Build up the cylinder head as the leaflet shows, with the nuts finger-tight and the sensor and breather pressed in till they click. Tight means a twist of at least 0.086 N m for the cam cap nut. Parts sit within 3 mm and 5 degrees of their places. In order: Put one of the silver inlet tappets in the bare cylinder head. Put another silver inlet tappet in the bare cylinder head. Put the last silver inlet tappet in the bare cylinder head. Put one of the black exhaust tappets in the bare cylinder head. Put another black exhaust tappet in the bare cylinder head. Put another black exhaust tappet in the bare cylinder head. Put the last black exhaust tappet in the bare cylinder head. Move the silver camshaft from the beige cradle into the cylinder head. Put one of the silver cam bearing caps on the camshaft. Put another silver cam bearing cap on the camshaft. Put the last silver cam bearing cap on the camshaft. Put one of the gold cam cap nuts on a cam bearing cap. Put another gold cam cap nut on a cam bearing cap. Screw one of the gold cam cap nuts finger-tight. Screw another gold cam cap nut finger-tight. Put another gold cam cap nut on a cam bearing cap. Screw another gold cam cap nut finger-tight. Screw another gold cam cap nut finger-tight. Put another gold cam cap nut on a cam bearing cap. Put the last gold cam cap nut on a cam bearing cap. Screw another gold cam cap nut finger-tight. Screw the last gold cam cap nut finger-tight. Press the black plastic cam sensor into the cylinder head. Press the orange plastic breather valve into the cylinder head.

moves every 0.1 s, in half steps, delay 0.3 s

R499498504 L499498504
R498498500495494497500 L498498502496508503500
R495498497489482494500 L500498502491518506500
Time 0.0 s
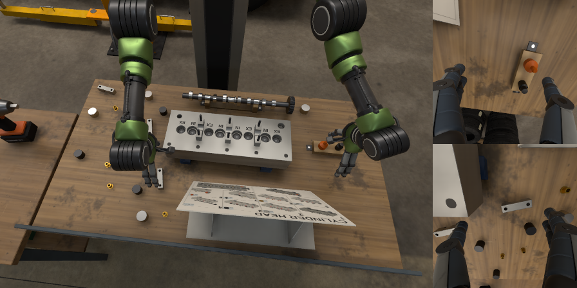C564 R445686324500600500501500400126t500425646i512574647m488574647e445599388 L600686333500600500499500600126t500575645i512426647m488426647e575601393

R491498494479466487500 L500494500486536511500
R486496492473452485500 L498488498480552514500
R484488499468440483500 L492474499478566514500
R479480508467430486500 L486460501478576512500
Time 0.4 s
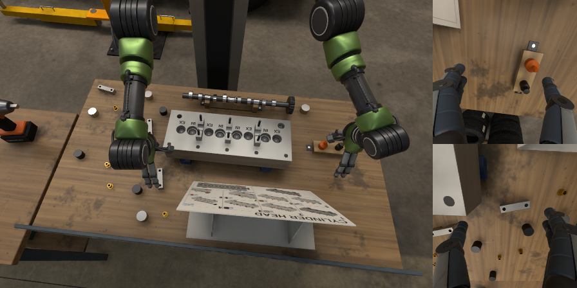C564 R445686323502600497506496400126t500425646i512574647m488574647e445601389 L600686332498600497505503600126t500575645i512426647m488426647e575602394

R476470525468424492500 L480442504481580509500
R473462540471420497500 L479426508485584507500
R470454556476420502500 L478412514488584502500
R465446574481418508500 L479400520491586498500
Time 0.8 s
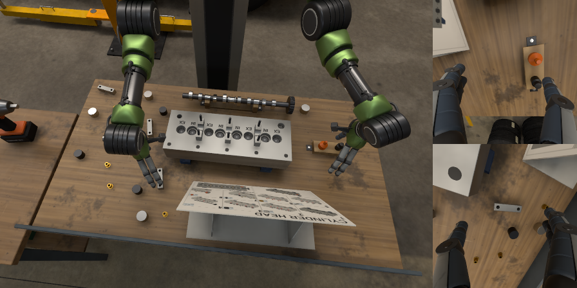C564 R442684322515597482539477411126t500425646i512574647m488574647e443610400 L599681331487598488542516589126t500575645i512426647m488426647e572609403

R460440591486418513500 L481388528495584493500
R454434606491420518500 L482376534496584489500
R450430617496424523500 L487366541499582484500
R447426623501428526500 L493360548500580480500
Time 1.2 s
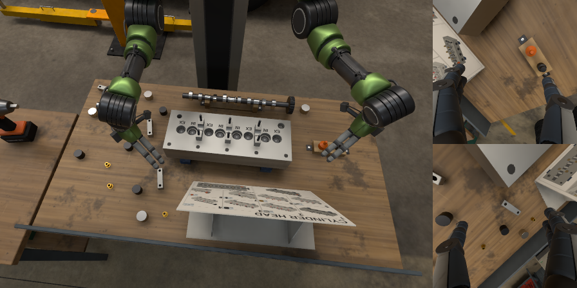C564 R437676331524594478575467443126t500425646i512574647m488574647e442619418 L595666333480597490579522557126t500575645i512426647m488426647e568615411

R448426625507436529500 L500364553502572477500
R448426625510442531500 L504376554502562477500
R450428617513450528500 L507398550502548479500
R455434608513458526500 L507422539503536481500
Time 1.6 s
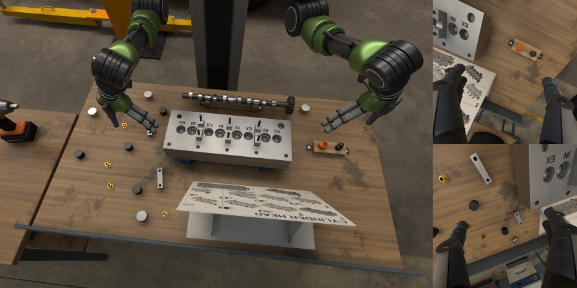C564 R429664351520597486596478482126t500425646i512574647m488574647e443625437 L593644340486599497598514514126t500575645i512426647m488426647e564618417

R464444590512468522500 L507450527502522487500
R474458568511476516500
R484472544508486511500
hold
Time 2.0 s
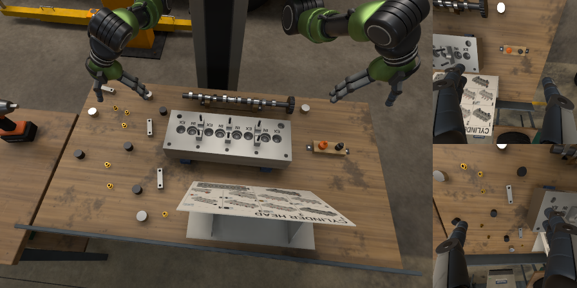C564 R420652370506600496599494510126t500425646i512574647m488574647e444626453 L595627348498600500599502486126t500575645i512426647m488426647e563619420

L500498500
R499500504
hold
hold
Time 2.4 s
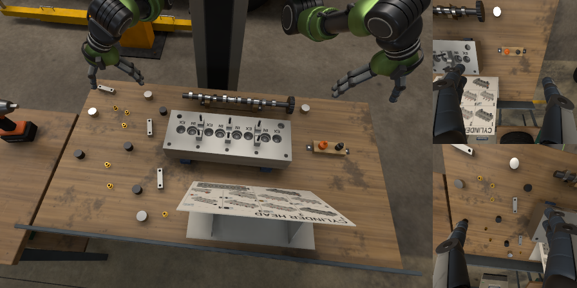C564 R418648378500600500598500518126t500425646i512574647m488574647e445626459 L595625349500600500599500483126t500575645i512426647m488426647e562620420

hold
hold
L499498504
R501498504
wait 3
R496502503t500501500i500499500m500499500
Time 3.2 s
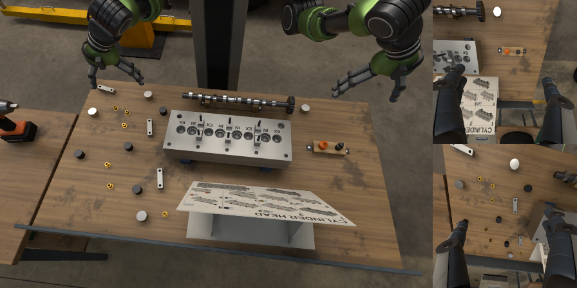C564 R418648378500600501598500518126t500425646i512574647m488574647e445626459 L595625349500600500599500484126t500575645i512426647m488426647e562620420

R479518506500496500500t500509500i500491500m500491500
R455540510500494500500t500512500i500488500m500488500
R426566518500490498500t500511500i500489500m500489500
R404588522500486498500t500511499i500490499m500490499
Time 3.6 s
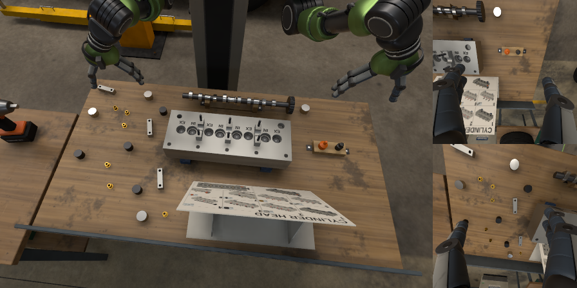C564 R417648378500600500598500518126t500426646i512573647m488573647e445626460 L595625349500600500599500484126t500575645i512426647m488426647e562620420

R389602524500484498500t500511500i500489500m500489500
R381610526500484498500t500511500i500489500m500489500
R377612527498484500500t500512500i500488500m500488500
R377612527498484500500t500511500i500489500m500489500
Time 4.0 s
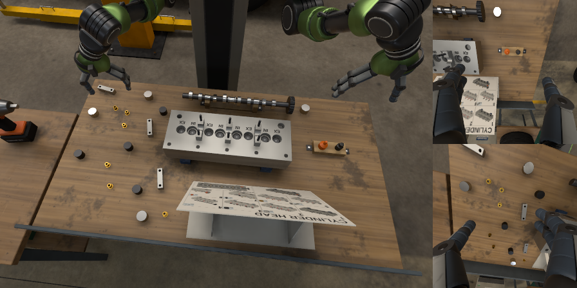C564 R407657380501600501597498523103t500439646i512559647m488559647e447626463 L595625349500600500599501484126t500575645i512426647m488426647e562620420

R383606526498484500500t500511500i500489500m500489500
R393596524500484500500t500512500i500488500m500488500
R414578520500488500500t500508500i500493500m500493500
R435556514498490500500t500510498i500492499m500492499
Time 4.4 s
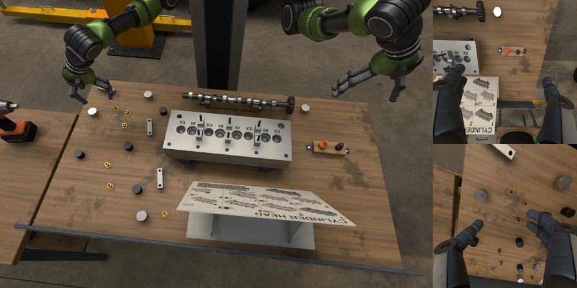C564 R385678384503600501594497533072t500455646i512544647m488544647e449626461 L595625349500600500599500484126t500575645i512426647m488426647e562620420

R463532509t500503500i500497500m500497500
R483514505t500508498i500493499m500493499
R494502503500500502500t500520495i500484497m500484497
Rt500504500i500496500m500496500
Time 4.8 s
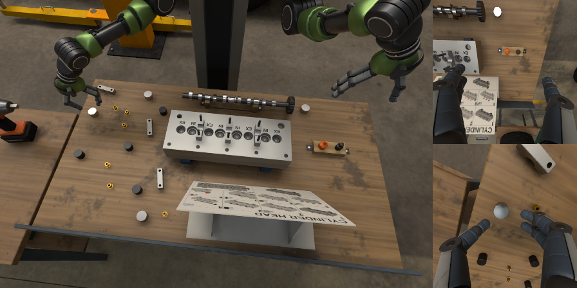C564 R370691387504600501592496540050t500467645i512534646m488534646e446626455 L595625349500600500599500484126t500575645i512426647m488426647e562620420

Rt500494502i500503501m500503501
hold
hold
Rt500497500i500502500m500502500
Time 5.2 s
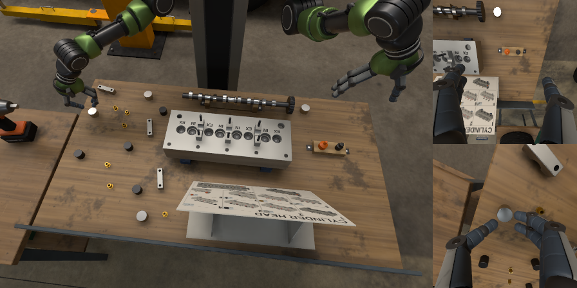C564 R369692388503600501591496540030t500477643i512525645m488525645e445626454 L595625349500600500599500484126t500575645i512426647m488426647e562620420

R500508500
R502522500
R502534498
R502538498
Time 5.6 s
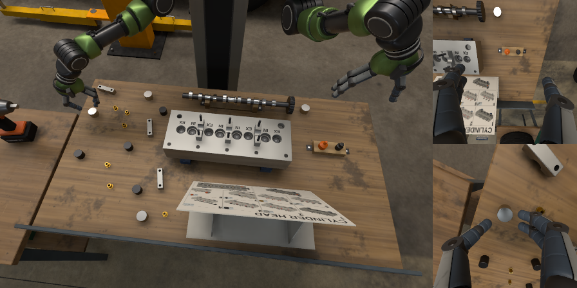C564 R369692388503600501591496540045t500468645i512530647m488530647e445626454 L595625349500600500599500484126t500575645i512426647m488426647e562620420

R500536500
R500532502
R500524502t500505500i500495500m500495500
R500516502
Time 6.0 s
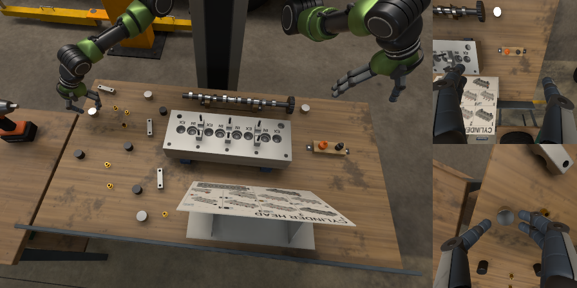C564 R369697387503600502591496540046t500468645i512531646m488531646e444626453 L595625349500600500599500484126t500575645i512426647m488426647e562620420

R500508502i500495500m500495500
Rt500505500i500495500m500495500
R500500502i500495500m500495500
Rt500504500i500495500m500495500
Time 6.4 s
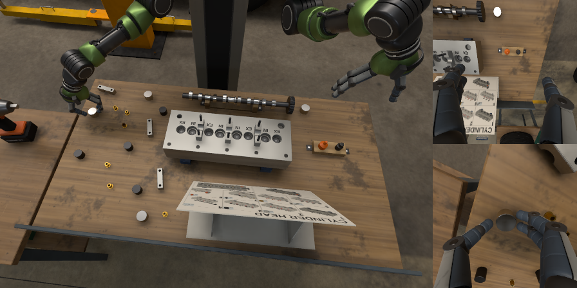C564 R369702387503600502591496540039t500471645i512527646m488527646e443626453 L595625349500600500599500484126t500575645i512426647m488426647e562620420

Rt500504500i500495500m500495500
Rt500499500i500499500m500501500
Rt500508497i500495498m500495498
Rt500516494i500489496m500488496
R502496500t500519493i500487495m500486495
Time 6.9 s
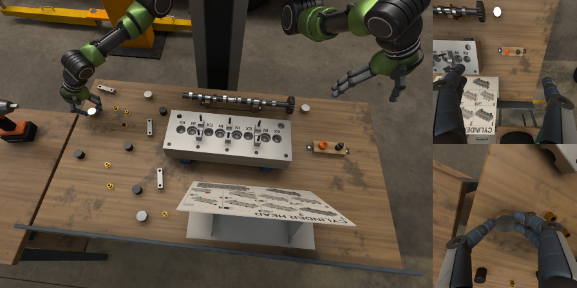C564 R369702387503600501591497540029t500476646i512521647m488522647e443626453 L595625349500600500599500484126t500575645i512426647m488426647e562620420

R510480498500496500500t500517494
R523460494500492500500i500486495m500486495
R556446484500482500500t500517494m500485495
R591440473500472500500
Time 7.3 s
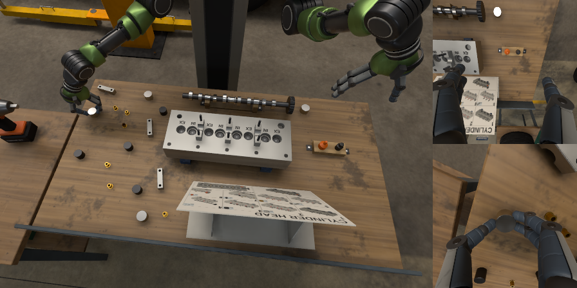C564 R369702387503600501591496540026t500478644i512521646m488521646e443626453 L595625349500600500599500484126t500575645i512426647m488426647e562620420

R621442464500462500500t500519493i500485495m500484495
R641444460500458498500
R649446457500454498500
R653448456500454498500
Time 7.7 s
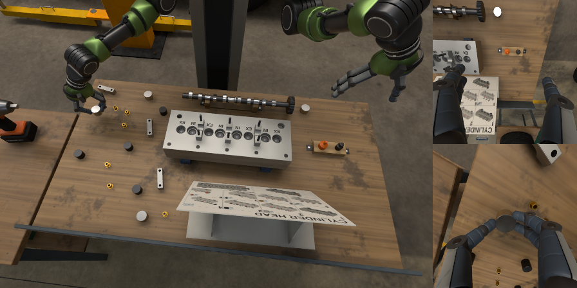C564 R379694383503600502586497550026t500478644i512521646m488521646e447626457 L595625349500600500599500484126t500575645i512426647m488426647e562620420

R652450454500452498500
R654452454500452498500
R654452454502452498500
R654452454501454496500
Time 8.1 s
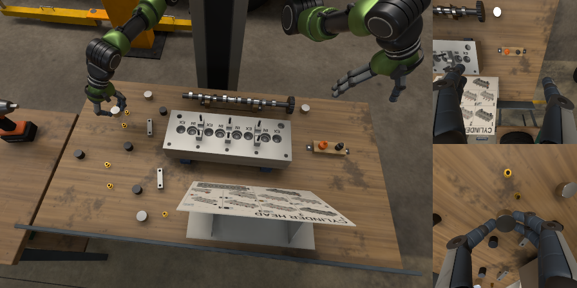C564 R401686377502600503573497569026t500478644i512521646m488521646e450625465 L595625349500600500599500484126t500575645i512426647m488426647e562620420

R654452452501454496500
R654452454499454496500
R654454454500452498500
R651460456502454498500
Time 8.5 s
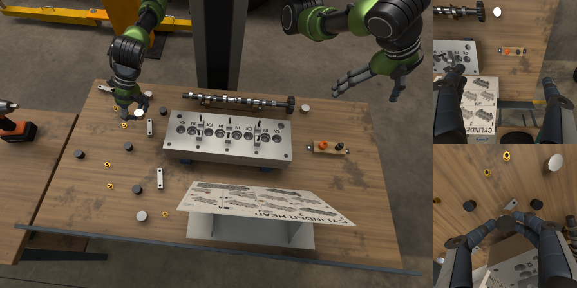C564 R430677368501600504548496588026t500478644i512521646m488521646e446625467 L595625349500600500599500484126t500575645i512426647m488426647e562620420

R639468458502458498500
R623480461502462498500
R600496469500468498500
R579512475500476498500
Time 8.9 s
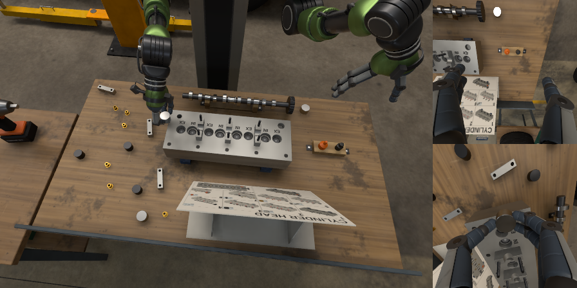C564 R456669360500600505523495597026t500478644i512521646m488521646e443626460 L595625349500600500599500484126t500575645i512426647m488426647e562620420

R550522487500484498500
R529524493500490498500
R512518498
hold
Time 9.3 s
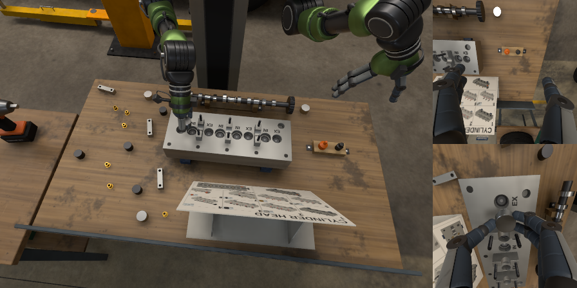C564 R473669354500600505505495600026t500478644i512521646m488521646e445626450 L595625349500600500599500484126t500575645i512426647m488426647e562620420

hold
hold
R500506500
R502516500
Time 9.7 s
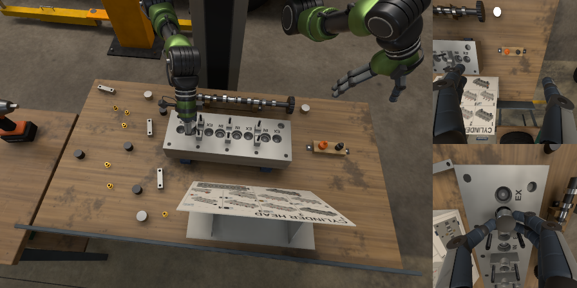C564 R475672353500600506502495600026t500478644i512521646m488521646e446626449 L595625349500600500599500484126t500575645i512426647m488426647e562620420

R502522500
R500522500
R500518500
R498516502
R498514502
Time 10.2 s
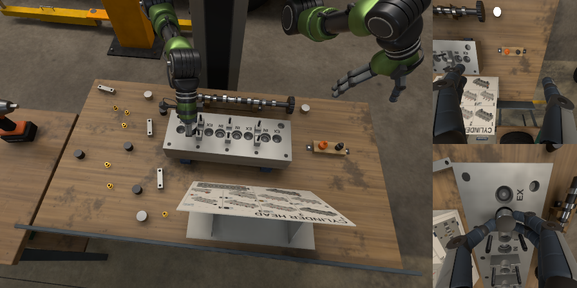C564 R475674353500600505502495600026t500478644i512521646m488521646e446626449 L595625349500600500599500484126t500575645i512426647m488426647e562620420

R500516502
R500516502t500517494i500483494m500483494
hold
R500504502
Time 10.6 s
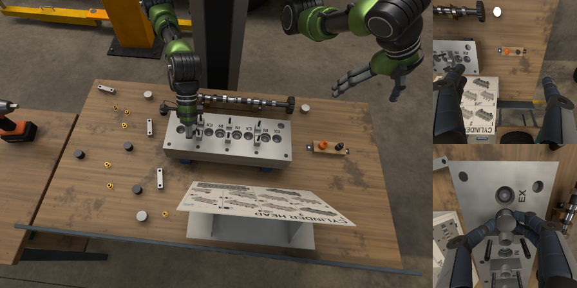C564 R475677353500600505502495600026t500479644i512521646m488521646e446626449 L595625349500600500599500484126t500575645i512426647m488426647e562620420

hold
hold
hold
hold
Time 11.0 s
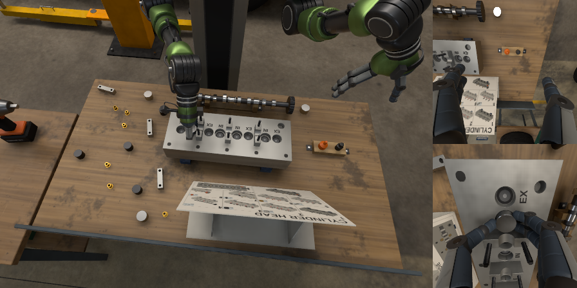C564 R475679353500600505502495600026t500479644i512521646m488522646e446626449 L595625349500600500599500484126t500575645i512426647m488426647e562620420

R500502502t500509497i500491497m500491497
R500500502t500499500i500499500m500499500
Rt500498500i500501500m500501500
R500496502t500497500i500502500m500502500
R498480498t500496501i500503500m500503500
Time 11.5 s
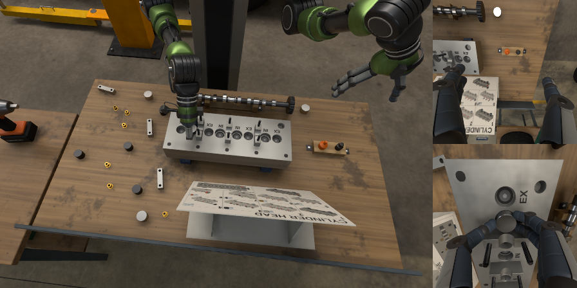C564 R475679353500600505502495600026t500479644i512521646m488522646e446626449 L595625349500600500599500484126t500575645i512426647m488426647e562620420

R494464491t500500501i500500499m500500499
R482458469500504500500t500495501i500506500m500506500
R469468441500506500500t500495500i500506500 L499498504
R453484407500508500500t500494500
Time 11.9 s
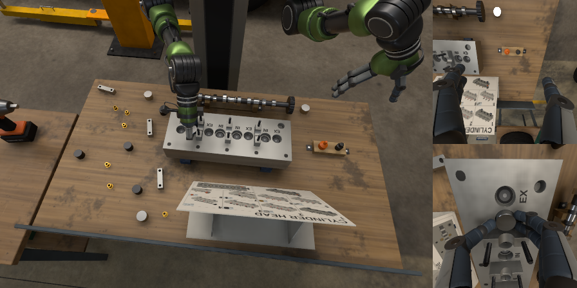C564 R475679353500600505502495600031t500476644i512524647m488524647e446626449 L595625349500600500599500484126t500575645i512426647m488426647e562620420

R442498381498510500500i500503500
R433506366498510500500t500498501
R430510360498510500500m500501500
R430510360498510500500
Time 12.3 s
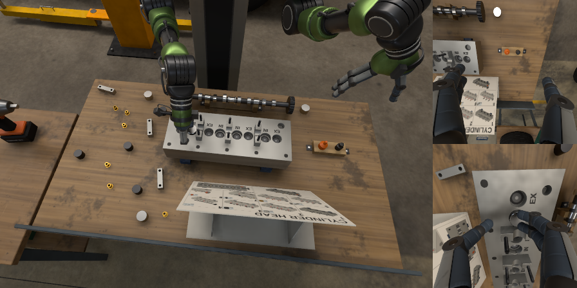C564 R471673344500600505505495600042t500470645i512529646m488530647e448625441 L595625349500600500599500484126t500575645i512426647m488426647e562620420

R430514364496512501500
R438528381496510501500
R450542403496508501500
R468552437
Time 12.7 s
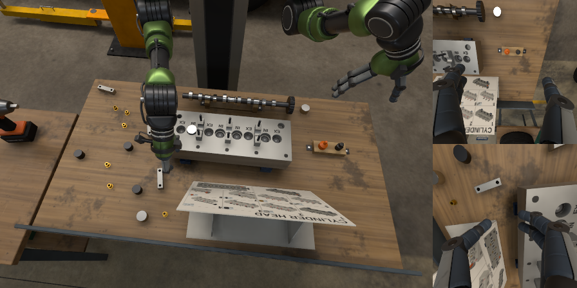C564 R461674323501600505510495599045t500468646i512530646m488530647e449620421 L595625349500600500599500484126t500575645i512426647m488426647e562620420

R481550465498504500500
R492536487
hold
hold
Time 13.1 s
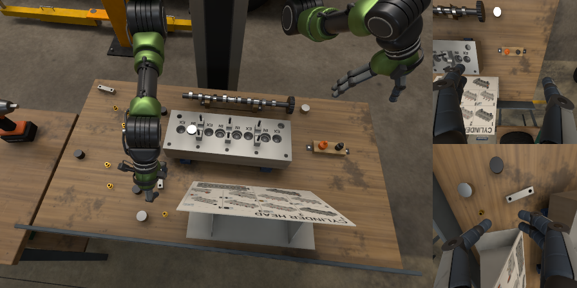C564 R451680303501600504515495599045t500468646i512531646m488531647e447612403 L595625349500600500599500484126t500575645i512426647m488426647e562620420

R501500504498500500500
hold
hold
B503501498
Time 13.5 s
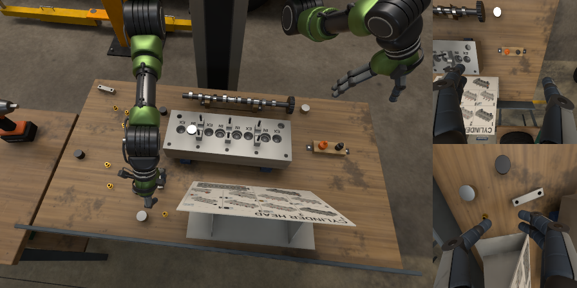C564 R450685300501600504517496599045t500468646i512531646m488531647e447610400 L595625349500600500599500484126t500575645i512426647m488426647e562620420

B512503491
B525505482
B535507475
B540508471
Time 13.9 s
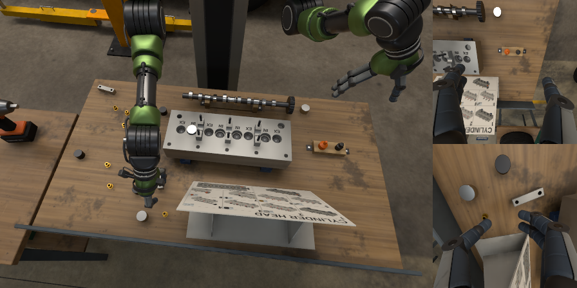C564 R450686300501600503517497599045t500468646i512531646m488531647e447610400 L595625349500600500599500483126t500575645i512426647m488426647e562620420

B539508472
B533507477
B522505484
hold
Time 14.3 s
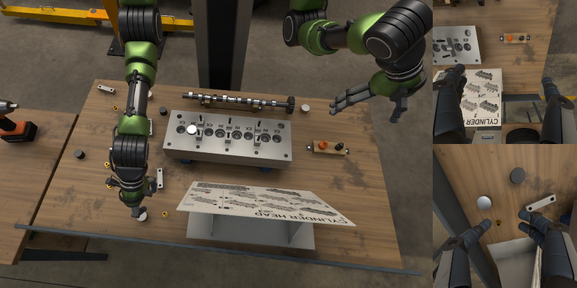C564 R441685291501600503523497597045t500468646i512531646m488531647e445609390 L589625330500600500597500477126t500575645i512426647m488426647e561620403

hold
hold
hold
hold
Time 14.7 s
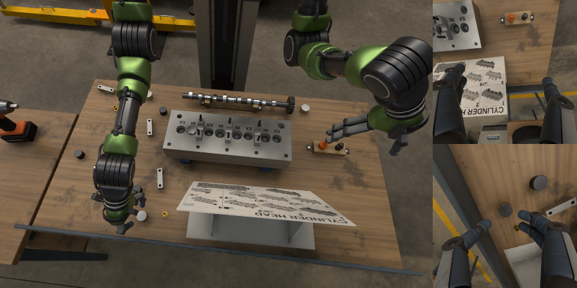C564 R434687282501600504528496596045t500468646i512531646m488531647e443611384 L584626313500600501596501472126t500575645i512426647m488426647e560620390

hold
hold
hold
hold
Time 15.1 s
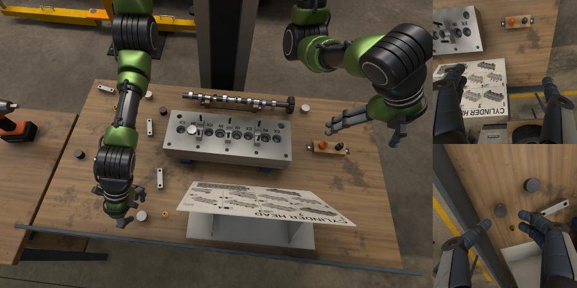C564 R434685286501600503528497596045t500468646i512531646m488531647e443610384 L584624317500600500596500472126t500575645i512426647m488426647e560620390

hold
hold
hold
L499500498
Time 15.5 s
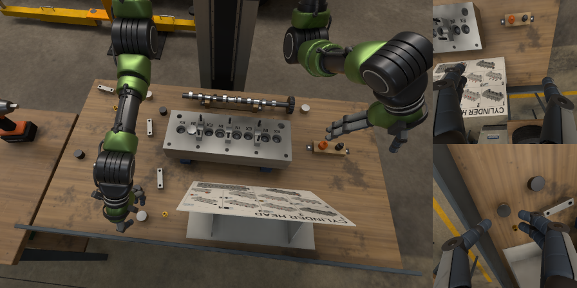C564 R434686283501600504528496596045t500468646i512531646m488531647e443610384 L584625315500600501596501472126t500575645i512426647m488426647e560620390

R500506500 L500506500
R499518502e499516498 L499518502e499518498
R499530504e499534498 L500532506e499534498
R500538506e499542498 L500538506e501542496
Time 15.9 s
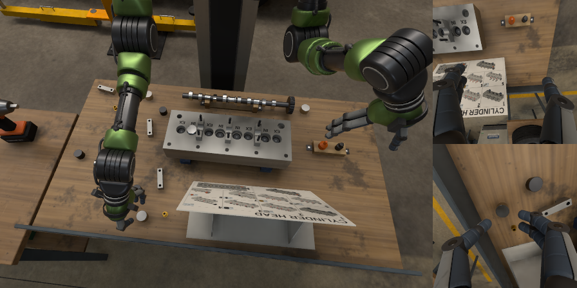C564 R434686284501600503528497596045t500468646i512531646m488531647e443610384 L584625316500600500596500472126t500575645i512426647m488426647e560620390

R501528504e499532496 L499528502e500532494
R501516502 L500514500
hold
hold
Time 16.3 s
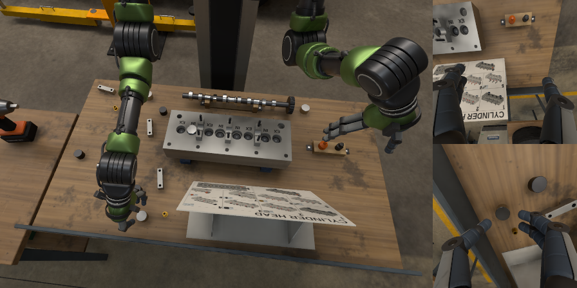C564 R434690284501600503528497596045t500468646i512531646m488531647e443614384 L584630316500600500596500472126t500575645i512426647m488426647e560624390

hold
R500504500
R501514498
R502522493
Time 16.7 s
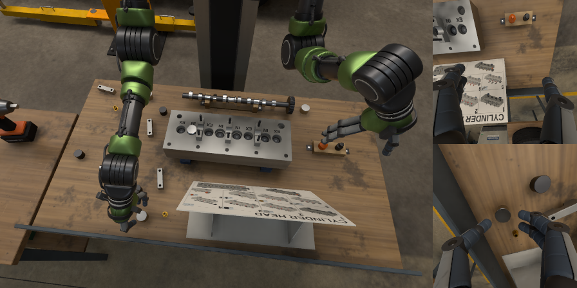C564 R434692284501600503528497596045t500468646i512531646m488531647e443617384 L584632315500600500596500472126t500575645i512426647m488426647e560626390

R502528493
R503530495
R502532499
R501528502
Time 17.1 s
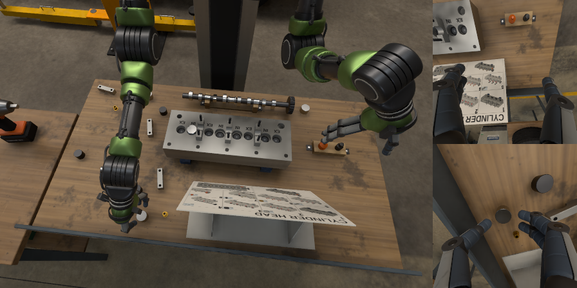C564 R434695284501600503528496596045t500468646i512531646m488531647e443615382 L584632316500600500596500472126t500575645i512426647m488426647e560626390

R499524502t500505500i500496500m500496500
R499518502m500495500
R499510502t500505500i500495500m500495500
R501504502t500505500i500496500m500495500
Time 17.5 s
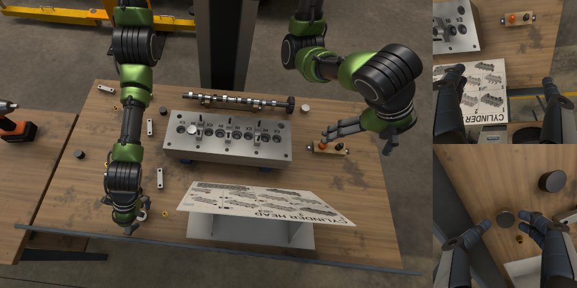C564 R435700282501600503528496596045t500468646i512531646m488531647e443613379 L584632315500600500596500472126t500575645i512426647m488426647e560626390

Rt500505500i500496500m500495500
Rt500505500i500496500m500495500
Rt500505500i500496500m500495500
Rt500501500i500500501m500499500
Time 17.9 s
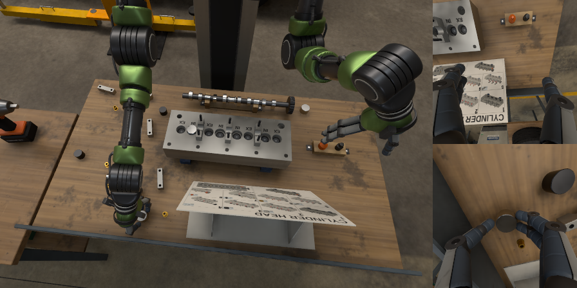C564 R434703282501600503528496596034t500474646i512526646m488525647e443611377 L584632315500600500596500472126t500575645i512426647m488426647e560626390

Rt500509497i500494499m500494498
Rt500517493i500488496m500488496
Rt500522490i500483494m500483494
R501488504
R506468506t500520492i500483494m500482494
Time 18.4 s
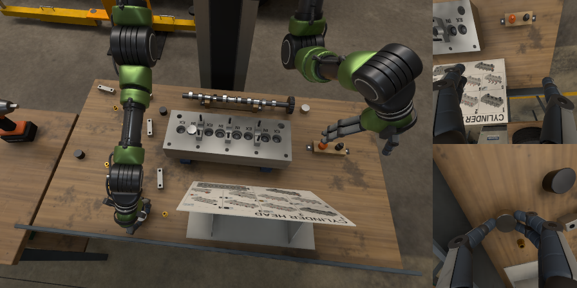C564 R435703282501600503528497596029t500477646i512523647m488523647e443611377 L584632316500600500596500472126t500575645i512426647m488426647e560626390

R523442514
R547416525
R574398538
R592390547
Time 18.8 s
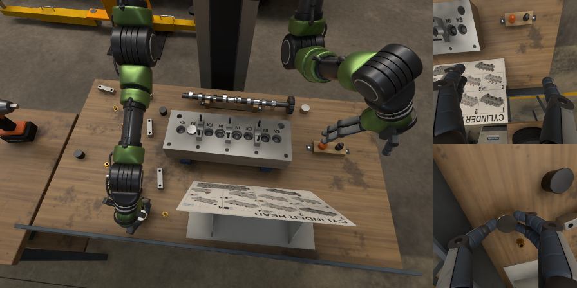C564 R435701283501600503528496596026t500480644i512523647m488522647e443612378 L584632315500600500596500472126t500575645i512426647m488426647e560626390

R597392550502498499500
R594402546
R579418540
R562436531
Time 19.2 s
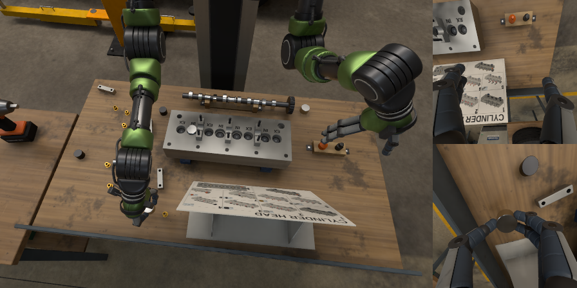C564 R443688286501600503528497596026t500480644i512523647m488522647e448620389 L584632316500600500596500472126t500575645i512426647m488426647e560626390

R540458521
hold
R508490506
hold
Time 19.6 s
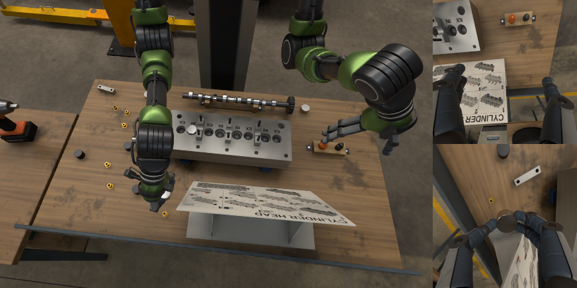C564 R460671294501600503527497596026t500480644i512523647m488522647e452623395 L584632315500600500596501472126t500575645i512426647m488426647e560626390

R501498502
hold
B499499500
B492495500
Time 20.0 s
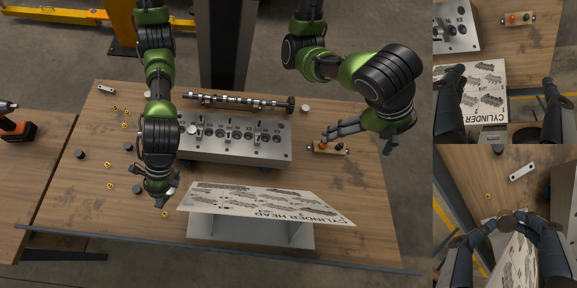C564 R462669296501600504527496596026t500480644i512523647m488522647e453623395 L584632315500600500596500472126t500575645i512426647m488426647e560626390

B480486500
B468477500
B460472500
B460472500
B466477500
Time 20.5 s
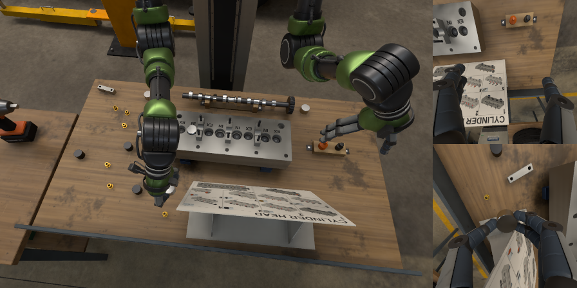C564 R461670298501600505527495596026t500480644i512523647m488522647e451623399 L583633318499600501596501472126t500575645i512426647m488426647e558626394

Rt500519493i500482493 B479485501
hold
hold
hold
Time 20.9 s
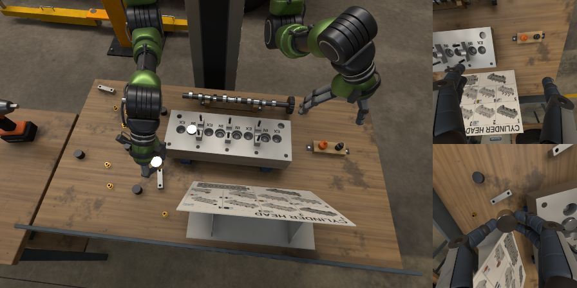C564 R450668319501600503527497596026t500480644i512523647m488522647e441623417 L571630339500600500596500472126t500575645i512426647m488426647e548626412

hold
hold
hold
hold
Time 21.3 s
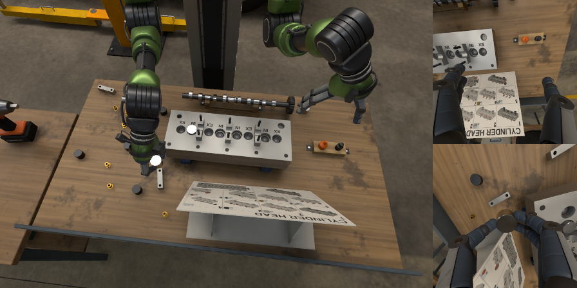C564 R451669317501600504527496596026t500479645i512522646m488522647e441623418 L572633337499600501596501472126t500575645i512426647m488426647e547626413

hold
hold
hold
hold
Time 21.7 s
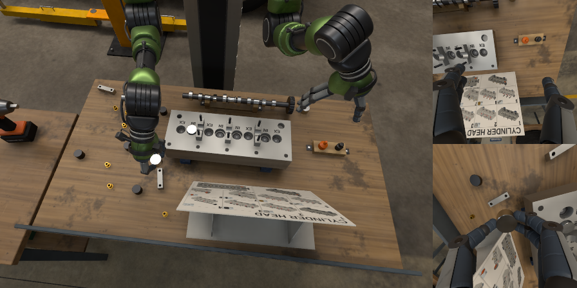C564 R450668319501600504527496596026t500479645i512522646m488522647e440623419 L571631340500600500596500472126t500575645i512426647m488426647e547626414

hold
R522490516 L498496507
R549482529
R586474543
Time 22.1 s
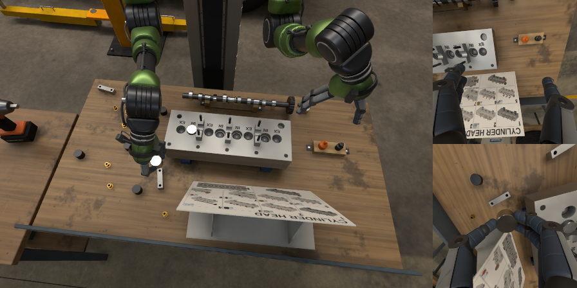C564 R450669318501600504527496596026t500479645i512522646m488522647e441623418 L572632338500600501596501472126t500575645i512426647m488426647e547626413

R613468555500498500500
R633464564502498499500
R641460570
R645458571
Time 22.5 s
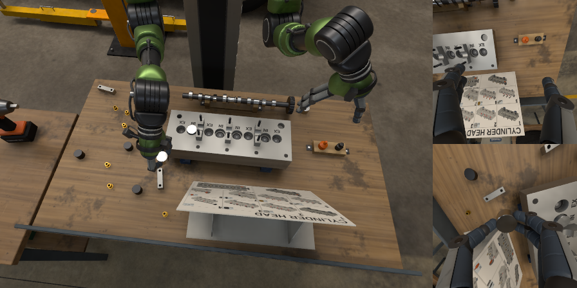C564 R457667322501600504527496596026t500479645i512522646m488522647e443624420 L572632339500600500596500472126t500575645i512426647m488426647e547626413

R644458573502498499500
R641460570
R633464566
R619480560
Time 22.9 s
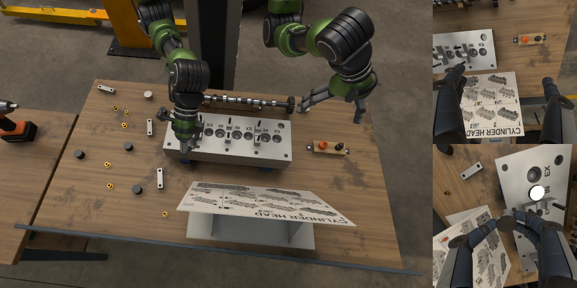C564 R480661332501600504526496596026t500479645i512522646m488522647e450624424 L572632338500600500596501472126t500575645i512426647m488426647e547626413

R602500553501498498500
R575534540
R551562528
R526576515
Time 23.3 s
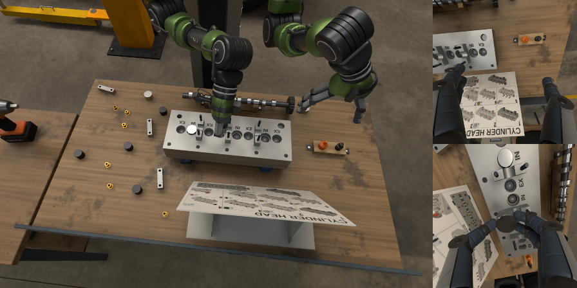C564 R501655342501600505526495597026t500479645i512522646m488522647e459623425 L572632339500600500596500472126t500575645i512426647m488426647e547626413

R509574508
R499560504
R497544503
R499524502
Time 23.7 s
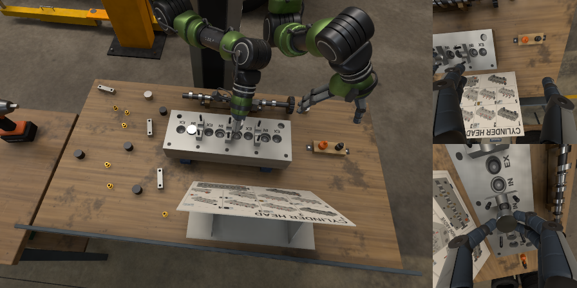C564 R515663349501600505525495597026t500479645i512522646m488522647e462622427 L572632339500600500596501472126t500575645i512426647m488426647e547626413

hold
hold
hold
Rt500518493m500482493
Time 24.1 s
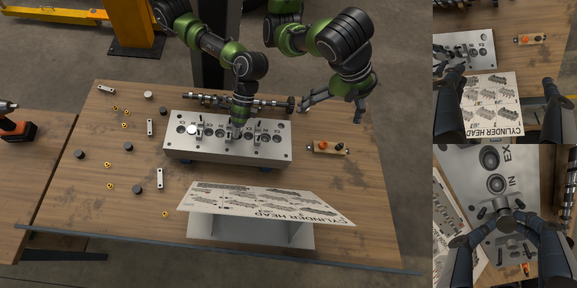C564 R515672349501600505525494597026t500479645i512522646m488522647e462623428 L572632338500600500596501472126t500575645i512426647m488426647e547626413

hold
hold
hold
R496496501
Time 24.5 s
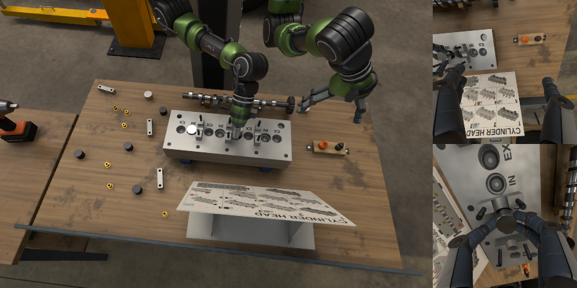C564 R515673349502600505525495597026t500479645i512522646m488522646e462623428 L572632339500600500596501472126t500575645i512426647m488426647e547626413

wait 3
R499506502
R498514501
R498520501501500502500
R498520501
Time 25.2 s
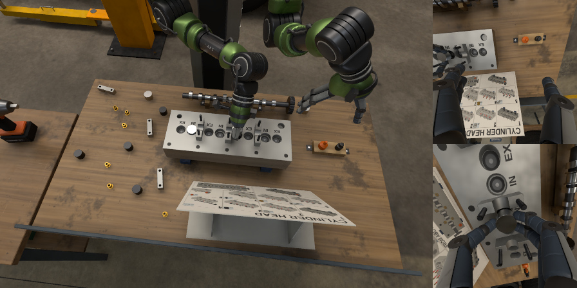C564 R515672349502600505525495597026t500479645i512522646m488521646e461623428 L572632339500600500596501472126t500575645i512426647m488426647e547626413

R498518501
R499518502
R499514502
R499512502
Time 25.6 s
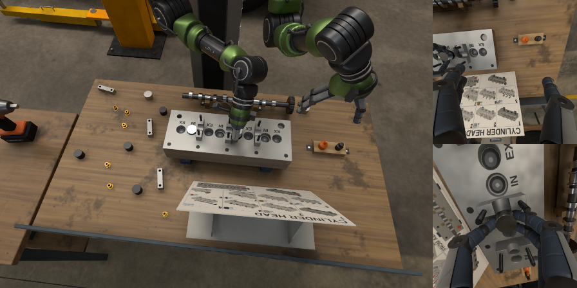C564 R515675348501600505525494597026t500479645i512522646m488521646e462623428 L572632339500600500596501472126t500575645i512426647m488426647e547626413

R497512503
hold
R497504503
hold
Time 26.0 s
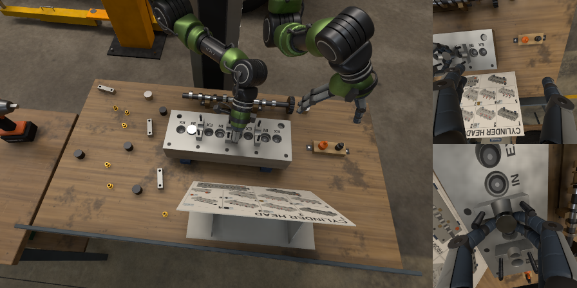C564 R515678348501600505525495597026t500479645i512522646m488521646e462623428 L572632339500600500596501472126t500575645i512426647m488426647e547626413

hold
R499502502t500510497i500491497m500491497 L500492515498496499500t500491500i500509500m500509500
R499498502t500499500i500499500m500499500 L506488532497490497500t500488500i500512500m500512500
Rt500498500i500501500m500501500 L512500561494480495500t500489500i500511500m500511500
R497494503t500497500i500502500m500502500 L520518586493470496500t500489500i500511500m500511500
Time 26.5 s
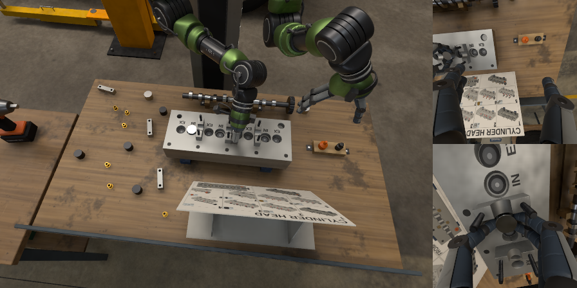C564 R515679348501600505525495597026t500479645i512522646m488522646e462623428 L572632339500600500596500472126t500575646i512426647m488426647e547626413

R497472503t500497500i500503500m500503500 L526542611491462497500t500489500i500511500m500511500
R497444503499502498500t500499500i500500499m500500499 L532554626491454497500t500489500i500511500m500511500
R493412504499504498500t500493500i500505500m500506500 L535560636493450498500t500489500i500511500m500511500
R485394507500506500500 L534562638494448500500t500489500i500511500m500511500
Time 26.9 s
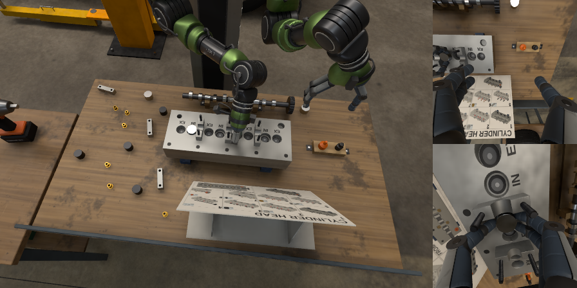C564 R515678348501600505525495597031t500476645i512525646m488524646e462623428 L575633349502600497599498484101t500560646i512442647m488442647e547629420

R466402511500510500500i500505501 L533564636496448501500t500489500i500511500m500511500
R443422518500514500500t500497500 L532562630497448503500t500489500i500511500m500511500
R408458526500520500500 L529556617499450502500t500489500i500512500m500512500
R381486534501524502500t500499501i500501500m500501500 L527544601501456502500t500496499i500504499m500504499
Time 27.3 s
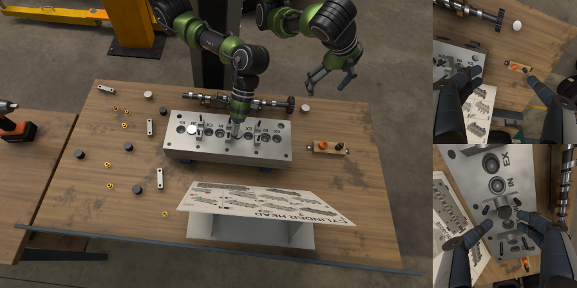C564 R514664349502600505527495596042t500470645i512529646m488529646e462623428 L581643371504600492599497514074t500546646i512455647m488455647e545633442

R358510541501528502500 L523528575501466502500t500483496i500513498m500513498
R350518544501530502500 L520514550500476500500t500497499i500502499m500502499
R346522545501530502500 L517510520500484500500t500486497i500512498m500512498
R348522544501530502500 L511516496500486500500t500504502i500498501m500498501
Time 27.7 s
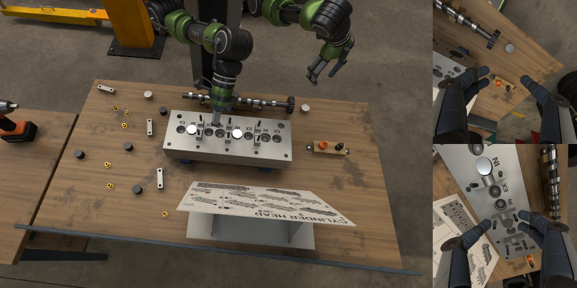C564 R498657353502600505538495592045t500468645i512531647m488530646e456626432 L586653390504600492591499541052t500535645i512466646m488466646e539632459

R348524544499530502500 L509544487501484504500
R348524544499530502500 L505578488505480509500t500507502
R349524546499530502500 L503612495508474512500
R347524547501530502500 L502630499508472512500
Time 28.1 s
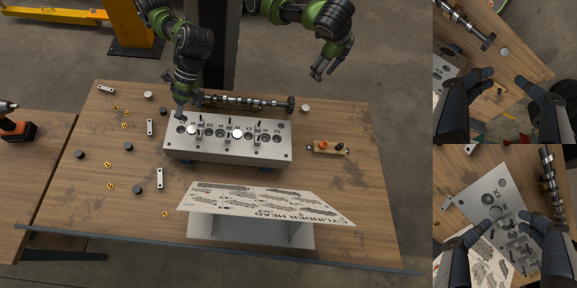C564 R472661360503600504554495584046t500468646i512531647m488531646e443631443 L589656393504600493586500550037t500527644i512473646m488473646e537632461

R349524546501530502500 L501632502506474506500
R348524544499530502500 L499622502503480503500
R348524544499530502500 L499598502501486502500
R350524544499530502500 L499570502
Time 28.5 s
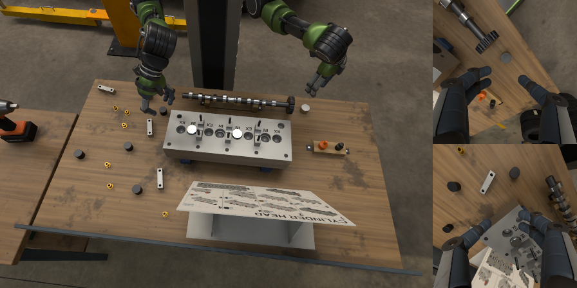C564 R450665367503600503566495575046t500468646i512531647m488531646e435633457 L590671392499600497579503561045t500532646i512469647m488469647e538632459

R360526543499528502500 L499540502
R378530537499524502500 L499518502499498498500
R410534527501518502500
R441536518501512502500
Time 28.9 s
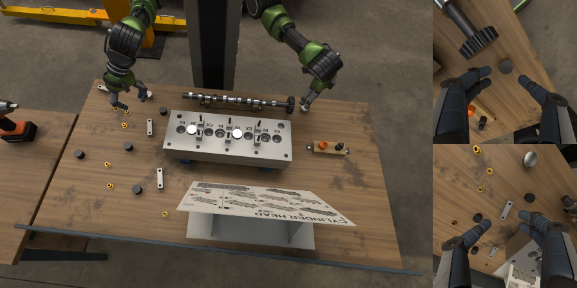C564 R421669375503600502580496560046t500468646i512531647m488531646e434633467 L590690392497600498573503568045t500532646i512469647m488469647e539632457

R469528509
hold
hold
hold
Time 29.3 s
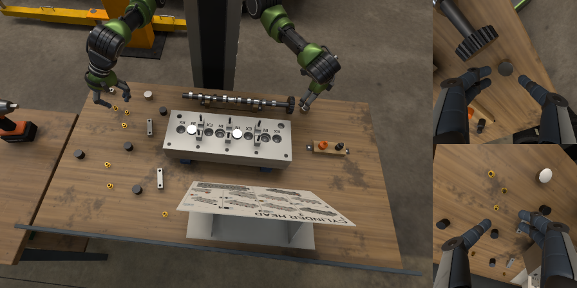C564 R406675379503600502586496551046t500468646i512531647m488531646e436632471 L589692392498600498572503569045t500532646i512469647m488469647e539632458

hold
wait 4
L501506504498492501500
L501514504498482501500
L501524504499476502500
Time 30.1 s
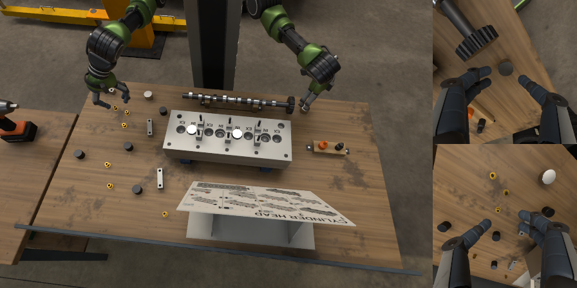C564 R405676380503600502586496551046t500468646i512531647m488531646e436632471 L589692392498600498572503569045t500532646i512469647m488469647e539632458

L501530504501474502500
L501532504500480500500
L501534504500486500500
R501500502 L501532504
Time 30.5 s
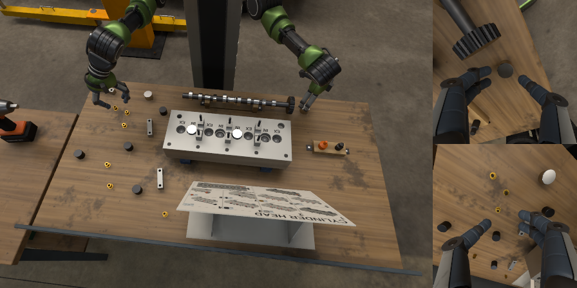C564 R405676380503600502586496551046t500468646i512531647m488531646e436632471 L590695392498600497565504576045t500532646i512469647m488469647e539632457

L501526502t500496500i500504500m500504500
L499518502t500495500i500505500m500505500
L499512502t500495500i500505500m500505500
Lt500495500i500505500m500505500
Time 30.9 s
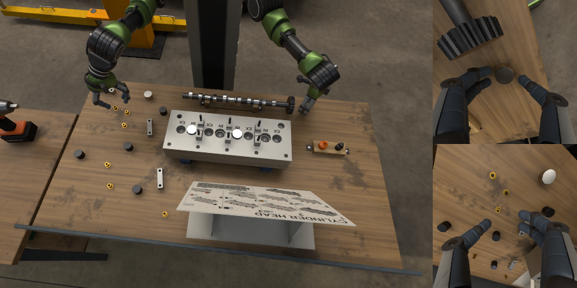C564 R405676379503600502586496551046t500468646i512531647m488531646e436632471 L590700392498600497559504581045t500532646i512469647m488469647e540633455

Lt500495500i500505500m500505500
Lt500495500i500505500m500505500
Lt500495500i500505500m500505500
Lt500496499i500503499m500502499
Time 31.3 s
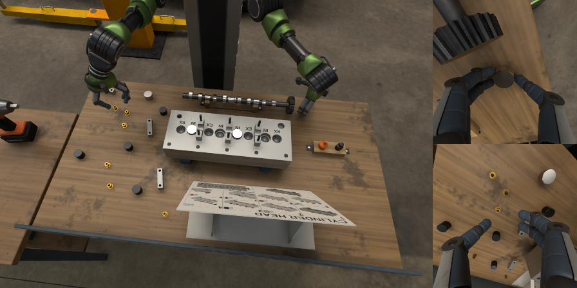C564 R405676379503600502586496551046t500468646i512531647m488531646e436632471 L590703392498600497559504581033t500525646i512475647m488475647e540633455

Lt500488495i500508497m500508497
Lt500481492i500514495m500514495
Lt500479491i500517494m500517494
R505502511500506500500 L501484502500502500500
R515510527500516500500 L501458502500506500500i500518494
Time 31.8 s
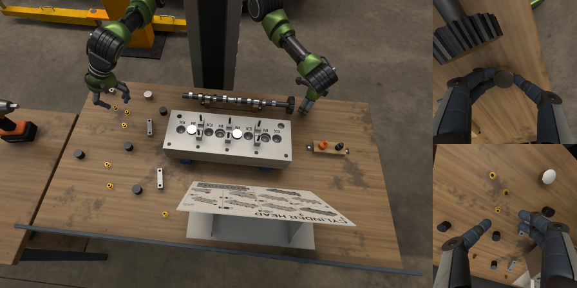C564 R405676379503600502586496551046t500468646i512531647m488531646e436632471 L590703392498600497559504581027t500522645i512477647m488478646e540633455

R528524550500528500500 L496424499500514500500
R541536571498542501500 L489394497500522500500
R550544589500552500500 L471382488498536501500
R558550599500558500500 L444388475498550501500
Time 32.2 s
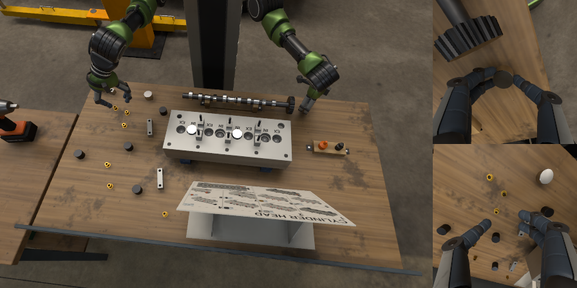C564 R407677382503600502588496547046t500468646i512531647m488531646e436632472 L590699392498600497561504579026t500521644i512478646m488478646e540633455

R558550599500558500500 L417410463498566501500
R553546592500554500500 L396432452500578500500
R542538577500546500500 L386448447501586502500
R533530559500536500500 L381458445501588502500
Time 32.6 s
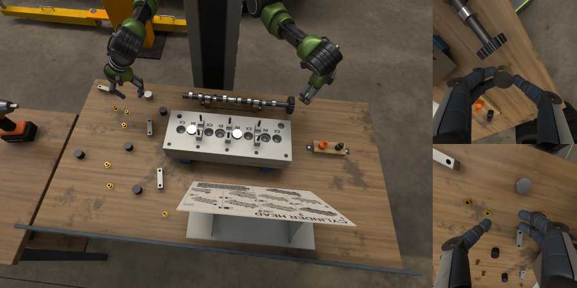C564 R416685396503600501598497518046t500468646i512531647m488531646e435630484 L584680390497600497577504564026t500521644i512478646m488478646e539632459

R520520538500524500500 L378462443501590502500
R510510520 L378462443499590502500
L378462443499590502500
L378462443499590504500
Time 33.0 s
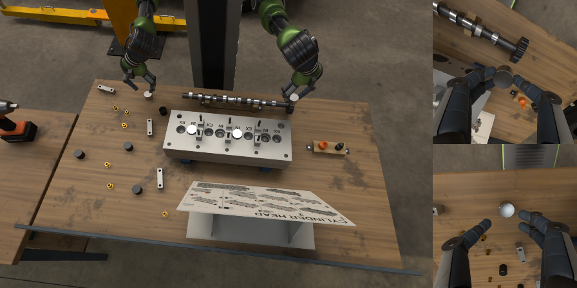C564 R423691409503600500600497493046t500468646i512531647m488531646e431627493 L565671381496600499598504520026t500521644i512478646m488478646e542632462

L377462441501590504500
L377462441501590502500
L377462441499590502500
L378462443499590502500t500482493m500517494
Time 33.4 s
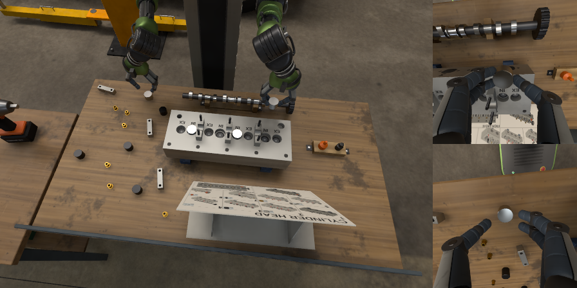C564 R424692410503600500599497489046t500468646i512531647m488531646e430627494 L544665371496600502594505468026t500521644i512478646m488478646e545632458

L381464445501588504500
L386466447501584502500
L395476451501576502500
L407494455499568502500
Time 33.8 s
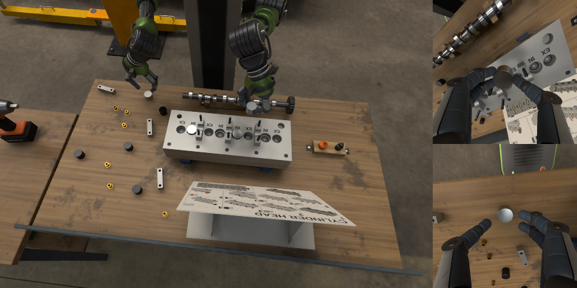C564 R424692410503600500599497489046t500468646i512531647m488531646e430627494 L523658361497600505565505424026t500521644i512478646m488478646e544633448

L426520464499556502500
L446552475499546502500
L466572485501534502500
L484578495501524502500
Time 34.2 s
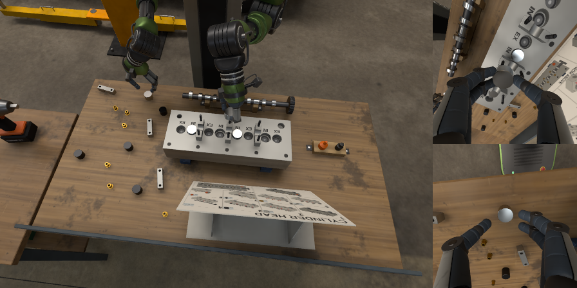C564 R424692410503600500599497489046t500468646i512531647m488531646e430627494 L506655353500600506527506404026t500521644i512478646m488478646e539632438

L496568499499516502500
L501552502499510502500
L502532501
hold
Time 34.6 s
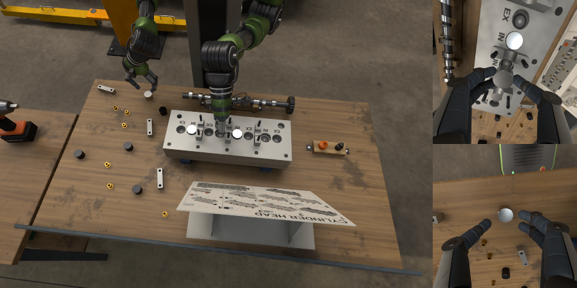C564 R424692410503600500599497489046t500468646i512531647m488531646e430627494 L500665350500600507508506401026t500521644i512478646m488478646e538632437

L501506502500502500500
hold
hold
hold
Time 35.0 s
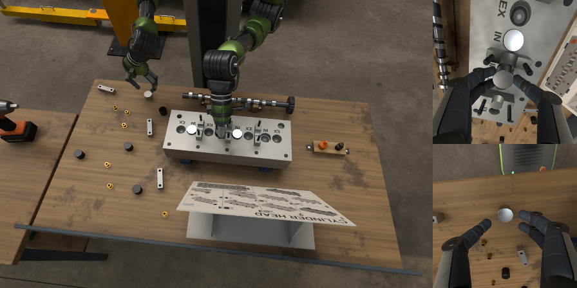C564 R424692410503600500599497489046t500468646i512531647m488531646e430627494 L500672350500600506503506400026t500521644i512478646m488478646e539632439

R502514499499500498500 L501506502
R501528496 L500514500
R501540496 L500520500
R499540498 L502520501
R500536500 L502518501
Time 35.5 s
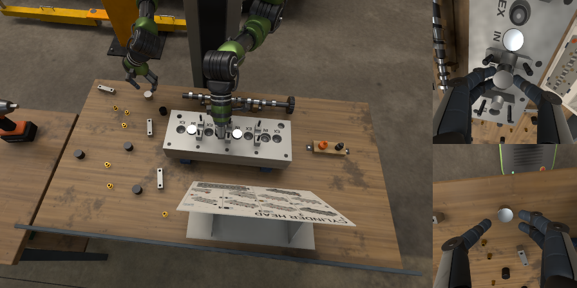C564 R424693410503600500599497489046t500468646i512531647m488531646e430627494 L500673350500600506503506400026t500521644i512478646m488478646e539632439

R501528502t500505500i500496500m500496500 L501516502498500501500
R501520502t500506500i500495500m500495500 L501514502
R501514502t500506500i500495500 L501512502
Rt500506500i500495500m500495500 L501510502
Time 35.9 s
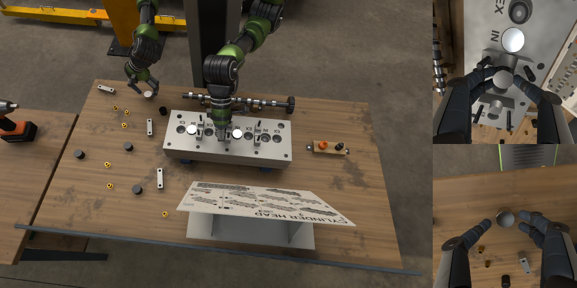C564 R424700409504600500599496489046t500468646i512531647m488531646e431627492 L500677350500600506503506400026t500521644i512478646m488478646e539633440

Rt500506500i500495500m500496500 L501506502
Rt500506500i500495500m500496500
Rt500501500i500495500m500495500
Rt500505498i500496499m500497499
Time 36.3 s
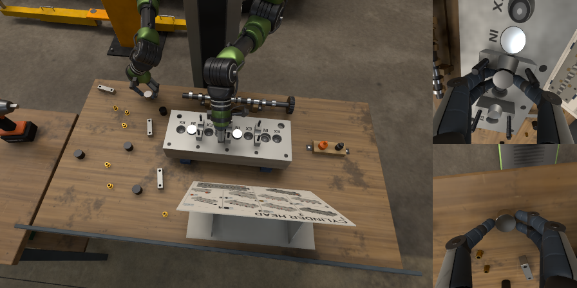C564 R424702409504600500599496489035t500474646i512526647m488526646e431628491 L500679350500600506503506400026t500521644i512478646m488478646e540633440

Rt500514495i500490497m500491498 Lt500483494i500519493
Rt500522491i500485495m500486495
Rt500522491i500484494m500484495
Rt500521491i500482494m500483494 Lt500491497i500510497m500509497
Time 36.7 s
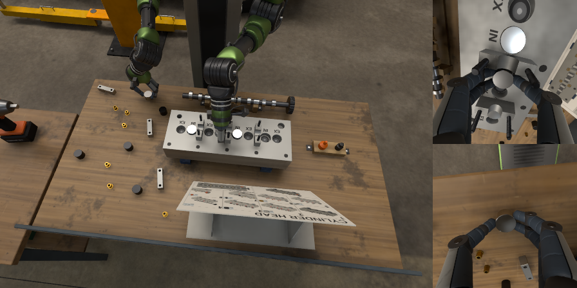C564 R424703409504600499599496489029t500477646i512523647m488523647e431628491 L500679350500600505503505400026t500521644i512478646m488478646e540633440

L501500502t500499500i500500501m500501500
Lt500502500i500499500m500499500
L501498502t500503500i500498500m500498500
R502486501 L501484502t500504500i500497499m500497500
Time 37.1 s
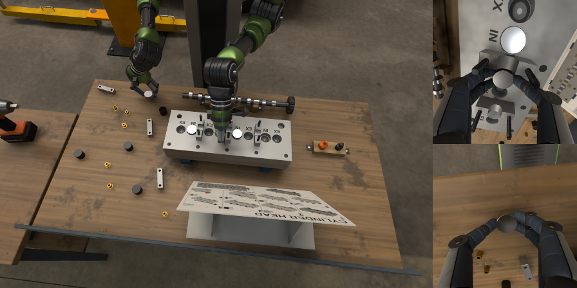C564 R424703409504600500599496489026t500480645i512522647m488523646e431628491 L500679350500600505503505400026t500521644i512478646m488478646e540633440

R506462498500498500500 L501460502500498500500t500506501i500495500m500495500
R520436492500492500500 L503426503500494500500t500494499i500507498m500506498
R544418478500484500500 L510396505500488500500t500485496i500515497m500514497
R574416463500474500500 L526386511500482500500t500499501i500503500m500502500
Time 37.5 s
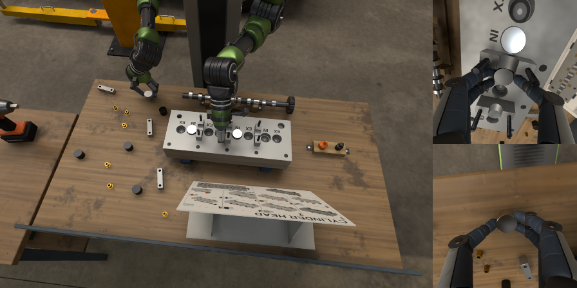C564 R424702409504600500599496489026t500480645i512522647m488523646e431628491 L500678350500600506503506400033t500524644i512474647m488474647e540633440

R601424446500466500500 L552396520500474500500t500500501i500500501m500500501
R621436436502460499500 L584422529500464500500t500506503
R630442431501456498500 L615450540500454500500
R634444432501456498500 L639470550500446500500
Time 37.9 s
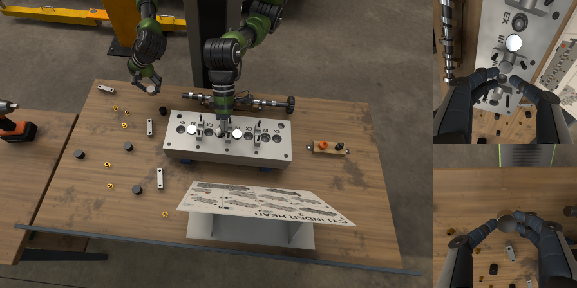C564 R432689405503600500600497499026t500480645i512522647m488523646e427628490 L502661351499600505510505401020t500518644i512481646m488481645e539632438

R634444432499456498500 L650480554500442500500t500501500
R632444432499456498500 L655484557501442498500
R632446432499456498500 L655484555501442498500
R631446431499456498500 L653486556501440498500
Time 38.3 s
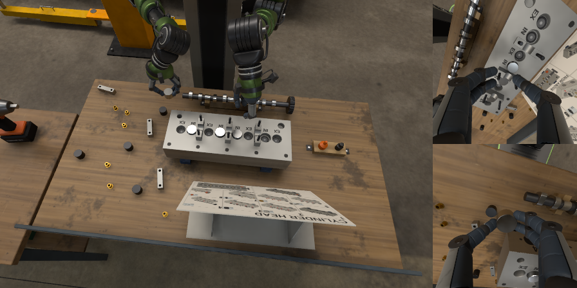C564 R453679393504600501597496524026t500480645i512522647m488523646e427632474 L521653357497600504536505407026t500522646i512479646m488479646e542633443

R631446431501456498500 L653486556499440498500
R630446431501456498500 L653486556499440498500
R630444431499456498500 L655486555499440496500
R630444431499456498500 L648486553501442496500
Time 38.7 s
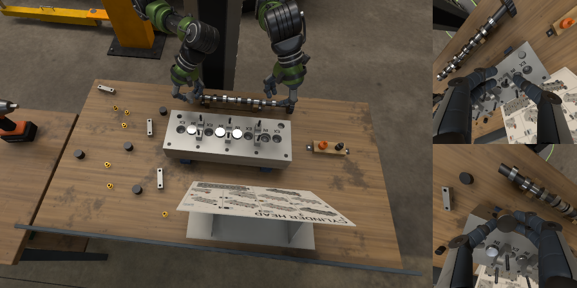C564 R476670381503600502587496549026t500480645i512522647m488523646e436633457 L548650366496600503566505425026t500522646i512479646m488479646e544633453

R630444431499456498500 L637488550501446496500
R630444431499456498500 L615488542501454498500
R630444431499456498500t500520492i500482493 L590492533501464498500
R626446432499458498500 L561494523501476498500
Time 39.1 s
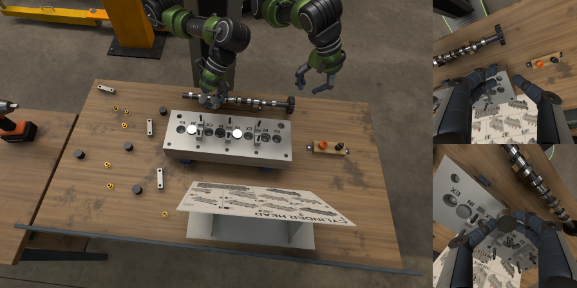C564 R498661369503600504572495569026t500480645i512522647m488523646e451630441 L573648375495600501587505452026t500522646i512479646m488479646e542633456

R619448437499460498500
R608460444499464498500
R596474450499466498500
R578504460499472498500
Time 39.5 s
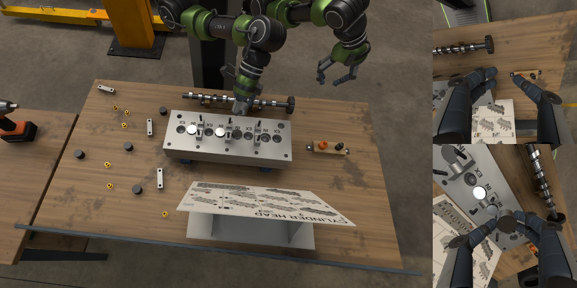C564 R520652356502600505552495585026t500480645i512522647m488523646e467621428 L588646380496600501595505470026t500522646i512479646m488479646e542633452

R558538470499478498500
R536570483499484498500
R517592493499488498500
R504596499499490498500
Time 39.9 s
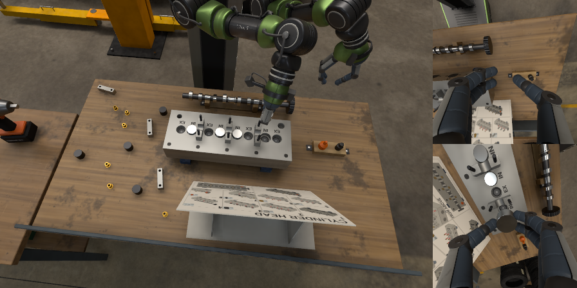C564 R536649347501600506535494594026t500480645i512522647m488523646e479611419 L589646380496600501596504471026t500522646i512479646m488479646e542633452

R499586502499492498500
R497566503
R497548503498496499500 L499498502
R497532503
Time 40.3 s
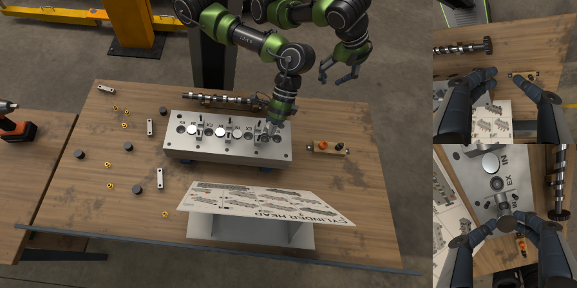C564 R540664346501600506527494596026t500480645i512522647m488523646e481609417 L589646380496600501596504471026t500522646i512479646m488479646e542633452

hold
hold
hold
hold
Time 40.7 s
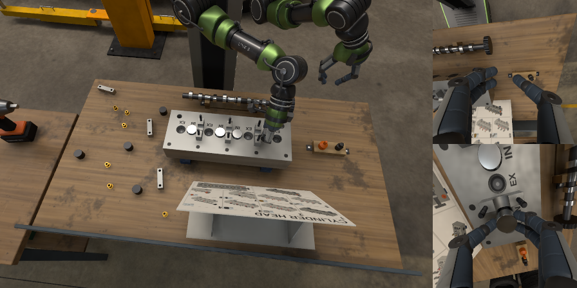C564 R540672346501600506525494597026t500480645i512522647m488523646e480609418 L589646380496600501596504471026t500522646i512479646m488479646e542633452

Rt500519493m500482494
hold
hold
R496496501 L496498501
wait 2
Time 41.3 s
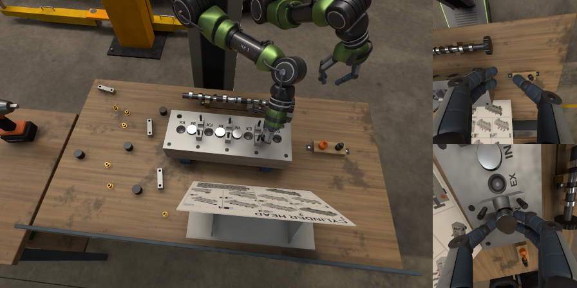C564 R540673346501600505525495597026t500480645i512522646m488522646e480610418 L589646380496600501596504471026t500522646i512479646m488479646e542633452

hold
R497504503
R499510502
R499516502
R499518502
R499518502
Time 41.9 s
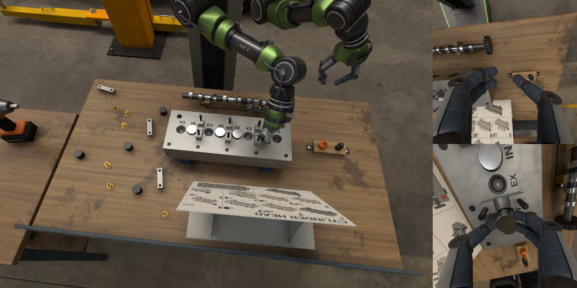C564 R540673345501600505525495597026t500479645i512522646m488522646e480610418 L589646380496600501596504471026t500522646i512479646m488479646e542633452

R497516503
R499512502
R497512503
R497510503
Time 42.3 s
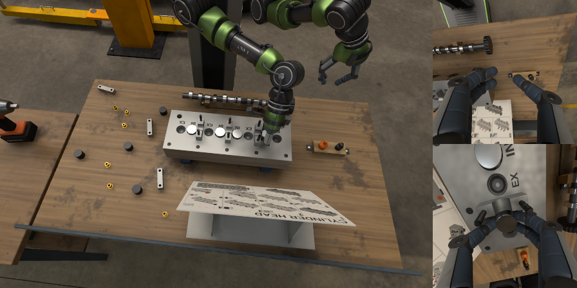C564 R540676346501600505525495597026t500479645i512522646m488522646e480609418 L589646380496600501596504471026t500522646i512479646m488479646e542633452

R499508502 L499498502
hold
hold
hold
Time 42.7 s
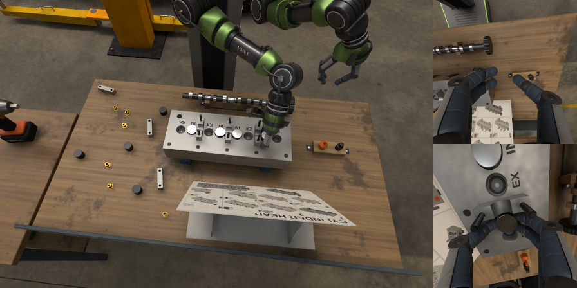C564 R540678346501600505525495597026t500479645i512522646m488522646e480609418 L589646380496600501596504471026t500522646i512479646m488479646e542633452

Rt500510497i500491497m500491497
R497498503t500501500i500499500m500499500
R497498503502500499500t500498500i500501500m500501500
R496494501t500497500i500502500m500502500
R498472501t500496500i500503500m500503500
R498442501t500493500i500506500m500506500
R493408504i500504500m500504500
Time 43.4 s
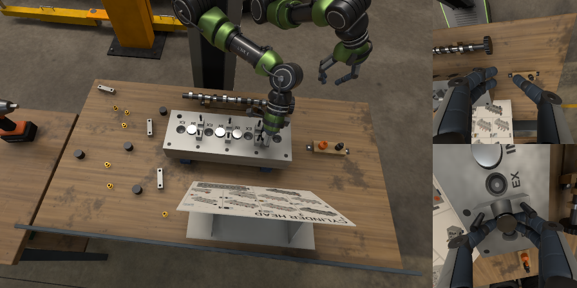C564 R540679346501600505525495597029t500478645i512524647m488524647e480609418 L589646380496600501596504471026t500522646i512479646m488479646e542633452

R484390509500502500500
R462396520
R436420530500504500500
R401456545500506500500
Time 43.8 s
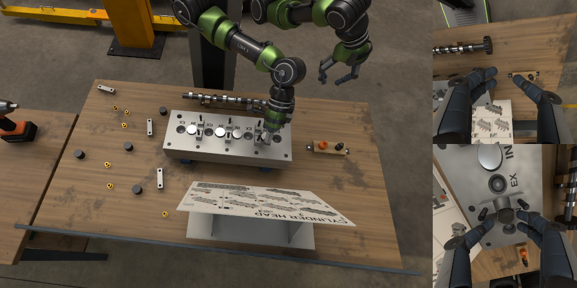C564 R540673345501600506525494597038t500473645i512528647m488528647e479610418 L589646380496600501596504471026t500522646i512479646m488479646e542633452

R375482557500508500500
R357502565501508502500
R350510569499508502500
R346514570499508502500
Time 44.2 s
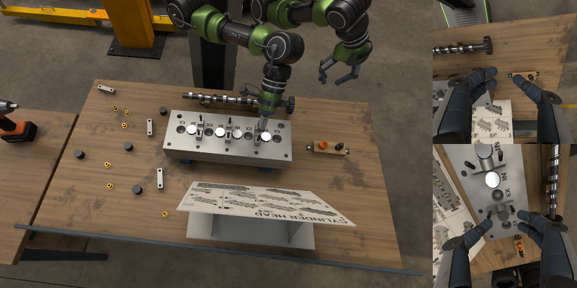C564 R531656350502600505527494596042t500470645i512529647m488529647e473616423 L589646380496600501596504471026t500522646i512479646m488479646e542633452

R348514570501508502500
R348514570501508502500
R347514568501510502500
R347514568501510502500
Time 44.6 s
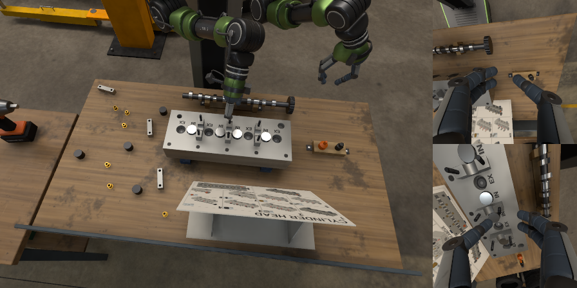C564 R510657359502600505531495595042t500470645i512529647m488529647e456627436 L589646380496600501596504471026t500522646i512479646m488479646e542633452

R348514570500510500500
R348514570499508502500
R352516568499508502500
R361524565499508502500
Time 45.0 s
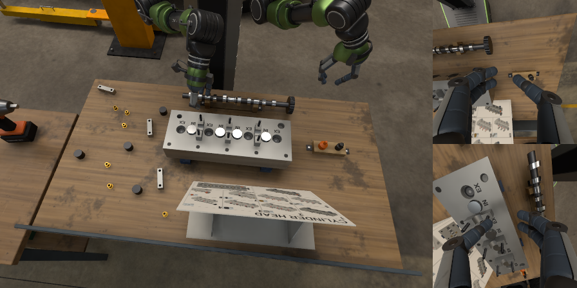C564 R481660372502600504536495593042t500470645i512529647m488529647e439632452 L589646380496600501596504471026t500522646i512479646m488479646e542633452

R376538559
R403566546501506502500
R432592531
R464614517
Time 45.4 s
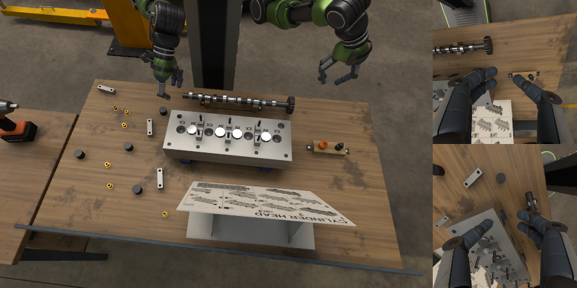C564 R456663383502600504541496591042t500470645i512529647m488529647e428632472 L589646380496600501596504471026t500522646i512479646m488479646e542633452

R482620510498502501500
R495604506498502501500
R499578502
R501546502
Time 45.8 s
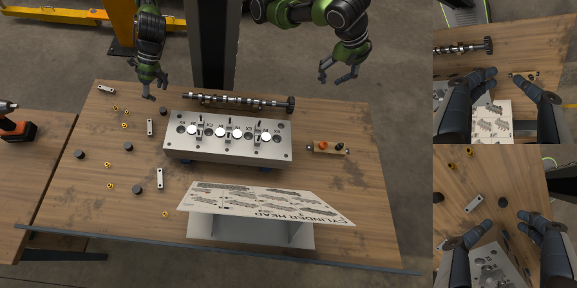C564 R443674389502600504543495590042t500470645i512529647m488529647e427629485 L589646380496600501596504471026t500522646i512479646m488479646e542633452

hold
hold
hold
hold
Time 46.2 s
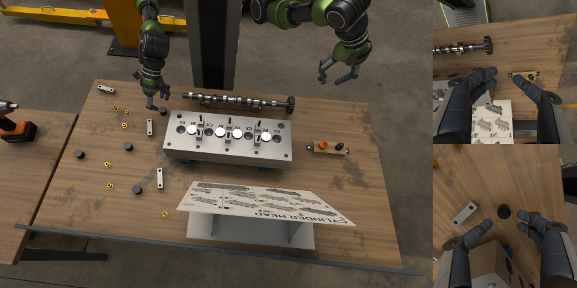C564 R441691389502600504544496590042t500470645i512529647m488529647e427629487 L589646380496600501596504471026t500522646i512479646m488479646e542633452

hold
hold
R501500502
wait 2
R500514500
R499530498
R499540498
R500540500
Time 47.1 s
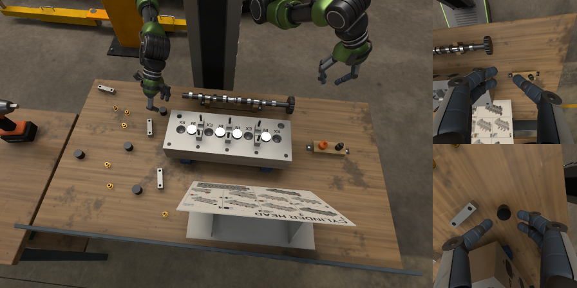C564 R442692389502600503544496590042t500470645i512529647m488529647e427629487 L589646380496600501596504471026t500522646i512479646m488479646e542633452

R500536500
R501530502t500504500i500495500m500496500
R501520502m500495500
R499512502t500504500i500495500m500495500
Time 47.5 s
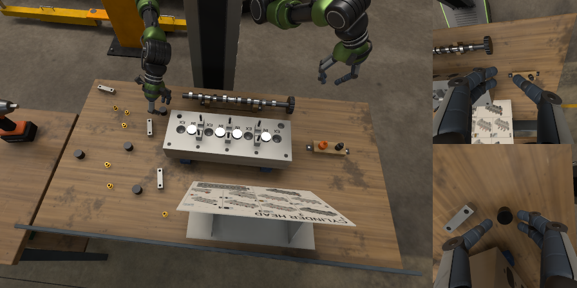C564 R442697389501600504544496590042t500470645i512529647m488529647e427629486 L589646380496600501596504471026t500522646i512479646m488479646e542633452

R499506502t500504500i500495500m500495500
Rt500504500i500495500m500495500
Rt500504500i500495500m500495500
Rt500504500i500495500m500495500
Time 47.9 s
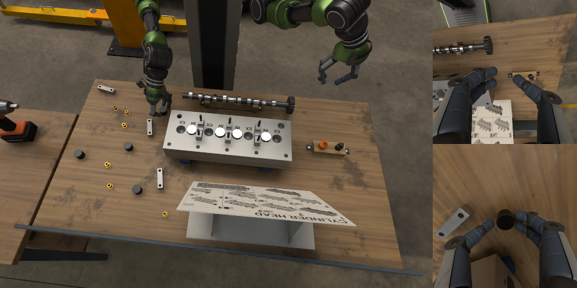C564 R442702389502600503544496590034t500474645i512524647m488525647e427629485 L589646380496600501596504471026t500522646i512479646m488479646e542633452

Rt500499500i500494500m500495500
Rt500503499i500497499m500497499
Rt500512496i500492497m500492497
Rt500521492i500487494m500487495
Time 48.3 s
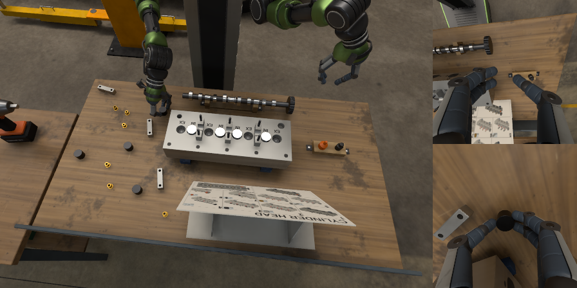C564 R442702389502600503544496590025t500478645i512520647m488520647e427629485 L589646380496600501596504471026t500522646i512479646m488479646e542633452

R501486502t500522491i500485494m500485494
R501462502i500484494m500484494
R501426502i500483494
R500392500500498500500
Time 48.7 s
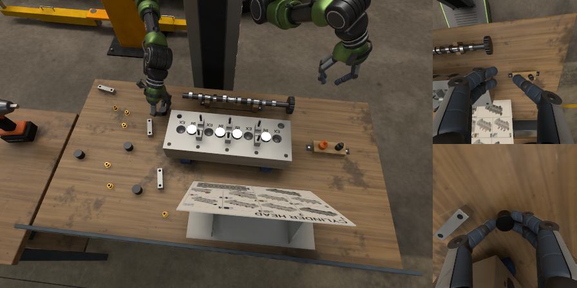C564 R442703389502600503544496590023t500478645i512518647m488518646e427629485 L589646380496600501596504471026t500522646i512479646m488479646e542633452

R507372496500496500500
R519366486
R543378468502494499500
R568398450502492499500
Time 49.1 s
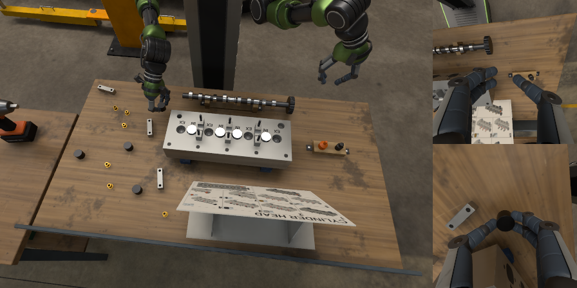C564 R442693389501600503544496590021t500480644i512518647m488518646e427629486 L589646380496600501596504471026t500522646i512479646m488479646e542633452

R592418430502488499500
R609434419502488499500
R617444412502488499500
R619448411502488499500
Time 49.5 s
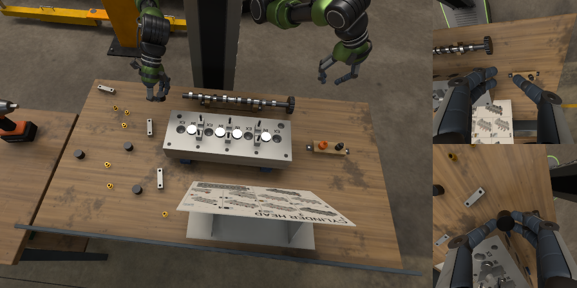C564 R447672384502600504541496591021t500480644i512518647m488518646e428631479 L589646380496600501596504471026t500522646i512479646m488479646e542633452

R616450414501488498500
R610452420501488498500
R597466428499490498500
R584488439499490498500
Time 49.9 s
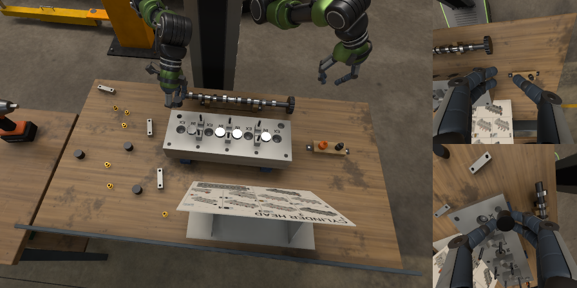C564 R466662370501600505534495594021t500480644i512518647m488518646e435633457 L589646380496600501596504471026t500522646i512479646m488479646e542633452

R565518453
R546550467499494498500
R525568480
R510574493
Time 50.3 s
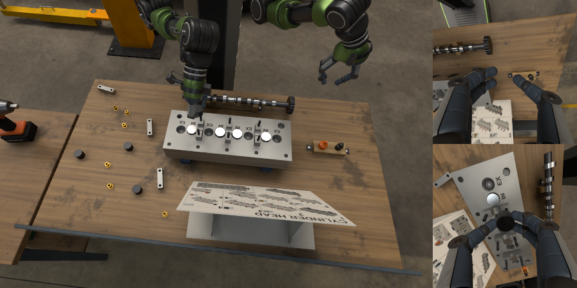C564 R484656356501600506528494596021t500480644i512518647m488518646e446630439 L589646380496600501596504471026t500522646i512479646m488479646e542633452

R502562499500498500500
R499548502
R499530502
R499516502
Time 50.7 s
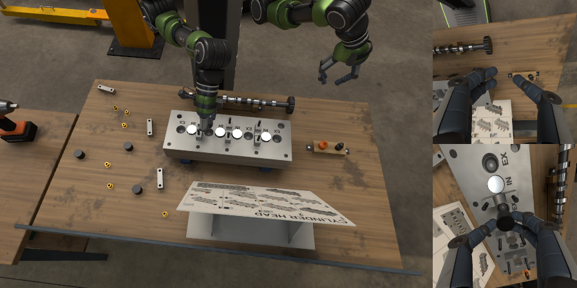C564 R490666352501600506526494596021t500480644i512518647m488518646e449629436 L589646380496600501596504471026t500522646i512479646m488479646e542633452

hold
hold
hold
hold
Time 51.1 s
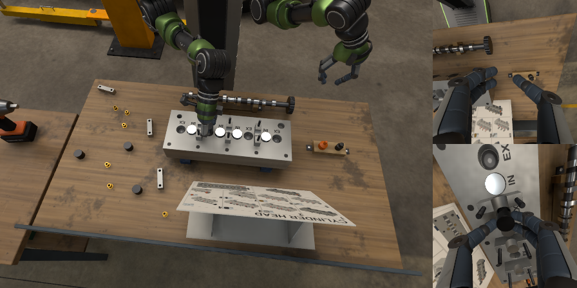C564 R490672352501600506525494597021t500480644i512518647m488518646e448629437 L589646380496600501596504471026t500522646i512479646m488479646e542633452

Rt500519493i500483493
R498502501
R498508501
R498514501
R498516501498500499500
R496518501
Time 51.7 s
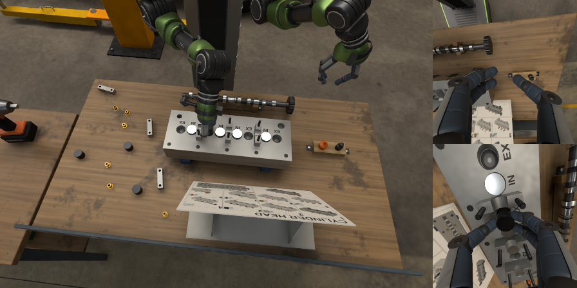C564 R490673352501600506525494597021t500480644i512518646m488518646e448629437 L589646380496600501596504471026t500522646i512479646m488479646e542633452

R497518503
R499516502
R499514502
R499510502
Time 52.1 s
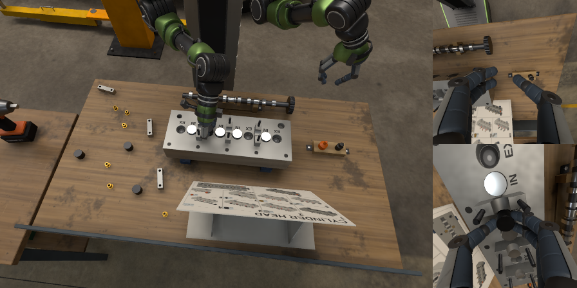C564 R490676351501600505525494597021t500480644i512518646m488518646e448629438 L589646380496600501596504471026t500522646i512479646m488479646e542633452

R499506502
R499504502
hold
hold
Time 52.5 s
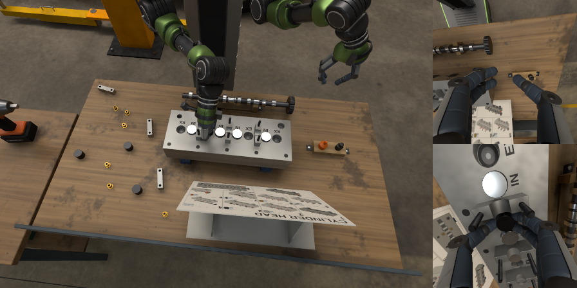C564 R490679351501600505525495597021t500480644i512518646m488518646e448629438 L589646380496600501596504471026t500522646i512479646m488479646e542633452

Rt500514495i500487495m500487495
Rt500505499i500495499m500496499
R499500502t500499500i500501500m500501500
Rt500498500i500502500m500502500
Rt500497500i500503500m500503500
Rt500496500i500504500m500504500
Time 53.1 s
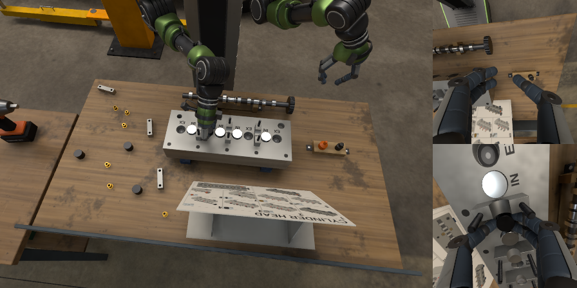C564 R490679351501600505525495597022t500480644i512519647m488519647e447629438 L589646380496600501596504471026t500522646i512479646m488479646e542633452

Rt500492501i500507500m500507500
Rt500491502i500505500m500505500
Rt500491502
R498500501t500492502
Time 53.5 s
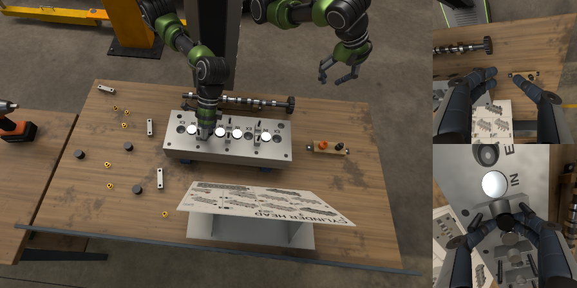C564 R490679351501600505525495597027t500478644i512522647m488522647e447629438 L589646380496600501596504471026t500522646i512479646m488479646e542633452

Rt500493501
Rt500493501
R498498501
R498478501
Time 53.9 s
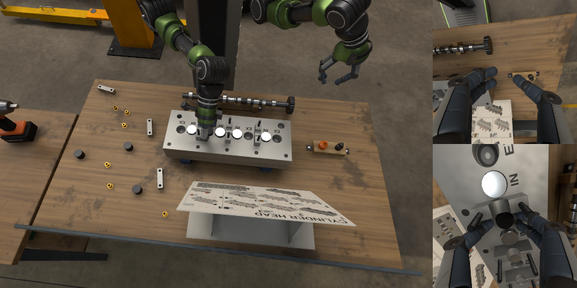C564 R490679352501600505525495597039t500471645i512527647m488527647e448629438 L589646380496600501596504471026t500522646i512479646m488479646e542633452

R499450502t500495500i500502499m500502499
R499410502500502500500t500501500m500502500
R497384503500504500500t500505500i500502500
R488380502500506500500
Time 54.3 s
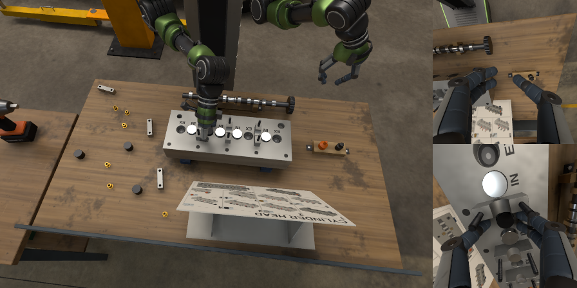C564 R490678351501600505525495597043t500467646i512527647m488527647e448629438 L589646380496600501596504471026t500522646i512479646m488479646e542633452

R475392501502506499500t500504499
R453424498502508499500
R429458494500508500500
R400496493501512502500
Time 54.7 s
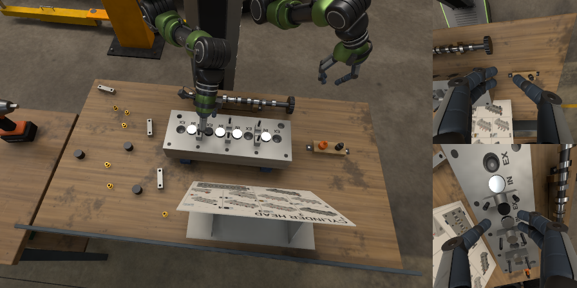C564 R490661351502600505527495596044t500468646i512529647m488529647e449629436 L589646380496600501596504471026t500522646i512479646m488479646e542633452

R376524492501514502500
R361542490500518500500
R357550489498518501500
R354552488498518501500
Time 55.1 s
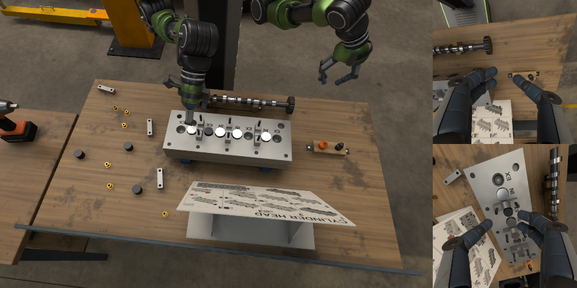C564 R482652350502600505531495595042t500470645i512529647m488529647e447629435 L589646380496600501596504471026t500522646i512479646m488479646e542633452

R354554488499518502500
R352554489499518502500
R354552488499518502500
R355552490498518501500
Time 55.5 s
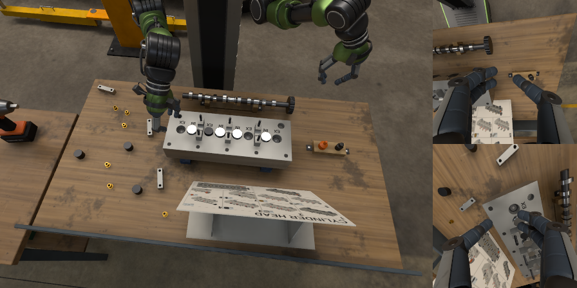C564 R456660348503600505541495591042t500470645i512529647m488529647e439631440 L589646380496600501596504471026t500522646i512479646m488479646e542633452

R355552490498518501500
R354554488498518501500
R354552488499518502500
R354552488499520502500
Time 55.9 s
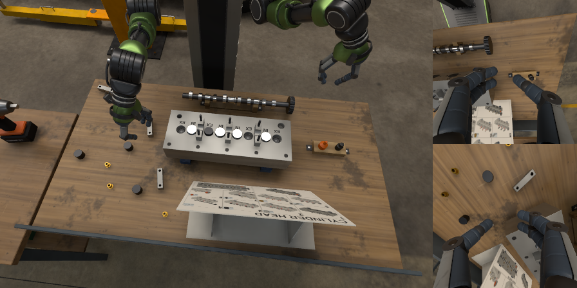C564 R431669346503600504550495586042t500470645i512529647m488529647e435631443 L589646380496600501596504471026t500522646i512479646m488479646e542633452

R354552488499520502500
R354552488499518502500
R357552489499518502500
R367546488499516502500
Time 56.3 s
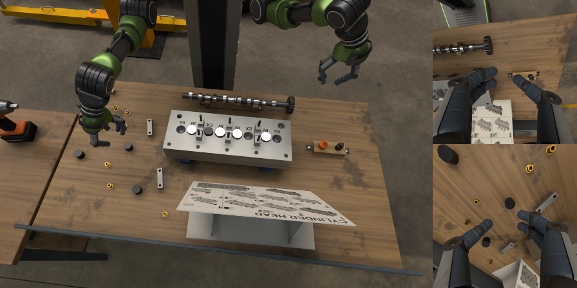C564 R409677344503600504558495581042t500470645i512529647m488529647e430631440 L589646380496600501596504471026t500522646i512479646m488479646e542633452

R380542491499514502500
R406532493499512502500
R432524496
R461512497498506501500
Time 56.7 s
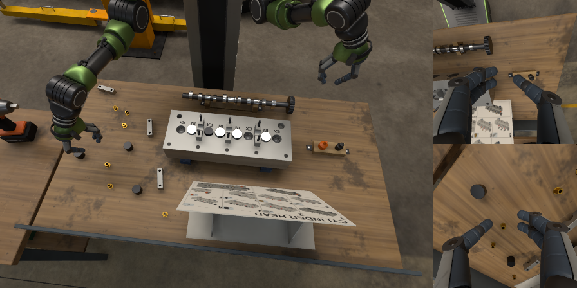C564 R385686342503600503567495574042t500470645i512529647m488529647e423628433 L589646380496600501596504471026t500522646i512479646m488479646e542633452

hold
R496500501
hold
R501498502
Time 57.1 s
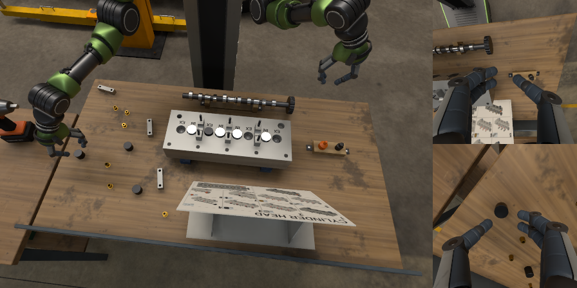C564 R368692340503600503572496569042t500470645i512529647m488529647e418626428 L588646380496600501596504471026t500522646i512479646m488479646e542633452

hold
R499506502
R496520501
R494534500
R496538499
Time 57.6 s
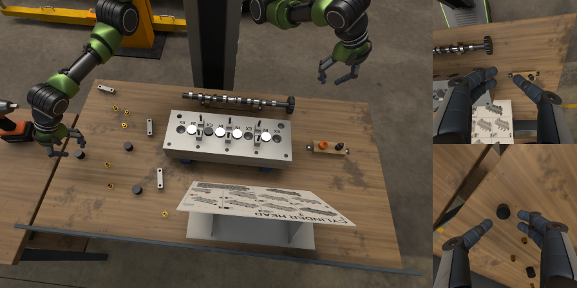C564 R368692340503600502572496569042t500470645i512529647m488529647e417626428 L588646380496600501596504471026t500522646i512479646m488479646e542633452

R496536501501500502500
R499532502
R501524504t500504501i500495500m500495500
R501516502
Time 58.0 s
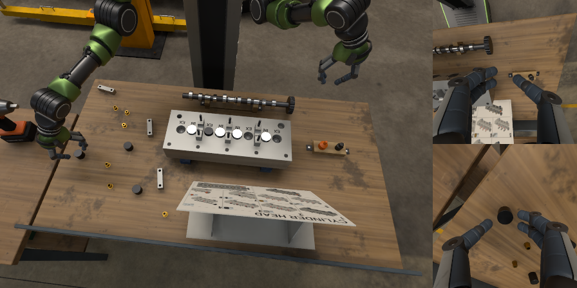C564 R367698340503600502572496569042t500470645i512529647m488529647e417625426 L588646380496600501596504471026t500522646i512479646m488479646e542633452

R501508502t500505500i500495500m500494500
Rt500506500i500495500m500494500
Rt500506500i500495500m500494500
Rt500505500i500495500m500494500
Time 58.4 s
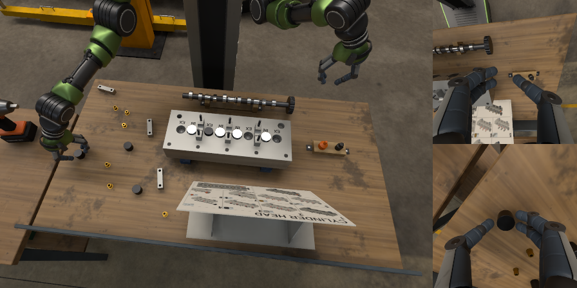C564 R367702340502600503572496569035t500473646i512526647m488525647e416625425 L588646380496600501596504471026t500522646i512479646m488479646e542633452

Ri500495500m500499500
Rt500500499i500495500
Rt500506498i500497499m500495498
Rt500514495i500492497m500488496
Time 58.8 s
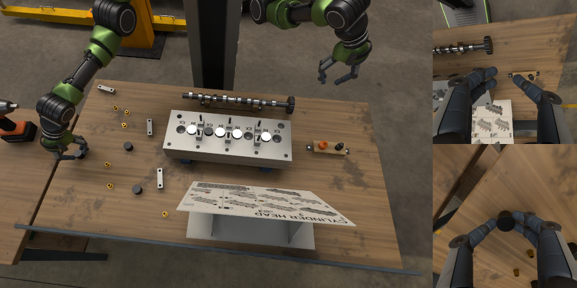C564 R367703340502600503572496569025t500478646i512520647m488521647e416625425 L588646380496600501596504471026t500522646i512479646m488479646e542633452

R502496501t500518494i500489496m500486496
R509480503500498500500t500516494i500489496
R521462506500496500500
R551448509500492500500i500488495m500486495
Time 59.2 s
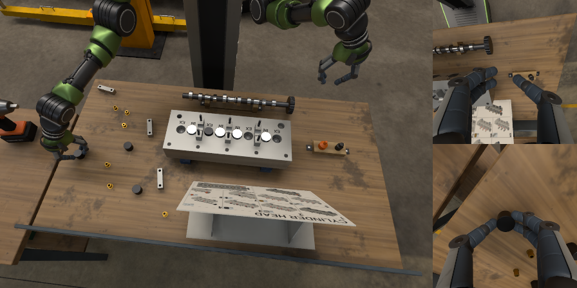C564 R367703340502600503572496569023t500480645i512519647m488520647e416625425 L588646380496600501596504471026t500522646i512479646m488479646e542633452

R582444515499488498500t500516494m500485495
R612440518499484498500
R630442521500482500500t500518493i500486495m500483494
R641444522502480499500t500520491i500484494m500482493
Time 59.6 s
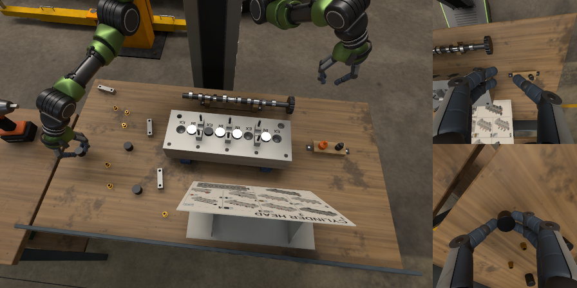C564 R372697340502600503570497571022t500480645i512519646m488520647e418626428 L588646380496600501596504471026t500522646i512479646m488479646e542633452

R643448523502480499500m500481493
R646448525501480498500
R646450525501480498500
R646450525501480498500
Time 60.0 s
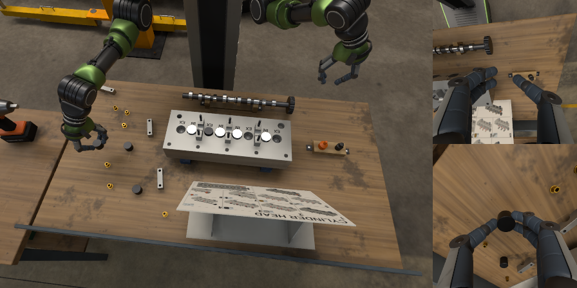C564 R393687344502600503563497578021t500481645i512519646m488520647e427630438 L589646380496600501596504471026t500522646i512479646m488479646e542633452

R646450524501478498500
R646450524501478498500
R645452523501478498500
R641456522501480498500
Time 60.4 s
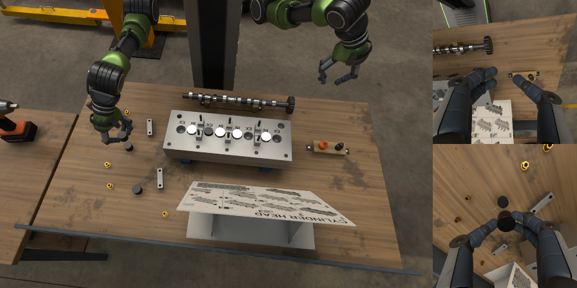C564 R415680347502600503554496584021t500481645i512519646m488520647e432632445 L589646380496600501596504471026t500522646i512479646m488479646e542633452

R636462521502482499500
R625472520501482498500
R610484519501484498500
R589500517501488498500
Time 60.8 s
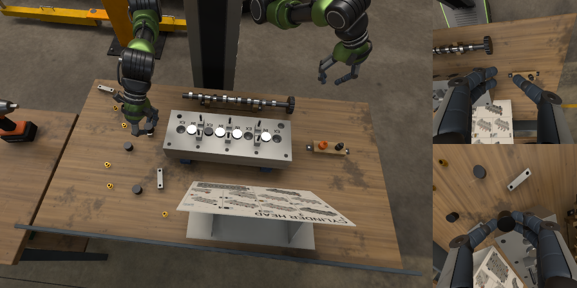C564 R442671351502600504542495591021t500481645i512519646m488520647e435632448 L589646380496600501596504471026t500522646i512479646m488479646e542633452

R569512512502490499500
R542522508
R523522506499496498500
R509516503499498498500
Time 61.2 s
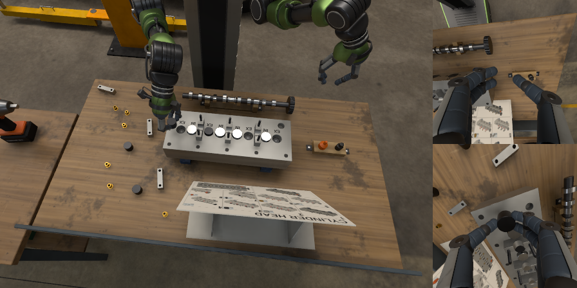C564 R459668353502600505534495594021t500481645i512519646m488520647e438632447 L589646380496600501596504471026t500522646i512479646m488479646e542633452

hold
hold
hold
R498506501
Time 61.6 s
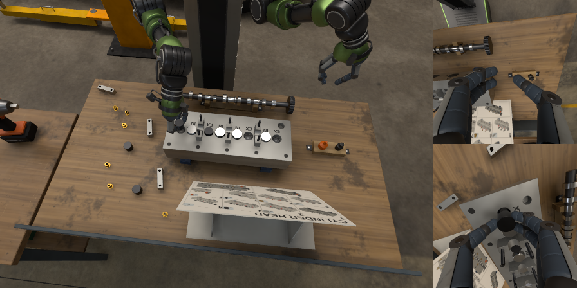C564 R465672354502600506532494595021t500481645i512519646m488520647e439632447 L589646380496600501596504471026t500522646i512479646m488479646e542633452

R500512500
R500518500
R500520500
R499518502
R499516502
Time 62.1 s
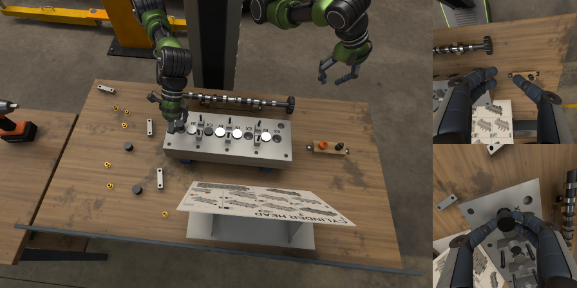C564 R465673354502600506531494595021t500481645i512519646m488520647e439632447 L589646380496600501596504471026t500522646i512479646m488479646e542633452

R499514502
R499514502
R499510502
R499506502
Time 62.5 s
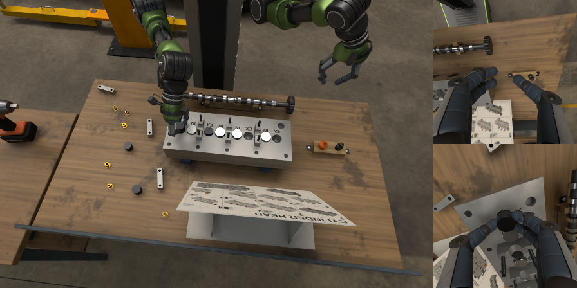C564 R465677354502600506531494595021t500481645i512519646m488520647e439632448 L589646380496600501596504471026t500522646i512479646m488479646e542633452

Rt500519492m500481492
R499502502
hold
hold
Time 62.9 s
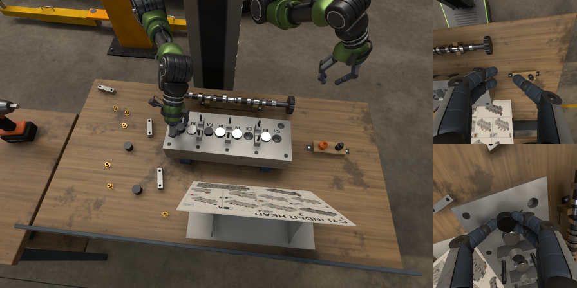C564 R465679354502600505531494595021t500481644i512519646m488520647e439632448 L589646380496600501596504471026t500522646i512479646m488479646e542633452

Rt500510497i500491497m500490497
R499500502t500499500i500499500m500499500
R499498502t500498500i500501500m500501500
R499496502t500497500i500502500m500502500
R496476501t500497500i500504500m500503500
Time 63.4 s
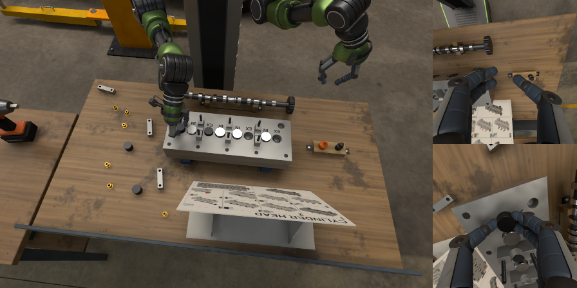C564 R465679354502600505531494595021t500481644i512519646m488520647e439632448 L589646380496600501596504471026t500522646i512479646m488479646e542633452

R492456500t500501500i500500499m500500499
R477448499500502500500t500494501i500507500m500507500
R457458496498504501500t500493501m500506500
R427488493498506501500
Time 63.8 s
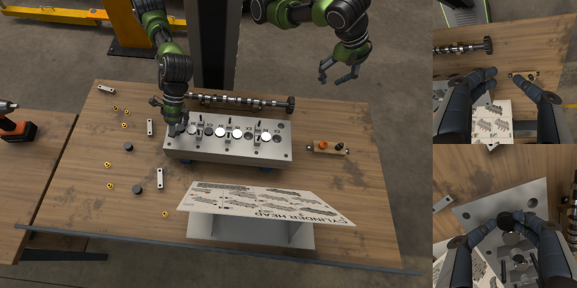C564 R465678354502600506531494595028t500478645i512522647m488523647e439632448 L589646380496600501596504471026t500522646i512479646m488479646e542633452

R401518491498508501500
R379544489500510500500
R367560488498510501500t500499500
R360566488498510501500
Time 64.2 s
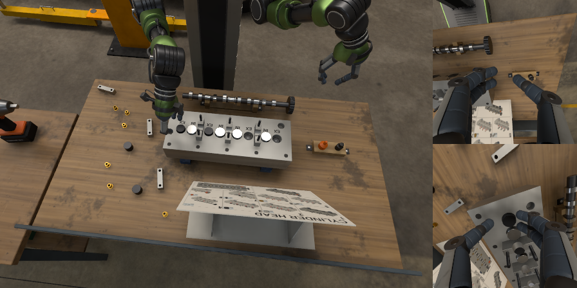C564 R459671353502600505533495594039t500472646i512528647m488528647e438632448 L589646380496600501596504471026t500522646i512479646m488479646e542633452

R360566488499510502500
R371562489499510502500
R386556489497508503500
R410544492496506501500
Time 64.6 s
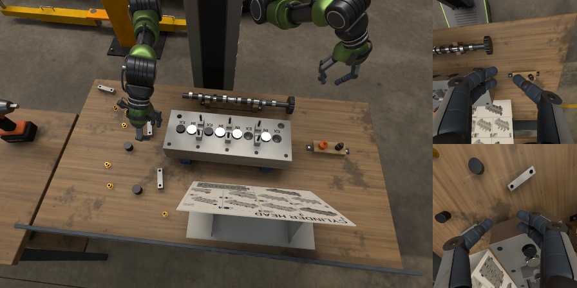C564 R437680351502600504538495592041t500470646i512528647m488529647e435632450 L589646380496600501596504471026t500522646i512479646m488479646e542633452

R433530493498506501500
R460516498
hold
hold
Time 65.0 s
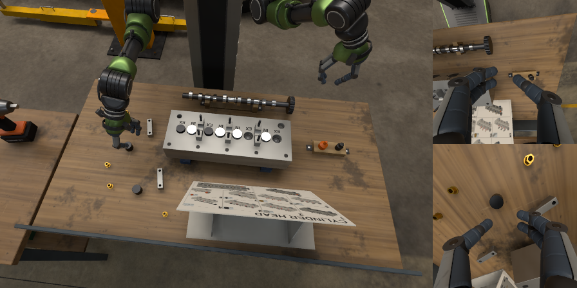C564 R419689349502600504543496590041t500470646i512528647m488529647e433632449 L589646380496600501596504471026t500522646i512479646m488479646e542633452

hold
hold
R497514503
R494530502
R492540502
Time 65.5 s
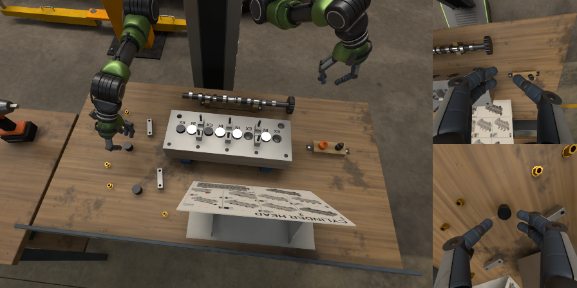C564 R412692348502600504545496589041t500470646i512528647m488529647e432632447 L589646380496600501596504471026t500522646i512479646m488479646e542633452

R494540502
R496534501498500501500
R499528502t500504500i500496500m500495500
R501520502t500505500i500495500m500494500
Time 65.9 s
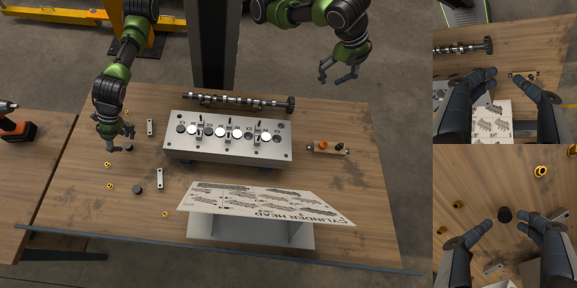C564 R412695348502600504544496589041t500470646i512528647m488529647e432632447 L589646380496600501596504471026t500522646i512479646m488479646e542633452

R501514502t500505500i500495500m500494500
Rt500505500i500495500m500494500
Rt500505500i500495500m500494500
Rt500505500i500495500m500494500
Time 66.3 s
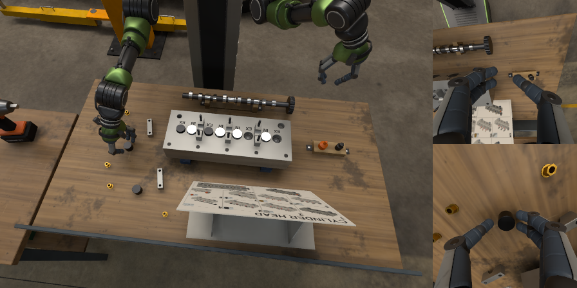C564 R411702348502600503545497589036t500473646i512526647m488525647e432632447 L589646380496600501596504471026t500522646i512479646m488479646e542633452

Rt500501500i500495500m500499500
Ri500495500
Ri500495500
Rt500505498i500498499m500495498
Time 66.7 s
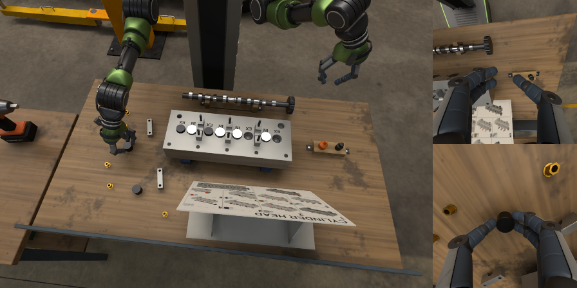C564 R411703348502600503544497589026t500478646i512520647m488521647e432632447 L589646380496600501596504471026t500522646i512479646m488479646e542633452

Rt500514495i500493497m500489496
R501486502t500518494i500490496m500486496
R505462503500498500500t500516494i500489496m500487496
R520432502500496500500m500486496
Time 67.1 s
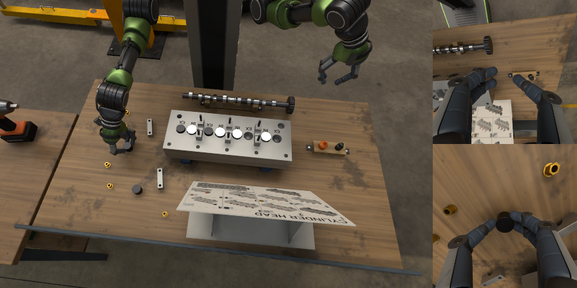C564 R411702348502600503545497589025t500477646i512517647m488521647e432632447 L589646380496600501596504471026t500522646i512479646m488479646e542633452

R544408506500494500500i500488496m500485495
R574398509500490500500t500517494i500487495m500483494
R600398511502488499500t500519492i500485494m500482493
R619406512502486499500t500520492i500484494m500481493
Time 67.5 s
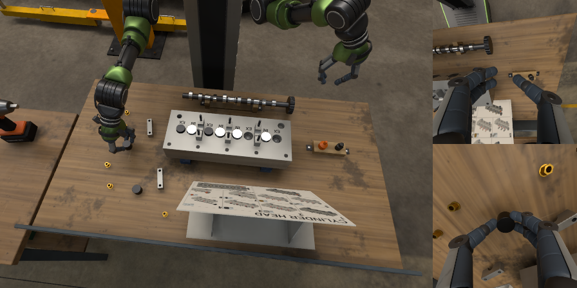C564 R412699348502600503544497590022t500480645i512517646m488520647e432632448 L589646380496600501596504471026t500522646i512479646m488479646e542633452

R629414513502484499500
R634420513502484499500
R636424513502482499500
R638426514501482498500
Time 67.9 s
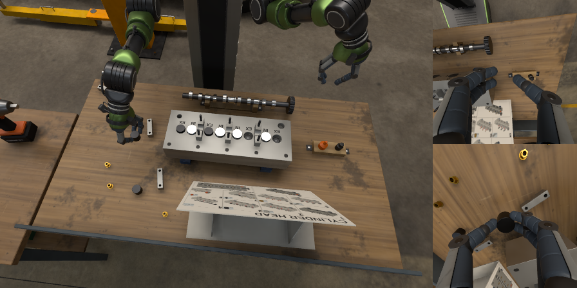C564 R424683349501600503539497592021t500480645i512517646m488520647e434632450 L589646380496600501596504471026t500522646i512479646m488479646e542633452

R641430511501482498500
R643438511501484498500
R646448506502484499500
R649460501501482498500
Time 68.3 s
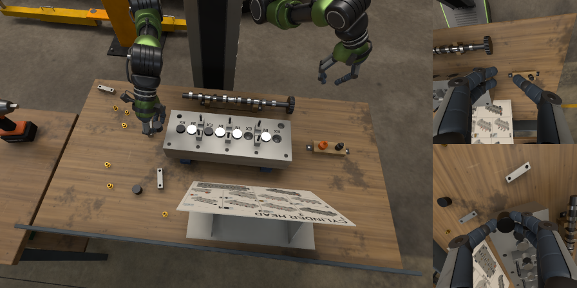C564 R450668351500600504528496596021t500480645i512516646m488520647e436632448 L589646380496600501596504471026t500522646i512479646m488479646e542633452

R652470497501480498500
R655482494501480498500
R656492490500482500500
R651504489500482500500
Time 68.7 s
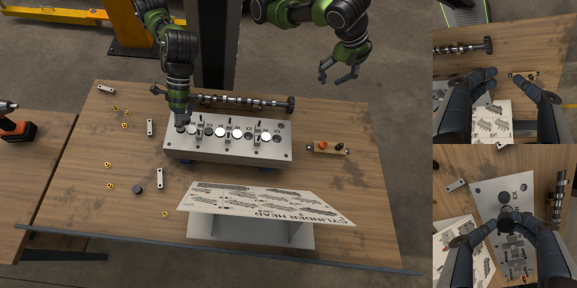C564 R474658352500600504519496598021t500480645i512516646m488520647e443630441 L589646380496600501596504471026t500522646i512479646m488479646e542633452

R645516487499482498500
R629530490501484498500
R606544493501488498500
R576554496499490498500
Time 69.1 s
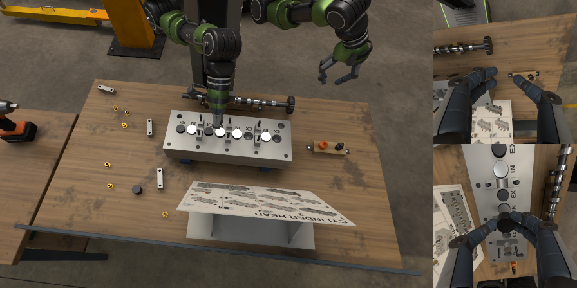C564 R498657350500600505509495599021t500480645i512516646m488520647e454626432 L589646380496600501596504471026t500522646i512479646m488479646e542633452

R549560497
R525554499499496498500
R511544501
R502528501499498498500
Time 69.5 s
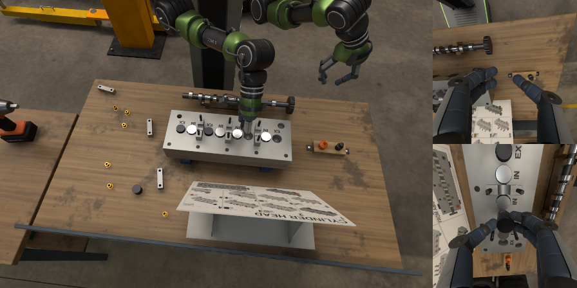C564 R521664348499600506499494600021t500480645i512516646m488520647e464621426 L589646380496600501596504471026t500522646i512479646m488479646e542633452

hold
hold
hold
hold
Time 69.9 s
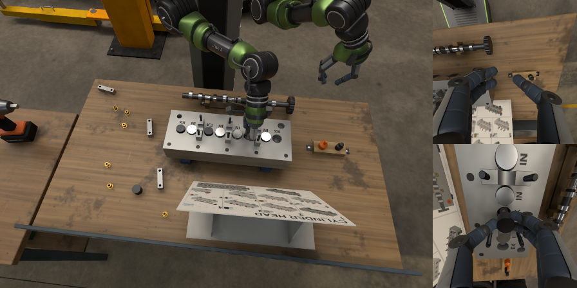C564 R525672348500600506497494600021t500480645i512516646m488520647e466620426 L589646380496600501596504471026t500522646i512479646m488479646e542633452

hold
hold
R496498501
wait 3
R497504503
R497512503
R497518503
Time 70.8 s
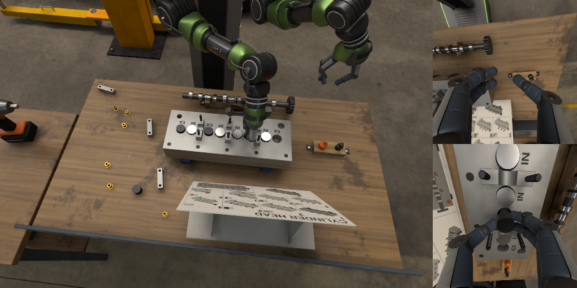C564 R524673348500600506497494600021t500480645i512516646m488520647e465621426 L589646380496600501596504471026t500522646i512479646m488479646e542633452

R499520502
R499518502
R499516502
R498514501
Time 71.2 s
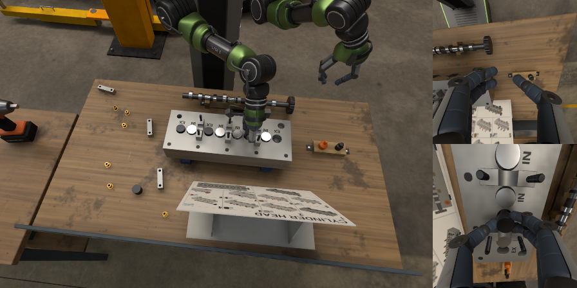C564 R524675348500600506497494600021t500480645i512516646m488520647e465621426 L589646380496600501596504471026t500522646i512479646m488479646e542633452

R499512502
R499510502
R499506502
Rt500519493i500484493
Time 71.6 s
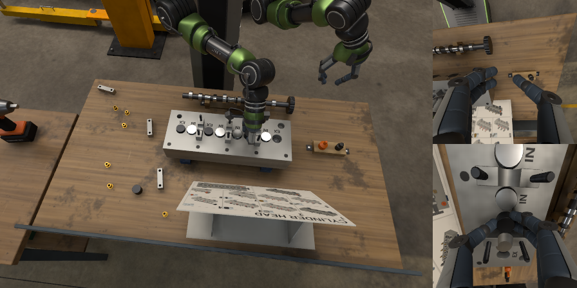C564 R524678348500600506497494600021t500480645i512516646m488520647e465621426 L589646380496600501596504471026t500522646i512479646m488479646e542633452

hold
hold
R499500502t500510497i500492497m500490497
R499498502t500501500i500500501m500499500
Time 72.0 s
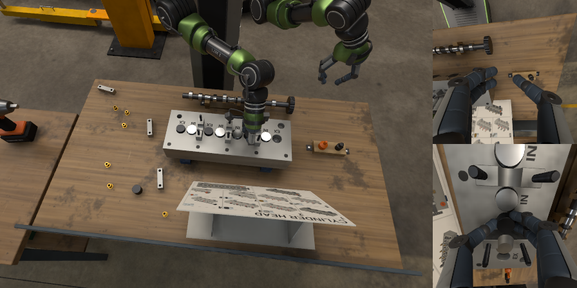C564 R524679348500600505497495600021t500480645i512516646m488520647e465621426 L589646380496600501596504471026t500522646i512479646m488479646e542633452

Rt500498500i500501500m500501500
R499494502t500497500i500502500m500502500
R497472503t500496500i500503499m500503499
R496444501t500501500i500500499m500499500
R492410500500502500500t500493500i500509500m500507500
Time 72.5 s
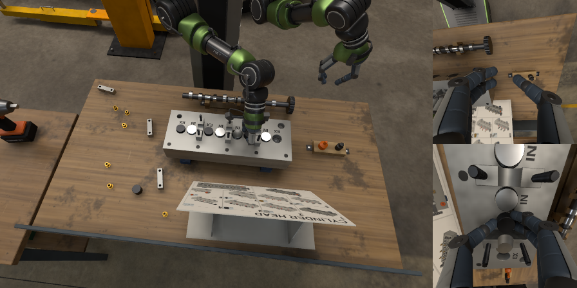C564 R524679348500600505497495600024t500479645i512518647m488522648e465621426 L589646380496600501596504471026t500522646i512479646m488479646e542633452

R484394496500504500500t500494500
R465402488m500505499
R440428476500506500500i500504500
R409466463501508502500
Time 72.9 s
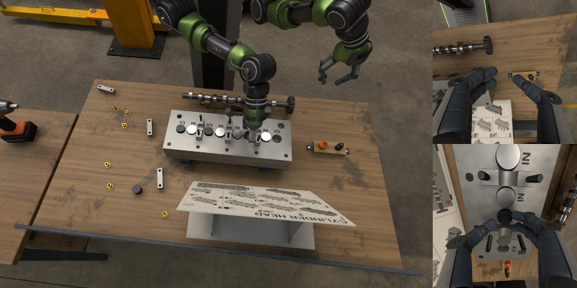C564 R524671347500600505497495600029t500476645i512521646m488524647e465621426 L589646380496600501596504471026t500522646i512479646m488479646e542633452

R383496452500510500500
R363518443500512500500
R354528440498512501500
R352532439498514501500
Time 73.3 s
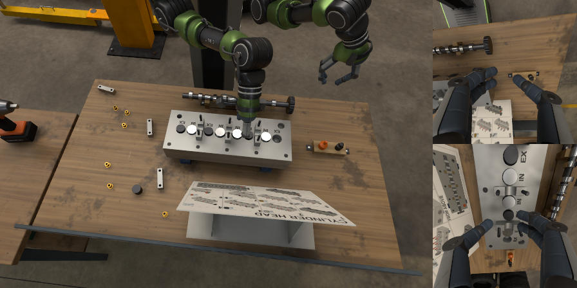C564 R516658344500600505501495600041t500471645i512528646m488529646e463621424 L589646380496600501596504471026t500522646i512479646m488479646e542633452

R350534441498514501500
R352532441498514501500
R352534439498512501500
R352534439498512501500
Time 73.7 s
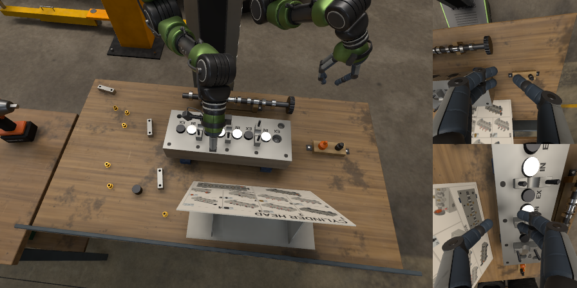C564 R492662334501600505508495600041t500471645i512529646m488529646e453623423 L589646380496600501596504471026t500522646i512479646m488479646e542633452

R352534439498512501500
R352532439499514502500
R352532439499514502500
R359540443498512501500
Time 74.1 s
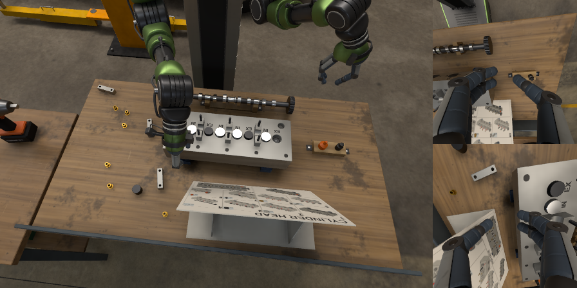C564 R467668323501600505515495599041t500471645i512529646m488529646e445623420 L589646380496600501596504471026t500522646i512479646m488479646e542633452

R368548446496512501500
R395568459
R424582471498508501500
R458580486
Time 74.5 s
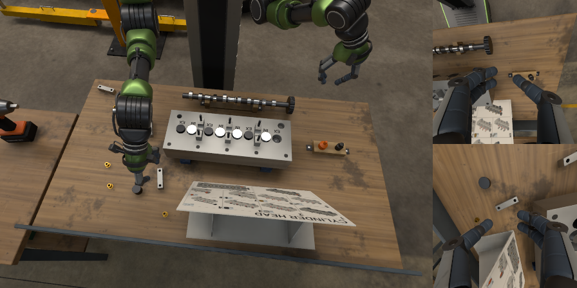C564 R445673313501600505522495597041t500471645i512529646m488529646e438620413 L589646380496600501596504471026t500522646i512479646m488479646e542633452

R482568495
R494542502
hold
hold
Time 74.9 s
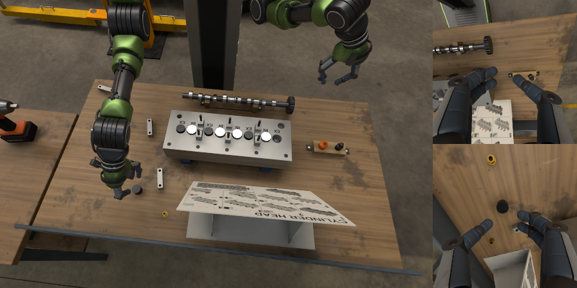C564 R427687306502600504528496596041t500471645i512529646m488529646e433616406 L589646380496600501596504471026t500522646i512479646m488479646e542633452

hold
hold
hold
R502498501
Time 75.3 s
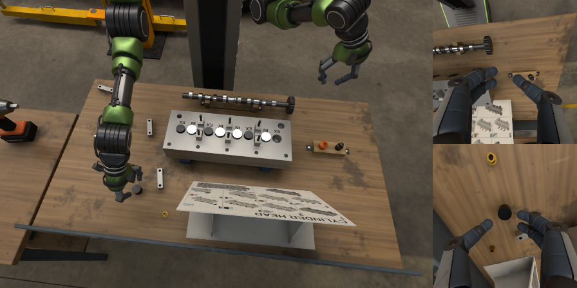C564 R427692306501600504528496596041t500471645i512529646m488529646e433615405 L589646380496600501596504471026t500522646i512479646m488479646e542633452

hold
hold
hold
hold
R501514502
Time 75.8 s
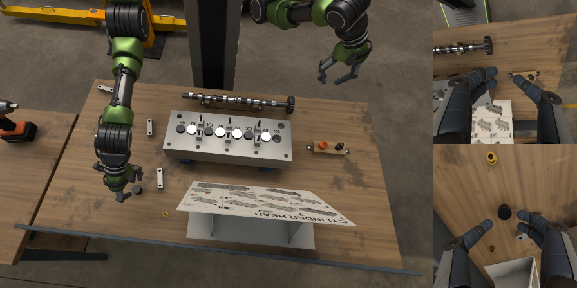C564 R427692306501600503528496596041t500471645i512529646m488529646e433615405 L589646380496600501596504471026t500522646i512479646m488479646e542633452

R501528502
R501540502
R501540502
R499534502
R499526502t500503500i500496500m500496500
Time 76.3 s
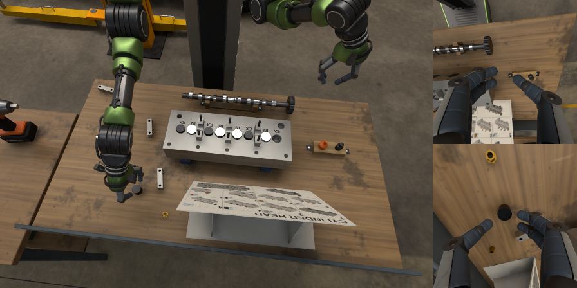C564 R427694306501600504528496596041t500471645i512529646m488529646e433615404 L589646380496600501596504471026t500522646i512479646m488479646e542633452

R499520502t500504500i500495500
R499512502m500496500
Rt500504500i500495500m500496500
Rt500504500i500495500m500496500
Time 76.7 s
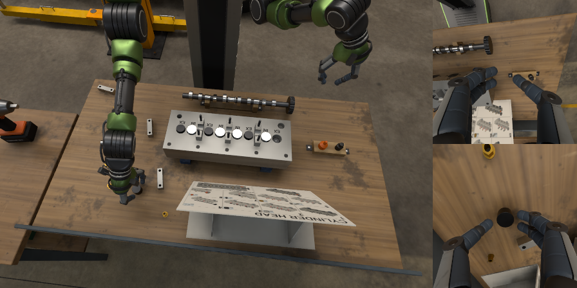C564 R427701305501600504528496596040t500471645i512528646m488528646e433612401 L589646380496600501596504471026t500522646i512479646m488479646e542633452

R501500502i500495500m500496500
Rt500504500i500495500m500496500
Rt500501500i500500501m500496500
Rt500499500i500501500m500496500
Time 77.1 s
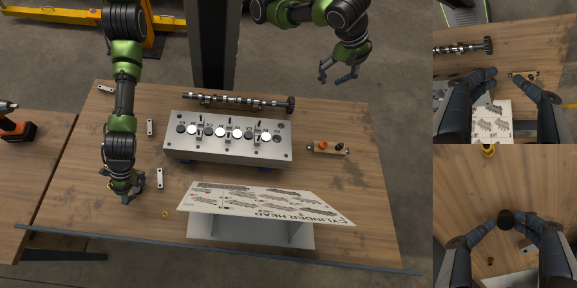C564 R427702305501600504528496596029t500476645i512522646m488523646e433611400 L589646380496600501596504471026t500522646i512479646m488479646e542633452

Ri500499499m500501500
Rt500508498i500492498m500495499
Rt500515495i500487496m500491497
R499494504t500512496i500490497m500492497
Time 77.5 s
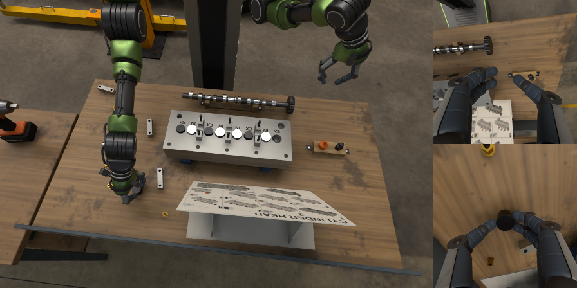C564 R427702305501600503528496596026t500477645i512521647m488520646e433611400 L589646380496600501596504471026t500522646i512479646m488479646e542633452

R506480505t500513496i500489497m500491497
R517462509t500514495i500488496m500490496
R547442517500496500500i500487496
R580434528500492500500t500514495
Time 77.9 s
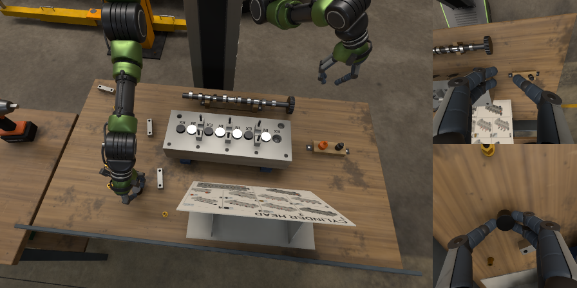C564 R427703305501600504528496596023t500479645i512519646m488518646e433611400 L589646380496600501596504471026t500522646i512479646m488479646e542633452

R610428538500490500500t500516494i500485495m500488496
R631430544500488500500t500518493i500484494m500487495
R640432549500488500500t500519492i500483493m500486495
R643434550502488499500
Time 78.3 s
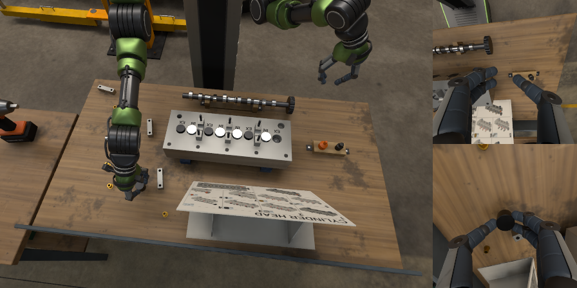C564 R434695307501600503526496596022t500479644i512519647m488518646e435616407 L589646380496600501596504471026t500522646i512479646m488479646e542633452

R645436550502488499500
R645436550502488499500
R645436550502486499500
R645436550502486499500
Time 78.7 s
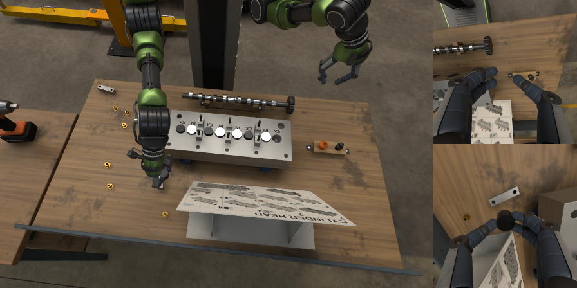C564 R457683315500600503519497598021t500480644i512519646m488518646e443621415 L589646380496600501596504471026t500522646i512479646m488479646e542633452

R644436548502486499500
R644436548502488499500
R643436550502488499500
R643436550502488499500
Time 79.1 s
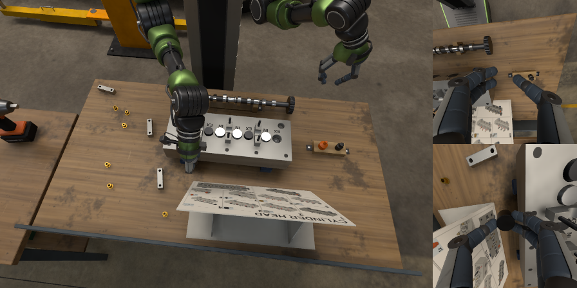C564 R478674322500600504513496599021t500480644i512519646m488518646e451622418 L589646380496600501596504471026t500522646i512479646m488479646e542633452

R643438550499486498500
R644440548499486498500
R640450549502488499500
R635462546502488499500
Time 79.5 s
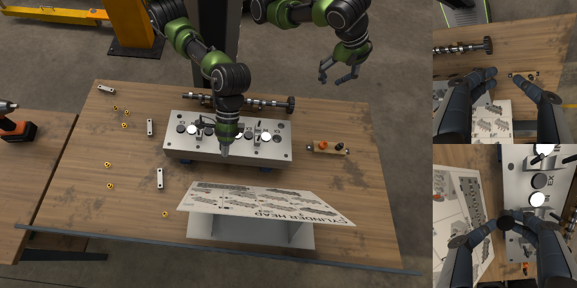C564 R503664330500600505505495600021t500480644i512519646m488518646e461619418 L589646380496600501596504471026t500522646i512479646m488479646e542633452

R622488544502490499500
R608516538499490498500
R583548531499492498500
R562570525499494498500
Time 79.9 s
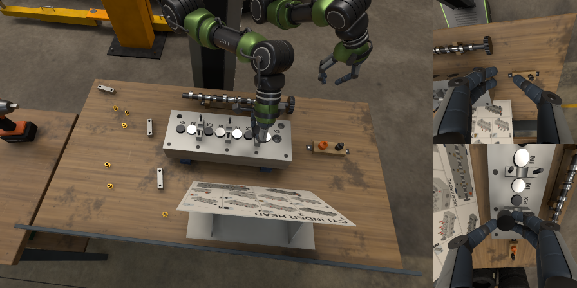C564 R528654338499600505498495600021t500480644i512519646m488518646e473612416 L589646380496600501596504471026t500522646i512479646m488479646e542633452

R536578516500496500500
R520574511
R508558506499498498500
R503542503
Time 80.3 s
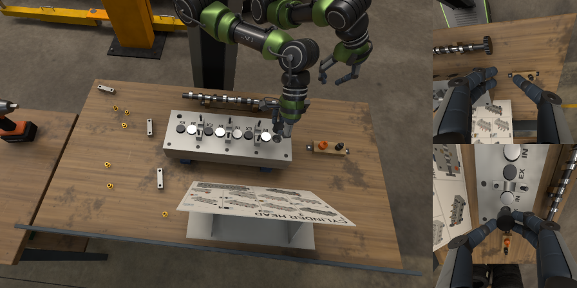C564 R546658343499600505492495600021t500480644i512519646m488518646e482607417 L589646380496600501596504471026t500522646i512479646m488479646e542633452

hold
R499510502
hold
hold
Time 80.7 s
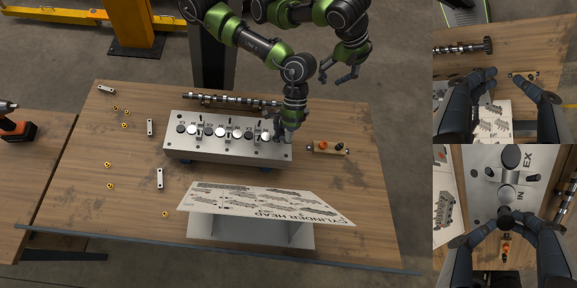C564 R550671345499600505491494599021t500480644i512519646m488518646e484606416 L589646380496600501596504471026t500522646i512479646m488479646e542633452

hold
hold
R497496503
R497500503
R497506503
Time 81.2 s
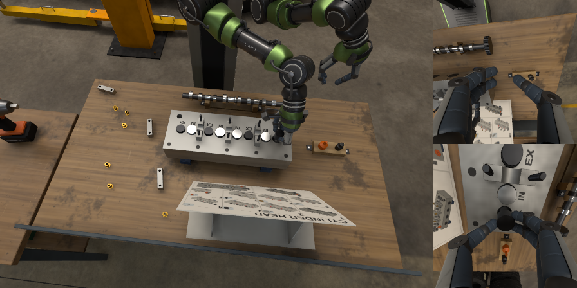C564 R550673345500600505490495599021t500480644i512519646m488518646e484605416 L589646380496600501596504471026t500522646i512479646m488479646e542633452

R498512501
R498514501
R498516501
R499516502t500518493i500482493
R499516502
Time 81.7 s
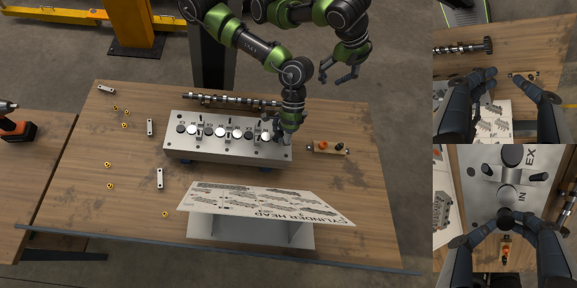C564 R550674345500600505490495599021t500480644i512519646m488518646e484605416 L589646380496600501596504471026t500522646i512479646m488479646e542633452

R499514502
R497510503
R497510503
hold
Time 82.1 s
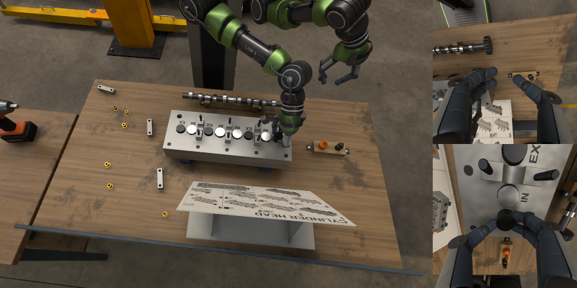C564 R550677345500600505490495599021t500480644i512519646m488518646e485605416 L589646380496600501596504471026t500522646i512479646m488479646e542633452

R498502501
hold
hold
Rt500513496i500486495m500489496
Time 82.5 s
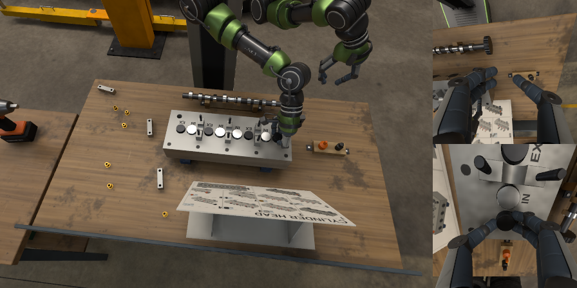C564 R550679345500600505490495599021t500480644i512519646m488518646e485604415 L589646380496600501596504471026t500522646i512479646m488479646e542633452

Rt500505499i500495499m500496499
Rt500499500i500501500m500501500
Rt500498500i500502500m500502500
Rt500497500i500503500m500503500
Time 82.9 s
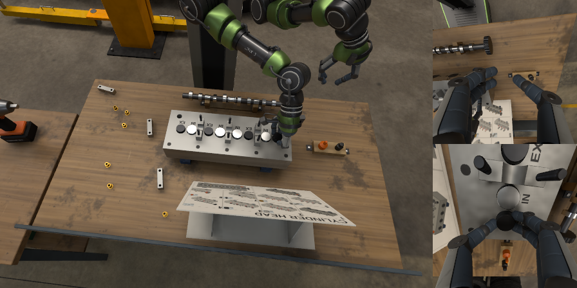C564 R550679345500600505490495599022t500480644i512519646m488518646e485604415 L589646380496600501596504471026t500522646i512479646m488479646e542633452

Rt500496500i500504500m500504500
Rt500494500i500505499m500506500
Rt500493501i500504500
Rt500494501
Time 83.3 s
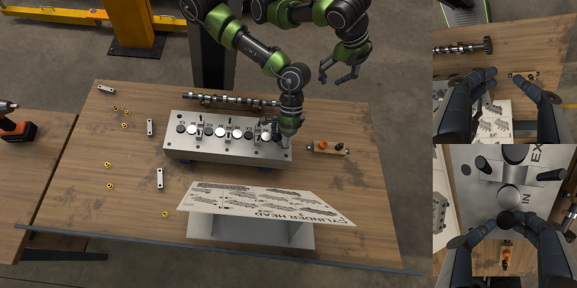C564 R550679345500600505490495599028t500477644i512523647m488521646e485604415 L589646380496600501596504471026t500522646i512479646m488479646e542633452

Rt500495501
Rt500496501
hold
R499496502t500497501
R499478502
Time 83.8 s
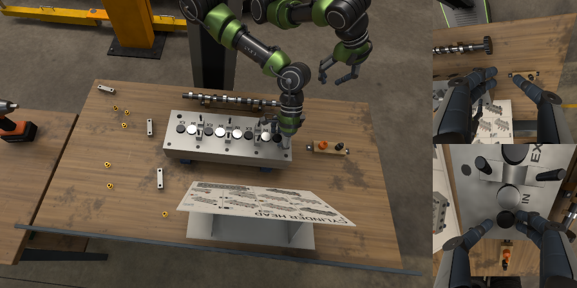C564 R550679345500600505490495599038t500471645i512527647m488526646e485604415 L589646380496600501596504471026t500522646i512479646m488479646e542633452

R499458502t500495501i500503500m500504501
R499444502t500499500
R497446503t500502499m500503500
R497462503
hold
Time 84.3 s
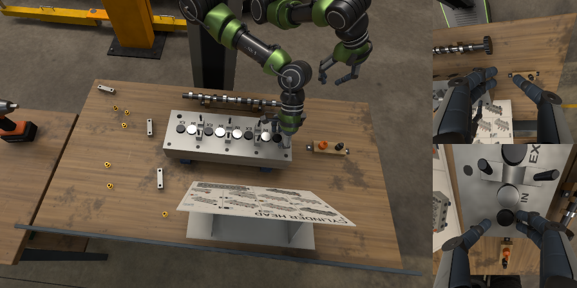C564 R550677345500600505490495599042t500468646i512527647m488526646e484605416 L589646380496600501596504471026t500522646i512479646m488479646e542633452

hold
hold
hold
hold
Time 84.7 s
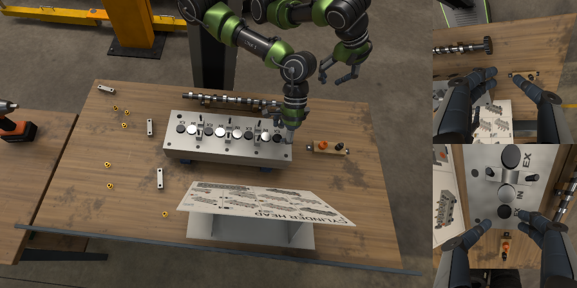C564 R550669345500600505490495599044t500468645i512530647m488530647e484606417 L589646380496600501596504471026t500522646i512479646m488479646e542633452

hold
R497498503
R495498504
hold
R497498503
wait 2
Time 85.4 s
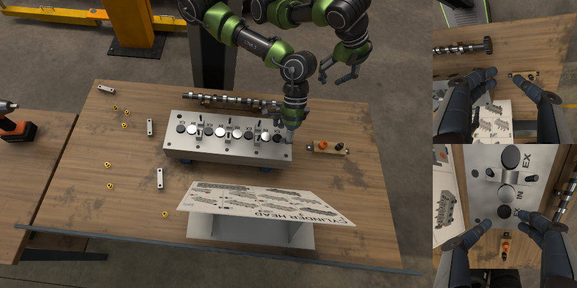C564 R550669345500600505490495599044t500469645i512530647m488530646e483606417 L589646380496600501596504471026t500522646i512479646m488479646e542633452

B500503500
B500511500
B499522500
B498533500
B498543500
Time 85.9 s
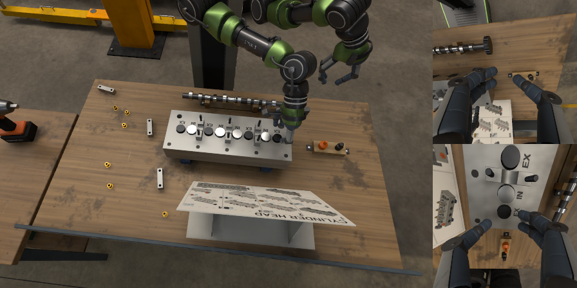C564 R550669345500600505490495599044t500469645i512530647m488530646e484606417 L589646380496600501596504471026t500522646i512479646m488479646e542633452

B498550500
B498554500
B498554500
B499551500
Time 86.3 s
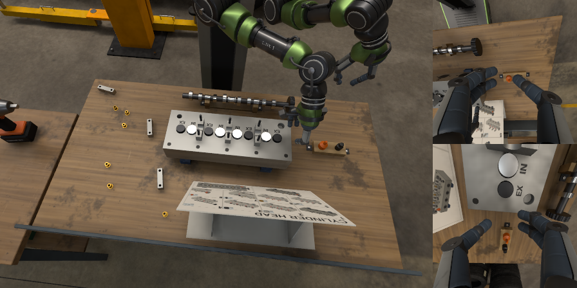C564 R565669344500600505490495599044t500469645i512530647m488530646e496606416 L604646379497600501596504471026t500522646i512479646m488479646e555633451

B499546500
B498539500
B498530500
B499518500
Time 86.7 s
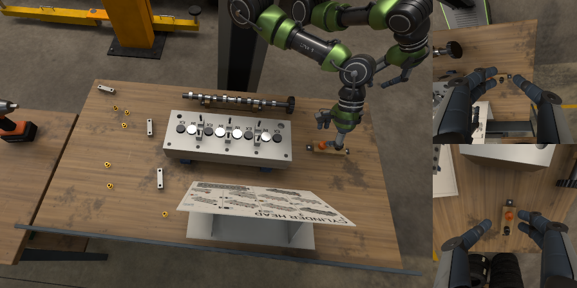C564 R589669342499600505490495599044t500469645i512530647m488530646e519606414 L628647377496600501596504471026t500522646i512479646m488479646e578633449

B500507500
hold
hold
hold
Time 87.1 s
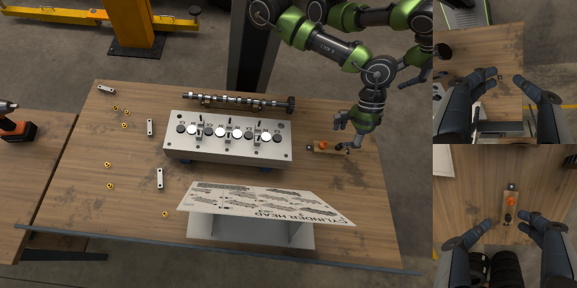C564 R600669341499600505490495599044t500469645i512530647m488530646e532607413 L639647376496600501596504471026t500522646i512479646m488479646e591633449

hold
hold
hold
hold
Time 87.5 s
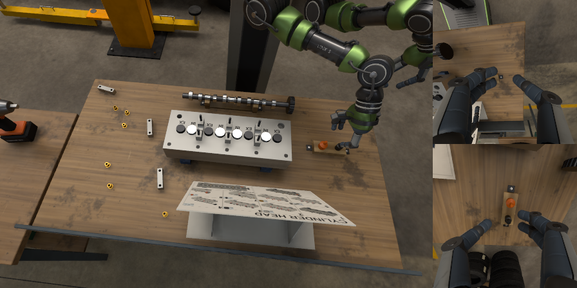C564 R598669341500600505491495599044t500469645i512530647m488530646e532606413 L637646376497600501596504471026t500522646i512479646m488479646e591633448

hold
R491498505
R476500516
R453502531500502500500 L496500499500502500500t500504500i500495500m500495500
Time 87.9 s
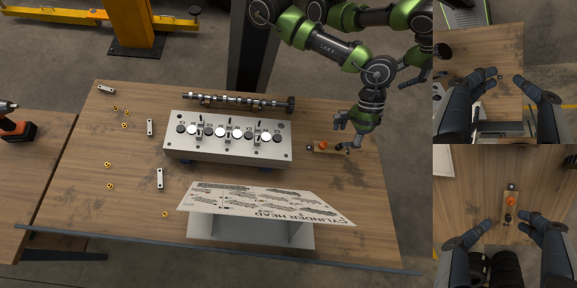C564 R600669341499600505490495599044t500469645i512530647m488530646e533606413 L639646376496600501596504471026t500522646i512479646m488479646e591633448

R417508550498506501500 L481506487500510500500t500509500i500491500m500491500
R388508566498508501500 L457514469500522500500
R367510578498508501500 L425524448499540498500
R358510583498508501500 L400534432498552499500
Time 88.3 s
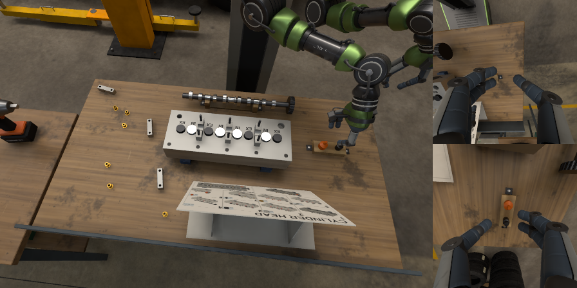C564 R596669343500600505491495599044t500469645i512530647m488530646e530610415 L638646376496600501596504471028t500523646i512478646m488478646e591633448

R355512586498508501500 L381540432498560499500
R355512586498508501500 L372546445498562499500
R357514586498508501500 L369550482498562499500
R357512588498508501500 L368554520498562501500
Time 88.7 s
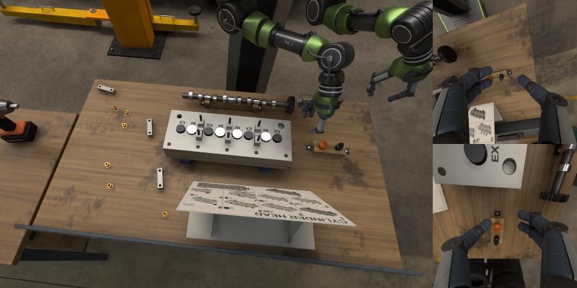C564 R573671357500600503496497600044t500469645i512530647m488530646e513624429 L626651367497600502586503450044t500531646i512470646m488470646e592633449

R357512588498508501500 L369554557498564501500
R355512588498508501500 L370554580496566501500
R357512586499508502500 L371552592496566501500
R357514586499510502500 L372554596496566501500
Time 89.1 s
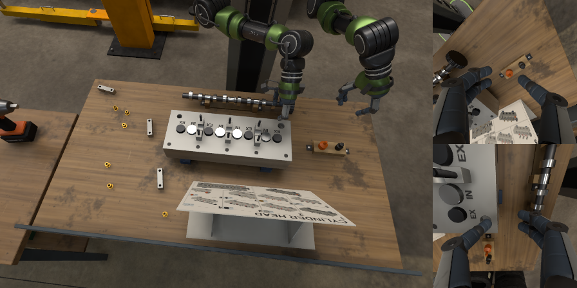C564 R552673369501600502500498600044t500469645i512530647m488530646e493632447 L607659363499600502566502425044t500531646i512470646m488470646e593632456

R358518583499510502500 L374554595499566502500
R362526582498508501500 L378558592499566502500
R373536577498508501500 L393568581499560502500
R391544567 L412576569499550502500
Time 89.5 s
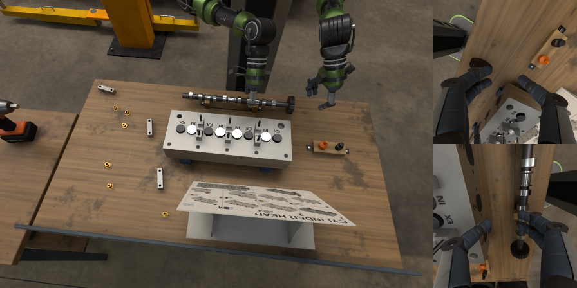C564 R528675384501600501505499600044t500469645i512530647m488530646e475632467 L585668376501600501533501406044t500531646i512470646m488470646e601628474

R421550549 L443574547499534502500
R451548530501504502500 L466564527501520502500
R477536513 L486542510501510502500
hold
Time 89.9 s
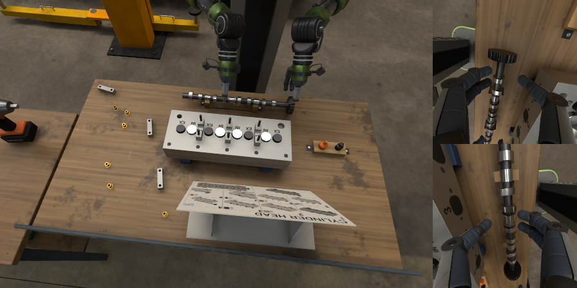C564 R504682398501600500510500600044t500469645i512530647m488530646e465625489 L565680391501600500496500400044t500531646i512470646m488470646e617624477

R498506501500500500500
hold
hold
hold
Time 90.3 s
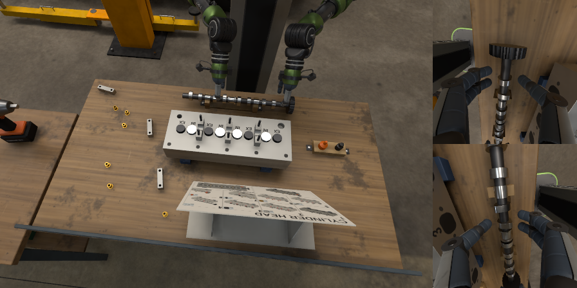C564 R500687401500600500511500599044t500469645i512530647m488530646e465623495 L562687394501600500489500401044t500531646i512470646m488470646e621623475

hold
L500500500
R503500497 L501500498
hold
hold
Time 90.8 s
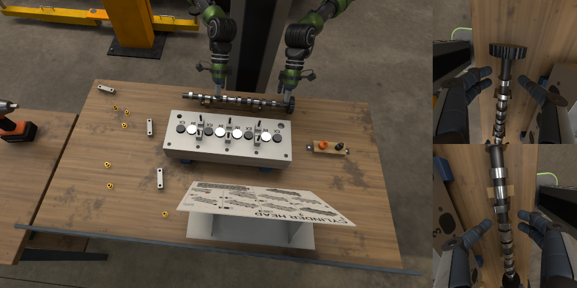C564 R499687401500600500511500599044t500469645i512530647m488530646e465622496 L562687394500600500489500401044t500531646i512470646m488470646e621623475

L502500499
R500500500
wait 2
R502510499 L500510500
R502520499 L502522499
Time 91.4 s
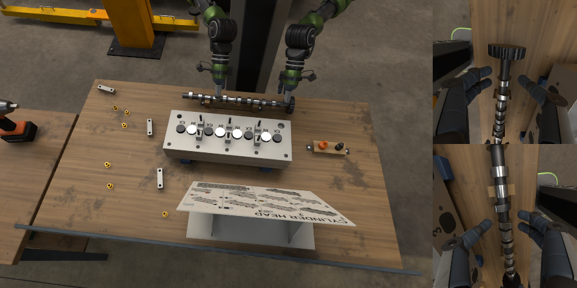C564 R500687400500600500511500599044t500469645i512530647m488530646e465623495 L562687393500600500489500401044t500531646i512470646m488470646e620623476

R503532497 L502534499
R501538498 L502538499
R501538498498498501500 L500538500
R500536500t500504500i500495500m500496500 L500536500t500496500i500504500m500504500
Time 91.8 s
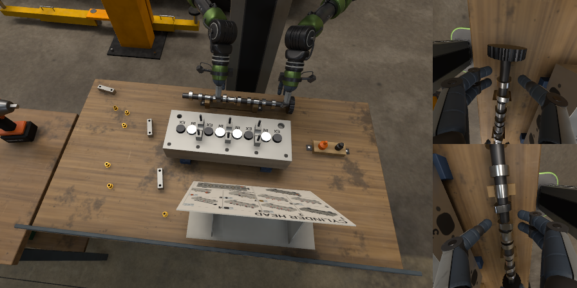C564 R500689400500600500511500599044t500469645i512530647m488530646e465623495 L562689393500600500489500401044t500531646i512470646m488470646e620623476

R500528500i500494500m500495500 L500530500t500495500i500505500
R501520502500500500500t500505500 L500522500t500495500m500504500
Rt500505500i500494500m500495500 Lt500495500i500505500m500504500
R500504500t500504500i500494500m500495500 Lt500495500i500505500m500504500
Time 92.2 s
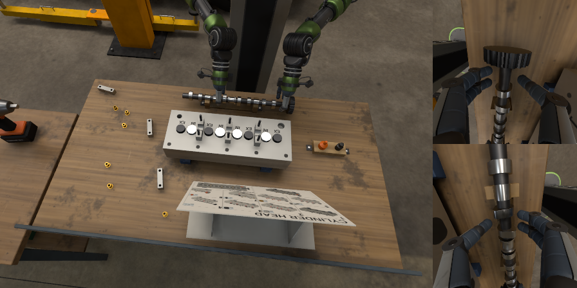C564 R500695400500600500511500599043t500469645i512529647m488529646e465623494 L562695393500600500489500401043t500531646i512471646m488471646e619624475

Rt500504500i500494500 Lt500495500i500505500m500504500
Rt500504500i500500499m500495500 Lt500495500i500505500m500504500
Rt500504500i500500499m500501500 Lt500495500i500505500m500504500
Rt500504500m500501500 Lt500495500i500505500m500504500
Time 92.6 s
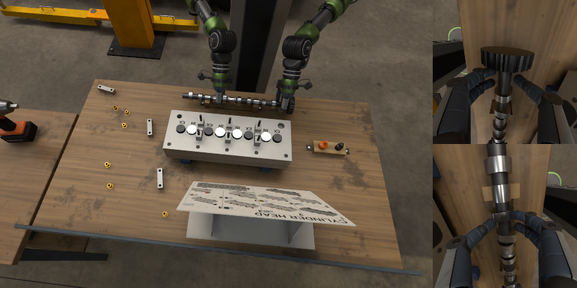C564 R500698400500600500511500599030t500475645i512523647m488523646e465624493 L562698393500600500489500401030t500524646i512477646m488476646e619624475

Rt500504500 Lt500495500i500505500m500504500
Rt500504500 Lt500500499i500500501m500504501
Rt500502500i500499500 Lt500501500i500499500m500504501
Rt500506497i500493498m500493498 Lt500495498i500504498m500502499
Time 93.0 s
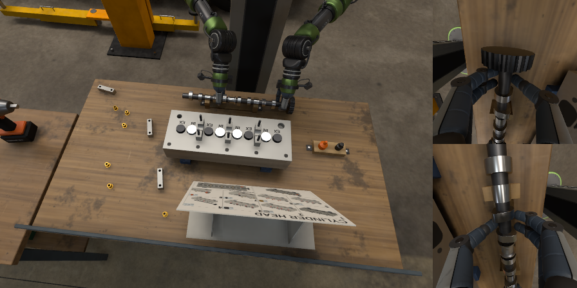C564 R500698400500600500511500599026t500481645i512523647m488523647e466624493 L562698393500600500489500401019t500518646i512483647m488481646e619624475

Rt500514494i500486496m500487496 Lt500486495i500511496m500507497
Rt500519491i500482494m500482494 Lt500479491i500516494m500513494
R501492502 L501492502t500478490i500517494m500515494
R501480502t500519492i500483494 L501480502
R501466502 L501466502
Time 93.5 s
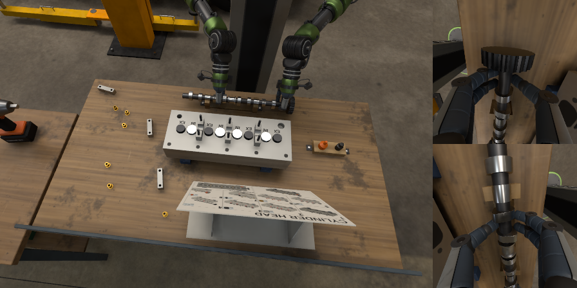C564 R500698400500600500511500599023t500483645i512523647m488522647e466624493 L562698393500600500489500401017t500518645i512483647m488483647e619624475

R500454500 L501454502i500517493
R500434500 L500442500
R501418498 L499422498
R500404494 L500406494
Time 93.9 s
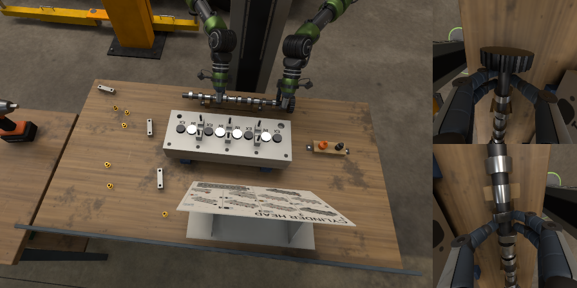C564 R500696400500600500510500599021t500484644i512522646m488521646e465624494 L563696393500600500489500401015t500515645i512484647m488484646e619624475

R498396488 L498396488
R498394480 L498394480
R497394470 L497394470
R497400457 L495402457
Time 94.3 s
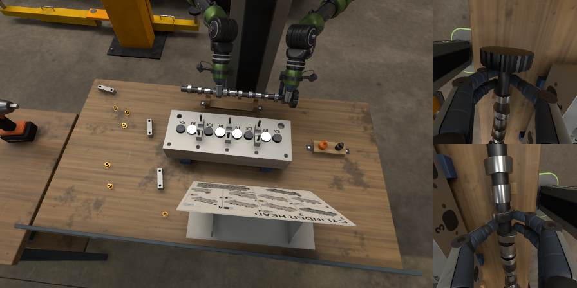C564 R500685399500600500510500599021t500484644i512522646m488521646e465623495 L563685392500600500489500401015t500515645i512484647m488484646e620623476

R495410443 L493414444
R492428427 L492430427
R491446415 L491448415
R490466405 L490466405
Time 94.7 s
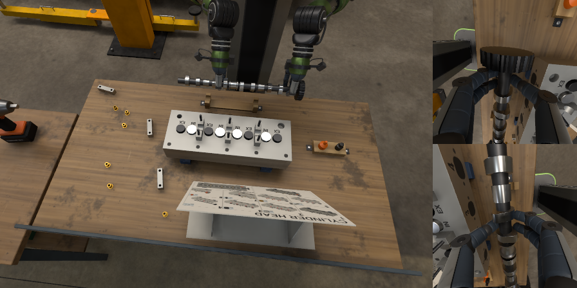C564 R500668394500600500510500599021t500484644i512522647m488521646e469625491 L562668388500600500489500401015t500515645i512484647m488484646e615626473

R490482399 L490482399
R489492397 L490494399
R490498400 L490502400
R491502411 L491506411
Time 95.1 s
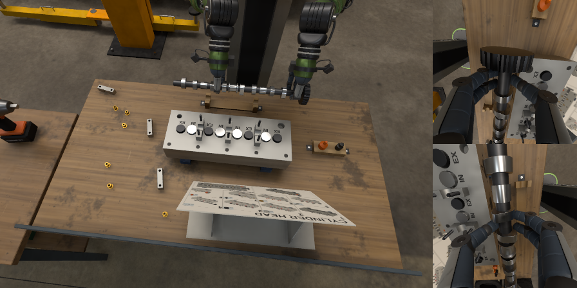C564 R498658381500600500510500599021t500484644i512522647m488521646e477631477 L560658374500600500489500401015t500515645i512484647m488484646e603631462

R493506423 L493508423
R495510437 L493510437
R495512449 L495512449
R497510463 L495512464t500481491m500515493
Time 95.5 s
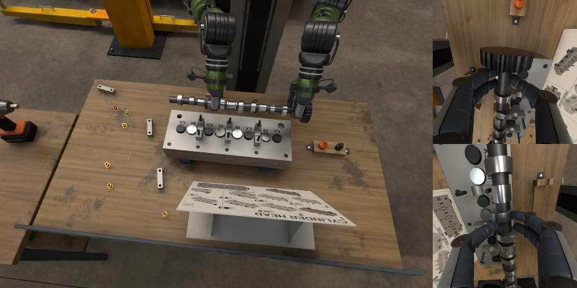C564 R497658365500600500510500599021t500484644i512522646m488521646e482633460 L559659358500600500489500401015t500515645i512484647m488484646e595633448

R497508476 L497510476
R500504485 L498506486
hold
hold
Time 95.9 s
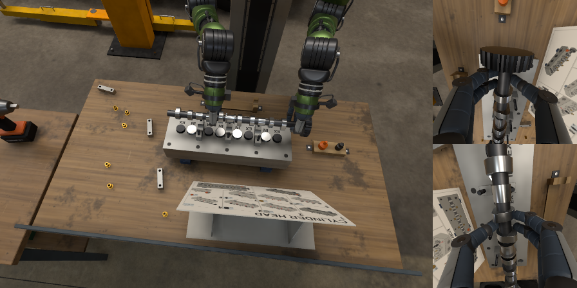C564 R495661354500600500510500599021t500484645i512522647m488521646e484633452 L558661347500600500489500401015t500515645i512484647m488484646e591633440

hold
hold
R501500504 L501502504
R501508502 L501510502
R501518502 L501520502
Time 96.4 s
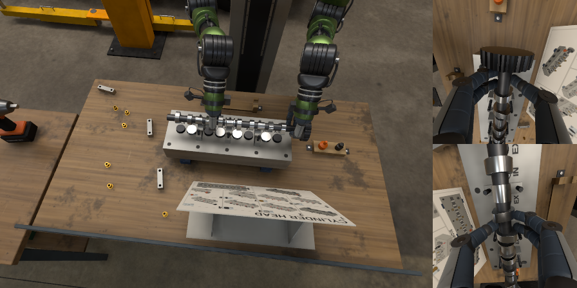C564 R495663351500600500510500599021t500484645i512522646m488521646e484633450 L557663344500600500489500401015t500516645i512484646m488484646e591633438

R501524502 L499526502
R501528504 L499528502
R501528504 L499528504
R501524504 L501526502
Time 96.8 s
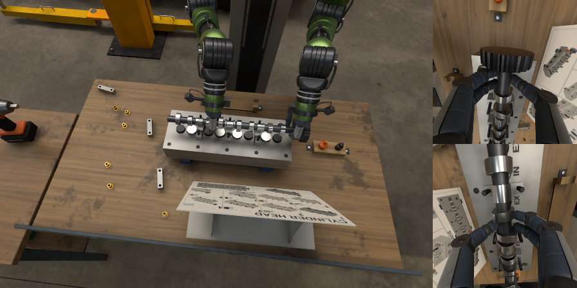C564 R495665351500600500510500599021t500484645i512522646m488521646e484633451 L557665344500600500489500401015t500516645i512484646m488484646e591633439

R501522502 L501524504
R501516502 L501518502
R501512502 L499514504
R501508504 L499508502
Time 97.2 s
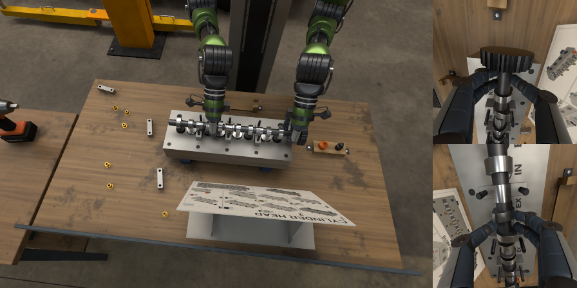C564 R495672351500600500510500599021t500484645i512522647m488521646e484633452 L557672344500600500489500401015t500516645i512484646m488484646e591633440

R501504504 L499506504
L501504502
R501498502
hold
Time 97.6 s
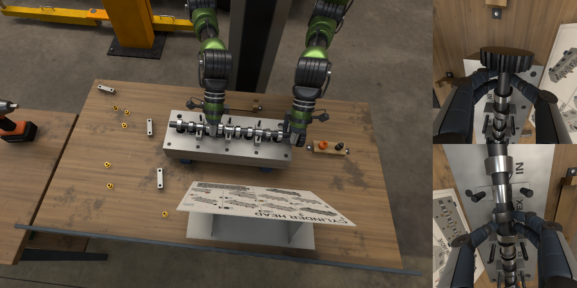C564 R495675351500600500510500599021t500484644i512522647m488521646e484633453 L557675344500600500489500401014t500515645i512484646m488484646e592633441

hold
R501502502t500509496i500491497m500492497 L501500502t500491497i500509497m500508497
Rt500500501i500499500m500500501 Lt500499500i500501500m500501500
Rt500498500i500501500m500501500 Lt500502500i500499500m500499500
Rt500498500i500503500m500503500 Lt500503500i500498500m500498500
Rt500497500i500504500m500503500 Lt500503500i500497500m500496500
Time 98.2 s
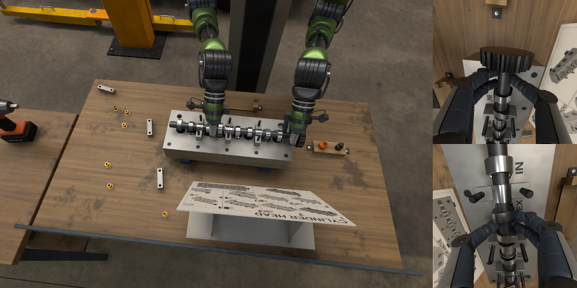C564 R495675351500600500510500599021t500484644i512522646m488521646e484633453 L557675344500600500489500401014t500515645i512484646m488483646e592633441

Rt500490500i500508500m500508500 Lt500508500i500492500m500492500
Rt500490500i500505500m500506500 Lt500511500i500490499m500490500
Rt500492500i500502500m500503500 Lm500493500
Li500495500
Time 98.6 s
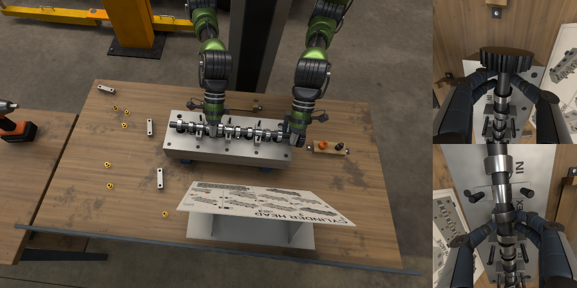C564 R495675351500600500510500599027t500481645i512525647m488524647e484633453 L557676344500600500489500401021t500519645i512481647m488481646e592633441

R501498502
hold
hold
hold
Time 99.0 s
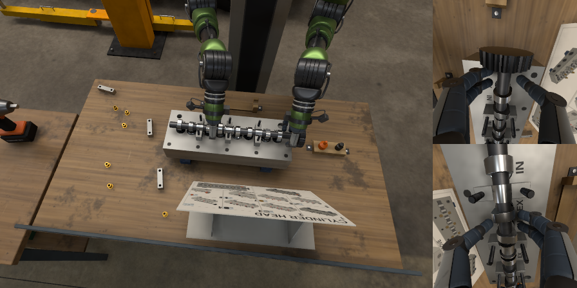C564 R495675351500600500511500599041t500471645i512530647m488529647e484633453 L557676344500600500489500401039t500528645i512472646m488472646e592633441

hold
R501486502 L501486502
R501464502 L501466502
R503436497t500491501i500508500m500508500 L503440503500498500500t500496500i500505500m500504500
R509414489t500482501i500516500m500517500 L506418505500494500500
R524398470500498500500t500477500i500522500m500523500 L520414511502486501500t500496500i500505500m500504500
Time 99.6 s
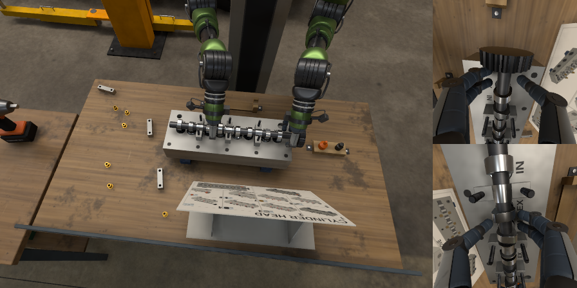C564 R495675351500600500511500599042t500471645i512529647m488529647e484633453 L557675344500600500489500401041t500530645i512471647m488472646e592633441

R546392444500494500500 L539424517502476501500t500496500i500505500m500504500
R563396424500492500500 L570452529502464499500t500499500i500501500m500501500
R570408416500492500500 L598484539502452499500t500492498i500506498m500506499
R565426424500494500500 L622512549502442499500t500498500i500503500m500502500
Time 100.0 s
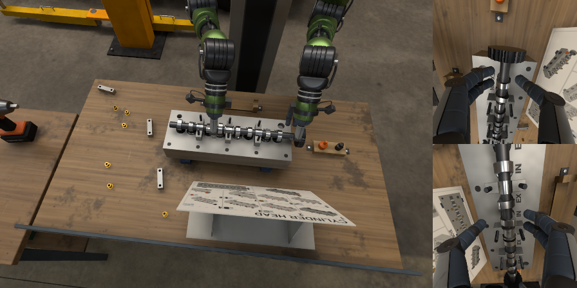C564 R496665350500600500511500599064t500459646i512540647m488540647e485633448 L558665344500600500491500400034t500526645i512475647m488475646e591633439

R550444439500494500500 L635528557502436499500t500491497i500508498m500507498
R532462461 L640534560502432499500t500499500i500501500m500501500
R515478481 L642538561502430499500t500502502i500498501m500499501
L642538559502430499500t500505502
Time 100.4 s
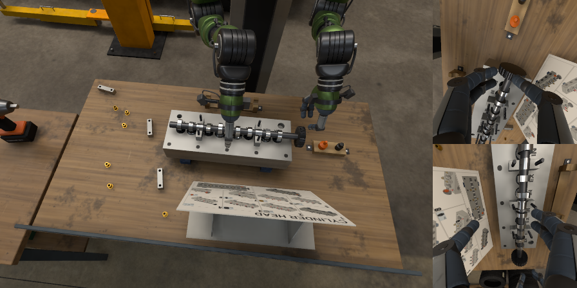C564 R507647335500600500506500600089t500446645i512552647m488553647e490629429 L573659350499600501517501402024t500520644i512480646m488479646e593633445

L642540559502430499500
L643540559502430499500
L643540559501430498500
L638538556501434498500
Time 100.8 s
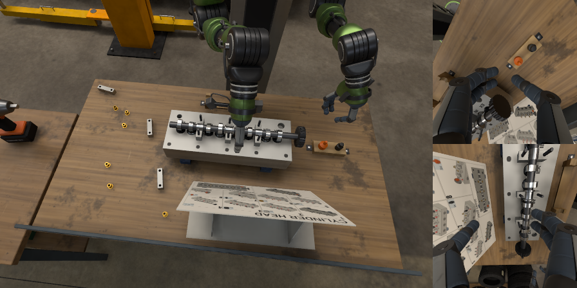C564 R511642330500600500504500600090t500446645i512552647m488553647e492626422 L597665360498600502555503416023t500521645i512480646m488480646e594632456

L627534553501438498500
L608530546502448499500
L584522535502460499500
L555514523499474498500
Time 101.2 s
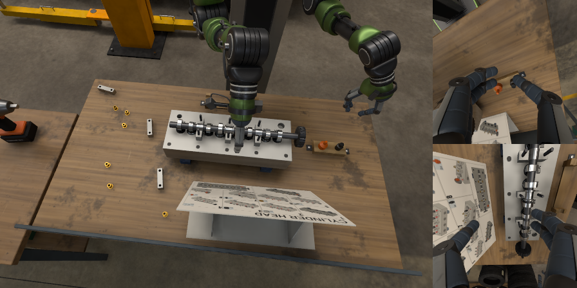C564 R511642330500600500504500600090t500446645i512552647m488553647e492626422 L618671368497600501581504441026t500522645i512480647m488479647e589631461

L529508512499486498500
hold
hold
L499498502
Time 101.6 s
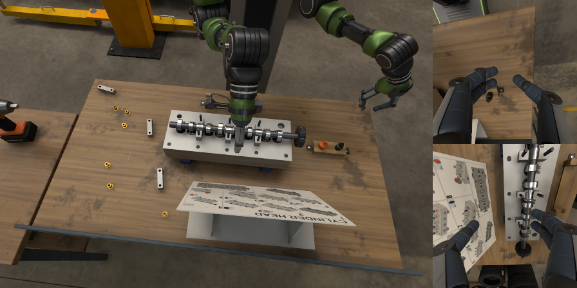C564 R511642330500600500504500600090t500446645i512552647m488553647e492626422 L637676375496600501595504468026t500522645i512480647m488479647e587632458

hold
hold
hold
R499498504 L499498502
hold
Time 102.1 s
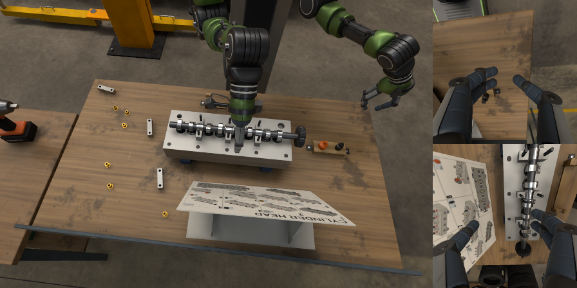C564 R511642330500600500504500600090t500446645i512552647m488553647e492626422 L638677376496600501596504471026t500522645i512480647m488479647e587632458

L499498504
hold
hold
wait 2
B500494500
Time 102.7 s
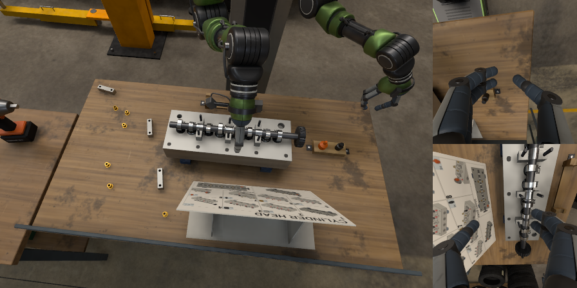C564 R511642330500600500504500600090t500446645i512552647m488553647e492626422 L638676376496600501596504471026t500522645i512480647m488479647e586632458

B501484500
B501472500
R487500504 B501461500
B501451500
B502443500
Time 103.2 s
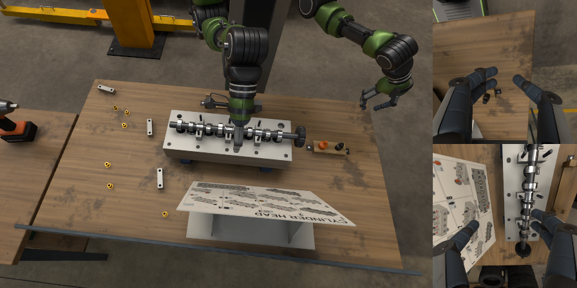C564 R510642330499600500504500600090t500446645i512552647m488553647e490626422 L637677376496600501596504471026t500522645i512480647m488479647e584632458

B502438500
B502435500
B502433499
B502434499
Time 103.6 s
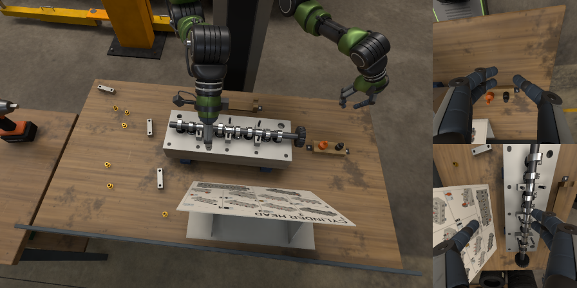C564 R489642332500600500504500600090t500446645i512552647m488553647e470626424 L615676378496600501596504471026t500522645i512480647m488479647e564632460

B502437500
B502441500
B502447500
L502500501 B502456500
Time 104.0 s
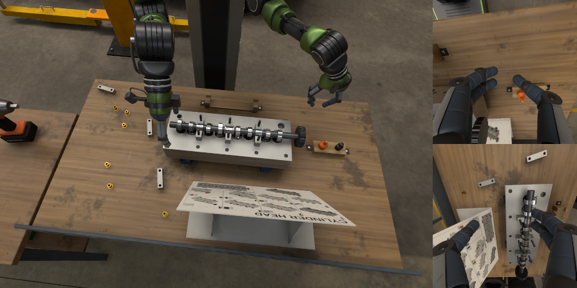C564 R460642334500600500504500600090t500446645i512552647m488553647e441626426 L587677380496600501595504471026t500522645i512480647m488479647e536632462

B501467500
B501478500
B500489500
hold
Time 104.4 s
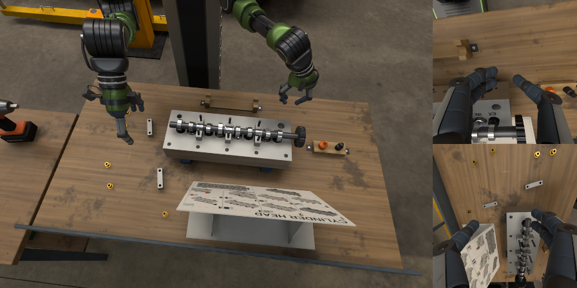C564 R439642336500600500504500600090t500446645i512552647m488553647e419626428 L566676382497600501596503471026t500522645i512480647m488479647e513632464

hold
hold
hold
hold
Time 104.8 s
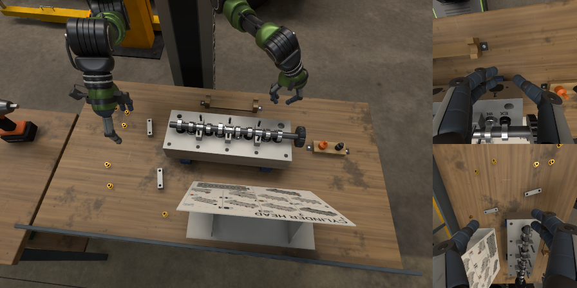C564 R431642337500600500504500600090t500446645i512552647m488553647e413626429 L558676382497600501596503471026t500522645i512480647m488479647e507632464

R507516488
R522534470500498500500
R544560445500496500500
R557580428500494500500
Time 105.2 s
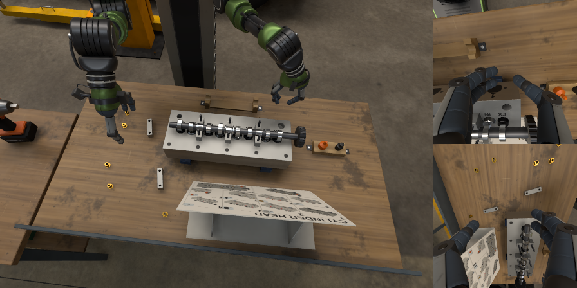C564 R432642337500600500504500600090t500446645i512552647m488553647e413626429 L559677382496600501595504471026t500522645i512480647m488479647e507632464

R563600420500494500500
R560614423499494498500
R548628437498496499500
R533640456498496499500
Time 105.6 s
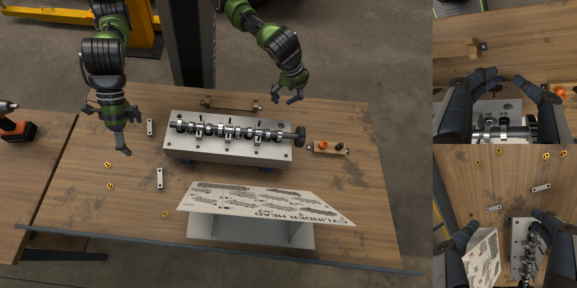C564 R437651329500600500503500600090t500446645i512552647m488553647e415624424 L558676382497600501595504471026t500522645i512480647m488479647e507632464

R516640478
R506630494
R501604502498498499500
R499578504
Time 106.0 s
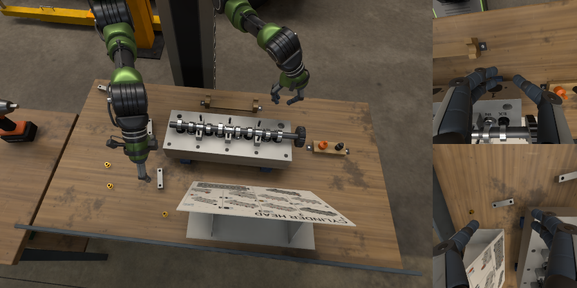C564 R446669318500600501500499600090t500446645i512552647m488553647e419619416 L558677382496600501595504471026t500522645i512480647m488479647e507632464

R499544502
R499520502
hold
hold
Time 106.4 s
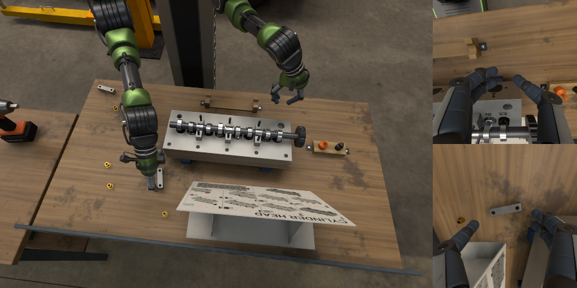C564 R447691316500600501498499600090t500446645i512552647m488553647e420617414 L558676382496600501595504471026t500522645i512480647m488479647e507632464

hold
hold
R500512500500502500500
R500528500500504500500
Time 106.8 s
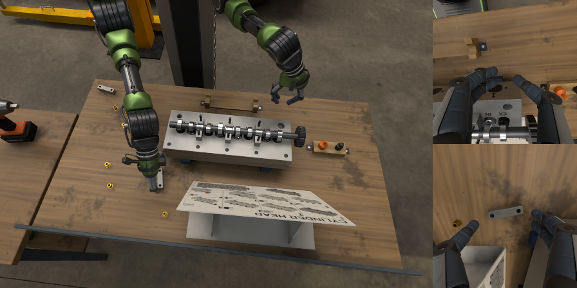C564 R447694316500600500498500600090t500446645i512552647m488553647e420617413 L558676382496600501595504471026t500522645i512480647m488479647e507632464

R501538502
R501538502498504501500
R501534502
R501526502t500504500i500496500m500496500
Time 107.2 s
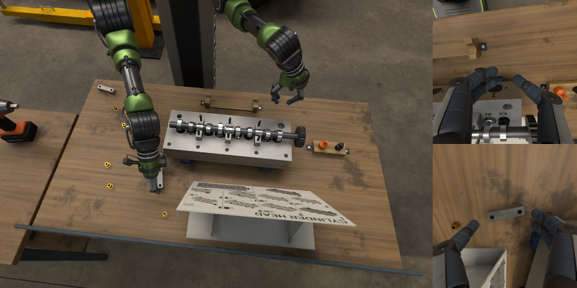C564 R447697316500600500500500600090t500446645i512552647m488553647e421616412 L558676382496600501595504471026t500522645i512480647m488479647e507632464

R499518504500500500500t500512500i500489500m500489500
R499512502t500512500i500488500m500489500
Rt500512500i500488500m500488500
Rt500501500i500499500m500499500
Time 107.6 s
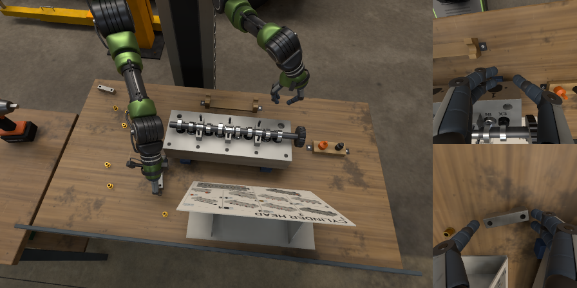C564 R448703316500600500501500600086t500448645i512551647m488551647e422614410 L558676382496600501595504471026t500522645i512480647m488479647e507632464

R497500503t500503500i500497500m500500499
Rt500507500i500493500m500498500
Rt500510499i500491499m500495499
R499500502m500496500
Rt500511499i500487499m500495500
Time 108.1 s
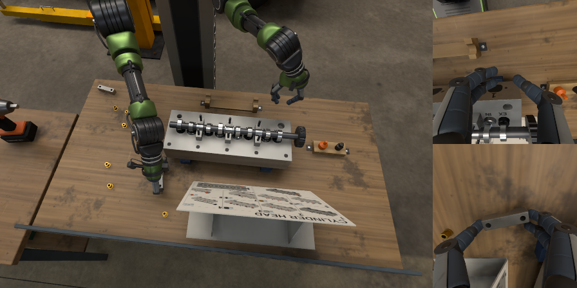C564 R448704316500600500501500600070t500456645i512545647m488542646e422613409 L558676382496600501595504471026t500522645i512480647m488479647e507632464

Ri500485499m500496500
R499486502m500496500
R499464502
R499428502500502500500
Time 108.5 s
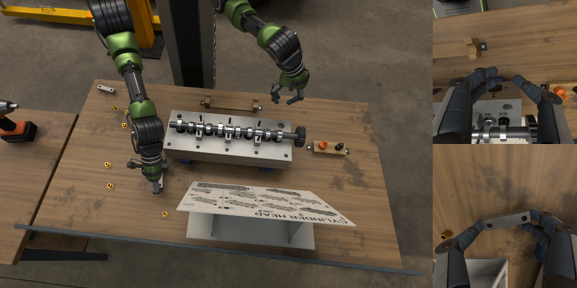C564 R448704316500600500501500600065t500459645i512546646m488536646e422614409 L558676382496600501595504471026t500522645i512480647m488479647e507632464

R499392502500504500500
R507366510500506500500
R517358522500506500500
R538368541500508500500
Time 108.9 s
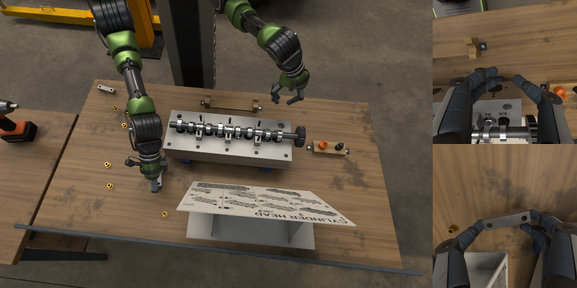C564 R448699315500600500501500600064t500459645i512546646m488534646e421616411 L558677382496600501595504471026t500522645i512480647m488479647e507632464

R559386563500510500500
R580406584502514499500
R595420598502516499500
R598430602502516499500
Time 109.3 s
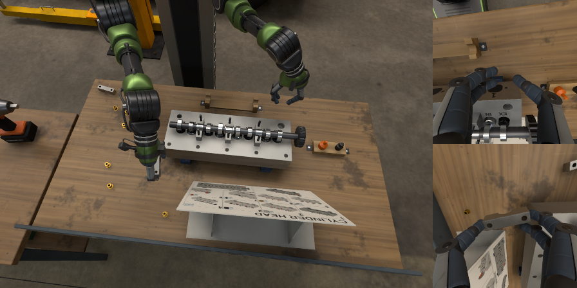C564 R452674319500600499505501600064t500459645i512546646m488533646e421620417 L558676382496600501596504471026t500522645i512480647m488479647e507632464

R598436600500516500500
R589446592500516500500
R580460582502514499500
R565482568502512501500
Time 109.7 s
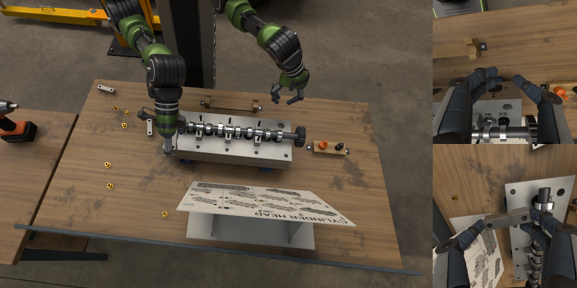C564 R467661335500600499514501599064t500459645i512546646m488533646e425622425 L558676382496600501595504471026t500522645i512480647m488479647e507632464

R549506552502508499500
R532524536500506500500
R517530522
R507524510500502500500
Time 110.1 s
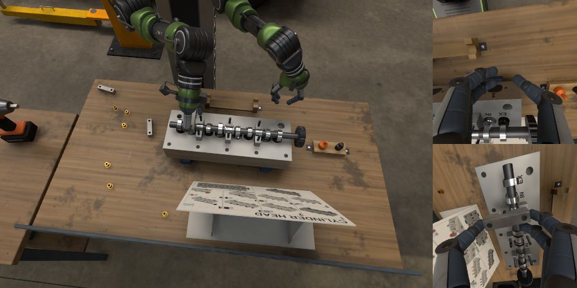C564 R480655348500600500522500598064t500459645i512546646m488533646e431623429 L558677382496600501595504471026t500522645i512480647m488479647e507632464

R502514506
hold
hold
hold
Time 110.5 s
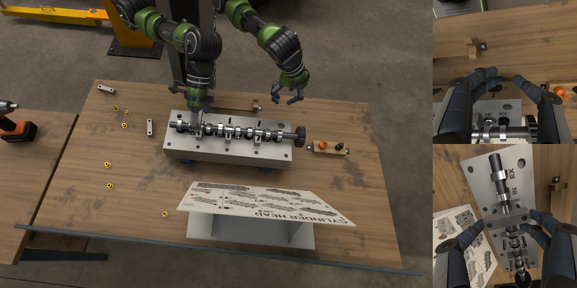C564 R484659351500600500524500597064t500459645i512546646m488533646e432623431 L558676382496600501595504471026t500522645i512480647m488479647e507632464

R499500502500502500500
R499504502500504500500
R498508501
R498508501
R498508501
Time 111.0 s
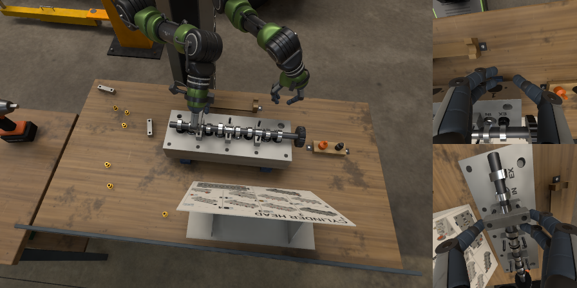C564 R484660352500600500524500597064t500459645i512546646m488533646e432623432 L558677382496600501595504471026t500522645i512480647m488479647e507632464

R497508503
R497508503
R497506503
hold
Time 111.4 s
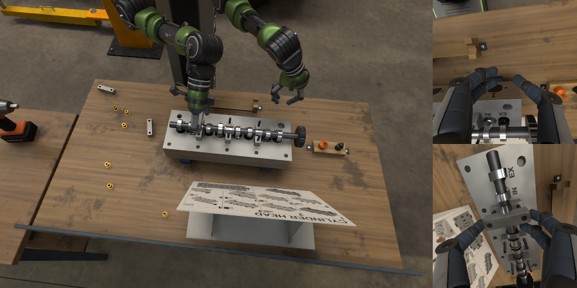C564 R484662351500600500526500597064t500459645i512546646m488533646e432623431 L558677382496600501595504471026t500522645i512480647m488479647e507632464

R499500502
hold
hold
R499504502
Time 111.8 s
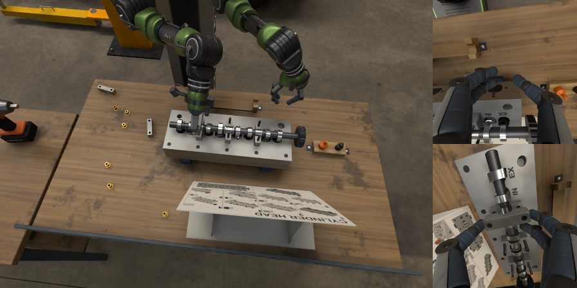C564 R484663351500600500526500597064t500459645i512546646m488533646e432623432 L558676382496600501595504471026t500522645i512480647m488479647e507632464

R499512502
R497520503
R497524503
R497526503
R499524502
R499520502
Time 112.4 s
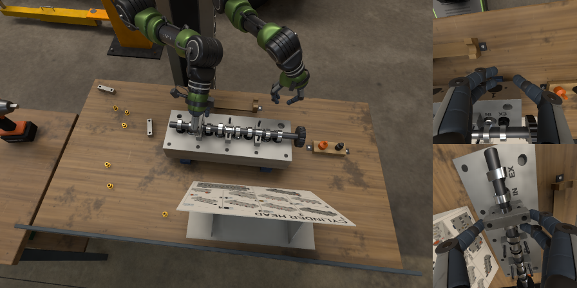C564 R484665351500600500526500597064t500459645i512546646m488533646e431623432 L558677382496600501595504471026t500522645i512480647m488479647e507632464

R499514502t500507500i500488500
R499508502t500502500i500496500
Rt500499500i500501500m500501500
Rt500498500i500502500m500503500
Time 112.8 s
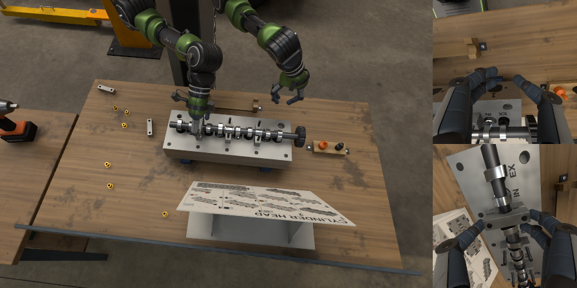C564 R484669351500600500526500597064t500459645i512546646m488533646e431624432 L558676382496600501595504471026t500522645i512480647m488479647e507632464

Rt500497500i500503500m500504500
Rt500496500i500504500m500505500
Rt500489500i500510500m500517500
Ri500507500
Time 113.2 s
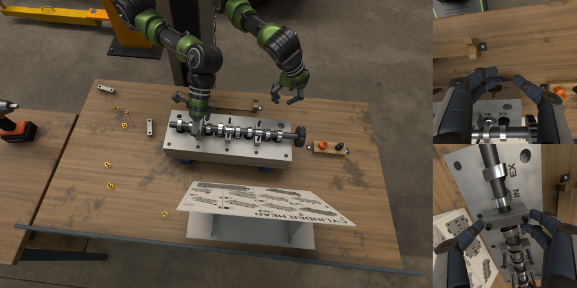C564 R484670351500600500526500597068t500457645i512548646m488535646e431624432 L558676382496600501595504471026t500522645i512480647m488479647e507632464

Ri500502500m500512500
Rt500498500i500497500
Ri500497500
Rm500501500
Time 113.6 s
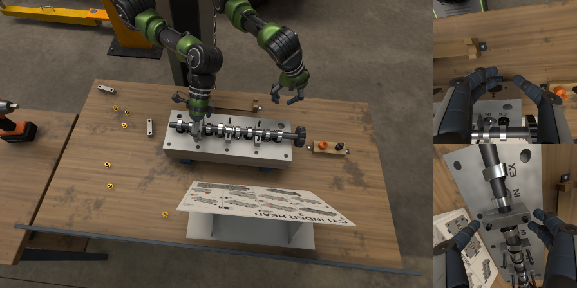C564 R484671351500600500526500597087t500448645i512556647m488548647e431624432 L558677382496600501595504471026t500522645i512480647m488479647e507632464

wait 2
R497494503
R497474503
R491452505
R476436510500496500500
R453438517500492500500
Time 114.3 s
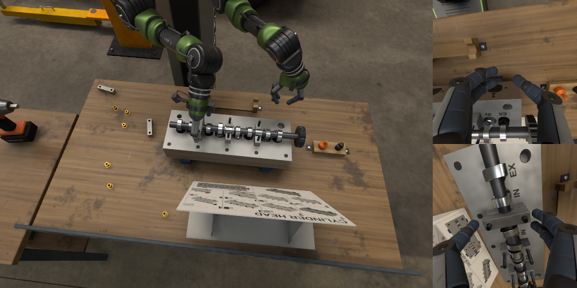C564 R484670351500600500526500597090t500446645i512553647m488552647e431624433 L558677382496600501595504471026t500522645i512480647m488479647e507632464

R421458529500486500500
R394482537500482500500
R371512544500478500500
R362532547500476500500
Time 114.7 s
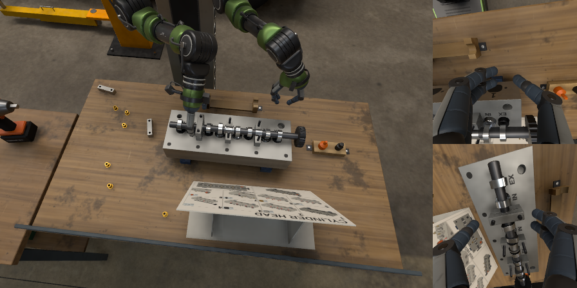C564 R481662352500600500524500597090t500446645i512553647m488552647e429625433 L559677382496600501595504471026t500522645i512480647m488479647e507632464

R362552549500476500500
R368566547500476500500
R379584543500478500500
R393598539500480500500
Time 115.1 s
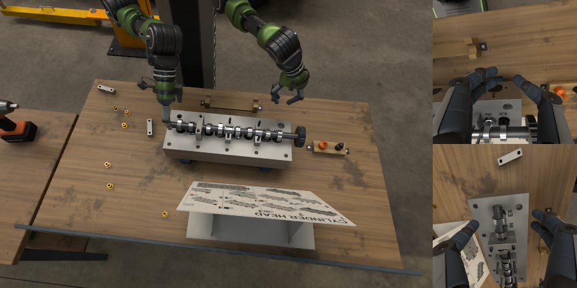C564 R458663360500600500510500599090t500446645i512553647m488552647e416630445 L558676382496600501595504471026t500522645i512480647m488479647e507632464

R418606532500486500500
R442606522500490500500
R466592512500492500500
R481570508
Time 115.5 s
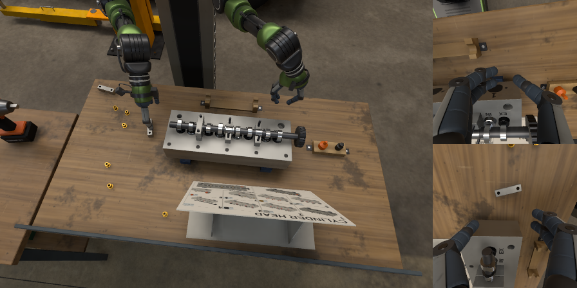C564 R438677367500600500497500600090t500446645i512553647m488552647e404633461 L558676382496600501595504471026t500522645i512480647m488479647e507632464

R493542504
hold
R499504502498500501500
hold
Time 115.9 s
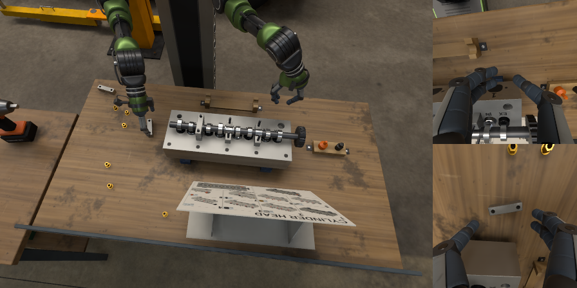C564 R432692369500600501493499600090t500446645i512553647m488552647e402633467 L558676382496600501595504471026t500522645i512480647m488479647e507632464

hold
hold
R501500502
R501508502500502500500
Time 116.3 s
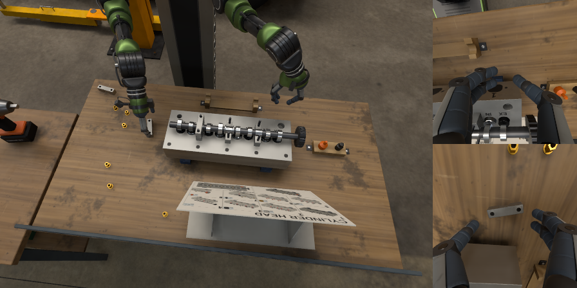C564 R432694369500600500493500600090t500446645i512553647m488552647e402633468 L558676382496600501595504471026t500522645i512480647m488479647e507632464

R499522502500508500500
R497534503500510500500
R496540501500510500500
R499538502
R500532500
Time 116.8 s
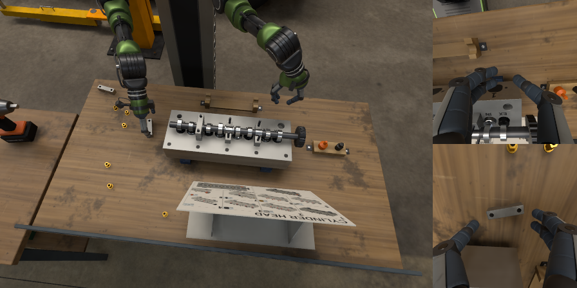C564 R432696369500600500495500600090t500446645i512553647m488552647e402633468 L558676382496600501595504471026t500522645i512480647m488479647e507632464

R501524502t500509500i500491500m500492500
R501516502t500512500i500488500m500488500
R499508502t500512500i500488500m500488500
Rt500512500i500488500m500488500
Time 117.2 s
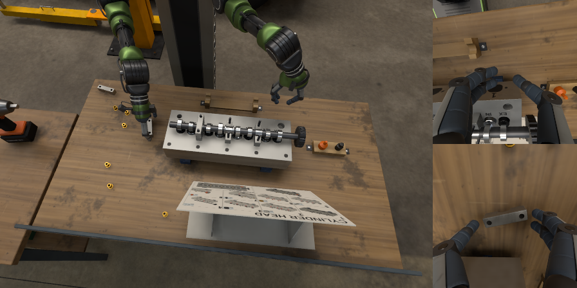C564 R432702369500600500499500600089t500446645i512553647m488552647e402633467 L558676382496600501595504471026t500522645i512480647m488479647e507632464

Rt500502500i500498500m500501500
Rt500505500i500495500m500500499
Rt500508499i500491500m500498500
hold
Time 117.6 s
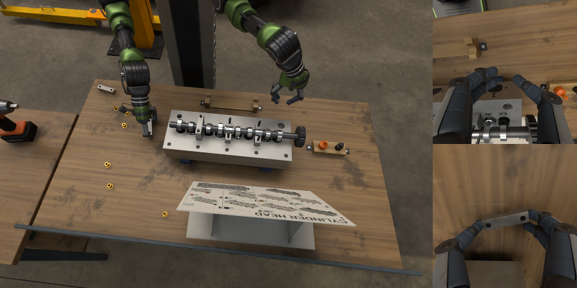C564 R432704369500600500499500600069t500456646i512545647m488540647e402633466 L558676382496600501595504471026t500522645i512480647m488479647e507632464

Rt500511499i500488499m500494500
R501500502i500486499
R501496502m500496499
R501476502
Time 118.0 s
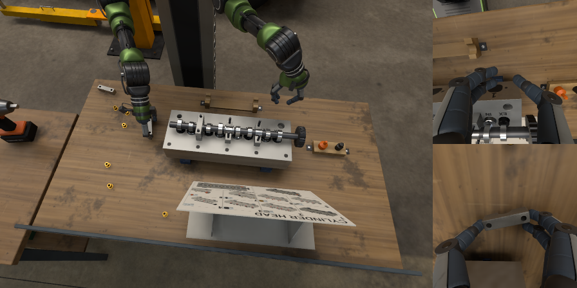C564 R432704369500600500499500600066t500458645i512546647m488537646e402633466 L558676382496600501595504471026t500522645i512480647m488479647e507632464

R501448502500502500500
R501412502
R501382502500504500500
R501364502
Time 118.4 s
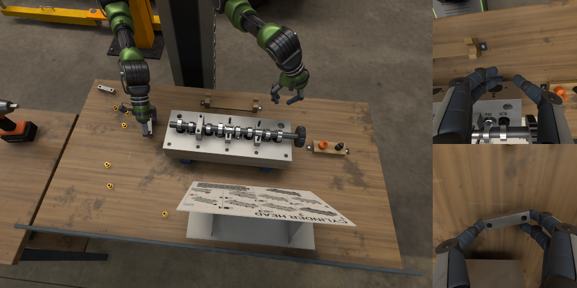C564 R432702369500600500499500600064t500458645i512546647m488533646e402633466 L558676382496600501595504471026t500522645i512480647m488479647e507632464

R504358501500504500500
R522368495500504500500
R545386490500506500500
R578414482500508500500
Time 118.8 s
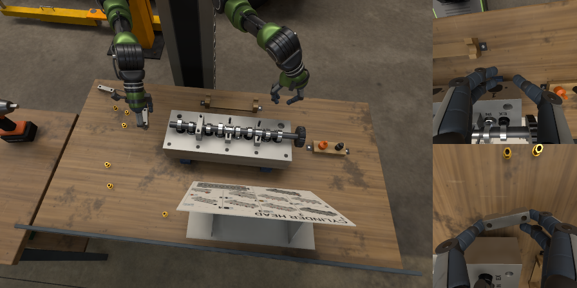C564 R432686369500600500501500600064t500458645i512546647m488533646e402633467 L558676382496600501595504471026t500522645i512480647m488479647e507632464

R607436473500508500500
R630456468500510500500
R640464465500512500500
R646470465500512500500
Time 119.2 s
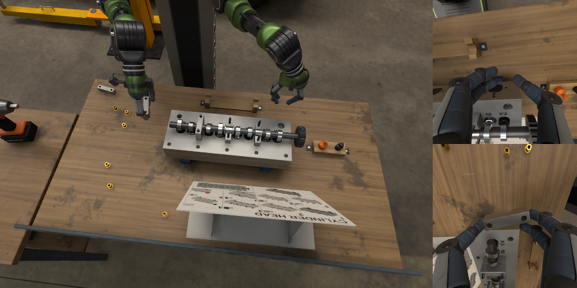C564 R441664367500600500504500600064t500458645i512546647m488533646e405633461 L558676382497600501596504471026t500522645i512480647m488479647e507632464

R646470465500512500500
R646470465500512500500
R644470466499512498500
R640472465499512498500
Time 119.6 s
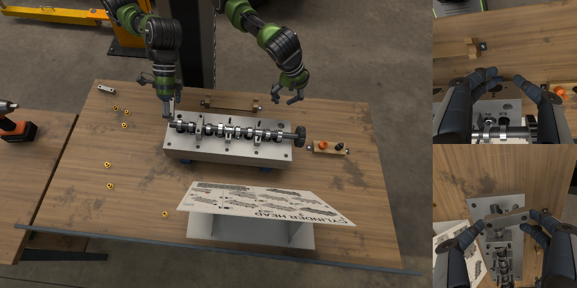C564 R464659360500600500511500599064t500458645i512546647m488533646e416631446 L558676382496600501595504471026t500522645i512480647m488479647e507632464

R632474468499512498500
R619484472499510498500
R602498477499508498500
R576516483499506498500
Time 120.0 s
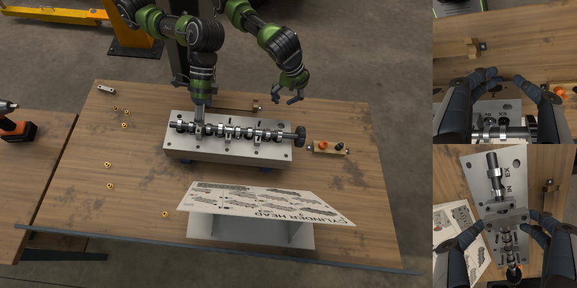C564 R489654354500600500518500598064t500458645i512546647m488533646e432623432 L558677382496600501595504471026t500522645i512480647m488479647e507632464

R551530489
R528534496500504500500
R512532498
R504518501
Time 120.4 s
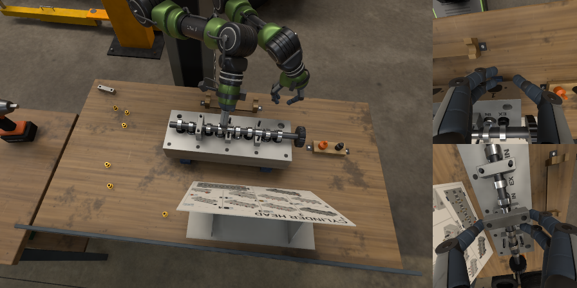C564 R506655349500600500523500597064t500458645i512546647m488533646e446614424 L559677382496600501595504471026t500522645i512480647m488479647e507632464

hold
hold
hold
R497502503498502499500
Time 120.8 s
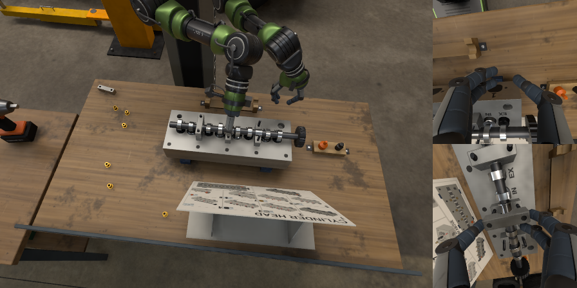C564 R509660349500600501524500597064t500458645i512546647m488533646e449611423 L558676382496600501595504471026t500522645i512480647m488479647e507632464

R497506503
R497508503500504500500
R499508502500502500500
R499508502
R499508502
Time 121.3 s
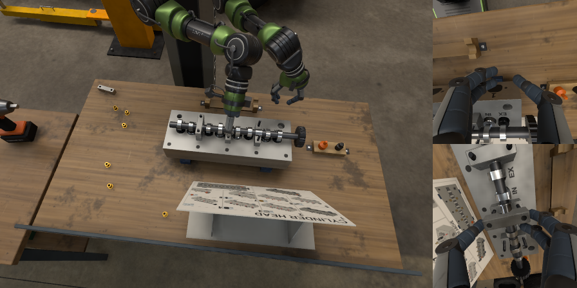C564 R509661349500600500525500597064t500458645i512546647m488533646e449612423 L558677382496600501595504471026t500522645i512480647m488479647e507632464

R497506503
R497504503
hold
R499502502
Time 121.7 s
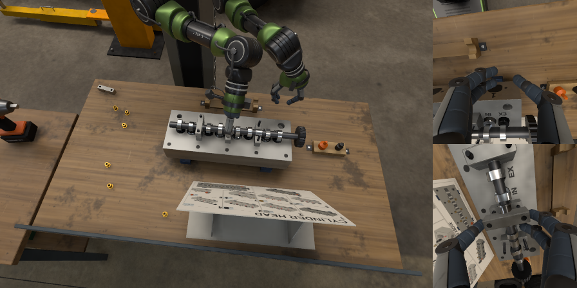C564 R509662349500600500526500597064t500458645i512546647m488533646e449611423 L558677382496600501595504471026t500522645i512480647m488479647e507632464

hold
hold
hold
R499504502
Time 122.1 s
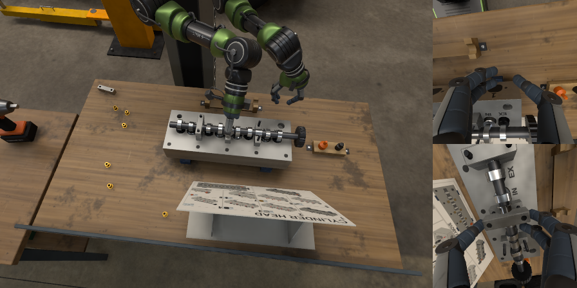C564 R509663349500600500526500597064t500458645i512546647m488533646e448612423 L558676382496600501595504471026t500522645i512480647m488479647e507632464

R499512502
R497520503
R499524502
R498524501
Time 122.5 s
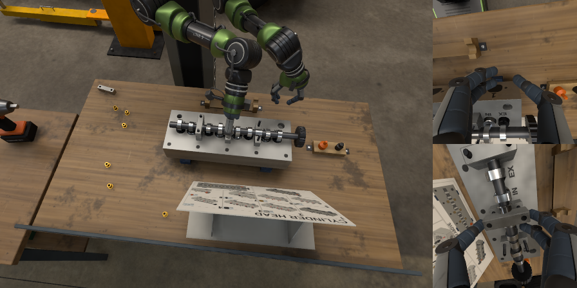C564 R509664349500600500526500597064t500458645i512546647m488533646e449612423 L558676382496600501595504471026t500522645i512480647m488479647e507632464

R498522501
R499518502
R499514502t500507499i500489499
R499508502t500502500i500496500
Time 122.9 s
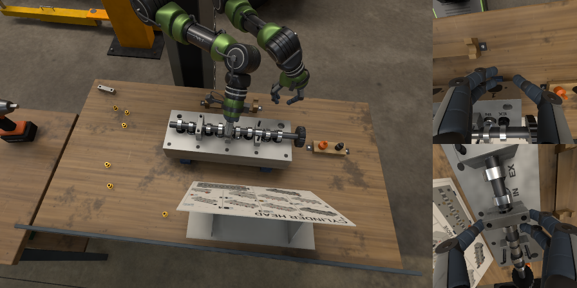C564 R509668349500600500526500597064t500458645i512546647m488533646e449612423 L558677382496600501595504471026t500522645i512480647m488479647e507632464

Rt500499500i500501500m500501500
Rt500498500i500502500m500502500
Rt500497500i500503500m500504500
Rt500496500i500504500m500505500
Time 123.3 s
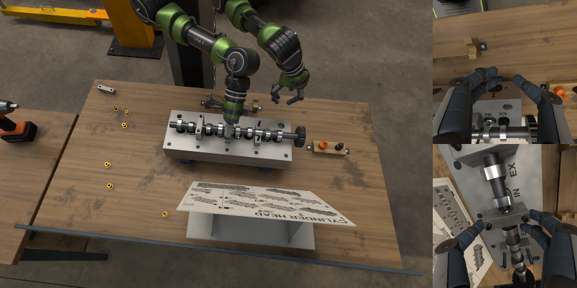C564 R509671349500600500526500597066t500457645i512547646m488533646e449612423 L558676382496600501595504471026t500522645i512480647m488479647e507632464

Rt500489500i500510500m500518501
R497498503t500491500i500507500
Ri500502500
Ri500498500m500505500
hold
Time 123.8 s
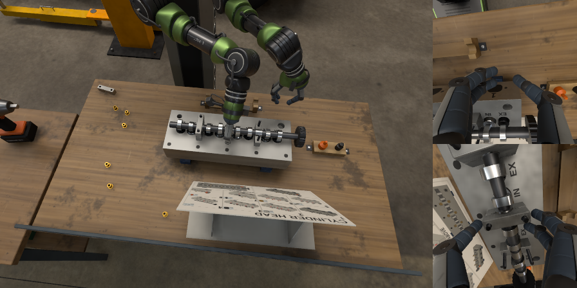C564 R509671349500600500526500597077t500452645i512552647m488540646e449612423 L558677382496600501595504471026t500522645i512480647m488479647e507632464

hold
Ri500499500m500501500
hold
R499494502
R497472503500502500500
R491450505500504500500
R472432511500510500500
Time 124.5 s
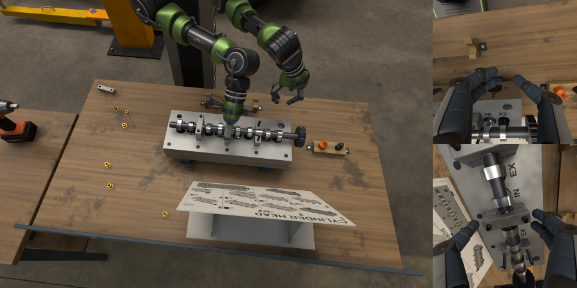C564 R509671349500600500526500597090t500446645i512553647m488553647e448612423 L558677382496600501595504471026t500522645i512480647m488479647e507632464

R448432520500516500500
R414446533500526500500
R386466544500534500500
R365488550500540500500
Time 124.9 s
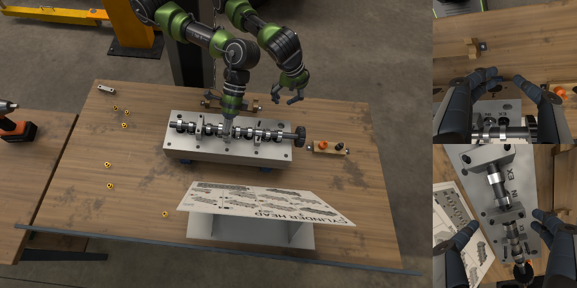C564 R507663349500600500529500596090t500446645i512553646m488553647e448612424 L558677382496600501595504471026t500522645i512480647m488479647e507632464

R355504553500544500500
R351518554502546501500
R349524555501546502500
R349528555501546502500
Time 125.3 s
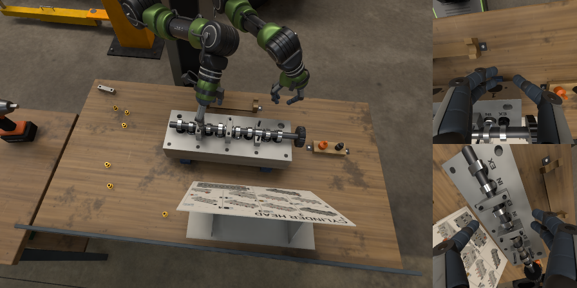C564 R488657356501600499547500588090t500446645i512553646m488553647e438620430 L558676382496600501595504471026t500522645i512480647m488479647e507632464

R349530555501546502500
R349530555501546502500
R352528556501544502500
R363526552501542502500
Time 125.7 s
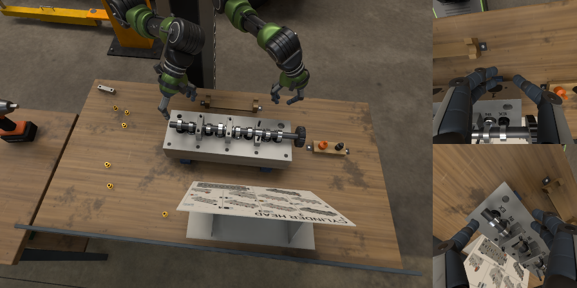C564 R466661364501600499566500575090t500446645i512553646m488553647e423628441 L558677382496600501595504471026t500522645i512480647m488479647e507632464

R378522546501536502500
R402518536501530502500
R427514527501522502500
R457508517
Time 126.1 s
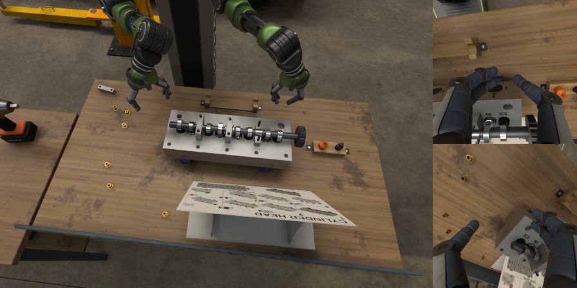C564 R441666373501600499583500555090t500446645i512553646m488553647e410632453 L558676382496600501595504471026t500522645i512480647m488479647e507632464

R481502508500506500500
R495500504
hold
hold
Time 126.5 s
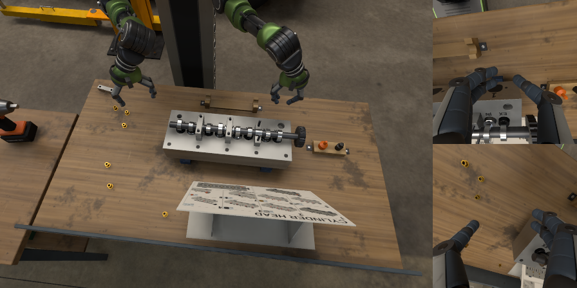C564 R427668378500600500591500542090t500446645i512553646m488553647e405633460 L558676382496600501595504471026t500522645i512480647m488479647e507632464

B498504500
B494515500
B488530500
B483543500
B480550500
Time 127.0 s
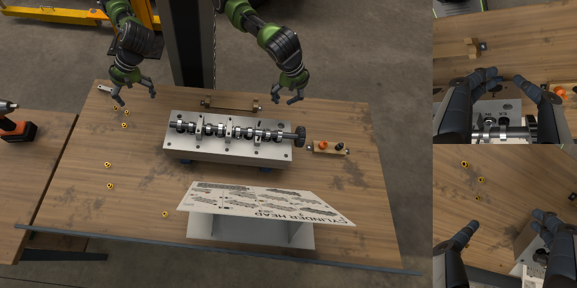C564 R427668378500600500591500542090t500446645i512553646m488553647e405633461 L558676382497600501596504471026t500522645i512480647m488479647e507632464

B480550500
B482543500
B487531500
B494515500
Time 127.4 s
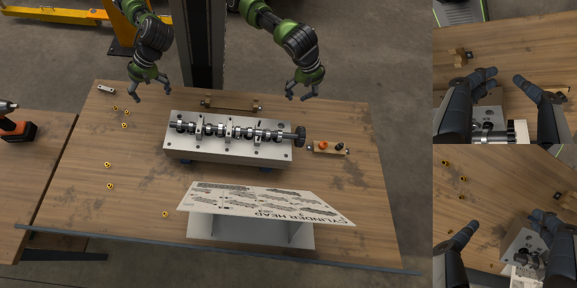C564 R440669382501600500591499542090t500446645i512553647m488553647e422633465 L571676386497600501595503470026t500522645i512480647m488479647e524632469

hold
hold
hold
hold
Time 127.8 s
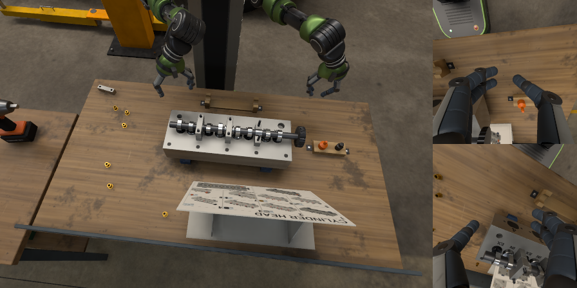C564 R460668388499600500591501542090t500446645i512553646m488553647e437633470 L592677392496600500595504471026t500522645i512480647m488479647e539632474

hold
hold
hold
hold
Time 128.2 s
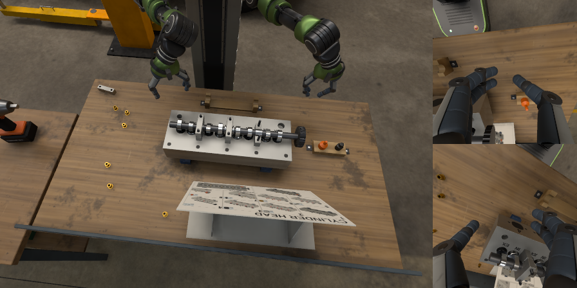C564 R457669387501600500591499541090t500446645i512553647m488553647e436633469 L588676390497600501595503470026t500522645i512480647m488479647e538632473

hold
hold
hold
hold
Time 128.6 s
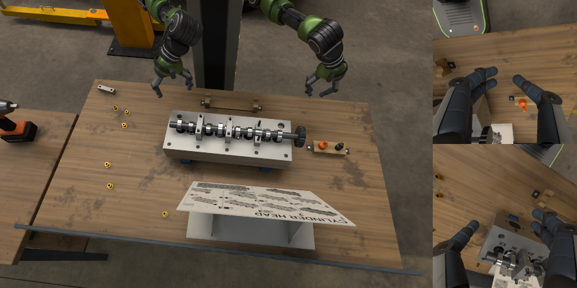C564 R459668387500600500591500542090t500446645i512553647m488553647e436633469 L590677391496600501595504471026t500522645i512480647m488479647e538632473

R478506511500508500500
R450514522500516500500
R412526533500526500500
R384534544500534500500
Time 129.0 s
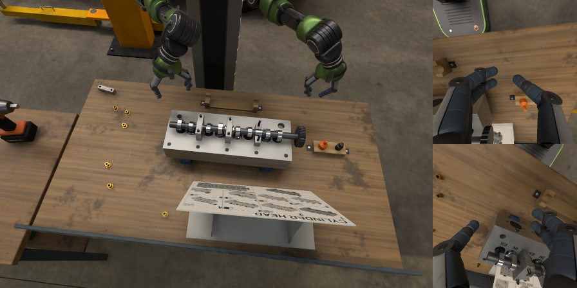C564 R458668387500600500591500542090t500446645i512553646m488553647e436633469 L590676391496600501595504471026t500522645i512480647m488479647e538632473

R365540550500540500500
R358544554500544500500
R354544555499546502500
R354544555499546502500
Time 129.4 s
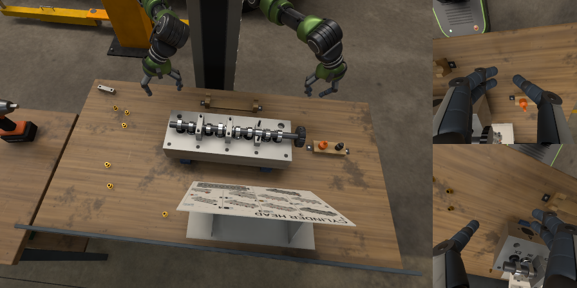C564 R446672391500600500595500530090t500446645i512553647m488553647e433633476 L590676391496600501595504471026t500522645i512480647m488479647e538632473

R352544556501546502500
R352544556501546502500
R352546556501546502500
R354544555501546502500
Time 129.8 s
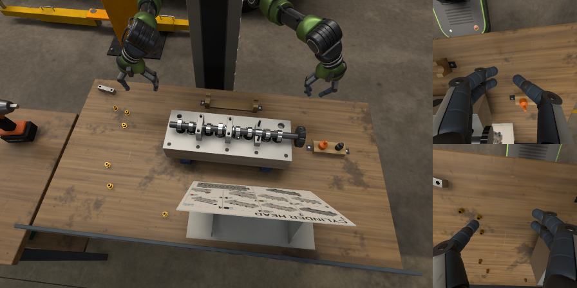C564 R422680400501600500600499504090t500446645i512553647m488553647e434632487 L590676391496600501595504471026t500522645i512480647m488479647e538632473

R363542553501542504500
R376536546501538504500
R400530537501530504500
R425522529501522502500
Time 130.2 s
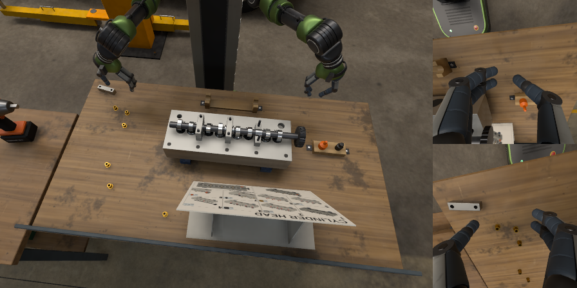C564 R397687409501600500597499477090t500446645i512553647m488553647e440632487 L590676391496600501595504471026t500522645i512480647m488479647e538632473

R455512518501514502500
hold
hold
hold
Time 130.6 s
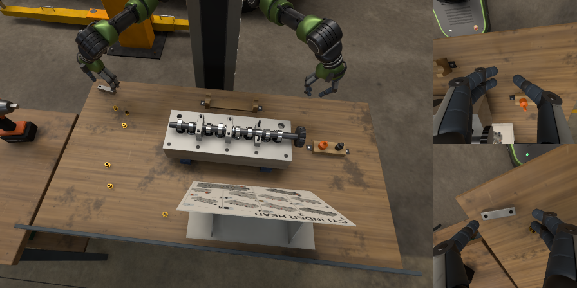C564 R379693416501600500591499459090t500446645i512553647m488553647e441632481 L590676391496600501595504471026t500522645i512480647m488479647e538632473

hold
hold
hold
R499514496
R500530494
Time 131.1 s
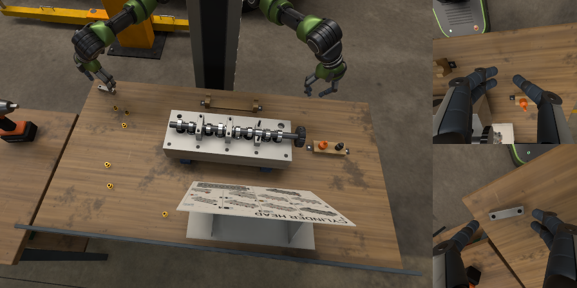C564 R376694417500600500590500456090t500446645i512553647m488553647e441632480 L590676391496600501595504471026t500522645i512480647m488479647e538632473

R500540494
R501542496498500501500
R500536500
R501530502t500505500i500496500m500496500
R501520502t500512500i500488500m500488500
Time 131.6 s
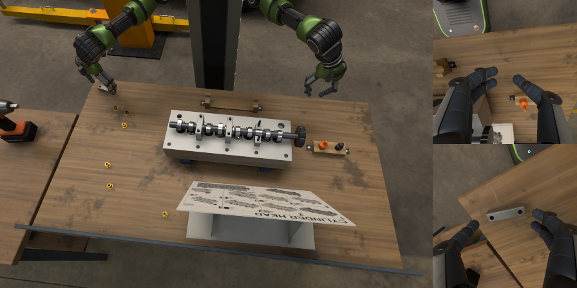C564 R376697416500600500590500456090t500446645i512553647m488553647e440633479 L590676391496600501595504471026t500522645i512480647m488479647e538632473

R501514502t500512500i500488500
Rt500512500i500488500m500488500
Rt500501500i500499500m500500499
Rt500504500i500496500m500499500
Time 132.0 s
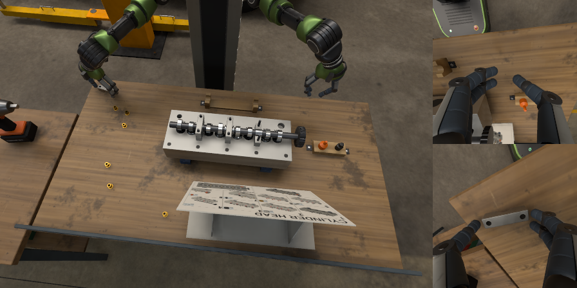C564 R376703416500600500590500456081t500451645i512549647m488549647e440633479 L590676391496600501595504471026t500522645i512480647m488479647e538632473

Rt500508500i500493500m500498500
Rt500510499i500491500m500495500
Rt500511499i500488500m500494500
Ri500487500m500495500
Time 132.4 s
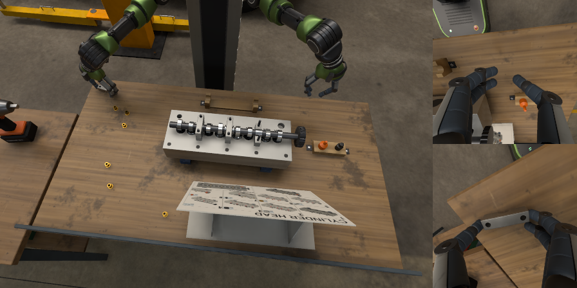C564 R376704416500600500590500456070t500456645i512545646m488541646e440633478 L590676391496600501595504471026t500522645i512480647m488479647e538632473

Rt500510499i500486499
R502486501500498500500
R506460500500496500500
R520432492500490500500
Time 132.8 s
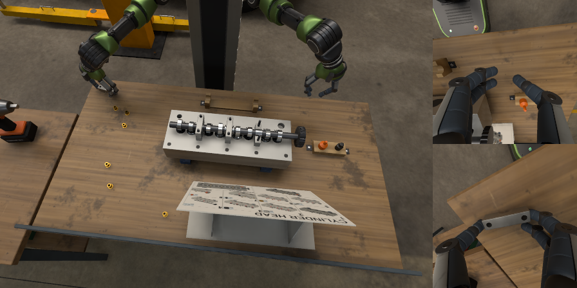C564 R376704416500600500590500456065t500459645i512546647m488535647e440633478 L590676391496600501595504471026t500522645i512480647m488479647e538632473

R547410481500482500500
R577404466500474500500
R607410454500466500500
R628424446500458500500
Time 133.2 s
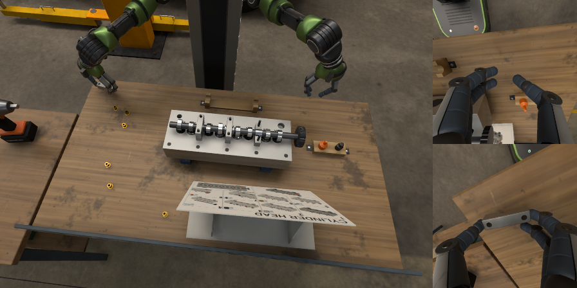C564 R377699415500600500591500458064t500459645i512546647m488534647e440632480 L590676391497600501595504471026t500522645i512480647m488479647e538632473

R641440440500454500500
R646450438499452498500
R648456438499452498500
R650458437499452498500
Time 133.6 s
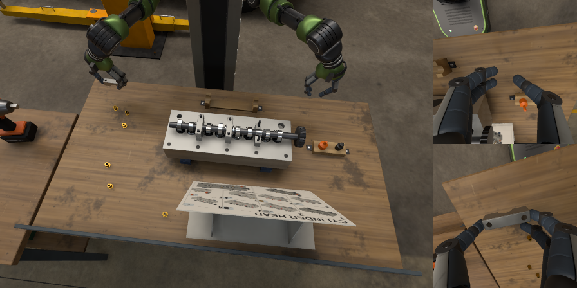C564 R396682407499600500598501478064t500459645i512546647m488534647e440632485 L590676391497600501596504471026t500522645i512480647m488479647e538632473

R650460437499452498500
R651460435499452498500
R651460435501452498500
R651460435501452498500
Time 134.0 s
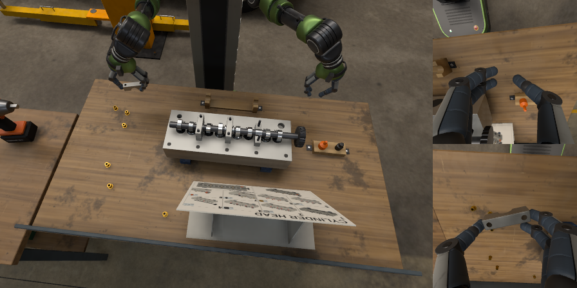C564 R421675396499600500600501506064t500459645i512546647m488534647e435632483 L590676391497600501595504471026t500522645i512480647m488479647e538632473

R650460435501452498500
R650458435499452498500
R650458437499452498500
R650458437499452498500
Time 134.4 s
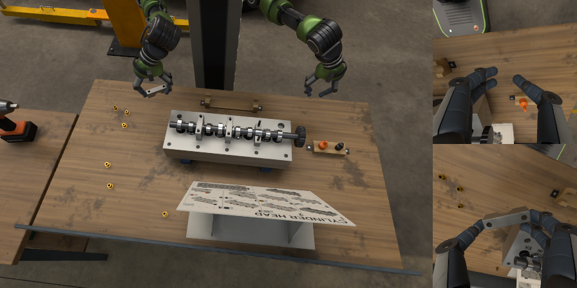C564 R446668385499600500594501534064t500459645i512546647m488534647e435633472 L590676391497600501595504471026t500522645i512480647m488479647e538632473

R650458437499452498500
R650458435499452498500
R648458436499452498500
R648458436499452496500
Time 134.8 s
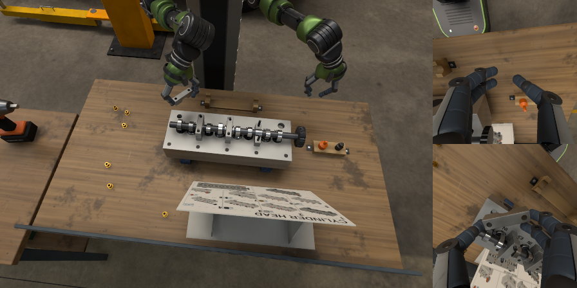C564 R471662374499600500581501559064t500459645i512546647m488534647e443632457 L590676391497600501595504471026t500522645i512480647m488479647e538632473

R646460438499452498500
R646462438499454498500
R644470439499454498500
R635482442499456498500
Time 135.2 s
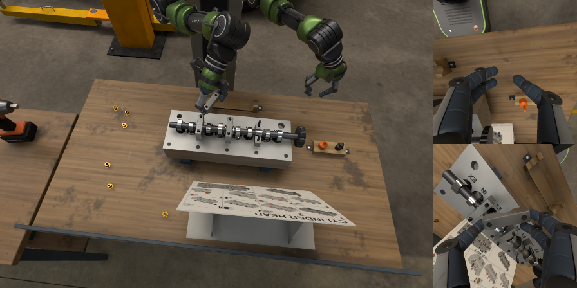C564 R497655362499600500561500579064t500459645i512546647m488534647e456626443 L590677391496600501595504471026t500522645i512480647m488479647e538632473

R622500448499460498500
R598520457499468496500
R568538471499476496500
R541546483497484497500
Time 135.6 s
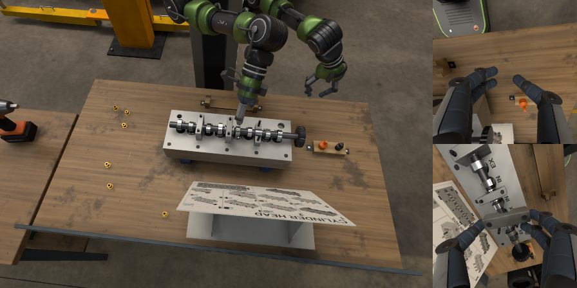C564 R521651352499600501538500592064t500459645i512546647m488534647e471616432 L590677391496600501595504471026t500522645i512480647m488479647e538632473

R519542492498490499500
R508530498
R500516500
hold
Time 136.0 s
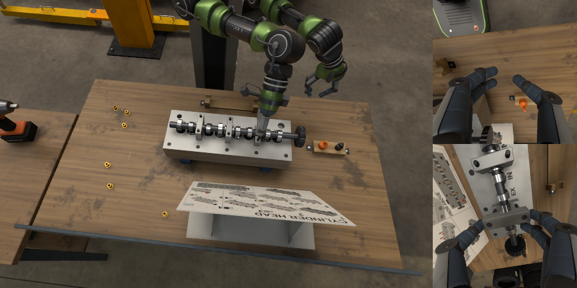C564 R533656346500600501526499597064t500459645i512546647m488534647e478609426 L590677391496600501595504471026t500522645i512480647m488479647e538632473

hold
hold
hold
hold
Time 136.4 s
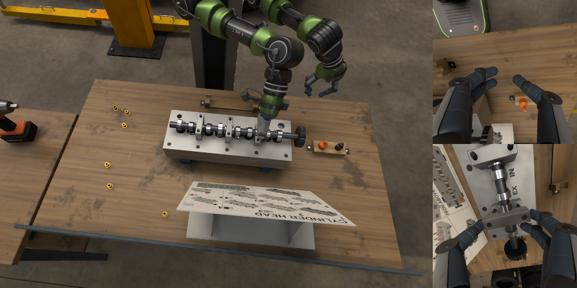C564 R534660346500600500524500597064t500459645i512546647m488534647e478609426 L590676391496600501595504471026t500522645i512480647m488479647e538632473

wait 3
R497500503500502500500
R497504503500504500500
R499506502
R499508502
R499506502
R499508502
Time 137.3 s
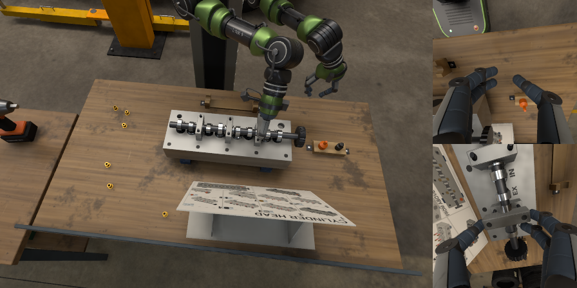C564 R534660346500600500524500597064t500459645i512546647m488534647e478609426 L590677391496600501595504471026t500522645i512480647m488479647e538632473

R497506503
R497506503
hold
hold
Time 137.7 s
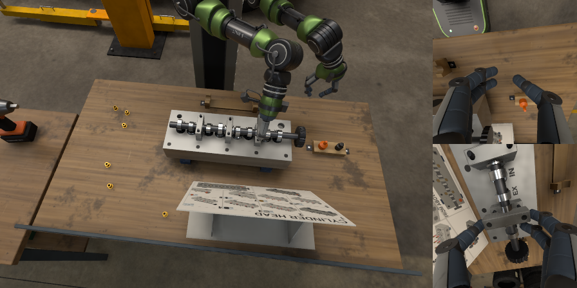C564 R534662346500600500525500597064t500459645i512546647m488534647e479609426 L590677391496600501595504471026t500522645i512480647m488479647e538632473

R499498502
hold
hold
R499504502
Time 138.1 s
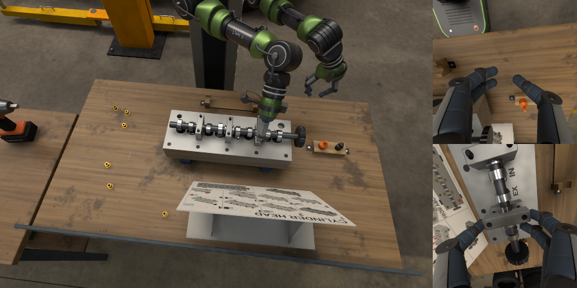C564 R534663346500600500525500597064t500459645i512546647m488534647e478609426 L590677391496600501595504471026t500522645i512480647m488479647e538632473

R499512502
R499520502
R497524503
R497526503
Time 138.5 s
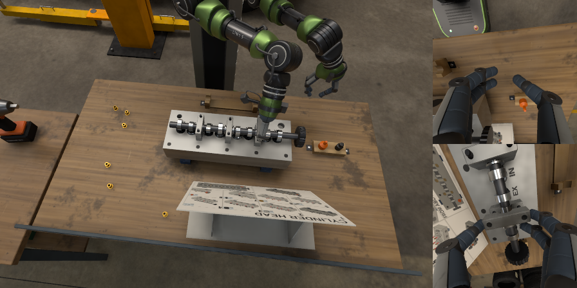C564 R534663346500600500525500597064t500459645i512546647m488534647e478609426 L590677391496600501595504471026t500522645i512480647m488479647e538632473

R497524503
R497520503
R499514502t500507500i500489500
Rt500502500i500496500
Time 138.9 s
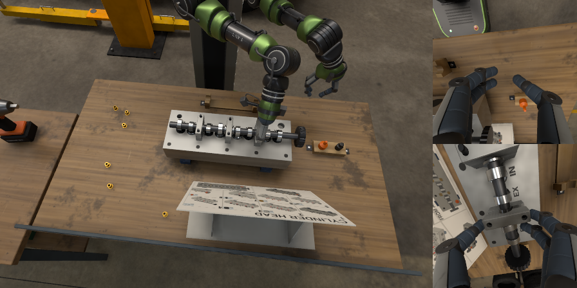C564 R534667346500600500525500597064t500459645i512546647m488534647e478609426 L590677391496600501595504471026t500522645i512480647m488479647e538632473

Rt500499500i500501500m500501500
Rt500498500i500502500m500503500
Rt500497500i500503500m500504500
Rt500496500i500504500m500505500
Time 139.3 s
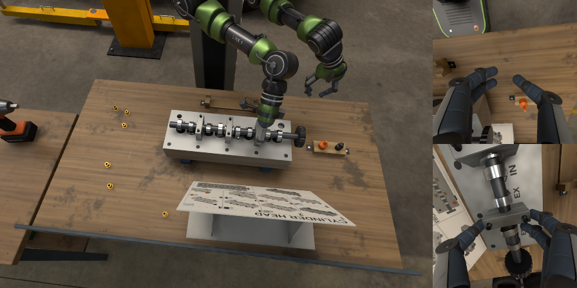C564 R534670346500600500525500597065t500459645i512547647m488534647e479609426 L590677391496600501595504471026t500522645i512480647m488479647e538632473

Rt500489500i500511500m500517500
Ri500507500
Ri500502500
Ri500497500
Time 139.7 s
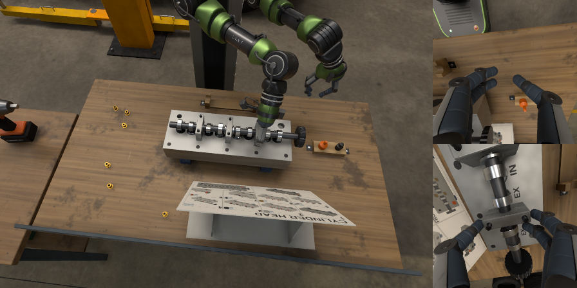C564 R534671346500600500525500597071t500455645i512550647m488537647e479609426 L590677391496600501595504471026t500522645i512480647m488479647e538632473

hold
hold
hold
Ri500499500
R496494501 L496496499
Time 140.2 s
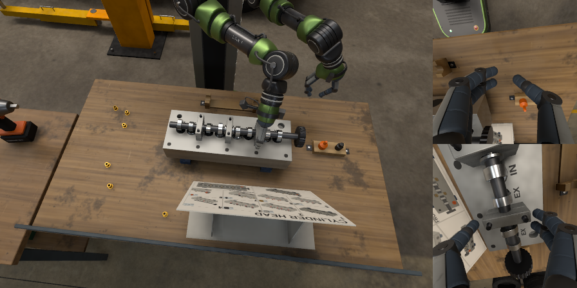C564 R534671346500600500525500597090t500446645i512554647m488553647e479609426 L590676391496600501595504471026t500522645i512480647m488479647e538632473

R496474501 L486482490500504500500
R491454499t500505500i500496500m500496500 L473462475500510500500
R478438488502500499500t500512500i500488500m500488500 L455436455500518500500
R459438475504500499500t500512500i500488500m500488500 L439418439500524500500
R430450457506502498500t500512500i500488500m500488500 L430402428500528500500
R406466439508502498500t500512500i500488500m500488500 L423396421500530500500
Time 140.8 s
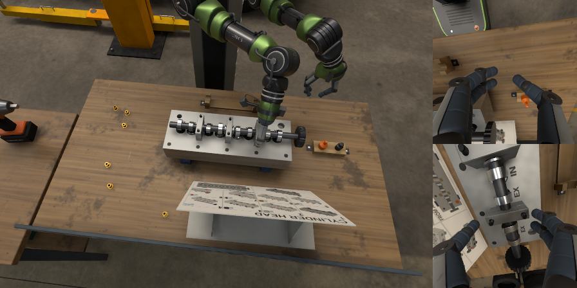C564 R533666346500600500525500597086t500448645i512551647m488551647e478609426 L587673388497600501594504467026t500522645i512480647m488479647e539632472

R385482426508502498500t500512500i500488500m500488500 L421392420500530500500
R377490421508502498500t500512500i500488500m500488500 L421392420501530502500
R375496419508502498500t500512500i500488500m500488500 L421392420501530502500
R375496421508502498500t500502500i500498500m500498500 L421392422499530502500
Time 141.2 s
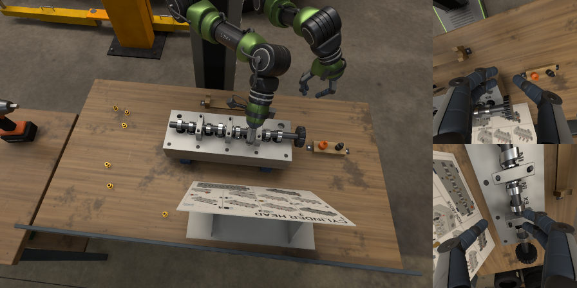C564 R522658338501600503526496596055t500464646i512536647m488536647e474609423 L576657376497600502588503453026t500522645i512480647m488479647e544633463

R385496426508502498500t500506499i500495499m500496499 L427400426498530501500
R396498436506502498500t500501500i500499500m500499500 L434410436500526500500
R420498449506502498500t500505499i500496499m500496499 L449428449500520500500
R439498464t500502500i500497500m500498500 L462446464501514502500
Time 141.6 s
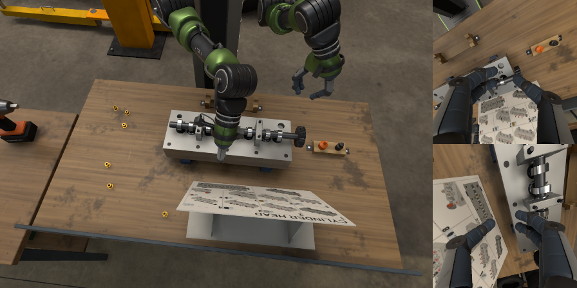C564 R501658324503600508527491596035t500474646i512526647m488526647e466607414 L563639362497600502578503438026t500522645i512480647m488479647e546632445

R465496481i500498500 L478468482
Rt500505498i500496499m500496499 L489484493
R496496501t500501500i500499500m500500501 L496494501500502500500
Rt500503499i500497499m500498499
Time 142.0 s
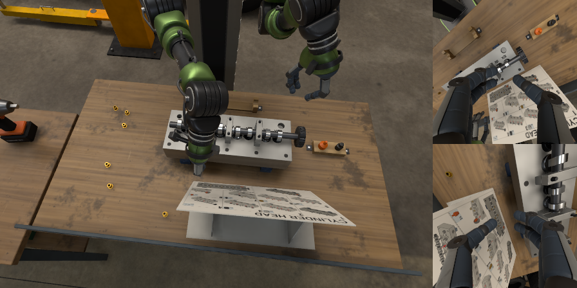C564 R488658315504599512528488595028t500478645i512523646m488523646e460603407 L555628353498600503571503430026t500522645i512480647m488479647e544628430

R499498502t500499501i500500501m500501500
Rt500498501m500499500
Rt500497501m500500501 B503498500
B510490500
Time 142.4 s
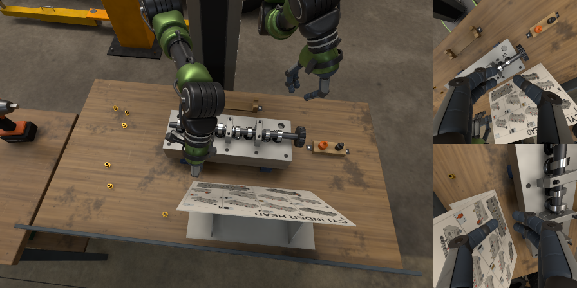C564 R487657314504599512528488595023t500481644i512520646m488521646e459602406 L554626352497600503570504428026t500522645i512480647m488479647e544627428

B521480500
B532471500
B540464500
B544460500
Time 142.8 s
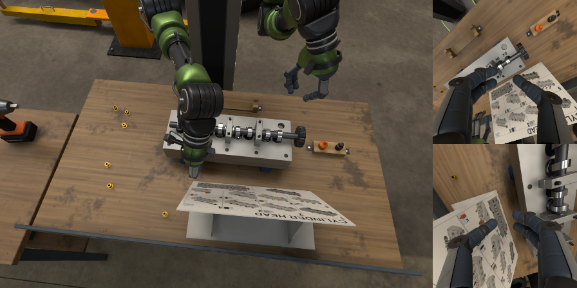C564 R485657313503599511528488595026t500478645i512521647m488521647e458602405 L552626351497600503570504428026t500522645i512480647m488479647e542627426

B544460500
L504498505 B540463500
B533470500
B524478500
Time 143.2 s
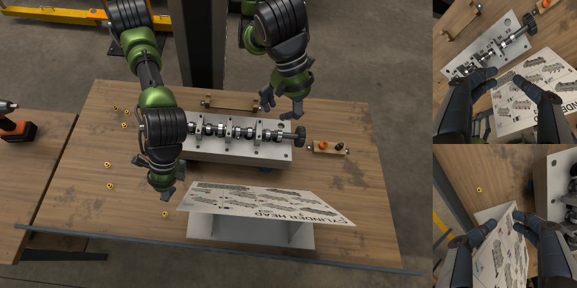C564 R465658296504599512528488595026t500478645i512521647m488521647e441602391 L533627334498600503569504428026t500522645i512480647m488479647e526627412

B513488500
hold
hold
hold
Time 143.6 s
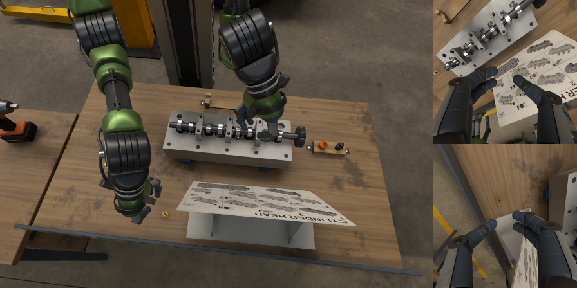C564 R452658285504599512528488595026t500478645i512521647m488521647e427603378 L519626322498600503570504428026t500522645i512480647m488479647e512628399

hold
hold
hold
hold
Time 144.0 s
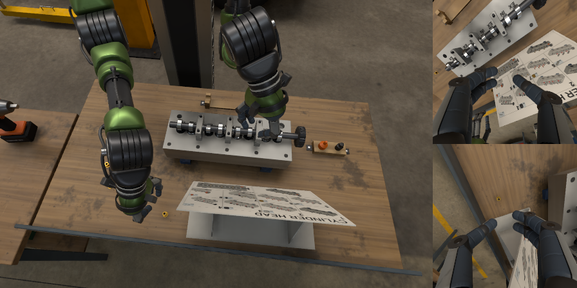C564 R454657286503599511528488595026t500478645i512521647m488521647e426603377 L521626324497600503570504428026t500522645i512480647m488479647e511628399

hold
hold
hold
R499506503e501502496 L499506503e499506496
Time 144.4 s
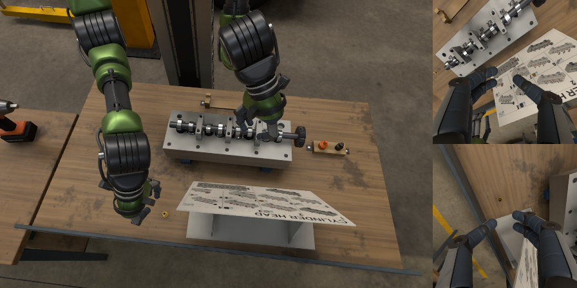C564 R452658284504599512528488595026t500478645i512521647m488521647e426602377 L520627322498600503569504428026t500522645i512480647m488479647e510627398

R496518501e501514496 L498518501e499518496
R496534501e501530496 L496534499e499534496
R496546501e501542496 L496546501e499546498
R499560502e501548496 L499560502e499554504
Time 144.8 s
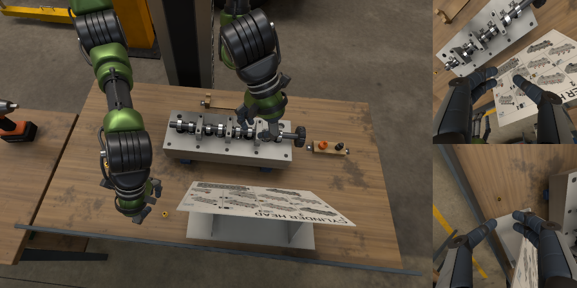C564 R453658285504599511528488595026t500478645i512521647m488521647e426602377 L520627323497600503570504428026t500522645i512480647m488479647e510628398

R499562502e501550496 L499562504e499554504
R499558504e501550496 L499558504e501554502
R499552502e501550496 L499552502e499552498
R499550502e501550496 L499550502e499552496
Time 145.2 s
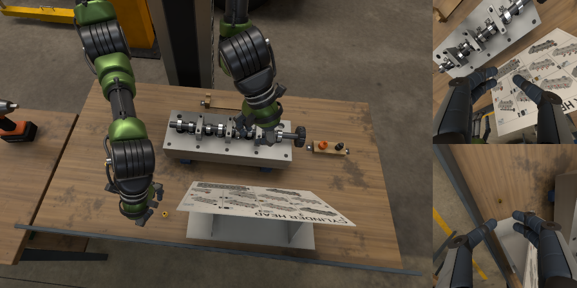C564 R453665285504599512528488595026t500478645i512521647m488521647e426609377 L520634322497600503569504428026t500522645i512480647m488479647e510635399

R499552502e501550496 L499552502e499552498
R499550502e501550496 L497550503e499552496
R499552502e501550496 L497552503e499552498
R499550502e501550496 L499552502e499552496
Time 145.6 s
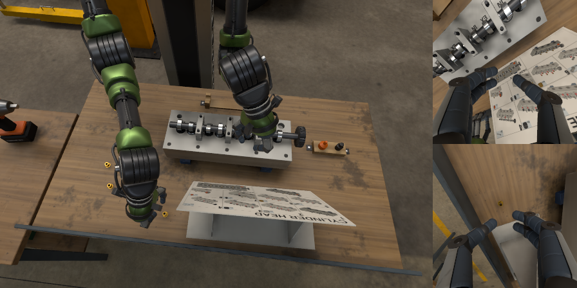C564 R453675285504599512528488595026t500478645i512521647m488521647e426618377 L520644323497600503570504428026t500522645i512480647m488479647e510644399

R499550502e501550496 L499550502e501552496
R499550502e499550496 L499550502e501552496
R497548503e499550496 L499548502e501552496
R497542503e499550496 L499542502e500550492
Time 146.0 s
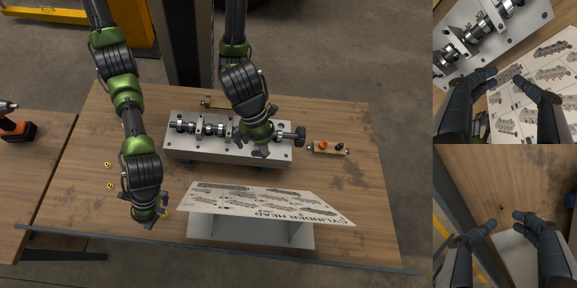C564 R453686285504599512528488595026t500478645i512521647m488521647e426627377 L520654323497600503570504428026t500522645i512480647m488479647e510653399

R497530503e501540496 L499530502e499540490
hold
hold
hold
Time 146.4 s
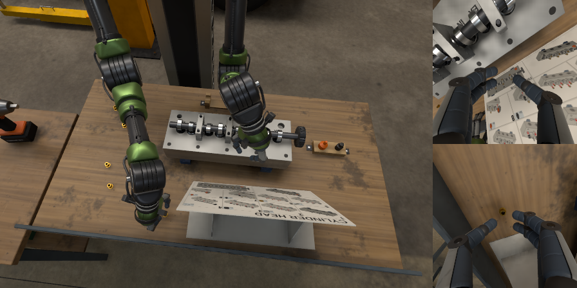C564 R453693285504599512528488595026t500478645i512521647m488521647e426636377 L520662323497600503570504428026t500522645i512480647m488479647e510662399

hold
R499506502500512500500
R500514500500526500500
R500522500500536500500
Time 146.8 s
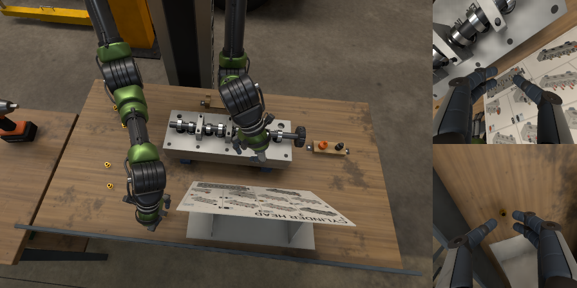C564 R453695285504599512528488595026t500478645i512521647m488521647e426640377 L520664323497600503570504428026t500522645i512480647m488479647e510665398

R500528500500536500500
R499532502500528500500
R499534502500518500500
R499530502
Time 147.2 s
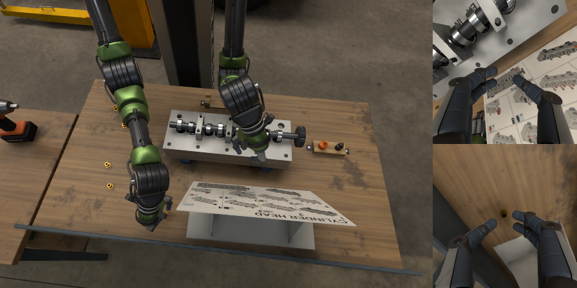C564 R453697285505599511541488590026t500478645i512521647m488521647e426638376 L520664323497600503570504428026t500522645i512480647m488479647e510665398

R497524503498504501500t500503500i500495500m500496500
R497518503t500504500m500495500
R499512502t500504500i500494500m500495500
R499506502500500500500t500504500i500494500m500495500
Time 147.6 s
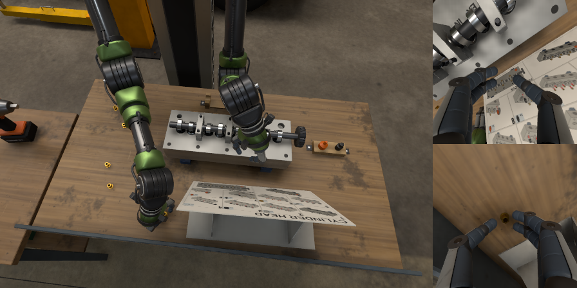C564 R453703284507599511550487585026t500478645i512521647m488521647e427636374 L520664323497600503570504428026t500522645i512480647m488479647e510665398

Rt500504501i500494500m500495500
Ri500494500m500495500
Rt500504501i500494500m500495500
Rt500505500i500494500m500495500
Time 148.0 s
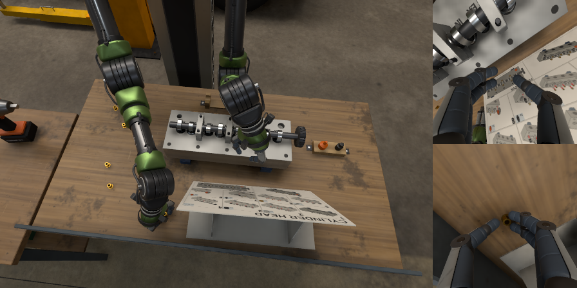C564 R453705284506599510551488585014t500483645i512514647m488515647e428636374 L520664323497600503570504428026t500522645i512480647m488479647e510665398

Rt500506500i500494500m500495500
Rt500501500m500494500
Rt500503499i500497499m500498499
R494494508t500506497i500495497m500496497 L490498501500492500500
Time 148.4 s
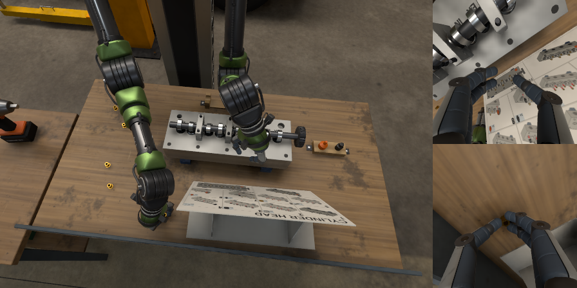C564 R453705284506599510551489585005t500487646i512508647m488510647e428636374 L520664323497600503570504428026t500522645i512480647m488479647e510665398

R485476513502502499500t500507497i500495497m500496497 L477500499500478500500
R462458526500506500500t500508497i500494497m500495498 L453502498493462498500
R431446546498512501500 L428504497480448496500
R400448570498516501500 L408506499465440494500
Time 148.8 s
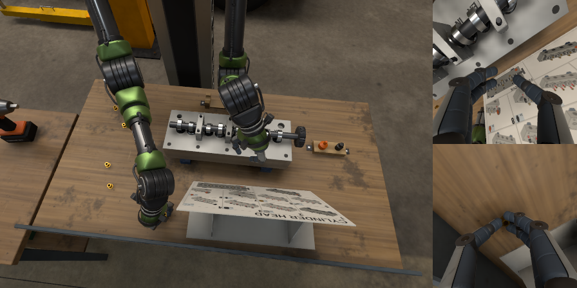C564 R453704285506599510551488585002t500488645i512506647m488508647e428636374 L519664323497600503571504430026t500522645i512480647m488479647e510665398

R378450586497518503500 L391506498451436496500
R367454591497520503500 L384508498442440503500
R363458592499520502500 L384510496438444515500
R363462592499522502500 L392510496437450528500
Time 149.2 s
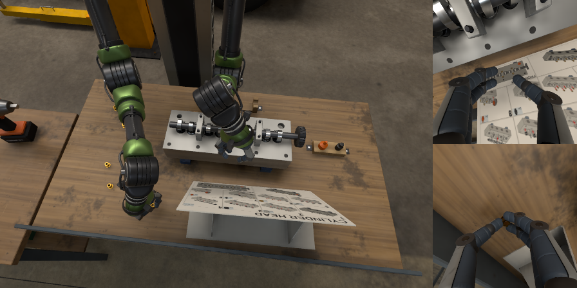C564 R444697290506599509556489582001t500489645i512506647m488508647e422646382 L510665321499600493587497450026t500522645i512480647m488479647e506665400

R363462592499522504500 L400510495442456543500
R363462592499522504500 L411510496448458556500
R363462592499522504500 L424508496457460565500
R363462592499522504500 L436506497467460571500
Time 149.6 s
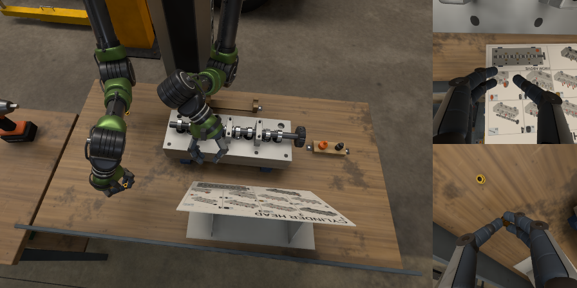C564 R418689307506600505566492574001t500489645i512506647m488508647e411658396 L488667320501590456599493488026t500522645i512480647m488479647e501667409

R363464592499522504500 L445506498477460574500
R368464589499520504500 L453506498486460577500
R377466584499518504500 L460506498493460580500
R396470572499516504500 L464504499499458580500
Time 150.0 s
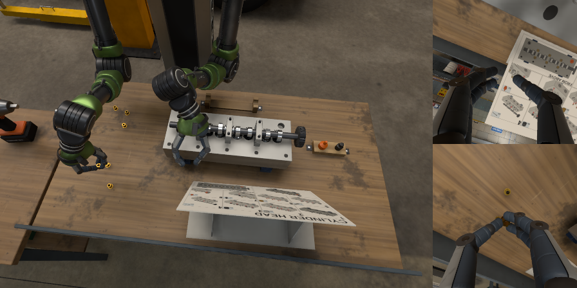C564 R398684321505600504574494567001t500489645i512506647m488508647e404664408 L476668318486575435597524507026t500522645i512480647m488479647e503669416

R419476556499512504500 L464504499507456577500
R447484537501508502500 L466502498513456576500
R473492521 L468502497519456574500
L468502497524456572500
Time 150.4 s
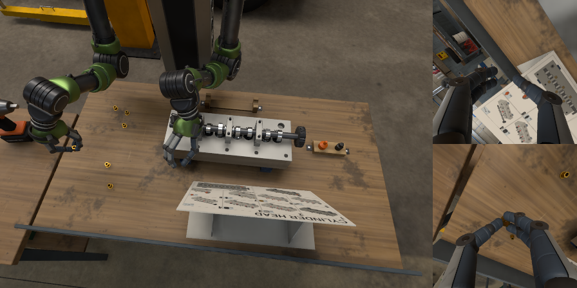C564 R377678335504600502581496558001t500489645i512506647m488508647e398667417 L468668318471560426572565525026t500522645i512480647m488479647e505670419

R499498502501502502500 L468502497532454570500
R501498502 L466502498537454566500
L464500499542454562500
L460500498545454557500
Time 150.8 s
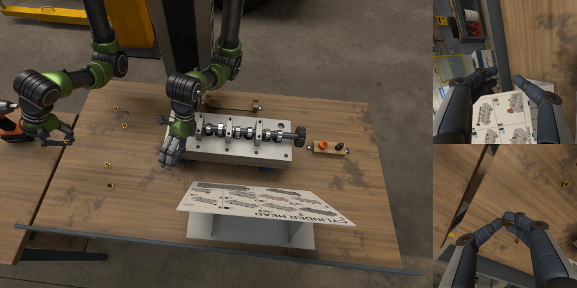C564 R370676339503600502583496555001t500489645i512506647m488508647e397667419 L461669317466554423524584548026t500522645i512480647m488479647e506670419

L457500496552452553500
L450500494556452547500
L446500494562452539500
L437500492566452530500
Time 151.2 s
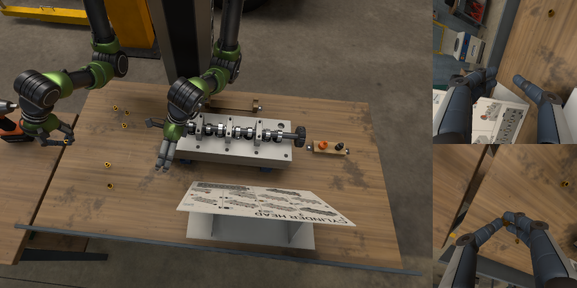C564 R370676339503600502584497554001t500489645i512506647m488508647e397667419 L454670316467560427479570568026t500522645i512480647m488479647e505669414

L426502491569452519500
L417504488571452505500
L408504486570452491500
L402506486568454477500
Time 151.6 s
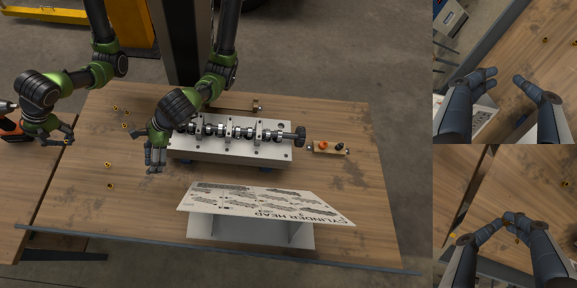C564 R370676339503600502584497554001t500489645i512506647m488508647e397667419 L445670315471577444445535576026t500522645i512480647m488479647e500666403

L398508488564456464500
L398514489553452463500
Rt500506498m500494498 L401520491537442470500
L406532493519430481500
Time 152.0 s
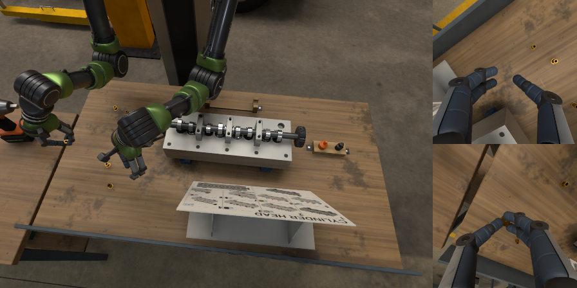C564 R370676339503600502584497554001t500489645i512506647m488508647e397667419 L429672313488596474426509567026t500522645i512480647m488479647e488657386

L412546494508420491500
L423564494501420498500
L436582495498428501500
L453588496496444501500
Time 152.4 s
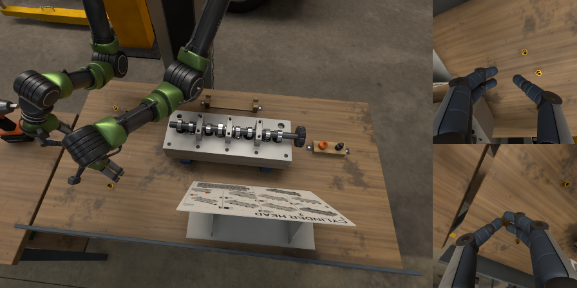C564 R370676339503600502584497554001t500489645i512506647m488508647e397667419 L412676311510599496409511540026t500522645i512480647m488479647e473642375

L474580498496462501500
L491558499496476501500
L500534500
hold
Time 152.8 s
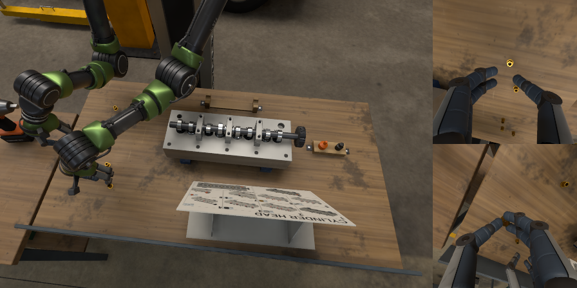C564 R370676339503600502584497554001t500489645i512506647m488508647e397667419 L401689311512599501401512501026t500522645i512480647m488479647e467640376

hold
hold
hold
hold
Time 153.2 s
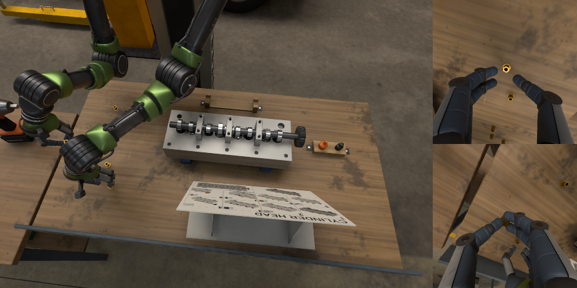C564 R370676339503600502584497554001t500489645i512506647m488508647e397667419 L401695310512599501401512494026t500522645i512480647m488479647e467641377

hold
hold
R504498501 L504496501
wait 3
L502506501500492500500
L502514501500484500500
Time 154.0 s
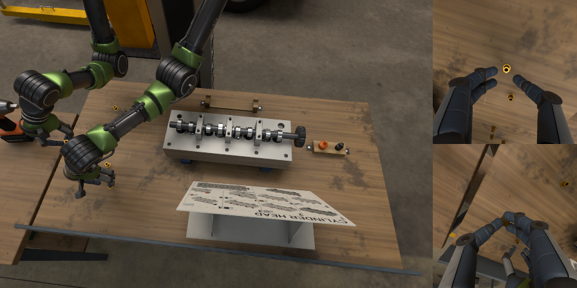C564 R370676339503600502584497554001t500489645i512506647m488508647e397667419 L401695310512599501401512494026t500522645i512480647m488479647e467641377

R503498503 L501522502500478500500
L501526502500478500500
L501530502500482500500
L503532503500488500500
L502530501
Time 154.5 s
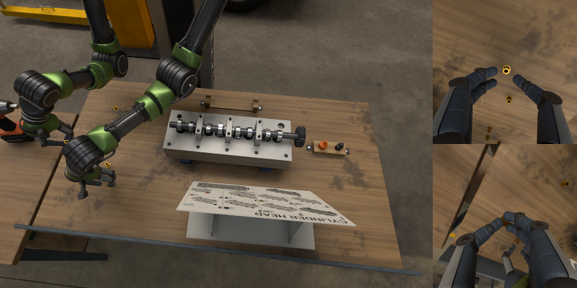C564 R370676339503600502584497554001t500489645i512506647m488508647e397667419 L401697310512599502402512487026t500522645i512480647m488479647e467641378

L503526503t500496500i500505500m500504500
L502518501m500505500
L502510501t500496500i500505500m500505500
R502498501 L502504501t500496500i500506500m500505500
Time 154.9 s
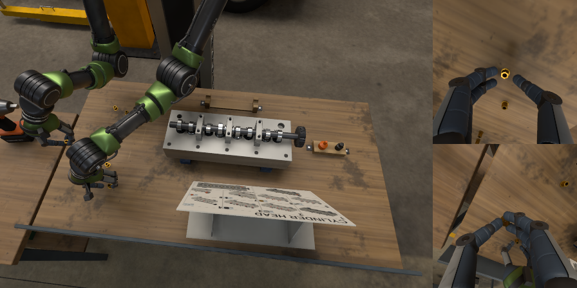C564 R370676339503600502584497554001t500489645i512506647m488508647e397667419 L401703310512599503403512478026t500522645i512480647m488479647e467642378

Lt500496500i500505500m500505500
Lt500496501i500506500m500505500
Lt500496501i500506500m500505500
Lt500496501i500506500m500505500
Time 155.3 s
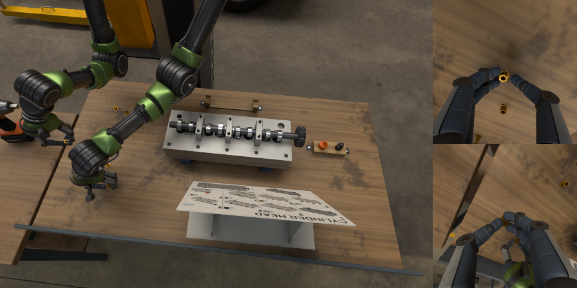C564 R370676339503600502584497554001t500489645i512506647m488508647e397667419 L400705310512599503403512478017t500518645i512484647m488484647e467641378

Lt500495500i500506500m500505500
Lt500499500m500503500
Lt500496498i500503498m500503498
L509494503t500493497i500505497m500505497
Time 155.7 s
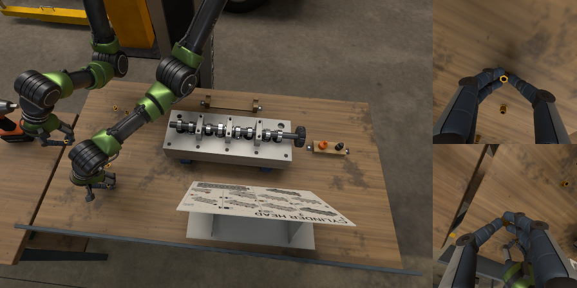C564 R370676339503600502584497554001t500489645i512506647m488508647e397667419 L400705310511599503403512478006t500514646i512491647m488490647e467641378

L518478505500498500500
R514500498500496500500 L542460506500492500500t500493497
R534504489500488500500 L574450511501486502500
R566510476499476498500 L607450513501480502500i500505498
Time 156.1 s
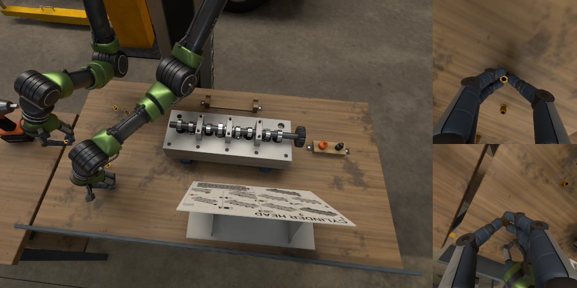C564 R370676339503600502584497554001t500489645i512506647m488508647e397667419 L401705310512599503403512478002t500512645i512494647m488492646e467642378

R596516464501466498500 L635452517499476502500
R619520453501458498500 L648456517499472502500
R632522447501452498500 L655460519499472502500
R638524445503448497500 L656462519501470502500
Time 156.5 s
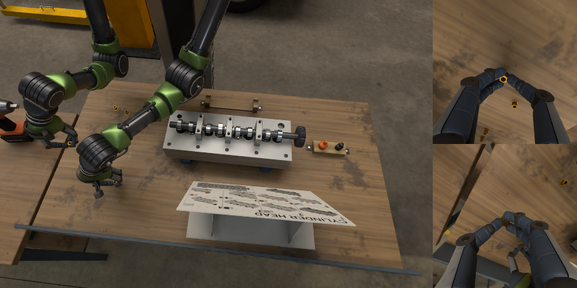C564 R375677337503600502580496559001t500489645i512506647m488508647e398667419 L411698311511599503405511472001t500511645i512494647m488492646e474649382

R640524444503448497500 L656462519501470502500
R642524444503448497500 L656464519500470500500
R642524444501448498500 L656464519498472501500
R642524444501448498500 L656464519498472501500
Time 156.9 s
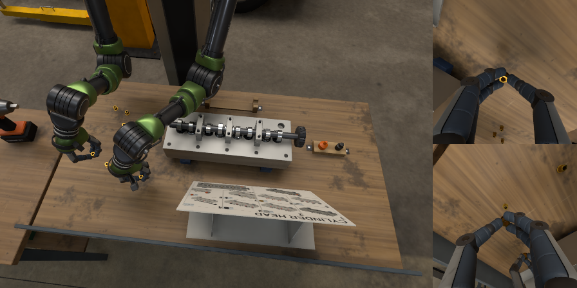C564 R393681330503600504565495576001t500489645i512506647m488508647e402666415 L432692313508600504409509459001t500511645i512494647m488492646e489659391

R642524444501448498500 L656464519498472501500
R640524444503448497500 L656464519500470500500
R640524444503450497500 L655464519501470502500
R634524446503452497500 L655464519499470502500
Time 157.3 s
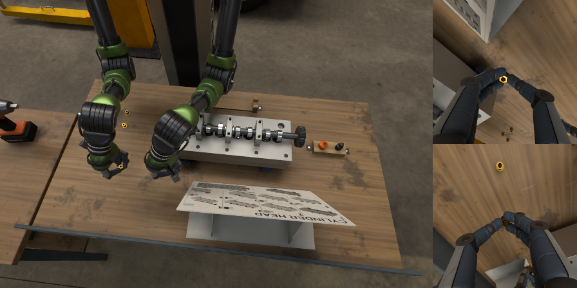C564 R420686319502600508535492593001t500489645i512506647m488508647e409664408 L462685316505600504419507442001t500511645i512494647m488492646e500664398

R623520450501456498500 L655466519498472501500
R602516458501462498500 L648472519498472501500
R578512468499470498500 L637478518498474501500
R550508480499480498500 L614490515498478501500
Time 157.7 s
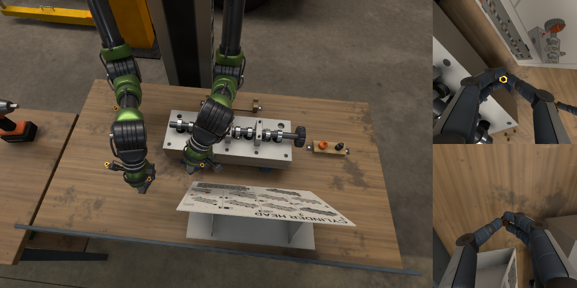C564 R443690309500599511506489599001t500489645i512506647m488508647e417658398 L488679319503600504430505429001t500511645i512494647m488492646e508666403

L585502511499484498500
L553508509499490498500
L525506507
hold
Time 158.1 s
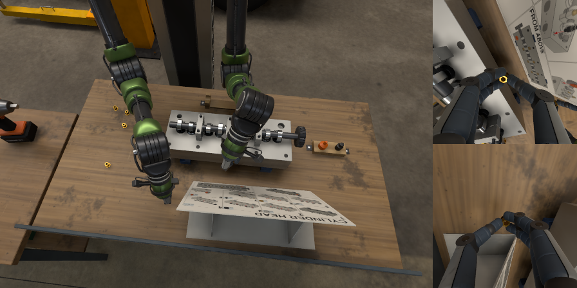C564 R458693303498599512488488599001t500489645i512506647m488508647e423652391 L510675322501600503441503420001t500511645i512494647m488492646e514667406

hold
hold
hold
hold
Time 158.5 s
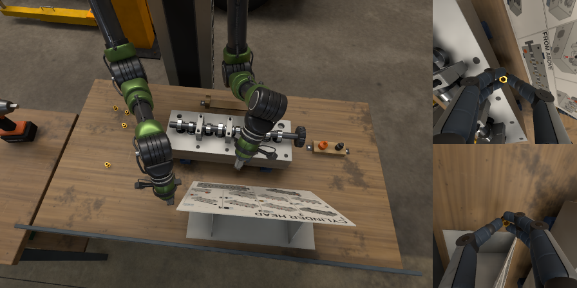C564 R460693302498599512485488598001t500489645i512506647m488508647e424652391 L519676323501600503446503416001t500511645i512494647m488492646e515667407

R496498501 L494498502
R494498502
hold
hold
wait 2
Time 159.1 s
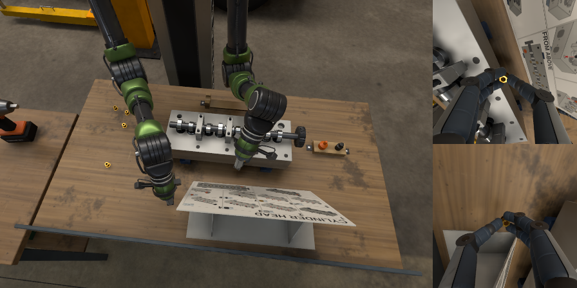C564 R459693302498599512485488598001t500489645i512506647m488508647e424652391 L519676323501600503446503416001t500511645i512494647m488492646e515667407

R499494502 L498494501
R499484502e501484498 L498484501e501484496
R499470502e501468498 L498470501e499470498
R499456502e501452498 L499456502t500495498i500506497m500505498e500456500
R499446502e501446496 L499446504e499448498
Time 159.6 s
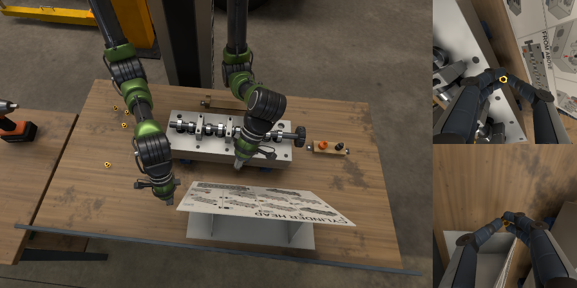C564 R459693302498599512485488598001t500489645i512506647m488508647e424652391 L519676323501600503446503416001t500511645i512494647m488492646e515667407

R499436502e501442496 L499434504e501444491
R499434502e501442496 L499434502e501444491
R499438502e501442496 L496438501e500444494
R499440502e501442496 L497440503e501444496
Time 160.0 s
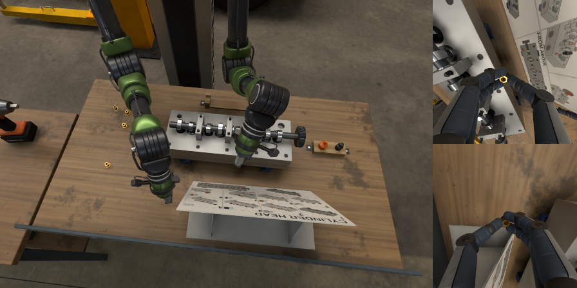C564 R459685302498599512485488598001t500489645i512506647m488508647e424646391 L519669323502600503446503416001t500511645i512494646m488492646e515661407

R499442502e501442496 L497442503e501444496
R499444502i500495498m500494497e501444496 L499444502e499446498
R497446503e501444496 L499446502e501446498
R497444503e501444496 L499446502e501446496
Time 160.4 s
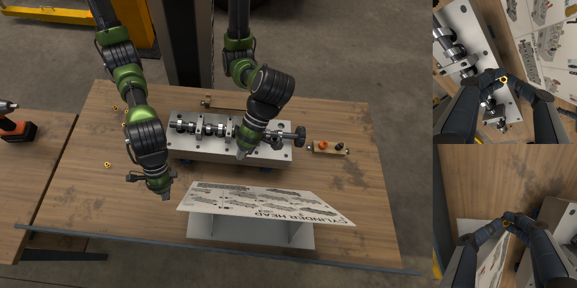C564 R459675302498599512485488598001t500489645i512506647m488508647e424637391 L519658323502600503445503416001t500511645i512494646m488492646e515652406

R497446503e501444496 L499448502e499446498
R499446502e501444498 L499446502e499446498
R499448502e501444498 L499446502e499446498
R499446502e501444496 L499444502e501446496
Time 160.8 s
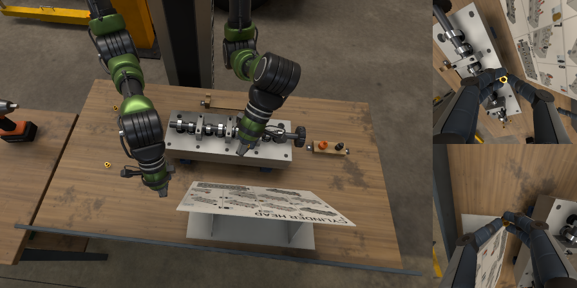C564 R459666302498599512485488598001t500488645i512506647m488508646e424627391 L519649323501600503446503416001t500511645i512494646m488492646e515643406

R499446502e501446496 L497446503e499446498
R499446502e501446496 L497446503e499446498
R499446502e501444496 L497448503e499446498
R497446503e501444496 L499446502e499446498
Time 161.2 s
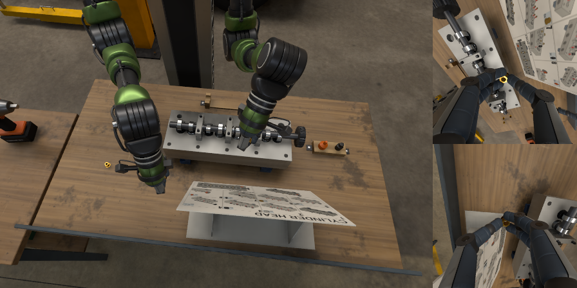C564 R459657302498599512485488598001t500488645i512506647m488508646e424618391 L519640323501600503446503416001t500511645i512494646m488492646e515634406

R497450503e499444498 L499450502e500446500
R497458503e499446498 L499456502e499448502
R499470502e499460498 L499470502e499462502
hold
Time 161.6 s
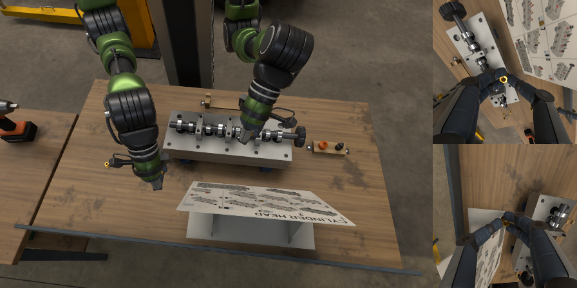C564 R459649302498599512485488598001t500488645i512506647m488508646e424609391 L519632323501600503446503416001t500511645i512494646m488492646e515625406

hold
hold
hold
L497496503 B497502500
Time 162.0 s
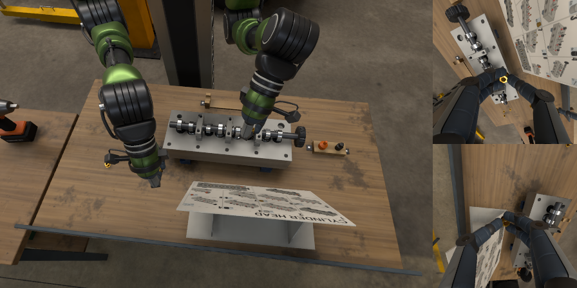C564 R459643302498599512485488598001t500488645i512506647m488508646e424602391 L519627323501600503446503416001t500511645i512494646m488492646e515618407

B490507500
B480514500
R503494510 B471521500
B462527500
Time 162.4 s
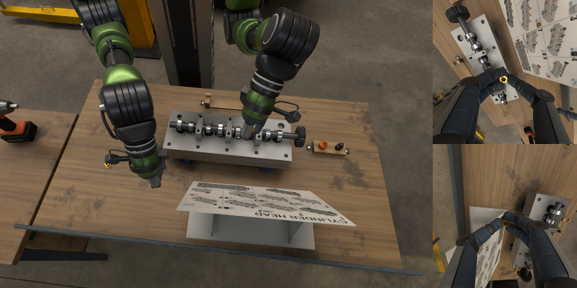C564 R459644302498599512485488598001t500488645i512506647m488508646e424602391 L519627323502600503446503416001t500511645i512494646m488492646e515618407

L509496510 B455532501
B450535501
B447537501
B446538500
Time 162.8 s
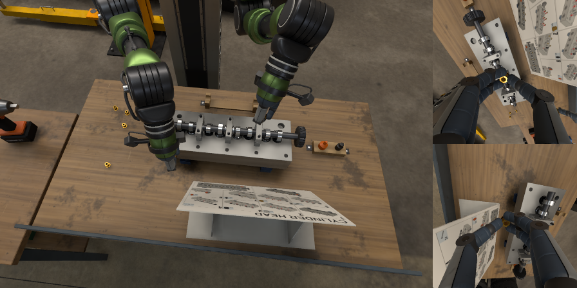C564 R470643315499599512485488598001t500488645i512506647m488508646e433603402 L529626336502600503446503416001t500511645i512494646m488492646e525618418

B447538500
B451535500
B456532501
B462527501
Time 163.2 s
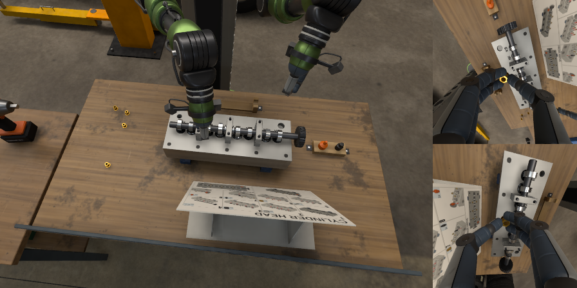C564 R490643336498599512485488598001t500488645i512506647m488508646e451602422 L549626357501600503446503416001t500511645i512494646m488492646e543618439

B469522500
B478515500
B489508500
hold
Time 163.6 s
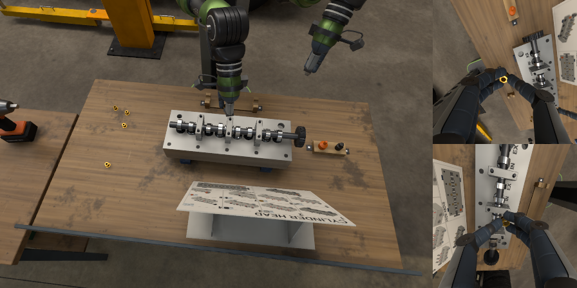C564 R505643353498599512485488598001t500488645i512506647m488508646e467602440 L565626374501600503446503416001t500511645i512494646m488492646e559618456

hold
hold
hold
hold
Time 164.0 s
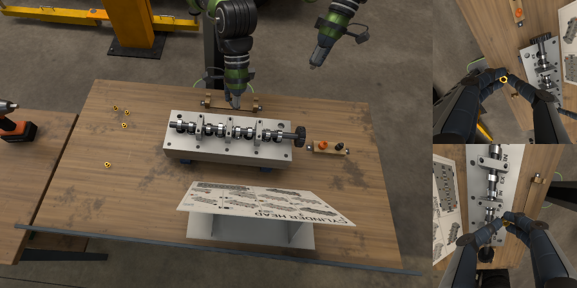C564 R508643357498599512485488598001t500488645i512506647m488508646e472602445 L568626378501600503446503416001t500511645i512494646m488492646e564618462

hold
hold
hold
hold
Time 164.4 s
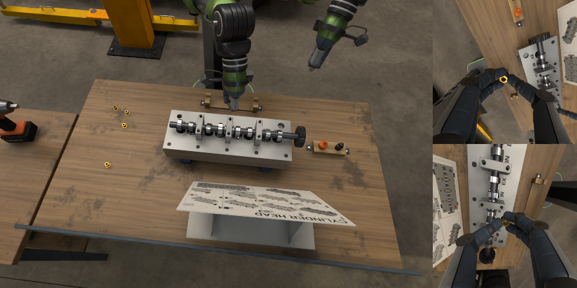C564 R508643356498599512485488598001t500488645i512506647m488508646e472602445 L567626377502600503446503416001t500511645i512494646m488492646e563618462

hold
Li500504498m500506497
hold
R499500504
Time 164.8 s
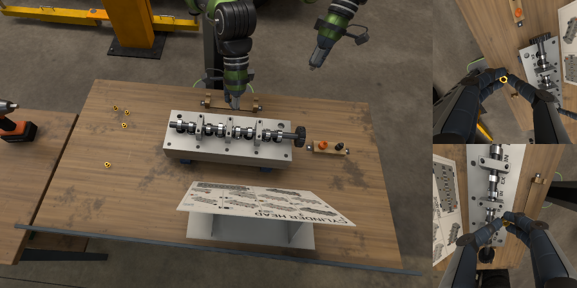C564 R508643356498599512485488598001t500488645i512506647m488508646e472602445 L567626377501600503446503416001t500511645i512494646m488492646e564618462

R499516504
R499538502
R498558501
R500566500
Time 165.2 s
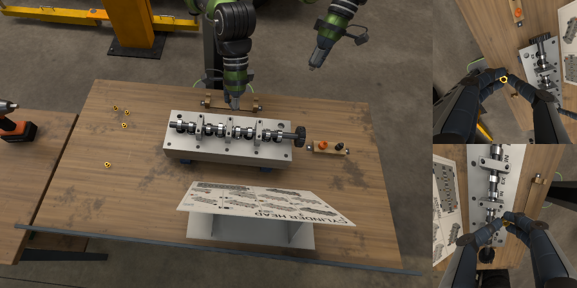C564 R508643356498599512485488598001t500488645i512506647m488508646e472602445 L567626377501600503446503416001t500512645i512494646m488492646e564618462

R500562500
R501552502
R501538504
R499526504
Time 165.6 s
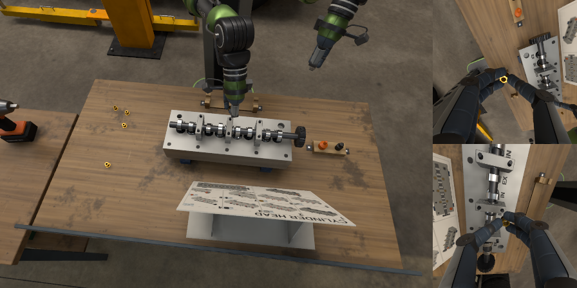C564 R508653356498599512485488598001t500488645i512506647m488508646e472603446 L567626377501600503446503416001t500512645i512494646m488492646e564618462

R499514502
Rm500495498
hold
hold
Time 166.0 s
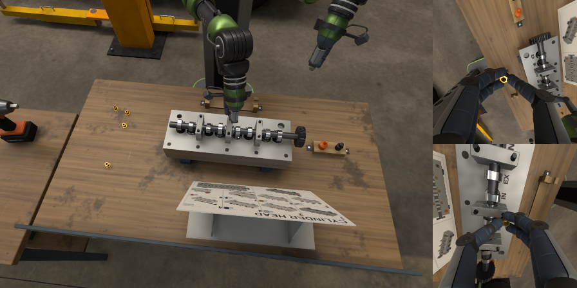C564 R508659356498599512485488598001t500488645i512506647m488508646e472603446 L567626377501600503446503416001t500512645i512494646m488492646e564618462

R499498502
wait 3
R499498504
Li500505498m500505498
hold
hold
R497504503t500508497i500493497
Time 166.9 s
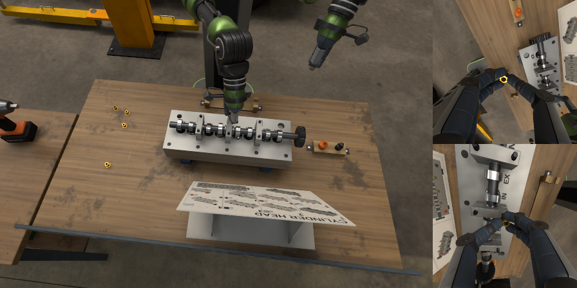C564 R509660356498599512485488598001t500488645i512506647m488508646e472603446 L567626377501600503446503416001t500512645i512494646m488492646e564618462

R496510501500502500500t500509497m500494498
R496514501
R498512501
R499510502t500508496i500492497m500493497
R499510502
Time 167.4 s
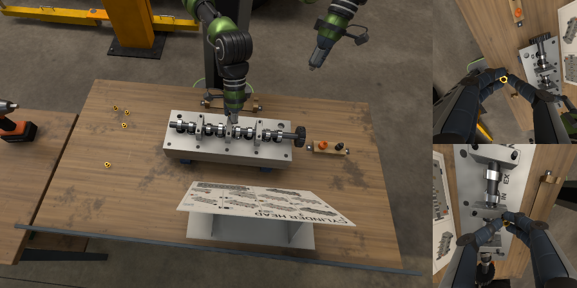C564 R508662356498599512486488598001t500489645i512506647m488508647e472603447 L567626377501600503446503416001t500512645i512494646m488492646e564618462

R499510502
R497508503500508500500
R497504503500546500500
R495502504500590500500
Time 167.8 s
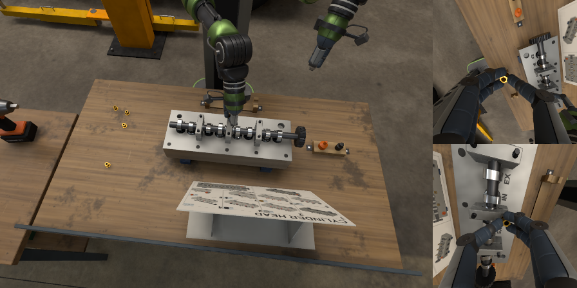C564 R508664356498599512486488598001t500489645i512506647m488508647e472603446 L567626377501600503446503416001t500512645i512494646m488492646e564618462

R495500506500622500500
R495500506500636500500
R495500506498640501500
R495500506498642501500
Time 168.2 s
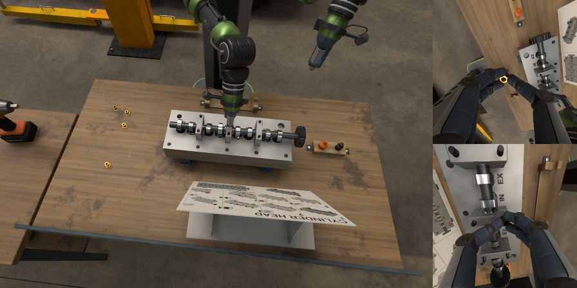C564 R508665356502599513516487598001t500489645i512506647m488507646e473602446 L567626377502600503446503416001t500512645i512494646m488492646e564618462

R496500507499642502500
R496500507500642500500
R496500507501642498500
R496500507500642494500
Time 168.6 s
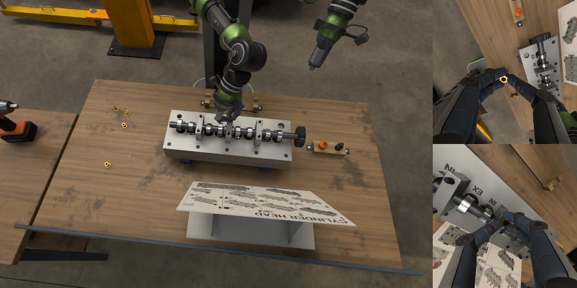C564 R508665357511599507582487555001t500488645i512505647m488507646e477597441 L567626377502600503446503416001t500512645i512494646m488492646e564618462

R499500509499642490500
R499500509497642490500
R500500508498642492500
R502500508498642494500
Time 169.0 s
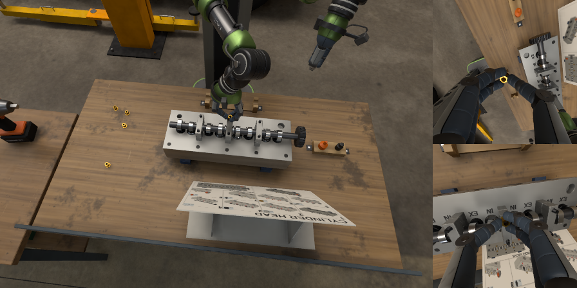C564 R508665357514599496596485477001t500489645i512505647m488507646e480589433 L567626377501600503446503416001t500512645i512494646m488492646e564618462

R502500508499642498500
R504500505502642499500
R503500503506642498500
R502498501510642497500
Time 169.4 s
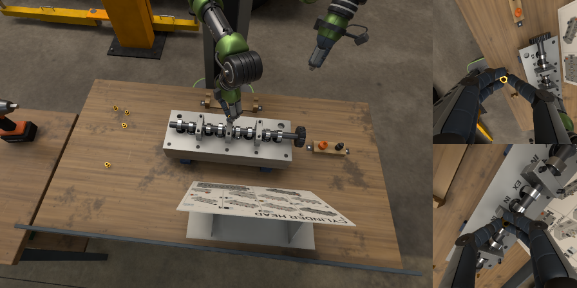C564 R508665358511598484556480420000t500489645i512505647m488507646e479587430 L567626377501600503446503416001t500512645i512494646m488492646e564618462

R502498499511642495500
R502500499510642493500
R500500500506642492500
R500500500502642493500
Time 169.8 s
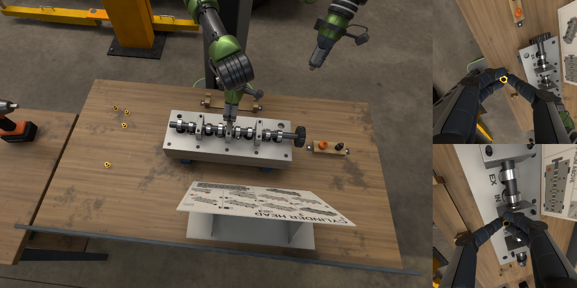C564 R509665357494598484469483406000t500489645i512505647m488508646e476587429 L568626377501600503446503416001t500512645i512494646m488492646e564618462

R500500500501642496500
R498500501499642498500
R498500499499642498500
R498500501498642499500 Lt500494498m500504499
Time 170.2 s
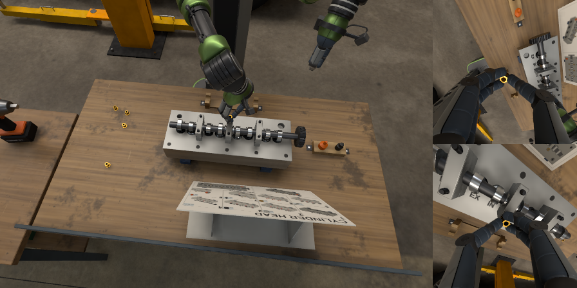C564 R509665357488599495410487459001t500489645i512505647m488507646e472592433 L567626377501600503446503416001t500512645i512494646m488492646e564618462

R496500501498642499500
R496500501498634499500
R496500501497596497500
hold
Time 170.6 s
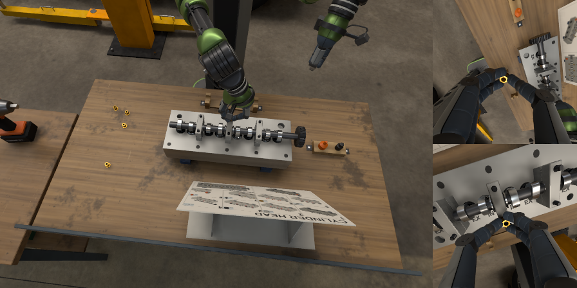C564 R509665356488599506409486539001t500489645i512505647m488507646e470600441 L567626377501600503446503416002t500511645i512494646m488492646e564618462

R499500502498518499500
hold
hold
hold
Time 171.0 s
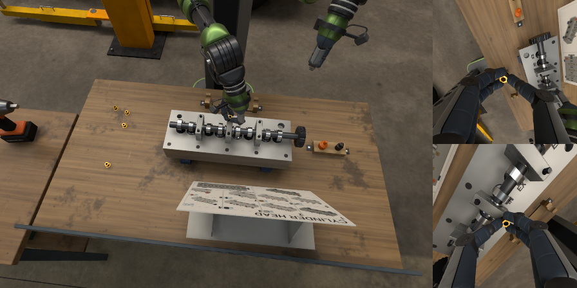C564 R509665356493599510440488579001t500489645i512505647m488507646e470603445 L567626377502600503446503416002t500511645i512494646m488492646e564618462

R499498504497498497500t500504499i500496498m500497499
R501498504494494495500t500499500i500499500m500499500
Rt500498500i500501500m500501500
R501498504t500497500i500503500m500503500
Rt500496500i500504500m500504500
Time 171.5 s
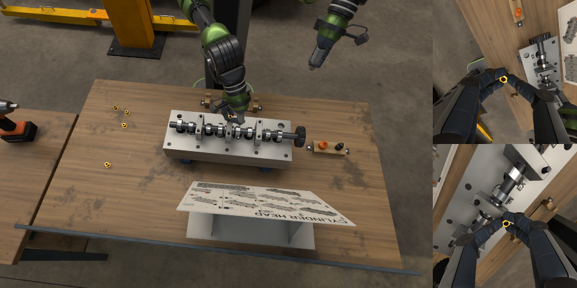C564 R509665356493599509441488580001t500489645i512506647m488507646e470603446 L567626377501600503446503416002t500511645i512494646m488492646e564618462

R501496504500492500500t500496500i500509500m500507500
R499496504500452500500t500498500i500510499m500507500
R500496506500406500500i500509499m500504500
R499496504499370498500i500504499
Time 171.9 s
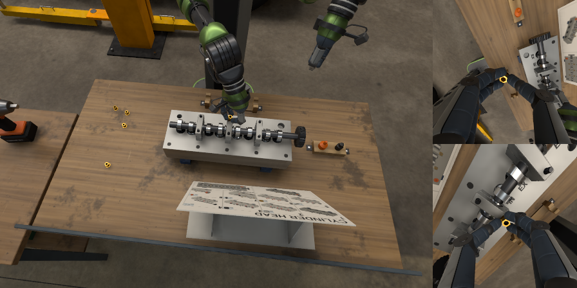C564 R509665356494600507439491579007t500485645i512508647m488510646e469604447 L567626377502600503446503416002t500511645i512494646m488492646e564618462

R499496504499356498500i500499500
R499496504499352498500
R499498504500352500500
R500498506499352502500
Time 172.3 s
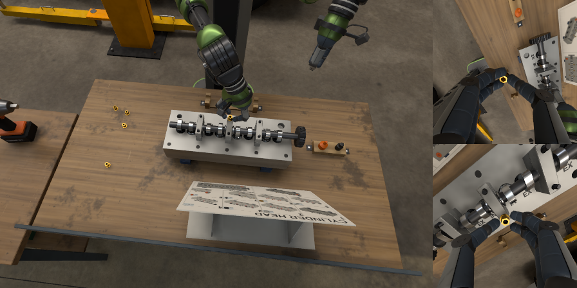C564 R509665357491599505412490546017t500483645i512518646m488516646e469602444 L568626377501600503446503416002t500511645i512494646m488492646e564618462

R500496506497352505500
R498496509494352506500
R497496509492352507500
R492498509491352505500 Lm500506498
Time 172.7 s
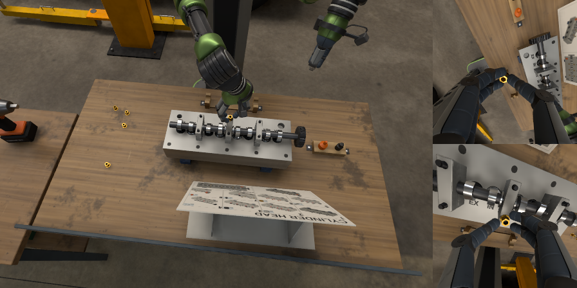C564 R509665357490599497404489473016t500483645i512516646m488516646e471594434 L567626377502600503446503416002t500511645i512494646m488492646e564618462

R492496507490352503500
R492498507494352502500
R493498504498352501500
R494498502501352502500
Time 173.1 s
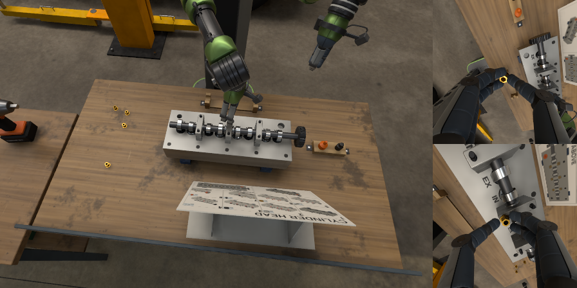C564 R508665357495598483469483406016t500483645i512516646m488516646e475588430 L568626377501600503446503416001t500511645i512494646m488492646e564618462

R496498499503352503500
R495496497505352509500
R495496497506352513500
R498496499505352515500
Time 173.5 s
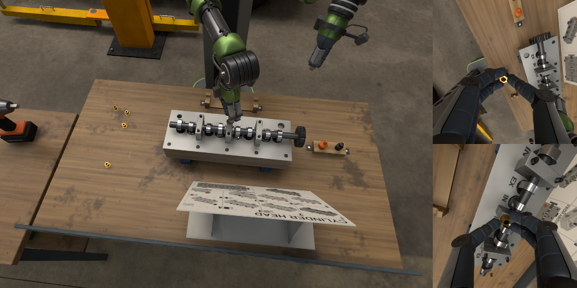C564 R508665357510598483551480416016t500483645i512516646m488516646e478587430 L567626377501600503446503416001t500511645i512494646m488492646e564618462

R500498500502352514500t500503500i500496500m500496500
R500498500499352511500t500504500m500495500
R500498500496352507500t500504500i500495500m500495500
R498498501497352503500t500502500i500495500m500495500
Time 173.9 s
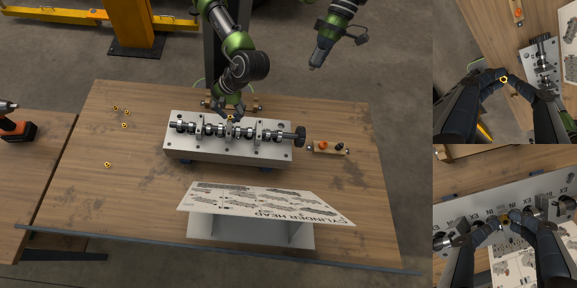C564 R508664357514599498598486485016t500483645i512516646m488516646e481588432 L567626377501600503446503416001t500511645i512494646m488492646e564618462

R498498501496360501500t500499500i500495500m500495500
R498498501496400501500i500499500m500495500
R498500501m500495500
R498500501498482501500t500504499i500497499m500498499
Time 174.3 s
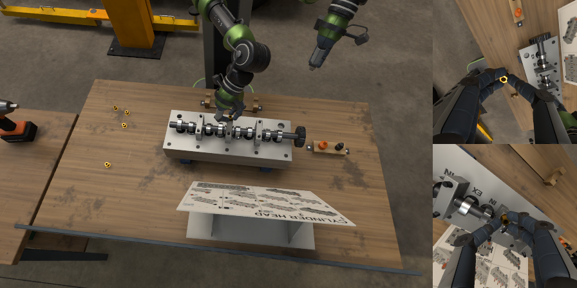C564 R508664356508599506582490557008t500486645i512512647m488511647e478597441 L567626377501600503446503416001t500511645i512494646m488492646e564618462

R497500503500504500500t500507498i500494498m500496498
R495500504500548500500t500509497i500492497m500495497
R495498504502596499500
R494498506501630498500t500507497m500494497
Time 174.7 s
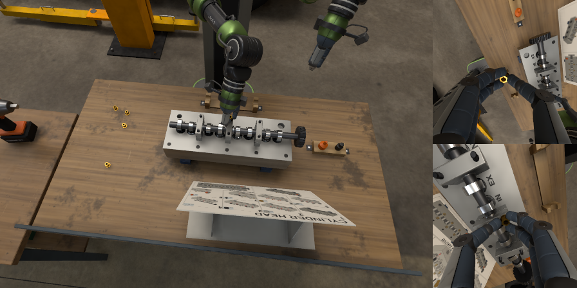C564 R508665356503600508540491591006t500486645i512510647m488507647e475602445 L567626377501600503446503416001t500511645i512494646m488492646e564618462

R494498506501644498500
R494498508501648496500
R494498508502648493500 Li500504499
R495498510501648489500
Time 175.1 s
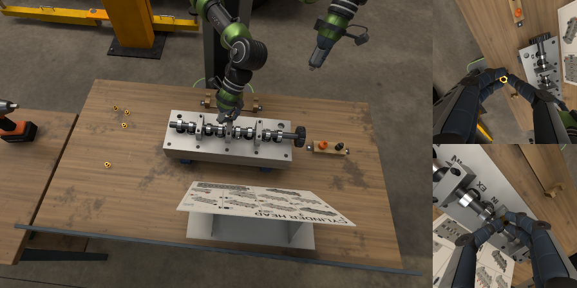C564 R508665356508599507574490566002t500488645i512508646m488506646e478598441 L567626377502600503446503416001t500511645i512494646m488492646e564618462

R497498509498648488500
R499498511497650490500
R501498510496650493500
R503498510497648497500
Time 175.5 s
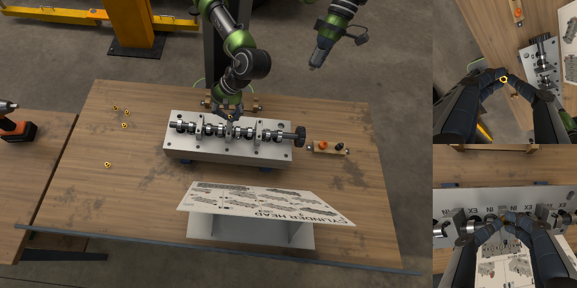C564 R508665357514599497598486486001t500489644i512508646m488506646e480589433 L567626377501600503446503416002t500511645i512494647m488492646e564618462

R504498507499648498500
R504498505504648499500
R505496503508650500500
R504496501511650497500
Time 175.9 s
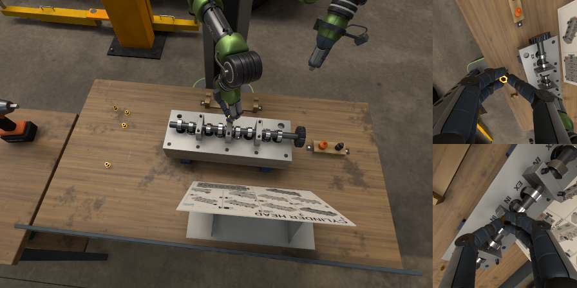C564 R508665357512598484560480423001t500489644i512508646m488506646e478587430 L567626377502600503446503416002t500511645i512494647m488492646e564618462

R504498499513650494500
R502498499510648491500
R502498499507648489500
R500498500503648491500
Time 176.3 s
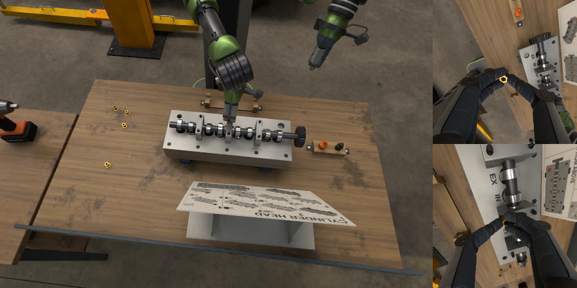C564 R509665358494599484469483406001t500489644i512508646m488507646e476587429 L567626377501600503446503416002t500511645i512494647m488492646e564618462

R499498498502648493500
R499498498501648496500
R499498498499650498500
R498498499498650499500
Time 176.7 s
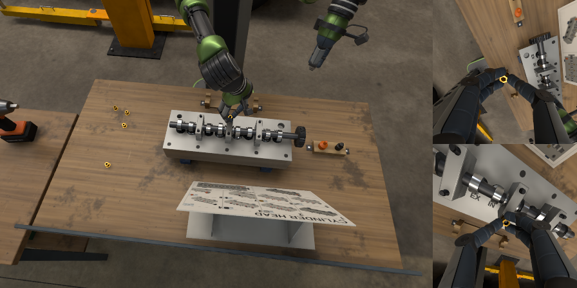C564 R509665357490599496408489463001t500489644i512508646m488507646e471594434 L567626377501600503446503416002t500511645i512494647m488492646e564618462

R498498499498640499500
R498496499497600497500
R500496500498554499500
hold
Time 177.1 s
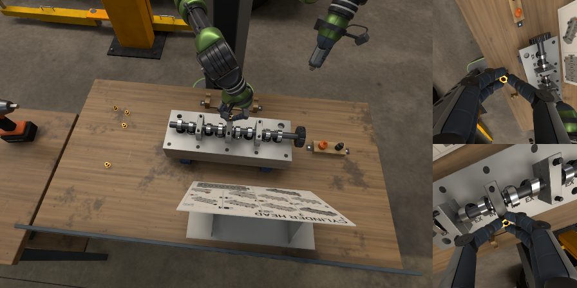C564 R509665357491599505412490547001t500489644i512507646m488506646e469602444 L568626377501600503446503416002t500511645i512494647m488492646e564618462

hold
hold
hold
R499498502500496500500t500503499i500497499m500497499
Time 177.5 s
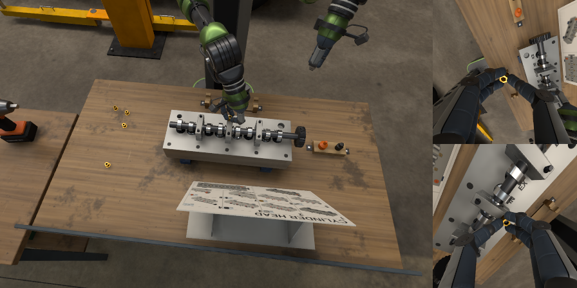C564 R509665356495600507441491580001t500489644i512508646m488507646e469604447 L567626377501600503446503416002t500511645i512494647m488492646e564618462

R499498502500494500500t500499500i500499500m500499500
Rt500498500i500501500m500501500
Rt500497500i500503500m500503500
R499498502t500496500i500504500m500504500
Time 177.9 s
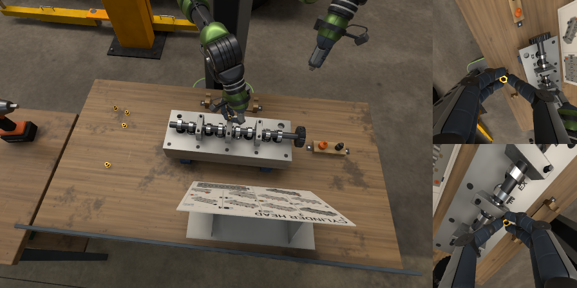C564 R509665356495600507441491580002t500489644i512508646m488507646e469604447 L567626377501600503446503416002t500511645i512494647m488492646e564618462

R499496504500490500500t500498500
R500496506500452500500t500501500
R498498507500406500500t500501500i500501499m500501499
R500500506500372500500t500501500
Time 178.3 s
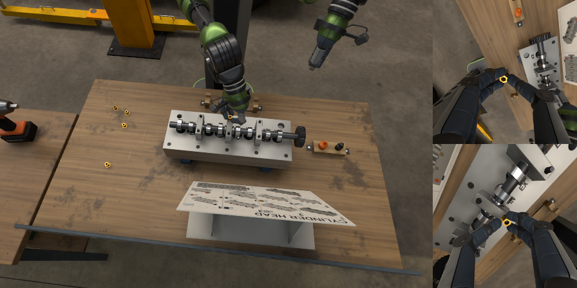C564 R509665356494600507439491579009t500485644i512512647m488510647e469604447 L567626377501600503446503416002t500511645i512494647m488492646e564618462

R500498506501356498500i500502500m500503500
R502498506502352499500
R499496504500350500500
R500496506499352502500t500499500
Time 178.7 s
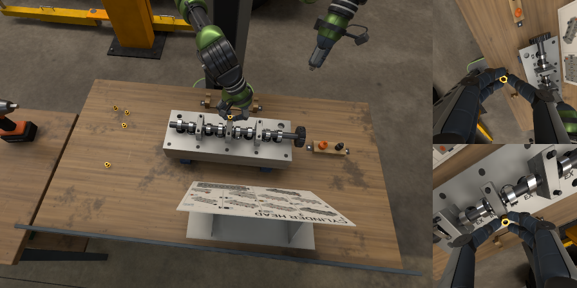C564 R509665357491599503408490537010t500486645i512513646m488512646e469603444 L567626377501600503446503416002t500511645i512494647m488492646e564618462

R498496507497352503500i500501500m500501500
R497496509494352506500t500498501
R497498509492352507500
R494498508491352505500m500501500
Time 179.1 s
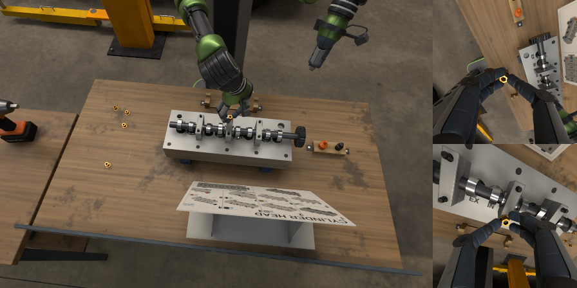C564 R509665357490599494412488453012t500486644i512514646m488514646e471594434 L567626377502600503446503416002t500511645i512494647m488492646e564618462

R494496506490352503500
R491498505494352502500
R492498502496352501500
R492498502501352502500
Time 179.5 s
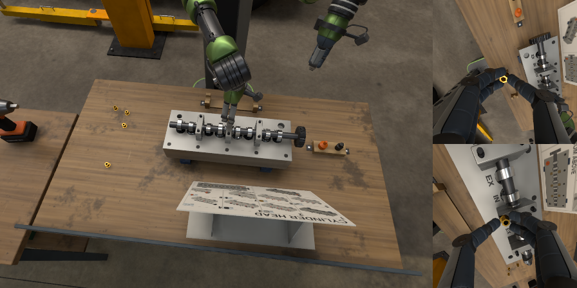C564 R508665358497598482479482404014t500484645i512515646m488515646e475588430 L567626377501600503446503416002t500511645i512494647m488492646e564618462

R494496500504352505500
R496496499507352508500
R498496499506352513500
R499498498504352513500
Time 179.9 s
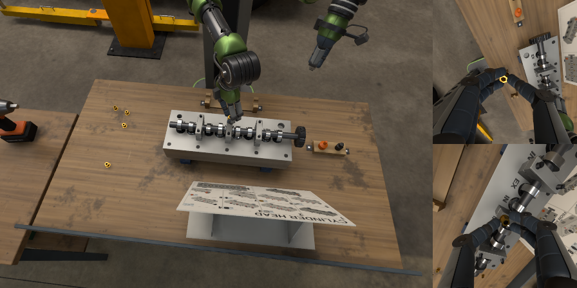C564 R508665357512598484560480422014t500484645i512515646m488515646e478588430 L567626377501600503446503416002t500511645i512494647m488492646e564618462

R498498499500352515500t500504500i500496500m500496500 Lt500495498i500505497m500506497
R498498501499352511500t500505500i500495500
R498498501496352507500t500505500m500496500
R500498500497352503500t500500499i500495500m500495500
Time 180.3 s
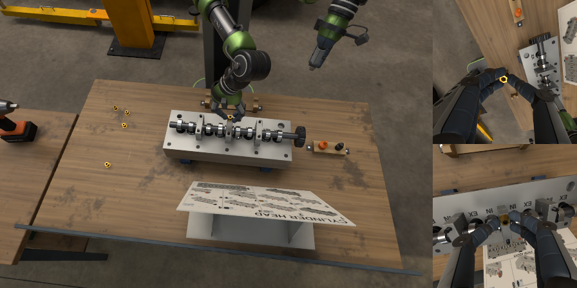C564 R508665357514599497598486485014t500484645i512515646m488515646e481588432 L567626377501600503446503416002t500511645i512494647m488492646e564618462

R500498500497360503500t500500499i500495500
R500498500497400503500i500500499m500495500
R498500501498446501500i500501499m500495500
Rt500501500i500497499m500499500
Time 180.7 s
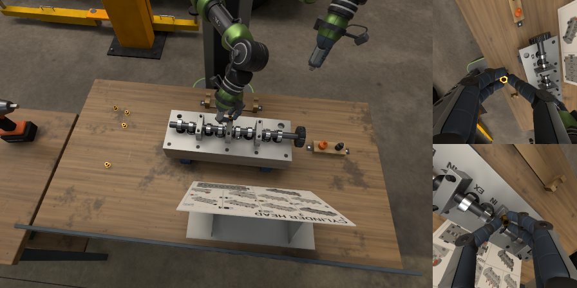C564 R508665356508599507575490565007t500487646i512511647m488511646e478597441 L567626377501600503446503416001t500512645i512494646m488493646e564618462

R497500503499504498500t500504499i500494499m500498499
R495498504500548500500t500507498i500492498m500496498
R495498506500596500500t500504498i500494498m500497498
R495498506502630499500t500504498i500495498m500496498
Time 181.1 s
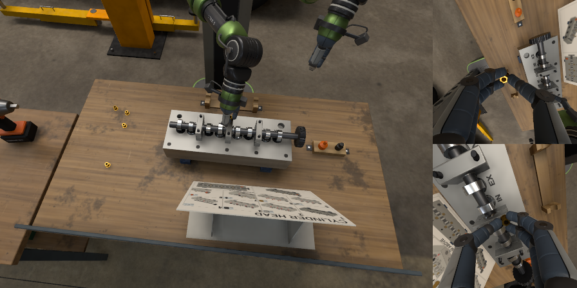C564 R508665356503600508540491591005t500487645i512510647m488508647e475601445 L568626377501600503446503416001t500512645i512494646m488493646e564618462

R494498506501644498500t500505498m500496498
R494498506501648496500
R494498508502650493500
R494498508499650490500t500506498i500495499
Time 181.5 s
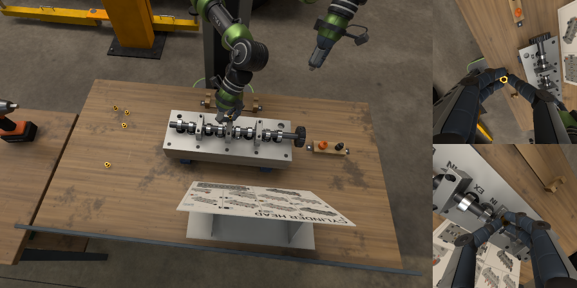C564 R508665356508599507574490566002t500488645i512508646m488507646e478598441 L567626377502600503446503416001t500512645i512494646m488493646e564618462

R497498509498648488500 Lt500494498i500504499m500505498
R497498511497648490500t500507497i500494498m500495498
R499498511496648493500
R503498510497648497500
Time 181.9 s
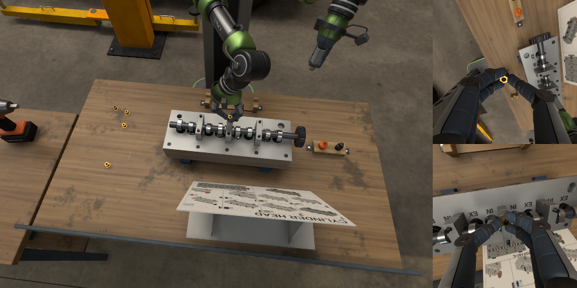C564 R508665357515599495596485475002t500488644i512507647m488507646e480588433 L567626377501600503446503416001t500512645i512494646m488493646e564618462

R504498507499648498500i500494497 L499498502
R504496505504650499500
R505496503508650498500
R504496501511650497500
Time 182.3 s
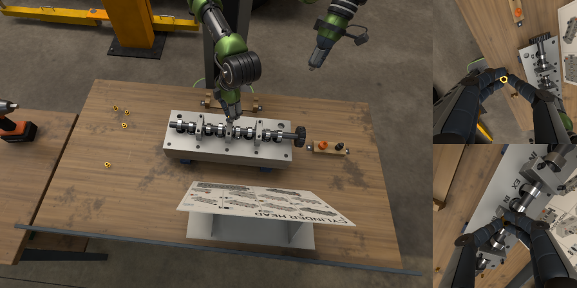C564 R508665358510598483552480417001t500489644i512507647m488507646e478587430 L567626377502600503446503416001t500512645i512494646m488492646e564618462

R504496501513648494500
R502496499512648490500
R502496499508648491500
R500498500504650493500
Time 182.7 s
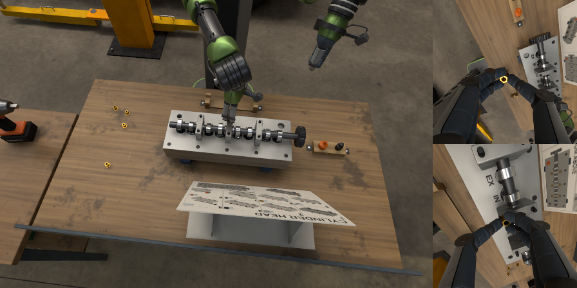C564 R509665358495599484469483406001t500489644i512507646m488507646e476587429 L567626377501600503446503416001t500512645i512494646m488492646e564618462

R500498500502650493500
R499498498499650496500
R499498498499648496500
R498498499498648499500
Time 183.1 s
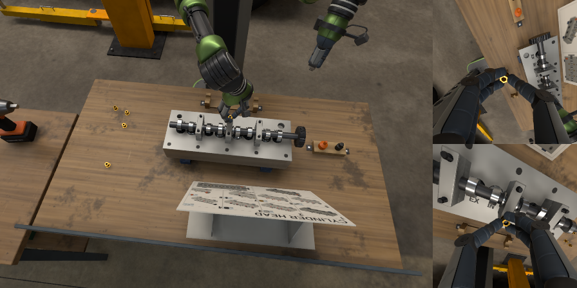C564 R509665357489599498404489473001t500489644i512507646m488507646e471594434 L567626377501600503446503416001t500512645i512494646m488492646e564618462

R498498499498640499500
R500496500498600499500
R500496500498554499500
hold
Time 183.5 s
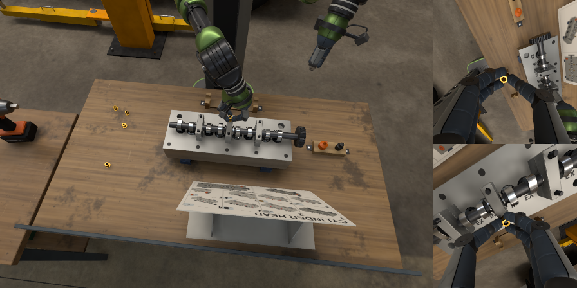C564 R509665356492599506418490556001t500489644i512507646m488507646e469602444 L567626377501600503446503416001t500512645i512494646m488492646e564618462

hold
hold
hold
R499496502500496500500t500503499i500497499m500497499
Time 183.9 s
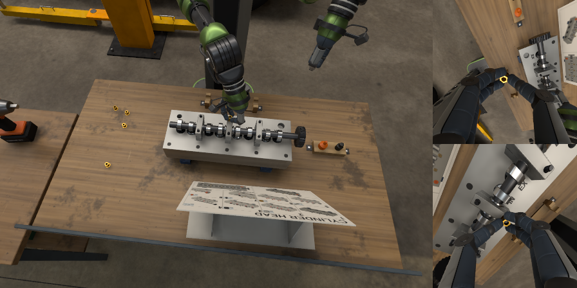C564 R509665356495600507441491580001t500489644i512507646m488507646e469604447 L567626377502600503446503416001t500512645i512494646m488492646e564618462

R499496502500494500500t500499500i500499500m500499500
Rt500498500i500501500m500501500
R499496502500496500500t500497500i500503500m500503500
Rt500496500i500504499m500504499
R499498504500490500500t500498500
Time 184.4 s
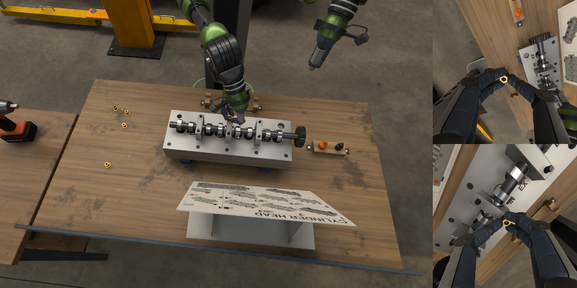C564 R509665356495600507440491580003t500488644i512508647m488508647e469604447 L567626377501600503446503416001t500512645i512494646m488492646e564618462

R500498506502452499500t500501500
R500498506502406499500m500501500
R500498506500370500500
R500498506499356498500i500501500
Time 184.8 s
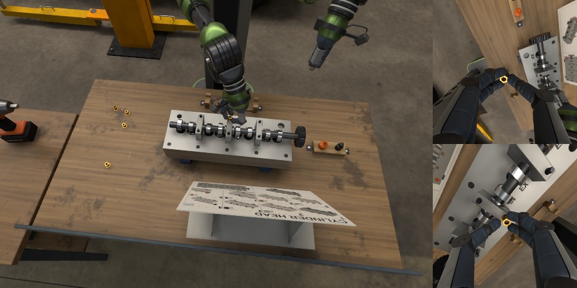C564 R509665356494600506437491577010t500485644i512512646m488512646e469604447 L567626377501600503446503416001t500512645i512494646m488492646e564618462

R500496506499352498500m500501500
R500496506500352500500
R500496506499352502500
R498496507497352505500
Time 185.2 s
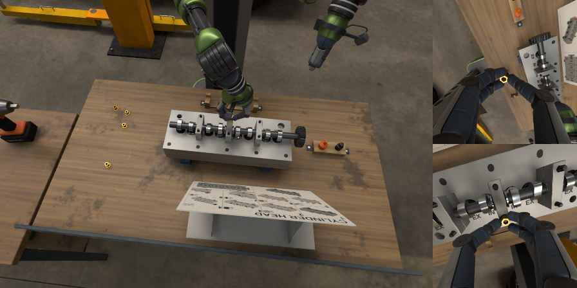C564 R509665357490599503404490526009t500486644i512512646m488512646e469601442 L567626377501600503446503416001t500512645i512494646m488492646e564618462

R498496507494352506500
R497498509492352507500
R494498508491352505500
R492498507490352503500
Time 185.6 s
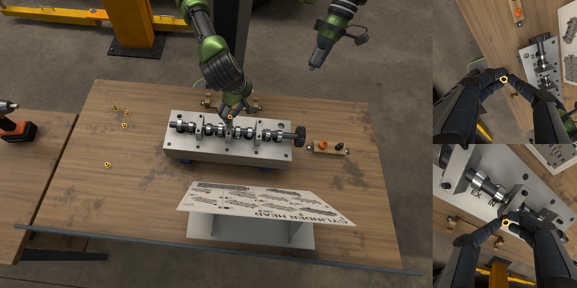C564 R509665357490599493418488444010t500486644i512513646m488513646e472592432 L567626377502600503446503416001t500512645i512494646m488492646e564618462

R491498505494352502500
R492496502496352501500
R494496502501352502500
R494496500504352505500
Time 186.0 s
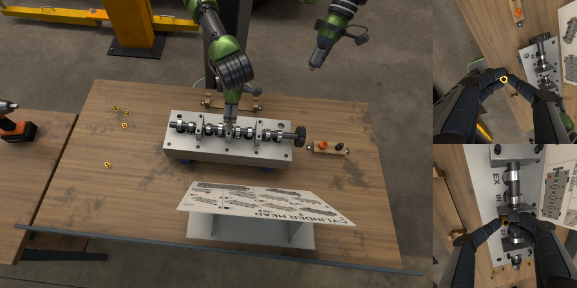C564 R508665358501598481501481402010t500486644i512513646m488513646e476587430 L567626377501600503446503416001t500512645i512494646m488492646e564618462

R496498499507352508500
R497498497506352513500
R499498498504352513500
R499496498500352515500t500498501i500497501m500497501
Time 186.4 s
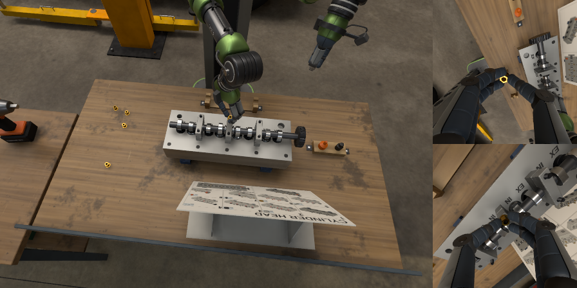C564 R508665357514598488575481437010t500486644i512513646m488513646e478587430 L567626377501600503446503416001t500512645i512494646m488492646e564618462

R500496500497352511500i500496501
R499498502496352507500t500498501i500496500m500496500
R499500502497352505500i500494500m500495500
R498502501499360502500i500494500m500495500
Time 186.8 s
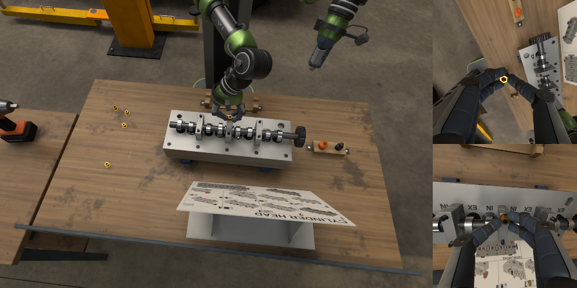C564 R508665356512599502598488517010t500485645i512512647m488512647e481589434 L567626377501600503446503416001t500512645i512494646m488492646e564618462

R498502499498400501500i500499499m500495500
R496500499t500505498i500495497m500498498
R496500501498482499500t500510496i500492495m500494496 Lm500504499
R496500501498502501500t500514494i500488495m500491495
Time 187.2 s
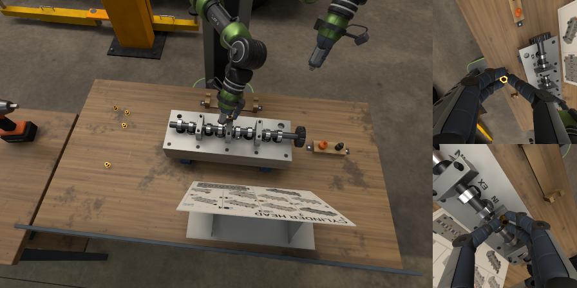C564 R508665357505600509553490584007t500484646i512509648m488507647e477599443 L567626377501600503446503416001t500512645i512494646m488492646e564618462

R497498503500542500500t500510496
R495498504500586500500m500491496
R495498506501618498500
R494498506502630499500t500509496m500491496
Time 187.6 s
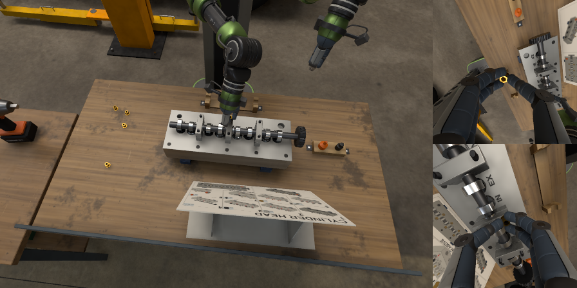C564 R508665356504600508542491590000t500489643i512507646m488506646e475602445 L567626377501600503446503416002t500512645i512494647m488492647e564618462

R494498506501632498500
R494498506501632496500
R494498508500632492500
R494498508499632490500
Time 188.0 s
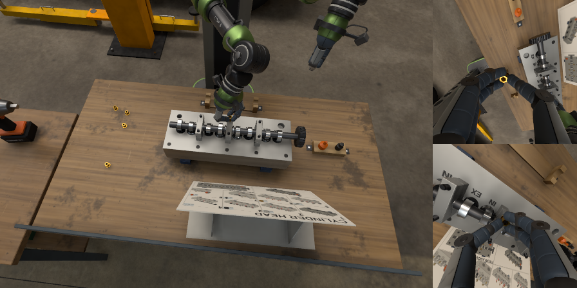C564 R508665356509599505588489546000t500489644i512506646m488506646e479596440 L567626377502600503446503416002t500511645i512494647m488492647e564618462

R497498509499632490500
R498498509497632490500
R499498511496632493500
R501498510496632495500
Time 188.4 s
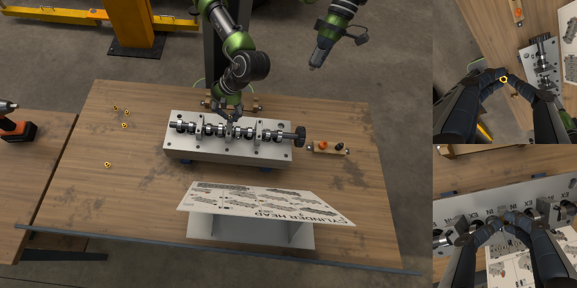C564 R508666357514599496597485481000t500489644i512506646m488506646e480588432 L567626377501600503446503416002t500511645i512494647m488492647e564618462

R502498508499632498500
R504498507502630499500
R504498505504620501500
R504498505506606500500
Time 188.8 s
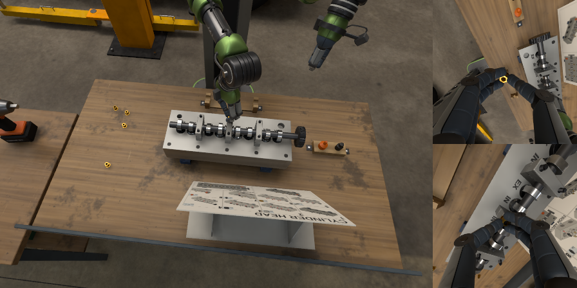C564 R508666357511598483555480419000t500489643i512507646m488506646e478587430 L567626377502600503446503416002t500511645i512494647m488492647e564618462

R503498503508596498500
R501496504507590496500
R501496502507588496500
R501496502506588494500 Lm500506497
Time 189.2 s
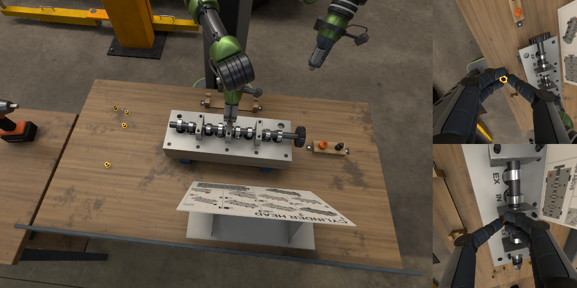C564 R508666358496598483482482403000t500489643i512507646m488506646e477587429 L567626377501600503446503416002t500511645i512494647m488492647e564618462

R501496502506590494500
R501496502505584494500t500507497i500493497m500493497
R501496502503558495500t500502499i500498499m500497499
R499498502499528498500t500499500i500501500m500500499
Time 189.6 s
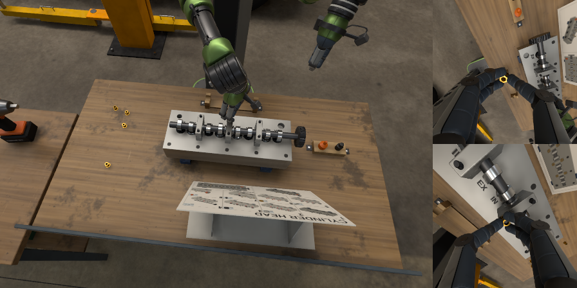C564 R509666357491599490436487425000t500489643i512506646m488507646e474588429 L567626377501600503446503416001t500512645i512494647m488492646e564618462

Rt500498500i500503500m500500499
R497498503498500501500t500497500i500504500m500501499
Rt500496500i500505500m500501499
R497496503t500494501i500512500m500507499
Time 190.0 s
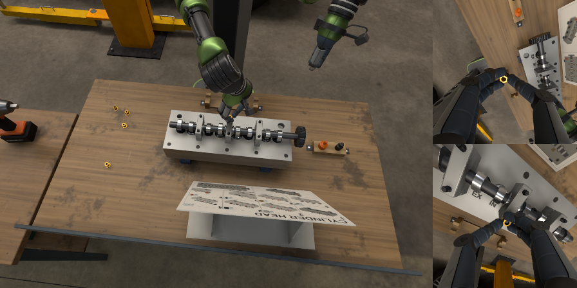C564 R509665357491600495415490448003t500488643i512506646m488511647e472591432 L567626377501600503446503416001t500512645i512494647m488492646e564618462

Rt500496502i500514501m500507500
Ri500514501m500507500
Rt500499501i500506501m500502500
Ri500499500
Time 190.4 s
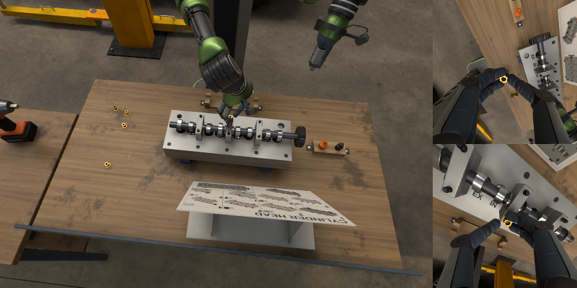C564 R510665357491600495415490448014t500483644i512513646m488515646e472592432 L568626377501600503446503416001t500512645i512494647m488492646e564618462

Rt500499500m500498500
Ri500497500
R497486503t500498500i500499500m500500501 L486504496
R494466506m500501500 L466516485
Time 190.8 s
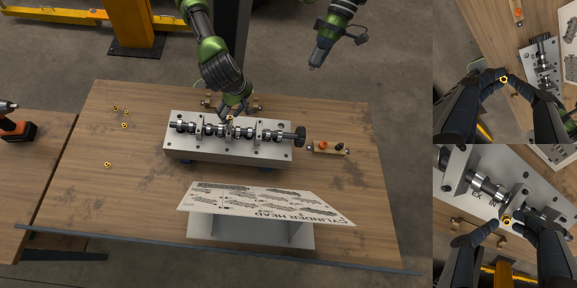C564 R509665357491599495415490448021t500482645i512521646m488519646e472592432 L567626377502600503446503416001t500512645i512494647m488492646e564618462

R480452510500504500500t500497500i500502500m500503500 L439530471501502498500
R458452519502510499500 L413546453503502497500i500505498m500504498
R428466530501520498500 L390558441503502497500
R398484542501528498500 L378566435503502497500
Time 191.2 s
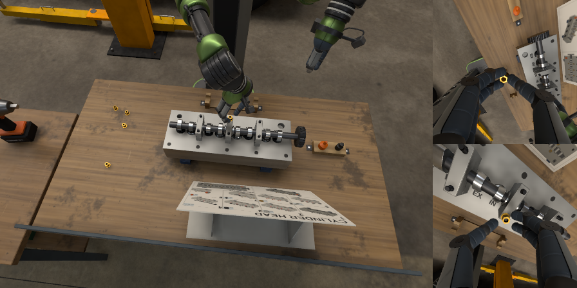C564 R509662357491599494415489448022t500480645i512519646m488519647e471592433 L565628375501600503446503416001t500512645i512494647m488492646e563618461

R375504550501534498500 L372568430503502497500
R362518555501536498500 L370568431503502497500
R359528558501536498500 L372568430
R361532557501536498500 L375566433501502498500
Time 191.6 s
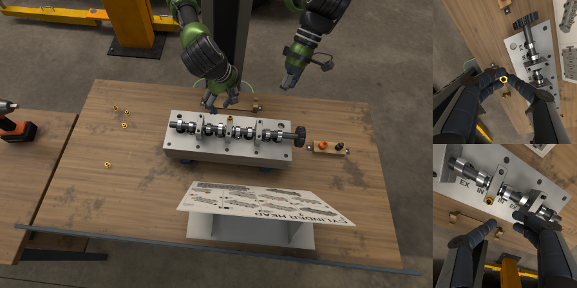C564 R499657361492600496411491456026t500478645i512521646m488521647e465600440 L550637367503600505445506417002t500512645i512494647m488492646e559616457

R361534557501538498500 L385562437501502498500
R361536557501538498500 L395556444502502499500
R361536557501538498500 L412548451
R362536556500538500500 L427538459500500500500
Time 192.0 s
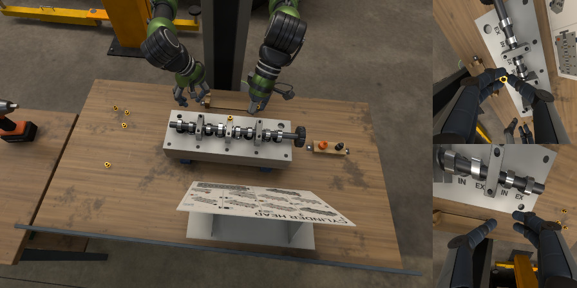C564 R476661370493600498403493476026t500478645i512521646m488521647e454610453 L528649355506600508444510418002t500512645i512494647m488492646e552613447

R363536558500538500500 L445528471500500500500
R363536558500536500500 L460520479
R371534556499534498500 L476512489
R382530551499532498500
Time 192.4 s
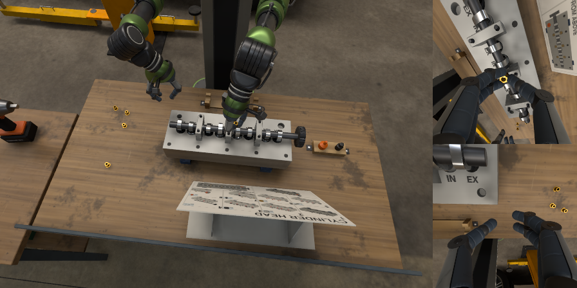C564 R449668381495600500400495501026t500478645i512521646m488521647e447615466 L511658345507599510444512418002t500512645i512494647m488492646e544606437

R401524540499528498500 L498502499500500500500
R424518532500522500500
R450512521501514502500
R474506512
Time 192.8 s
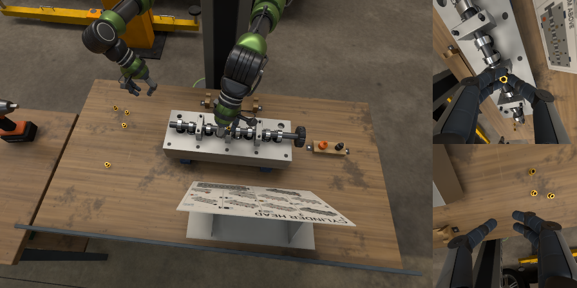C564 R427674390497600501402497521026t500478645i512521646m488521647e442618474 L506660343507599510444512418002t500512645i512494647m488492646e541603433

hold
hold
hold
hold
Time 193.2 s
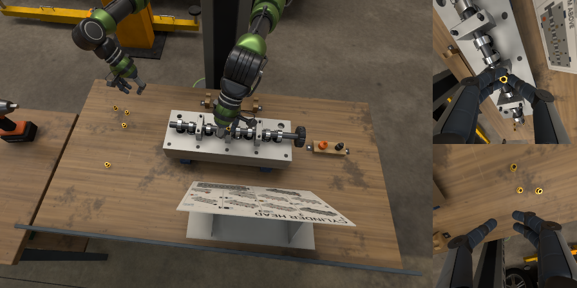C564 R419676393497600501404497529026t500478645i512521646m488521647e440618476 L506661342507599510444512418002t500512645i512494647m488492646e541603433

L501498504
R502498501
R504498501
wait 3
L504504501t500493497i500506497m500505498
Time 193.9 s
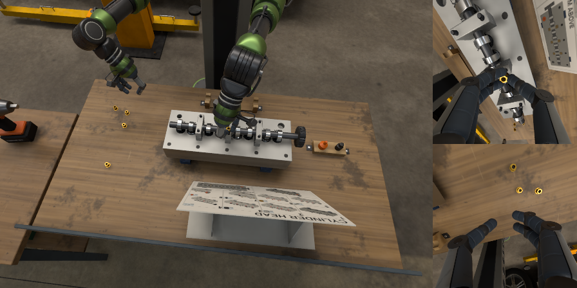C564 R419676393496600501404496529026t500478645i512521646m488521647e440618476 L506661342507599510444512418002t500512645i512494647m488492646e541603433

L504508499t500492497i500507497m500506498
L504512499
L502512501
L502512501
L502510501
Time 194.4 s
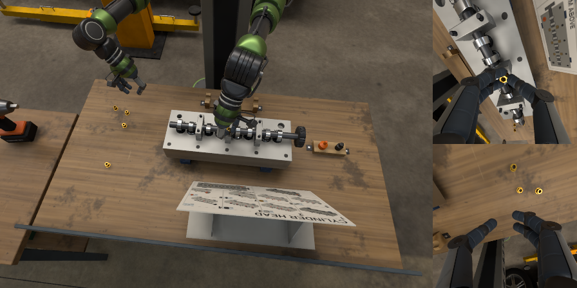C564 R419676393496600501404496529026t500478645i512521646m488521647e440618476 L506662342507599510444512418001t500511645i512494646m488492646e541603433

L502508501
L501508502498508501500
L501506504500546500500
L499502504500590500500
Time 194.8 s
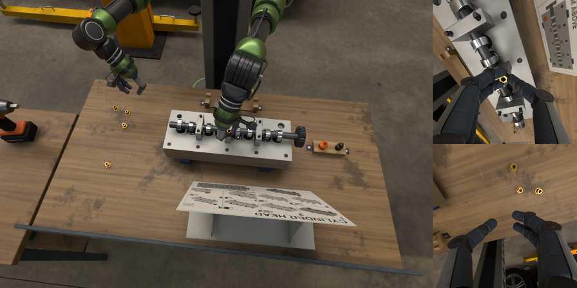C564 R419676393496600501404496529026t500478645i512521646m488521647e440618476 L506664342507599510444512418001t500511645i512494646m488492646e541603433

L499502504500624500500
L500502506500636500500
L500500506501642502500
L500500506501642502500
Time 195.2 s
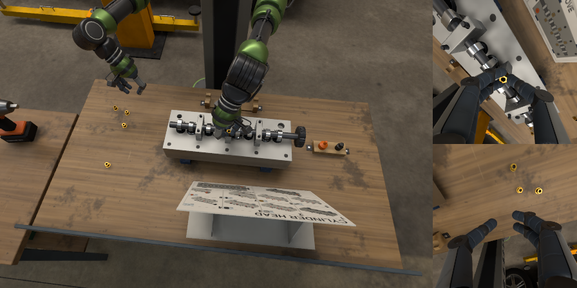C564 R419676393496600501404496529026t500478645i512521646m488521647e440618476 L506665342510599508422513439001t500511645i512494646m488492646e542602432

L502500506501642502500
L502500508501642502500
L504500507499642498500
L504500507496642495500
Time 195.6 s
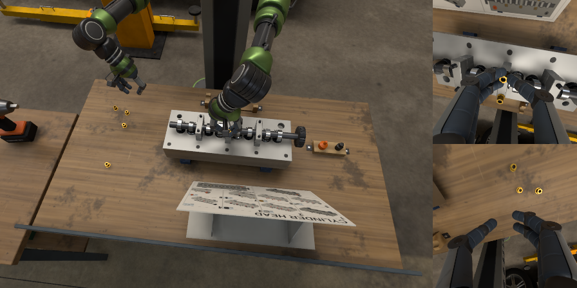C564 R419676393496600501404496529026t500478645i512521646m488521647e440618476 L506665343513599499401513505001t500511645i512494646m488492646e541597425

L504500507494642494500
L506500506492642494500
L508500506493642498500
L507500504496642499500
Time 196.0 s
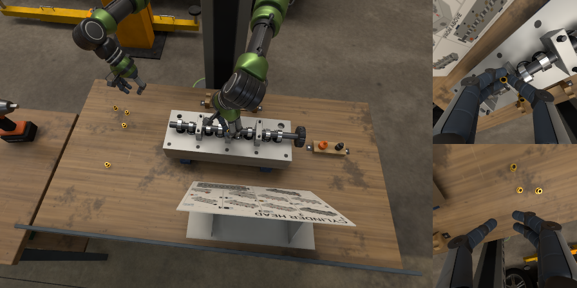C564 R419676393496600501404496529026t500478645i512521646m488521647e440618476 L506665343508599487445515582001t500511645i512495646m488492646e538589417

L509500502499642498500
L508500500501642496500
L508500498503642495500
L505500496504642493500
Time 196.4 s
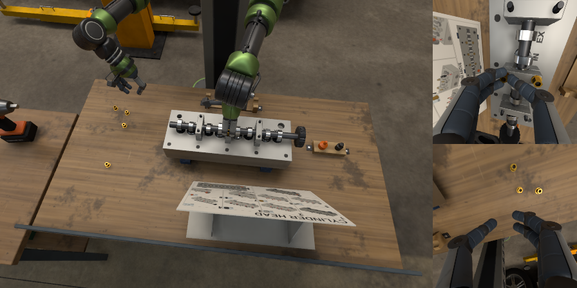C564 R419676393496600501404496529026t500478645i512521646m488521647e440618476 L507665344494598481523520595001t500511645i512495646m488492646e535587417

L503500497505644488500
L503500495502644487500
L501500496499644490500
L501500496498642494500
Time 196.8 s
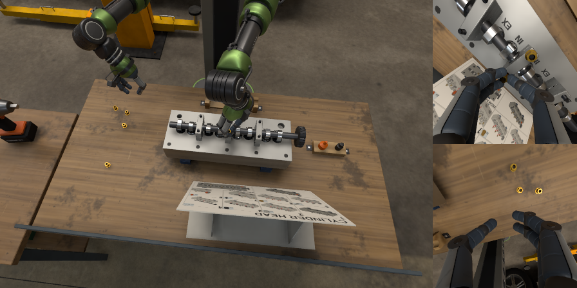C564 R419676393496600501404496529026t500478645i512521646m488521647e440618476 L507665343485598490580518557001t500511645i512495646m488492646e533587417

L501500498497642497500
L499500496498642499500
L499500498496642499500
L498500499496642501500
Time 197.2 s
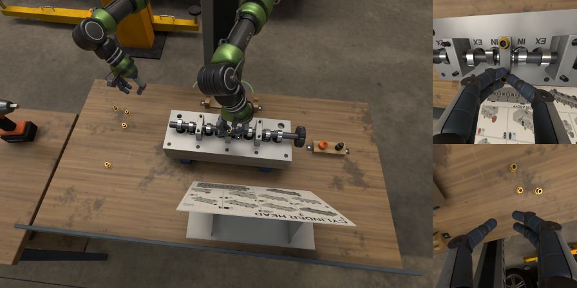C564 R419676393496600501404496529026t500478645i512521646m488521647e440618476 L507665343488599505594513469001t500511645i512495646m488492646e532592423

L498500499496642501500
L498500499496634501500
L498500499496596501500
hold
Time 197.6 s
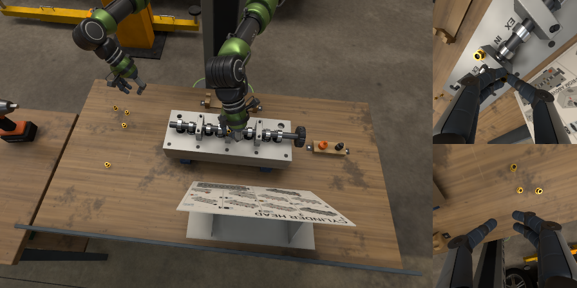C564 R419676393496600501404496529026t500478645i512521646m488521647e440618476 L507665342495599512540513409001t500511645i512495646m488492646e536600431

L500500500498518501500
hold
hold
hold
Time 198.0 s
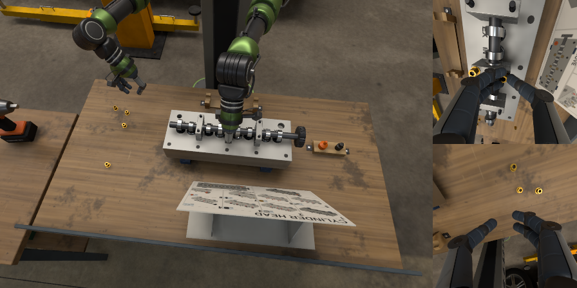C564 R419676393496600501404496529026t500478645i512521646m488521647e440618476 L507665342501599512490512401001t500511645i512494646m488492646e539603433

L501498502496496501500t500496499i500503499m500503499
L501498502492494500500t500501500i500501500m500501500
Lt500502500i500499500m500499500
L501498502t500503500i500497500m500498500
L501498502t500504500i500496500m500497500
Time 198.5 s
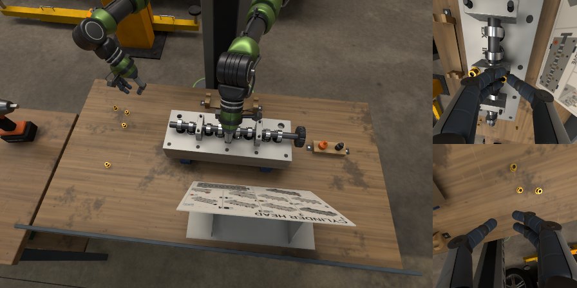C564 R419676393496600501404496529026t500478645i512521646m488521647e440618476 L507665342501599512489512401001t500511645i512494646m488492646e540603434

L501496502500492500500t500504500i500492500m500494500
L503496503500452500500i500492499m500494499
L504496505500406500500i500492499
L506498505500370500500i500497500m500499500
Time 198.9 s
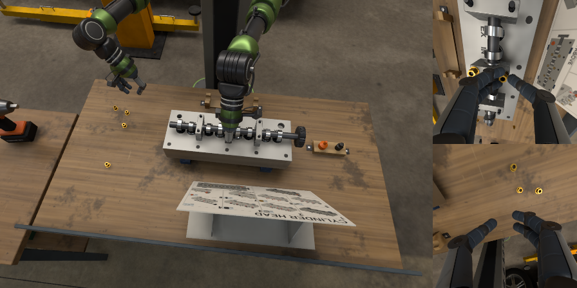C564 R419676393496600501404496529026t500478645i512521646m488521647e440618476 L507665342501600509491509401005t500513645i512492647m488490647e540604435

L506498505500356500500i500500501
L505496503500352500500
L505496503500352500500
L505496503501352502500
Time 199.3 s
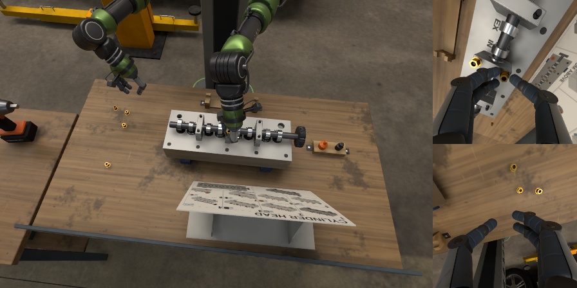C564 R419676393496600501404496529026t500478645i512521646m488521647e440618476 L507665343497600509533510406016t500516645i512483646m488484646e537603434

L506498505501352504500
L504498507500352508500
L505498509499352511500
L503496510495352512500
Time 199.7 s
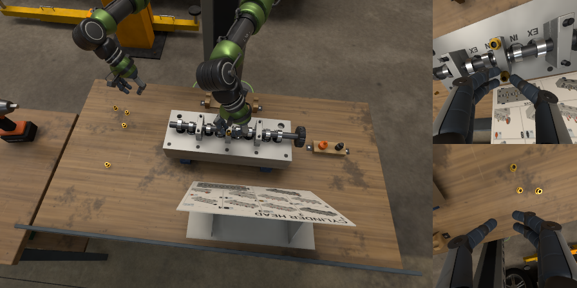C564 R419676393496600501404496529026t500478645i512521646m488521647e440618476 L507665343490599504593511464015t500517645i512484647m488484647e532594425

L503496510495352510500
L500496508495352506500
L498498507499352502500
L497498505502352501500
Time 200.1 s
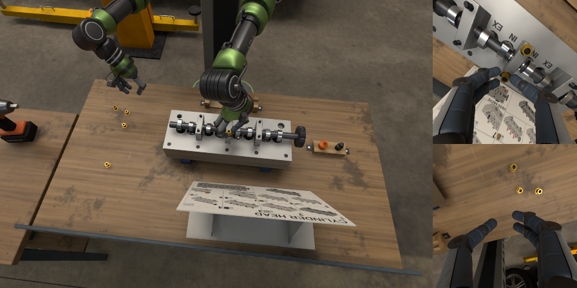C564 R419676393496600501404496529026t500478645i512521646m488521647e440618476 L507665343486599492586517548015t500517645i512484647m488484647e532587418

L499498502506352500500
L498498501509352503500
L498498501512352505500
L500498500513352509500
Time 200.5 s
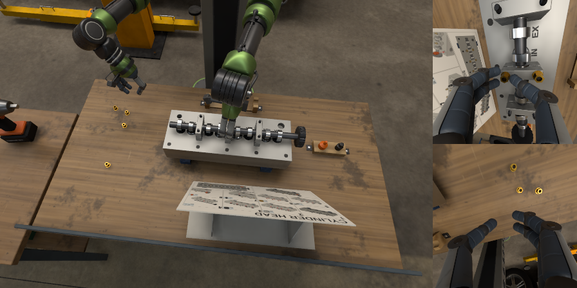C564 R419676393496600501404496529026t500478645i512521646m488521647e440618476 L507665344496598480519520596015t500517645i512484647m488484647e535587417

L500496500511352509500t500497500i500505500m500504500
L502498499507352508500t500496500i500506500m500505500
L502498499502352508500t500496500i500506500m500505500
L500498500500352506500t500501500i500506500m500505500
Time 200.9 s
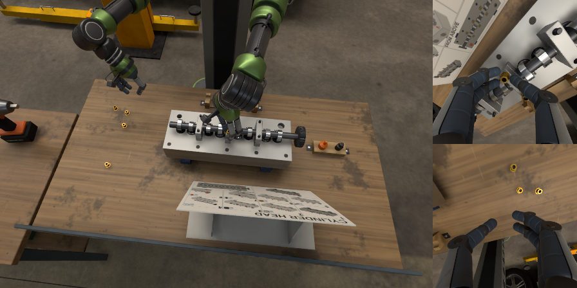C564 R419676393496600501404496529026t500478645i512521646m488521647e440618476 L506665343509599489439514578015t500517645i512484647m488484647e538588417

L500498500499360504500t500501500i500506500m500505500
L500498500499400502500t500499499i500501499m500502499
L499498502499446502500t500495499i500502499m500504498
Lt500492497i500504497m500506497
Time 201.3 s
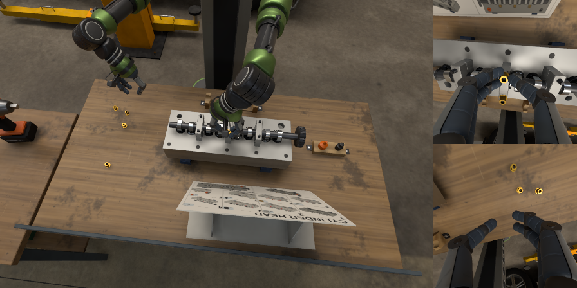C564 R419676393496600501404496529026t500478645i512521646m488521647e440618476 L506665343510599499402510514008t500514645i512490647m488488647e542597425

L501500502500504500500t500492497i500505497m500507497
L501500504499548498500t500496498i500503498m500504498
L502498506499596498500t500497499i500503499m500505498
L500498506499630498500t500496499m500504499
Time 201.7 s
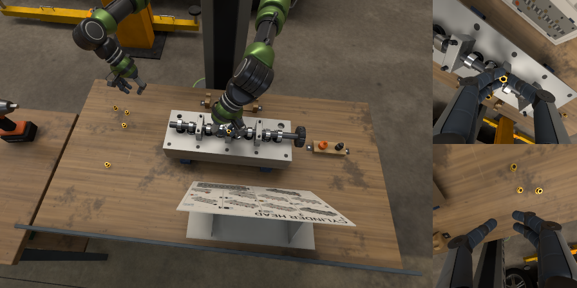C564 R419676393496600501404496529026t500478645i512521646m488521647e440618476 L506665342508600504408508461004t500512645i512493647m488490647e543602430

L500498506499644498500i500504499
L502498508499648496500t500494498
L502498508496650495500t500493498i500505498m500505498
L504498507493650492500t500493497
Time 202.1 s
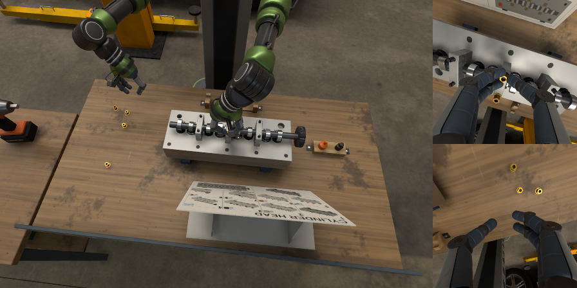C564 R419676393496600501404496529026t500478645i512521646m488521647e440618476 L506665343510599499401510502002t500511644i512493646m488491646e542598426

L505498509491650492500
L508498506490650495500
L508498506493650496500
L509498502495650497500
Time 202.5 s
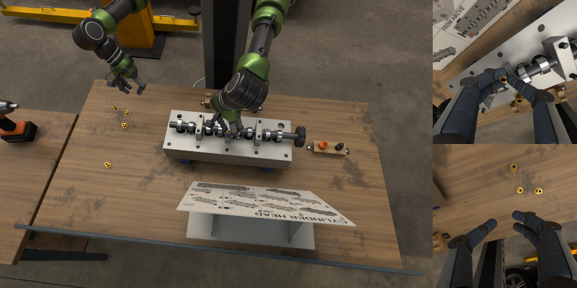C564 R419676393496600501404496529026t500478645i512521646m488521647e440618476 L506665343508599488437514577001t500511644i512494646m488491646e538589417

L508498500499648498500
L508498498503648497500
L507498496504650493500
L505498496505650488500
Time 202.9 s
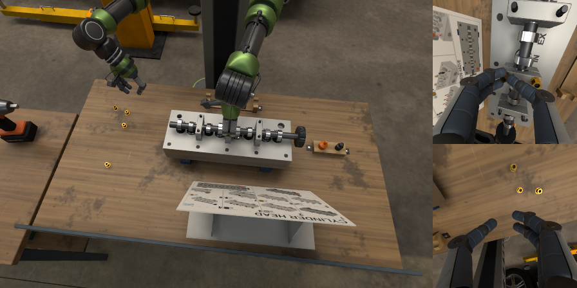C564 R419676393496600501404496529026t500478645i512521646m488521647e440618476 L507665344496598481518520596001t500511644i512494646m488491646e535588417

L505498494504650486500
L503498495502650485500
L501498496498650488500
L501498496495650491500
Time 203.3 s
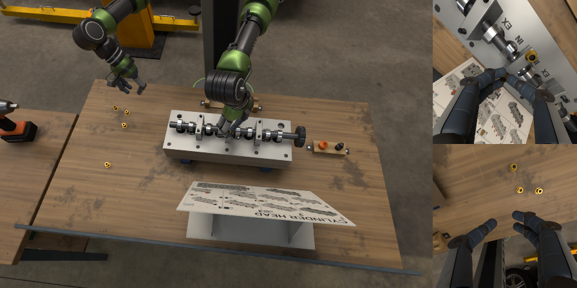C564 R419676393496600501404496529026t500478645i512521646m488521647e440618476 L507665343485599492586517549001t500511644i512494646m488491646e532587418

L499498496494650495500
L499498496495650497500
L497498497496650499500
L498498499496650499500
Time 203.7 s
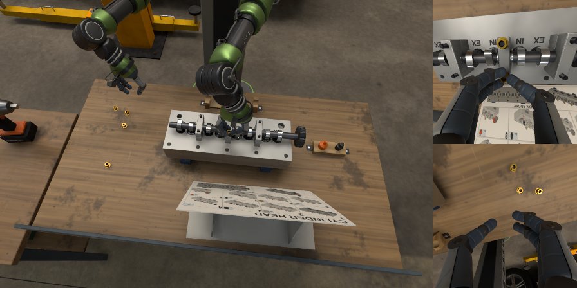C564 R419676393496600501404496529026t500478645i512521646m488521647e440618476 L507665343489599504596511476001t500511644i512494646m488491646e532594424

L496498499496642501500
L498498499496600501500
L499498498496554501500
Lt500495498i500504498m500504498
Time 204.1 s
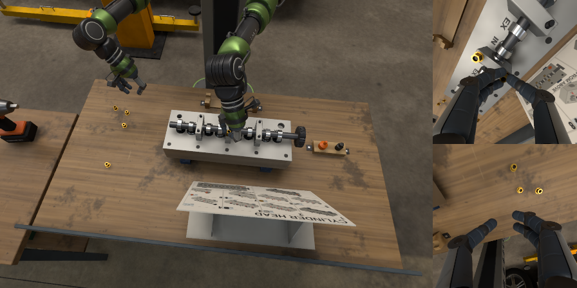C564 R419676393496600501404496529026t500478645i512521646m488521647e440618476 L507665342497599510533510406001t500511644i512494646m488491646e537602433

Lt500495498
L501498502t500494498i500505498m500506498
Li500506498
L501498502500498500500t500497499i500503499m500503499
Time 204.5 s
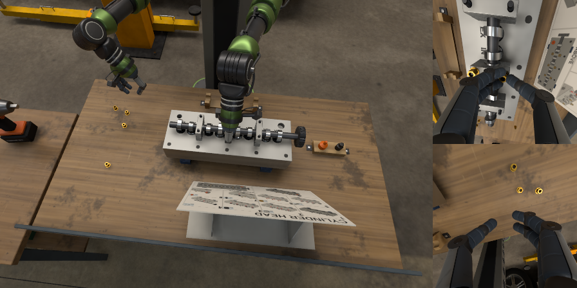C564 R419676393496600501404496529026t500478645i512521646m488521647e440618476 L507665342501600509489509401001t500510644i512493646m488491646e540604435

L501498502500494500500t500501500i500501500m500500499
Lt500502500i500498500m500498500
L501498502500494500500t500503500i500497500m500497500
Lt500503500i500496500m500497500
L501496504t500502500
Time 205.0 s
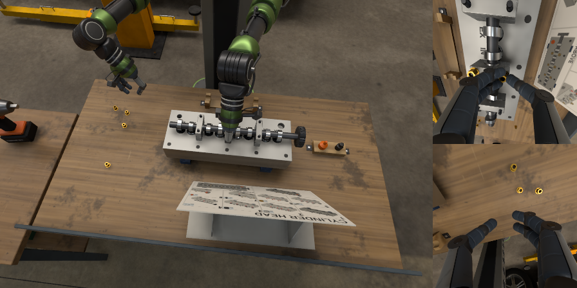C564 R419676393496600501404496529026t500478645i512521646m488521647e440618476 L507665342501600508489508401002t500511644i512493646m488490647e540604435

L501496504500474500500t500500499
L504498505500428500500t500499500
L506498505500386500500
L505498503500362500500
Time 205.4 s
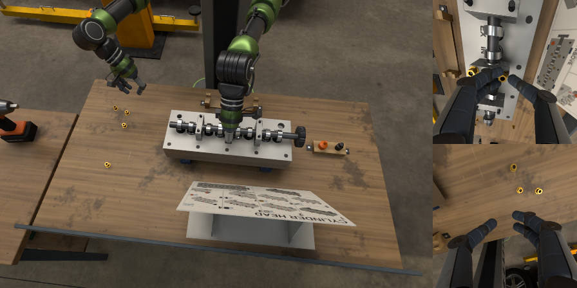C564 R419676393496600501404496529026t500478645i512521646m488521647e440618476 L507665342501600508492508401009t500514644i512489646m488487646e540604435

L507498502500354500500
L505498503500352500500
L506498505501352502500t500499499
L506496505501352504500
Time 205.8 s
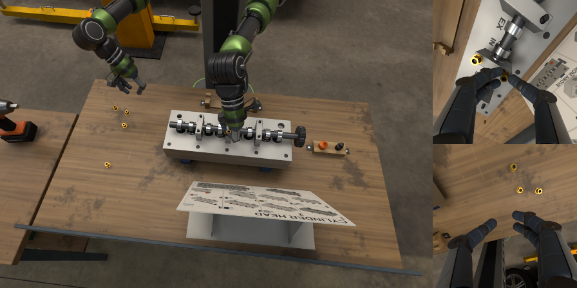C564 R419676393496600501404496529026t500478645i512521646m488521647e440618476 L507665343497600509533509406010t500514644i512488646m488486646e537602433

L504496507502352508500
L504496507501352510500
L503498510497352511500t500498500
L501498510495352510500
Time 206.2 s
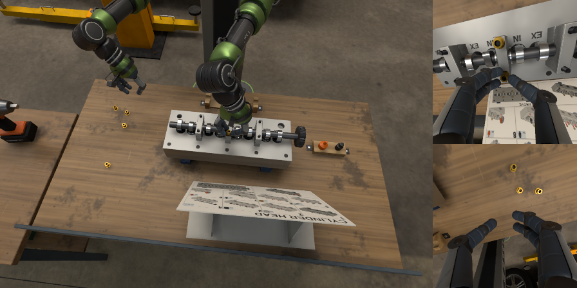C564 R419676393496600501404496529026t500478645i512521646m488521647e440618476 L507665343490599503593511465009t500514644i512488646m488486646e532593424

L500498508496352507500
L498496507497352503500t500498499
L497496505501352502500
L497498503504352501500
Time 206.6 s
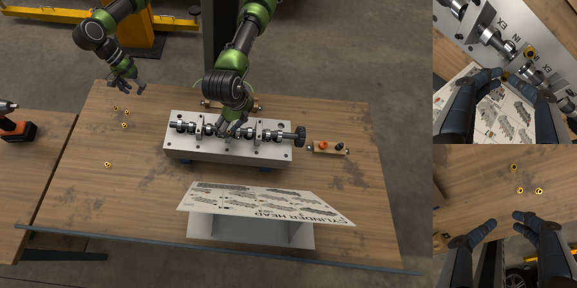C564 R419676393496600501404496529026t500478645i512521646m488521647e441618476 L507665343486598489580518557009t500514644i512488646m488486646e533588418

L496498501509352502500
L496498499511352503500
L498496499512352507500
L499496498511352509500
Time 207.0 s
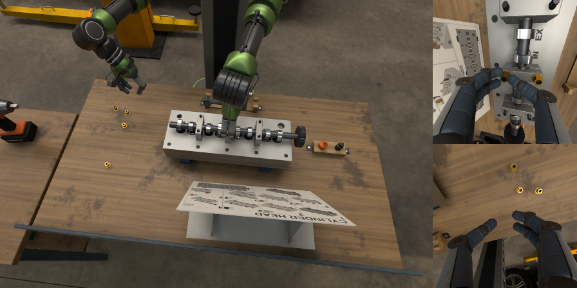C564 R419676393496600501404496529026t500478645i512521646m488521647e440618476 L507665344496598480519520596009t500513644i512488646m488486646e535587417

L502498499507352510500t500503501i500505500m500505500
L502498501505352509500
L502498501502352506500i500505500m500501500
L502498501499352504500t500502501m500501500
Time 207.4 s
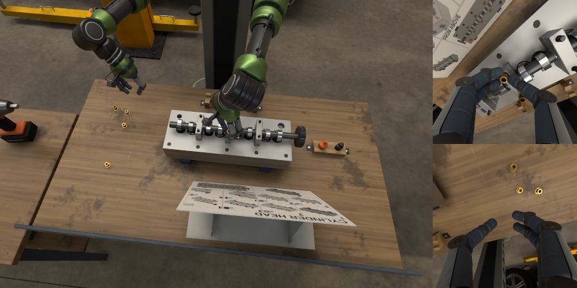C564 R419676393496600501404496529026t500478645i512521646m488521647e440618476 L506665343509599491430513571009t500513644i512488646m488486646e538588417

L500500500499378502500t500498500i500501499m500503499
L499500502499424502500t500494498i500503498m500506498
Lt500492497i500505498m500508497
hold
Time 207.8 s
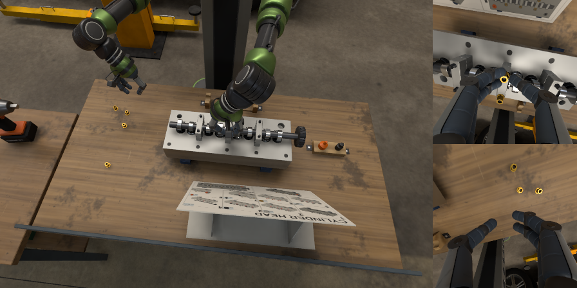C564 R419676393496600501404496529026t500478645i512521646m488521647e440618476 L506665342510600501401510492008t500516645i512493647m488488647e543598426

L499498502499524498500t500495498i500505498
L499498504499574498500
L500498506499616498500
L500498508499642498500m500507498
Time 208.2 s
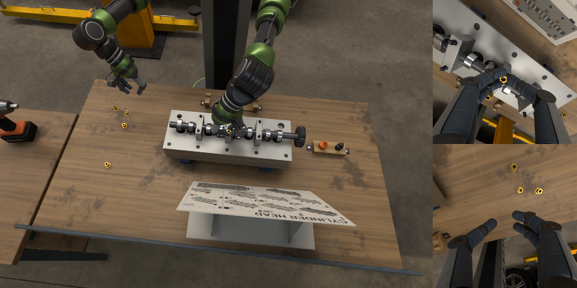C564 R419676393496600501404496529026t500478645i512521646m488521647e440618476 L506665342507600504409508460002t500512644i512494646m488490646e543602430

L500498508499648496500
L500498508498650494500
L503498510496648493500
L503498510491648492500
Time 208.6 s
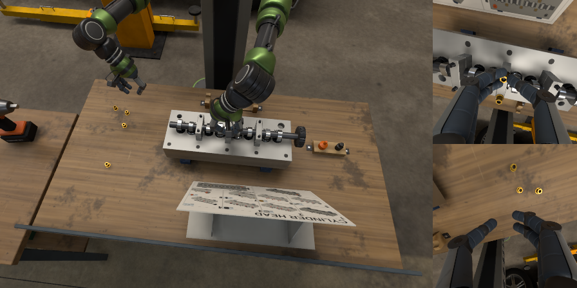C564 R419676393496600501404496529026t500478645i512521646m488521647e440618476 L506665343510600498401510512002t500511643i512495646m488491646e542597424

L505500509490648495500
L507500508491650497500
L508498506493650498500
L509498503497650497500
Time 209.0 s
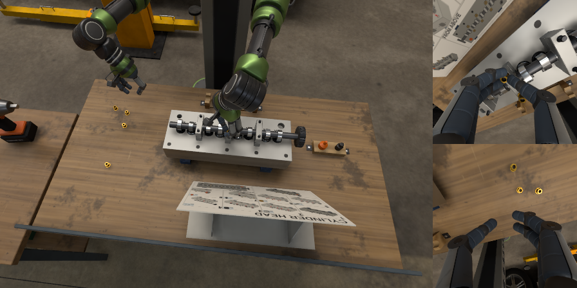C564 R419676393496600501404496529026t500478645i512521646m488521647e440618476 L506665343507599487446515583002t500512644i512495645m488491647e538588417

L511498501501650496500
L508498498505650494500
L508498498506648492500
L505498496505648488500
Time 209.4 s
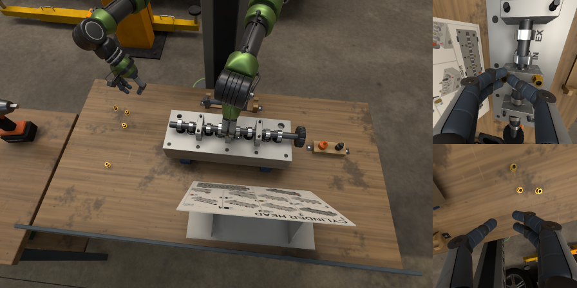C564 R419676393496600501404496529026t500478645i512521646m488521647e440618476 L507665344493598481528520594001t500512643i512495645m488491647e535587417

L505498494502648487500
L503498495500650487500
L503498495499650490500
L501498496496650493500
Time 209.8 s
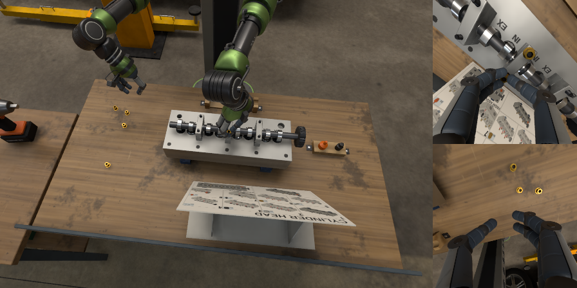C564 R419676393496600501404496529026t500478645i512521646m488521647e440618476 L507665343485599494591516539001t500512644i512495645m488492646e532587418

L499498496494648495500
L499498496496648499500
L499498496498648501500
L498498499498650501500
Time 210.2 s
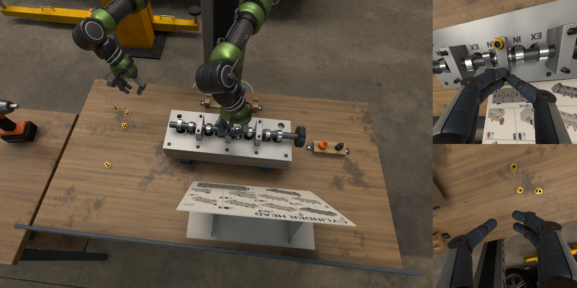C564 R419676393496600501404496529026t500478645i512521646m488521647e440618476 L507665343491599506589511455001t500512644i512495645m488492646e533595426

L498498499496624501500
L499498498496576501500
hold
L500498500498510501500i500505498
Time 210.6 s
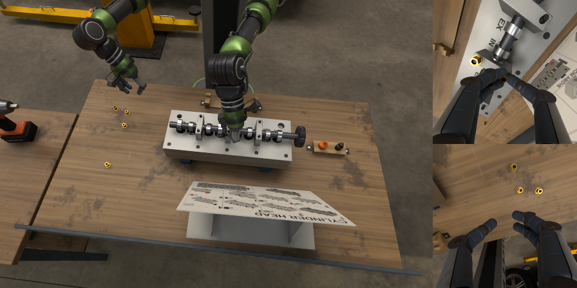C564 R419676393496600501404496529026t500478645i512521646m488521647e440618476 L507665342497599510533510406001t500512644i512495646m488492646e538603434

Lm500506497
hold
L500498500500498500500t500496499
L500498500500496500500t500498500i500502499m500503498
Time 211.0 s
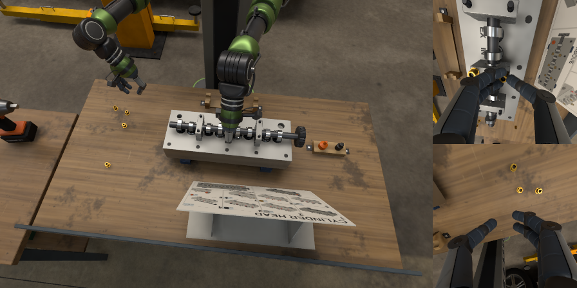C564 R419676393496600501404496529026t500478645i512521646m488521647e440618476 L507665342501600509489509401001t500511643i512494646m488491647e540604435

L501498502500494500500t500503501i500495500m500498499
L501498502500494500500t500506502i500491501m500495500
Li500491501m500495501
L501498504i500493500m500495500
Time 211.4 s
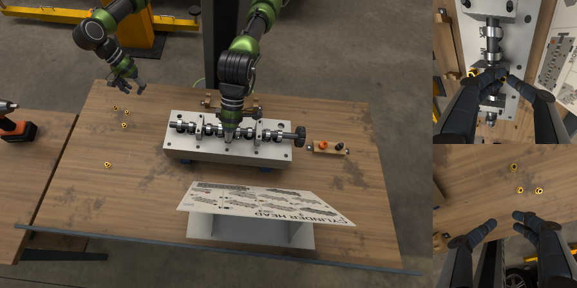C564 R419676393496600501404496529026t500478645i512521646m488521647e440618476 L507665342501600508489508401001t500511644i512494646m488490646e540604436

L501498504502490499500m500497500
L504496505502452499500i500499500m500499500
L506496505502408499500
L506498505500376500500i500501500m500501500
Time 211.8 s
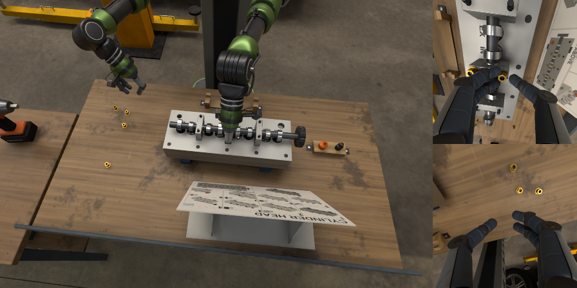C564 R419676393496600501404496529026t500478645i512521646m488521647e440618476 L507665342501600508491508401014t500516645i512485647m488485647e540604435

L505498503499364498500i500501500
L505498503498360499500
L505496503500358500500
L506498505501358502500
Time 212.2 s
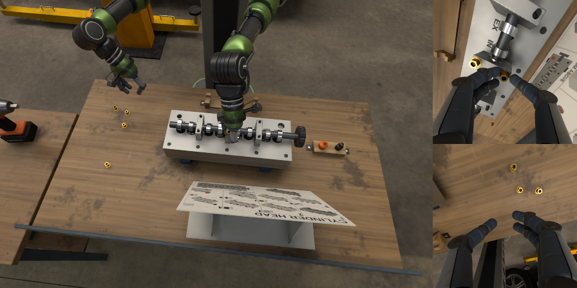C564 R419676393496600501404496529026t500478645i512521646m488521647e440618476 L507665343497600509532510406016t500516646i512484647m488484647e537602433

L506496505501358504500
L504498507500358508500
L504496507499358511500
L505498509497358511500
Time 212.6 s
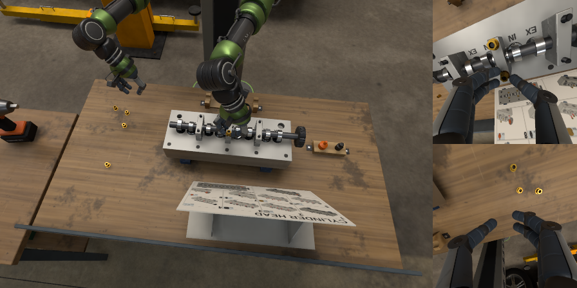C564 R419676393496600501404496529026t500478645i512521646m488521647e440618476 L507665343490599504591510460015t500516646i512484646m488484647e532595426

L502496508495358510500
L502498508496358507500
L498498507497358505500
L498498507501358502500
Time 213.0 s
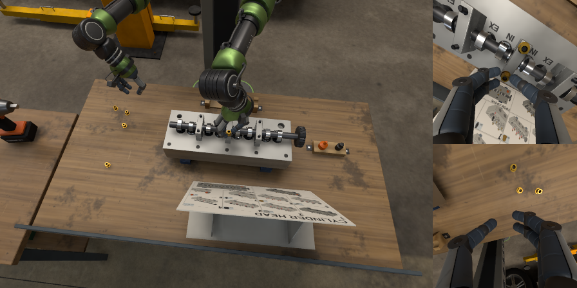C564 R419676393496600501404496529026t500478645i512521646m488521647e440618476 L507665343485599493590516540015t500516646i512484646m488484647e532587418

L497498505504358499500t500496500i500504500m500504500
L497498503506358500500t500495500i500505500m500505500
L498498501509358503500t500495500i500505500m500505500
L498498499511358507500t500500499i500505500m500505500
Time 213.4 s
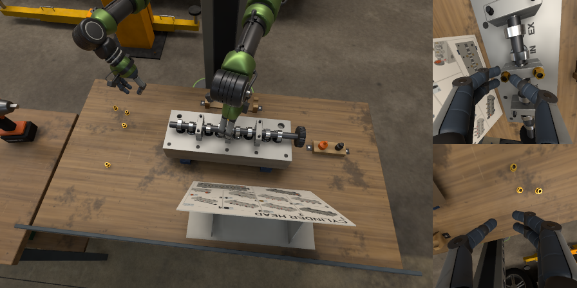C564 R419676393496600501404496529026t500478645i512521646m488521647e440618476 L507665343492598482541520589015t500516646i512484646m488484647e534587417

L499500498511366509500i500505500m500505500
L500500500509404508500i500505500m500501500
L501500504506448505500i500502500m500503499
Lt500495498i500503498m500507497
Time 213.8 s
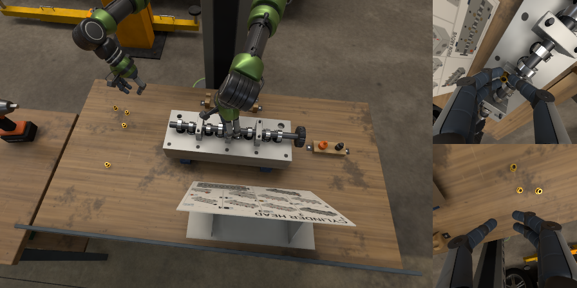C564 R419676393496600501404496529026t500478645i512521646m488521647e440618476 L506665343506599485461517591008t500514646i512489647m488489647e537587416

L501498504500504500500t500490497i500506497m500510496
L502498506497544497500t500489496i500507496m500511495
L502498508492586494500t500493498i500505498m500508497
L504498507490616495500
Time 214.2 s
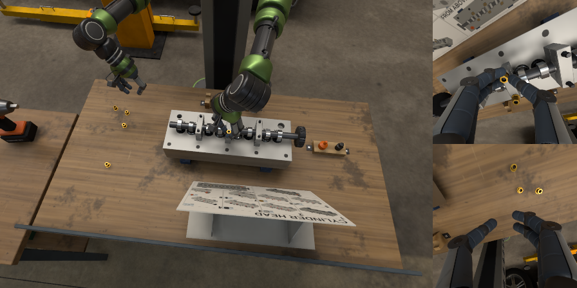C564 R419676393496600501404496529026t500478645i512521646m488521647e440618476 L506665343509599494420511559005t500513645i512493646m488489647e540590418

L506498506490628495500t500493497i500506498m500508497
L508498506491632497500t500491496i500507497m500509496
L508498506493634498500t500489495i500507496m500509496
L509498503496634499500i500508496m500510496
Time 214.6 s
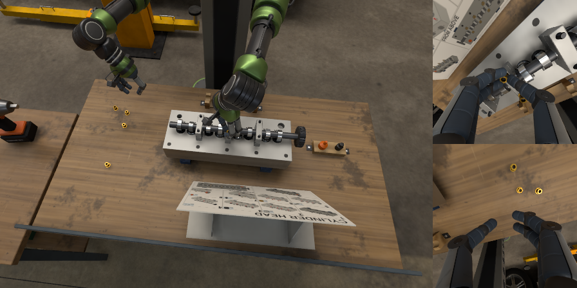C564 R419676393496600501404496529026t500478645i512521646m488521647e440618476 L506665343507599487448515584001t500511644i512494646m488491647e537588416

L509498501499632498500m500510495
L508498500503632497500
L508498498505634494500
L505496496505634490500
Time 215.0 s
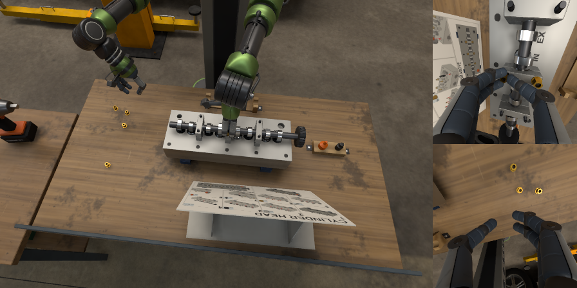C564 R419676393496600501404496529026t500478645i512521646m488521647e440618476 L507666344497598481512520597000t500511644i512495645m488492647e535587417

L505496494505634488500
L503496495502632487500
L503496495500630487500
L501496498497618490500
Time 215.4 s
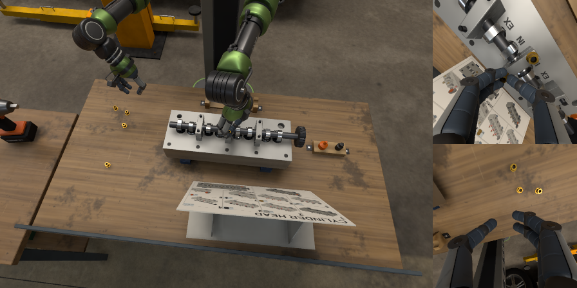C564 R419676393496600501404496529026t500478645i512521646m488521647e440618476 L507666344485598491583517553000t500511644i512495645m488492646e532587417

L501496498496606495500
L501496498497596497500t500491497i500506498m500508497
L501496498498590499500t500493498i500504498m500506498
L501498498498588499500t500493497i500505497m500507497
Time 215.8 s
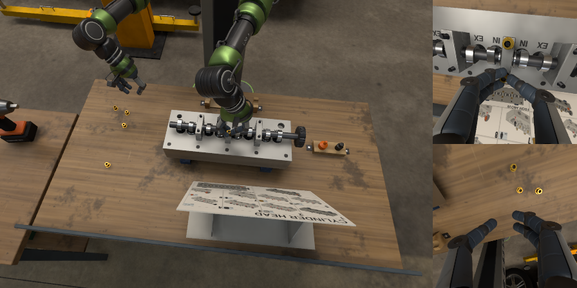C564 R419676393496600501404496529026t500478645i512521646m488521647e440618476 L507666343489599502599511490000t500511644i512495645m488493646e531591422

L499498498498588499500i500506497
L499498498498590501500m500507497
L499498498498584501500t500495498i500506498m500506498
L500498500498558501500t500498499i500502499m500502499
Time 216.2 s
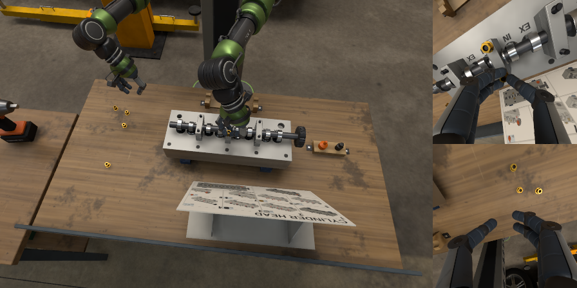C564 R419676393496600501404496529026t500478645i512521646m488521647e440618476 L507665343494600507574509433001t500511644i512494646m488492646e534598429

L500498500498526501500t500501500i500500499m500499500
L501498502t500502500i500500499m500497500
Lt500503500i500499499m500496500
Lt500504500i500498499m500494500
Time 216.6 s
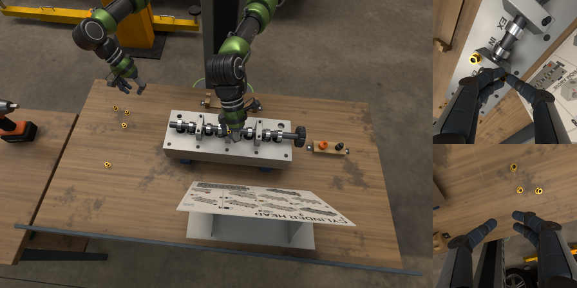C564 R419676393496600501404496529026t500478645i512521646m488521647e440618476 L507665342497600508535509407002t500511644i512491647m488493646e537602433

L503496503t500506501i500493500m500490501
Lt500504501i500493500m500489501
Lt500503501m500493500
Li500498500m500498500
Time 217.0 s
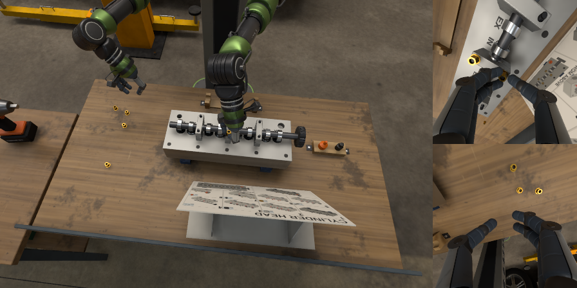C564 R419676393496600501404496529026t500478645i512521646m488521647e440618476 L507665342497600508533508406008t500514644i512487647m488490646e537603434

Lm500501500
Li500501500
hold
Lm500501500
hold
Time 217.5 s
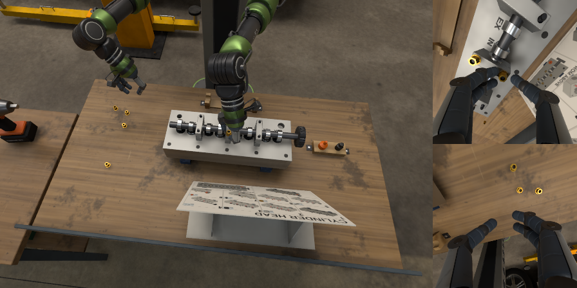C564 R419676393496600501404496529026t500478645i512521646m488521647e440618476 L507665342497600508533508406020t500518645i512482647m488481647e538603434

L504498505
L506498505
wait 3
R497500503500484500500 L506478505
R492504502500466500500 L513460509500498500500t500504500i500497500m500497500
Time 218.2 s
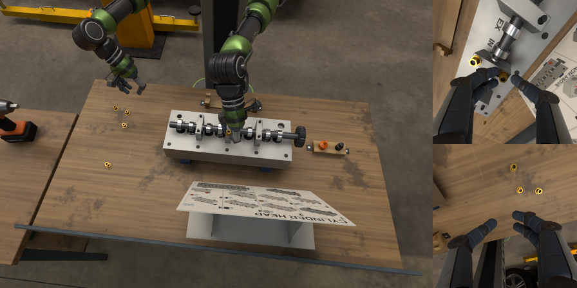C564 R419676393496600501404496529026t500478645i512521646m488521647e440618476 L508665342497600508533508406019t500519645i512482647m488482647e538603434

R486506502500448500500 L539450524500492500500
R484508503499438502500 L569452542499486498500t500503500
R481512506490432509500 L605458562499478498500
R480512508482428516500 L627460574498474499500
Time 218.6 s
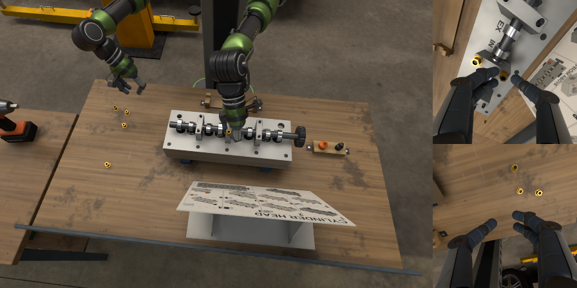C564 R418677393496600501402496521026t500478645i512521646m488521647e440618475 L508662343497600508533508406021t500519645i512482647m488482647e538603435

R478514509475424522500 L641466585498470499500
R480512508475422527500 L646468587498470499500
R479512506477420528500 L646472589498470499500
R479512506483420528500 L645474585499470496500
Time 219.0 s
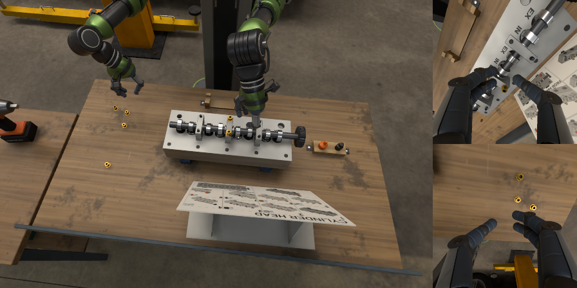C564 R415678393494600496401493489026t500478645i512521646m488521647e438617472 L520656349497600507541507409026t500522645i512479647m488479647e545610444

R478512504489418526500 L638476582499472496500
R480512504495416525500 L625478573499474496500
R480512504503416522500 L600482560499478498500
R480512504508416520500 L574486544499484498500
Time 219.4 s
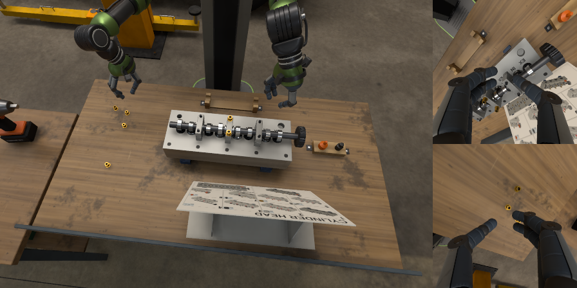C564 R411681394485596475422473444026t500478645i512521646m488521647e441618477 L547650365496600504558505419026t500522645i512479647m488479647e555617459

R478510503515416516500 L544492526501490498500
R477510501521416513500 L521496513
R475510501527418506500
R475512499532420503500
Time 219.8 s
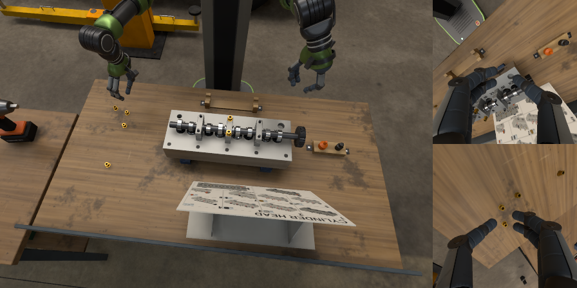C564 R407683394486594467461465415026t500478645i512521646m488521647e441618477 L565647376497600502569504427026t500522645i512479647m488479647e559619469

R475512499535422498500
R475512501532422496500
R476512503524418497500
R474512504512416498500
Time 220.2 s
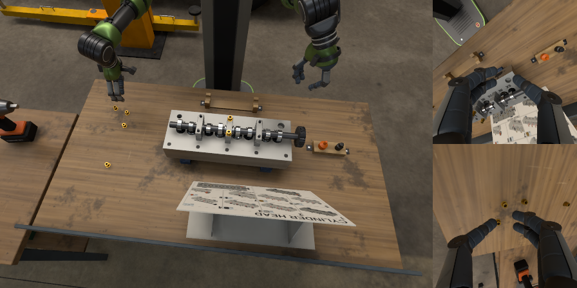C564 R403685394496597476508477403026t500478645i512521646m488521647e439616470 L568646377498600503570504429026t500522645i512479647m488479647e559619469

R475512506504414499500
R475512506500414500500
R475512506498412501500 L501498504
R476514503498412501500
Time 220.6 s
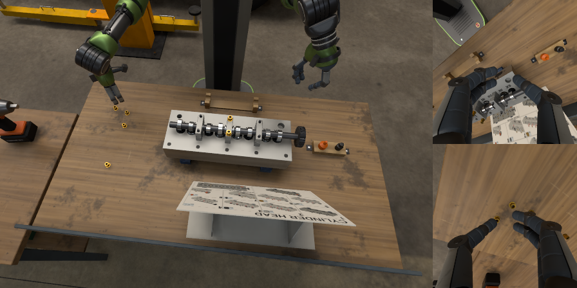C564 R399688394504599491547490412026t500478645i512521646m488521647e437614463 L568646377498600503570504429026t500522645i512479647m488479647e559619469

R475514501498412499500
R476514503499414498500
R474512504499416498500
R476512505500418500500
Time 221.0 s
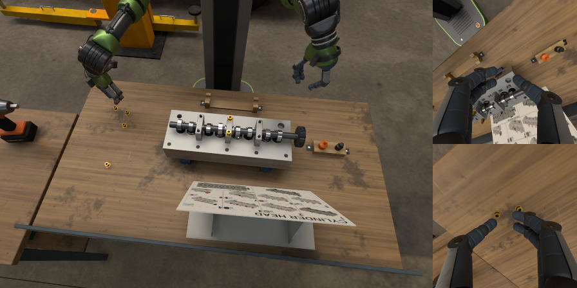C564 R394690395509599495587490452026t500478645i512521646m488521647e437615467 L568646377498600503570504429026t500522645i512479647m488479647e559619469

R478510503498424501500
R482508501498434501500
R484508503498446501500
R489506503500456500500
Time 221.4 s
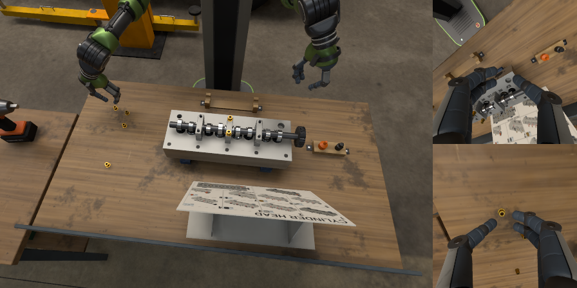C564 R390693395512599501599488500026t500478645i512521646m488521647e438616471 L568646377498600503570504429026t500522645i512479647m488479647e559619469

R492504502500470500500
hold
hold
hold
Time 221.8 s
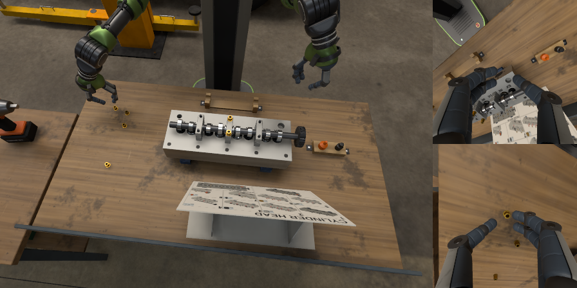C564 R387695395511599504593488534026t500478645i512521646m488521647e437617473 L568646377498600503570504429026t500522645i512479647m488479647e559619469

hold
B501502500
B502508499
B503512498
B502509499
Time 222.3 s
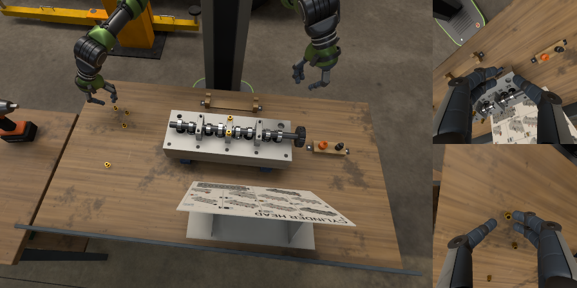C564 R387695395511599505591488540026t500478645i512521646m488521647e437617473 L568646377498600503570504429026t500522645i512479647m488479647e559619469

hold
hold
hold
hold
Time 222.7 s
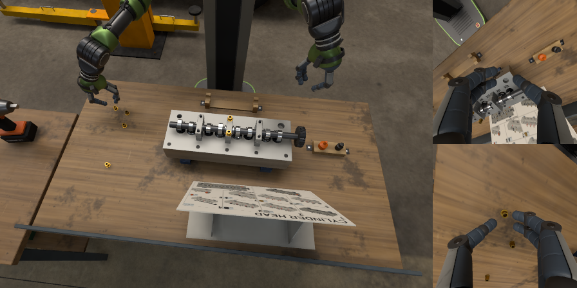C564 R390695394511599505591488540026t500478645i512521646m488521647e440617472 L571646375498600503570504428026t500522645i512479647m488479647e562619468

hold
hold
hold
hold
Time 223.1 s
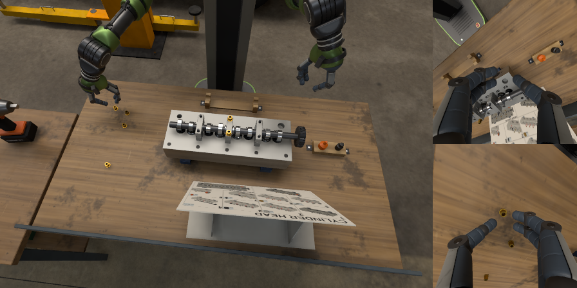C564 R389695394511599505591488540026t500478645i512521646m488521647e440617472 L571646376498600503570504428026t500522645i512479647m488479647e562619468

hold
hold
hold
R500514500500490500500
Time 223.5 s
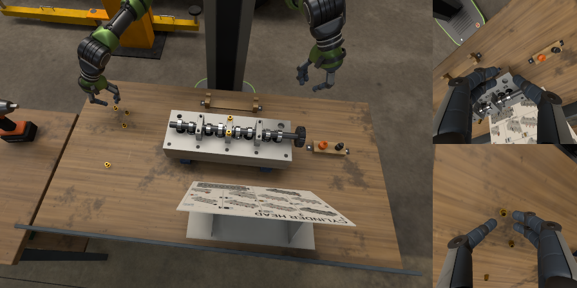C564 R390695394511599505591488540026t500478645i512521646m488521647e440617472 L571646375498600503570504429026t500522645i512479647m488479647e562619468

R502528499500482500500
R504538499499482498500
R502540499499486498500
R502536499
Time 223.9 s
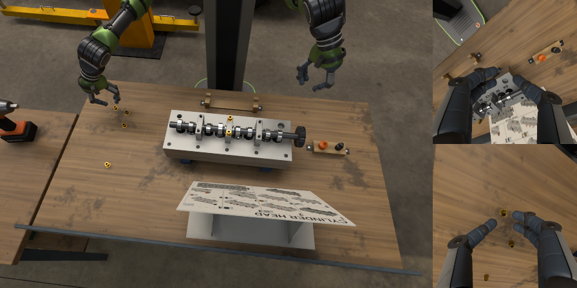C564 R390695394511599505590488541026t500478645i512521646m488521647e440617472 L571646376498600503570504428026t500522645i512479647m488479647e562619468

R501528502t500504500i500496500m500496500
R501520502t500505500i500495500m500495500
R501512504m500495500
R501506502t500505500i500495500m500495500
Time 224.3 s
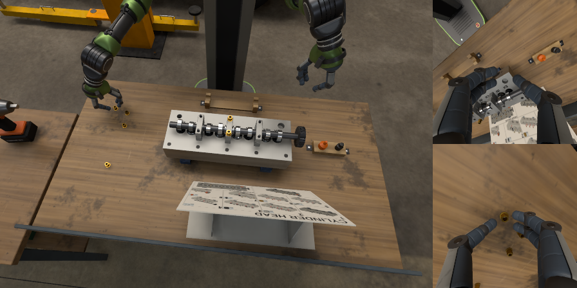C564 R390702394511599506586487549026t500478645i512521646m488521647e439616470 L571646376498600503570504428026t500522645i512479647m488479647e562619468

Rt500504500i500495500m500495500
R503504503500500500500t500504500i500495500m500495500
Rt500504500i500495500m500495500
Rt500504501i500495500m500495500
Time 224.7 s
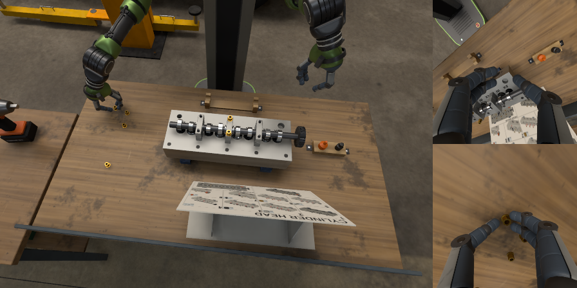C564 R390705394511599506586488549017t500482645i512516646m488517647e438616469 L571646376498600503570504428026t500522645i512479647m488479647e562619468

Rt500504501i500495500m500495500
Rt500499501i500499500m500494500
Rt500502499i500498499m500498499
R508490506t500505498i500496498m500497498 L491502505500492500500
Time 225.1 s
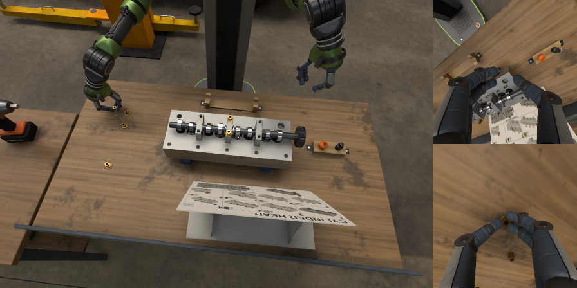C564 R390705393511599506586488549005t500488645i512510647m488510647e438616469 L571646376498600503570504428026t500522645i512479647m488479647e562619468

R512468505500502500500t500507497i500494498m500496498 L474510512500480500500
R526434504499504502500t500507497i500495498m500496498 L452520521500462500500
R545404503496506507500i500494498m500495498 L430528532501444502500
R564390505496508507500 L411534538501428502500
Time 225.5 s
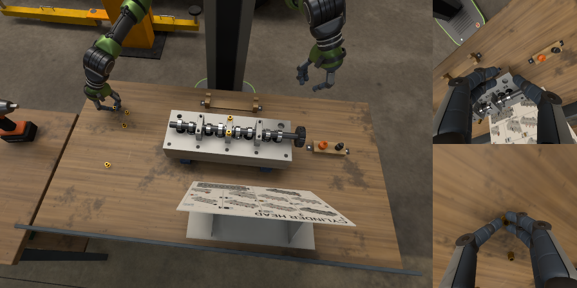C564 R390705394511599506586488549003t500488646i512509647m488508647e439616470 L571646376498600503570504429026t500522645i512479647m488479647e562619468

R573388505495508510500 L400538541501420502500
R568404504496508507500 L396542542494420506500
R553424503498506507500 L395544545480430510500
R536450502499504502500 L395544547470438518500
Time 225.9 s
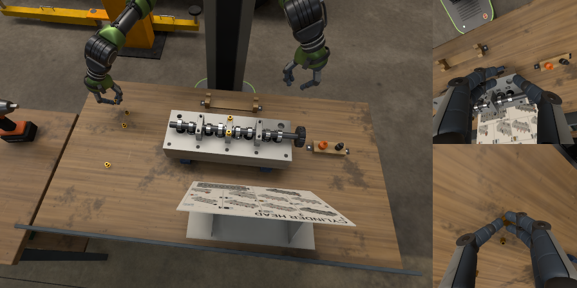C564 R396691394508600504588491547002t500490645i512509647m488508647e444618477 L560651380496600502588504452026t500522645i512479647m488479647e560619469

R520472502 L398542548464442526500
R509488503500502500500 L403540546466440533500
L408538543472438540500
L414538539482434545500
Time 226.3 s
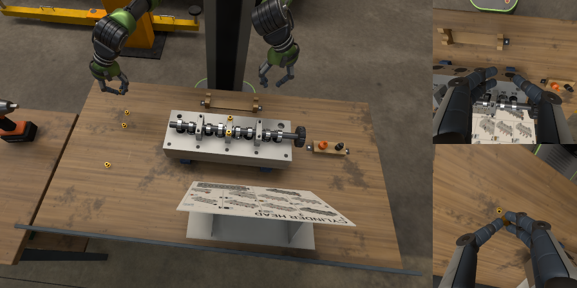C564 R405678394503600502590496544002t500490645i512509647m488508647e449620482 L544657386493600494599506488026t500522645i512479647m488479647e559620472

L417536536489430547500
L420534533500428546500
L424532532507426544500
L426530531514424540500
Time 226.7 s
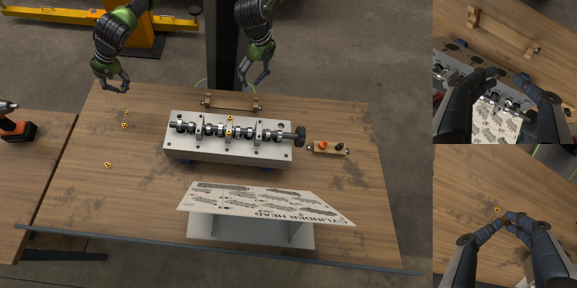C564 R407676394503600502590496543002t500490645i512509647m488508647e449620483 L527664393482594471595525520026t500522645i512479647m488479647e562621481

L426528531519422536500
L423528530526422530500
L421528530532424524500
L415530530540424513500
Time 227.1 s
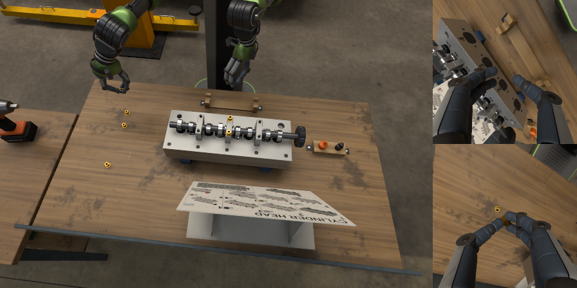C564 R407676394503600502590496543002t500490645i512509647m488508647e449620483 L512671399473588460565547560026t500522645i512479647m488479647e563621483

L411532531545426503500
L405534531548430492500
L399536533549436481500
L396536536542436479500
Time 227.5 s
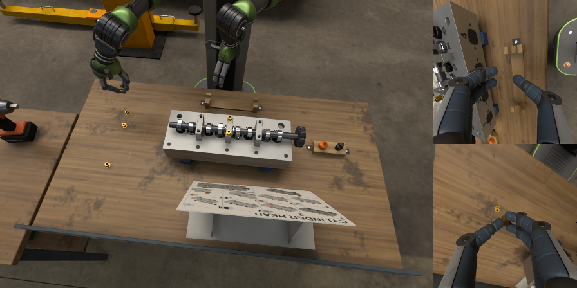C564 R407676394503600502590496543002t500490645i512509647m488508647e449620483 L499676404479591464524541588026t500522645i512479647m488479647e559620478

L393538539527428485500
R501498502 L394540543511420495500
L395542545502416499500
L398540544499418502500
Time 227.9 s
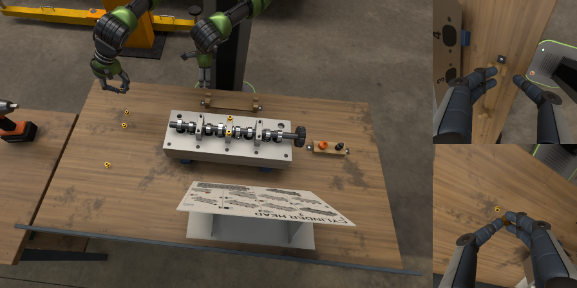C564 R407676394503600502590496543002t500490645i512509647m488508647e449620483 L482683410498599485489515598026t500522645i512479647m488479647e545617464

L407536539497422503500
L420530531497434503500
L438524523498450501500
L460514512499466502500
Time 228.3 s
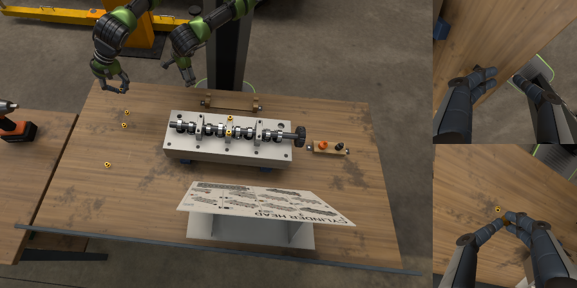C564 R406676394503600502590496543002t500490645i512509647m488508647e449620483 L464690417508599491446512583026t500522645i512479647m488479647e535614461

L481508508
hold
hold
L502498501
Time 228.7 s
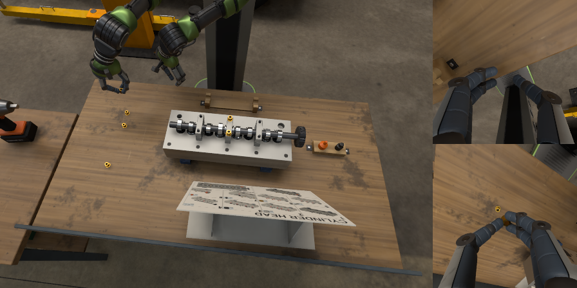C564 R406676394503600502590496543002t500490645i512509647m488508647e449620483 L453695422511599493422512561026t500522645i512479647m488479647e529612461

hold
hold
hold
L502498499
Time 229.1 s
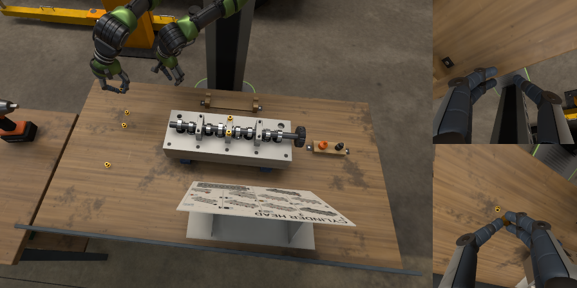C564 R406676394503600502590496543002t500490645i512509647m488508647e449620483 L452695422510599493420512559026t500522645i512479647m488479647e529612461

L502498499
L502498499
hold
hold
B502498500
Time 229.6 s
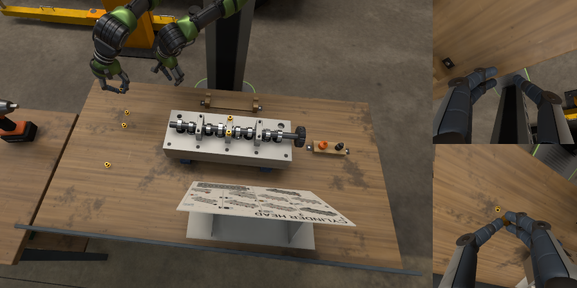C564 R406676394503600502590496543002t500490645i512509647m488508647e449620483 L451695422509599493420512559026t500522645i512479647m488479647e529612461

B508491500
B517480500
L497502497499500498500 B525470500
B532462500
B537456500
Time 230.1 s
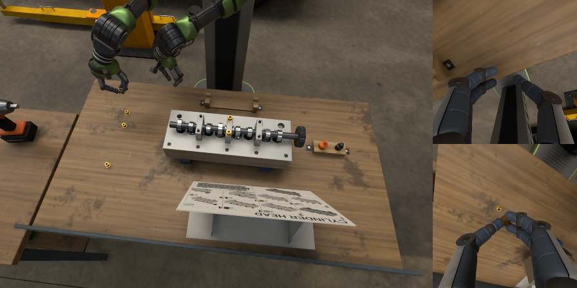C564 R405676393503600501590497543002t500490645i512509647m488508647e447620481 L450694421509599493420511559026t500522645i512479647m488479647e528612460

L496502499 B540452499
B540451499
B539453500
B536458500
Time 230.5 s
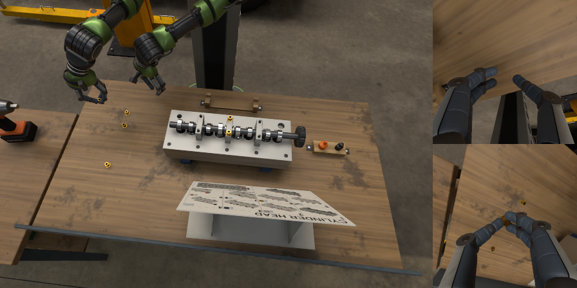C564 R389676382503600502590496543002t500490645i512509647m488508647e431620470 L434695410510599493420512559026t500522645i512479647m488479647e511611448

B530464500
B523472500
B515481500
B507492500
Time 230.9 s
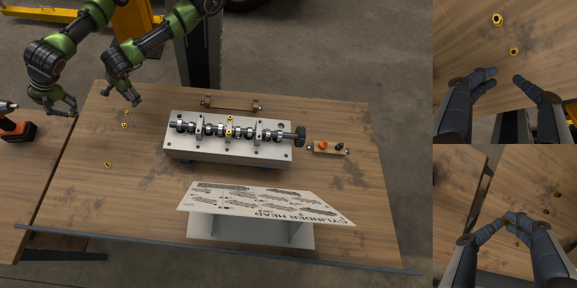C564 R364677366504600502590496543002t500490645i512509647m488508647e409620456 L409695394510599493420513559026t500522645i512479647m488479647e489612434

hold
hold
hold
hold
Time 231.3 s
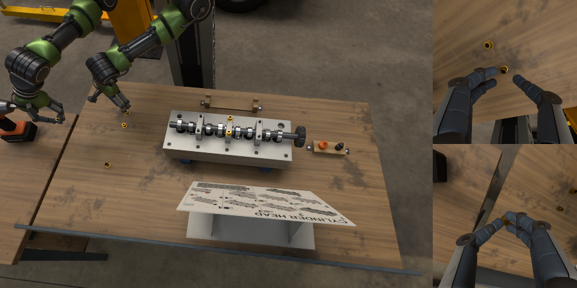C564 R356677361504600502590496543002t500490645i512509647m488508647e400620450 L402695389510599493420513559026t500522645i512479647m488479647e480612429

hold
hold
hold
hold
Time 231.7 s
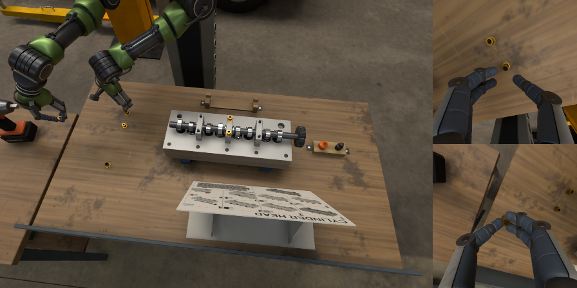C564 R358676362503600502590496543002t500490645i512509647m488508647e400620450 L403695390510599493420512559026t500522645i512479647m488479647e480611428

hold
hold
hold
hold
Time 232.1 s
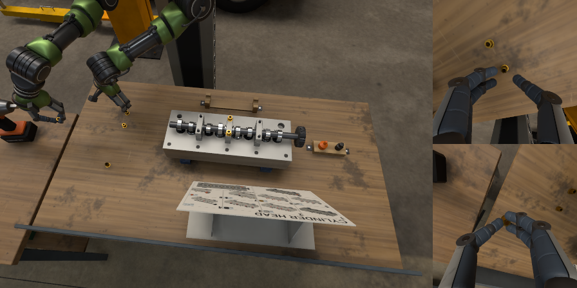C564 R357676361504600502590496543002t500490645i512509647m488508647e400620450 L402695389510599493420512559026t500522645i512479647m488479647e480611428

L502506501500510500500
L507514502500520500500
L509522503500528500500
L511528503500530500500
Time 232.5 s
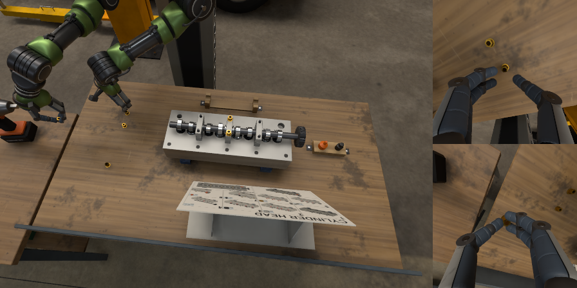C564 R357676362503600502590496543002t500490645i512509647m488508647e400620450 L402695389510599493420512559026t500522645i512479647m488479647e480611428

L509532503500524500500
L505532503500516500500
L503530503
L502524501t500496500i500504500m500504500
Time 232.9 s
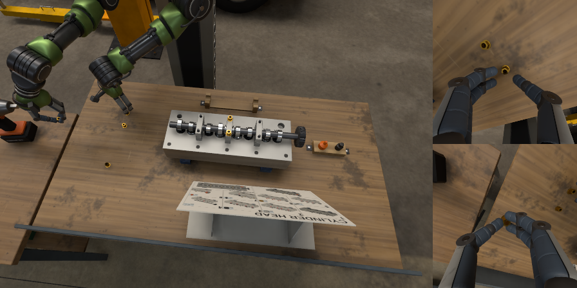C564 R357676362503600502590496543002t500490645i512509647m488508647e400620450 L403698389509599492429512569026t500522645i512479647m488479647e478610427

L502518501t500495500i500505500m500505500
L503512501i500505500m500505500
Lt500495500i500505500m500505500
Li500505500m500505500
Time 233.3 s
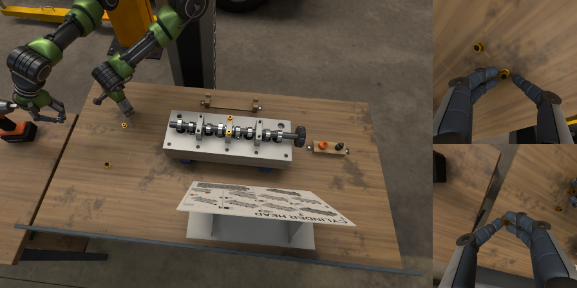C564 R357676362503600502590496543002t500490645i512509647m488508647e400620450 L404704389509599491434513574023t500520645i512481647m488481647e475609425

Lt500496500i500505500m500505500
Lt500496501i500505500m500505500
Li500505500m500505500
Lt500496501i500505500m500506500
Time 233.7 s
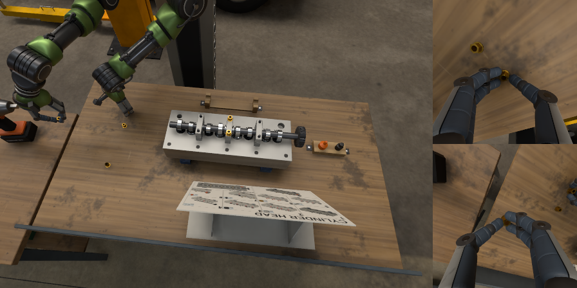C564 R357676362503600502590496543002t500490645i512509647m488508647e400620450 L403705390508599491434512574011t500515645i512487647m488487647e475608424

Lt500501500i500501500m500506500
Lt500498499i500502499m500502499
R503498501 L506494500t500495498i500505498m500503498
L505472503t500493498i500506498
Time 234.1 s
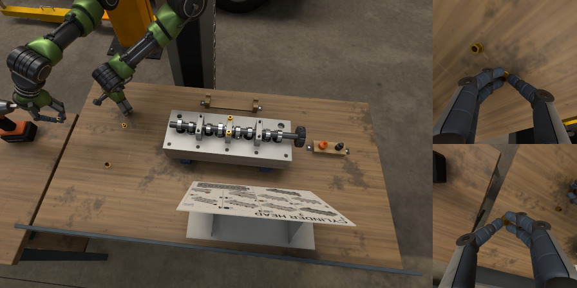C564 R357676362503600502590496543002t500490645i512509647m488508647e400620450 L403705390508599491434512574004t500512646i512491647m488492647e475608424

L504452501m500504498
L503442503t500493498
L503452503
L503470503
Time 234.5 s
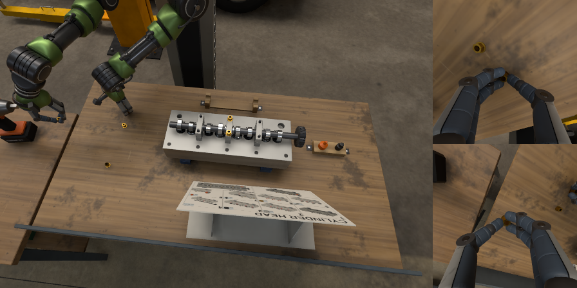C564 R357676361503600502590496543002t500490645i512509647m488508647e400620450 L404703389508599491434512574002t500511645i512491647m488492647e475609425

hold
hold
hold
hold
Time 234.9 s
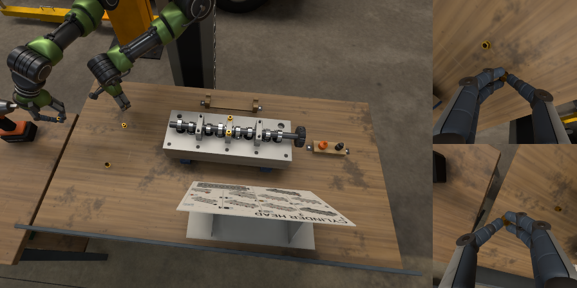C564 R357676362503600502590496543002t500490645i512509647m488508647e400620450 L404695390509599491434512574002t500510645i512491647m488492647e479611427

hold
B494504500
B483511500
B470519500
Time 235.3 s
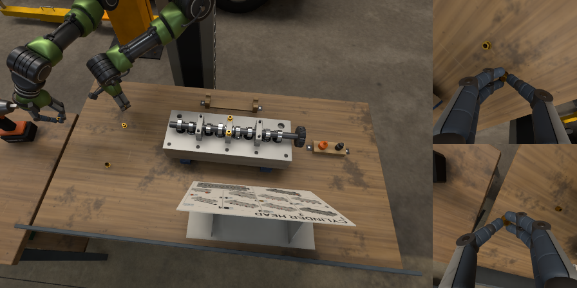C564 R357676361503600502590496543002t500490645i512509647m488508647e400620450 L404695389509599491434512574002t500510645i512491647m488492647e479611427

B460525501
B452530501
B448533500
B448533500
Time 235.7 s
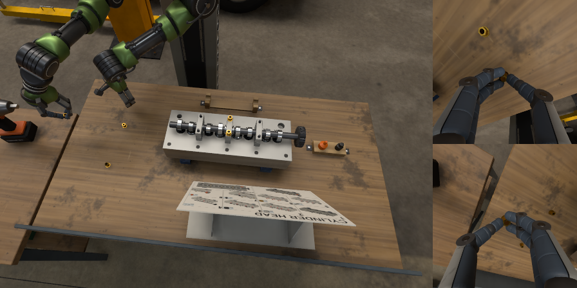C564 R363677368504600502590496543002t500490645i512509647m488508647e405620456 L409696396509599491434512574002t500510645i512491647m488492647e484611434

B452530500
B458526501
B467521501
B479514500
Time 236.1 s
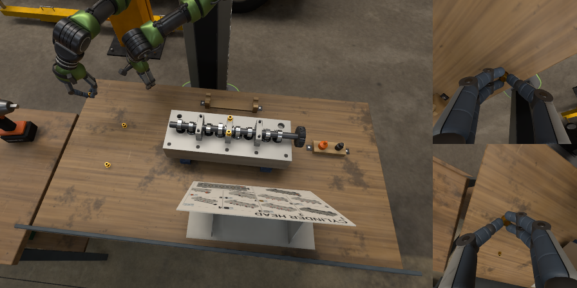C564 R379676388503600501590497543002t500490645i512509647m488508647e420620476 L425695416508599491434513574002t500510645i512491647m488492647e500611453

Lt500495497i500506497 B491506500
hold
hold
hold
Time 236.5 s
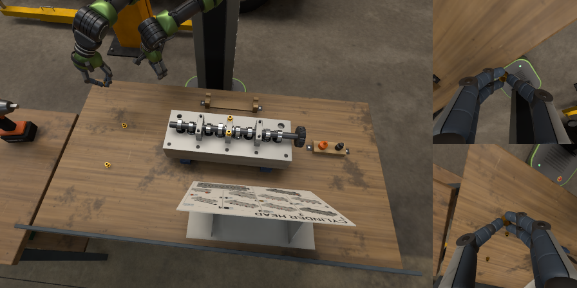C564 R390676402503600501590497543002t500490645i512509647m488508647e431620489 L436695430508599491434513574002t500510645i512491647m488492647e511611466

hold
hold
hold
hold
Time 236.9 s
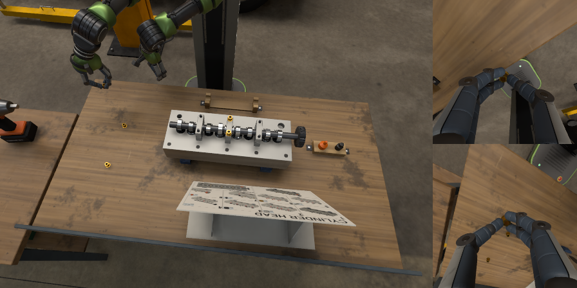C564 R389677400504600502590496543002t500490645i512509647m488508647e431620489 L435696428509599491434512574002t500511645i512492646m488492647e511611467

hold
hold
L500500500
hold
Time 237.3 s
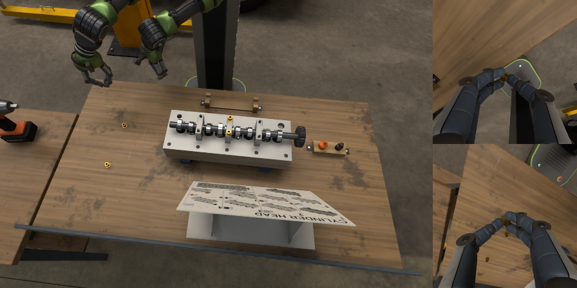C564 R390676401503600502590496543002t500490645i512509647m488508647e432620490 L436695429509599491434513574002t500511645i512492646m488492647e511611467

hold
L516480491500492500500
L532462474500482500500
L558448449500464500500
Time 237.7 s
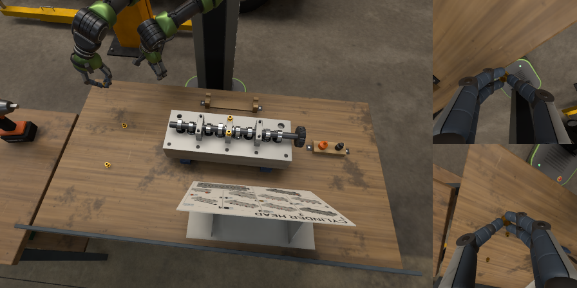C564 R389676401504600502590496543002t500490645i512509647m488508647e431620489 L436695429509599491434512574002t500511645i512492646m488492647e511611467

R506498498500498500500 L580442427500452500500
R526494490500492500500 L599440411500440500500
R552488480500482500500 L606440403500436500500
R585478464501470498500 L612444401500432500500
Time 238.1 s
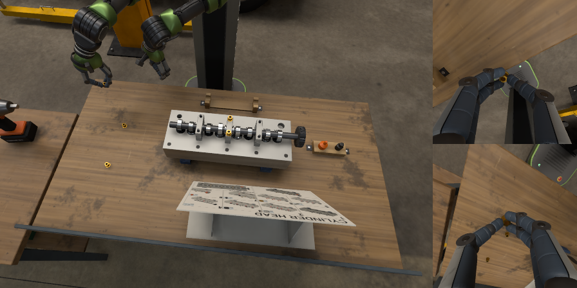C564 R389676401503600502590496543002t500490645i512509647m488508647e431620490 L440691425509599492427512567002t500511645i512492646m488492647e515613468

R613474453501460498500 L613446399499432498500
R633470443501452498500 L613448399498432499500
R643468440501448498500 L613446399498432499500
R646466439503446497500 L613446399498432499500
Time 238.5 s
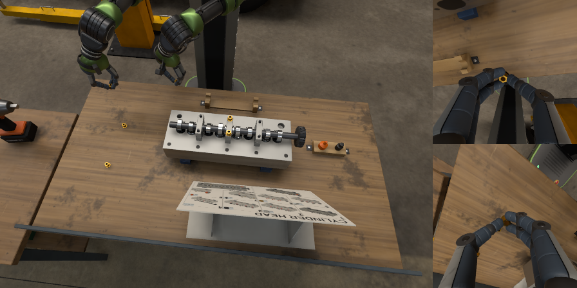C564 R399674397504600503584495553002t500490645i512509647m488508647e432620489 L459680407511599497406512532002t500511645i512492646m488492647e525616468

R648466438503446495500 L611446399500432500500
R648466436503446495500 L611446397499432498500
R648468436503448495500 L611446397499432498500
R646466437503448497500 L613446399498432499500
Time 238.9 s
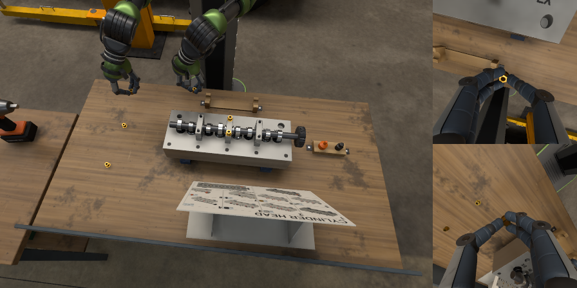C564 R419670387503600505568494573002t500490645i512509647m488508647e435619484 L476672392512599501401512498002t500511645i512492646m488492647e531616466

R646468439501448498500 L611446399498432499500
R643468440501448498500 L611448399498432499500
R639470441501450498500 L611448399499432498500
R626474447503454497500 L612454401499432498500
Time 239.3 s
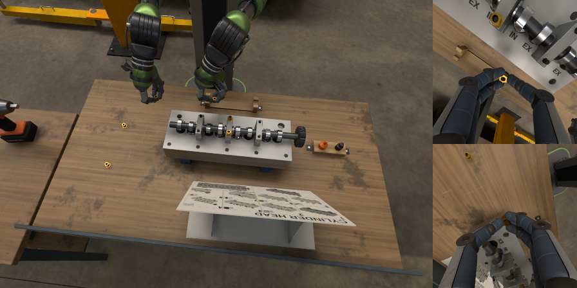C564 R447664375503600509538491592002t500490645i512509647m488508647e439616473 L497662372510599506412512454002t500511645i512492646m488492647e534614459

R611482454502458499500 L606464403499434498500
R593490461502466499500 L597482412498440499500
R575496471501472498500 L584502424498448499500
R552502480499480498500 L565522445498460499500
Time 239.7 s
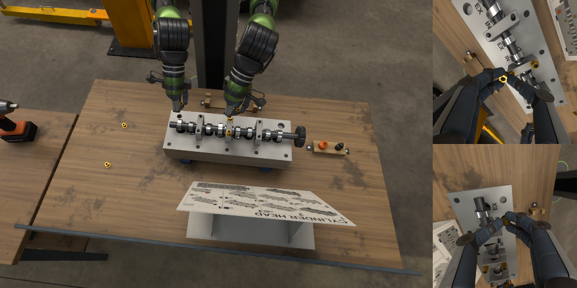C564 R470659365501599511510489599002t500490645i512508647m488508647e447610461 L516654354508599510437513423002t500511645i512492646m488492647e537610448

R534508488499488498500 L543536464498472499500
R515508495 L522540483499484498500
R504504501 L510534493500492500500
L502520499500496500500
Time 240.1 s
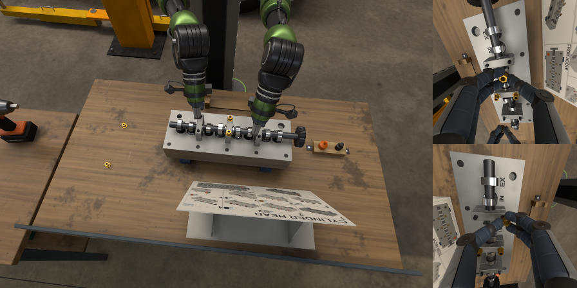C564 R483659359499599512494488599002t500490645i512508647m488508647e453605453 L530655341504599512462513408002t500511645i512492646m488492647e541605438

hold
hold
hold
R499498502500498500500
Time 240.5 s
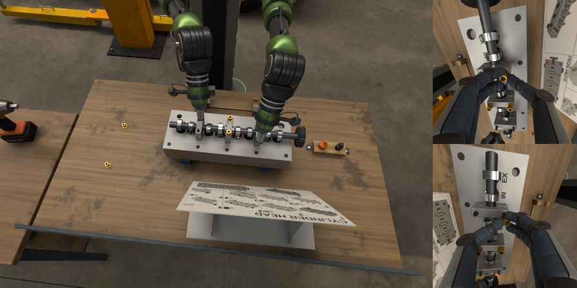C564 R484660359499599512493488599002t500490645i512508647m488508647e454604452 L532661339504599512467513406002t500511645i512492646m488492647e542603436

hold
L499498502
hold
hold
hold
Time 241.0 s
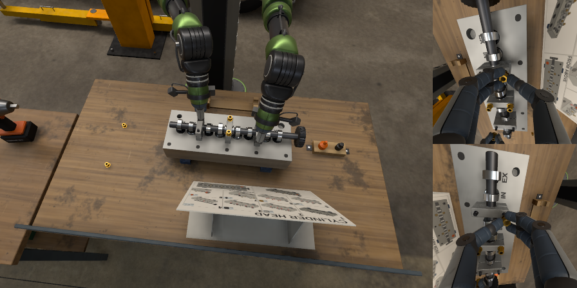C564 R484660359499599512492488599002t500490645i512508647m488508647e454604452 L532661339504599512468513406002t500511645i512492646m488492647e541603436

R497498503 L497498503
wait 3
R496504501t500507497m500494497 L497502505t500493498i500506498m500506498
R494510502500502500500t500508497i500493497 L497508505498500501500t500492497m500506497
R494514502 L497512505i500507497
R497514503 L497512503
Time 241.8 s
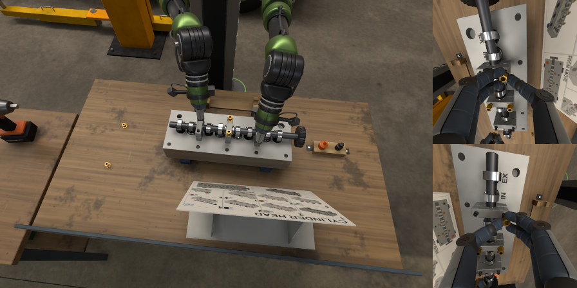C564 R484660359499599512492488599002t500490645i512508647m488508647e454604452 L531661339504599512467513406002t500511645i512492646m488492647e541603436

R499512502m500494498 L499510502
R499510502 L499510502
R499508502 L499508502
R499510502500508500500 L499508502500508500500
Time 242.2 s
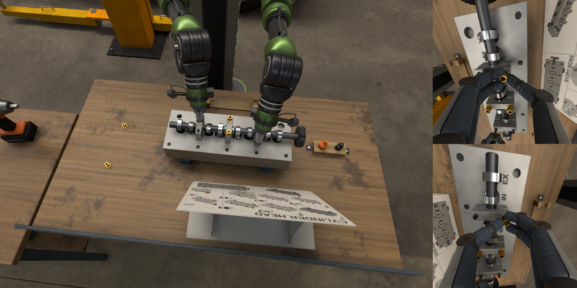C564 R483662359499599512493488599001t500490645i512508647m488508646e454604451 L531663340504599511467512406001t500510645i512492646m488493646e541604437

R497506503500546500500 L497504503499546498500
R495502504500590500500 L495502506499590498500
R493500504500622500500 L495500506500622500500
R491500505501636502500 L496500507501636502500
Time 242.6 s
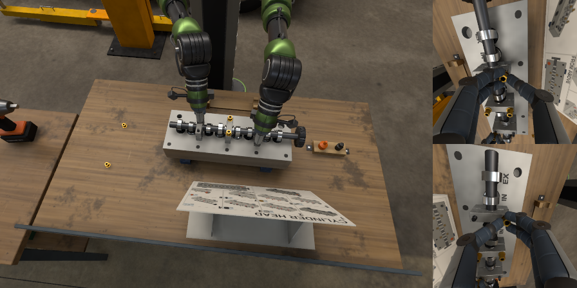C564 R483664359499599512493488599001t500490645i512508647m488508646e454604451 L531664340504599511467512406001t500510645i512492646m488493646e541604437

R494500506499640502500 L496500507501640502500
R494500506499642502500 L496500507499642502500
R494500508499642502500 L496500507501642502500
R494500508500642500500 L498500507500642500500
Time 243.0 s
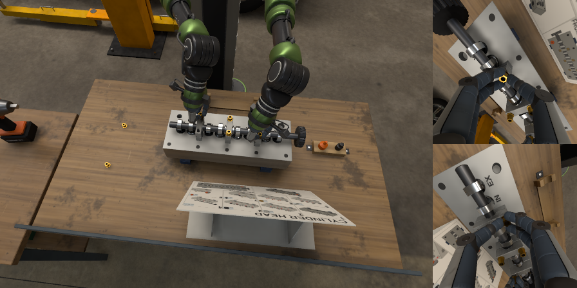C564 R483665359506599512541487590001t500490645i512507646m488508646e457601449 L531665340510599508426513434001t500510645i512492646m488493646e543601433

R496500507501642498500 L498500507499642498500
R497500509500642494500 L499500509498642494500
R497500509497640490500 L500500508496642493500
R499500509497640490500 L500500508493642492500
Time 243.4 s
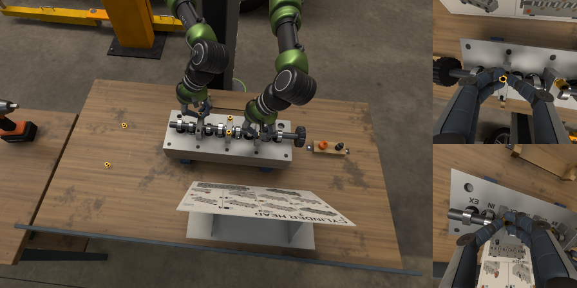C564 R483665359512599502597487520001t500490645i512507646m488508646e460594441 L531665340512599497403513520001t500510645i512492646m488493646e544594425

R500500508496640493500 L502500508492642494500
R502500508496642495500 L504500505495642497500
R504500505499642496500 L503498503499642498500
R506500505501642498500 L502498501501642498500
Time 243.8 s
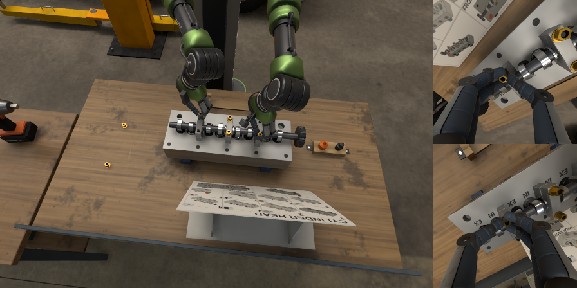C564 R483665360514598489580483443000t500490645i512508646m488508647e460589436 L531665341508599485449517584000t500510645i512492646m488493646e541588419

R504500501506642498500 L502498499505642494500
R504500499509642495500 L501498498506642492500
R501500498508642493500 L499498498507644489500
R501500498508642491500 L499498498505644488500
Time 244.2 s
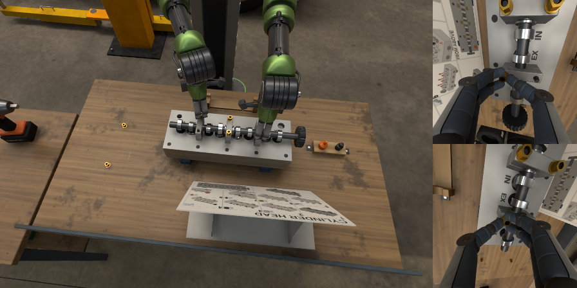C564 R483665361502598481512480403000t500490645i512508646m488508647e458589435 L532665341493598482527519594000t500510644i512492646m488493646e539588419

R501500496504642493500 L497498497501644489500
R499500496502644493500 L498500499498642494500
R499500496499644496500 L496500499497642497500
R497500497497644497500 L496500499497642497500
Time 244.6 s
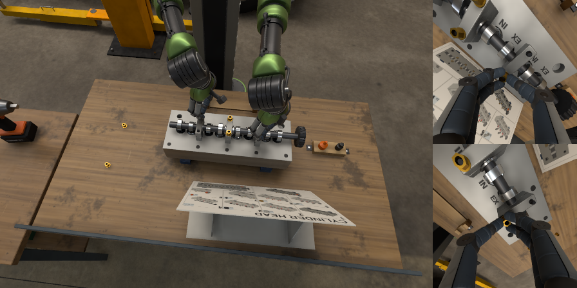C564 R484665360490599489437485424001t500490645i512507646m488508647e455590435 L532665341486599495589515544001t500510645i512492646m488493646e536589420

R497500497498642499500 L494500500497644497500
R495500497498642499500 L494500500498644499500
R495500497496642499500 L494500500496642499500
R493500498496634499500 L494498500496634499500i500505499m500504499
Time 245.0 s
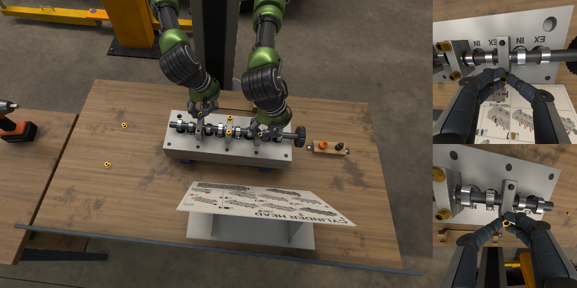C564 R484665360487599501401487496001t500490645i512507646m488508646e452597442 L532665340488599506592514464001t500511645i512493646m488494645e536597429

R496500499496596499500 L494498502496596499500
R496500499496552499500 L496498501
L496500501496518501500
hold
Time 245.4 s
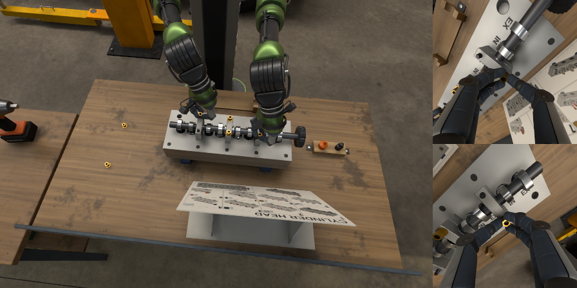C564 R484665359491599510430486570001t500489645i512507646m488507646e452603449 L532665340496599513537513408001t500511645i512493646m488494645e538603435

Ri500496499
hold
R497498503496498499500t500504498i500498499m500497499 L499498502498498501500t500496498i500503499m500502499
R497498503493496498500t500499500i500500499m500499500 L497496503494496500500t500501500i500501500m500501500
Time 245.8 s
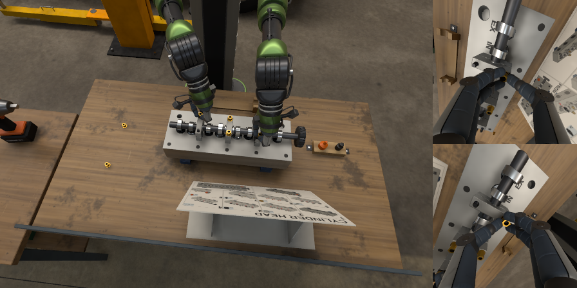C564 R484665359494599511447487584001t500489645i512507646m488507646e452603451 L532665340499599512515512402001t500511645i512493647m488494646e539604437

R497498503493494496500t500498500i500501500m500502500 L497496505493494498500t500502500i500498500m500498500
Rt500498500i500503500m500503500 Lt500503500i500497500m500497500
Rt500497500i500504500m500505500 L499496502t500503500i500496500m500496500
Rt500496500i500507500m500507500 Lt500504500i500493500m500492500
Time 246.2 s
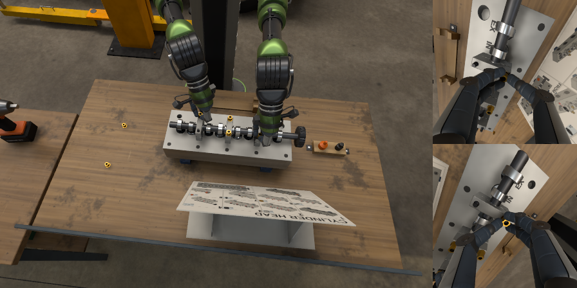C564 R484665359494599510447489584002t500488645i512507646m488508647e452604451 L532665340498599511515511402002t500512645i512492647m488493646e539604437

R501496502498474501500t500496500m500506500 L501496502498474501500t500504500i500493500
R501496504500428500500t500499500 L501496502500428500500t500501500i500496500
R502496506500386500500i500502501 L501496504500386500500
R500496506499362498500 L501494504500362500500
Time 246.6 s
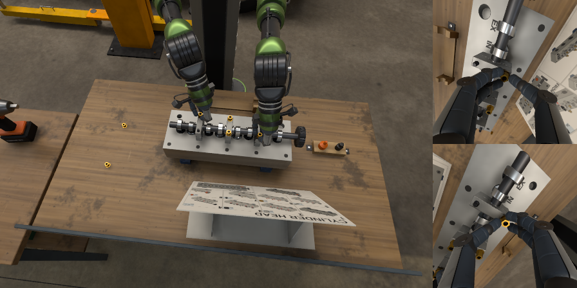C564 R484665359495600508445491583010t500485645i512511646m488512647e451605453 L531665340499600509517509402010t500516645i512488647m488489646e539605438

R499498504499354498500 L501496504499354498500
R501496504499352498500 L503496503499352498500
R502496506501350502500 L501498504500352500500
R500496506499352504500 L502498506499352504500
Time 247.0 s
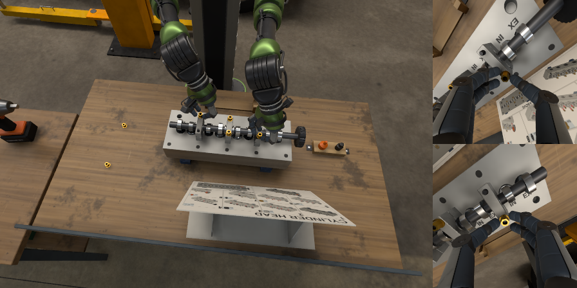C564 R484665360491599504411490544015t500483645i512515647m488516647e450603449 L532665340494600508565510424015t500517645i512484647m488485646e537602435

R499496509495352506500 L502496508498352507500
R499496509494352506500 L503496510497352509500
R497498509492352507500 L501496510495352510500
R496496507489352505500 L499496511494352508500
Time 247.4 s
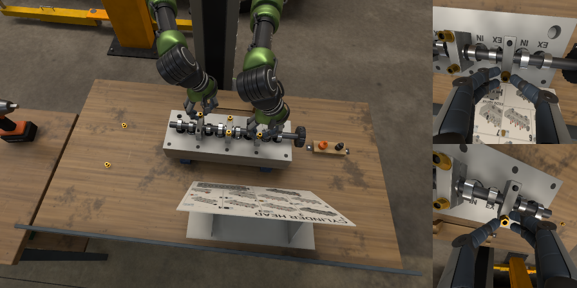C564 R484665360490599495409489460015t500483645i512515647m488516647e452594439 L532665340489599500599511500015t500517645i512484647m488485646e534594425

R494498508492352502500 L497496509494352506500
R494498506496352501500 L494496508497352503500
R492498502501352502500 L494498506501352502500
R494498500503352503500 L492498502504352501500
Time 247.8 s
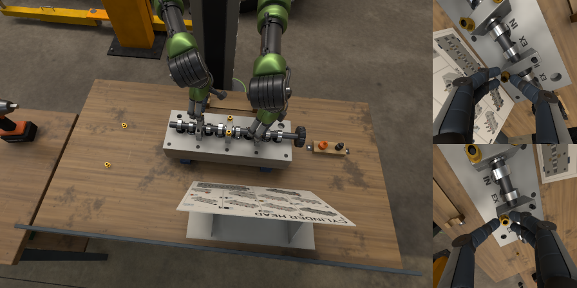C564 R483665360496598483472482406015t500483645i512515647m488516647e456589435 L532665341489598486563518575015t500517645i512484647m488485646e537588420

R496496499506352505500 L494498502507352502500
R496496499507352508500 L496496501510352505500
R498496499506352513500 L498496501509350510500
R498498501502352514500 L498496501508350512500
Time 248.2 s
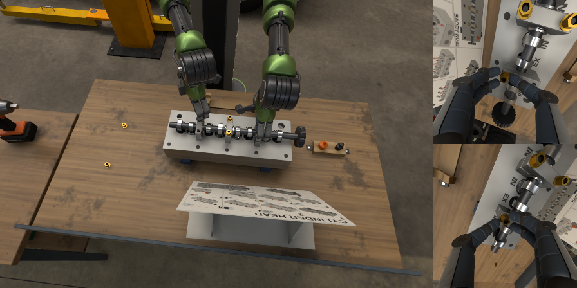C564 R483665360511598484554481418015t500483645i512515647m488516647e459589435 L531664341503598481484519597015t500517645i512484647m488485646e539588419

R501498502500352513500t500505500i500495500m500495500 L498496501505352511500t500496500i500505500m500504500
R499498502499352509500 L498496501503352510500
R500498500498352507500t500505500i500494500m500495500 L498498501500352506500t500496501i500505500
R500498500497352503500t500500499i500494500m500495500 L498498501499352502500t500496501i500505500m500504501
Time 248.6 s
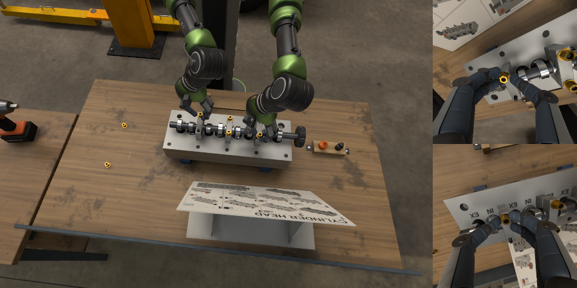C564 R483665359513599498598486488015t500483645i512515647m488516647e461590438 L531664340511599493414513550015t500517645i512484647m488485646e543590421

R500498500496378501500t500499500i500499500m500495500 L498498501497378503500t500501500i500505500m500504500
R498498501496424501500m500495500 L496498501497424503500i500506500m500501500
Rt500501500i500497499m500499500 Lt500495498i500502499m500502499
Rt500505498i500494498m500497498 L497500503t500491497i500504497m500504498
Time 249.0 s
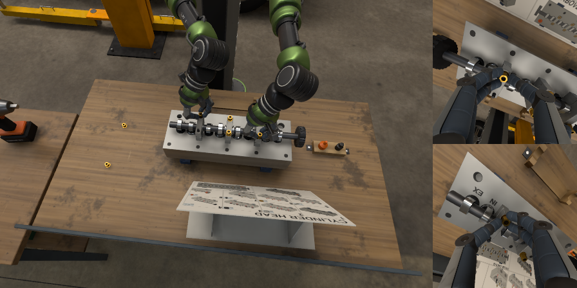C564 R483665359507599507573490568007t500487646i512511648m488511647e459599447 L531664340509600503406510467007t500513646i512490647m488488647e544599431

R497500503500524500500t500508497i500492497m500495497 L497500505501526498500t500489496i500506496m500506497
R495500504500572500500t500508497i500491497m500494497 L495500506501574498500t500493498i500505498m500505498
R494500506501616498500t500505498i500493497m500495498 L496498507501616498500t500495499m500503499
R494498506501640498500t500504498i500495498m500496498 L497498509499638498500t500495498i500504498
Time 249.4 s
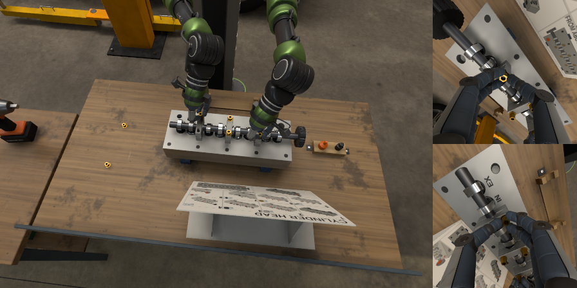C564 R483665359504600508547492588005t500487645i512510647m488509647e457602451 L531664340506600505422508438004t500512645i512492647m488489647e544603435

R494498506501646498500 L499498509499646498500i500506498m500504499
R494498506503648495500t500505498m500495498 L499500509498648494500t500494497i500506497m500504498
R494498508500648492500t500506498i500495498 L499498509497650490500t500493497m500505498
R495498510498650488500i500494498m500494498 L500498508495650489500m500504498
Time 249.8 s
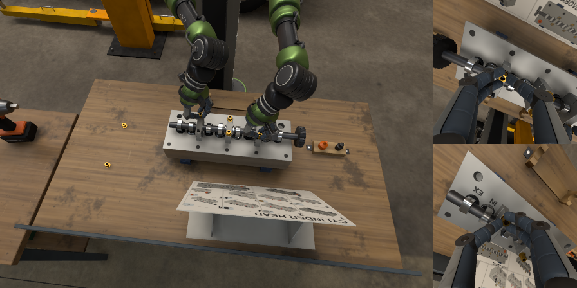C564 R483665359509599505585490552002t500489644i512507646m488508646e460598445 L531664340510600501401510487002t500510645i512491647m488491646e544598429

R497498509497650489500 L500498508493650490500
R499498509495648491500t500505498m500495498 L502498508492648494500
R500498508496648495500t500505498i500493497m500494497 L504498505493648496500
R502498506498648499500t500506498 L505498503498648499500
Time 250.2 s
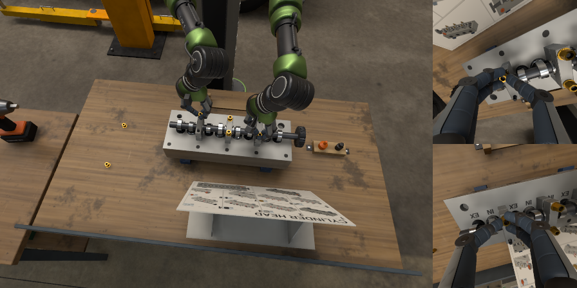C564 R483665360514599495594485469001t500489644i512507647m488508646e461590437 L531665341510599489427515566001t500510645i512492646m488491646e542589420

R504498505502650499500 L504498501501650498500
R505498503506650498500 L504496499505650496500
R502498501509650495500 L501498498506650492500
R502498499510650493500 L501498496507650489500
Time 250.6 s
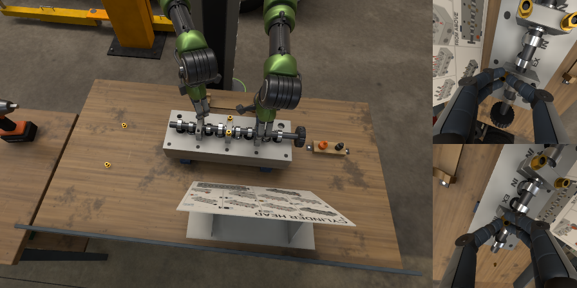C564 R483665360509598482546480413001t500489644i512507647m488508646e458589435 L531665341500598480492520598001t500510644i512492646m488491646e539589420

R501498498510650491500 L499496496504650486500
R499498498507650489500 L497496497502650487500
R499498498503650491500 L495498497498650488500
R499498498500650492500 L495498497498652492500
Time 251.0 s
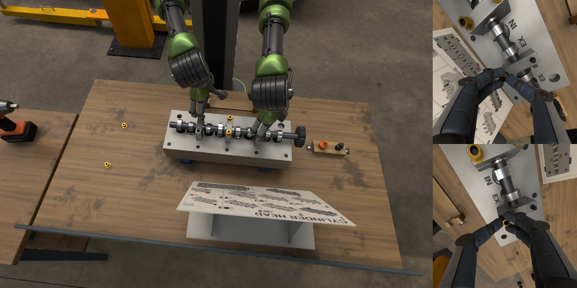C564 R484665360492599486453484413001t500489644i512507647m488507646e456589434 L532665341487599491577516561001t500510644i512492646m488491646e536588420

R498498499498650494500 L493498498496652495500
R498498499497650497500 L494498500495652497500
R496498499498650499500 L494498500496650499500
R496498499496650499500m500496499 L492498500496650499500
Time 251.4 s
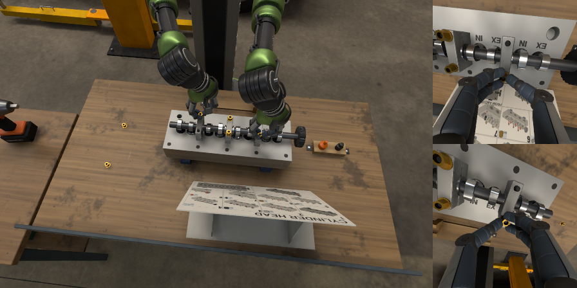C564 R484665360489599499403489480001t500489645i512507646m488507646e451596441 L533665340490599503597511480001t500510645i512492646m488491645e535596427

R498498499495624497500 L494498500496624499500t500491497i500504499m500503499
R498498499493578498500 L494496502494576500500
L494496502494534502500
R498498501496510501500
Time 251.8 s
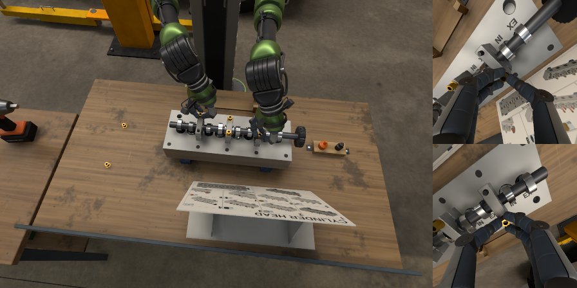C564 R484665359492599508422489562001t500488645i512506646m488506645e451603450 L532665340496599510547510412001t500511645i512493646m488492645e538603436

Ri500496499m500497499 L497498503
Rt500505498i500497499m500498499 L497498503
Rt500503499i500497499m500498499 Lt500493497i500503498m500502499
R497498503500496500500t500501499i500499499m500499499 L497498503500496500500t500498499i500501500m500501500
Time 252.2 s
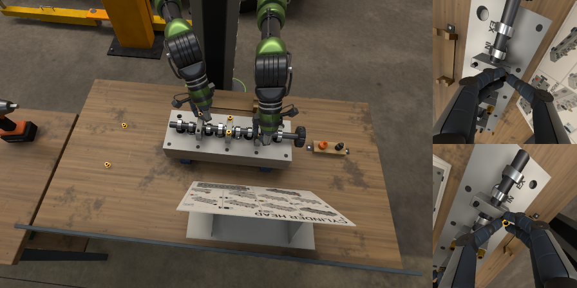C564 R484665359496600507447491584001t500488645i512506646m488507646e451605453 L532665339500600508515508401001t500510645i512492646m488491646e539605439

R497498503500494500500t500499500i500500499m500500499 L497498503500494500500t500501500i500499500m500499500
Rt500498500i500502500m500502500 Lt500502500i500498500m500498500
Rt500497500i500503500m500503500 Lt500503500i500496500m500496500
Rt500496500i500504500m500504500 L497496503t500504500i500495500m500495500
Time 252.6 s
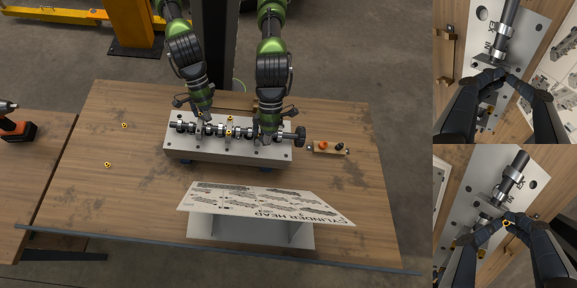C564 R484665359495600507447491584002t500488645i512507647m488508646e451605453 L532665339499600508515508401002t500511645i512492646m488491646e539605439

R499496502500492500500i500504500m500504500 L499496502498490501500
R501496504500452500500t500499500 L499496502500450500500i500496500m500498500
R502498506500406500500t500501500i500504500m500503500 L501498504500406500500
R502498506500370500500t500501500m500503500 L501496504500372500500m500499501
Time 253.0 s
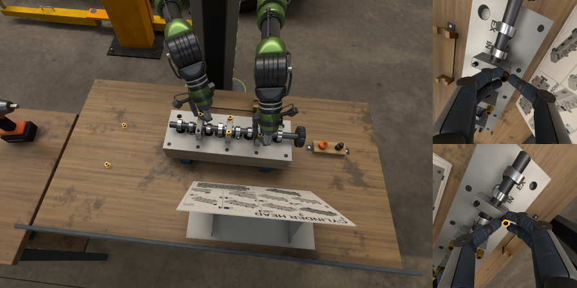C564 R484665359495600507445491583008t500485645i512510646m488510646e451605453 L532665340499600509517509402009t500514645i512489646m488488646e539605439

R499498504499356498500 L503498503499356498500
R499498504499352498500t500499500 L503498503499352498500
R500498506500352500500i500501500 L501496504500352500500
R500496506499352502500 L500496506499352502500
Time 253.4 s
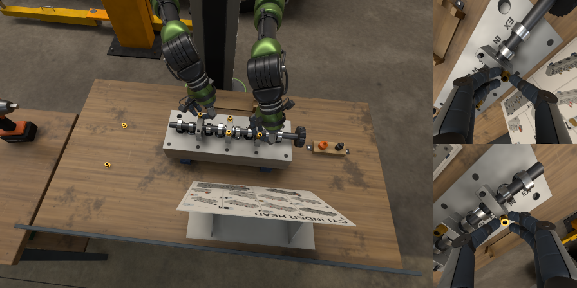C564 R484665360491600505416490553013t500484645i512514646m488514646e450603450 L532665340495600508556510418014t500516645i512485646m488486646e537603436

R500496506497352505500 L502496506500352506500
R500496508496352507500 L502496508499352509500
R499498509492352509500 L501496510495352510500
R497498509492352507500 L499496511494352508500
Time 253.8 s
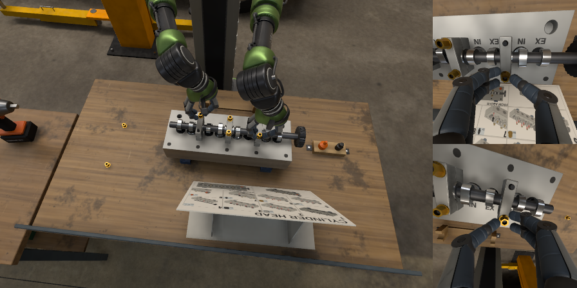C564 R483665360490599496405489470015t500483645i512515646m488515646e451596440 L532665340490599501599510490015t500517645i512485646m488485647e535595427

R494498508490352503500 L497498511494352506500
R494496506494352502500 L494496508495352504500
R493496504498352501500 L494498506497352503500
R492496502502352501500 L495496504501352502500
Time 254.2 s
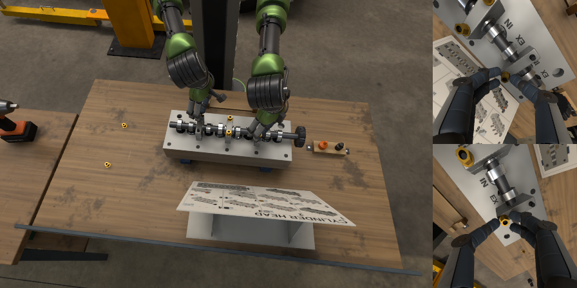C564 R483665360494599484462483409015t500483645i512515647m488515646e456589435 L532665341488599488571517568015t500517645i512485646m488485647e536589420

R494498500505352503500 L494496502505352503500
R496498499507352508500 L496496501510352505500
R498498499505352511500 L496496501511352507500
R498496501504352513500 L498498501510352512500
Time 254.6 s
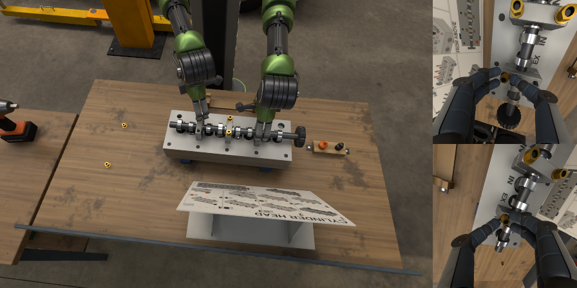C564 R483665360509598482545480413015t500483645i512515647m488515646e458589435 L531665341501598480494520598015t500517645i512485646m488485647e539588420

R500496500502352514500t500503500i500496500m500497500 L498498501508352512500t500496500i500504500m500504500
R500496500499352511500t500504500i500495500m500496500 L498496501503352510500t500495500m500505500
R499498502496352507500i500495500 L498496501500352508500t500495500i500504500m500505500
R499500502497352505500t500504501i500495500m500496501 L499498502499352504500t500495500i500505500m500506500
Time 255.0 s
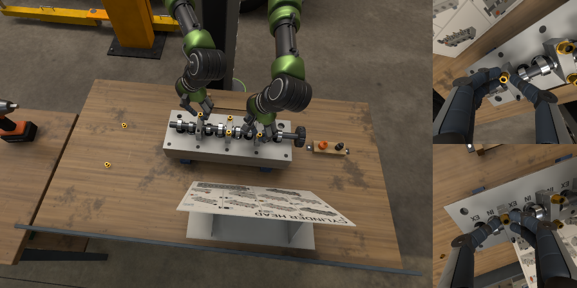C564 R483665359514599497596486478015t500483645i512516647m488515646e461590437 L531665340511599491421514559015t500517645i512485646m488485647e542589420

R498500501497360503500t500499501i500495500m500496501 L498498501499360502500t500500499m500503500
R498498499496400501500t500499500i500499500m500495500 L498498501499400502500t500498499i500499500m500502499
R498500501498446501500t500503499i500499499m500499499 L498500501498446501500t500495498i500501499m500503498
Rt500506498i500497498m500497498 Lt500492497i500504498m500505498
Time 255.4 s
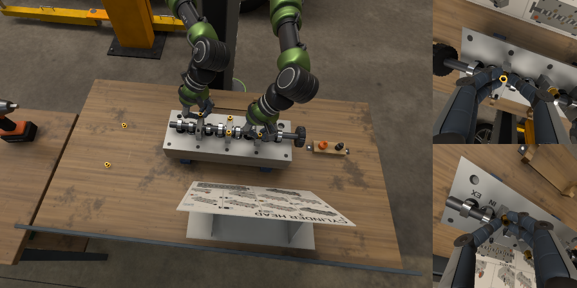C564 R483665359508600506580490560008t500487645i512511647m488512646e459598446 L531665340509600502403509477007t500513646i512489646m488489647e544598430

R499500502500504500500t500509497i500494497m500495497 L499500502500504500500
R497498503500548500500 L497498505500548500500t500495498i500505498
R495498506499596498500m500494498 L498498507499596498500
R495498506501630498500 L498498507499630498500
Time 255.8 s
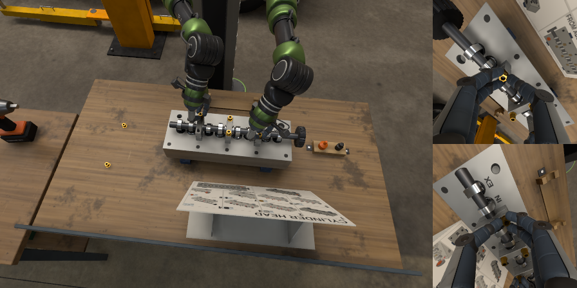C564 R483665359504600508546491588004t500488645i512509646m488510647e457602450 L531665340507600505422508438003t500511645i512490646m488491646e544602435

R495498506501644498500i500496499 L498498507499644498500t500495498
R496498507501648496500 L498498507501648496500t500494498i500505498
R496498507502650493500t500507497i500495498 L499498509498650492500t500493498i500506498m500504498
R496498507499650490500i500495498 L499498509495650491500
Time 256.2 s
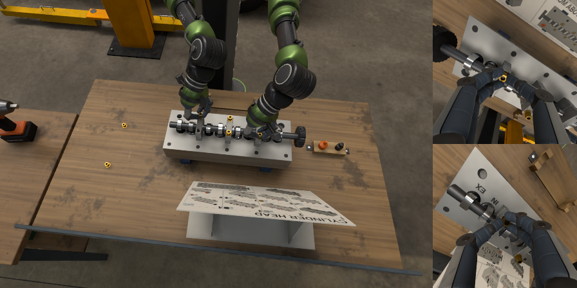C564 R483665359507600506572491568002t500490645i512508646m488509646e459599447 L531665340509600503406509466002t500510645i512490646m488492646e544599430

R496498507498648488500 L500498508493650490500t500493497
R499498509495648489500 L502498508493648492500
R500498508496648493500 L504498505494648494500
R502498506496650495500 L503498503497648497500
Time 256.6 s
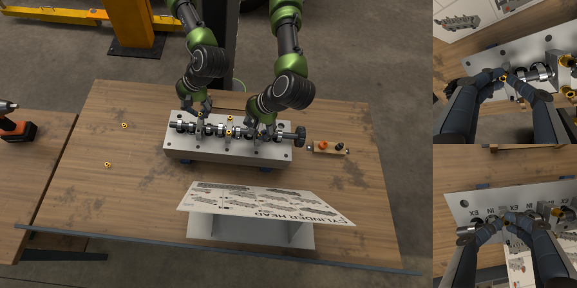C564 R483665360514599496597486479001t500490645i512507646m488509646e461590437 L531665341510599491420514558001t500510645i512491646m488492646e543590421

R504498505499650498500 L504498501499650498500
R505498503503650497500 L504498501503650497500
R504498501507650496500 L502496499505650494500
R501498498510650493500 L499496498507650489500
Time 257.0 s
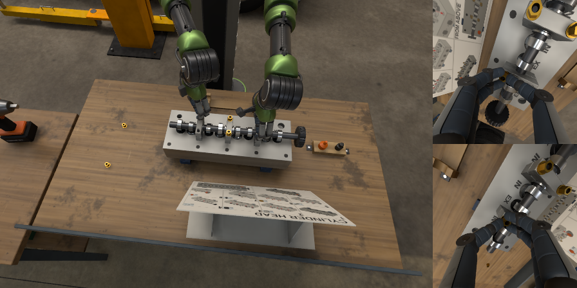C564 R483665360510598484555481419001t500490644i512508646m488509646e459589436 L531665341503598481482519596001t500510645i512491646m488492646e540588420

R501496498512650492500 L499496496507650488500
R499496496509650489500 L497496497504650486500
R499498496505650490500 L495498497502650487500
R497498497502650491500 L496498499499650490500
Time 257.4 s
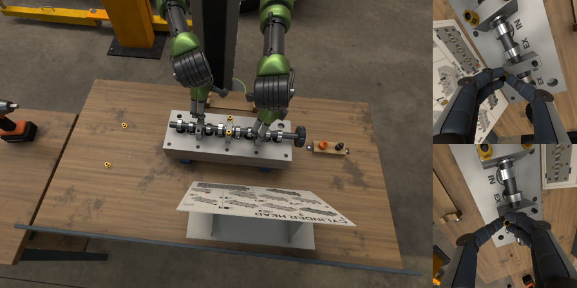C564 R484665360493599484463483409001t500490645i512508646m488509646e456589435 L532665341487599489570517569001t500510645i512491646m488492646e537588420

R498498499500650492500 L496496499498652492500
R496498499498652494500 L494498500496652495500
R496498499497652497500 L494498500495650497500
R496498499496650499500 L492498502496650499500
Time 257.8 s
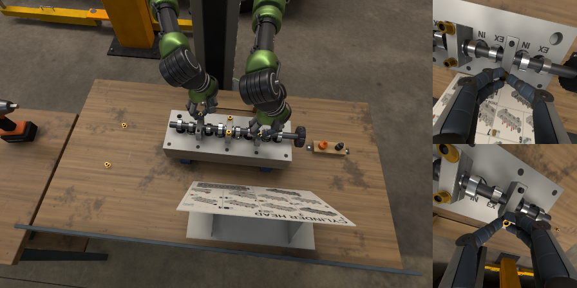C564 R484665360489599497406489469001t500489645i512507646m488508646e452595439 L532665340489599502599511491001t500510645i512492646m488493646e535594426

R496498499496642499500i500497499 L492496502496642501500
R496498499495600497500 L494496502496600499500
R496498501495554497500 L496496501496554501500
hold
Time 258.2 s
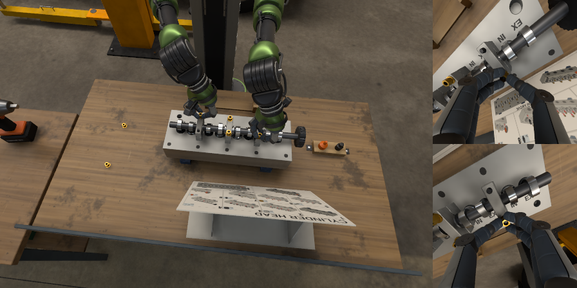C564 R484665359492599507416489553001t500489645i512506646m488508646e450603449 L532665340495599509556510418001t500511645i512492646m488493646e537603436

hold
L497498503498500501500
hold
R499498502498500501500 Li500506497m500503499
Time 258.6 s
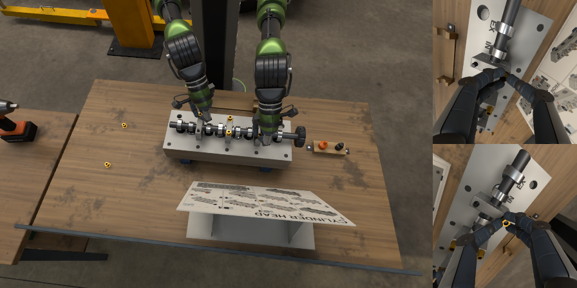C564 R484665359496600508447491584001t500489645i512507646m488508646e451605453 L532665340499600509515509402001t500511645i512492646m488493646e539605438

hold
hold
R499496502498496501500t500504499i500498500m500498499 L497496503500498500500t500496499i500503499m500501500
R497496503498494501500t500499500i500499500m500499500 L497496503500494500500t500501500i500500501m500501500
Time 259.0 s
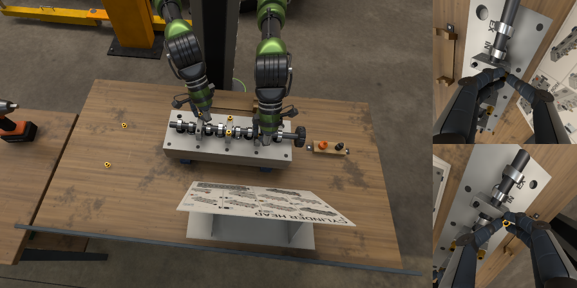C564 R484665359496600508447491584001t500489645i512507646m488508646e451605453 L532665339499600509515509401001t500511645i512492646m488493646e539605439

Rt500498500i500501500m500501500 Lt500502500i500498500m500499500
Rt500497500i500503500m500503500 Lt500503500i500497500m500497500
Rt500497500i500504500m500504500 L499496502t500503500i500496500m500496500
R499496502500492500500t500497500i500504500m500504500 L499496502500492500500m500496500
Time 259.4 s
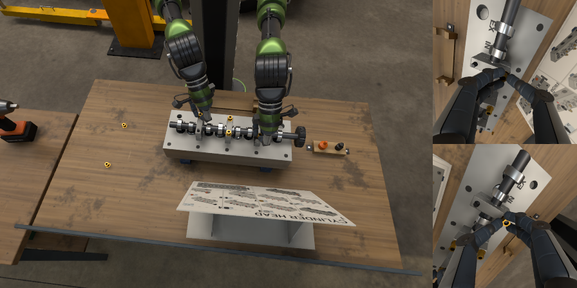C564 R484665359495600507446491584002t500488645i512507646m488509646e451605453 L532665339499600509516509402003t500511645i512491646m488492646e539605439

R501498504500452500500t500499500 L501496504500454500500i500498500
R502498506500406500500i500504500m500503500 L501496504500410500500i500498500m500497500
R502498506500370500500t500499500 L503498503500376500500t500501500i500498500m500497500
R501496504500356500500i500503500m500502500 L503498503499362498500i500498500m500497500
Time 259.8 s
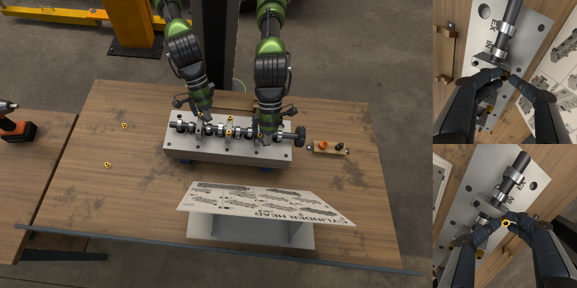C564 R484665359495600507444492583010t500485645i512511646m488512646e451605453 L531665340499600509518509402009t500515645i512488646m488489646e539605439

R499496504500352500500 L504498505499358498500
R499496504500352500500 L502496506500358500500
R500496506501352502500 L502496506501358502500
R500496506497352505500 L502496506499358504500
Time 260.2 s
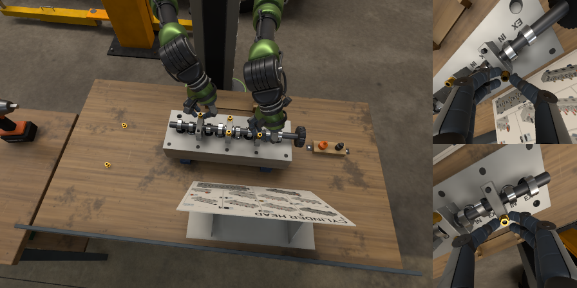C564 R484665360491600503406490534014t500483645i512514646m488515646e450602448 L532665340493600507571510430013t500516645i512486646m488486646e537602434

R499496509496352507500 L502496508498358507500
R499498509492352507500 L500496508497358509500
R497498509491352505500 L499496511495358510500
R494498508490352503500 L497496509494358508500
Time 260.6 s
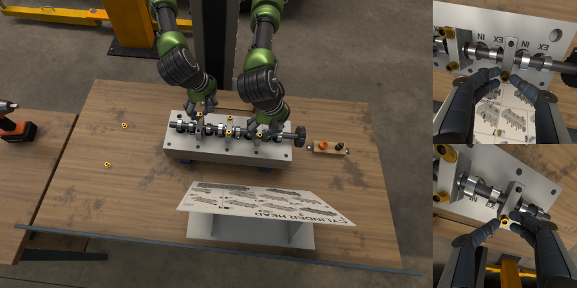C564 R483665360490599495409489460015t500483645i512515646m488515646e452593438 L532665340489599501599511495014t500516645i512485646m488485646e535593425

R494496506494352502500 L497496509494360506500
R493496504496352501500 L494498508497360503500
R494496502501352502500 L495498506500358500500
R494498500504352505500 L494498502502358501500t500496500i500503500m500503500
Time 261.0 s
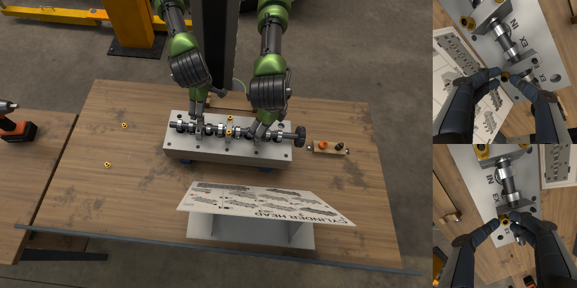C564 R483665360496598483472482406015t500483645i512515646m488515646e456589435 L532665341488599488570517570014t500516645i512485646m488485646e537588420

R496498499507352508500 L494496502507358502500i500504500m500504500
R498498499508352512500 L496498501510358505500t500496500i500504500m500504500
R498496501504352513500 L496498501511358509500t500501500i500504500m500504500
R500498500502352514500t500504500i500497500m500496500 L496500501507366510500t500501500i500504500m500504500
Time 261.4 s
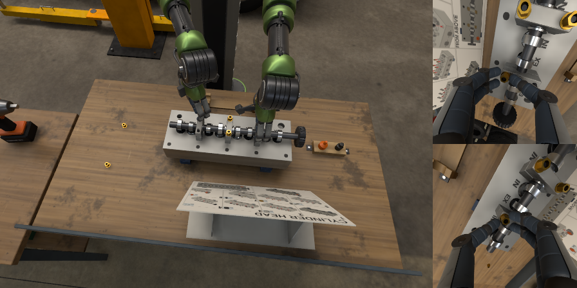C564 R483665360511598483554480418015t500483645i512515646m488515646e459589435 L531665341501598480496520598014t500516645i512485646m488485646e539588419

R500498500499352511500i500496500m500495500 L497500503505404509500i500504500m500499500
R498498501499352509500t500505500i500496500 L497498505504448505500i500504500m500500499
R499498502497352505500t500505500i500496500m500495500 Lt500499500i500499500m500502499
R498500501496360501500t500499500i500496500m500495500 L497498505500502500500t500494498i500503498m500506498
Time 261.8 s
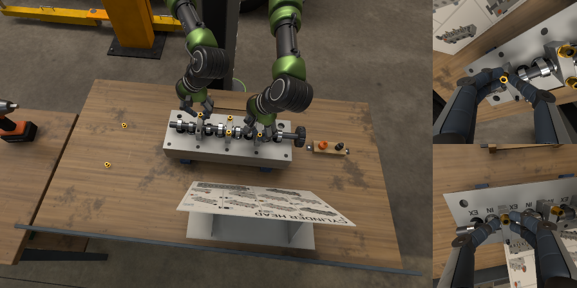C564 R483665359513599500599487499014t500484645i512515646m488515646e461591439 L531665340511599492418513556008t500514645i512490646m488488647e543589420

R498500501496400501500t500501500i500499500m500499500 L497498505497542497500t500489496i500508497m500510497
R498500501498446501500t500506497i500496498m500497498 L500498506494586494500t500487494i500511495m500512495
R497500503t500512495i500492496m500493496 L500498508491618492500t500490495m500510496
R497500503500502500500t500514494i500490496m500491496 L500498508491630492500t500489495
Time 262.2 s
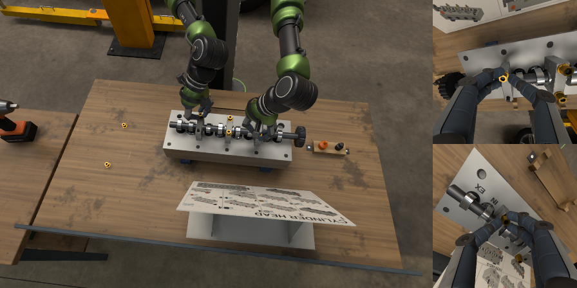C564 R483665359506600508566490575006t500487646i512511647m488509647e458600448 L531665340510599496408510537006t500513645i512491647m488488646e544591422

R495500506499542498500t500512495i500491496m500491496 L502496508492632494500m500509497
R495498506499586498500 L502496508493632496500
R496498507501618498500i500492497m500490496 L504496505495632497500
R496498507502630499500 L503496503499632498500
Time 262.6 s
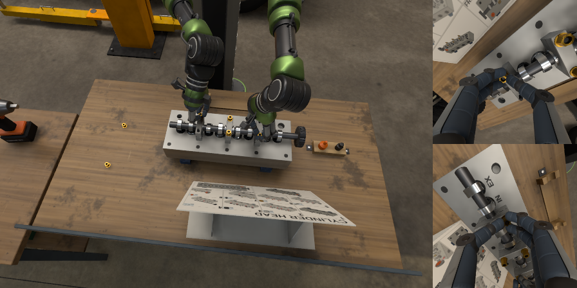C564 R483665359504600508546491588001t500490644i512509646m488508646e457602450 L531665341509599488435515575001t500510644i512493646m488491646e541588419

R496498507501632498500i500493497m500491496 L504496501503632497500
R496498507503634495500 L502496499505634496500
R497498509501634491500 L502496499506634492500
R497498509499634490500 L499496498507634489500
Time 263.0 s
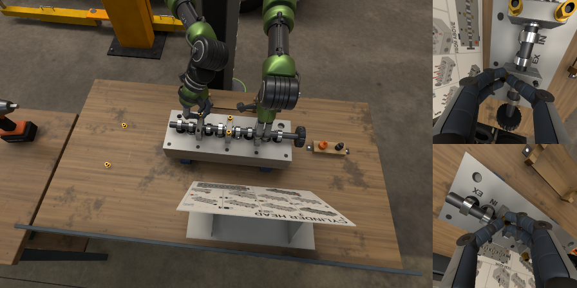C564 R483665359509599505587490549000t500491644i512508645m488508646e460597445 L532665341496598481515520597000t500510644i512493646m488492646e539589420

R499498509497634490500 L499496496505634488500
R499498509495634491500 L497496497505632488500
R500498508496634493500 L498496499501620489500
R502498508496634495500 L498496499500606492500
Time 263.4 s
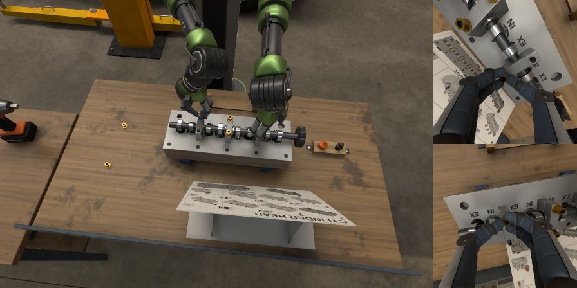C564 R482666360514599496596486475000t500491644i512508645m488508646e461590437 L532665341487599491579516559000t500510644i512494646m488492646e536588420

R504498505499634496500 L496496499496596495500
R503498503501632498500 L496496499498590499500
R502498501504622499500 L496496501498590499500
R502498501506608498500 L496498499498590499500
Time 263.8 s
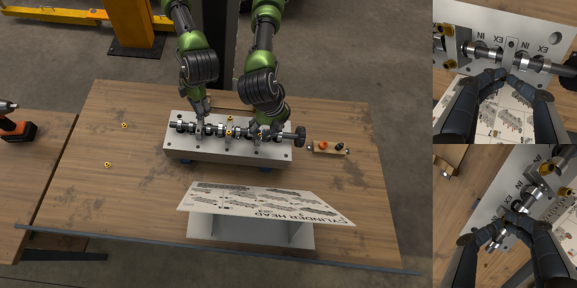C564 R483666360509598483550480416000t500491644i512508645m488508646e459589436 L532665340490600502599510493000t500510644i512494645m488492646e534594425

R500498500508598498500 L496498499498590501500
R500498500507592496500 L496496499498584501500t500489495m500508496
R499498498508590493500 L496496501498558501500t500494497i500504498m500504498
R498498499506590494500 L496496501498528501500t500502500i500495500m500495500
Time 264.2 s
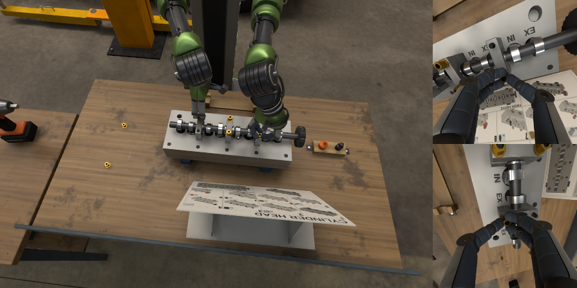C564 R483666361498598481490481402000t500491644i512508645m488508646e457589435 L532665340493600506586509449000t500511644i512494645m488492646e536600432

R498498499506592492500 Lt500507501i500490501m500490501
R498498499504586493500t500508496i500495498m500493497 L497496503498500501500t500508501i500490501m500488501
R496498501503560495500t500503499i500499500m500498499 Lt500507501i500492501m500489501
R496498501501530498500t500499500i500502500m500501500 Lt500503500i500497500m500495500
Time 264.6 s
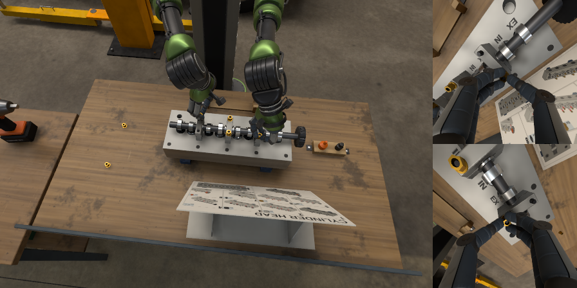C564 R484666360491599490436487424000t500491644i512508645m488508646e455589435 L532665340496600508556509417003t500512644i512491646m488493645e537603436

R496498501500508500500t500498500i500503500m500501500 Lm500499500
Rt500498499i500505500m500502499 Lm500501500
R495496504t500497500i500506501m500503500 L499496502
Rt500494500i500510502m500507500
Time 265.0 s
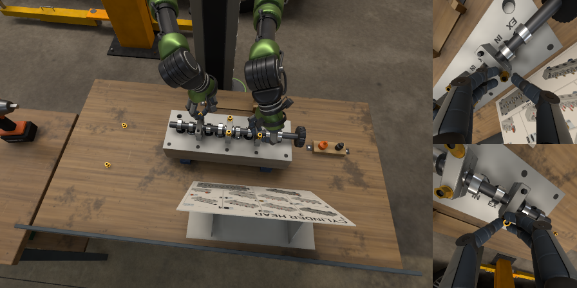C564 R484665360491599496412490453002t500489645i512507645m488510646e452593437 L532665340496600507556508417022t500520645i512482647m488481646e537603436

R497496505t500493501i500510502
Rt500496501i500506501
Ri500502500
hold
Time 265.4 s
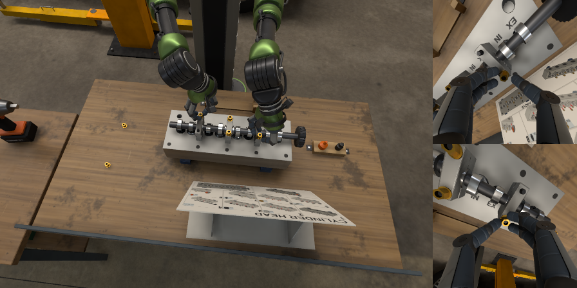C564 R484665360491599496412490454011t500485645i512513646m488513646e452593437 L532665340496600507556508417021t500520645i512482647m488481646e537603436

Ri500499500
hold
R497486505 L497484503500498500500i500499500
R495468506500502500500 L495458506500494500500
R481456512499506498500t500497500i500503500m500503500 L486438515500480500500t500503500i500497500m500497500
R456458522499512498500 L471432528500462500500
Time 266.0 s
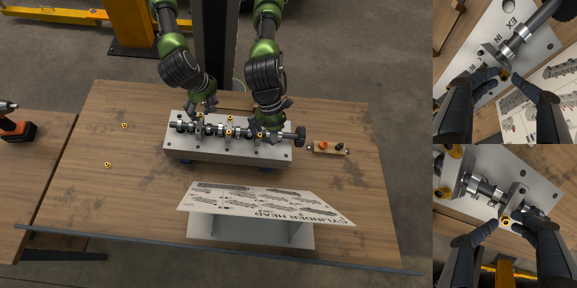C564 R484665360491599496412490454020t500481646i512518646m488518646e452593438 L532665340496600507556508417021t500520645i512482647m488482646e537603436

R424470538499520498500 L451446544500442500500m500498500
R395486553501530498500 L436466557500426500500
R373496564501536498500 L426488566502416499500
R362504569501538498500 L425506569502410499500
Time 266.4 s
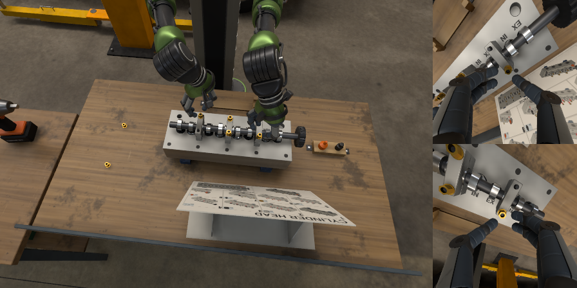C564 R481660361491600495411490456024t500479646i512520646m488520646e450596441 L530657341495600507564508423025t500522645i512480647m488480646e536604437

R360506570501538498500 L423516569501410502500
R360506570501538498500 L425524569499410502500
R362506569501540498500 L425530569490416509500
R362506569501540498500 L424534573474424518500
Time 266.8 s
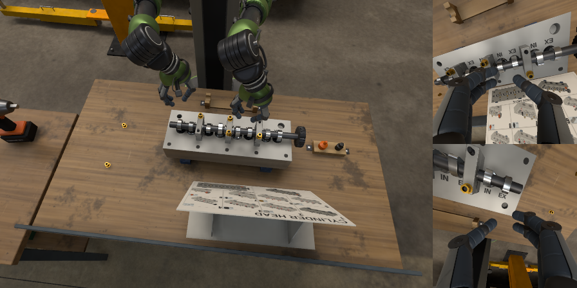C564 R465658369492600497405492471026t500478646i512521647m488521646e441607454 L520653350492600504588509454026t500522645i512479647m488479646e531604440

R363506571501540498500 L425536575463428528500
R363504571499538498500 L429534576462428534500
R368504569499536498500 L436530570472426540500
R381504561499534498500 L440530562483422541500
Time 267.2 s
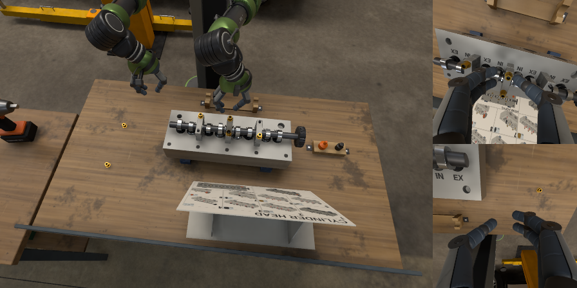C564 R441659381494600499400494494026t500478646i512521647m488521646e432614468 L507658361489599496599511503026t500522645i512479647m488479646e527607446

R400504549500530500500 L442528555494420542500
R424504538500522500500 L442528551501418539500
R449502524500514500500 L444526550510418534500
L446524550519418530500
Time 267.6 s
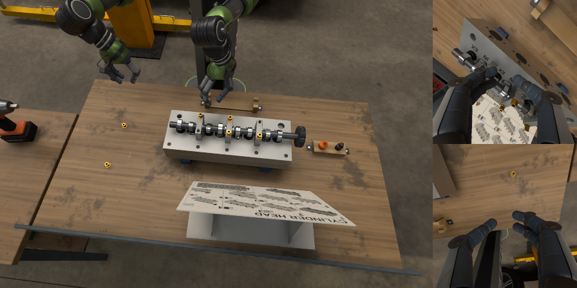C564 R415660394496600500402496518026t500478646i512521647m488521646e428617478 L493664374477591467582537543026t500523645i512479647m488479646e531615462

R492500507 L445524552528418525500
L443524553535418519500
L439526552540420509500
L435526553545424497500
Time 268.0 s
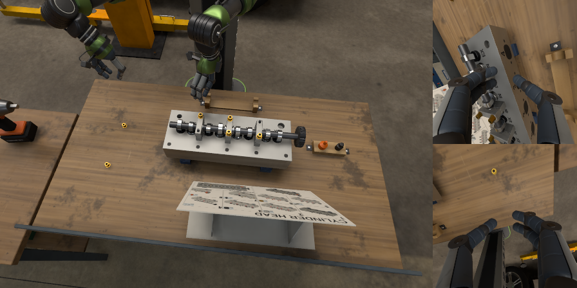C564 R405661398497600500404497528026t500478646i512521647m488521646e426618481 L484668381476588458549548572026t500523645i512479647m488479646e532617467

L431528556547426490500
L426530560544428487500
L426532564534424488500
L426532566519418494500
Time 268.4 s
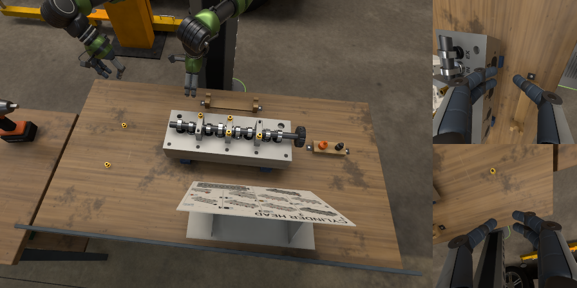C564 R404661399497600501404497529026t500478646i512521647m488521646e426618481 L473673391488595470500530595026t500523645i512479647m488479646e527615463

L427532570508412498500
L429534570502410499500
L427536568500410500500
L426538566499410502500
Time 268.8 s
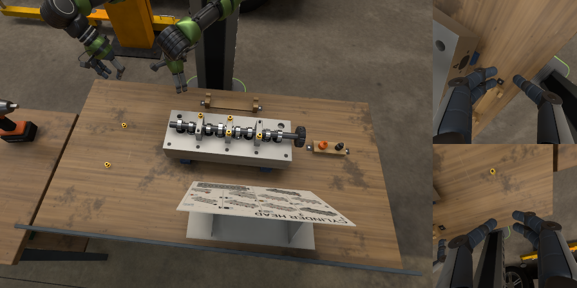C564 R404661398497600501404497529026t500478646i512521647m488521646e426618481 L461678400503599488465513593026t500523645i512479647m488479646e519611459

L429540563499412502500
L435540560498418501500
L446540550498430501500
L458538540499448502500
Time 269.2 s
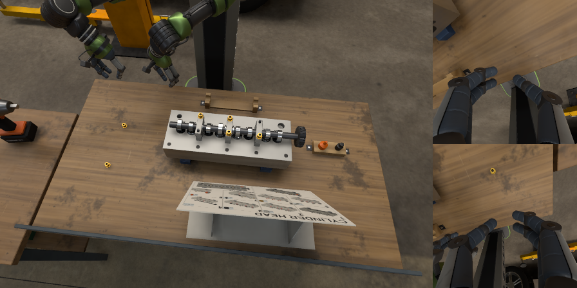C564 R404661399497600501404497529026t500478646i512521647m488521646e426618481 L447685413510599494419512558026t500523645i512479647m488479646e518613465

L475530527499466502500
L488516514499482502500
L497506505
hold
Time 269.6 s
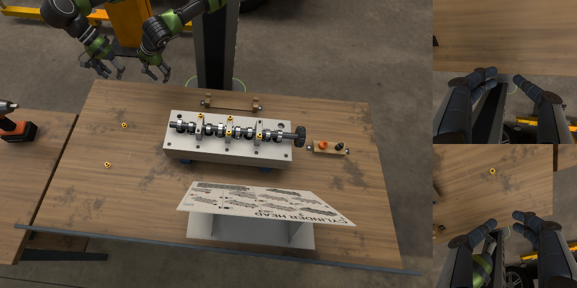C564 R404661399497600501404497529026t500478646i512521647m488521646e426618481 L437693422513599498403513519026t500523645i512479647m488479646e515613469

hold
hold
hold
hold
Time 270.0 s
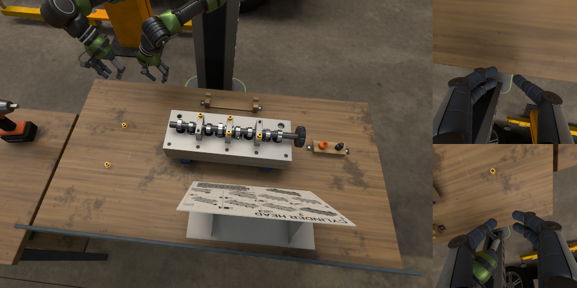C564 R404661399497600501404497529026t500478646i512521647m488521646e426618481 L435695424512599499401512511026t500523645i512479647m488479646e515613469

R505498503 L504498501
L506500500
hold
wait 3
B505497500
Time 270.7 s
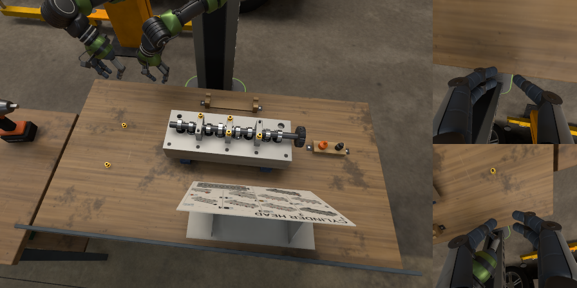C564 R405661399497600501404497529026t500478646i512521647m488521646e426618481 L436695424512599499401512511026t500523645i512479647m488479646e515613469

B515493500
B526487500
B535483500
B543478500
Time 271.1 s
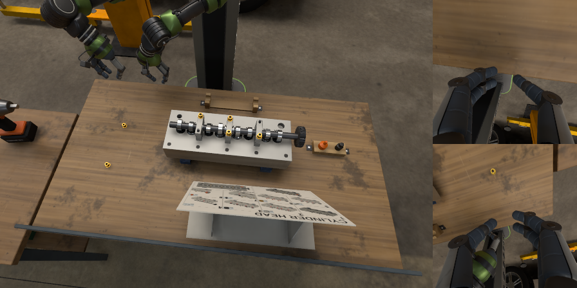C564 R404661398497600500404497529026t500478646i512521647m488521646e425618481 L435695423512599499401512511026t500523645i512479647m488479646e515613469

L496502495 B549476500
R499500498 B553474500
B553474499
B551474499
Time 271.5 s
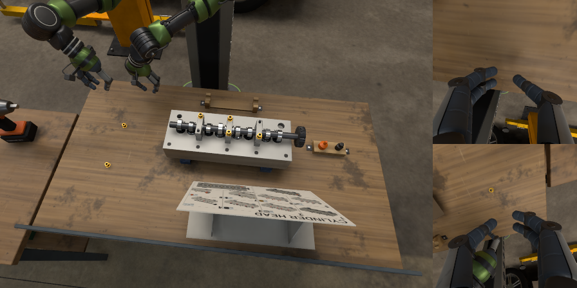C564 R396661386497600500404497529026t500478646i512521647m488521646e417618467 L427695410512599499401512511026t500523645i512479647m488479646e506613456

B548476500
B543479500
B535482500
B525487500
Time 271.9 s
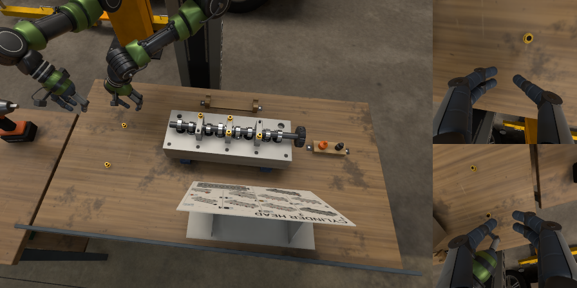C564 R380661361497600501404497529026t500478646i512521647m488521646e404618446 L411695386512599499401512511026t500523645i512479647m488479646e493613435

B515492500
hold
hold
hold
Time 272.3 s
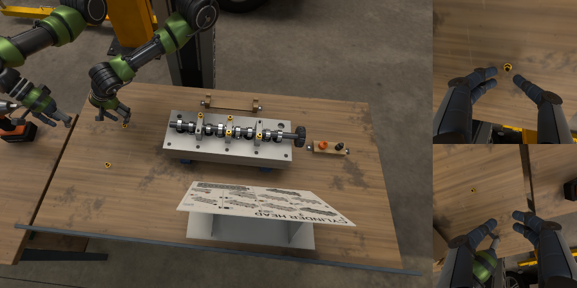C564 R372662348497600501404497529026t500478646i512521647m488521646e394618432 L403695373512599499401512511026t500523645i512479647m488479646e484613420

hold
hold
hold
hold
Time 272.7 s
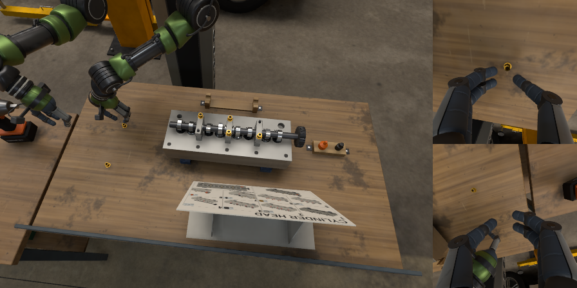C564 R373661349497600500404497529026t500478646i512521647m488521646e394618431 L404695374512599499401512511026t500523645i512479647m488479646e483613419

hold
hold
hold
hold
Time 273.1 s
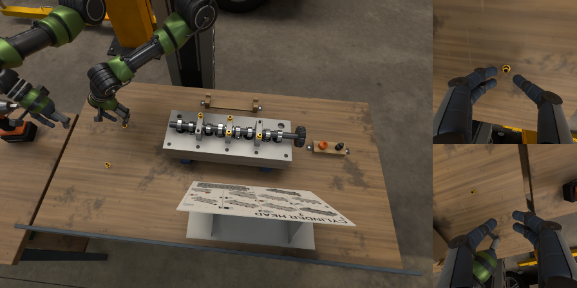C564 R372661348497600501404497529026t500478646i512521647m488521646e393618430 L403695373512599499401512511026t500523645i512479647m488479646e482613419

hold
L501514502500492500500
L501530504500484500500
L502540506500484500500
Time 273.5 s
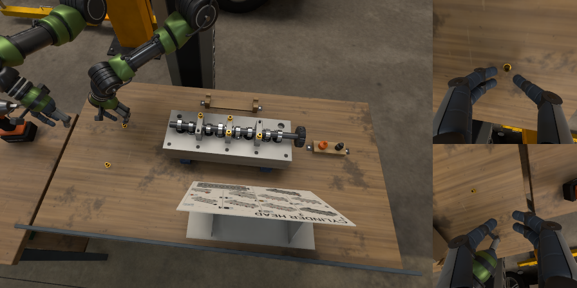C564 R372661349497600500404497529026t500478646i512521647m488521646e393618431 L403695373512599499401512511026t500523645i512479647m488479646e483613419

L501540504500488500500
L503536503
R503498503 L503530503t500496500i500504500m500504500
L502520501i500505500
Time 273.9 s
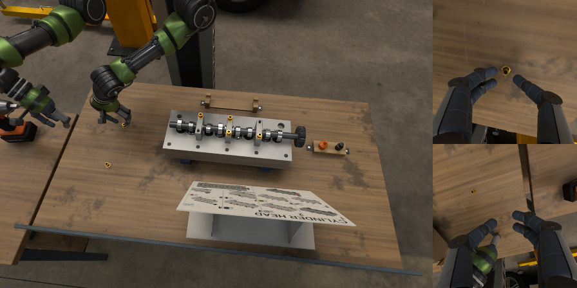C564 R372661348497600501404497529026t500478646i512521647m488521646e393618431 L403700373512599500401512504026t500523645i512479647m488479646e482613419

L501512502t500496500i500505500m500505500
Lt500496500i500505500m500505500
Lt500496500i500505500m500505500
Li500505500m500505500
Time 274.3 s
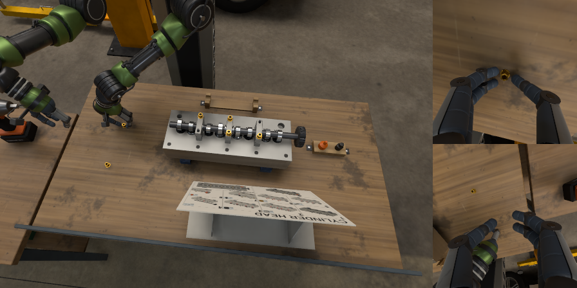C564 R372661348497600501404497529026t500478646i512521647m488521646e393618431 L403705374512599500401512502021t500520645i512482647m488482646e479611417

L507504502t500496501i500505500m500505500
Li500505500m500505500
Lt500496501i500505500m500505500
Lt500495500i500506500m500505500
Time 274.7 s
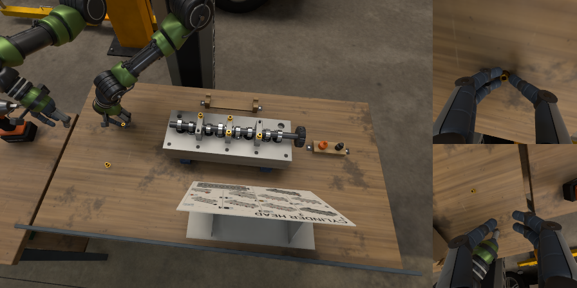C564 R372661348497600501404497529026t500478646i512521647m488521646e393618431 L402705374512599500401512502011t500515645i512487647m488487646e479611417

Lt500499500i500501500m500501500
R504500499500492500500 L507492504499498498500t500496498i500503498m500502498
R508506498500476500500 L509468503t500494497i500505497m500505498
R513512494495458504500 L513432500500496500500m500505498
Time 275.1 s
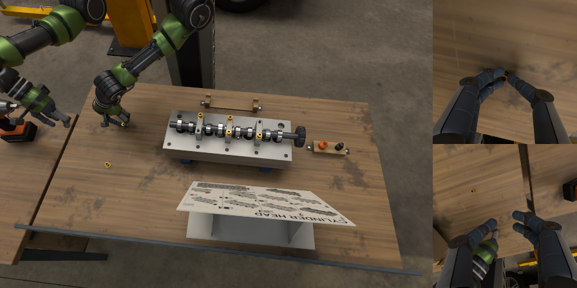C564 R372661348497600501404497529026t500478646i512521647m488521646e393618431 L402705373511599500401511502003t500512646i512492648m488492647e479611417

R517518495484444509500 L519396494500492500500t500494497i500506497
R521522494474434516500 L537380491500488500500t500494498i500506498
R523526493469426522500 L555374483500482500500
R524526490468422526500 L578382476501478502500
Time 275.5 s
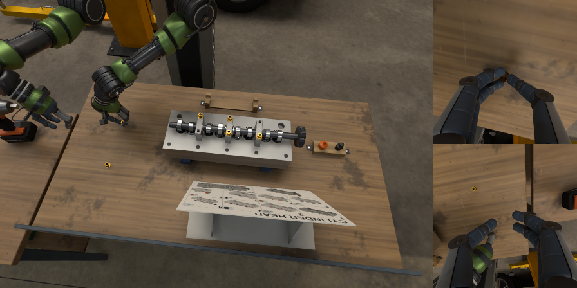C564 R373663347496600499401496514026t500478646i512521647m488521646e393617429 L403698373512599500401512500002t500511645i512492647m488492646e482613419

R524526489471420530500 L597396468501474502500
R522526489476418530500 L616414462501472502500
R520524490482416531500 L631430456500468500500
R519524492488416531500 L640442453498466501500
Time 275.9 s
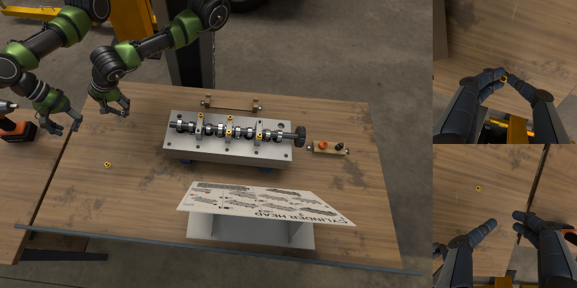C564 R376667345488597478405482473026t500478646i512521647m488521646e396618433 L413678370510599501401510490002t500511645i512492647m488492646e491617423

R517520493493416531500 L644452452498464501500
R517520493497414532500 L647456453498464501500
R516520491501414531500 L647458453501464502500
R515520489504414528500 L647460453499464502500
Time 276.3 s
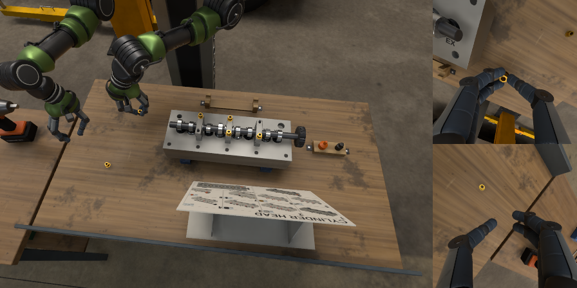C564 R379672343486591462433463436026t500478646i512521647m488521646e398619436 L434666362509600503404509472002t500511645i512492647m488492646e502619429

R515520489510414526500 L646460451498464501500
R515518489515414523500 L646462451498464501500
R514520490521414521500 L646460451498464501500
R515520487529416518500 L648460450498464501500
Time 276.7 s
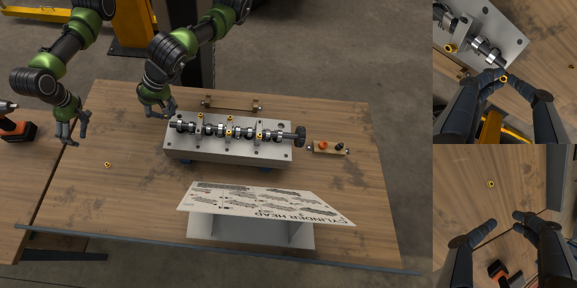C564 R381675341491590456480455413026t500478646i512521647m488521646e400619435 L458659354506600504412507453002t500511645i512492647m488492646e510620434

R514522485534418515500 L648460450498464501500
R518522484539418511500 L648460450498464499500
R518524482542420506500 L648464450498464499500
R518524484535418506500 L642468452498466499500
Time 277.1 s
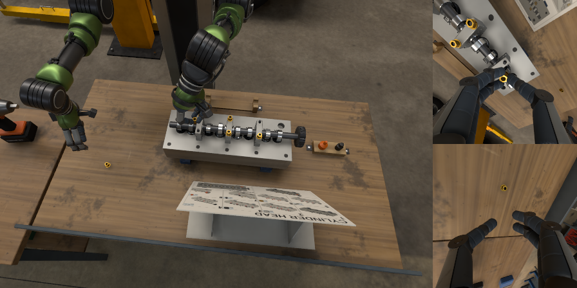C564 R384679339500593464524465409026t500478646i512521647m488521646e400618429 L480653347504600504422506437002t500511645i512492647m488492646e512620436

R518524484524416503500 L631474456498468501500
R519524488511412503500 L608486465498474501500
R519524488504410499500 L580498475498480501500
R517524488499410498500 L552506486498488499500
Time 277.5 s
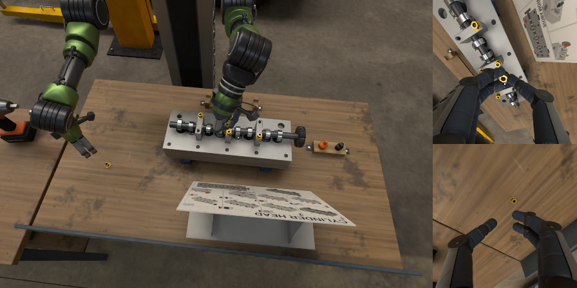C564 R387684336507599490570488430026t500478646i512521647m488521646e401613416 L507646337502600504439504421002t500511645i512492647m488492646e513620431

R515524489499410498500
R517526486498410499500 L510502499499498498500
R517526486498410499500
R515524487498414499500
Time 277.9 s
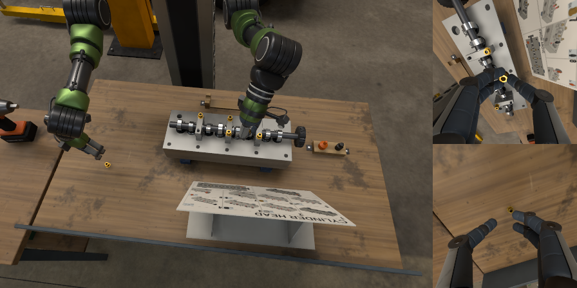C564 R390688333510599498596489475026t500478646i512521647m488521646e402613415 L520646332501600503448503415002t500511645i512492647m488492646e515620426

R514522490499422498500
R512516492499434498500
R511514495499446498500 L499498502
R507508496498462499500
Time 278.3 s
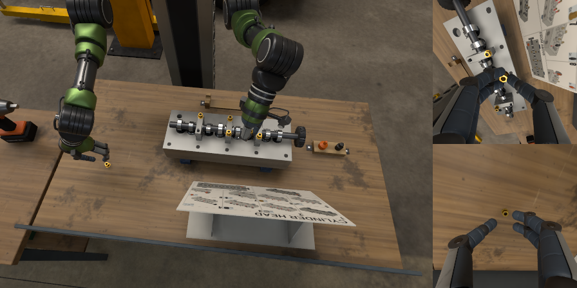C564 R393692331511599503596488526026t500478646i512521647m488521646e403614418 L521646332502600503449503414002t500511645i512492647m488492646e515620426

R504504499
hold
R501500502500498500500
hold
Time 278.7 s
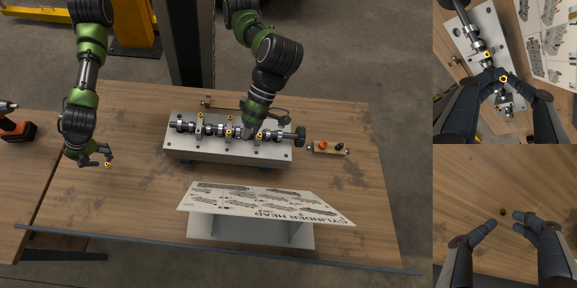C564 R395695330510599507584488552026t500478646i512521647m488521646e403615419 L521646332502600503448503414002t500511645i512492647m488492646e515620426

hold
hold
hold
L499500502
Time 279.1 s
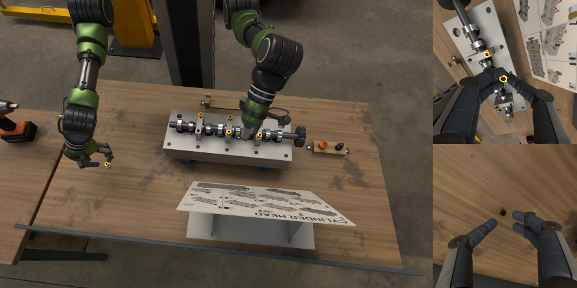C564 R395695330510599507582488555026t500478646i512521647m488521646e403615419 L521646332502600503448503414002t500511645i512492647m488492646e515620426

R498498501 L497500503
hold
hold
R499500502
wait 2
R497514505500506500500
R495528506500512500500
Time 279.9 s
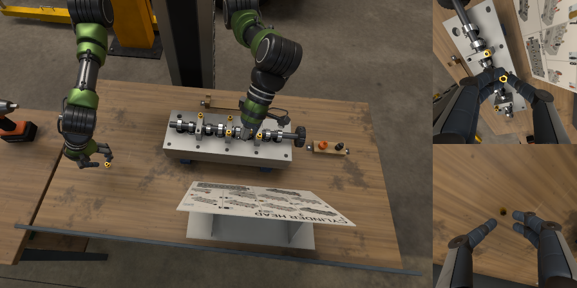C564 R395695329510599507583488555026t500478646i512521647m488521646e403615419 L520646332502600503448503414002t500511645i512492647m488492646e515620426

R495538506500514500500
R497538503
R497534503498506501500
R499528502t500505500i500496500m500497500
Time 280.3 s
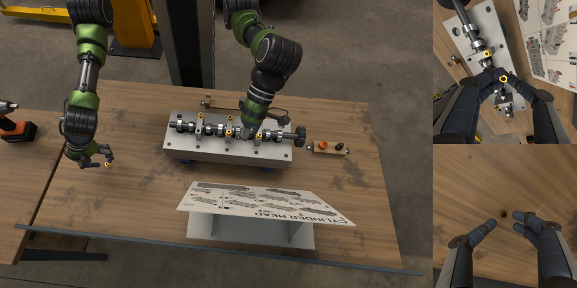C564 R394698330510599507585488552026t500478646i512521647m488521646e403614418 L520646332502600503448503414002t500511645i512492647m488492646e515620426

R499520502t500506500i500495500m500496500
R501512502i500495500
Rt500506500i500495500m500496500 L499498502
R501504504t500505500i500495500m500496500
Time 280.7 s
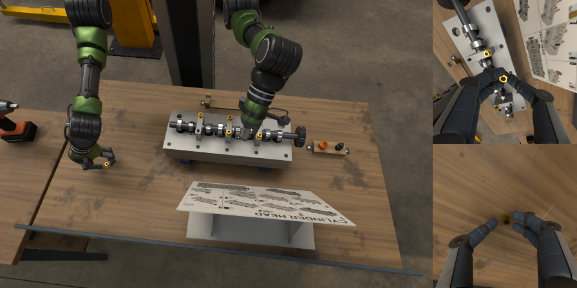C564 R394704330510599506586488549025t500479646i512520647m488520646e403613416 L520647332502600503448503414002t500511645i512492647m488492646e515620426

Rt500505500i500495500m500496500
Rt500505500i500495500m500496500
Rt500505500i500495500m500496500
Rt500504500i500495500m500496500
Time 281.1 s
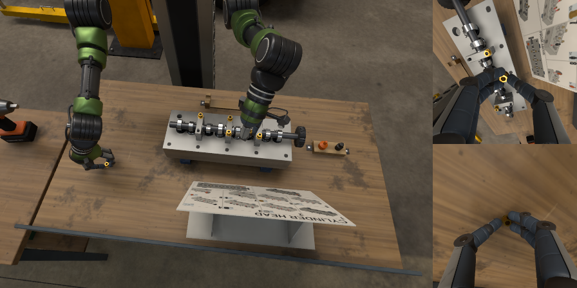C564 R394705330510599505587489549010t500487645i512513647m488515646e403613415 L520646332502600503448503414002t500511645i512492647m488492646e515620426

Rt500499500i500494500m500501500
Rt500501499i500498499m500499499
R501490502501498498500t500505498i500497498m500496499 L487498498
R496466495501494498500t500508497i500496497m500494498 L462500493500502500500
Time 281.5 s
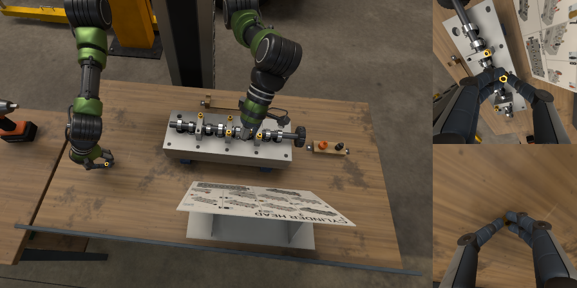C564 R394705330510599505587489549004t500490646i512510647m488512647e403613415 L520646332502600503448503414002t500511645i512492647m488492646e515620426

R492430480500484500500t500506498i500496498m500496499 L428502482502506499500
R484400461500472500500 L394506474503508497500
R477380444500460500500 L369508469503510497500
R473368431500452500500m500496498 L353508465503512497500
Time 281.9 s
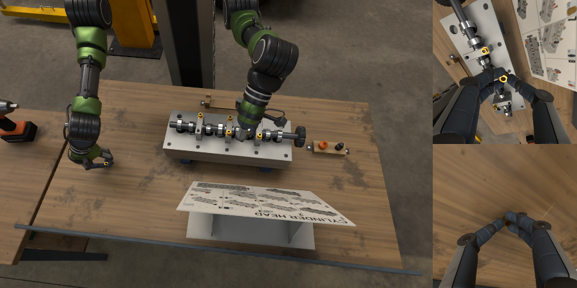C564 R394703329511599506586488550002t500491645i512509647m488512646e403613415 L518646332502600503448503414002t500511645i512492647m488492646e515620426

R470364423500448500500 L346508461502514499500
R469364420500446500500 L343508460502514499500
R470368423500446500500i500495498 L344510462502514499500
R472378429500450500500 L344508462504512499500
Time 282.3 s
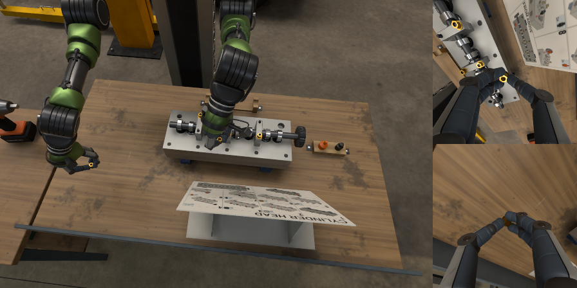C564 R390682319509599508572488569002t500491645i512509647m488511646e402613414 L495648326504600505443507418002t500511645i512492647m488492646e512619420

R476396441500458500500 L345508464504512499500
R482420455500468500500m500495499 L345506464501512498500
R487446472500478500500 L352508466501512498500
R494470487 L362506467502512499500
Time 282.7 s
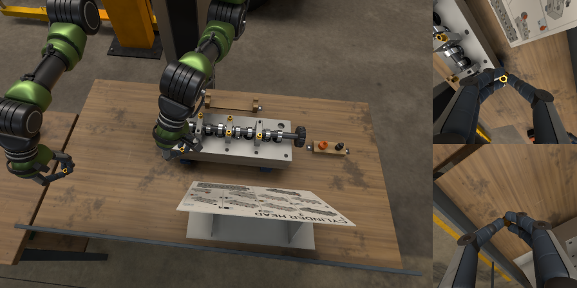C564 R385661306506599511548488587002t500491645i512509647m488511646e399607404 L469650319506600507437509423002t500511645i512492647m488492646e504615410

L385506472502510499500
L412502479500508500500
L444502488
hold
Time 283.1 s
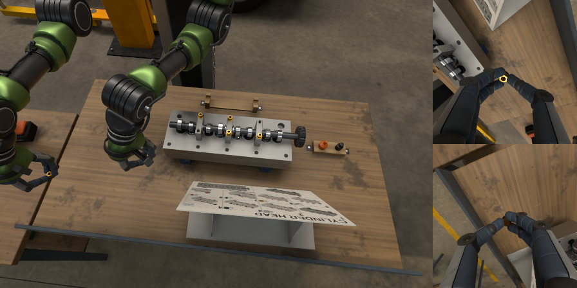C564 R383652301505599512537487592002t500491645i512509647m488511647e397603397 L444652312508599509432512428002t500511645i512492647m488492646e492608398

L492498500
hold
hold
hold
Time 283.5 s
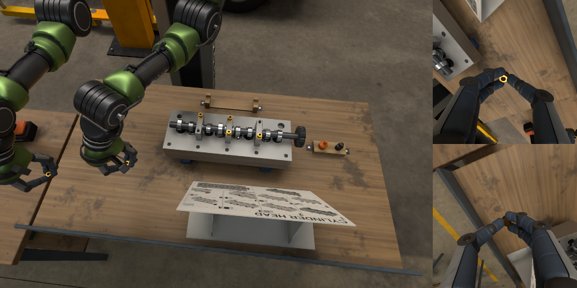C564 R382652301505599512537488592002t500491645i512509647m488511647e397603397 L434652310509599509430512430002t500511645i512492647m488492646e485603392

hold
hold
R502498501 L504500501
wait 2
L503498503
hold
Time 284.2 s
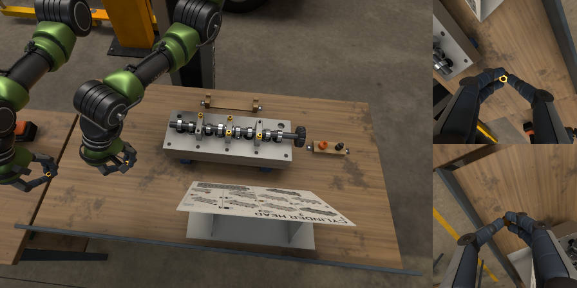C564 R383652301505599512537488592002t500491645i512509647m488511647e397603397 L434652310509599508430512430002t500511645i512492647m488492646e485603392

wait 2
B499502500
R503498503 B496507500
B491515500
B486524500
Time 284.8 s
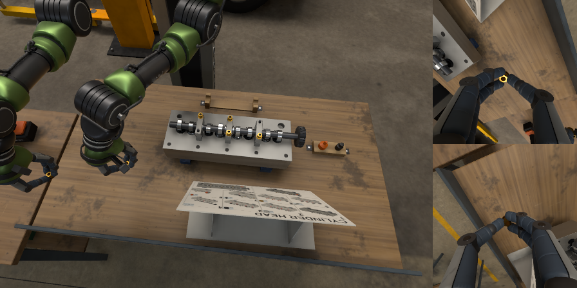C564 R383652301505599512537488592002t500491645i512509647m488511647e397603397 L434652310509599508430512430002t500511645i512492647m488492646e485603392

B481532500
B477539500
B474545500
B471550500
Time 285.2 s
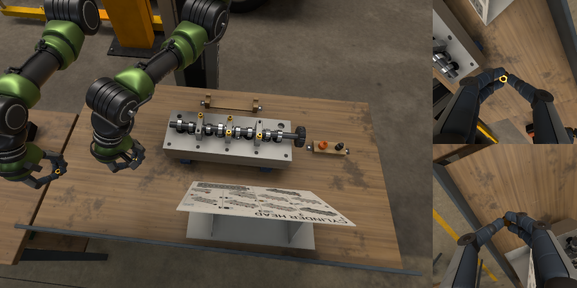C564 R388653303505599512537487592002t500491645i512509647m488511647e403603400 L439652312509599508430512430002t500511645i512492647m488492646e492603395

B468554500
B466557500
B465560500
B465561500
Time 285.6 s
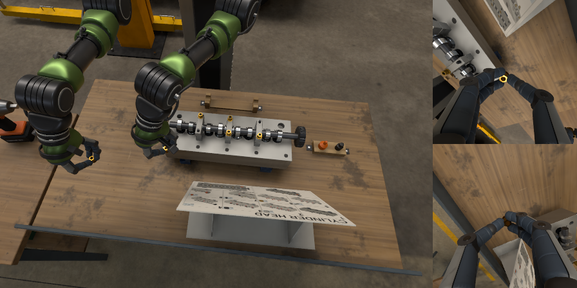C564 R412652314505599512537488592002t500491645i512509647m488511647e423603409 L463652323509599508430512430002t500511645i512492647m488492646e511603404

B465561500
B466559500
B467556500
B469552500
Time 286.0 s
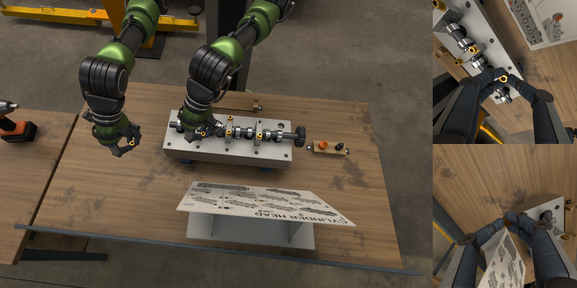C564 R439652326505599511537488592002t500491645i512509647m488511647e449603421 L490652335509599508430512430002t500511645i512492647m488492646e538603416

B472548500
B475542500
B479536500
B483529500
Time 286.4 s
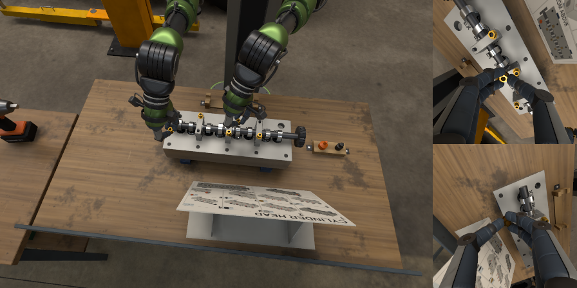C564 R464652337504599512537488592002t500491645i512509647m488511647e475603432 L516652346508599508430512430002t500511645i512492647m488492646e563603427

B488521500
B493512500
hold
hold
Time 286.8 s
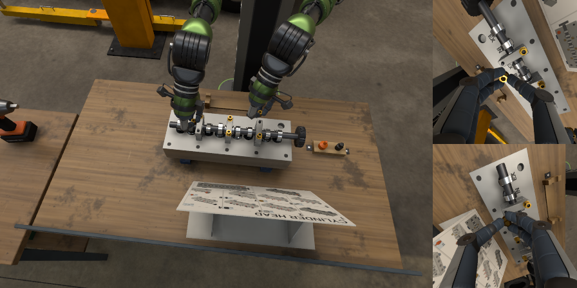C564 R480652344504599511537488592002t500491645i512509647m488511647e492603439 L531652353508599508430512430002t500511645i512492647m488492646e580603435

hold
hold
hold
hold
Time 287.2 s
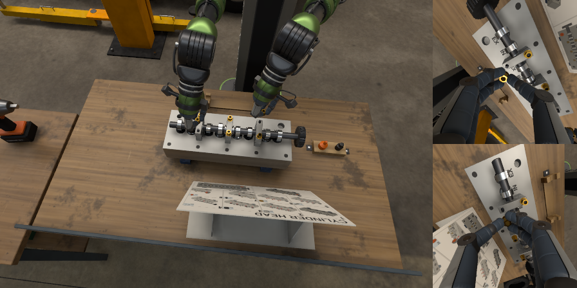C564 R482652345504599512537488592002t500491645i512509647m488511647e495603441 L533652354508599508430512430002t500511645i512492647m488492646e584603436

Rm500495497
hold
hold
hold
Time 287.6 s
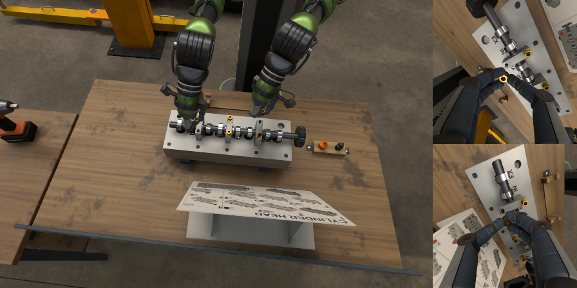C564 R481652345505599511537488592002t500491645i512509647m488511647e495603441 L532652354508599508430512430002t500511645i512492647m488492646e584603436

hold
hold
R503500503 L503502503
R503518503 L503520503
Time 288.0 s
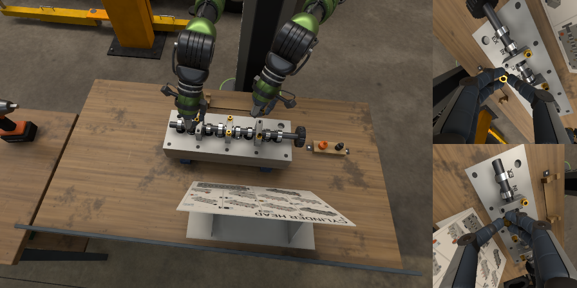C564 R481652345505599512537488592002t500491645i512509647m488511646e495603441 L532652354509599508430512430002t500511645i512492647m488492646e584603436

R504540501 L505540503
R502548501 L504546501
R502540499 L502540501
R502524501 L502524501
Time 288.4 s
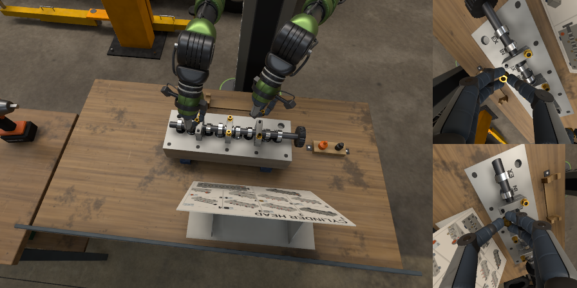C564 R481654345505599511537488592002t500491645i512509647m488511646e495603441 L532654354508599508430512430002t500511645i512492647m488492646e584603436

hold
hold
hold
hold
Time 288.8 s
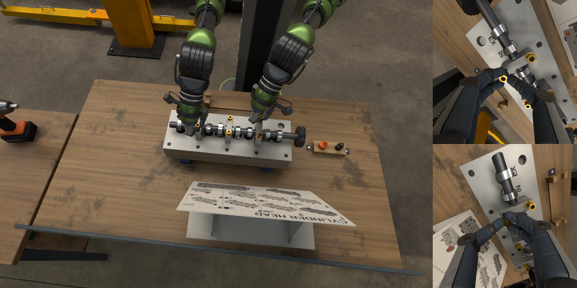C564 R481660345505599512537487592002t500491645i512509647m488511646e495603441 L533660353509599508430512430002t500511645i512492647m488492646e584603437

hold
R500504500498498501500t500507497i500494497m500494498 L501504502t500492497i500507497m500506498
R499508498 L501510502502502499500m500506497
R500512500 L501512502
R501512502i500494498 L501512502
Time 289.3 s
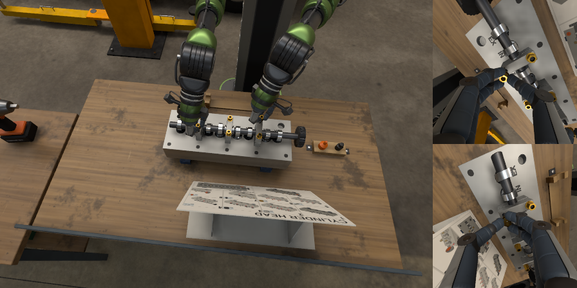C564 R482661345505599512537488592002t500491645i512509647m488511646e495603441 L533661354509599508430512430002t500511645i512492647m488492646e584603437

R501510502 L501510502m500506498
R501510504 L501510502
R501508504 L501508502
R501508504500508500500 L501508504498506501500
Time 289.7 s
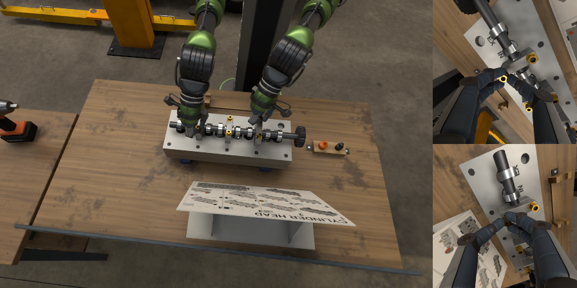C564 R481662344504599511536488593001t500491645i512508646m488511646e495603441 L533663353509599509429513431001t500511645i512492647m488493646e584603436

R499504504500546500500 L501504504500546500500
R499502504500590500500 L502502506500590500500
R498500507500622500500 L500502506500624500500
R498498507501636502500 L502502506501636502500
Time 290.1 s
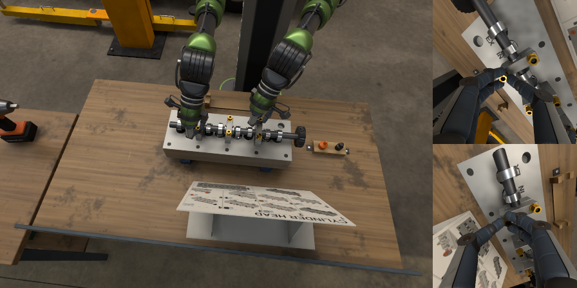C564 R481664344505599511537488592001t500491645i512508646m488511646e495603441 L532665354509599509429513431001t500510645i512492647m488493647e584603436

R499498509501642502500 L502500508501640502500
R500498508501642502500 L502500508501642502500
R500498508501642502500 L504500505501642502500
R502498508501642502500 L504500505502642501500
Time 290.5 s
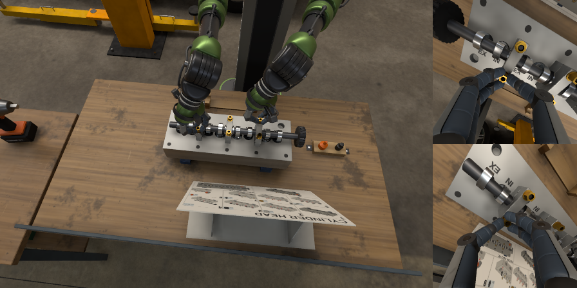C564 R481665345510599508576487564001t500491645i512508646m488511646e497600437 L532665354513599503405514473001t500510645i512492647m488493646e583600432

R502498508499642498500 L506500505499642498500
R504498507496642495500 L506500505496642495500
R504500507494640494500 L506500505493642496500
R506500506491640492500 L507500504491642497500
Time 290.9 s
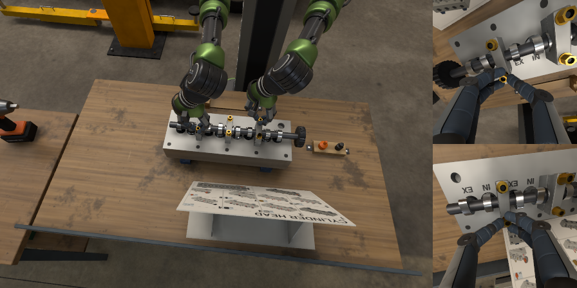C564 R481665346512599498598487487001t500491645i512508646m488511646e497593429 L532665355511599493416513552001t500510645i512492647m488493646e580593424

R508500506492642494500 L507500504491642499500
R509498503494642495500 L507500502494642500500
R509498501498642499500 L508500500498642499500
R510498499501642498500 L508500498501642496500
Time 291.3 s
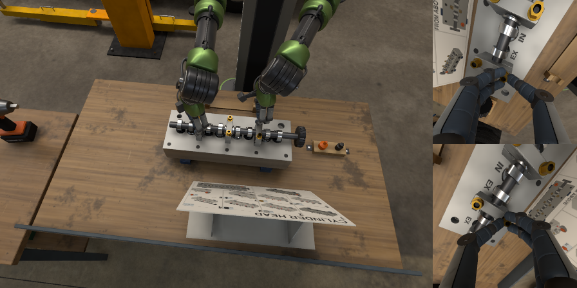C564 R481665347507599485548483414001t500491645i512508646m488511646e494587424 L533665355501598482491518598001t500511645i512493646m488493646e576587421

R507498496505642494500 L505500496502642493500
R506498494506642492500 L503500495503642491500
R505498494505642490500 L501500496500642487500
R502498493505642490500 L501500496498642488500
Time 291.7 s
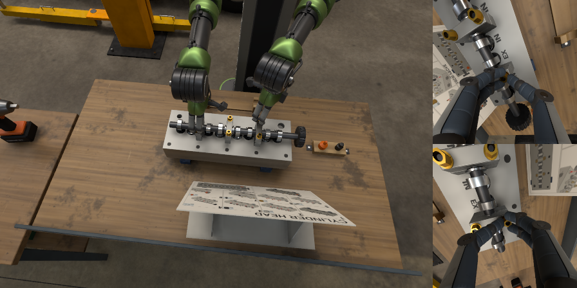C564 R483665347493598482469481407001t500491645i512508646m488511646e492587424 L534665355486598486566520572001t500511645i512493646m488493646e574588422

R500498494501642491500 L499500496497642490500
R500498494498642494500 L499500496496642495500
R498498494497642497500 L499500498497642497500
R498498494498644499500 L498500499496644499500
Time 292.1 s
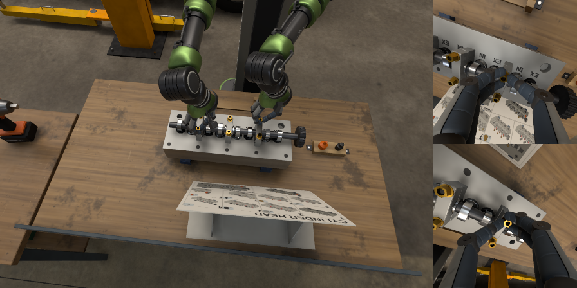C564 R483665346487599493415485450001t500491645i512508646m488511646e489588425 L534665354484599499598516511001t500511645i512493646m488494646e572589425

R497498497498644499500 L498500499496644499500
R495498497496642499500 L496500499496642501500
R495498497496642501500 L496500501496642501500
R496498499496634501500 L496500501496634501500
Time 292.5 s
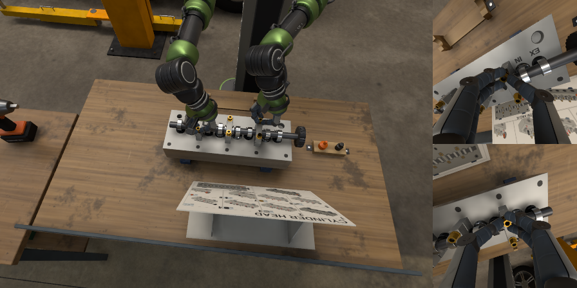C564 R483665345488599506409487539001t500491645i512508646m488510646e490596433 L534665354491599510567514427001t500511645i512493646m488494646e576597432

R498498499496596501500 L498500501496596501500
hold
R500498500496518501500
hold
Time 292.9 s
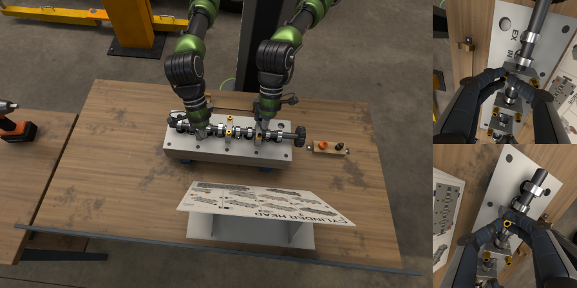C564 R482665344495599513457486589001t500491645i512507646m488510646e492602440 L533665353500599514502514401001t500511645i512493646m488494646e581602437

hold
hold
R501498504496498499500t500504498i500497499m500497499 L501500502496498501500t500496499i500503499m500503499
R502496506493494498500t500499500i500499500m500499500 L501498504494494502500t500501500i500501500m500501500
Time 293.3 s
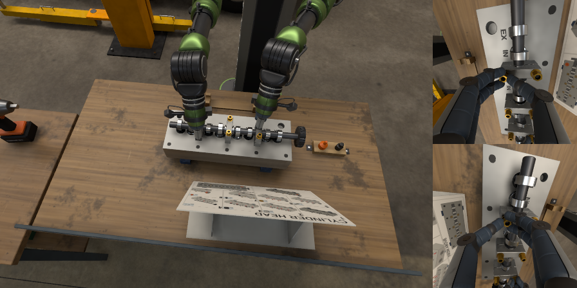C564 R482665344499599512488488599001t500491645i512508646m488510646e493603441 L533665353503599512471512405001t500511645i512493647m488493646e582603437

Rt500498500i500501500m500501500 Lt500502500i500499500m500499500
R502496506496498499500t500497500i500503500m500503500 L501498504496496501500t500503500i500497500m500497500
Rt500497500i500504500m500504500 L501498502t500503500i500496500m500496500
R503496503498492501500t500497500i500504500m500504500 L502496501498492501500t500505500i500493500m500492500
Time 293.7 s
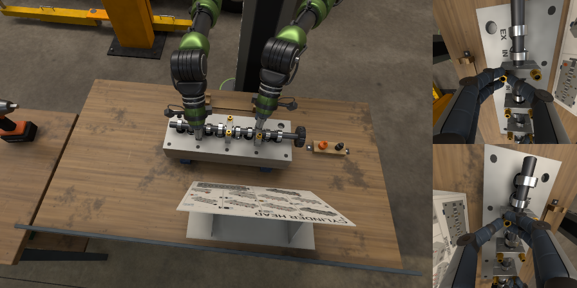C564 R482665344499600509486490599003t500489645i512508647m488511646e493604442 L533665353503599510472510404002t500512645i512492647m488492647e583604438

R503496503500452500500i500503500m500502500 L503496503500452500500t500503500i500493500m500492500
R504496505500406500500t500498500i500504500m500500501 L505496503500406500500m500495500
R503496503500370500500t500498500 L505498503500372500500i500498500m500499500
R505498503500356500500m500500501 L504498501499356498500i500501500
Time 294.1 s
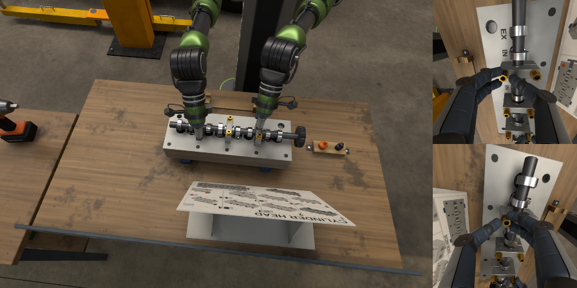C564 R482665345499600508483492598010t500486645i512512647m488515646e493605444 L533665353502600509476509403012t500516645i512487647m488487647e583604439

R505496503500352500500m500500499 L504498501499352498500i500501500
R505496503500352500500m500500499 L505496503500352500500
R504496505501352502500 L507496504501352502500
R504496507499352504500m500501500 L508496506502352506500
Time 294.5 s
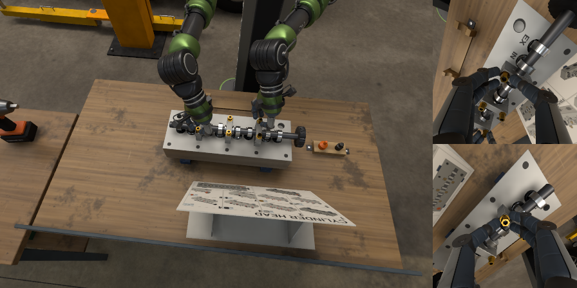C564 R482665345493600507430490570014t500484645i512515647m488515647e490601439 L533665354496599510535510407016t500517645i512484647m488484647e579601436

R505496509499352509500 L508496506500352508500
R505496509495352510500 L507496508500352513500
R503496510495352510500 L505496509497352511500
R501496510494352508500 L503498510497352509500
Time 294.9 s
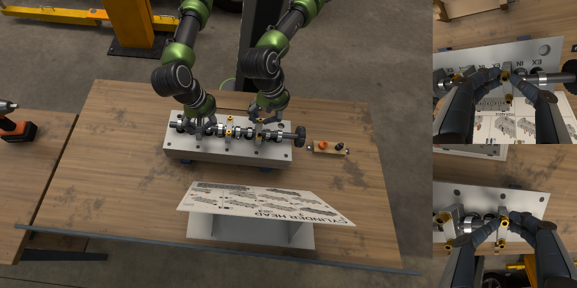C564 R482665345488599497403488481015t500484645i512515647m488515646e488592429 L533665354487599502597513478015t500517645i512484647m488484647e573592428

R499496509495352506500 L500498508498352507500
R498496507498352501500 L498498507499352504500
R497496505502352499500 L497498505502352501500
R497496503507352502500 L499496504506352498500
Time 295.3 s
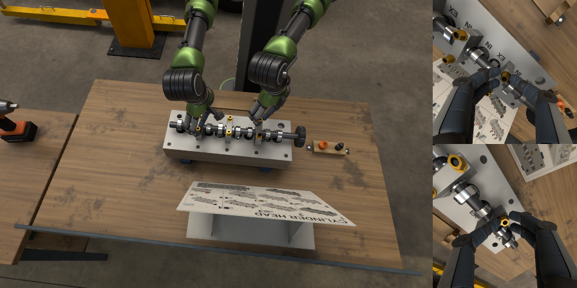C564 R482665346490598485443482420015t500484645i512515647m488515646e491587424 L533665354484598489585519550015t500517645i512484647m488484647e573588424

R498496501508352506500 L499498502511352501500
R500496500511352507500 L499496502513352502500
R500498500509352510500 L500496500514352506500
R500496500508352512500t500504500i500496500m500497500 L500496500511352507500t500496500i500505500m500504500
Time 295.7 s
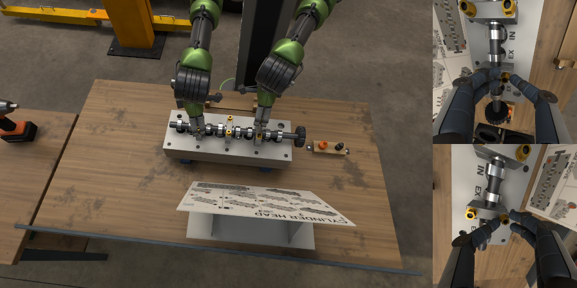C564 R481665346506598483534482408015t500484645i512515647m488515646e493587424 L533665355499598481506519598015t500517645i512484647m488485647e575587422

R502498501504352511500i500495500m500496500 L501498502507352508500t500495500m500505500
R502496501500352508500t500504500i500495500m500496500 L501498502504352507500t500495500i500506500m500505500
R502498501499352504500i500494500m500496500 L501498502502352506500t500501500i500506500m500505500
R502498499499360504500t500499500i500494500m500496500 L502498499499360504500t500501500i500506500m500505500
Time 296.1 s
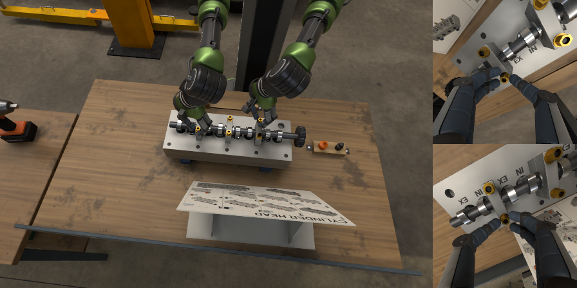C564 R481665345511599496593488466012t500485645i512514647m488514646e497590426 L532665354509599492428512569012t500515645i512486647m488486647e579590422

R500500500499400502500i500499500m500496501 L500498500499400502500t500499499i500501499m500501499
R500500500499446502500i500500499m500496500 L498500501499446502500t500495498i500502498m500503498
Rm500495500 Lt500492497i500504497m500505497
R498498501498504501500t500503499i500494498m500498499 L501500502500504500500t500492498m500506498
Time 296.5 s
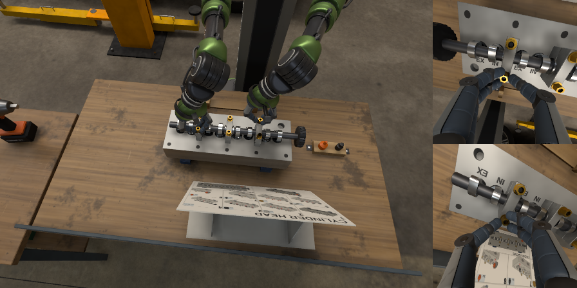C564 R482664345508600505588491547007t500486646i512510648m488510646e498600436 L533665354509600501401510492006t500514646i512492647m488489648e584599431

R499498502498548501500t500507498i500492498m500497498 L501498504499548498500t500495499i500504499m500505499
R497498505499596498500t500509497i500490497m500495497 L502498506499596498500m500505498
R498498507499630498500m500494497 L502500508499630498500
R498498507501646498500t500507497i500492497m500494497 L502500508499644498500t500495498i500504498
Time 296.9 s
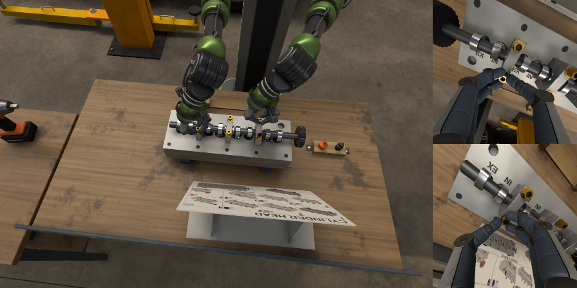C564 R482665345507600505580491559006t500486645i512511647m488507647e498602439 L532665354508600502403509479002t500510644i512492646m488490646e585602433

R500498506501648496500 L504500507499648496500t500494497i500505498
R500498508498650494500 L504498507496650495500t500493497m500505498
R500498508495650491500 L504498507492650494500
R503498510493650492500 L506498506490650495500
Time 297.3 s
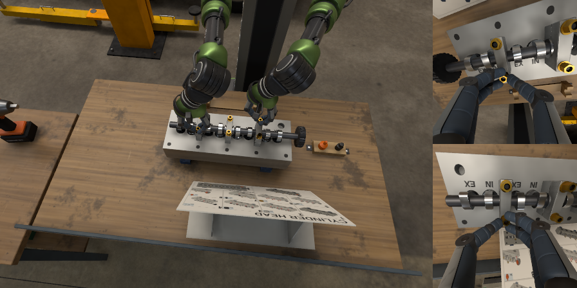C564 R481665345510599499599490500001t500489645i512508647m488507646e498596432 L532665354510599495409511541002t500511645i512493646m488491646e582596426

R504496507491650492500 L507498504489648497500
R506496506493650496500 L509498503491648499500
R507498504497650497500 L509498501493648498500
R507498504499650498500 L508498500498650499500
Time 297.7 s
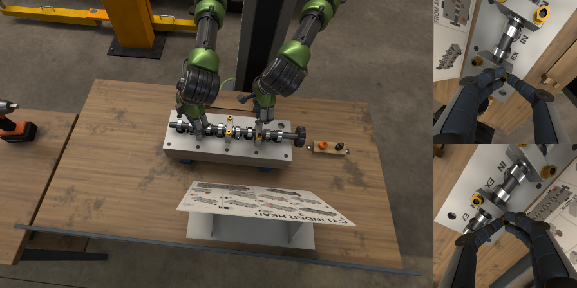C564 R481665346509599487564484424001t500489644i512507647m488507646e495588424 L533665355503599484473516595002t500511645i512493646m488491646e577588421

R509496501503650497500 L507498496501650496500
R508496500505650494500 L505498494503650491500
R506496498507650489500 L503498495502650487500
R505496496507648488500 L500498494500650485500
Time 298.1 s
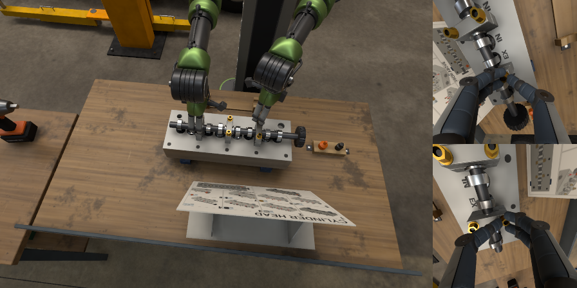C564 R482665346496598481483480403001t500488645i512507647m488507646e492587424 L533665355488598483554520581002t500511645i512493646m488491646e574588423

R503496497504648486500 L501498496498650486500
R503496495500648487500 L499498496496650489500
R501498496499650490500 L499498496493650492500
R499498498498650492500 L497498497494650495500
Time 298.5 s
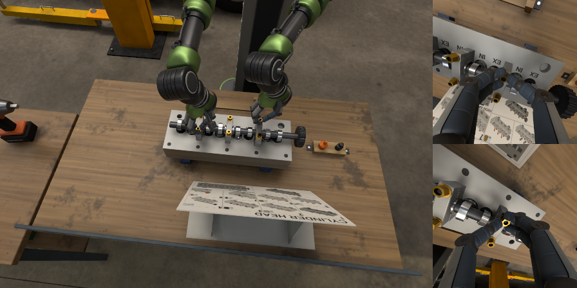C564 R482665346487599493414485451001t500488645i512507647m488507646e489587425 L534665354485599499598515511002t500511645i512493646m488491646e572588424

R499498498497650497500 L497498497496650499500
R499496498498648499500 L498498499496650501500
R499496498498648501500 L496498499496650501500
R498496499496640501500m500496499 L496498501494642502500
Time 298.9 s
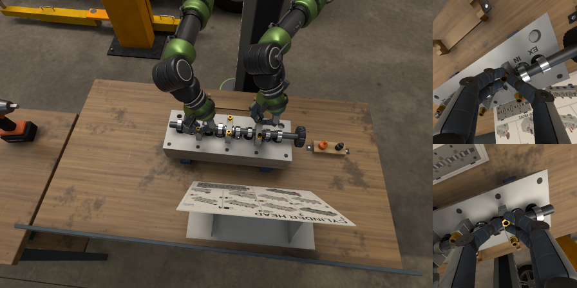C564 R482665345492600505411491544001t500488645i512506646m488507646e489596434 L534665354494599509564511424002t500511645i512493646m488492646e575597432

R499496498496600501500 L496498501494600502500
R499496498496554499500 L498498501495554504500
hold
Rm500494497
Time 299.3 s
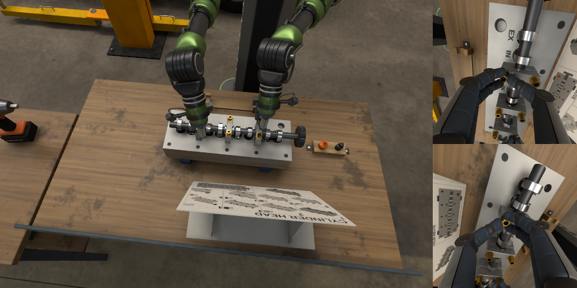C564 R482665345498600509474490596001t500489644i512506647m488507646e492603442 L533665353502599510485510402002t500511645i512493646m488491646e581603438

hold
hold
R501498502501496502500t500503499i500496499m500497499 L501498502500496500500t500496498i500502499m500502499
R501496502500494500500t500499500i500499500m500500501 L501498502500494500500t500501500i500501500m500501500
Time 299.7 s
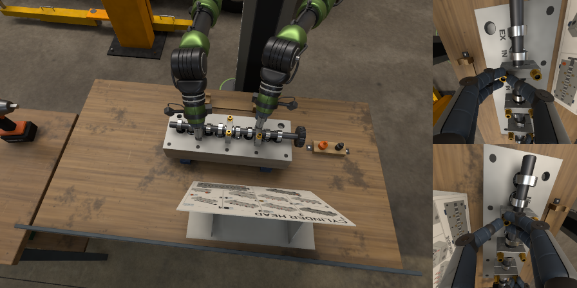C564 R482665345500600508489492599001t500489644i512507647m488508647e494605444 L533665353502600508470509405001t500511645i512493646m488491646e583605439

R501496502500494500500t500498500i500501500m500501500 Lt500502500i500499500m500499500
Rt500497500i500502500m500502500 Lt500503500i500497500m500498500
Rt500496500i500503499m500504499 Lt500504500i500496500m500496500
R501498504502490499500i500504499 L501496502500492500500i500496500
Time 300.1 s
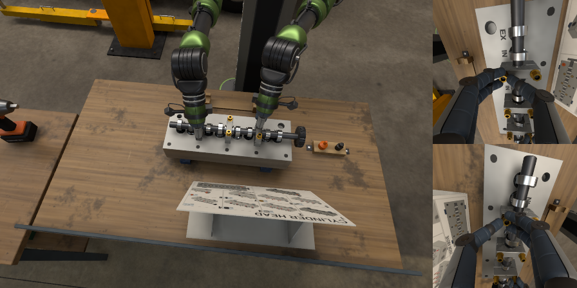C564 R482665345499600508487492599003t500489645i512508648m488509647e494605444 L533665353502600508472509404003t500512645i512492646m488490646e583604439

R504498505502450499500t500499500m500503499 L503498503500452500500t500501500i500497500m500497500
R504498507502404501500t500501500m500502500 L505498503500406500500
R506498505500370500500 L505498503500370500500i500498500
R506498505499356498500t500500501i500503500m500502500 L505498503500356500500t500501500i500497500m500499500
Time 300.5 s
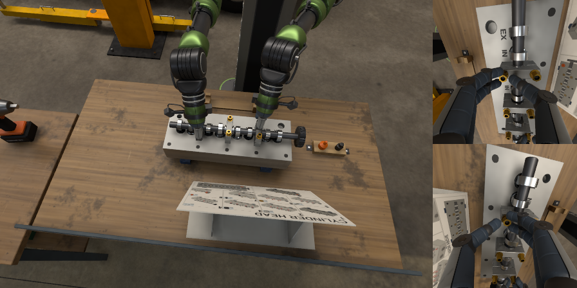C564 R482665345499600508483492598010t500485645i512512647m488513646e493605444 L533665353502600509476509403011t500516645i512489646m488487646e583604439

R505498503499352498500 L504496501500352500500
R504498505500352500500 L505498503500352500500m500499500
R506496505499352502500 L505496503501352502500
R506496506500352506500 L506498506502352506500
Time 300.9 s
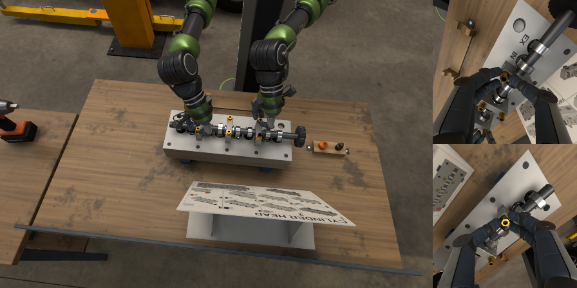C564 R482665345493600506422491562012t500485645i512514647m488515646e490601439 L533665354495599509546510412013t500516645i512486646m488486646e579601436

R505496509499352509500t500500499 L506496506503352510500
R503496510497352511500 L507496508502352512500
R501496510495352510500 L505496509499352511500
R501496510494352506500 L503498510497352509500
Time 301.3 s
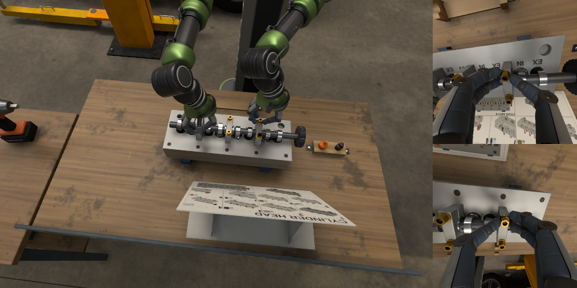C564 R482665345488599497403488481014t500485646i512516647m488515646e488592429 L533665354487599502597513478014t500516645i512485646m488485646e573592428

R499496509495352504500 L503498510497352505500
R498496507498352501500 L500498508499352502500
R497496503502352501500 L500496506502352501500
R496496501505352503500 L499496502506352500500
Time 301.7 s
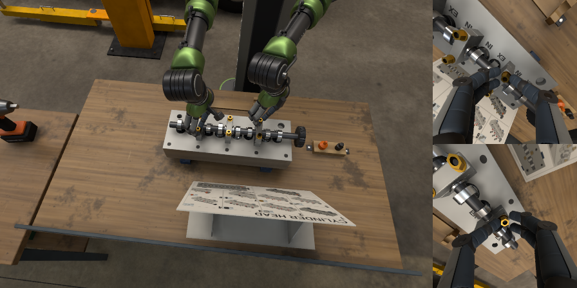C564 R482665346491598484452481414014t500484645i512516647m488515646e491587424 L533665354485598488579519559014t500516645i512485646m488485646e573588423

R498496501508352506500t500499500 L499496502511352501500
R501496502511352507500t500499501 L498498501513352502500
R502496499510352512500 L498498501512352505500
R500496500508352512500t500502501i500496500m500497500 L500496500511352507500t500497500i500503500m500504500
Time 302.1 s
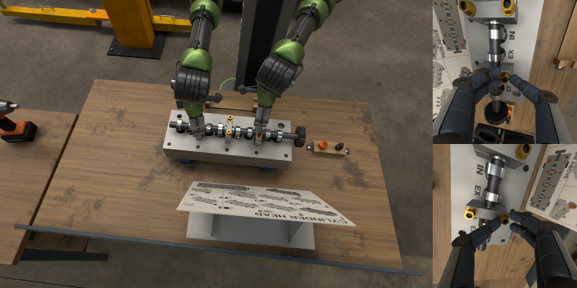C564 R481665346506598483534482408014t500484645i512516647m488515646e493587424 L533665355499598481506519598014t500516645i512485646m488485646e575588422

R502498501505352511500t500505500i500495500m500496500 L501496502507352508500i500504500
R501496502502352508500t500505500i500495500m500496500 L502496501504352507500t500496500i500504500m500504500
R502498501499352504500t500505500i500499500m500496500 L501498502502352506500t500501500i500504500m500505500
R502498499497360503500t500500499i500501500m500496501 L500498500499360504500i500504500m500505500
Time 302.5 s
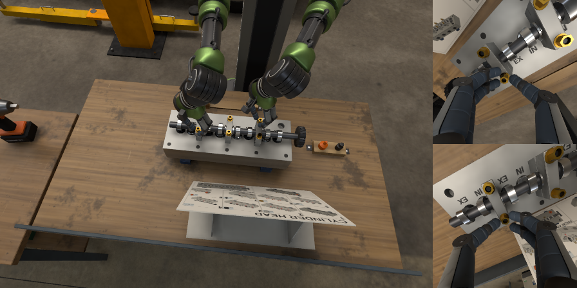C564 R481665345511599496594489467013t500485646i512514647m488514646e497590426 L532665354509599492428512569012t500515645i512486646m488486646e579590422

R500498500497400503500t500500499m500496500 L500500500499400504500i500504500m500500499
Rm500495500 L498500501499446502500i500505500m500500499
R501500502t500502499i500497499m500499499 Li500500499m500502499
R501500502500504500500t500505498i500495498m500497498 L501500502500504500500t500497499i500502499m500505499
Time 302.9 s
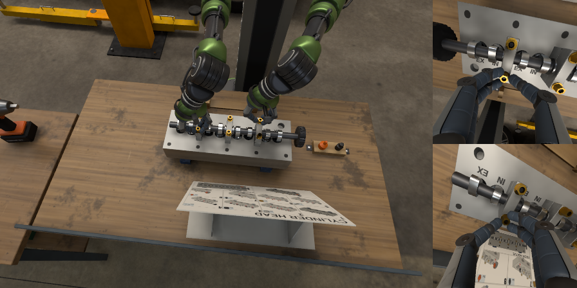C564 R481665345508600504587491548007t500487646i512513647m488510647e498600436 L533665354510600501401510492008t500515645i512491646m488489647e584600431

R499500504500548500500t500504499 L501500504500548500500t500494498i500504498m500508498
R500498506500594500500 L502498506499596498500t500493497i500506497m500508497
R500498506499630498500t500504499m500497499 L500498506499632498500i500505498
R498498507501644498500t500505498m500496499 L500498506499646498500t500495498m500506498
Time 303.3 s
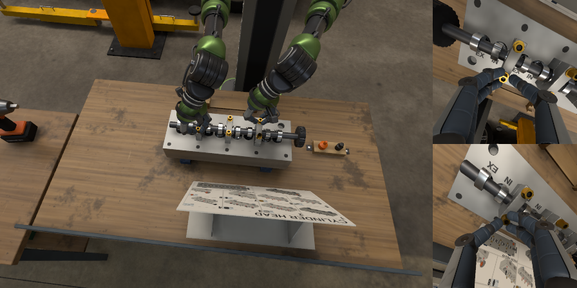C564 R481665345507600505580492559005t500488645i512512647m488508646e498602439 L532665354509600502403509478007t500515645i512492646m488489647e585602433

R500498508501648496500 L500498508499650496500
R500498508498648492500t500505498i500497499 L502496508496650495500
R503498510495650491500t500506498i500496499 L503496510492650494500
R503498510493650490500t500507497i500495498m500496498 L505496509490650495500
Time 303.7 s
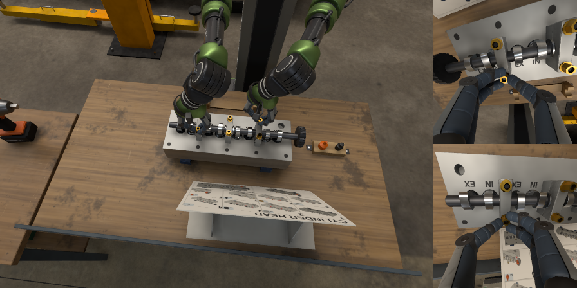C564 R481665345510600499600490500003t500489645i512511646m488508646e498596432 L533665354510599496409511540002t500512644i512493645m488492646e582595426

R505498509491650492500t500508497 L506498506491650497500
R506498506492648494500 L508498506491650499500
R507498504495648497500 L507498504496650499500
R509498501499648498500 L509498501499650498500
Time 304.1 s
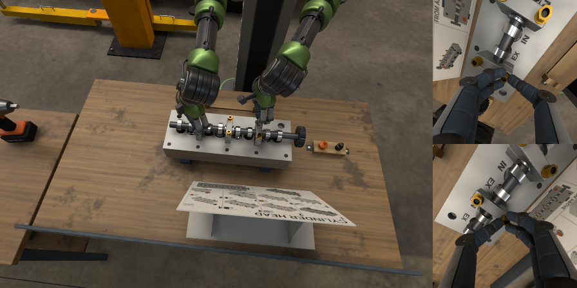C564 R481665346508599486555484418002t500489644i512510646m488507646e495587424 L533665355503598483483518597002t500512644i512494645m488493646e577588421

R508496500503650497500 L508498500503650495500
R508496498505650494500 L506498498504650493500
R507496496505650490500 L505498496505650488500
R505498494505650488500 L503496497502650485500
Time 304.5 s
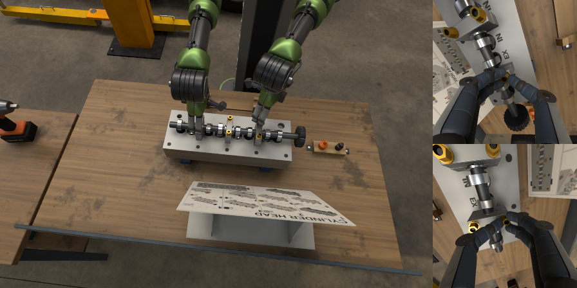C564 R482665347494598482473481406002t500490644i512510646m488507646e492587424 L533665355487598484563521575002t500512644i512494645m488493646e574588422

R502498493504650486500 L501496498500650485500
R500496494500650487500 L501498498496648487500
R501498496497650490500 L501498498495648491500
R499498496496650495500 L499498498494648495500
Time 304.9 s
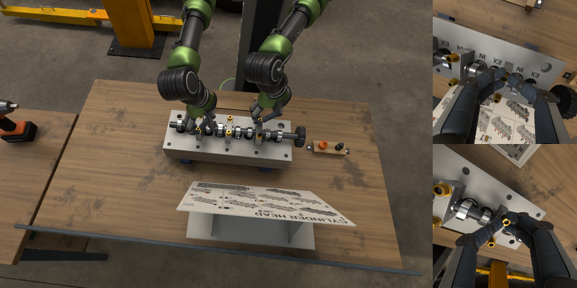C564 R483665346487599493415485450002t500490644i512510646m488507646e489587425 L534665354484599498598516510002t500512644i512494645m488493646e572588424

R499498496495650497500 L499498498497648497500
R497498497496652499500 L499498498498648499500
R497498497496650499500 L498498499498648501500
R495498497496642499500 L498498499496642501500
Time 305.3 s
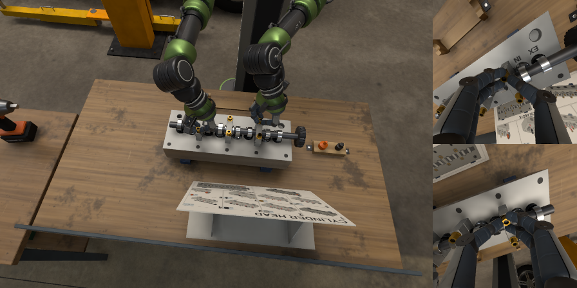C564 R483665345491599505410490543002t500489645i512510646m488507646e489596433 L533665354493599508563510423002t500512644i512493646m488494646e575597432

R498496499494602500500 L498496499496600501500
L500496500496554501500
Li500506498
hold
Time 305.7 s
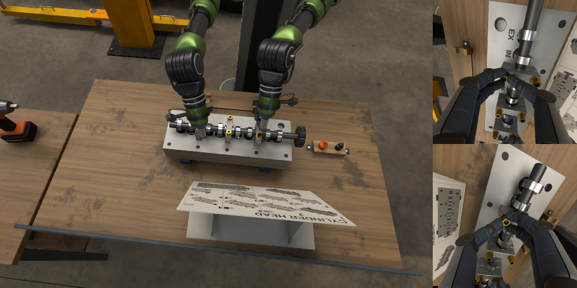C564 R482665345498599510465490593002t500489645i512510646m488507646e492603442 L533665354501599510494510401002t500512644i512493646m488493646e581603438

hold
hold
R501498502501498502500t500504498i500498499m500498499 L500498500500496500500t500498500i500503499m500503499
R501496502501496502500t500499500i500499500m500499500 L501498502500494500500t500499500i500499500m500501500
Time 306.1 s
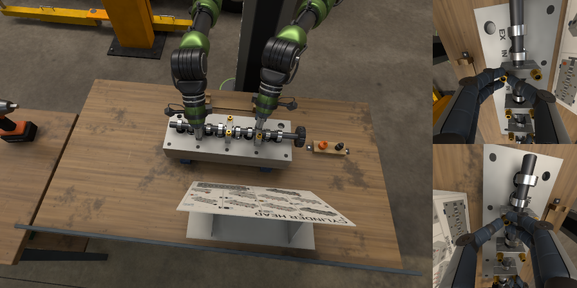C564 R482665345500600508488492599002t500490645i512510646m488507646e494605444 L533665353502600508470509405002t500511643i512492646m488493646e583605439

R501496502500496500500t500498500i500501500m500501500 Lt500502500i500498500m500499500
Rt500497500i500503500m500503500 L501498502t500503500i500498500m500498500
R501496502500498500500t500497500i500504500m500504500 Lt500504500i500498500m500498500
R501496502500492500500t500498500 L503496503502490499500t500501500
R501496504500454500500 L503496503502450499500t500498499i500499499m500499499
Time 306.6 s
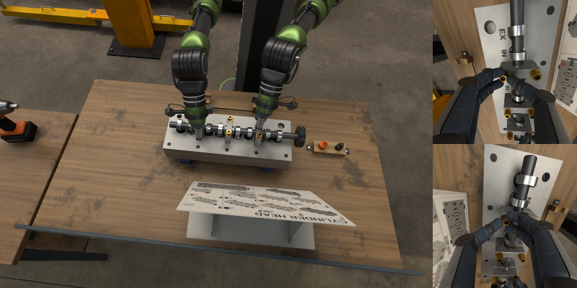C564 R482665345499600508486492599004t500488645i512511646m488508646e494605444 L533665353502600508472508404004t500512644i512491647m488491647e583605439

R504498505500410500500i500499500 L506496505502404499500t500497500m500499499
R504498505500376500500i500499500m500502500 L505498503500370500500t500498500m500499499
R505498503500362500500t500499500i500500501m500503500 L505498503499356498500
R505496503499358498500i500501500 L505498503499352498500
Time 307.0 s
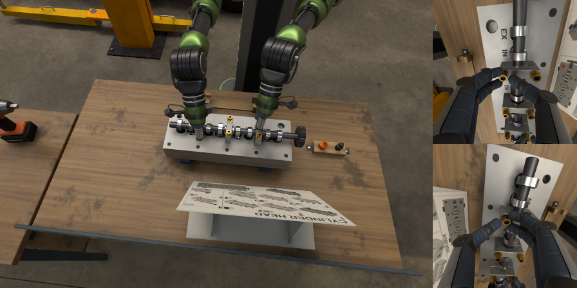C564 R482665345499600508483492598010t500486645i512514646m488511646e493604443 L533665353502600509475509404008t500515644i512489647m488489647e583604439

R504496505500358500500 L506498505500352500500
R504496505501358502500 L506498505501352502500t500498499
R504496507499358504500i500501500m500501500 L506496506502352506500
R506496506498358507500t500499500 L506496506502352508500t500498499
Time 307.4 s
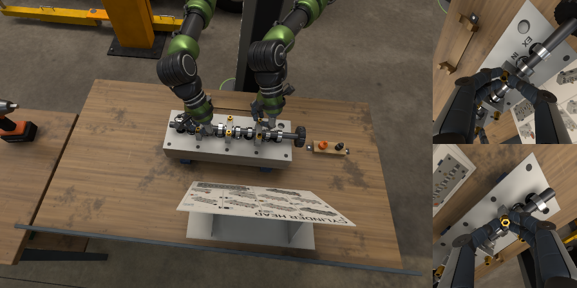C564 R482665345492600506418490556012t500485645i512514646m488514646e490599437 L533665354494599509555510417008t500514644i512488646m488489646e577599434

R505496509497358509500 L507496508502352512500t500497499
R503496510495358510500 L505496509499352511500
R501496510494358508500 L503496510497352509500
R499496509494358506500t500500501 L499498511495352506500t500497499
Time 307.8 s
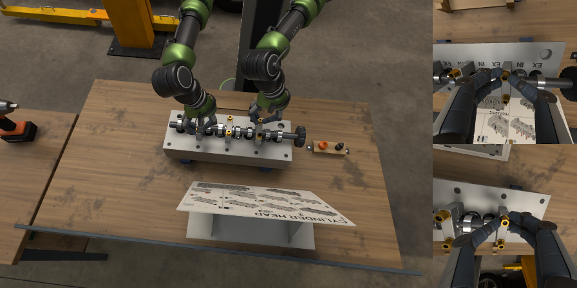C564 R482665345489599498401488488013t500484645i512515646m488515646e488590427 L533665354487599502597513478008t500514644i512488646m488488646e572590426

R496496507497358503500 L497498509499352502500
R495496506501358502500 L496498507502352501500t500496499
R497498503502358501500t500504500i500497500m500497500 L497496503506352500500
R496498501507358502500t500505500i500496501m500496501 L496496501511352501500
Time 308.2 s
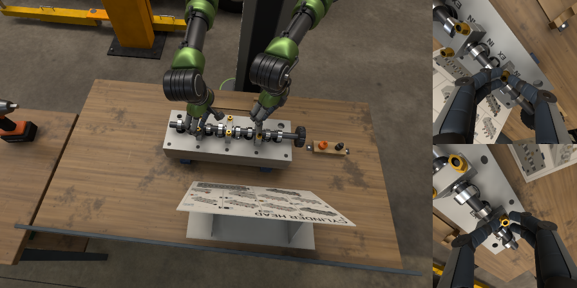C564 R482665346491598483452481414014t500484645i512515646m488515646e491587424 L534665354486598486572520567008t500513644i512488646m488488646e573588423

R498498501510358505500t500506500 L496496499513352502500
R499498498511358509500t500501500i500495500m500495500 L498496499512352505500
R499498498509366510500i500494500m500494500 L499496498511352507500t500502501i500502501m500503501
R500500500507404508500t500500499i500499499m500494499 L501498498507352508500t500504502i500503501m500499501
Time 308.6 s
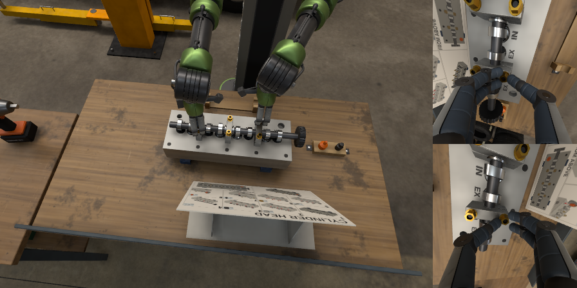C564 R481665346506598482531481407010t500486646i512513646m488513647e493587424 L533665355501598482496518598007t500512644i512488646m488488646e575587421

R501500504504448505500t500502499i500497498m500499499 L501498498504352507500
Rt500507497i500493497m500497498 L500500500502352506500i500505500
R500498506498504501500t500512495i500489496m500494497 L501500502499360504500i500505500
R500498506497544497500t500510496i500491497 L499500502499400502500t500497499i500502499m500504499
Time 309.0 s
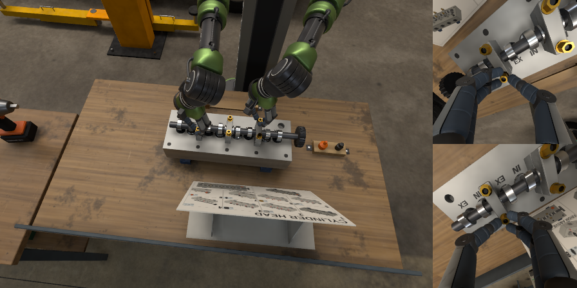C564 R481665345511599495588488454006t500487646i512512648m488507647e497589425 L532665354509599493421511561008t500514645i512489647m488488647e580592424

R502498508494586494500 L499500502499446502500t500491496i500505497m500508497
R504496507491616492500i500492497 Lt500486495i500508496m500512496
R505498509491628492500 L501500504500504500500t500488495i500509496m500512495
R506496506492632494500t500510496i500491496m500494497 L502498506499544498500t500492497i500506497m500510496
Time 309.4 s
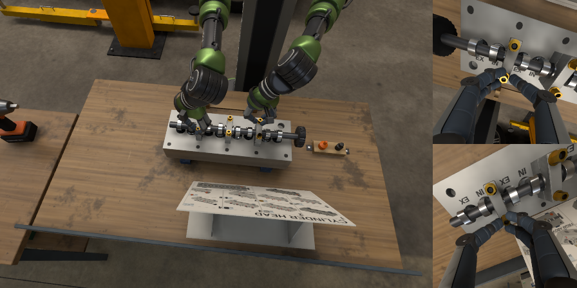C564 R481665346510599495589489455001t500490645i512510647m488506646e497589426 L532665354509600502401509486007t500515646i512494647m488488647e585601432

R506496506494632495500t500512495i500490496m500493497 L502498508499586498500t500495498i500503499m500509497
R507496504498632499500t500513494i500489495m500492496 L502500508499616498500m500508497
R509496501499632498500 L502500508500628500500t500494498
R508496500501634498500 L502500508499632498500i500504498m500506497
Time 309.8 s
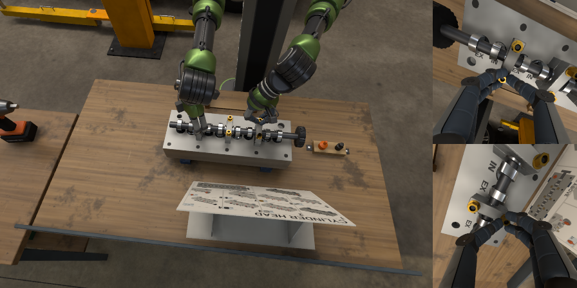C564 R481665346506598483538482409001t500490645i512509647m488506646e494587424 L532665354509600502402509484000t500510644i512496645m488490646e585601433

R508496498503634497500m500493497 L504498507499632496500t500493497
R507496496506634494500 L504498507494632494500t500491496i500505497m500507497
R505496494507634489500 L506498506492632494500t500493497i500504498m500506498
R503496495505634488500 L506500506490632495500
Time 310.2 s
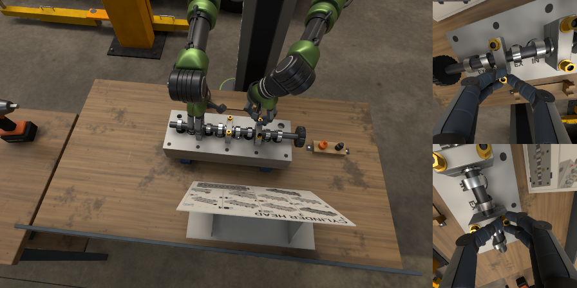C564 R482666347493598483464481409000t500490644i512509646m488505645e492587424 L532665354509599494415511552000t500511644i512496645m488491646e581594425

R503496495503632489500 L507498504491632497500t500492497i500505498m500507497
R503496495500620492500 L509498503491632499500t500490496i500506498m500508497
R501496496498606492500 L509498501494632502500i500507497m500509496
R501496498496596495500 L508498500498632501500
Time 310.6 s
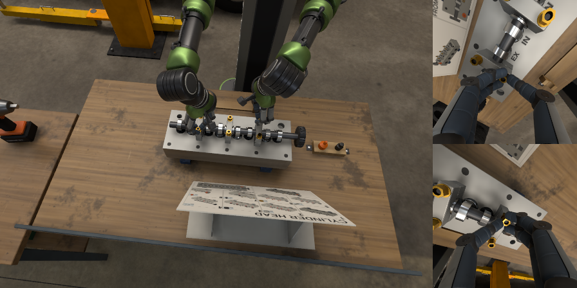C564 R482666346487599494414486451000t500490644i512509646m488505645e489588425 L533665355505599485467515593000t500511644i512496645m488491646e576587421

R501496498497590497500 L508498498499630498500
R499496498498590499500 L507498496501620496500
R499496498498588501500t500508497i500493497m500496498 L505498496503606495500
R499496498498588501500t500510496i500492497m500495498 L503498497502596493500
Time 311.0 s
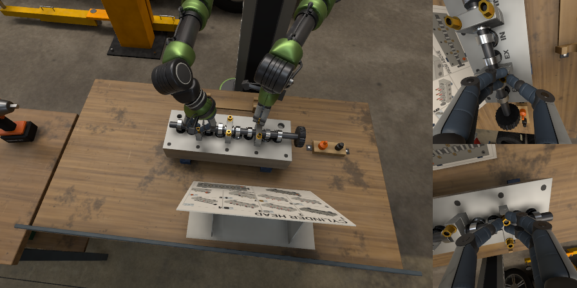C564 R483666346491600503403491524000t500490644i512509646m488505645e488595432 L533666355490598483549520585000t500510644i512496645m488491646e574588422

R499496498498584501500 L501498498502590493500
R499496498498558501500t500506497i500496498m500498499 L501498496500590492500
R500496500498528501500t500498500i500504500m500506500 L501498496500588492500
Rt500492500i500509500m500510500 L499498498498588492500
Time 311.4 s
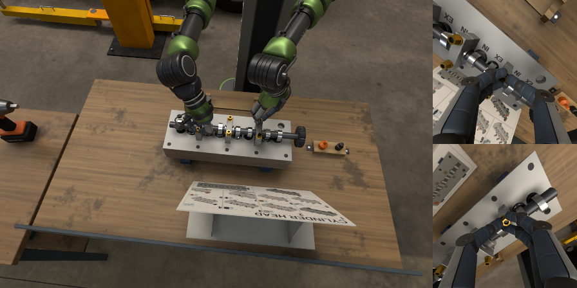C564 R483666345494600506428491569001t500489645i512509646m488506646e490601439 L534666355484599494591517537000t500510644i512496645m488491646e572587423

Rt500491501i500509500m500510500 L499498498498584492500t500493497i500505498m500507497
Ri500508501m500508501 L499498498497558497500t500498499i500502499m500502499
R502498501t500497501i500503501m500504501 L500498500498528499500t500501500i500499500m500499500
Ri500501500m500501500 L500498500498506501500t500502500i500498500m500498500
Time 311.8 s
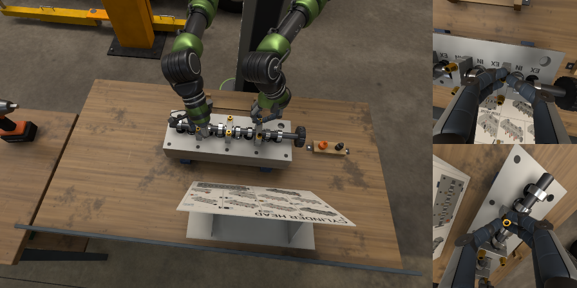C564 R482665345496600507447492584008t500487645i512512646m488512646e491603441 L534666354488599502598512486000t500510644i512496645m488491646e571589426

Lt500503500i500496500m500497500
Rt500501500 L500496500t500504500i500495500m500496500
R501498504 Lt500506501i500488501m500492500
Lt500504501i500487501
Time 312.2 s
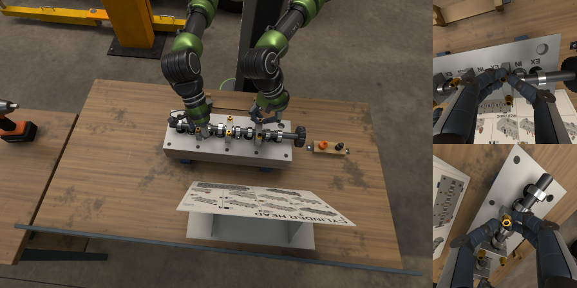C564 R482665345496600507447492584021t500480646i512519647m488519647e491603441 L534665354491599504592510462003t500512644i512495645m488490646e572592428

Li500488501m500496500
Lt500501501i500495501
Li500500501
Lt500501500i500502500
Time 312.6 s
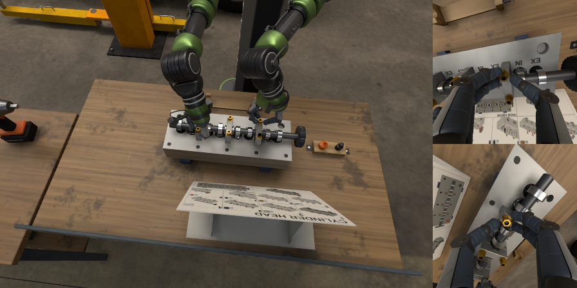C564 R482665345496600507447492584020t500481646i512518646m488518646e491603441 L534665354491599504592510463016t500518645i512485646m488483646e572592428

hold
Li500502500
Li500501500
L504498505
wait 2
L503498503
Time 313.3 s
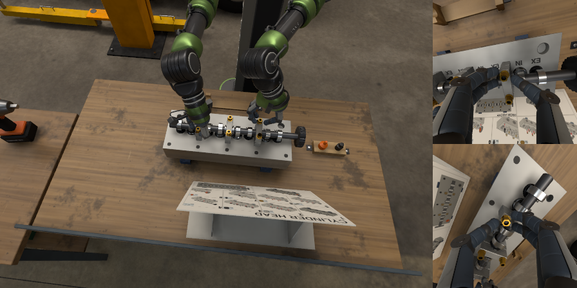C564 R482665345496600507447492584020t500481646i512518646m488518646e491603441 L534665354490599504592510463020t500519645i512482647m488482646e572592428

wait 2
L503496503501466504500t500499500i500502499
L504496505502430506500t500495498i500505498m500503499
L506496505500404508500t500496500i500505500m500504500
L504496507500396508500t500497501
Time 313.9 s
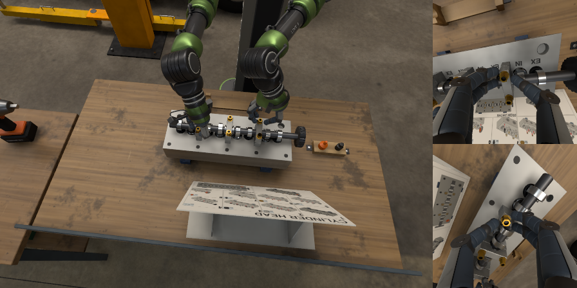C564 R482665345496600507447492584020t500481646i512518646m488518646e491603441 L534665354490599504592510463020t500519645i512482647m488482646e572592429

L505500509499396511500t500498501i500503501m500503501
L504500507499400509500t500496501i500504501m500504501
L504502507498430507500t500495500i500505500m500504500
L504500505499462502500t500495500i500506500m500505500
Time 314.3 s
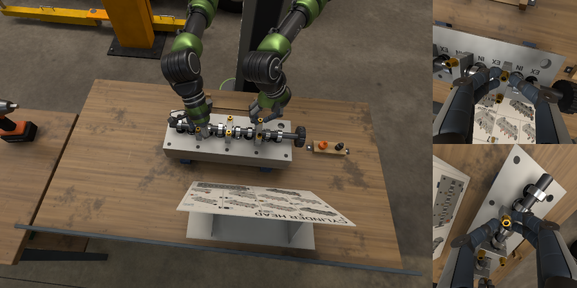C564 R482665345496600507447492584020t500481646i512518646m488518646e491603441 L534665354486599499599514501013t500515645i512486646m488485646e572588425

Lt500499500i500506500m500505500
L501498502500498500500i500501499m500505500
L501498502500508500500t500500499i500500499m500506500
L502498501502518499500t500492497i500506497m500505498
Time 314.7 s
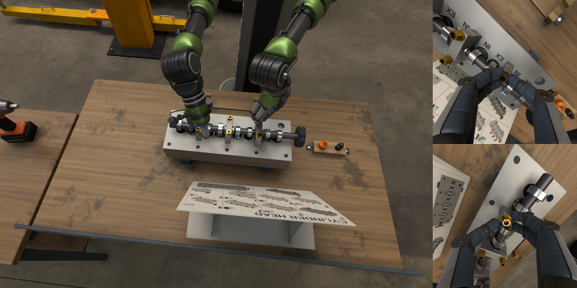C564 R482665345496600507447492584020t500481646i512518646m488518646e491603441 L534665355484598490584519550006t500512646i512490647m488489647e573588423

L502498501501538498500t500486494i500511496m500508495
L502498501503556495500i500511496m500508495
L502498499500568494500t500486494
L502498499500572494500
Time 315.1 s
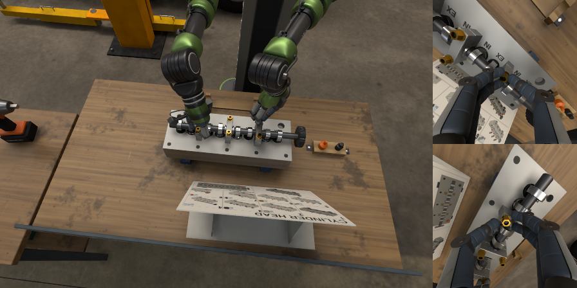C564 R482665345496600507447492584020t500481646i512518646m488518646e491603441 L534665355484598491586518548004t500513646i512491647m488492648e573588423

L502498499500574494500
L502496499500574494500t500488495
L502496499498574494500
L502498501498568494500t500491496i500507497m500506497
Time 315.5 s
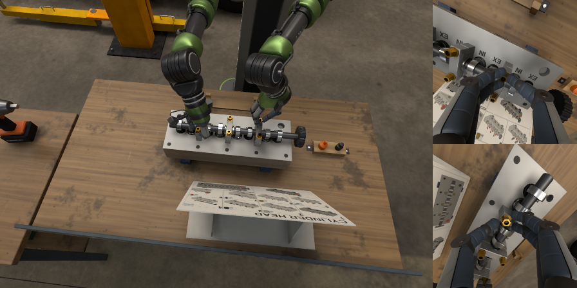C564 R482665345496600507447492584020t500481646i512518646m488518646e491603441 L534666354485599498598515516001t500511645i512494646m488493646e572588424

L502496501497546497500t500497499i500502499m500502499
L502496501498520499500t500501500i500499500m500499500
Lt500502500i500498500m500498500
Lt500503500i500497500m500497500
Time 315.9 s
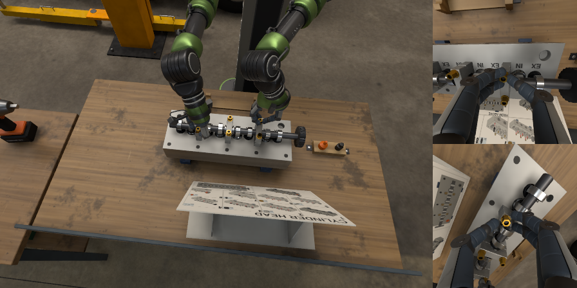C564 R482665345496600507447492584020t500481646i512518646m488518646e491603441 L534666354489599503596512473000t500511645i512494646m488493646e572591427

Lt500504500i500496500m500496500
Lt500507500i500490500m500491500
L503498503t500505500i500489500
Li500493500m500495500
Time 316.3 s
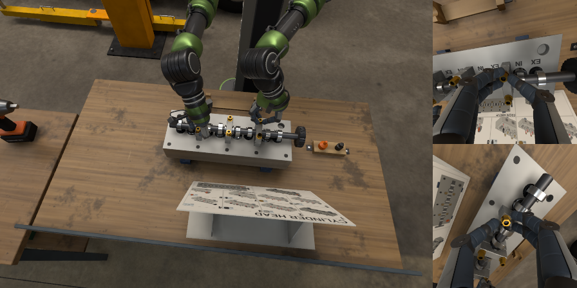C564 R482665345496600507447492584020t500481646i512518646m488518646e491603441 L534665354490599504593511465005t500513646i512491647m488491646e572592428

Li500498500
Li500501500
hold
hold
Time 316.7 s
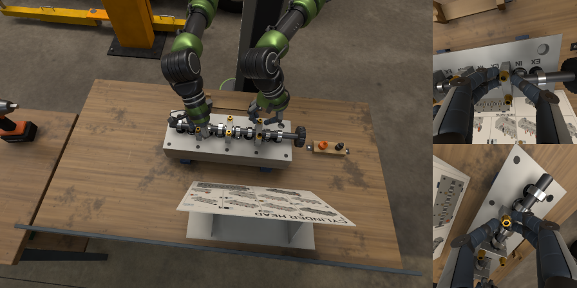C564 R482665345496600507447492584020t500481646i512518646m488518646e491603441 L534665354490599503593511465020t500519646i512481647m488483646e572592428

L504496505501460504500t500498499i500501500m500501500
L504496505502418506500t500493498i500504499m500504499
L504494507501388510500t500495500i500505500m500504500
L504496507499378511500m500504500
L503498510499376511500t500497501i500504501m500504501
L502500508499382509500t500501500i500505500m500504500
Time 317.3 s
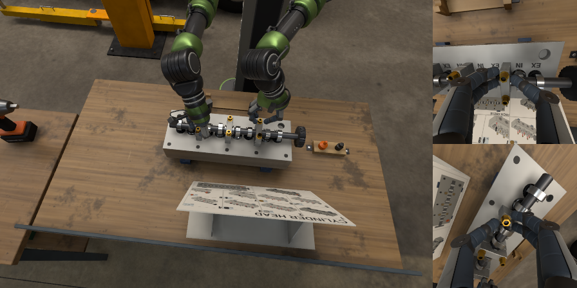C564 R482665345496600507447492584020t500481646i512518646m488518646e491603441 L534665354488599502598513483017t500517645i512483646m488483646e572591427

L502502508499416504500t500501500i500505500m500505500
L504500505499456502500i500506500m500505500
Li500505500m500499500
Lt500498499i500501499m500502499
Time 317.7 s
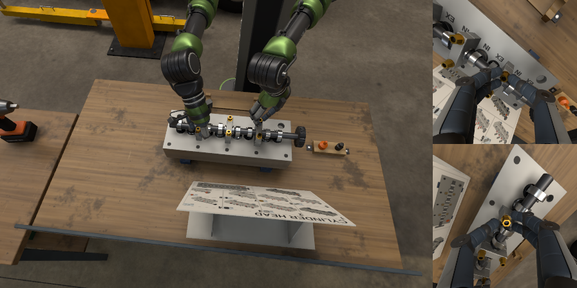C564 R482665345496600507447492584020t500481646i512518646m488518646e491603441 L534665355484598490584519551009t500514646i512488647m488488647e573588423

L503498503500508500500t500492497i500506497m500507497
L505498503500520500500t500486494i500510495m500512495
L504498501501544498500t500485493i500512494m500513494
L504498499503566495500i500511495m500512495
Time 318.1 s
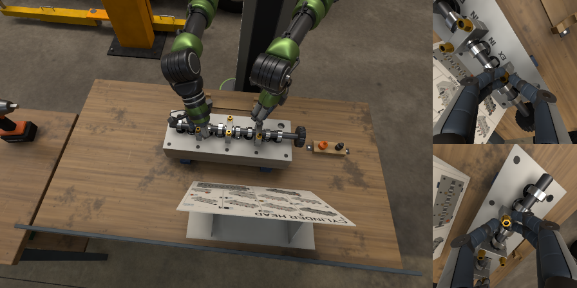C564 R482665345496600507447492584020t500481646i512518646m488518646e491603441 L534665355485598487573520566007t500515645i512492647m488489647e574588423

L504496499502580493500
L504498499502588493500t500488495
L504496499500588494500
L502496499500590492500
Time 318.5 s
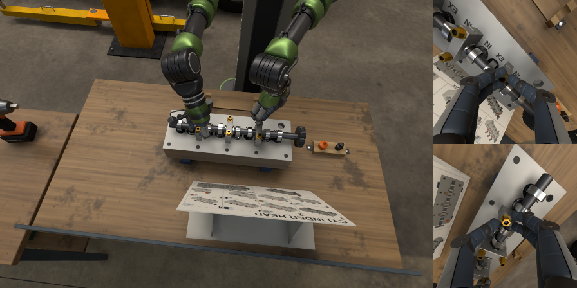C564 R482665345496600507447492584020t500481646i512518646m488518646e491603441 L534666355484598491585518550000t500510643i512494646m488492646e573587423

L502496499500590492500
L502496499498584492500
L502496501498560494500
hold
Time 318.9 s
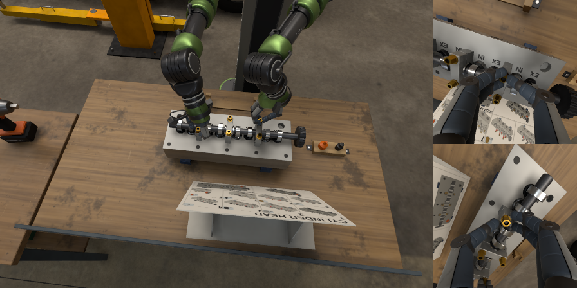C564 R482665345496600507447492584020t500481646i512518646m488518646e491603441 L534666354485599499599515508000t500510644i512495646m488493646e572589425

hold
hold
hold
hold
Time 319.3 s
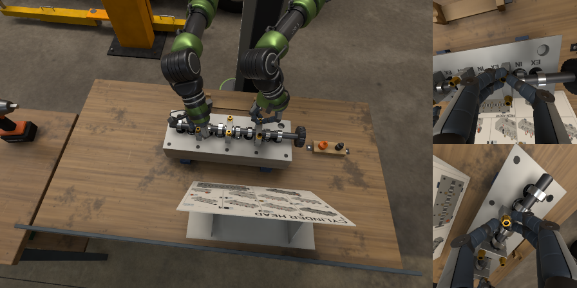C564 R482665345496600507447492584020t500481646i512518646m488518646e491603441 L534666354490599504593510464000t500510644i512495646m488492646e572592428

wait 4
L503494503500498500500t500494498i500505498m500506498
L503494503500496500500t500501500i500501500m500501500
Lt500501500i500499500m500499500
Lt500502500i500497500m500497500
Lt500503499i500496499m500496499
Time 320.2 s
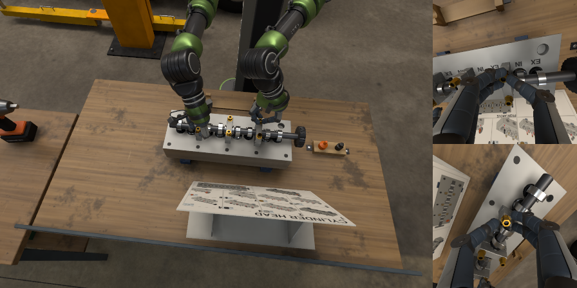C564 R482665345496600507447492584020t500481646i512518646m488518646e491603441 L534666354491599504592510463000t500511644i512494646m488492646e572592429

Lt500507500i500490500m500492500
L502496501t500506501i500489500m500491500
Lt500503501i500492500
Lt500501501i500497500m500498500
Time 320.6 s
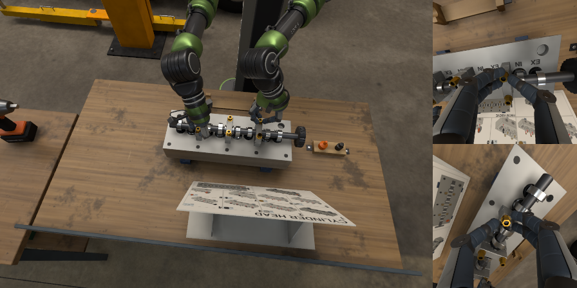C564 R482665345496600507447492584020t500481646i512518646m488518646e491603441 L534665354491599504593510465006t500513644i512491646m488489646e572592428

hold
L503498503i500500501
hold
L504498505501478502500t500499500
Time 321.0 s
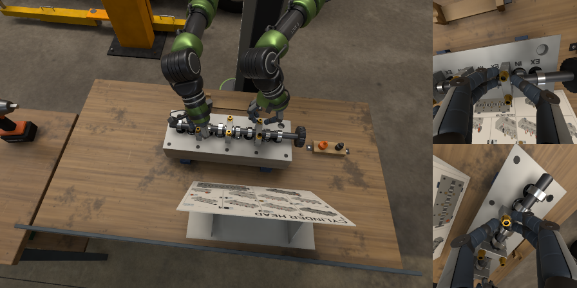C564 R482665345496600507447492584020t500481646i512518646m488518646e491603441 L534665354491599504593510465020t500519645i512482646m488482646e572592428

L504496505500442506500t500494498i500504499m500505499
L504496505500408508500t500496500i500505500m500504500
L504496507499390511500t500497501i500505500m500504500
L502498508499384511500t500498501i500504500m500504500
L502500508497382509500t500496500i500505500m500504500
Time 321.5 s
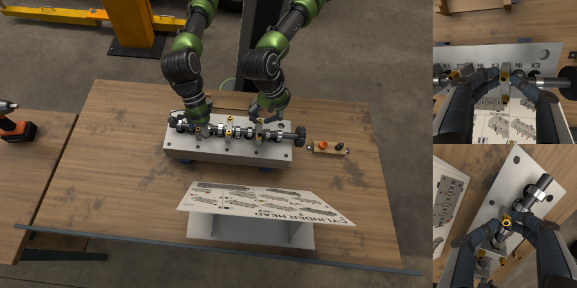C564 R482665345496600507447492584020t500481646i512518646m488518646e491603441 L534665354488599502598512483015t500516644i512483646m488484646e572591427

L504500507498402507500t500495500i500505500m500504500
L504502507499440504500t500501500i500505500m500504500
Lt500501500i500505500m500504500
Lt500502500i500500499m500505500
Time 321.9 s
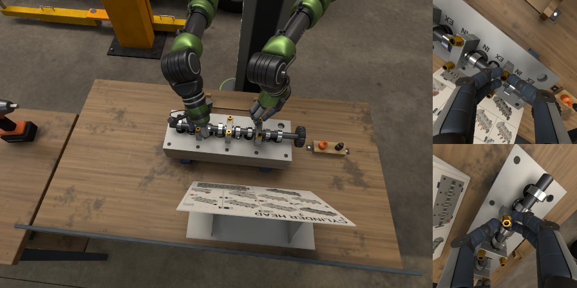C564 R482665345496600507447492584020t500481646i512518646m488518646e491603441 L534665354484598492590518540009t500514646i512488647m488488646e573588424

L503498503500502500500i500499500m500505500
L503498503500510500500t500499500i500502500m500501500
L505498503501528498500t500493497i500507498m500505497
L505498503501552498500t500488495i500510496m500508496
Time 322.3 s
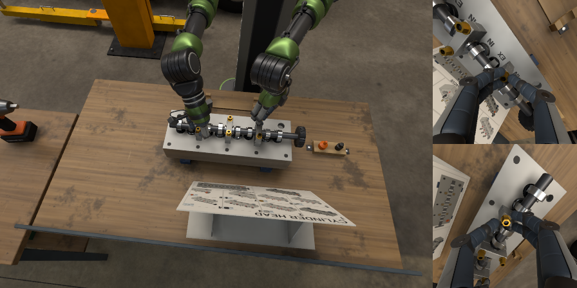C564 R482665345496600507447492584020t500481646i512518646m488518646e491603441 L534665355485598488576519562005t500514646i512491647m488491647e574588423

L504498501503572495500
L502498499502582493500i500510496
L502496499501584491500
L502496499500584492500
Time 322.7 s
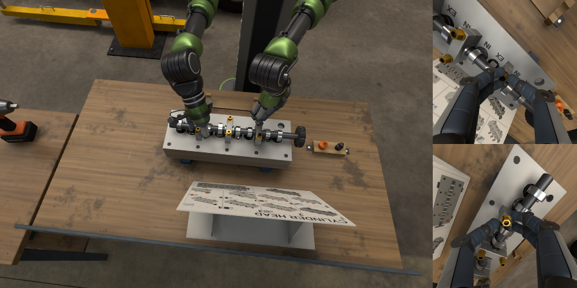C564 R482665345496600507447492584020t500481646i512518646m488518646e491603441 L534665355484598491584518551003t500512645i512492647m488492646e573588423

L502496501500584492500
L502496501498586492500
L502496501498570494500
L502496501499544496500t500490496i500511495m500508497
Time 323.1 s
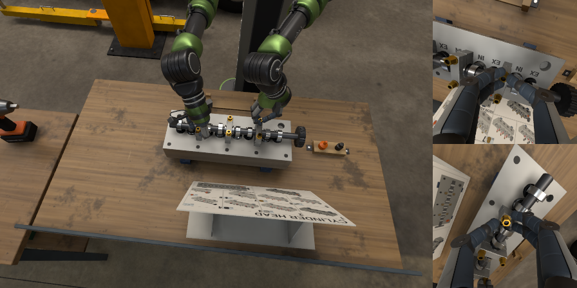C564 R482665345496600507447492584020t500481646i512518646m488518646e491603441 L534665354486599499599514506001t500511644i512493647m488493646e572588424

Lt500488495i500512495m500508496
Lt500486493i500514493m500509495
hold
hold
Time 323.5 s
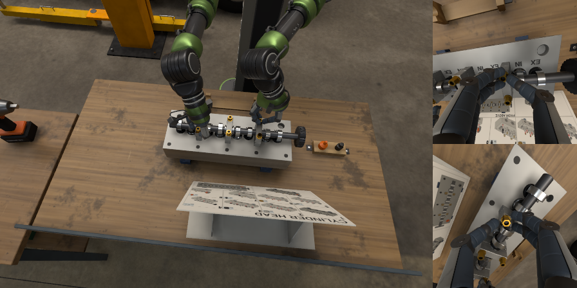C564 R482665345496600507447492584020t500481646i512518646m488518646e491603441 L534665354490599504593510464000t500511644i512492647m488495646e572592428

L503496503498498501500t500489495i500511495m500507497
L501496504499496502500t500497498i500499499m500499499
L497496505501496502500t500508502i500484504m500487503
L497496505t500511502i500482503m500483503
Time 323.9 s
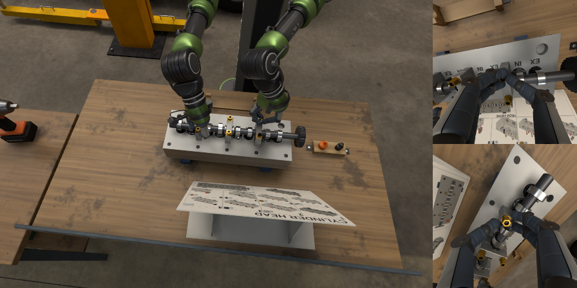C564 R482665345496600507447492584020t500481646i512518646m488518646e491603442 L534665354491599504592510463000t500509643i512500643m488496645e572592428

L497496505500498500500t500511502i500481503m500482503
Lt500505501i500481504m500482504
Lm500486503
Li500498501m500498501
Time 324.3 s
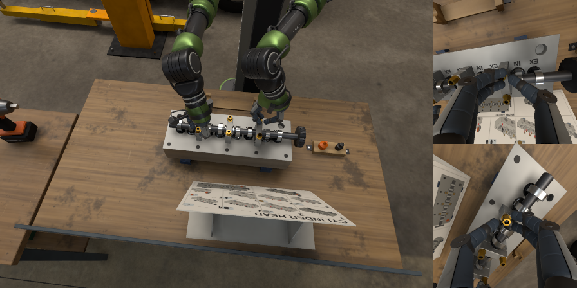C564 R483665345496600507447492584020t500481646i512518646m488518646e492603442 L535665354490599504593511465007t500516645i512493643m488492644e573592428

Li500503500m500504500
Li500504499m500505499
hold
Li500502500
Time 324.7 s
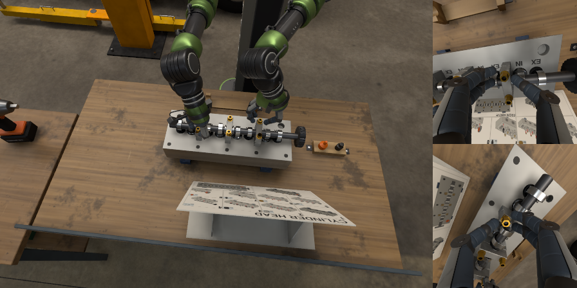C564 R482665345496600507447492584020t500481646i512518646m488518646e491603441 L534665354490599504593510465024t500519645i512478647m488477647e572592428

R502482501 L503484503i500501500
R501458502 L505462503500502500500
R500434508 L517442501500506500500t500509500i500491500m500492500
R497422524 L535432500500512500500t500510500i500490500m500491500
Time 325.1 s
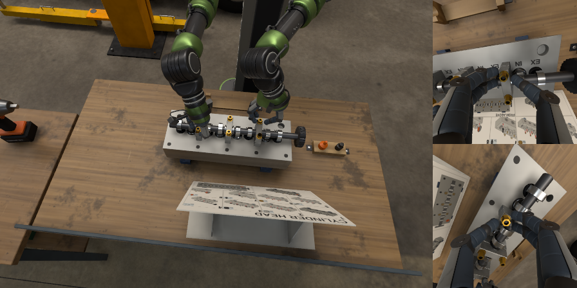C564 R482665345496600507447492584020t500481646i512518646m488518646e491603441 L534665354490599504593511465021t500519645i512481646m488481646e572592428

R491436547500504500500 L564438497500522500500i500492500m500492500
R484466572499504498500 L592456495499532498500
R477506597498506499500 L620480490499540498500
R471538618498508499500 L639502489499546498500
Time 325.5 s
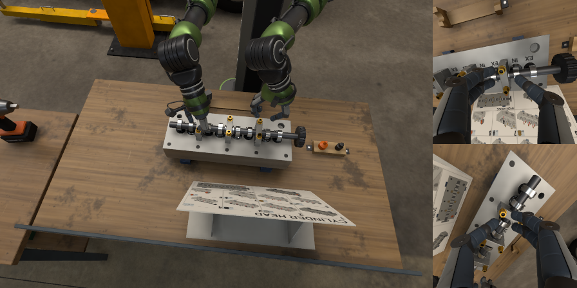C564 R482655347496600506447492584020t500481646i512518646m488518646e491604443 L537656353490599504592510461035t500527646i512474647m488475647e574595430

R466560634498508499500 L649518488498548499500
R464570641498510499500 L651528487498550499500
R466574636498508499500 L651534487498550499500
R469574625498508499500 L649536488497550497500
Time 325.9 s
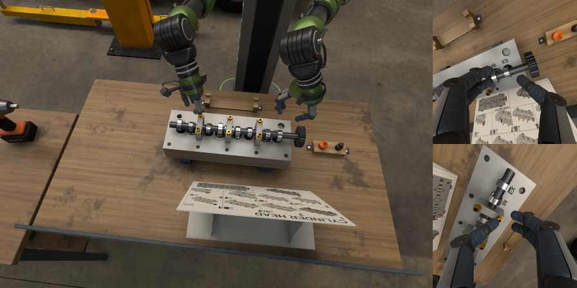C564 R477656363497600505450494587020t500481646i512518646m488518646e492611456 L557653352492600506580510441040t500529645i512472647m488472647e585603435

R476568599498506499500 L647542488497550497500
R482560570 L645550487497548497500
R490546541500504500500 L636564487498546499500
L626580488498542499500
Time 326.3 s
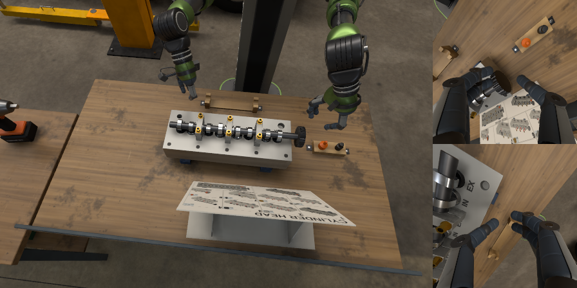C564 R472667383498600503454496589020t500481646i512518646m488518646e495619478 L579658349494600507562509422040t500529645i512472647m488472647e598610441

L606592491498538499500
L580600494498530499500
L552594499498520499500
L528576502498512501500
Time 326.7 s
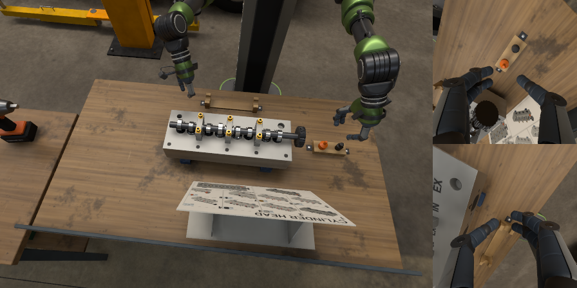C564 R470676392499600503456497590020t500481646i512518646m488518646e497620486 L603668347497600507539508408040t500529645i512472647m488472647e607612445

L513552502498506501500
hold
L501510502
hold
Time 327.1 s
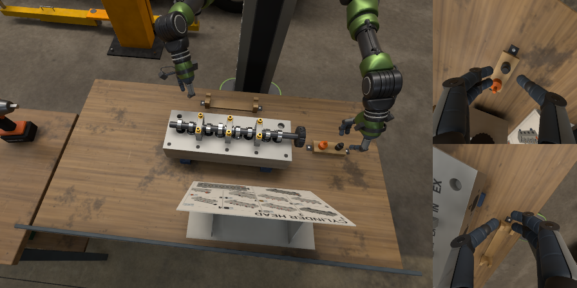C564 R470676392499600503457497590020t500481646i512518646m488518646e497620486 L614684346498600507525507404040t500529645i512472647m488472647e611612444

hold
hold
hold
hold
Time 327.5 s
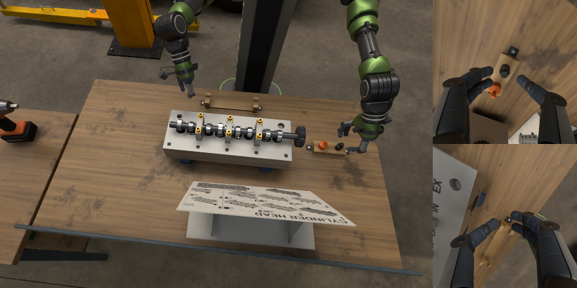C564 R470676392499600503456497590020t500481646i512518646m488518646e497620486 L614688346498600507524507403040t500529645i512472647m488472647e611612444

L498498501
hold
hold
L498500501
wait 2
L501498502
L501500502
L497512503
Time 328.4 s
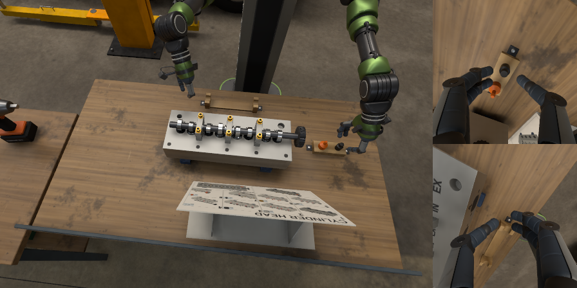C564 R470676392499600503456497590020t500481646i512518646m488518646e497620486 L614688345498600507524507403040t500529645i512472647m488472647e611612443

L494528502
L494538502
L496540501
L499534502
L499528502t500496500i500504500m500504500
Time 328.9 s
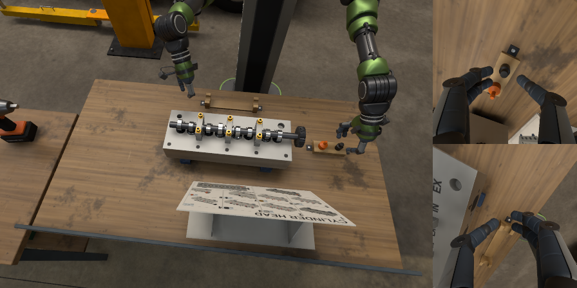C564 R470676392499600503456497590020t500481646i512518646m488518646e497620486 L613690345498600507524507403040t500529645i512472647m488472647e611611443

L501520502t500495500i500505500m500505500
L501512502t500495500i500505500m500505500
L501506502t500495500i500505500m500505500
Lt500495500i500505500m500505500
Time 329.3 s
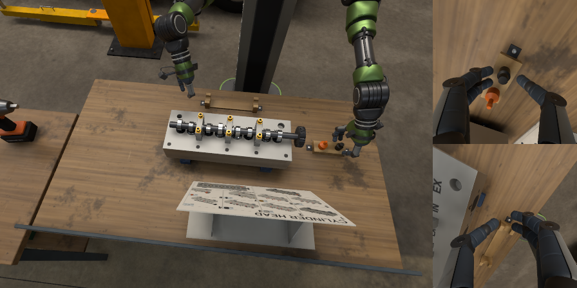C564 R470676392499600503456497590020t500481646i512518646m488518646e497620486 L613696345498600507524507403040t500529645i512472647m488472647e611610440

Lt500495500i500505500m500505500
Lt500495500i500505500m500505500
Lt500495500i500505500m500505500
Lt500495500i500505500m500505500
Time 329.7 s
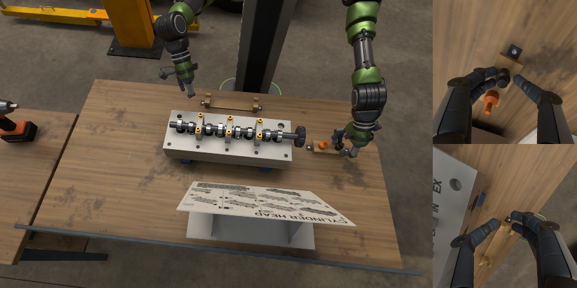C564 R470676392499600503456497590020t500481646i512518646m488518646e497620486 L613699345498600507524507403027t500523645i512478647m488478647e611610439

Lt500501500i500500499m500505500
Lt500493497i500506498m500505498
L501490502t500479490i500517493m500515493
L501476502t500472486i500521491m500519491
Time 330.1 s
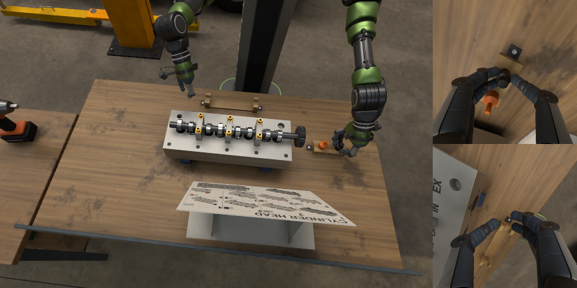C564 R470676392499600503456497590020t500481646i512518646m488518646e497620486 L613699345498600507524507403018t500518646i512483647m488484647e611610439

L499460502t500474487
L497450503t500476488i500521491
L484434509498496501500
L465416515500490500500
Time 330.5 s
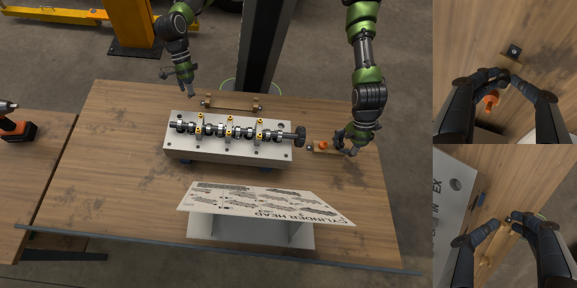C564 R470676392499600503456497590020t500481646i512518646m488518646e497620486 L613698345498600507524507403014t500516645i512484646m488486646e611610440

L439400525500484500500
L413386531500478500500t500473485i500524489m500521490
L395384539500474500500t500470482i500526487m500524488
L384386544502470499500t500468480i500529485m500526486
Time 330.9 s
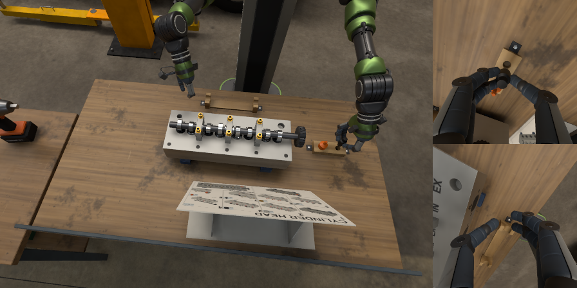C564 R470676392498600503456497590020t500481646i512518646m488518646e497620486 L610687346498600506526506404013t500515644i512484646m488486646e610612445

L378390546502468501500
L376392546502468501500t500469481
L379396543502470501500
L385404542502472501500
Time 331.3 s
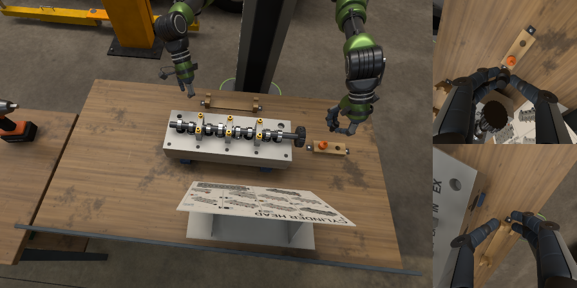C564 R470676392499600503456497590020t500481646i512518646m488518646e497620486 L597671351498600505537506407012t500514644i512484646m488486646e605614450

L402418536502476501500
L425436529502482499500
L451456519502488499500
L476476510t500473486i500526488m500523489
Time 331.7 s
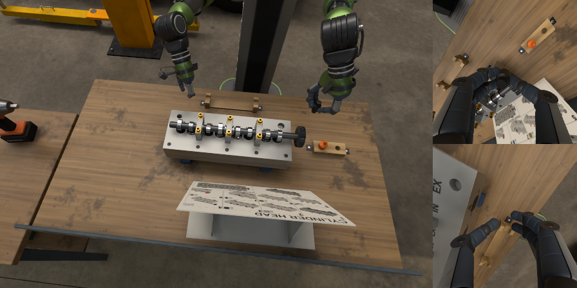C564 R470676392499600503456497590020t500481646i512518646m488518646e497620486 L576653358496600505553506416012t500514644i512484646m488486646e598613449

L491490505t500478490i500522491m500519492
hold
hold
hold
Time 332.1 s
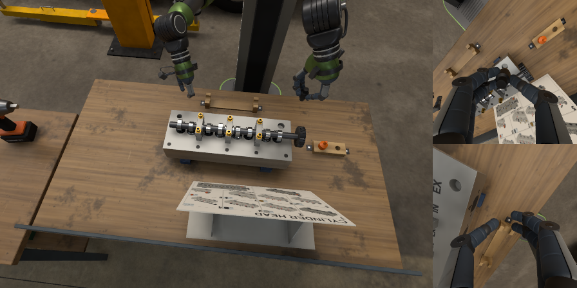C564 R470676392499600503456497590020t500481646i512518646m488518646e497620486 L564642363496600505562507422012t500514644i512484646m488486646e593611447

hold
hold
L502500501
hold
hold
L503498503
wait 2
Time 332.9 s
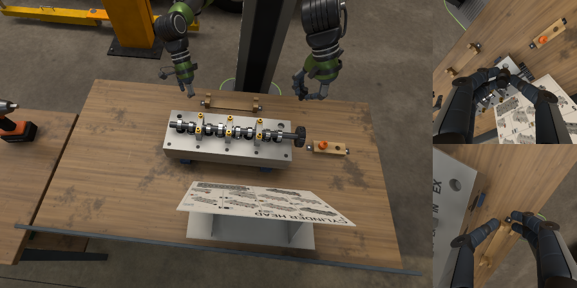C564 R470676392499600503456497590020t500481646i512518646m488518646e497620486 L563642363496600506562507422013t500515644i512484646m488486646e592611447

hold
B501497500
B504488500
R501500502 B509475500
B514463500
B518453500
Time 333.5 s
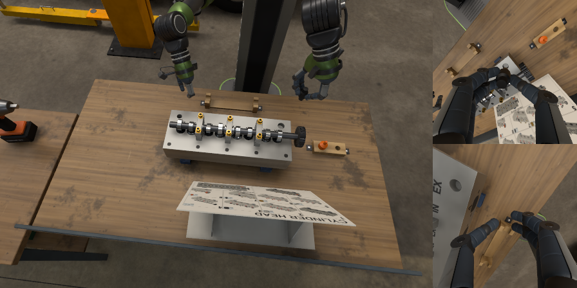C564 R469676392498600503457497590020t500481646i512518646m488518646e497620486 L563642363496600506562507422013t500515644i512484646m488486646e592611447

B520446500
B521443500
B521444500
B520449500
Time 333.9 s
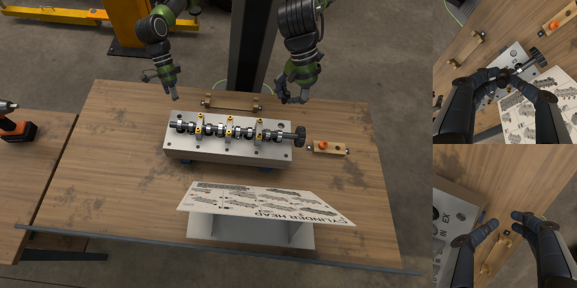C564 R452676387498600503456497590020t500481646i512518646m488518646e482620482 L546642358495600506562507422013t500515644i512484646m488486646e577611443

B516456500
B512466500
B508478500
L507498504
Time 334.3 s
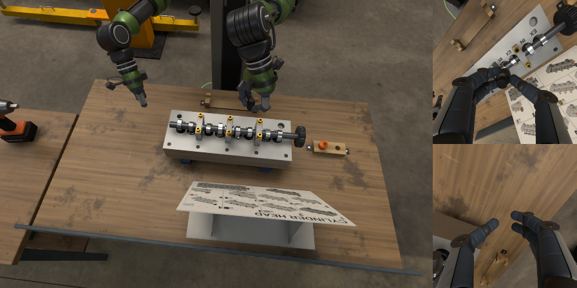C564 R427676381499600503457497590020t500481646i512518646m488518646e458620476 L520642352496600506562507422013t500515644i512484646m488486646e553611437

hold
hold
hold
hold
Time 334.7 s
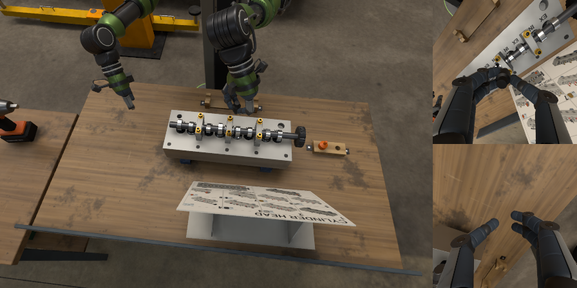C564 R419676379499600503457497590020t500481646i512518646m488518646e447620473 L512642350496600506562507422013t500515644i512484646m488486646e542611435

hold
hold
hold
hold
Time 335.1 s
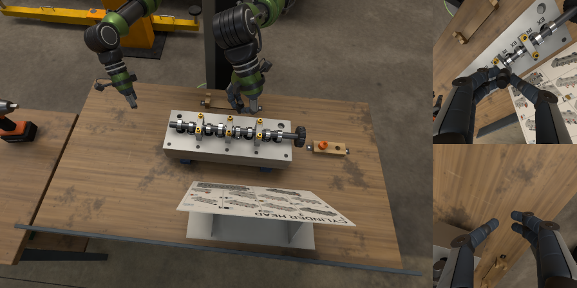C564 R421676380498600503456497590020t500481646i512518646m488518646e448620473 L514642351495600506562507422013t500515644i512484646m488486646e543611434

hold
Lt500478490i500523490m500519491
hold
hold
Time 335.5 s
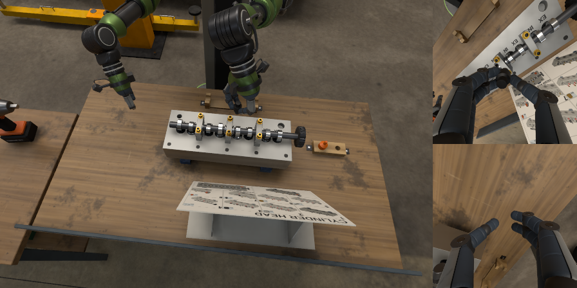C564 R419676379499600503457497590020t500481646i512518646m488518646e447620473 L513642350496600506562507422013t500515644i512484646m488486646e542611434

L476504510500494500500
L450512520500488500500
L414522533500478500500
L390530542500472500500
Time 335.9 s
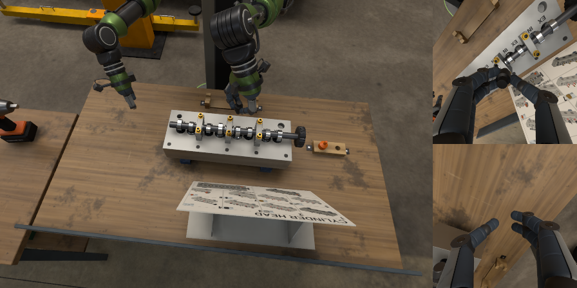C564 R420676379499600503456497590020t500481646i512518646m488518646e447620473 L513642350496600506562507422013t500515644i512484646m488486646e542611434

L370536548501468502500
L361542551501466502500
L363550550501466502500t500476489i500524489m500520490
L372556548500466500500t500473486i500526487m500523488
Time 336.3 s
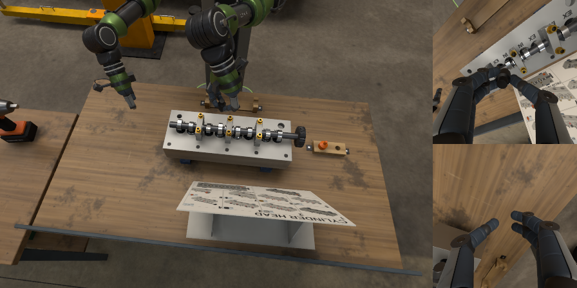C564 R420676379498600503456497590020t500481646i512518646m488518646e447620473 L498646356495600506572507431013t500515644i512484646m488486646e537610434

L391564542500472500500t500470483i500529485m500525486
L414566535501476502500t500469482i500530484m500526486
L441566525499482502500
L462562518499488502500
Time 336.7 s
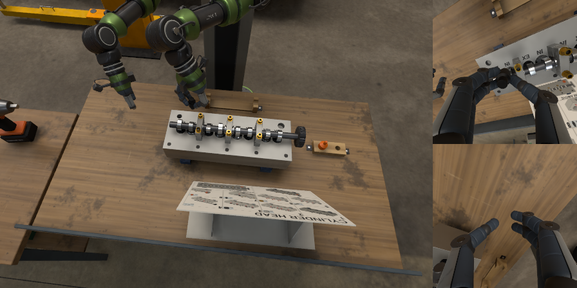C564 R420676379499600503456497590020t500481646i512518646m488518646e447620473 L475655364494600505584507446013t500515644i512484646m488487646e526605433

L480550510
L492538507501496502500
L499520502
Lt500474486i500526487m500522489
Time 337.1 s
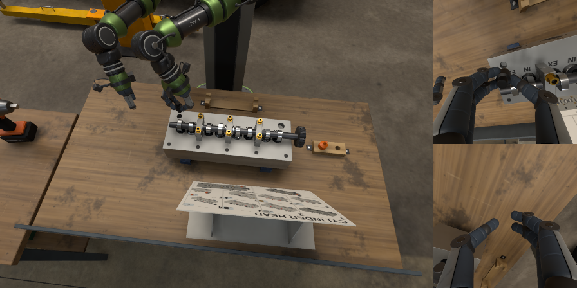C564 R420676379499600503456497590020t500481646i512518646m488518646e447620473 L465665367493600504589508454012t500515644i512484646m488487645e517600431

Lt500478491i500522490m500518492
Lt500478490
hold
hold
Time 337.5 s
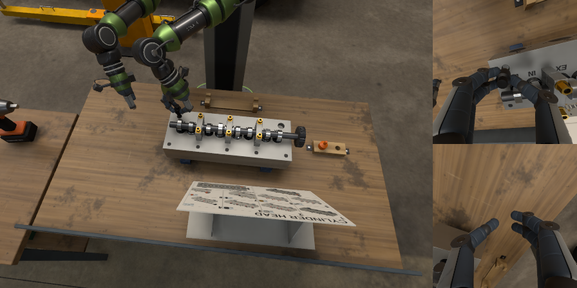C564 R420676379499600503456497590020t500481646i512518646m488518646e447620473 L464671368493600504589508456012t500515644i512484646m488487645e516598430

L502504501499500498500
L502510499499500496500
L500516500
L500516500
L501516502
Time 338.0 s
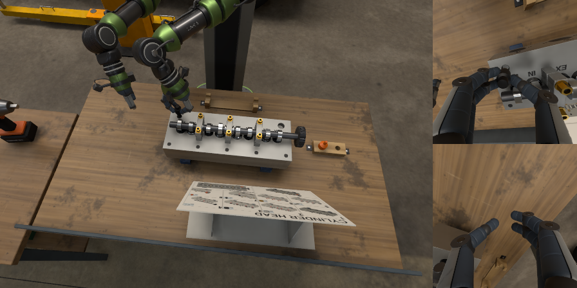C564 R420676379499600503456497590020t500481646i512518646m488518646e447620473 L464671368493600504589508456013t500516645i512484646m488487645e516598430

L502514501
L502514501
L502512501
L502510501t500476488i500523489m500519491
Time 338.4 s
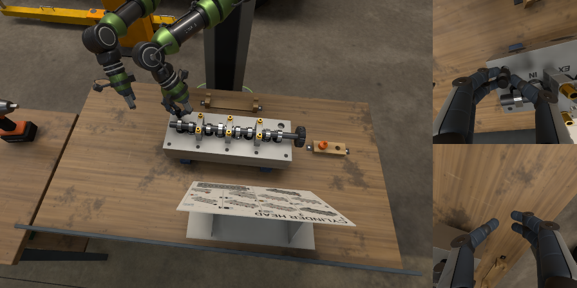C564 R420676379499600503456497590020t500481646i512518646m488518646e447620473 L463674367495600503590506456013t500516645i512484646m488487645e514596429

L502508501
Lt500477490i500522490m500518492
hold
Lt500474487i500525488m500521490
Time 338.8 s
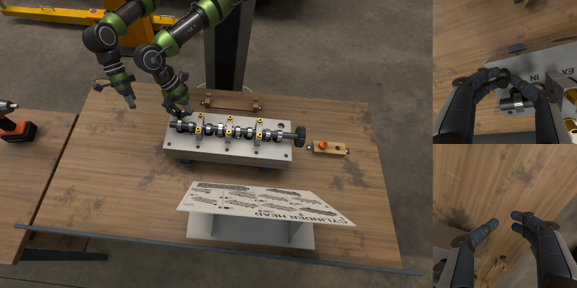C564 R420676379499600503456497590020t500481646i512518646m488518646e447620473 L463676368494600504590507456013t500516645i512484646m488487645e513596429

Lt500477489i500522490m500518492
hold
hold
L502504501
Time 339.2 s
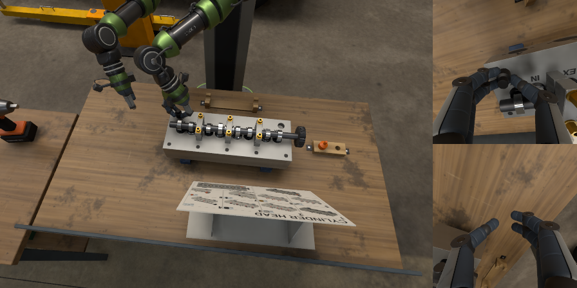C564 R420676379499600503456497590020t500481646i512518646m488518646e447620473 L463677368494600504590507456013t500516645i512485646m488487645e513595429

L502510501
L502514501
L502516501
L502522501t500476488i500523489m500519491
L502526501t500473486i500526487m500522489
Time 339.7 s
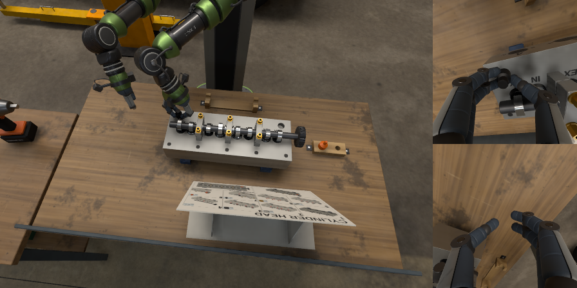C564 R420676379499600503456497590020t500481646i512518646m488518646e447620473 L463678368494600504590507456013t500516645i512484646m488487645e513595428

L504532501t500468481m500524488
L504534501t500467480i500528487m500525488
L502538501
L502542501
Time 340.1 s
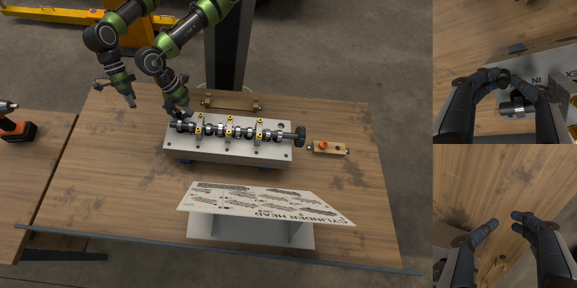C564 R420676380498600503456497590020t500481646i512518646m488518646e447620473 L463679368494600503590506456012t500515644i512484645m488487645e512593427

hold
hold
hold
hold
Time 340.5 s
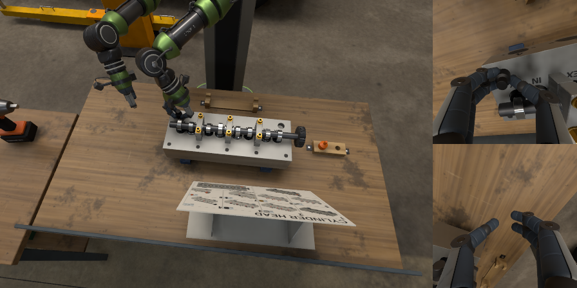C564 R420676380498600503456497590020t500481646i512518646m488518646e447620473 L463679367494600503590507456011t500514643i512484645m488488644e511592426

L502528501
L496504493
R496504495
L496506493500500500500
R499502498
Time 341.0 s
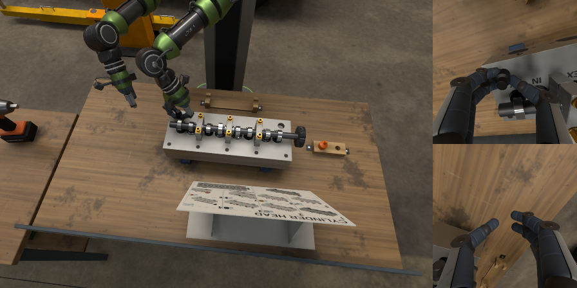C564 R420676380498600503456497590020t500481646i512518646m488518646e447620473 L463679367494600503589507456011t500514642i512484644m488488644e511592426

hold
hold
hold
hold
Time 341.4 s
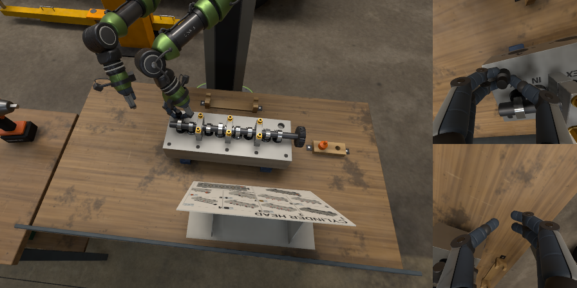C564 R420676380499600503456497590020t500481646i512518646m488518646e447620473 L463679367495600504589507456011t500514643i512484645m488488645e511593426

hold
hold
L496506495
L496504495496500501500
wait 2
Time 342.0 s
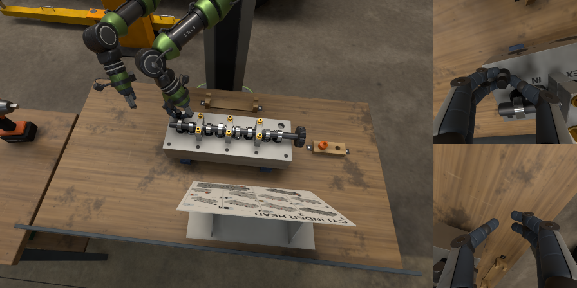C564 R420676380498600503456497590020t500481646i512518646m488518646e447620473 L463679367494600504589507456011t500514643i512483645m488488645e511593426

hold
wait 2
L496506495t500475488i500522492m500519492
Lt500491497i500508498m500507498
Lt500501500i500499500m500499500
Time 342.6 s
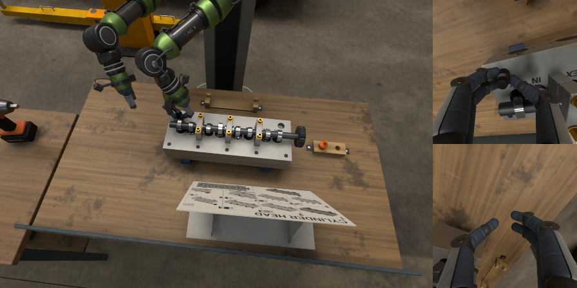C564 R420676380498600503456497590020t500481646i512518646m488518646e447620473 L463679367494600503589507456012t500515643i512483645m488488645e512594427

Lt500502500i500498500m500498500
Lt500502500i500497500m500497500
L499504498t500504500i500497500m500495500
Lt500509502i500494501m500490501
Lt500513503i500494501m500490501
Lt500514503i500496500
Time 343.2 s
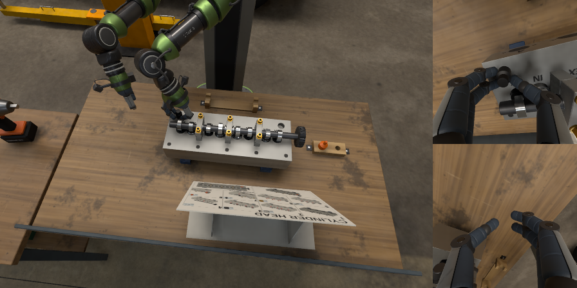C564 R420677379499600503457497590020t500481646i512518646m488518646e447620473 L463679366494600503589507456017t500517643i512479646m488485645e511593427

R502498501 Lt500514503i500499500
Lt500513503
Lt500512502
Lt500511502m500499500
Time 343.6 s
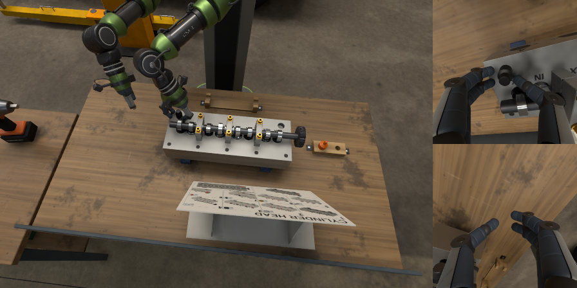C564 R420676379499600503457497590020t500481646i512518646m488518646e447620473 L462679366494600502589507456032t500524644i512474646m488476646e511593427

hold
Lt500508502
hold
L507504504t500507502
L509484503t500506502
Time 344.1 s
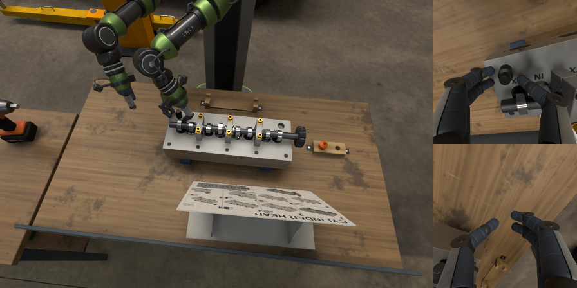C564 R420676379499600503457497590020t500481646i512518646m488518646e447620473 L462678366494600502589506456039t500530645i512474646m488474646e511593427

L512460505t500510501i500495500m500495500
L519428507501502502500t500506500
L535408510500504500500t500498499
L564406516500508500500t500494499
L592418520500510500500t500494499
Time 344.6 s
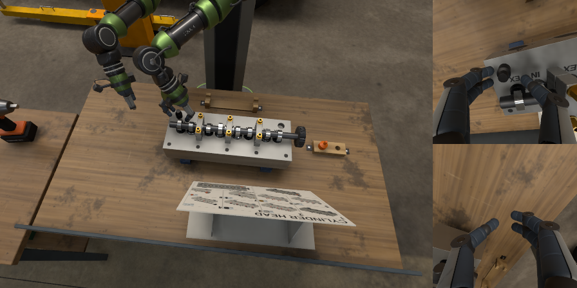C564 R420676379499600503456497590020t500481646i512518646m488518646e447620473 L463675366494600502589506456049t500538647i512472646m488472646e513595428

L620442524500512500500
L638466527502514499500
L651488529502516499500t500499500
L658504531502516499500
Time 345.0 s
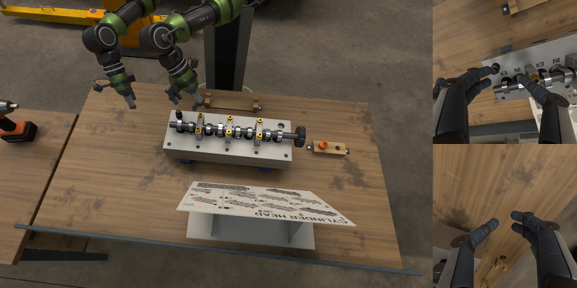C564 R420676379499600503456497590020t500481646i512518646m488518646e447620473 L473660368494600502587507452047t500533646i512469646m488470646e522604434

L658516531499516498500
L658522531499516498500
L659526527499516498500
L659528520499516498500
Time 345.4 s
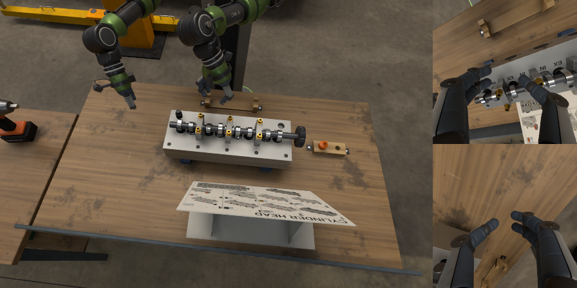C564 R420676379499600503456497590020t500481646i512518646m488518646e447620473 L495658372494600504583507445046t500532646i512469646m488469646e539614445

L658532510499516498500
L656532502499516498500
L654534490498516499500
L652536478498516501500
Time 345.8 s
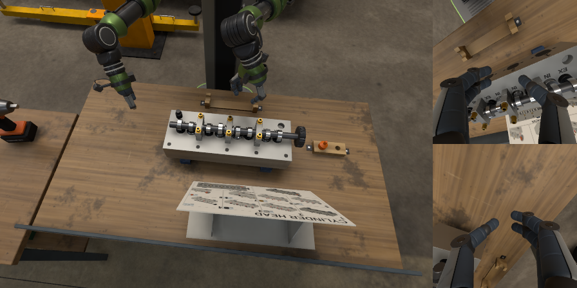C564 R420676379499600503456497590020t500481646i512518646m488518646e447620473 L525662376494600504577507436046t500532646i512469646m488469646e554619459

L650538462498516499500
L646540451498516499500
L639540434498516499500
L633542424499516498500
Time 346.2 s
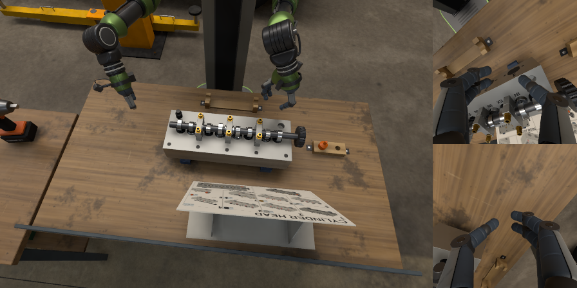C564 R420676379499600503456497590020t500481646i512518646m488518646e447620473 L548668375494600505571507430046t500532646i512469646m488469646e560621468

L629544415499516498500
L624548412498514499500
L613550417498514499500
L597552428498512499500
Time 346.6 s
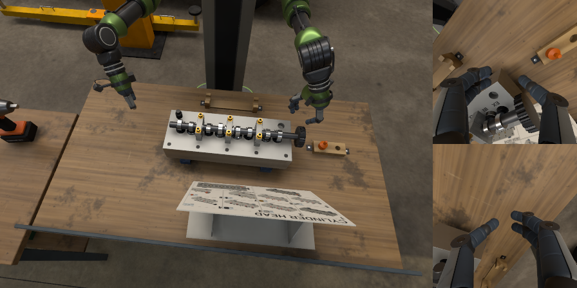C564 R420676379499600503457497590020t500481646i512518646m488518646e447620473 L572675365495600505564507424046t500532646i512469646m488469646e561620462

L572548447498510499500
L546544465
L524528482
hold
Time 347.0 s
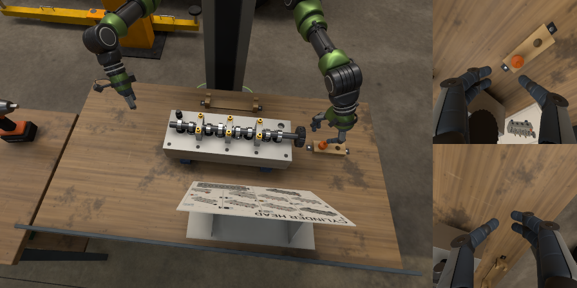C564 R420676379499600503456497590020t500481646i512518646m488518646e447620473 L592684351495600505558507419046t500532646i512469646m488469646e566617447

hold
hold
hold
hold
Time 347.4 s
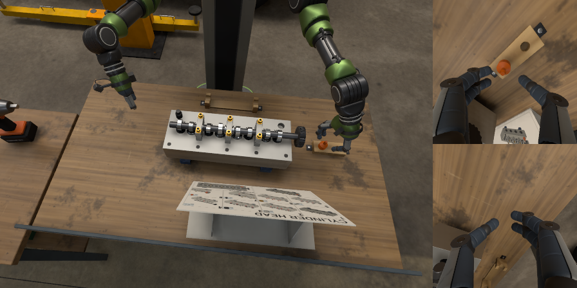C564 R420676379498600503456497590020t500481646i512518646m488518646e447620473 L598690346496600505556506417046t500532646i512469646m488469646e569615440

L499514504
L500526506502500499500
L500536508
L500536506
L499532504
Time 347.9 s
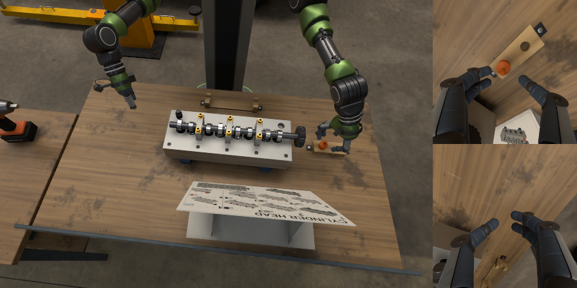C564 R420676379498600503456497590020t500481646i512518646m488518646e447620473 L598690346496600504556506417046t500532646i512469646m488469646e569615440

L499526504t500496500i500504500m500503500
L501518502t500495500i500505500m500504500
L501512502t500495500m500504500
Lt500495500i500505500m500504500
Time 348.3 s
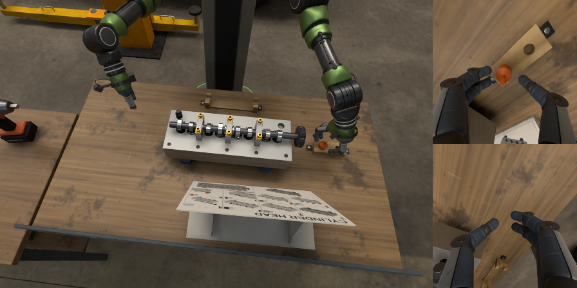C564 R420676379498600503456497590020t500481646i512518646m488518646e447620473 L598697347496600505556507417045t500532646i512469646m488470646e569615439

Lt500495500i500505500m500504500
Lt500495500m500504500
Lt500495500i500505500m500504500
Lt500495500i500505500m500504500
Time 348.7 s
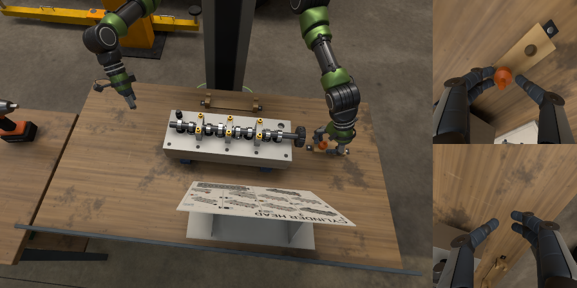C564 R420676379498600503456497590020t500481646i512518646m488518646e447620473 L598699347496600505556507417034t500526646i512475646m488474646e570614438

Lt500495500i500500501m500504500
Lt500500499i500499500m500504501
Lt500501499m500504500
L499492502t500492498i500507498m500504499
L499478502t500478491i500517494m500513495
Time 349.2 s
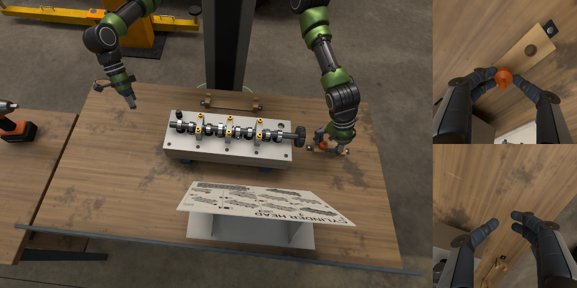C564 R420676379499600503456497590020t500481646i512518646m488518646e447620473 L598699347496600505556506417024t500520646i512478647m488479646e570614438

L497464505t500471487i500522492m500518492
L494454508500498500500t500474487i500522491m500519492
L481446527500488500500t500476488i500523491
L461440550500474500500
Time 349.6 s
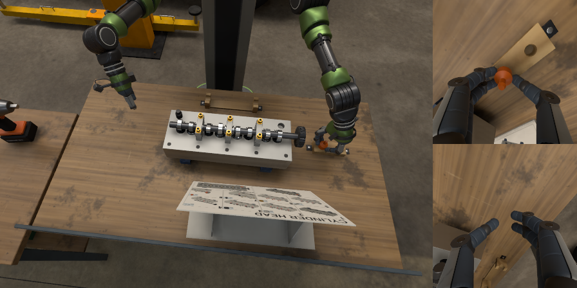C564 R420676379498600503456497590020t500481646i512518646m488518646e447620473 L598698347496600505556507417021t500518645i512479647m488481646e570614438

L438436578501460502500
L419436598502448501500t500473486i500526489m500521490
L407436606502442501500t500470484i500529488m500524489
L401438601502440501500t500468481i500531486m500526487
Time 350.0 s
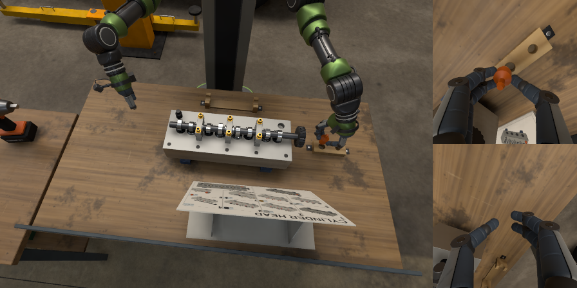C564 R420676379498600503456497590020t500481646i512518646m488518646e447620473 L595690350496600505561506421019t500517644i512479647m488482646e567617444

L400440575502444501500
L404446540503450503500
L409454497501454504500t500468482
L418462458501456504500
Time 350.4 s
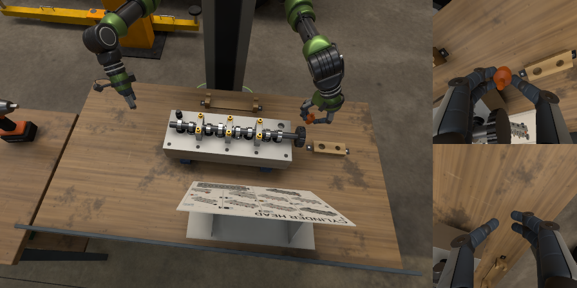C564 R420676379499600503457497590020t500481646i512518646m488518646e447620473 L580679367494600504582507443019t500516644i512479647m488482646e562620461

L430472436502458501500
L443484432502464501500t500470484i500530487m500525489
L458498446501472502500t500476488i500525489m500520491
L473510466501480502500t500478490i500524491m500518492
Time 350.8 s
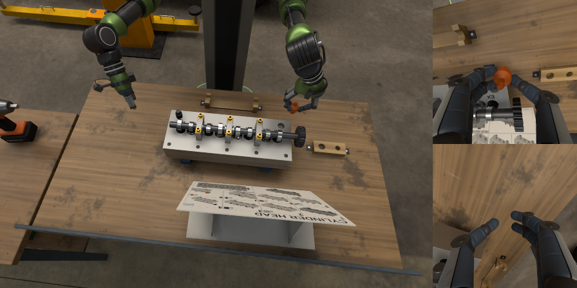C564 R420676379499600503456497590020t500481646i512518646m488518646e447620473 L566671370492600502594508466019t500516644i512479647m488482646e560620459

L486514483
hold
hold
hold
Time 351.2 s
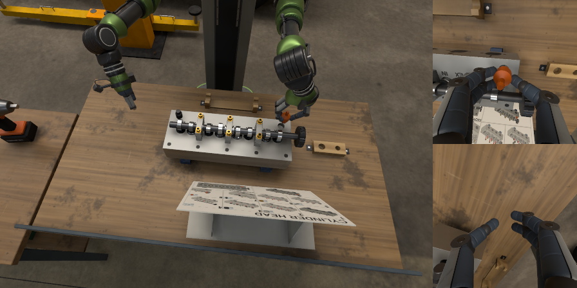C564 R420676379499600503456497590020t500481646i512518646m488518646e447620473 L556670359491600501599509487019t500517644i512479647m488482646e557617446

hold
L500502500
L500506500498498501500
L500510500
L501514502
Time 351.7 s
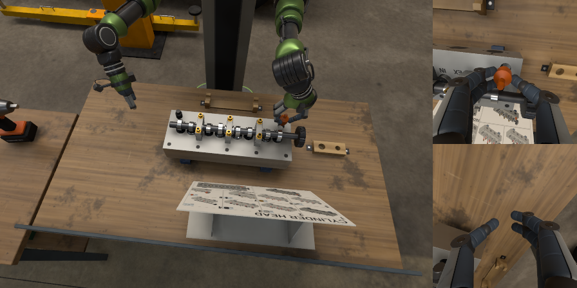C564 R420676379499600503456497590020t500481646i512518646m488518646e447620473 L556671358490600501599510489019t500517644i512479647m488482646e557617445

L501516502
L501516502
L501514502
L501514502
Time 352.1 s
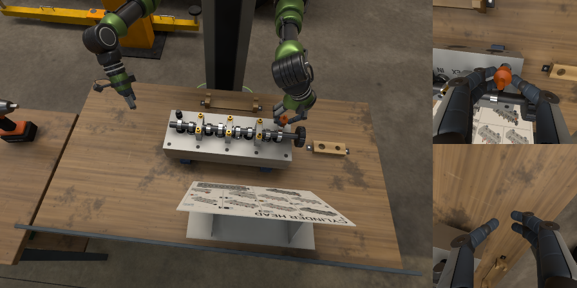C564 R420676379499600503456497590020t500481646i512518646m488518646e447620473 L556673358490600500599510489019t500517644i512479647m488482646e557617445

hold
L501508502t500476489i500525490m500520492
Lt500473486i500528488m500522490
Lt500473487i500527488
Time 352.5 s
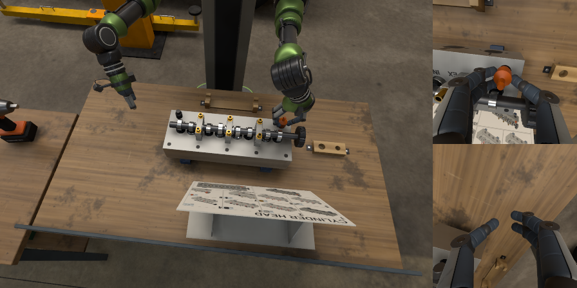C564 R420676379499600503456497590020t500481646i512518646m488518646e447620473 L556675358490600500599510489019t500517644i512479647m488482646e557617445

Lt500478490i500524490m500518492
Lt500476489i500525490m500520492
Lt500473486i500528488m500522490
Lt500473487i500527488
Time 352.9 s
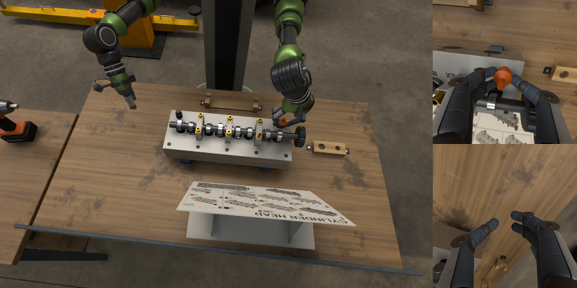C564 R420676379499600503456497590020t500481646i512518646m488518646e447620473 L556676358490600500599510489019t500517644i512479647m488482646e557617445

L501500502t500478490i500524490m500518492
L501506502
L501512502
L501518502
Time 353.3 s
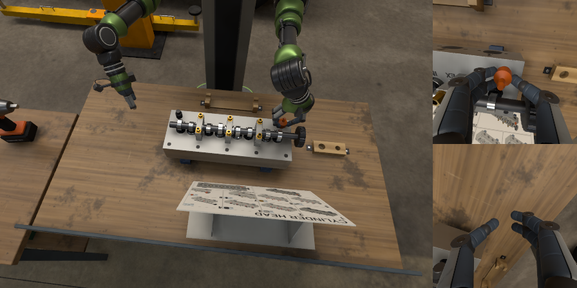C564 R420676379499600503456497590020t500481646i512518646m488518646e447620473 L556677358490600500599510489019t500517644i512479646m488482646e557617445

L501520502
L501520502
L499524502t500474488i500526489m500521491
L501530502t500471485i500529487m500523489
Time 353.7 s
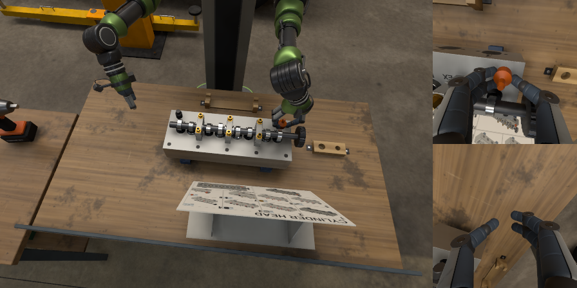C564 R420676379499600503456497590020t500481646i512518646m488518646e447620473 L556678358490600500599510489019t500517644i512479646m488482645e557617445

L501534502t500467480m500525488
L499538502m500525489
L499538502t500468482
hold
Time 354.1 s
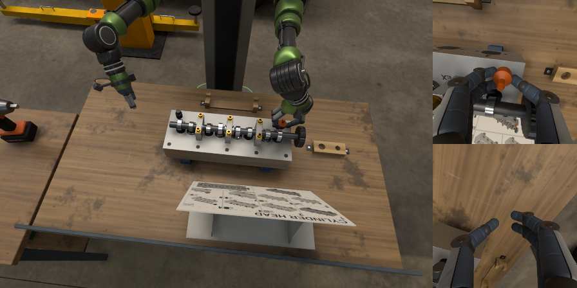C564 R420676380499600503456497590020t500481646i512518646m488518646e447620473 L556679358491600500599509489019t500516643i512479646m488482645e557616444

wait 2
L499526502
L499518502
L499508502
L499500502
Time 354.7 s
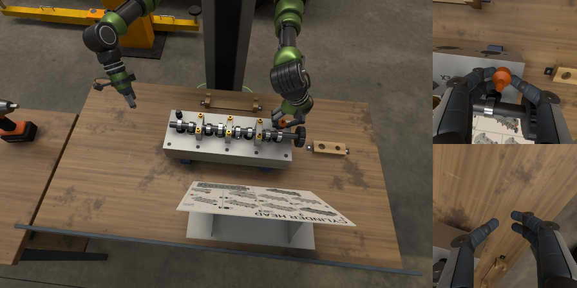C564 R420676380499600503456497590020t500481646i512518646m488518646e447620473 L556679358490600499599510489018t500515642i512478645m488482645e557616444

L499498502
L499496502
hold
L498496501
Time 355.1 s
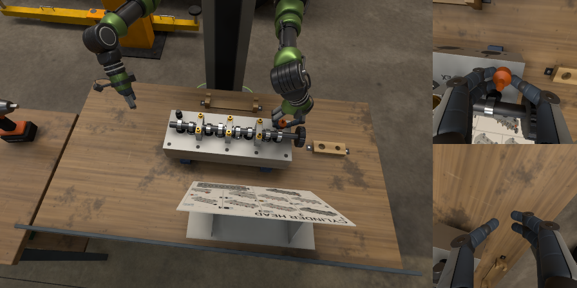C564 R420676379499600503457497590020t500481646i512518646m488518646e447620473 L556679358490599500599510489018t500516643i512478645m488482645e557617444

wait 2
L498498501
L498500501t500475487i500523492m500519492
Lt500491497i500508498m500507498
Lt500501500i500499500m500499500
Lt500502500i500498500m500498500
Lt500502500i500497500m500497500
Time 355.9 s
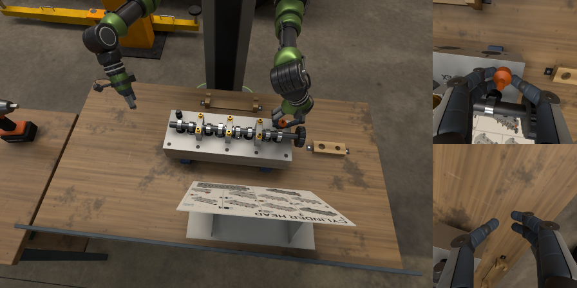C564 R420676379498600503456497590020t500481646i512518646m488518646e447620473 L556679358490600500599510489019t500516643i512478646m488482645e557617445

Lt500503500i500496500m500496500
Lt500509501i500493500m500492501
Lt500512502i500496501
L501500504t500512502m500495501
Lt500511501m500497500
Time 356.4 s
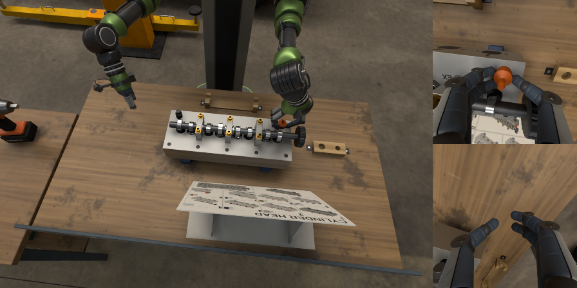C564 R420676379499600503456497590020t500481646i512518646m488518646e447620473 L556679357490600500599510489026t500520644i512475646m488479646e557617445

Lt500509501
Lt500508501m500499500
hold
Lt500501501
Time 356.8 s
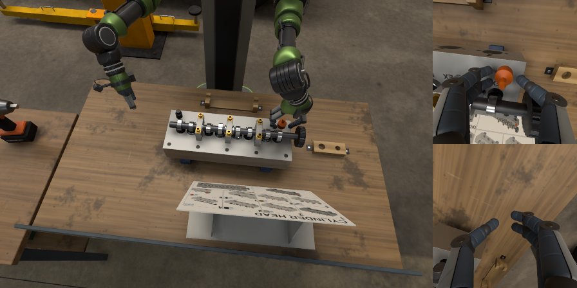C564 R420676379499600503457497590020t500481646i512518646m488518646e447620473 L555678357490600500599510489041t500530645i512471647m488472646e557617445

Lt500497500
Lt500495500
L501494502t500495500
L499474502t500495500
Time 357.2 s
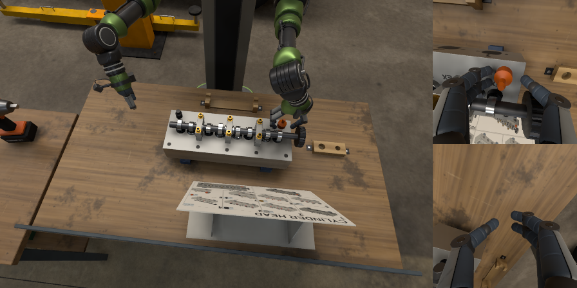C564 R420676379499600503456497590020t500481646i512518646m488518646e447620473 L556679357490600500599510489048t500536646i512471647m488471646e557617445

L501448502t500502500i500494499m500494500
L504414505t500513500i500486500m500486500
L510390512
L523384528
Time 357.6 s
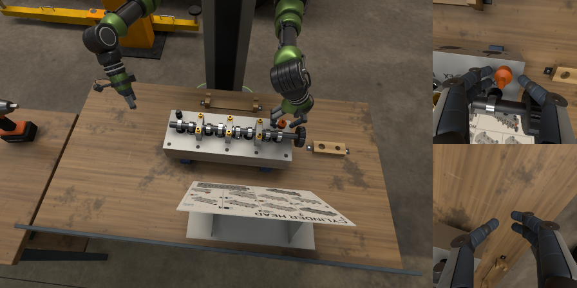C564 R420676379499600503456497590020t500481646i512518646m488518646e447620473 L556677358490600500599510489043t500531646i512471647m488471646e557617445

L539394546
L555420563
L562442573
L558464568
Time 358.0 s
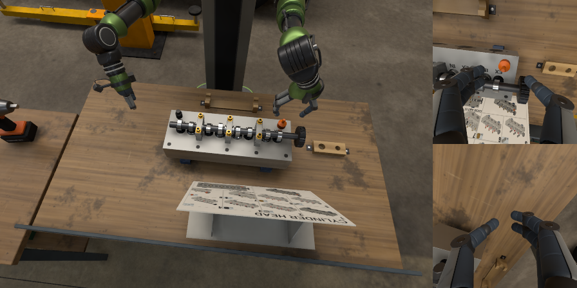C564 R420676379499600503456497590020t500481646i512518646m488518646e447620473 L557662359490600500599510489067t500543646i512458647m488459647e558617446

L546476553
L526488532
L513494515
hold
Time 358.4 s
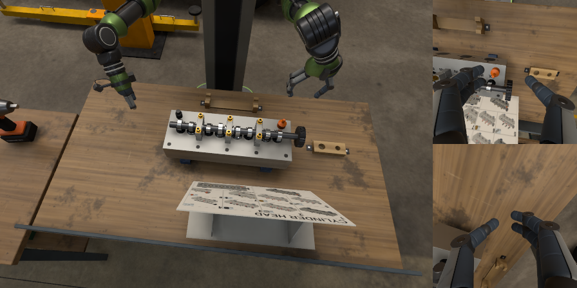C564 R420676379499600503456497590020t500481646i512518646m488518646e447620473 L568649371490599500599510489069t500544646i512457647m488458646e560619454

hold
hold
hold
hold
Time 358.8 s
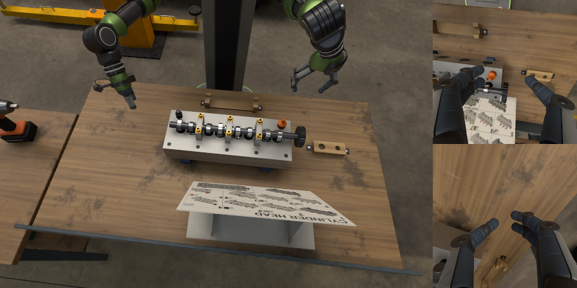C564 R420676379499600503457497590020t500481646i512518646m488518646e447620473 L570648373490600500599510489069t500544646i512457647m488458646e561620457

hold
hold
hold
hold
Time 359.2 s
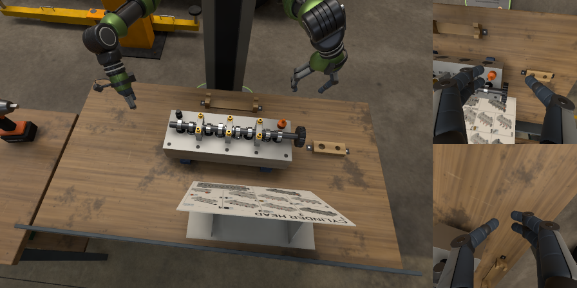C564 R420676379499600503456497590020t500481646i512518646m488518646e447620473 L570648374490600500599510489069t500544646i512457647m488458646e561620457

hold
hold
hold
hold
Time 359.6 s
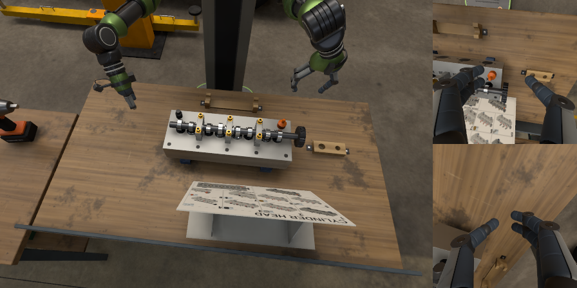C564 R420676379499600503456497590020t500481646i512518646m488518646e447620473 L570648373490600500599510489069t500544646i512457647m488458646e561620457

done
